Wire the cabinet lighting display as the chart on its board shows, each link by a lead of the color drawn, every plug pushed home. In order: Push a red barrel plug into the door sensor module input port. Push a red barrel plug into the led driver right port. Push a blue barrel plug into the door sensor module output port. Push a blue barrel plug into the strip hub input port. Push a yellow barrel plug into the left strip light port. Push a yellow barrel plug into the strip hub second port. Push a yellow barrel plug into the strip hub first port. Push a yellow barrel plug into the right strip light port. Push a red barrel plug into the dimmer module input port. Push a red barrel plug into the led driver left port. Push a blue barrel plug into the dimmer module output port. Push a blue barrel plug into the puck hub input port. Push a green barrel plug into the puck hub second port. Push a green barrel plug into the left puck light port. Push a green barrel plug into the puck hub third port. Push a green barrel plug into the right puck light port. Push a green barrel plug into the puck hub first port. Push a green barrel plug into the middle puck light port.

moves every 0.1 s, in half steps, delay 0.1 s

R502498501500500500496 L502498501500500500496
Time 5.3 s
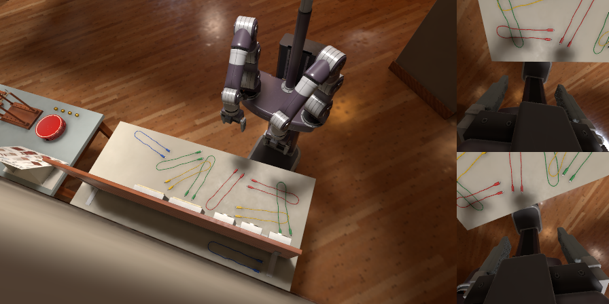C565 R485769410500600501413500550094e502678467 L532770378499600500413500550094e577679419

R494504498497502500500 L502504494499498502500
R481514492496506502495 L504514483498494503496
R459532481491512503500 L506530460494488505500
R437546468483518507496 L507544434488484511496
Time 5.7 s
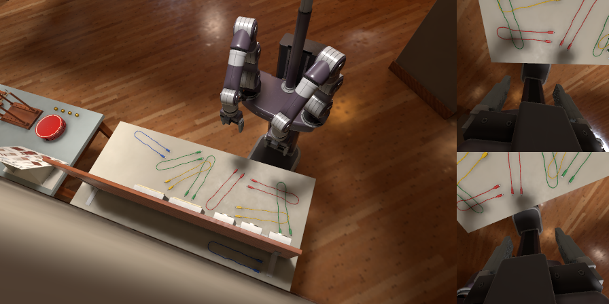C565 R482771409500600499415500552085e502678466 L533772376498600499412499548086e577679418

R417550459475522512500 L507550412481480516500
R407548455470524515496 L509548404475478519496
R402540456465524519500 L512540399469478520500
R400530462462522523495e468512473 L516532399466480520496
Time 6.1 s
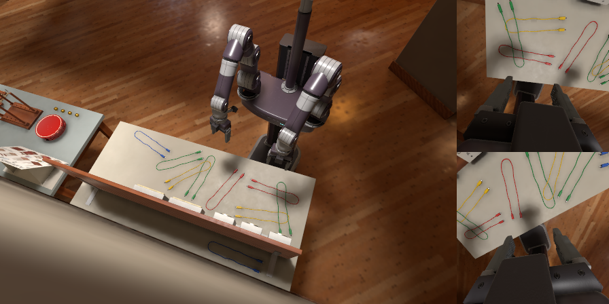C565 R465782400491598482424505565077e496681458 L534783357488598485407494535078e573682410

R395518468463522525500e467512477 L522522398464480521500
R395510476463520528496e465512480 L528514400462480520495
R392504483462520530500 L537508401461480517500
R390496494464522531495 L545500404461480517496
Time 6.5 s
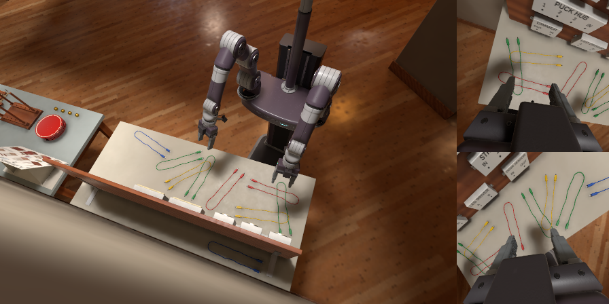C565 R444786393471587461433510573068e489683453 L538787336478589460404487524069e573685402

R385490510465522532500 L554494408460478516500
R385486525468524532496 L566490412459478513496
R394486533472518534500 L579486418459478510500
R404488540478508538495 L586486429460480509496
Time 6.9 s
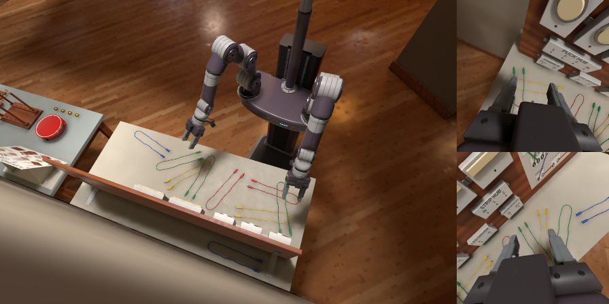C565 R420785395448568449442515580059e481687451 L549787317478573435403482513061e575689395

R434512549494492530500 L585496447466490500500
R472550558512476514496 L579514470475508490496
R502572560524464504500e468518512 L567536498488524482500e538522456
R522574556527458499496e449526521 L556556524503532478496e522512472
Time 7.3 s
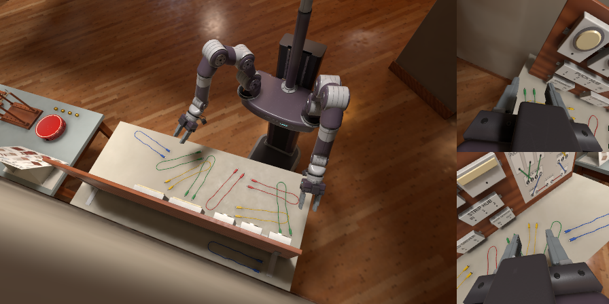C565 R410791405443560443432506574050e470693453 L566788308479558422402487516053e581694388

R533568554526456498500e469512513 L547566540510536478500e542522468
R539562556522454496495e452518527 L539562549512540479496e524514483
R544558560521452495500e470510518 L536558557513544482500e548518477
R547554565519452494496e483510520 L534550563511544484496e549514478
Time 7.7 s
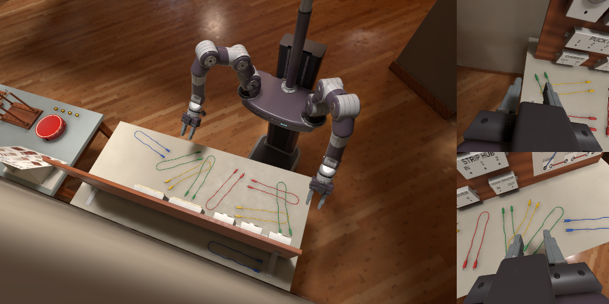C565 R417805416464571440412496548041e460698458 L575801316469567433409500542045e589698382

R553552571516454494500 L535550568512544486500
R554548577513454492495 L536546571511544488495
R550542579511460491500 L539544576512544489500
R541536575510470492496 L543542581511542491496
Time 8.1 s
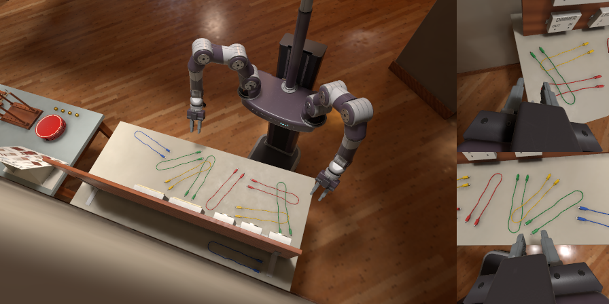C565 R427815430487579439401497516032e454703467 L582812330457576450427504569036e600701378

R531526561506480495500 L547536579512536494500
R520516541505488496500 L546530571511528495496
R511508522504494498500 L537520552508518496500
L525514534504510498500
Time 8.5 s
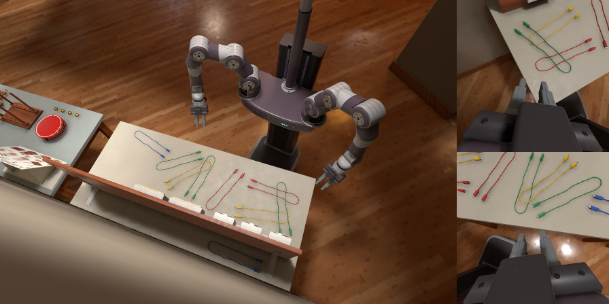C565 R433820441498581441400500503028e449706475 L591819345451580467446501584028e612705378

L515506518503504500500
hold
L502500501
hold
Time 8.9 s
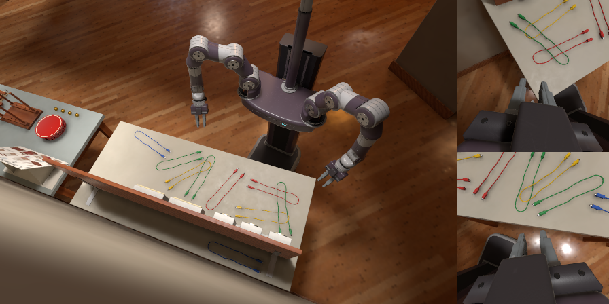C565 R433820442498581442400500503028e449706476 L594820349450581470448500586028e616706379

hold
hold
hold
R500498503 L502498501
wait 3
R500494500 L500492500
R500480500e500482500 L500480500e498480499
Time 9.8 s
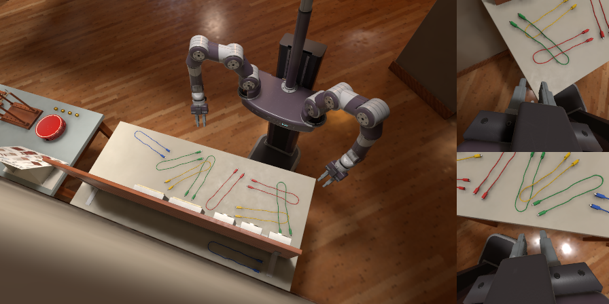C565 R433820442498581442400500503028e449706476 L594820349450581470448500585028e616706379

R502464501e499466502 L500464500e500464500
R500450503e502452501 L500452503e499452502
R500446503e504450501 L500448503e497448505
R499448502e503450500 L502448501e498450503
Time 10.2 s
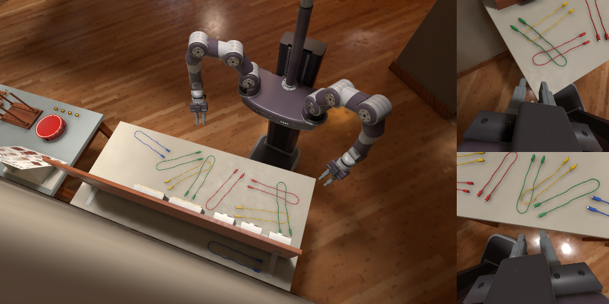C565 R433814442498581442400500503028e450699476 L594813348450581470448500585028e615699379

R500452500e500454500 L502452501e500452500
R500458500e497458500 L500456500e502456497
R500468500e492466501 L500468500e503466492
R500482500 L500482500e502482494
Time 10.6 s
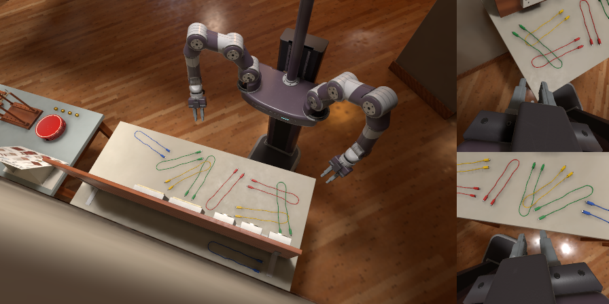C565 R433803442498581442400500503028e450689476 L594803349450581470448500585028e615689379

hold
R502498501
hold
hold
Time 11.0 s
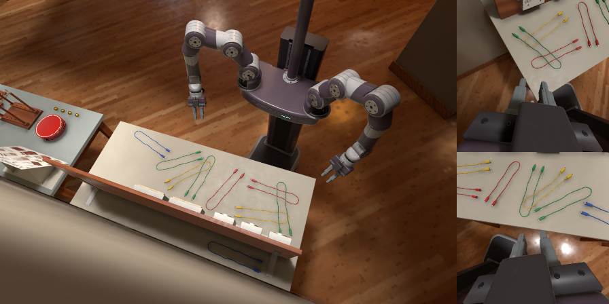C565 R433801442498582442400500503028e449687476 L594801348450581470448500586028e615687379

R495492507498506499505
R488484514497516500509
R478472521494530501500
R469462527494540501505
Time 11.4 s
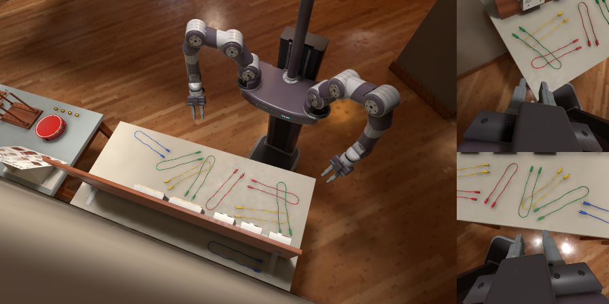C565 R432800443496581441400500508037e450686477 L594801348450581470448500585028e615687379

R461458531492548501500
R460460533492552501505
R459460537492554504500
R457460544494552505505
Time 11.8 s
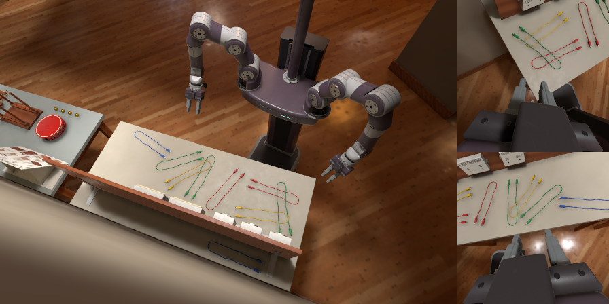C565 R424792449475578442408500540047e456681481 L594801348450581470448500585028e615687379

R461458553494550505500
R463454564494550505504
R463448577494550505500
R467446586497546505505
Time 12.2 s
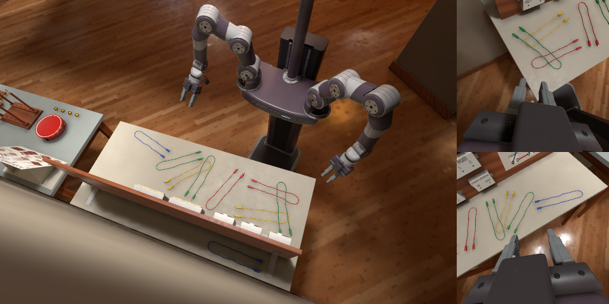C565 R416783460453574452429500570056e465675484 L594801348450581470448500585028e615687379

R469446593497544505500
R471446597497544505505
R475446599498544506500
R477446599500544507504
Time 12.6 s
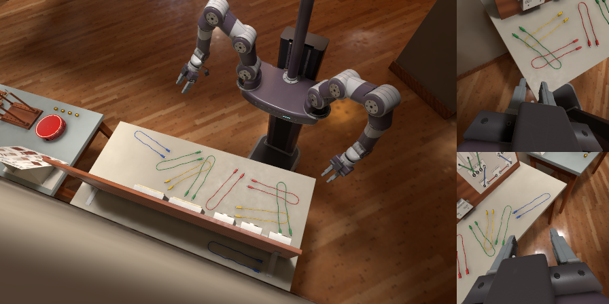C565 R410772479437571468455501589066e474669487 L594801348450581470448500585028e615687379

R482448599500544507500
R487450598500546507505
R493454595500548507500
R498458594500550507505
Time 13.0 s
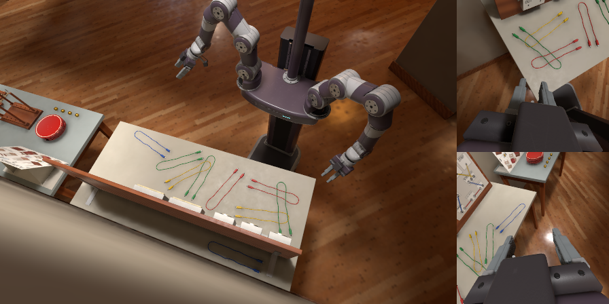C565 R406762499427567489485500599075e482665487 L594801349450581470448500585028e615687379

R505460591501552508500
R511462588503552507505
R520460590503550507500
R524462588503548507504e522492489
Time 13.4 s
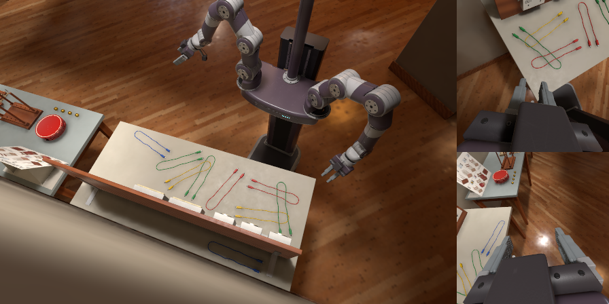C565 R407754518424563516521501598085e488664485 L594801349450581470448500585028e615687379

R526464579504542505500e516492491
R522470566505534503505e512494494
R515478549503524502500e508498496
R508486530502514501500e504498498
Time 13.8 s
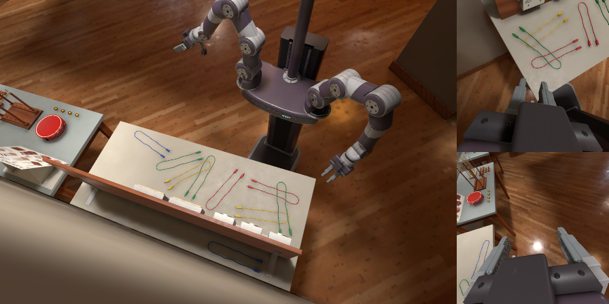C565 R413747534429559539549501587094e492662483 L594801349450581470448500585028e616687378

R504492515503506500500e500498500
R501496506e498498499
Re498500499
hold
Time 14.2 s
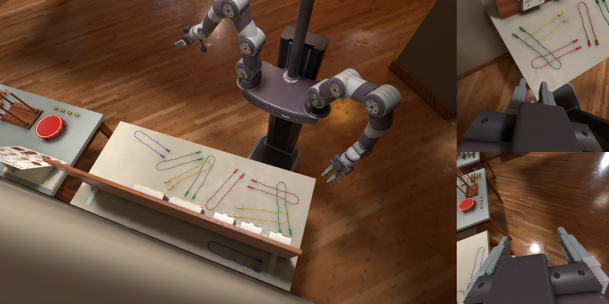C565 R414745538432559544555500584094e492662483 L594801349450581470448500585028e616687378

R500500503500502500500 L502498501500500500504
R511500512500506500500 L506494502500494500500
R523500523500512500500 L514488500500484500504
R539500539498520499500 L528478498499472502500
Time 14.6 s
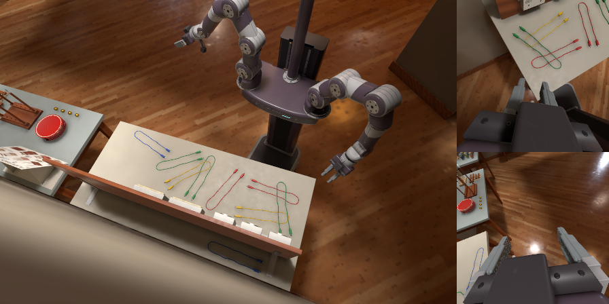C565 R415745538433558545556500583094e492662483 L594801349451581469447500585032e616686379

R549500552497528498500 L541472497498460503504
R560500564498536496500 L547470496495452504500
R568500570498538496500 L548470494496448502504
R577502575496538495500 L549470493496448502500
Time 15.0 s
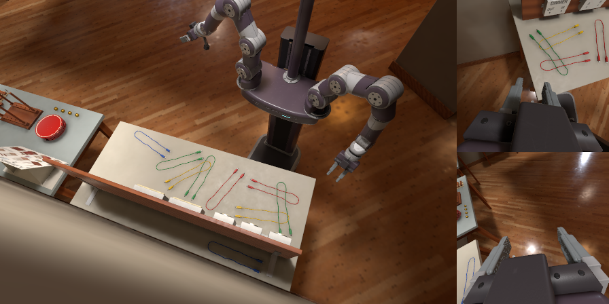C565 R424745548443560556570501571094e494662483 L602796348459580455426500568040e617682385

R582502582496536495500 L552472495496450502504
R587502585497536498500 L559472500494450501500
R588502583497536498500 L561470506494450501503
R578502574497538498500 L569468514494450501500
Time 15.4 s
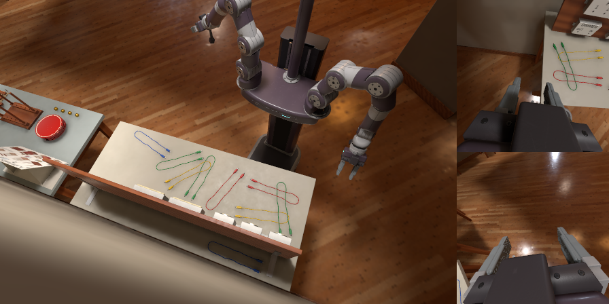C565 R441745564460563566586501551094e495661486 L613790347477577441407500536048e617678393

R565504560498538496500 L574466523497450500504
R557504552498534496500 L581462530497452500500
R548502543497528498500 L582460536496454499504
R536500532498520499500 L587460543497456498500
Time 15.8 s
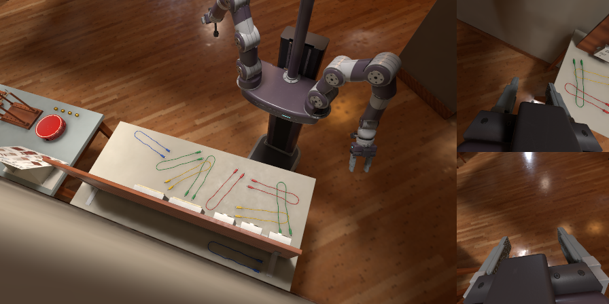C565 R455745577478565572596501529094e494661492 L629783352499575434400500501055e616673402

R525500520501512498500 L588462549497456498504
R511500508501506498500 L588460552497456498500
L587460553497458498504
R500498497500502500500 L585460557498458496500
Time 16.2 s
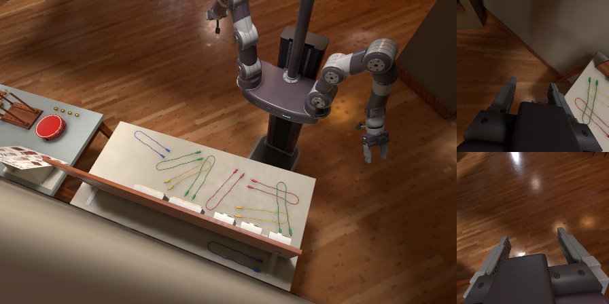C565 R461746582485566574598500519094e493661495 L647774362520573434405500470063e614668412

L583462560498456496504
R498498499 L577464564498454496500
L575464564498454496504
L568466567498452496500
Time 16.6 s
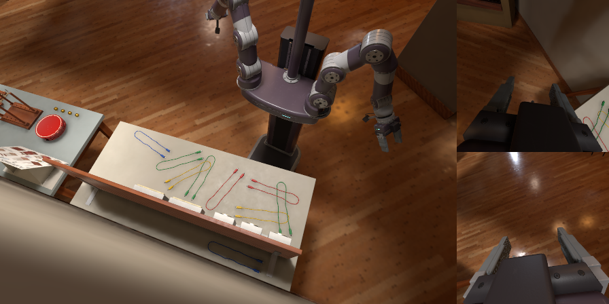C565 R461746582486566574598500518094e493661495 L664767375541570442418500443071e611665419

L562468568498450496504
L556470570499450494500
L549472573499450494503
L545472575499450494500
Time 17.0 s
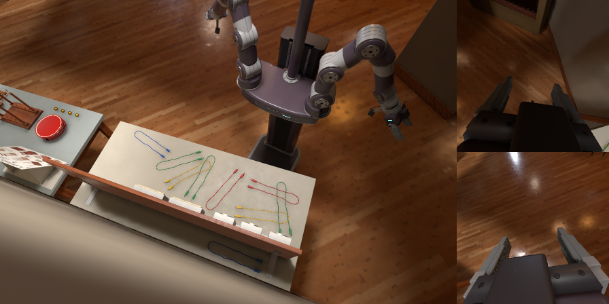C565 R461746583486566574598500518094e493661495 L678760389560568457442499419079e606663422

L543472579501450496504
Re500502500 L536472581501452496500e485494507
L531472578501456496504e489492505
L527476570502464497500e492496504
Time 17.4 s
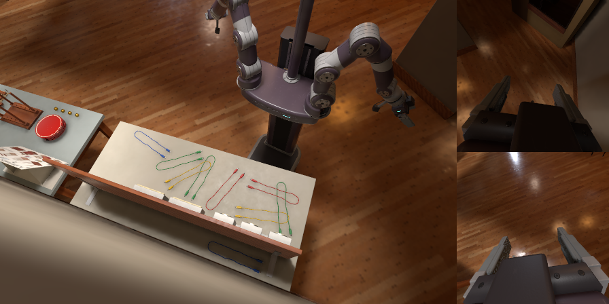C565 R461746583486566574598500518094e493661495 L686755406573565479473499404086e602663424

L523478558502470497504e495498504
L516484540502480497500e499498502
L510490524501488498500e502498501
L505494511501494498500e503500500
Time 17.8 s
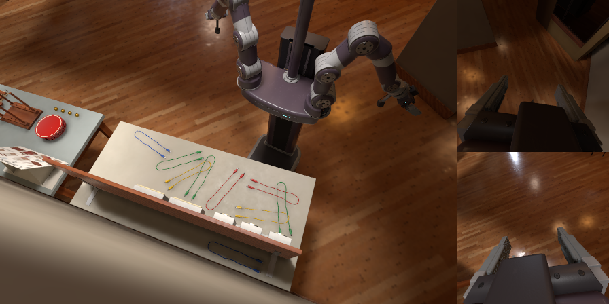C565 R461746583486566574598500518094e493661495 L691750418577564496495499400094e601662425

Le501500498
hold
hold
hold
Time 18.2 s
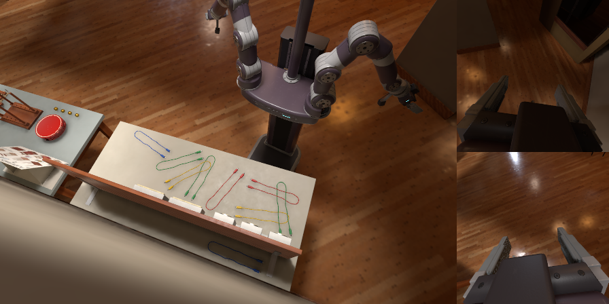C565 R461746582486566574598500518094e493661495 L692750420577563498497500400094e601662425

hold
R498498496 L498500496
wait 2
R498500496
L500498497
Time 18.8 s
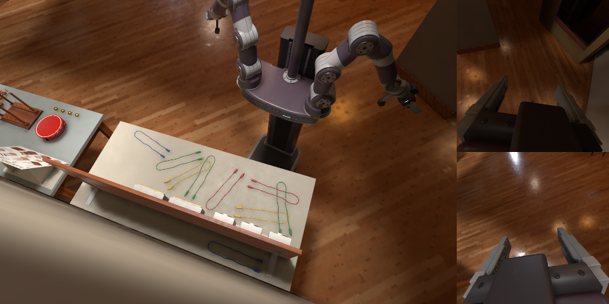C565 R460746582486566574598500518094e493661495 L692750419577563498497500400094e601662425

L501500496
R495504494500496500500 L500504490500504500500
R485510490498490499500 L499510484500508503500
R471520485498482499500 L498520474500516503500
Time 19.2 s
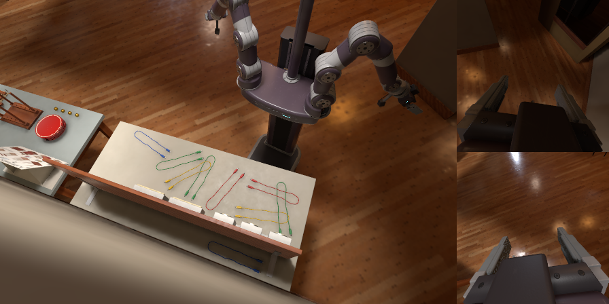C565 R460746582485566573598500520094e493661495 L692751418577564496495500400094e601662425

R462526481498476499500 L496530463500522503500
R460530477496474499500 L495536455501530506500
R461528475496474499500e495514507 L494538449501536506500
R466524476496474499500e497514505 L491542447501540508500
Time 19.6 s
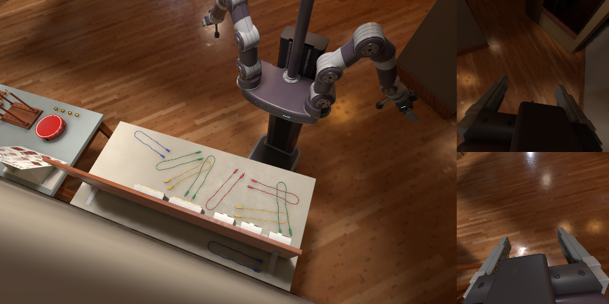C565 R452752578474568568593500536094e492663496 L691757411573566484478501402094e606664425

R469520478497476500500e498514503 L487546445501544508500
R470520479498478499500 L481548443501548508500
R470518479498478499500 L477550445503550507500
R470520477497476498500 L471554448504552508500
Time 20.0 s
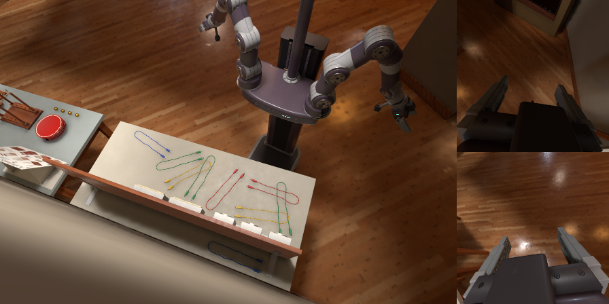C565 R446757575463569562586500551094e491666497 L688767400561571464449500414094e615667424

R469524474497474498500 L465558452504552508500
R461532465495466497500 L462566454504552508500
R454540458495458497500 L459572457505550506500
R453548448495452497500 L456576462507548505500
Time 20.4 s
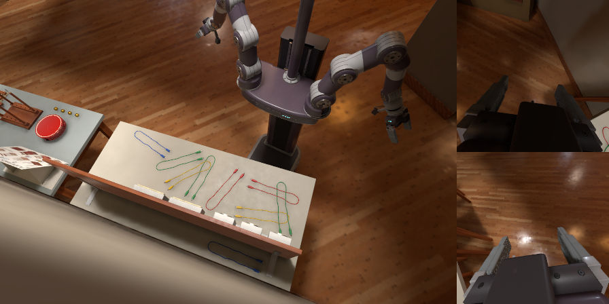C565 R439762569453572551573500568094e489667501 L682780391541575448422500438094e627672423

R455554439496448495500 L454578465505546503500
R458560431495448494500 L453578470505546503500
R461566427495450494500 L452578474508548503500
R466570423496450495500 L454574482508550503500
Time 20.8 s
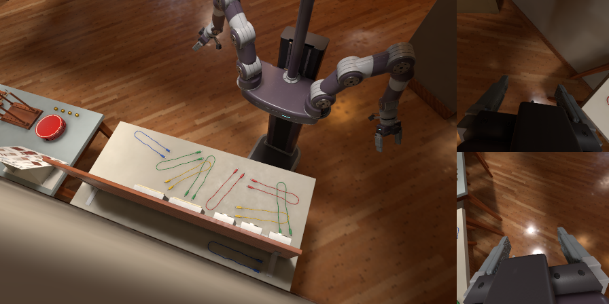C565 R430774557442576530545500589094e484670508 L673796384520578441405500467094e639683421

R469572422499452494500 L456570489509550501500
R472574422499452494500 L463562496509548501500
R474576421499452494500 L464556502509550501500
R482576421500452493500 L469552510508550499500
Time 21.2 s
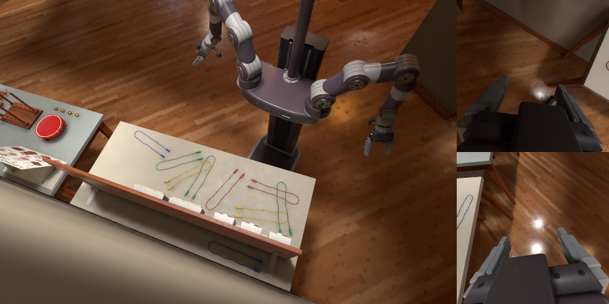C565 R424789541439579508513500599094e476678515 L664810382498582443400499503094e649695418

R487574425502452494500 L473550515509550497500
R493570429502450494500 L477550518509550497500
R500566434502448494500 L479550520508550499500
R508560442502446494500 L483548517507544497500
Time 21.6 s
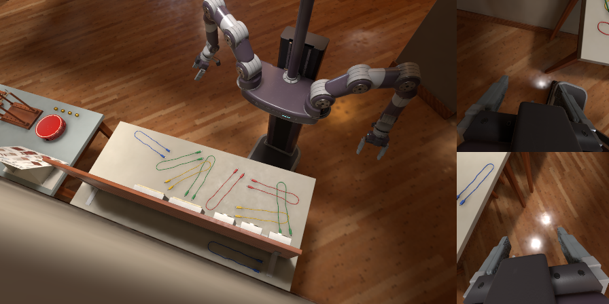C565 R422804526443581487478500597094e467689520 L659821386480586452408500539094e655703416

R513554450503446492500 L488542514505536496500
R517550458503448492500 L491530509505524496500
R521548463505448493500 L494520505504514498500
R523550467506446495500
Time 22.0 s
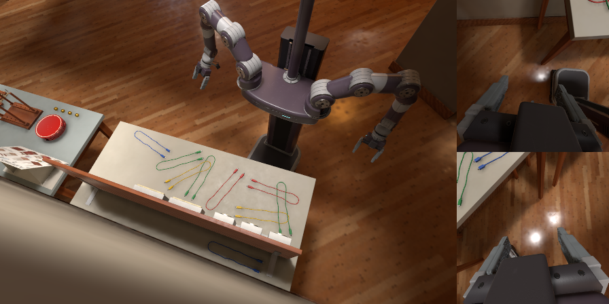C565 R425816517456584469442500582094e461698524 L657829389471588461419500559094e658711414

R523550470506448495500
R521548473506454495500
R516544477505464496500
R510532482504474498500
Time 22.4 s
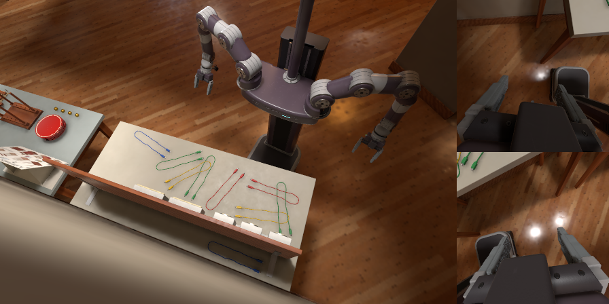C565 R430826511472587459417500556094e456707526 L656830389471588462420499560094e658712414

R505520489501484498500
hold
hold
hold
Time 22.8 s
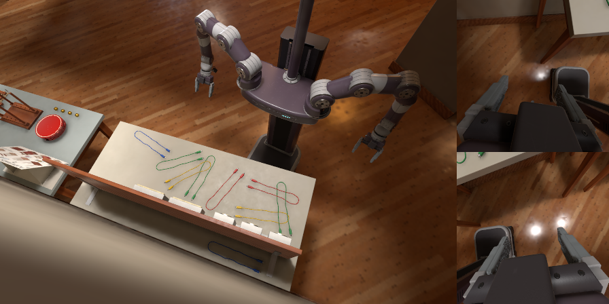C565 R431830509477587457412500548094e453711526 L656830389471588462420499560094e658712414

hold
R500494483500496500492 L487494491500504500493
R502486465500488500484 L473488483500510500485
R502476441500476500500 L451480468500518500500
R504468417500466500491 L435472457500528500493
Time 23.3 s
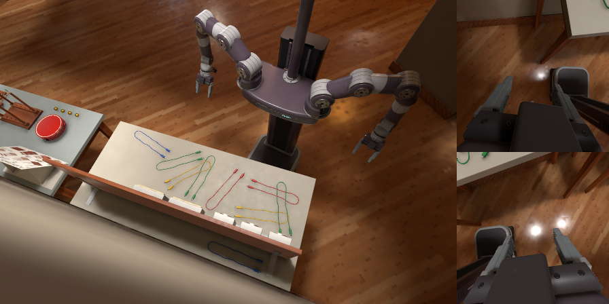C565 R431828506478587457411500545078e452710524 L654829388470588463422499563079e657711412

R504462403500460500500 L421466452500532500500
R504460396500458500492 L418464450499534502493
R506456390498460499500 L413462447499532502500
R506454387498466499492 L413460447499528502492
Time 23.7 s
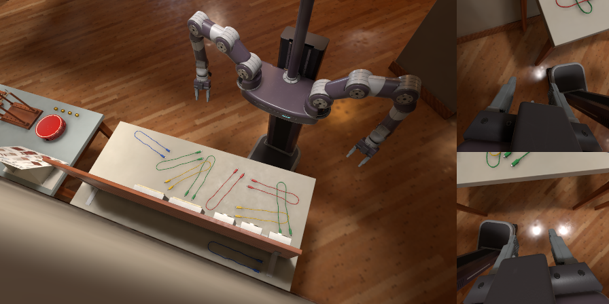C565 R432821488490588453402500520061e446702510 L639822378463588470437500578065e650704400

R506452387498468499500 L411460445499524502500
R506454390497466500492 L414462445499524502493
R507456395497462500500 L414462445499524502500
R507458402497458498491 L415460448498526503493
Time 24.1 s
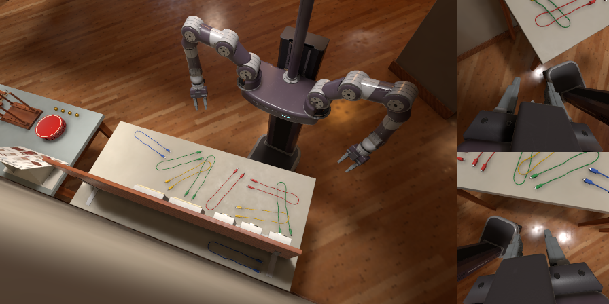C565 R433812465502588452400500495045e443693490 L621815367458588478453500588050e637696387

R506462414497462498500 L418460450498530503500
R504468427498468499492 L419462451498534503492
R503478451497478500500 L432468458499532502500
R502486470497488500500 L442472464500526503493
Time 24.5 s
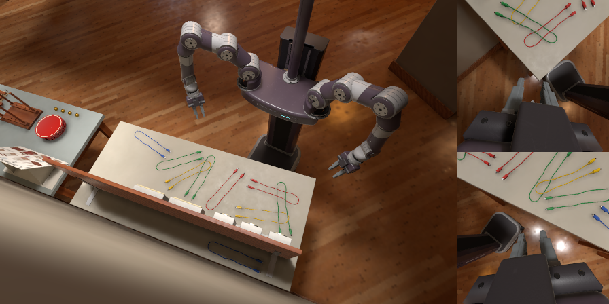C565 R434804447516588454405501469028e444687474 L604807357454588487472500596035e621689378

R502492487 L460480477500516503500
R501496498498498499500 L475486487498508503500
L490492493
R500498503 L498496499499502502500
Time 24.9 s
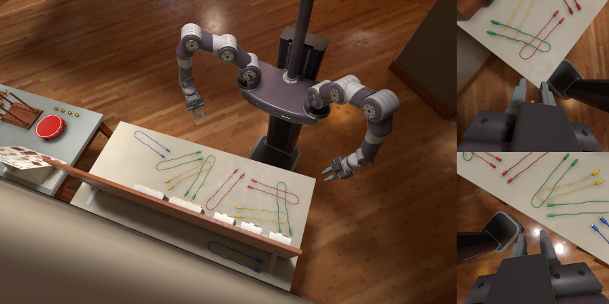C565 R435803442518587455407501463028e445686471 L594803351452587493485500599028e613687374

hold
L502500501500500500500
hold
hold
R502500504 L502498504
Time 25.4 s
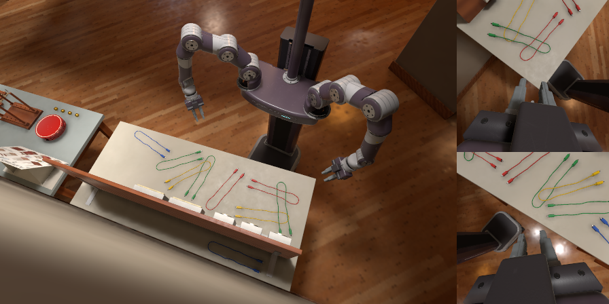C565 R435802442519587454407501463028e445687471 L594803351451587493486500599028e613687374

hold
R502498504 L502498504
R500498503
hold
hold
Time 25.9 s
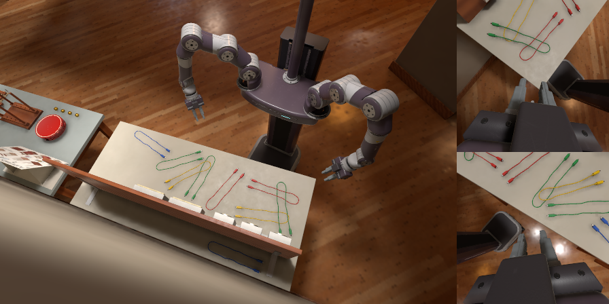C565 R435802443519587454407501463028e445686471 L594802351451587493486500599028e613687374

B502499501
B508494504
B519486509
B529479514
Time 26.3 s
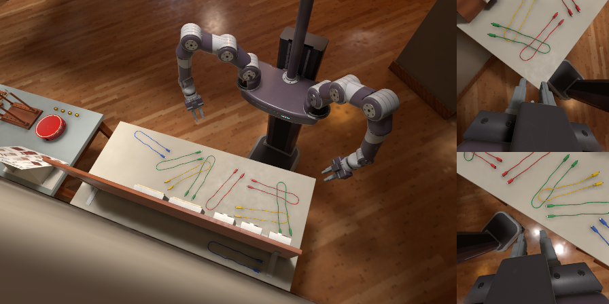C565 R433802441519587454407500462028e444687470 L593802351451587493485500599028e612687374

B539473519
B545468522
B551463525
B554462525
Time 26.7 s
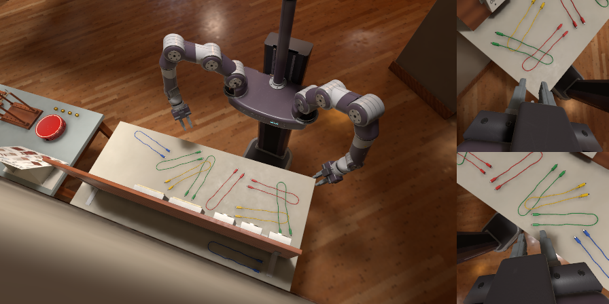C565 R415802426521587456410500457028e427687457 L580802344452587490480500598028e600687369

B554462526
B552464525
B548467523
B542470520
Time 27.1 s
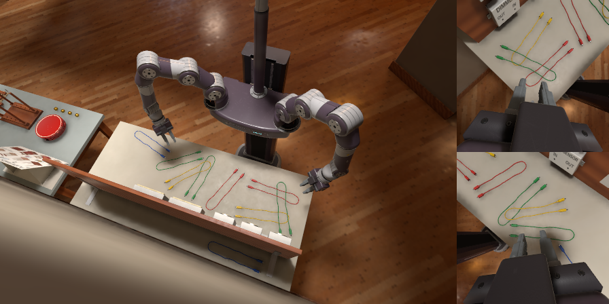C565 R394803404525587458413501451028e403687436 L564802335453587487473500596028e582687361

B533476516
B522484511
B512492506
hold
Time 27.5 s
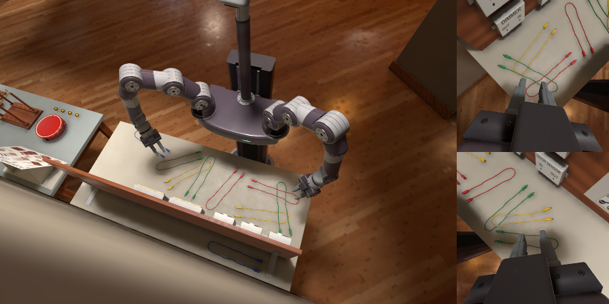C565 R382803391527587459415501447028e389686422 L555802329453587485469500595028e571686356

hold
hold
hold
L497500498
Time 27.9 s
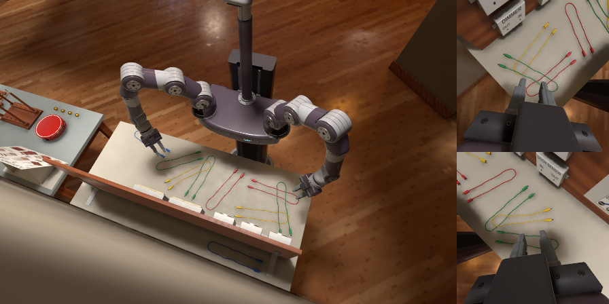C565 R383802391526587458415500447028e388686420 L557802329453587484468500595028e571686355

hold
hold
hold
L496490495498502499500
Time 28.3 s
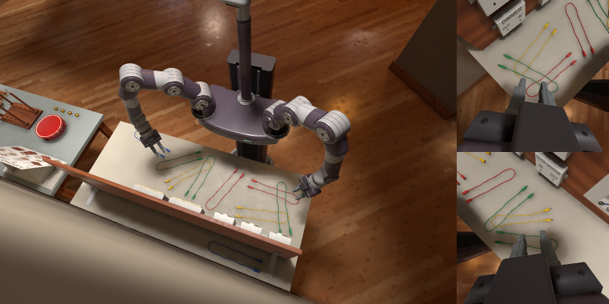C565 R383803391527587459415501447028e388687420 L556803329453587485468500595028e571687355

L488478486497506498500
L478458472495514494500
L469444464491522491500
L465436456488526489500
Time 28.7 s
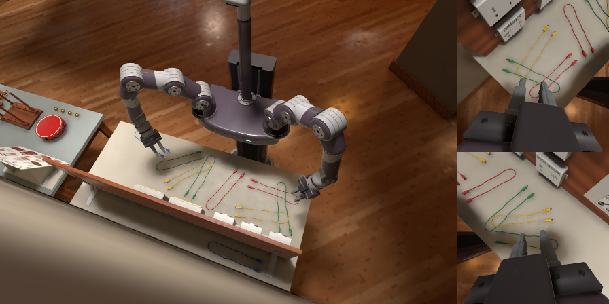C565 R383802391526587459415501447028e388687420 L553797325455588485475504597028e566683355

L463432452488526489500
L462430449489524492500
L461426448489520495500
L459426447491518496500
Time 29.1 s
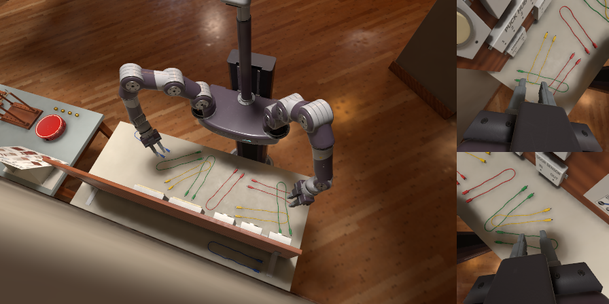C565 R383803391526587459415501447028e388687420 L545783315459590486493513599028e555675358

L459424447491516496500
L459426447491516496500
L459426447491514496500
L459428447490514498500
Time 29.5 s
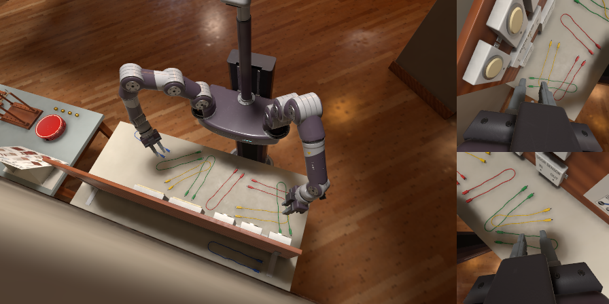C565 R383803391526587459415501447028e388687420 L536767303461591485506519598028e546669362

L460428445491516499500
L459434440491516499500
L458440431490516498500
L460456421490514498500
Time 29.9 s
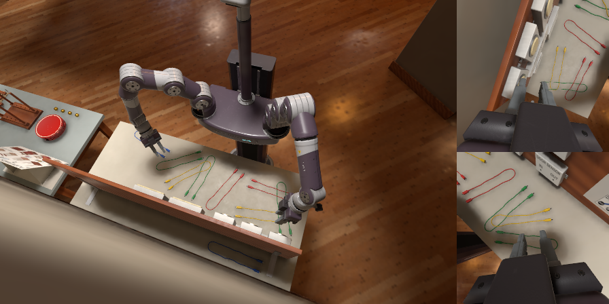C565 R383803391526587459415501447028e388687420 L527753291462591483517525595028e541668362

L463468413491512499500
L465484410494508501500
L468492409494504501500
L473498420
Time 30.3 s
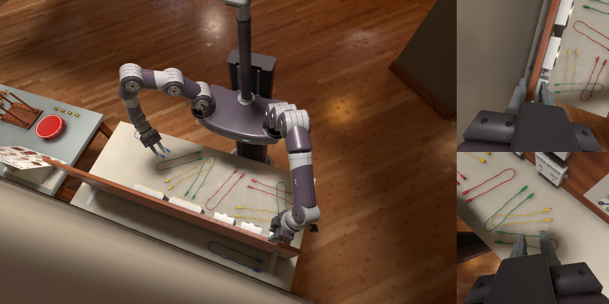C565 R383803391526587459415501447028e388687420 L518747273462591483525528593028e538675351

L480500437
L486500456
L493500475
L500498490
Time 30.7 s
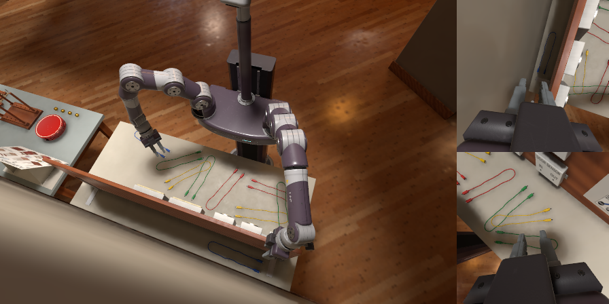C565 R383803391526587459415501447028e388686421 L514747261462591482525529592028e536686341

hold
hold
hold
B496500500
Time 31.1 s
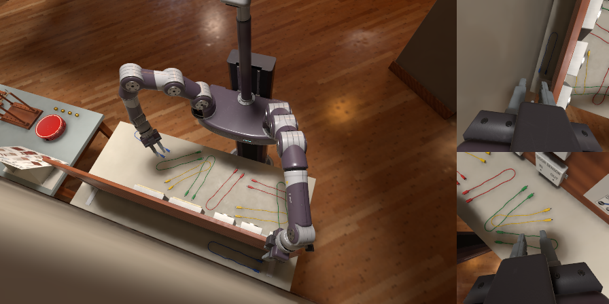C565 R383803391527587459415501447028e388686421 L514747260461590481525530592028e536687340

B484499500
B470499500
B463498500
B469499500
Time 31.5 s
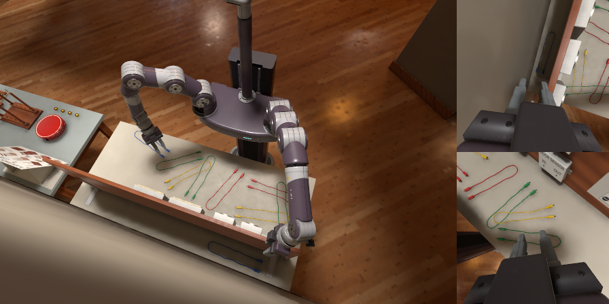C565 R385803397527587459415501447028e390686427 L516748267462590481525530592028e538686346

B484499500
hold
hold
hold
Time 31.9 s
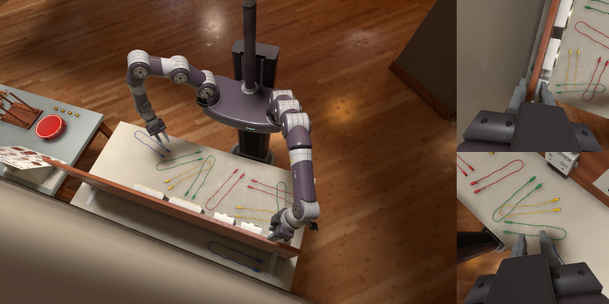C565 R387802405526587458415500447028e392687434 L518746275461590481525530592028e540687353

hold
hold
hold
hold
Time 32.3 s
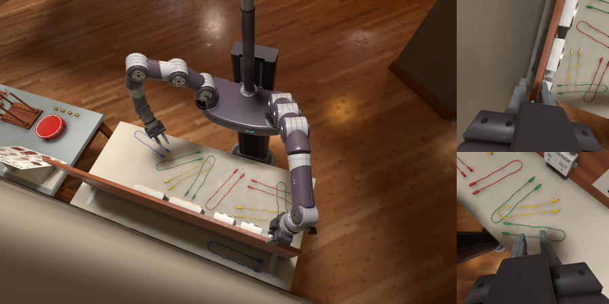C565 R387802405526587458415501447028e392686434 L518746274461590481525530592028e540686353

hold
L499504494
hold
R511502505500498500500 L506500512500498500500
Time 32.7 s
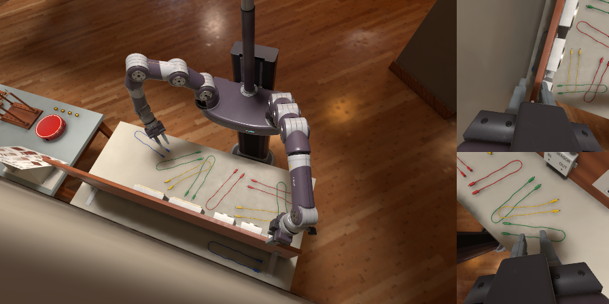C565 R387803404527587459415501447028e392687434 L518747273461590481525530592028e540687353

R524510507498494499500 L514508522502496501500
R544526506497484498500 L523524538503492502500
R569542506495472497500 L536542557508488503500
R589552508495464497500 L545556572512482504500
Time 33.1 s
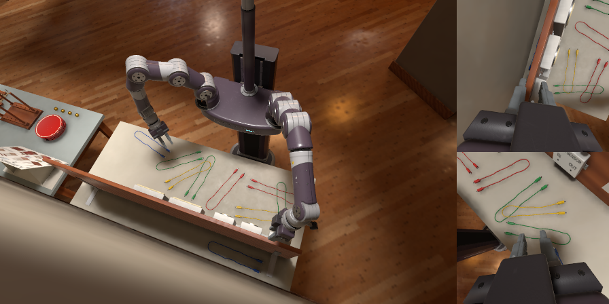C565 R393807405531586460420501440028e391689433 L521751279461590481521529594028e541684356

R601558512493462495500 L549560580515478506500
R607564514493464495500 L553562585514478505500
R610566513495470497500 L553564585511482505500
R612566515498474496500 L553566585511484505500
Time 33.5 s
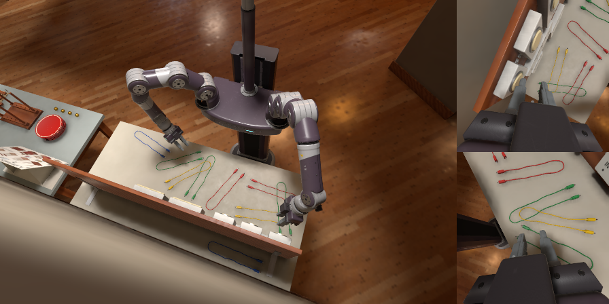C565 R414820407544583466438500422028e387700428 L531764295460590483505521598028e546677363

R609566515498474496500 L553564585511486505500
R607568514497472498500 L553564585509486504500
R601570512497472498500 L552564583509486504500
R584574512498474496500 L551564584509484504500
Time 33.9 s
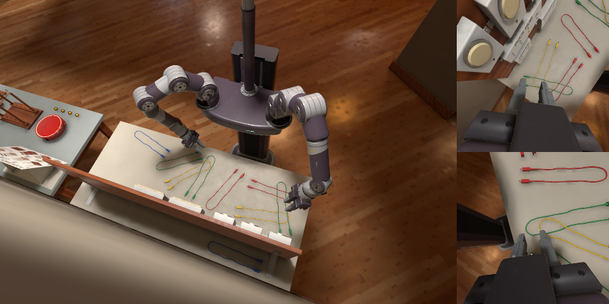C565 R437834409552581474454500411028e389718418 L542778312458590484494515599028e552676367

R552574509498480496500 L549564583510482507500
R524564507497486498500 L549564583510480507500
R507544505 L546560581511478508500
R500524503499498502500 L544556577511478508500
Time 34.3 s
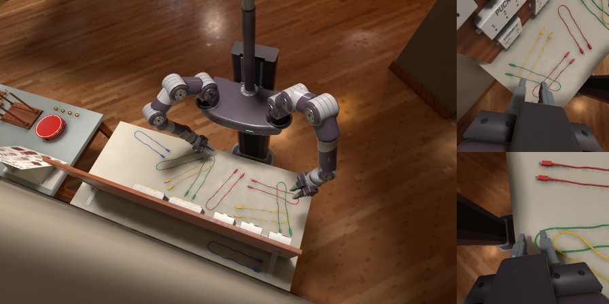C565 R447849410558579480467500406028e394737410 L552791328456588484480507598028e562679368

L537548565509482509500
L530538548507488505500
L522526532503492502500
R499500502 L511514520
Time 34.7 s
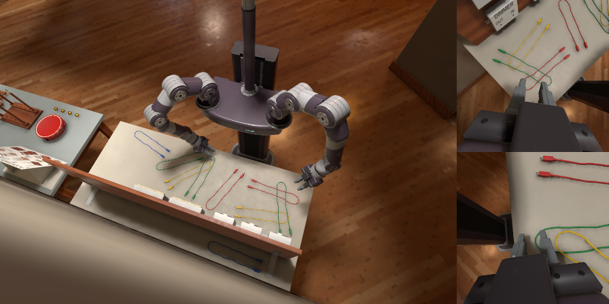C565 R447851410557580480467500406028e394740410 L560801340453587484468501595028e572685369

hold
hold
hold
hold
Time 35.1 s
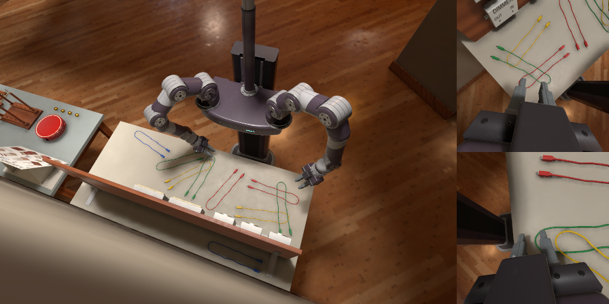C565 R447851410557580480467500406028e394740410 L560802342453587483467500595028e575687369

R500502500500500500494
R500506500
R500508500
R501508498
R501508498
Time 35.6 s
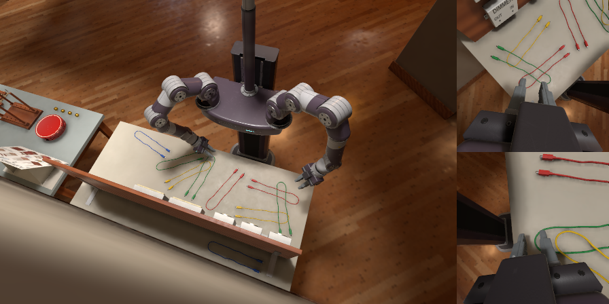C565 R447852410557580480467500406028e395741410 L561802342453587483467500595028e574687369

R501510498
R500510500
R500508500
R499508502
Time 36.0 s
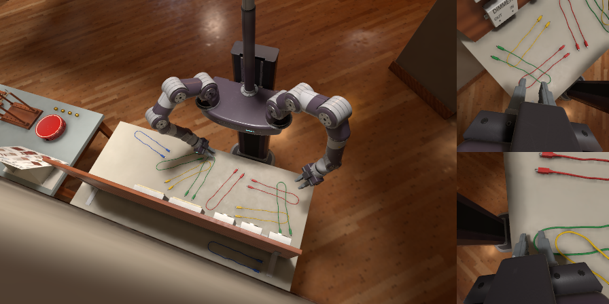C565 R447854410557580480467500406022e395743409 L561802342453587483467500595028e574687369

R499510502
R499510502
R499508502502500501500
R500508503
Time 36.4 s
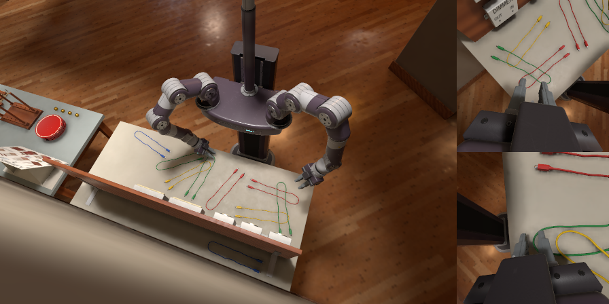C565 R447856410557580480467500406022e395745409 L561802342453587483467500595028e574687369

R502508501500500500500
R502508501
R499498502
hold
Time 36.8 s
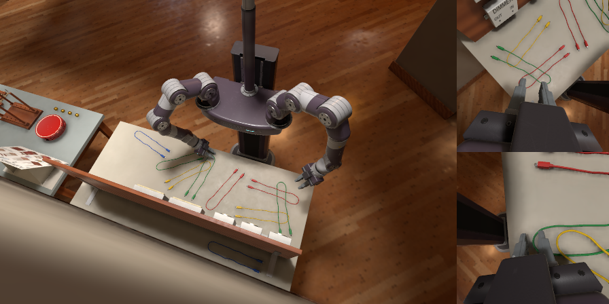C565 R447857410557580480467500406022e395746409 L561802342453587483467500595028e574687369

R502500501
hold
hold
hold
R500498503
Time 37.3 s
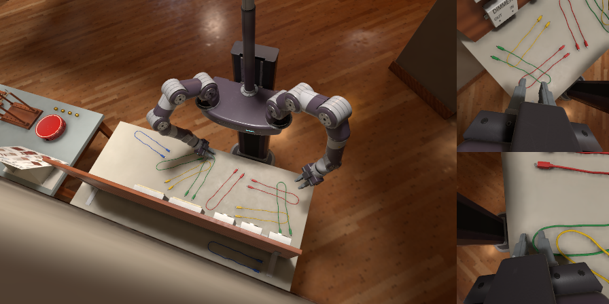C565 R447857410557580480467500406022e395746409 L561802342453587483467500595028e574687369

R500498503500500500478
hold
hold
hold
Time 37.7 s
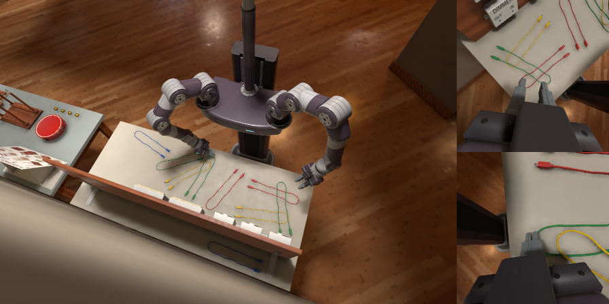C565 R447857410557580480467500406001e395746409 L561802342453587483467500595028e574687369

R500496500
R500486500
R502470501
R503446500
R508426499
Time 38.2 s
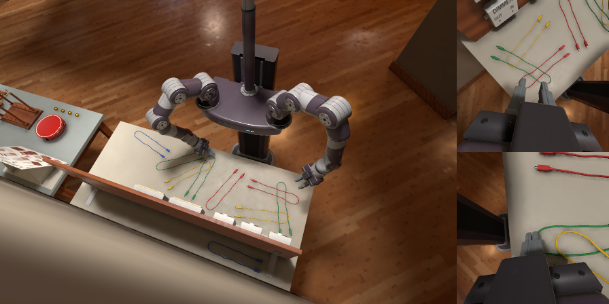C565 R447854410557580480467500406001e396743409 L560802342453587483467500595028e574687369

R512412496
R515406493
R516404491
R516402491
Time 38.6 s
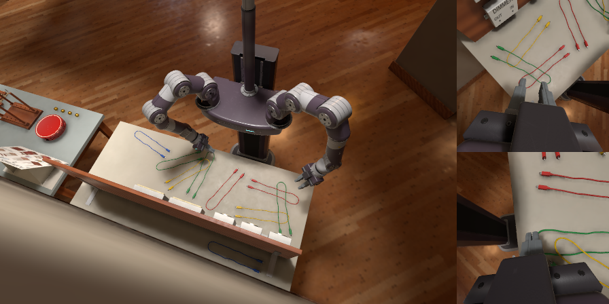C565 R449837409556580480467500406001e398726407 L561802342453587483467500595028e574687369

R518404491
R521406490498500496500
R528408491498498496500
R540412489499496494500
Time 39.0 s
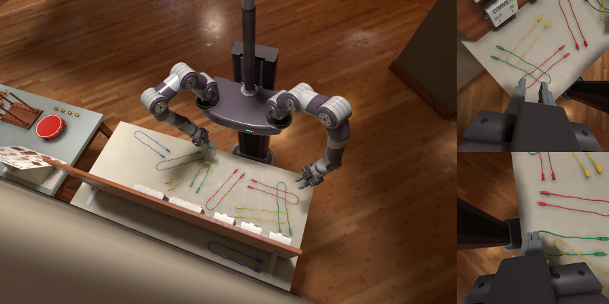C565 R452818406556580480467500406001e406705406 L561802342453587484467500595028e574687369

R558432487499490494500
R575458484499484494500
R586492482499482494500
R587520483499482494500
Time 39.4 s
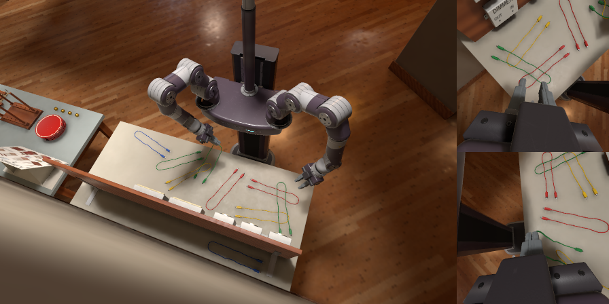C565 R463804403559579483473500404001e422690402 L561802342453587483467500595028e574687369

R585540483499484494500
R579550484498486496500
R574556485498488496500
R571560486498490496500
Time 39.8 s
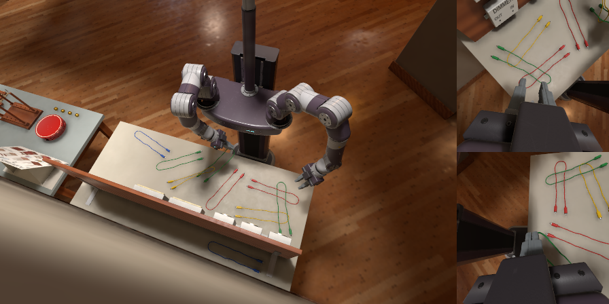C565 R481811399562578491484501401001e442699391 L561802342453587483467500595028e574687369

R568564486500490497500
R565566487498490499500
R564568486498490499500
R564570486498492499500
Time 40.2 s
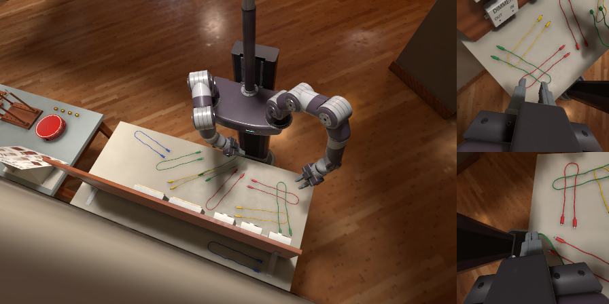C565 R495824396564577495492501400001e459712385 L561802342453587483467500595028e574687369

R564570486498492499500
R562568485498490499500
R563566483500490500500
R564566481500490500500
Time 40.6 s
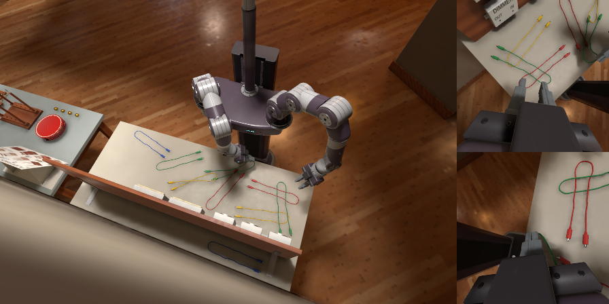C565 R508839392564577500499500400001e473727383 L561802342453587483467500595028e574687369

R561558482498492499500
R559548482498494499500
R552536485499496502500
R542524488499498502500
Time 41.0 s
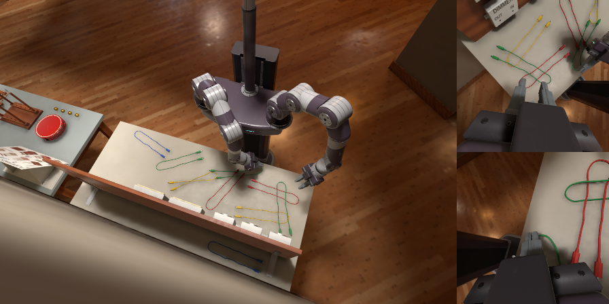C565 R521852388564576504505501400001e484739384 L561802342453587483467500595028e574687369

R530512492
R518506495
hold
R502498501
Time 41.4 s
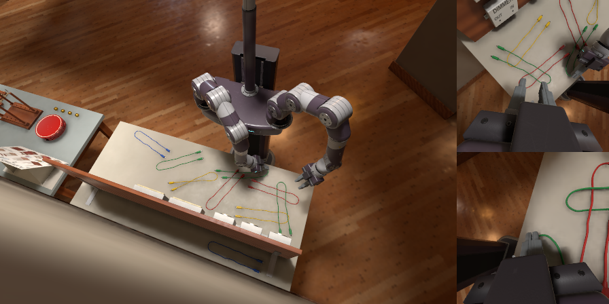C565 R528855385564577504506500400001e488742386 L561802342453587483467500595028e574687369

hold
hold
R499500502
hold
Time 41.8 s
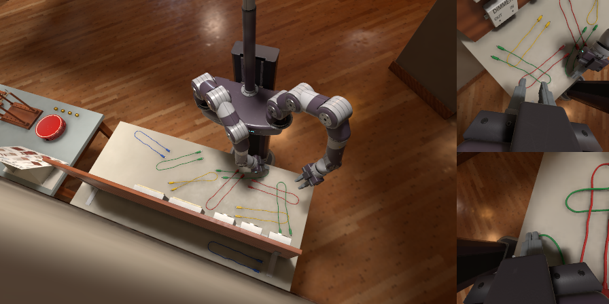C565 R529855385564577504506500400001e489742386 L561802342453587483467500595028e574687369

hold
hold
hold
hold
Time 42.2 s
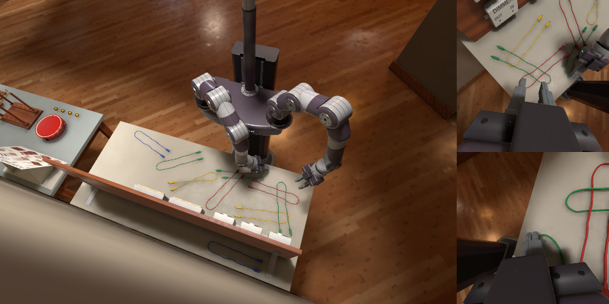C565 R529856385564577504506500400001e488742386 L561802342453587483467500595028e574687369

hold
hold
hold
hold
hold
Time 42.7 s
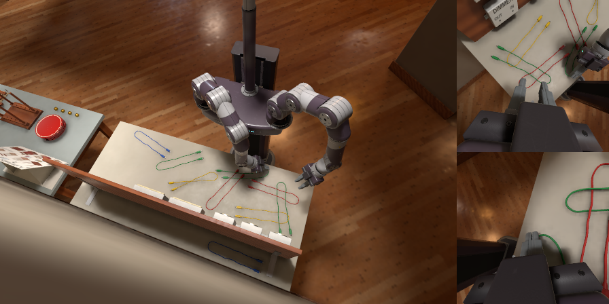C565 R529856385564577504506500400001e488742386 L561802342453587483467500595028e574687369

hold
hold
hold
hold
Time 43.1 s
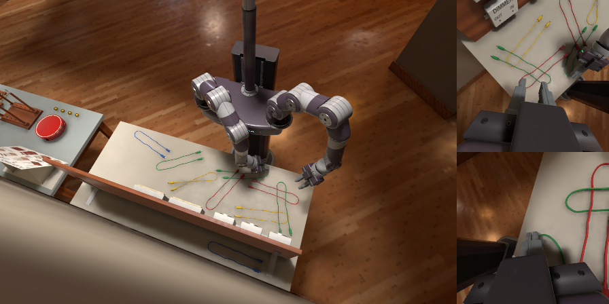C565 R529856385564577504506500400001e488742386 L561802342453587483467500595028e574687369

hold
hold
hold
hold
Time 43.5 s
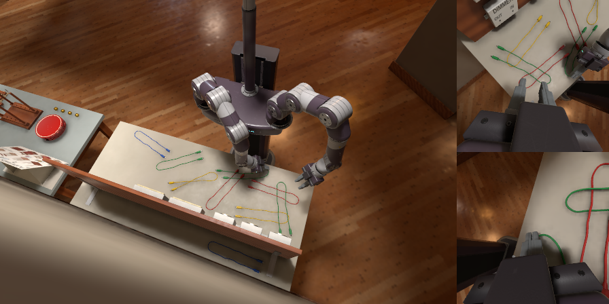C565 R529856385564577504506500400001e488742386 L561802342453587483467500595028e574687369

hold
hold
hold
hold
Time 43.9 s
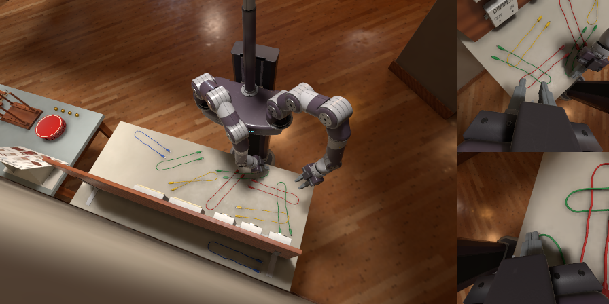C565 R529856385564577504506500400001e488742386 L561802342453587483467500595028e574687369

hold
hold
hold
hold
hold
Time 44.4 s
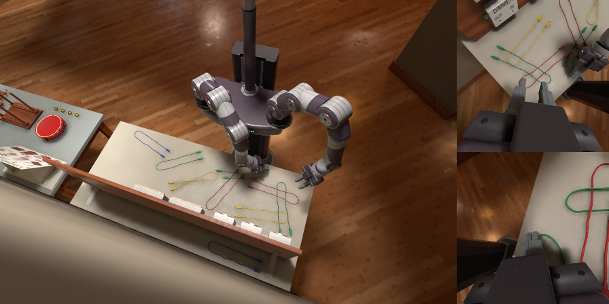C565 R529856385564577504506500400001e488742386 L561802342453587483467500595028e574687369

R493486503
R486470502
R473446503
R461428504500498500500
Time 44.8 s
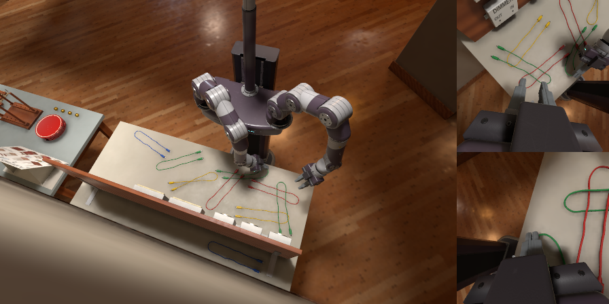C565 R527852385564577504506500400001e488739386 L561802342453587484467500595028e574687369

R452418506500492500500
R447414507500488500500
R443414509500484500500
R439416511500482503500
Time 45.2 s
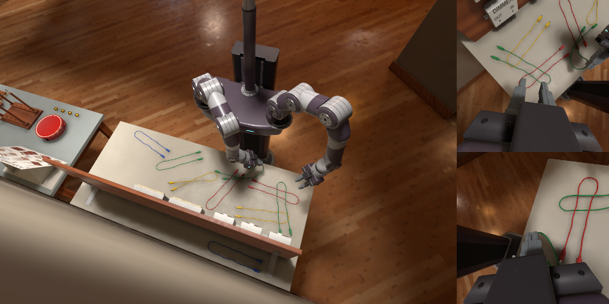C565 R517835386563577507511500401001e480723384 L561802342453587484467500595028e574687369

R435420513500478503500
R435420513500476503500
R432424514500476503500
R433426516500474503500
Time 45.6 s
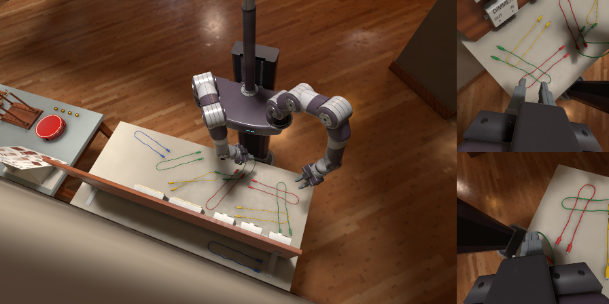C565 R504818388560578515526499403000e468706384 L561802342453587484467500595028e574687369

R430428520500472503500
R429430521499470504500
R428432523499468504500
R430434524501468506500
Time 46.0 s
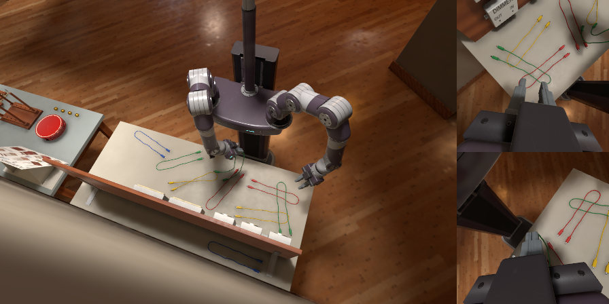C565 R490803392555580525544499410000e457691389 L561802342453587484467500595028e574687369

R429434528501468506500
R431438530499468504500
R431440532499468504500
R434442535500470503500
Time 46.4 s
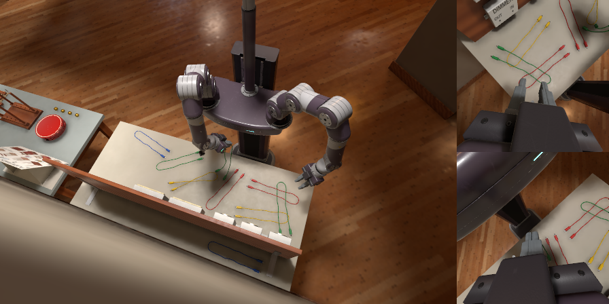C565 R475790397546581535562499422000e449679397 L561802342453587484467500595028e574687369

R442448535500474503500
R448454532500478503500
R457460531500484503500
R463466528500490503500
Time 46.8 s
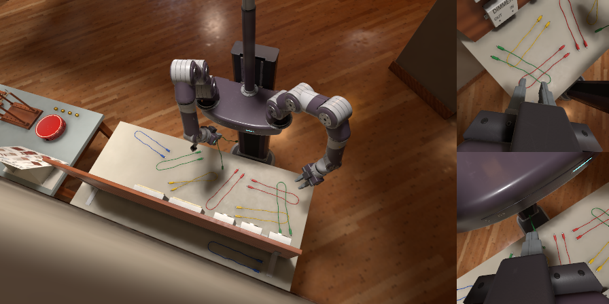C565 R464780403539582541574499433000e445670408 L561802342453587484467500595028e574687369

R471472524
R476480520
R482486515
R489490509
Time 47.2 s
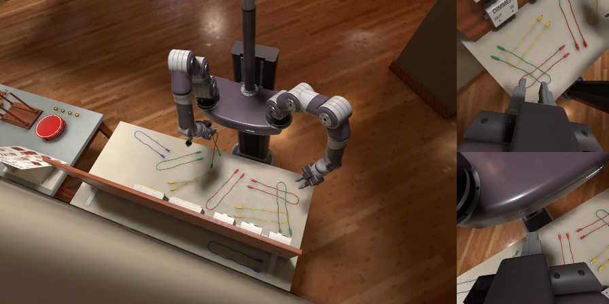C565 R459774408537583542576500435000e444666415 L561802342453587484467500595028e574687369

R495496507
hold
hold
hold
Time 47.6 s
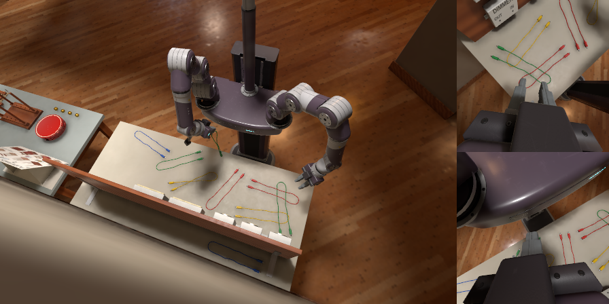C565 R458774408537583543576500435000e443666416 L561802342453587483467500595028e574687369

hold
hold
R496498502
hold
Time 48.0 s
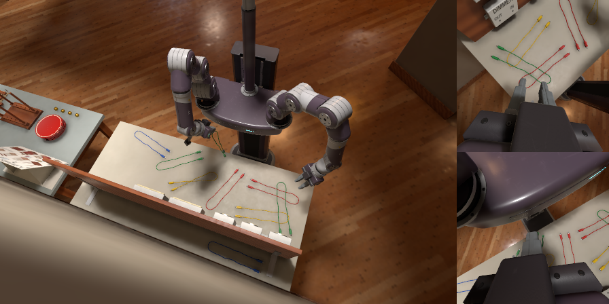C565 R458774408537583543576500435000e443666416 L561802342453587483467500595028e574687369

hold
R498500503
hold
hold
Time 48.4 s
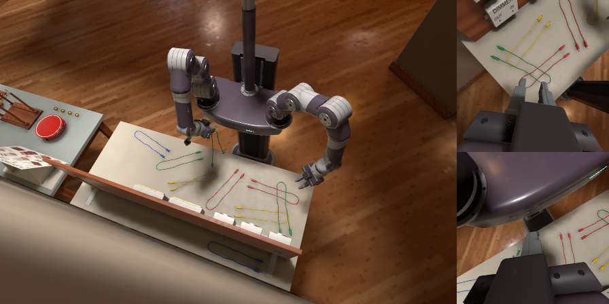C565 R458774408537583543576500435000e443666416 L561802342453587483467500595028e574687369

hold
hold
hold
hold
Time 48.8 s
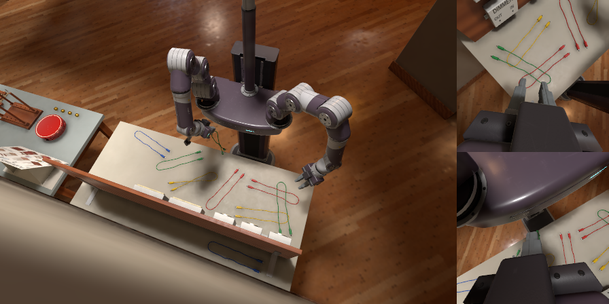C565 R458774408537583543576500435000e443666416 L561802342453587483467500595028e574687369

hold
hold
hold
hold
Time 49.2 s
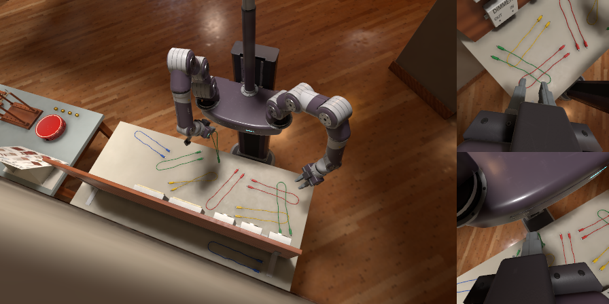C565 R458774408537583543576500435000e443666416 L561802342453587483467500595028e574687369

hold
hold
hold
hold
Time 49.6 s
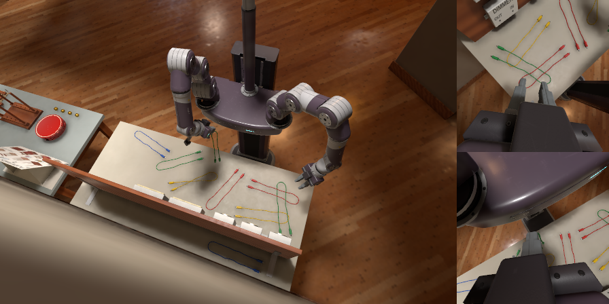C565 R458774408537583543576500435000e443666416 L561802342453587483467500595028e574687369

hold
hold
hold
hold
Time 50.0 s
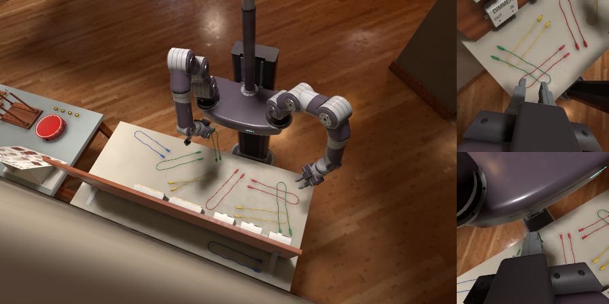C565 R458774408537583543576500435000e443666416 L561802342453587483467500595028e574687369

hold
hold
hold
hold
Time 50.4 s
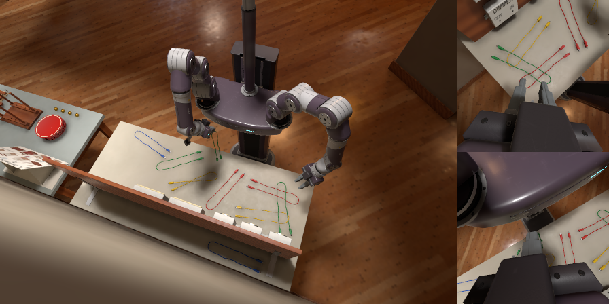C565 R458774408537583543576500435000e443666416 L561802342453587483467500595028e574687369

hold
hold
hold
hold
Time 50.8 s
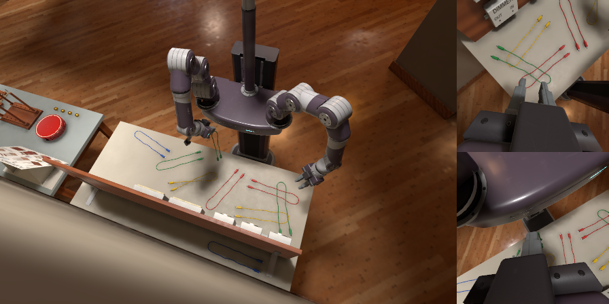C565 R458774408537583543576500435000e443666416 L561802342453587483467500595028e574687369

hold
hold
hold
hold
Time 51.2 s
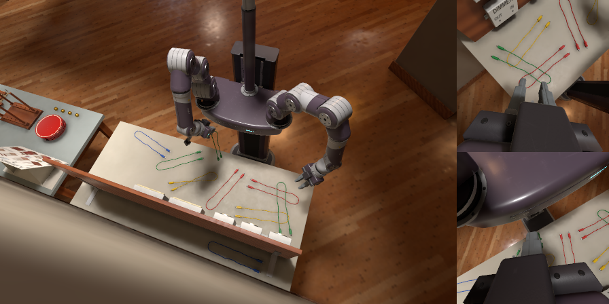C565 R458774408537583543576500435000e443666416 L561802342453587483467500595028e574687369

hold
hold
hold
hold
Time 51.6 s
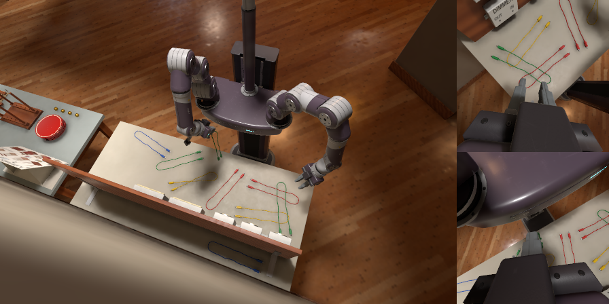C565 R458774408537583543576500435000e443666416 L561802342453587483467500595028e574687369

hold
hold
R499506504
R503514507
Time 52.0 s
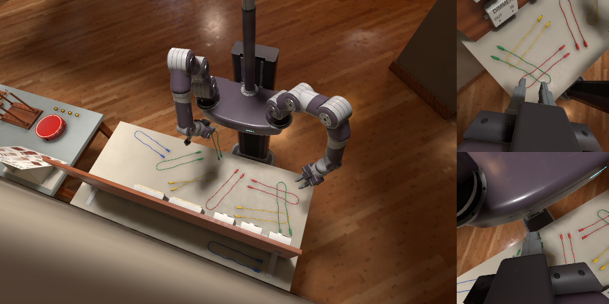C565 R458774408537583543576500435000e443666416 L561802342453587483467500595028e574687369

R508522506
R512526504
R519532501
R524538500
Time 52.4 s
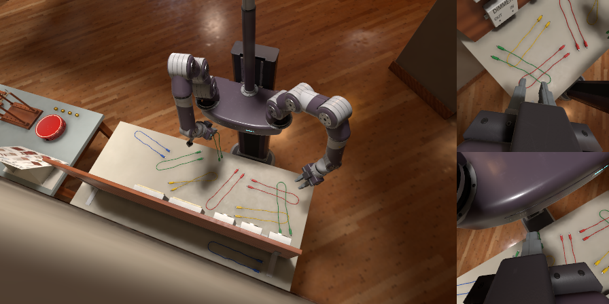C565 R460779409537583543576500435000e443668412 L561802342453587483467500595028e574687369

R533544498
R538548497
R547554496
R553558493498500499500
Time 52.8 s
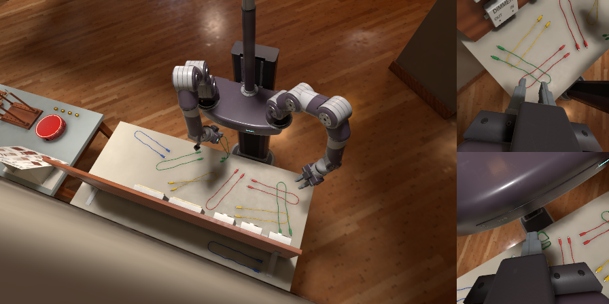C565 R467789408536582543576501435000e446674403 L561802342453587483467500595028e574687369

R560558491
R564556486
R566556485
R569554485
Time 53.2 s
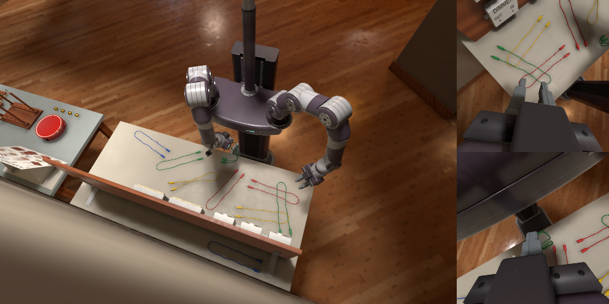C565 R480801405536582544577501436000e456684393 L561802342453587483467500595028e574687369

R566554482
R566556482
R565556484
R565558484
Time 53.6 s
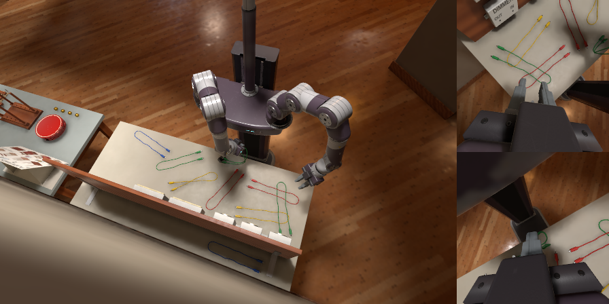C565 R494813402535583544577501436000e468696387 L561802342453587483467500595028e574687369

R561558482
R561560482
R559564482
R556564483
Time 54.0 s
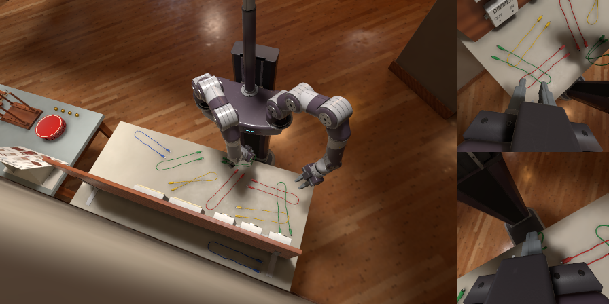C565 R507826398535583544577501436000e479709384 L561802342453587483467500595028e574687369

R554566482
R553568483
R547564484
R541556487
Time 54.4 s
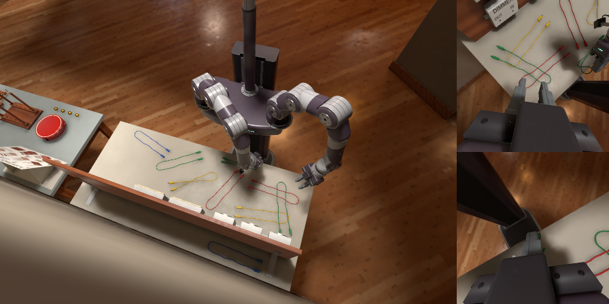C565 R518840395536583544577501436000e488724382 L561802342453587483467500595028e574686369

R535550488
R528544491
R523536492
R519532494
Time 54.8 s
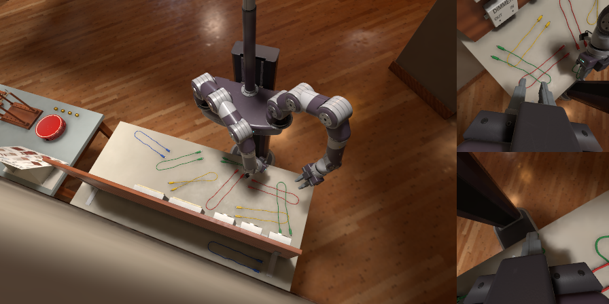C565 R525851392536583544576501436000e492736383 L561802342453587483467500595028e574686369

R513524495
R509516497
R504508501
hold
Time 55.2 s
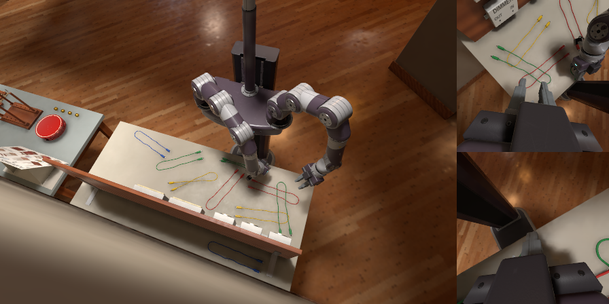C565 R528855391536583543576500435000e494742383 L561802342453587483467500595028e574686369

hold
hold
hold
hold
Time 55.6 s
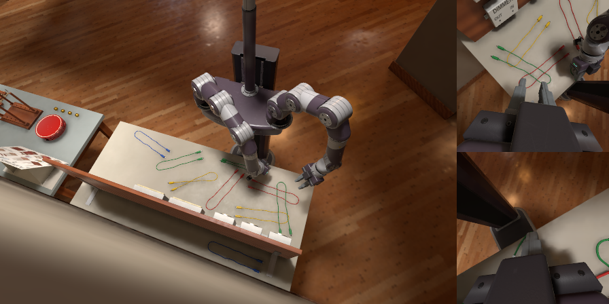C565 R528856391536583543576500435000e494742384 L561802342453587483467500595028e574687369

R502498497500510500500
R505498493500520500500
R507496490500530500500
R509496487501538498500
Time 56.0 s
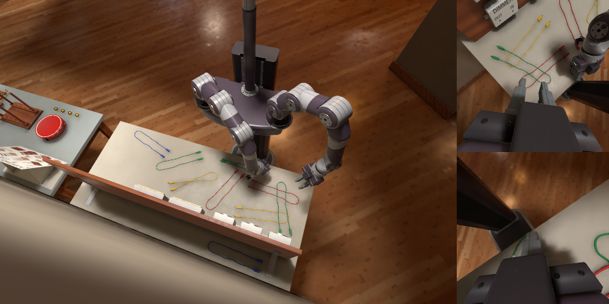C565 R528856390540583540570501428000e493742384 L561802342453587484467500595028e574687369

R509496487501542498500
R509498487498544499500
R509498487498544499500
R509498487500542500500
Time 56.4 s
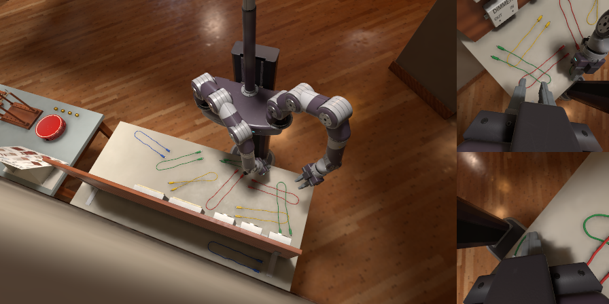C565 R531855387551582526545500411000e492740384 L561802342453587484467500595028e574687369

R511498488500542500500
R511500488500544500500
R512500486498542499500
R509500487498538499500
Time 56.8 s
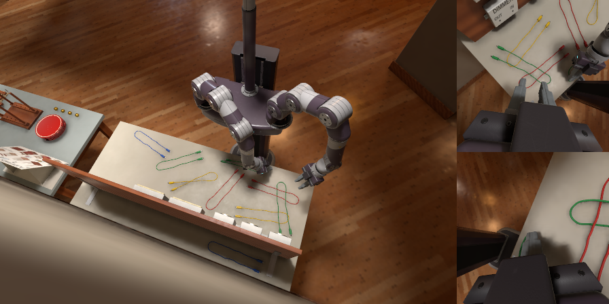C565 R533856384556583509515501401000e493740387 L561802342453587484467500595028e574687369

R510498490500528500500
R505498493500518500500
R502498497498510499500
hold
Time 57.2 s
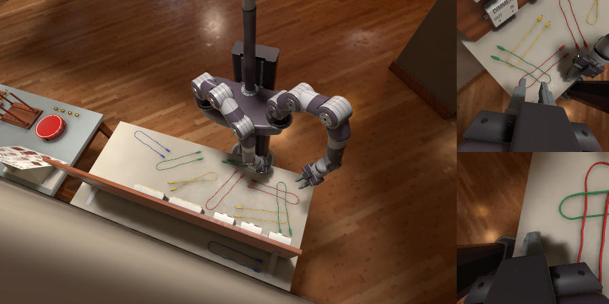C565 R534855382557582499497501400000e495740390 L561802342453587483467500595028e574687369

R500500503500500500500
hold
hold
hold
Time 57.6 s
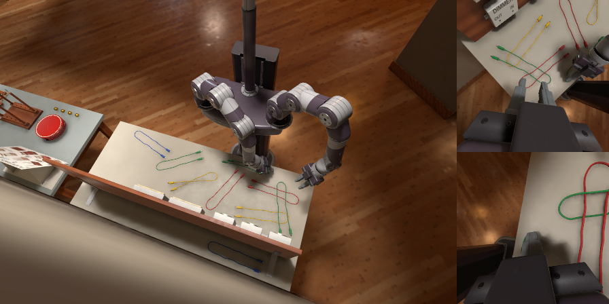C565 R535856382557582498496500400000e495740390 L561802342453587483467500595028e574687369

hold
hold
hold
hold
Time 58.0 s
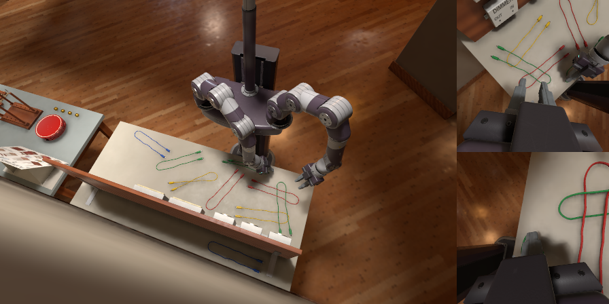C565 R535856382557582498497500400000e495740390 L561802342453587483467500595028e574687369

hold
hold
hold
hold
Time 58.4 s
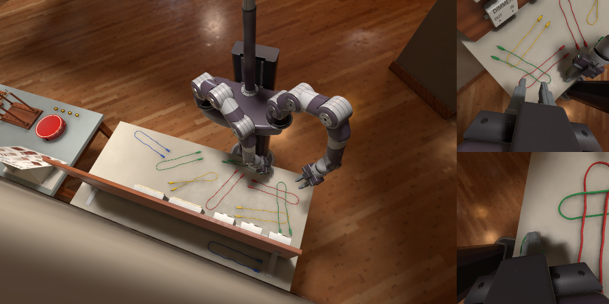C565 R535856382557582498497500400000e495740390 L561802342453587483467500595028e574687369

hold
hold
hold
hold
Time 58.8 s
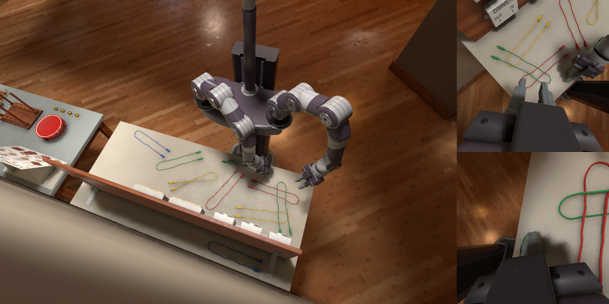C565 R535856382557582498497500400000e495740390 L561802342453587483467500595028e574687369

hold
hold
hold
hold
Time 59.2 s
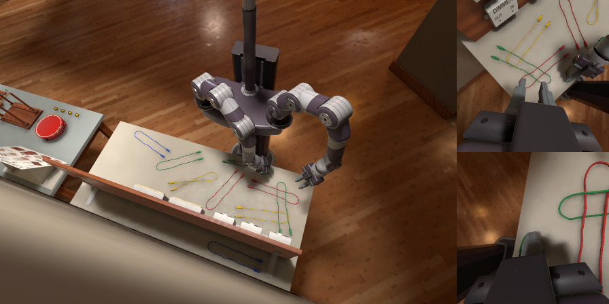C565 R535856382557582498497500400000e495740390 L561802342453587483467500595028e574687369

hold
hold
hold
hold
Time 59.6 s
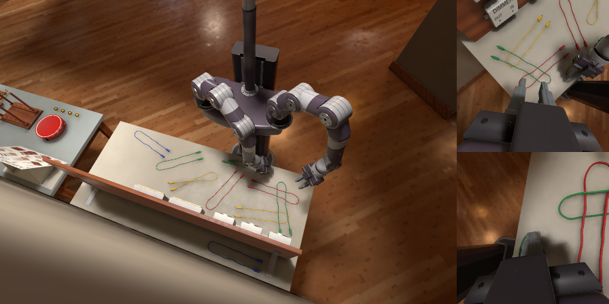C565 R535856382557582498497500400000e495740390 L561802342453587483467500595028e574687369

hold
hold
hold
hold
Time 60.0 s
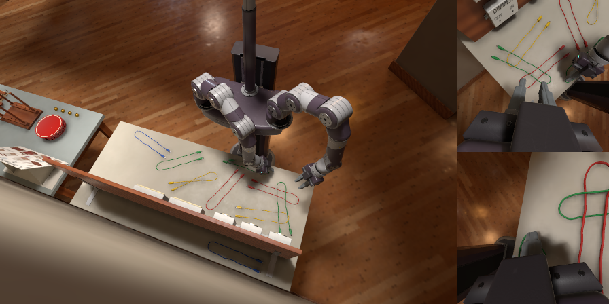C565 R535856382557582498497500400000e495740390 L561802342453587483467500595028e574687369

hold
hold
hold
hold
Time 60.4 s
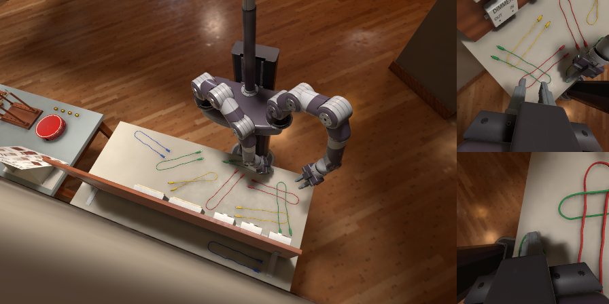C565 R535856382557582498497500400000e495740390 L561802342453587483467500595028e574687369

hold
hold
R500496490500504500500
R500496478500510500500
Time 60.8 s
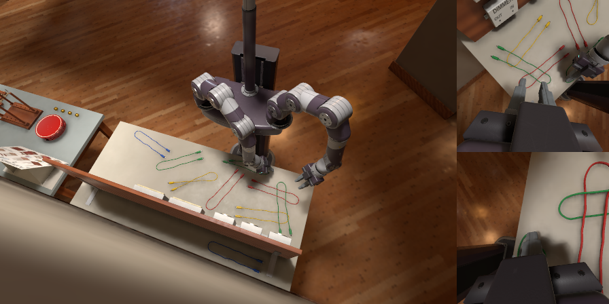C565 R535856382557582498496500400000e495740390 L561802342453587483467500595028e574687369

R505496469499516502500
R508498467499520502500
R511498471500516500500
R508500481498510499500
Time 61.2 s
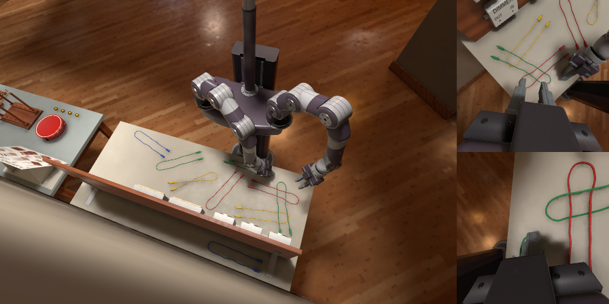C565 R536855375555583492485500401000e495740390 L561802342453587483467500595028e574687369

R503500492
hold
R499498502
hold
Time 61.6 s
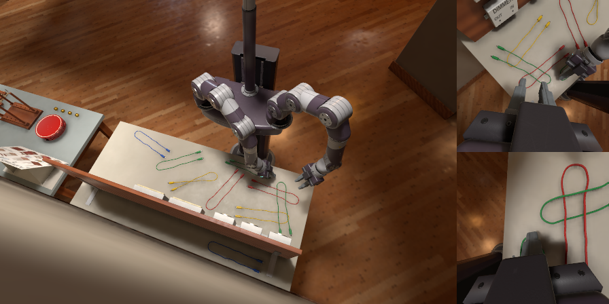C565 R537856373555583490482500402000e495740390 L561802342453587483467500595028e574687369

hold
hold
hold
hold
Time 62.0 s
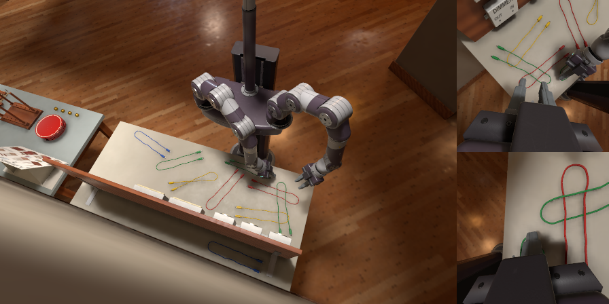C565 R537856373555583490482500402000e495740390 L561802342453587483467500595028e574687369

hold
hold
hold
hold
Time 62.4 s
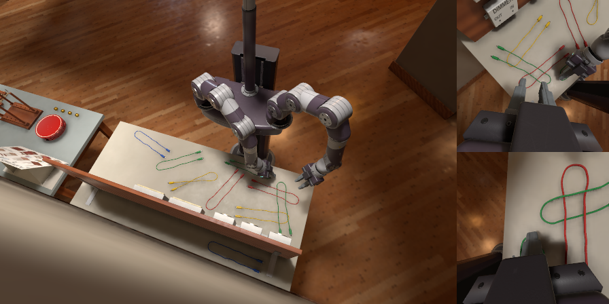C565 R537856373555583490482500402000e495740390 L561802342453587483467500595028e574687369

hold
R499498502500502500500
R499498502500502500528
hold
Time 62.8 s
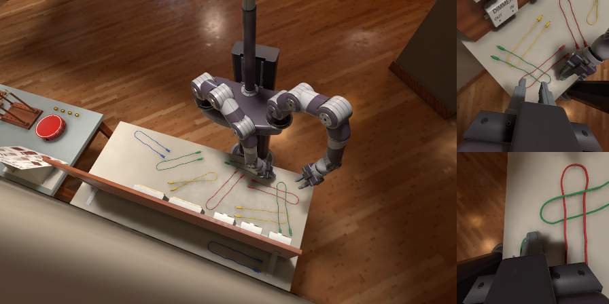C565 R537855373555583489481500402000e495740390 L561802342453587483467500595028e574687369

hold
hold
R499496502
R499482502
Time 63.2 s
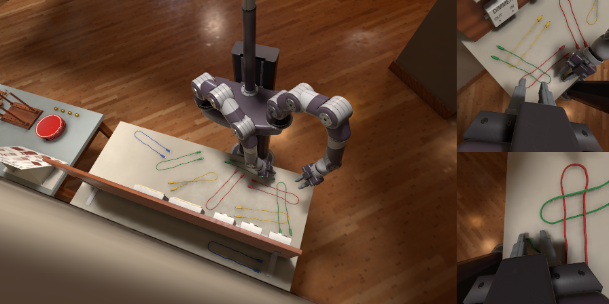C565 R537855373555583489481500402028e495740390 L561802342453587483467500595028e574687369

R496464502500498500500
R488440504500488500500
R475428507500474497500
R450440512501462496500
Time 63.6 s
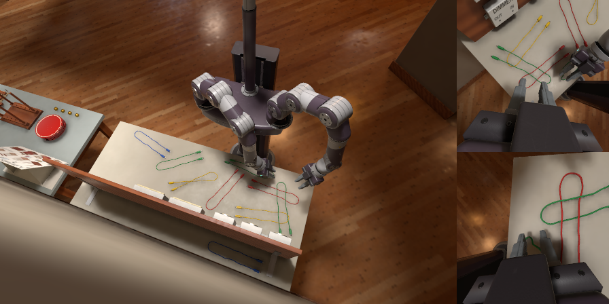C565 R535847373556583492487500401028e494733389 L561802342453587484467500595028e574687369

R425466516501454496500
R404484519501450496500
R396492520502450497500
R393496521502452497500
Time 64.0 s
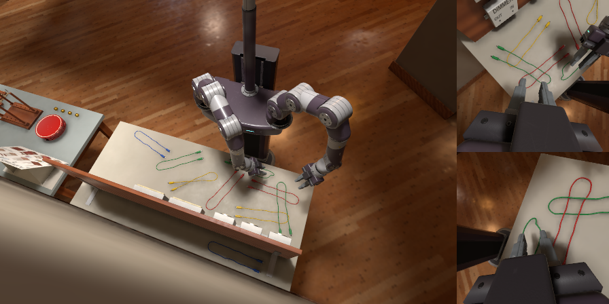C565 R519840376558581510518499402028e482725382 L561802342453587483467500595028e574687369

R392498522502454497500
R392498522502452497500
R395500522504452498500
R403506520504450498500
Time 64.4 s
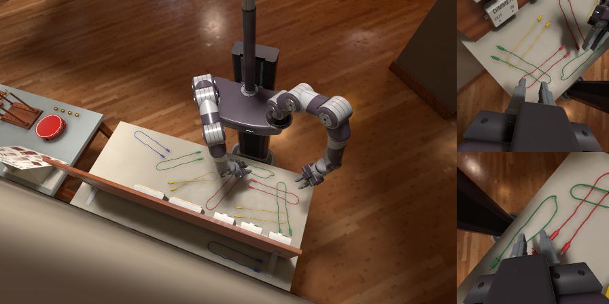C565 R498839380554579530550499413028e465726375 L561802342453587483467500595028e574687369

R414516518504450498500
R439534514503458500500
R464548509502468501500
R484546506502482501500
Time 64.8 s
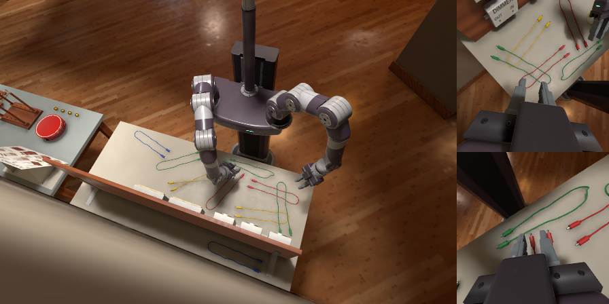C565 R483844383543577547574500433028e456731371 L561802342453587483467500595028e574687369

R494532505
R498516503
hold
hold
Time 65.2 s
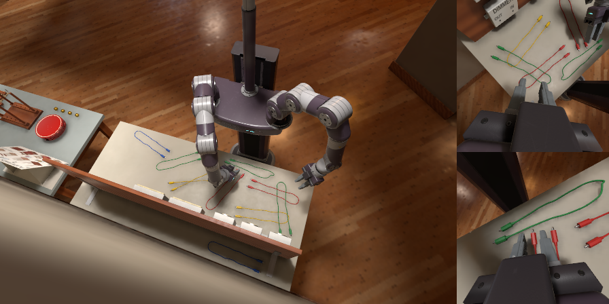C565 R482850383541576550577501437028e456739371 L561802342453587483467500595028e574687369

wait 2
R498504503
R499508504
R499510504
R500508503
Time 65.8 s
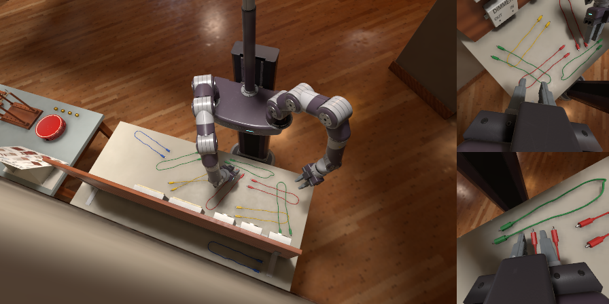C565 R482851383541576550577501437028e456740371 L561802342453587484467500595028e574687369

R499508502
R499508502
R498508503
R499508504
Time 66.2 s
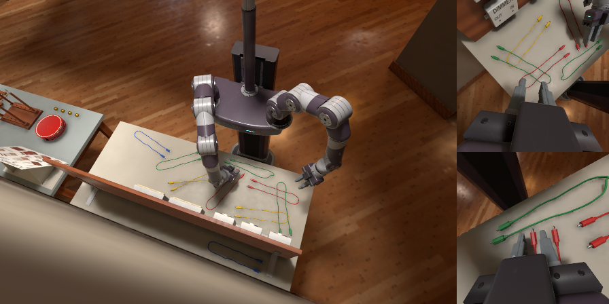C565 R482853383541576550577501437028e456742371 L561802342453587483467500595028e574687369

R499508504
R499510502
R499510502
R499508502
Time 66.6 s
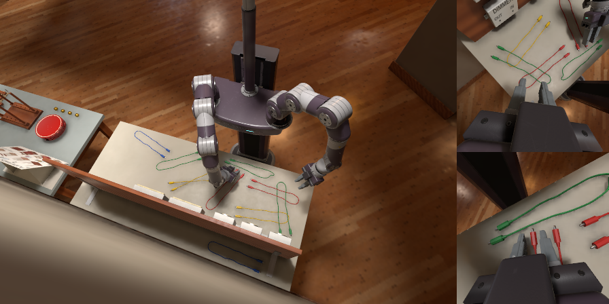C565 R482855384541576550577501437028e456744371 L561802342453587483467500595028e574687369

R499508502
R499508502
R499508502
R499508502
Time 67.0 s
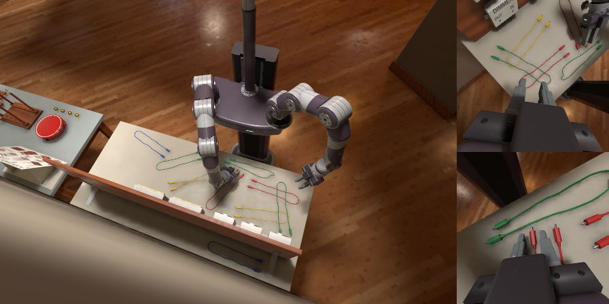C565 R482857384541576550577501437028e456746371 L561802342453587483467500595028e574687369

R499498502
hold
hold
hold
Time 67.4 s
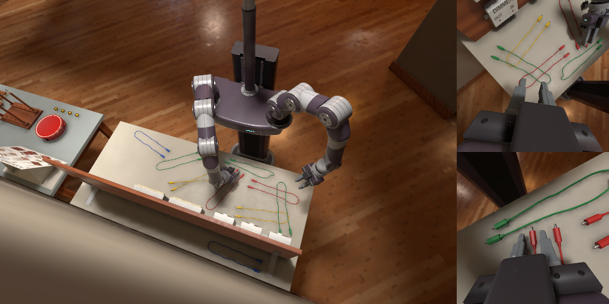C565 R482857384541576550577500437028e456746371 L561802342453587483467500595028e574687369

hold
hold
hold
R499498502500502500482
hold
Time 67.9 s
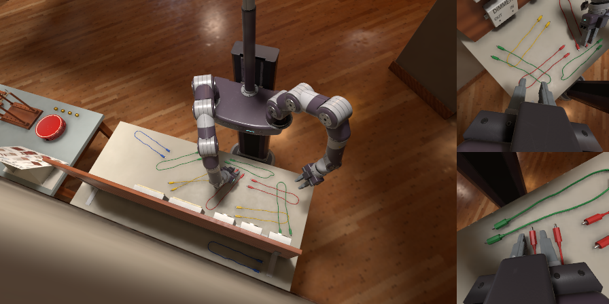C565 R482857384541577550577501436028e456746371 L561802342453587483467500595028e574687369

hold
R499498504498500499497
hold
R499498502
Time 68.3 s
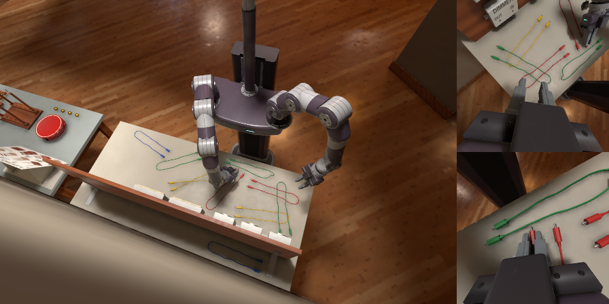C565 R482857384541577549577500436012e456746371 L561802342453587484467500595028e574687369

R499496502
R499482502
R499466502500502500494
R497454498500516500494
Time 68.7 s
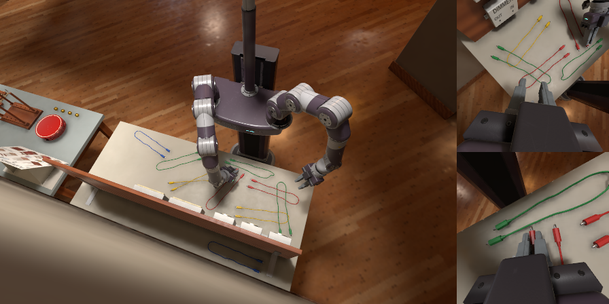C565 R482855384541577549577500436011e456745371 L561802342453587484467500595028e574687369

R492452494500530500494
R484460489500544500500
R477472484501552498500
R469482481501554498500
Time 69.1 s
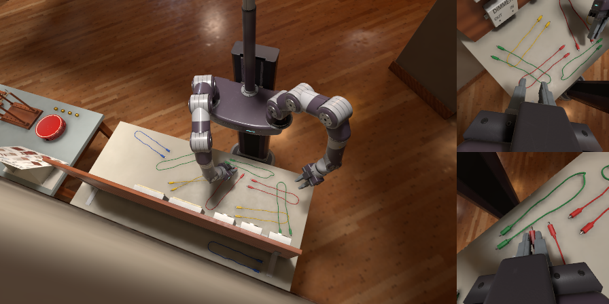C565 R480846382552577537559500419011e451735371 L561802342453587484467500595028e574687369

R463488476500554500500
R458492473500554500500
R455494474500554500500
R452494471498554499500
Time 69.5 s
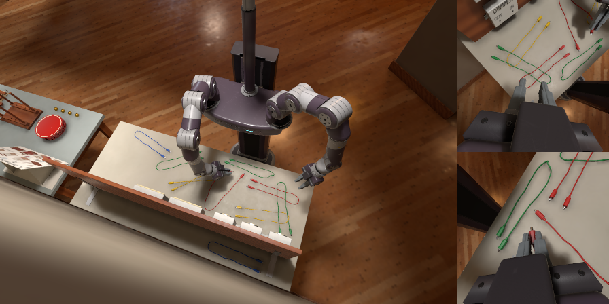C565 R472844376563577515523500403011e438732374 L561802342453587484467500595028e574687369

R447496471498554499500
R443496470499554502500
R443496470499554502500
R441496469500554500500
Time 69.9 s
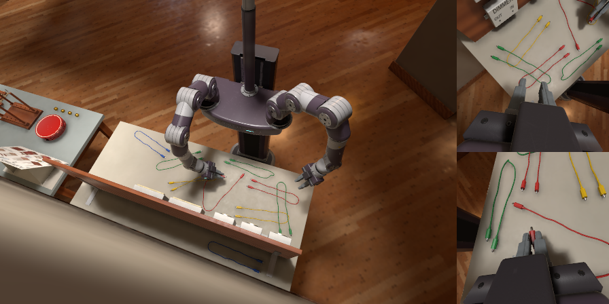C565 R461844370563577490484500401011e426731378 L561802342453587484467500595028e574687369

R440496468500554500500
R438496469500556500500
R438496469497554500500
R438496469497554500500
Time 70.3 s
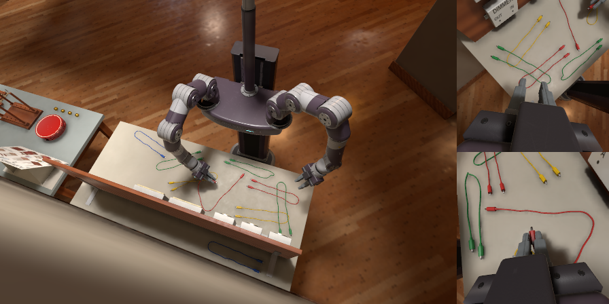C565 R449843363555576466447500415011e417730383 L561802342453587484467500595028e574687369

R437496468499556502500
R439496472500556500500
R441496473500554500500
R439496472500554500500
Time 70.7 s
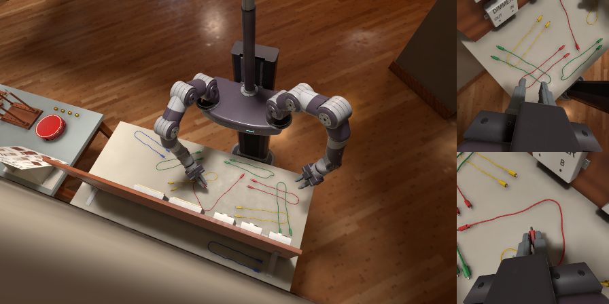C565 R436843357537576447418500442011e413730387 L561802342453587483467500595028e574687369

R442496474500554500500
R445496474499556502500
R446498472499556502500
R449498472499556502500
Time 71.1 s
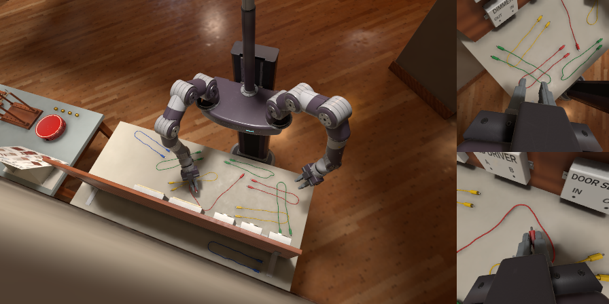C565 R423842351514576437402500478011e414729388 L561802342453587483467500595028e574687369

R455500471500554500500
R458502469500556500500
R463504462500554500500
R469508454499540502500
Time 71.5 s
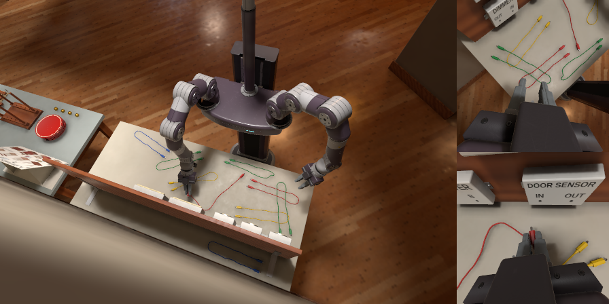C565 R414843345489576436402500517011e420730385 L561802342453587483467500595028e574687369

R474510450499526502500
R483508459500514500500
R490504469
R496500485
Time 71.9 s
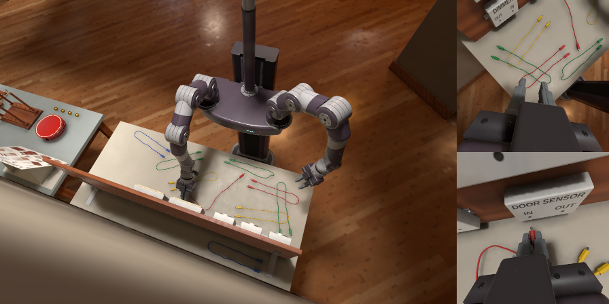C565 R408845335478576439406500534011e425733381 L561802342453587483467500595028e574687369

R498500496
hold
hold
hold
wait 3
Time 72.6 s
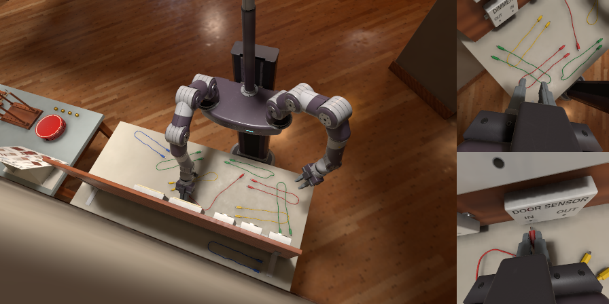C565 R408846334478576439406500534011e425733381 L561802342453587484467500595028e574687369

R500498500
R498496499
R496496495
R496498492
R494498491
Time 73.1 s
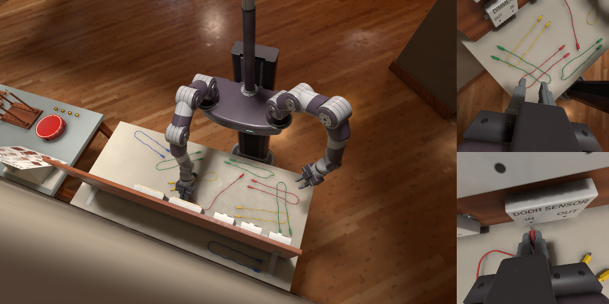C565 R408845333478576439406500534011e425733381 L561802342453587483467500595028e574687369

R494498491
R496498492
R496498492
R496498492
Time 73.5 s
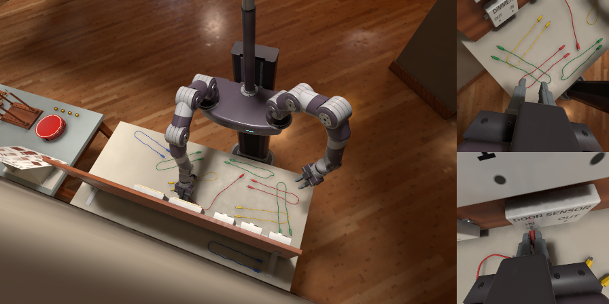C565 R407845331478576439406500534011e424734380 L561802342453587483467500595028e574687369

R495496489
R495494487
R494494484
R494494481
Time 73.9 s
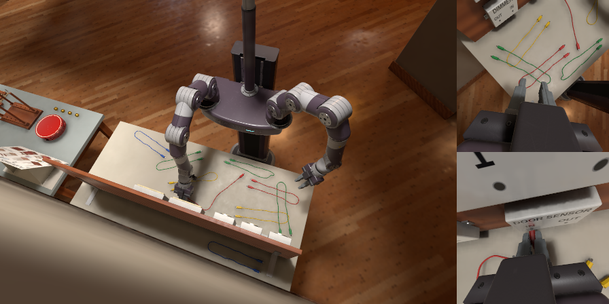C565 R407845330478577440406500534011e424734380 L561802342453587483467500595028e574687369

R492492477
R491492474
R489492473
R491492474
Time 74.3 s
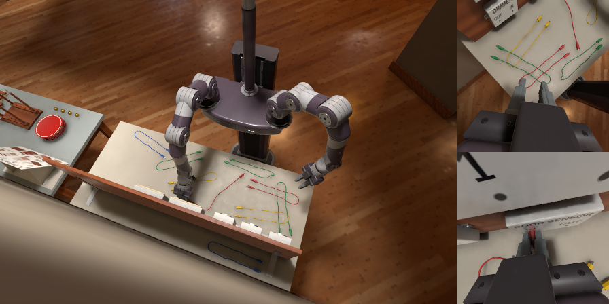C565 R406845329479578441406500534011e424734380 L561802342453587483467500595028e574687369

R489492470
R498500499500500500500
hold
hold
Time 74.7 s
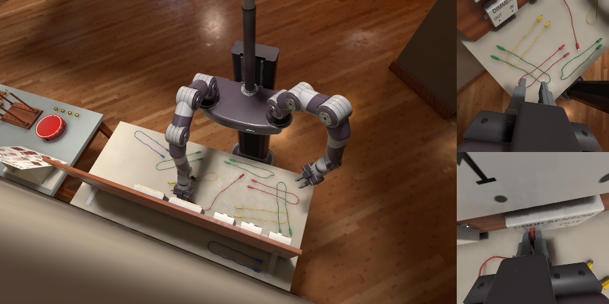C565 R406845329479579442406500534011e424734379 L561802342453587483467500595028e574687369

hold
hold
hold
hold
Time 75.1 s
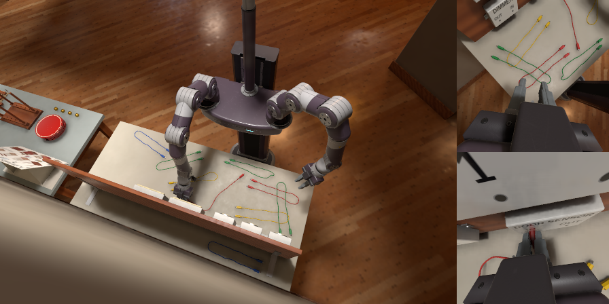C565 R406845328479578442406500534011e424734379 L561802342453587483467500595028e574687369

hold
hold
R499498502
hold
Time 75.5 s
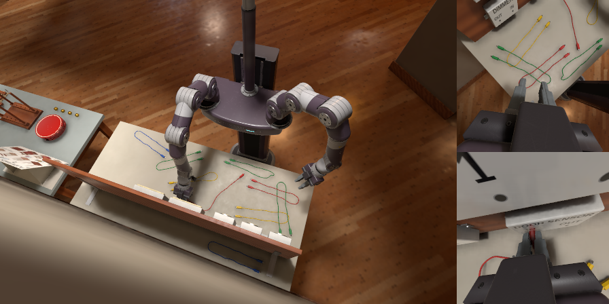C565 R406845328479578442406500534011e424733380 L561802342453587483467500595028e574687369

hold
hold
R499498502500500500517
hold
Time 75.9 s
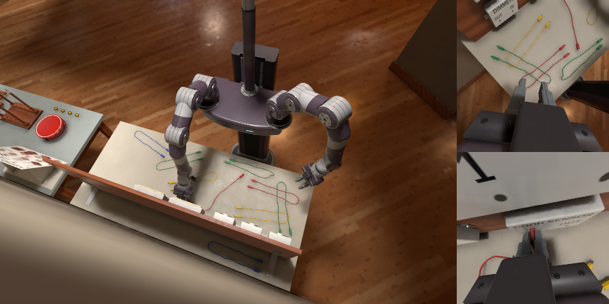C565 R406845328479578442406500534012e424733380 L561802342453587483467500595028e574687369

hold
hold
hold
R503490509
R505478518
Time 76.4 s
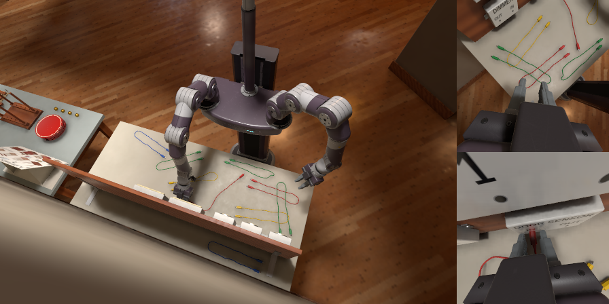C565 R406845328479578442406500534028e424733380 L561802342453587484467500595028e574687369

R513460531500492500500
R523448540498482499500
R534454543498468499500
R541466539500454500500
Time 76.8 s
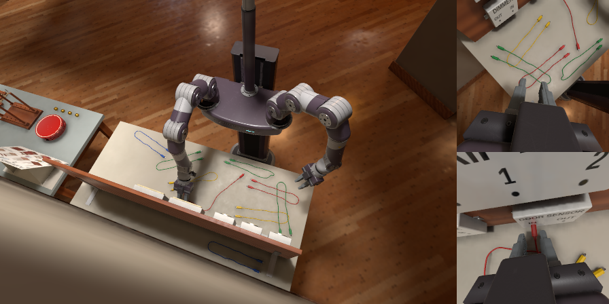C565 R409838334482578440404500528028e424725382 L561802342453587484467500595028e574687369

R549482532500448500500
R555490529500446500500
R560498530498446499500
R563500529498446499500
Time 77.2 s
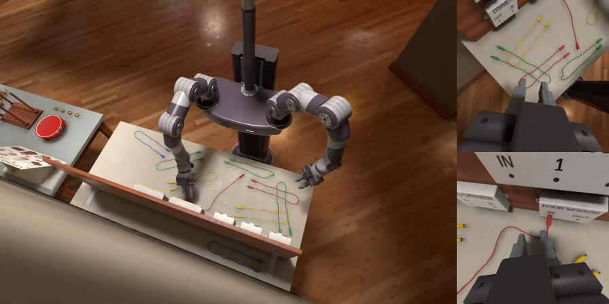C565 R419833340503578438400499495028e421720385 L561802342453587484467500595028e574687369

R567502530498446499500
R570504532501446498500
R572506533501448498500
R574506534500448497500
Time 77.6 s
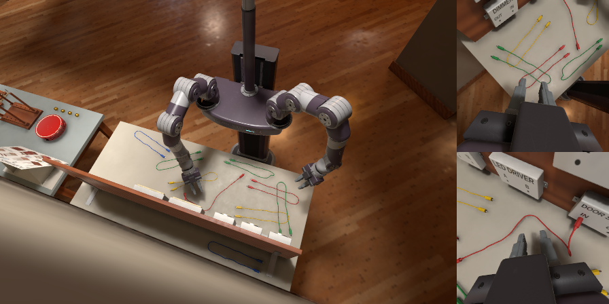C565 R432834346526578443409499458028e420720386 L561802342453587483467500595028e574687369

R575506535498446499500
R572504536498446499500
R572504536500446497500
R574506537501446498500
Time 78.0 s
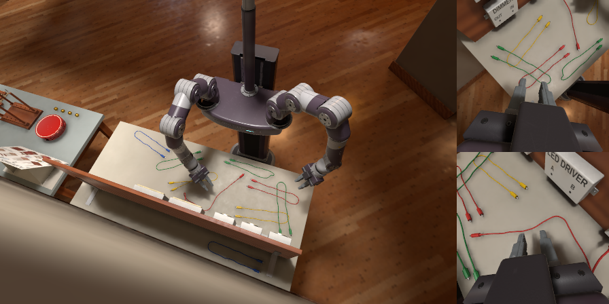C565 R447835352545578455430499428028e423721383 L561802342453587483467500595028e574687369

R572506536500448500500
R571506538500448500500
R569506538500446497500
R567506537500446497500
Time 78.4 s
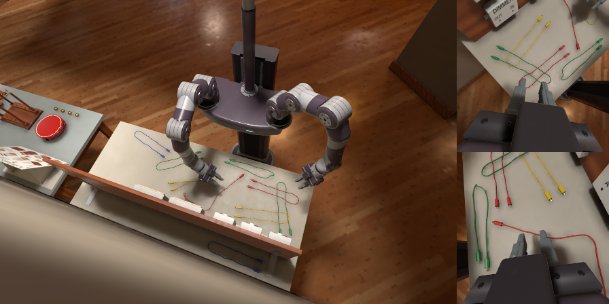C565 R463836359558578475461499408028e430723379 L561802342453587483467500595028e574687369

R563506536501448498500
R560506537500448500500
R556506534500448500500
R555508533501448498500
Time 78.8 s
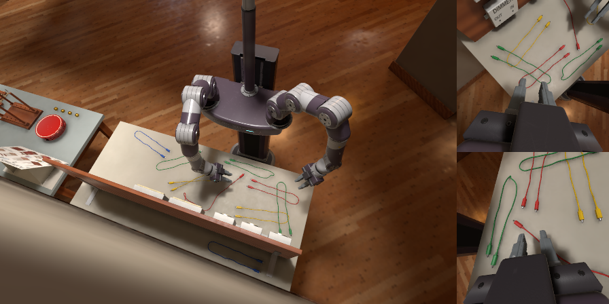C565 R476838366563577498498500400028e439725375 L561802342453587483467500595028e574687369

R547510530501448498500
R540512530498446499500
R532516525498446499500
R524520522501450498500
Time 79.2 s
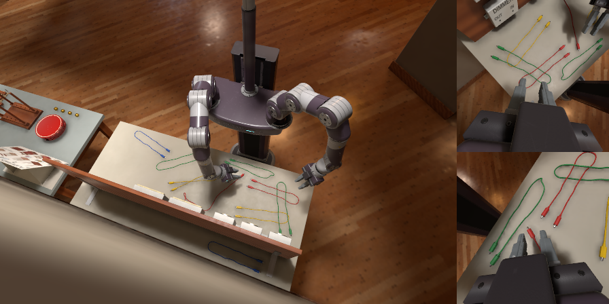C565 R486840372560577523536500407028e451728372 L561802342453587483467500595028e574687369

R513530516500458500500
R506538512500466500500
R501536508500480500500
R499528504
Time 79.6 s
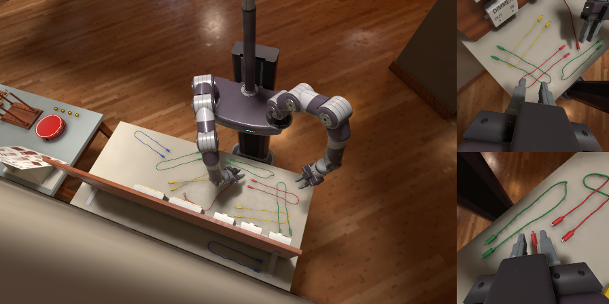C565 R490846375550577541563500422028e458736371 L561802342453587483467500595028e574687369

R500516503
hold
hold
hold
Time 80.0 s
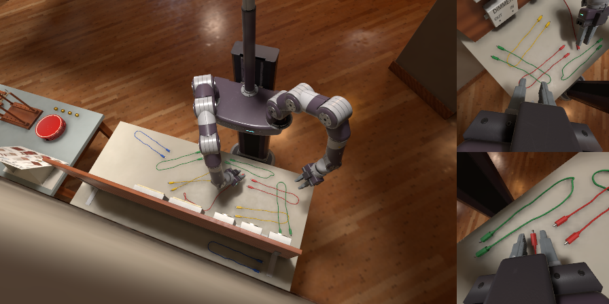C565 R490851376549577542565500424028e459740371 L561802342453587483467500595028e574687369

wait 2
R496502502
R496506502
R496510502500502500500
R498510503
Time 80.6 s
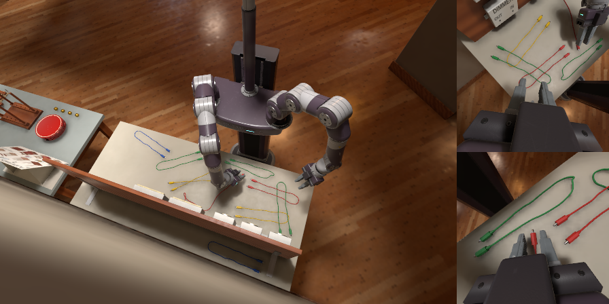C565 R490851376549577542565500424028e459741371 L561802342453587483467500595028e574687369

R498510503
R497508500
R497508500500502500500
R499510502
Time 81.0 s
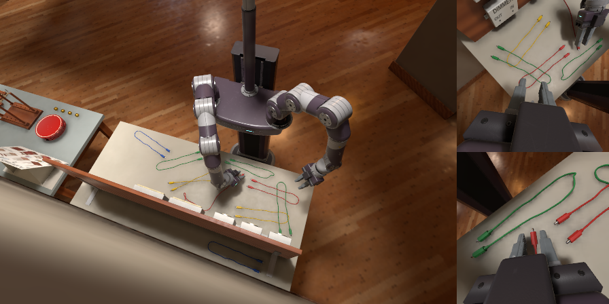C565 R490854376549577542565500424028e458743371 L561802342453587483467500595028e574687369

R499510502
R499508502
R499508502
R499510502
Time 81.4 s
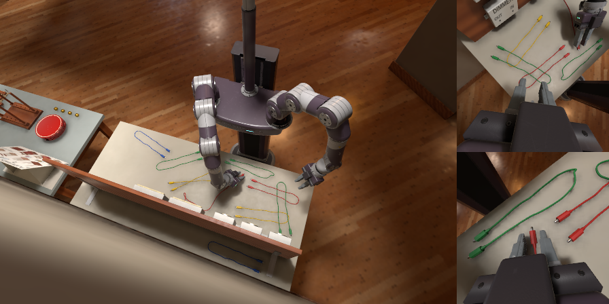C565 R490856375549576542564500423028e458745371 L561802342453587483467500595028e574687369

R499508502
R499508502
R498508503
R499498502
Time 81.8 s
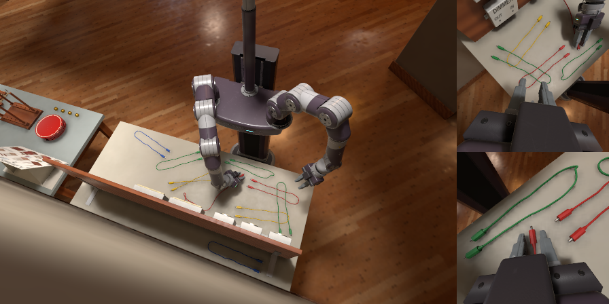C565 R490857375550576542564500423028e458747371 L561802342453587483467500595028e574687369

hold
hold
hold
hold
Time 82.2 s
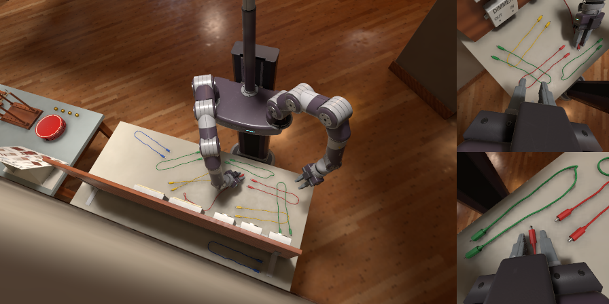C565 R490857375549576542564500423028e458747371 L561802341453587484467500595028e574687369

hold
R499498504
R500498503500500500481
R500498503
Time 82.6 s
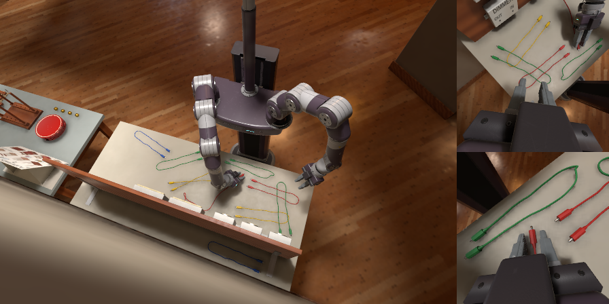C565 R490857376549576541564500423028e458747371 L561802342453587483467500595028e574687369

hold
hold
R499496502
R499482502
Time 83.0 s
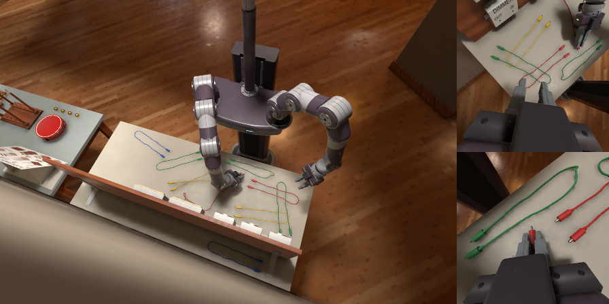C565 R490857376549576542564500423012e458747371 L561802342453587484467500595028e574687369

R499466502498502499490
R497452498500516500500
R496450492500532500500
R493460485501544498500
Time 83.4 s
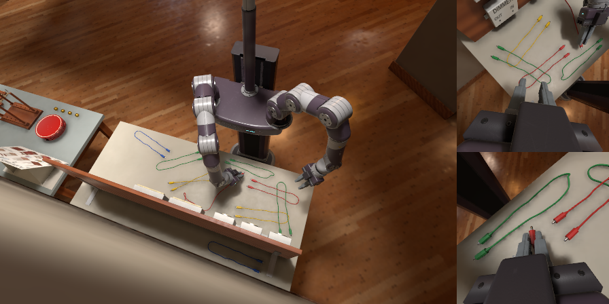C565 R490850375552577537558500418012e457741371 L561802342453587484467500595028e574687369

R488472479501550498500
R484482474501554498500
R479488471500554500500
R476490468498554499500
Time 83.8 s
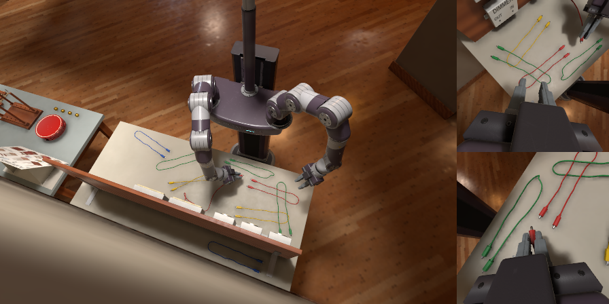C565 R487845370562576516524500403012e451733372 L561802342453587484467500595028e574687369

R472492466498554499500
R470494462500556500500
R470496462500556500500
R467496463499554502500
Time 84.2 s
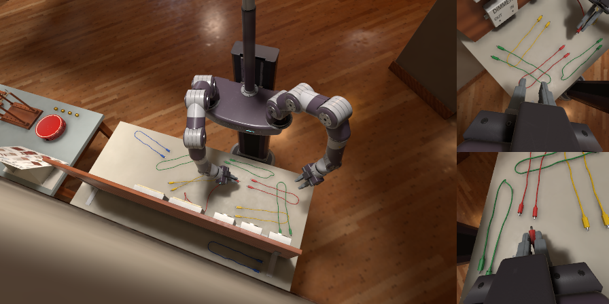C565 R481844362564576491485500401012e444731374 L561802342453587484467500595028e574687369

R466494462497554500500
R464494460498556499500
R463496462500556500500
R463494462500556500500
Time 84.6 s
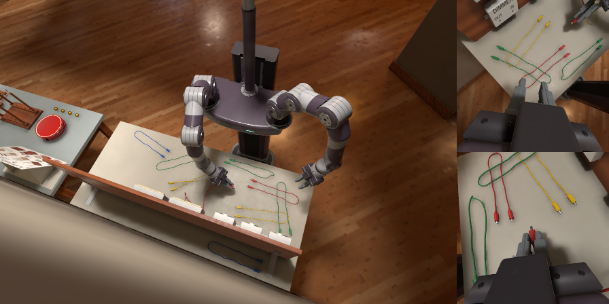C565 R474843354555576466448500415012e442730377 L561802342453587484467500595028e574687369

R465494463499554502500
R465496463497554500500
R464496465498556499500
R464496468500556500500
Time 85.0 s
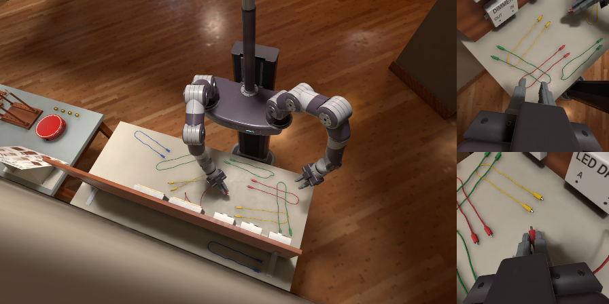C565 R467843346538576448419500441012e443730378 L561802342453587484467500595028e574687369

R464494465499556502500
R465496466499556502500
R466496469500554500500
R466498469500556500500
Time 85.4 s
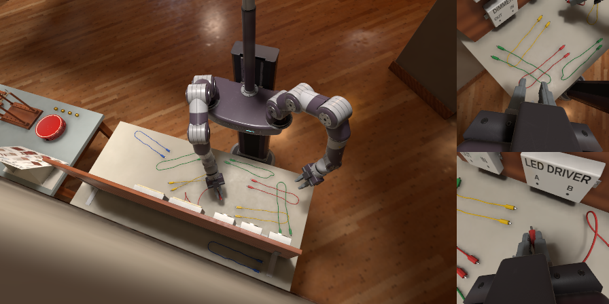C565 R459842339515576437403500477012e449729378 L561802342453587483467500595028e574687369

R468500468500556500500
R469502464499556502500
R473504459499552502500
R474506453500540500500
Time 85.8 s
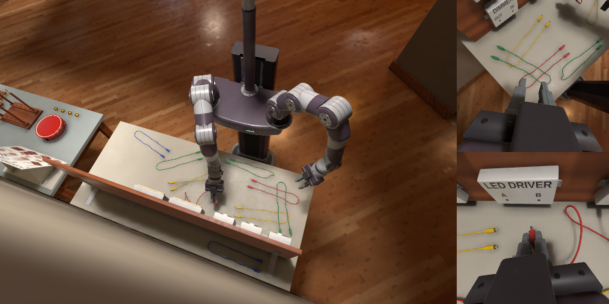C565 R452843332489576436401500516012e456730378 L561802342453587483467500595028e574687369

R478508448498528499500
R482508456
R489506470500504500500
R495500487
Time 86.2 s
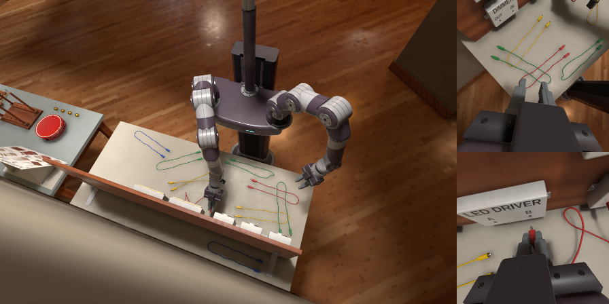C565 R447845322479576439406500533012e458734375 L561802342453587483467500595028e574687369

R500498497
hold
hold
hold
hold
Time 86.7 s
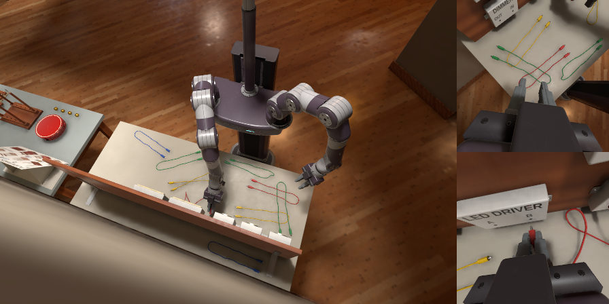C565 R447845321479576439406500533012e457734375 L561802342453587483467500595028e574687369

R498498499
R497500498
R496500495
R495500494
R496500492
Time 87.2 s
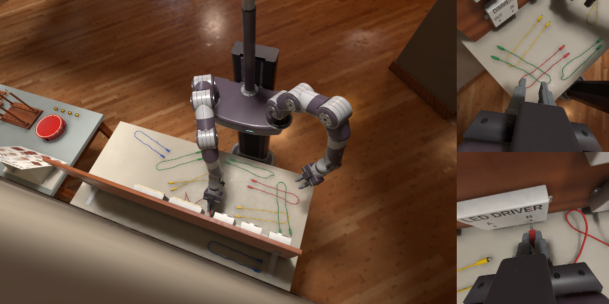C565 R447845320479576439406500533012e457735375 L561802342453587483467500595028e574687369

R496500492
R496498492
R494496491
R494496491
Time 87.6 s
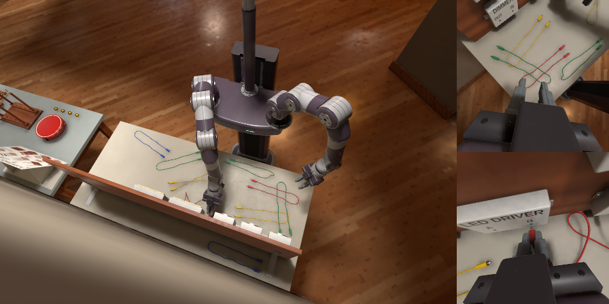C565 R446846318479576439406500533012e456736374 L561802342453587484467500595028e574687369

R494498491
R495496489497502500500
R494496488
R493496485
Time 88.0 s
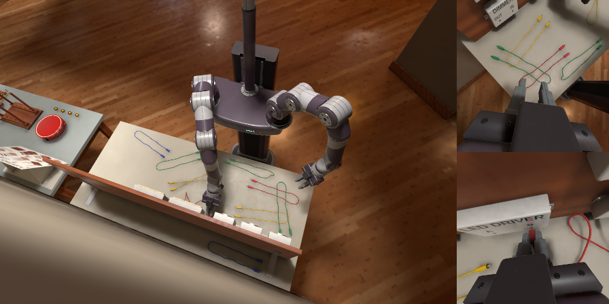C565 R445846317479577439406500533012e456736374 L561802342453587483467500595028e574687369

R493494483
R490494479497500500500
R490492476
R490492476
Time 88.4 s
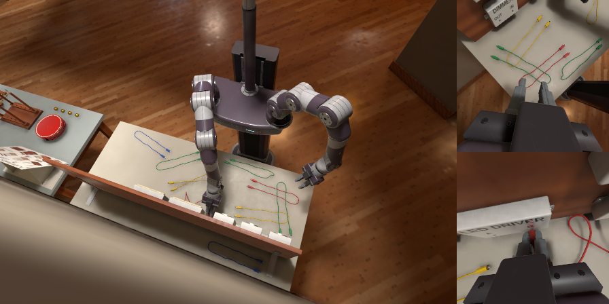C565 R445845315479577440406500533012e455736373 L561802342453587483467500595028e574687369

R490492476
R489492470
R487492466
R497502498500500500500
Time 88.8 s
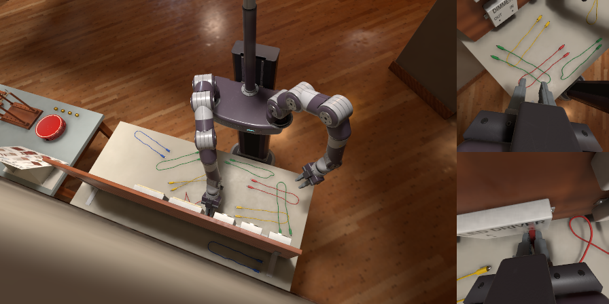C565 R445846315479578441406500533012e455736373 L561802343453587483467501595028e574687369

hold
hold
hold
hold
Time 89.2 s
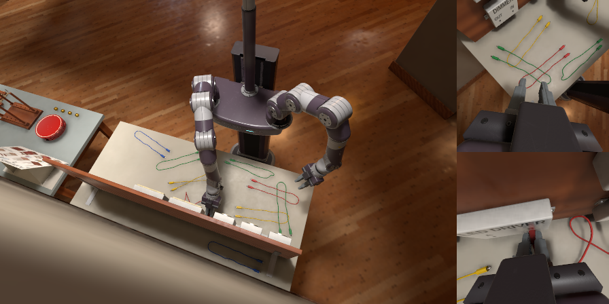C565 R445846315479578441405500533012e455736373 L561802341453587484467500595028e574687369

hold
R497500500
R498500503
hold
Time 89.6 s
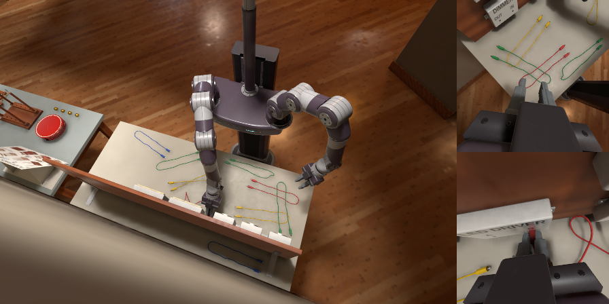C565 R445846315479578441406500533012e455736373 L561802342453587483467500595028e574687369

hold
hold
R498500503500500500516
hold
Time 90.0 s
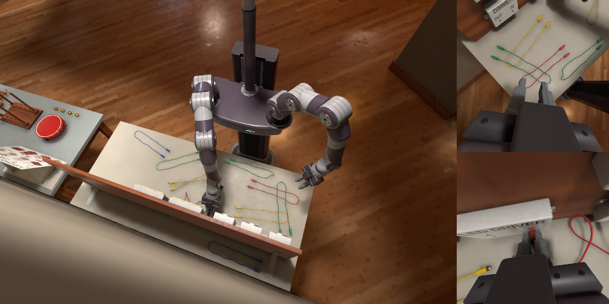C565 R445846315479578441406500533012e455736373 L561802342453587483467500595028e574687369

hold
hold
R501492508
R506480516
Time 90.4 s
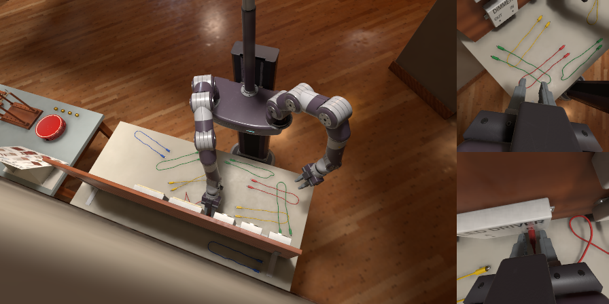C565 R445846315479578441406500533028e455736373 L561802342453587484467500595028e574687369

R506464533500496500500
R503446551500490500500
R492446568500482500500
R472460575500474500500
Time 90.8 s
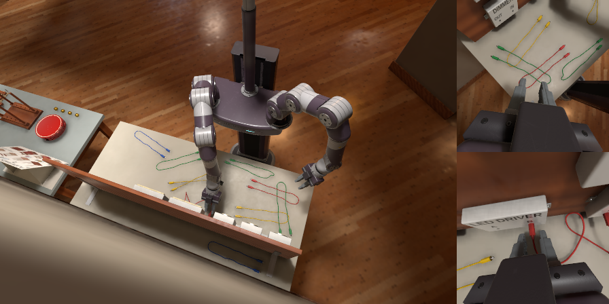C565 R446839321481578440404500530028e455728376 L561802342453587484467500595028e574687369

R453480582500468500500
R439492587498466499500
R433500590498468499500
R429504592500470500500
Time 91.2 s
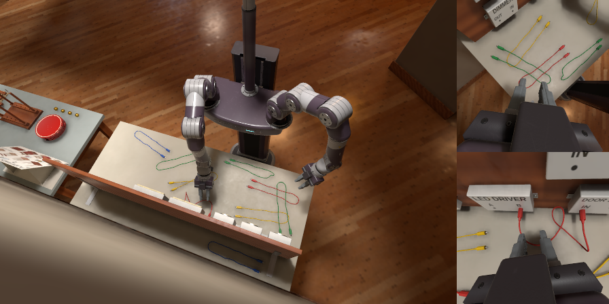C565 R438834338494578437400499509028e442720381 L561802342453587484467500595028e574687369

R426506592500472500500
R426506592498472499500
R426506592498472499500
R425506594500474500500
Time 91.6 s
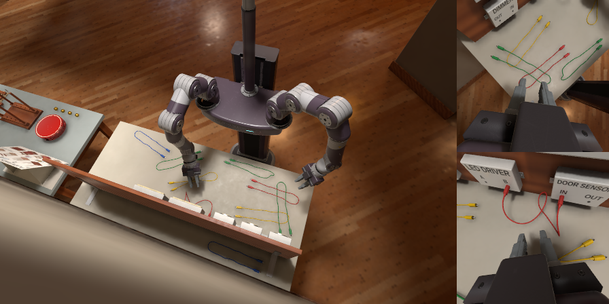C565 R423835356508577437401500488028e417721391 L561802342453587484467500595028e575687369

R426506592500474500500
R428508589500474500500
R428508586502476501500
R432506584502478501500
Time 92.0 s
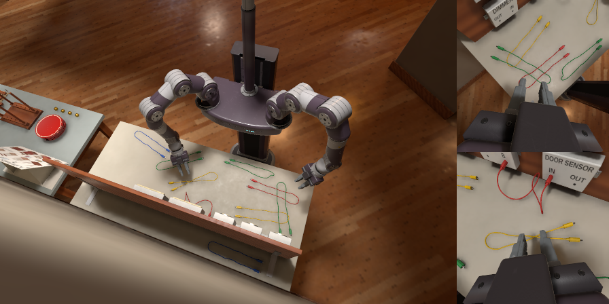C565 R409836375520577439405500469028e395723409 L561802342453587484467500595028e575687369

R433506582502476501500
R435506579502476501500
R435508579502476501500
R435508579500476500500
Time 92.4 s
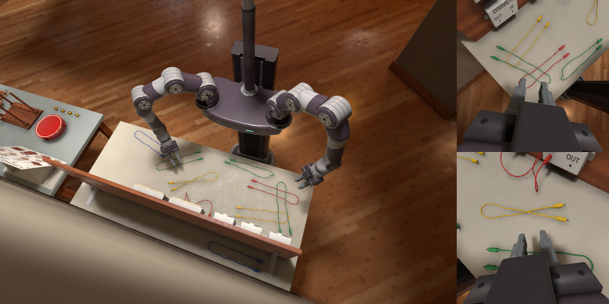C565 R395837391530577443412499453028e382724427 L560802342453587483467500595028e574687369

R433508582501474498500
R431510586503472500500
R431514586502466501500
R436520582502462501500
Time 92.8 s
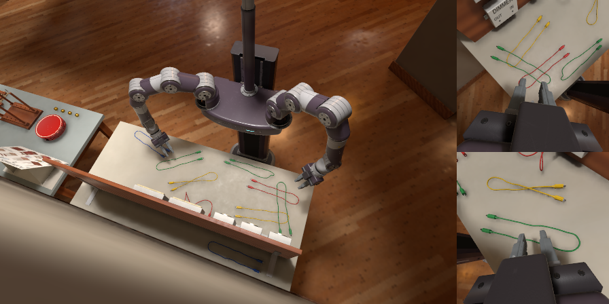C565 R382839408540576449422500438028e375728440 L560802342453587483467500595028e574687369

R448532568503464500500
R465546546503468500500
R484548523502478501500
R495538507
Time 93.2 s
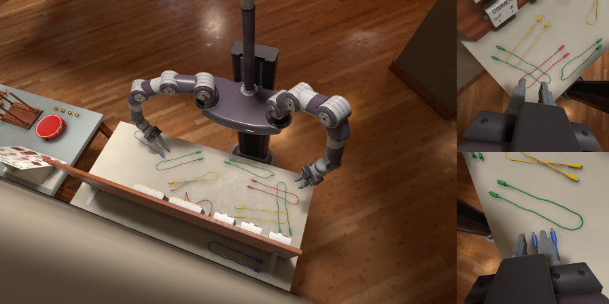C565 R371845423552576461440500420028e372740446 L560802342453587483467500595028e574687369

R498524499
hold
hold
hold
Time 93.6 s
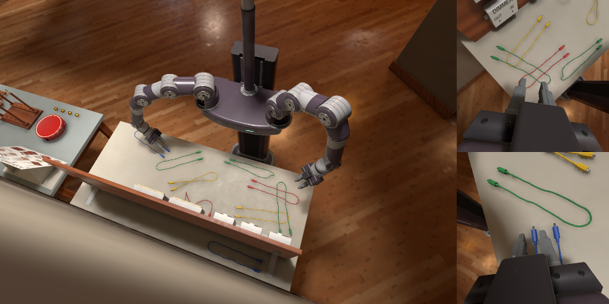C565 R370851424554576463443500418028e372747446 L560802342453587483467500595028e574687369

hold
R503498500
R504498498
hold
hold
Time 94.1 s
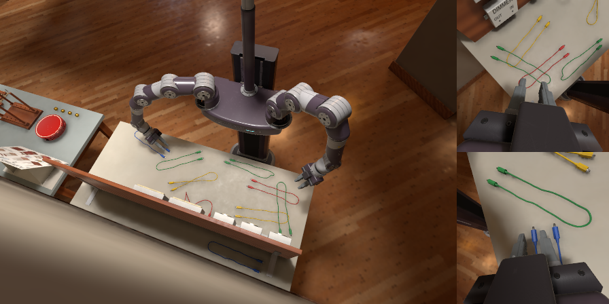C565 R371851423553576463443500418028e372746446 L560802342453587483467500595028e574687369

hold
R502500501
R503504500
R503508500500502500500
R503508500
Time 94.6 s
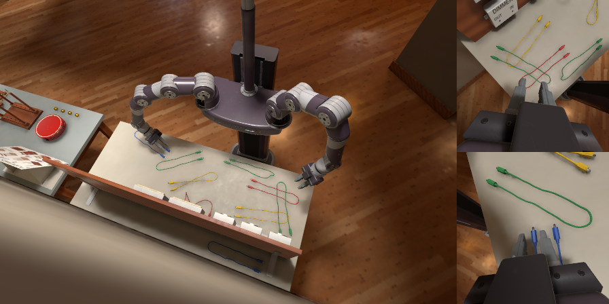C565 R371852423553576463443500418028e372747446 L560802342453587483467500595028e574687369

R503508500500504500500
R504508498
R504510498
R503510500
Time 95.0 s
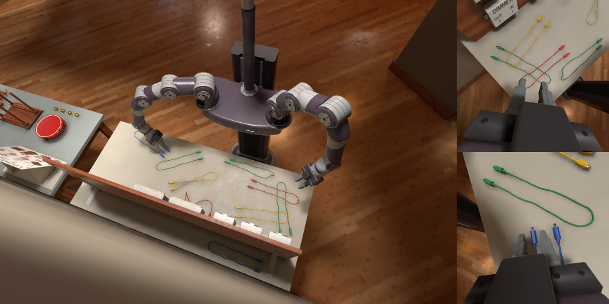C565 R371854423553576462442500419028e373748446 L560802342453587483467500595028e574687369

R500508500
R499508502
R502508501
R502508501
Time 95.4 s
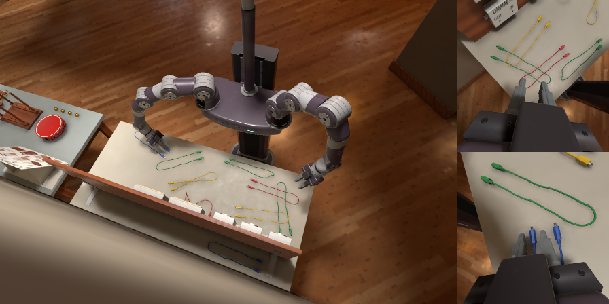C565 R371856422553576462442500419028e373751446 L560802342453587483467500595028e574687369

R500508500
R502508501
R502508501
R502498501
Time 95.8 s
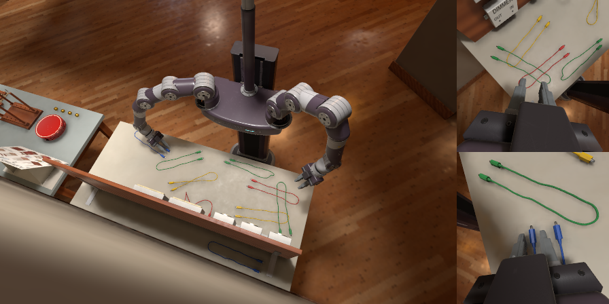C565 R371857422553576462442500419028e373753446 L560802342453587483467500595028e574687369

hold
hold
hold
hold
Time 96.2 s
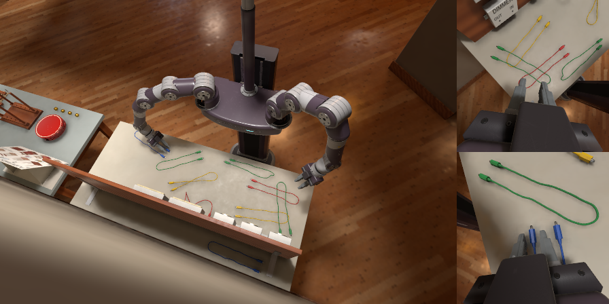C565 R371857422553576462442500419028e373753446 L560802342453587483467500595028e574687369

hold
hold
R502498501502500501482
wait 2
R500498500499500502497
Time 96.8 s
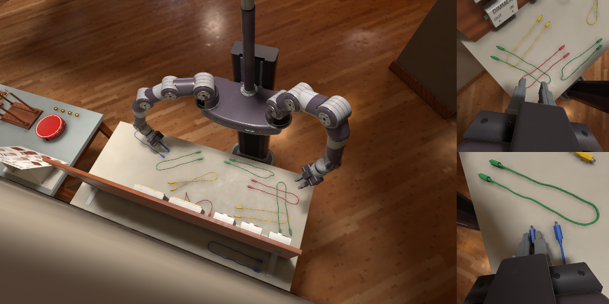C565 R371857422552577463442501419012e373752446 L560802342453587483467500595028e574687369

hold
hold
R502496501
R503482500
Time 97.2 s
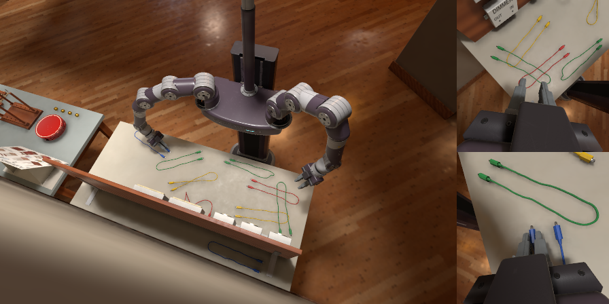C565 R371857422552577462442500419012e373752446 L560802342453587483467500595028e574687369

R504462498500500500494
R509430491500502500494
R511404484498502499494
R514384476500502497500
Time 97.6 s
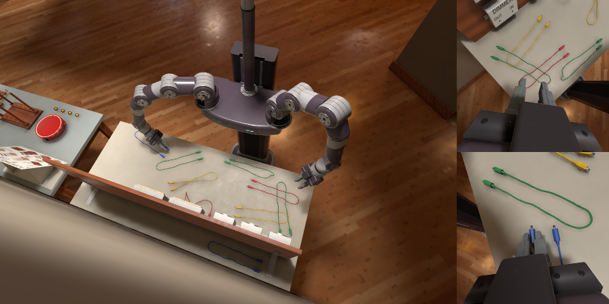C565 R372850422551577462441500419011e372743445 L560802342453587483467500595028e574687369

R519378472500504497500
R521376470500506497500
R519376469500506497500
R517376473498504496500
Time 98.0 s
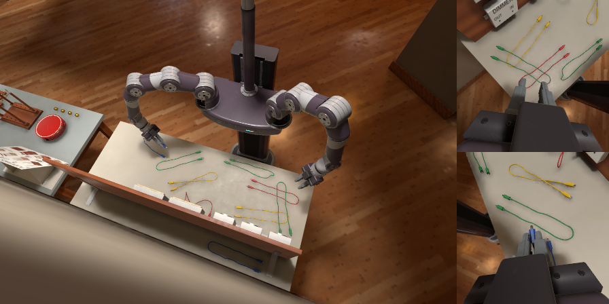C565 R375826416550577461438500421011e375719442 L560802342453587483467500595028e574687369

R516374474496504495500
R515374479495506494500
R512374479495506494500
R510372482496506492500
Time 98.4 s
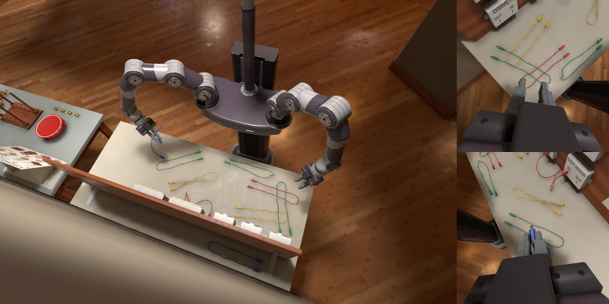C565 R378801410549576457435499424011e384697440 L560802342453587483467500595028e574687369

R509370484494506491500
R506370487494506491500
R505370489493506493500
R504370491493506493500
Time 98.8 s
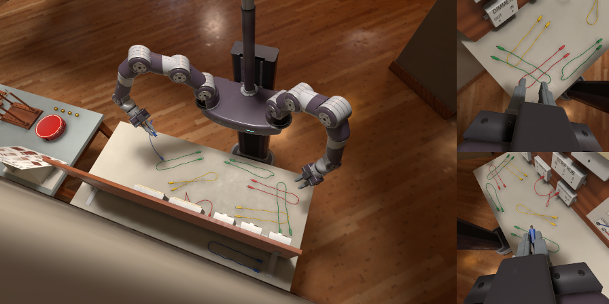C565 R380775407550573453431500427011e396681441 L560802342453587483467500595028e574687369

R509372491491506491500
R510370492492506490500
R511370491494506491500
R518374488493506493500
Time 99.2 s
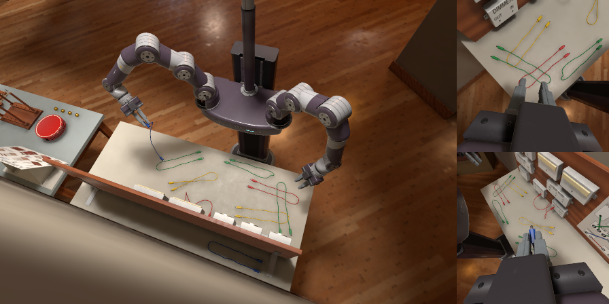C565 R381748405550568447428499431011e408671443 L560802342453587483467500595028e574687369

R526374484493506493500
R539378479493506493500
R553386473493506493500
R571402464492506494500
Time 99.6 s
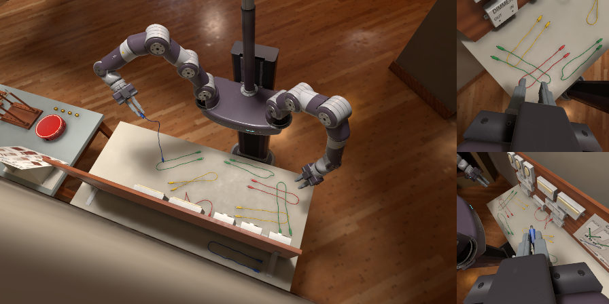C565 R386723401550564442425500434011e421663444 L560802342453587483467500595028e574687369

R586420460492506494500
R600440455
R606456449496502495500
R610472447497502498500
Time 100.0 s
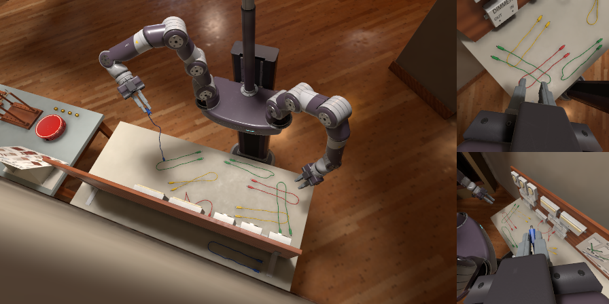C565 R403707393549560437422499438011e439658445 L561802342453587483467500595028e574687369

R610482450498502499500
R610488450
R610492450
R610496450
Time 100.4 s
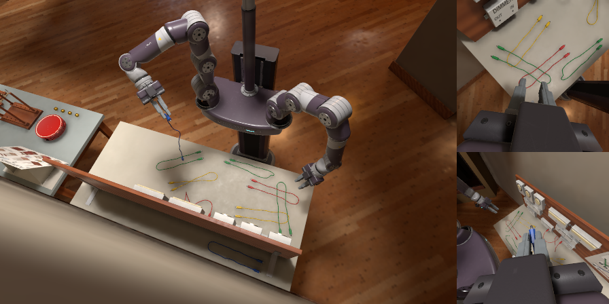C565 R426703381549560436421500439011e456658451 L561802342453587483467500595028e574687369

R610500450
R609500452
R602500454
R594500456
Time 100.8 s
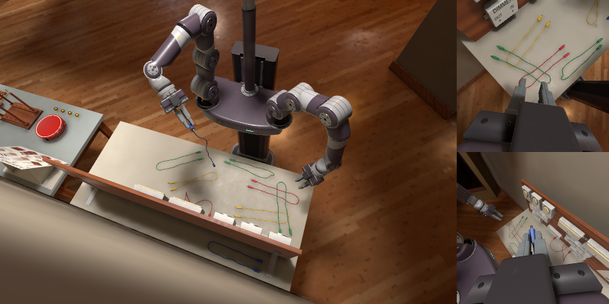C565 R450704370549560437421500439011e461659462 L561802342453587483467500595028e574687369

R590502458
R581500464497500498500
R573498468
R564498471
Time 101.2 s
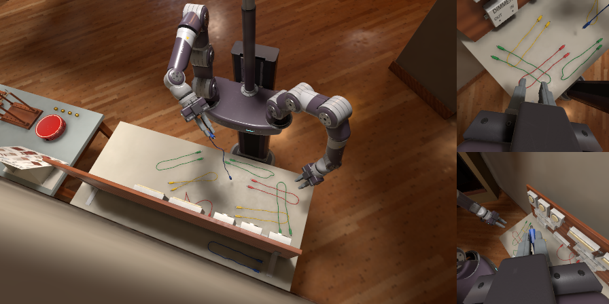C565 R469704361549560436421499439011e454659464 L561802342453587483467500595028e574687369

R557498474
R549500478
R543498481
R532498486
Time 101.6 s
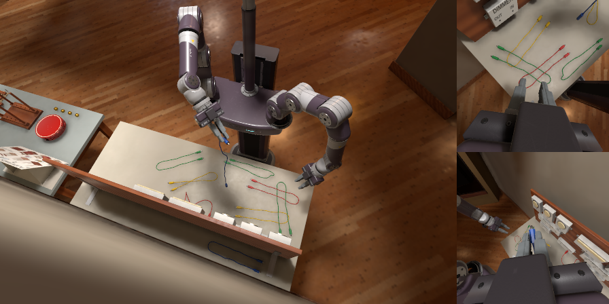C565 R481705355549559436421499439011e450658460 L561802342453587483467500595028e574687369

R524498490
R516498494
R509498497
hold
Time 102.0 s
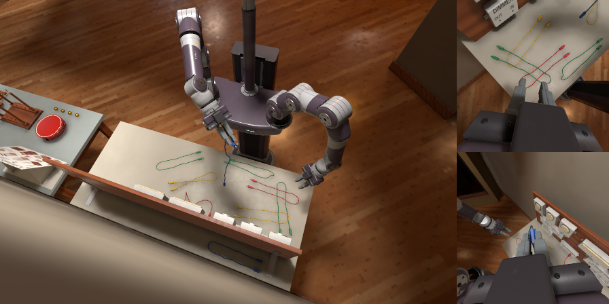C565 R487705352549559436421499439011e449658457 L561802342453587483467500595028e574687369

hold
hold
hold
hold
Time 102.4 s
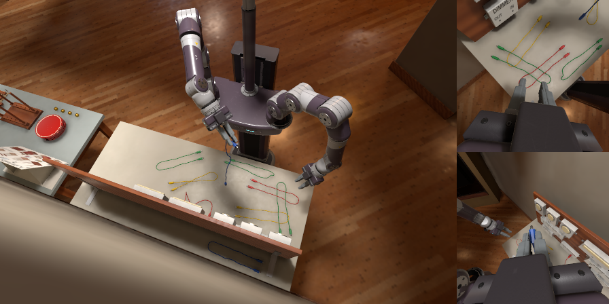C565 R487705352549559436421499439011e449658456 L561802342453587483467500595028e574687369

R495498504
hold
R495500504
hold
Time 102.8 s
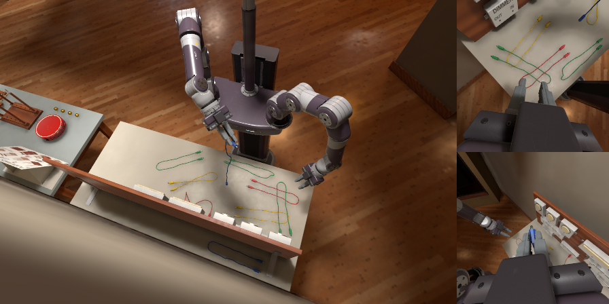C565 R487705352549559436421499439011e449658457 L561802342453587483467500595028e574687369

hold
hold
hold
hold
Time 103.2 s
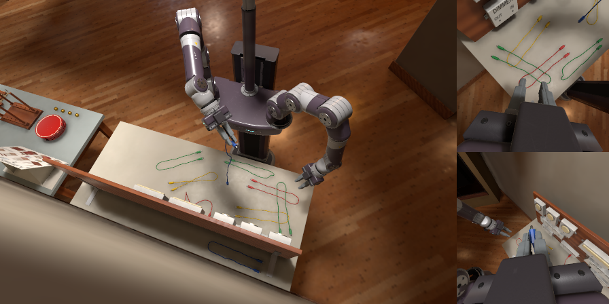C565 R487705352549559436421499439011e449658457 L561802342453587483467500595028e574687369

hold
hold
hold
hold
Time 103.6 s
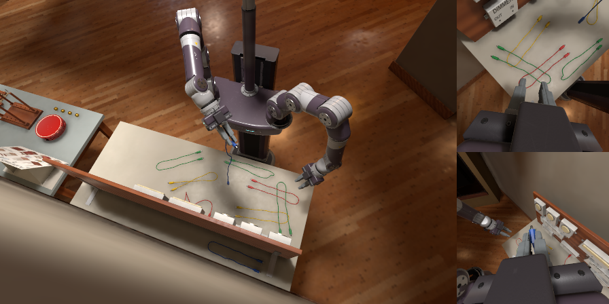C565 R487705352549559436421499439011e449658457 L561802342453587483467500595028e574687369

hold
hold
hold
hold
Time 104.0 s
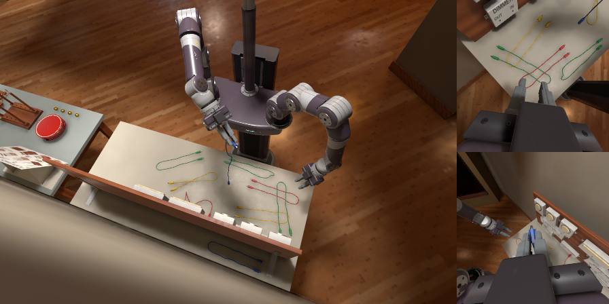C565 R487705352549559436421499439011e449658457 L561802342453587483467500595028e574687369

hold
hold
hold
hold
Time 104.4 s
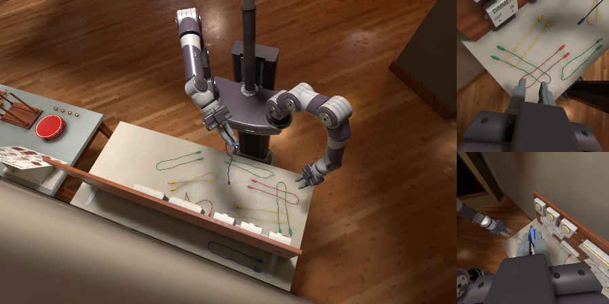C565 R487705352549559436421499439011e449658457 L561802342453587483467500595028e574687369

hold
hold
hold
hold
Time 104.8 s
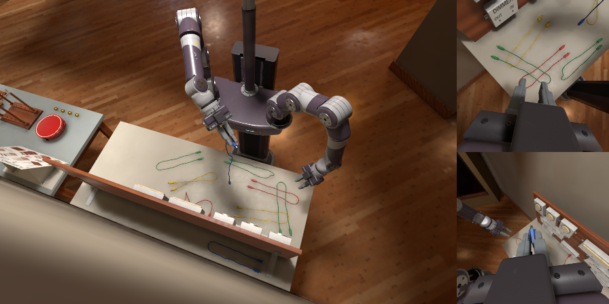C565 R487705352549559436421499439011e449658457 L561802342453587483467500595028e574687369

hold
hold
hold
hold
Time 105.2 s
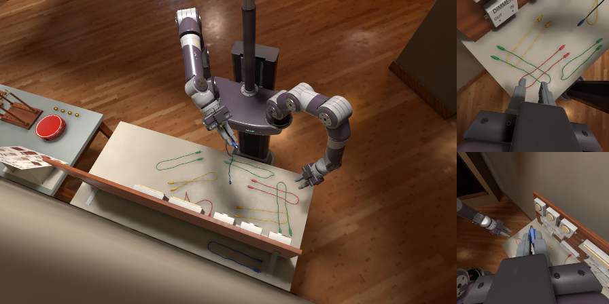C565 R487705352549559436421499439011e449658457 L561802342453587483467500595028e574687369

hold
hold
hold
hold
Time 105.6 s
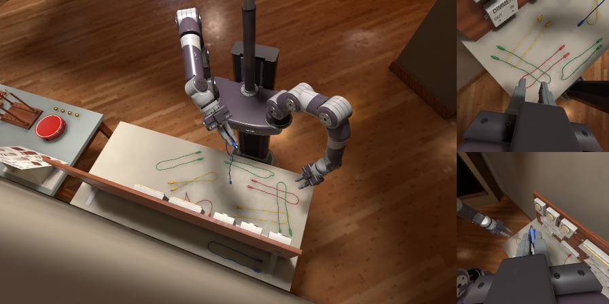C565 R487705352549559436421499439011e449658457 L561802342453587483467500595028e574687369

hold
hold
hold
hold
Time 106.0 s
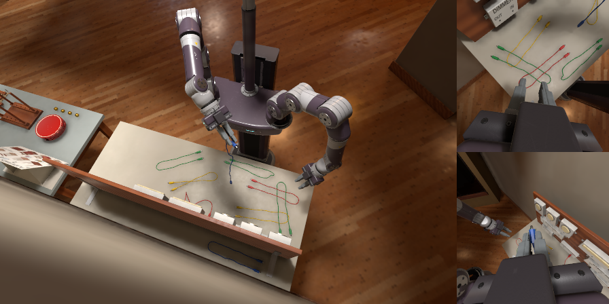C565 R487705352549559436421499439011e449658457 L561802342453587483467500595028e574687369

hold
hold
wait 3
R493512503
R487532501
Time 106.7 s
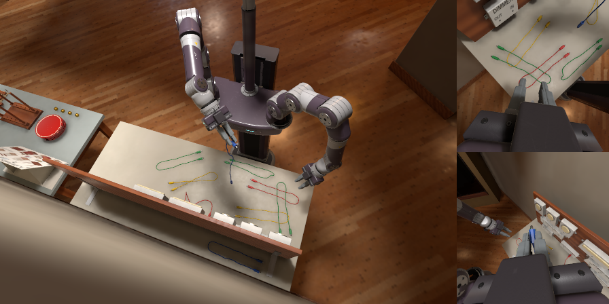C565 R487705352549559436421499439011e449658457 L561802342453587483467500595028e574687369

R474556499502500501500
R458576500
R441588500503502502500e504496466
R427592500503502502500e502496455
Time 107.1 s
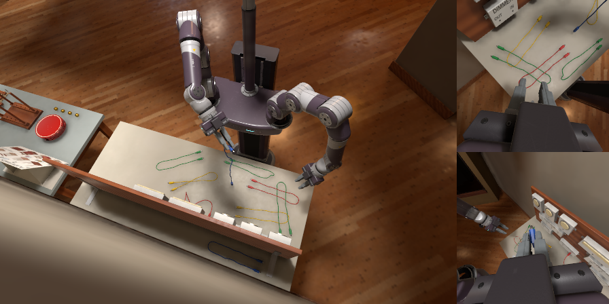C565 R482716352549560437421500438011e450658454 L561802342453587483467500595028e574687369

R418594502503500502500e496500443
R413596505502500504500e489508439
R416596515504502505500e480512437
R421600523505502506500e471516436
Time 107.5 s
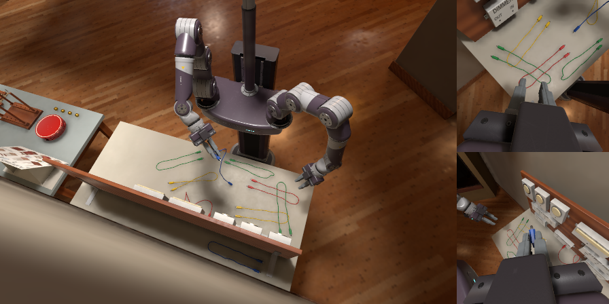C565 R467735352549561438421500438011e449658443 L561802342453587483467500595028e575687369

R430604534507502505500e463518435
R438606540507502505500
R443608543505510506500
R447610541505520506500
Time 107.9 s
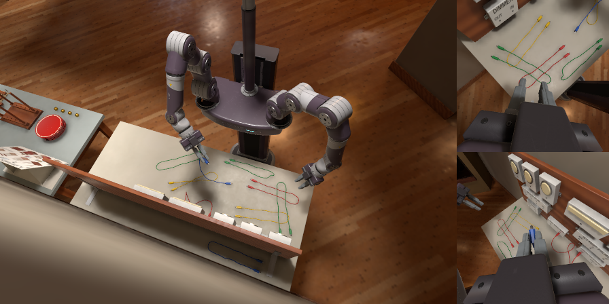C565 R452756358546565439420500439011e441662429 L561802342453587483467500595028e574687369

R447612538507526505500
R444612532507528505500
R439608521507532505500
R435608513507534505500
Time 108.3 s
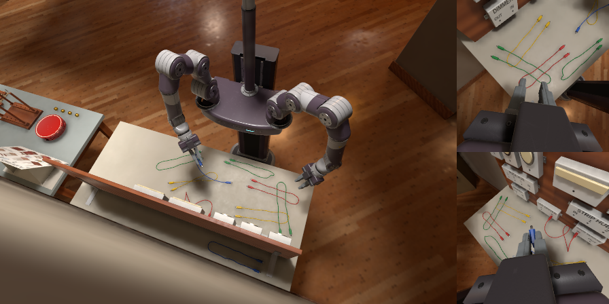C565 R441779365535568435412500453011e430673417 L561802342453587483467500595028e574687369

R432608506508534503500
R431606498508534503500
R429600490507536505500
R425598485507538505500
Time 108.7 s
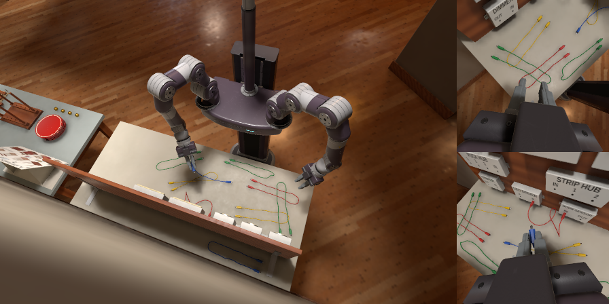C565 R428802366519571433403501474011e417691407 L561802342453587483467500595028e574687369

R426594477506538502500
R423592471506538502500
R423586463506538502500
R425582457504540501500
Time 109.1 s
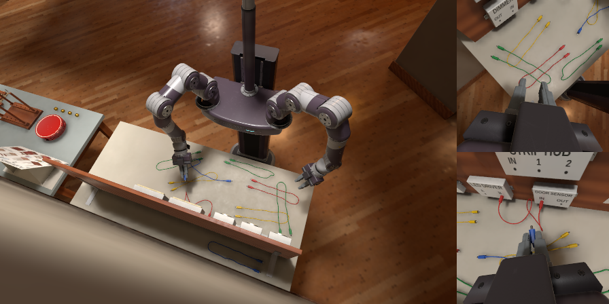C565 R412822362500574433400500500011e411710400 L561802342453587483467500595028e574687369

R428576450503542500500
R433572446502540501500
R447558439502528501500
R463540438500514500500
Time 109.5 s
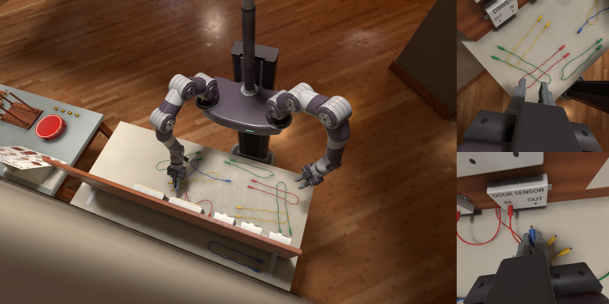C565 R397839352482576438404500528011e410726393 L561802342453587483467500595028e574687369

R478522448
R490508466
R497500483
R499498494
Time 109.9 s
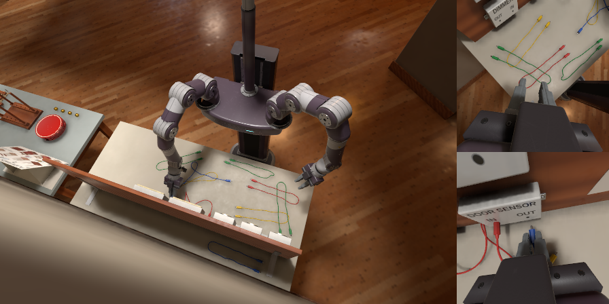C565 R391846342478577439406500534011e411734389 L561802342453587483467500595028e575687369

R500498500
hold
hold
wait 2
R502498501
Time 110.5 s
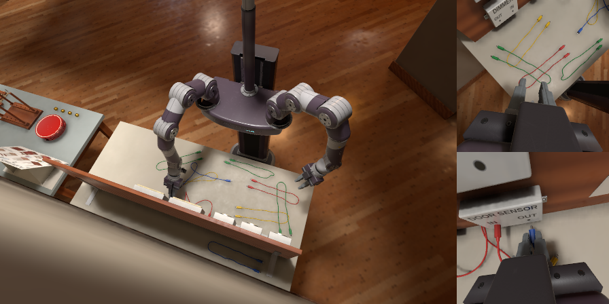C565 R391845341478576439406500534011e411734389 L561802342453587483467500595028e575687369

hold
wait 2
R500500500
R500500497
R500498493
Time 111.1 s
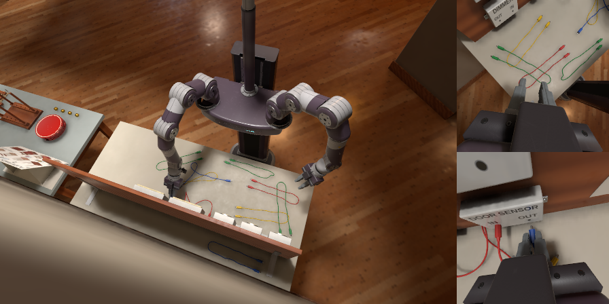C565 R391845341478576439406500534011e411734388 L561802342453587483467500595028e575687369

R501498491
R500498490
R497498491
R495498489
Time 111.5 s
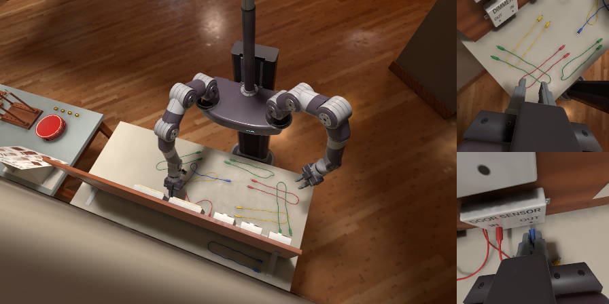C565 R391846339478576439406500534011e412734388 L561802342453587483467500595028e575687369

R496498492
R496498492
R495498489
R495498487
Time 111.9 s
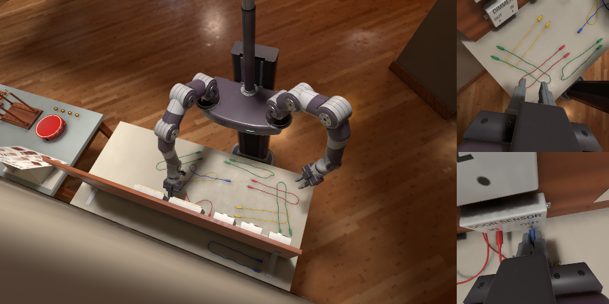C565 R391846337479577439406500534011e412735387 L561802342453587483467500595028e575687369

R494496484
R493496483
R490494479496498502500
R490494476
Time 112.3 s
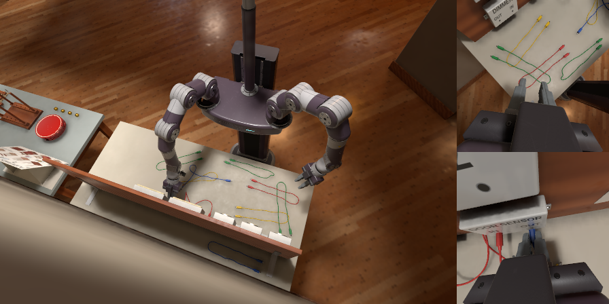C565 R390846336479577440406500534011e412735387 L561802342453587483467501595028e574687369

R489494473
R491492474
R489492470
R498502499500500500500
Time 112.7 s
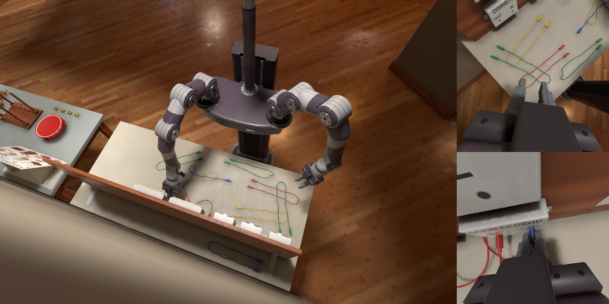C565 R390846335479578441406500534011e412735386 L561802342453587483467501595028e574687369

hold
hold
hold
hold
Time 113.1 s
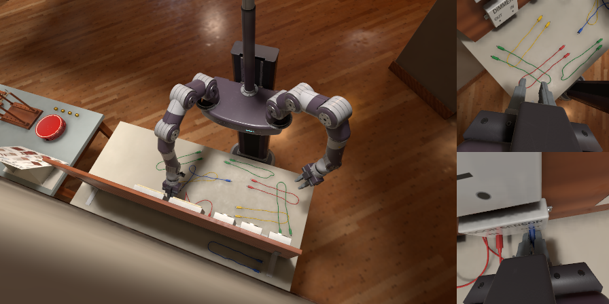C565 R390846335479578442406500534011e412734386 L561802342453587483467500595028e574687369

hold
R500500500
R500502503
hold
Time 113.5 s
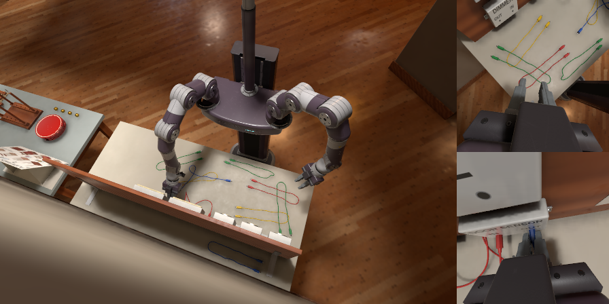C565 R390846335479578441406500534011e412734386 L561802342453587483467500595028e574687369

hold
hold
R500498503500500500500
hold
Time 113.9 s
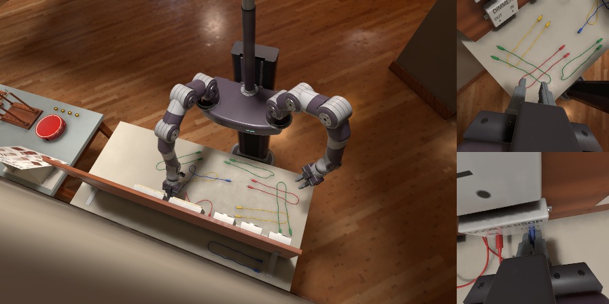C565 R390846335479578441406500534011e412735386 L561802342453587483467500595028e575687369

hold
hold
R500498503500500500517
hold
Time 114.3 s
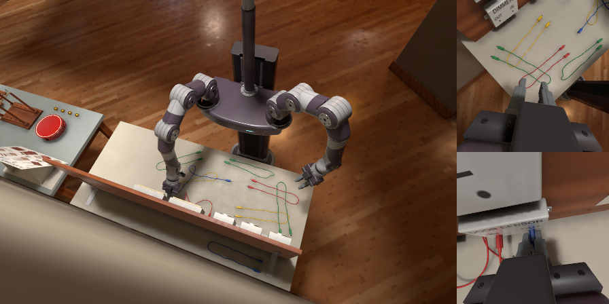C565 R390846335479578441406500534011e412734386 L561802342453587483467500595028e575687369

hold
hold
R499494504
R502484514
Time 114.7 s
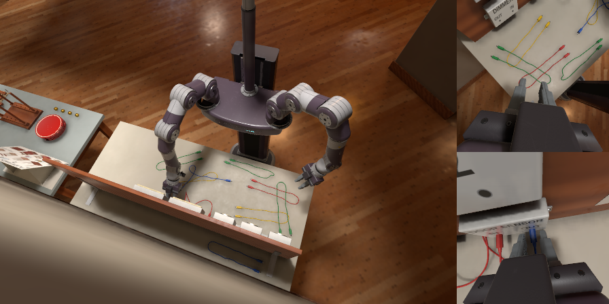C565 R390846335479578441406499534028e412734386 L561802342453587483467500595028e575687369

R511470527500496500500
R522452542501488498500
R535446548500478500500
R550458544498464499500
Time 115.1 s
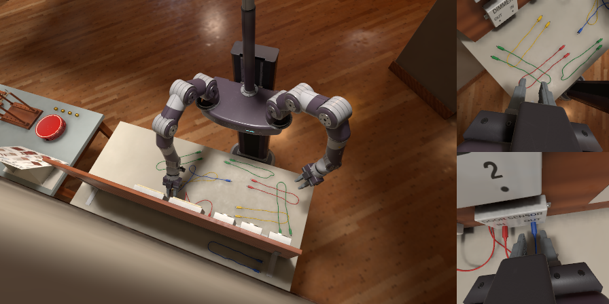C565 R393838341482578440404500529028e412727389 L561802342453587484467500595028e575687369

R563476536498454499500
R573490531501450498500
R580498529500450500500
R587504529498450499500
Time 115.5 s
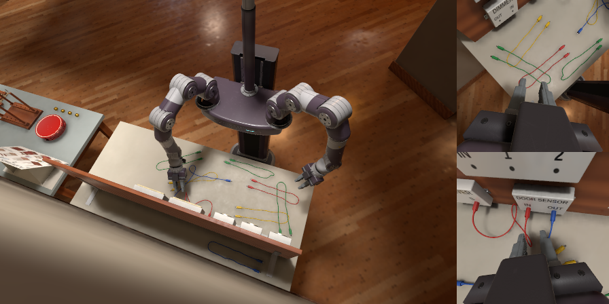C565 R407834348501578438400499498028e411720392 L561802342453587484467500595028e575687369

R591506530500450497500
R591506530500450497500
R593506531498452499500
R593508531498452499500
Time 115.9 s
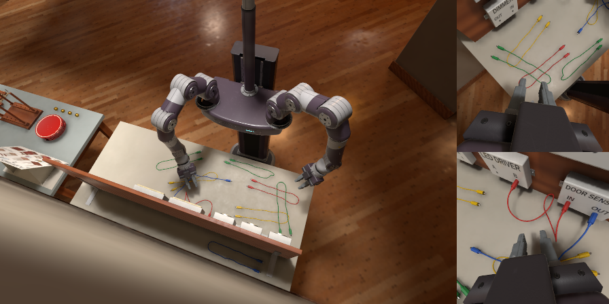C565 R425835354523578441407500464028e413721392 L561802342453587483467500595028e575687369

R593508531500452497500
R592508532500452497500
R591508534500450497500
R589508533500450497500
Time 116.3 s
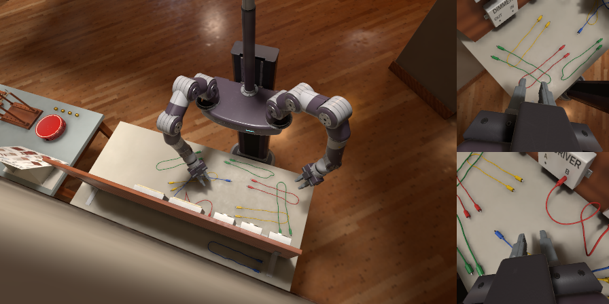C565 R444837360541577452424500436028e418723388 L561802342453587483467500595028e574687369

R586508533498450499500
R580510532498450499500
R572514530500448497500
R559520527501448498500
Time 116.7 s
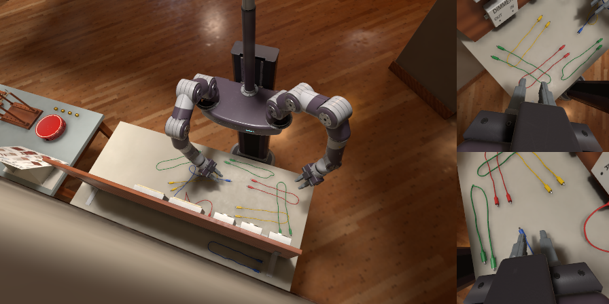C565 R461839365556577468450500413028e427725384 L561802342453587483467500595028e574687369

R544530524500452500500
R526540518498462499500
R514542512500474497500
R504536508
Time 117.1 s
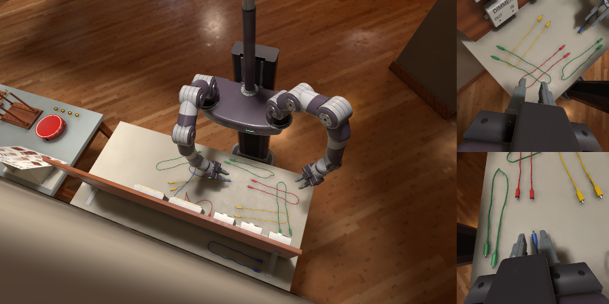C565 R469846369563576487479500402028e432732379 L561802342453587483467500595028e574687369

R500524503500496500500
hold
R499502502
hold
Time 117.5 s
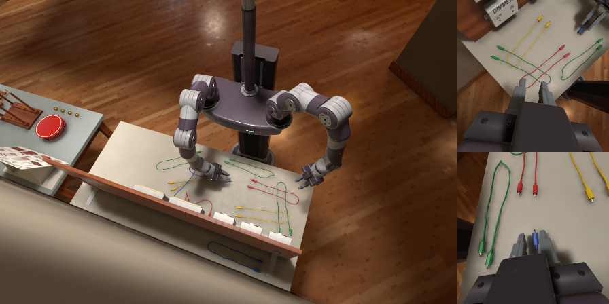C565 R470850370564576489483501401028e432737378 L561802342453587483467500595028e574687369

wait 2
R499504502499502502500
R497508500
R497510500
R497510500
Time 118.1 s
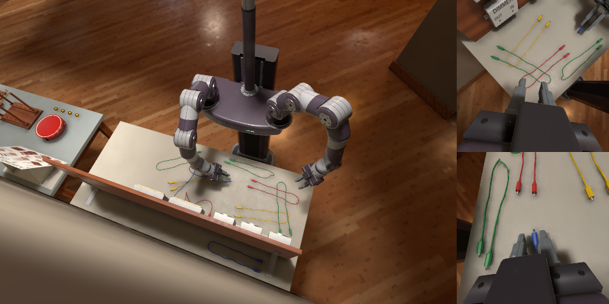C565 R470851369563577489482500402028e433738378 L561802342453587483467500595028e575687369

R497510500500502500500
R497510500
R499510502
R499510502
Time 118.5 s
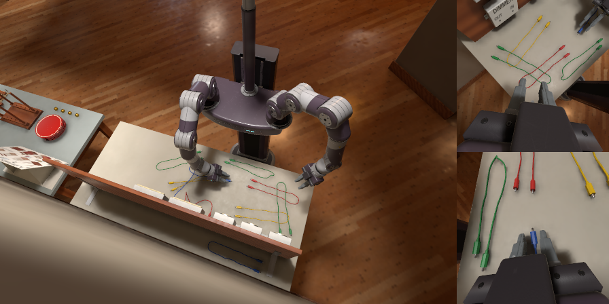C565 R469854369563577488481500402028e432741378 L561802342453587483467500595028e574687369

R499508502
R499508502
R499510502
R499510502
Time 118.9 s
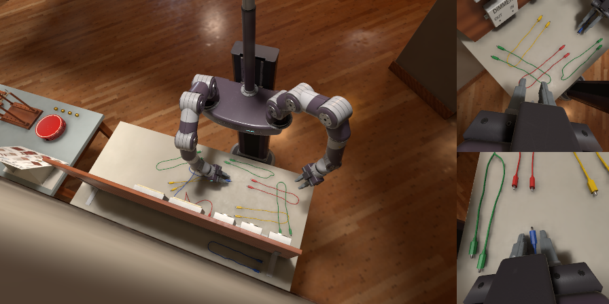C565 R469856369563577488481500402028e432743378 L561802342453587483467500595028e575687369

R499508502
R498508503
R499510504
R499498502
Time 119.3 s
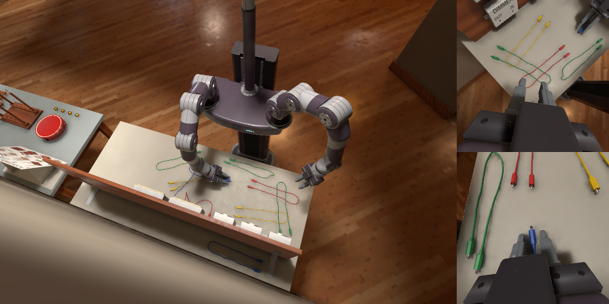C565 R469857369563576488481500402028e432744378 L561802342453587483467500595028e575687369

hold
hold
R499500504
hold
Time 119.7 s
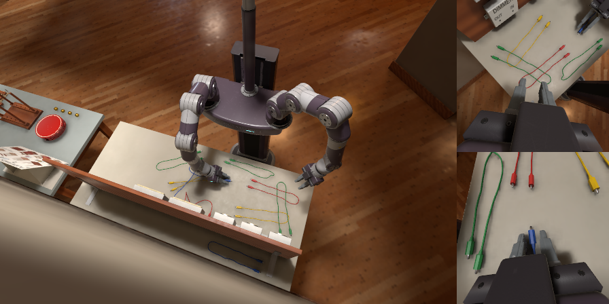C565 R469857369563577488481501402028e432744378 L561802341453587484467500595028e574687369

hold
R500498503
R500498503499500502481
hold
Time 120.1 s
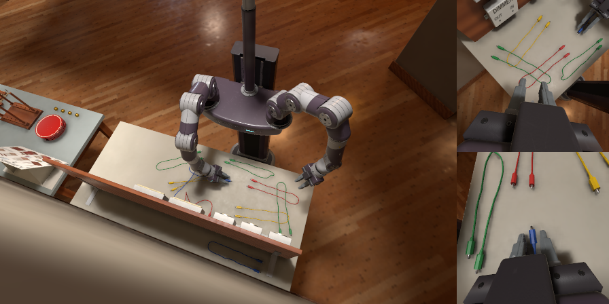C565 R469857369563577488481500402028e432744378 L561802342453587483467500595028e574687369

hold
hold
R499494502
R499482502
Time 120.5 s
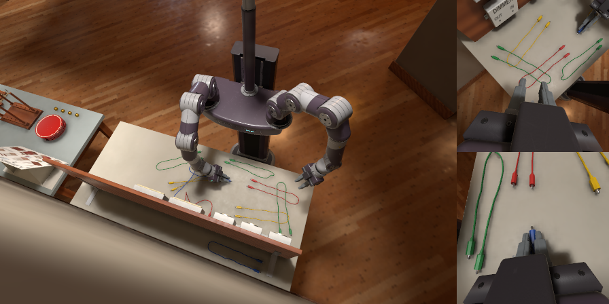C565 R469857369562577488481500402012e433744378 L561802342453587484467500595028e574687369

R498466499500502500494
R495448497500514500494
R489436492500530497494
R477436484500542497500
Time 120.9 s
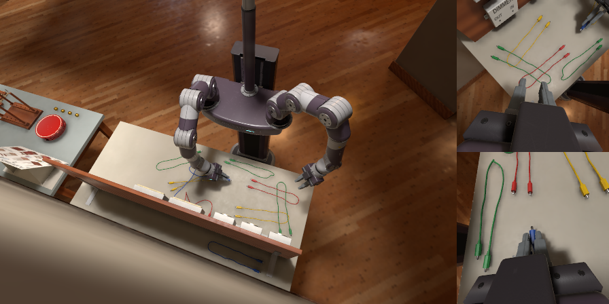C565 R469849368561577483474500403011e433737378 L561802342453587484467500595028e575687369

R468446475498548499500
R460452470498552499500
R454454468498554499500
R451454466500554500500
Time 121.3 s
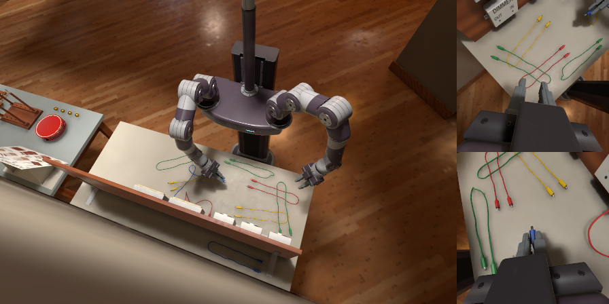C565 R462838363552577463442499418011e430726382 L561802342453587484467500595028e575687369

R448454466500552500500
R446454465498552499500
R445454467498552499500
R445454467500552500500
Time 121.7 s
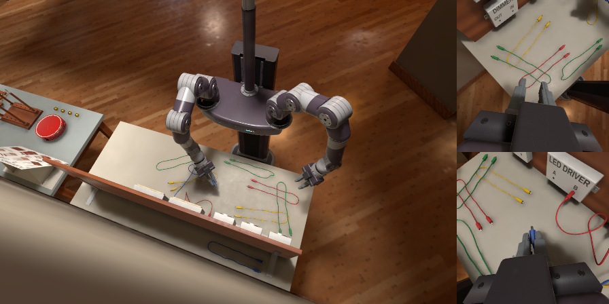C565 R451829356535576446416500445011e430717386 L561802342453587484467500595028e575687369

R445454467500552500500
R445454467499554502500
R447456468499554502500
R448460469500554500500
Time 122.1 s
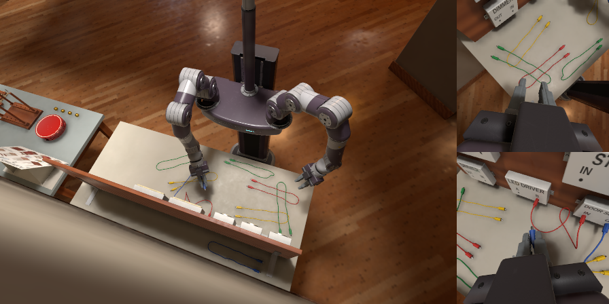C565 R440820349512576437402500480011e432708389 L561802342453587484467500595028e574687369

R451466468500554500500
R453474460499552502500
R457484453499550502500
R464496446500538500500
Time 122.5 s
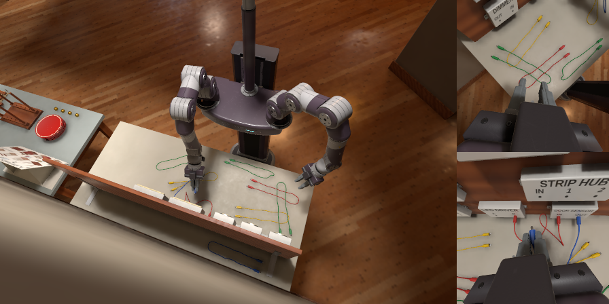C565 R430814341488576436402500518011e438702390 L561802342453587483467500595028e574687369

R471506443500526500500
R479508454
R487506469499504502500
R495500487
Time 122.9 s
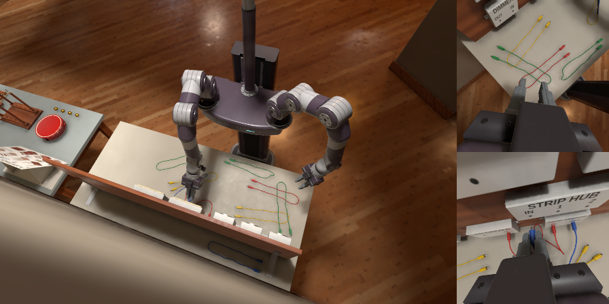C565 R424815330478576439406500533011e440704386 L561802341453587484467500595028e574687369

hold
hold
hold
R497500500
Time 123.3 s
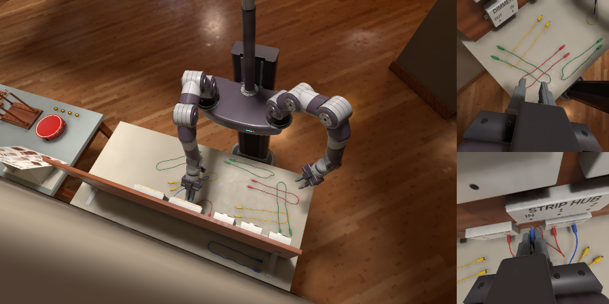C565 R424815329478576439406499533011e440705385 L561802342453587483467500595028e575687369

R497500498
R498500496
R496500495501500498500
R495502494
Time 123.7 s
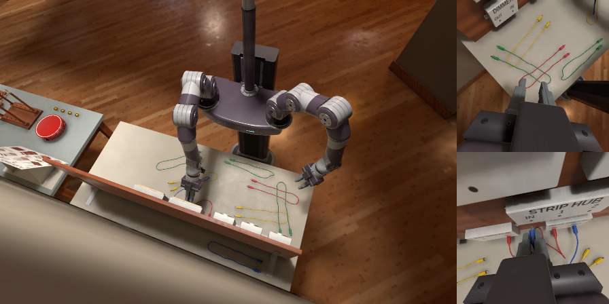C565 R424815328478576439406499533011e440705385 L561802342453587484467500595028e574687369

R495500494
R496500492
R494498491
R494498491
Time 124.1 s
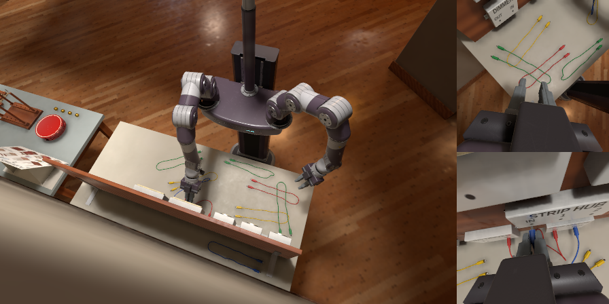C565 R423816326478577440406500533011e439706385 L561802342453587483467500595028e574687369

R494498491
R494498491
R495496489
R493496485
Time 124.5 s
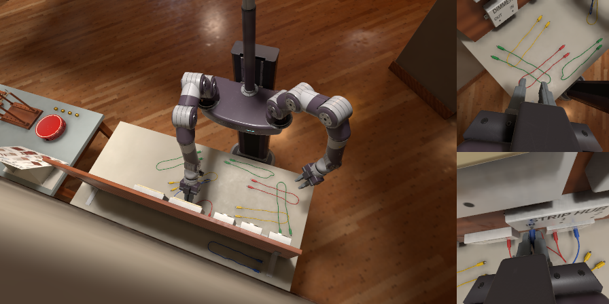C565 R422816325479577440406500533011e439707384 L561802342453587483467500595028e575687369

R493496483
R492494480
R492494477
R489494473
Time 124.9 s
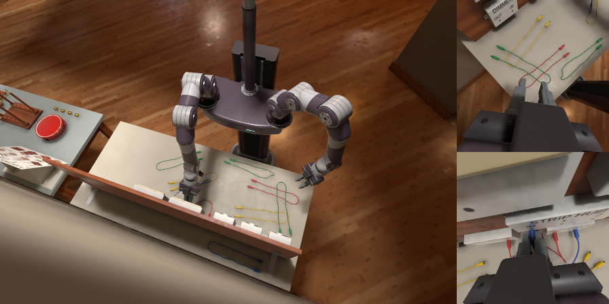C565 R422815324479578441406499533011e438707384 L561802342453587483467501595028e574687369

R490494476
R489494473
R488494468
R497502498500500500500
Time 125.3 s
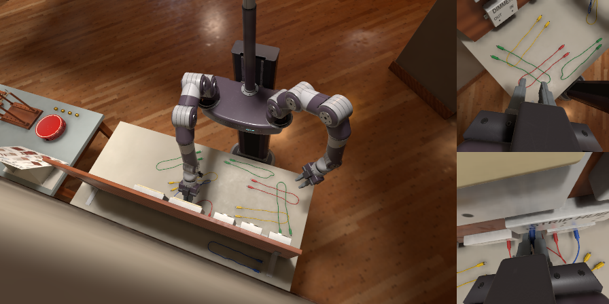C565 R422816323479579442406500533011e438707383 L561802343453587483467501595028e574687369

hold
hold
hold
hold
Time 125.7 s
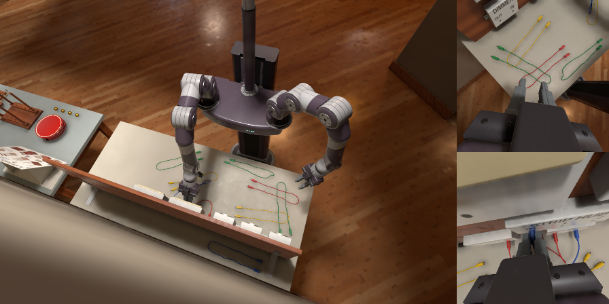C565 R421816323479579442406499533011e438706383 L561802342453587484467500595028e574687369

hold
R498500499
R499500502
hold
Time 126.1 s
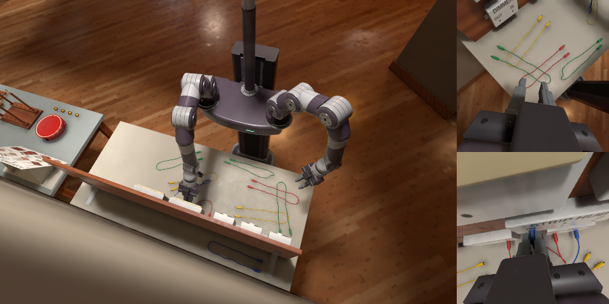C565 R421816323479579442406499533011e438707383 L561802342453587483467500595028e574687369

hold
hold
R500502503500500500517
hold
R499500502
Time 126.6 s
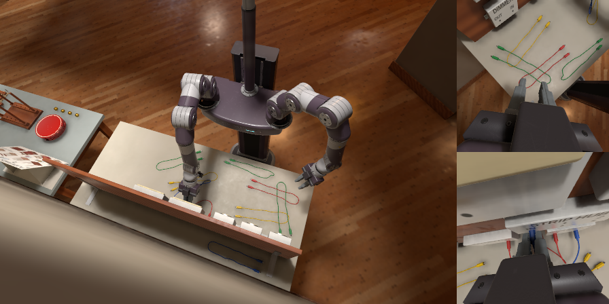C565 R422816323479579442406499533026e438707383 L561802342453587483467500595028e574687369

hold
R500490510
R505478518
R506462533500504500500
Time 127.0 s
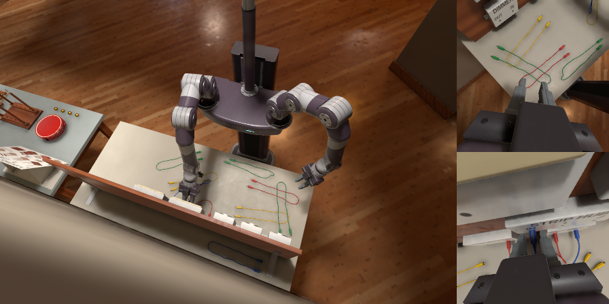C565 R422816324479579442406499533028e438706384 L561802342453587484467500595028e575687369

R505446552498514499500
R490454564498526499500
R466484569500540500500
R444516566500546500500
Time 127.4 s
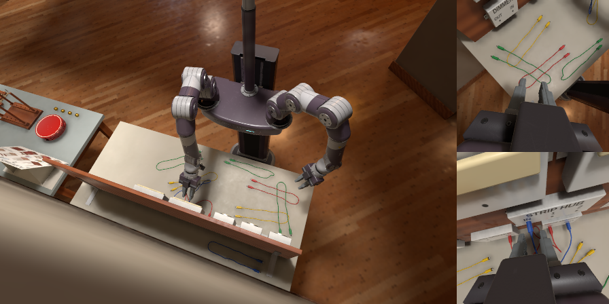C565 R422807333474578443409500542028e441697390 L561802342453587484467500595028e575687369

R430536561499548502500
R424548559499548502500
R422552563499548502500
R423552566499548502500
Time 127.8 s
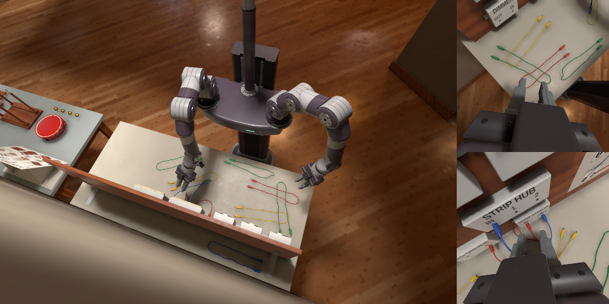C565 R410813345457578454427500569028e438701388 L561802342453587484467500595028e574687369

R424552567499548502500
R428554565500548503500
R432556560500548503500
R441566554499546502500
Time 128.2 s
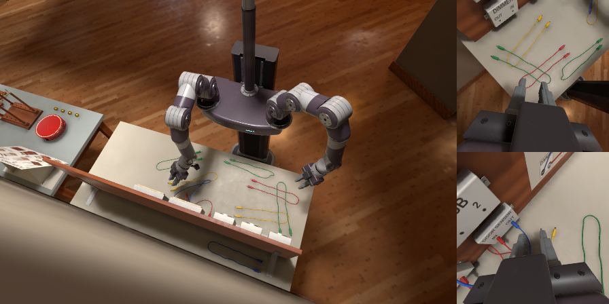C565 R394824358444577471454500589028e430711385 L561802342453587483467500595028e575687369

R452582547499546502500
R470588533499538502500
R483586520500526500500
R495570511500514500500
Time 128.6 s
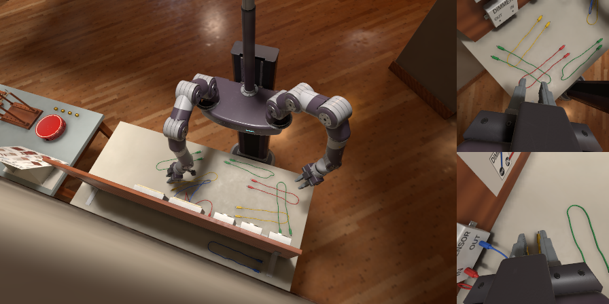C565 R385839366437577489483500599028e425727382 L561802342453587483467500595028e574687369

R498546506
R500526503
R500510503
hold
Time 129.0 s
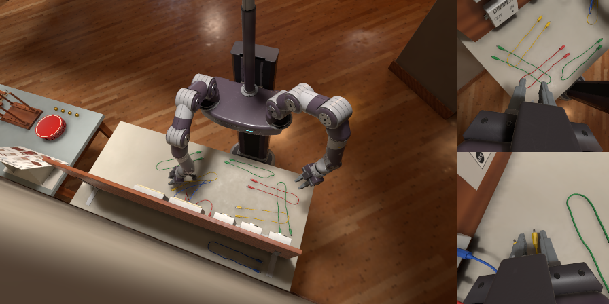C565 R384850367436577493490500599028e424738380 L561802342453587483467500595028e575687369

hold
hold
R499504502500502500500
R499508502
R500510503500504500500
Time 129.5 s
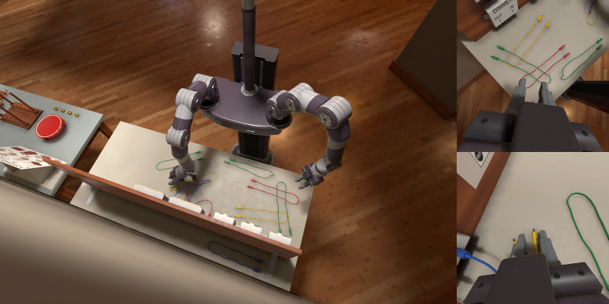C565 R384851368436577494490500599028e425738380 L561802342453587483467500595028e575687369

R500508503500504500500
R499508504500504500500
R500510503
R500510503500502500500
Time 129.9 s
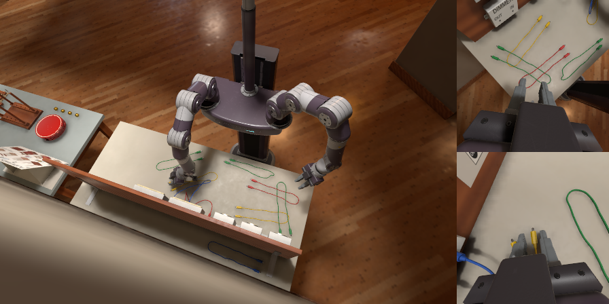C565 R384853368436577496493500600028e425741380 L561802342453587483467500595028e575687369

R500510503
R499510502
R499508502
R500508503
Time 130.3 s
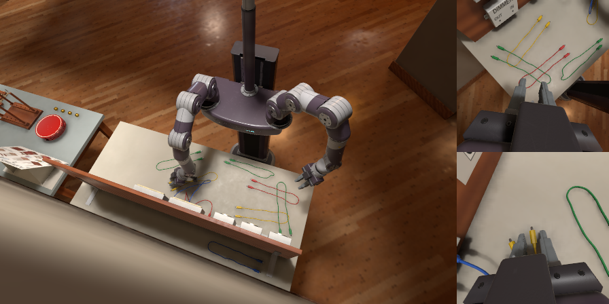C565 R384856368436576496494499600028e425743380 L561802342453587483467500595028e575687369

R500508503
R499508502
R499508502
R499510502
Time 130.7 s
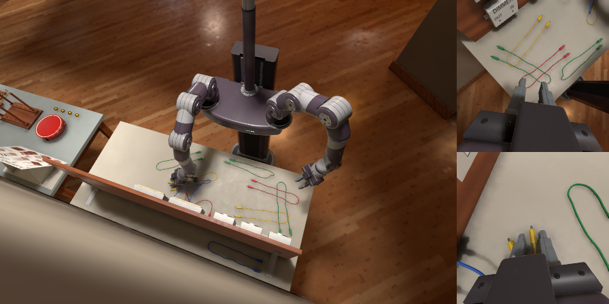C565 R384857368436576496494499600028e425745380 L561802342453587483467500595028e575687369

R499498502
hold
R499500502
hold
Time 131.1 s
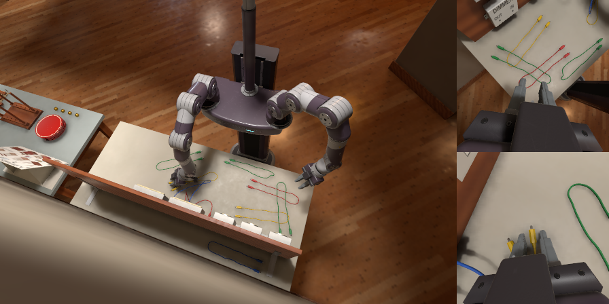C565 R384857368436576496494499600028e425745380 L561802342453587484467500595028e575687369

hold
hold
R499498504
R498498503498500499481
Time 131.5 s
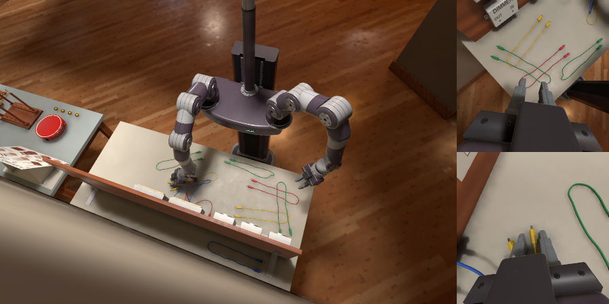C565 R384858368436576496493500600028e425745380 L561802342453587483467500595028e575687369

R499498502
hold
hold
R499496502
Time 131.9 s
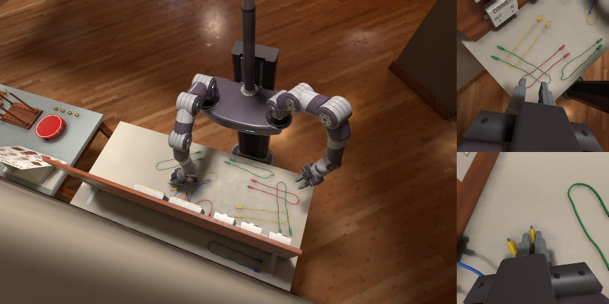C565 R384857368436577496493500600012e425745380 L561802342453587483467500595028e575687369

R499482502
R499462502500500500494
R500432503500500500494
R502404501500500500494
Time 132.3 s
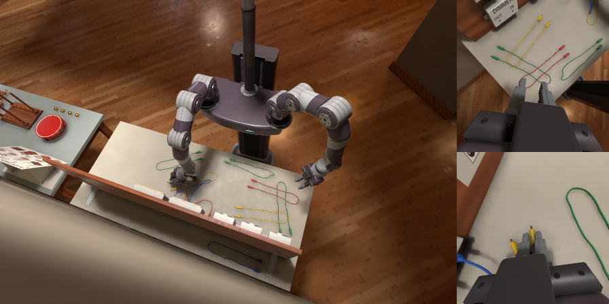C565 R384852368436577495493500600012e425741380 L561802342453587484467500595028e575687369

R504386498500494500500
R506380495502488501500
R513380492502482501500
R521384490502478501500
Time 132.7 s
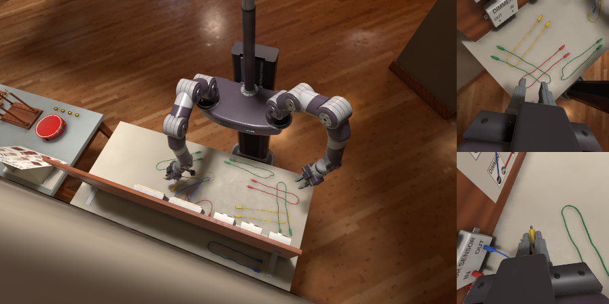C565 R386829367437577491487501599011e426720382 L561802342453587484467500595028e575687369

R538394480500472503500
R554408472499464502500
R570426463500458500500
R580440458500458500500
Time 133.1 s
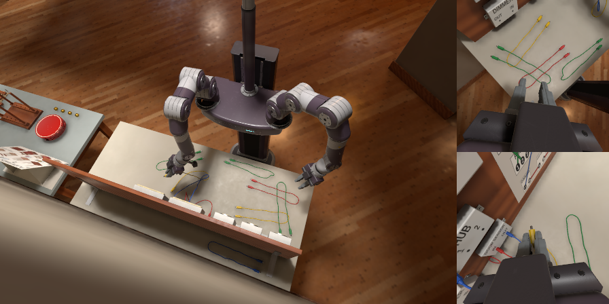C565 R395809362439576477465501594011e433699389 L561802342453587484467500595028e575687369

R587448456500456500500
R590452455500456500500
R590450455500454500500
R590450455500454500500
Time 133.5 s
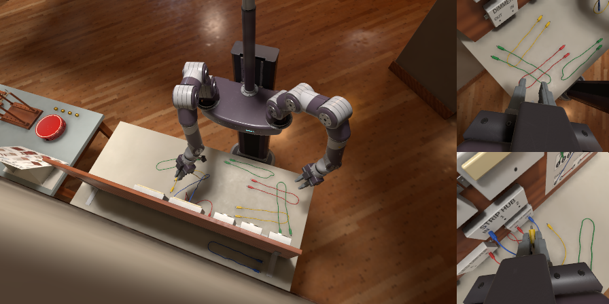C565 R413798353449576460439500579011e443689395 L561802342453587484467500595028e574687369

R590452455501454498500
R584456453498452499500
R569464446498450499500
R552476439500452500500
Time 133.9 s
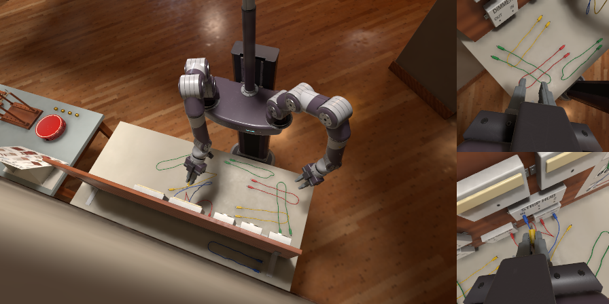C565 R430789343464576446416500555011e450682400 L561802342453587484467500595028e574687369

R522490433500464500500
R498504433498476499500
R488508448500488497500
R488506468
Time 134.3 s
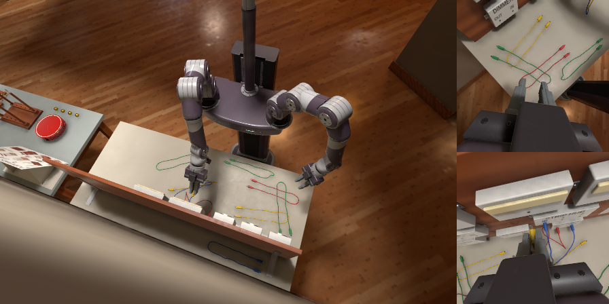C565 R434788329478576439406500535011e449683398 L561802342453587483467500595028e574687369

R493500485
hold
hold
hold
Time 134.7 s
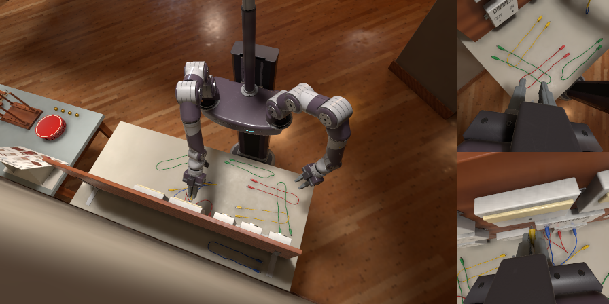C565 R433789326478576439406500534011e447685396 L561802342453587483467500595028e574687369

hold
R497500498
R497500498500498500500
R496500495
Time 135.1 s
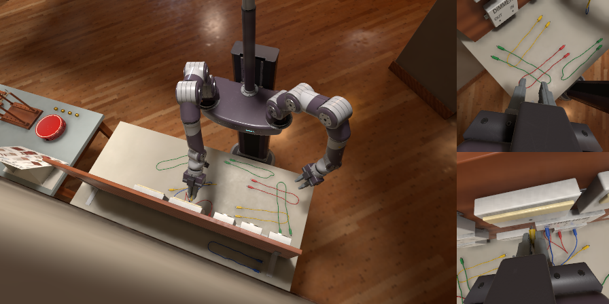C565 R433789325479576439406500534011e447685396 L561802342453587484467500595028e574687369

R495500494
R494500491
R496498492
R496498492
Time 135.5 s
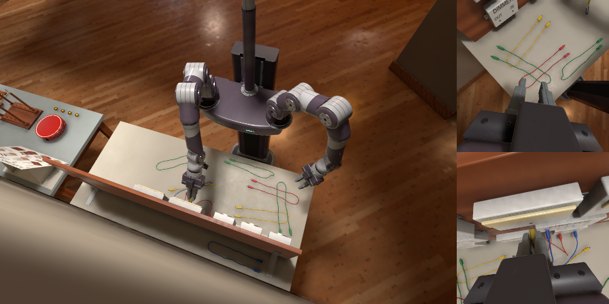C565 R432789324479576439406500533011e446686395 L561802342453587483467500595028e574687369

R495498494
R494498491
R494498491
R494496488
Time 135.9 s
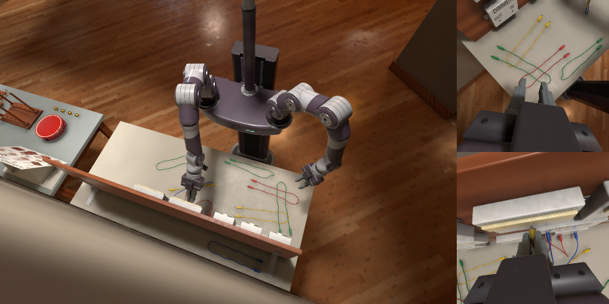C565 R431789322479577439406500533011e446686394 L561802342453587483467500595028e574687369

R493496485
R493494483
R491494482
R489494478
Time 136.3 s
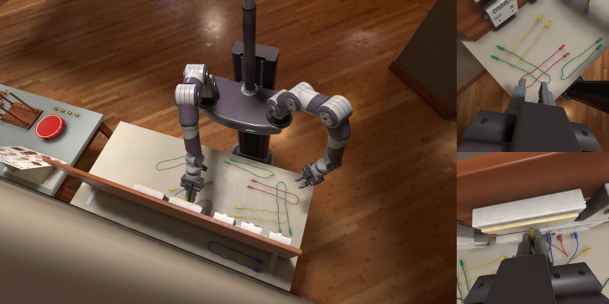C565 R431789321480578441406500533011e446687393 L561802342453587483467501595028e574687369

R489494473
R490494476
R488492472
R486492468493500503500
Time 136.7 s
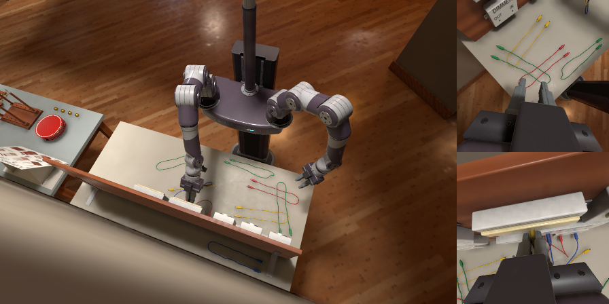C565 R431789320480578441406500533011e445687392 L561802343453587483467501595028e574687369

R495502497500500500500
hold
hold
hold
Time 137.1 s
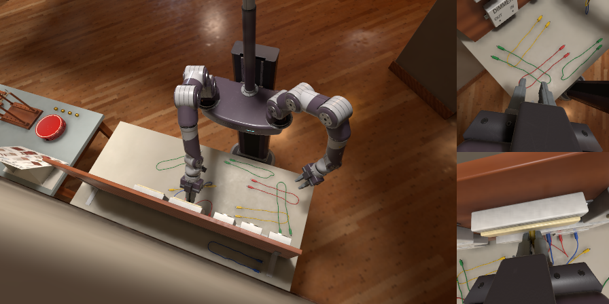C565 R431790320480579442405500533011e445687392 L561802342453587483467500595028e574687369

hold
hold
R497500498
R499502502
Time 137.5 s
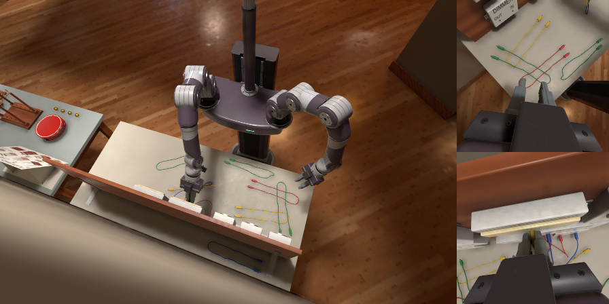C565 R431790320480579442405500533011e445687392 L561802342453587483467500595028e574687369

hold
hold
hold
R499502502500500500517
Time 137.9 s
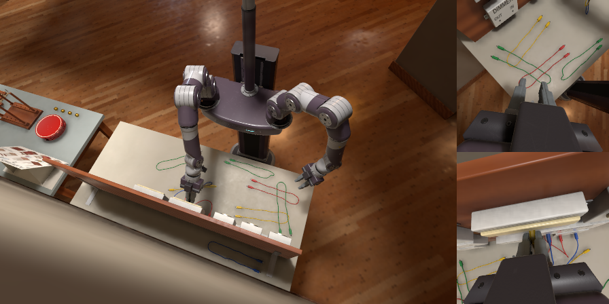C565 R431790320480578441406500533011e445687392 L561802342453587483467500595028e574687369

hold
hold
hold
R500490510
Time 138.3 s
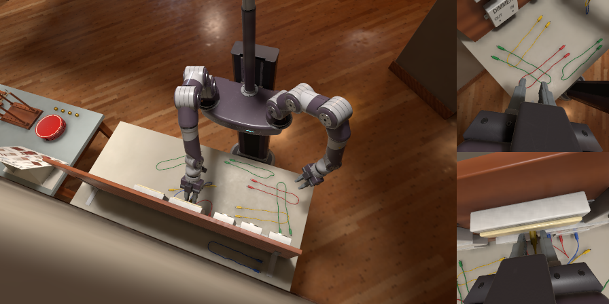C565 R431790320480578441406500533028e446687392 L561802341453587484467500595028e574687369

R502478518
R504464532500504500500
R504448547500512500500
R490456556500524500500
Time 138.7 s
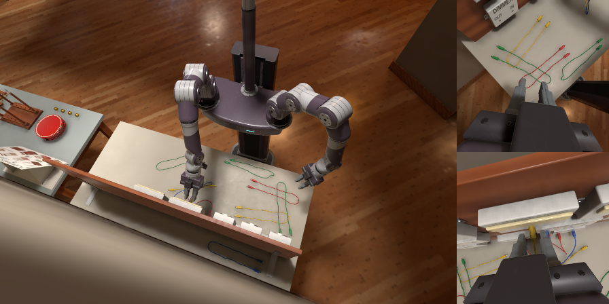C565 R432785324479578442406500535028e446683395 L561802342453587484467500595028e574687369

R467484558500538500500
R445520552500546500500
R429542546500548500500
R421554543499548502500
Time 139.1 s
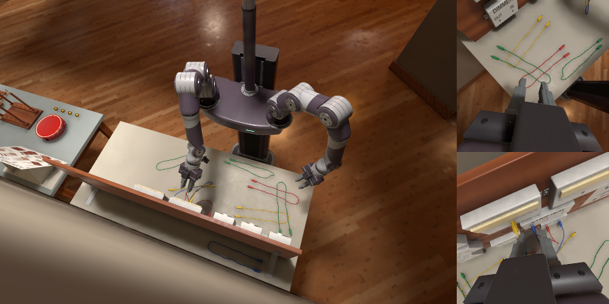C565 R425783335464578449419501558028e447678399 L561802342453587483467500595028e574687369

R419560543499548502500
R419560543499546502500
R419560546500546503500
R419560546500546503500
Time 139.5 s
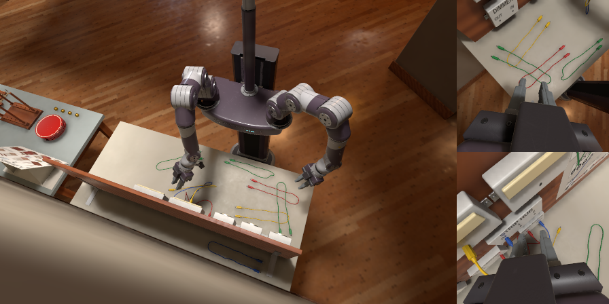C565 R408796343449578463442501581028e443686392 L561802342453587483467500595028e574687369

R422562546499546502500
R427568542499544502500
R435578540499544502500
R447590534500540503500
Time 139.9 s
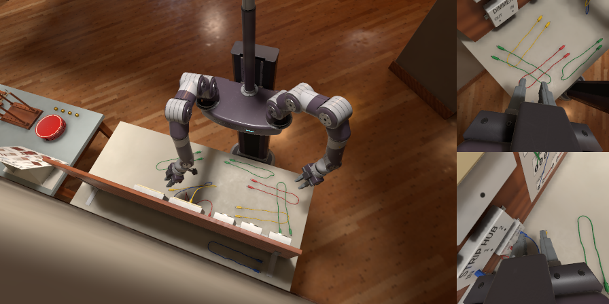C565 R393809351439577481470500595028e435697385 L561802342453587483467500595028e574687369

R463602525500534503500
R476612520500528500500
R485616514500524500500
R491608509499516502500
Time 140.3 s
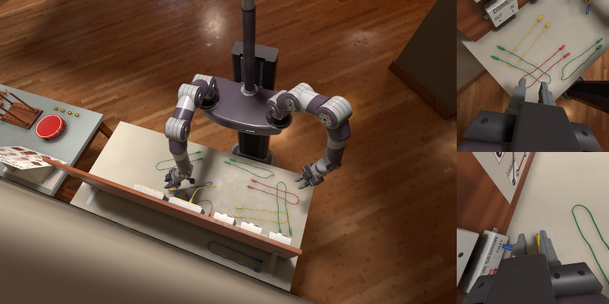C565 R386831356436577496493499600028e429717377 L561802342453587483467500595028e575687369

R497596508497508500500
R498572506
R499546504498500499500
R500526503
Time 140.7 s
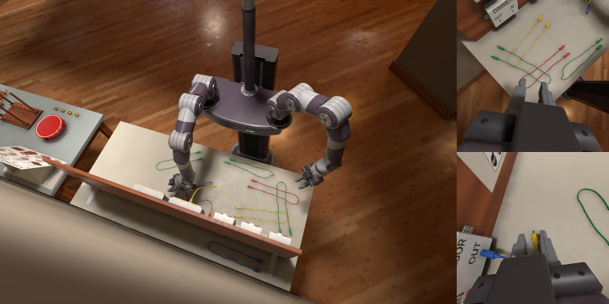C565 R385848356435576500500500600028e428737375 L561802342453587483467500595028e575687369

hold
hold
hold
hold
R499502502
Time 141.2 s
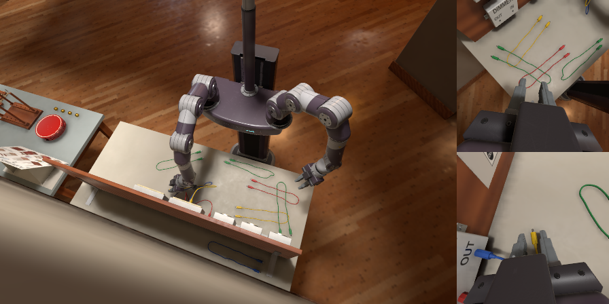C565 R385851356436577500499500600028e428740375 L561802342453587483467500595028e575687369

R500506500
R500508500
R500508503
R500510503
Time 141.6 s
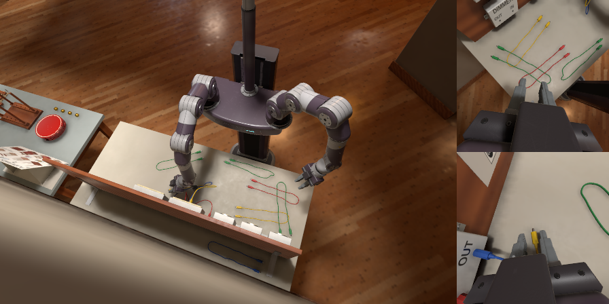C565 R385852356436577500500500600028e428741375 L561802342453587483467500595028e575687369

R500510503
R500508503
R499508502
R499510502
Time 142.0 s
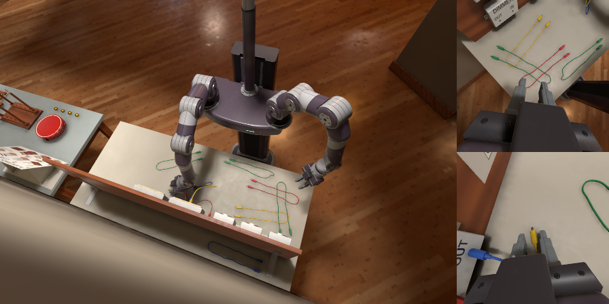C565 R386854356436577500500500600028e428743375 L561802342453587483467500595028e575687369

R500510503
R500508503
R499508502
R499508502
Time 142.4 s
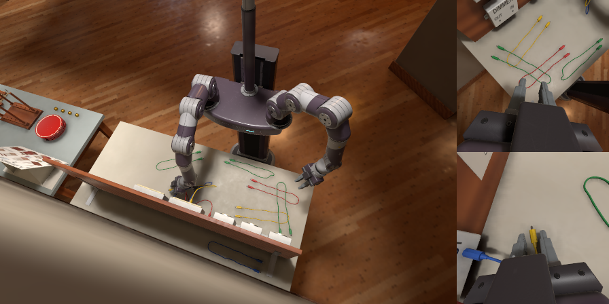C565 R386856356436577500500500600028e428746375 L561802342453587483467500595028e575687369

R499510502
R499508502
R499510502
R499498502
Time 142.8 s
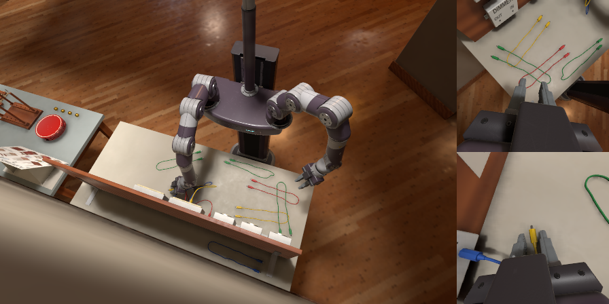C565 R386858356435576500500500600028e429747375 L561802342453587483467500595028e575687369

hold
hold
hold
hold
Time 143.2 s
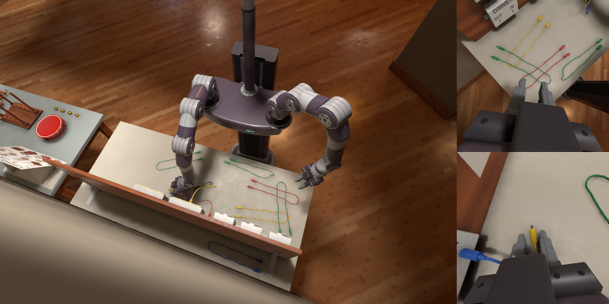C565 R386858356436577500499500600028e429747375 L561802341453587484467500595028e574687369

hold
R498496503
R499492502499500502497
R499492502
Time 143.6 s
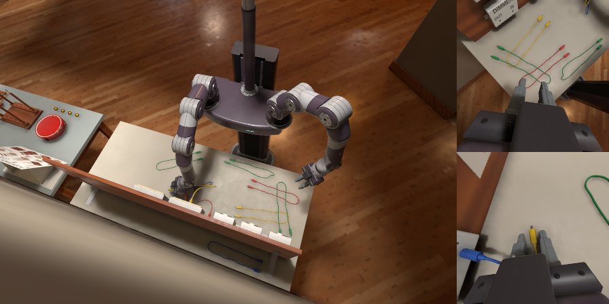C565 R386857356436577500499500600027e428747375 L561802342453587483467500595028e575687369

R500496503500500500497
R499498504
R499498504500500500497
hold
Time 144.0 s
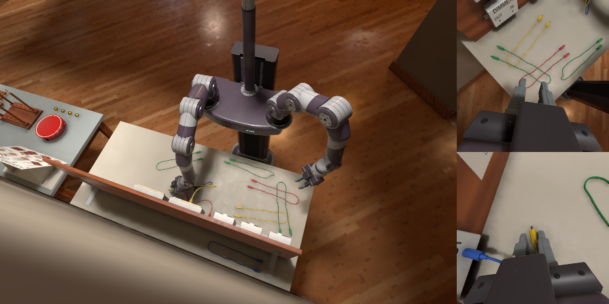C565 R386856356435576500499500600019e429746375 L561802342453587483467500595028e575687369

R499500502500500500497
hold
R499498502500500500497
hold
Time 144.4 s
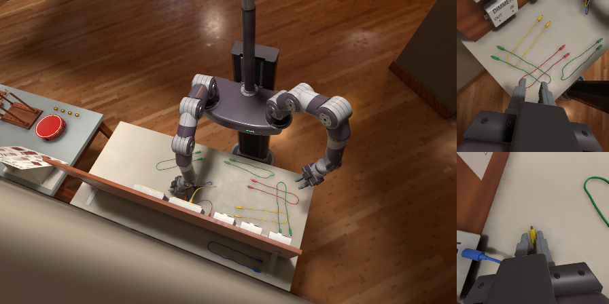C565 R386856356435576500499500600013e429746375 L561802342453587483467500595028e575687369

R499498502498500499497
hold
R499500502500500500497
R499492502
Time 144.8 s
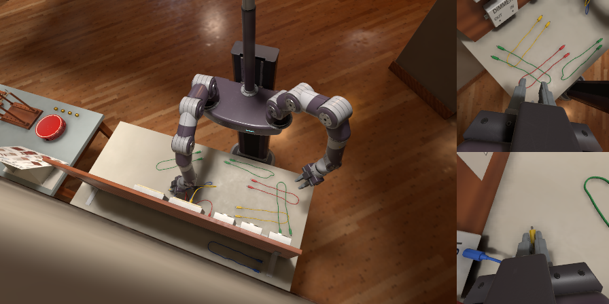C565 R386856356436576499499500600012e428746375 L561802342453587483467500595028e575687369

R499484502
R499470502
R499462504
R500460503
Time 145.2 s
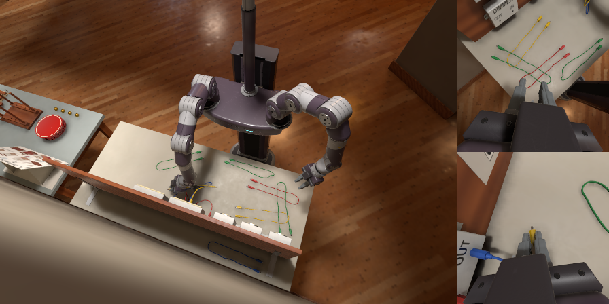C565 R386852356435576499499500600012e428743375 L561802342453587484467500595028e575687369

R499466502
R499478502
hold
hold
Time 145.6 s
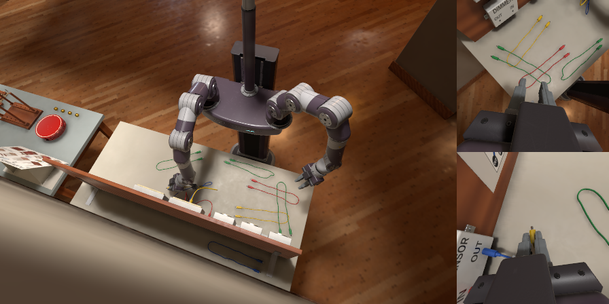C565 R386846356435576499499500600012e428736375 L561802342453587483467500595028e575687369

hold
R499482502500500500494
R499460502500500500494
R499426502500498500494
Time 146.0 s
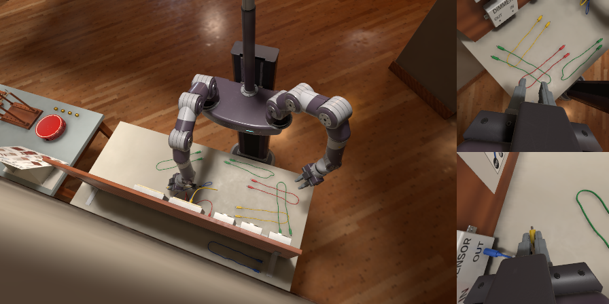C565 R386844356435576499499500600011e429735375 L561802342453587484467500595028e575687369

R500402503500492500500
R502384501500482500500
R506384499500472500500
R509408497502460501500
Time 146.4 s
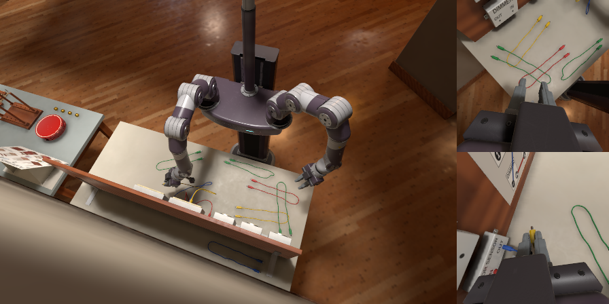C565 R386824356436577493489501599011e429716378 L561802342453587484467500595028e575687369

R515438496502452501500
R519468497502446501500
R522484496500444500500
R525492496500442500500
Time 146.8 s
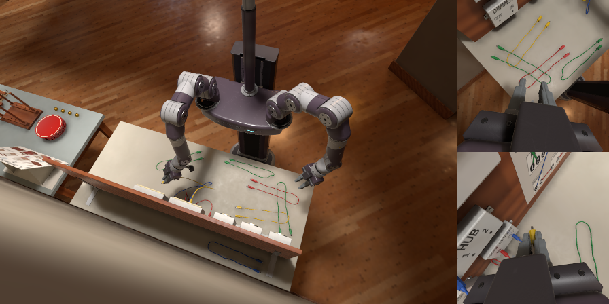C565 R390813355442576472456499590011e429702386 L561802342453587484467500595028e575687369

R528494498500444497500
R528494498500444497500
R526496494500442500500
R518498481500442500500
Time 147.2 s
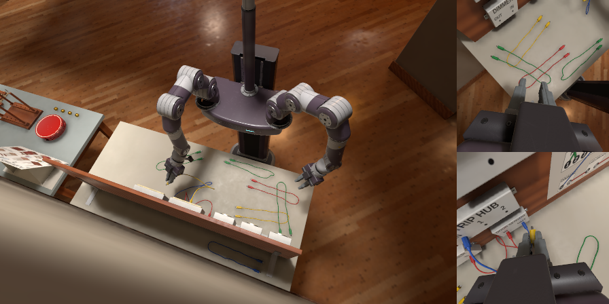C565 R396811354458577451424500565011e426699393 L561802342453587484467500595028e575687369

R508504467498446499500
R495510451498458499500
R485514441498474499500
R484510450500488500500
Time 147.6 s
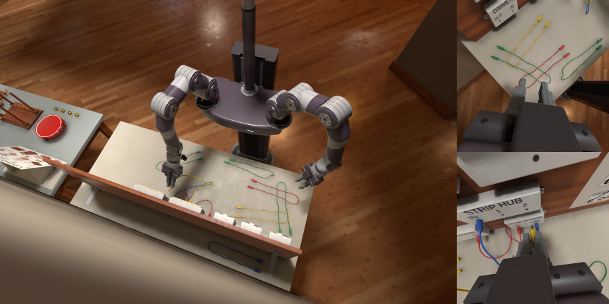C565 R397813345476577440407500536011e419701395 L561802342453587483467500595028e575687369

R490506466
R496500485
R497498498
hold
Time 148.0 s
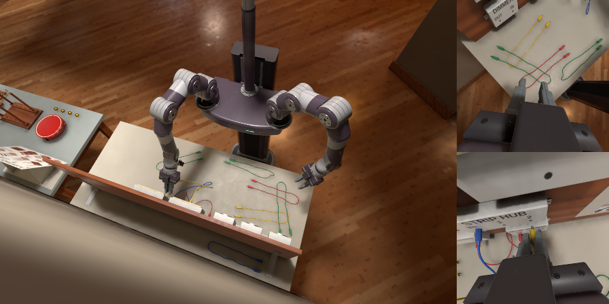C565 R395814339478577440406500533011e418704392 L561802342453587483467500595028e575687369

hold
hold
hold
hold
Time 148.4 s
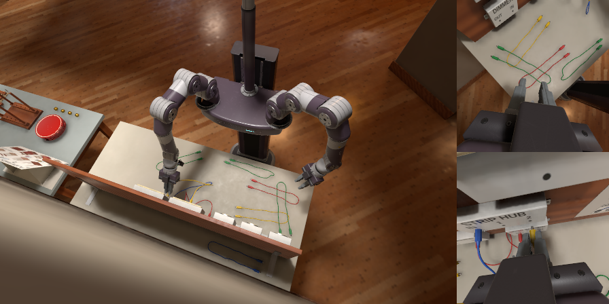C565 R395814339478577439406500533011e418704392 L561802342453587483467500595028e575687369

hold
hold
hold
R500500500
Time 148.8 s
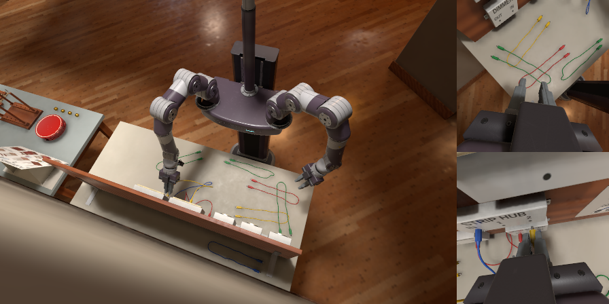C565 R395814339478577439406500534011e418704392 L561802342453587483467500595028e575687369

R500500497
R499498494
R497498493
R496498492
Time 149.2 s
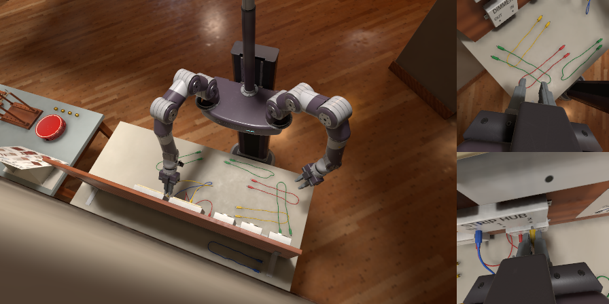C565 R395814338478577440406500534011e418704392 L561802342453587483467500595028e575687369

R496498492
R496498492
R496498492
R497498491
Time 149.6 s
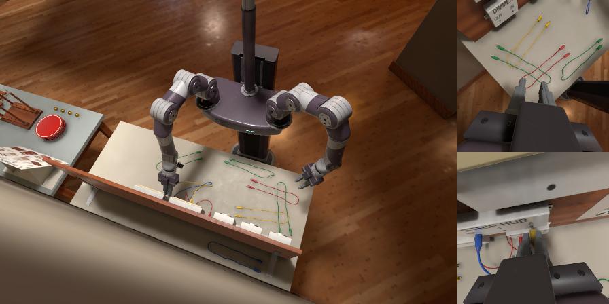C565 R394815336478577440406500534011e418705391 L561802342453587483467500595028e575687369

R495496489
R495496487498498499500
R493496483
R491494482497500500500
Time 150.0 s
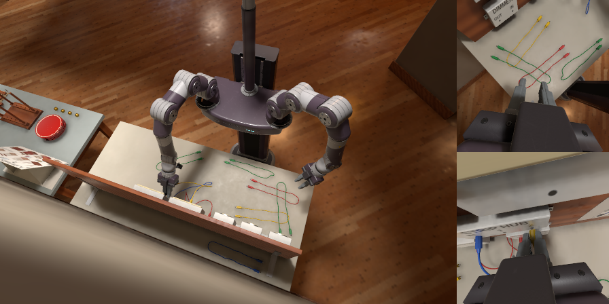C565 R394814335479578441406500533011e418705391 L561802342453587483467500595028e574687369

R490494479
R490494476
R490496476
R489494473
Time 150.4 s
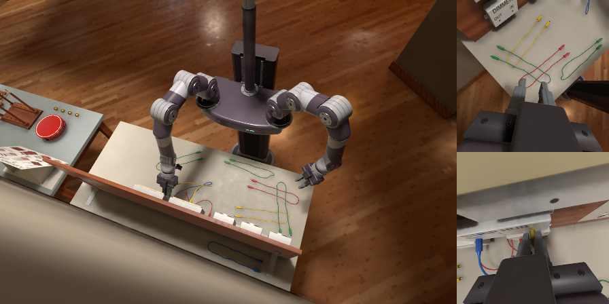C565 R394814334479578442406500533011e418705390 L561802342453587483467501595028e574687369

R487494469
R497502498500500500500
hold
hold
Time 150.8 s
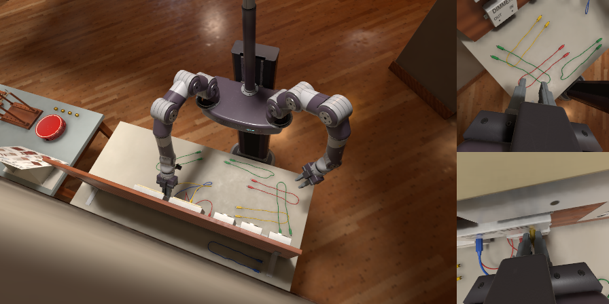C565 R394814334480579442406500533011e418705390 L561802342453587483467501595028e575687369

hold
hold
hold
R498500499
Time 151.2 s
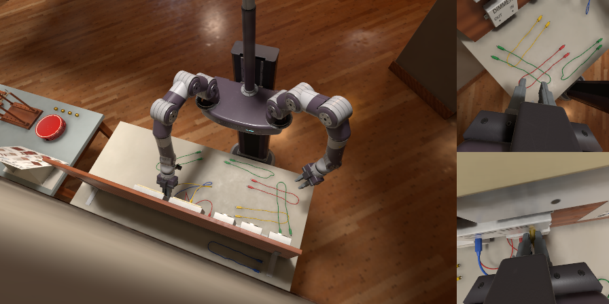C565 R394815334480579443406500533011e418705390 L561802342453587483467500595028e574687369

R499500502
hold
hold
hold
R499500502500500500517
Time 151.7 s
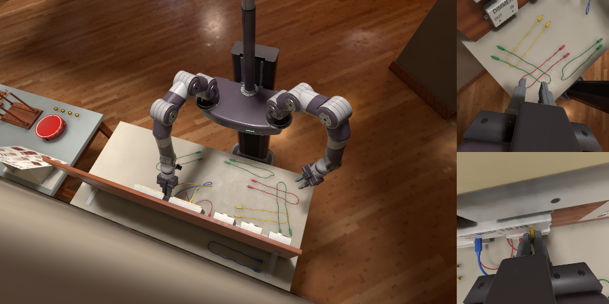C565 R394815334480579442406500533011e418705390 L561802342453587483467500595028e574687369

hold
hold
hold
R501490508 L492502501500502500500
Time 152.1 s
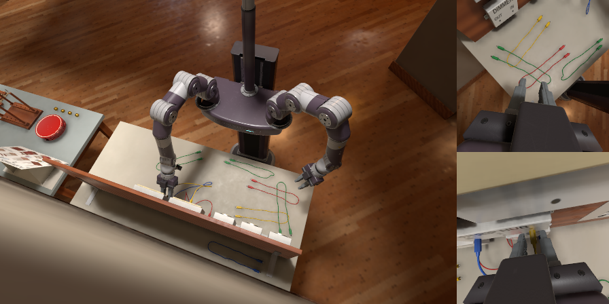C565 R393815334480579442406500533028e418705390 L561802342453587484467500595028e575687369

R505478518 L477508498499504502500
R508460535500496500500 L453522494498510503500
R513442555501490498500 L424536486498518506500
R510440573503482500500 L405544483497522508500
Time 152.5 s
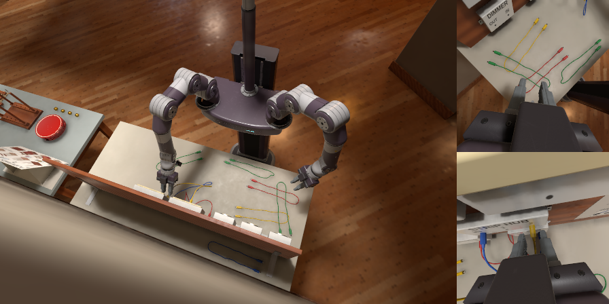C565 R395809338481579442405500531028e418701393 L554806340451586486472500596028e573689366

R503456587504474498500 L392550481497524508500
R492478599506468499500 L389552481497524508500
R484492611506464499500 L384554480497520508500
R479500617506462499500 L386554479497516508500
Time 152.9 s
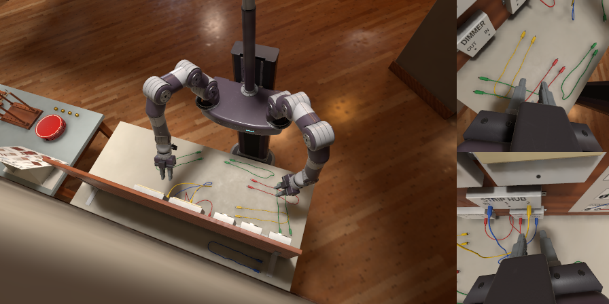C565 R395801357492581442401499513028e415689405 L532817336444583494489500599028e562699354

R480502620507462497500 L386554479498514506500
R482504617507462500500 L388554478498514506500
R483504608507462500500 L390554479498514506500
R486502597507460500500 L391558478497516508500
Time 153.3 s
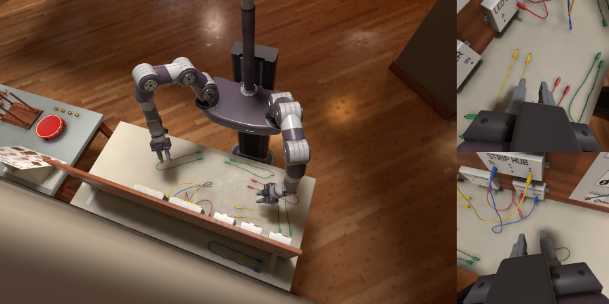C565 R391802380507583445401499486028e403687419 L508828332441580501500500600028e545712345

R488502587509456501500 L394562477499516509500
R491502576508458503500 L415566482500516507500
R492502570508462503500 L444572490498514506500
R494502557506470502500 L473562496498510506500
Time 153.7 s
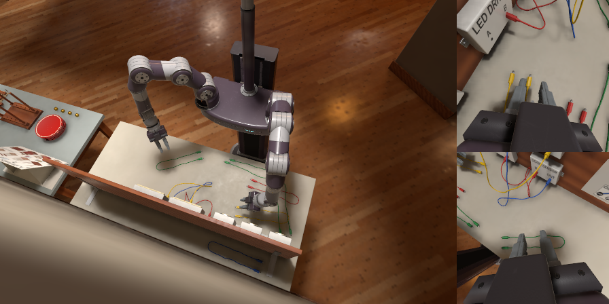C565 R389802397521585452409499458028e395686430 L488842328438578509513499599028e529728341

R496500544504480501500 L491546499
R499500526502490501500 L501524498
R501500513502496501500 L503510500498498499500
hold
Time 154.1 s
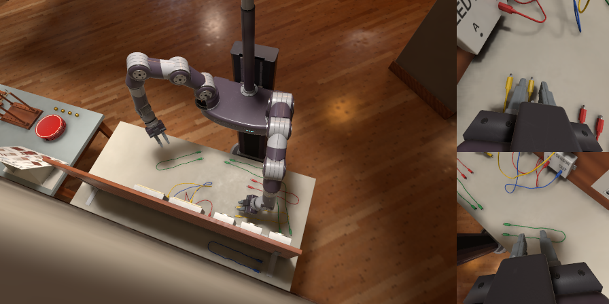C565 R388802404526586457415500447028e393686435 L486851327436576511516500599028e526740340

hold
hold
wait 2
R504496501
hold
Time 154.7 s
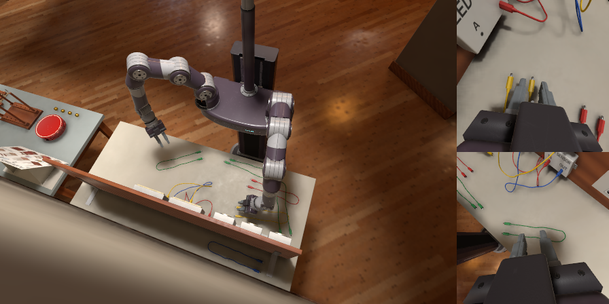C565 R388802404526587458415500447028e393686435 L486851327437577510516500599028e526740340

hold
hold
L502500501
L499504502
L497506500
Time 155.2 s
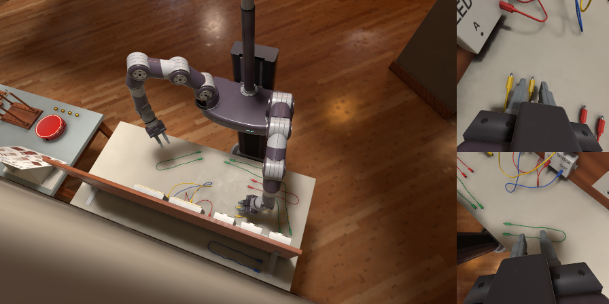C565 R388802404526587458415500447028e393686434 L486851327437577510516500599028e526740340

L497508500
L499508502
L497508500499498502500
L497508500
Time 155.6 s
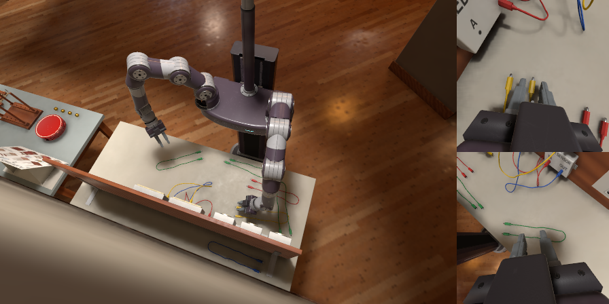C565 R388802404526587458415500447028e393686434 L485853327437577510516500599028e525742340

L499508502
L500508503
L502508501
L502508501
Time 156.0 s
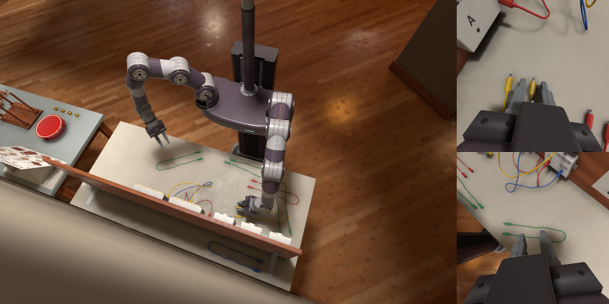C565 R388802404526587458415500447028e393686434 L484855327436576509515500599028e525744340

L502508501
L503508502
L502508501
L502508501
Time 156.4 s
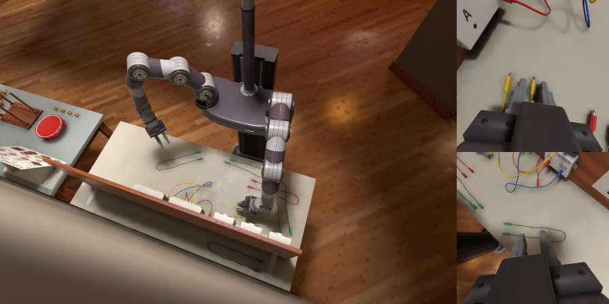C565 R388802404526587458415500447028e393686434 L484857327436576509515500599028e525746340

L502508501
L502498501
hold
hold
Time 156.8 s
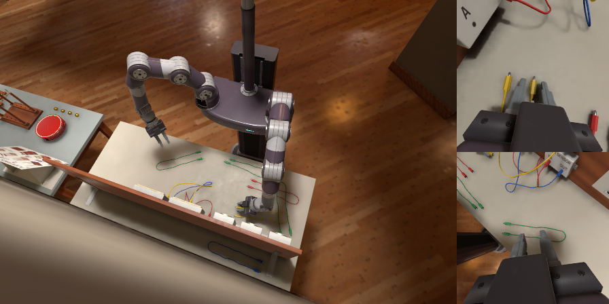C565 R388802404526587458415500447028e393686434 L484857327436576509515500599028e525747340

hold
hold
hold
L504498501
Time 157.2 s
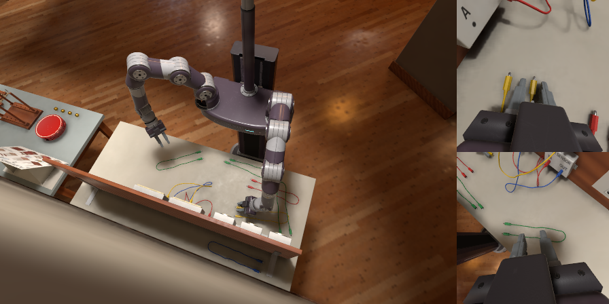C565 R388802404526587458415500447028e393686434 L484857327436576509515501599028e525747341

L507498500500500500492
L507498500
hold
hold
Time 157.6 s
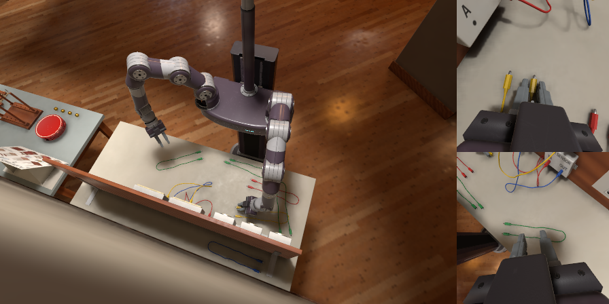C565 R388802404526587458415500447028e393686434 L485857327436576509515501599020e526747340

L502498501500500500490
hold
L502496501
L500482503
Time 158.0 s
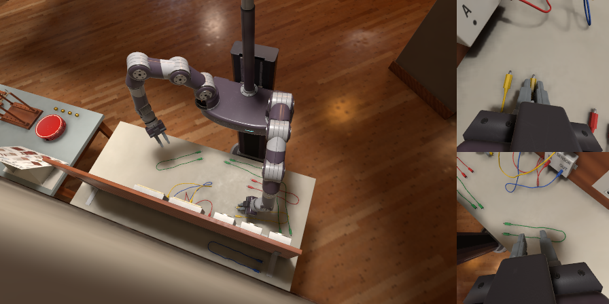C565 R388802404526587458415500447028e393686434 L485857327436576509515500599012e526747340

L498464503500500500494
L492434504500500500494
L487408505500500500494
L479390505
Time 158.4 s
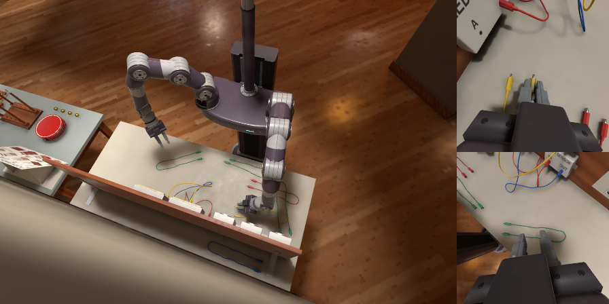C565 R388802404526587458415500447028e393686434 L484850327436577509515501599011e525739340

L474386509
L473382508502500501500
L474382509
L475380507504500505500
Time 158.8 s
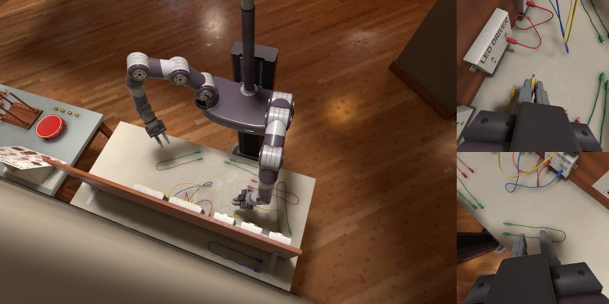C565 R388802404526587458415500447028e393686434 L479827328437577508514501599011e522717344

L478378507503500509500
L481378506504500512500
L484378506502500514500
L488378504503500517500
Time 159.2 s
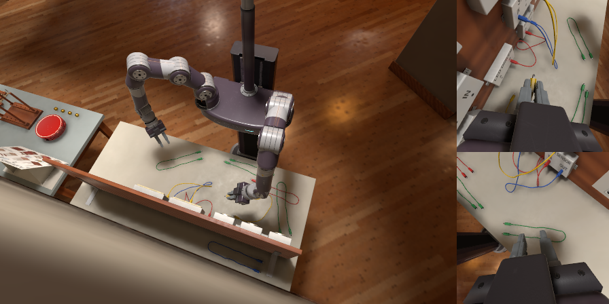C565 R388802404526587458415500447028e393686434 L475802330433574508512501599011e522697352

L491378503503500519500
L492374501503498519500
L496376502503498519500
L499376502503500519500
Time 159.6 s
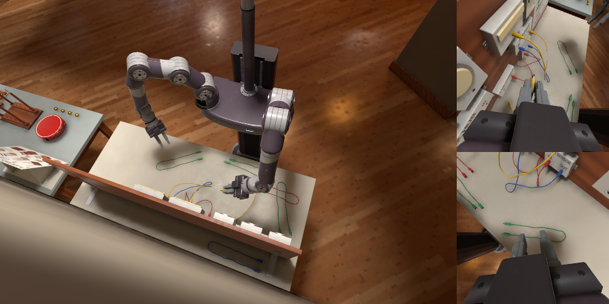C565 R388802404526587458415500447028e393686434 L472777330425565508511501599011e526682362

L500374503502500521500
L502374501502500521500
L502376504502500521500
L504376505502500521500
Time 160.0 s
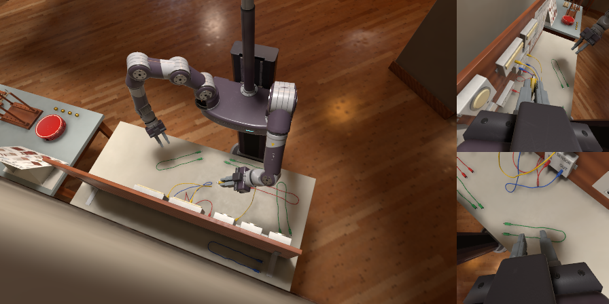C565 R388802404526587458415500447028e393686434 L472752330416554508510501600011e530671373

L504372508503498524500
L504374512503498524500
L503376519503498524500
L499386533501500523500
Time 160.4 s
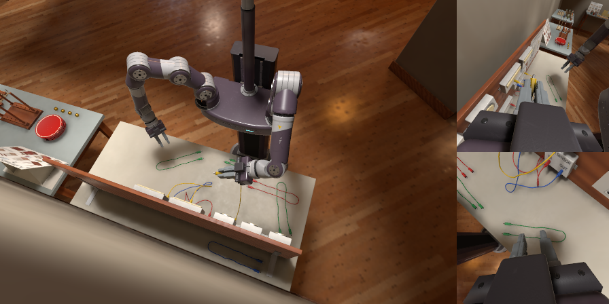C565 R388802404526587458415500447028e393686434 L472726332409541507508500600011e534665384

L493398549501500523500
L486426566501498516500
L481452580501500508500
L478476580
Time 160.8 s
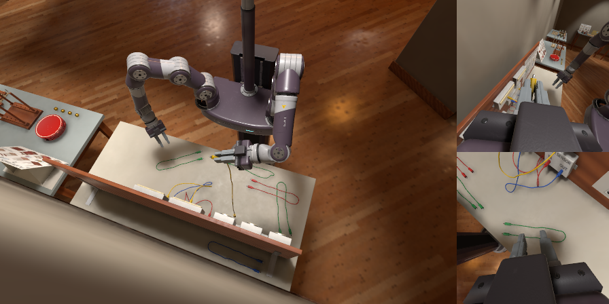C565 R388802404526587458415500447028e393686434 L470706341404528506507500600011e536660398

L479490576
L482498568
L485500560500500500500
L487502550
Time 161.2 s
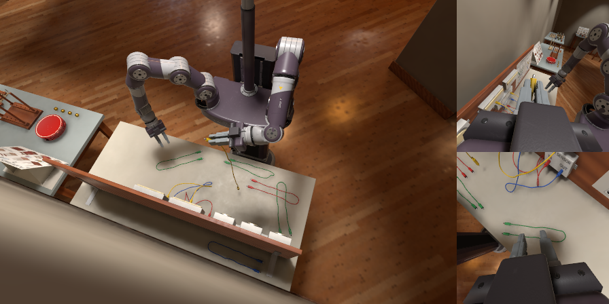C565 R388802404526587458415500447028e393686434 L465703357404526507507500600011e538658412

L490502542
L493500534
L496500527
L497500518
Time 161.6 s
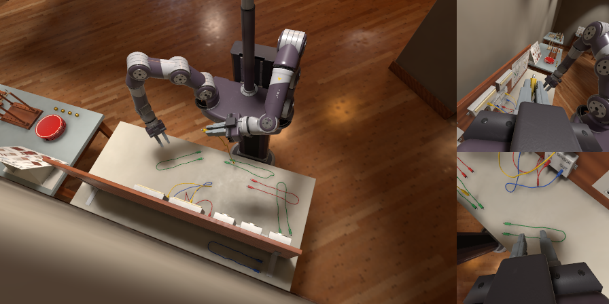C565 R388802404526587458415500447028e393686434 L462703366404526506506500600011e541658420

L499500512
hold
hold
hold
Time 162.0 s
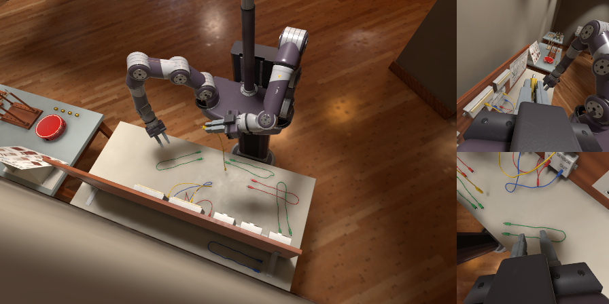C565 R388802404526587458415500447028e393686434 L462704369404527506507500600011e542658422

L503498500
hold
L504498498
L506498499
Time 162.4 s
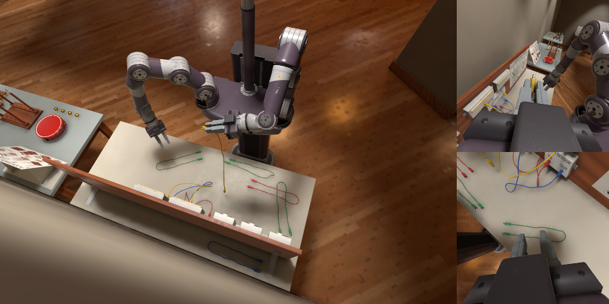C565 R388802404526587458415500447028e393686434 L462704369404527507507500600011e542658422

hold
hold
L503498500
hold
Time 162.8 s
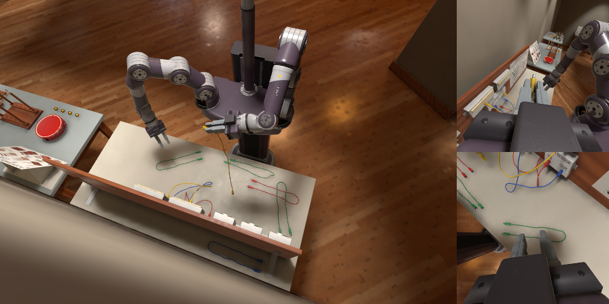C565 R388802404526587458415500447028e393686434 L462704368404527507507500600011e541658422

hold
hold
hold
hold
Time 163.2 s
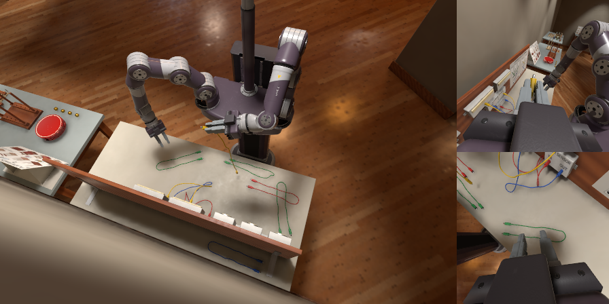C565 R388802404526587458415500447028e393686434 L462703368404527507507500600011e541658421

hold
hold
hold
hold
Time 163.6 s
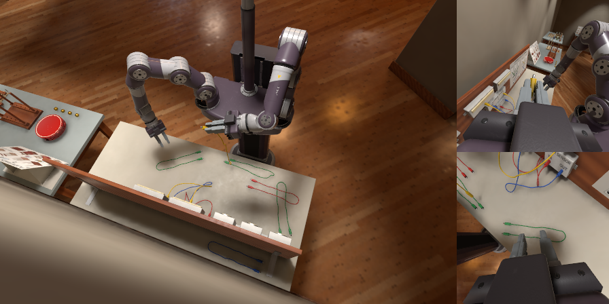C565 R388802404526587458415500447028e393686434 L462703368404527507507500600011e541658421

hold
hold
hold
hold
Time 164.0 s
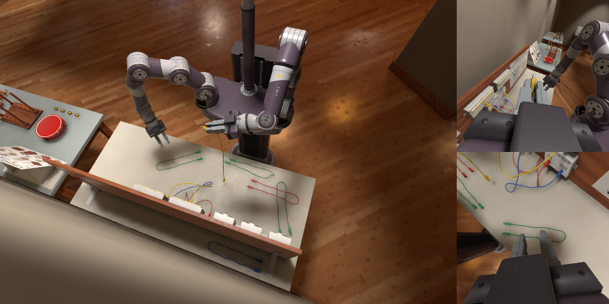C565 R388802404526587458415500447028e393686434 L462703368404527507507500600011e541658421

hold
hold
hold
hold
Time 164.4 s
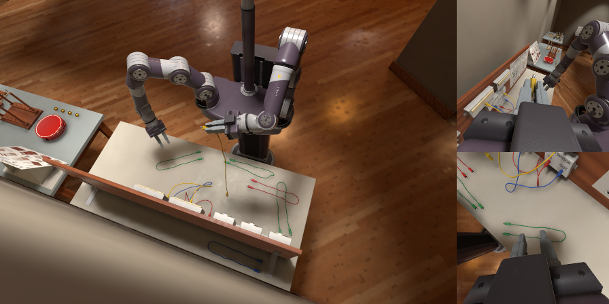C565 R388802404526587458415500447028e393686434 L462703368404527507507500600011e541658421

hold
hold
hold
hold
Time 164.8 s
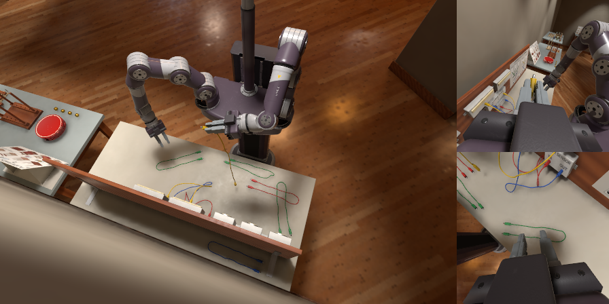C565 R388802404526587458415500447028e393686434 L462703368404527507507500600011e541658421

hold
hold
hold
hold
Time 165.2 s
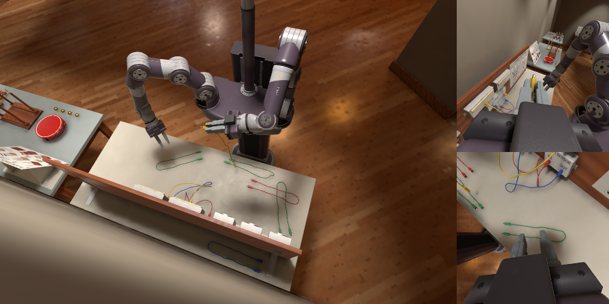C565 R388802404526587458415500447028e393686434 L462703368404527507507500600011e541658421

hold
hold
hold
hold
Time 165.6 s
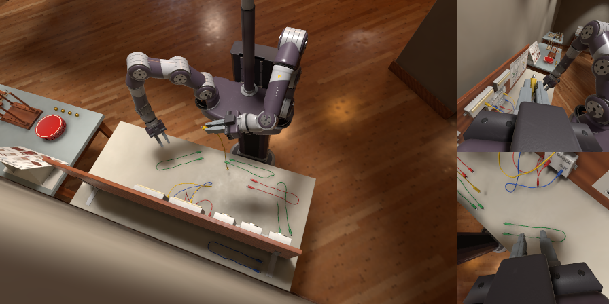C565 R388802404526587458415500447028e393686434 L462703368404527507507500600011e541658421

hold
hold
hold
hold
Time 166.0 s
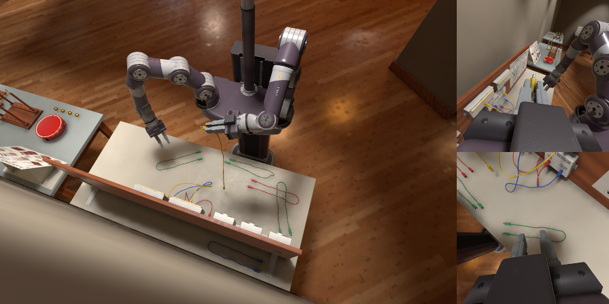C565 R388802404526587458415500447028e393686434 L462703368404527507507500600011e541658421

hold
hold
hold
hold
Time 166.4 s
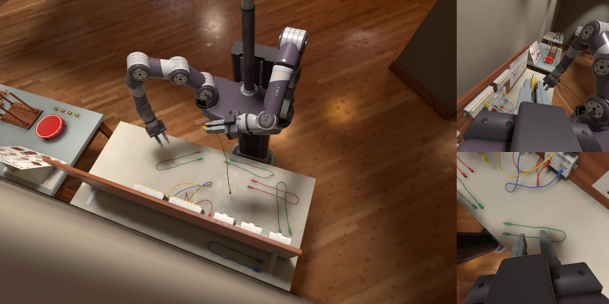C565 R388802404526587458415500447028e393686434 L462703368404527507507500600011e541658421

hold
L498514499500498500500
L490534498500496497500
L473562493501492496500
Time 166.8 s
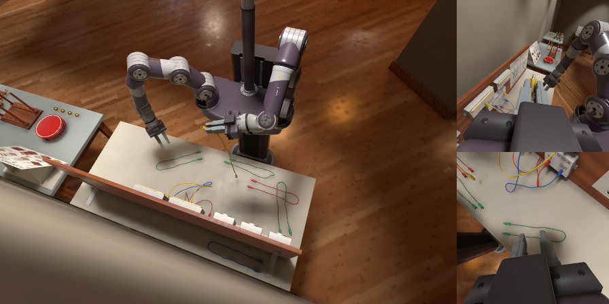C565 R388802404526587458415500447028e393686434 L461704368404527506506500600011e541658421

L455584491500488493500e477498450
L439594489499484492500e463502440
L429596490500480490500e450508439
L422592492501478488500e438518445
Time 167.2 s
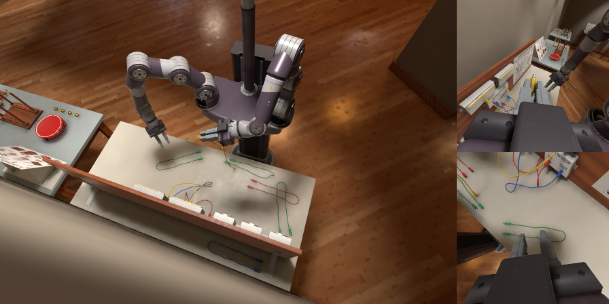C565 R388802404526587458415500447028e393686434 L452720366405530499499500600011e536658411

L425586496501478488500e429520455
L434580503501478488500
L447574507501476488500
L459570510502476487500
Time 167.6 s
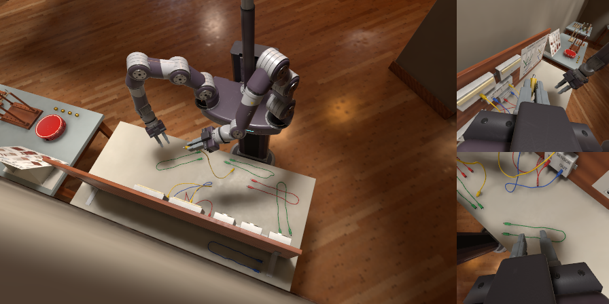C565 R388802404526587458415500447028e393686434 L435738365409538485484500599011e522662401

L468566514504476488500
L479564517505474486500
L486564517505474486500
L490566515505472486500
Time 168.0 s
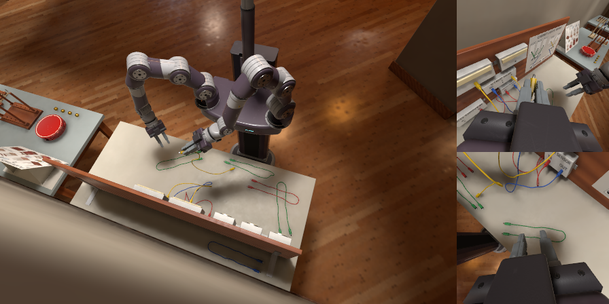C565 R388802404526587458415500447028e393686434 L428753368417547471467500594011e510668401

L489572512506470487500
L489582505508466486500
L486590495509462484500
L482596480511460484500
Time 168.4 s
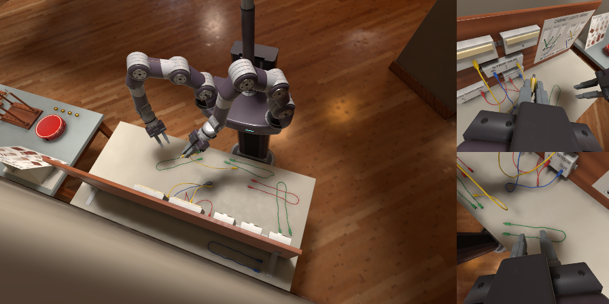C565 R388802404526587458415500447028e393686434 L425768370430556457448500585011e496675404

L478596468513460485500
L478594455514460488500
L476590444514460490500
L474584433514462490500
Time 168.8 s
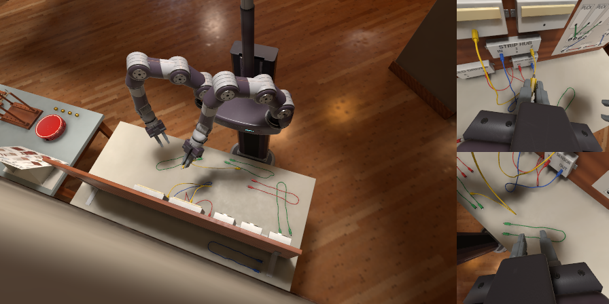C565 R388802404526587458415500447028e393686434 L420789363451568445426501567011e480689403

L474578426513462492500
L477572418509462497500
L479566415506466499500
L481554419502476501500
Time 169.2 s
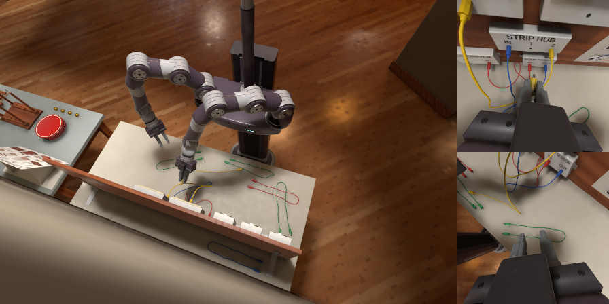C565 R388802404526587458415500447028e393686434 L414806348472576441410501544011e469706395

L481538426499488502500
L486520446
L490508466
L495498482499500502500
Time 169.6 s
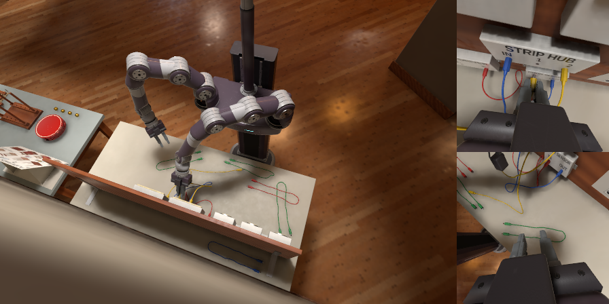C565 R388802404526587458415500447028e393686434 L410816334479577439406501533011e466721387

hold
hold
hold
hold
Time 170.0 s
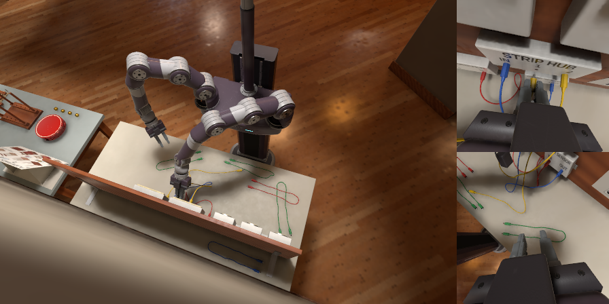C565 R388802404526587458415500447028e393686434 L409816332479576439406500533011e466723386

hold
hold
hold
hold
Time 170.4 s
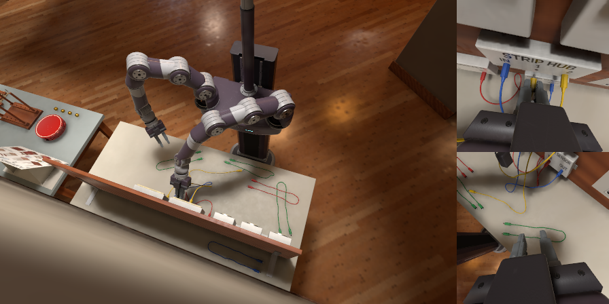C565 R388802404526587458415500447028e393686434 L409816331479576439406500533011e466722386

L503496500
L500492497
L496490495
L497490493
L497492493
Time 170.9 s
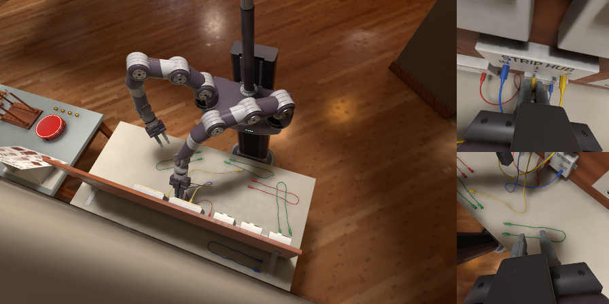C565 R388802404526587458415500447028e393686434 L408815331479576439406500533011e466722386

L499496492
L500498490
L500498490
L499496487
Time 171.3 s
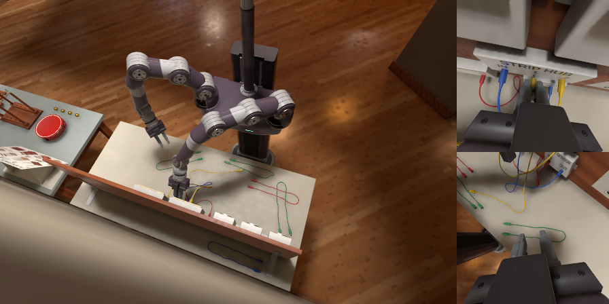C565 R388802404526587458415500447028e393686434 L407815329479576439406501533011e466723385

L497494483
L495494482
L495494479
L494492477
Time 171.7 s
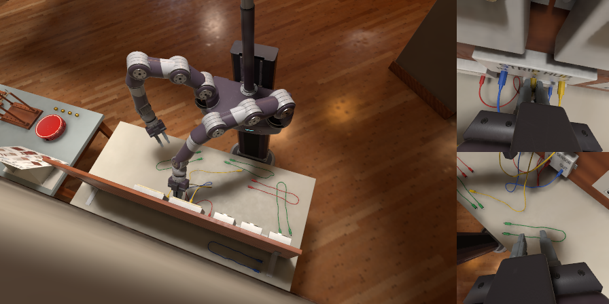C565 R388802405526587457415500447028e393686434 L407815328479577440406501533011e467724384

L494492477
L493492475
L501500498500500500500
hold
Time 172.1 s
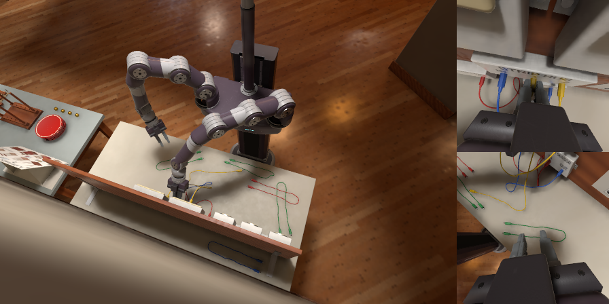C565 R388802405526587457415500447028e393686434 L407815327480578441406501534011e467725383

hold
hold
hold
hold
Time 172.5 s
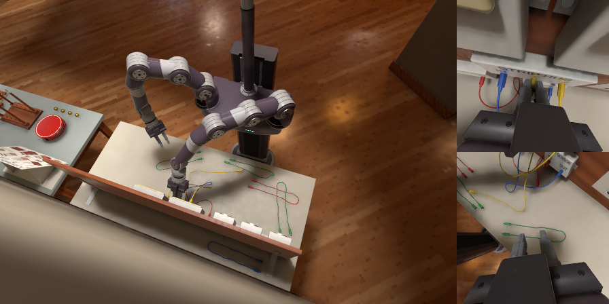C565 R388802404526587458415500447028e393686434 L407815327480578441406501533011e467725383

L503500500
L503500502
L505500503
hold
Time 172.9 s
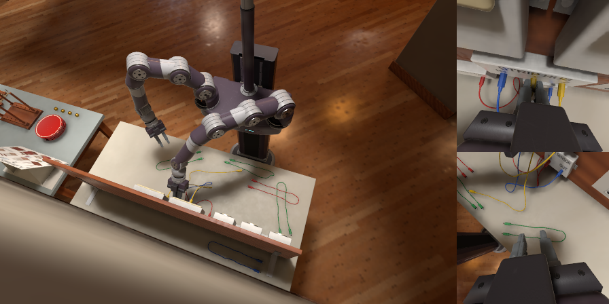C565 R388802404526587458415500447028e393686434 L407815327479578441406501533011e467725383

hold
L505500503500500500517
hold
hold
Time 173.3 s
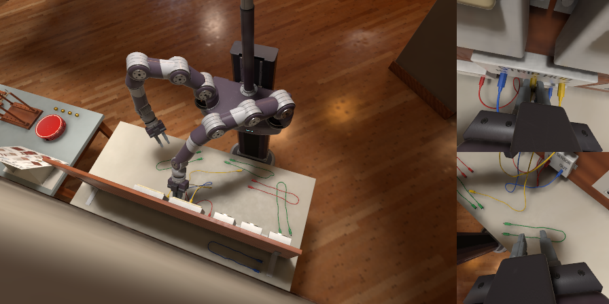C565 R388802404526587458415500447028e393686434 L407815327479578440406501534028e467724384

hold
R504498501 L503496502
R517504497500496500500 L506486512
R533510494498490499500 L512474528
R560518491497480498500 L526462557
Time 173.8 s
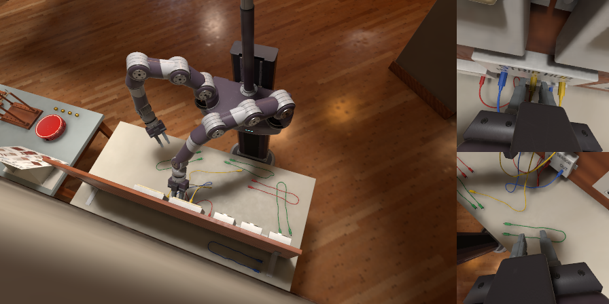C565 R389802404527587458416500446028e393686434 L407814328479578440406501533028e467723384

R581526486497470498500 L539458583
R594530485495462497500 L552458600501506498500
R596532484495460497500 L566466602503510500500
R600532482495460497500 L580474595504512498500
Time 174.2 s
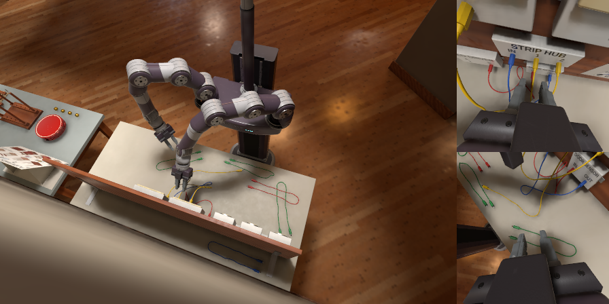C565 R403808401536585462428500431028e393690427 L414807343478577441406500535028e469708392

R603534482496462495500 L595480581504514498500
R606536481496466495500 L605486556504514498500
R607536479496470495500 L614490533505516496500
R608536478498474496500 L618494512503516495500
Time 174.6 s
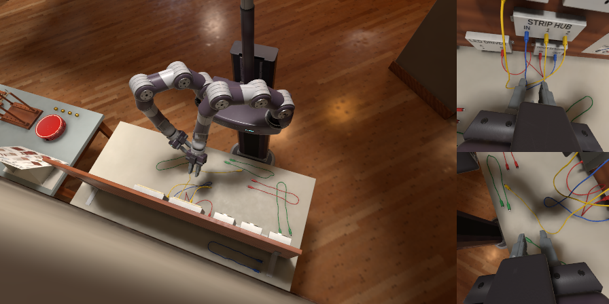C565 R424816397548583472449500414028e397698414 L431802360472578445411500545028e476694399

R608538478498476496500 L620496499502516497500
R610538479498476496500 L623498488502514497500
R609538481498476496500 L625500485504514498500
R607536479497476498500 L627500482504516498500
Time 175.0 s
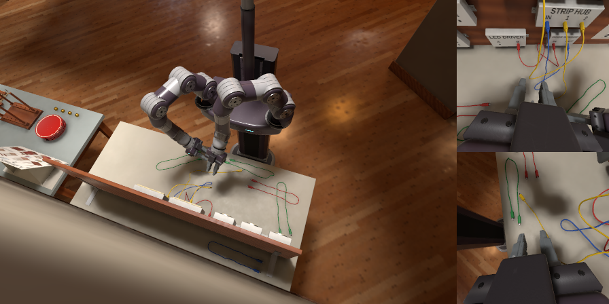C565 R446824392555581481466501406028e409708398 L455801360467580450417500555028e488687395

R607536479496476495500 L626500480504516498500
R607538479496476495500 L626500480502514497500
R604540480498474496500 L624500484502514497500
R600546482499470494500 L621498484502516497500
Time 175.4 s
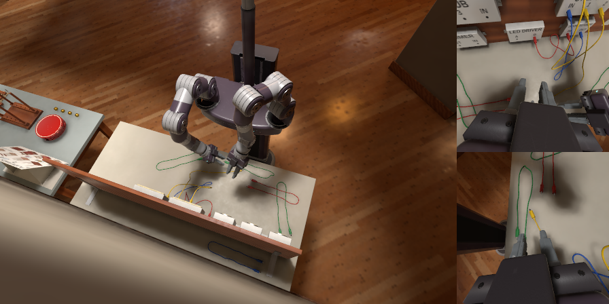C565 R468832388560579491484501401028e429718384 L481801355463582456424500564028e504685383

R588550486499470494500 L615498482501516498500e617498437
R563556490499474494500 L612498483501516498500e624498448
R535558495498480496500 L607498482502516497500e628496463
R513546499500488497500 L605500483502518497500
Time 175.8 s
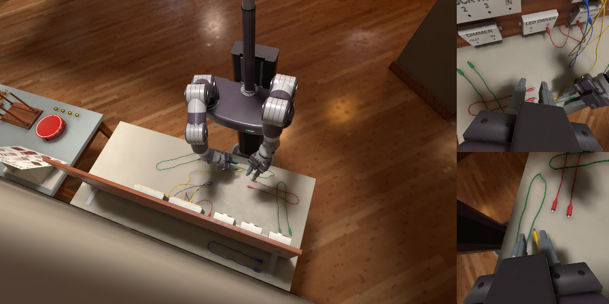C565 R485843385563577504505501400028e448730377 L505801351458582462432500573028e528684370

R503530500498496499500 L599500484502518497500
R498514499 L595500486501520496500
L591498485502520494500
L588500486502522494500
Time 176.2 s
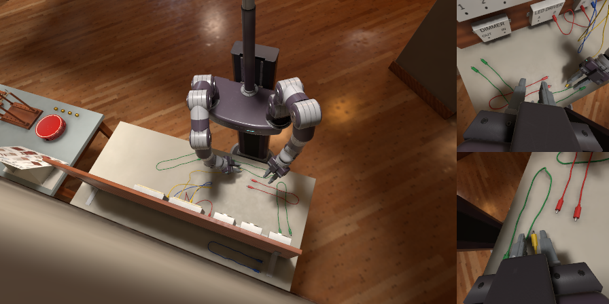C565 R487851385564577507511500401028e449738376 L526801348455584469443499582028e552683367

L585500486502522494500
L586500485502522494500
L588500486502520494500
L582500487501518496500
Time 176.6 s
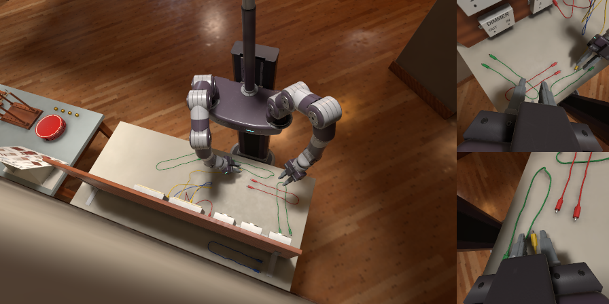C565 R487851384564577507511500401028e449737376 L543801345453585478456500590028e566683367

L574500488501514496500
L555500492501510496500
L533500494500506497500
L515498496
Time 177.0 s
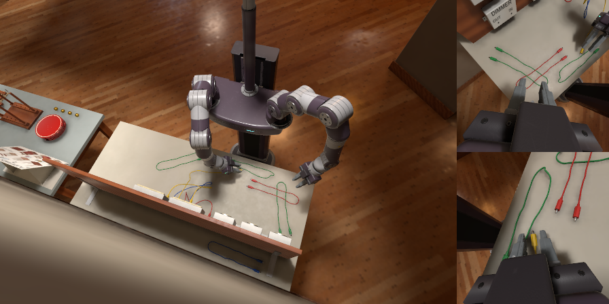C565 R487850384564577507510500401028e449737376 L559801343453587484466499594028e574685368

hold
hold
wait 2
L498498503
R498500503 L495498504
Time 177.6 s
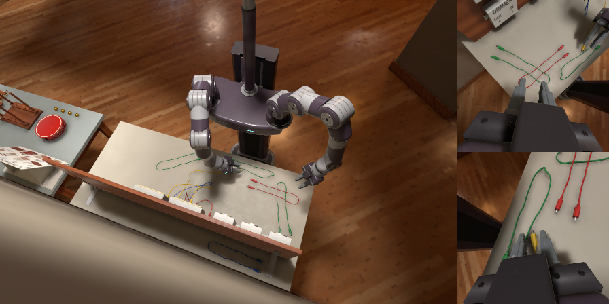C565 R487851384564577507510500401028e449737376 L561801342453587484467500595028e575685368

hold
hold
L498498503
R499498502
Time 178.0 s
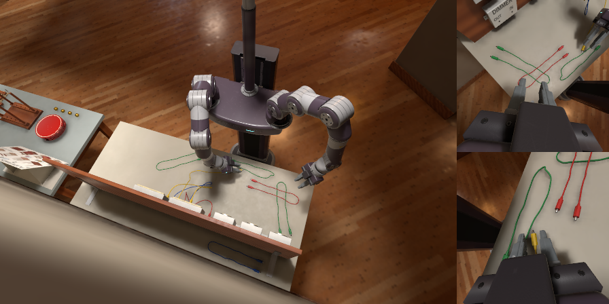C565 R487851384564577507510500401028e449738376 L560801342453587484467500595028e575685368

hold
R499502502
R499508502
R498510503500502500500
R498510503
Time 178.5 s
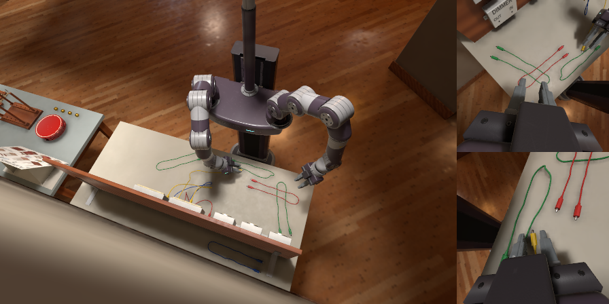C565 R487852384564577507510500401028e449738376 L560801342453587484467500595028e575685368

R498510503
R499510502
R499508502
R499508502
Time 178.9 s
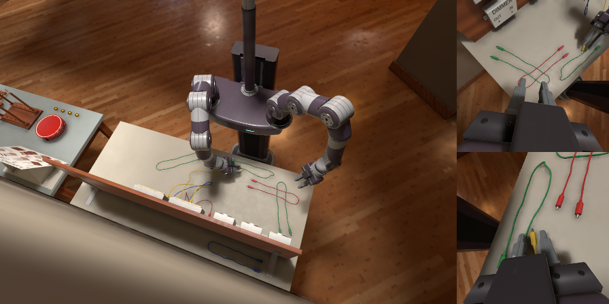C565 R487854384564577506510500400028e449741376 L560801342453587484467500595028e575685368

R499510502
R499510502
R499508502
R498508503
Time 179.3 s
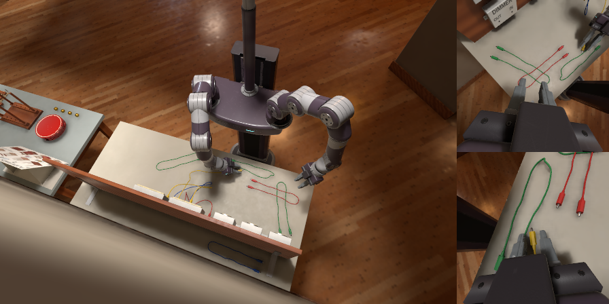C565 R487856384564577506510500400028e449743376 L560801342453587484467500595028e575685368

R498508503
R499508502
R499510502
R499498502
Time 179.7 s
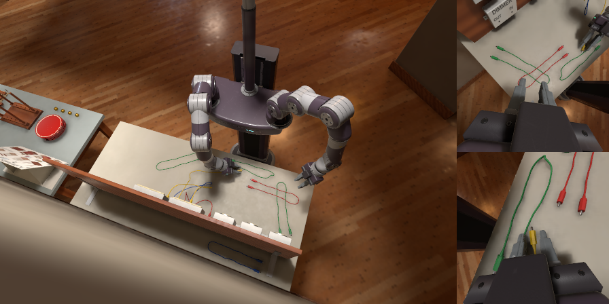C565 R487857385564577506510500400028e449744376 L560801342453587484467500595028e575685368

hold
hold
hold
hold
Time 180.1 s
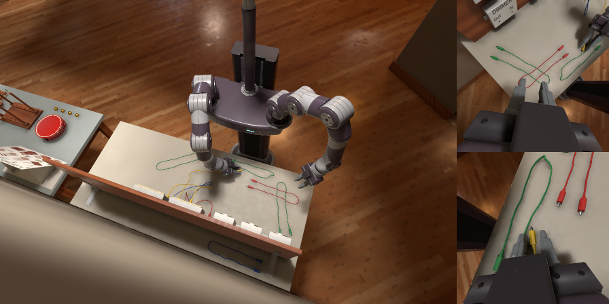C565 R487857384564577506510500400028e449744376 L560801342453587484467500595028e575685368

hold
hold
R499498502500500500497
hold
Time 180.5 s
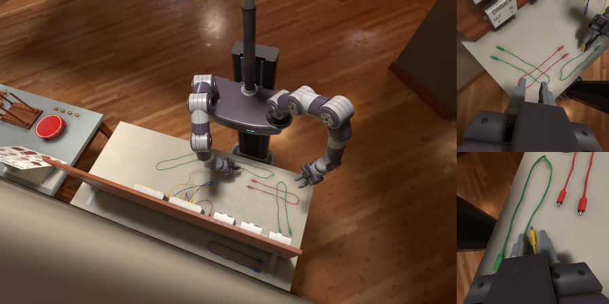C565 R487857385564577506510500400027e449744376 L560801342453587484467500595028e575685368

R499498502500500500497
hold
R500498503498500499497
hold
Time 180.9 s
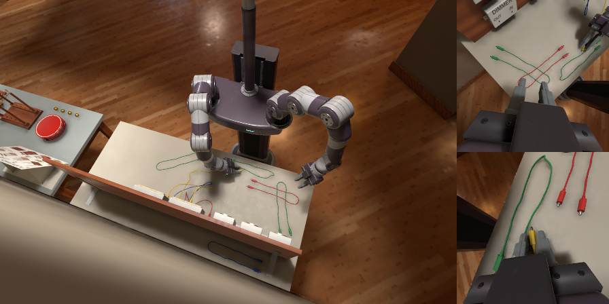C565 R487857384564577506510500400019e449744376 L560801342453587484467500595028e575685368

R499498502500502500497
hold
R499500502500500500497
hold
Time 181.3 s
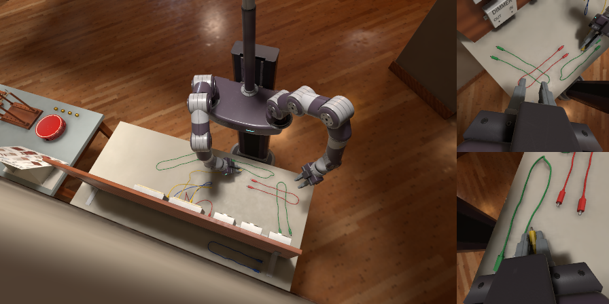C565 R487857384564577506509500400013e449744376 L560801342453587484467500595028e575685368

R499498502500500500497
R499498502
R499496502500500500497
R498482503
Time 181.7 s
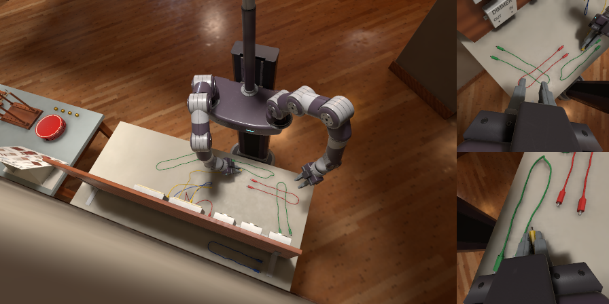C565 R487857384564577506509500400012e449744376 L560801342453587484467500595028e575685368

R498464503
R494434501500506500500
R491408496500516500500
R479400492501528498500
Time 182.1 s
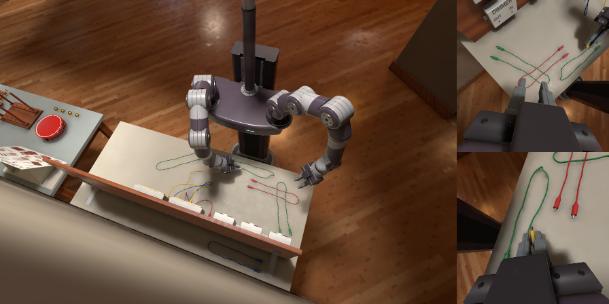C565 R486847384564577504506500400012e448737377 L560801342453587484467500595028e575685368

R466404486500538497500
R448416481500544497500
R434428476501546498500
R423440473501548498500
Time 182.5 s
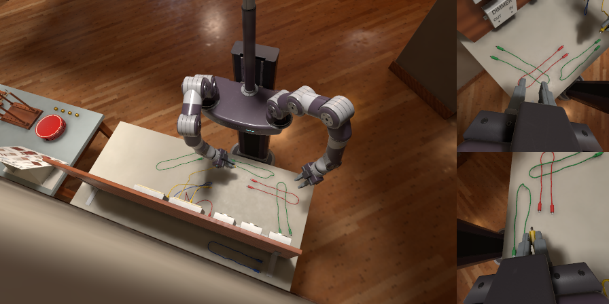C565 R477829381562577486478500402012e441717382 L560801342453587484467500595028e575685368

R417446472500548500500
R413450471500546500500
R409452470500546500500
R406452471500546500500
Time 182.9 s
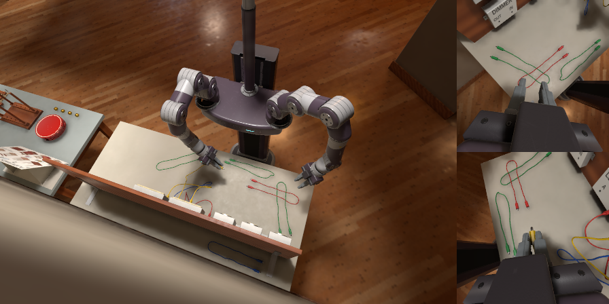C565 R460818375554577466447500415012e428706389 L560801342453587484467500595028e575685368

R403452471500546500500
R403452471500546500500
R403452471500546500500
R403454471500546500500
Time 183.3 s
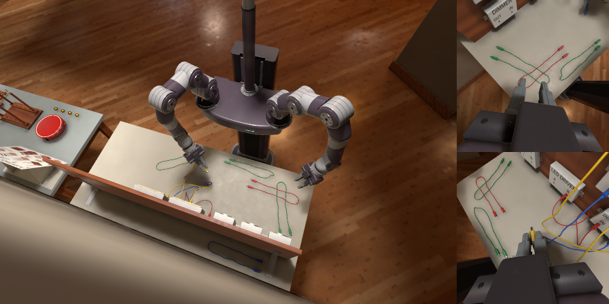C565 R441808369541577450423500437012e419696399 L560801342453587484467500595028e575685368

R402454473500546500500
R402452473500548500500
R405452473500548500500
R406454474499548502500
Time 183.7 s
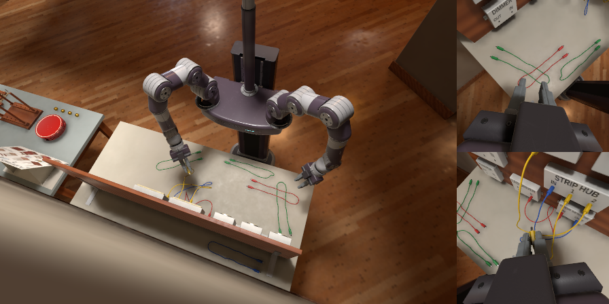C565 R421798363523577440406501465012e415687407 L560801342453587484467500595028e575685368

R406456474499550502500
R410460472500552500500
R415464468500552500500
R424472462499552502500
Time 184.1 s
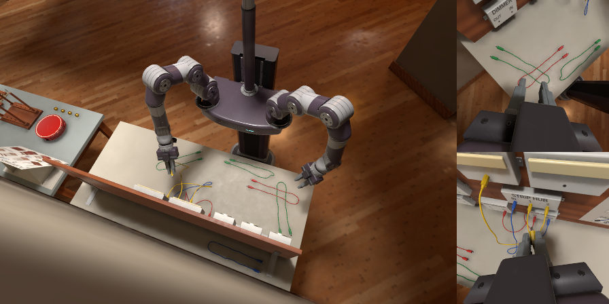C565 R403790357501577436400501500012e417681411 L560801342453587484467500595028e575685368

R434482459499550502500
R451496451500540500500
R464504446500526500500
R478506455
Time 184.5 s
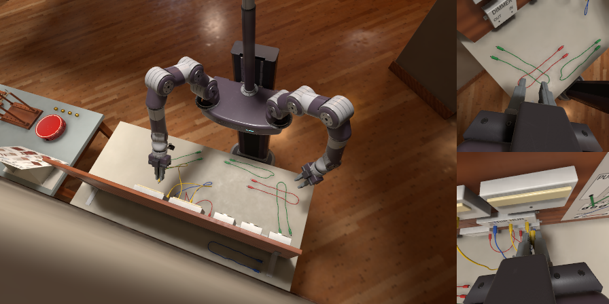C565 R391788348481577439405501530012e420681409 L560801342453587484467500595028e575685368

R486506471499504502500
R492502487
hold
hold
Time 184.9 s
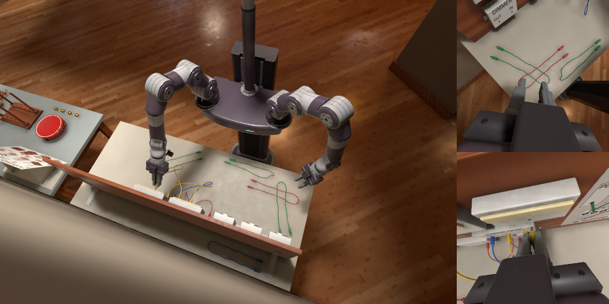C565 R388789342479577440406500533012e419684404 L560801342453587484467500595028e575685368

hold
hold
hold
hold
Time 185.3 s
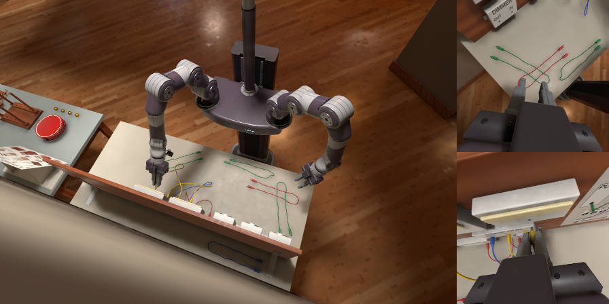C565 R388789342479577439406500533012e419684404 L560801342453587484467500595028e575685368

hold
R500498500500500500494
R500498497500500500494
R499498494500500500494
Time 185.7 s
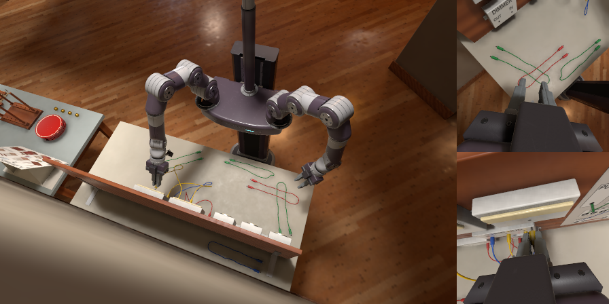C565 R388789341479577439406500533011e419684404 L560801342453587484467500595028e575685368

R499498492
R499498492
R497498491
R496498492
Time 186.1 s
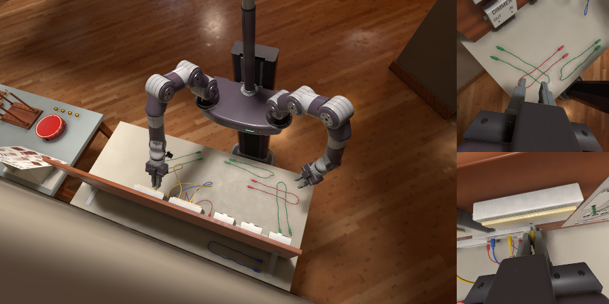C565 R388789339479577440406500533011e419685403 L560801342453587484467500595028e575685368

R496498492
R496498492
R496498492
R495496489
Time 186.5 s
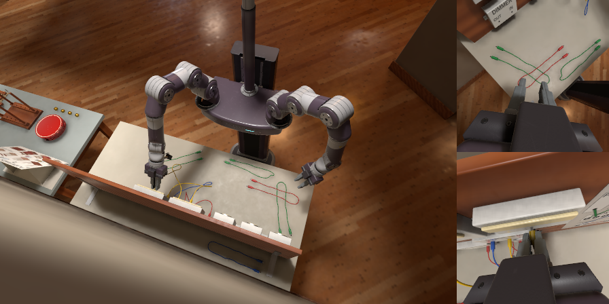C565 R387789337479577440406500533011e419685402 L560801342453587484467500595028e575685368

R495496487
R493494485
R493494483
R492494480
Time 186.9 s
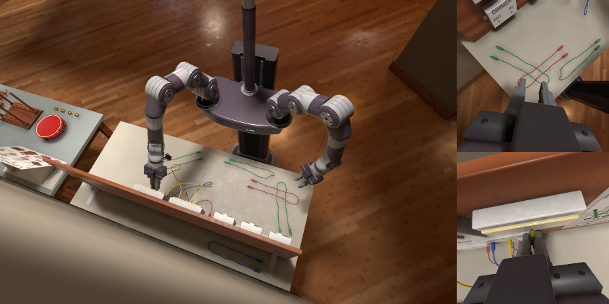C565 R387789337479578441406500533011e419686401 L560801343453587484467500595028e575685368

R490494476
R489494473494500501500
R490492476
R489492470
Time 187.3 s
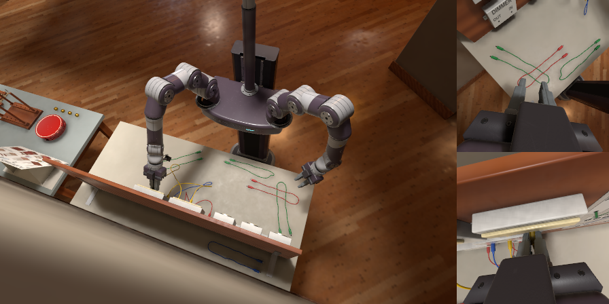C565 R386789336479578442406500534011e419686400 L560801343453587484467500595028e575685368

R487492466
R496502495500500500500
hold
hold
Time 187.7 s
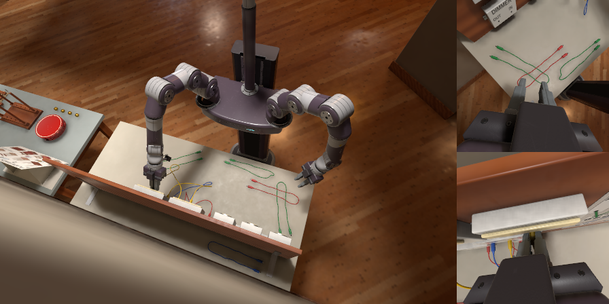C565 R386789336479579442406500534011e419686400 L560801343453587484467500595028e575685368

hold
hold
hold
R498502496
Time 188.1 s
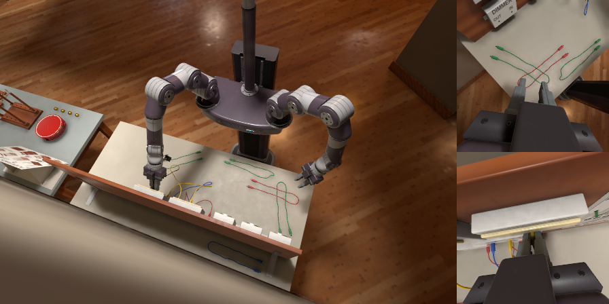C565 R386789335479579442406500534011e419686400 L560801343453587484467500595028e575685368

R498502499
hold
R500502500
hold
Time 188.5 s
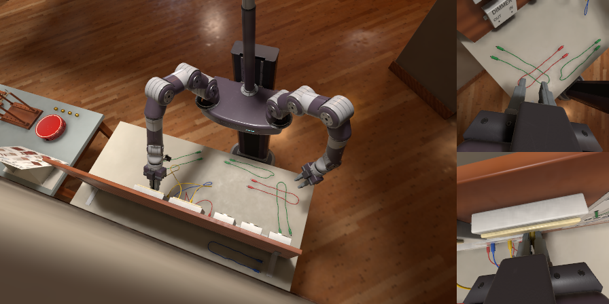C565 R386789335479579442406500534011e419686400 L560801342453587484467500595028e575685368

hold
R499500502
hold
hold
hold
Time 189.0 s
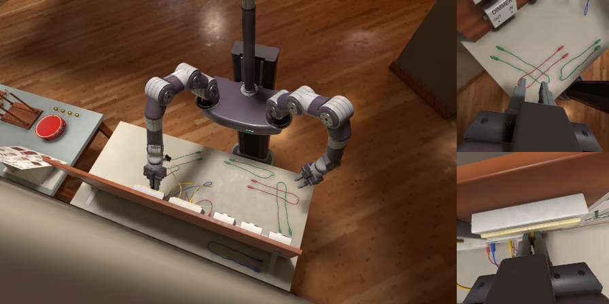C565 R386789335479579442406500534011e419686401 L560801342453587484467500595028e575685368

R500498503
hold
hold
hold
R500498503500500500517
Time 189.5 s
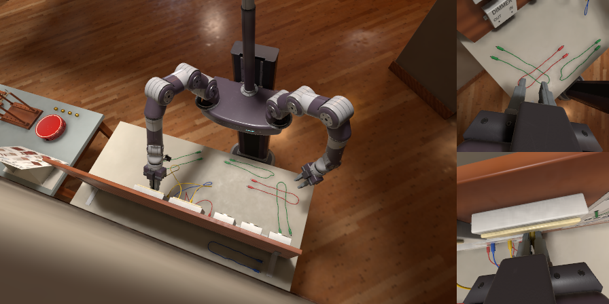C565 R386789335479579442406500534011e419686401 L560801342453587484467500595028e575685368

hold
hold
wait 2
R500494510 L491504503500502500500
R503486519 L477512508499508502500
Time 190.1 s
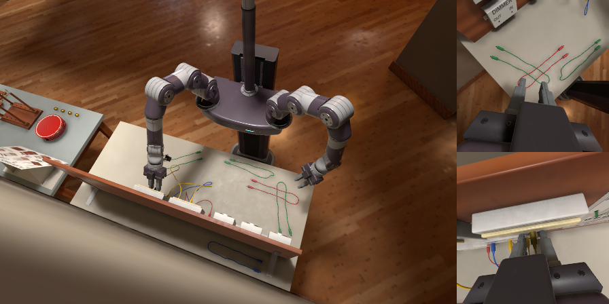C565 R386789336479579442406500534028e419686401 L560801342453587484467500595028e575685368

R512474542 L455526515499518504500
R524464570 L433542519497530508500
R532462593500496500500 L415554524498536510500
R533468606501492498500 L407560525498536510500
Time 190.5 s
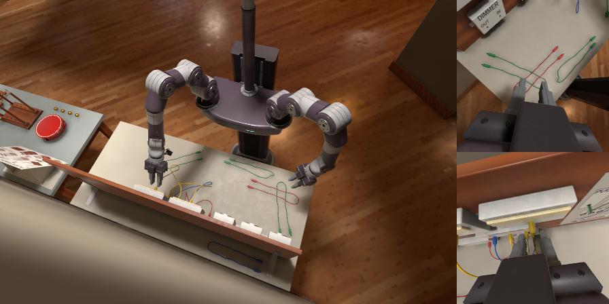C565 R389784344479579442406500534028e422680407 L551807344449585490480500598028e573690363

R533476613501488498500 L398564527499534509500
R529486615504486498500 L396566527499530509500
R520504614506478499500 L393568528499526509500
R509520606507470497500 L396568527498524506500
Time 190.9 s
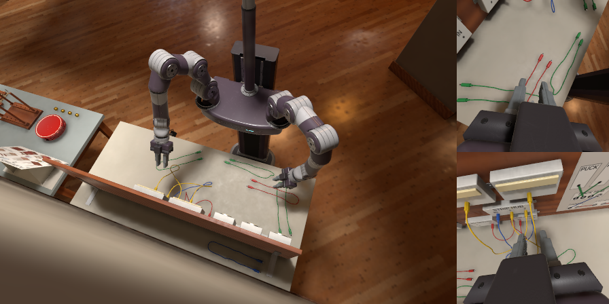C565 R396779366483579441404500527028e425671422 L531820350442581503504499600028e564704350

R494538596507462497500 L398572527498526506500
R479552583508458499500 L404574526500528507500
R470560574508456499500 L424576522500526507500
R472560568509454501500 L454576514501520506500
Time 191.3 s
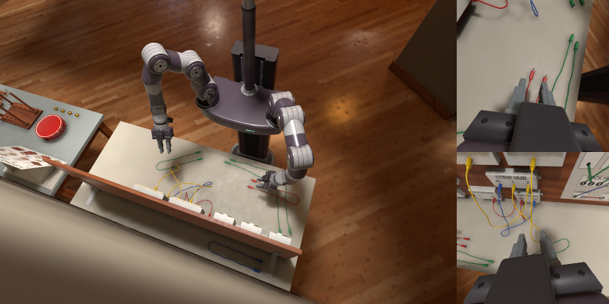C565 R395786385499581442400500502028e414673429 L510836355440578515523500597028e546722342

R477552564509452501500 L480564508499512504500
R483544556509450501500 L496544502
R486536549508454503500 L502522501
R487532540507460505500
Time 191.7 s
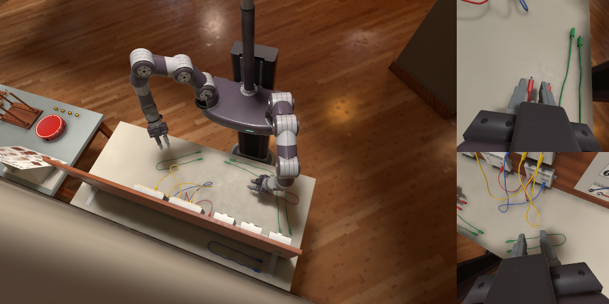C565 R390796397517584449405501469028e398681433 L503849357439576522533500594028e539736340

R488524531507470505500
R492516521505480503500 L503500500500500500500
R498508513503490500500 L503500500
hold
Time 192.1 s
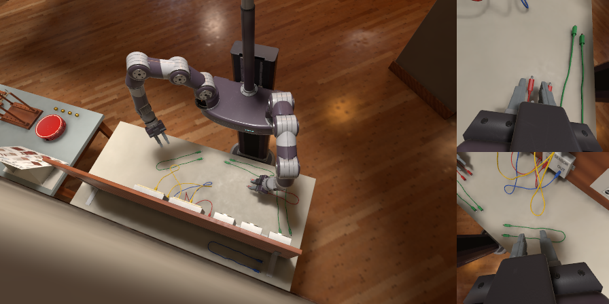C565 R388802404526586457415500448028e393686434 L503850357439577521533500594028e539737340

hold
hold
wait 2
R503498500 L503500500
hold
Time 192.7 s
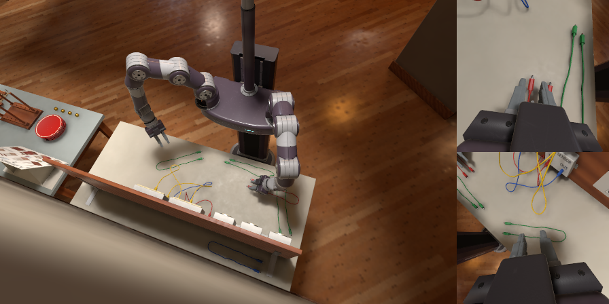C565 R387802404527587458415501447028e392686434 L503850357439577521533500594028e539737340

R504498501
hold
hold
hold
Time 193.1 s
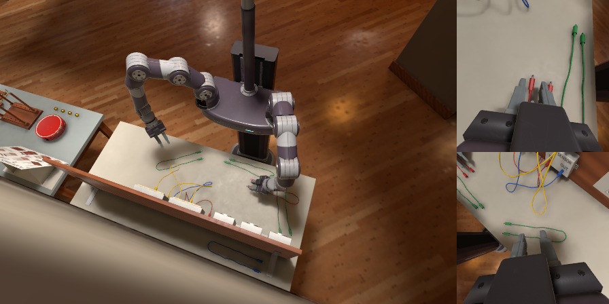C565 R388802404527587458415501447028e392686434 L504850357439577521533500594028e539737340

L500502503
L500508503
L499510502500502500500
L499510502
L497510500
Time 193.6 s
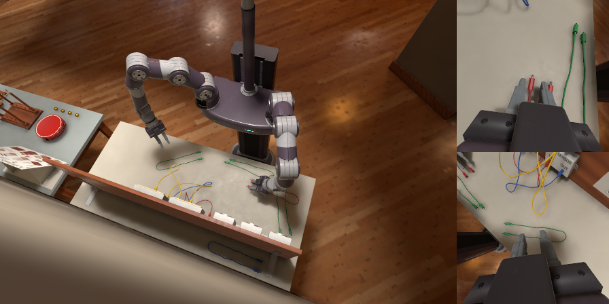C565 R388802404527587458415501447028e392686434 L503852357439576522534500594028e539739340

L498510503
L500508503
L500508503
L502510501
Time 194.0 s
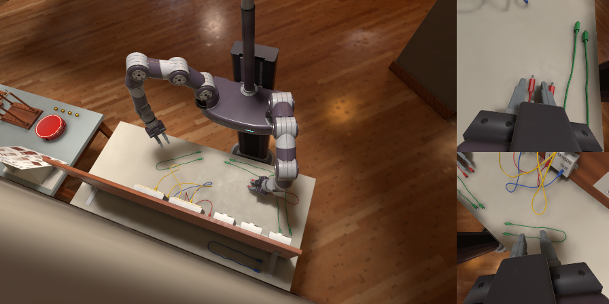C565 R388802404527587458415501447028e392686434 L503854357439577522534500594028e538741340

L502510501
L502510501
L502508501
L502508501
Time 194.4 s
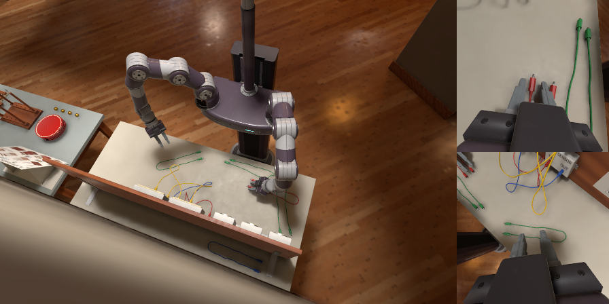C565 R388802404527587458415501447028e392686434 L503856357439576522534500594028e538743340

L502508501
L502508501
L502498501
hold
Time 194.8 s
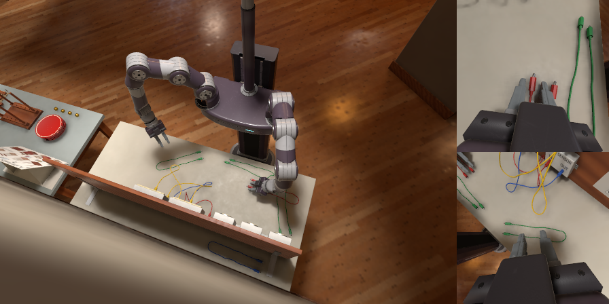C565 R388802404527587458415501447028e392686434 L503857357439576522534500594028e538745340

hold
hold
hold
hold
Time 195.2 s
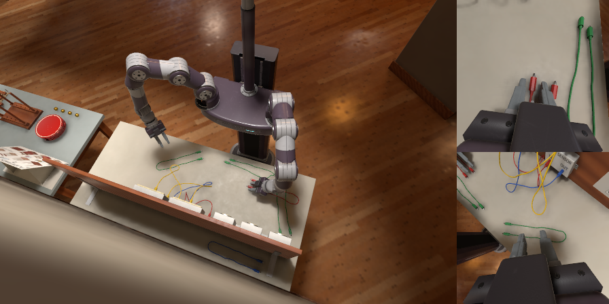C565 R388802404527587458415501447028e392686434 L503857357439577522534500594028e538744340

hold
L499498502500500500481
hold
hold
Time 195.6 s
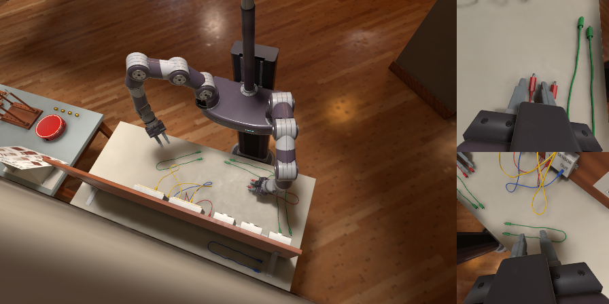C565 R388802404527587458415501447028e392686434 L502857357440577522534500594026e538744340

hold
L502496501
L502482501
L503466500499498502494
L501450491499486502494
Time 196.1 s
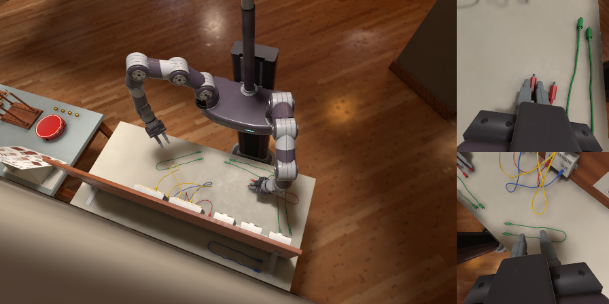C565 R388802404527587458415501447028e392686434 L502856357440577522534500594012e538743340

L500442483500470500494
L502452470500456500500
L504470456500448500500
L506484446500446503500
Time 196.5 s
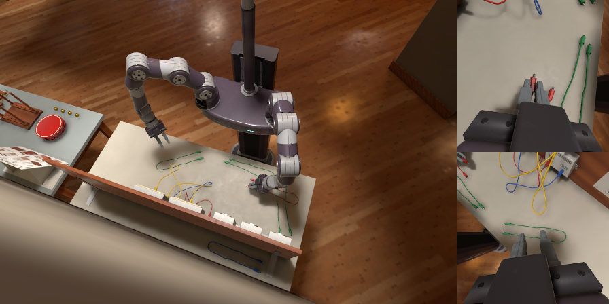C565 R388802404527587458415501447028e392686434 L502846353437577510516501599011e540733341

L508490440499446502500
L510492434500446500500
L510492434500446500500
L510492434498444499500
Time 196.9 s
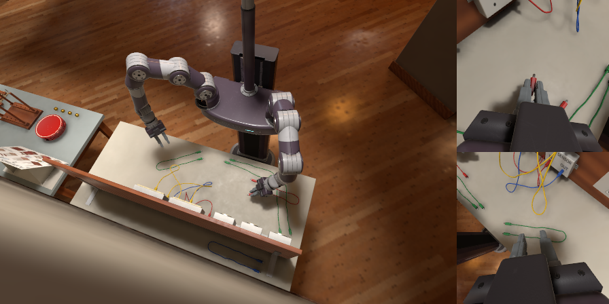C565 R388802404527587458415501447028e392686434 L504843341437576485477500597011e541731342

L512492433498444499500
L513492436500444500500
L513492436500446500500
L511494439498446499500
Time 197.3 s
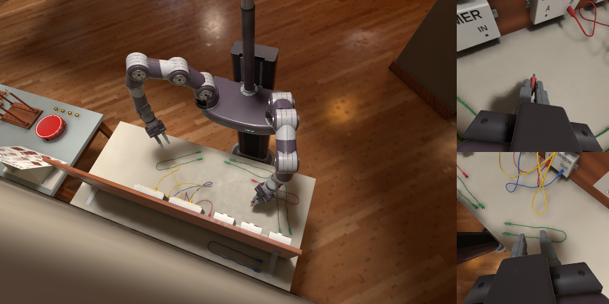C565 R388802404527587458415501447028e392686434 L506842327447576462441499581011e537729343

L509496438498444499500
L505498437498444499500
L500504434498448499500
L491508433498460499500
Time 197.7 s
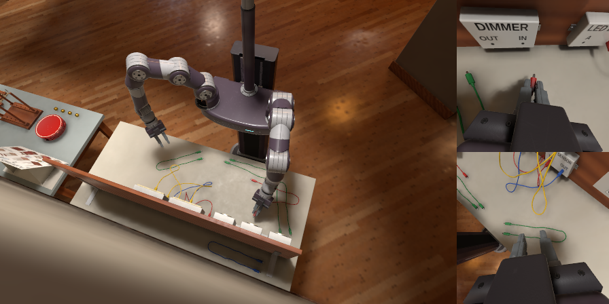C565 R388802404527587458415501447028e392686434 L508841314466576445415499552011e527728344

L484512435500474500500
L487510449
L490506469
L496502485500500500500
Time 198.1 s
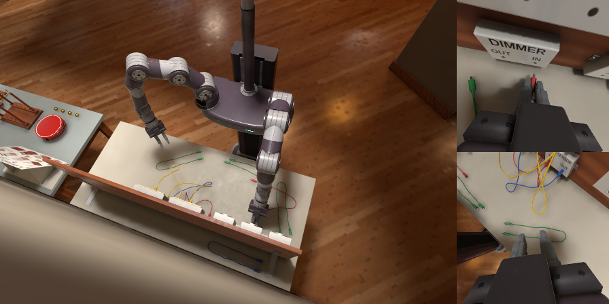C565 R388802404527587458415501447028e392686434 L505844301478576439406500534011e520731344

hold
hold
hold
L500498500
L500498497
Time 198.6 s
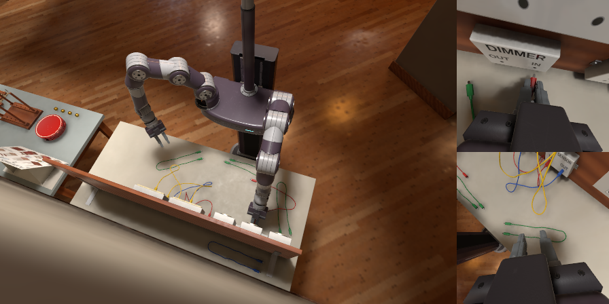C565 R388802404527587458415501447028e392686434 L504844299478576439406500534011e520732343

L499500494501500498500
L499500492
L497498491
L497498491
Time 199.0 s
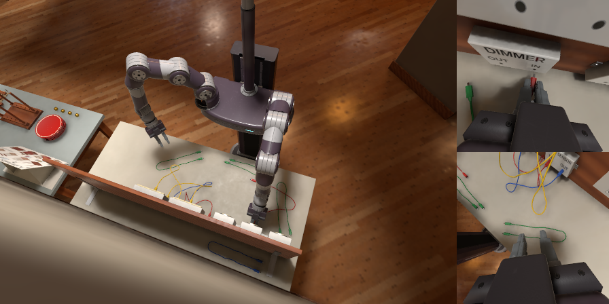C565 R388802404527587458415501447028e392686434 L504844297479577439406500534011e519732343

L499498492
L499498492
L500498490
L498498489
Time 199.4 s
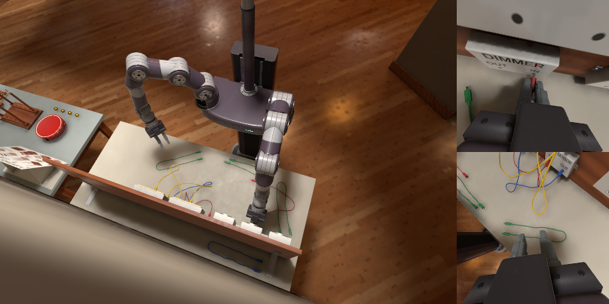C565 R388802404527587458415501447028e392686434 L503844295479577439406500534011e519732343

L496496488
L496496485
L495494482
L494494481
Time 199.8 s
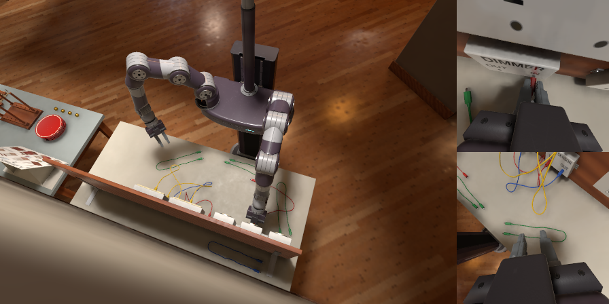C565 R388802404527587458415501447028e392686434 L503844294479578440406500533011e519732343

L493494475
L492494473
L490494469
L491492472
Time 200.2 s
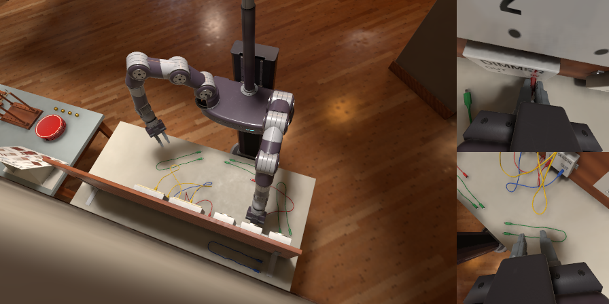C565 R388802405527586458415501447028e392686434 L502844293479578441406500533011e519732343

L501500498500500500500
hold
hold
hold
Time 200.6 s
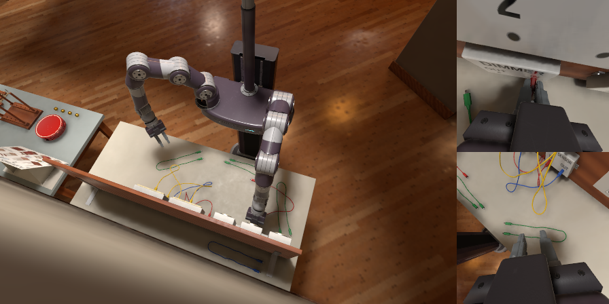C565 R388802404527587458415501447028e392686434 L502845293480579442406500534011e519732343

hold
hold
hold
L500500500
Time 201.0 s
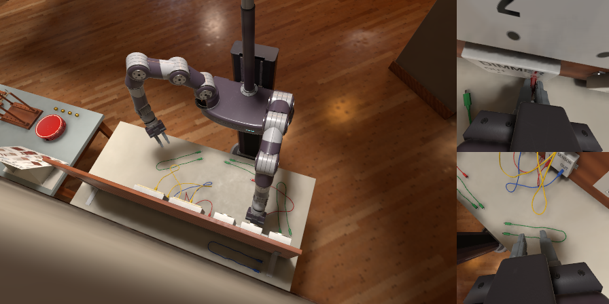C565 R388802404527587458415501447028e392686434 L502845293480579442406500533011e519732343

L500500503
L502500504
hold
hold
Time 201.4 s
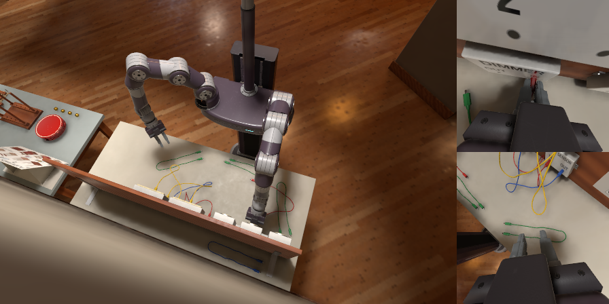C565 R388802404527587458415501447028e392686434 L502845293480578441406500533011e519732343

L502500504502500501517
hold
L502498501500500500500
hold
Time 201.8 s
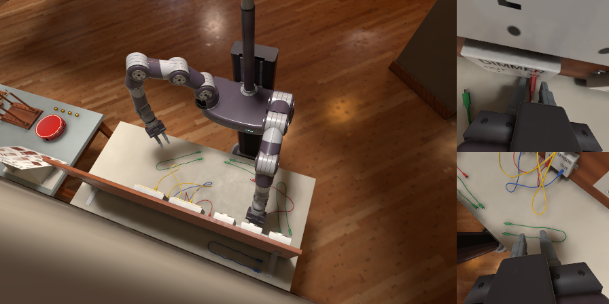C565 R388802404527587458415501447028e392686434 L502845293479579442406500533028e519732343

L504492505
L507480515
L511464530500504500500
L513446548500512500500
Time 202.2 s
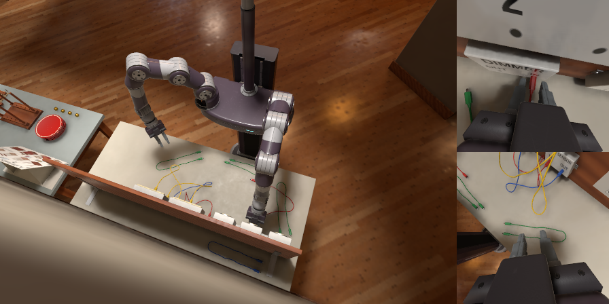C565 R388802404527587458415501447028e392686434 L503843294479579442406500533028e519730343

L514444561500524500500
L511460568499538502500
L506480572500546503500
L503494576500550503500
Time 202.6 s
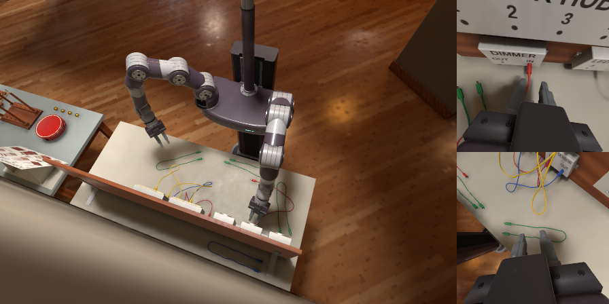C565 R388802404527586458415501447028e392686434 L505833306471578445412501548028e524720345

L501502579500550503500
L502506582500550503500
L504508586500550503500
L504510588500550503500
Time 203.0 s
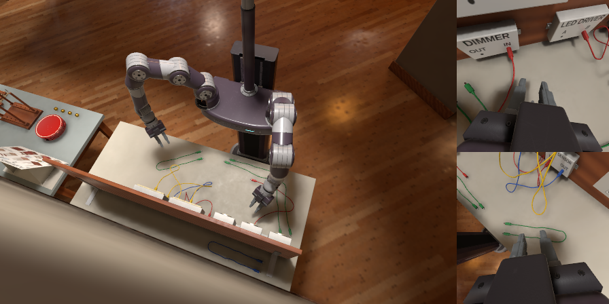C565 R388802404527587458415501447028e392686434 L505833322453578459434500575028e533719345

L503510590500548503500
L503510590500548503500
L503510590500550503500
L506510589500550503500
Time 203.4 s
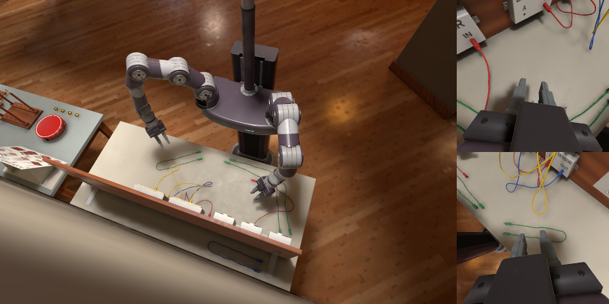C565 R388802404527587458415501447028e392686434 L506836339441578477463500593028e541722345

L507510585499550502500
L507512581500550503500
L507518573502552501500
L507524563502552501500
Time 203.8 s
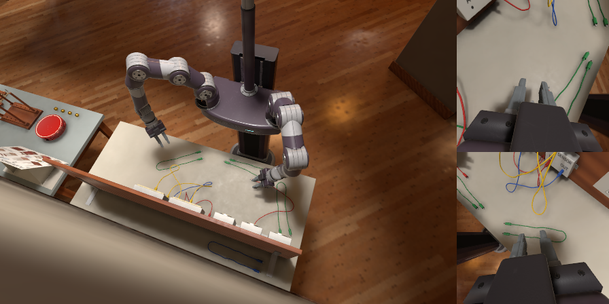C565 R388802404527587458415501447028e392686434 L507838357436577498498500600028e546726345

L505532545500546500500
L504544529500536500500
L504544515500522500500
L504534508
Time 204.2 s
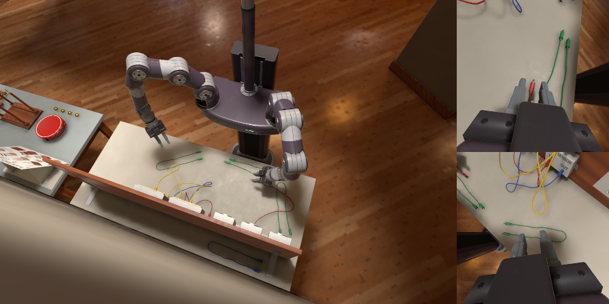C565 R388802404527587458415501447028e392686434 L508845366439577519529500596028e545733343

L502520504500502500500
hold
L502502501
hold
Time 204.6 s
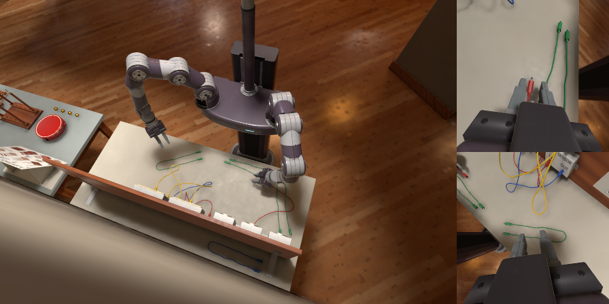C565 R388802404527587458415501447028e392686434 L508850367439576522533500594028e545738342

hold
L502500501
L502504501500502500500
L503508500
L501512498500502500500
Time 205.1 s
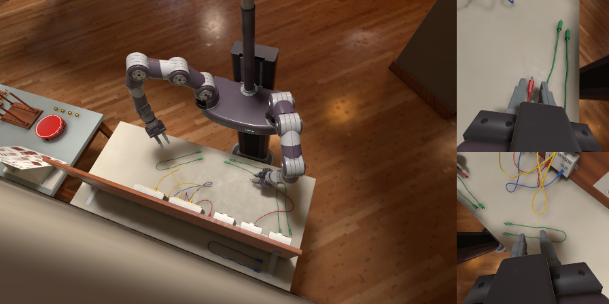C565 R388802404527587458415501447028e392686434 L508851367440576522534499594028e545739342

L501512498497502500500
L501510498497502500500
L502510501500502500500
L502510501
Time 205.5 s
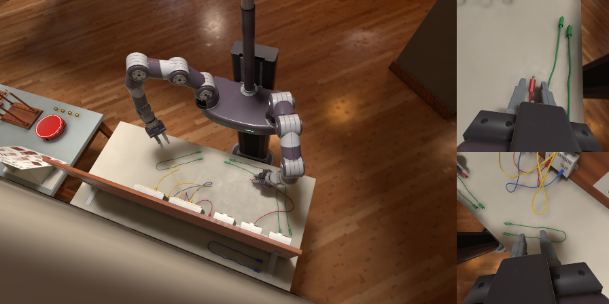C565 R388802404527587458415501447028e392686434 L508854367440576523535500593028e545741342

L502510501
L502510501
L502508501
L502508501
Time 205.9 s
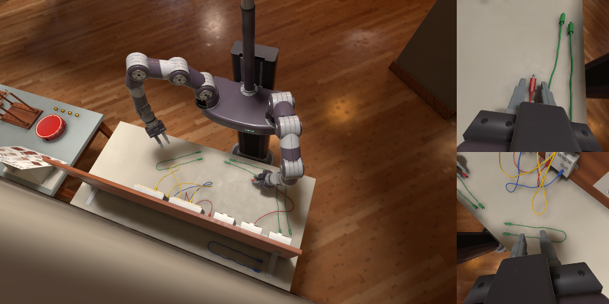C565 R388802404527587458415501447028e392686434 L508856367440576523536500593028e544744342

L502508501
L502508501
L502508501
L502510501
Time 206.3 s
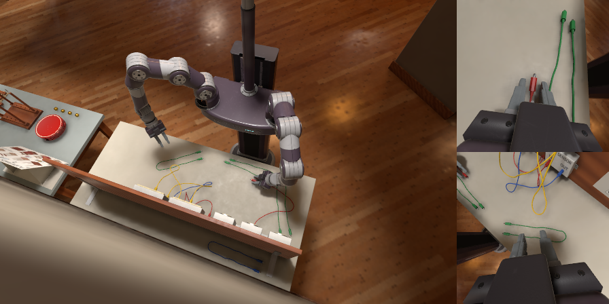C565 R388802404527587458415501447028e392686434 L508857367440576523536500593028e544745342

L502498501
hold
hold
hold
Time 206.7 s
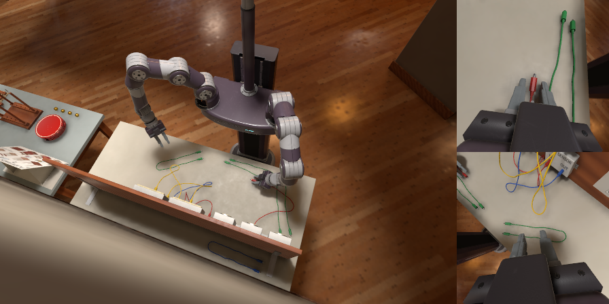C565 R388802404527587458415501447028e392686434 L508857367440576523536500593028e545745342

hold
hold
L499498502
L498498503500500500492
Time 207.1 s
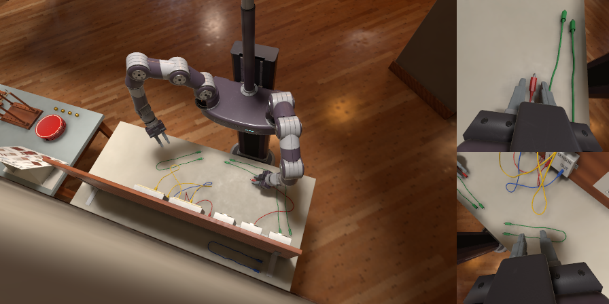C565 R388802404527587458415501447028e392686434 L508857367440576523536500593028e544745342

hold
hold
hold
L502498501500500500489
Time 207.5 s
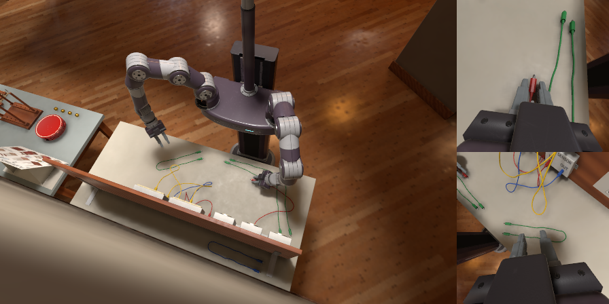C565 R388802404527587458415501447028e392686434 L508857367440576523536500593020e544745342

hold
L500496500
L502484501
L500468500499498502494
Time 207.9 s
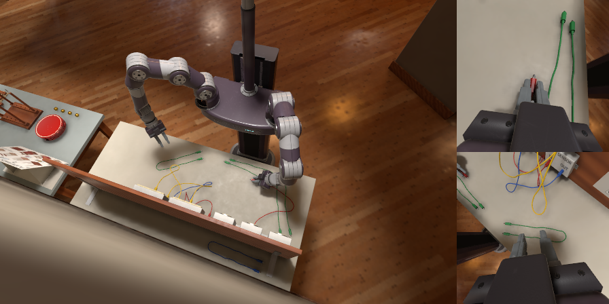C565 R388802404527587458415501447028e392686434 L508857367440577523536500593012e544745342

L495452494499486502494
L488444486500474500494
L477454477500462500500
L467470467500454500500
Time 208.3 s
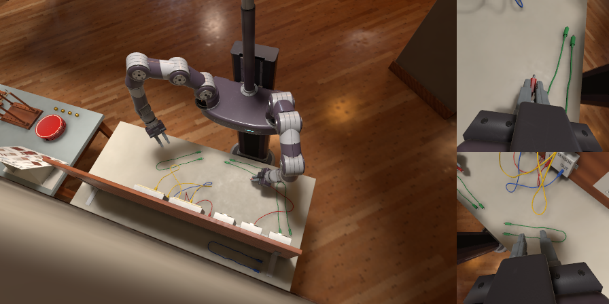C565 R388802404527587458415501447028e392686434 L506847365438577515524500597011e544736343

L458482456499450502500
L454488451499450502500
L451492448499450502500
L449492447499450502500
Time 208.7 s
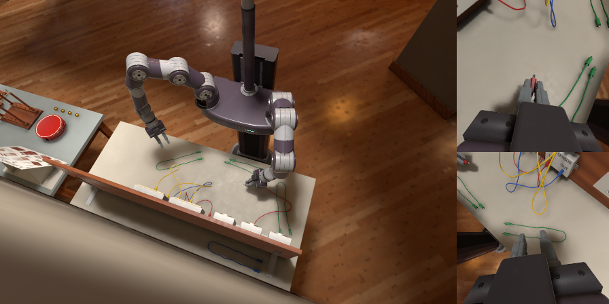C565 R388802404527587458415501447028e392686434 L497844356436577493489500599011e535732344

L448492445497450500500
L450492443498450499500
L450492443498450499500
L451492444499448502500
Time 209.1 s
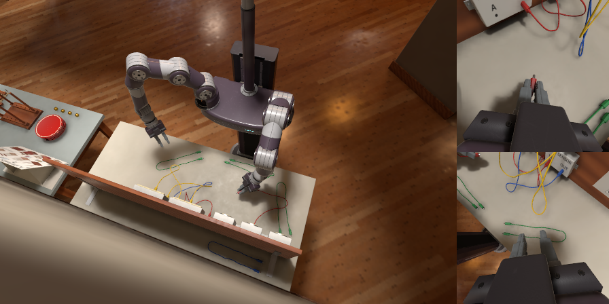C565 R388802404527587458415501447028e392686434 L486842344443577471455500589011e518731348

L453494448499450502500
L454494446498450499500
L457494446498450499500
L459494447498448499500
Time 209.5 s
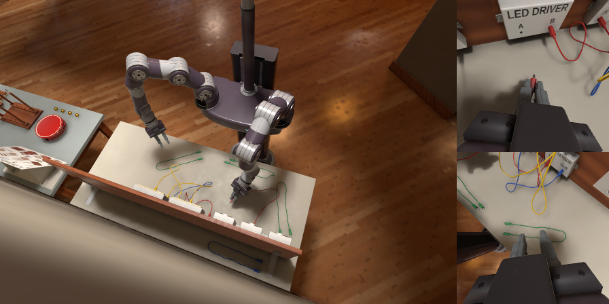C565 R388802404527587458415501447028e392686434 L476841333456576453427500568011e501729356

L466500444498448499500
L471504441500452500500
L475508438499464502500
L478510441500478500500
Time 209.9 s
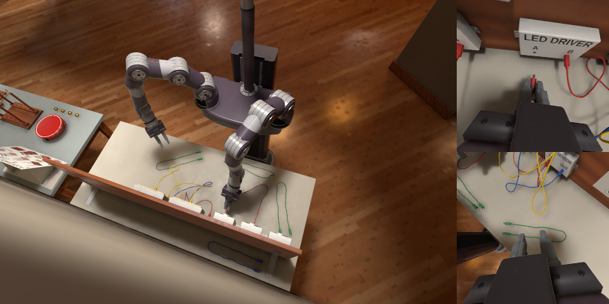C565 R388802404527587458415501447028e392686434 L469842321474576441408500540011e490729362

L483510454500490500500
L491506472
L498502486
hold
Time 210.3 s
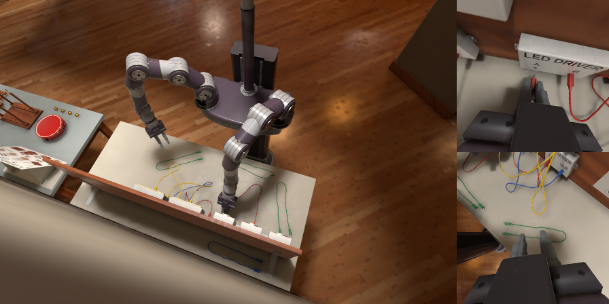C565 R388802404527587458415501447028e392686434 L465844312479576439406500534011e489733360

hold
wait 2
L501500498
L500500497
L499500494500498500500
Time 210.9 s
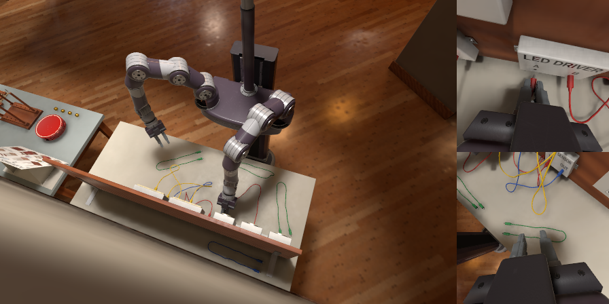C565 R388802404527587458415501447028e392686434 L465844312478576439406500534011e489733360

L499500492
L497500491
L497498491
L498498489502500501500
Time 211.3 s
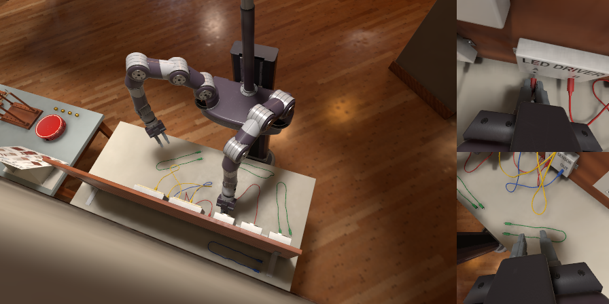C565 R388802404527587458415501447028e392686434 L464845310479576439406500533011e489734360

L500498490
L498496489
L496496488
L496496485
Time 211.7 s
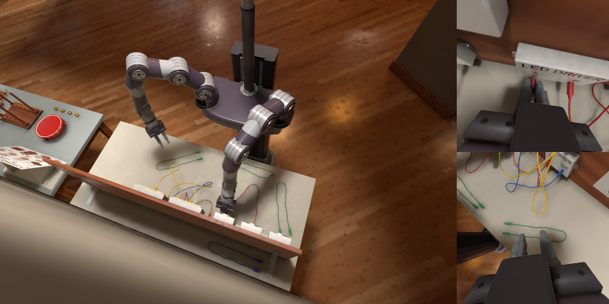C565 R388802404527587458415501447028e392686434 L464845308479577440406500533011e489734359

L495494482
L495494479
L493494475
L492494473
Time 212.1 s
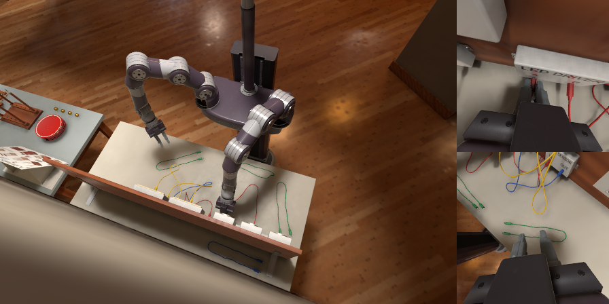C565 R388802405527586458415501447028e392686434 L463844307479578441406500533011e490734358

L493492475
L491492472
L488492468
L501500498500500500500
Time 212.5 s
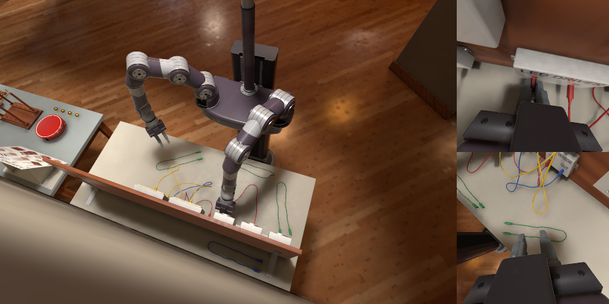C565 R388802405527586458415501447028e392686434 L463845307480579442406500533011e490734358

L501500498
hold
hold
hold
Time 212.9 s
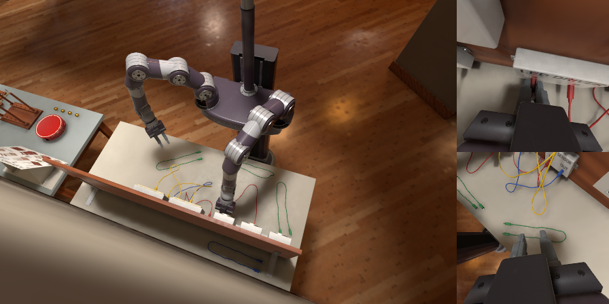C565 R388802404527587458415501447028e392686434 L463845307480579442406500533011e490734358

hold
hold
hold
hold
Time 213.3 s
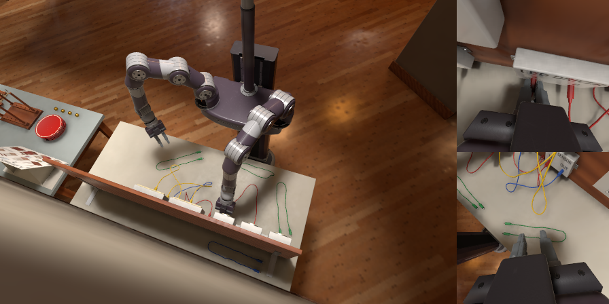C565 R388802404527587458415501447028e392686434 L463845307480579442406500533011e490734358

L502498501
hold
hold
hold
L502498501500500500517
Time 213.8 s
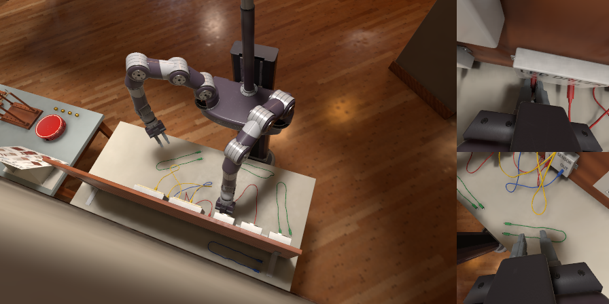C565 R388802404527587458415501447028e392686434 L463845307480579442406500533011e490734358

hold
hold
hold
L503498502
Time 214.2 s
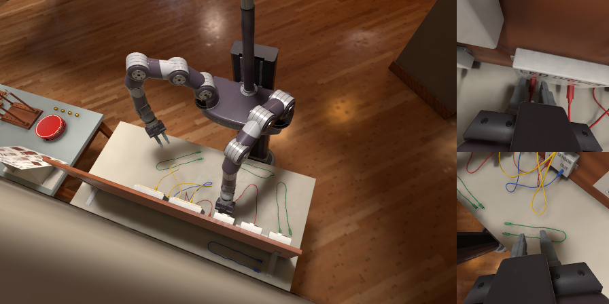C565 R388802404527587458415501447028e392686434 L463845307480579442406500533028e490734358

L505490506
L509478516499500502500
L517456531
L528434547
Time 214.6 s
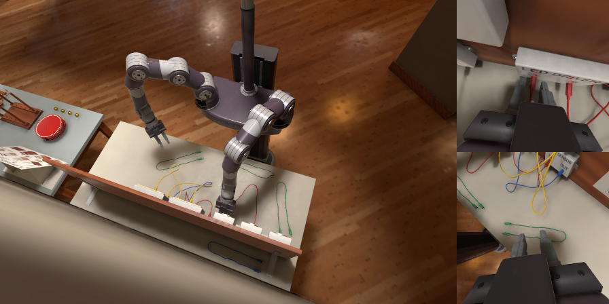C565 R388802404527587458415501447028e392686434 L464842309479579442406500533028e490732358

L551430553
L573440549
L592450542500498500500
L601460534
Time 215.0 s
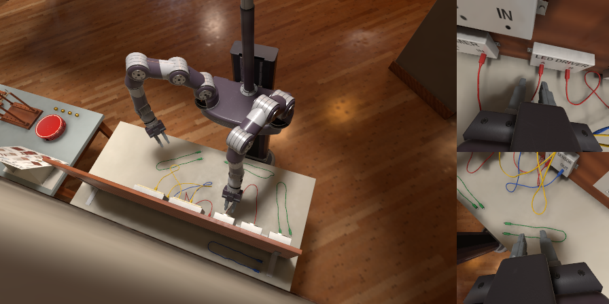C565 R388802404527586458415501447028e392686434 L475829319479578442406500534028e494717361

L606464533
L608466531500498500500
L608466531
L608466531498498499500
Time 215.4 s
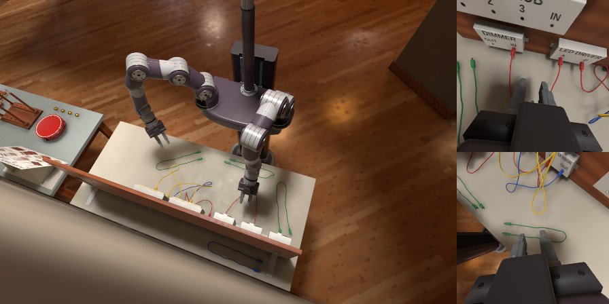C565 R388802404527587458415501447028e392686434 L497821325479578441405499533028e506708359

L606466530498498499500
L605466532497496500500
L597470529
L581474524
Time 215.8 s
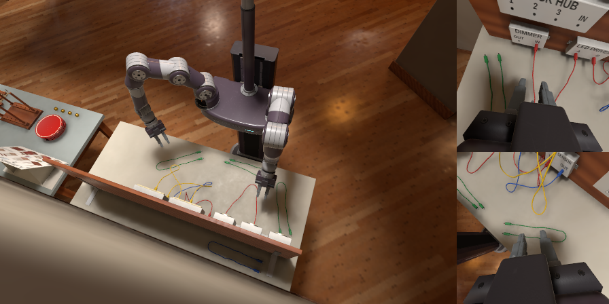C565 R388802404527586458415501447028e392686434 L518814332480578440405500531028e526702357

L559482517500498500500
L538488512
L520494507
hold
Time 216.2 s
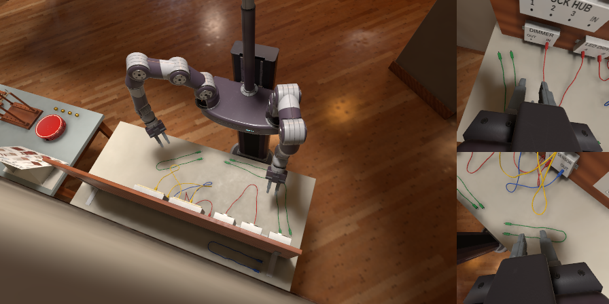C565 R388802404527587458415501447028e392686434 L529811335480578440405499530028e540698358

hold
hold
B497501499
B491504496
L503498502 B483507492
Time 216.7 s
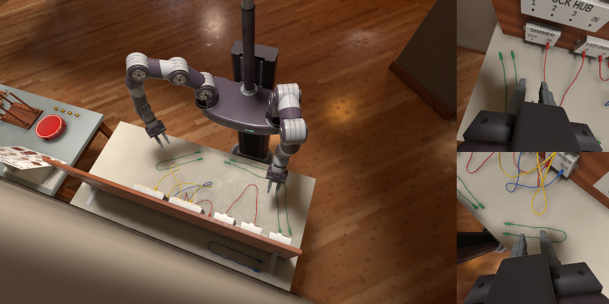C565 R388802404527587458415501447028e393686434 L529811335481578440405500530028e541698359

B475510488
B468513485
B460516482
B454519479
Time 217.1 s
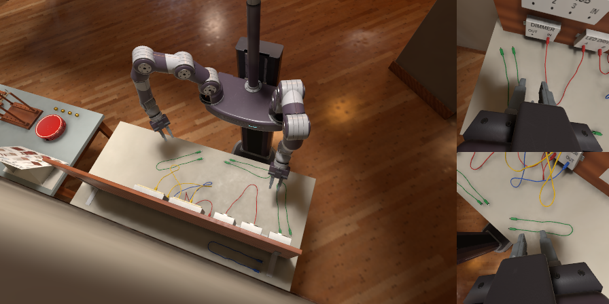C565 R393802416526587457414501449028e399686446 L532811341479578441406500533028e545698365

B449522476
B444524474
B440525472
B436527470
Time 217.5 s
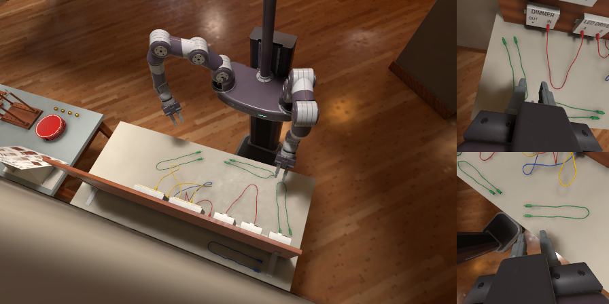C565 R407802439523587455411501455028e415686469 L541811356475578442408500539028e555698378

B434528469
B432529469
B432529469
B432529468
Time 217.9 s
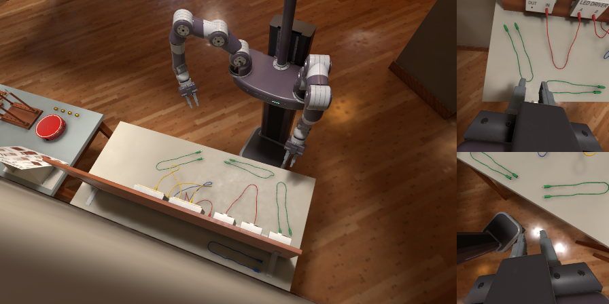C565 R428802469519586453407501463028e438686497 L553811374470578444412500547028e569698395

B434528469
B435528470
B438526471
B443524474
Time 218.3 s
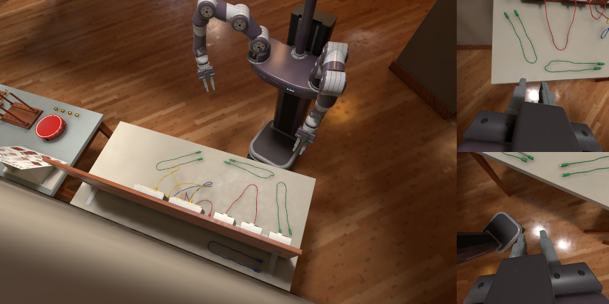C565 R451802497515587452404501472028e463686524 L568811391465578447417500555028e586698411

B448522476
B453520478
B460517481
B467513485
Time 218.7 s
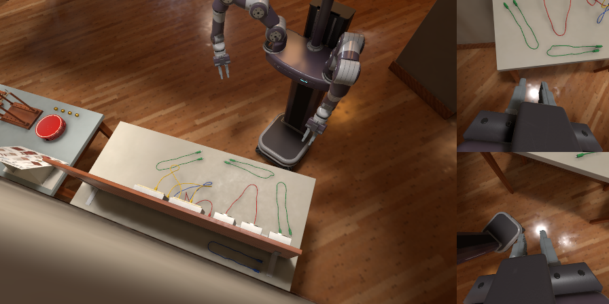C565 R472802518511586451402500479028e486686544 L580811404461577450421500561028e599698422

B474510488
B481507491
B490505495
hold
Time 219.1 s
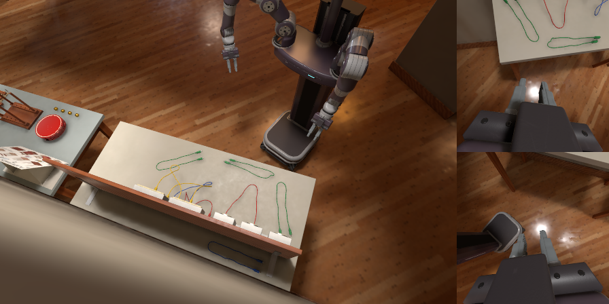C565 R483802528509586451402500483028e498686554 L587811410459577451423500564028e607698428

B500504498
B500508496
B500513493
B500518490
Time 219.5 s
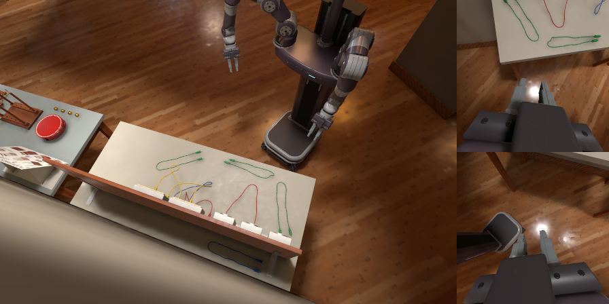C565 R484803528509586451401501483028e500686554 L587811410459578452424500565028e608698427

B499523487
B499527484
B500532482
B500536480
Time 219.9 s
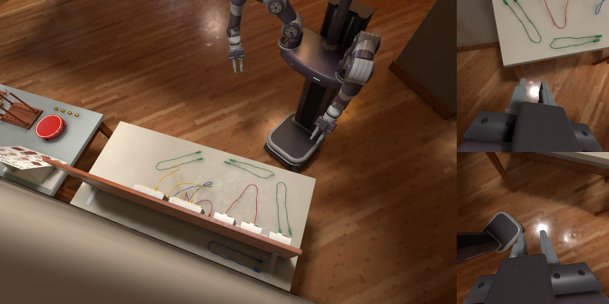C565 R491802527507587450401501487028e508686552 L591811404457578453426500567028e611698421

B500540478
B500545475
B500549472
B500553470
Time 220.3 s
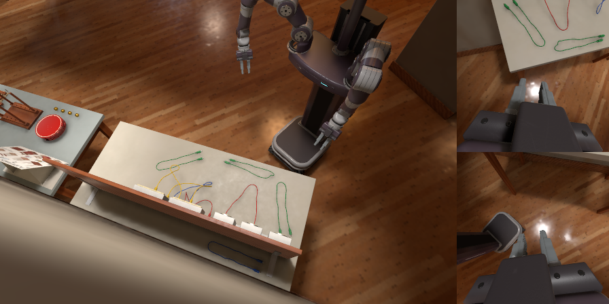C565 R503802523504586450400501493028e522686547 L595811394455578456430500572028e617698409

B500555469
B500559467
B500562465
B500565463
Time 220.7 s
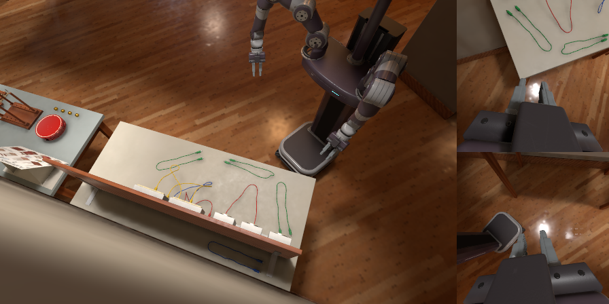C565 R521802516499587450400501502028e541686538 L600811380451578460437500578028e623698393

B501568461
B501570460
B501572459
B501575458
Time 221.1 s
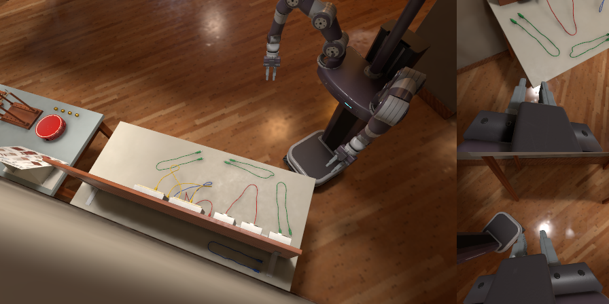C565 R541802506494587450401501513028e563686526 L604811362447578466446500584028e628698372

B501576458
B500577457
B501578456
B501579455
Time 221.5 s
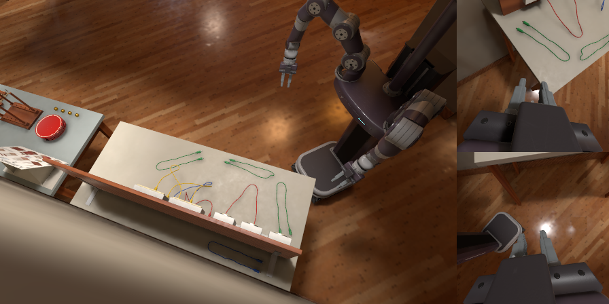C565 R561802492488586451403501525028e586686509 L607811341443578473457500590028e632698348

B501580454
B501578456
B501579456
B501578456
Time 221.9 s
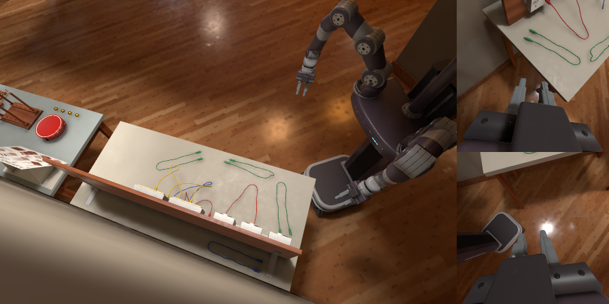C565 R581802474482587453407501538028e608686488 L607811319440578481469500595028e633698323

B501577456
B501577457
B501575458
B501574458
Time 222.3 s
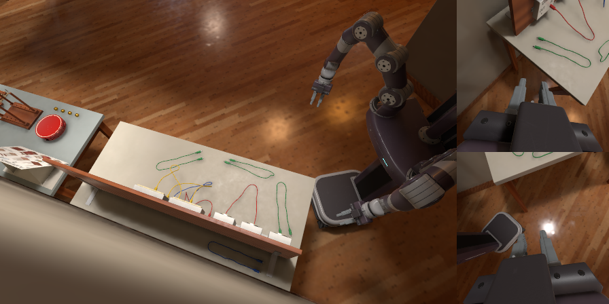C565 R598802455476587456413501549028e626686465 L604811298438578488481500598028e630698298

B501572459
B500569461
B500567462
B500564464
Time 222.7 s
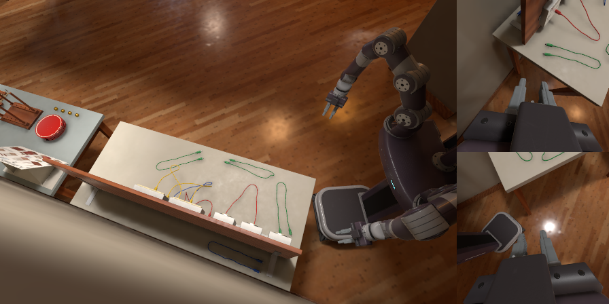C565 R611802435471587459419501559028e641686442 L598811278437578496493500600028e625698276

B501561466
B501558467
B500554469
B500550472
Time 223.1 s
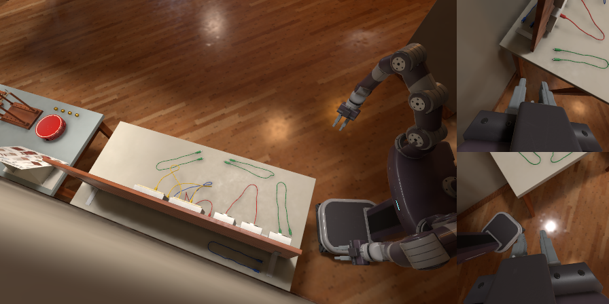C565 R621802417467587462426501567028e651686421 L592811262437578502503500600028e618698257

B500547474
B500543476
B499539478
B499534480
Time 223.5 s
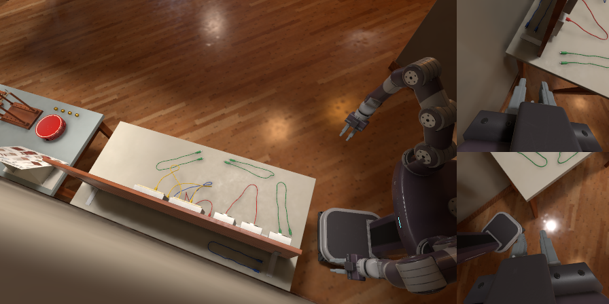C565 R627802402464587465431501572028e657686404 L586811250437578507511500599028e612698244

B500529483
B500525486
B500521489
B499516491
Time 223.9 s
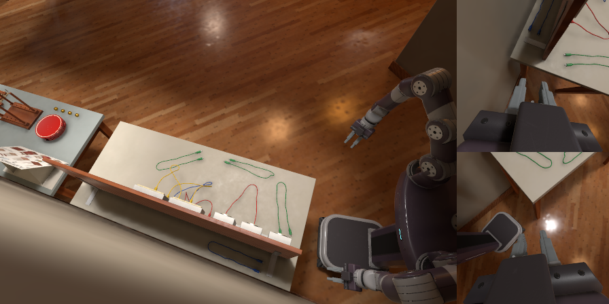C565 R630802393462587467435501576028e660686393 L582811243438578510516500599028e607698235

B500511494
B500506497
hold
hold
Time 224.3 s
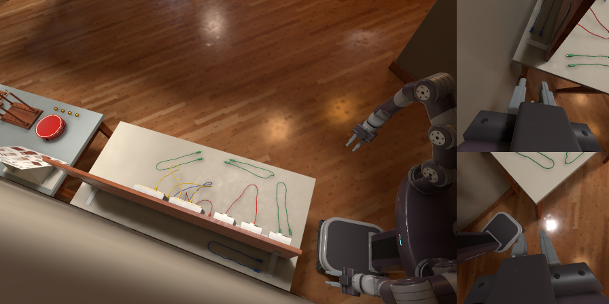C565 R631802389462587468436501577028e661686388 L580811240438578512518500598028e605698231

hold
hold
hold
L495504489
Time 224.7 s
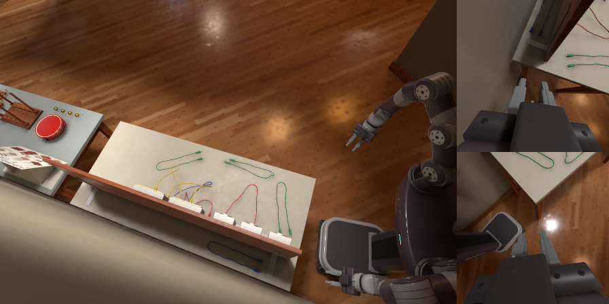C565 R631802389462587468436501577028e661686388 L580811240438578511518500598028e605698231

L487512481499500502500
L469522471499502504500
L455532464498502506500
L443542463497502508500
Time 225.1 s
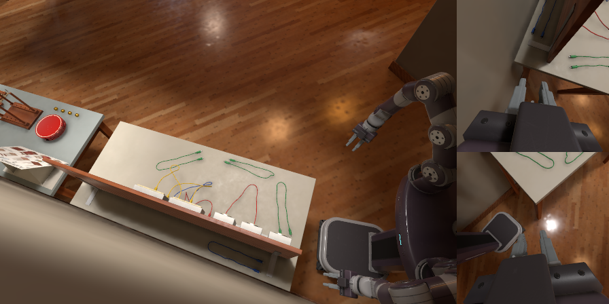C565 R631802389462587468436501577028e661686388 L577813237437577512518500598028e604701228

L438546469497502508503
L435546481498502510500
L432546489498502510500
L430546500496502509500
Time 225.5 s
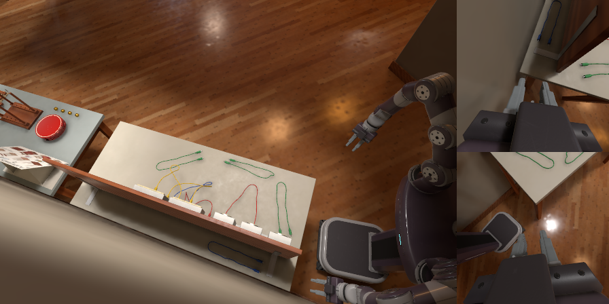C565 R631802389462587468436501577028e661686388 L564823231433573512520503598031e599712223

L431544508497502508500
L432542514
L429540519
L429538521499500502500
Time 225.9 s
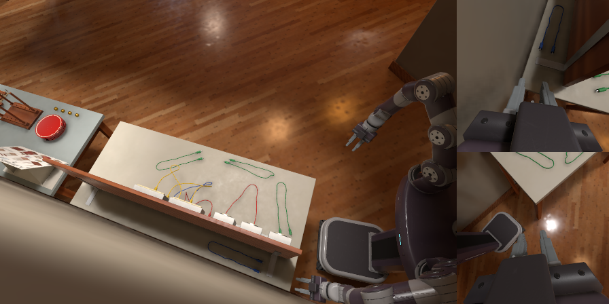C565 R631802389462587468436501577028e661686388 L548833232429570512521506598031e593724226

L428536526499500502503
L428532526
L427528527
L428526526
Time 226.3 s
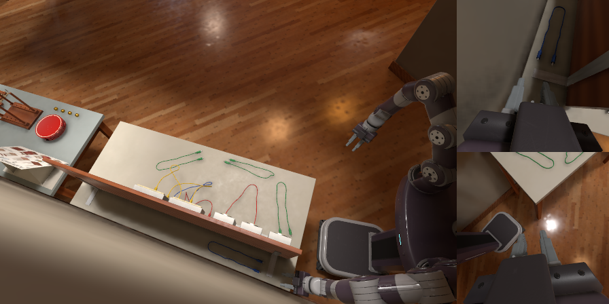C565 R631802389462587468436501577028e661686388 L533841237429569511522506597034e589733232

L431524525
L438520523
L446514521500500500503
L454512517
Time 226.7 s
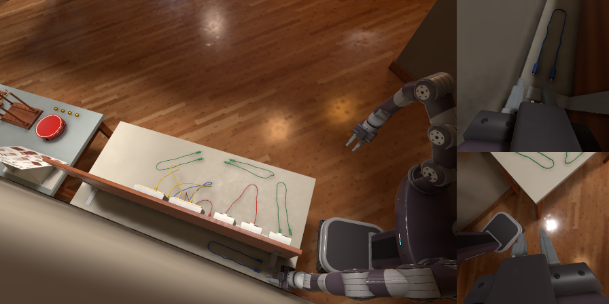C565 R631802389462587468436501577028e662686388 L519846243429569511522506597034e587742237

L461510514
L470506511
L477504508
L485502507
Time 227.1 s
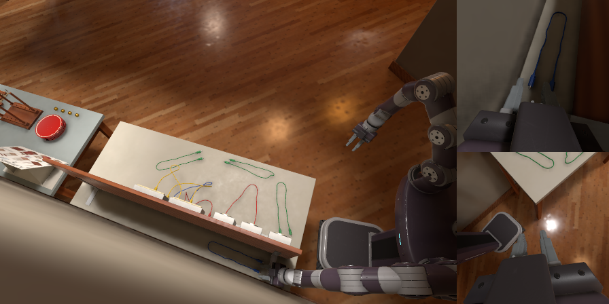C565 R631802389462587468436501577028e662686388 L510849246429569511522506597037e586749239

L492502504
L496498502
L500498500
hold
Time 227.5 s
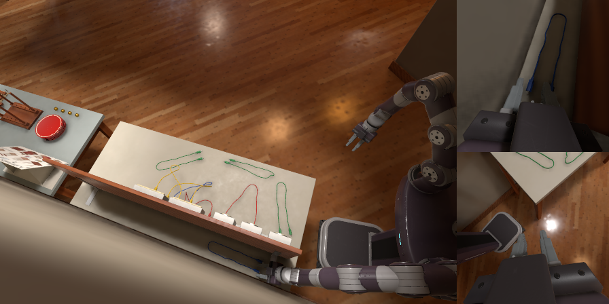C565 R631802389462587468436501577028e662686388 L507850247429569511522506597037e586751240

hold
L501500498
L498504499
L494506501
L492506501
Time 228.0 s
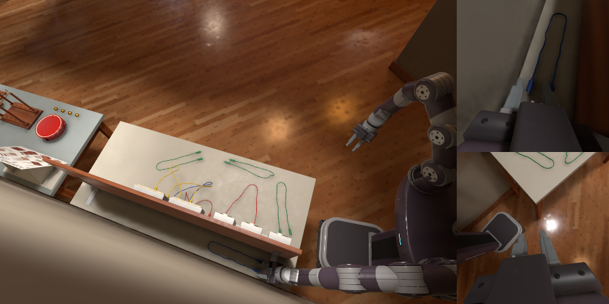C565 R631802389462587468436501577028e662686388 L507850247429569511522506597037e586752240

L494506501
L494506501
L494506501
L493506500
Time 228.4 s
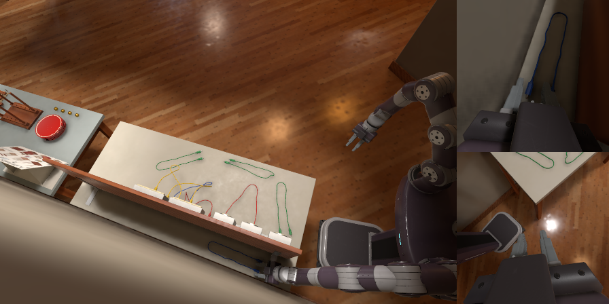C565 R631802389462587468436501577028e662686388 L505852247429569511522506597037e586755241

L493506500
L492504501
L496506502
L497504500
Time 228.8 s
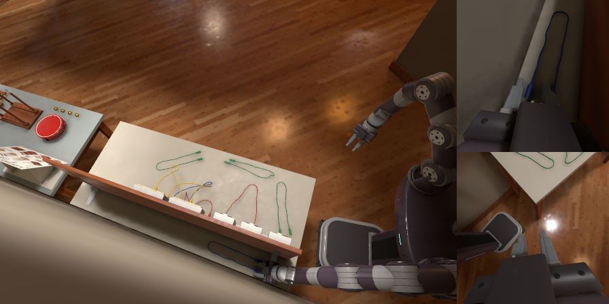C565 R631802389462587468436501577028e662686388 L503854248429569511522506597037e587758241

L501508498
L501508498
L501508498
L501508498
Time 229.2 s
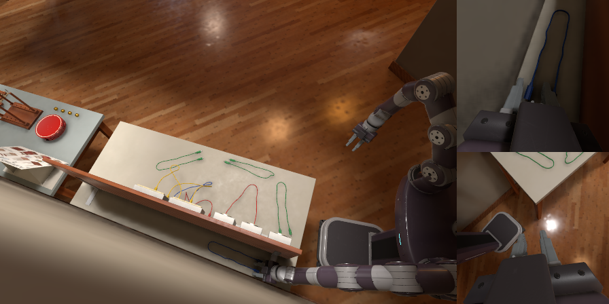C565 R631802389462587468436501577028e662686388 L503856248429569511522506597037e587761241

L501506498
L503508500
L503512500
L501500498
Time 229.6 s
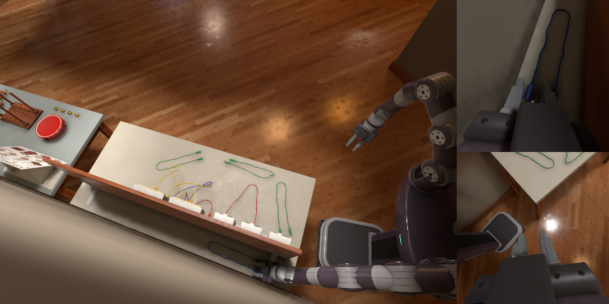C565 R632802389462586468436501577028e662686388 L503856248428569512522506597037e588763241

hold
hold
hold
hold
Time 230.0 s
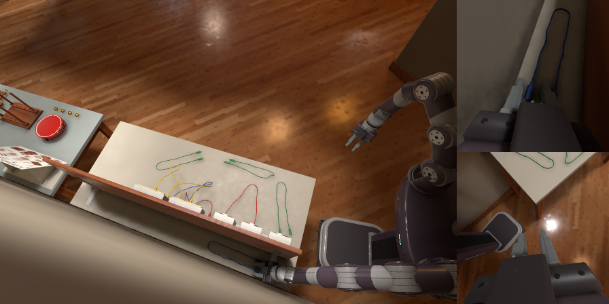C565 R631802389462587468436501577028e661686388 L503856248429569512522506597037e587762241

hold
hold
hold
hold
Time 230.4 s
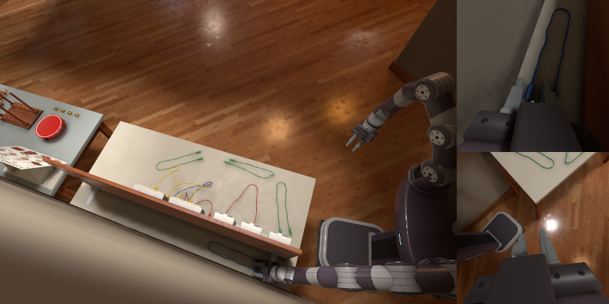C565 R631802389462587468436501577028e661686388 L503856248429569512522506597037e587762241

L503500500498500499497
hold
L501500498500500500500
L501498498500500500497
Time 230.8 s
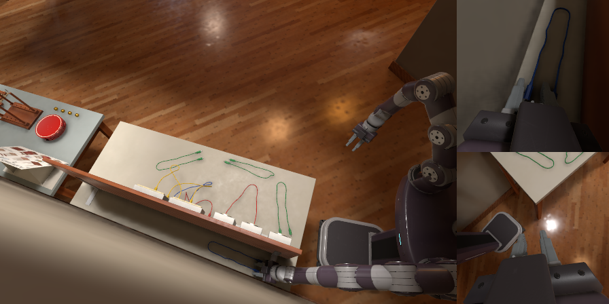C565 R631802389462587468436501577028e662686388 L503856248429570511522506597034e587762241

hold
L501498498500500500497
hold
L501498498502500501497
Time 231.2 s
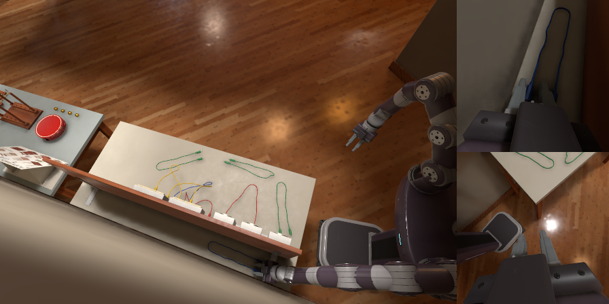C565 R631802389462587468436501577028e662686388 L503856248429570511522506597028e587762241

hold
L501498498499500502497
hold
L503498500500500500497
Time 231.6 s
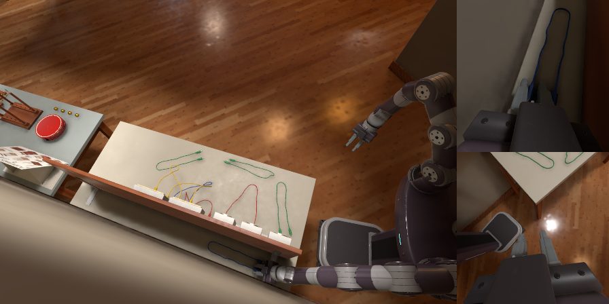C565 R631802389462587468436501577028e662686388 L503856248429569511522507597022e587762241

hold
L503498500500500500497
L501498498
L501498498500500500497
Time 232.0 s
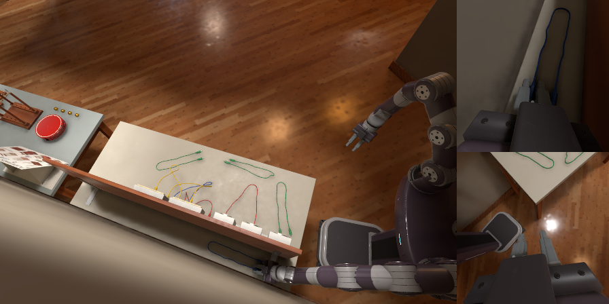C565 R631802389462587468436501577028e662686388 L503856248429570511522507597016e587762241

hold
L503498500500500500497
hold
L501498498500500500497
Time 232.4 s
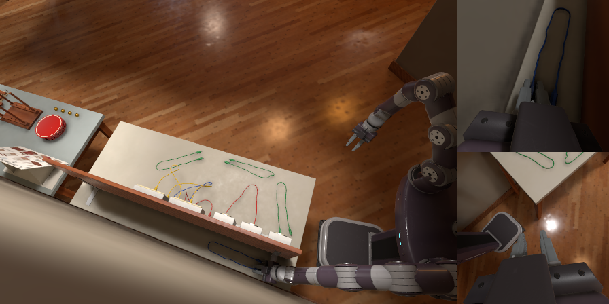C565 R631802389462587468436501577028e662686388 L503856248429570511522507597012e587762241

L501498498
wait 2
L504490498
L507482497
L514470498
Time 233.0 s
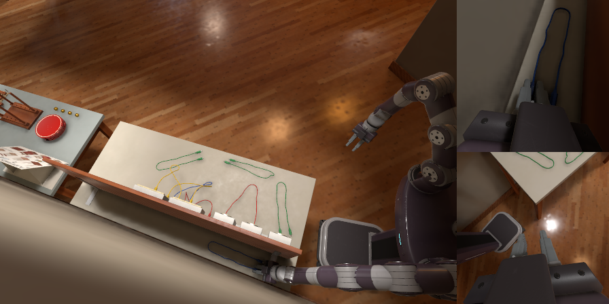C565 R631802389462587468436501577028e662686388 L503856248429570511522507597012e587761241

L523464494
L527462492
L530470492
L521482495
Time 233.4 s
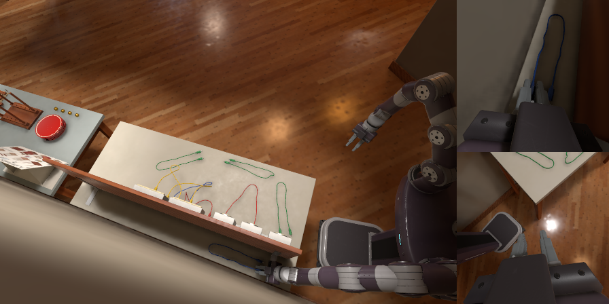C565 R631802389462587468436501577028e662686388 L507850247429570511522507597012e586751241

L509492497
hold
hold
L507492497
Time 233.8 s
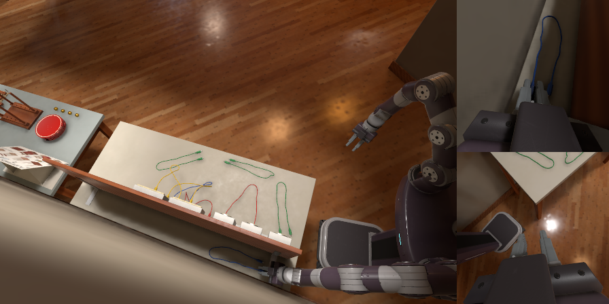C565 R631802389462587468436501577028e662686388 L509847246429570511522507597012e586748240

L515484496
L530472492
L541462490
L551452487
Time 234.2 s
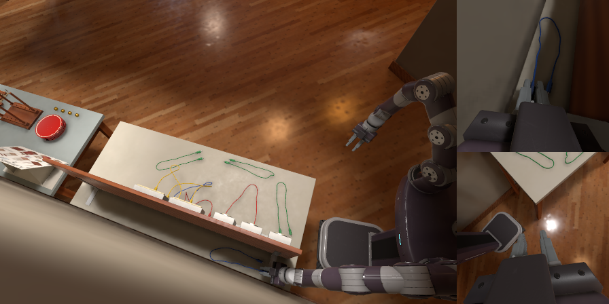C565 R631802389462587468436501577028e662686388 L512845246429570511522507597012e586743240

L555446484502500501500
L557444484
L556442486500500503500
L555440487502500504500
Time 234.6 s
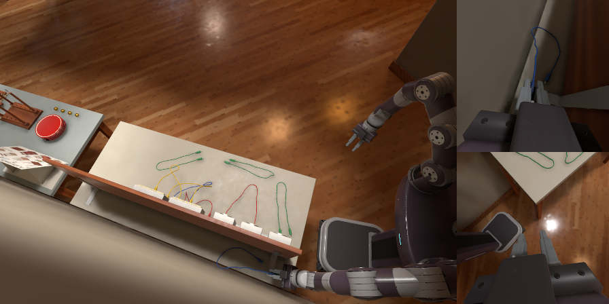C565 R631802389462587468436501577028e662686388 L523834243429569511522506597012e588729237

L554440489502500504500
L553438491502500504500
L552436492502502504500
L549434493502502504500
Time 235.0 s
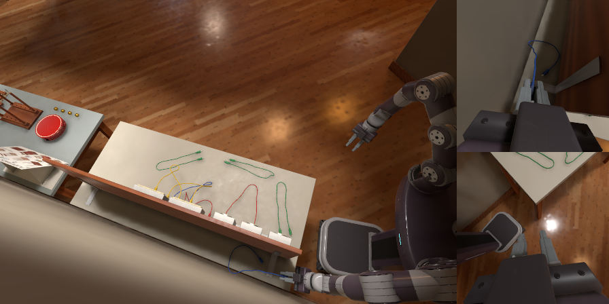C565 R631802389462587468436501577028e662686388 L534822241427567512521506598012e593716235

L548428494504500505500
L546424498504500505500
L542418500504500508500
L540410501504500508500
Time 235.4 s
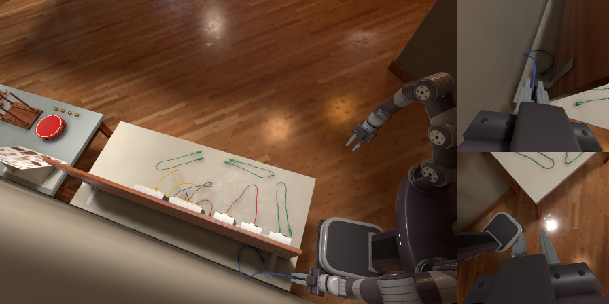C565 R631802389462587468436501577028e661686388 L544807240425564513521505598012e601702233

L538400505505502506500
L534396507505504506500
L530392509505504506500
L526390511505508506500
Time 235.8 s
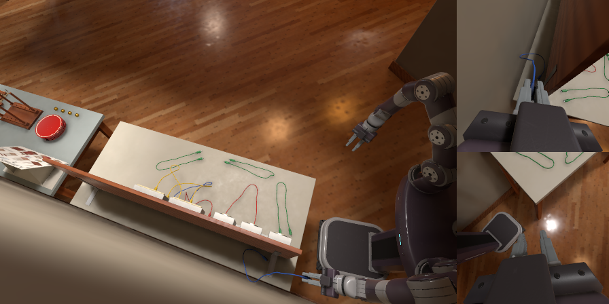C565 R631802389462587468436501577028e661686388 L552788241422560516522503597012e613686233

L524390514505512506500
L520392517504514505500
L519392518504514505500
L519388518504516505500
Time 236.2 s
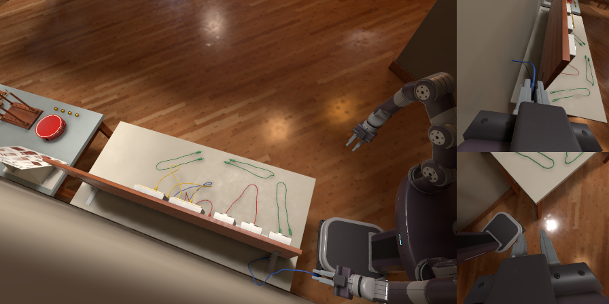C565 R631802389462587468436501577028e661686388 L558765244421556523529501596012e631670235

L520390521504518505500
L520390524504520505500
L520390524504520505500
L522392525503520502500
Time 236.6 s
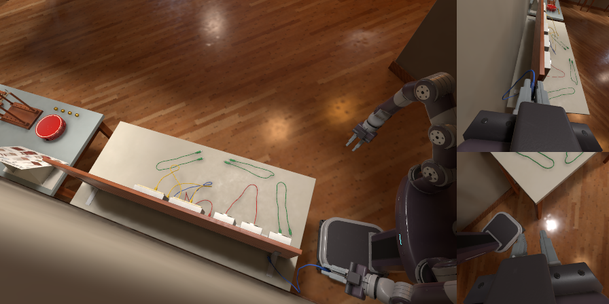C565 R631802389462587468436501577028e661686388 L562743249422553533540500592012e651660238

L525396527502522501500
L531398529500526500500
L538402534500530500500
L544416538500534500500
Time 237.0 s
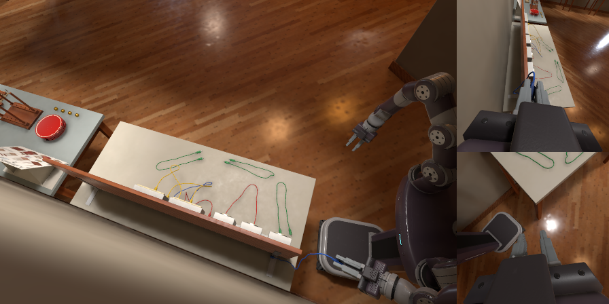C565 R631802389462587468436501577028e661686388 L567721255428552546553500585012e667657242

L550430544501540498500
L553450549501544498500
L553466554500546500500
L552478555502546501500
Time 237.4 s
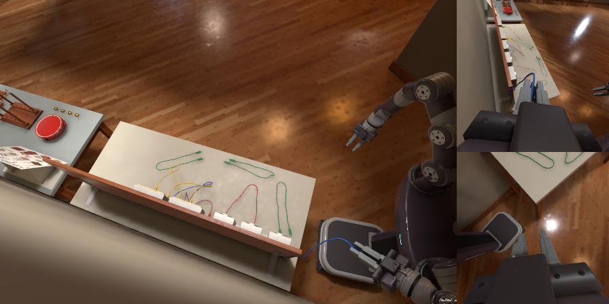C565 R631802389462587468436501577028e661686388 L578707264442553562574500568012e675658244

L550484557503546500500
L549490556501546498500
L546494554500544500500
L542496551502542501500
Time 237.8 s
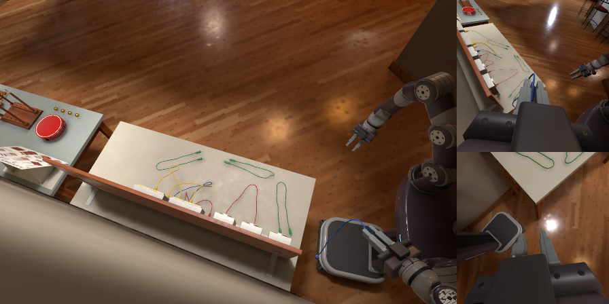C565 R631802389462587468436501577028e661686388 L588704276465553577591500542012e674658243

L541498550503538500500
L539498549503534500500
L537498548500530500500
L534498543500524500500
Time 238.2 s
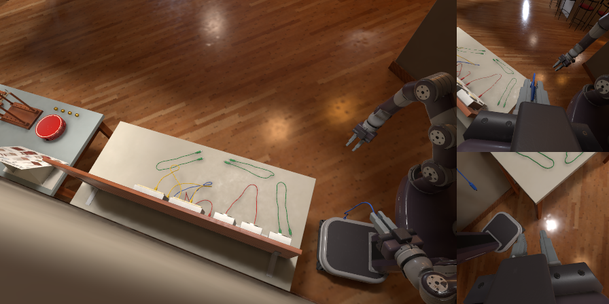C565 R631802389462587468436501577028e661686388 L597704287486553584599500516012e671657241

L530498541502520501500
L526500535503516500500
L524500532501512498500
L520498524500510500500
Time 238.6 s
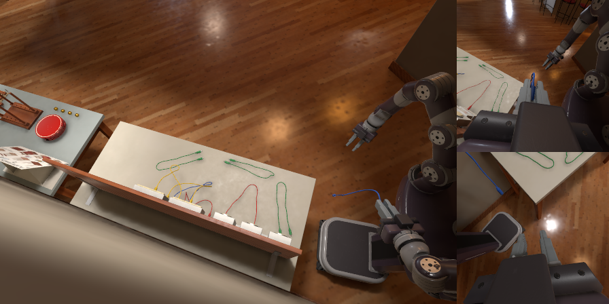C565 R631802389462587468436501577028e661686388 L603704296499553585600500501012e670657240

L515498518502508501500
L509498511
L505500506
L503498500500502500500
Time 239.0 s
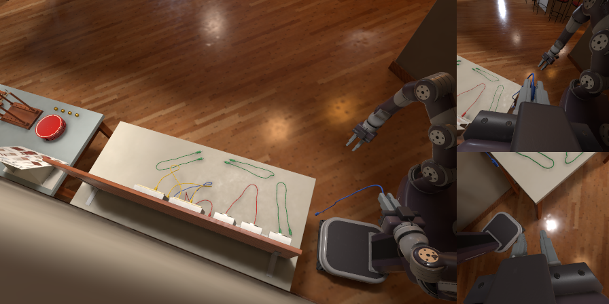C565 R631802389462587468436501577028e661686388 L606704301503552585600500496012e670657239

L501498498
hold
hold
hold
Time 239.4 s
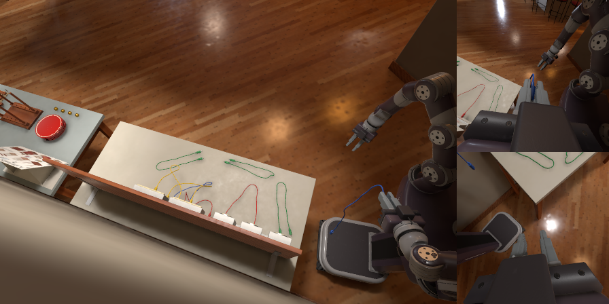C565 R631802389462587468436501577028e661686388 L606704301504553585600500495012e669657239

hold
hold
L502500494
hold
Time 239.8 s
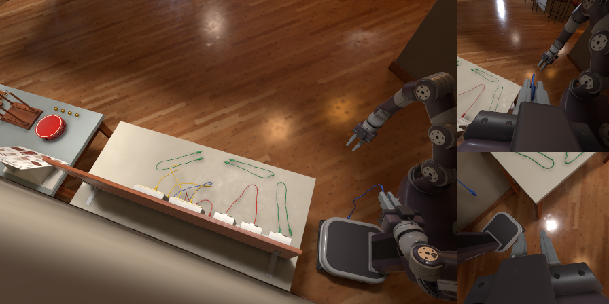C565 R631802389462587468436501577028e661686388 L606704301504552585600500495012e669657239

hold
hold
L501498498
hold
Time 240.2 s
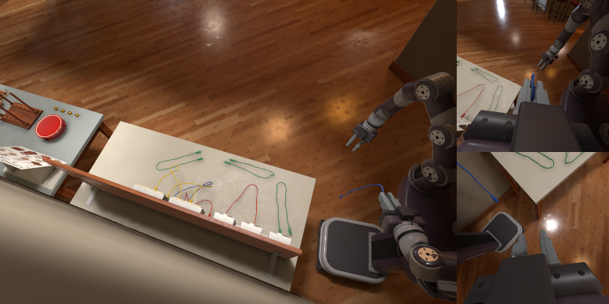C565 R631802389462587468436501577028e661686388 L606704301504552585600500495012e669657239

hold
hold
hold
hold
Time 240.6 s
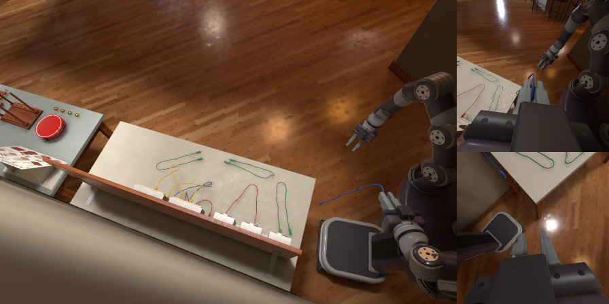C565 R631802389462587468436501577028e661686388 L606704301504553585600500495012e669657239

hold
hold
hold
hold
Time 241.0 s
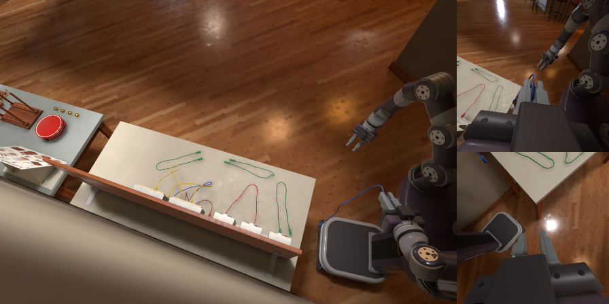C565 R631802389462587468436501577028e661686388 L606704301504552585600500495012e669657239

hold
hold
hold
hold
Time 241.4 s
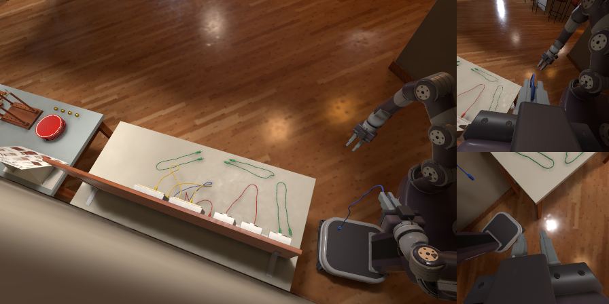C565 R631802389462587468436501577028e661686388 L606704301504552585600500495012e669657239

hold
hold
hold
hold
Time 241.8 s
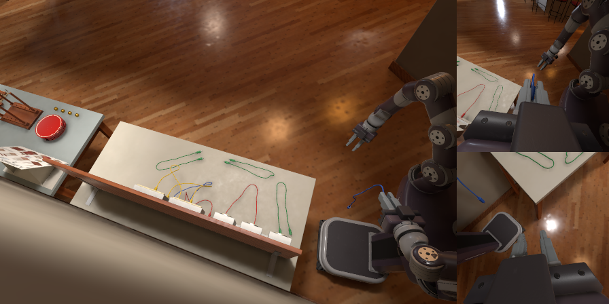C565 R631802389462587468436501577028e661686388 L606704301504552585600500495012e669657239

hold
hold
hold
hold
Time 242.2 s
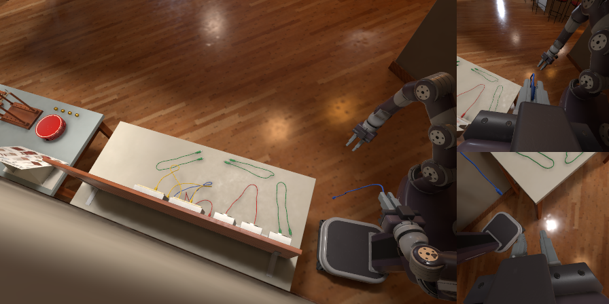C565 R631802389462587468436501577028e661686388 L606704301504552585600500495012e669657239

hold
hold
hold
hold
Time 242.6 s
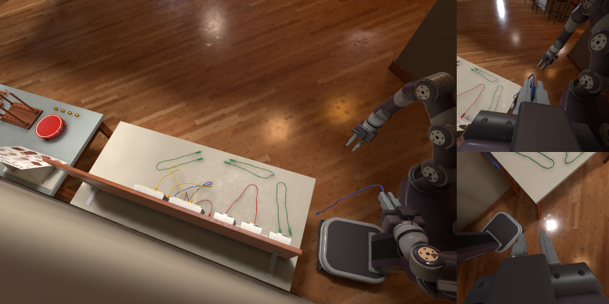C565 R631802389462587468436501577028e661686388 L606704301504552585600500495012e669657239

hold
hold
hold
hold
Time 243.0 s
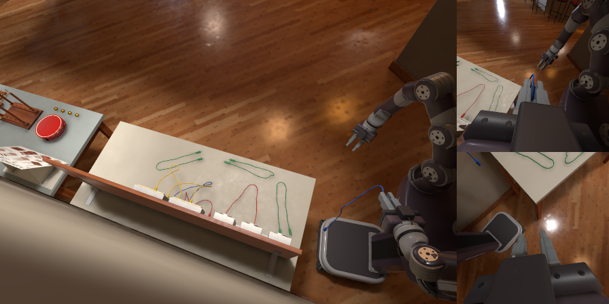C565 R631802389462587468436501577028e661686388 L606704301504552585600500495012e669657239

hold
hold
hold
hold
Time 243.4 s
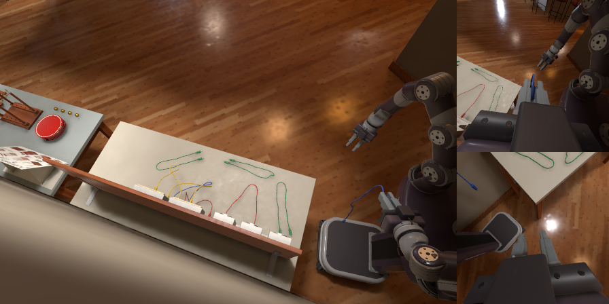C565 R631802389462587468436501577028e661686388 L606704301504552585600500495012e669657239

hold
hold
hold
hold
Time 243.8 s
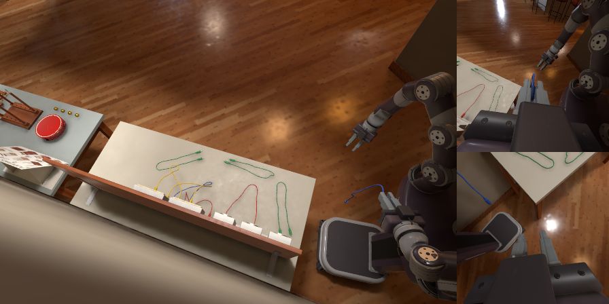C565 R631802389462587468436501577028e661686388 L606704301504552585600500495012e669657239

hold
hold
hold
hold
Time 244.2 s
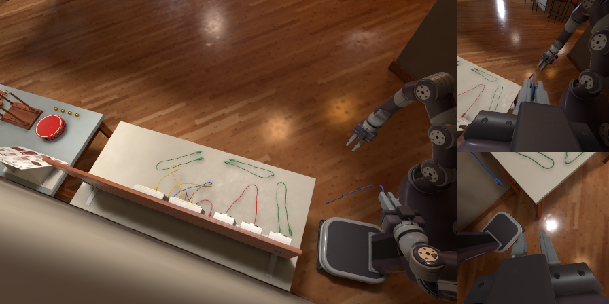C565 R631802389462587468436501577028e661686388 L606704301504552585600500495012e669657239

hold
hold
hold
hold
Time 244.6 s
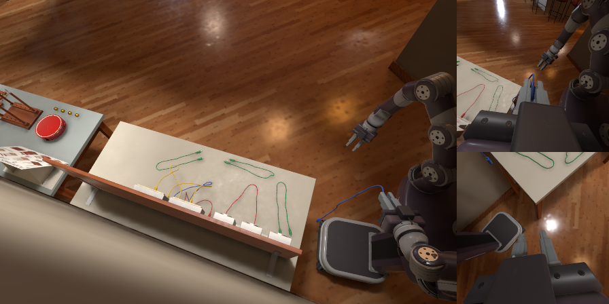C565 R631802389462587468436501577028e661686388 L606704301504552585600500495012e669657239

hold
hold
hold
hold
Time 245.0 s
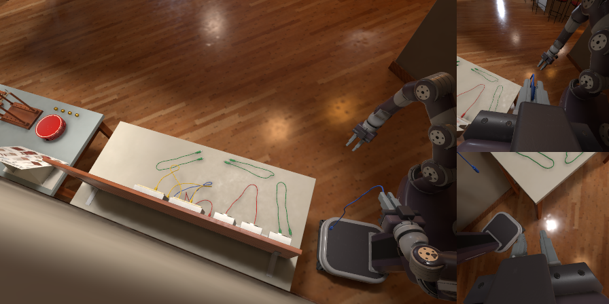C565 R631802389462587468436501577028e661686388 L606704301504552585600500495012e669657239

hold
hold
hold
hold
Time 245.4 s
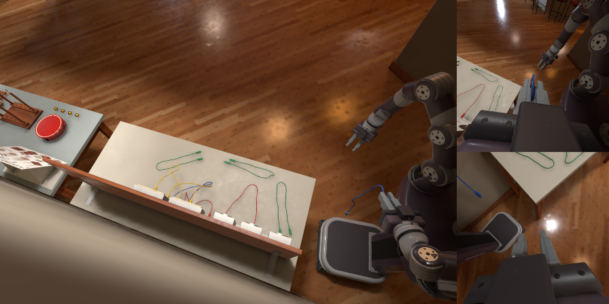C565 R631802389462587468436501577028e661686388 L606704301504552585600500495012e669657239

hold
hold
hold
hold
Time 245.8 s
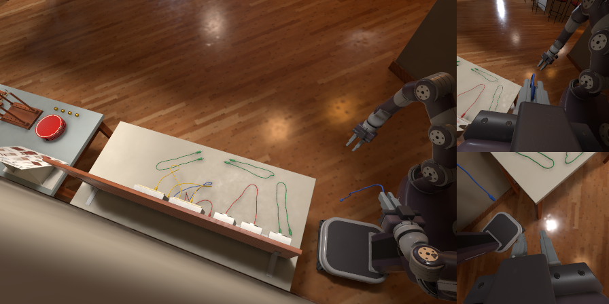C565 R631802389462587468436501577028e661686388 L606704301504552585600500495012e669657239

hold
hold
hold
B500497502
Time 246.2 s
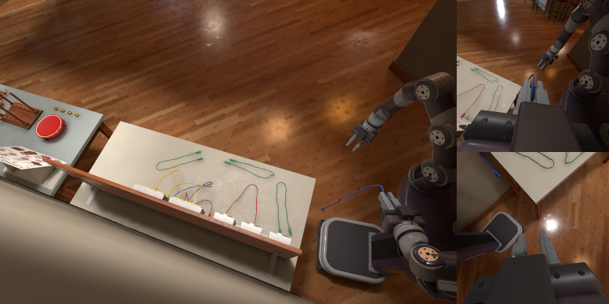C565 R631802389462587468436501577028e661686388 L606704301504552585600500495012e669657239

B500493504
B500488507
B501484509
B501480511
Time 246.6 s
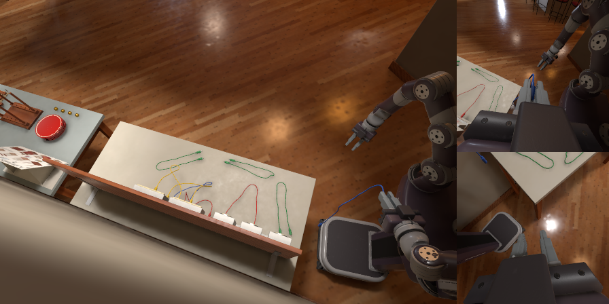C565 R631802390462587467436501576028e661686391 L607704302503552585600500496012e670657242

B501476513
B501471516
B502467519
B502463521
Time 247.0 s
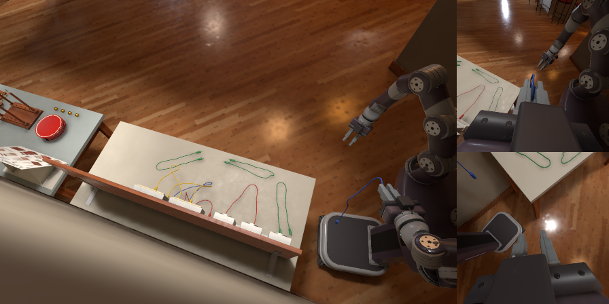C565 R628802398463587466433501574028e658686399 L608704309500552585600500500012e674657251

B502460523
B502456525
B503453527
B503449529
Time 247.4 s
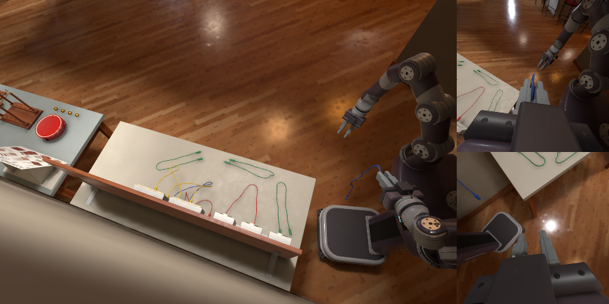C565 R623802411466587464428501569028e653686413 L609704320494552585600500507012e678657266

B503446530
B503443532
B503441534
B504438535
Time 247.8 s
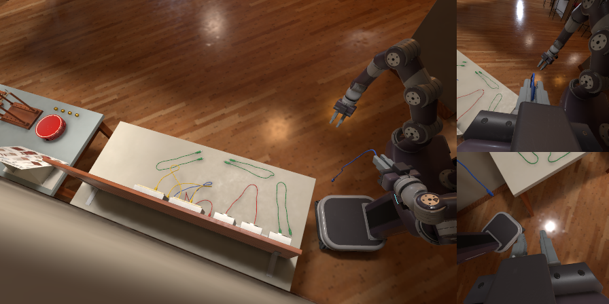C565 R616802427469587461422501563028e645686432 L609704335487552584599500515012e683657287

B504435537
B504433538
B504432539
B505429540
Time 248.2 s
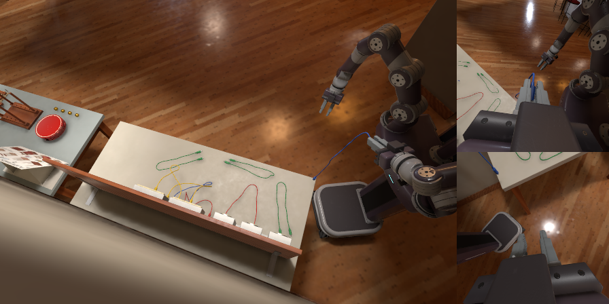C565 R605802445473587458416501554028e634686453 L608704353478552582597500526012e686657313

B505428541
B505427542
B505426542
B505424542
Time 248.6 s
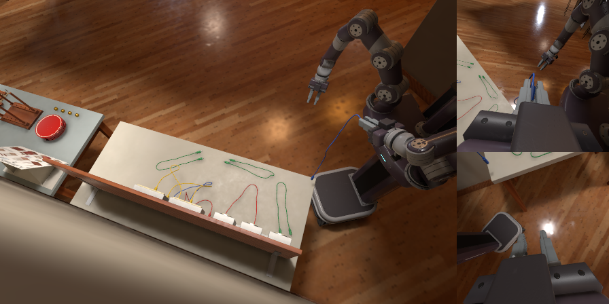C565 R590802463478587455410501544028e618686475 L604704373468552579593500537012e687657343

B505424543
B505424543
B506424543
B506424543
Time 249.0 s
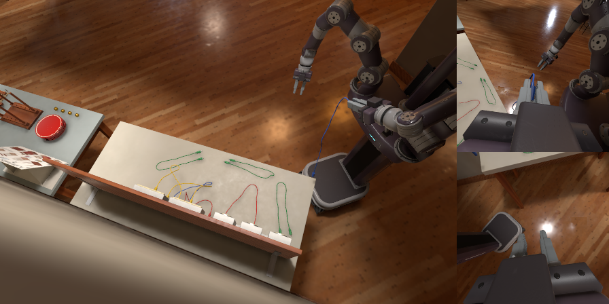C565 R573802482484586452405501533028e599686496 L598704393459552575588500548012e683657373

B505426542
B505427542
B505428541
B505430540
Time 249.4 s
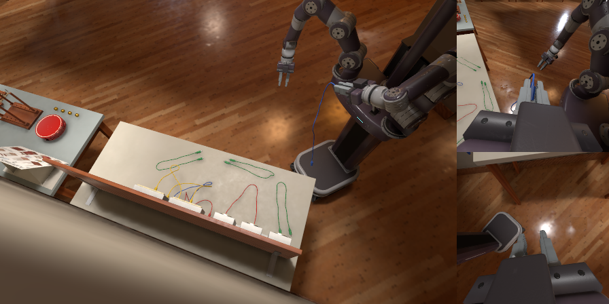C565 R553802497490587451402501521028e577686515 L588704412450552569581500559012e676657403

B504431539
B504432538
B504435537
B504437536
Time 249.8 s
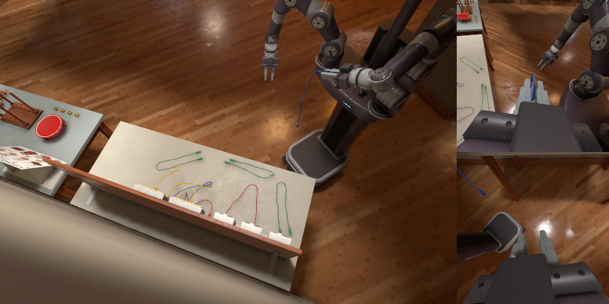C565 R533802509496587450400501509028e555686530 L578704429442552563574500567012e666657430

B504439535
B504442533
B503445532
B503448530
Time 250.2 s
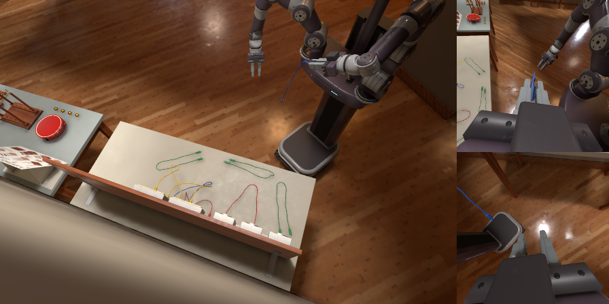C565 R515802518501587450400501499028e534686540 L567704443436552557567500575012e655657452

B503451528
B502454525
B502457524
B502462521
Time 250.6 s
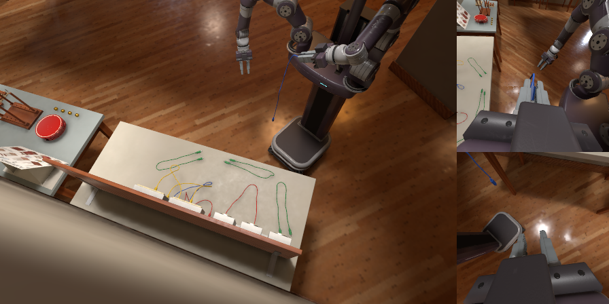C565 R499802523505587450400501491028e517686547 L558704453432552551560500580012e644657470

B502466520
B501470517
B501474515
B501478512
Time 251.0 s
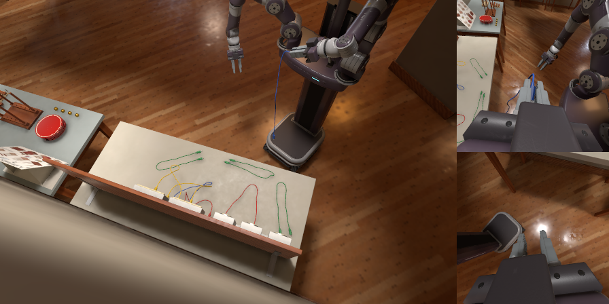C565 R488802526508587450401501485028e504686551 L550704459429553547556500583012e636657481

B501482510
B500486508
B500491506
B500496503
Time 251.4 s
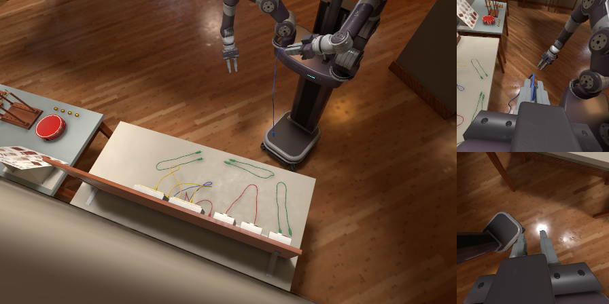C565 R481802528510587451402501482028e497686554 L546704463428553545553500585012e631657488

B502498501
B508497503
B516494507
B524491511
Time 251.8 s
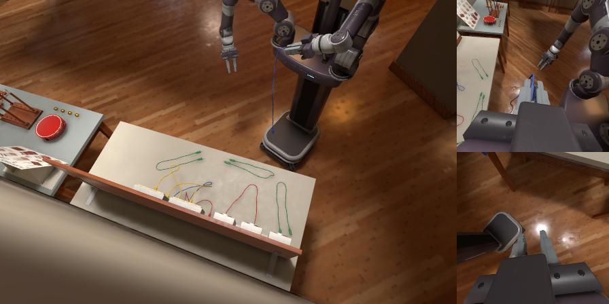C565 R480802527510587451402500481028e495686553 L546704463427552544552501585012e629657488

B532488515
B540486518
B546483521
B553481524
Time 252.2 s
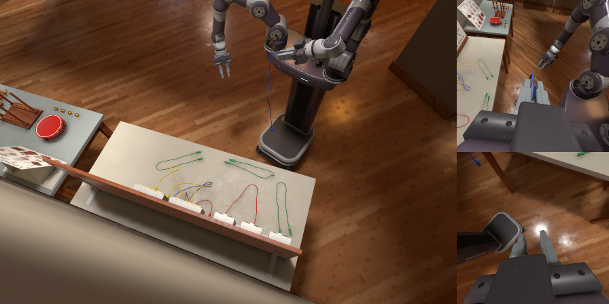C565 R468802516512586451403501478028e482686542 L536704454426552541549500587012e619657482

B558480527
B562479528
B566477530
B567476531
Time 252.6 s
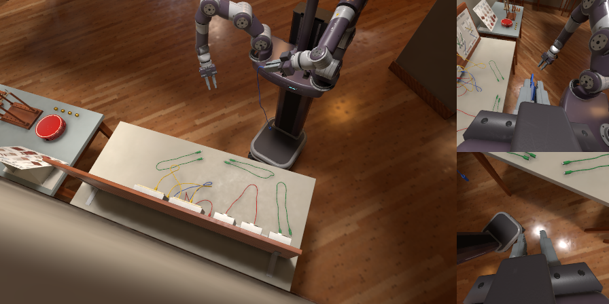C565 R448802494515586452405500470028e459686521 L520704438423552536542501591012e601657472

B569475532
B570475532
B570476532
B568477531
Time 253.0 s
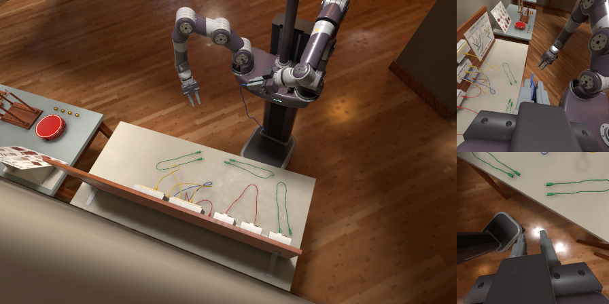C565 R425802465520586454408501462028e434686493 L502704415420553529534500594012e579657457

B565477530
L507498500 B562478528
B557480526
B552482524
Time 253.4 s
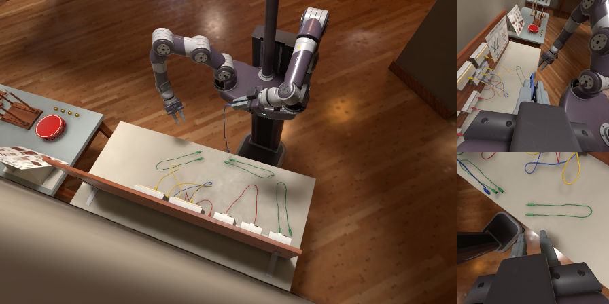C565 R405802435524587456411501454028e413686464 L487705392418553522525500597012e560657441

B544484521
B538486517
B531488514
B523491511
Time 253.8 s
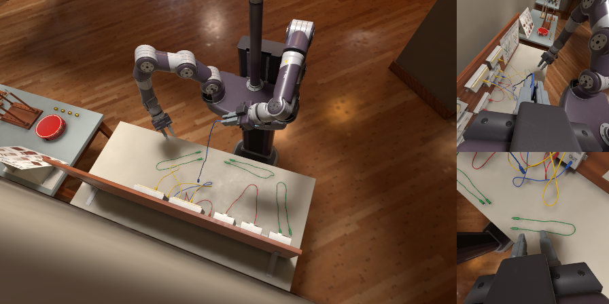C565 R394802413526587458414501448028e399686443 L477704375417553516519500598012e548657429

B515495507
hold
hold
hold
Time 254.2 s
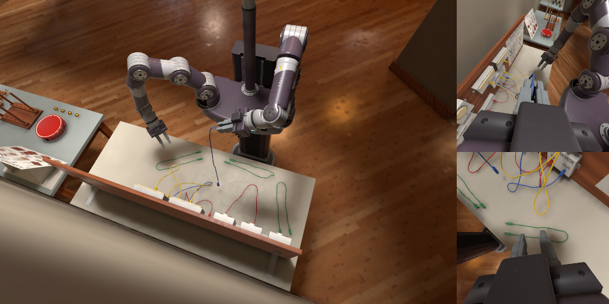C565 R389802405528587458416501447028e394686435 L474704369416553515517500598012e543657424

hold
hold
hold
hold
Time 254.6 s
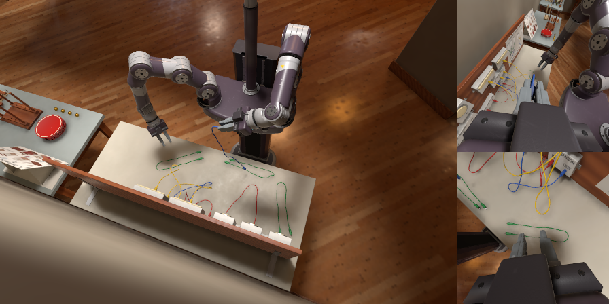C565 R390802405527587458415501447028e394686435 L475704370416552514517500598012e543657424

hold
hold
hold
hold
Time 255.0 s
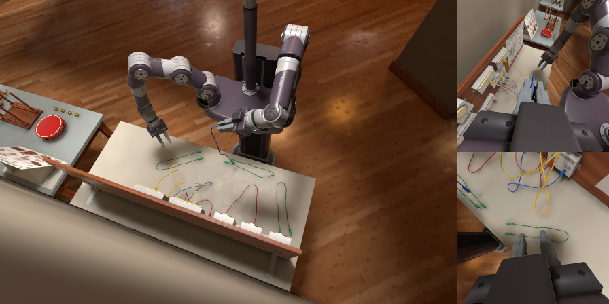C565 R390802405527587458415501447028e394686435 L474704369416553515517500598012e543657424

hold
hold
hold
hold
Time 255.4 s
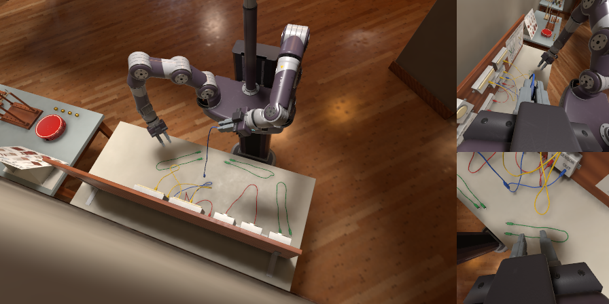C565 R390802405527587458415501447028e394686435 L474704369416553515517500598012e543657424

hold
hold
hold
hold
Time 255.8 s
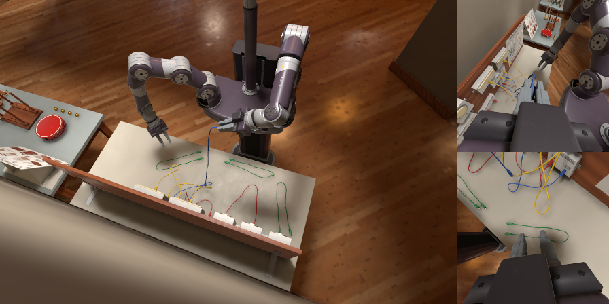C565 R390802405527587458415501447028e394686435 L474704369416552515517500598012e543657424

hold
hold
hold
hold
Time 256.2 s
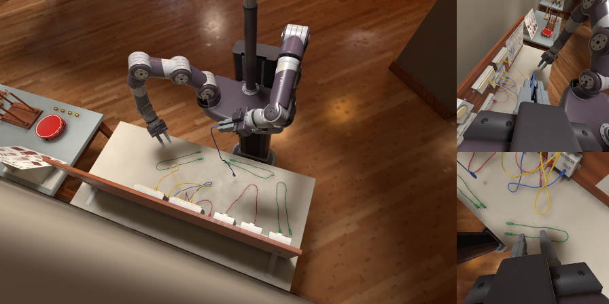C565 R390802405527587458415501447028e394686435 L474704369416552515517500598012e543657424

hold
hold
hold
hold
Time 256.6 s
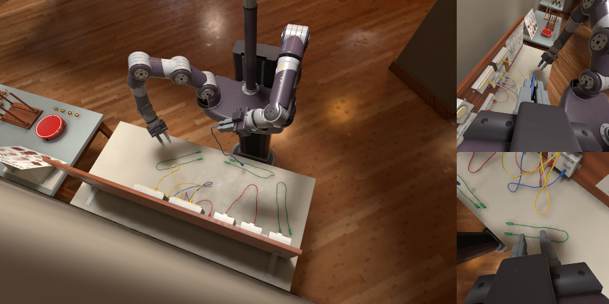C565 R390802405527587458415501447028e394686435 L474704369416552515517500598012e543657424

hold
hold
hold
hold
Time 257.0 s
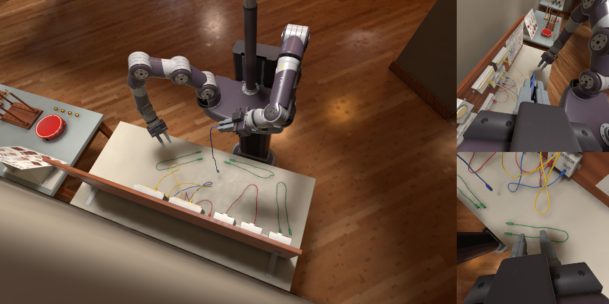C565 R390802405527587458415501447028e394686435 L474704369416552515517500598012e543657424

hold
hold
hold
hold
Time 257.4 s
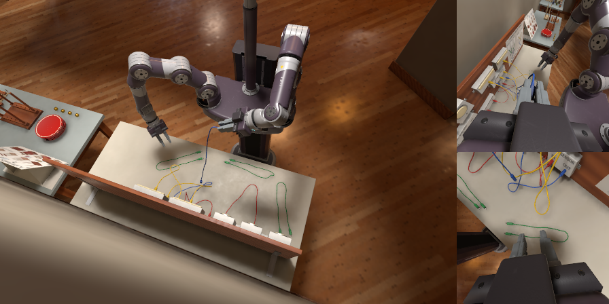C565 R390802405527587458415501447028e394686435 L474704369416552515517500598012e543657424

hold
hold
hold
hold
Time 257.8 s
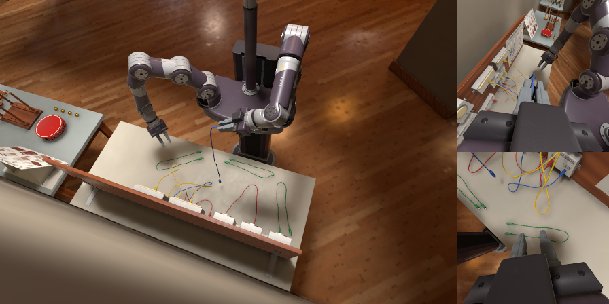C565 R390802405527587458415501447028e394686435 L474704369416552515517500598012e543657424

hold
hold
hold
hold
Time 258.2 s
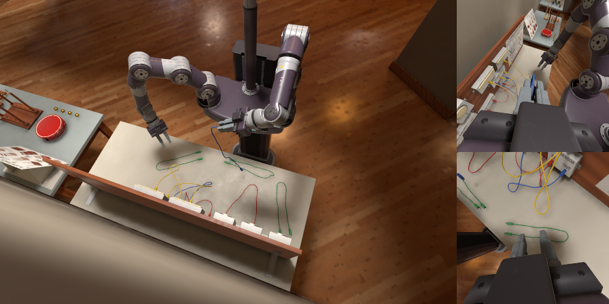C565 R390802405527587458415501447028e394686435 L474704369416553515517500598012e543657424

hold
hold
hold
hold
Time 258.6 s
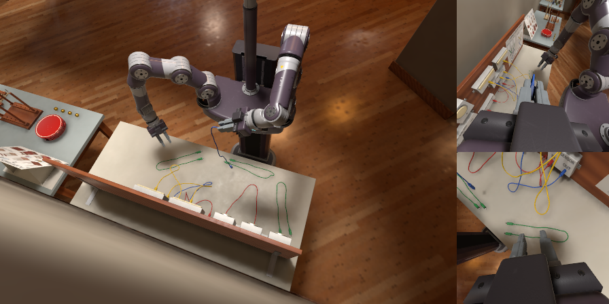C565 R390802405527587458415501447028e394686435 L474704369416552515517500598012e543657424

hold
hold
hold
hold
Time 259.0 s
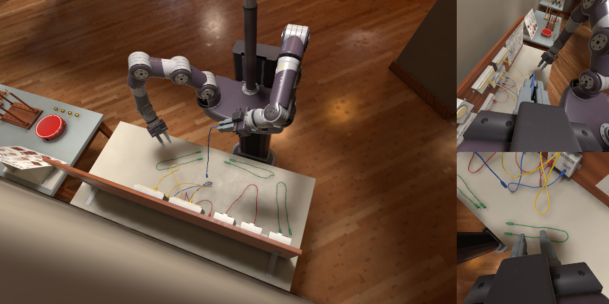C565 R390802405527587458415501447028e394686435 L474704369416552515517500598012e543657424

hold
hold
hold
hold
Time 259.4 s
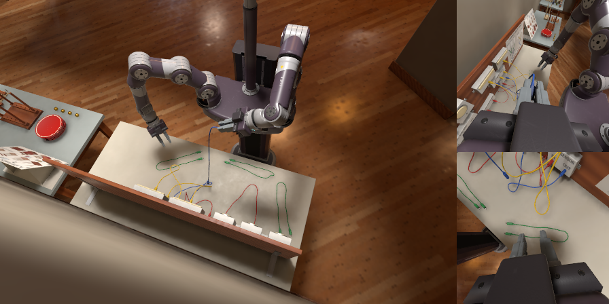C565 R390802405527587458415501447028e394686435 L474704369416552515517500598012e543657424

hold
hold
hold
hold
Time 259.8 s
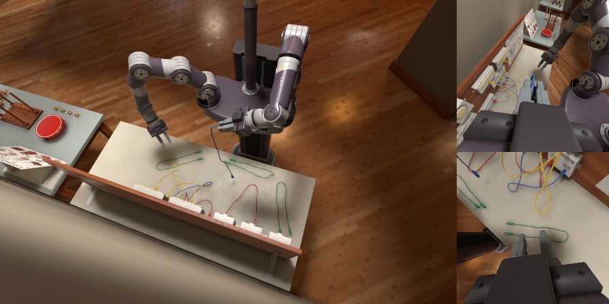C565 R390802405527587458415501447028e394686435 L474704369416552515517500598012e543657424

hold
hold
hold
hold
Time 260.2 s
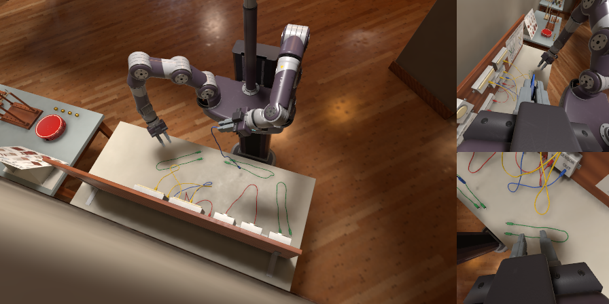C565 R390802405527587458415501447028e394686435 L474704369416552515517500598012e543657424

hold
hold
hold
hold
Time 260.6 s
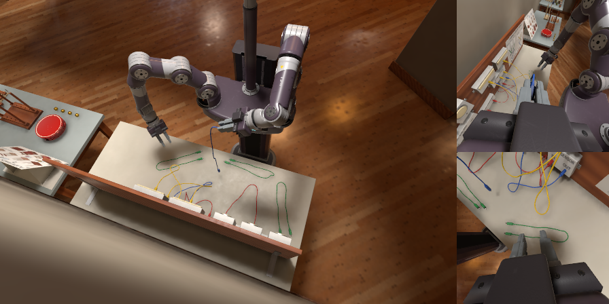C565 R390802405527587458415501447028e394686435 L474704369416552515517500598012e543657424

hold
hold
hold
hold
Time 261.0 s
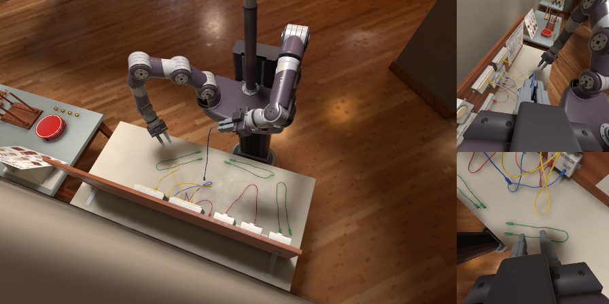C565 R390802405527587458415501447028e394686435 L474704369416552515517500598012e543657424

hold
hold
hold
hold
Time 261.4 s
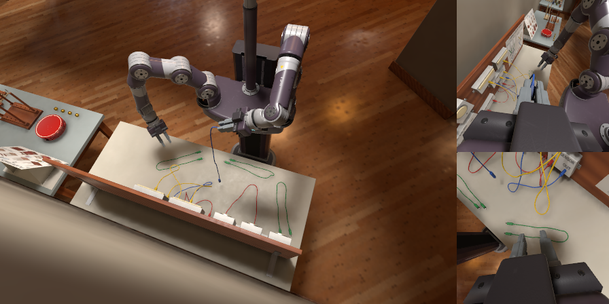C565 R390802405527587458415501447028e394686435 L474704369416552515517500598012e543657424

hold
hold
hold
hold
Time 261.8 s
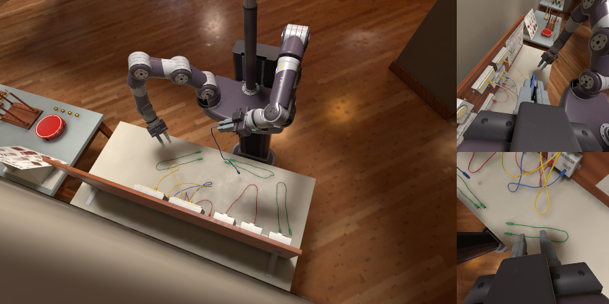C565 R390802405527587458415501447028e394686435 L474704369416552515517500598012e543657424

hold
hold
hold
hold
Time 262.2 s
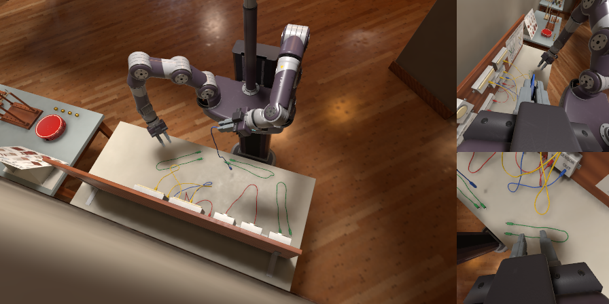C565 R390802405527587458415501447028e394686435 L474704369416552515517500598012e543657424

hold
hold
hold
hold
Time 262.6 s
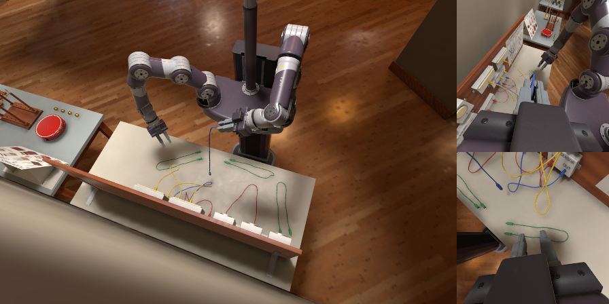C565 R390802405527587458415501447028e394686435 L474704369416552515517500598012e543657424

hold
hold
hold
hold
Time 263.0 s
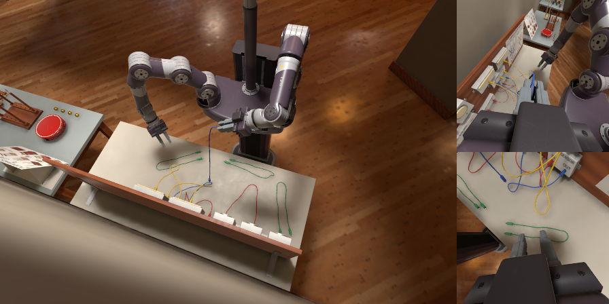C565 R390802405527587458415501447028e394686435 L474704369416552515517500598012e543657424

hold
hold
hold
hold
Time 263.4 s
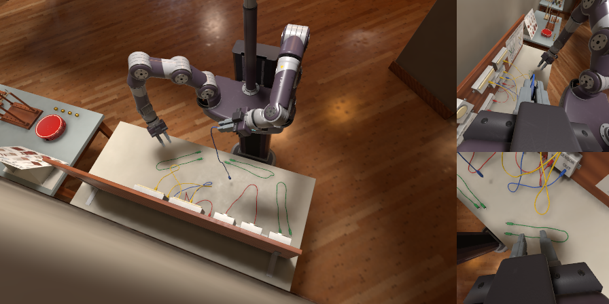C565 R390802405527587458415501447028e394686435 L474704369416552515517500598012e543657424

hold
hold
hold
hold
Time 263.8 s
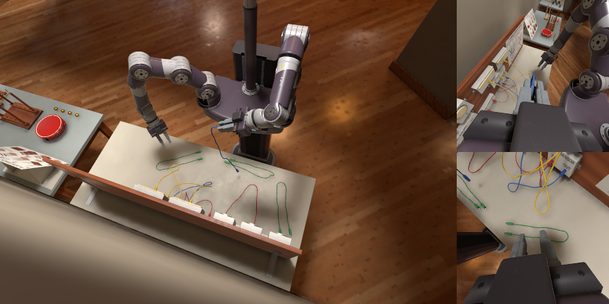C565 R390802405527587458415501447028e394686435 L474704369416553515517500598012e543657424

hold
hold
hold
hold
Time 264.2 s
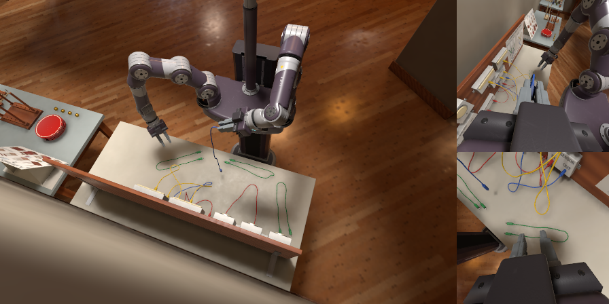C565 R390802405527587458415501447028e394686435 L474704369416552515517500598012e543657424

hold
hold
hold
hold
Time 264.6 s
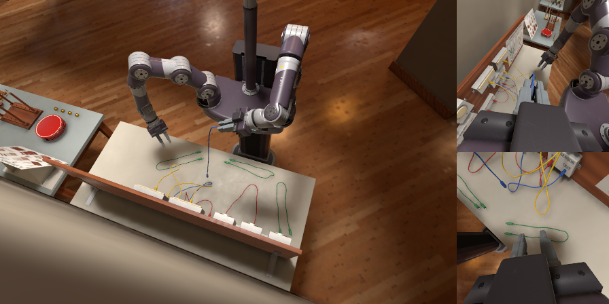C565 R390802405527587458415501447028e394686435 L474704369416552515517500598012e543657424

hold
hold
hold
hold
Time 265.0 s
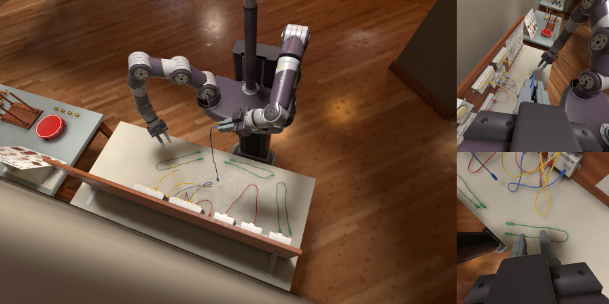C565 R390802405527587458415501447028e394686435 L474704369416552515517500598012e543657424

hold
hold
hold
hold
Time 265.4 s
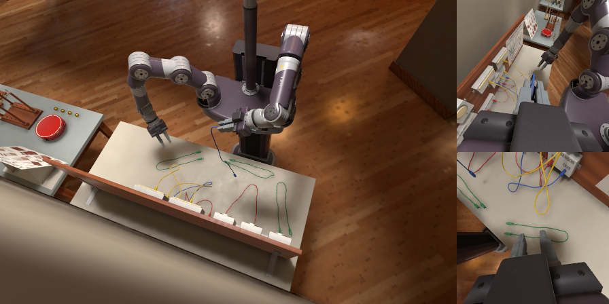C565 R390802405527587458415501447028e394686435 L474704369416552515517500598012e543657424

hold
hold
hold
hold
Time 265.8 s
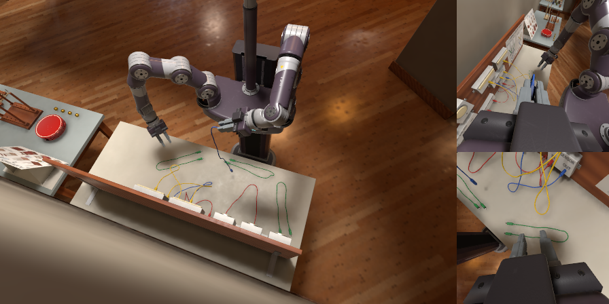C565 R390802405527587458415501447028e394686435 L474704369416552515517500598012e543657424

hold
hold
hold
hold
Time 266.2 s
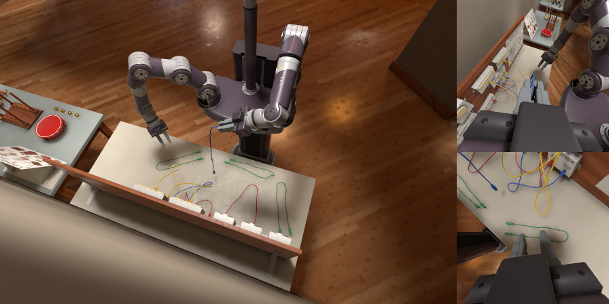C565 R390802405527587458415501447028e394686435 L474704369416552515517500598012e543657424

hold
hold
hold
hold
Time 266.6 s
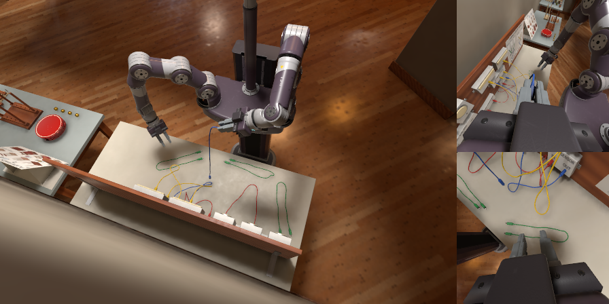C565 R390802405527587458415501447028e394686435 L474704369416552515517500598012e543657424

hold
hold
hold
hold
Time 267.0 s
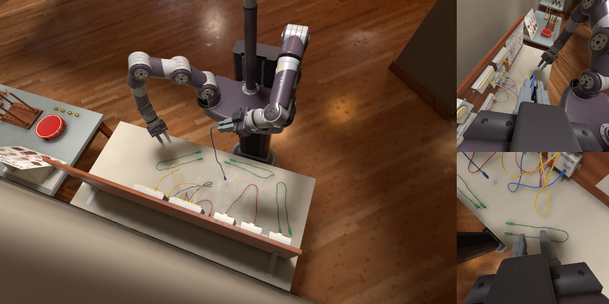C565 R390802405527587458415501447028e394686435 L474704369416552515517500598012e543657424

hold
hold
hold
hold
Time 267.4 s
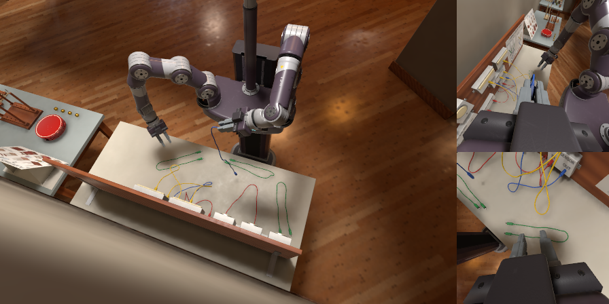C565 R390802405527587458415501447028e394686435 L474704369416552515517500598012e543657424

hold
hold
hold
hold
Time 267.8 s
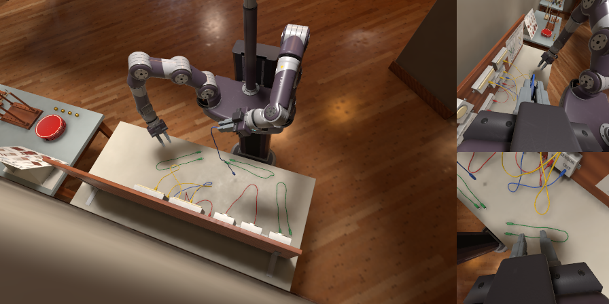C565 R390802405527587458415501447028e394686435 L474704369416552515517500598012e543657424

hold
hold
hold
hold
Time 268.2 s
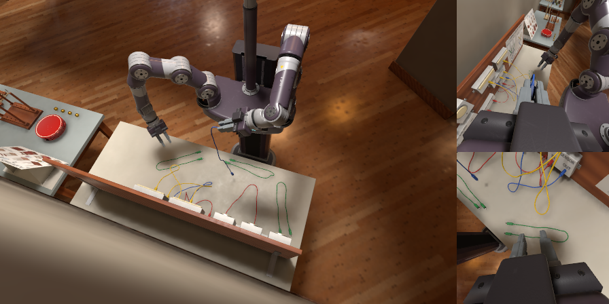C565 R390802405527587458415501447028e394686435 L474704369416552515517500598012e543657424

hold
hold
hold
hold
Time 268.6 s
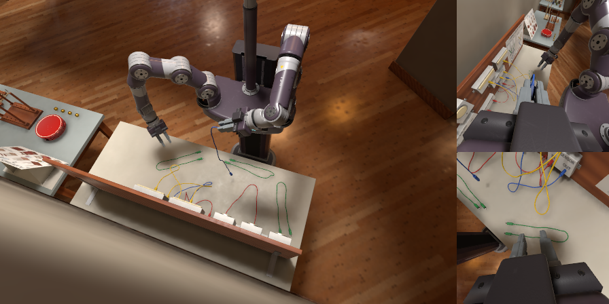C565 R390802405527587458415501447028e394686435 L474704369416552515517500598012e543657424

hold
hold
hold
hold
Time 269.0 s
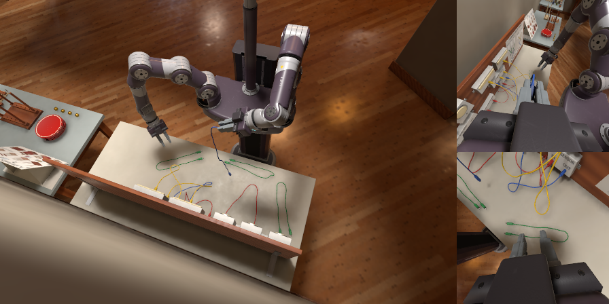C565 R390802405527587458415501447028e394686435 L474704369416552515517500598012e543657424

hold
hold
hold
hold
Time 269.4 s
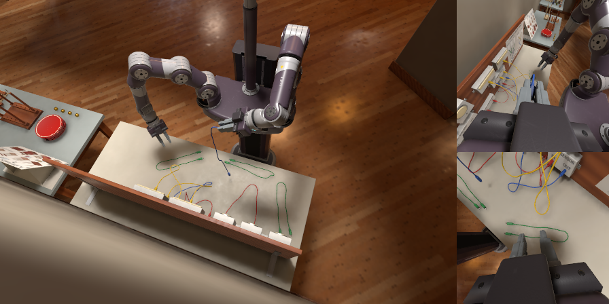C565 R390802405527587458415501447028e394686435 L474704369416552515517500598012e543657424

hold
hold
hold
hold
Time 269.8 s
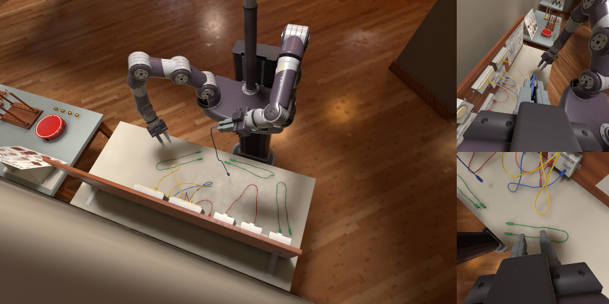C565 R390802405527587458415501447028e394686435 L474704369416552515517500598012e543657424

hold
hold
hold
hold
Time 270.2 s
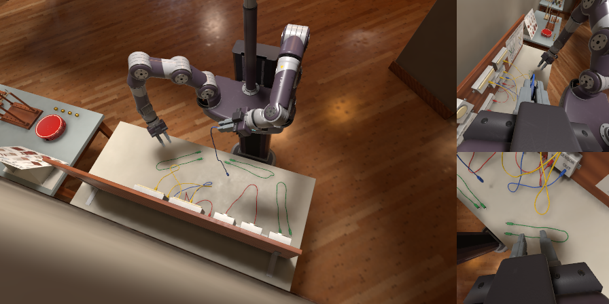C565 R390802405527587458415501447028e394686435 L474704369416552515517500598012e543657424

hold
hold
hold
hold
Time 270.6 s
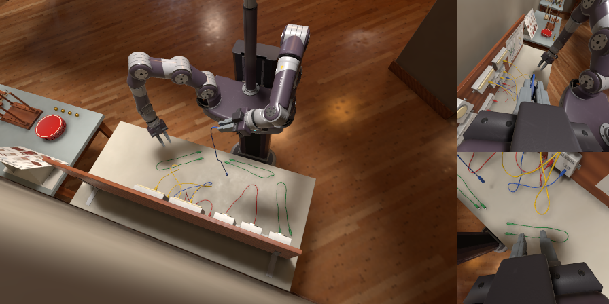C565 R390802405527587458415501447028e394686435 L474704369416552515517500598012e543657424

hold
hold
hold
hold
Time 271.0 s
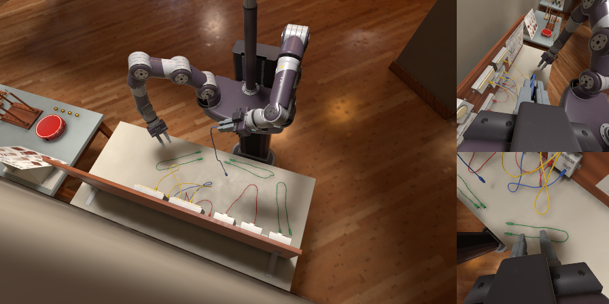C565 R390802405527587458415501447028e394686435 L474704369416552515517500598012e543657424

hold
hold
hold
hold
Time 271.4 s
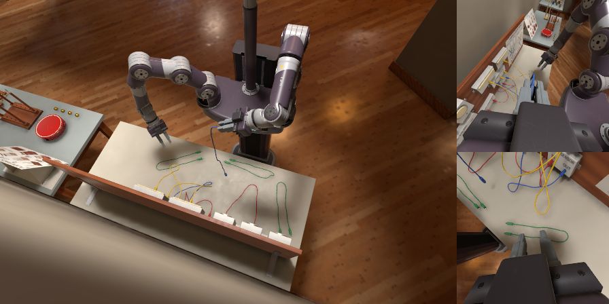C565 R390802405527587458415501447028e394686435 L474704369416552515517500598012e543657424

hold
hold
hold
hold
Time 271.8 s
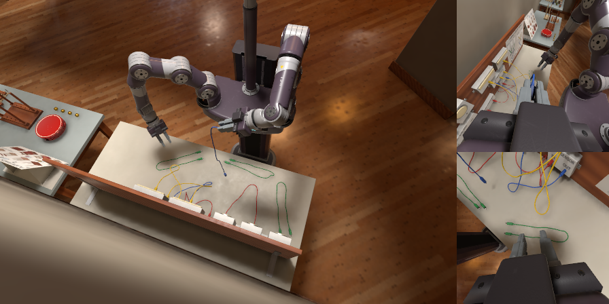C565 R390802405527587458415501447028e394686435 L474704369416552515517500598012e543657424

hold
L498502503
L493506507
L484512513
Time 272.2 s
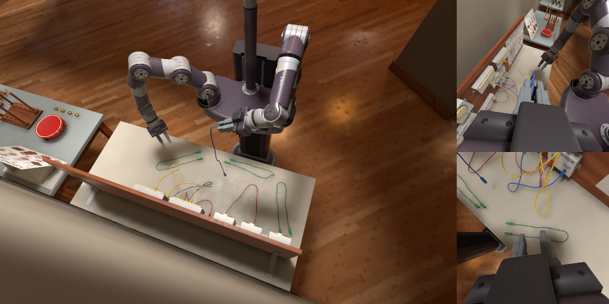C565 R390802405527587458415501447028e394686435 L474705369416552515517500599012e544657424

L474520516
L465532522500502500500
L458544525
L460564526500502500500
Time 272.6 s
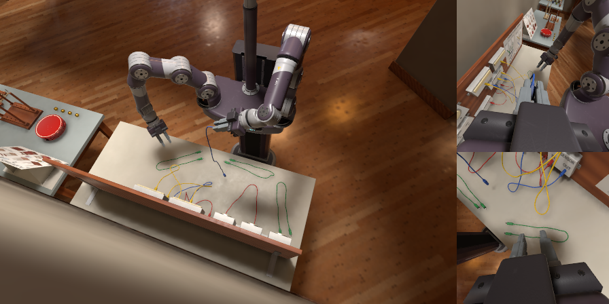C565 R390802405527587458415501447028e394686435 L468709373416553515518500598012e544657423

L467582523500504497500
L487598515498504496500
L511608505499504494500
L535610495499504494500
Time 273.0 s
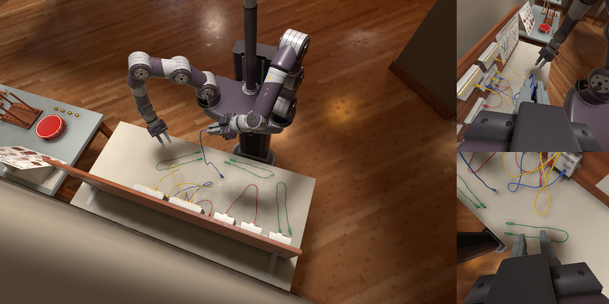C565 R390802405527587458415501447028e394686435 L461725377418554517520500598012e541657416

L550606488499504494500
L560600483497504493500
L566598482497504493500
L570594480499502494500
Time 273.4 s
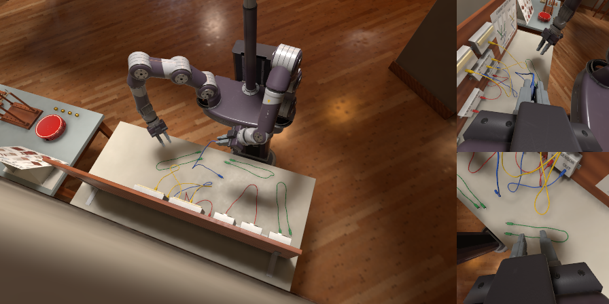C565 R390802405527587458415501447028e394686435 L469747375420557519524500597012e534660402

L571592479499502494500
L574592478497504493500
L575590477497504493500
L575588477497502493500
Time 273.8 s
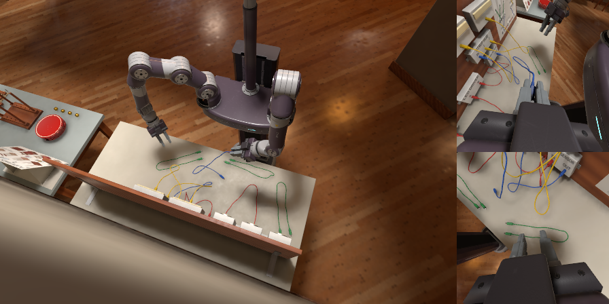C565 R390802405527587458415501447028e394686435 L483767370423560521526500597012e534668383

L578588476499502494500
L578586476499502494500
L579586474497502493500
L578586476497502493500
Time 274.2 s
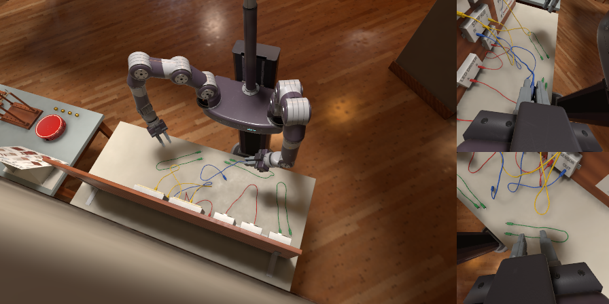C565 R390802405527587458415501447028e394686435 L499785365425562522528500596012e543682365

L579586477497502493500
L580584476497502493500
L582584474497502493500
L583584475497504493500
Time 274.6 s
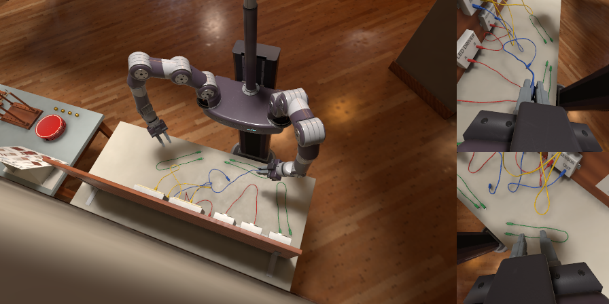C565 R390802405527587458415501447028e394686435 L515803360427564522529500596012e556698355

L582584477497504493500
L585584476497502493500
L585582476497502493500
L585580476497502493500
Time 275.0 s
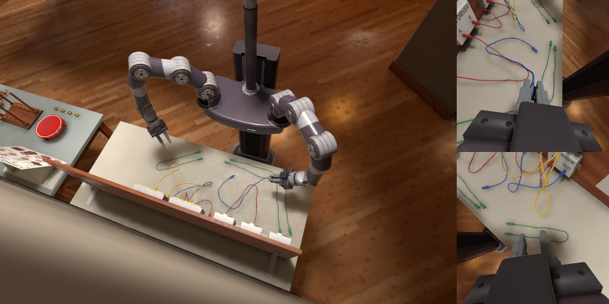C565 R390802405527587458415501447028e394686435 L531821355429567523532501595012e569714350

L585578476497502493500
L582578477497502493500
L579574477499504494500
L573566480499504494500
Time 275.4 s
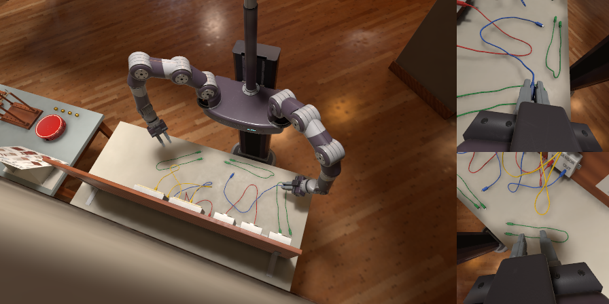C565 R390802405527587458415501447028e394686435 L548837350431569524533501594012e580730351

L564558481
L552550485
L542544488
L530538489
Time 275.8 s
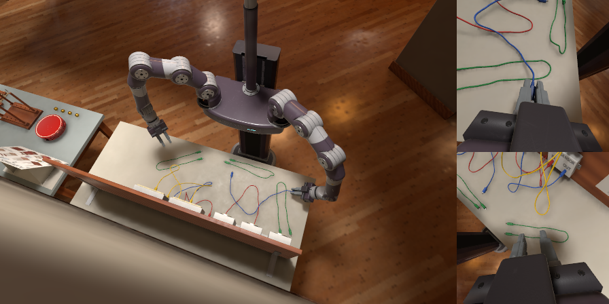C565 R390802405527587458415501447028e394686435 L561849346433569525535500594012e585746353

L519530494
L509522497
L506514499
hold
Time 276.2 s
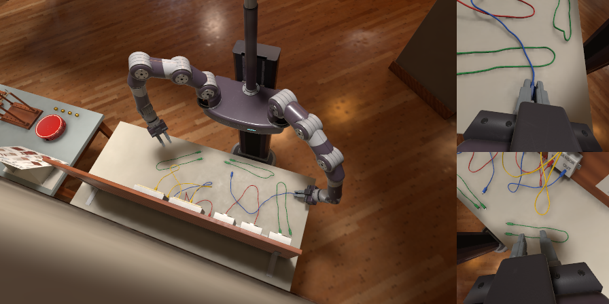C565 R390802405527587458415501447028e394686435 L565856345433570525535500594012e586754355

hold
hold
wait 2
L497500500
hold
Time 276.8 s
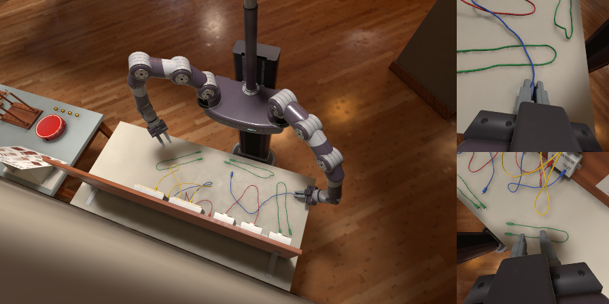C565 R390802405527587458415501447028e394686435 L566857344433570525535500594012e586755355

hold
hold
L499500502500502500516
hold
hold
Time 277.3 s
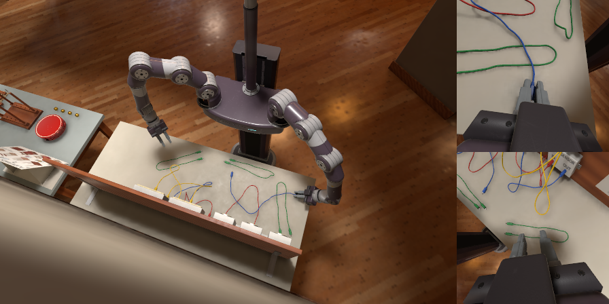C565 R390802405527587458415501447028e394686435 L565857344434570526536500593026e586755355

hold
L500490503
L500474503
L495452507500504500500
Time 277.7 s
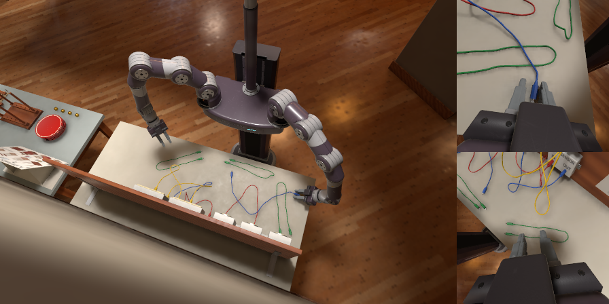C565 R390802405527587458415501447028e394686435 L565856344434570526536500593028e586754355

L485430511498512499500
L465430526498524499500
L439444538500534500500
L421466547501540498500
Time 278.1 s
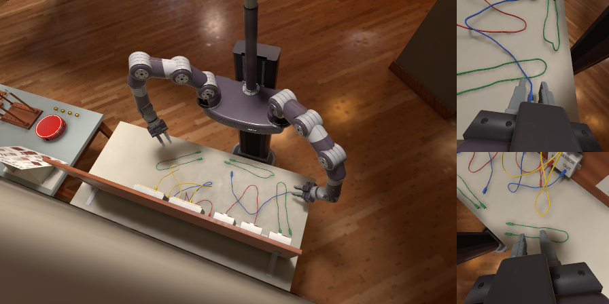C565 R390802405527587458415501447028e394686435 L560844348438571532546501589028e584740352

L410480549500540497500
L405488549498538499500
L402494546500538500500
L400496545500536500500
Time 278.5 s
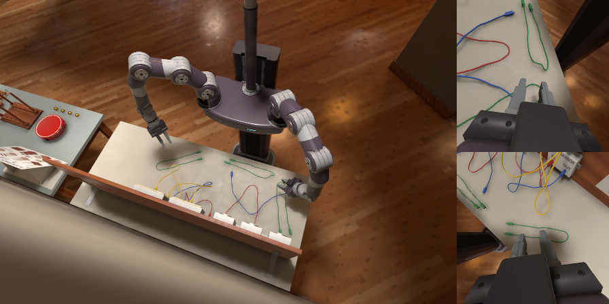C565 R390802405527587458415501447028e394686435 L542840357450573547569500573028e568731345

L400496545500534500500
L400496542497536500500
L401498541497536500500
L402498536497534500500
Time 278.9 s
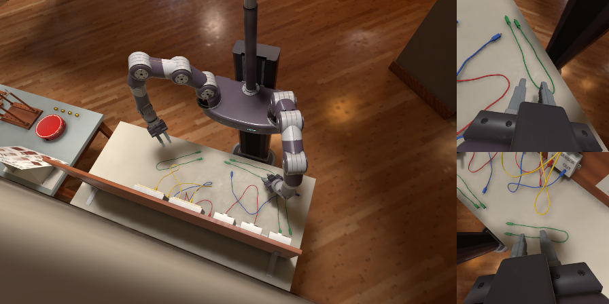C565 R390802405527587458415501447028e394686435 L521840366465574558585500552028e545729341

L400498535499534502500
L402498532499536502500
L402498529497538500500
L404500526497538500500
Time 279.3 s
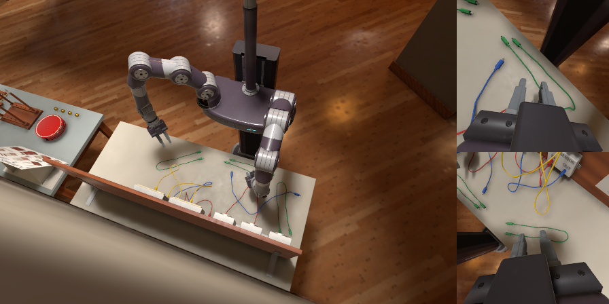C565 R390802405527587458415501447028e395686435 L500840373481575564596500529028e519729345

L405502521497540500500
L412508514499542502500
L425516506499544502500
L447528499498542503500
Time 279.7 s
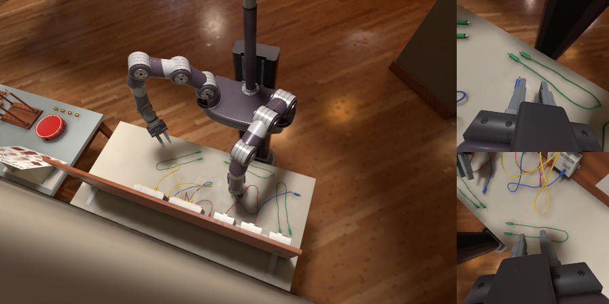C565 R390802405527587458415501447028e395686435 L481841377501576565600499499028e496731355

L470542494498534503500
L487544494499520502500
L497536498499508502500
L500524500
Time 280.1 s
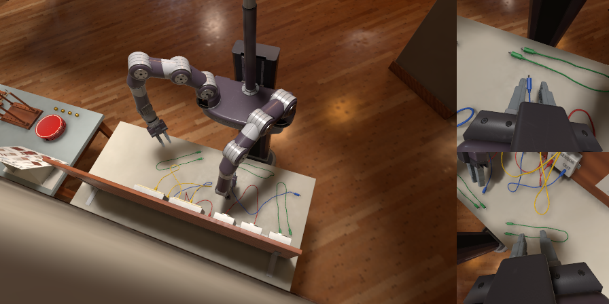C565 R390802405527587458415501447028e395686435 L475849376514576563598500479028e488741360

hold
hold
hold
L503500502
L502504504500494500500
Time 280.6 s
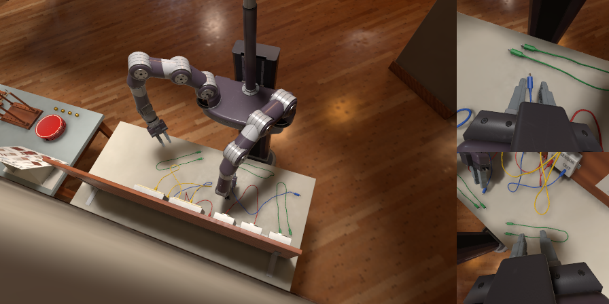C565 R390802405527587458415501447028e395686435 L475851376514577563598500479028e488744360

L500506507500490500500
L501508508500488500500
L502508511499486502500
L502506511499486502500
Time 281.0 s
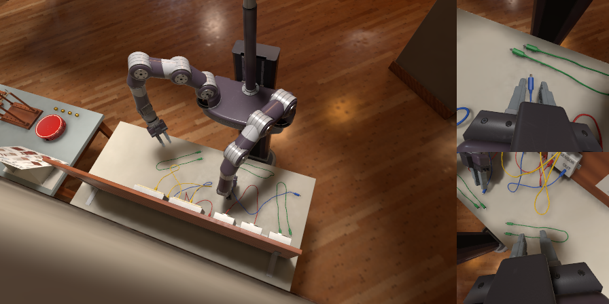C565 R390802405527587458415501447028e395686435 L475852377510576564599500484028e488745360

L500506510499486502500
L500506507500488500500
L500508507500490500500
L501508506500492500500
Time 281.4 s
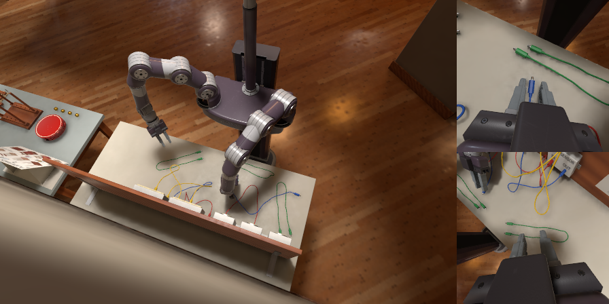C565 R390802405527587458415501447028e395686435 L475854378504577564600500494028e489745360

L502508504
L503508502
L502508501
L502508501
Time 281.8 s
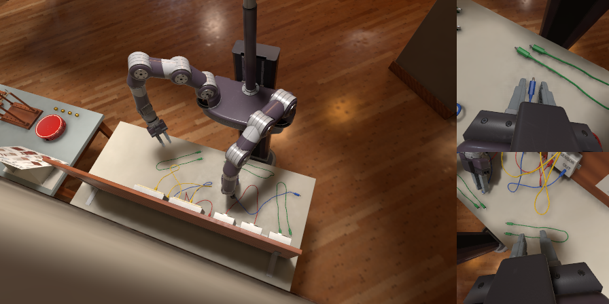C565 R390802405527587458415501447028e395686435 L474856379502577564600500497028e490747360

L502508501
L503508500
L502498501
hold
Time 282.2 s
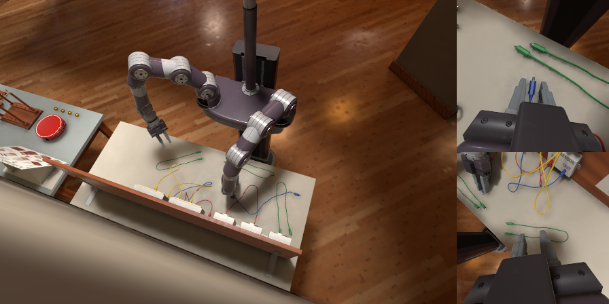C565 R390802405527587458415501447028e395686435 L474857379502576565600500497028e490749360

hold
hold
hold
hold
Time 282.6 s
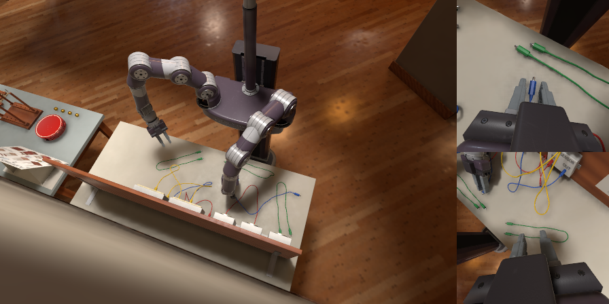C565 R390802405527587458415501447028e395686435 L474857379502577564600500497028e490748360

L502498497
L502498494500500500492
hold
L503498500
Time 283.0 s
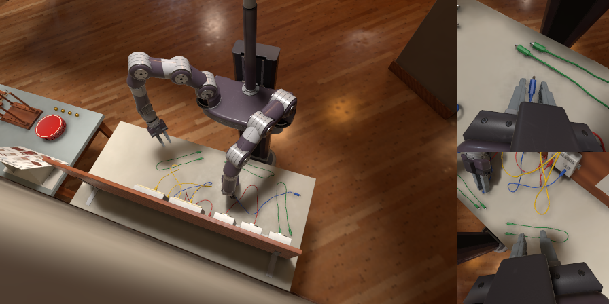C565 R390802405527587458415501447028e395686435 L474857379502577564600500497026e490749359

hold
L502498501499500502490
hold
L503496500500500500500
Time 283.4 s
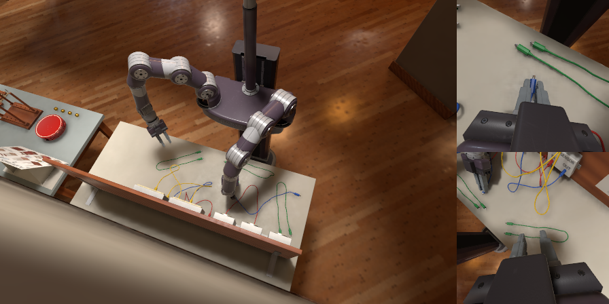C565 R390802405527587458415501447028e395686435 L474857378501577564600500497012e490748359

L504484501
L503468500500498500494
L502454497500486500494
L506452492500470500494
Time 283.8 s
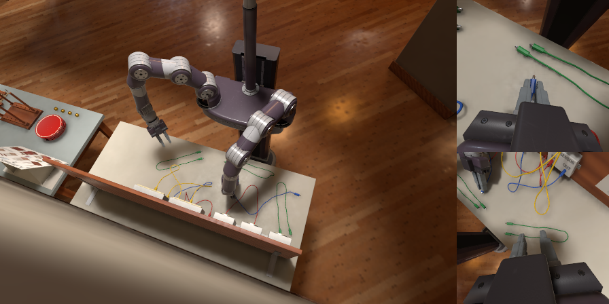C565 R390802405527587458415501447028e395686435 L474854378501577564600501498012e490745359

L511460484500458500500
L516472477502452501500
L520482468502448501500
L524488463500448500500
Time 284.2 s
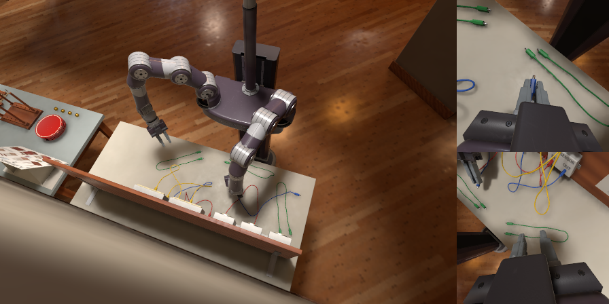C565 R390802405527586458415501447028e395686435 L476846375483577562597501525011e497735354

L527490458500450500500
L530492453500450500500
L535494449500448500500
L537496447500448500500
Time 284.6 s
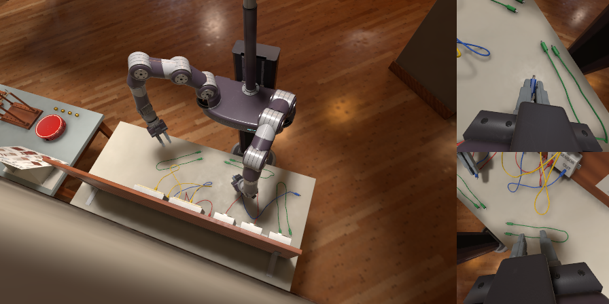C565 R390802405527587458415501447028e394686435 L481844366462577552581501559011e510732348

L538496446500448500500
L539496444500448500500
L540496443500450500500
L540496443500450500500
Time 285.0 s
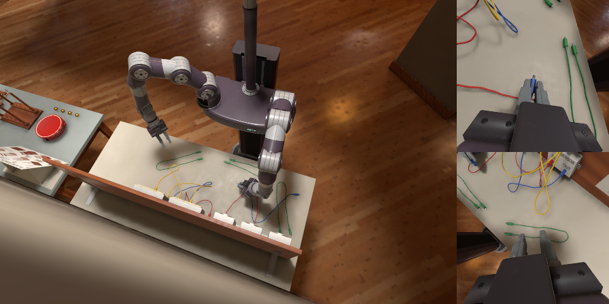C565 R390802405527587458415501447028e394686435 L489843354445576534553501585011e523731344

L541496441500450500500
L543496442500448500500
L544496440498448499500
L544496440498448499500
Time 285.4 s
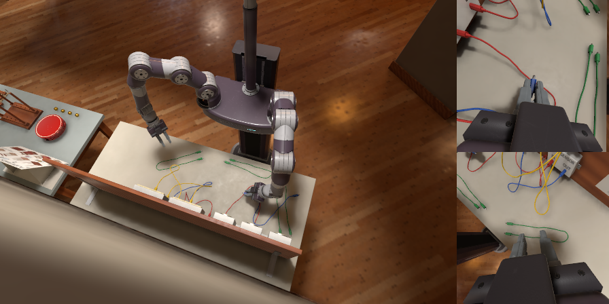C565 R390802405527587458415501447028e394686435 L497843341436576513519500598011e535731343

L544498440500448500500
L546498442500450500500
L544496443500450500500
L544496443498448499500
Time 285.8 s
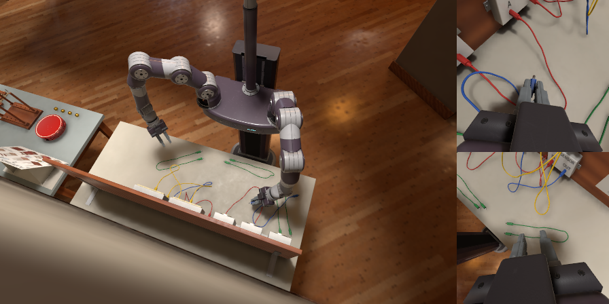C565 R390802405527587458415501447028e394686435 L506843329436576489482500598011e543730344

L543496445498448499500
L542498446500446500500
L539498447500446500500
L537498447501448498500
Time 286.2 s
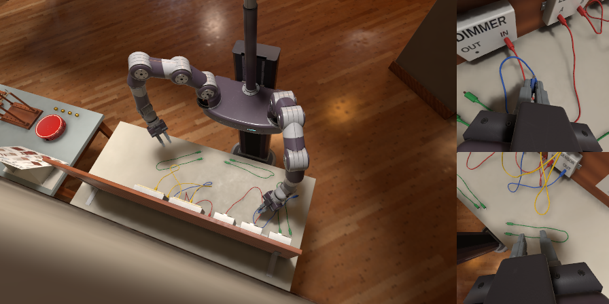C565 R390802405527587458415501447028e394686435 L515842317444576466447500585011e547730345

L531498448500448497500
L526500452498446499500
L519504452498448499500
L511506449500450500500
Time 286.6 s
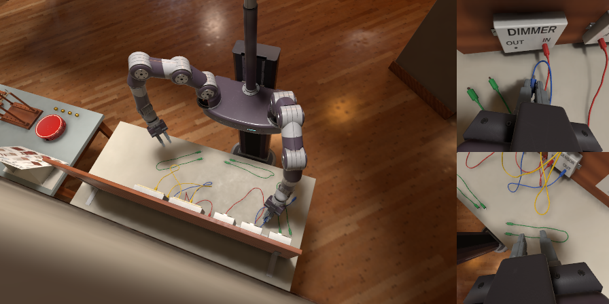C565 R390802405527587458415501447028e394686435 L522842306461576448419499559011e544730346

L501508447501460498500
L492510445501474498500
L488508458
L491506472498496499500
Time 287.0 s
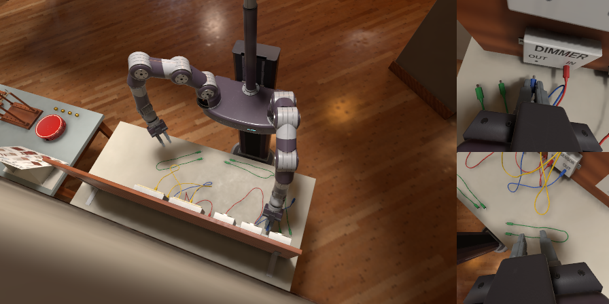C565 R390802405527587458415501447028e394686435 L522844295477576440406499534011e537733345

L495502487
hold
hold
hold
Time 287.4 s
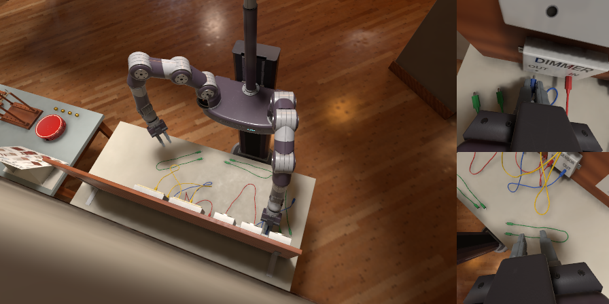C565 R390802405527587458415501447028e394686435 L521845291479576439405500532011e535734345

L500498500
L498496499
L495496497502502501500
L493496495
L495496494
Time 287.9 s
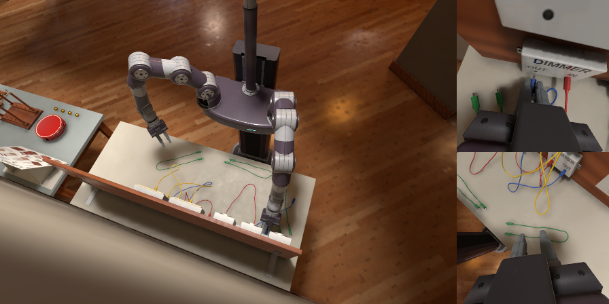C565 R390802405527587458415501447028e394686435 L520845290478576439406500533011e535734345

L496496492
L497498491
L497498491
L497498491
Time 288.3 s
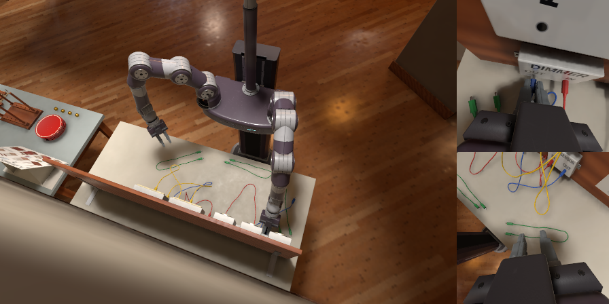C565 R390802405527587458415501447028e394686435 L519845288478577440406499533011e534734344

L495496487
L493496485
L493494483
L492494480
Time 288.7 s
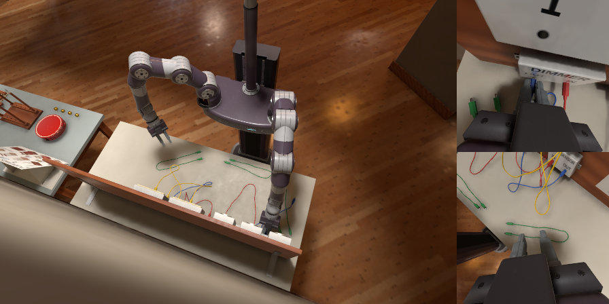C565 R390802405527587458415501447028e394686435 L519845288479578441406499533011e534735344

L492494477
L489494473
L490492476
L489492470
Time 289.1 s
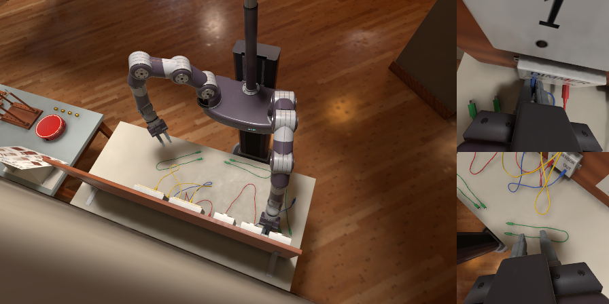C565 R390802405527587458415501447028e394686435 L519845286479578441406499533011e533735344

L500502497500500500500
hold
hold
hold
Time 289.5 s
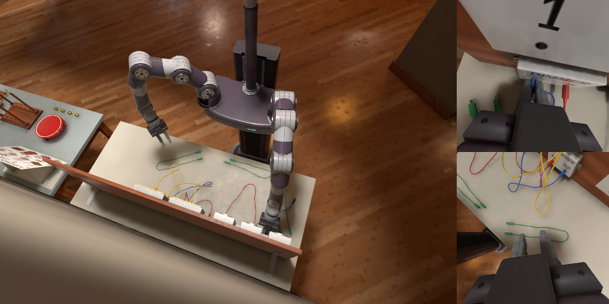C565 R390802405527587458415501447028e394686435 L519845286479579442405499533011e533734344

hold
hold
hold
L500500500
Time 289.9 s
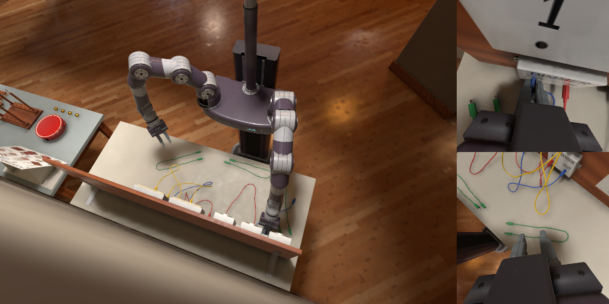C565 R390802405527587458415501447028e394686435 L519845286479579442405499533011e533735344

L500500503
hold
hold
hold
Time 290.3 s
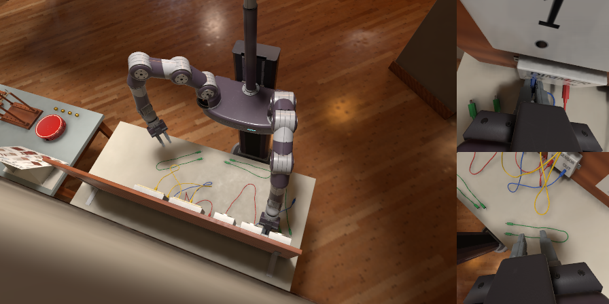C565 R390802405527587458415501447028e394686435 L519845286479578442405499533011e533734344

L500500503500500500517
hold
hold
hold
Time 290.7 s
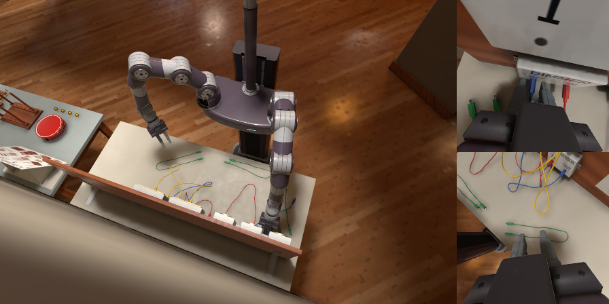C565 R390802405527587458415501447028e394686435 L518845286479578442405500533028e533735344

L503492507
L506480516
L512464528500496500500
L520450541500486500500
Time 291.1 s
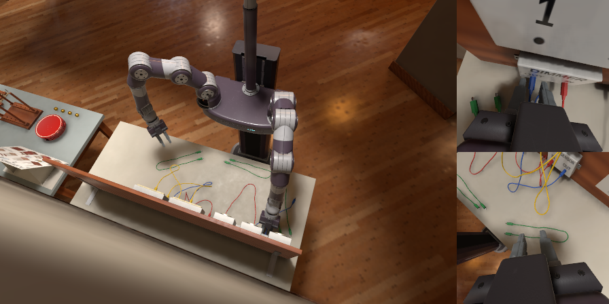C565 R390802405527587458415501447028e394686435 L519842289480578441405500532028e533733344

L526450543500472500500
L530462538500460500500
L533476533500450500500
L537488531500446500500
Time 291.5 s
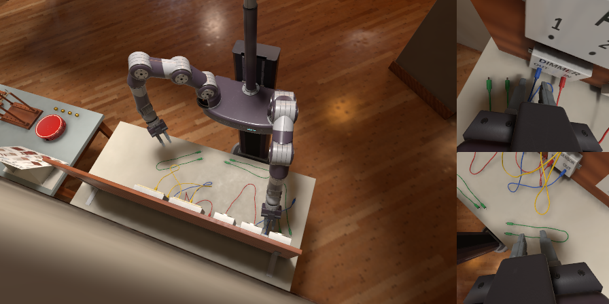C565 R390802405527587458415501447028e394686435 L524834297492578438401499511028e532722348

L538496529501446498500
L541500529500444497500
L543504530500444497500
L545506534500444497500
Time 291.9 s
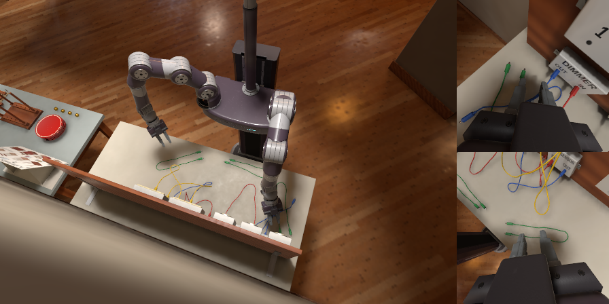C565 R390802405527587458415501447028e394686435 L532833302516578440404499473028e526720350

L545506534498446499500
L544506535498446499500
L544508535501444498500
L544508535501444498500
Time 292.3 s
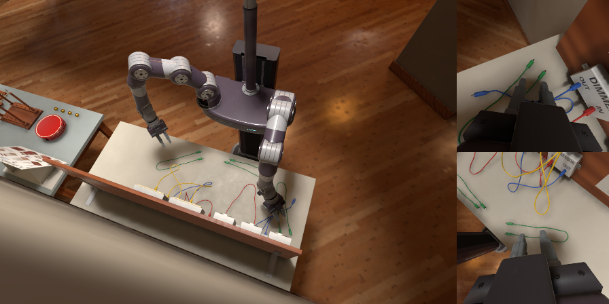C565 R390802405527587458415501447028e394686435 L541834309538578450421499439028e522721350

L545508536500444497500
L544508538500446497500
L541508539501446498500
L541506539500446500500
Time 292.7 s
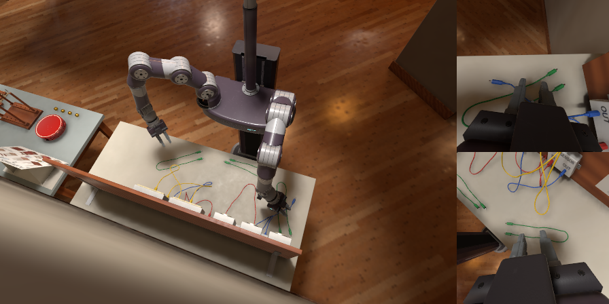C565 R390802405527587458415501447028e394686435 L550836316555577468450500413028e521723348

L540506537498446499500
L538506536500446497500
L536508535501446498500
L532508535501446498500
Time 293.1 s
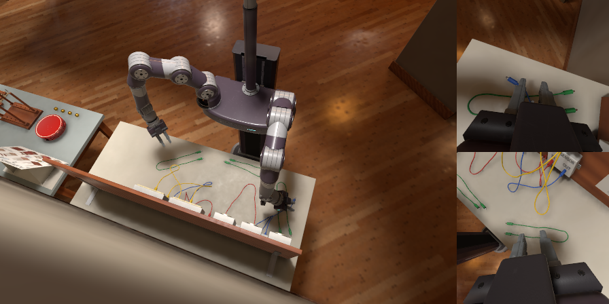C565 R390802405527587458415501447028e394686435 L557838323563577492487500401028e524726345

L530510533501446498500
L525512530500446500500
L522516528500448500500
L517520524500448500500
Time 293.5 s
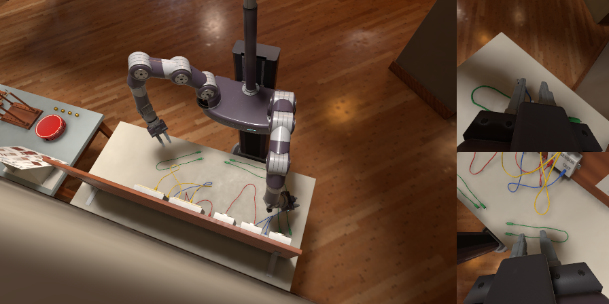C565 R390802405527587458415501447028e394686435 L563840330562577516526500403028e529730342

L509528518500452500500
L505538513500462500500
L504540508501476498500
L502532504
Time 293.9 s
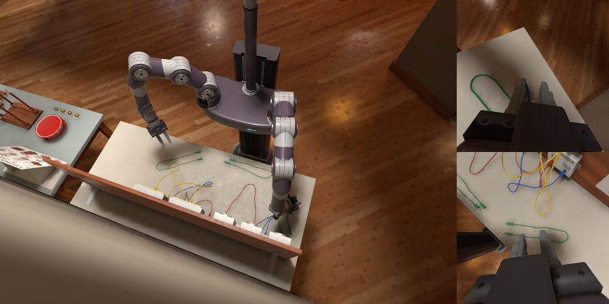C565 R390802405527587458415501447028e394686435 L565847333554576535554501416028e535738339

L502520501
hold
hold
hold
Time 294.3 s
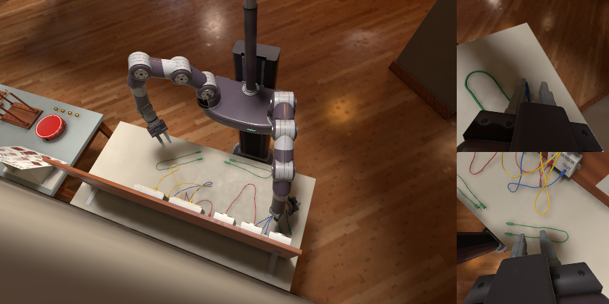C565 R390802405527587458415501447028e394686435 L565851333554576537556500417028e535744339

hold
hold
hold
L503500502
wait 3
L502482501
L500462503499498502500
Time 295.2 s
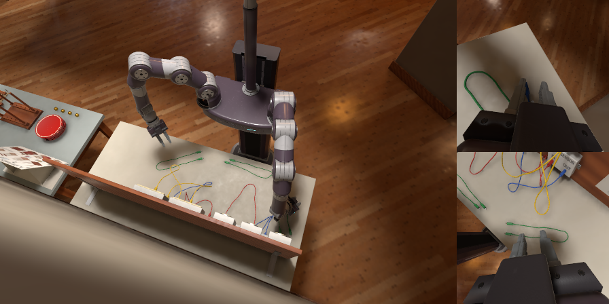C565 R390802405527587458415501447028e394686435 L565851333554576536556500417028e536744339

L498442503499488502500
L497436505500476500500
L494458505500460500500
L491496506500452500500
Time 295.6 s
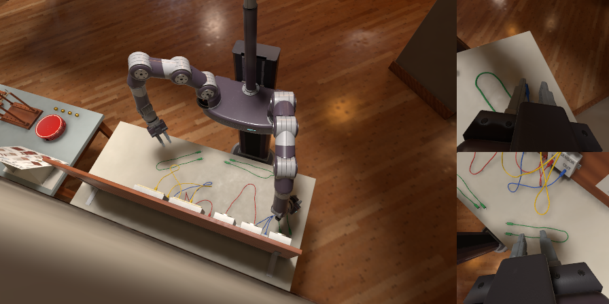C565 R390802405527587458415501447028e394686435 L565841334550577540562500422028e537734339

L493536507502460501500
L497560505502474501500
L499554504
L500536503
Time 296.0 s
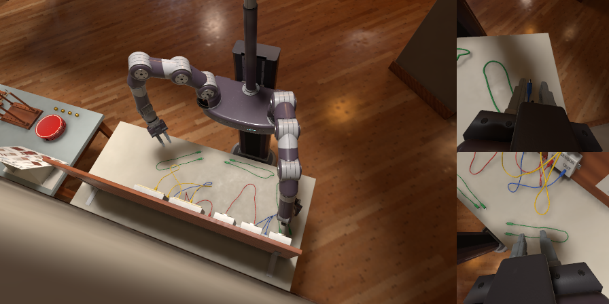C565 R390802405527587458415501447028e394686435 L563846334537576552581501441028e541742338

L500516503
hold
hold
hold
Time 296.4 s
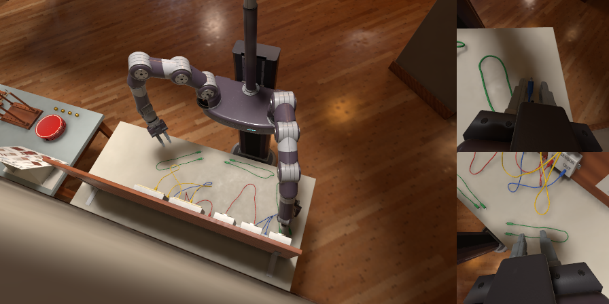C565 R390802405527587458415501447028e394686435 L563851335537577553582501442028e541747339

L500500500
L500504500500496500500
L500506500500494500500
L500508500500492500500
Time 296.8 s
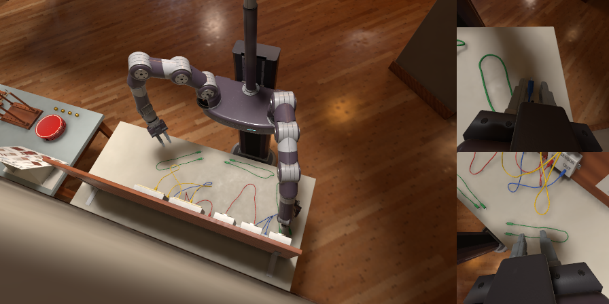C565 R390802405527587458415501447028e394686435 L563851334536577553583501444028e541747339

L497508500500490500500
L497508500500490500500
L497508500500490500500
L498510499497490500500
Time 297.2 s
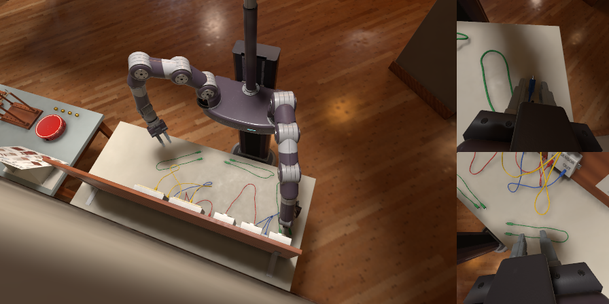C565 R390802405527587458415501447028e394686435 L562853334532576556586501449028e542751339

L498510499497492500500
L500508500500496500500
L502508501500498500500
L502510501
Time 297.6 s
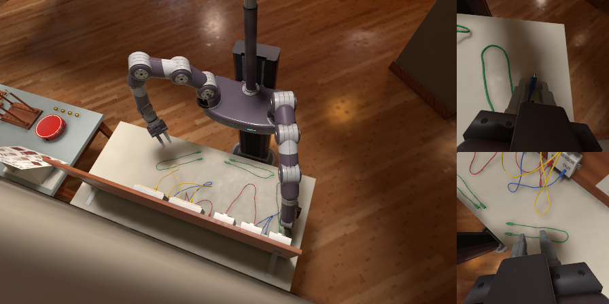C565 R390802405527587458415501447028e394686435 L562855334530576557588501453028e543754339

L500508500
L500508503
L500508503
L502510501
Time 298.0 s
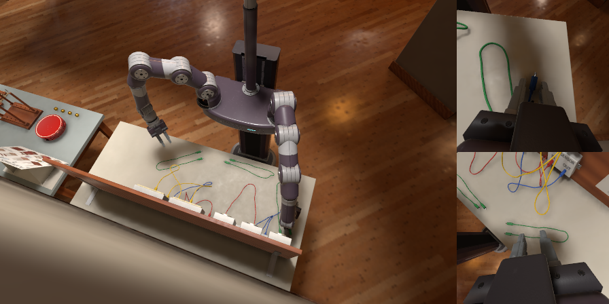C565 R390802405527587458415501447028e394686435 L562857334530577557589500454028e543756340

L502498501
hold
hold
hold
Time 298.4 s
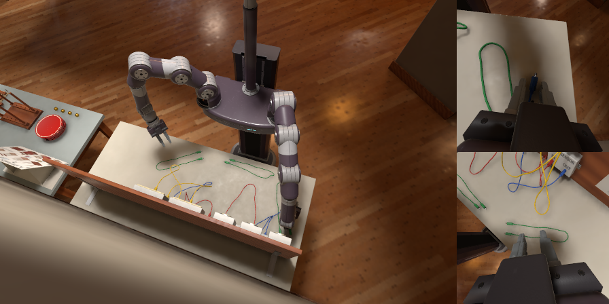C565 R390802405527587458415501447028e394686435 L562857334530577557589500454028e543756340

hold
hold
L501498498
L500498497500500500492
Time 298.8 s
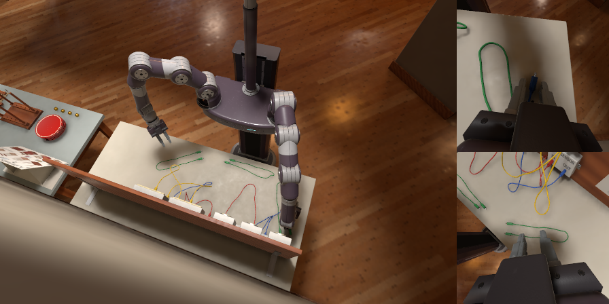C565 R390802405527587458415501447028e394686435 L562857334530577557589500454028e543756340

L500498497
L500498500500500500489
hold
L500496503
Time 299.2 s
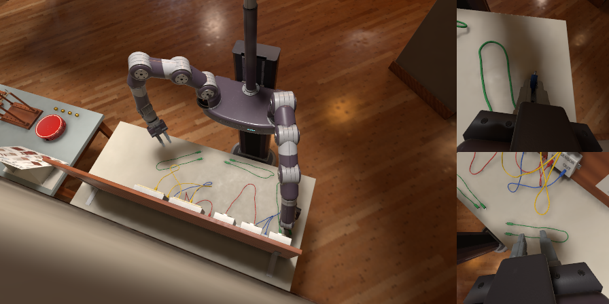C565 R390802405527587458415501447028e394686435 L561857333530577557589500454012e543757340

L500482503
L499466502500502500494
L498452499500516500494
L495446497500530500494
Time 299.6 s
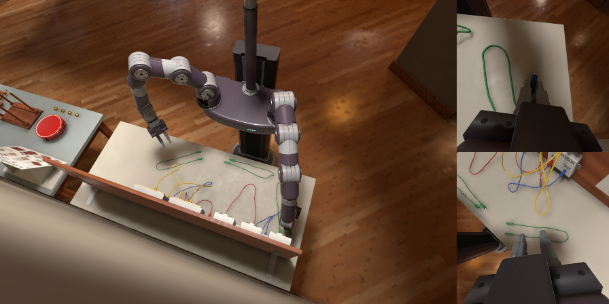C565 R390802405527587458415501447028e394686435 L561853333531577556588500452011e543753339

L486452495500544500500
L480460493502552501500
L473468493502556501500
L468470490500554500500
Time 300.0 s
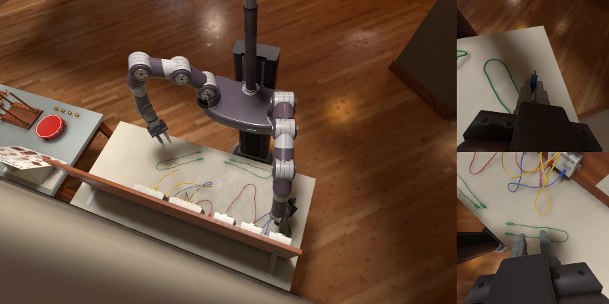C565 R390802405527587458415501447028e394686435 L558844332547577543568500426011e535740339

L461470490500554500500
L456470489500554500500
L455472488500554500500
L453474487500554500500
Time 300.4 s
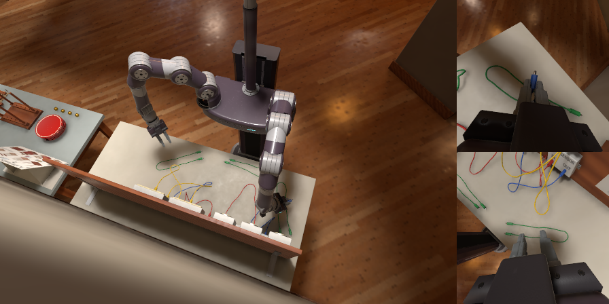C565 R390802405527587458415501447028e394686435 L549838329560577521534500406011e523730342

L450474487500554500500
L448472488500552500500
L443470487500554500500
L443472487502554501500
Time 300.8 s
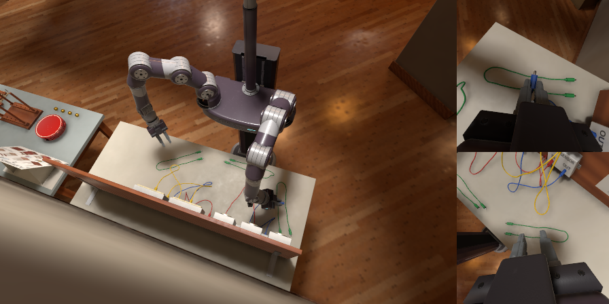C565 R390802405527587458415501447028e394686435 L538832326564577497495500400011e511723348

L443472487502554501500
L443472487499552502500
L441470486499554502500
L440472488500554500500
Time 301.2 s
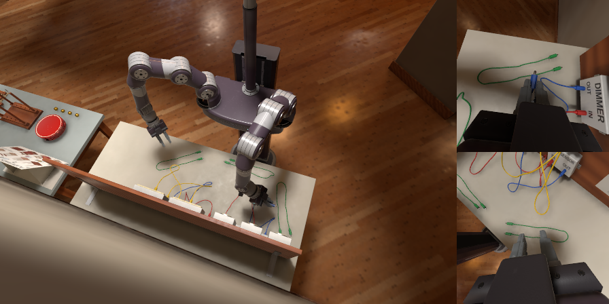C565 R390802405527587458415501447028e394686435 L526826324558577472457500410011e503716355

L440472488500554500500
L440472488499554502500
L444472490500554503500
L444474490500554500500
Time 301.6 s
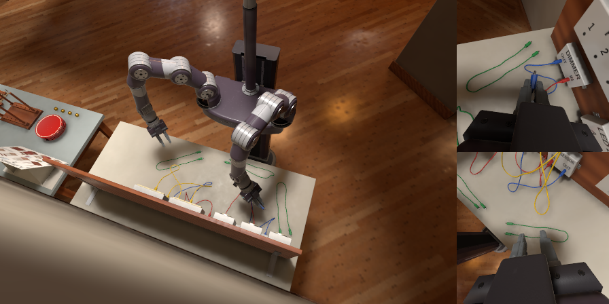C565 R390802405527587458415501447028e394686435 L512821321542577452425500434011e499710362

L444474490500554500500
L444476490500554500500
L445478488500554503500
L448480488500554503500
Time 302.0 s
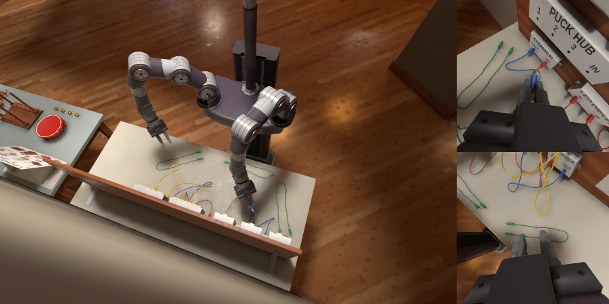C565 R390802405527587458415501447028e394686435 L500816319521577440406500467011e499705367

L453484487502556501500
L457486482499556502500
L461492475499556502500
L465496470500552503500
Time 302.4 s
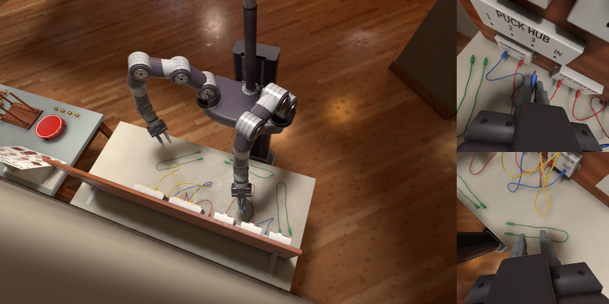C565 R390802405527587458415501447028e394686435 L489813316496577436400500507011e503702368

L471504461502540501500
L477508452499526502500
L484508457499512502500
L492504470
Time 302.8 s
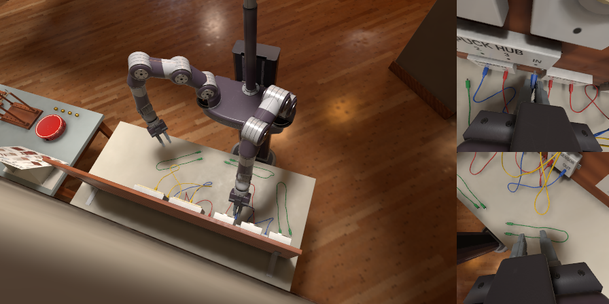C565 R390802405527587458415501447028e394686435 L483814307479577439405500532011e508704364

L499500484
hold
L504498498499500502500
hold
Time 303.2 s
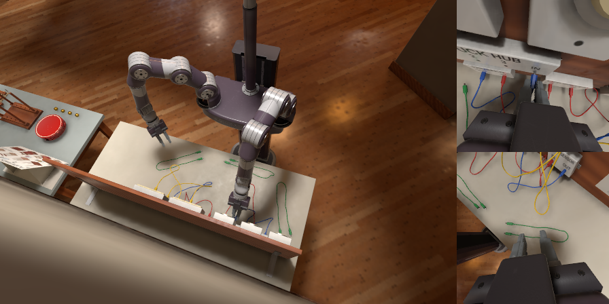C565 R390802405527587458415501447028e394686435 L482814304479577440405500532011e508706362

hold
L501498498
hold
hold
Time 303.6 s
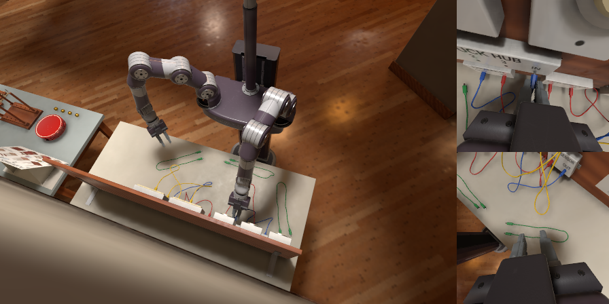C565 R390802405527587458415501447028e394686435 L482814304479577440405499532011e508706362

L501498496
L500498493
L498498489
L496500485
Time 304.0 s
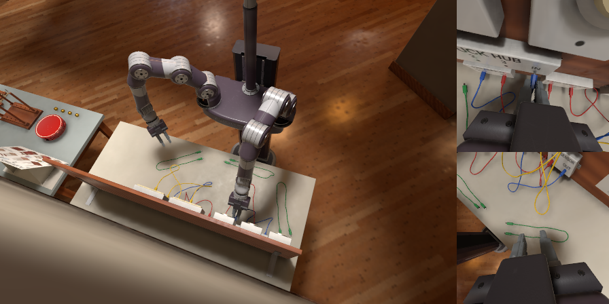C565 R390802405527587458415501447028e394686435 L482814304479577440405499533011e508706362

L494498481
L493498475
L492496473
L491492467
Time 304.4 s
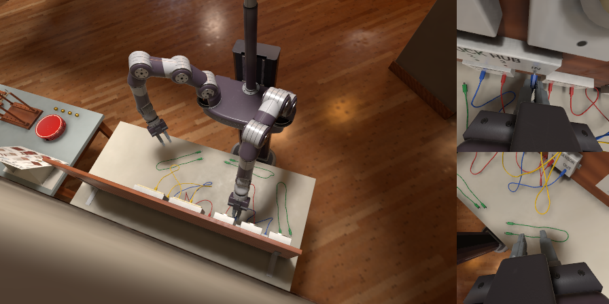C565 R390802406527586458415500447028e394686435 L482815304479579442405500533011e508707361

L489490463493500503500
L501502496500500500500
hold
hold
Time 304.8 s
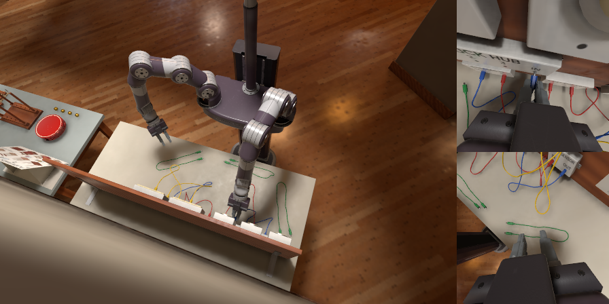C565 R390802406527586458415501447028e394686435 L482815304480579442406500533011e508706361

hold
hold
hold
L503496500
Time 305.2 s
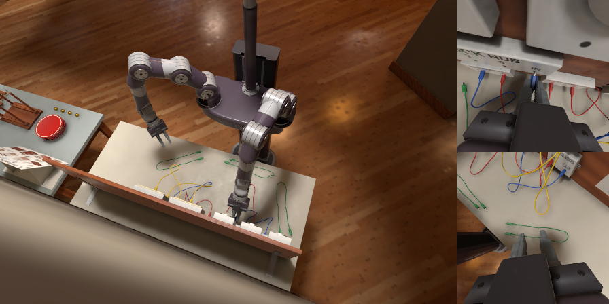C565 R390802405527587458415501447028e394686435 L482816304480579443406500533011e508707361

L503498502
hold
hold
hold
hold
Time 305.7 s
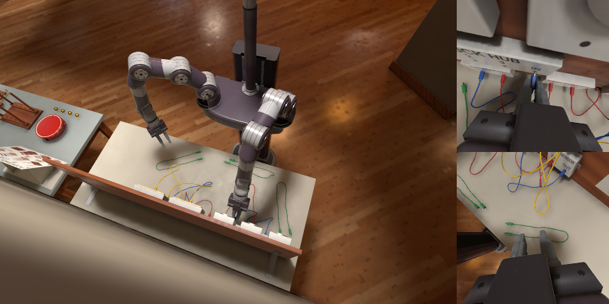C565 R390802405527587458415501447028e394686435 L482816304480579442406500533011e508707361

L503498502
L505498503
hold
hold
hold
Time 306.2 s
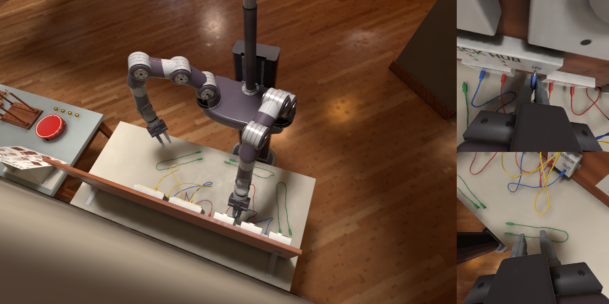C565 R390802405527587458415501447028e394686435 L482816304480579442406500533011e508706361

L503498507503500500500
L505498511508500499500
L506498509513500495500
L505498506517500493500
L502498504520500492500
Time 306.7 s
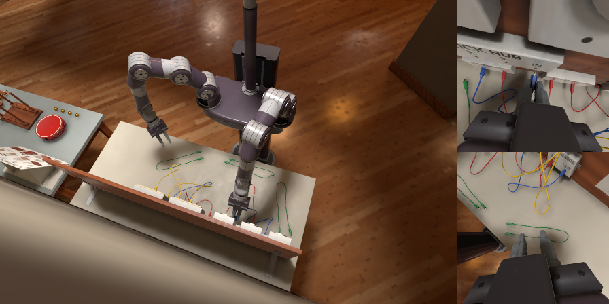C565 R390802405527587458415501447028e394686435 L483816305481582446406500533011e508705361

L500496503518500495500
L500498503511500498500
hold
hold
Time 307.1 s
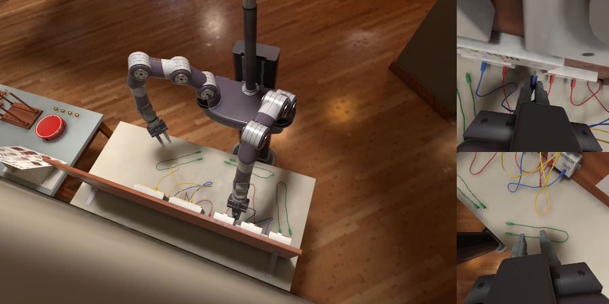C565 R390802405527587458415501447028e394686435 L483816306485589456405500533011e508703359

hold
L503498500
L502498497
L502498494
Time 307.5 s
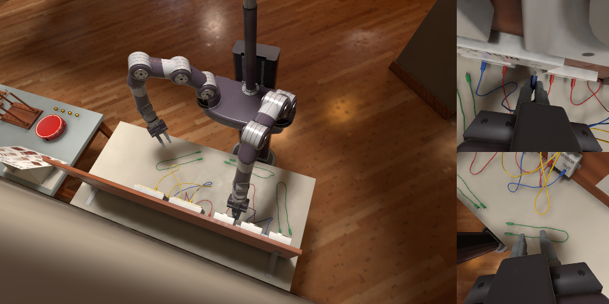C565 R390802405527587458415501447028e394686435 L483816306485589456406500533011e508703359

L501500491498502499500
L500500490
L497498491
L497496491
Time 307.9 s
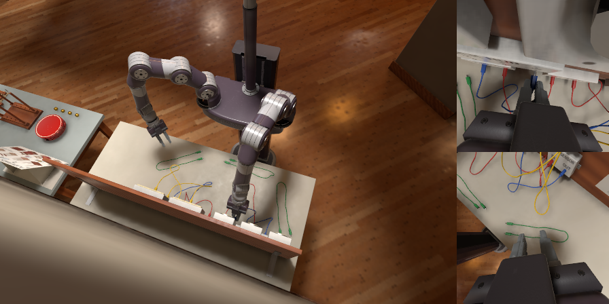C565 R390802405527587458415501447028e394686435 L482816304485589456406501534011e507703358

L498496489
L498496486
L495494482
L495494479
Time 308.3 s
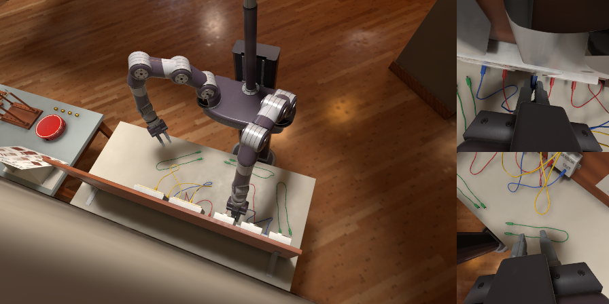C565 R390802405527587458415501447028e394686435 L482816303485589457406501534011e507704356

L493494475
L492492473
L502500497500500500500
hold
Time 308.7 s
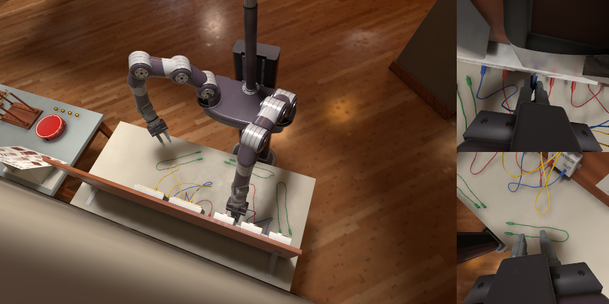C565 R390802406527586458415501447028e394686435 L482816303485590459406500534011e506704355

L501502498
hold
hold
hold
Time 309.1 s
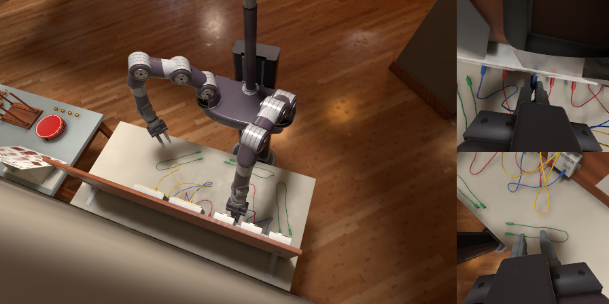C565 R390802405527587458415501447028e394686435 L482816303486590458406501534011e506703355

L503502500
L503502502
hold
hold
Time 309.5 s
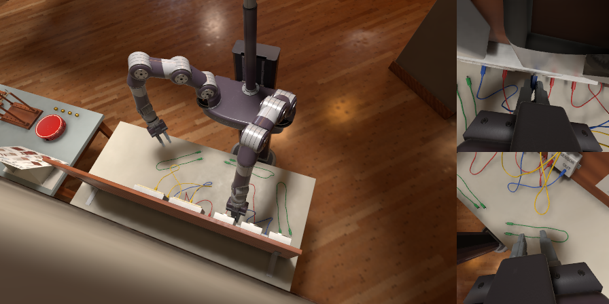C565 R390802405527587458415501447028e394686435 L482816303485590458406501534011e507703356

hold
L503498502500500500500
hold
hold
hold
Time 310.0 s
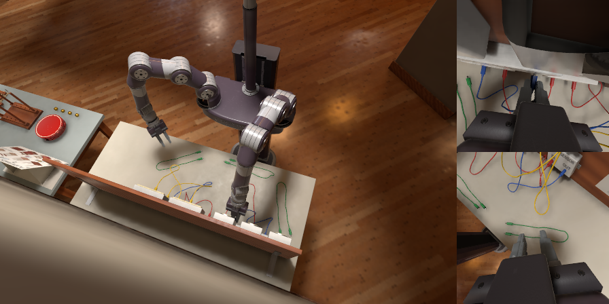C565 R390802405527587458415501447028e394686435 L482816303486590458406501534011e507703356

L503498502500500500510
L503498502500500500507
hold
hold
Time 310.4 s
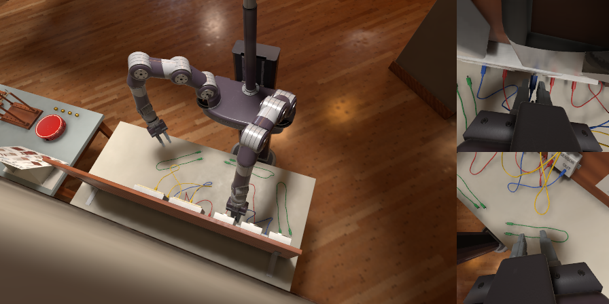C565 R390802405527587458415501447028e394686435 L482816303486590458406501534018e507703356

L504498498494500501500
L502498494481498506500
L499498494476498510500
L497498500484500509500
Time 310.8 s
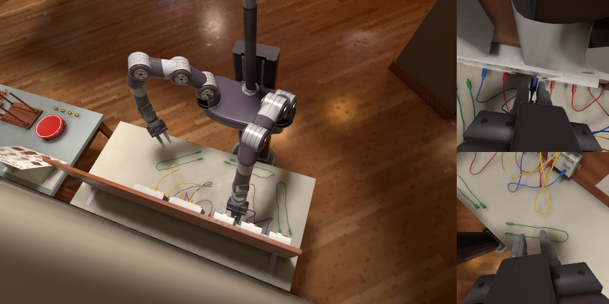C565 R390802405527587458415501447028e394686435 L482816302484586451406501533018e507704358

hold
hold
L503498500500500500482
hold
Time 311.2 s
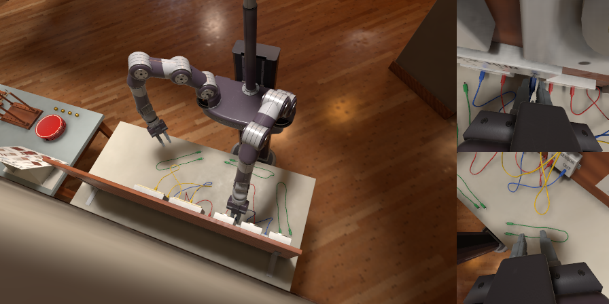C565 R390802405527587458415501447028e394686435 L481816302482583447406500533017e508706360

hold
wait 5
L503496500
hold
hold
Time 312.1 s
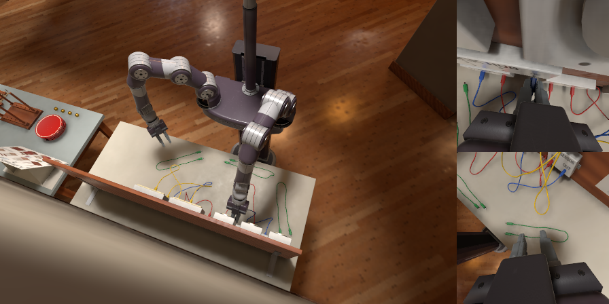C565 R390802405527587458415501447028e395686435 L481816302482583448406500533011e508706360

L501496498497500500500
L502492497
L501490496496500499500
L500488490
L498488486496500502500
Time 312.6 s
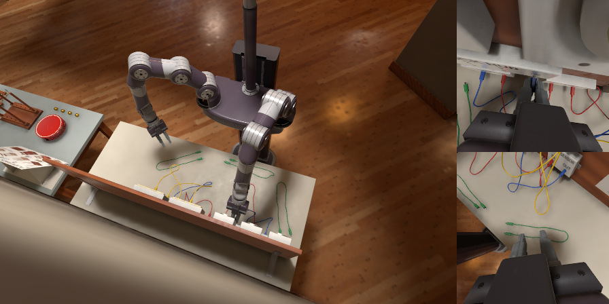C565 R390802405527587458415501447028e395686435 L481816302482583448406501533011e508706360

L495488482
L496488478
L494488474
L492488473
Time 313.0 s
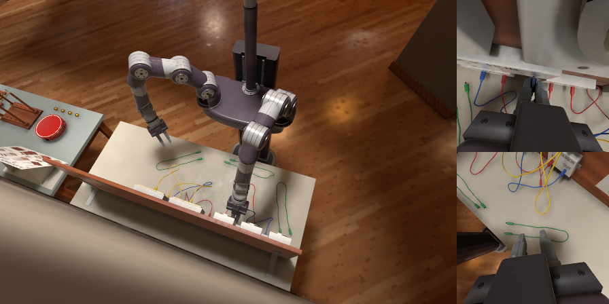C565 R390802406527586458415501447028e394686435 L481815301482584449406500534011e508706359

L494490474
L492490470
L501502496500500500500
hold
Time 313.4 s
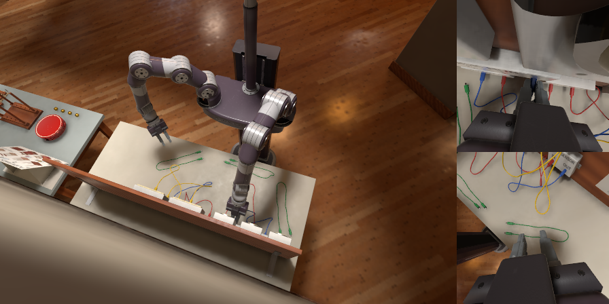C565 R390802406527586458415500447028e395686435 L481815300482584449406500534011e508706358

hold
hold
L501500496
hold
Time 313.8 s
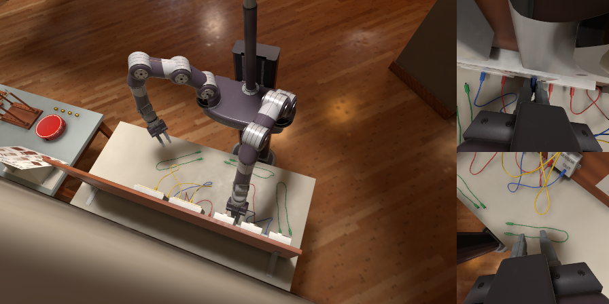C565 R390802405527587458415501447028e394686435 L481815300482585450406500534011e508706358

hold
L501500498
L503502500
L502502501
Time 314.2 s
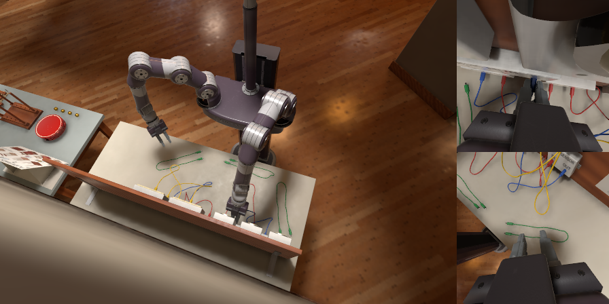C565 R390802405527587458415501447028e394686435 L481815300482584449406500533011e508706359

hold
hold
L502498501
hold
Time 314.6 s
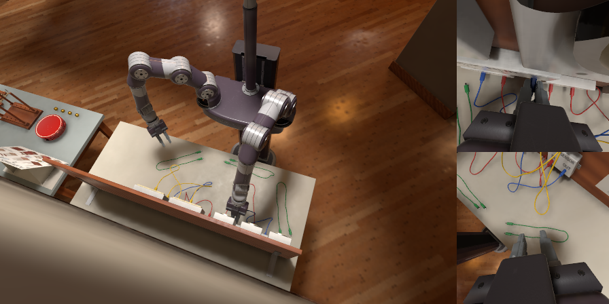C565 R390802405527587458415501447028e394686435 L481815300482584449406500533011e508706359

hold
hold
L503498502
hold
hold
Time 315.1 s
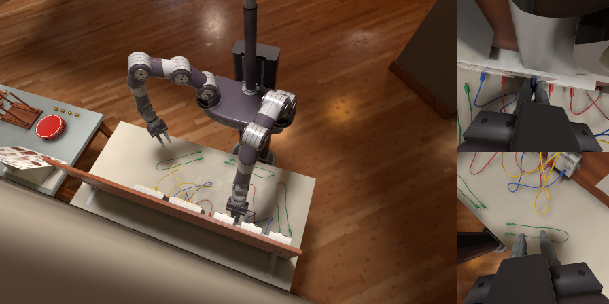C565 R390802405527587458415501447028e394686435 L481815300482584449406500534011e508706359

hold
L503498502500500500517
hold
hold
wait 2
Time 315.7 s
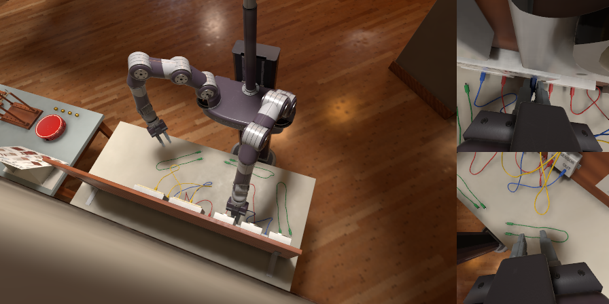C565 R390802405527587458415501447028e394686435 L481815300482584449406501534027e508705359

hold
hold
L504490508
L509478516
L522458528499496502500
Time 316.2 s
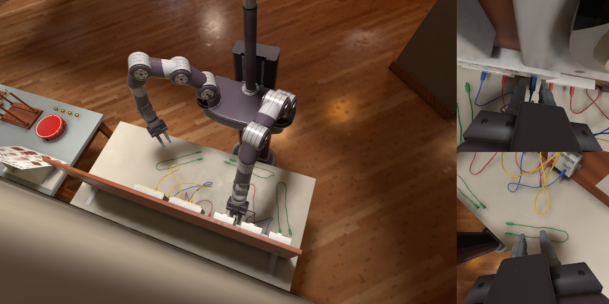C565 R390802405527587458415501447028e394686435 L481814301482584449406501534028e508705359

L540442537499492502500
L567466527496488502500
L593514504494484501500
L606554484494482501500
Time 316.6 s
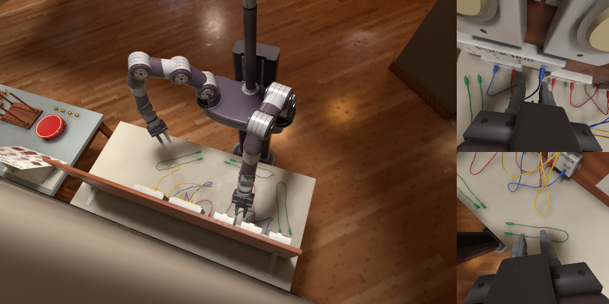C565 R390802405527586458415501447028e394686435 L491807307484583446404500528028e513696364

L605566476494484501500
L603568474494484501500
L602568476494484501500
L602566476494484501500
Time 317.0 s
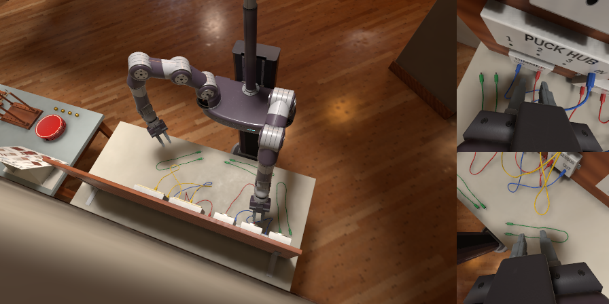C565 R390802405527587458415501447028e394686435 L512820301490581442401500517028e523706357

L602568476494484498500
L599570477494484498500
L596576477493482500500
L573576483493484500500
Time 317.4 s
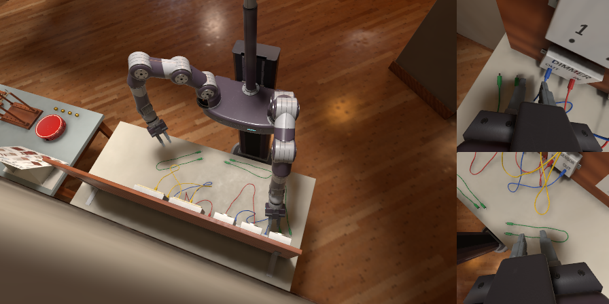C565 R390802405527587458415501447028e394686435 L532835296496579439400500506028e534721350

L546576493494486498500
L523560499
L509540501498496499500
L502518501
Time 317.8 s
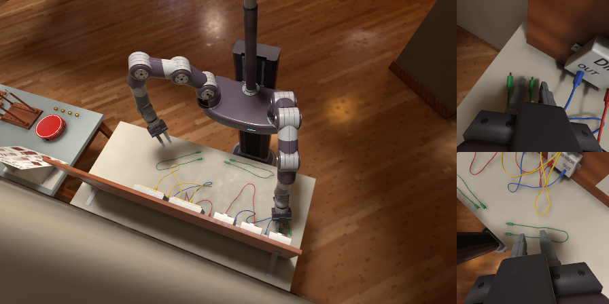C565 R390802405527587458415501447028e394686435 L540849294501577436400500498028e540736347

L502506501
hold
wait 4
L499500502
hold
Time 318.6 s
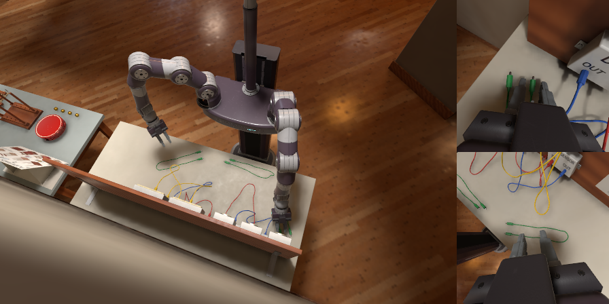C565 R390802405527587458415501447028e394686435 L541851294502577436400500497028e540739347

hold
hold
L502500501
L501504498
L501506496499498502500
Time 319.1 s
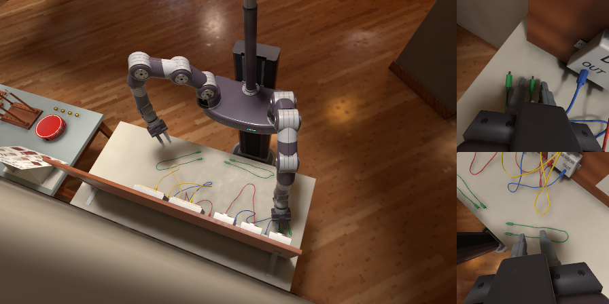C565 R390802405527587458415501447028e394686435 L540851294502577436400500497028e540739347

L501508496
L502508497500496500500
L503508495
L501508496
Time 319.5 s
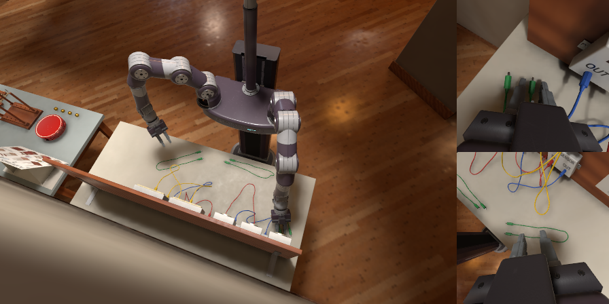C565 R390802405527587458415501447028e394686435 L540853293503577436400500495028e539742347

L501508498499498502500
L503508500
L502510501
L502510501
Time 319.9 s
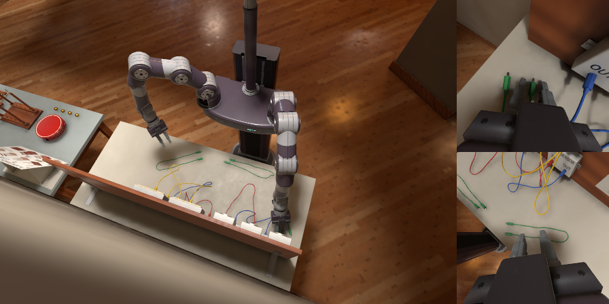C565 R390802405527587458415501447028e394686435 L540855292503577436400499494028e539744347

L502508501
L502508501
L500508503
L500510503
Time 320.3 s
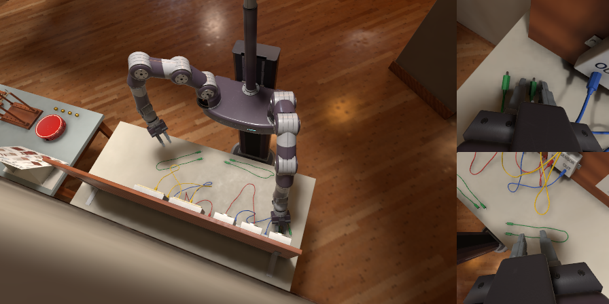C565 R390802405527587458415501447028e394686435 L540857292503576436400499494028e539746347

L502498501
hold
hold
hold
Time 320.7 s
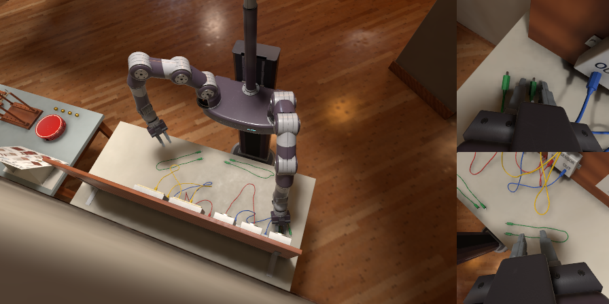C565 R390802405527587458415501447028e394686435 L540857292503577436400500494028e539746347

hold
hold
L500498507
L500498510500500500492
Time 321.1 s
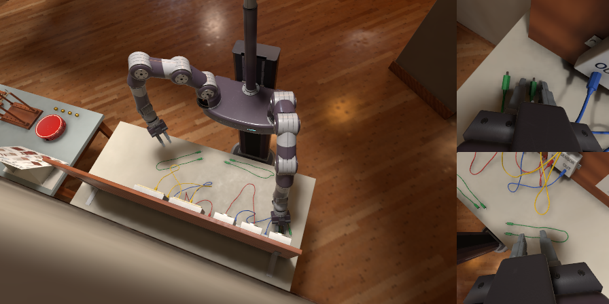C565 R390802405527587458415501447028e394686435 L540857292503577436400499494028e539746347

hold
hold
L500498503
L500498503500500500489
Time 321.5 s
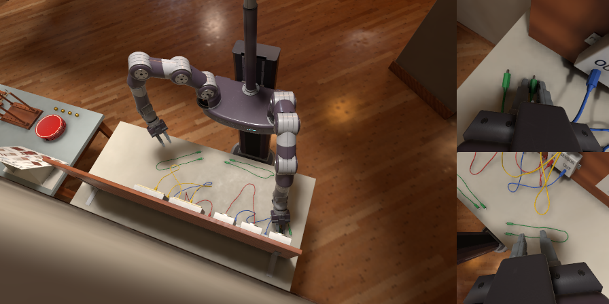C565 R390802405527587458415501447028e394686435 L540857293503577436400499494020e539746347

hold
L502496501
L502482501
L499462502500502500494
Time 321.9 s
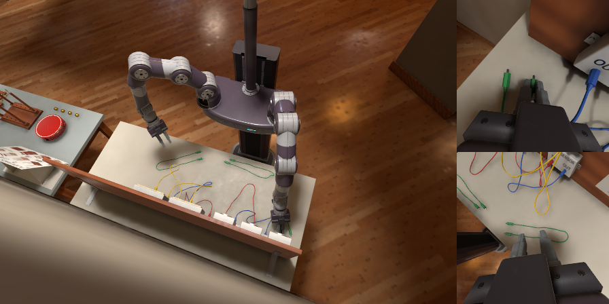C565 R390802405527587458415501447028e394686435 L540856293503577436400500494012e539745347

L490430508498508499494
L477408516500514500494
L456398528500520500500
L440398541500524500500
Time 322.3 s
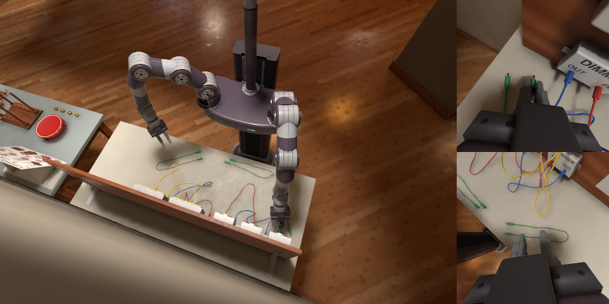C565 R390802405527587458415501447028e394686435 L537841295499576436400500501011e538733348

L430402548500526500500
L428406547500528500500
L423412537502530501500
L423422519502530501500
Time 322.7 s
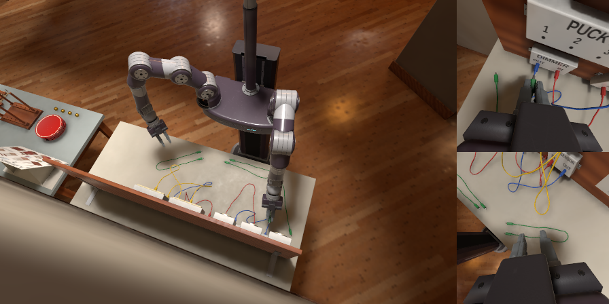C565 R390802405527587458415501447028e394686435 L522821305488576436402501519011e533712355

L438456481502522501500
L457490450500514500500
L476508447500508500500
L489508463
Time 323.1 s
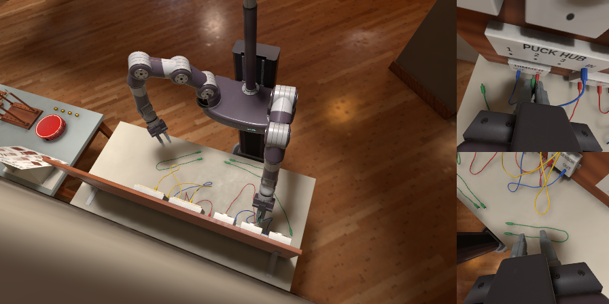C565 R390802405527587458415501447028e394686435 L511814300480577439405501533011e528704358

L497502483
hold
L500496503
hold
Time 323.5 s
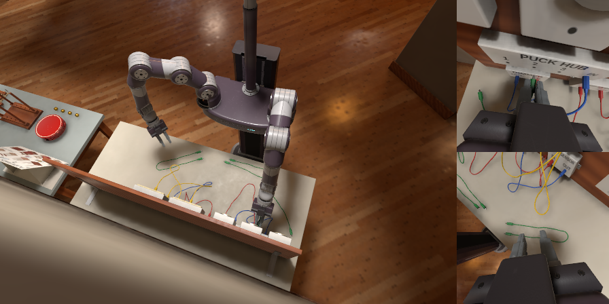C565 R390802405527587458415501447028e394686435 L509815297479577439406501533011e527706356

hold
hold
L504498498
L503496495
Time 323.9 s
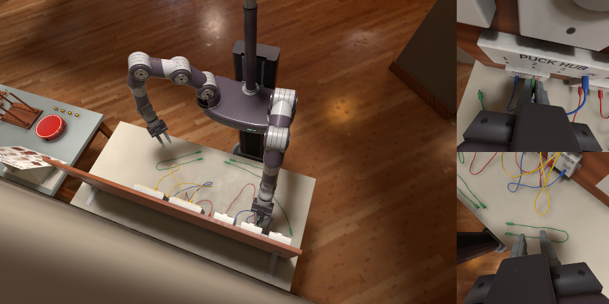C565 R390802405527587458415501447028e394686435 L509815296479577439406501533011e527706356

L504496491
L502496490
L500498490
L499498492
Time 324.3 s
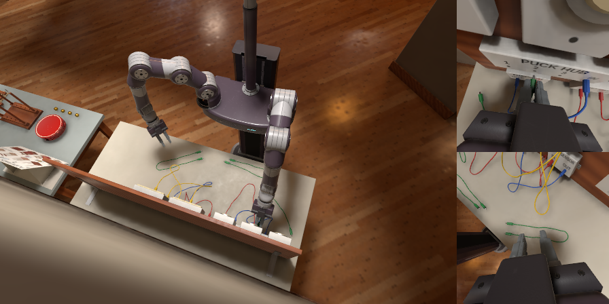C565 R390802405527587458415501447028e394686435 L509815294479577439406501533011e528706356

L499498492
L500498490
L498498489
L498498489
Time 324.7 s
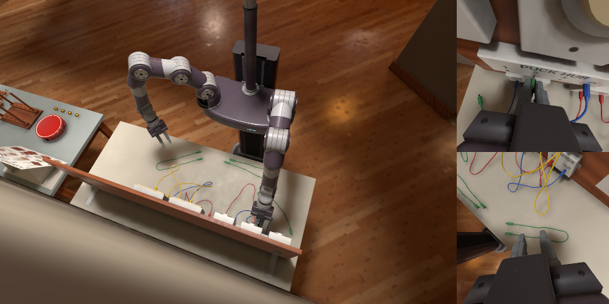C565 R390802405527587458415501447028e394686435 L509815292479577440406501534011e527707355

L498496489
L498496486
L495494482
L497494481496498502500
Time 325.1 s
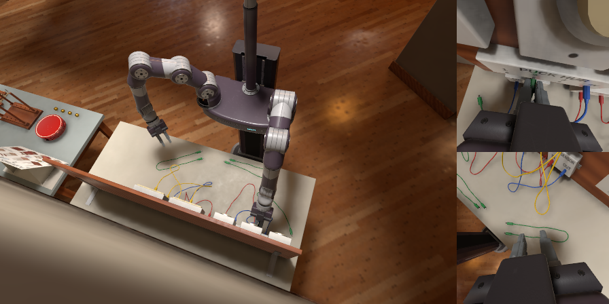C565 R390802405527587458415501447028e394686435 L508815291479578440406501533011e527707354

L494494477
L494492474
L492492473
L492492473
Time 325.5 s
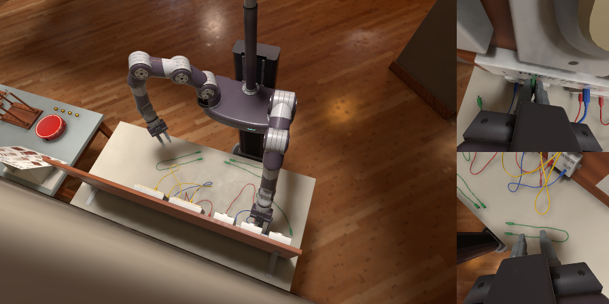C565 R390802405527586458415501447028e394686435 L508815290480578441406500533011e527708354

L491492467
L500502497500500500500
hold
L500502497
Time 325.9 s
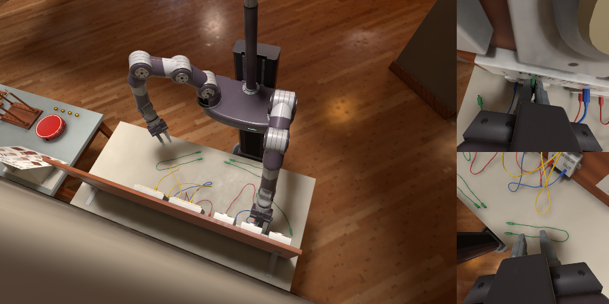C565 R390802406527587458415501447028e394686435 L508815290480579442405501533011e526708354

hold
hold
hold
L500500500
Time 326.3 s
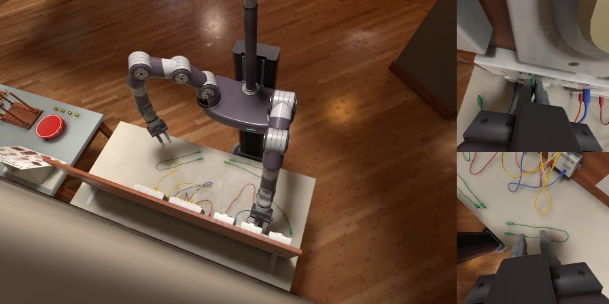C565 R390802405527587458415501447028e394686435 L508815290480579442405501533011e526708354

L502500501
hold
hold
hold
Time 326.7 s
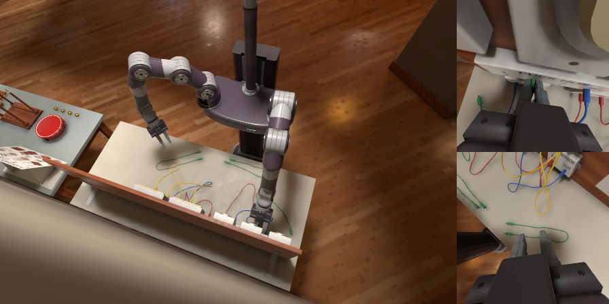C565 R390802405527587458415501447028e394686435 L508815290480578441405501533011e527707354

L500500503500500500517
hold
L502500501
hold
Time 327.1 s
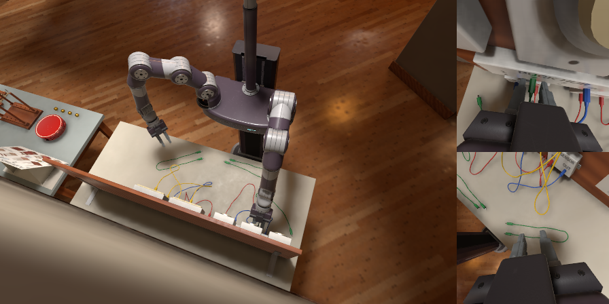C565 R390802405527587458415501447028e394686435 L508815290480578441405501533028e526707354

L504492508
L507478517
L520462531500496500500
L536448547500488500500
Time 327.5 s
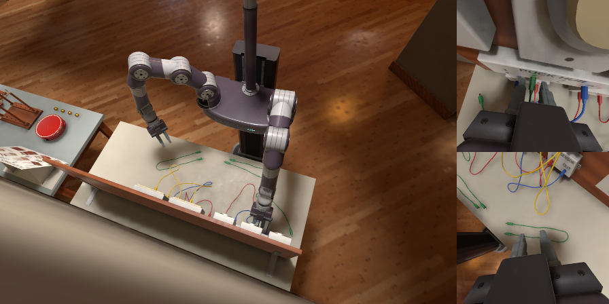C565 R390802405527587458415501447028e394686435 L509812292480578441405501532028e527706355

L557468544499480502500
L582516523499472502500
L597562501500466500500
L598582488498466499500
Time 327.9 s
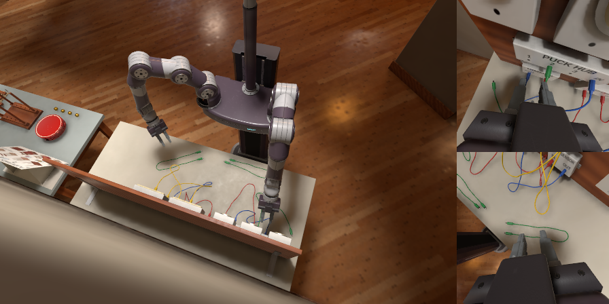C565 R390802406527586458415501447028e394686435 L522810299489578438402500517028e531700359

L598584485498468499500
L598584488497470500500
L596584491497468500500
L592588494498466499500
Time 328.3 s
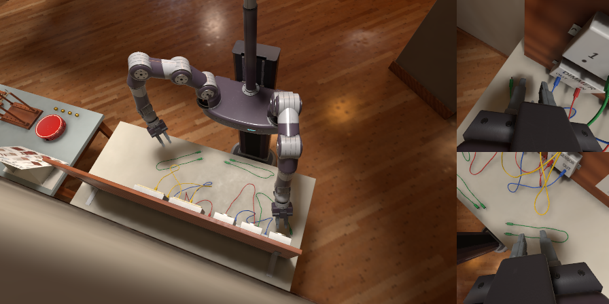C565 R390802405527587458415501447028e394686435 L541828295503577437400499495028e539715352

L574586495498468499500
L547584496498474499500
L523568499498484499500
L508546503498492499500
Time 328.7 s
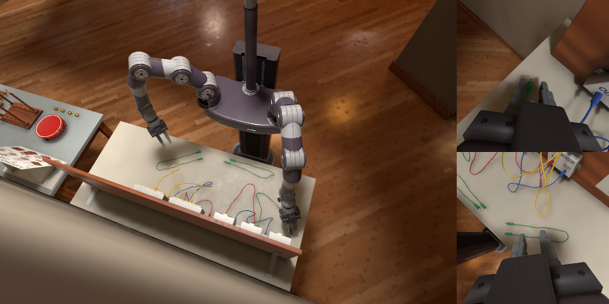C565 R390802405527587458415501447028e394686435 L554846293515577438403499476028e544733348

L502524504
hold
hold
hold
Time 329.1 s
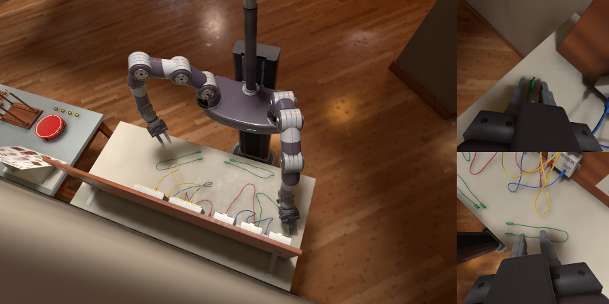C565 R390802405527587458415501447028e394686435 L554851294517576438404500474028e544739347

L502500501
L502502501500502500500
L503506500500508500500
L503508500500512500500
L504510498500514500500
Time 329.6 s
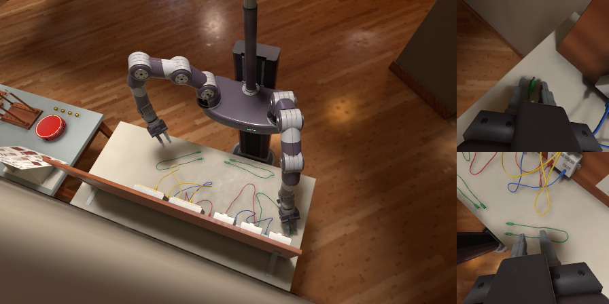C565 R390802405527587458415501447028e394686435 L554851294515577437403500476028e545740347

L504510498500514500500
L502508497500514500500
L503510500500512500500
L503510500
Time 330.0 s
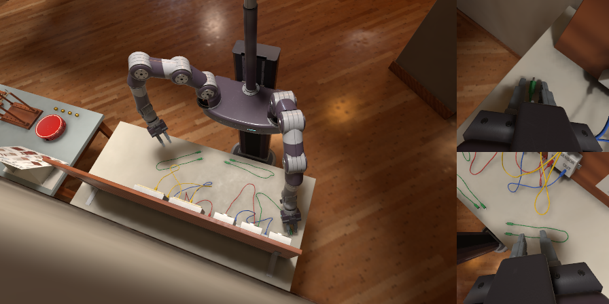C565 R390802405527587458415501447028e394686435 L555853293509577436401500486028e548742347

L500508500
L500508503
L500510503
L502508501
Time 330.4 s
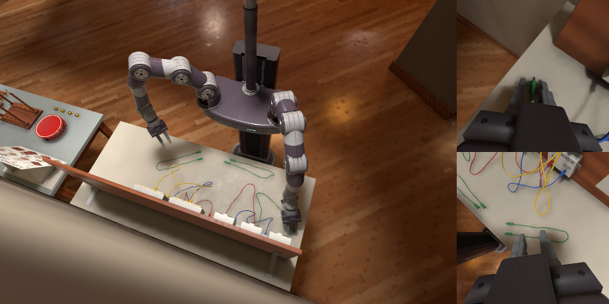C565 R390802405527587458415501447028e394686435 L555856293508577436401500489028e549745348

L500508500
L502508501
L502498501
hold
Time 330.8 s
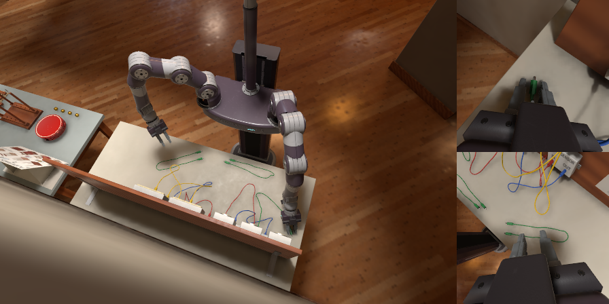C565 R390802405527587458415501447028e394686435 L555857293508576436401500488028e549747348

hold
hold
hold
hold
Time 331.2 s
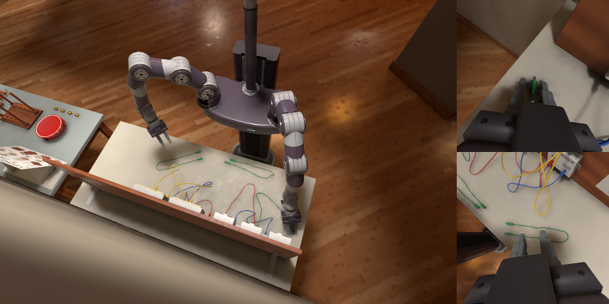C565 R390802405527587458415501447028e394686435 L555857292508577436401500489028e549746348

L499498504
L501498506500500500492
L501498506
hold
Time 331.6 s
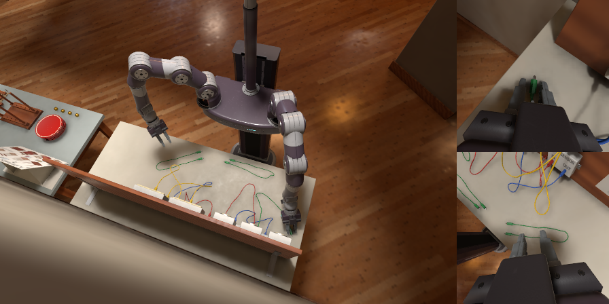C565 R390802405527587458415501447028e394686435 L555857293508577436401500488020e549746348

hold
L502498501500500500489
hold
L500496500
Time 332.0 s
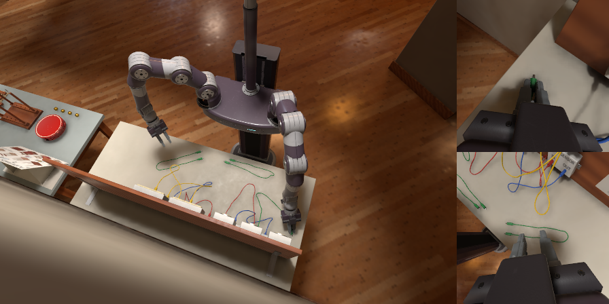C565 R390802405527587458415501447028e394686435 L555857293508577436401500489012e549746348

L500484500
L499464502500502500494
L498434503500506500494
L492408504500512500494
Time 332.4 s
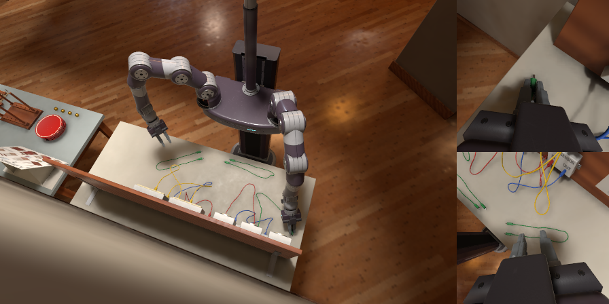C565 R390802405527587458415501447028e394686435 L555854293507577436401500489011e549742348

L484394509500516500500
L476390513500520500500
L471386514500520500500
L470386515502520501500
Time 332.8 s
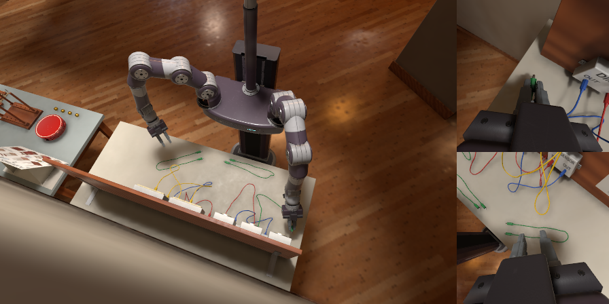C565 R390802405527587458415501447028e394686435 L552833295501576436400501499011e549722350

L470388515500520503500
L470388515500520503500
L470388515500520500500
L469390513500522500500
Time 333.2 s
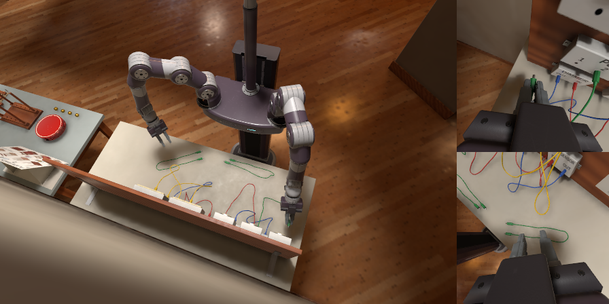C565 R390802405527587458415501447028e394686435 L545810298492577436401500513011e548701359

L466398500502524501500
L462414481502524501500
L464452458502520501500
L471488441500512500500
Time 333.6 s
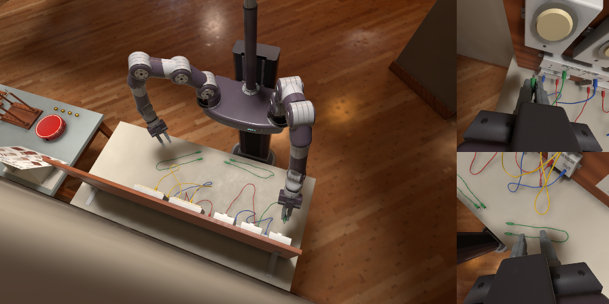C565 R390802405527587458415501447028e394686435 L538789298483577438404501528011e546684367

L482506449
L490506466
hold
L501496498
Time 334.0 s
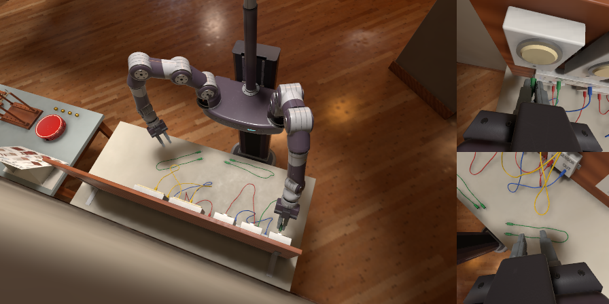C565 R390802405527587458415501447028e394686435 L533789288479577440406500533011e544686361

hold
hold
hold
hold
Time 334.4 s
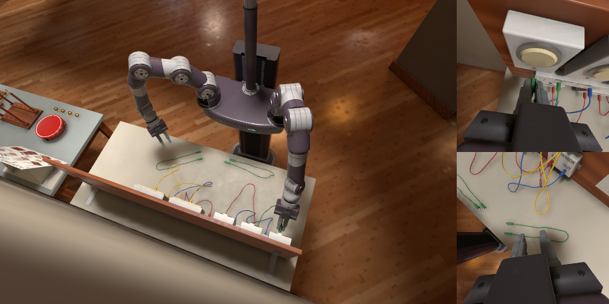C565 R390802405527587458415501447028e394686435 L533788288479577439406501533011e544686361

hold
L500498503
hold
hold
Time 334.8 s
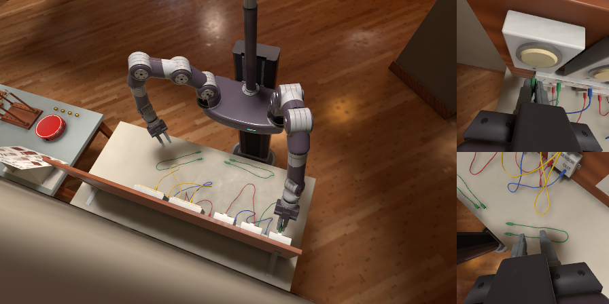C565 R390802405527587458415501447028e394686435 L533789288479577439406501533011e544686361

L503498500
L502498497499502502500
L502498494
L500498493
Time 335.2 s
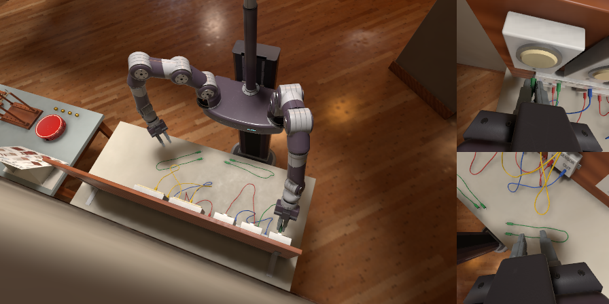C565 R390802405527587458415501447028e394686435 L533788287479577439406500533011e544687361

L500496490
L498496489
L497498491
L497498491
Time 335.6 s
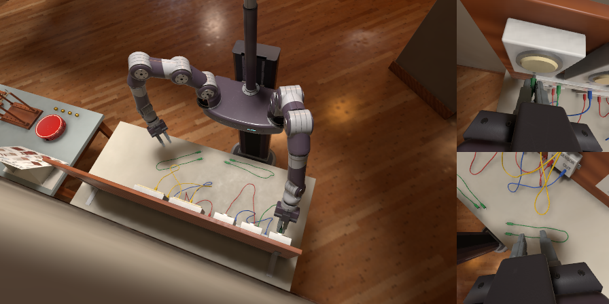C565 R390802405527587458415501447028e394686435 L533788285478577440406500534011e544687360

L499498492
L497496491
L496496488
L494494484497500500500
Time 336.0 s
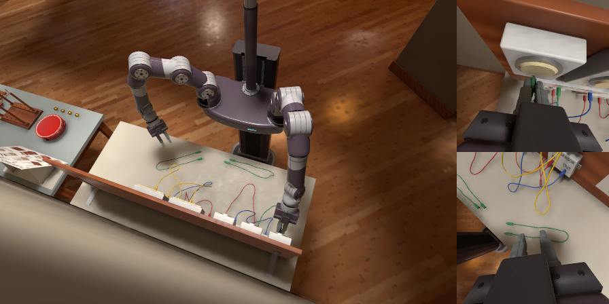C565 R390802405527587458415501447028e394686435 L532788284479577440406500534011e543688358

L494494481
L493492478
L493492475
L492492470
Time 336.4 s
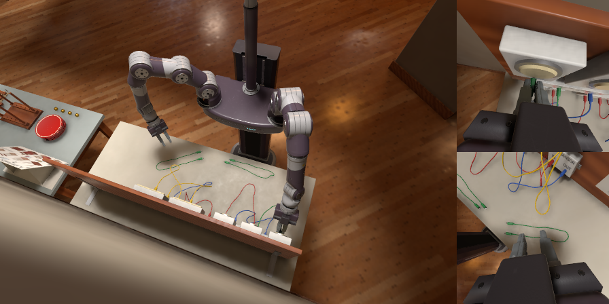C565 R390802406527586458415500447028e394686435 L532788283479578441406500533011e543688358

L490492466
L490494466
L499502494500500500500
hold
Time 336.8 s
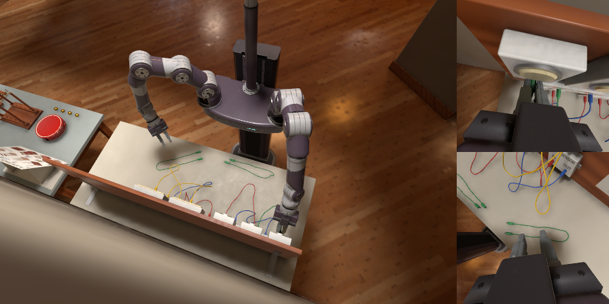C565 R390802406527586458415500447028e394686435 L532788282480578441406500533011e542688357

hold
hold
hold
hold
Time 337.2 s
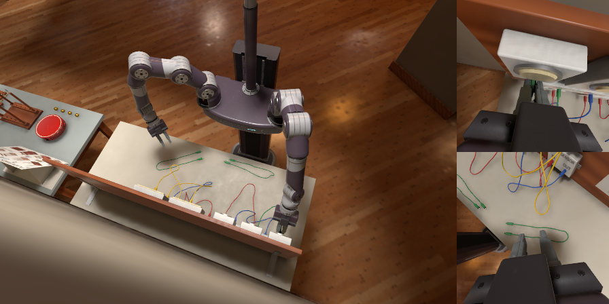C565 R390802405527587458415501447028e394686435 L532788282480579441406501533011e542688357

L498502496
L500502500
hold
hold
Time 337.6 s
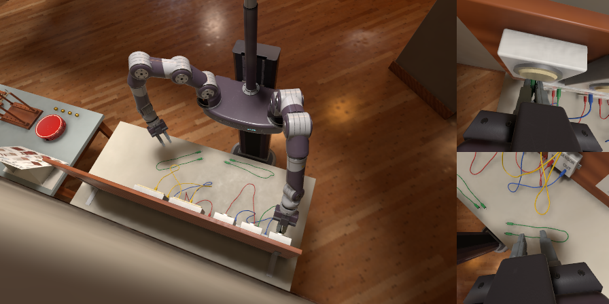C565 R390802405527587458415501447028e394686435 L532788282480578441406501533011e542688357

hold
L502498501
hold
hold
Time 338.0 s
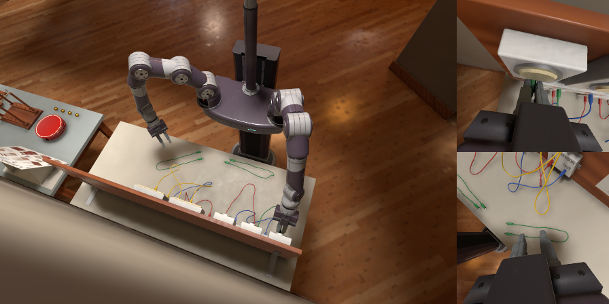C565 R390802405527587458415501447028e394686435 L532788282480578441406500533011e543688357

hold
L502498501500500500517
hold
hold
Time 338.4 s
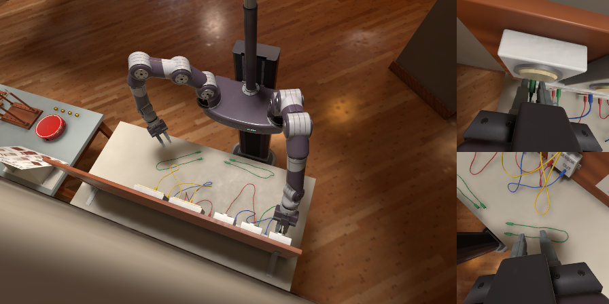C565 R390802405527587458415501447028e394686435 L532788282480578441406501533028e543688357

hold
R505500503500498500500 L503496507
R512508504498490499500 L506488516
R522518503497480498500 L512478535
R534528504497466498500 L521464561
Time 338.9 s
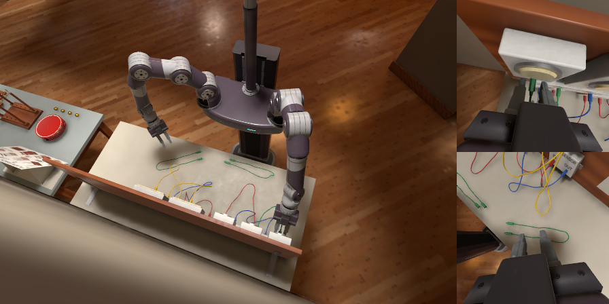C565 R391803405529586459417501444028e394687435 L532788283480578441406500533028e543687358

R541534507495456497500 L528460585500502500500
R543538508495450497500 L535466600502506501500
R547542506496446495500 L538474610503510500500
R552548502496446495500 L538484610503514500500
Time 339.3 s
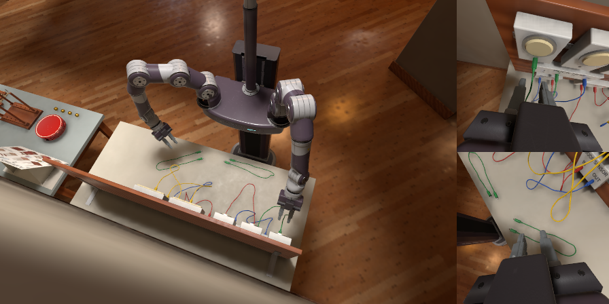C565 R398810406542584466437500423028e390694431 L537780299479578441406501535028e546677370

R557556498497448493500 L541496606506520499500
R562564495497450493500 L544512601506526499500
R565568494497450493500 L545530590507534497500
R568570496499450494500 L546548574508542499500
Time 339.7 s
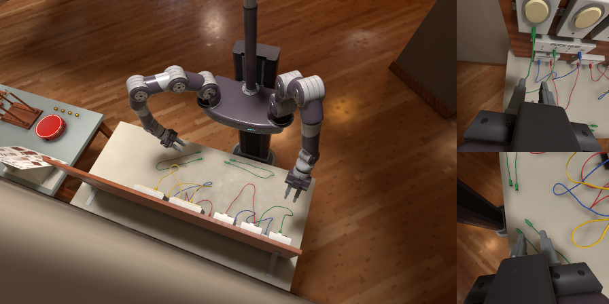C565 R410822406556581483470501404028e387707420 L546779320473580446412501547028e553671381

R564568499499450494500 L544558560509546497500
R556568500499450494500 L542560551508546496500
R544570504499454494500 L539556549507548493500
R525568506500464497500 L534546543506548492500
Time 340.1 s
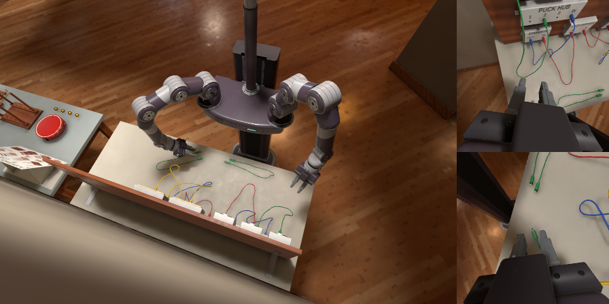C565 R423837405563578505507501400028e390723405 L555790333460583461430500572028e566677376

R511560505498476499500 L527536538505546493500
R502544504500488500500 L522530532505542493500
R500526503 L518524527503534495500
R499512502 L513518519502522497500
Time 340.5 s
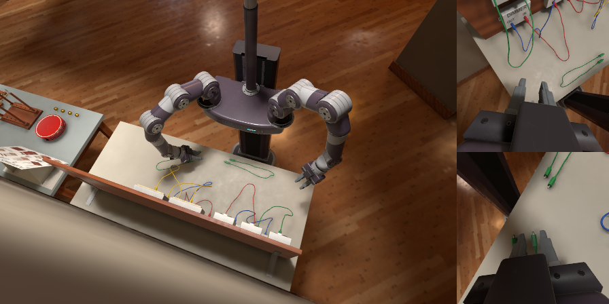C565 R426849405562576518527500404028e393736399 L561798341454586478457500590028e575684372

L509510511502512497500
hold
hold
hold
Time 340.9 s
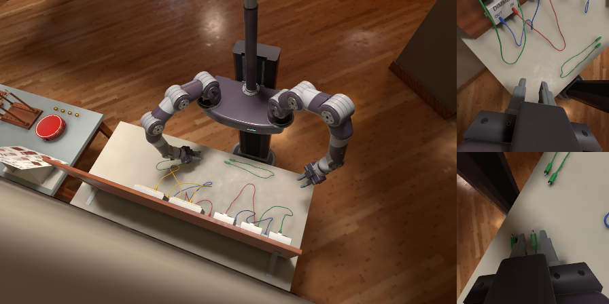C565 R426851405562576518527501404028e393738399 L563801343453587484467500594028e576686371

hold
hold
R499500502 L498500503
hold
hold
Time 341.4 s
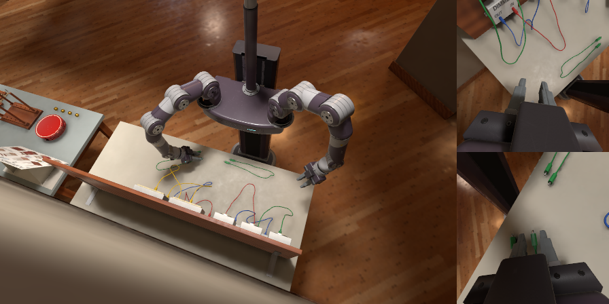C565 R426851405562577517527501404028e393738399 L563801343453587484467499594028e576686371

R499498502 L500498503
hold
R500500503
R502504504
R503508502498498499500
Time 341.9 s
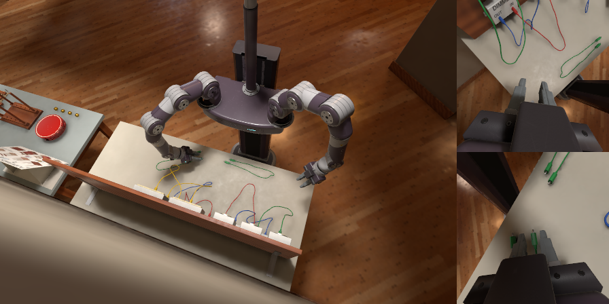C565 R426851406562577517527501404028e393738399 L563801343453587484467499594028e576686371

R503510502
R503510502499498502500
R503510502499498502500
R503510502
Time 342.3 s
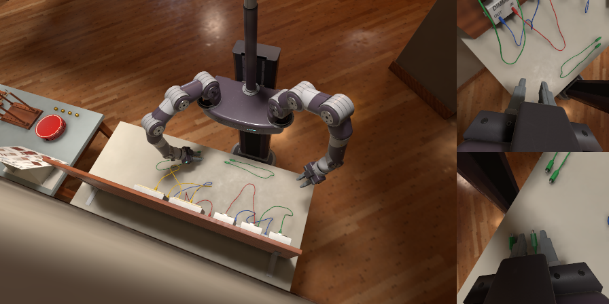C565 R427853406562577518528500404028e393740399 L563801343453587484467499594028e576686371

R500510503
R499510502
R499510502
R502510501
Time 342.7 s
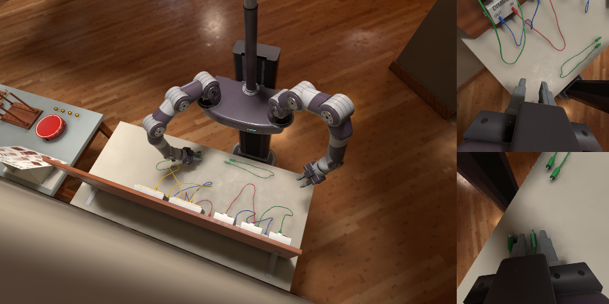C565 R427856406562577518528500404028e394742398 L563801343453587484467499594028e576686371

R502510501
R499508502
R499508502
R499498502
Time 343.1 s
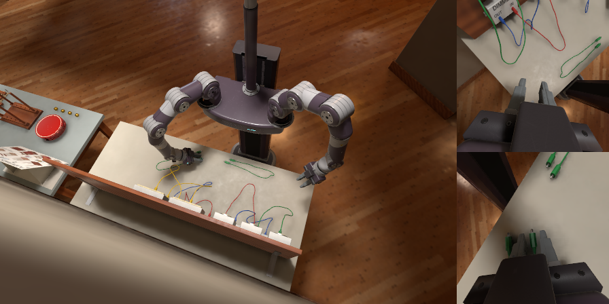C565 R427857406562576518528500404028e394744398 L563801343453587484467499594028e576686371

hold
hold
hold
hold
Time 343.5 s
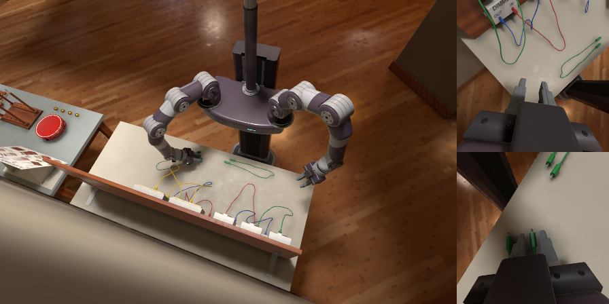C565 R427857406562577518528500404028e394744398 L563801343453587484467499594028e576686371

hold
R497498500
R493498500500500500492
hold
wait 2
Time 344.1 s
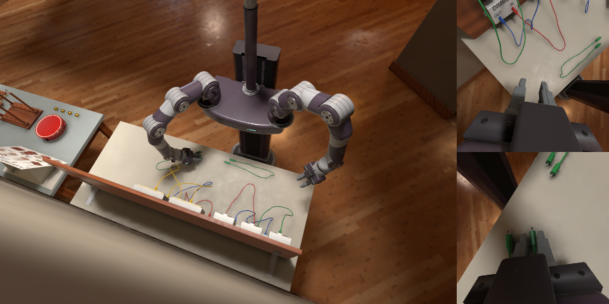C565 R426857406562577518528500404020e393744399 L563801343453587484467499594028e576686371

R502498501500500500489
hold
R499496502
R499484502
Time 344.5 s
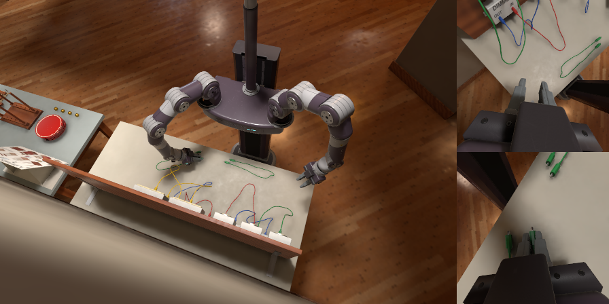C565 R426857406562577518528500404012e393744399 L563801343453587484467499594028e576686371

R503468500500502500494
R510452492502514501494
R518442481504526501494
R531448466506538499500
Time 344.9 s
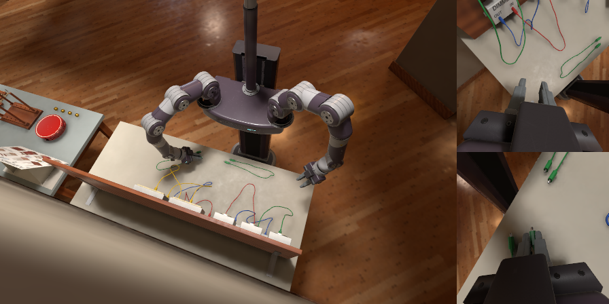C565 R427851405562577516524500403011e393738399 L563801343453587484467499594028e576686371

R543456452506546499500
R554464440506550499500
R560466435504550498500
R565468431504548498500
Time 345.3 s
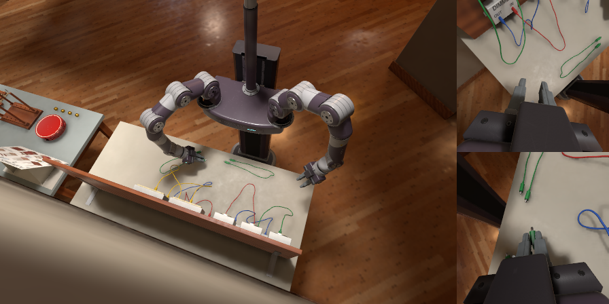C565 R435842395564577501495505400011e398728396 L563801343453587484467499594028e576686371

R568470428504546498500
R570470424503546495500
R570470424503544495500
R571470423503544495500
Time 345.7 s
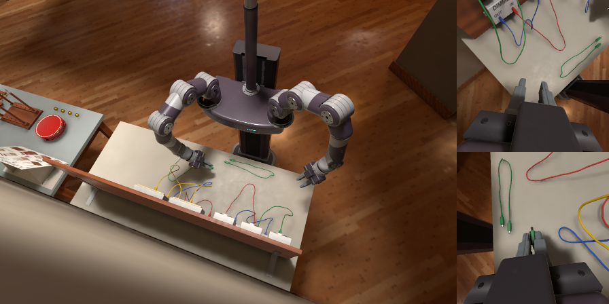C565 R448836380561577483463510408011e410723388 L563801343453587484467499594028e576686371

R570470424502544497500
R570470424501544496500
R570468424502542494500
R568468423502542494500
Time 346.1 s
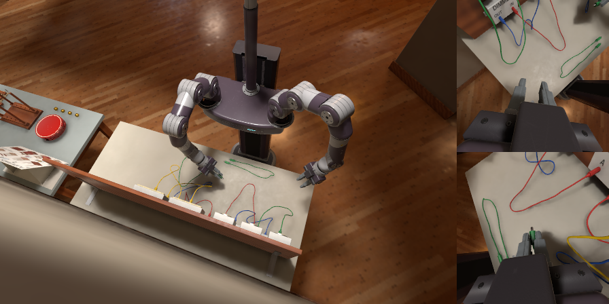C565 R463830364555577467436513424011e429717382 L563801343453587484467499594028e576686371

R568470423502542494500
R570470424502542494500
R570468424502544494500
R566468426501544496500
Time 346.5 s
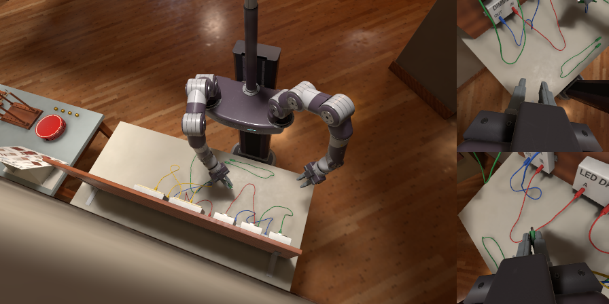C565 R477825348546576454417518447011e450712379 L563801343453587484467499594028e576686371

R566470426499544494500
R562470429499544494500
R559472429500546493500
R554474433500546493500
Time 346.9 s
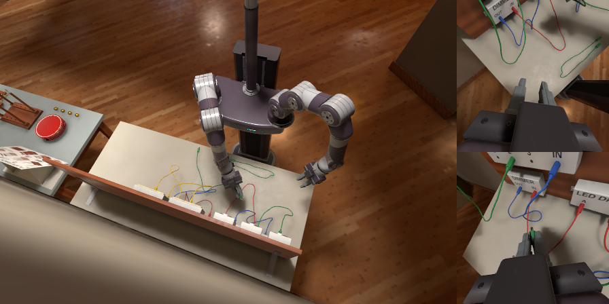C565 R490819333532575442405521475011e467708381 L563801343453587484467499594028e576686371

R545478439499542494500
R536482445499540494500
R525486449499538494500
R516492453497538493500
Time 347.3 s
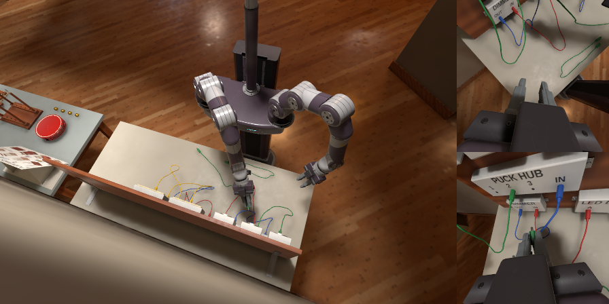C565 R499815319516575435403525505011e479709383 L563801343453587484467499594028e576685371

R506496453496534495500
R495504451498528496500
R488508448498518499500
R486508456498508499500
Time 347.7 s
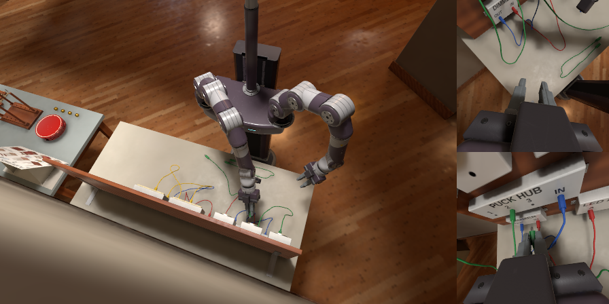C565 R501815309503574432408529528011e483713381 L563801343453587484467499594028e576685371

R489504470
R493500485
hold
hold
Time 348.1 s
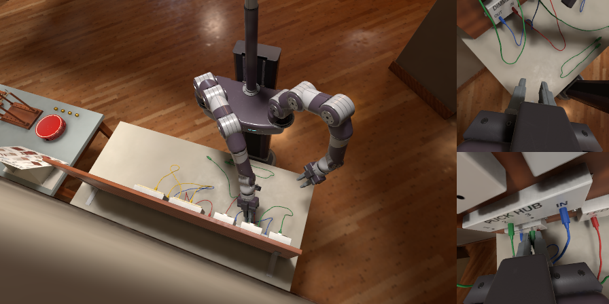C565 R499817302501573432410529531011e482717378 L563801343453587484467499594028e576685371

hold
hold
R494496501500502500500
R490494500
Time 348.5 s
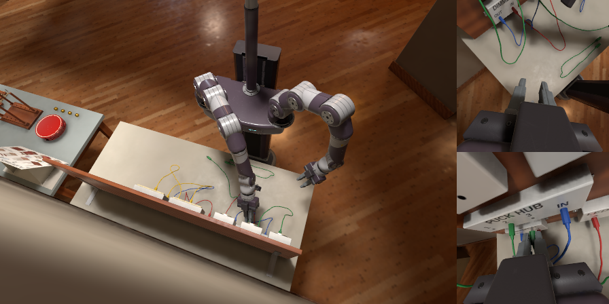C565 R499816302501573432410529531011e482718378 L563801343453587484467499594028e576685371

R487492498
R488494496
R489494495
R493496493
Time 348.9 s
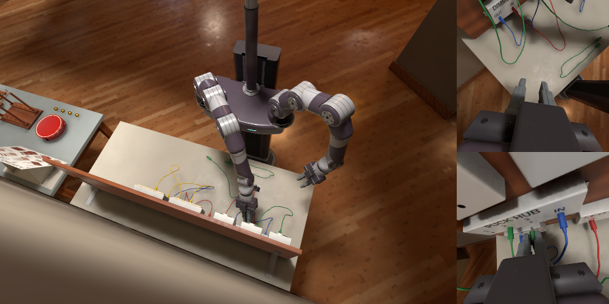C565 R497816301500573432410529532011e481717378 L563801343453587484467499594028e576685371

R494496491
R495498494
R495498494
R496498492
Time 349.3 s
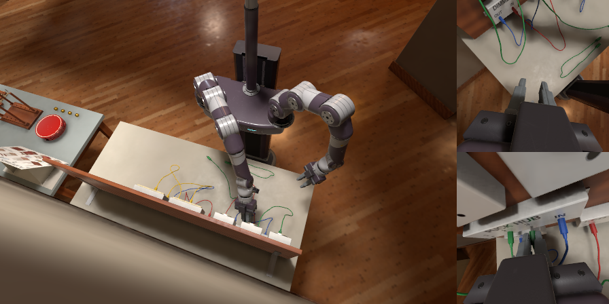C565 R496815299500573432410529532011e480717377 L563801343453587484467499594028e576685371

R494496491
R492496490
R492494487497502500500
R491494484
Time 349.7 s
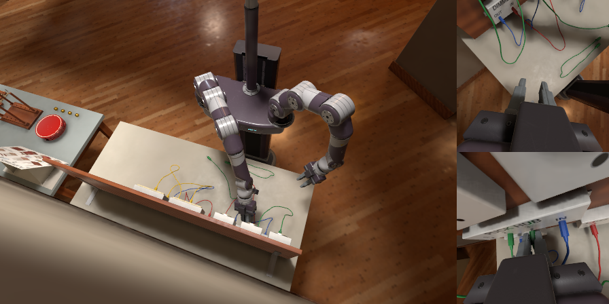C565 R495815298501574433410529531011e479718377 L563801343453587484467499594028e576685371

R491492482
R489492478
R488492475
R489492478
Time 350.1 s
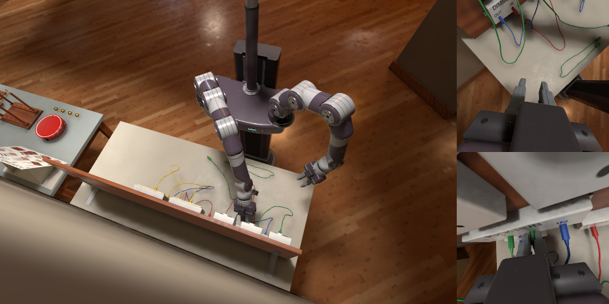C565 R495815296501575433410529532011e479719376 L563801344453587484467500594028e576685371

R497500500500500500500
hold
hold
hold
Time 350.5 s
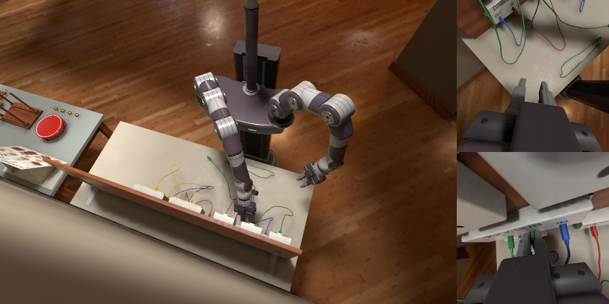C565 R495815296501575434410529532011e479719376 L563801343453587484467499594028e576685371

hold
hold
R496500502
R498500503
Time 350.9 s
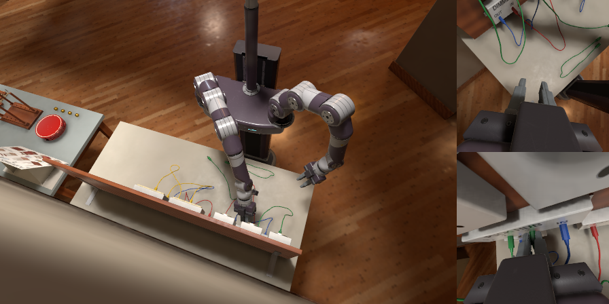C565 R495815296501575434410529532011e479719376 L563801343453587484467499594028e576686371

R498500506
hold
hold
R498500506500500500517
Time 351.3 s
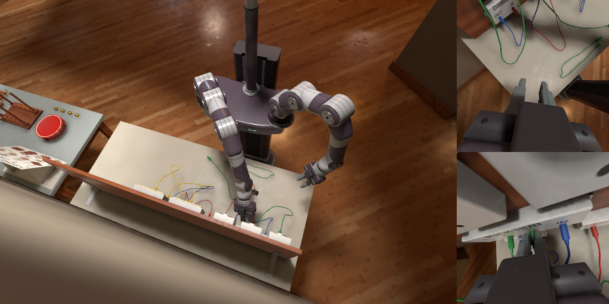C565 R495815296501574433410529532011e479718376 L563801343453587484467499594028e576685371

hold
hold
hold
R498496503
R498486513
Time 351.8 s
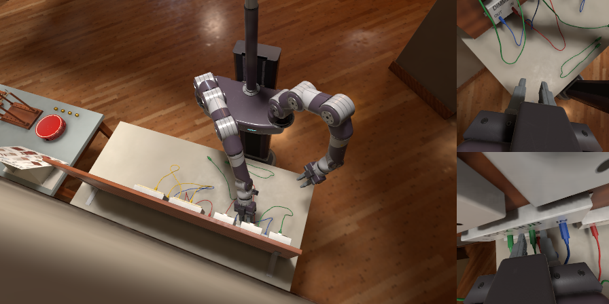C565 R495816297500575433410529532028e479719376 L563801343453587484467499594028e576685371

R496472527500502500500
R492458546500508500500
R487454561502518501500
R477466572502534504500
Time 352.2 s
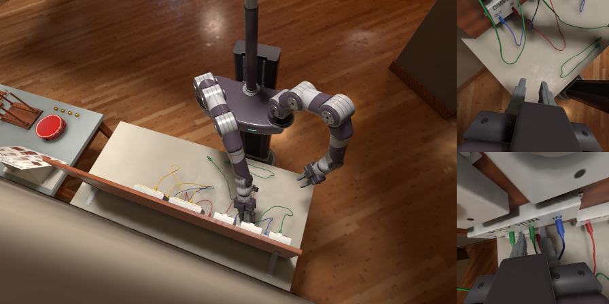C565 R494811301499575433410529534028e480712379 L563801343453587484467499594028e576685371

R465486575503546507500
R453506582504552508500
R448518585507552507500
R443526589505550506500
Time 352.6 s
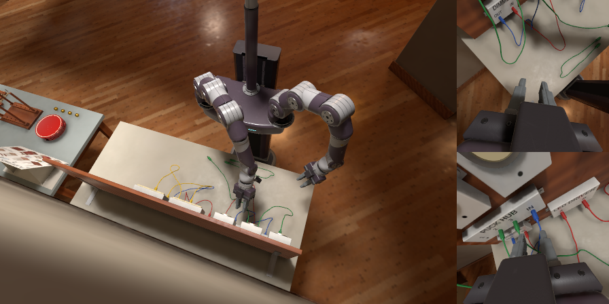C565 R488807316478575438423526558028e485704384 L563801343453587484467499594028e576686371

R440530593505550506500
R441532595505548506500
R441534595507548505500
R441536598507548505500
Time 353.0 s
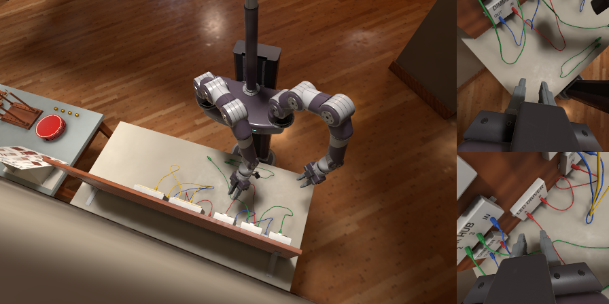C565 R477813334456576452446520582028e488706386 L563801343453587484467499594028e576685371

R441536598507548505500
R441536598508548503500
R442538601508548503500
R443536599508546503500
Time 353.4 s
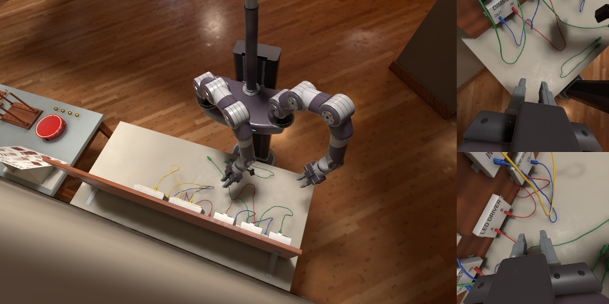C565 R465820354442577473476516596028e490710386 L563801343453587484467499594028e576686371

R443536599507546500500
R447536597507546500500
R447536597507548500500
R451534595508548499500
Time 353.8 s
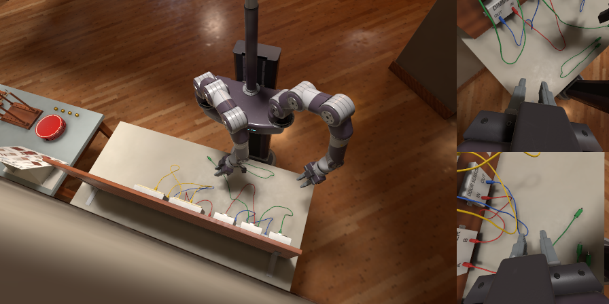C565 R454828374436577497508511599028e487715383 L563801343453587484467499594028e576686371

R452534593508550499500
R455534588507550497500
R460536582507550497500
R467538572508552496500
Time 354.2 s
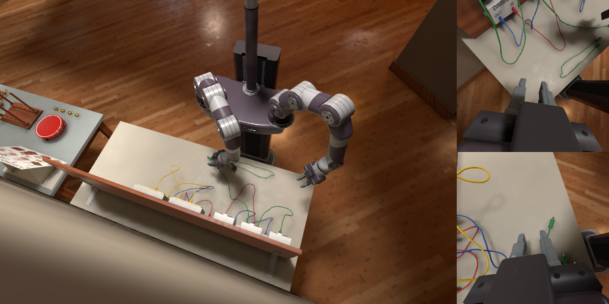C565 R445835392440577523542506591028e480722378 L563801343453587484467499594028e576686371

R477540557506550495500
R486544541505542496500
R492546526504532498500
R496540512501518498500
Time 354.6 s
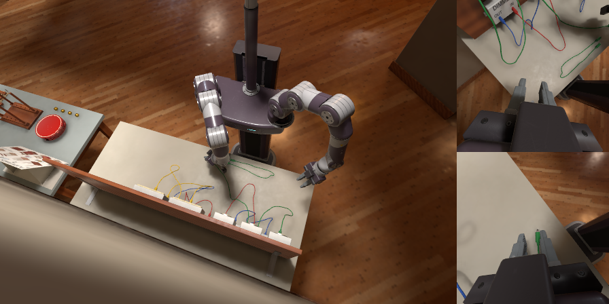C565 R440844404454576545570501571028e468731373 L563801343453587484467499594028e576686371

R499528504
R500514503
hold
R499500502
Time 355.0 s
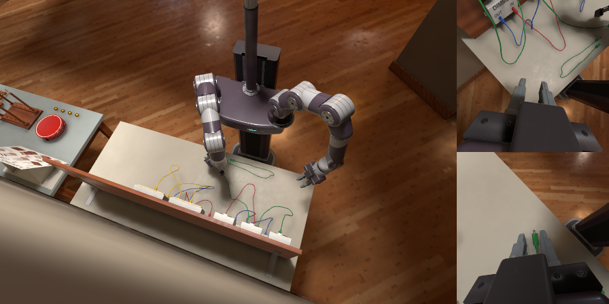C565 R439850406458576549576500565028e465738372 L563801343453587484467499594028e576686371

hold
hold
R499504502
R499508502500502500500
R500510503
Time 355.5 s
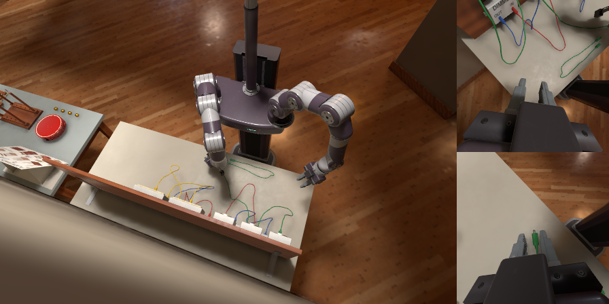C565 R439851406458576549576500565028e465738372 L563801343453587484467499594028e576686371

R499512504500502500500
R499512504498502499500
R499510504498504499500
R499510504
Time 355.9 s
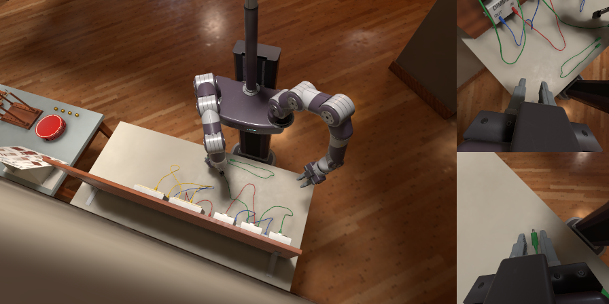C565 R440854406459576550577500564028e464741372 L563801343453587484467499594028e576686371

R498510503
R499510502
R499510502
R500510503
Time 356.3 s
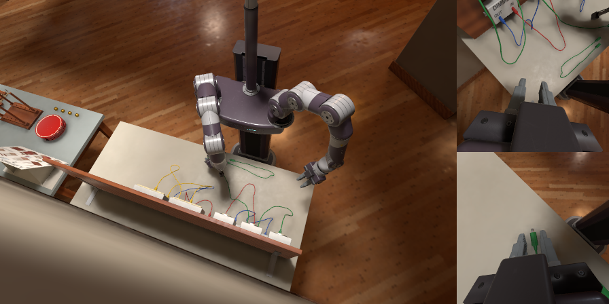C565 R440856406460577550578500563028e464743372 L563801343453587484467499594028e576686371

R499508502
R499508502
R499510502
R499500502
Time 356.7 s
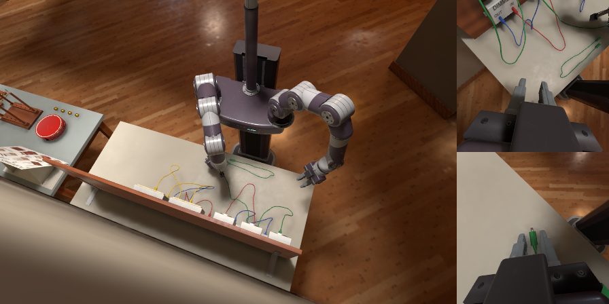C565 R440857406459576550578500563028e464744372 L563801343453587484467499594028e576686371

hold
hold
hold
hold
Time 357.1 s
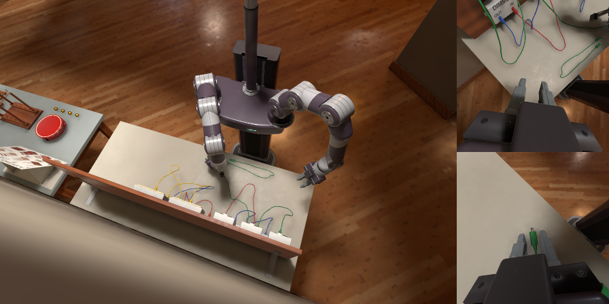C565 R440857406460576550578500563028e464744372 L563801343453587484467499594028e576686371

hold
R502498501
R502498501500500500492
R500498500
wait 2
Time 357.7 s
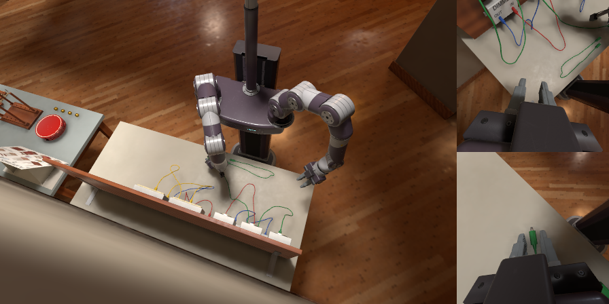C565 R440857406459576550578500563028e464744372 L563801343453587484467499594028e576686371

hold
hold
R499498502500500500489
hold
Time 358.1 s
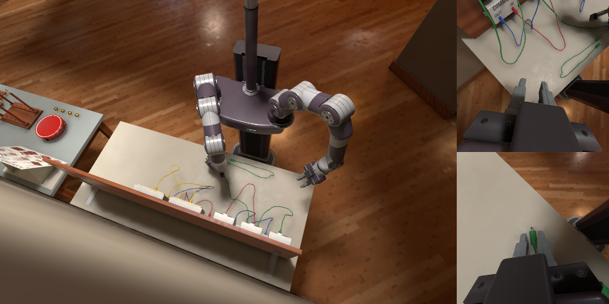C565 R440857406460576550578500563012e464744372 L563801343453587484467499594028e576686371

R499496502
R500484503
R499466502499498502494
R502448494499486502494
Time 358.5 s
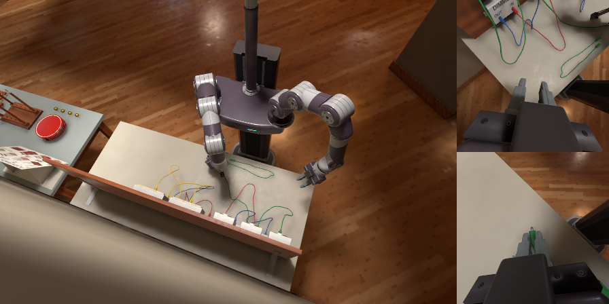C565 R440855406459576550578500563012e464743372 L563801343453587484467499594028e576686371

R504436483500472500494
R513436468500458500500
R518440454500452500500
R523442443502450501500
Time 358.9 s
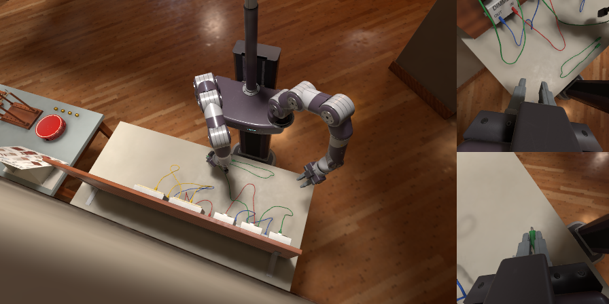C565 R442843401449577539561501579012e471731374 L563801343453587484467499594028e576686371

R529442435502450501500
R532442430500450503500
R535442425499450502500
R535442425500452500500
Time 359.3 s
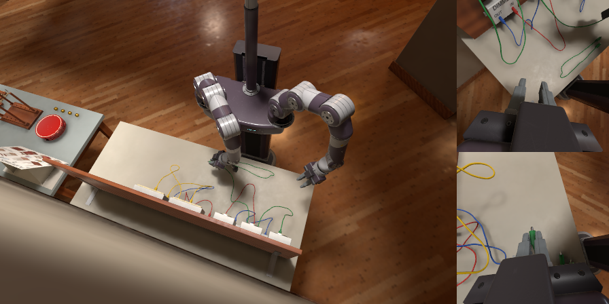C565 R448831387438576519530500595012e481719379 L563801343453587484467499594028e576686371

R538442421500454500500
R539440420499454502500
R540440421499454502500
R540440421499454502500
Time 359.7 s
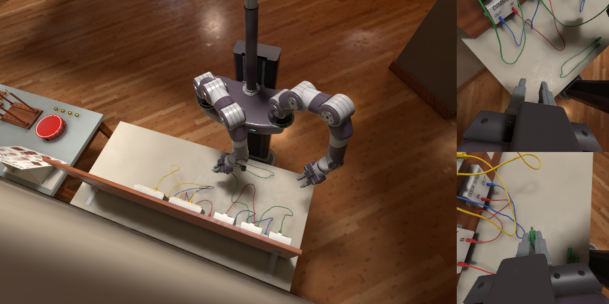C565 R456819370436577498497500600012e486708384 L563801343453587484467499594028e576686371

R539440423499454502500
R542440422499454502500
R541440424500454500500
R541442424500454500500
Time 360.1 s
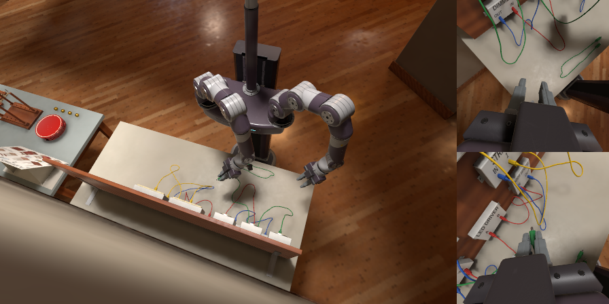C565 R465807353439576477464500593012e487700389 L563801343453587484467499594028e576686371

R543442425500452500500
R541444427499452502500
R540446428497452500500
R535452429498450499500
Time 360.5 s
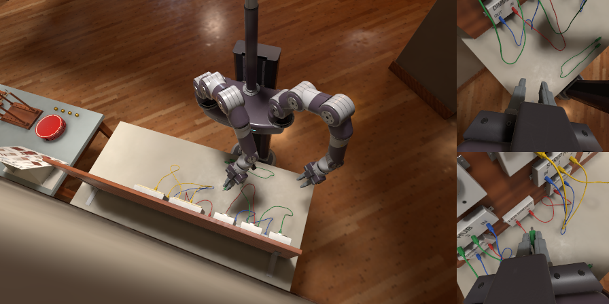C565 R474795337450576458435499576012e485692392 L563801343453587484467499594028e576686371

R531458431498448499500
R522468433500448500500
R512478433500450500500
R500492434498462499500
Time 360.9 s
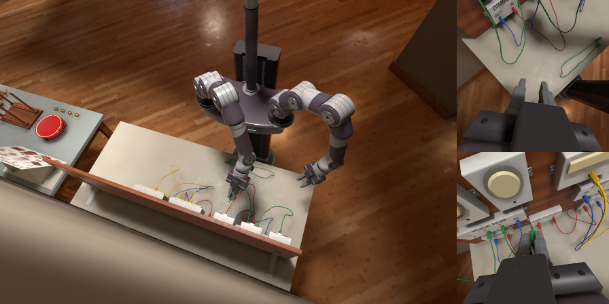C565 R480788322469576443412499547012e480688392 L563801343453587484467499594028e576686371

R489504439498476499500
R486508454498488499500
R489506470
R494502488
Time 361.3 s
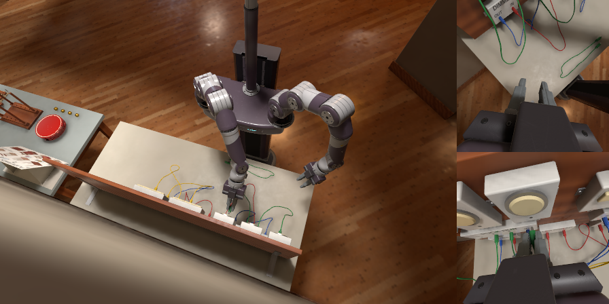C565 R478788310478576439405499533012e475691388 L563801343453587484467499594028e576686371

hold
hold
hold
R498500503
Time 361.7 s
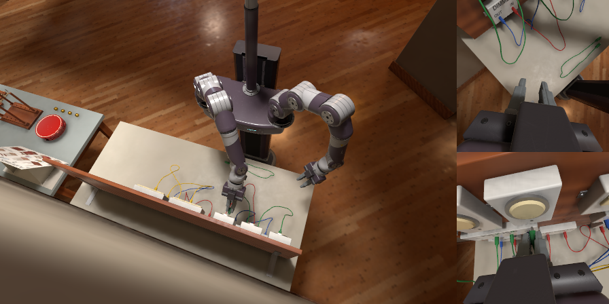C565 R478788309478576438406500533012e475692387 L563801343453587484467499594028e576685371

R498500503
hold
hold
hold
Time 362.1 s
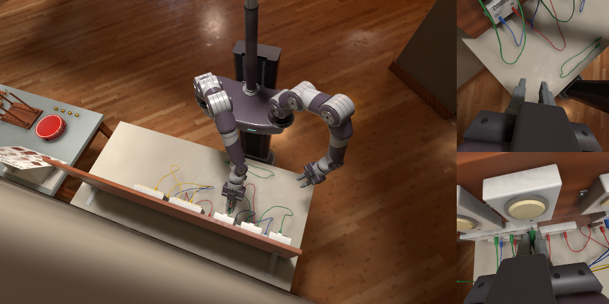C565 R478789309478576439406500533012e475692387 L563801343453587484467499594028e576686371

hold
R497500500501500498500
R496500499
R493500495
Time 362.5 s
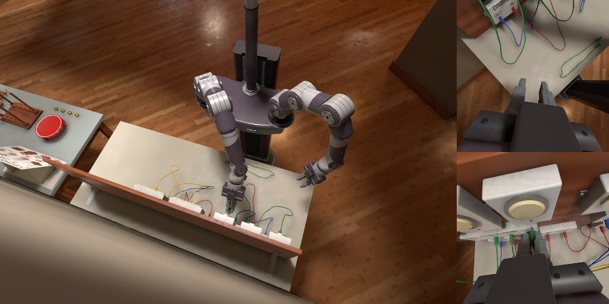C565 R477789309479576439406500533012e475692387 L563801343453587484467499594028e576685371

R495500494502500501500
R495500494
R494498491
R494498491
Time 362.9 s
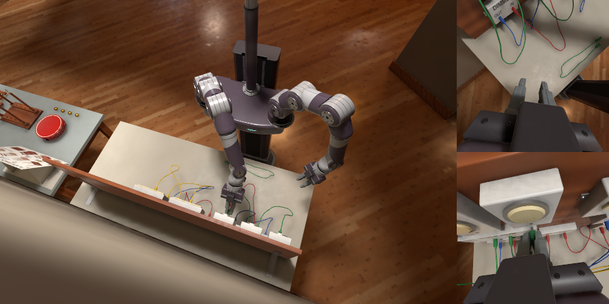C565 R477789307478577440406499533012e474693386 L563801343453587484467499594028e576685371

R494498491
R495496494
R493496493
R492496490
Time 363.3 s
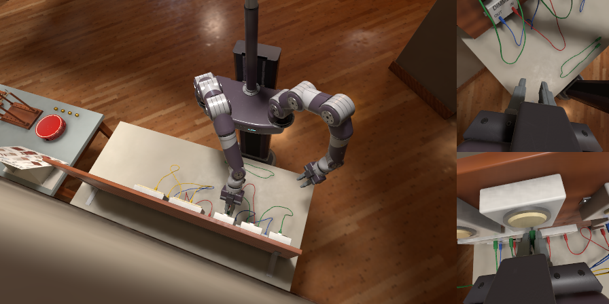C565 R476789305479577440405499533012e473694385 L563801343453587484467499594028e576685371

R492494487
R491494484
R491494482
R489494478
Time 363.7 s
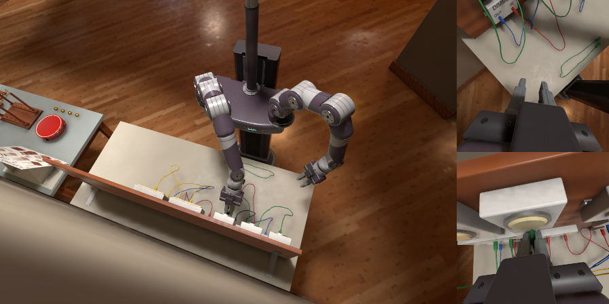C565 R476789304479578441405499533012e473694384 L563801344453587484467500594028e576685371

R489494478
R496500499500500500500
hold
hold
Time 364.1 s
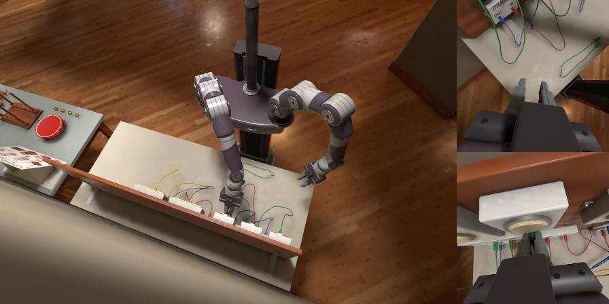C565 R475789303479578441405499532012e472695383 L563801343453587484467499594028e576686371

hold
R497500498
hold
hold
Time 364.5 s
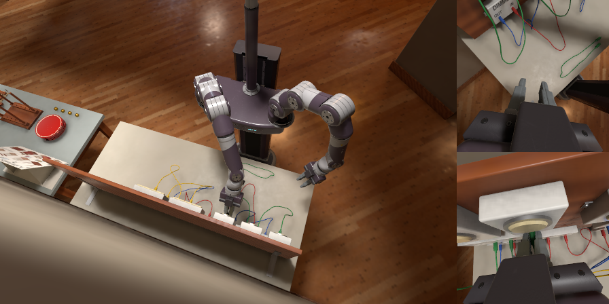C565 R475789303479578441405499533012e473695383 L563801343453587484467499594028e576686371

R497500500
R498500503
hold
hold
hold
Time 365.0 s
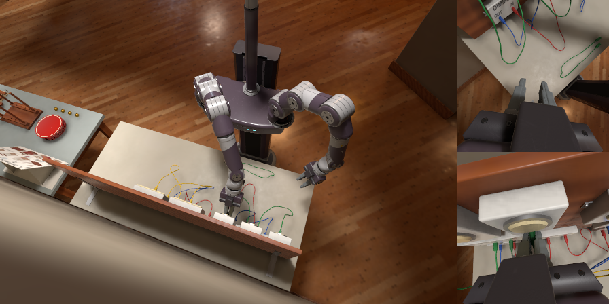C565 R475789303479578441405499533012e473694384 L563801343453587484467499594028e576686371

R499502504500500500516
hold
hold
R498496503
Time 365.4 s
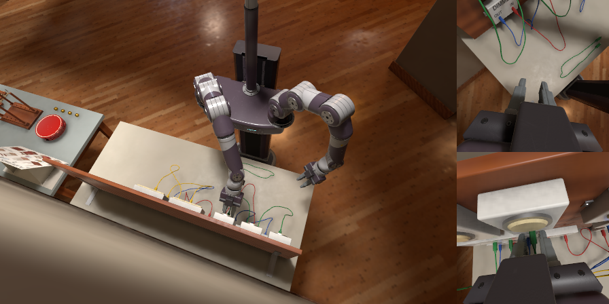C565 R475790304479578441405499533028e473695384 L563801343453587484467499594028e576686371

R498492506 L494500505
R501482516 L482504512500504500500
R505468531500498500500 L466510520499508502500
R501450554501494498500 L442520535498516503500
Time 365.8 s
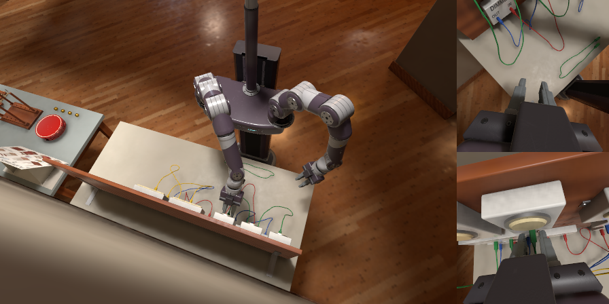C565 R476788305479578441405499532028e473693385 L561802344453587485469499595028e576686371

R490446574503488500500 L419528546498522506500
R470462579503484500500 L406532554498526506500
R454488573503482500500 L403534555498528506500
R450504565504484498500 L401536555498528506500
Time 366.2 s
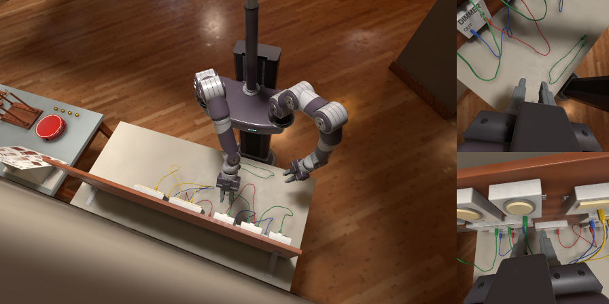C565 R473779319485578440403500523028e469681395 L544809353448585492484499599028e571690366

R450510558506488499500 L402536553498526506500
R449512555504490501500 L403534555498522506500
R448514557503488500500 L402534556498518506500
R448514557503488500500 L401536558499518504500
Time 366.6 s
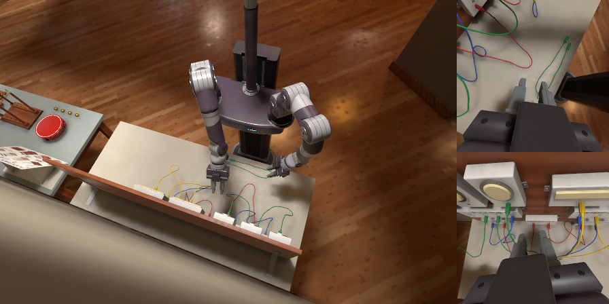C565 R463781330491580440401499514028e462677401 L524817364444583501502500600028e560699361

R448514557503490500500 L402536556499516504500
R449514552503492500500 L403536555499516504500
R450514551503490500500 L402536553499516504500
R450512551502490501500 L402536553499516504500
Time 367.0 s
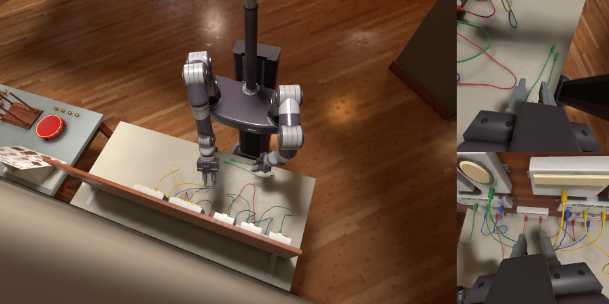C565 R453784341496581441400500507028e454677409 L504825376442581509514500599028e540709358

R446514553502490501500 L403538555501514506500
R442516559503488502500 L405538553500516507500
R433518568504486501500 L405540553500518507500
R425520577504484501500 L407544552500520507500
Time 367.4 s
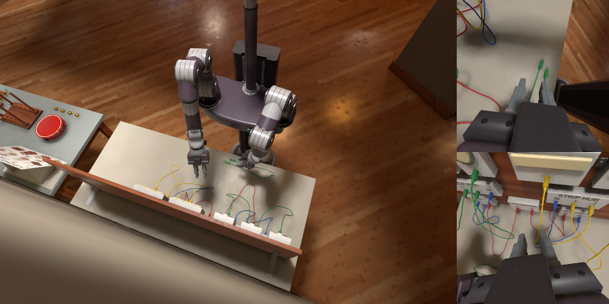C565 R441787352501581442400500498028e447677414 L484833387441579516526500597028e514719364

R419522585504484501500 L418550548501520506500
R415524587503482502500 L443558533501518506500
R415524587503480502500 L467558519501514506500
R418526587505478503500 L488546506
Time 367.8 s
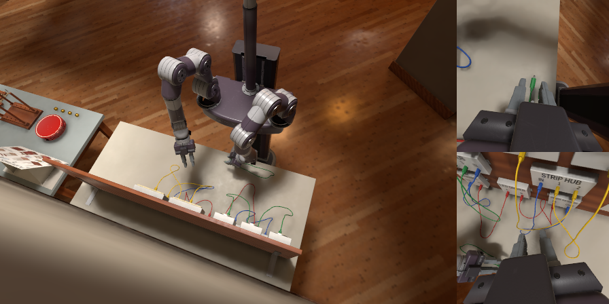C565 R424792370508583444401500486028e433677417 L469845395442577525539500592028e496730373

R420524583506476502500 L497528500
R423524583506472502500
R425522579505470503500 L502502501
R426522578507470505500
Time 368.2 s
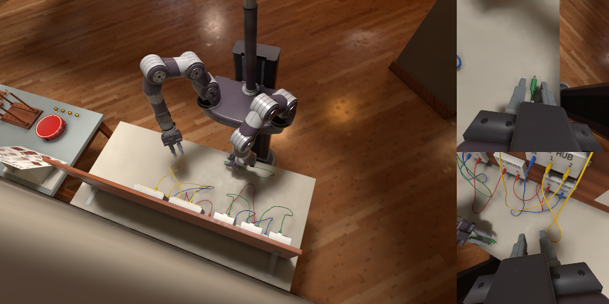C565 R409797387518584449405501468028e413680423 L468850396441577526540500591028e495738373

R426522578507472505500
R432520570507476505500
R444516559504480505500
R461510541502486504500
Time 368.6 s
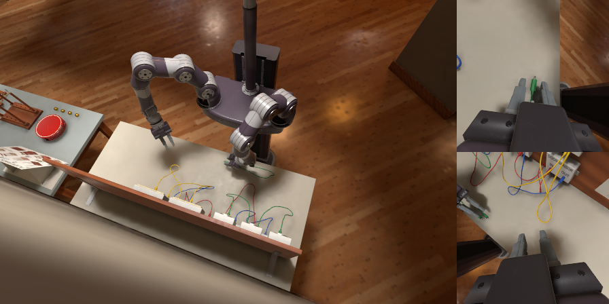C565 R394801402526586456413501451028e399684432 L468850396441577526540500592028e495738373

R477506523
R489502509503498502500
hold
hold
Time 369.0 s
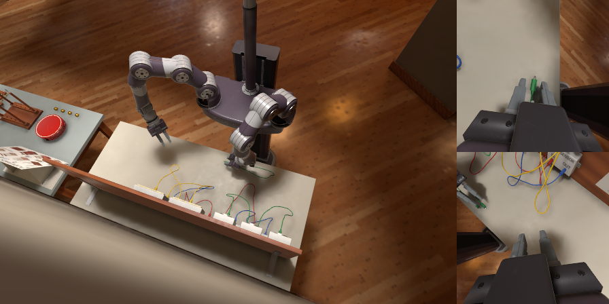C565 R390802406527587458415501447028e395687436 L468850396441577526540500592028e495738373

hold
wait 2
R504498501
R506498499 L504498501
hold
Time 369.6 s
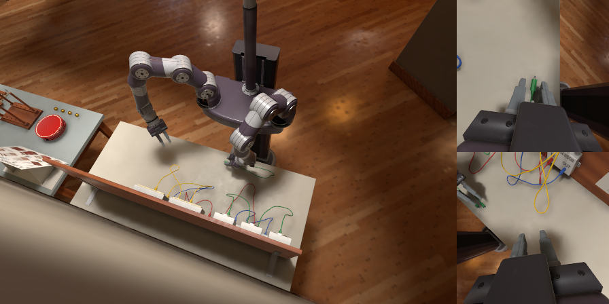C565 R390802406527587458415501447028e395686436 L468850396441577526540500592028e495738373

hold
hold
L502500501500500500496
L499506502
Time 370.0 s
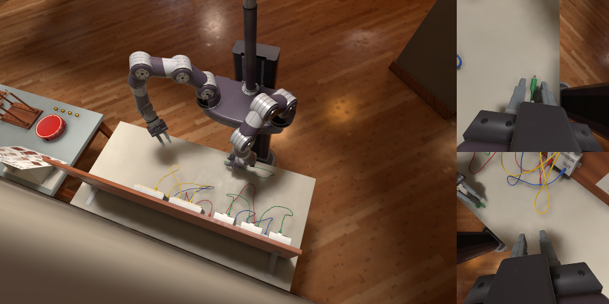C565 R390802406527587458415501447028e396686435 L468850395441577526540500592028e495738373

L499508502500502500500
L498510503
L498510503
L498510503
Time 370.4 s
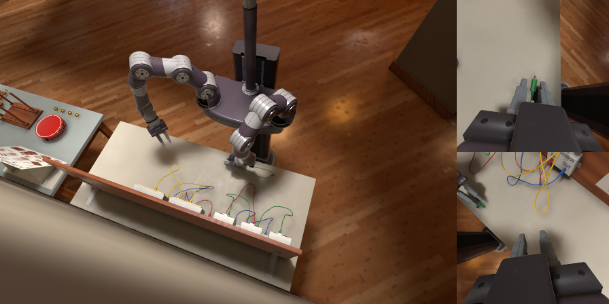C565 R390802406527587458415501447028e396686435 L467852396442577526541500591024e495739373

L499508502499502502500
L500510503
L502510501
L502510501
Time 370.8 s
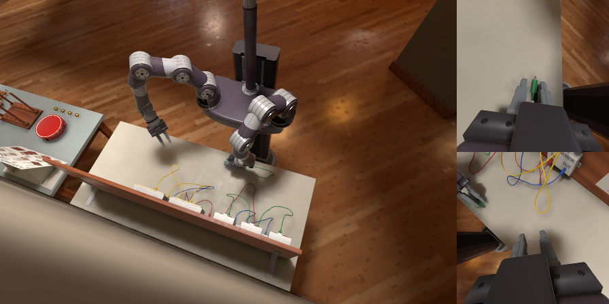C565 R390802406527587458415501447028e396686435 L467855396441576527542501591024e494742374

L502508501
L502508501
L503508500
L504508501
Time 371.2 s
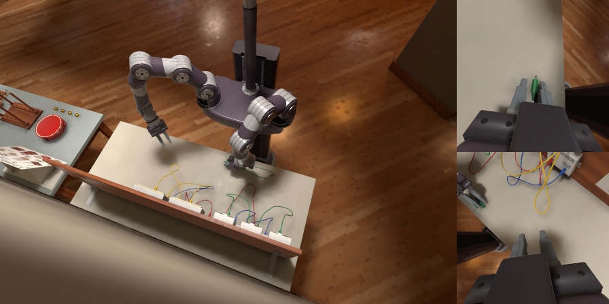C565 R390802406527587458415501447028e396686435 L467857396441576527542501591024e494744374

L503508502
L502510501
L502498501
hold
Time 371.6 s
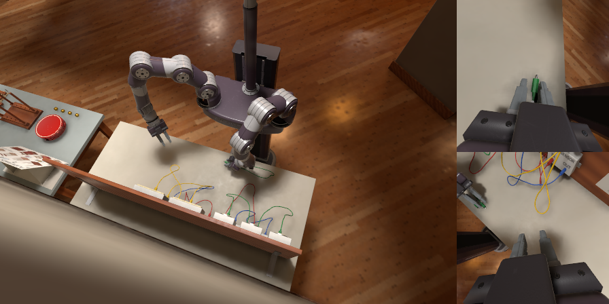C565 R390802406527587458415501447028e395686435 L467857396441576527542501591024e494745374

hold
hold
hold
hold
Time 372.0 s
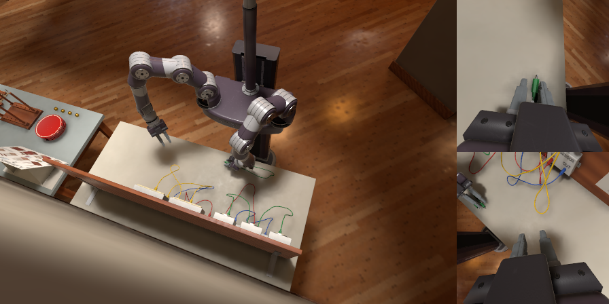C565 R390802406527587458415501447028e396686435 L467857396441577527542501591024e494745374

hold
hold
hold
hold
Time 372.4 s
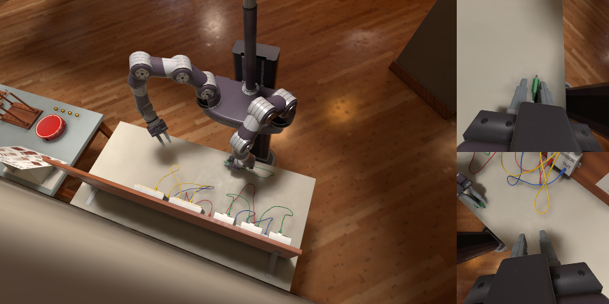C565 R390802406527587458415501447028e396686435 L467857396441577526542501591024e494745374

hold
hold
hold
hold
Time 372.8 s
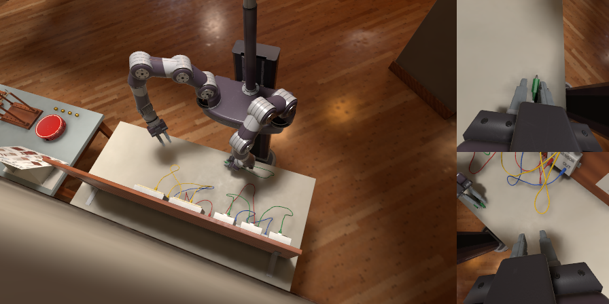C565 R390802406527587458415501447028e396686435 L467857396441577526542501591024e494745374

hold
hold
hold
hold
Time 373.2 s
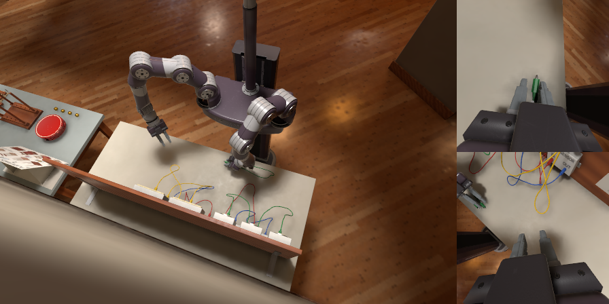C565 R390802406527587458415501447028e396686435 L467857396441577526542501591024e494745374

hold
hold
L504498505
L504498508500500500496
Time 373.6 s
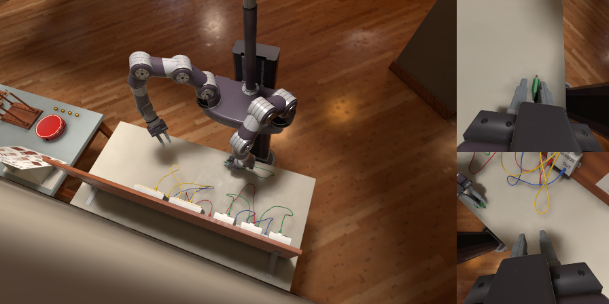C565 R390802406527587458415501447028e396686435 L467857396441577526542501591024e494745374

L504498508
hold
hold
L503500500500500500489
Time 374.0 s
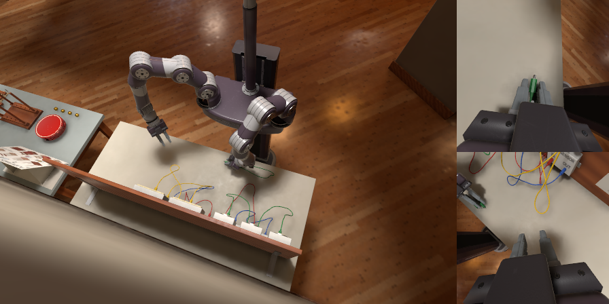C565 R390802406527587458415501447028e396686435 L467857397441577527542501591020e494745375

hold
L503496500
L502482501
L503466500500498500494
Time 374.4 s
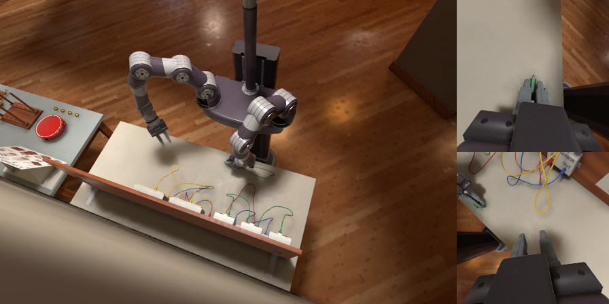C565 R390802406527587458415501447028e396686435 L467857397442577527542500591012e494745374

L510446490500486500494
L522436476502472501494
L537438457502460501500
L550448442500454500500
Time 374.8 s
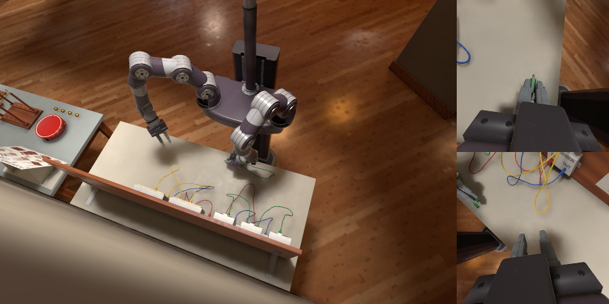C565 R390802406527587458415501447028e396686435 L470846393439577519529500596011e496735374

L561456430500452500500
L567460425500452500500
L573462419500454500500
L575462421500456500500
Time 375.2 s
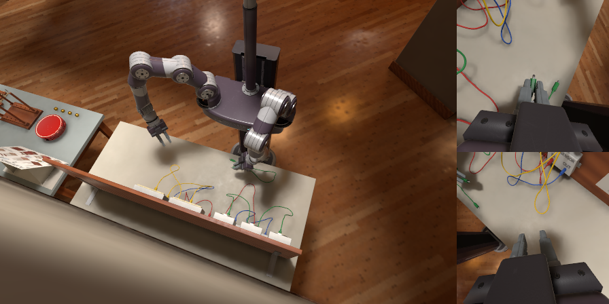C565 R390802406527587458415501447028e396686435 L482836379436577498496499600011e510726366

L577462417498456499500
L576462419498456499500
L579462418500456500500
L580462417500458500500
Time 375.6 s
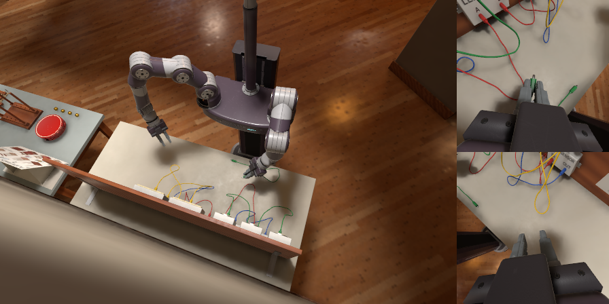C565 R390802406527587458415501447028e395687435 L498828362439577478466500594011e529718360

L580462417500458500500
L579462418498456499500
L579462418498454499500
L576464416500454500500
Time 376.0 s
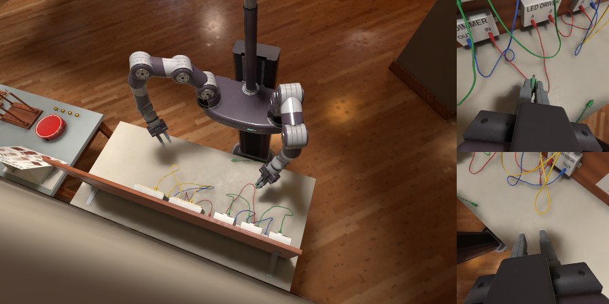C565 R390802406527587458415501447028e395687435 L514821345448576461440500580011e544709360

L569466412501454498500
L560470403500454497500
L543476393498456499500
L524484385498460499500
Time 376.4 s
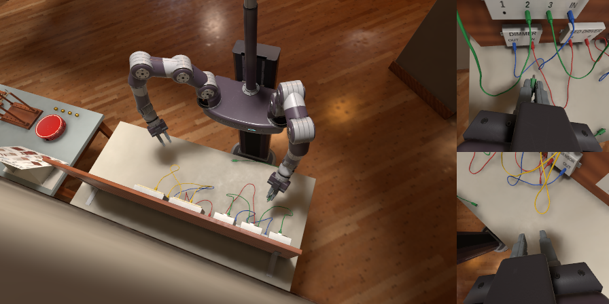C565 R390802406527587458415501447028e395686435 L527814326463577447418500557011e548702361

L503492380500464500500
L490498381500468500500
L483504395498478499500
L480506417498490499500
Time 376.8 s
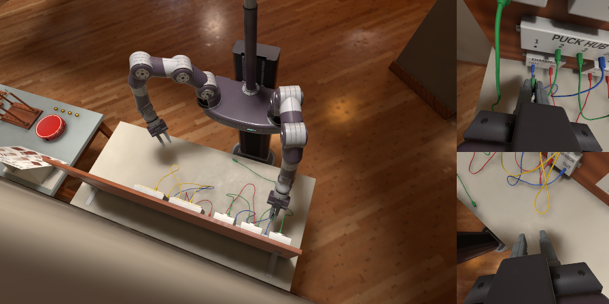C565 R390802406527587458415501447028e396686435 L527813302476577441407499536011e542702357

L484504443
L491502464
L496500485
hold
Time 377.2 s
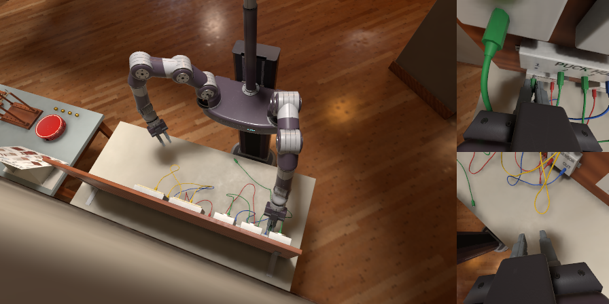C565 R390802406527587458415501447028e396686435 L523815291478577440406500533011e538706353

hold
L502500501
hold
hold
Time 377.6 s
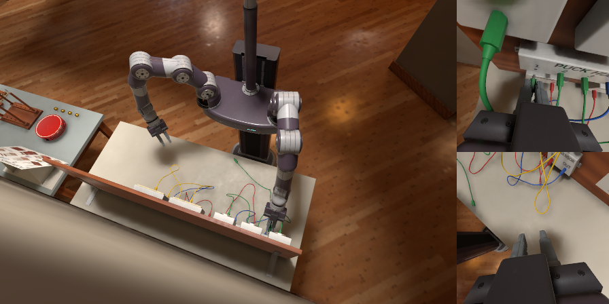C565 R390802406527587458415501447028e396686435 L523815291478577439406500533011e538707352

L502498501
hold
L500498500
L500498497500498500500
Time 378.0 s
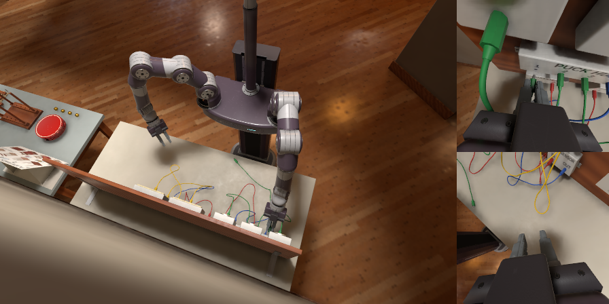C565 R390802406527587458415501447028e396686435 L523815291478577439406500533011e538707352

L499496494
L496496492
L496498492
L497498491
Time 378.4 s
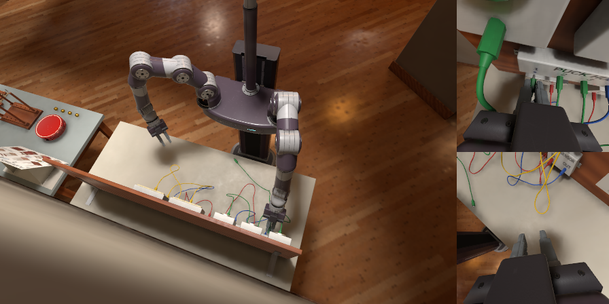C565 R390802406527587458415501447028e396686435 L522815289479577439405500533011e537707352

L498498489
L498498489
L498498489
L498496486
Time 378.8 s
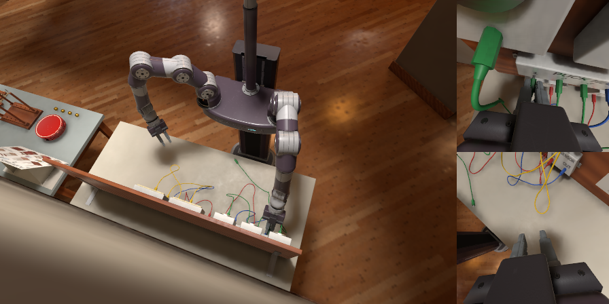C565 R390802406527587458415501447028e396686435 L522815287479577440405500533011e536707351

L497496483
L497494481
L495494479
L496494475
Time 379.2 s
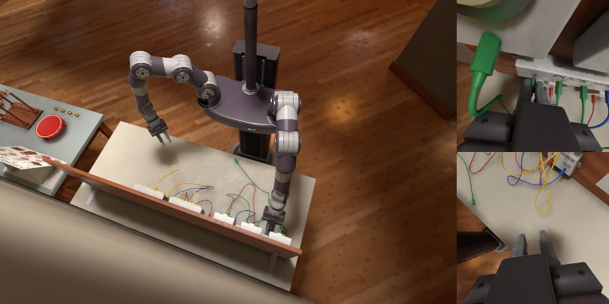C565 R390802406527587458415501447028e396686435 L521815287479578441405499533011e536708351

L493494471
L494494474
L492492470
L500502497500500500500
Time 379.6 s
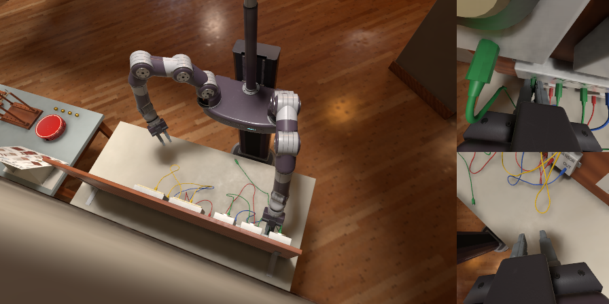C565 R390802407527587458415500447028e396686435 L521815286479578441405499532011e536708350

hold
hold
L500500497
hold
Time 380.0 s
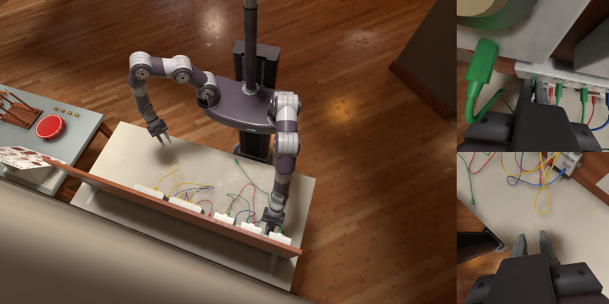C565 R390802406527587458415501447028e395686435 L521815286480579442405499532011e536708350

hold
L501500498
L502500501
hold
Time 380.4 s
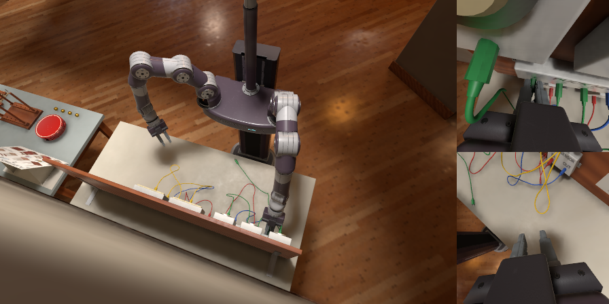C565 R390802406527587458415501447028e395686435 L521815286479578441405499533011e536708350

hold
hold
hold
hold
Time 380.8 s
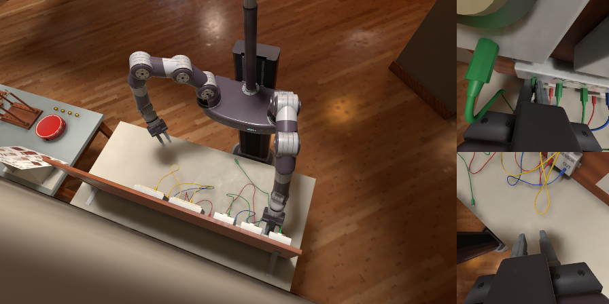C565 R390802406527587458415501447028e395686435 L521815286479578441405499533011e536708351

hold
hold
hold
hold
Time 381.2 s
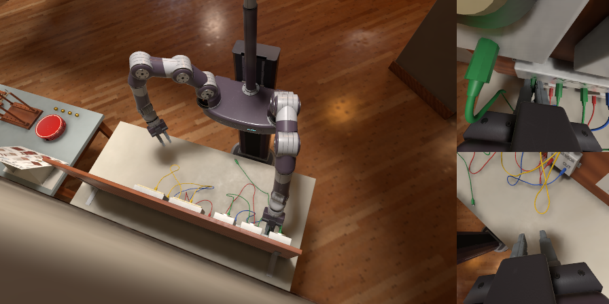C565 R390802406527587458415501447028e395686435 L521815286479578441405499533011e536708351

hold
hold
hold
hold
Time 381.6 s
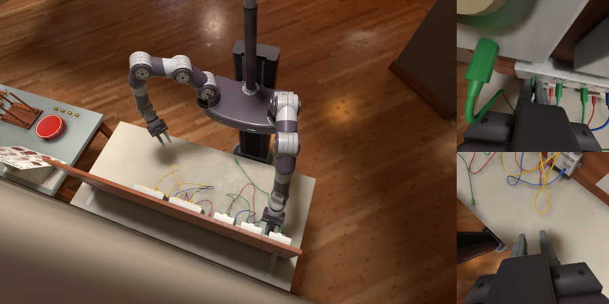C565 R390802406527587458415501447028e396686435 L521815286479578441405499533011e536708351

L503500502500500500517
hold
hold
hold
L500496503
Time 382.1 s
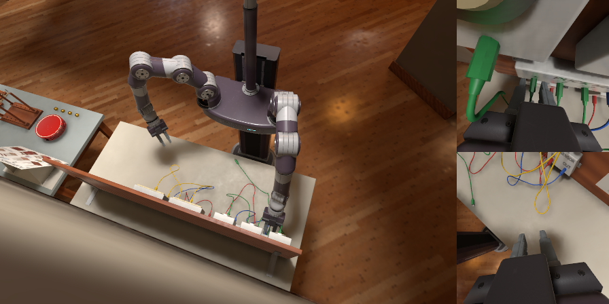C565 R390802406527587458415501447028e396686435 L521815286479578441405499533028e536708351

L503486509
L505472521500502500500
L502456536500510500500
L492446550500520500500
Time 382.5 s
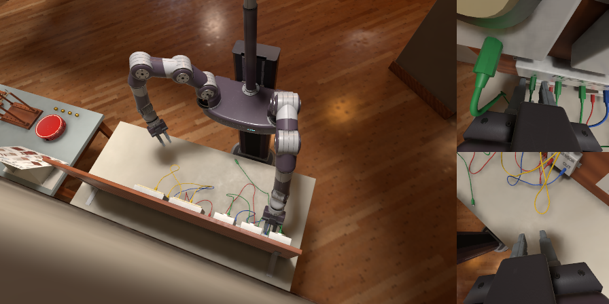C565 R390802406527587458415501447028e396686435 L522812288479578441406499533028e536705352

L474456555502534501500
L456472557502544501500
L444488559502550501500
L439496567499552502500
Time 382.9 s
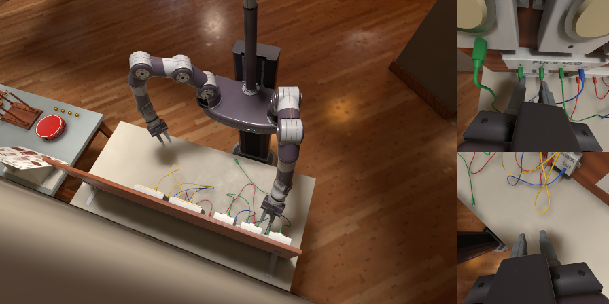C565 R390802406527587458415501447028e396686435 L517804298467578447415500552028e538695357

L437502576499550502500
L437504583500548503500
L439506587500548503500
L444508590502548501500
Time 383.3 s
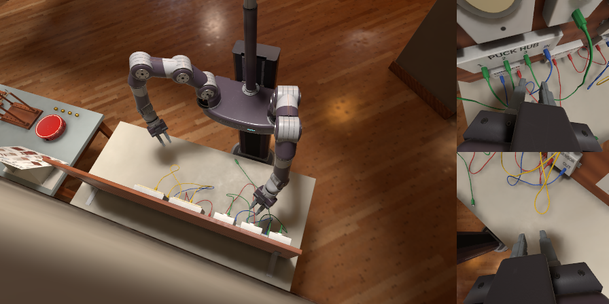C565 R390802406527587458415501447028e396686435 L504804313451578461438500578028e535694358

L446510594502548501500
L448510595500548503500
L453510596500548503500
L456510601502548501500
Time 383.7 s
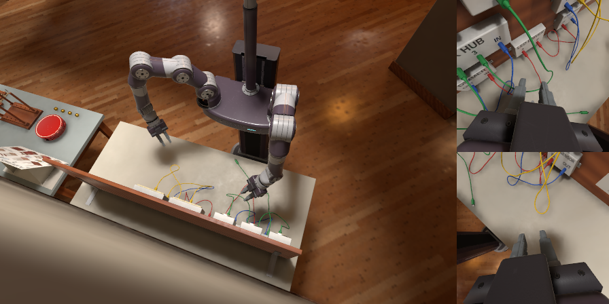C565 R390802406527587458415501447028e395686435 L492806331441578479466500594028e530694360

L461510602502548501500
L464510604500548503500
L468510602500548503500
L472510603502548501500
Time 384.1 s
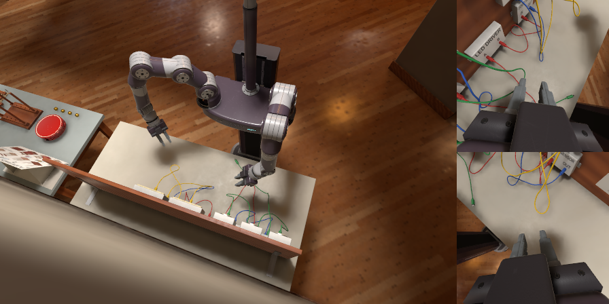C565 R390802406527587458415501447028e396686435 L483808351437578499499500600028e524695362

L478510602502548501500
L484510601500548503500
L489516597500550503500
L496522593502550501500
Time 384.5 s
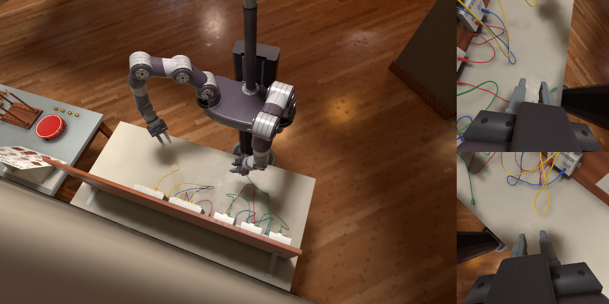C565 R390802406527587458415501447028e396686435 L478810372440577520532500595028e516697364

L502534584502552501500
L508546576502552501500
L515566562502548501500
L522582545502544501500
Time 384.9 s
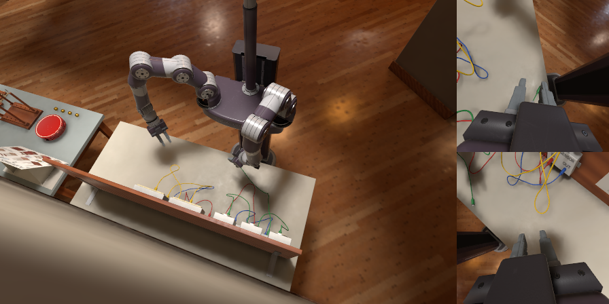C565 R390802406527587458415501447028e396686435 L477818389451577541564500577028e507704365

L527596531500542500500
L528600519499536502500
L522592510499522502500
L514578505497510500500
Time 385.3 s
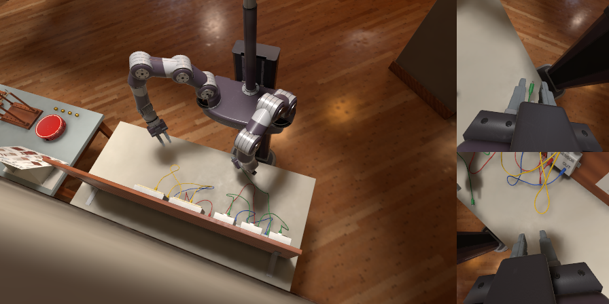C565 R390802406527587458415501447028e396686435 L482837396465576555584499555028e500724361

L506554502498504499500
L504534501
L503516500
hold
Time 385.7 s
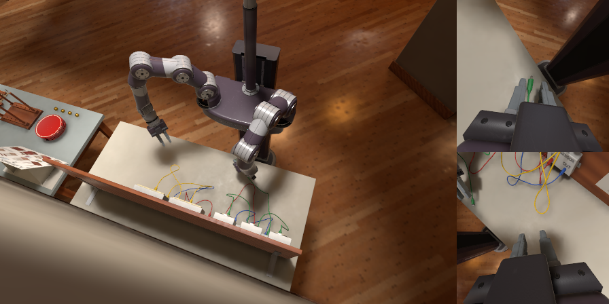C565 R390802406527587458415501447028e396686435 L483850397468576557587499550028e499737360

hold
hold
L502500501
L499504502
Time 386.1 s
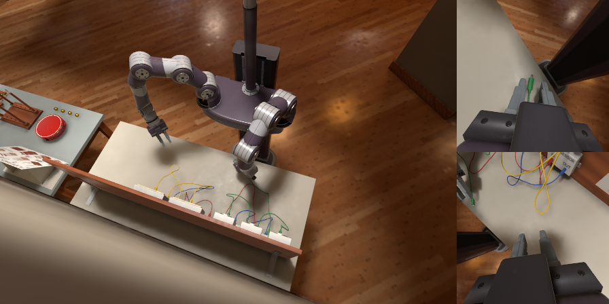C565 R390802406527587458415501447028e396686435 L483850397468576556586499550028e500738360

L498508503499500502500
L498510503
L499510504
L499510504497500500500
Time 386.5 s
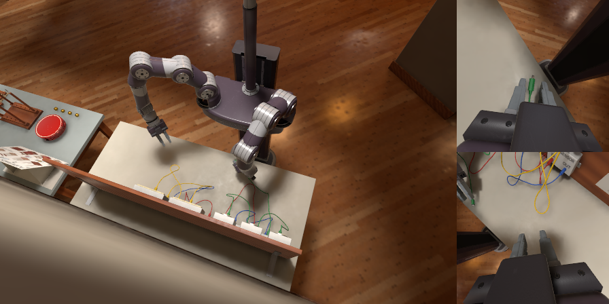C565 R390802406527587458415501447028e396686435 L483852397467576556586500550028e499739360

L499510504
L500510503
L500510500
L503508500
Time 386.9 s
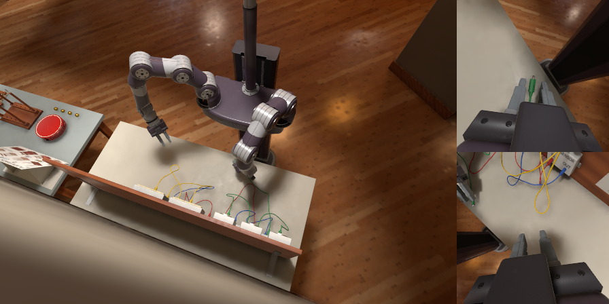C565 R390802406527587458415501447028e396686435 L482855398467577555587501550028e498741361

L502508501
L502508501
L502510501
L503510500
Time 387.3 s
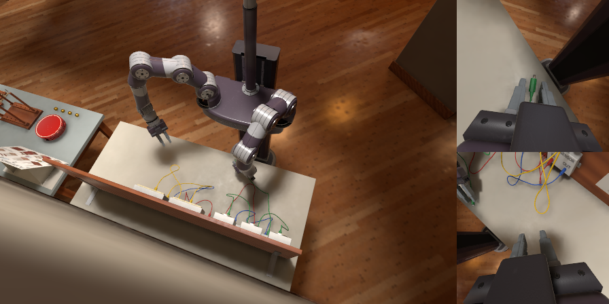C565 R390802406527587458415501447028e396686435 L482857398467577555587501550028e498743361

L503508500
L502498501
hold
hold
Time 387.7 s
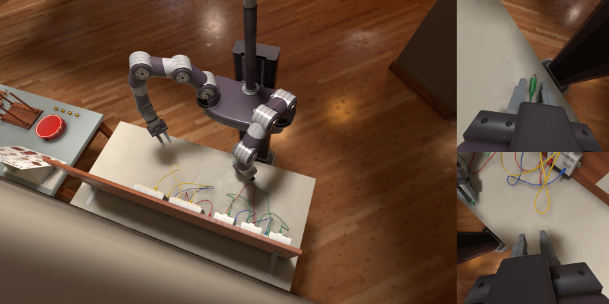C565 R390802406527587458415501447028e395686435 L482857398467577555586501550028e498744361

hold
hold
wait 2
L503498500500500500481
hold
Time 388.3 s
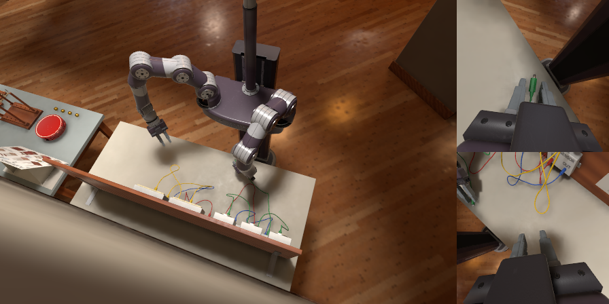C565 R390802406527587458415501447028e396686435 L482857398467577555586501550028e498744361

hold
hold
L502496501
L502482501
L503466500500498500494
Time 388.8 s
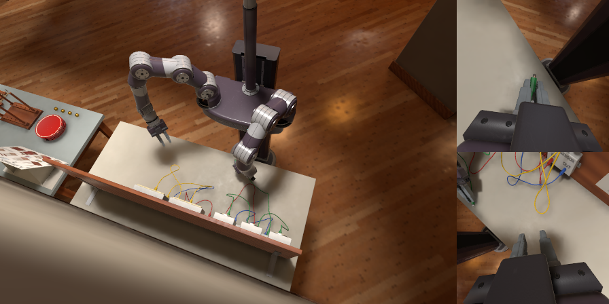C565 R390802406527587458415501447028e396686435 L482857398467577555586501550012e498744361

L503450492500486500494
L504440483502472501494
L506438470502460501500
L510442458502452501500
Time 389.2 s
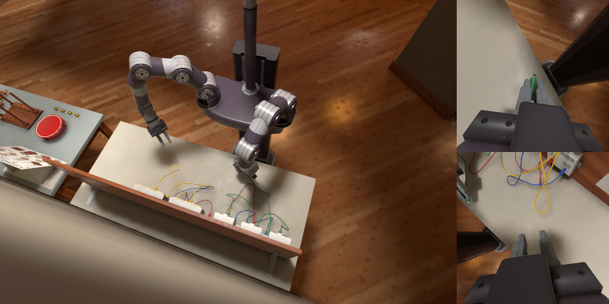C565 R390802406527587458415501447028e396686435 L482848396462577551581501559012e501735360

L515446447500448500500
L518448439500450500500
L520448433502452501500
L521446427502450501500
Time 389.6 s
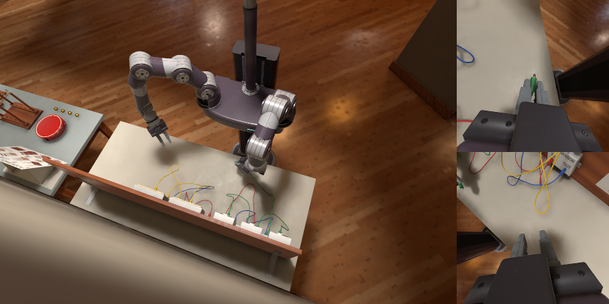C565 R390802406527587458415501447028e395686435 L485836385447577535556501583012e513723357

L522444423500450500500
L524446424500452500500
L525446422500454500500
L527444419500452500500
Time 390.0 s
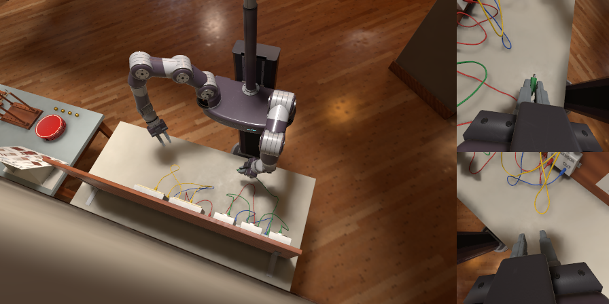C565 R390802406527587458415501447028e395687435 L489825369438577515524501597012e525712356

L527444419500452500500
L529444420500452500500
L529442420500454500500
L529442420500454500500
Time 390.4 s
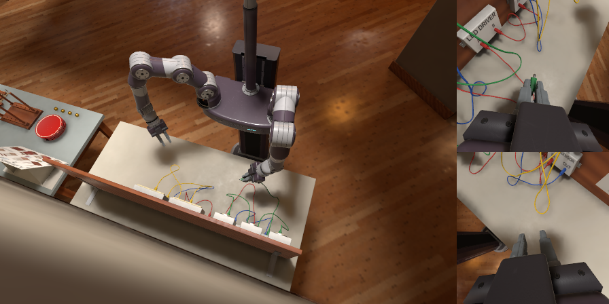C565 R390802406527587458415501447028e395687435 L494814352436577493490500599012e532700358

L529444420500452500500
L529446423500452500500
L531446424500452500500
L530448426500450500500
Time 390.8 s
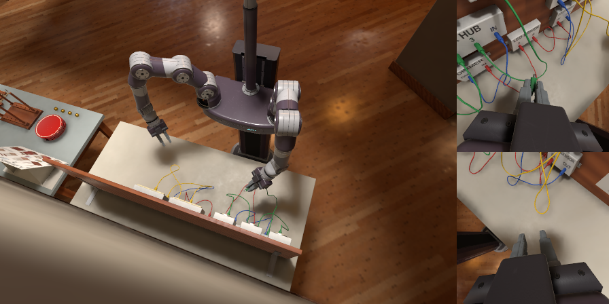C565 R390802406527587458415501447028e395687435 L500802336442577473457500590012e536690363

L529450427500450500500
L528454429498450499500
L525460429498450499500
L520466433498450499500
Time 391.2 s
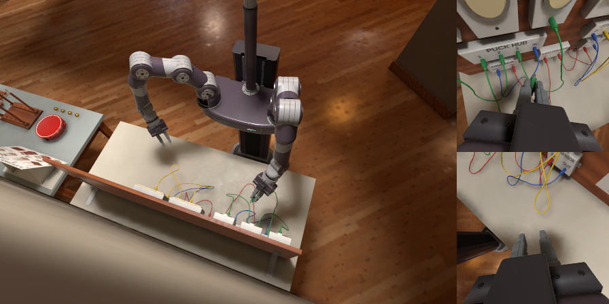C565 R390802406527587458415501447028e395686435 L506792320455577454429499570012e535682369

L513476436498450499500
L505488440501456498500
L496500446501468498500
L491506447500480500500
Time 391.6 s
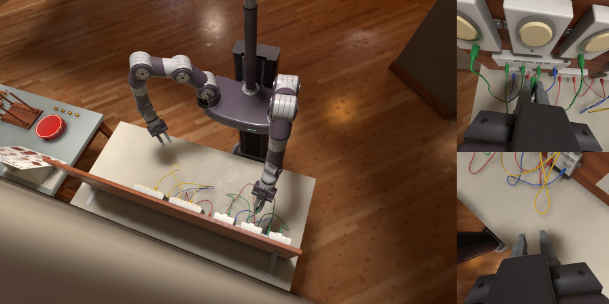C565 R390802406527587458415501447028e396686435 L508787307473577442409499542012e531681371

L489508456
L492506470498498499500
hold
L501500498
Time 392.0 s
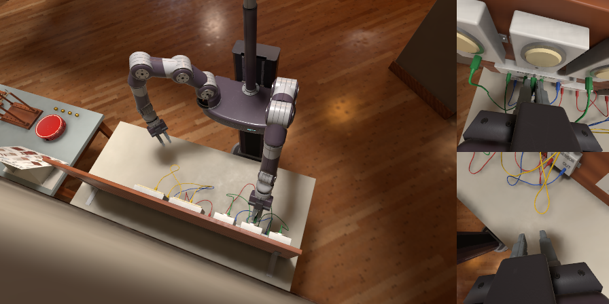C565 R390802406527587458415501447028e396686435 L506788297478577440406499533012e528685368

hold
hold
hold
hold
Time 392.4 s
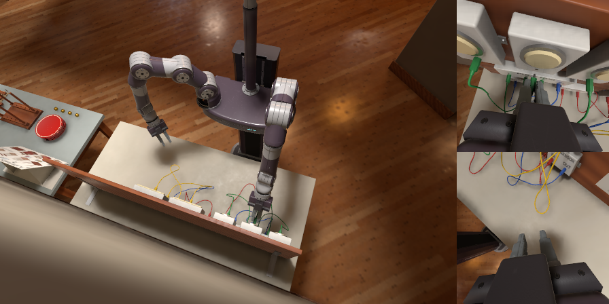C565 R390802406527587458415501447028e396686435 L506788297479577440406500533012e528685367

L502498501
hold
hold
hold
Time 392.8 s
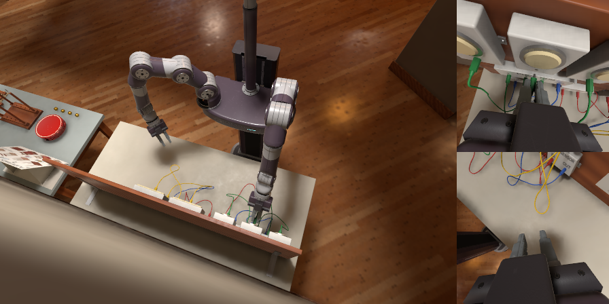C565 R390802406527587458415501447028e396686435 L506789297479577440406500533012e528685367

L502498501
L498498499
L496498495
L495498494
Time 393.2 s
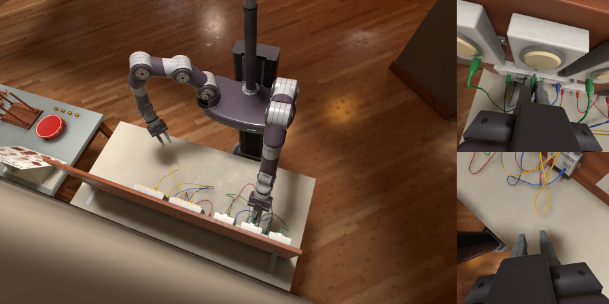C565 R390802406527587458415501447028e396686435 L505788297479577440406500533012e528685367

L496496492
L496496492
L499498492
L500498490
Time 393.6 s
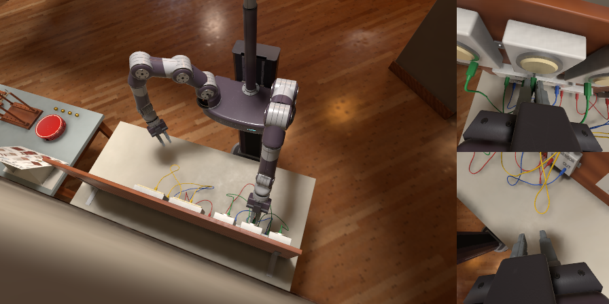C565 R390802406527587458415501447028e396686435 L504788295479577440406500533012e527686367

L498496489
L496496485
L495494482
L494494481
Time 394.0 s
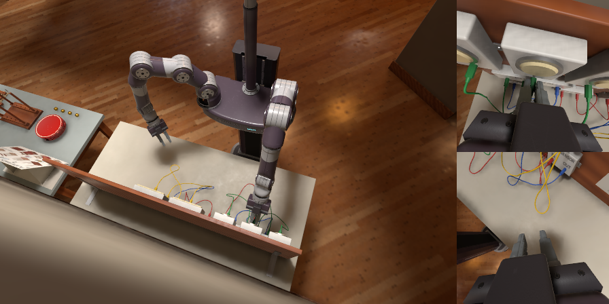C565 R390802406527587458415501447028e396686435 L504788294479578441406500533011e527687366

L493492478
L493492475
L492494473
L492494473
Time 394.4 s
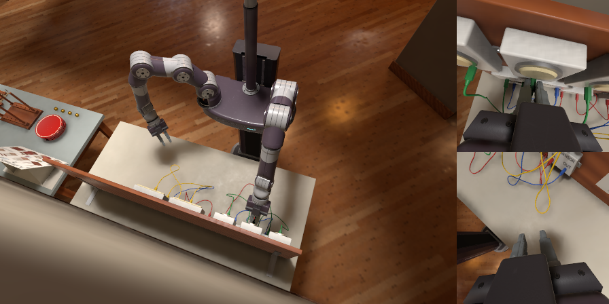C565 R390802406527587458415500447028e396686435 L503788293479578441406500533011e526687365

L500502497500500500500
hold
hold
hold
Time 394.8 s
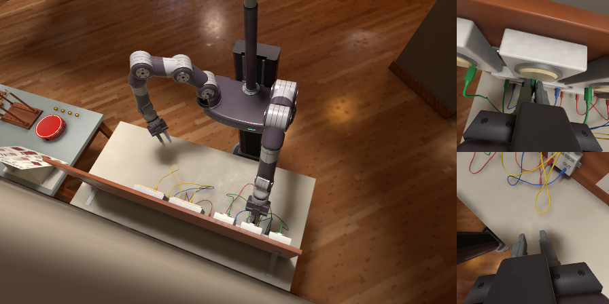C565 R390802406527587458415501447028e396686435 L503788293480579442406500533011e526687365

hold
hold
L501498498
L502498501
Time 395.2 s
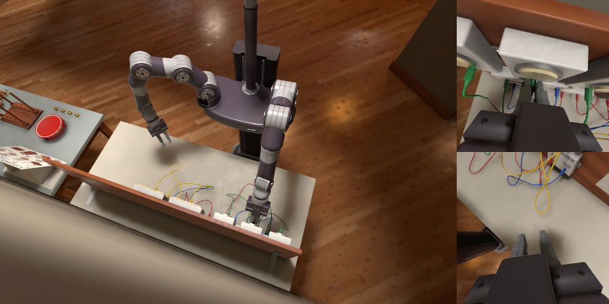C565 R390802406527587458415501447028e395686435 L503789293480579442406500533011e526687365

hold
hold
hold
L502500501500500500517
hold
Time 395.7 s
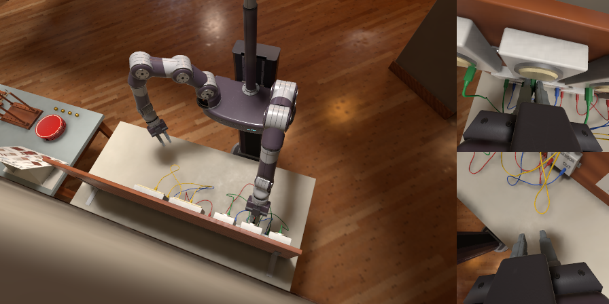C565 R390802406527587458415501447028e395686435 L503789292480579442406500533011e526687365

hold
hold
L504490508
L507478517
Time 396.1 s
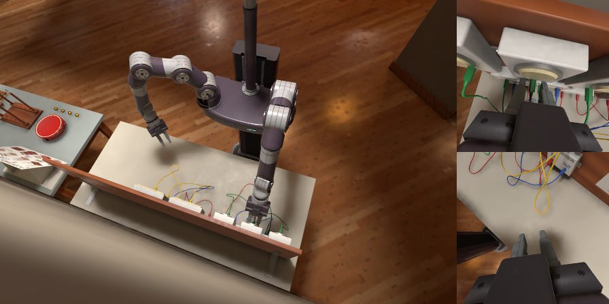C565 R390802406527587458415501447028e396686435 L503789293480579442406500533028e526687365

L513464531500502500500
L519452543500504500500
L527452548502510501500
L535468548503516500500
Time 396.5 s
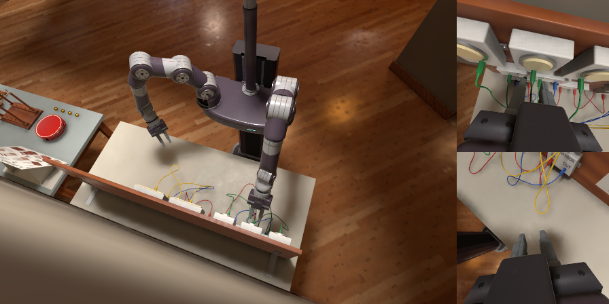C565 R390802406527587458415501447028e396686435 L506781299478579442406500535028e529680371

L549492549504522498500
L568514557504528498500
L584530566506532499500
L590538570507532497500
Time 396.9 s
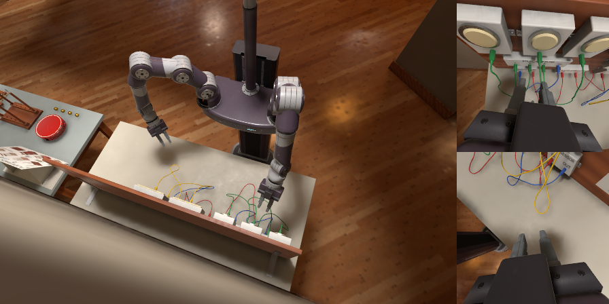C565 R390802406527587458415501447028e395687435 L517780310470580448414501551028e536673374

L593542570507530497500
L593544570505530496500
L592544567505534496500
L590542567505536496500
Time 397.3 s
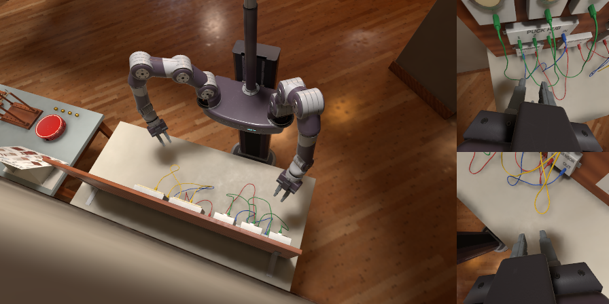C565 R390802406527587458415501447028e395687435 L536788324461582458427500568028e551675371

L586540565505540496500
L580538560505544493500
L573534556505544493500
L563530549505538493500
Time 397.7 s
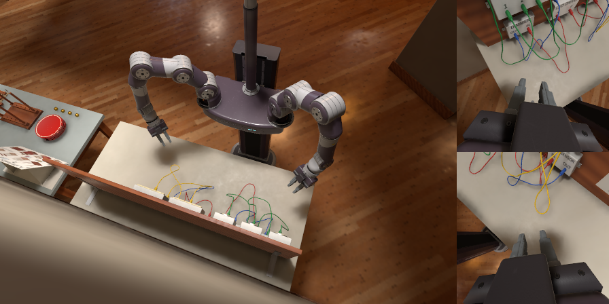C565 R390802406527587458415501447028e395687435 L553796336454585473450500587028e568681370

L550524537503528495500
L533516526502518494500
L520508517
L509504509501504498500
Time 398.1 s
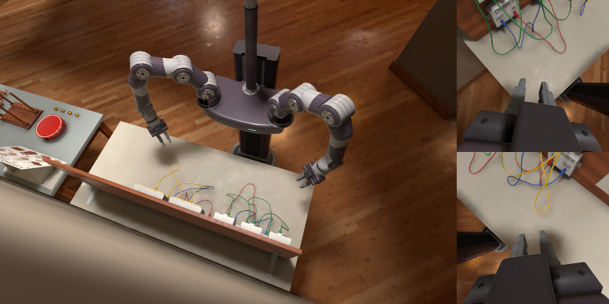C565 R390802406527587458415501447028e395687435 L562801343453587483467500594028e576685370

hold
hold
hold
hold
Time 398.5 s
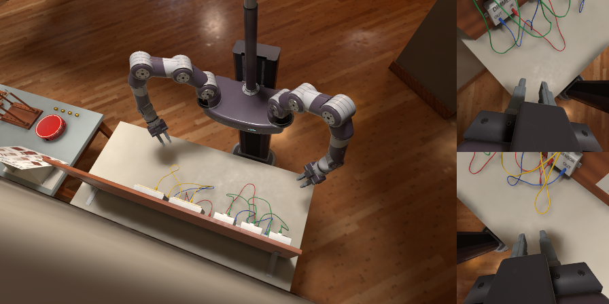C565 R390802406527587458415501447028e395686435 L563801343453587484468500595028e577686370

hold
hold
hold
hold
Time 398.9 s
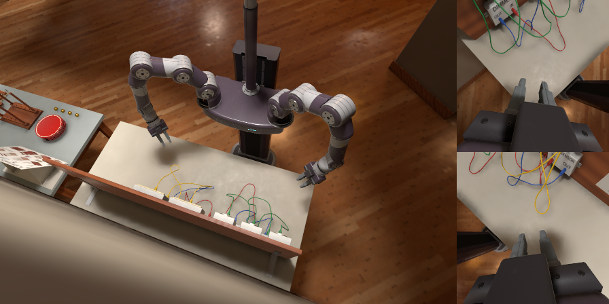C565 R390802406527587458415501447028e395686435 L563801343453587484468500595028e577686370

hold
hold
hold
hold
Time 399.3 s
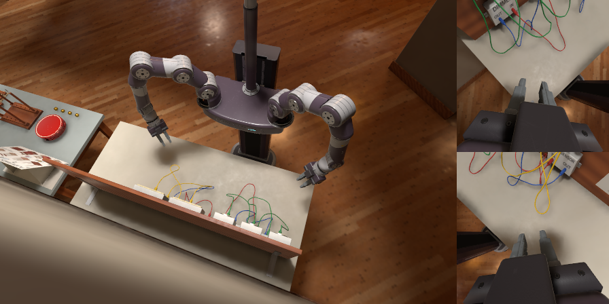C565 R390802406527587458415501447028e395686435 L563801343453587484468500595028e577686370

done
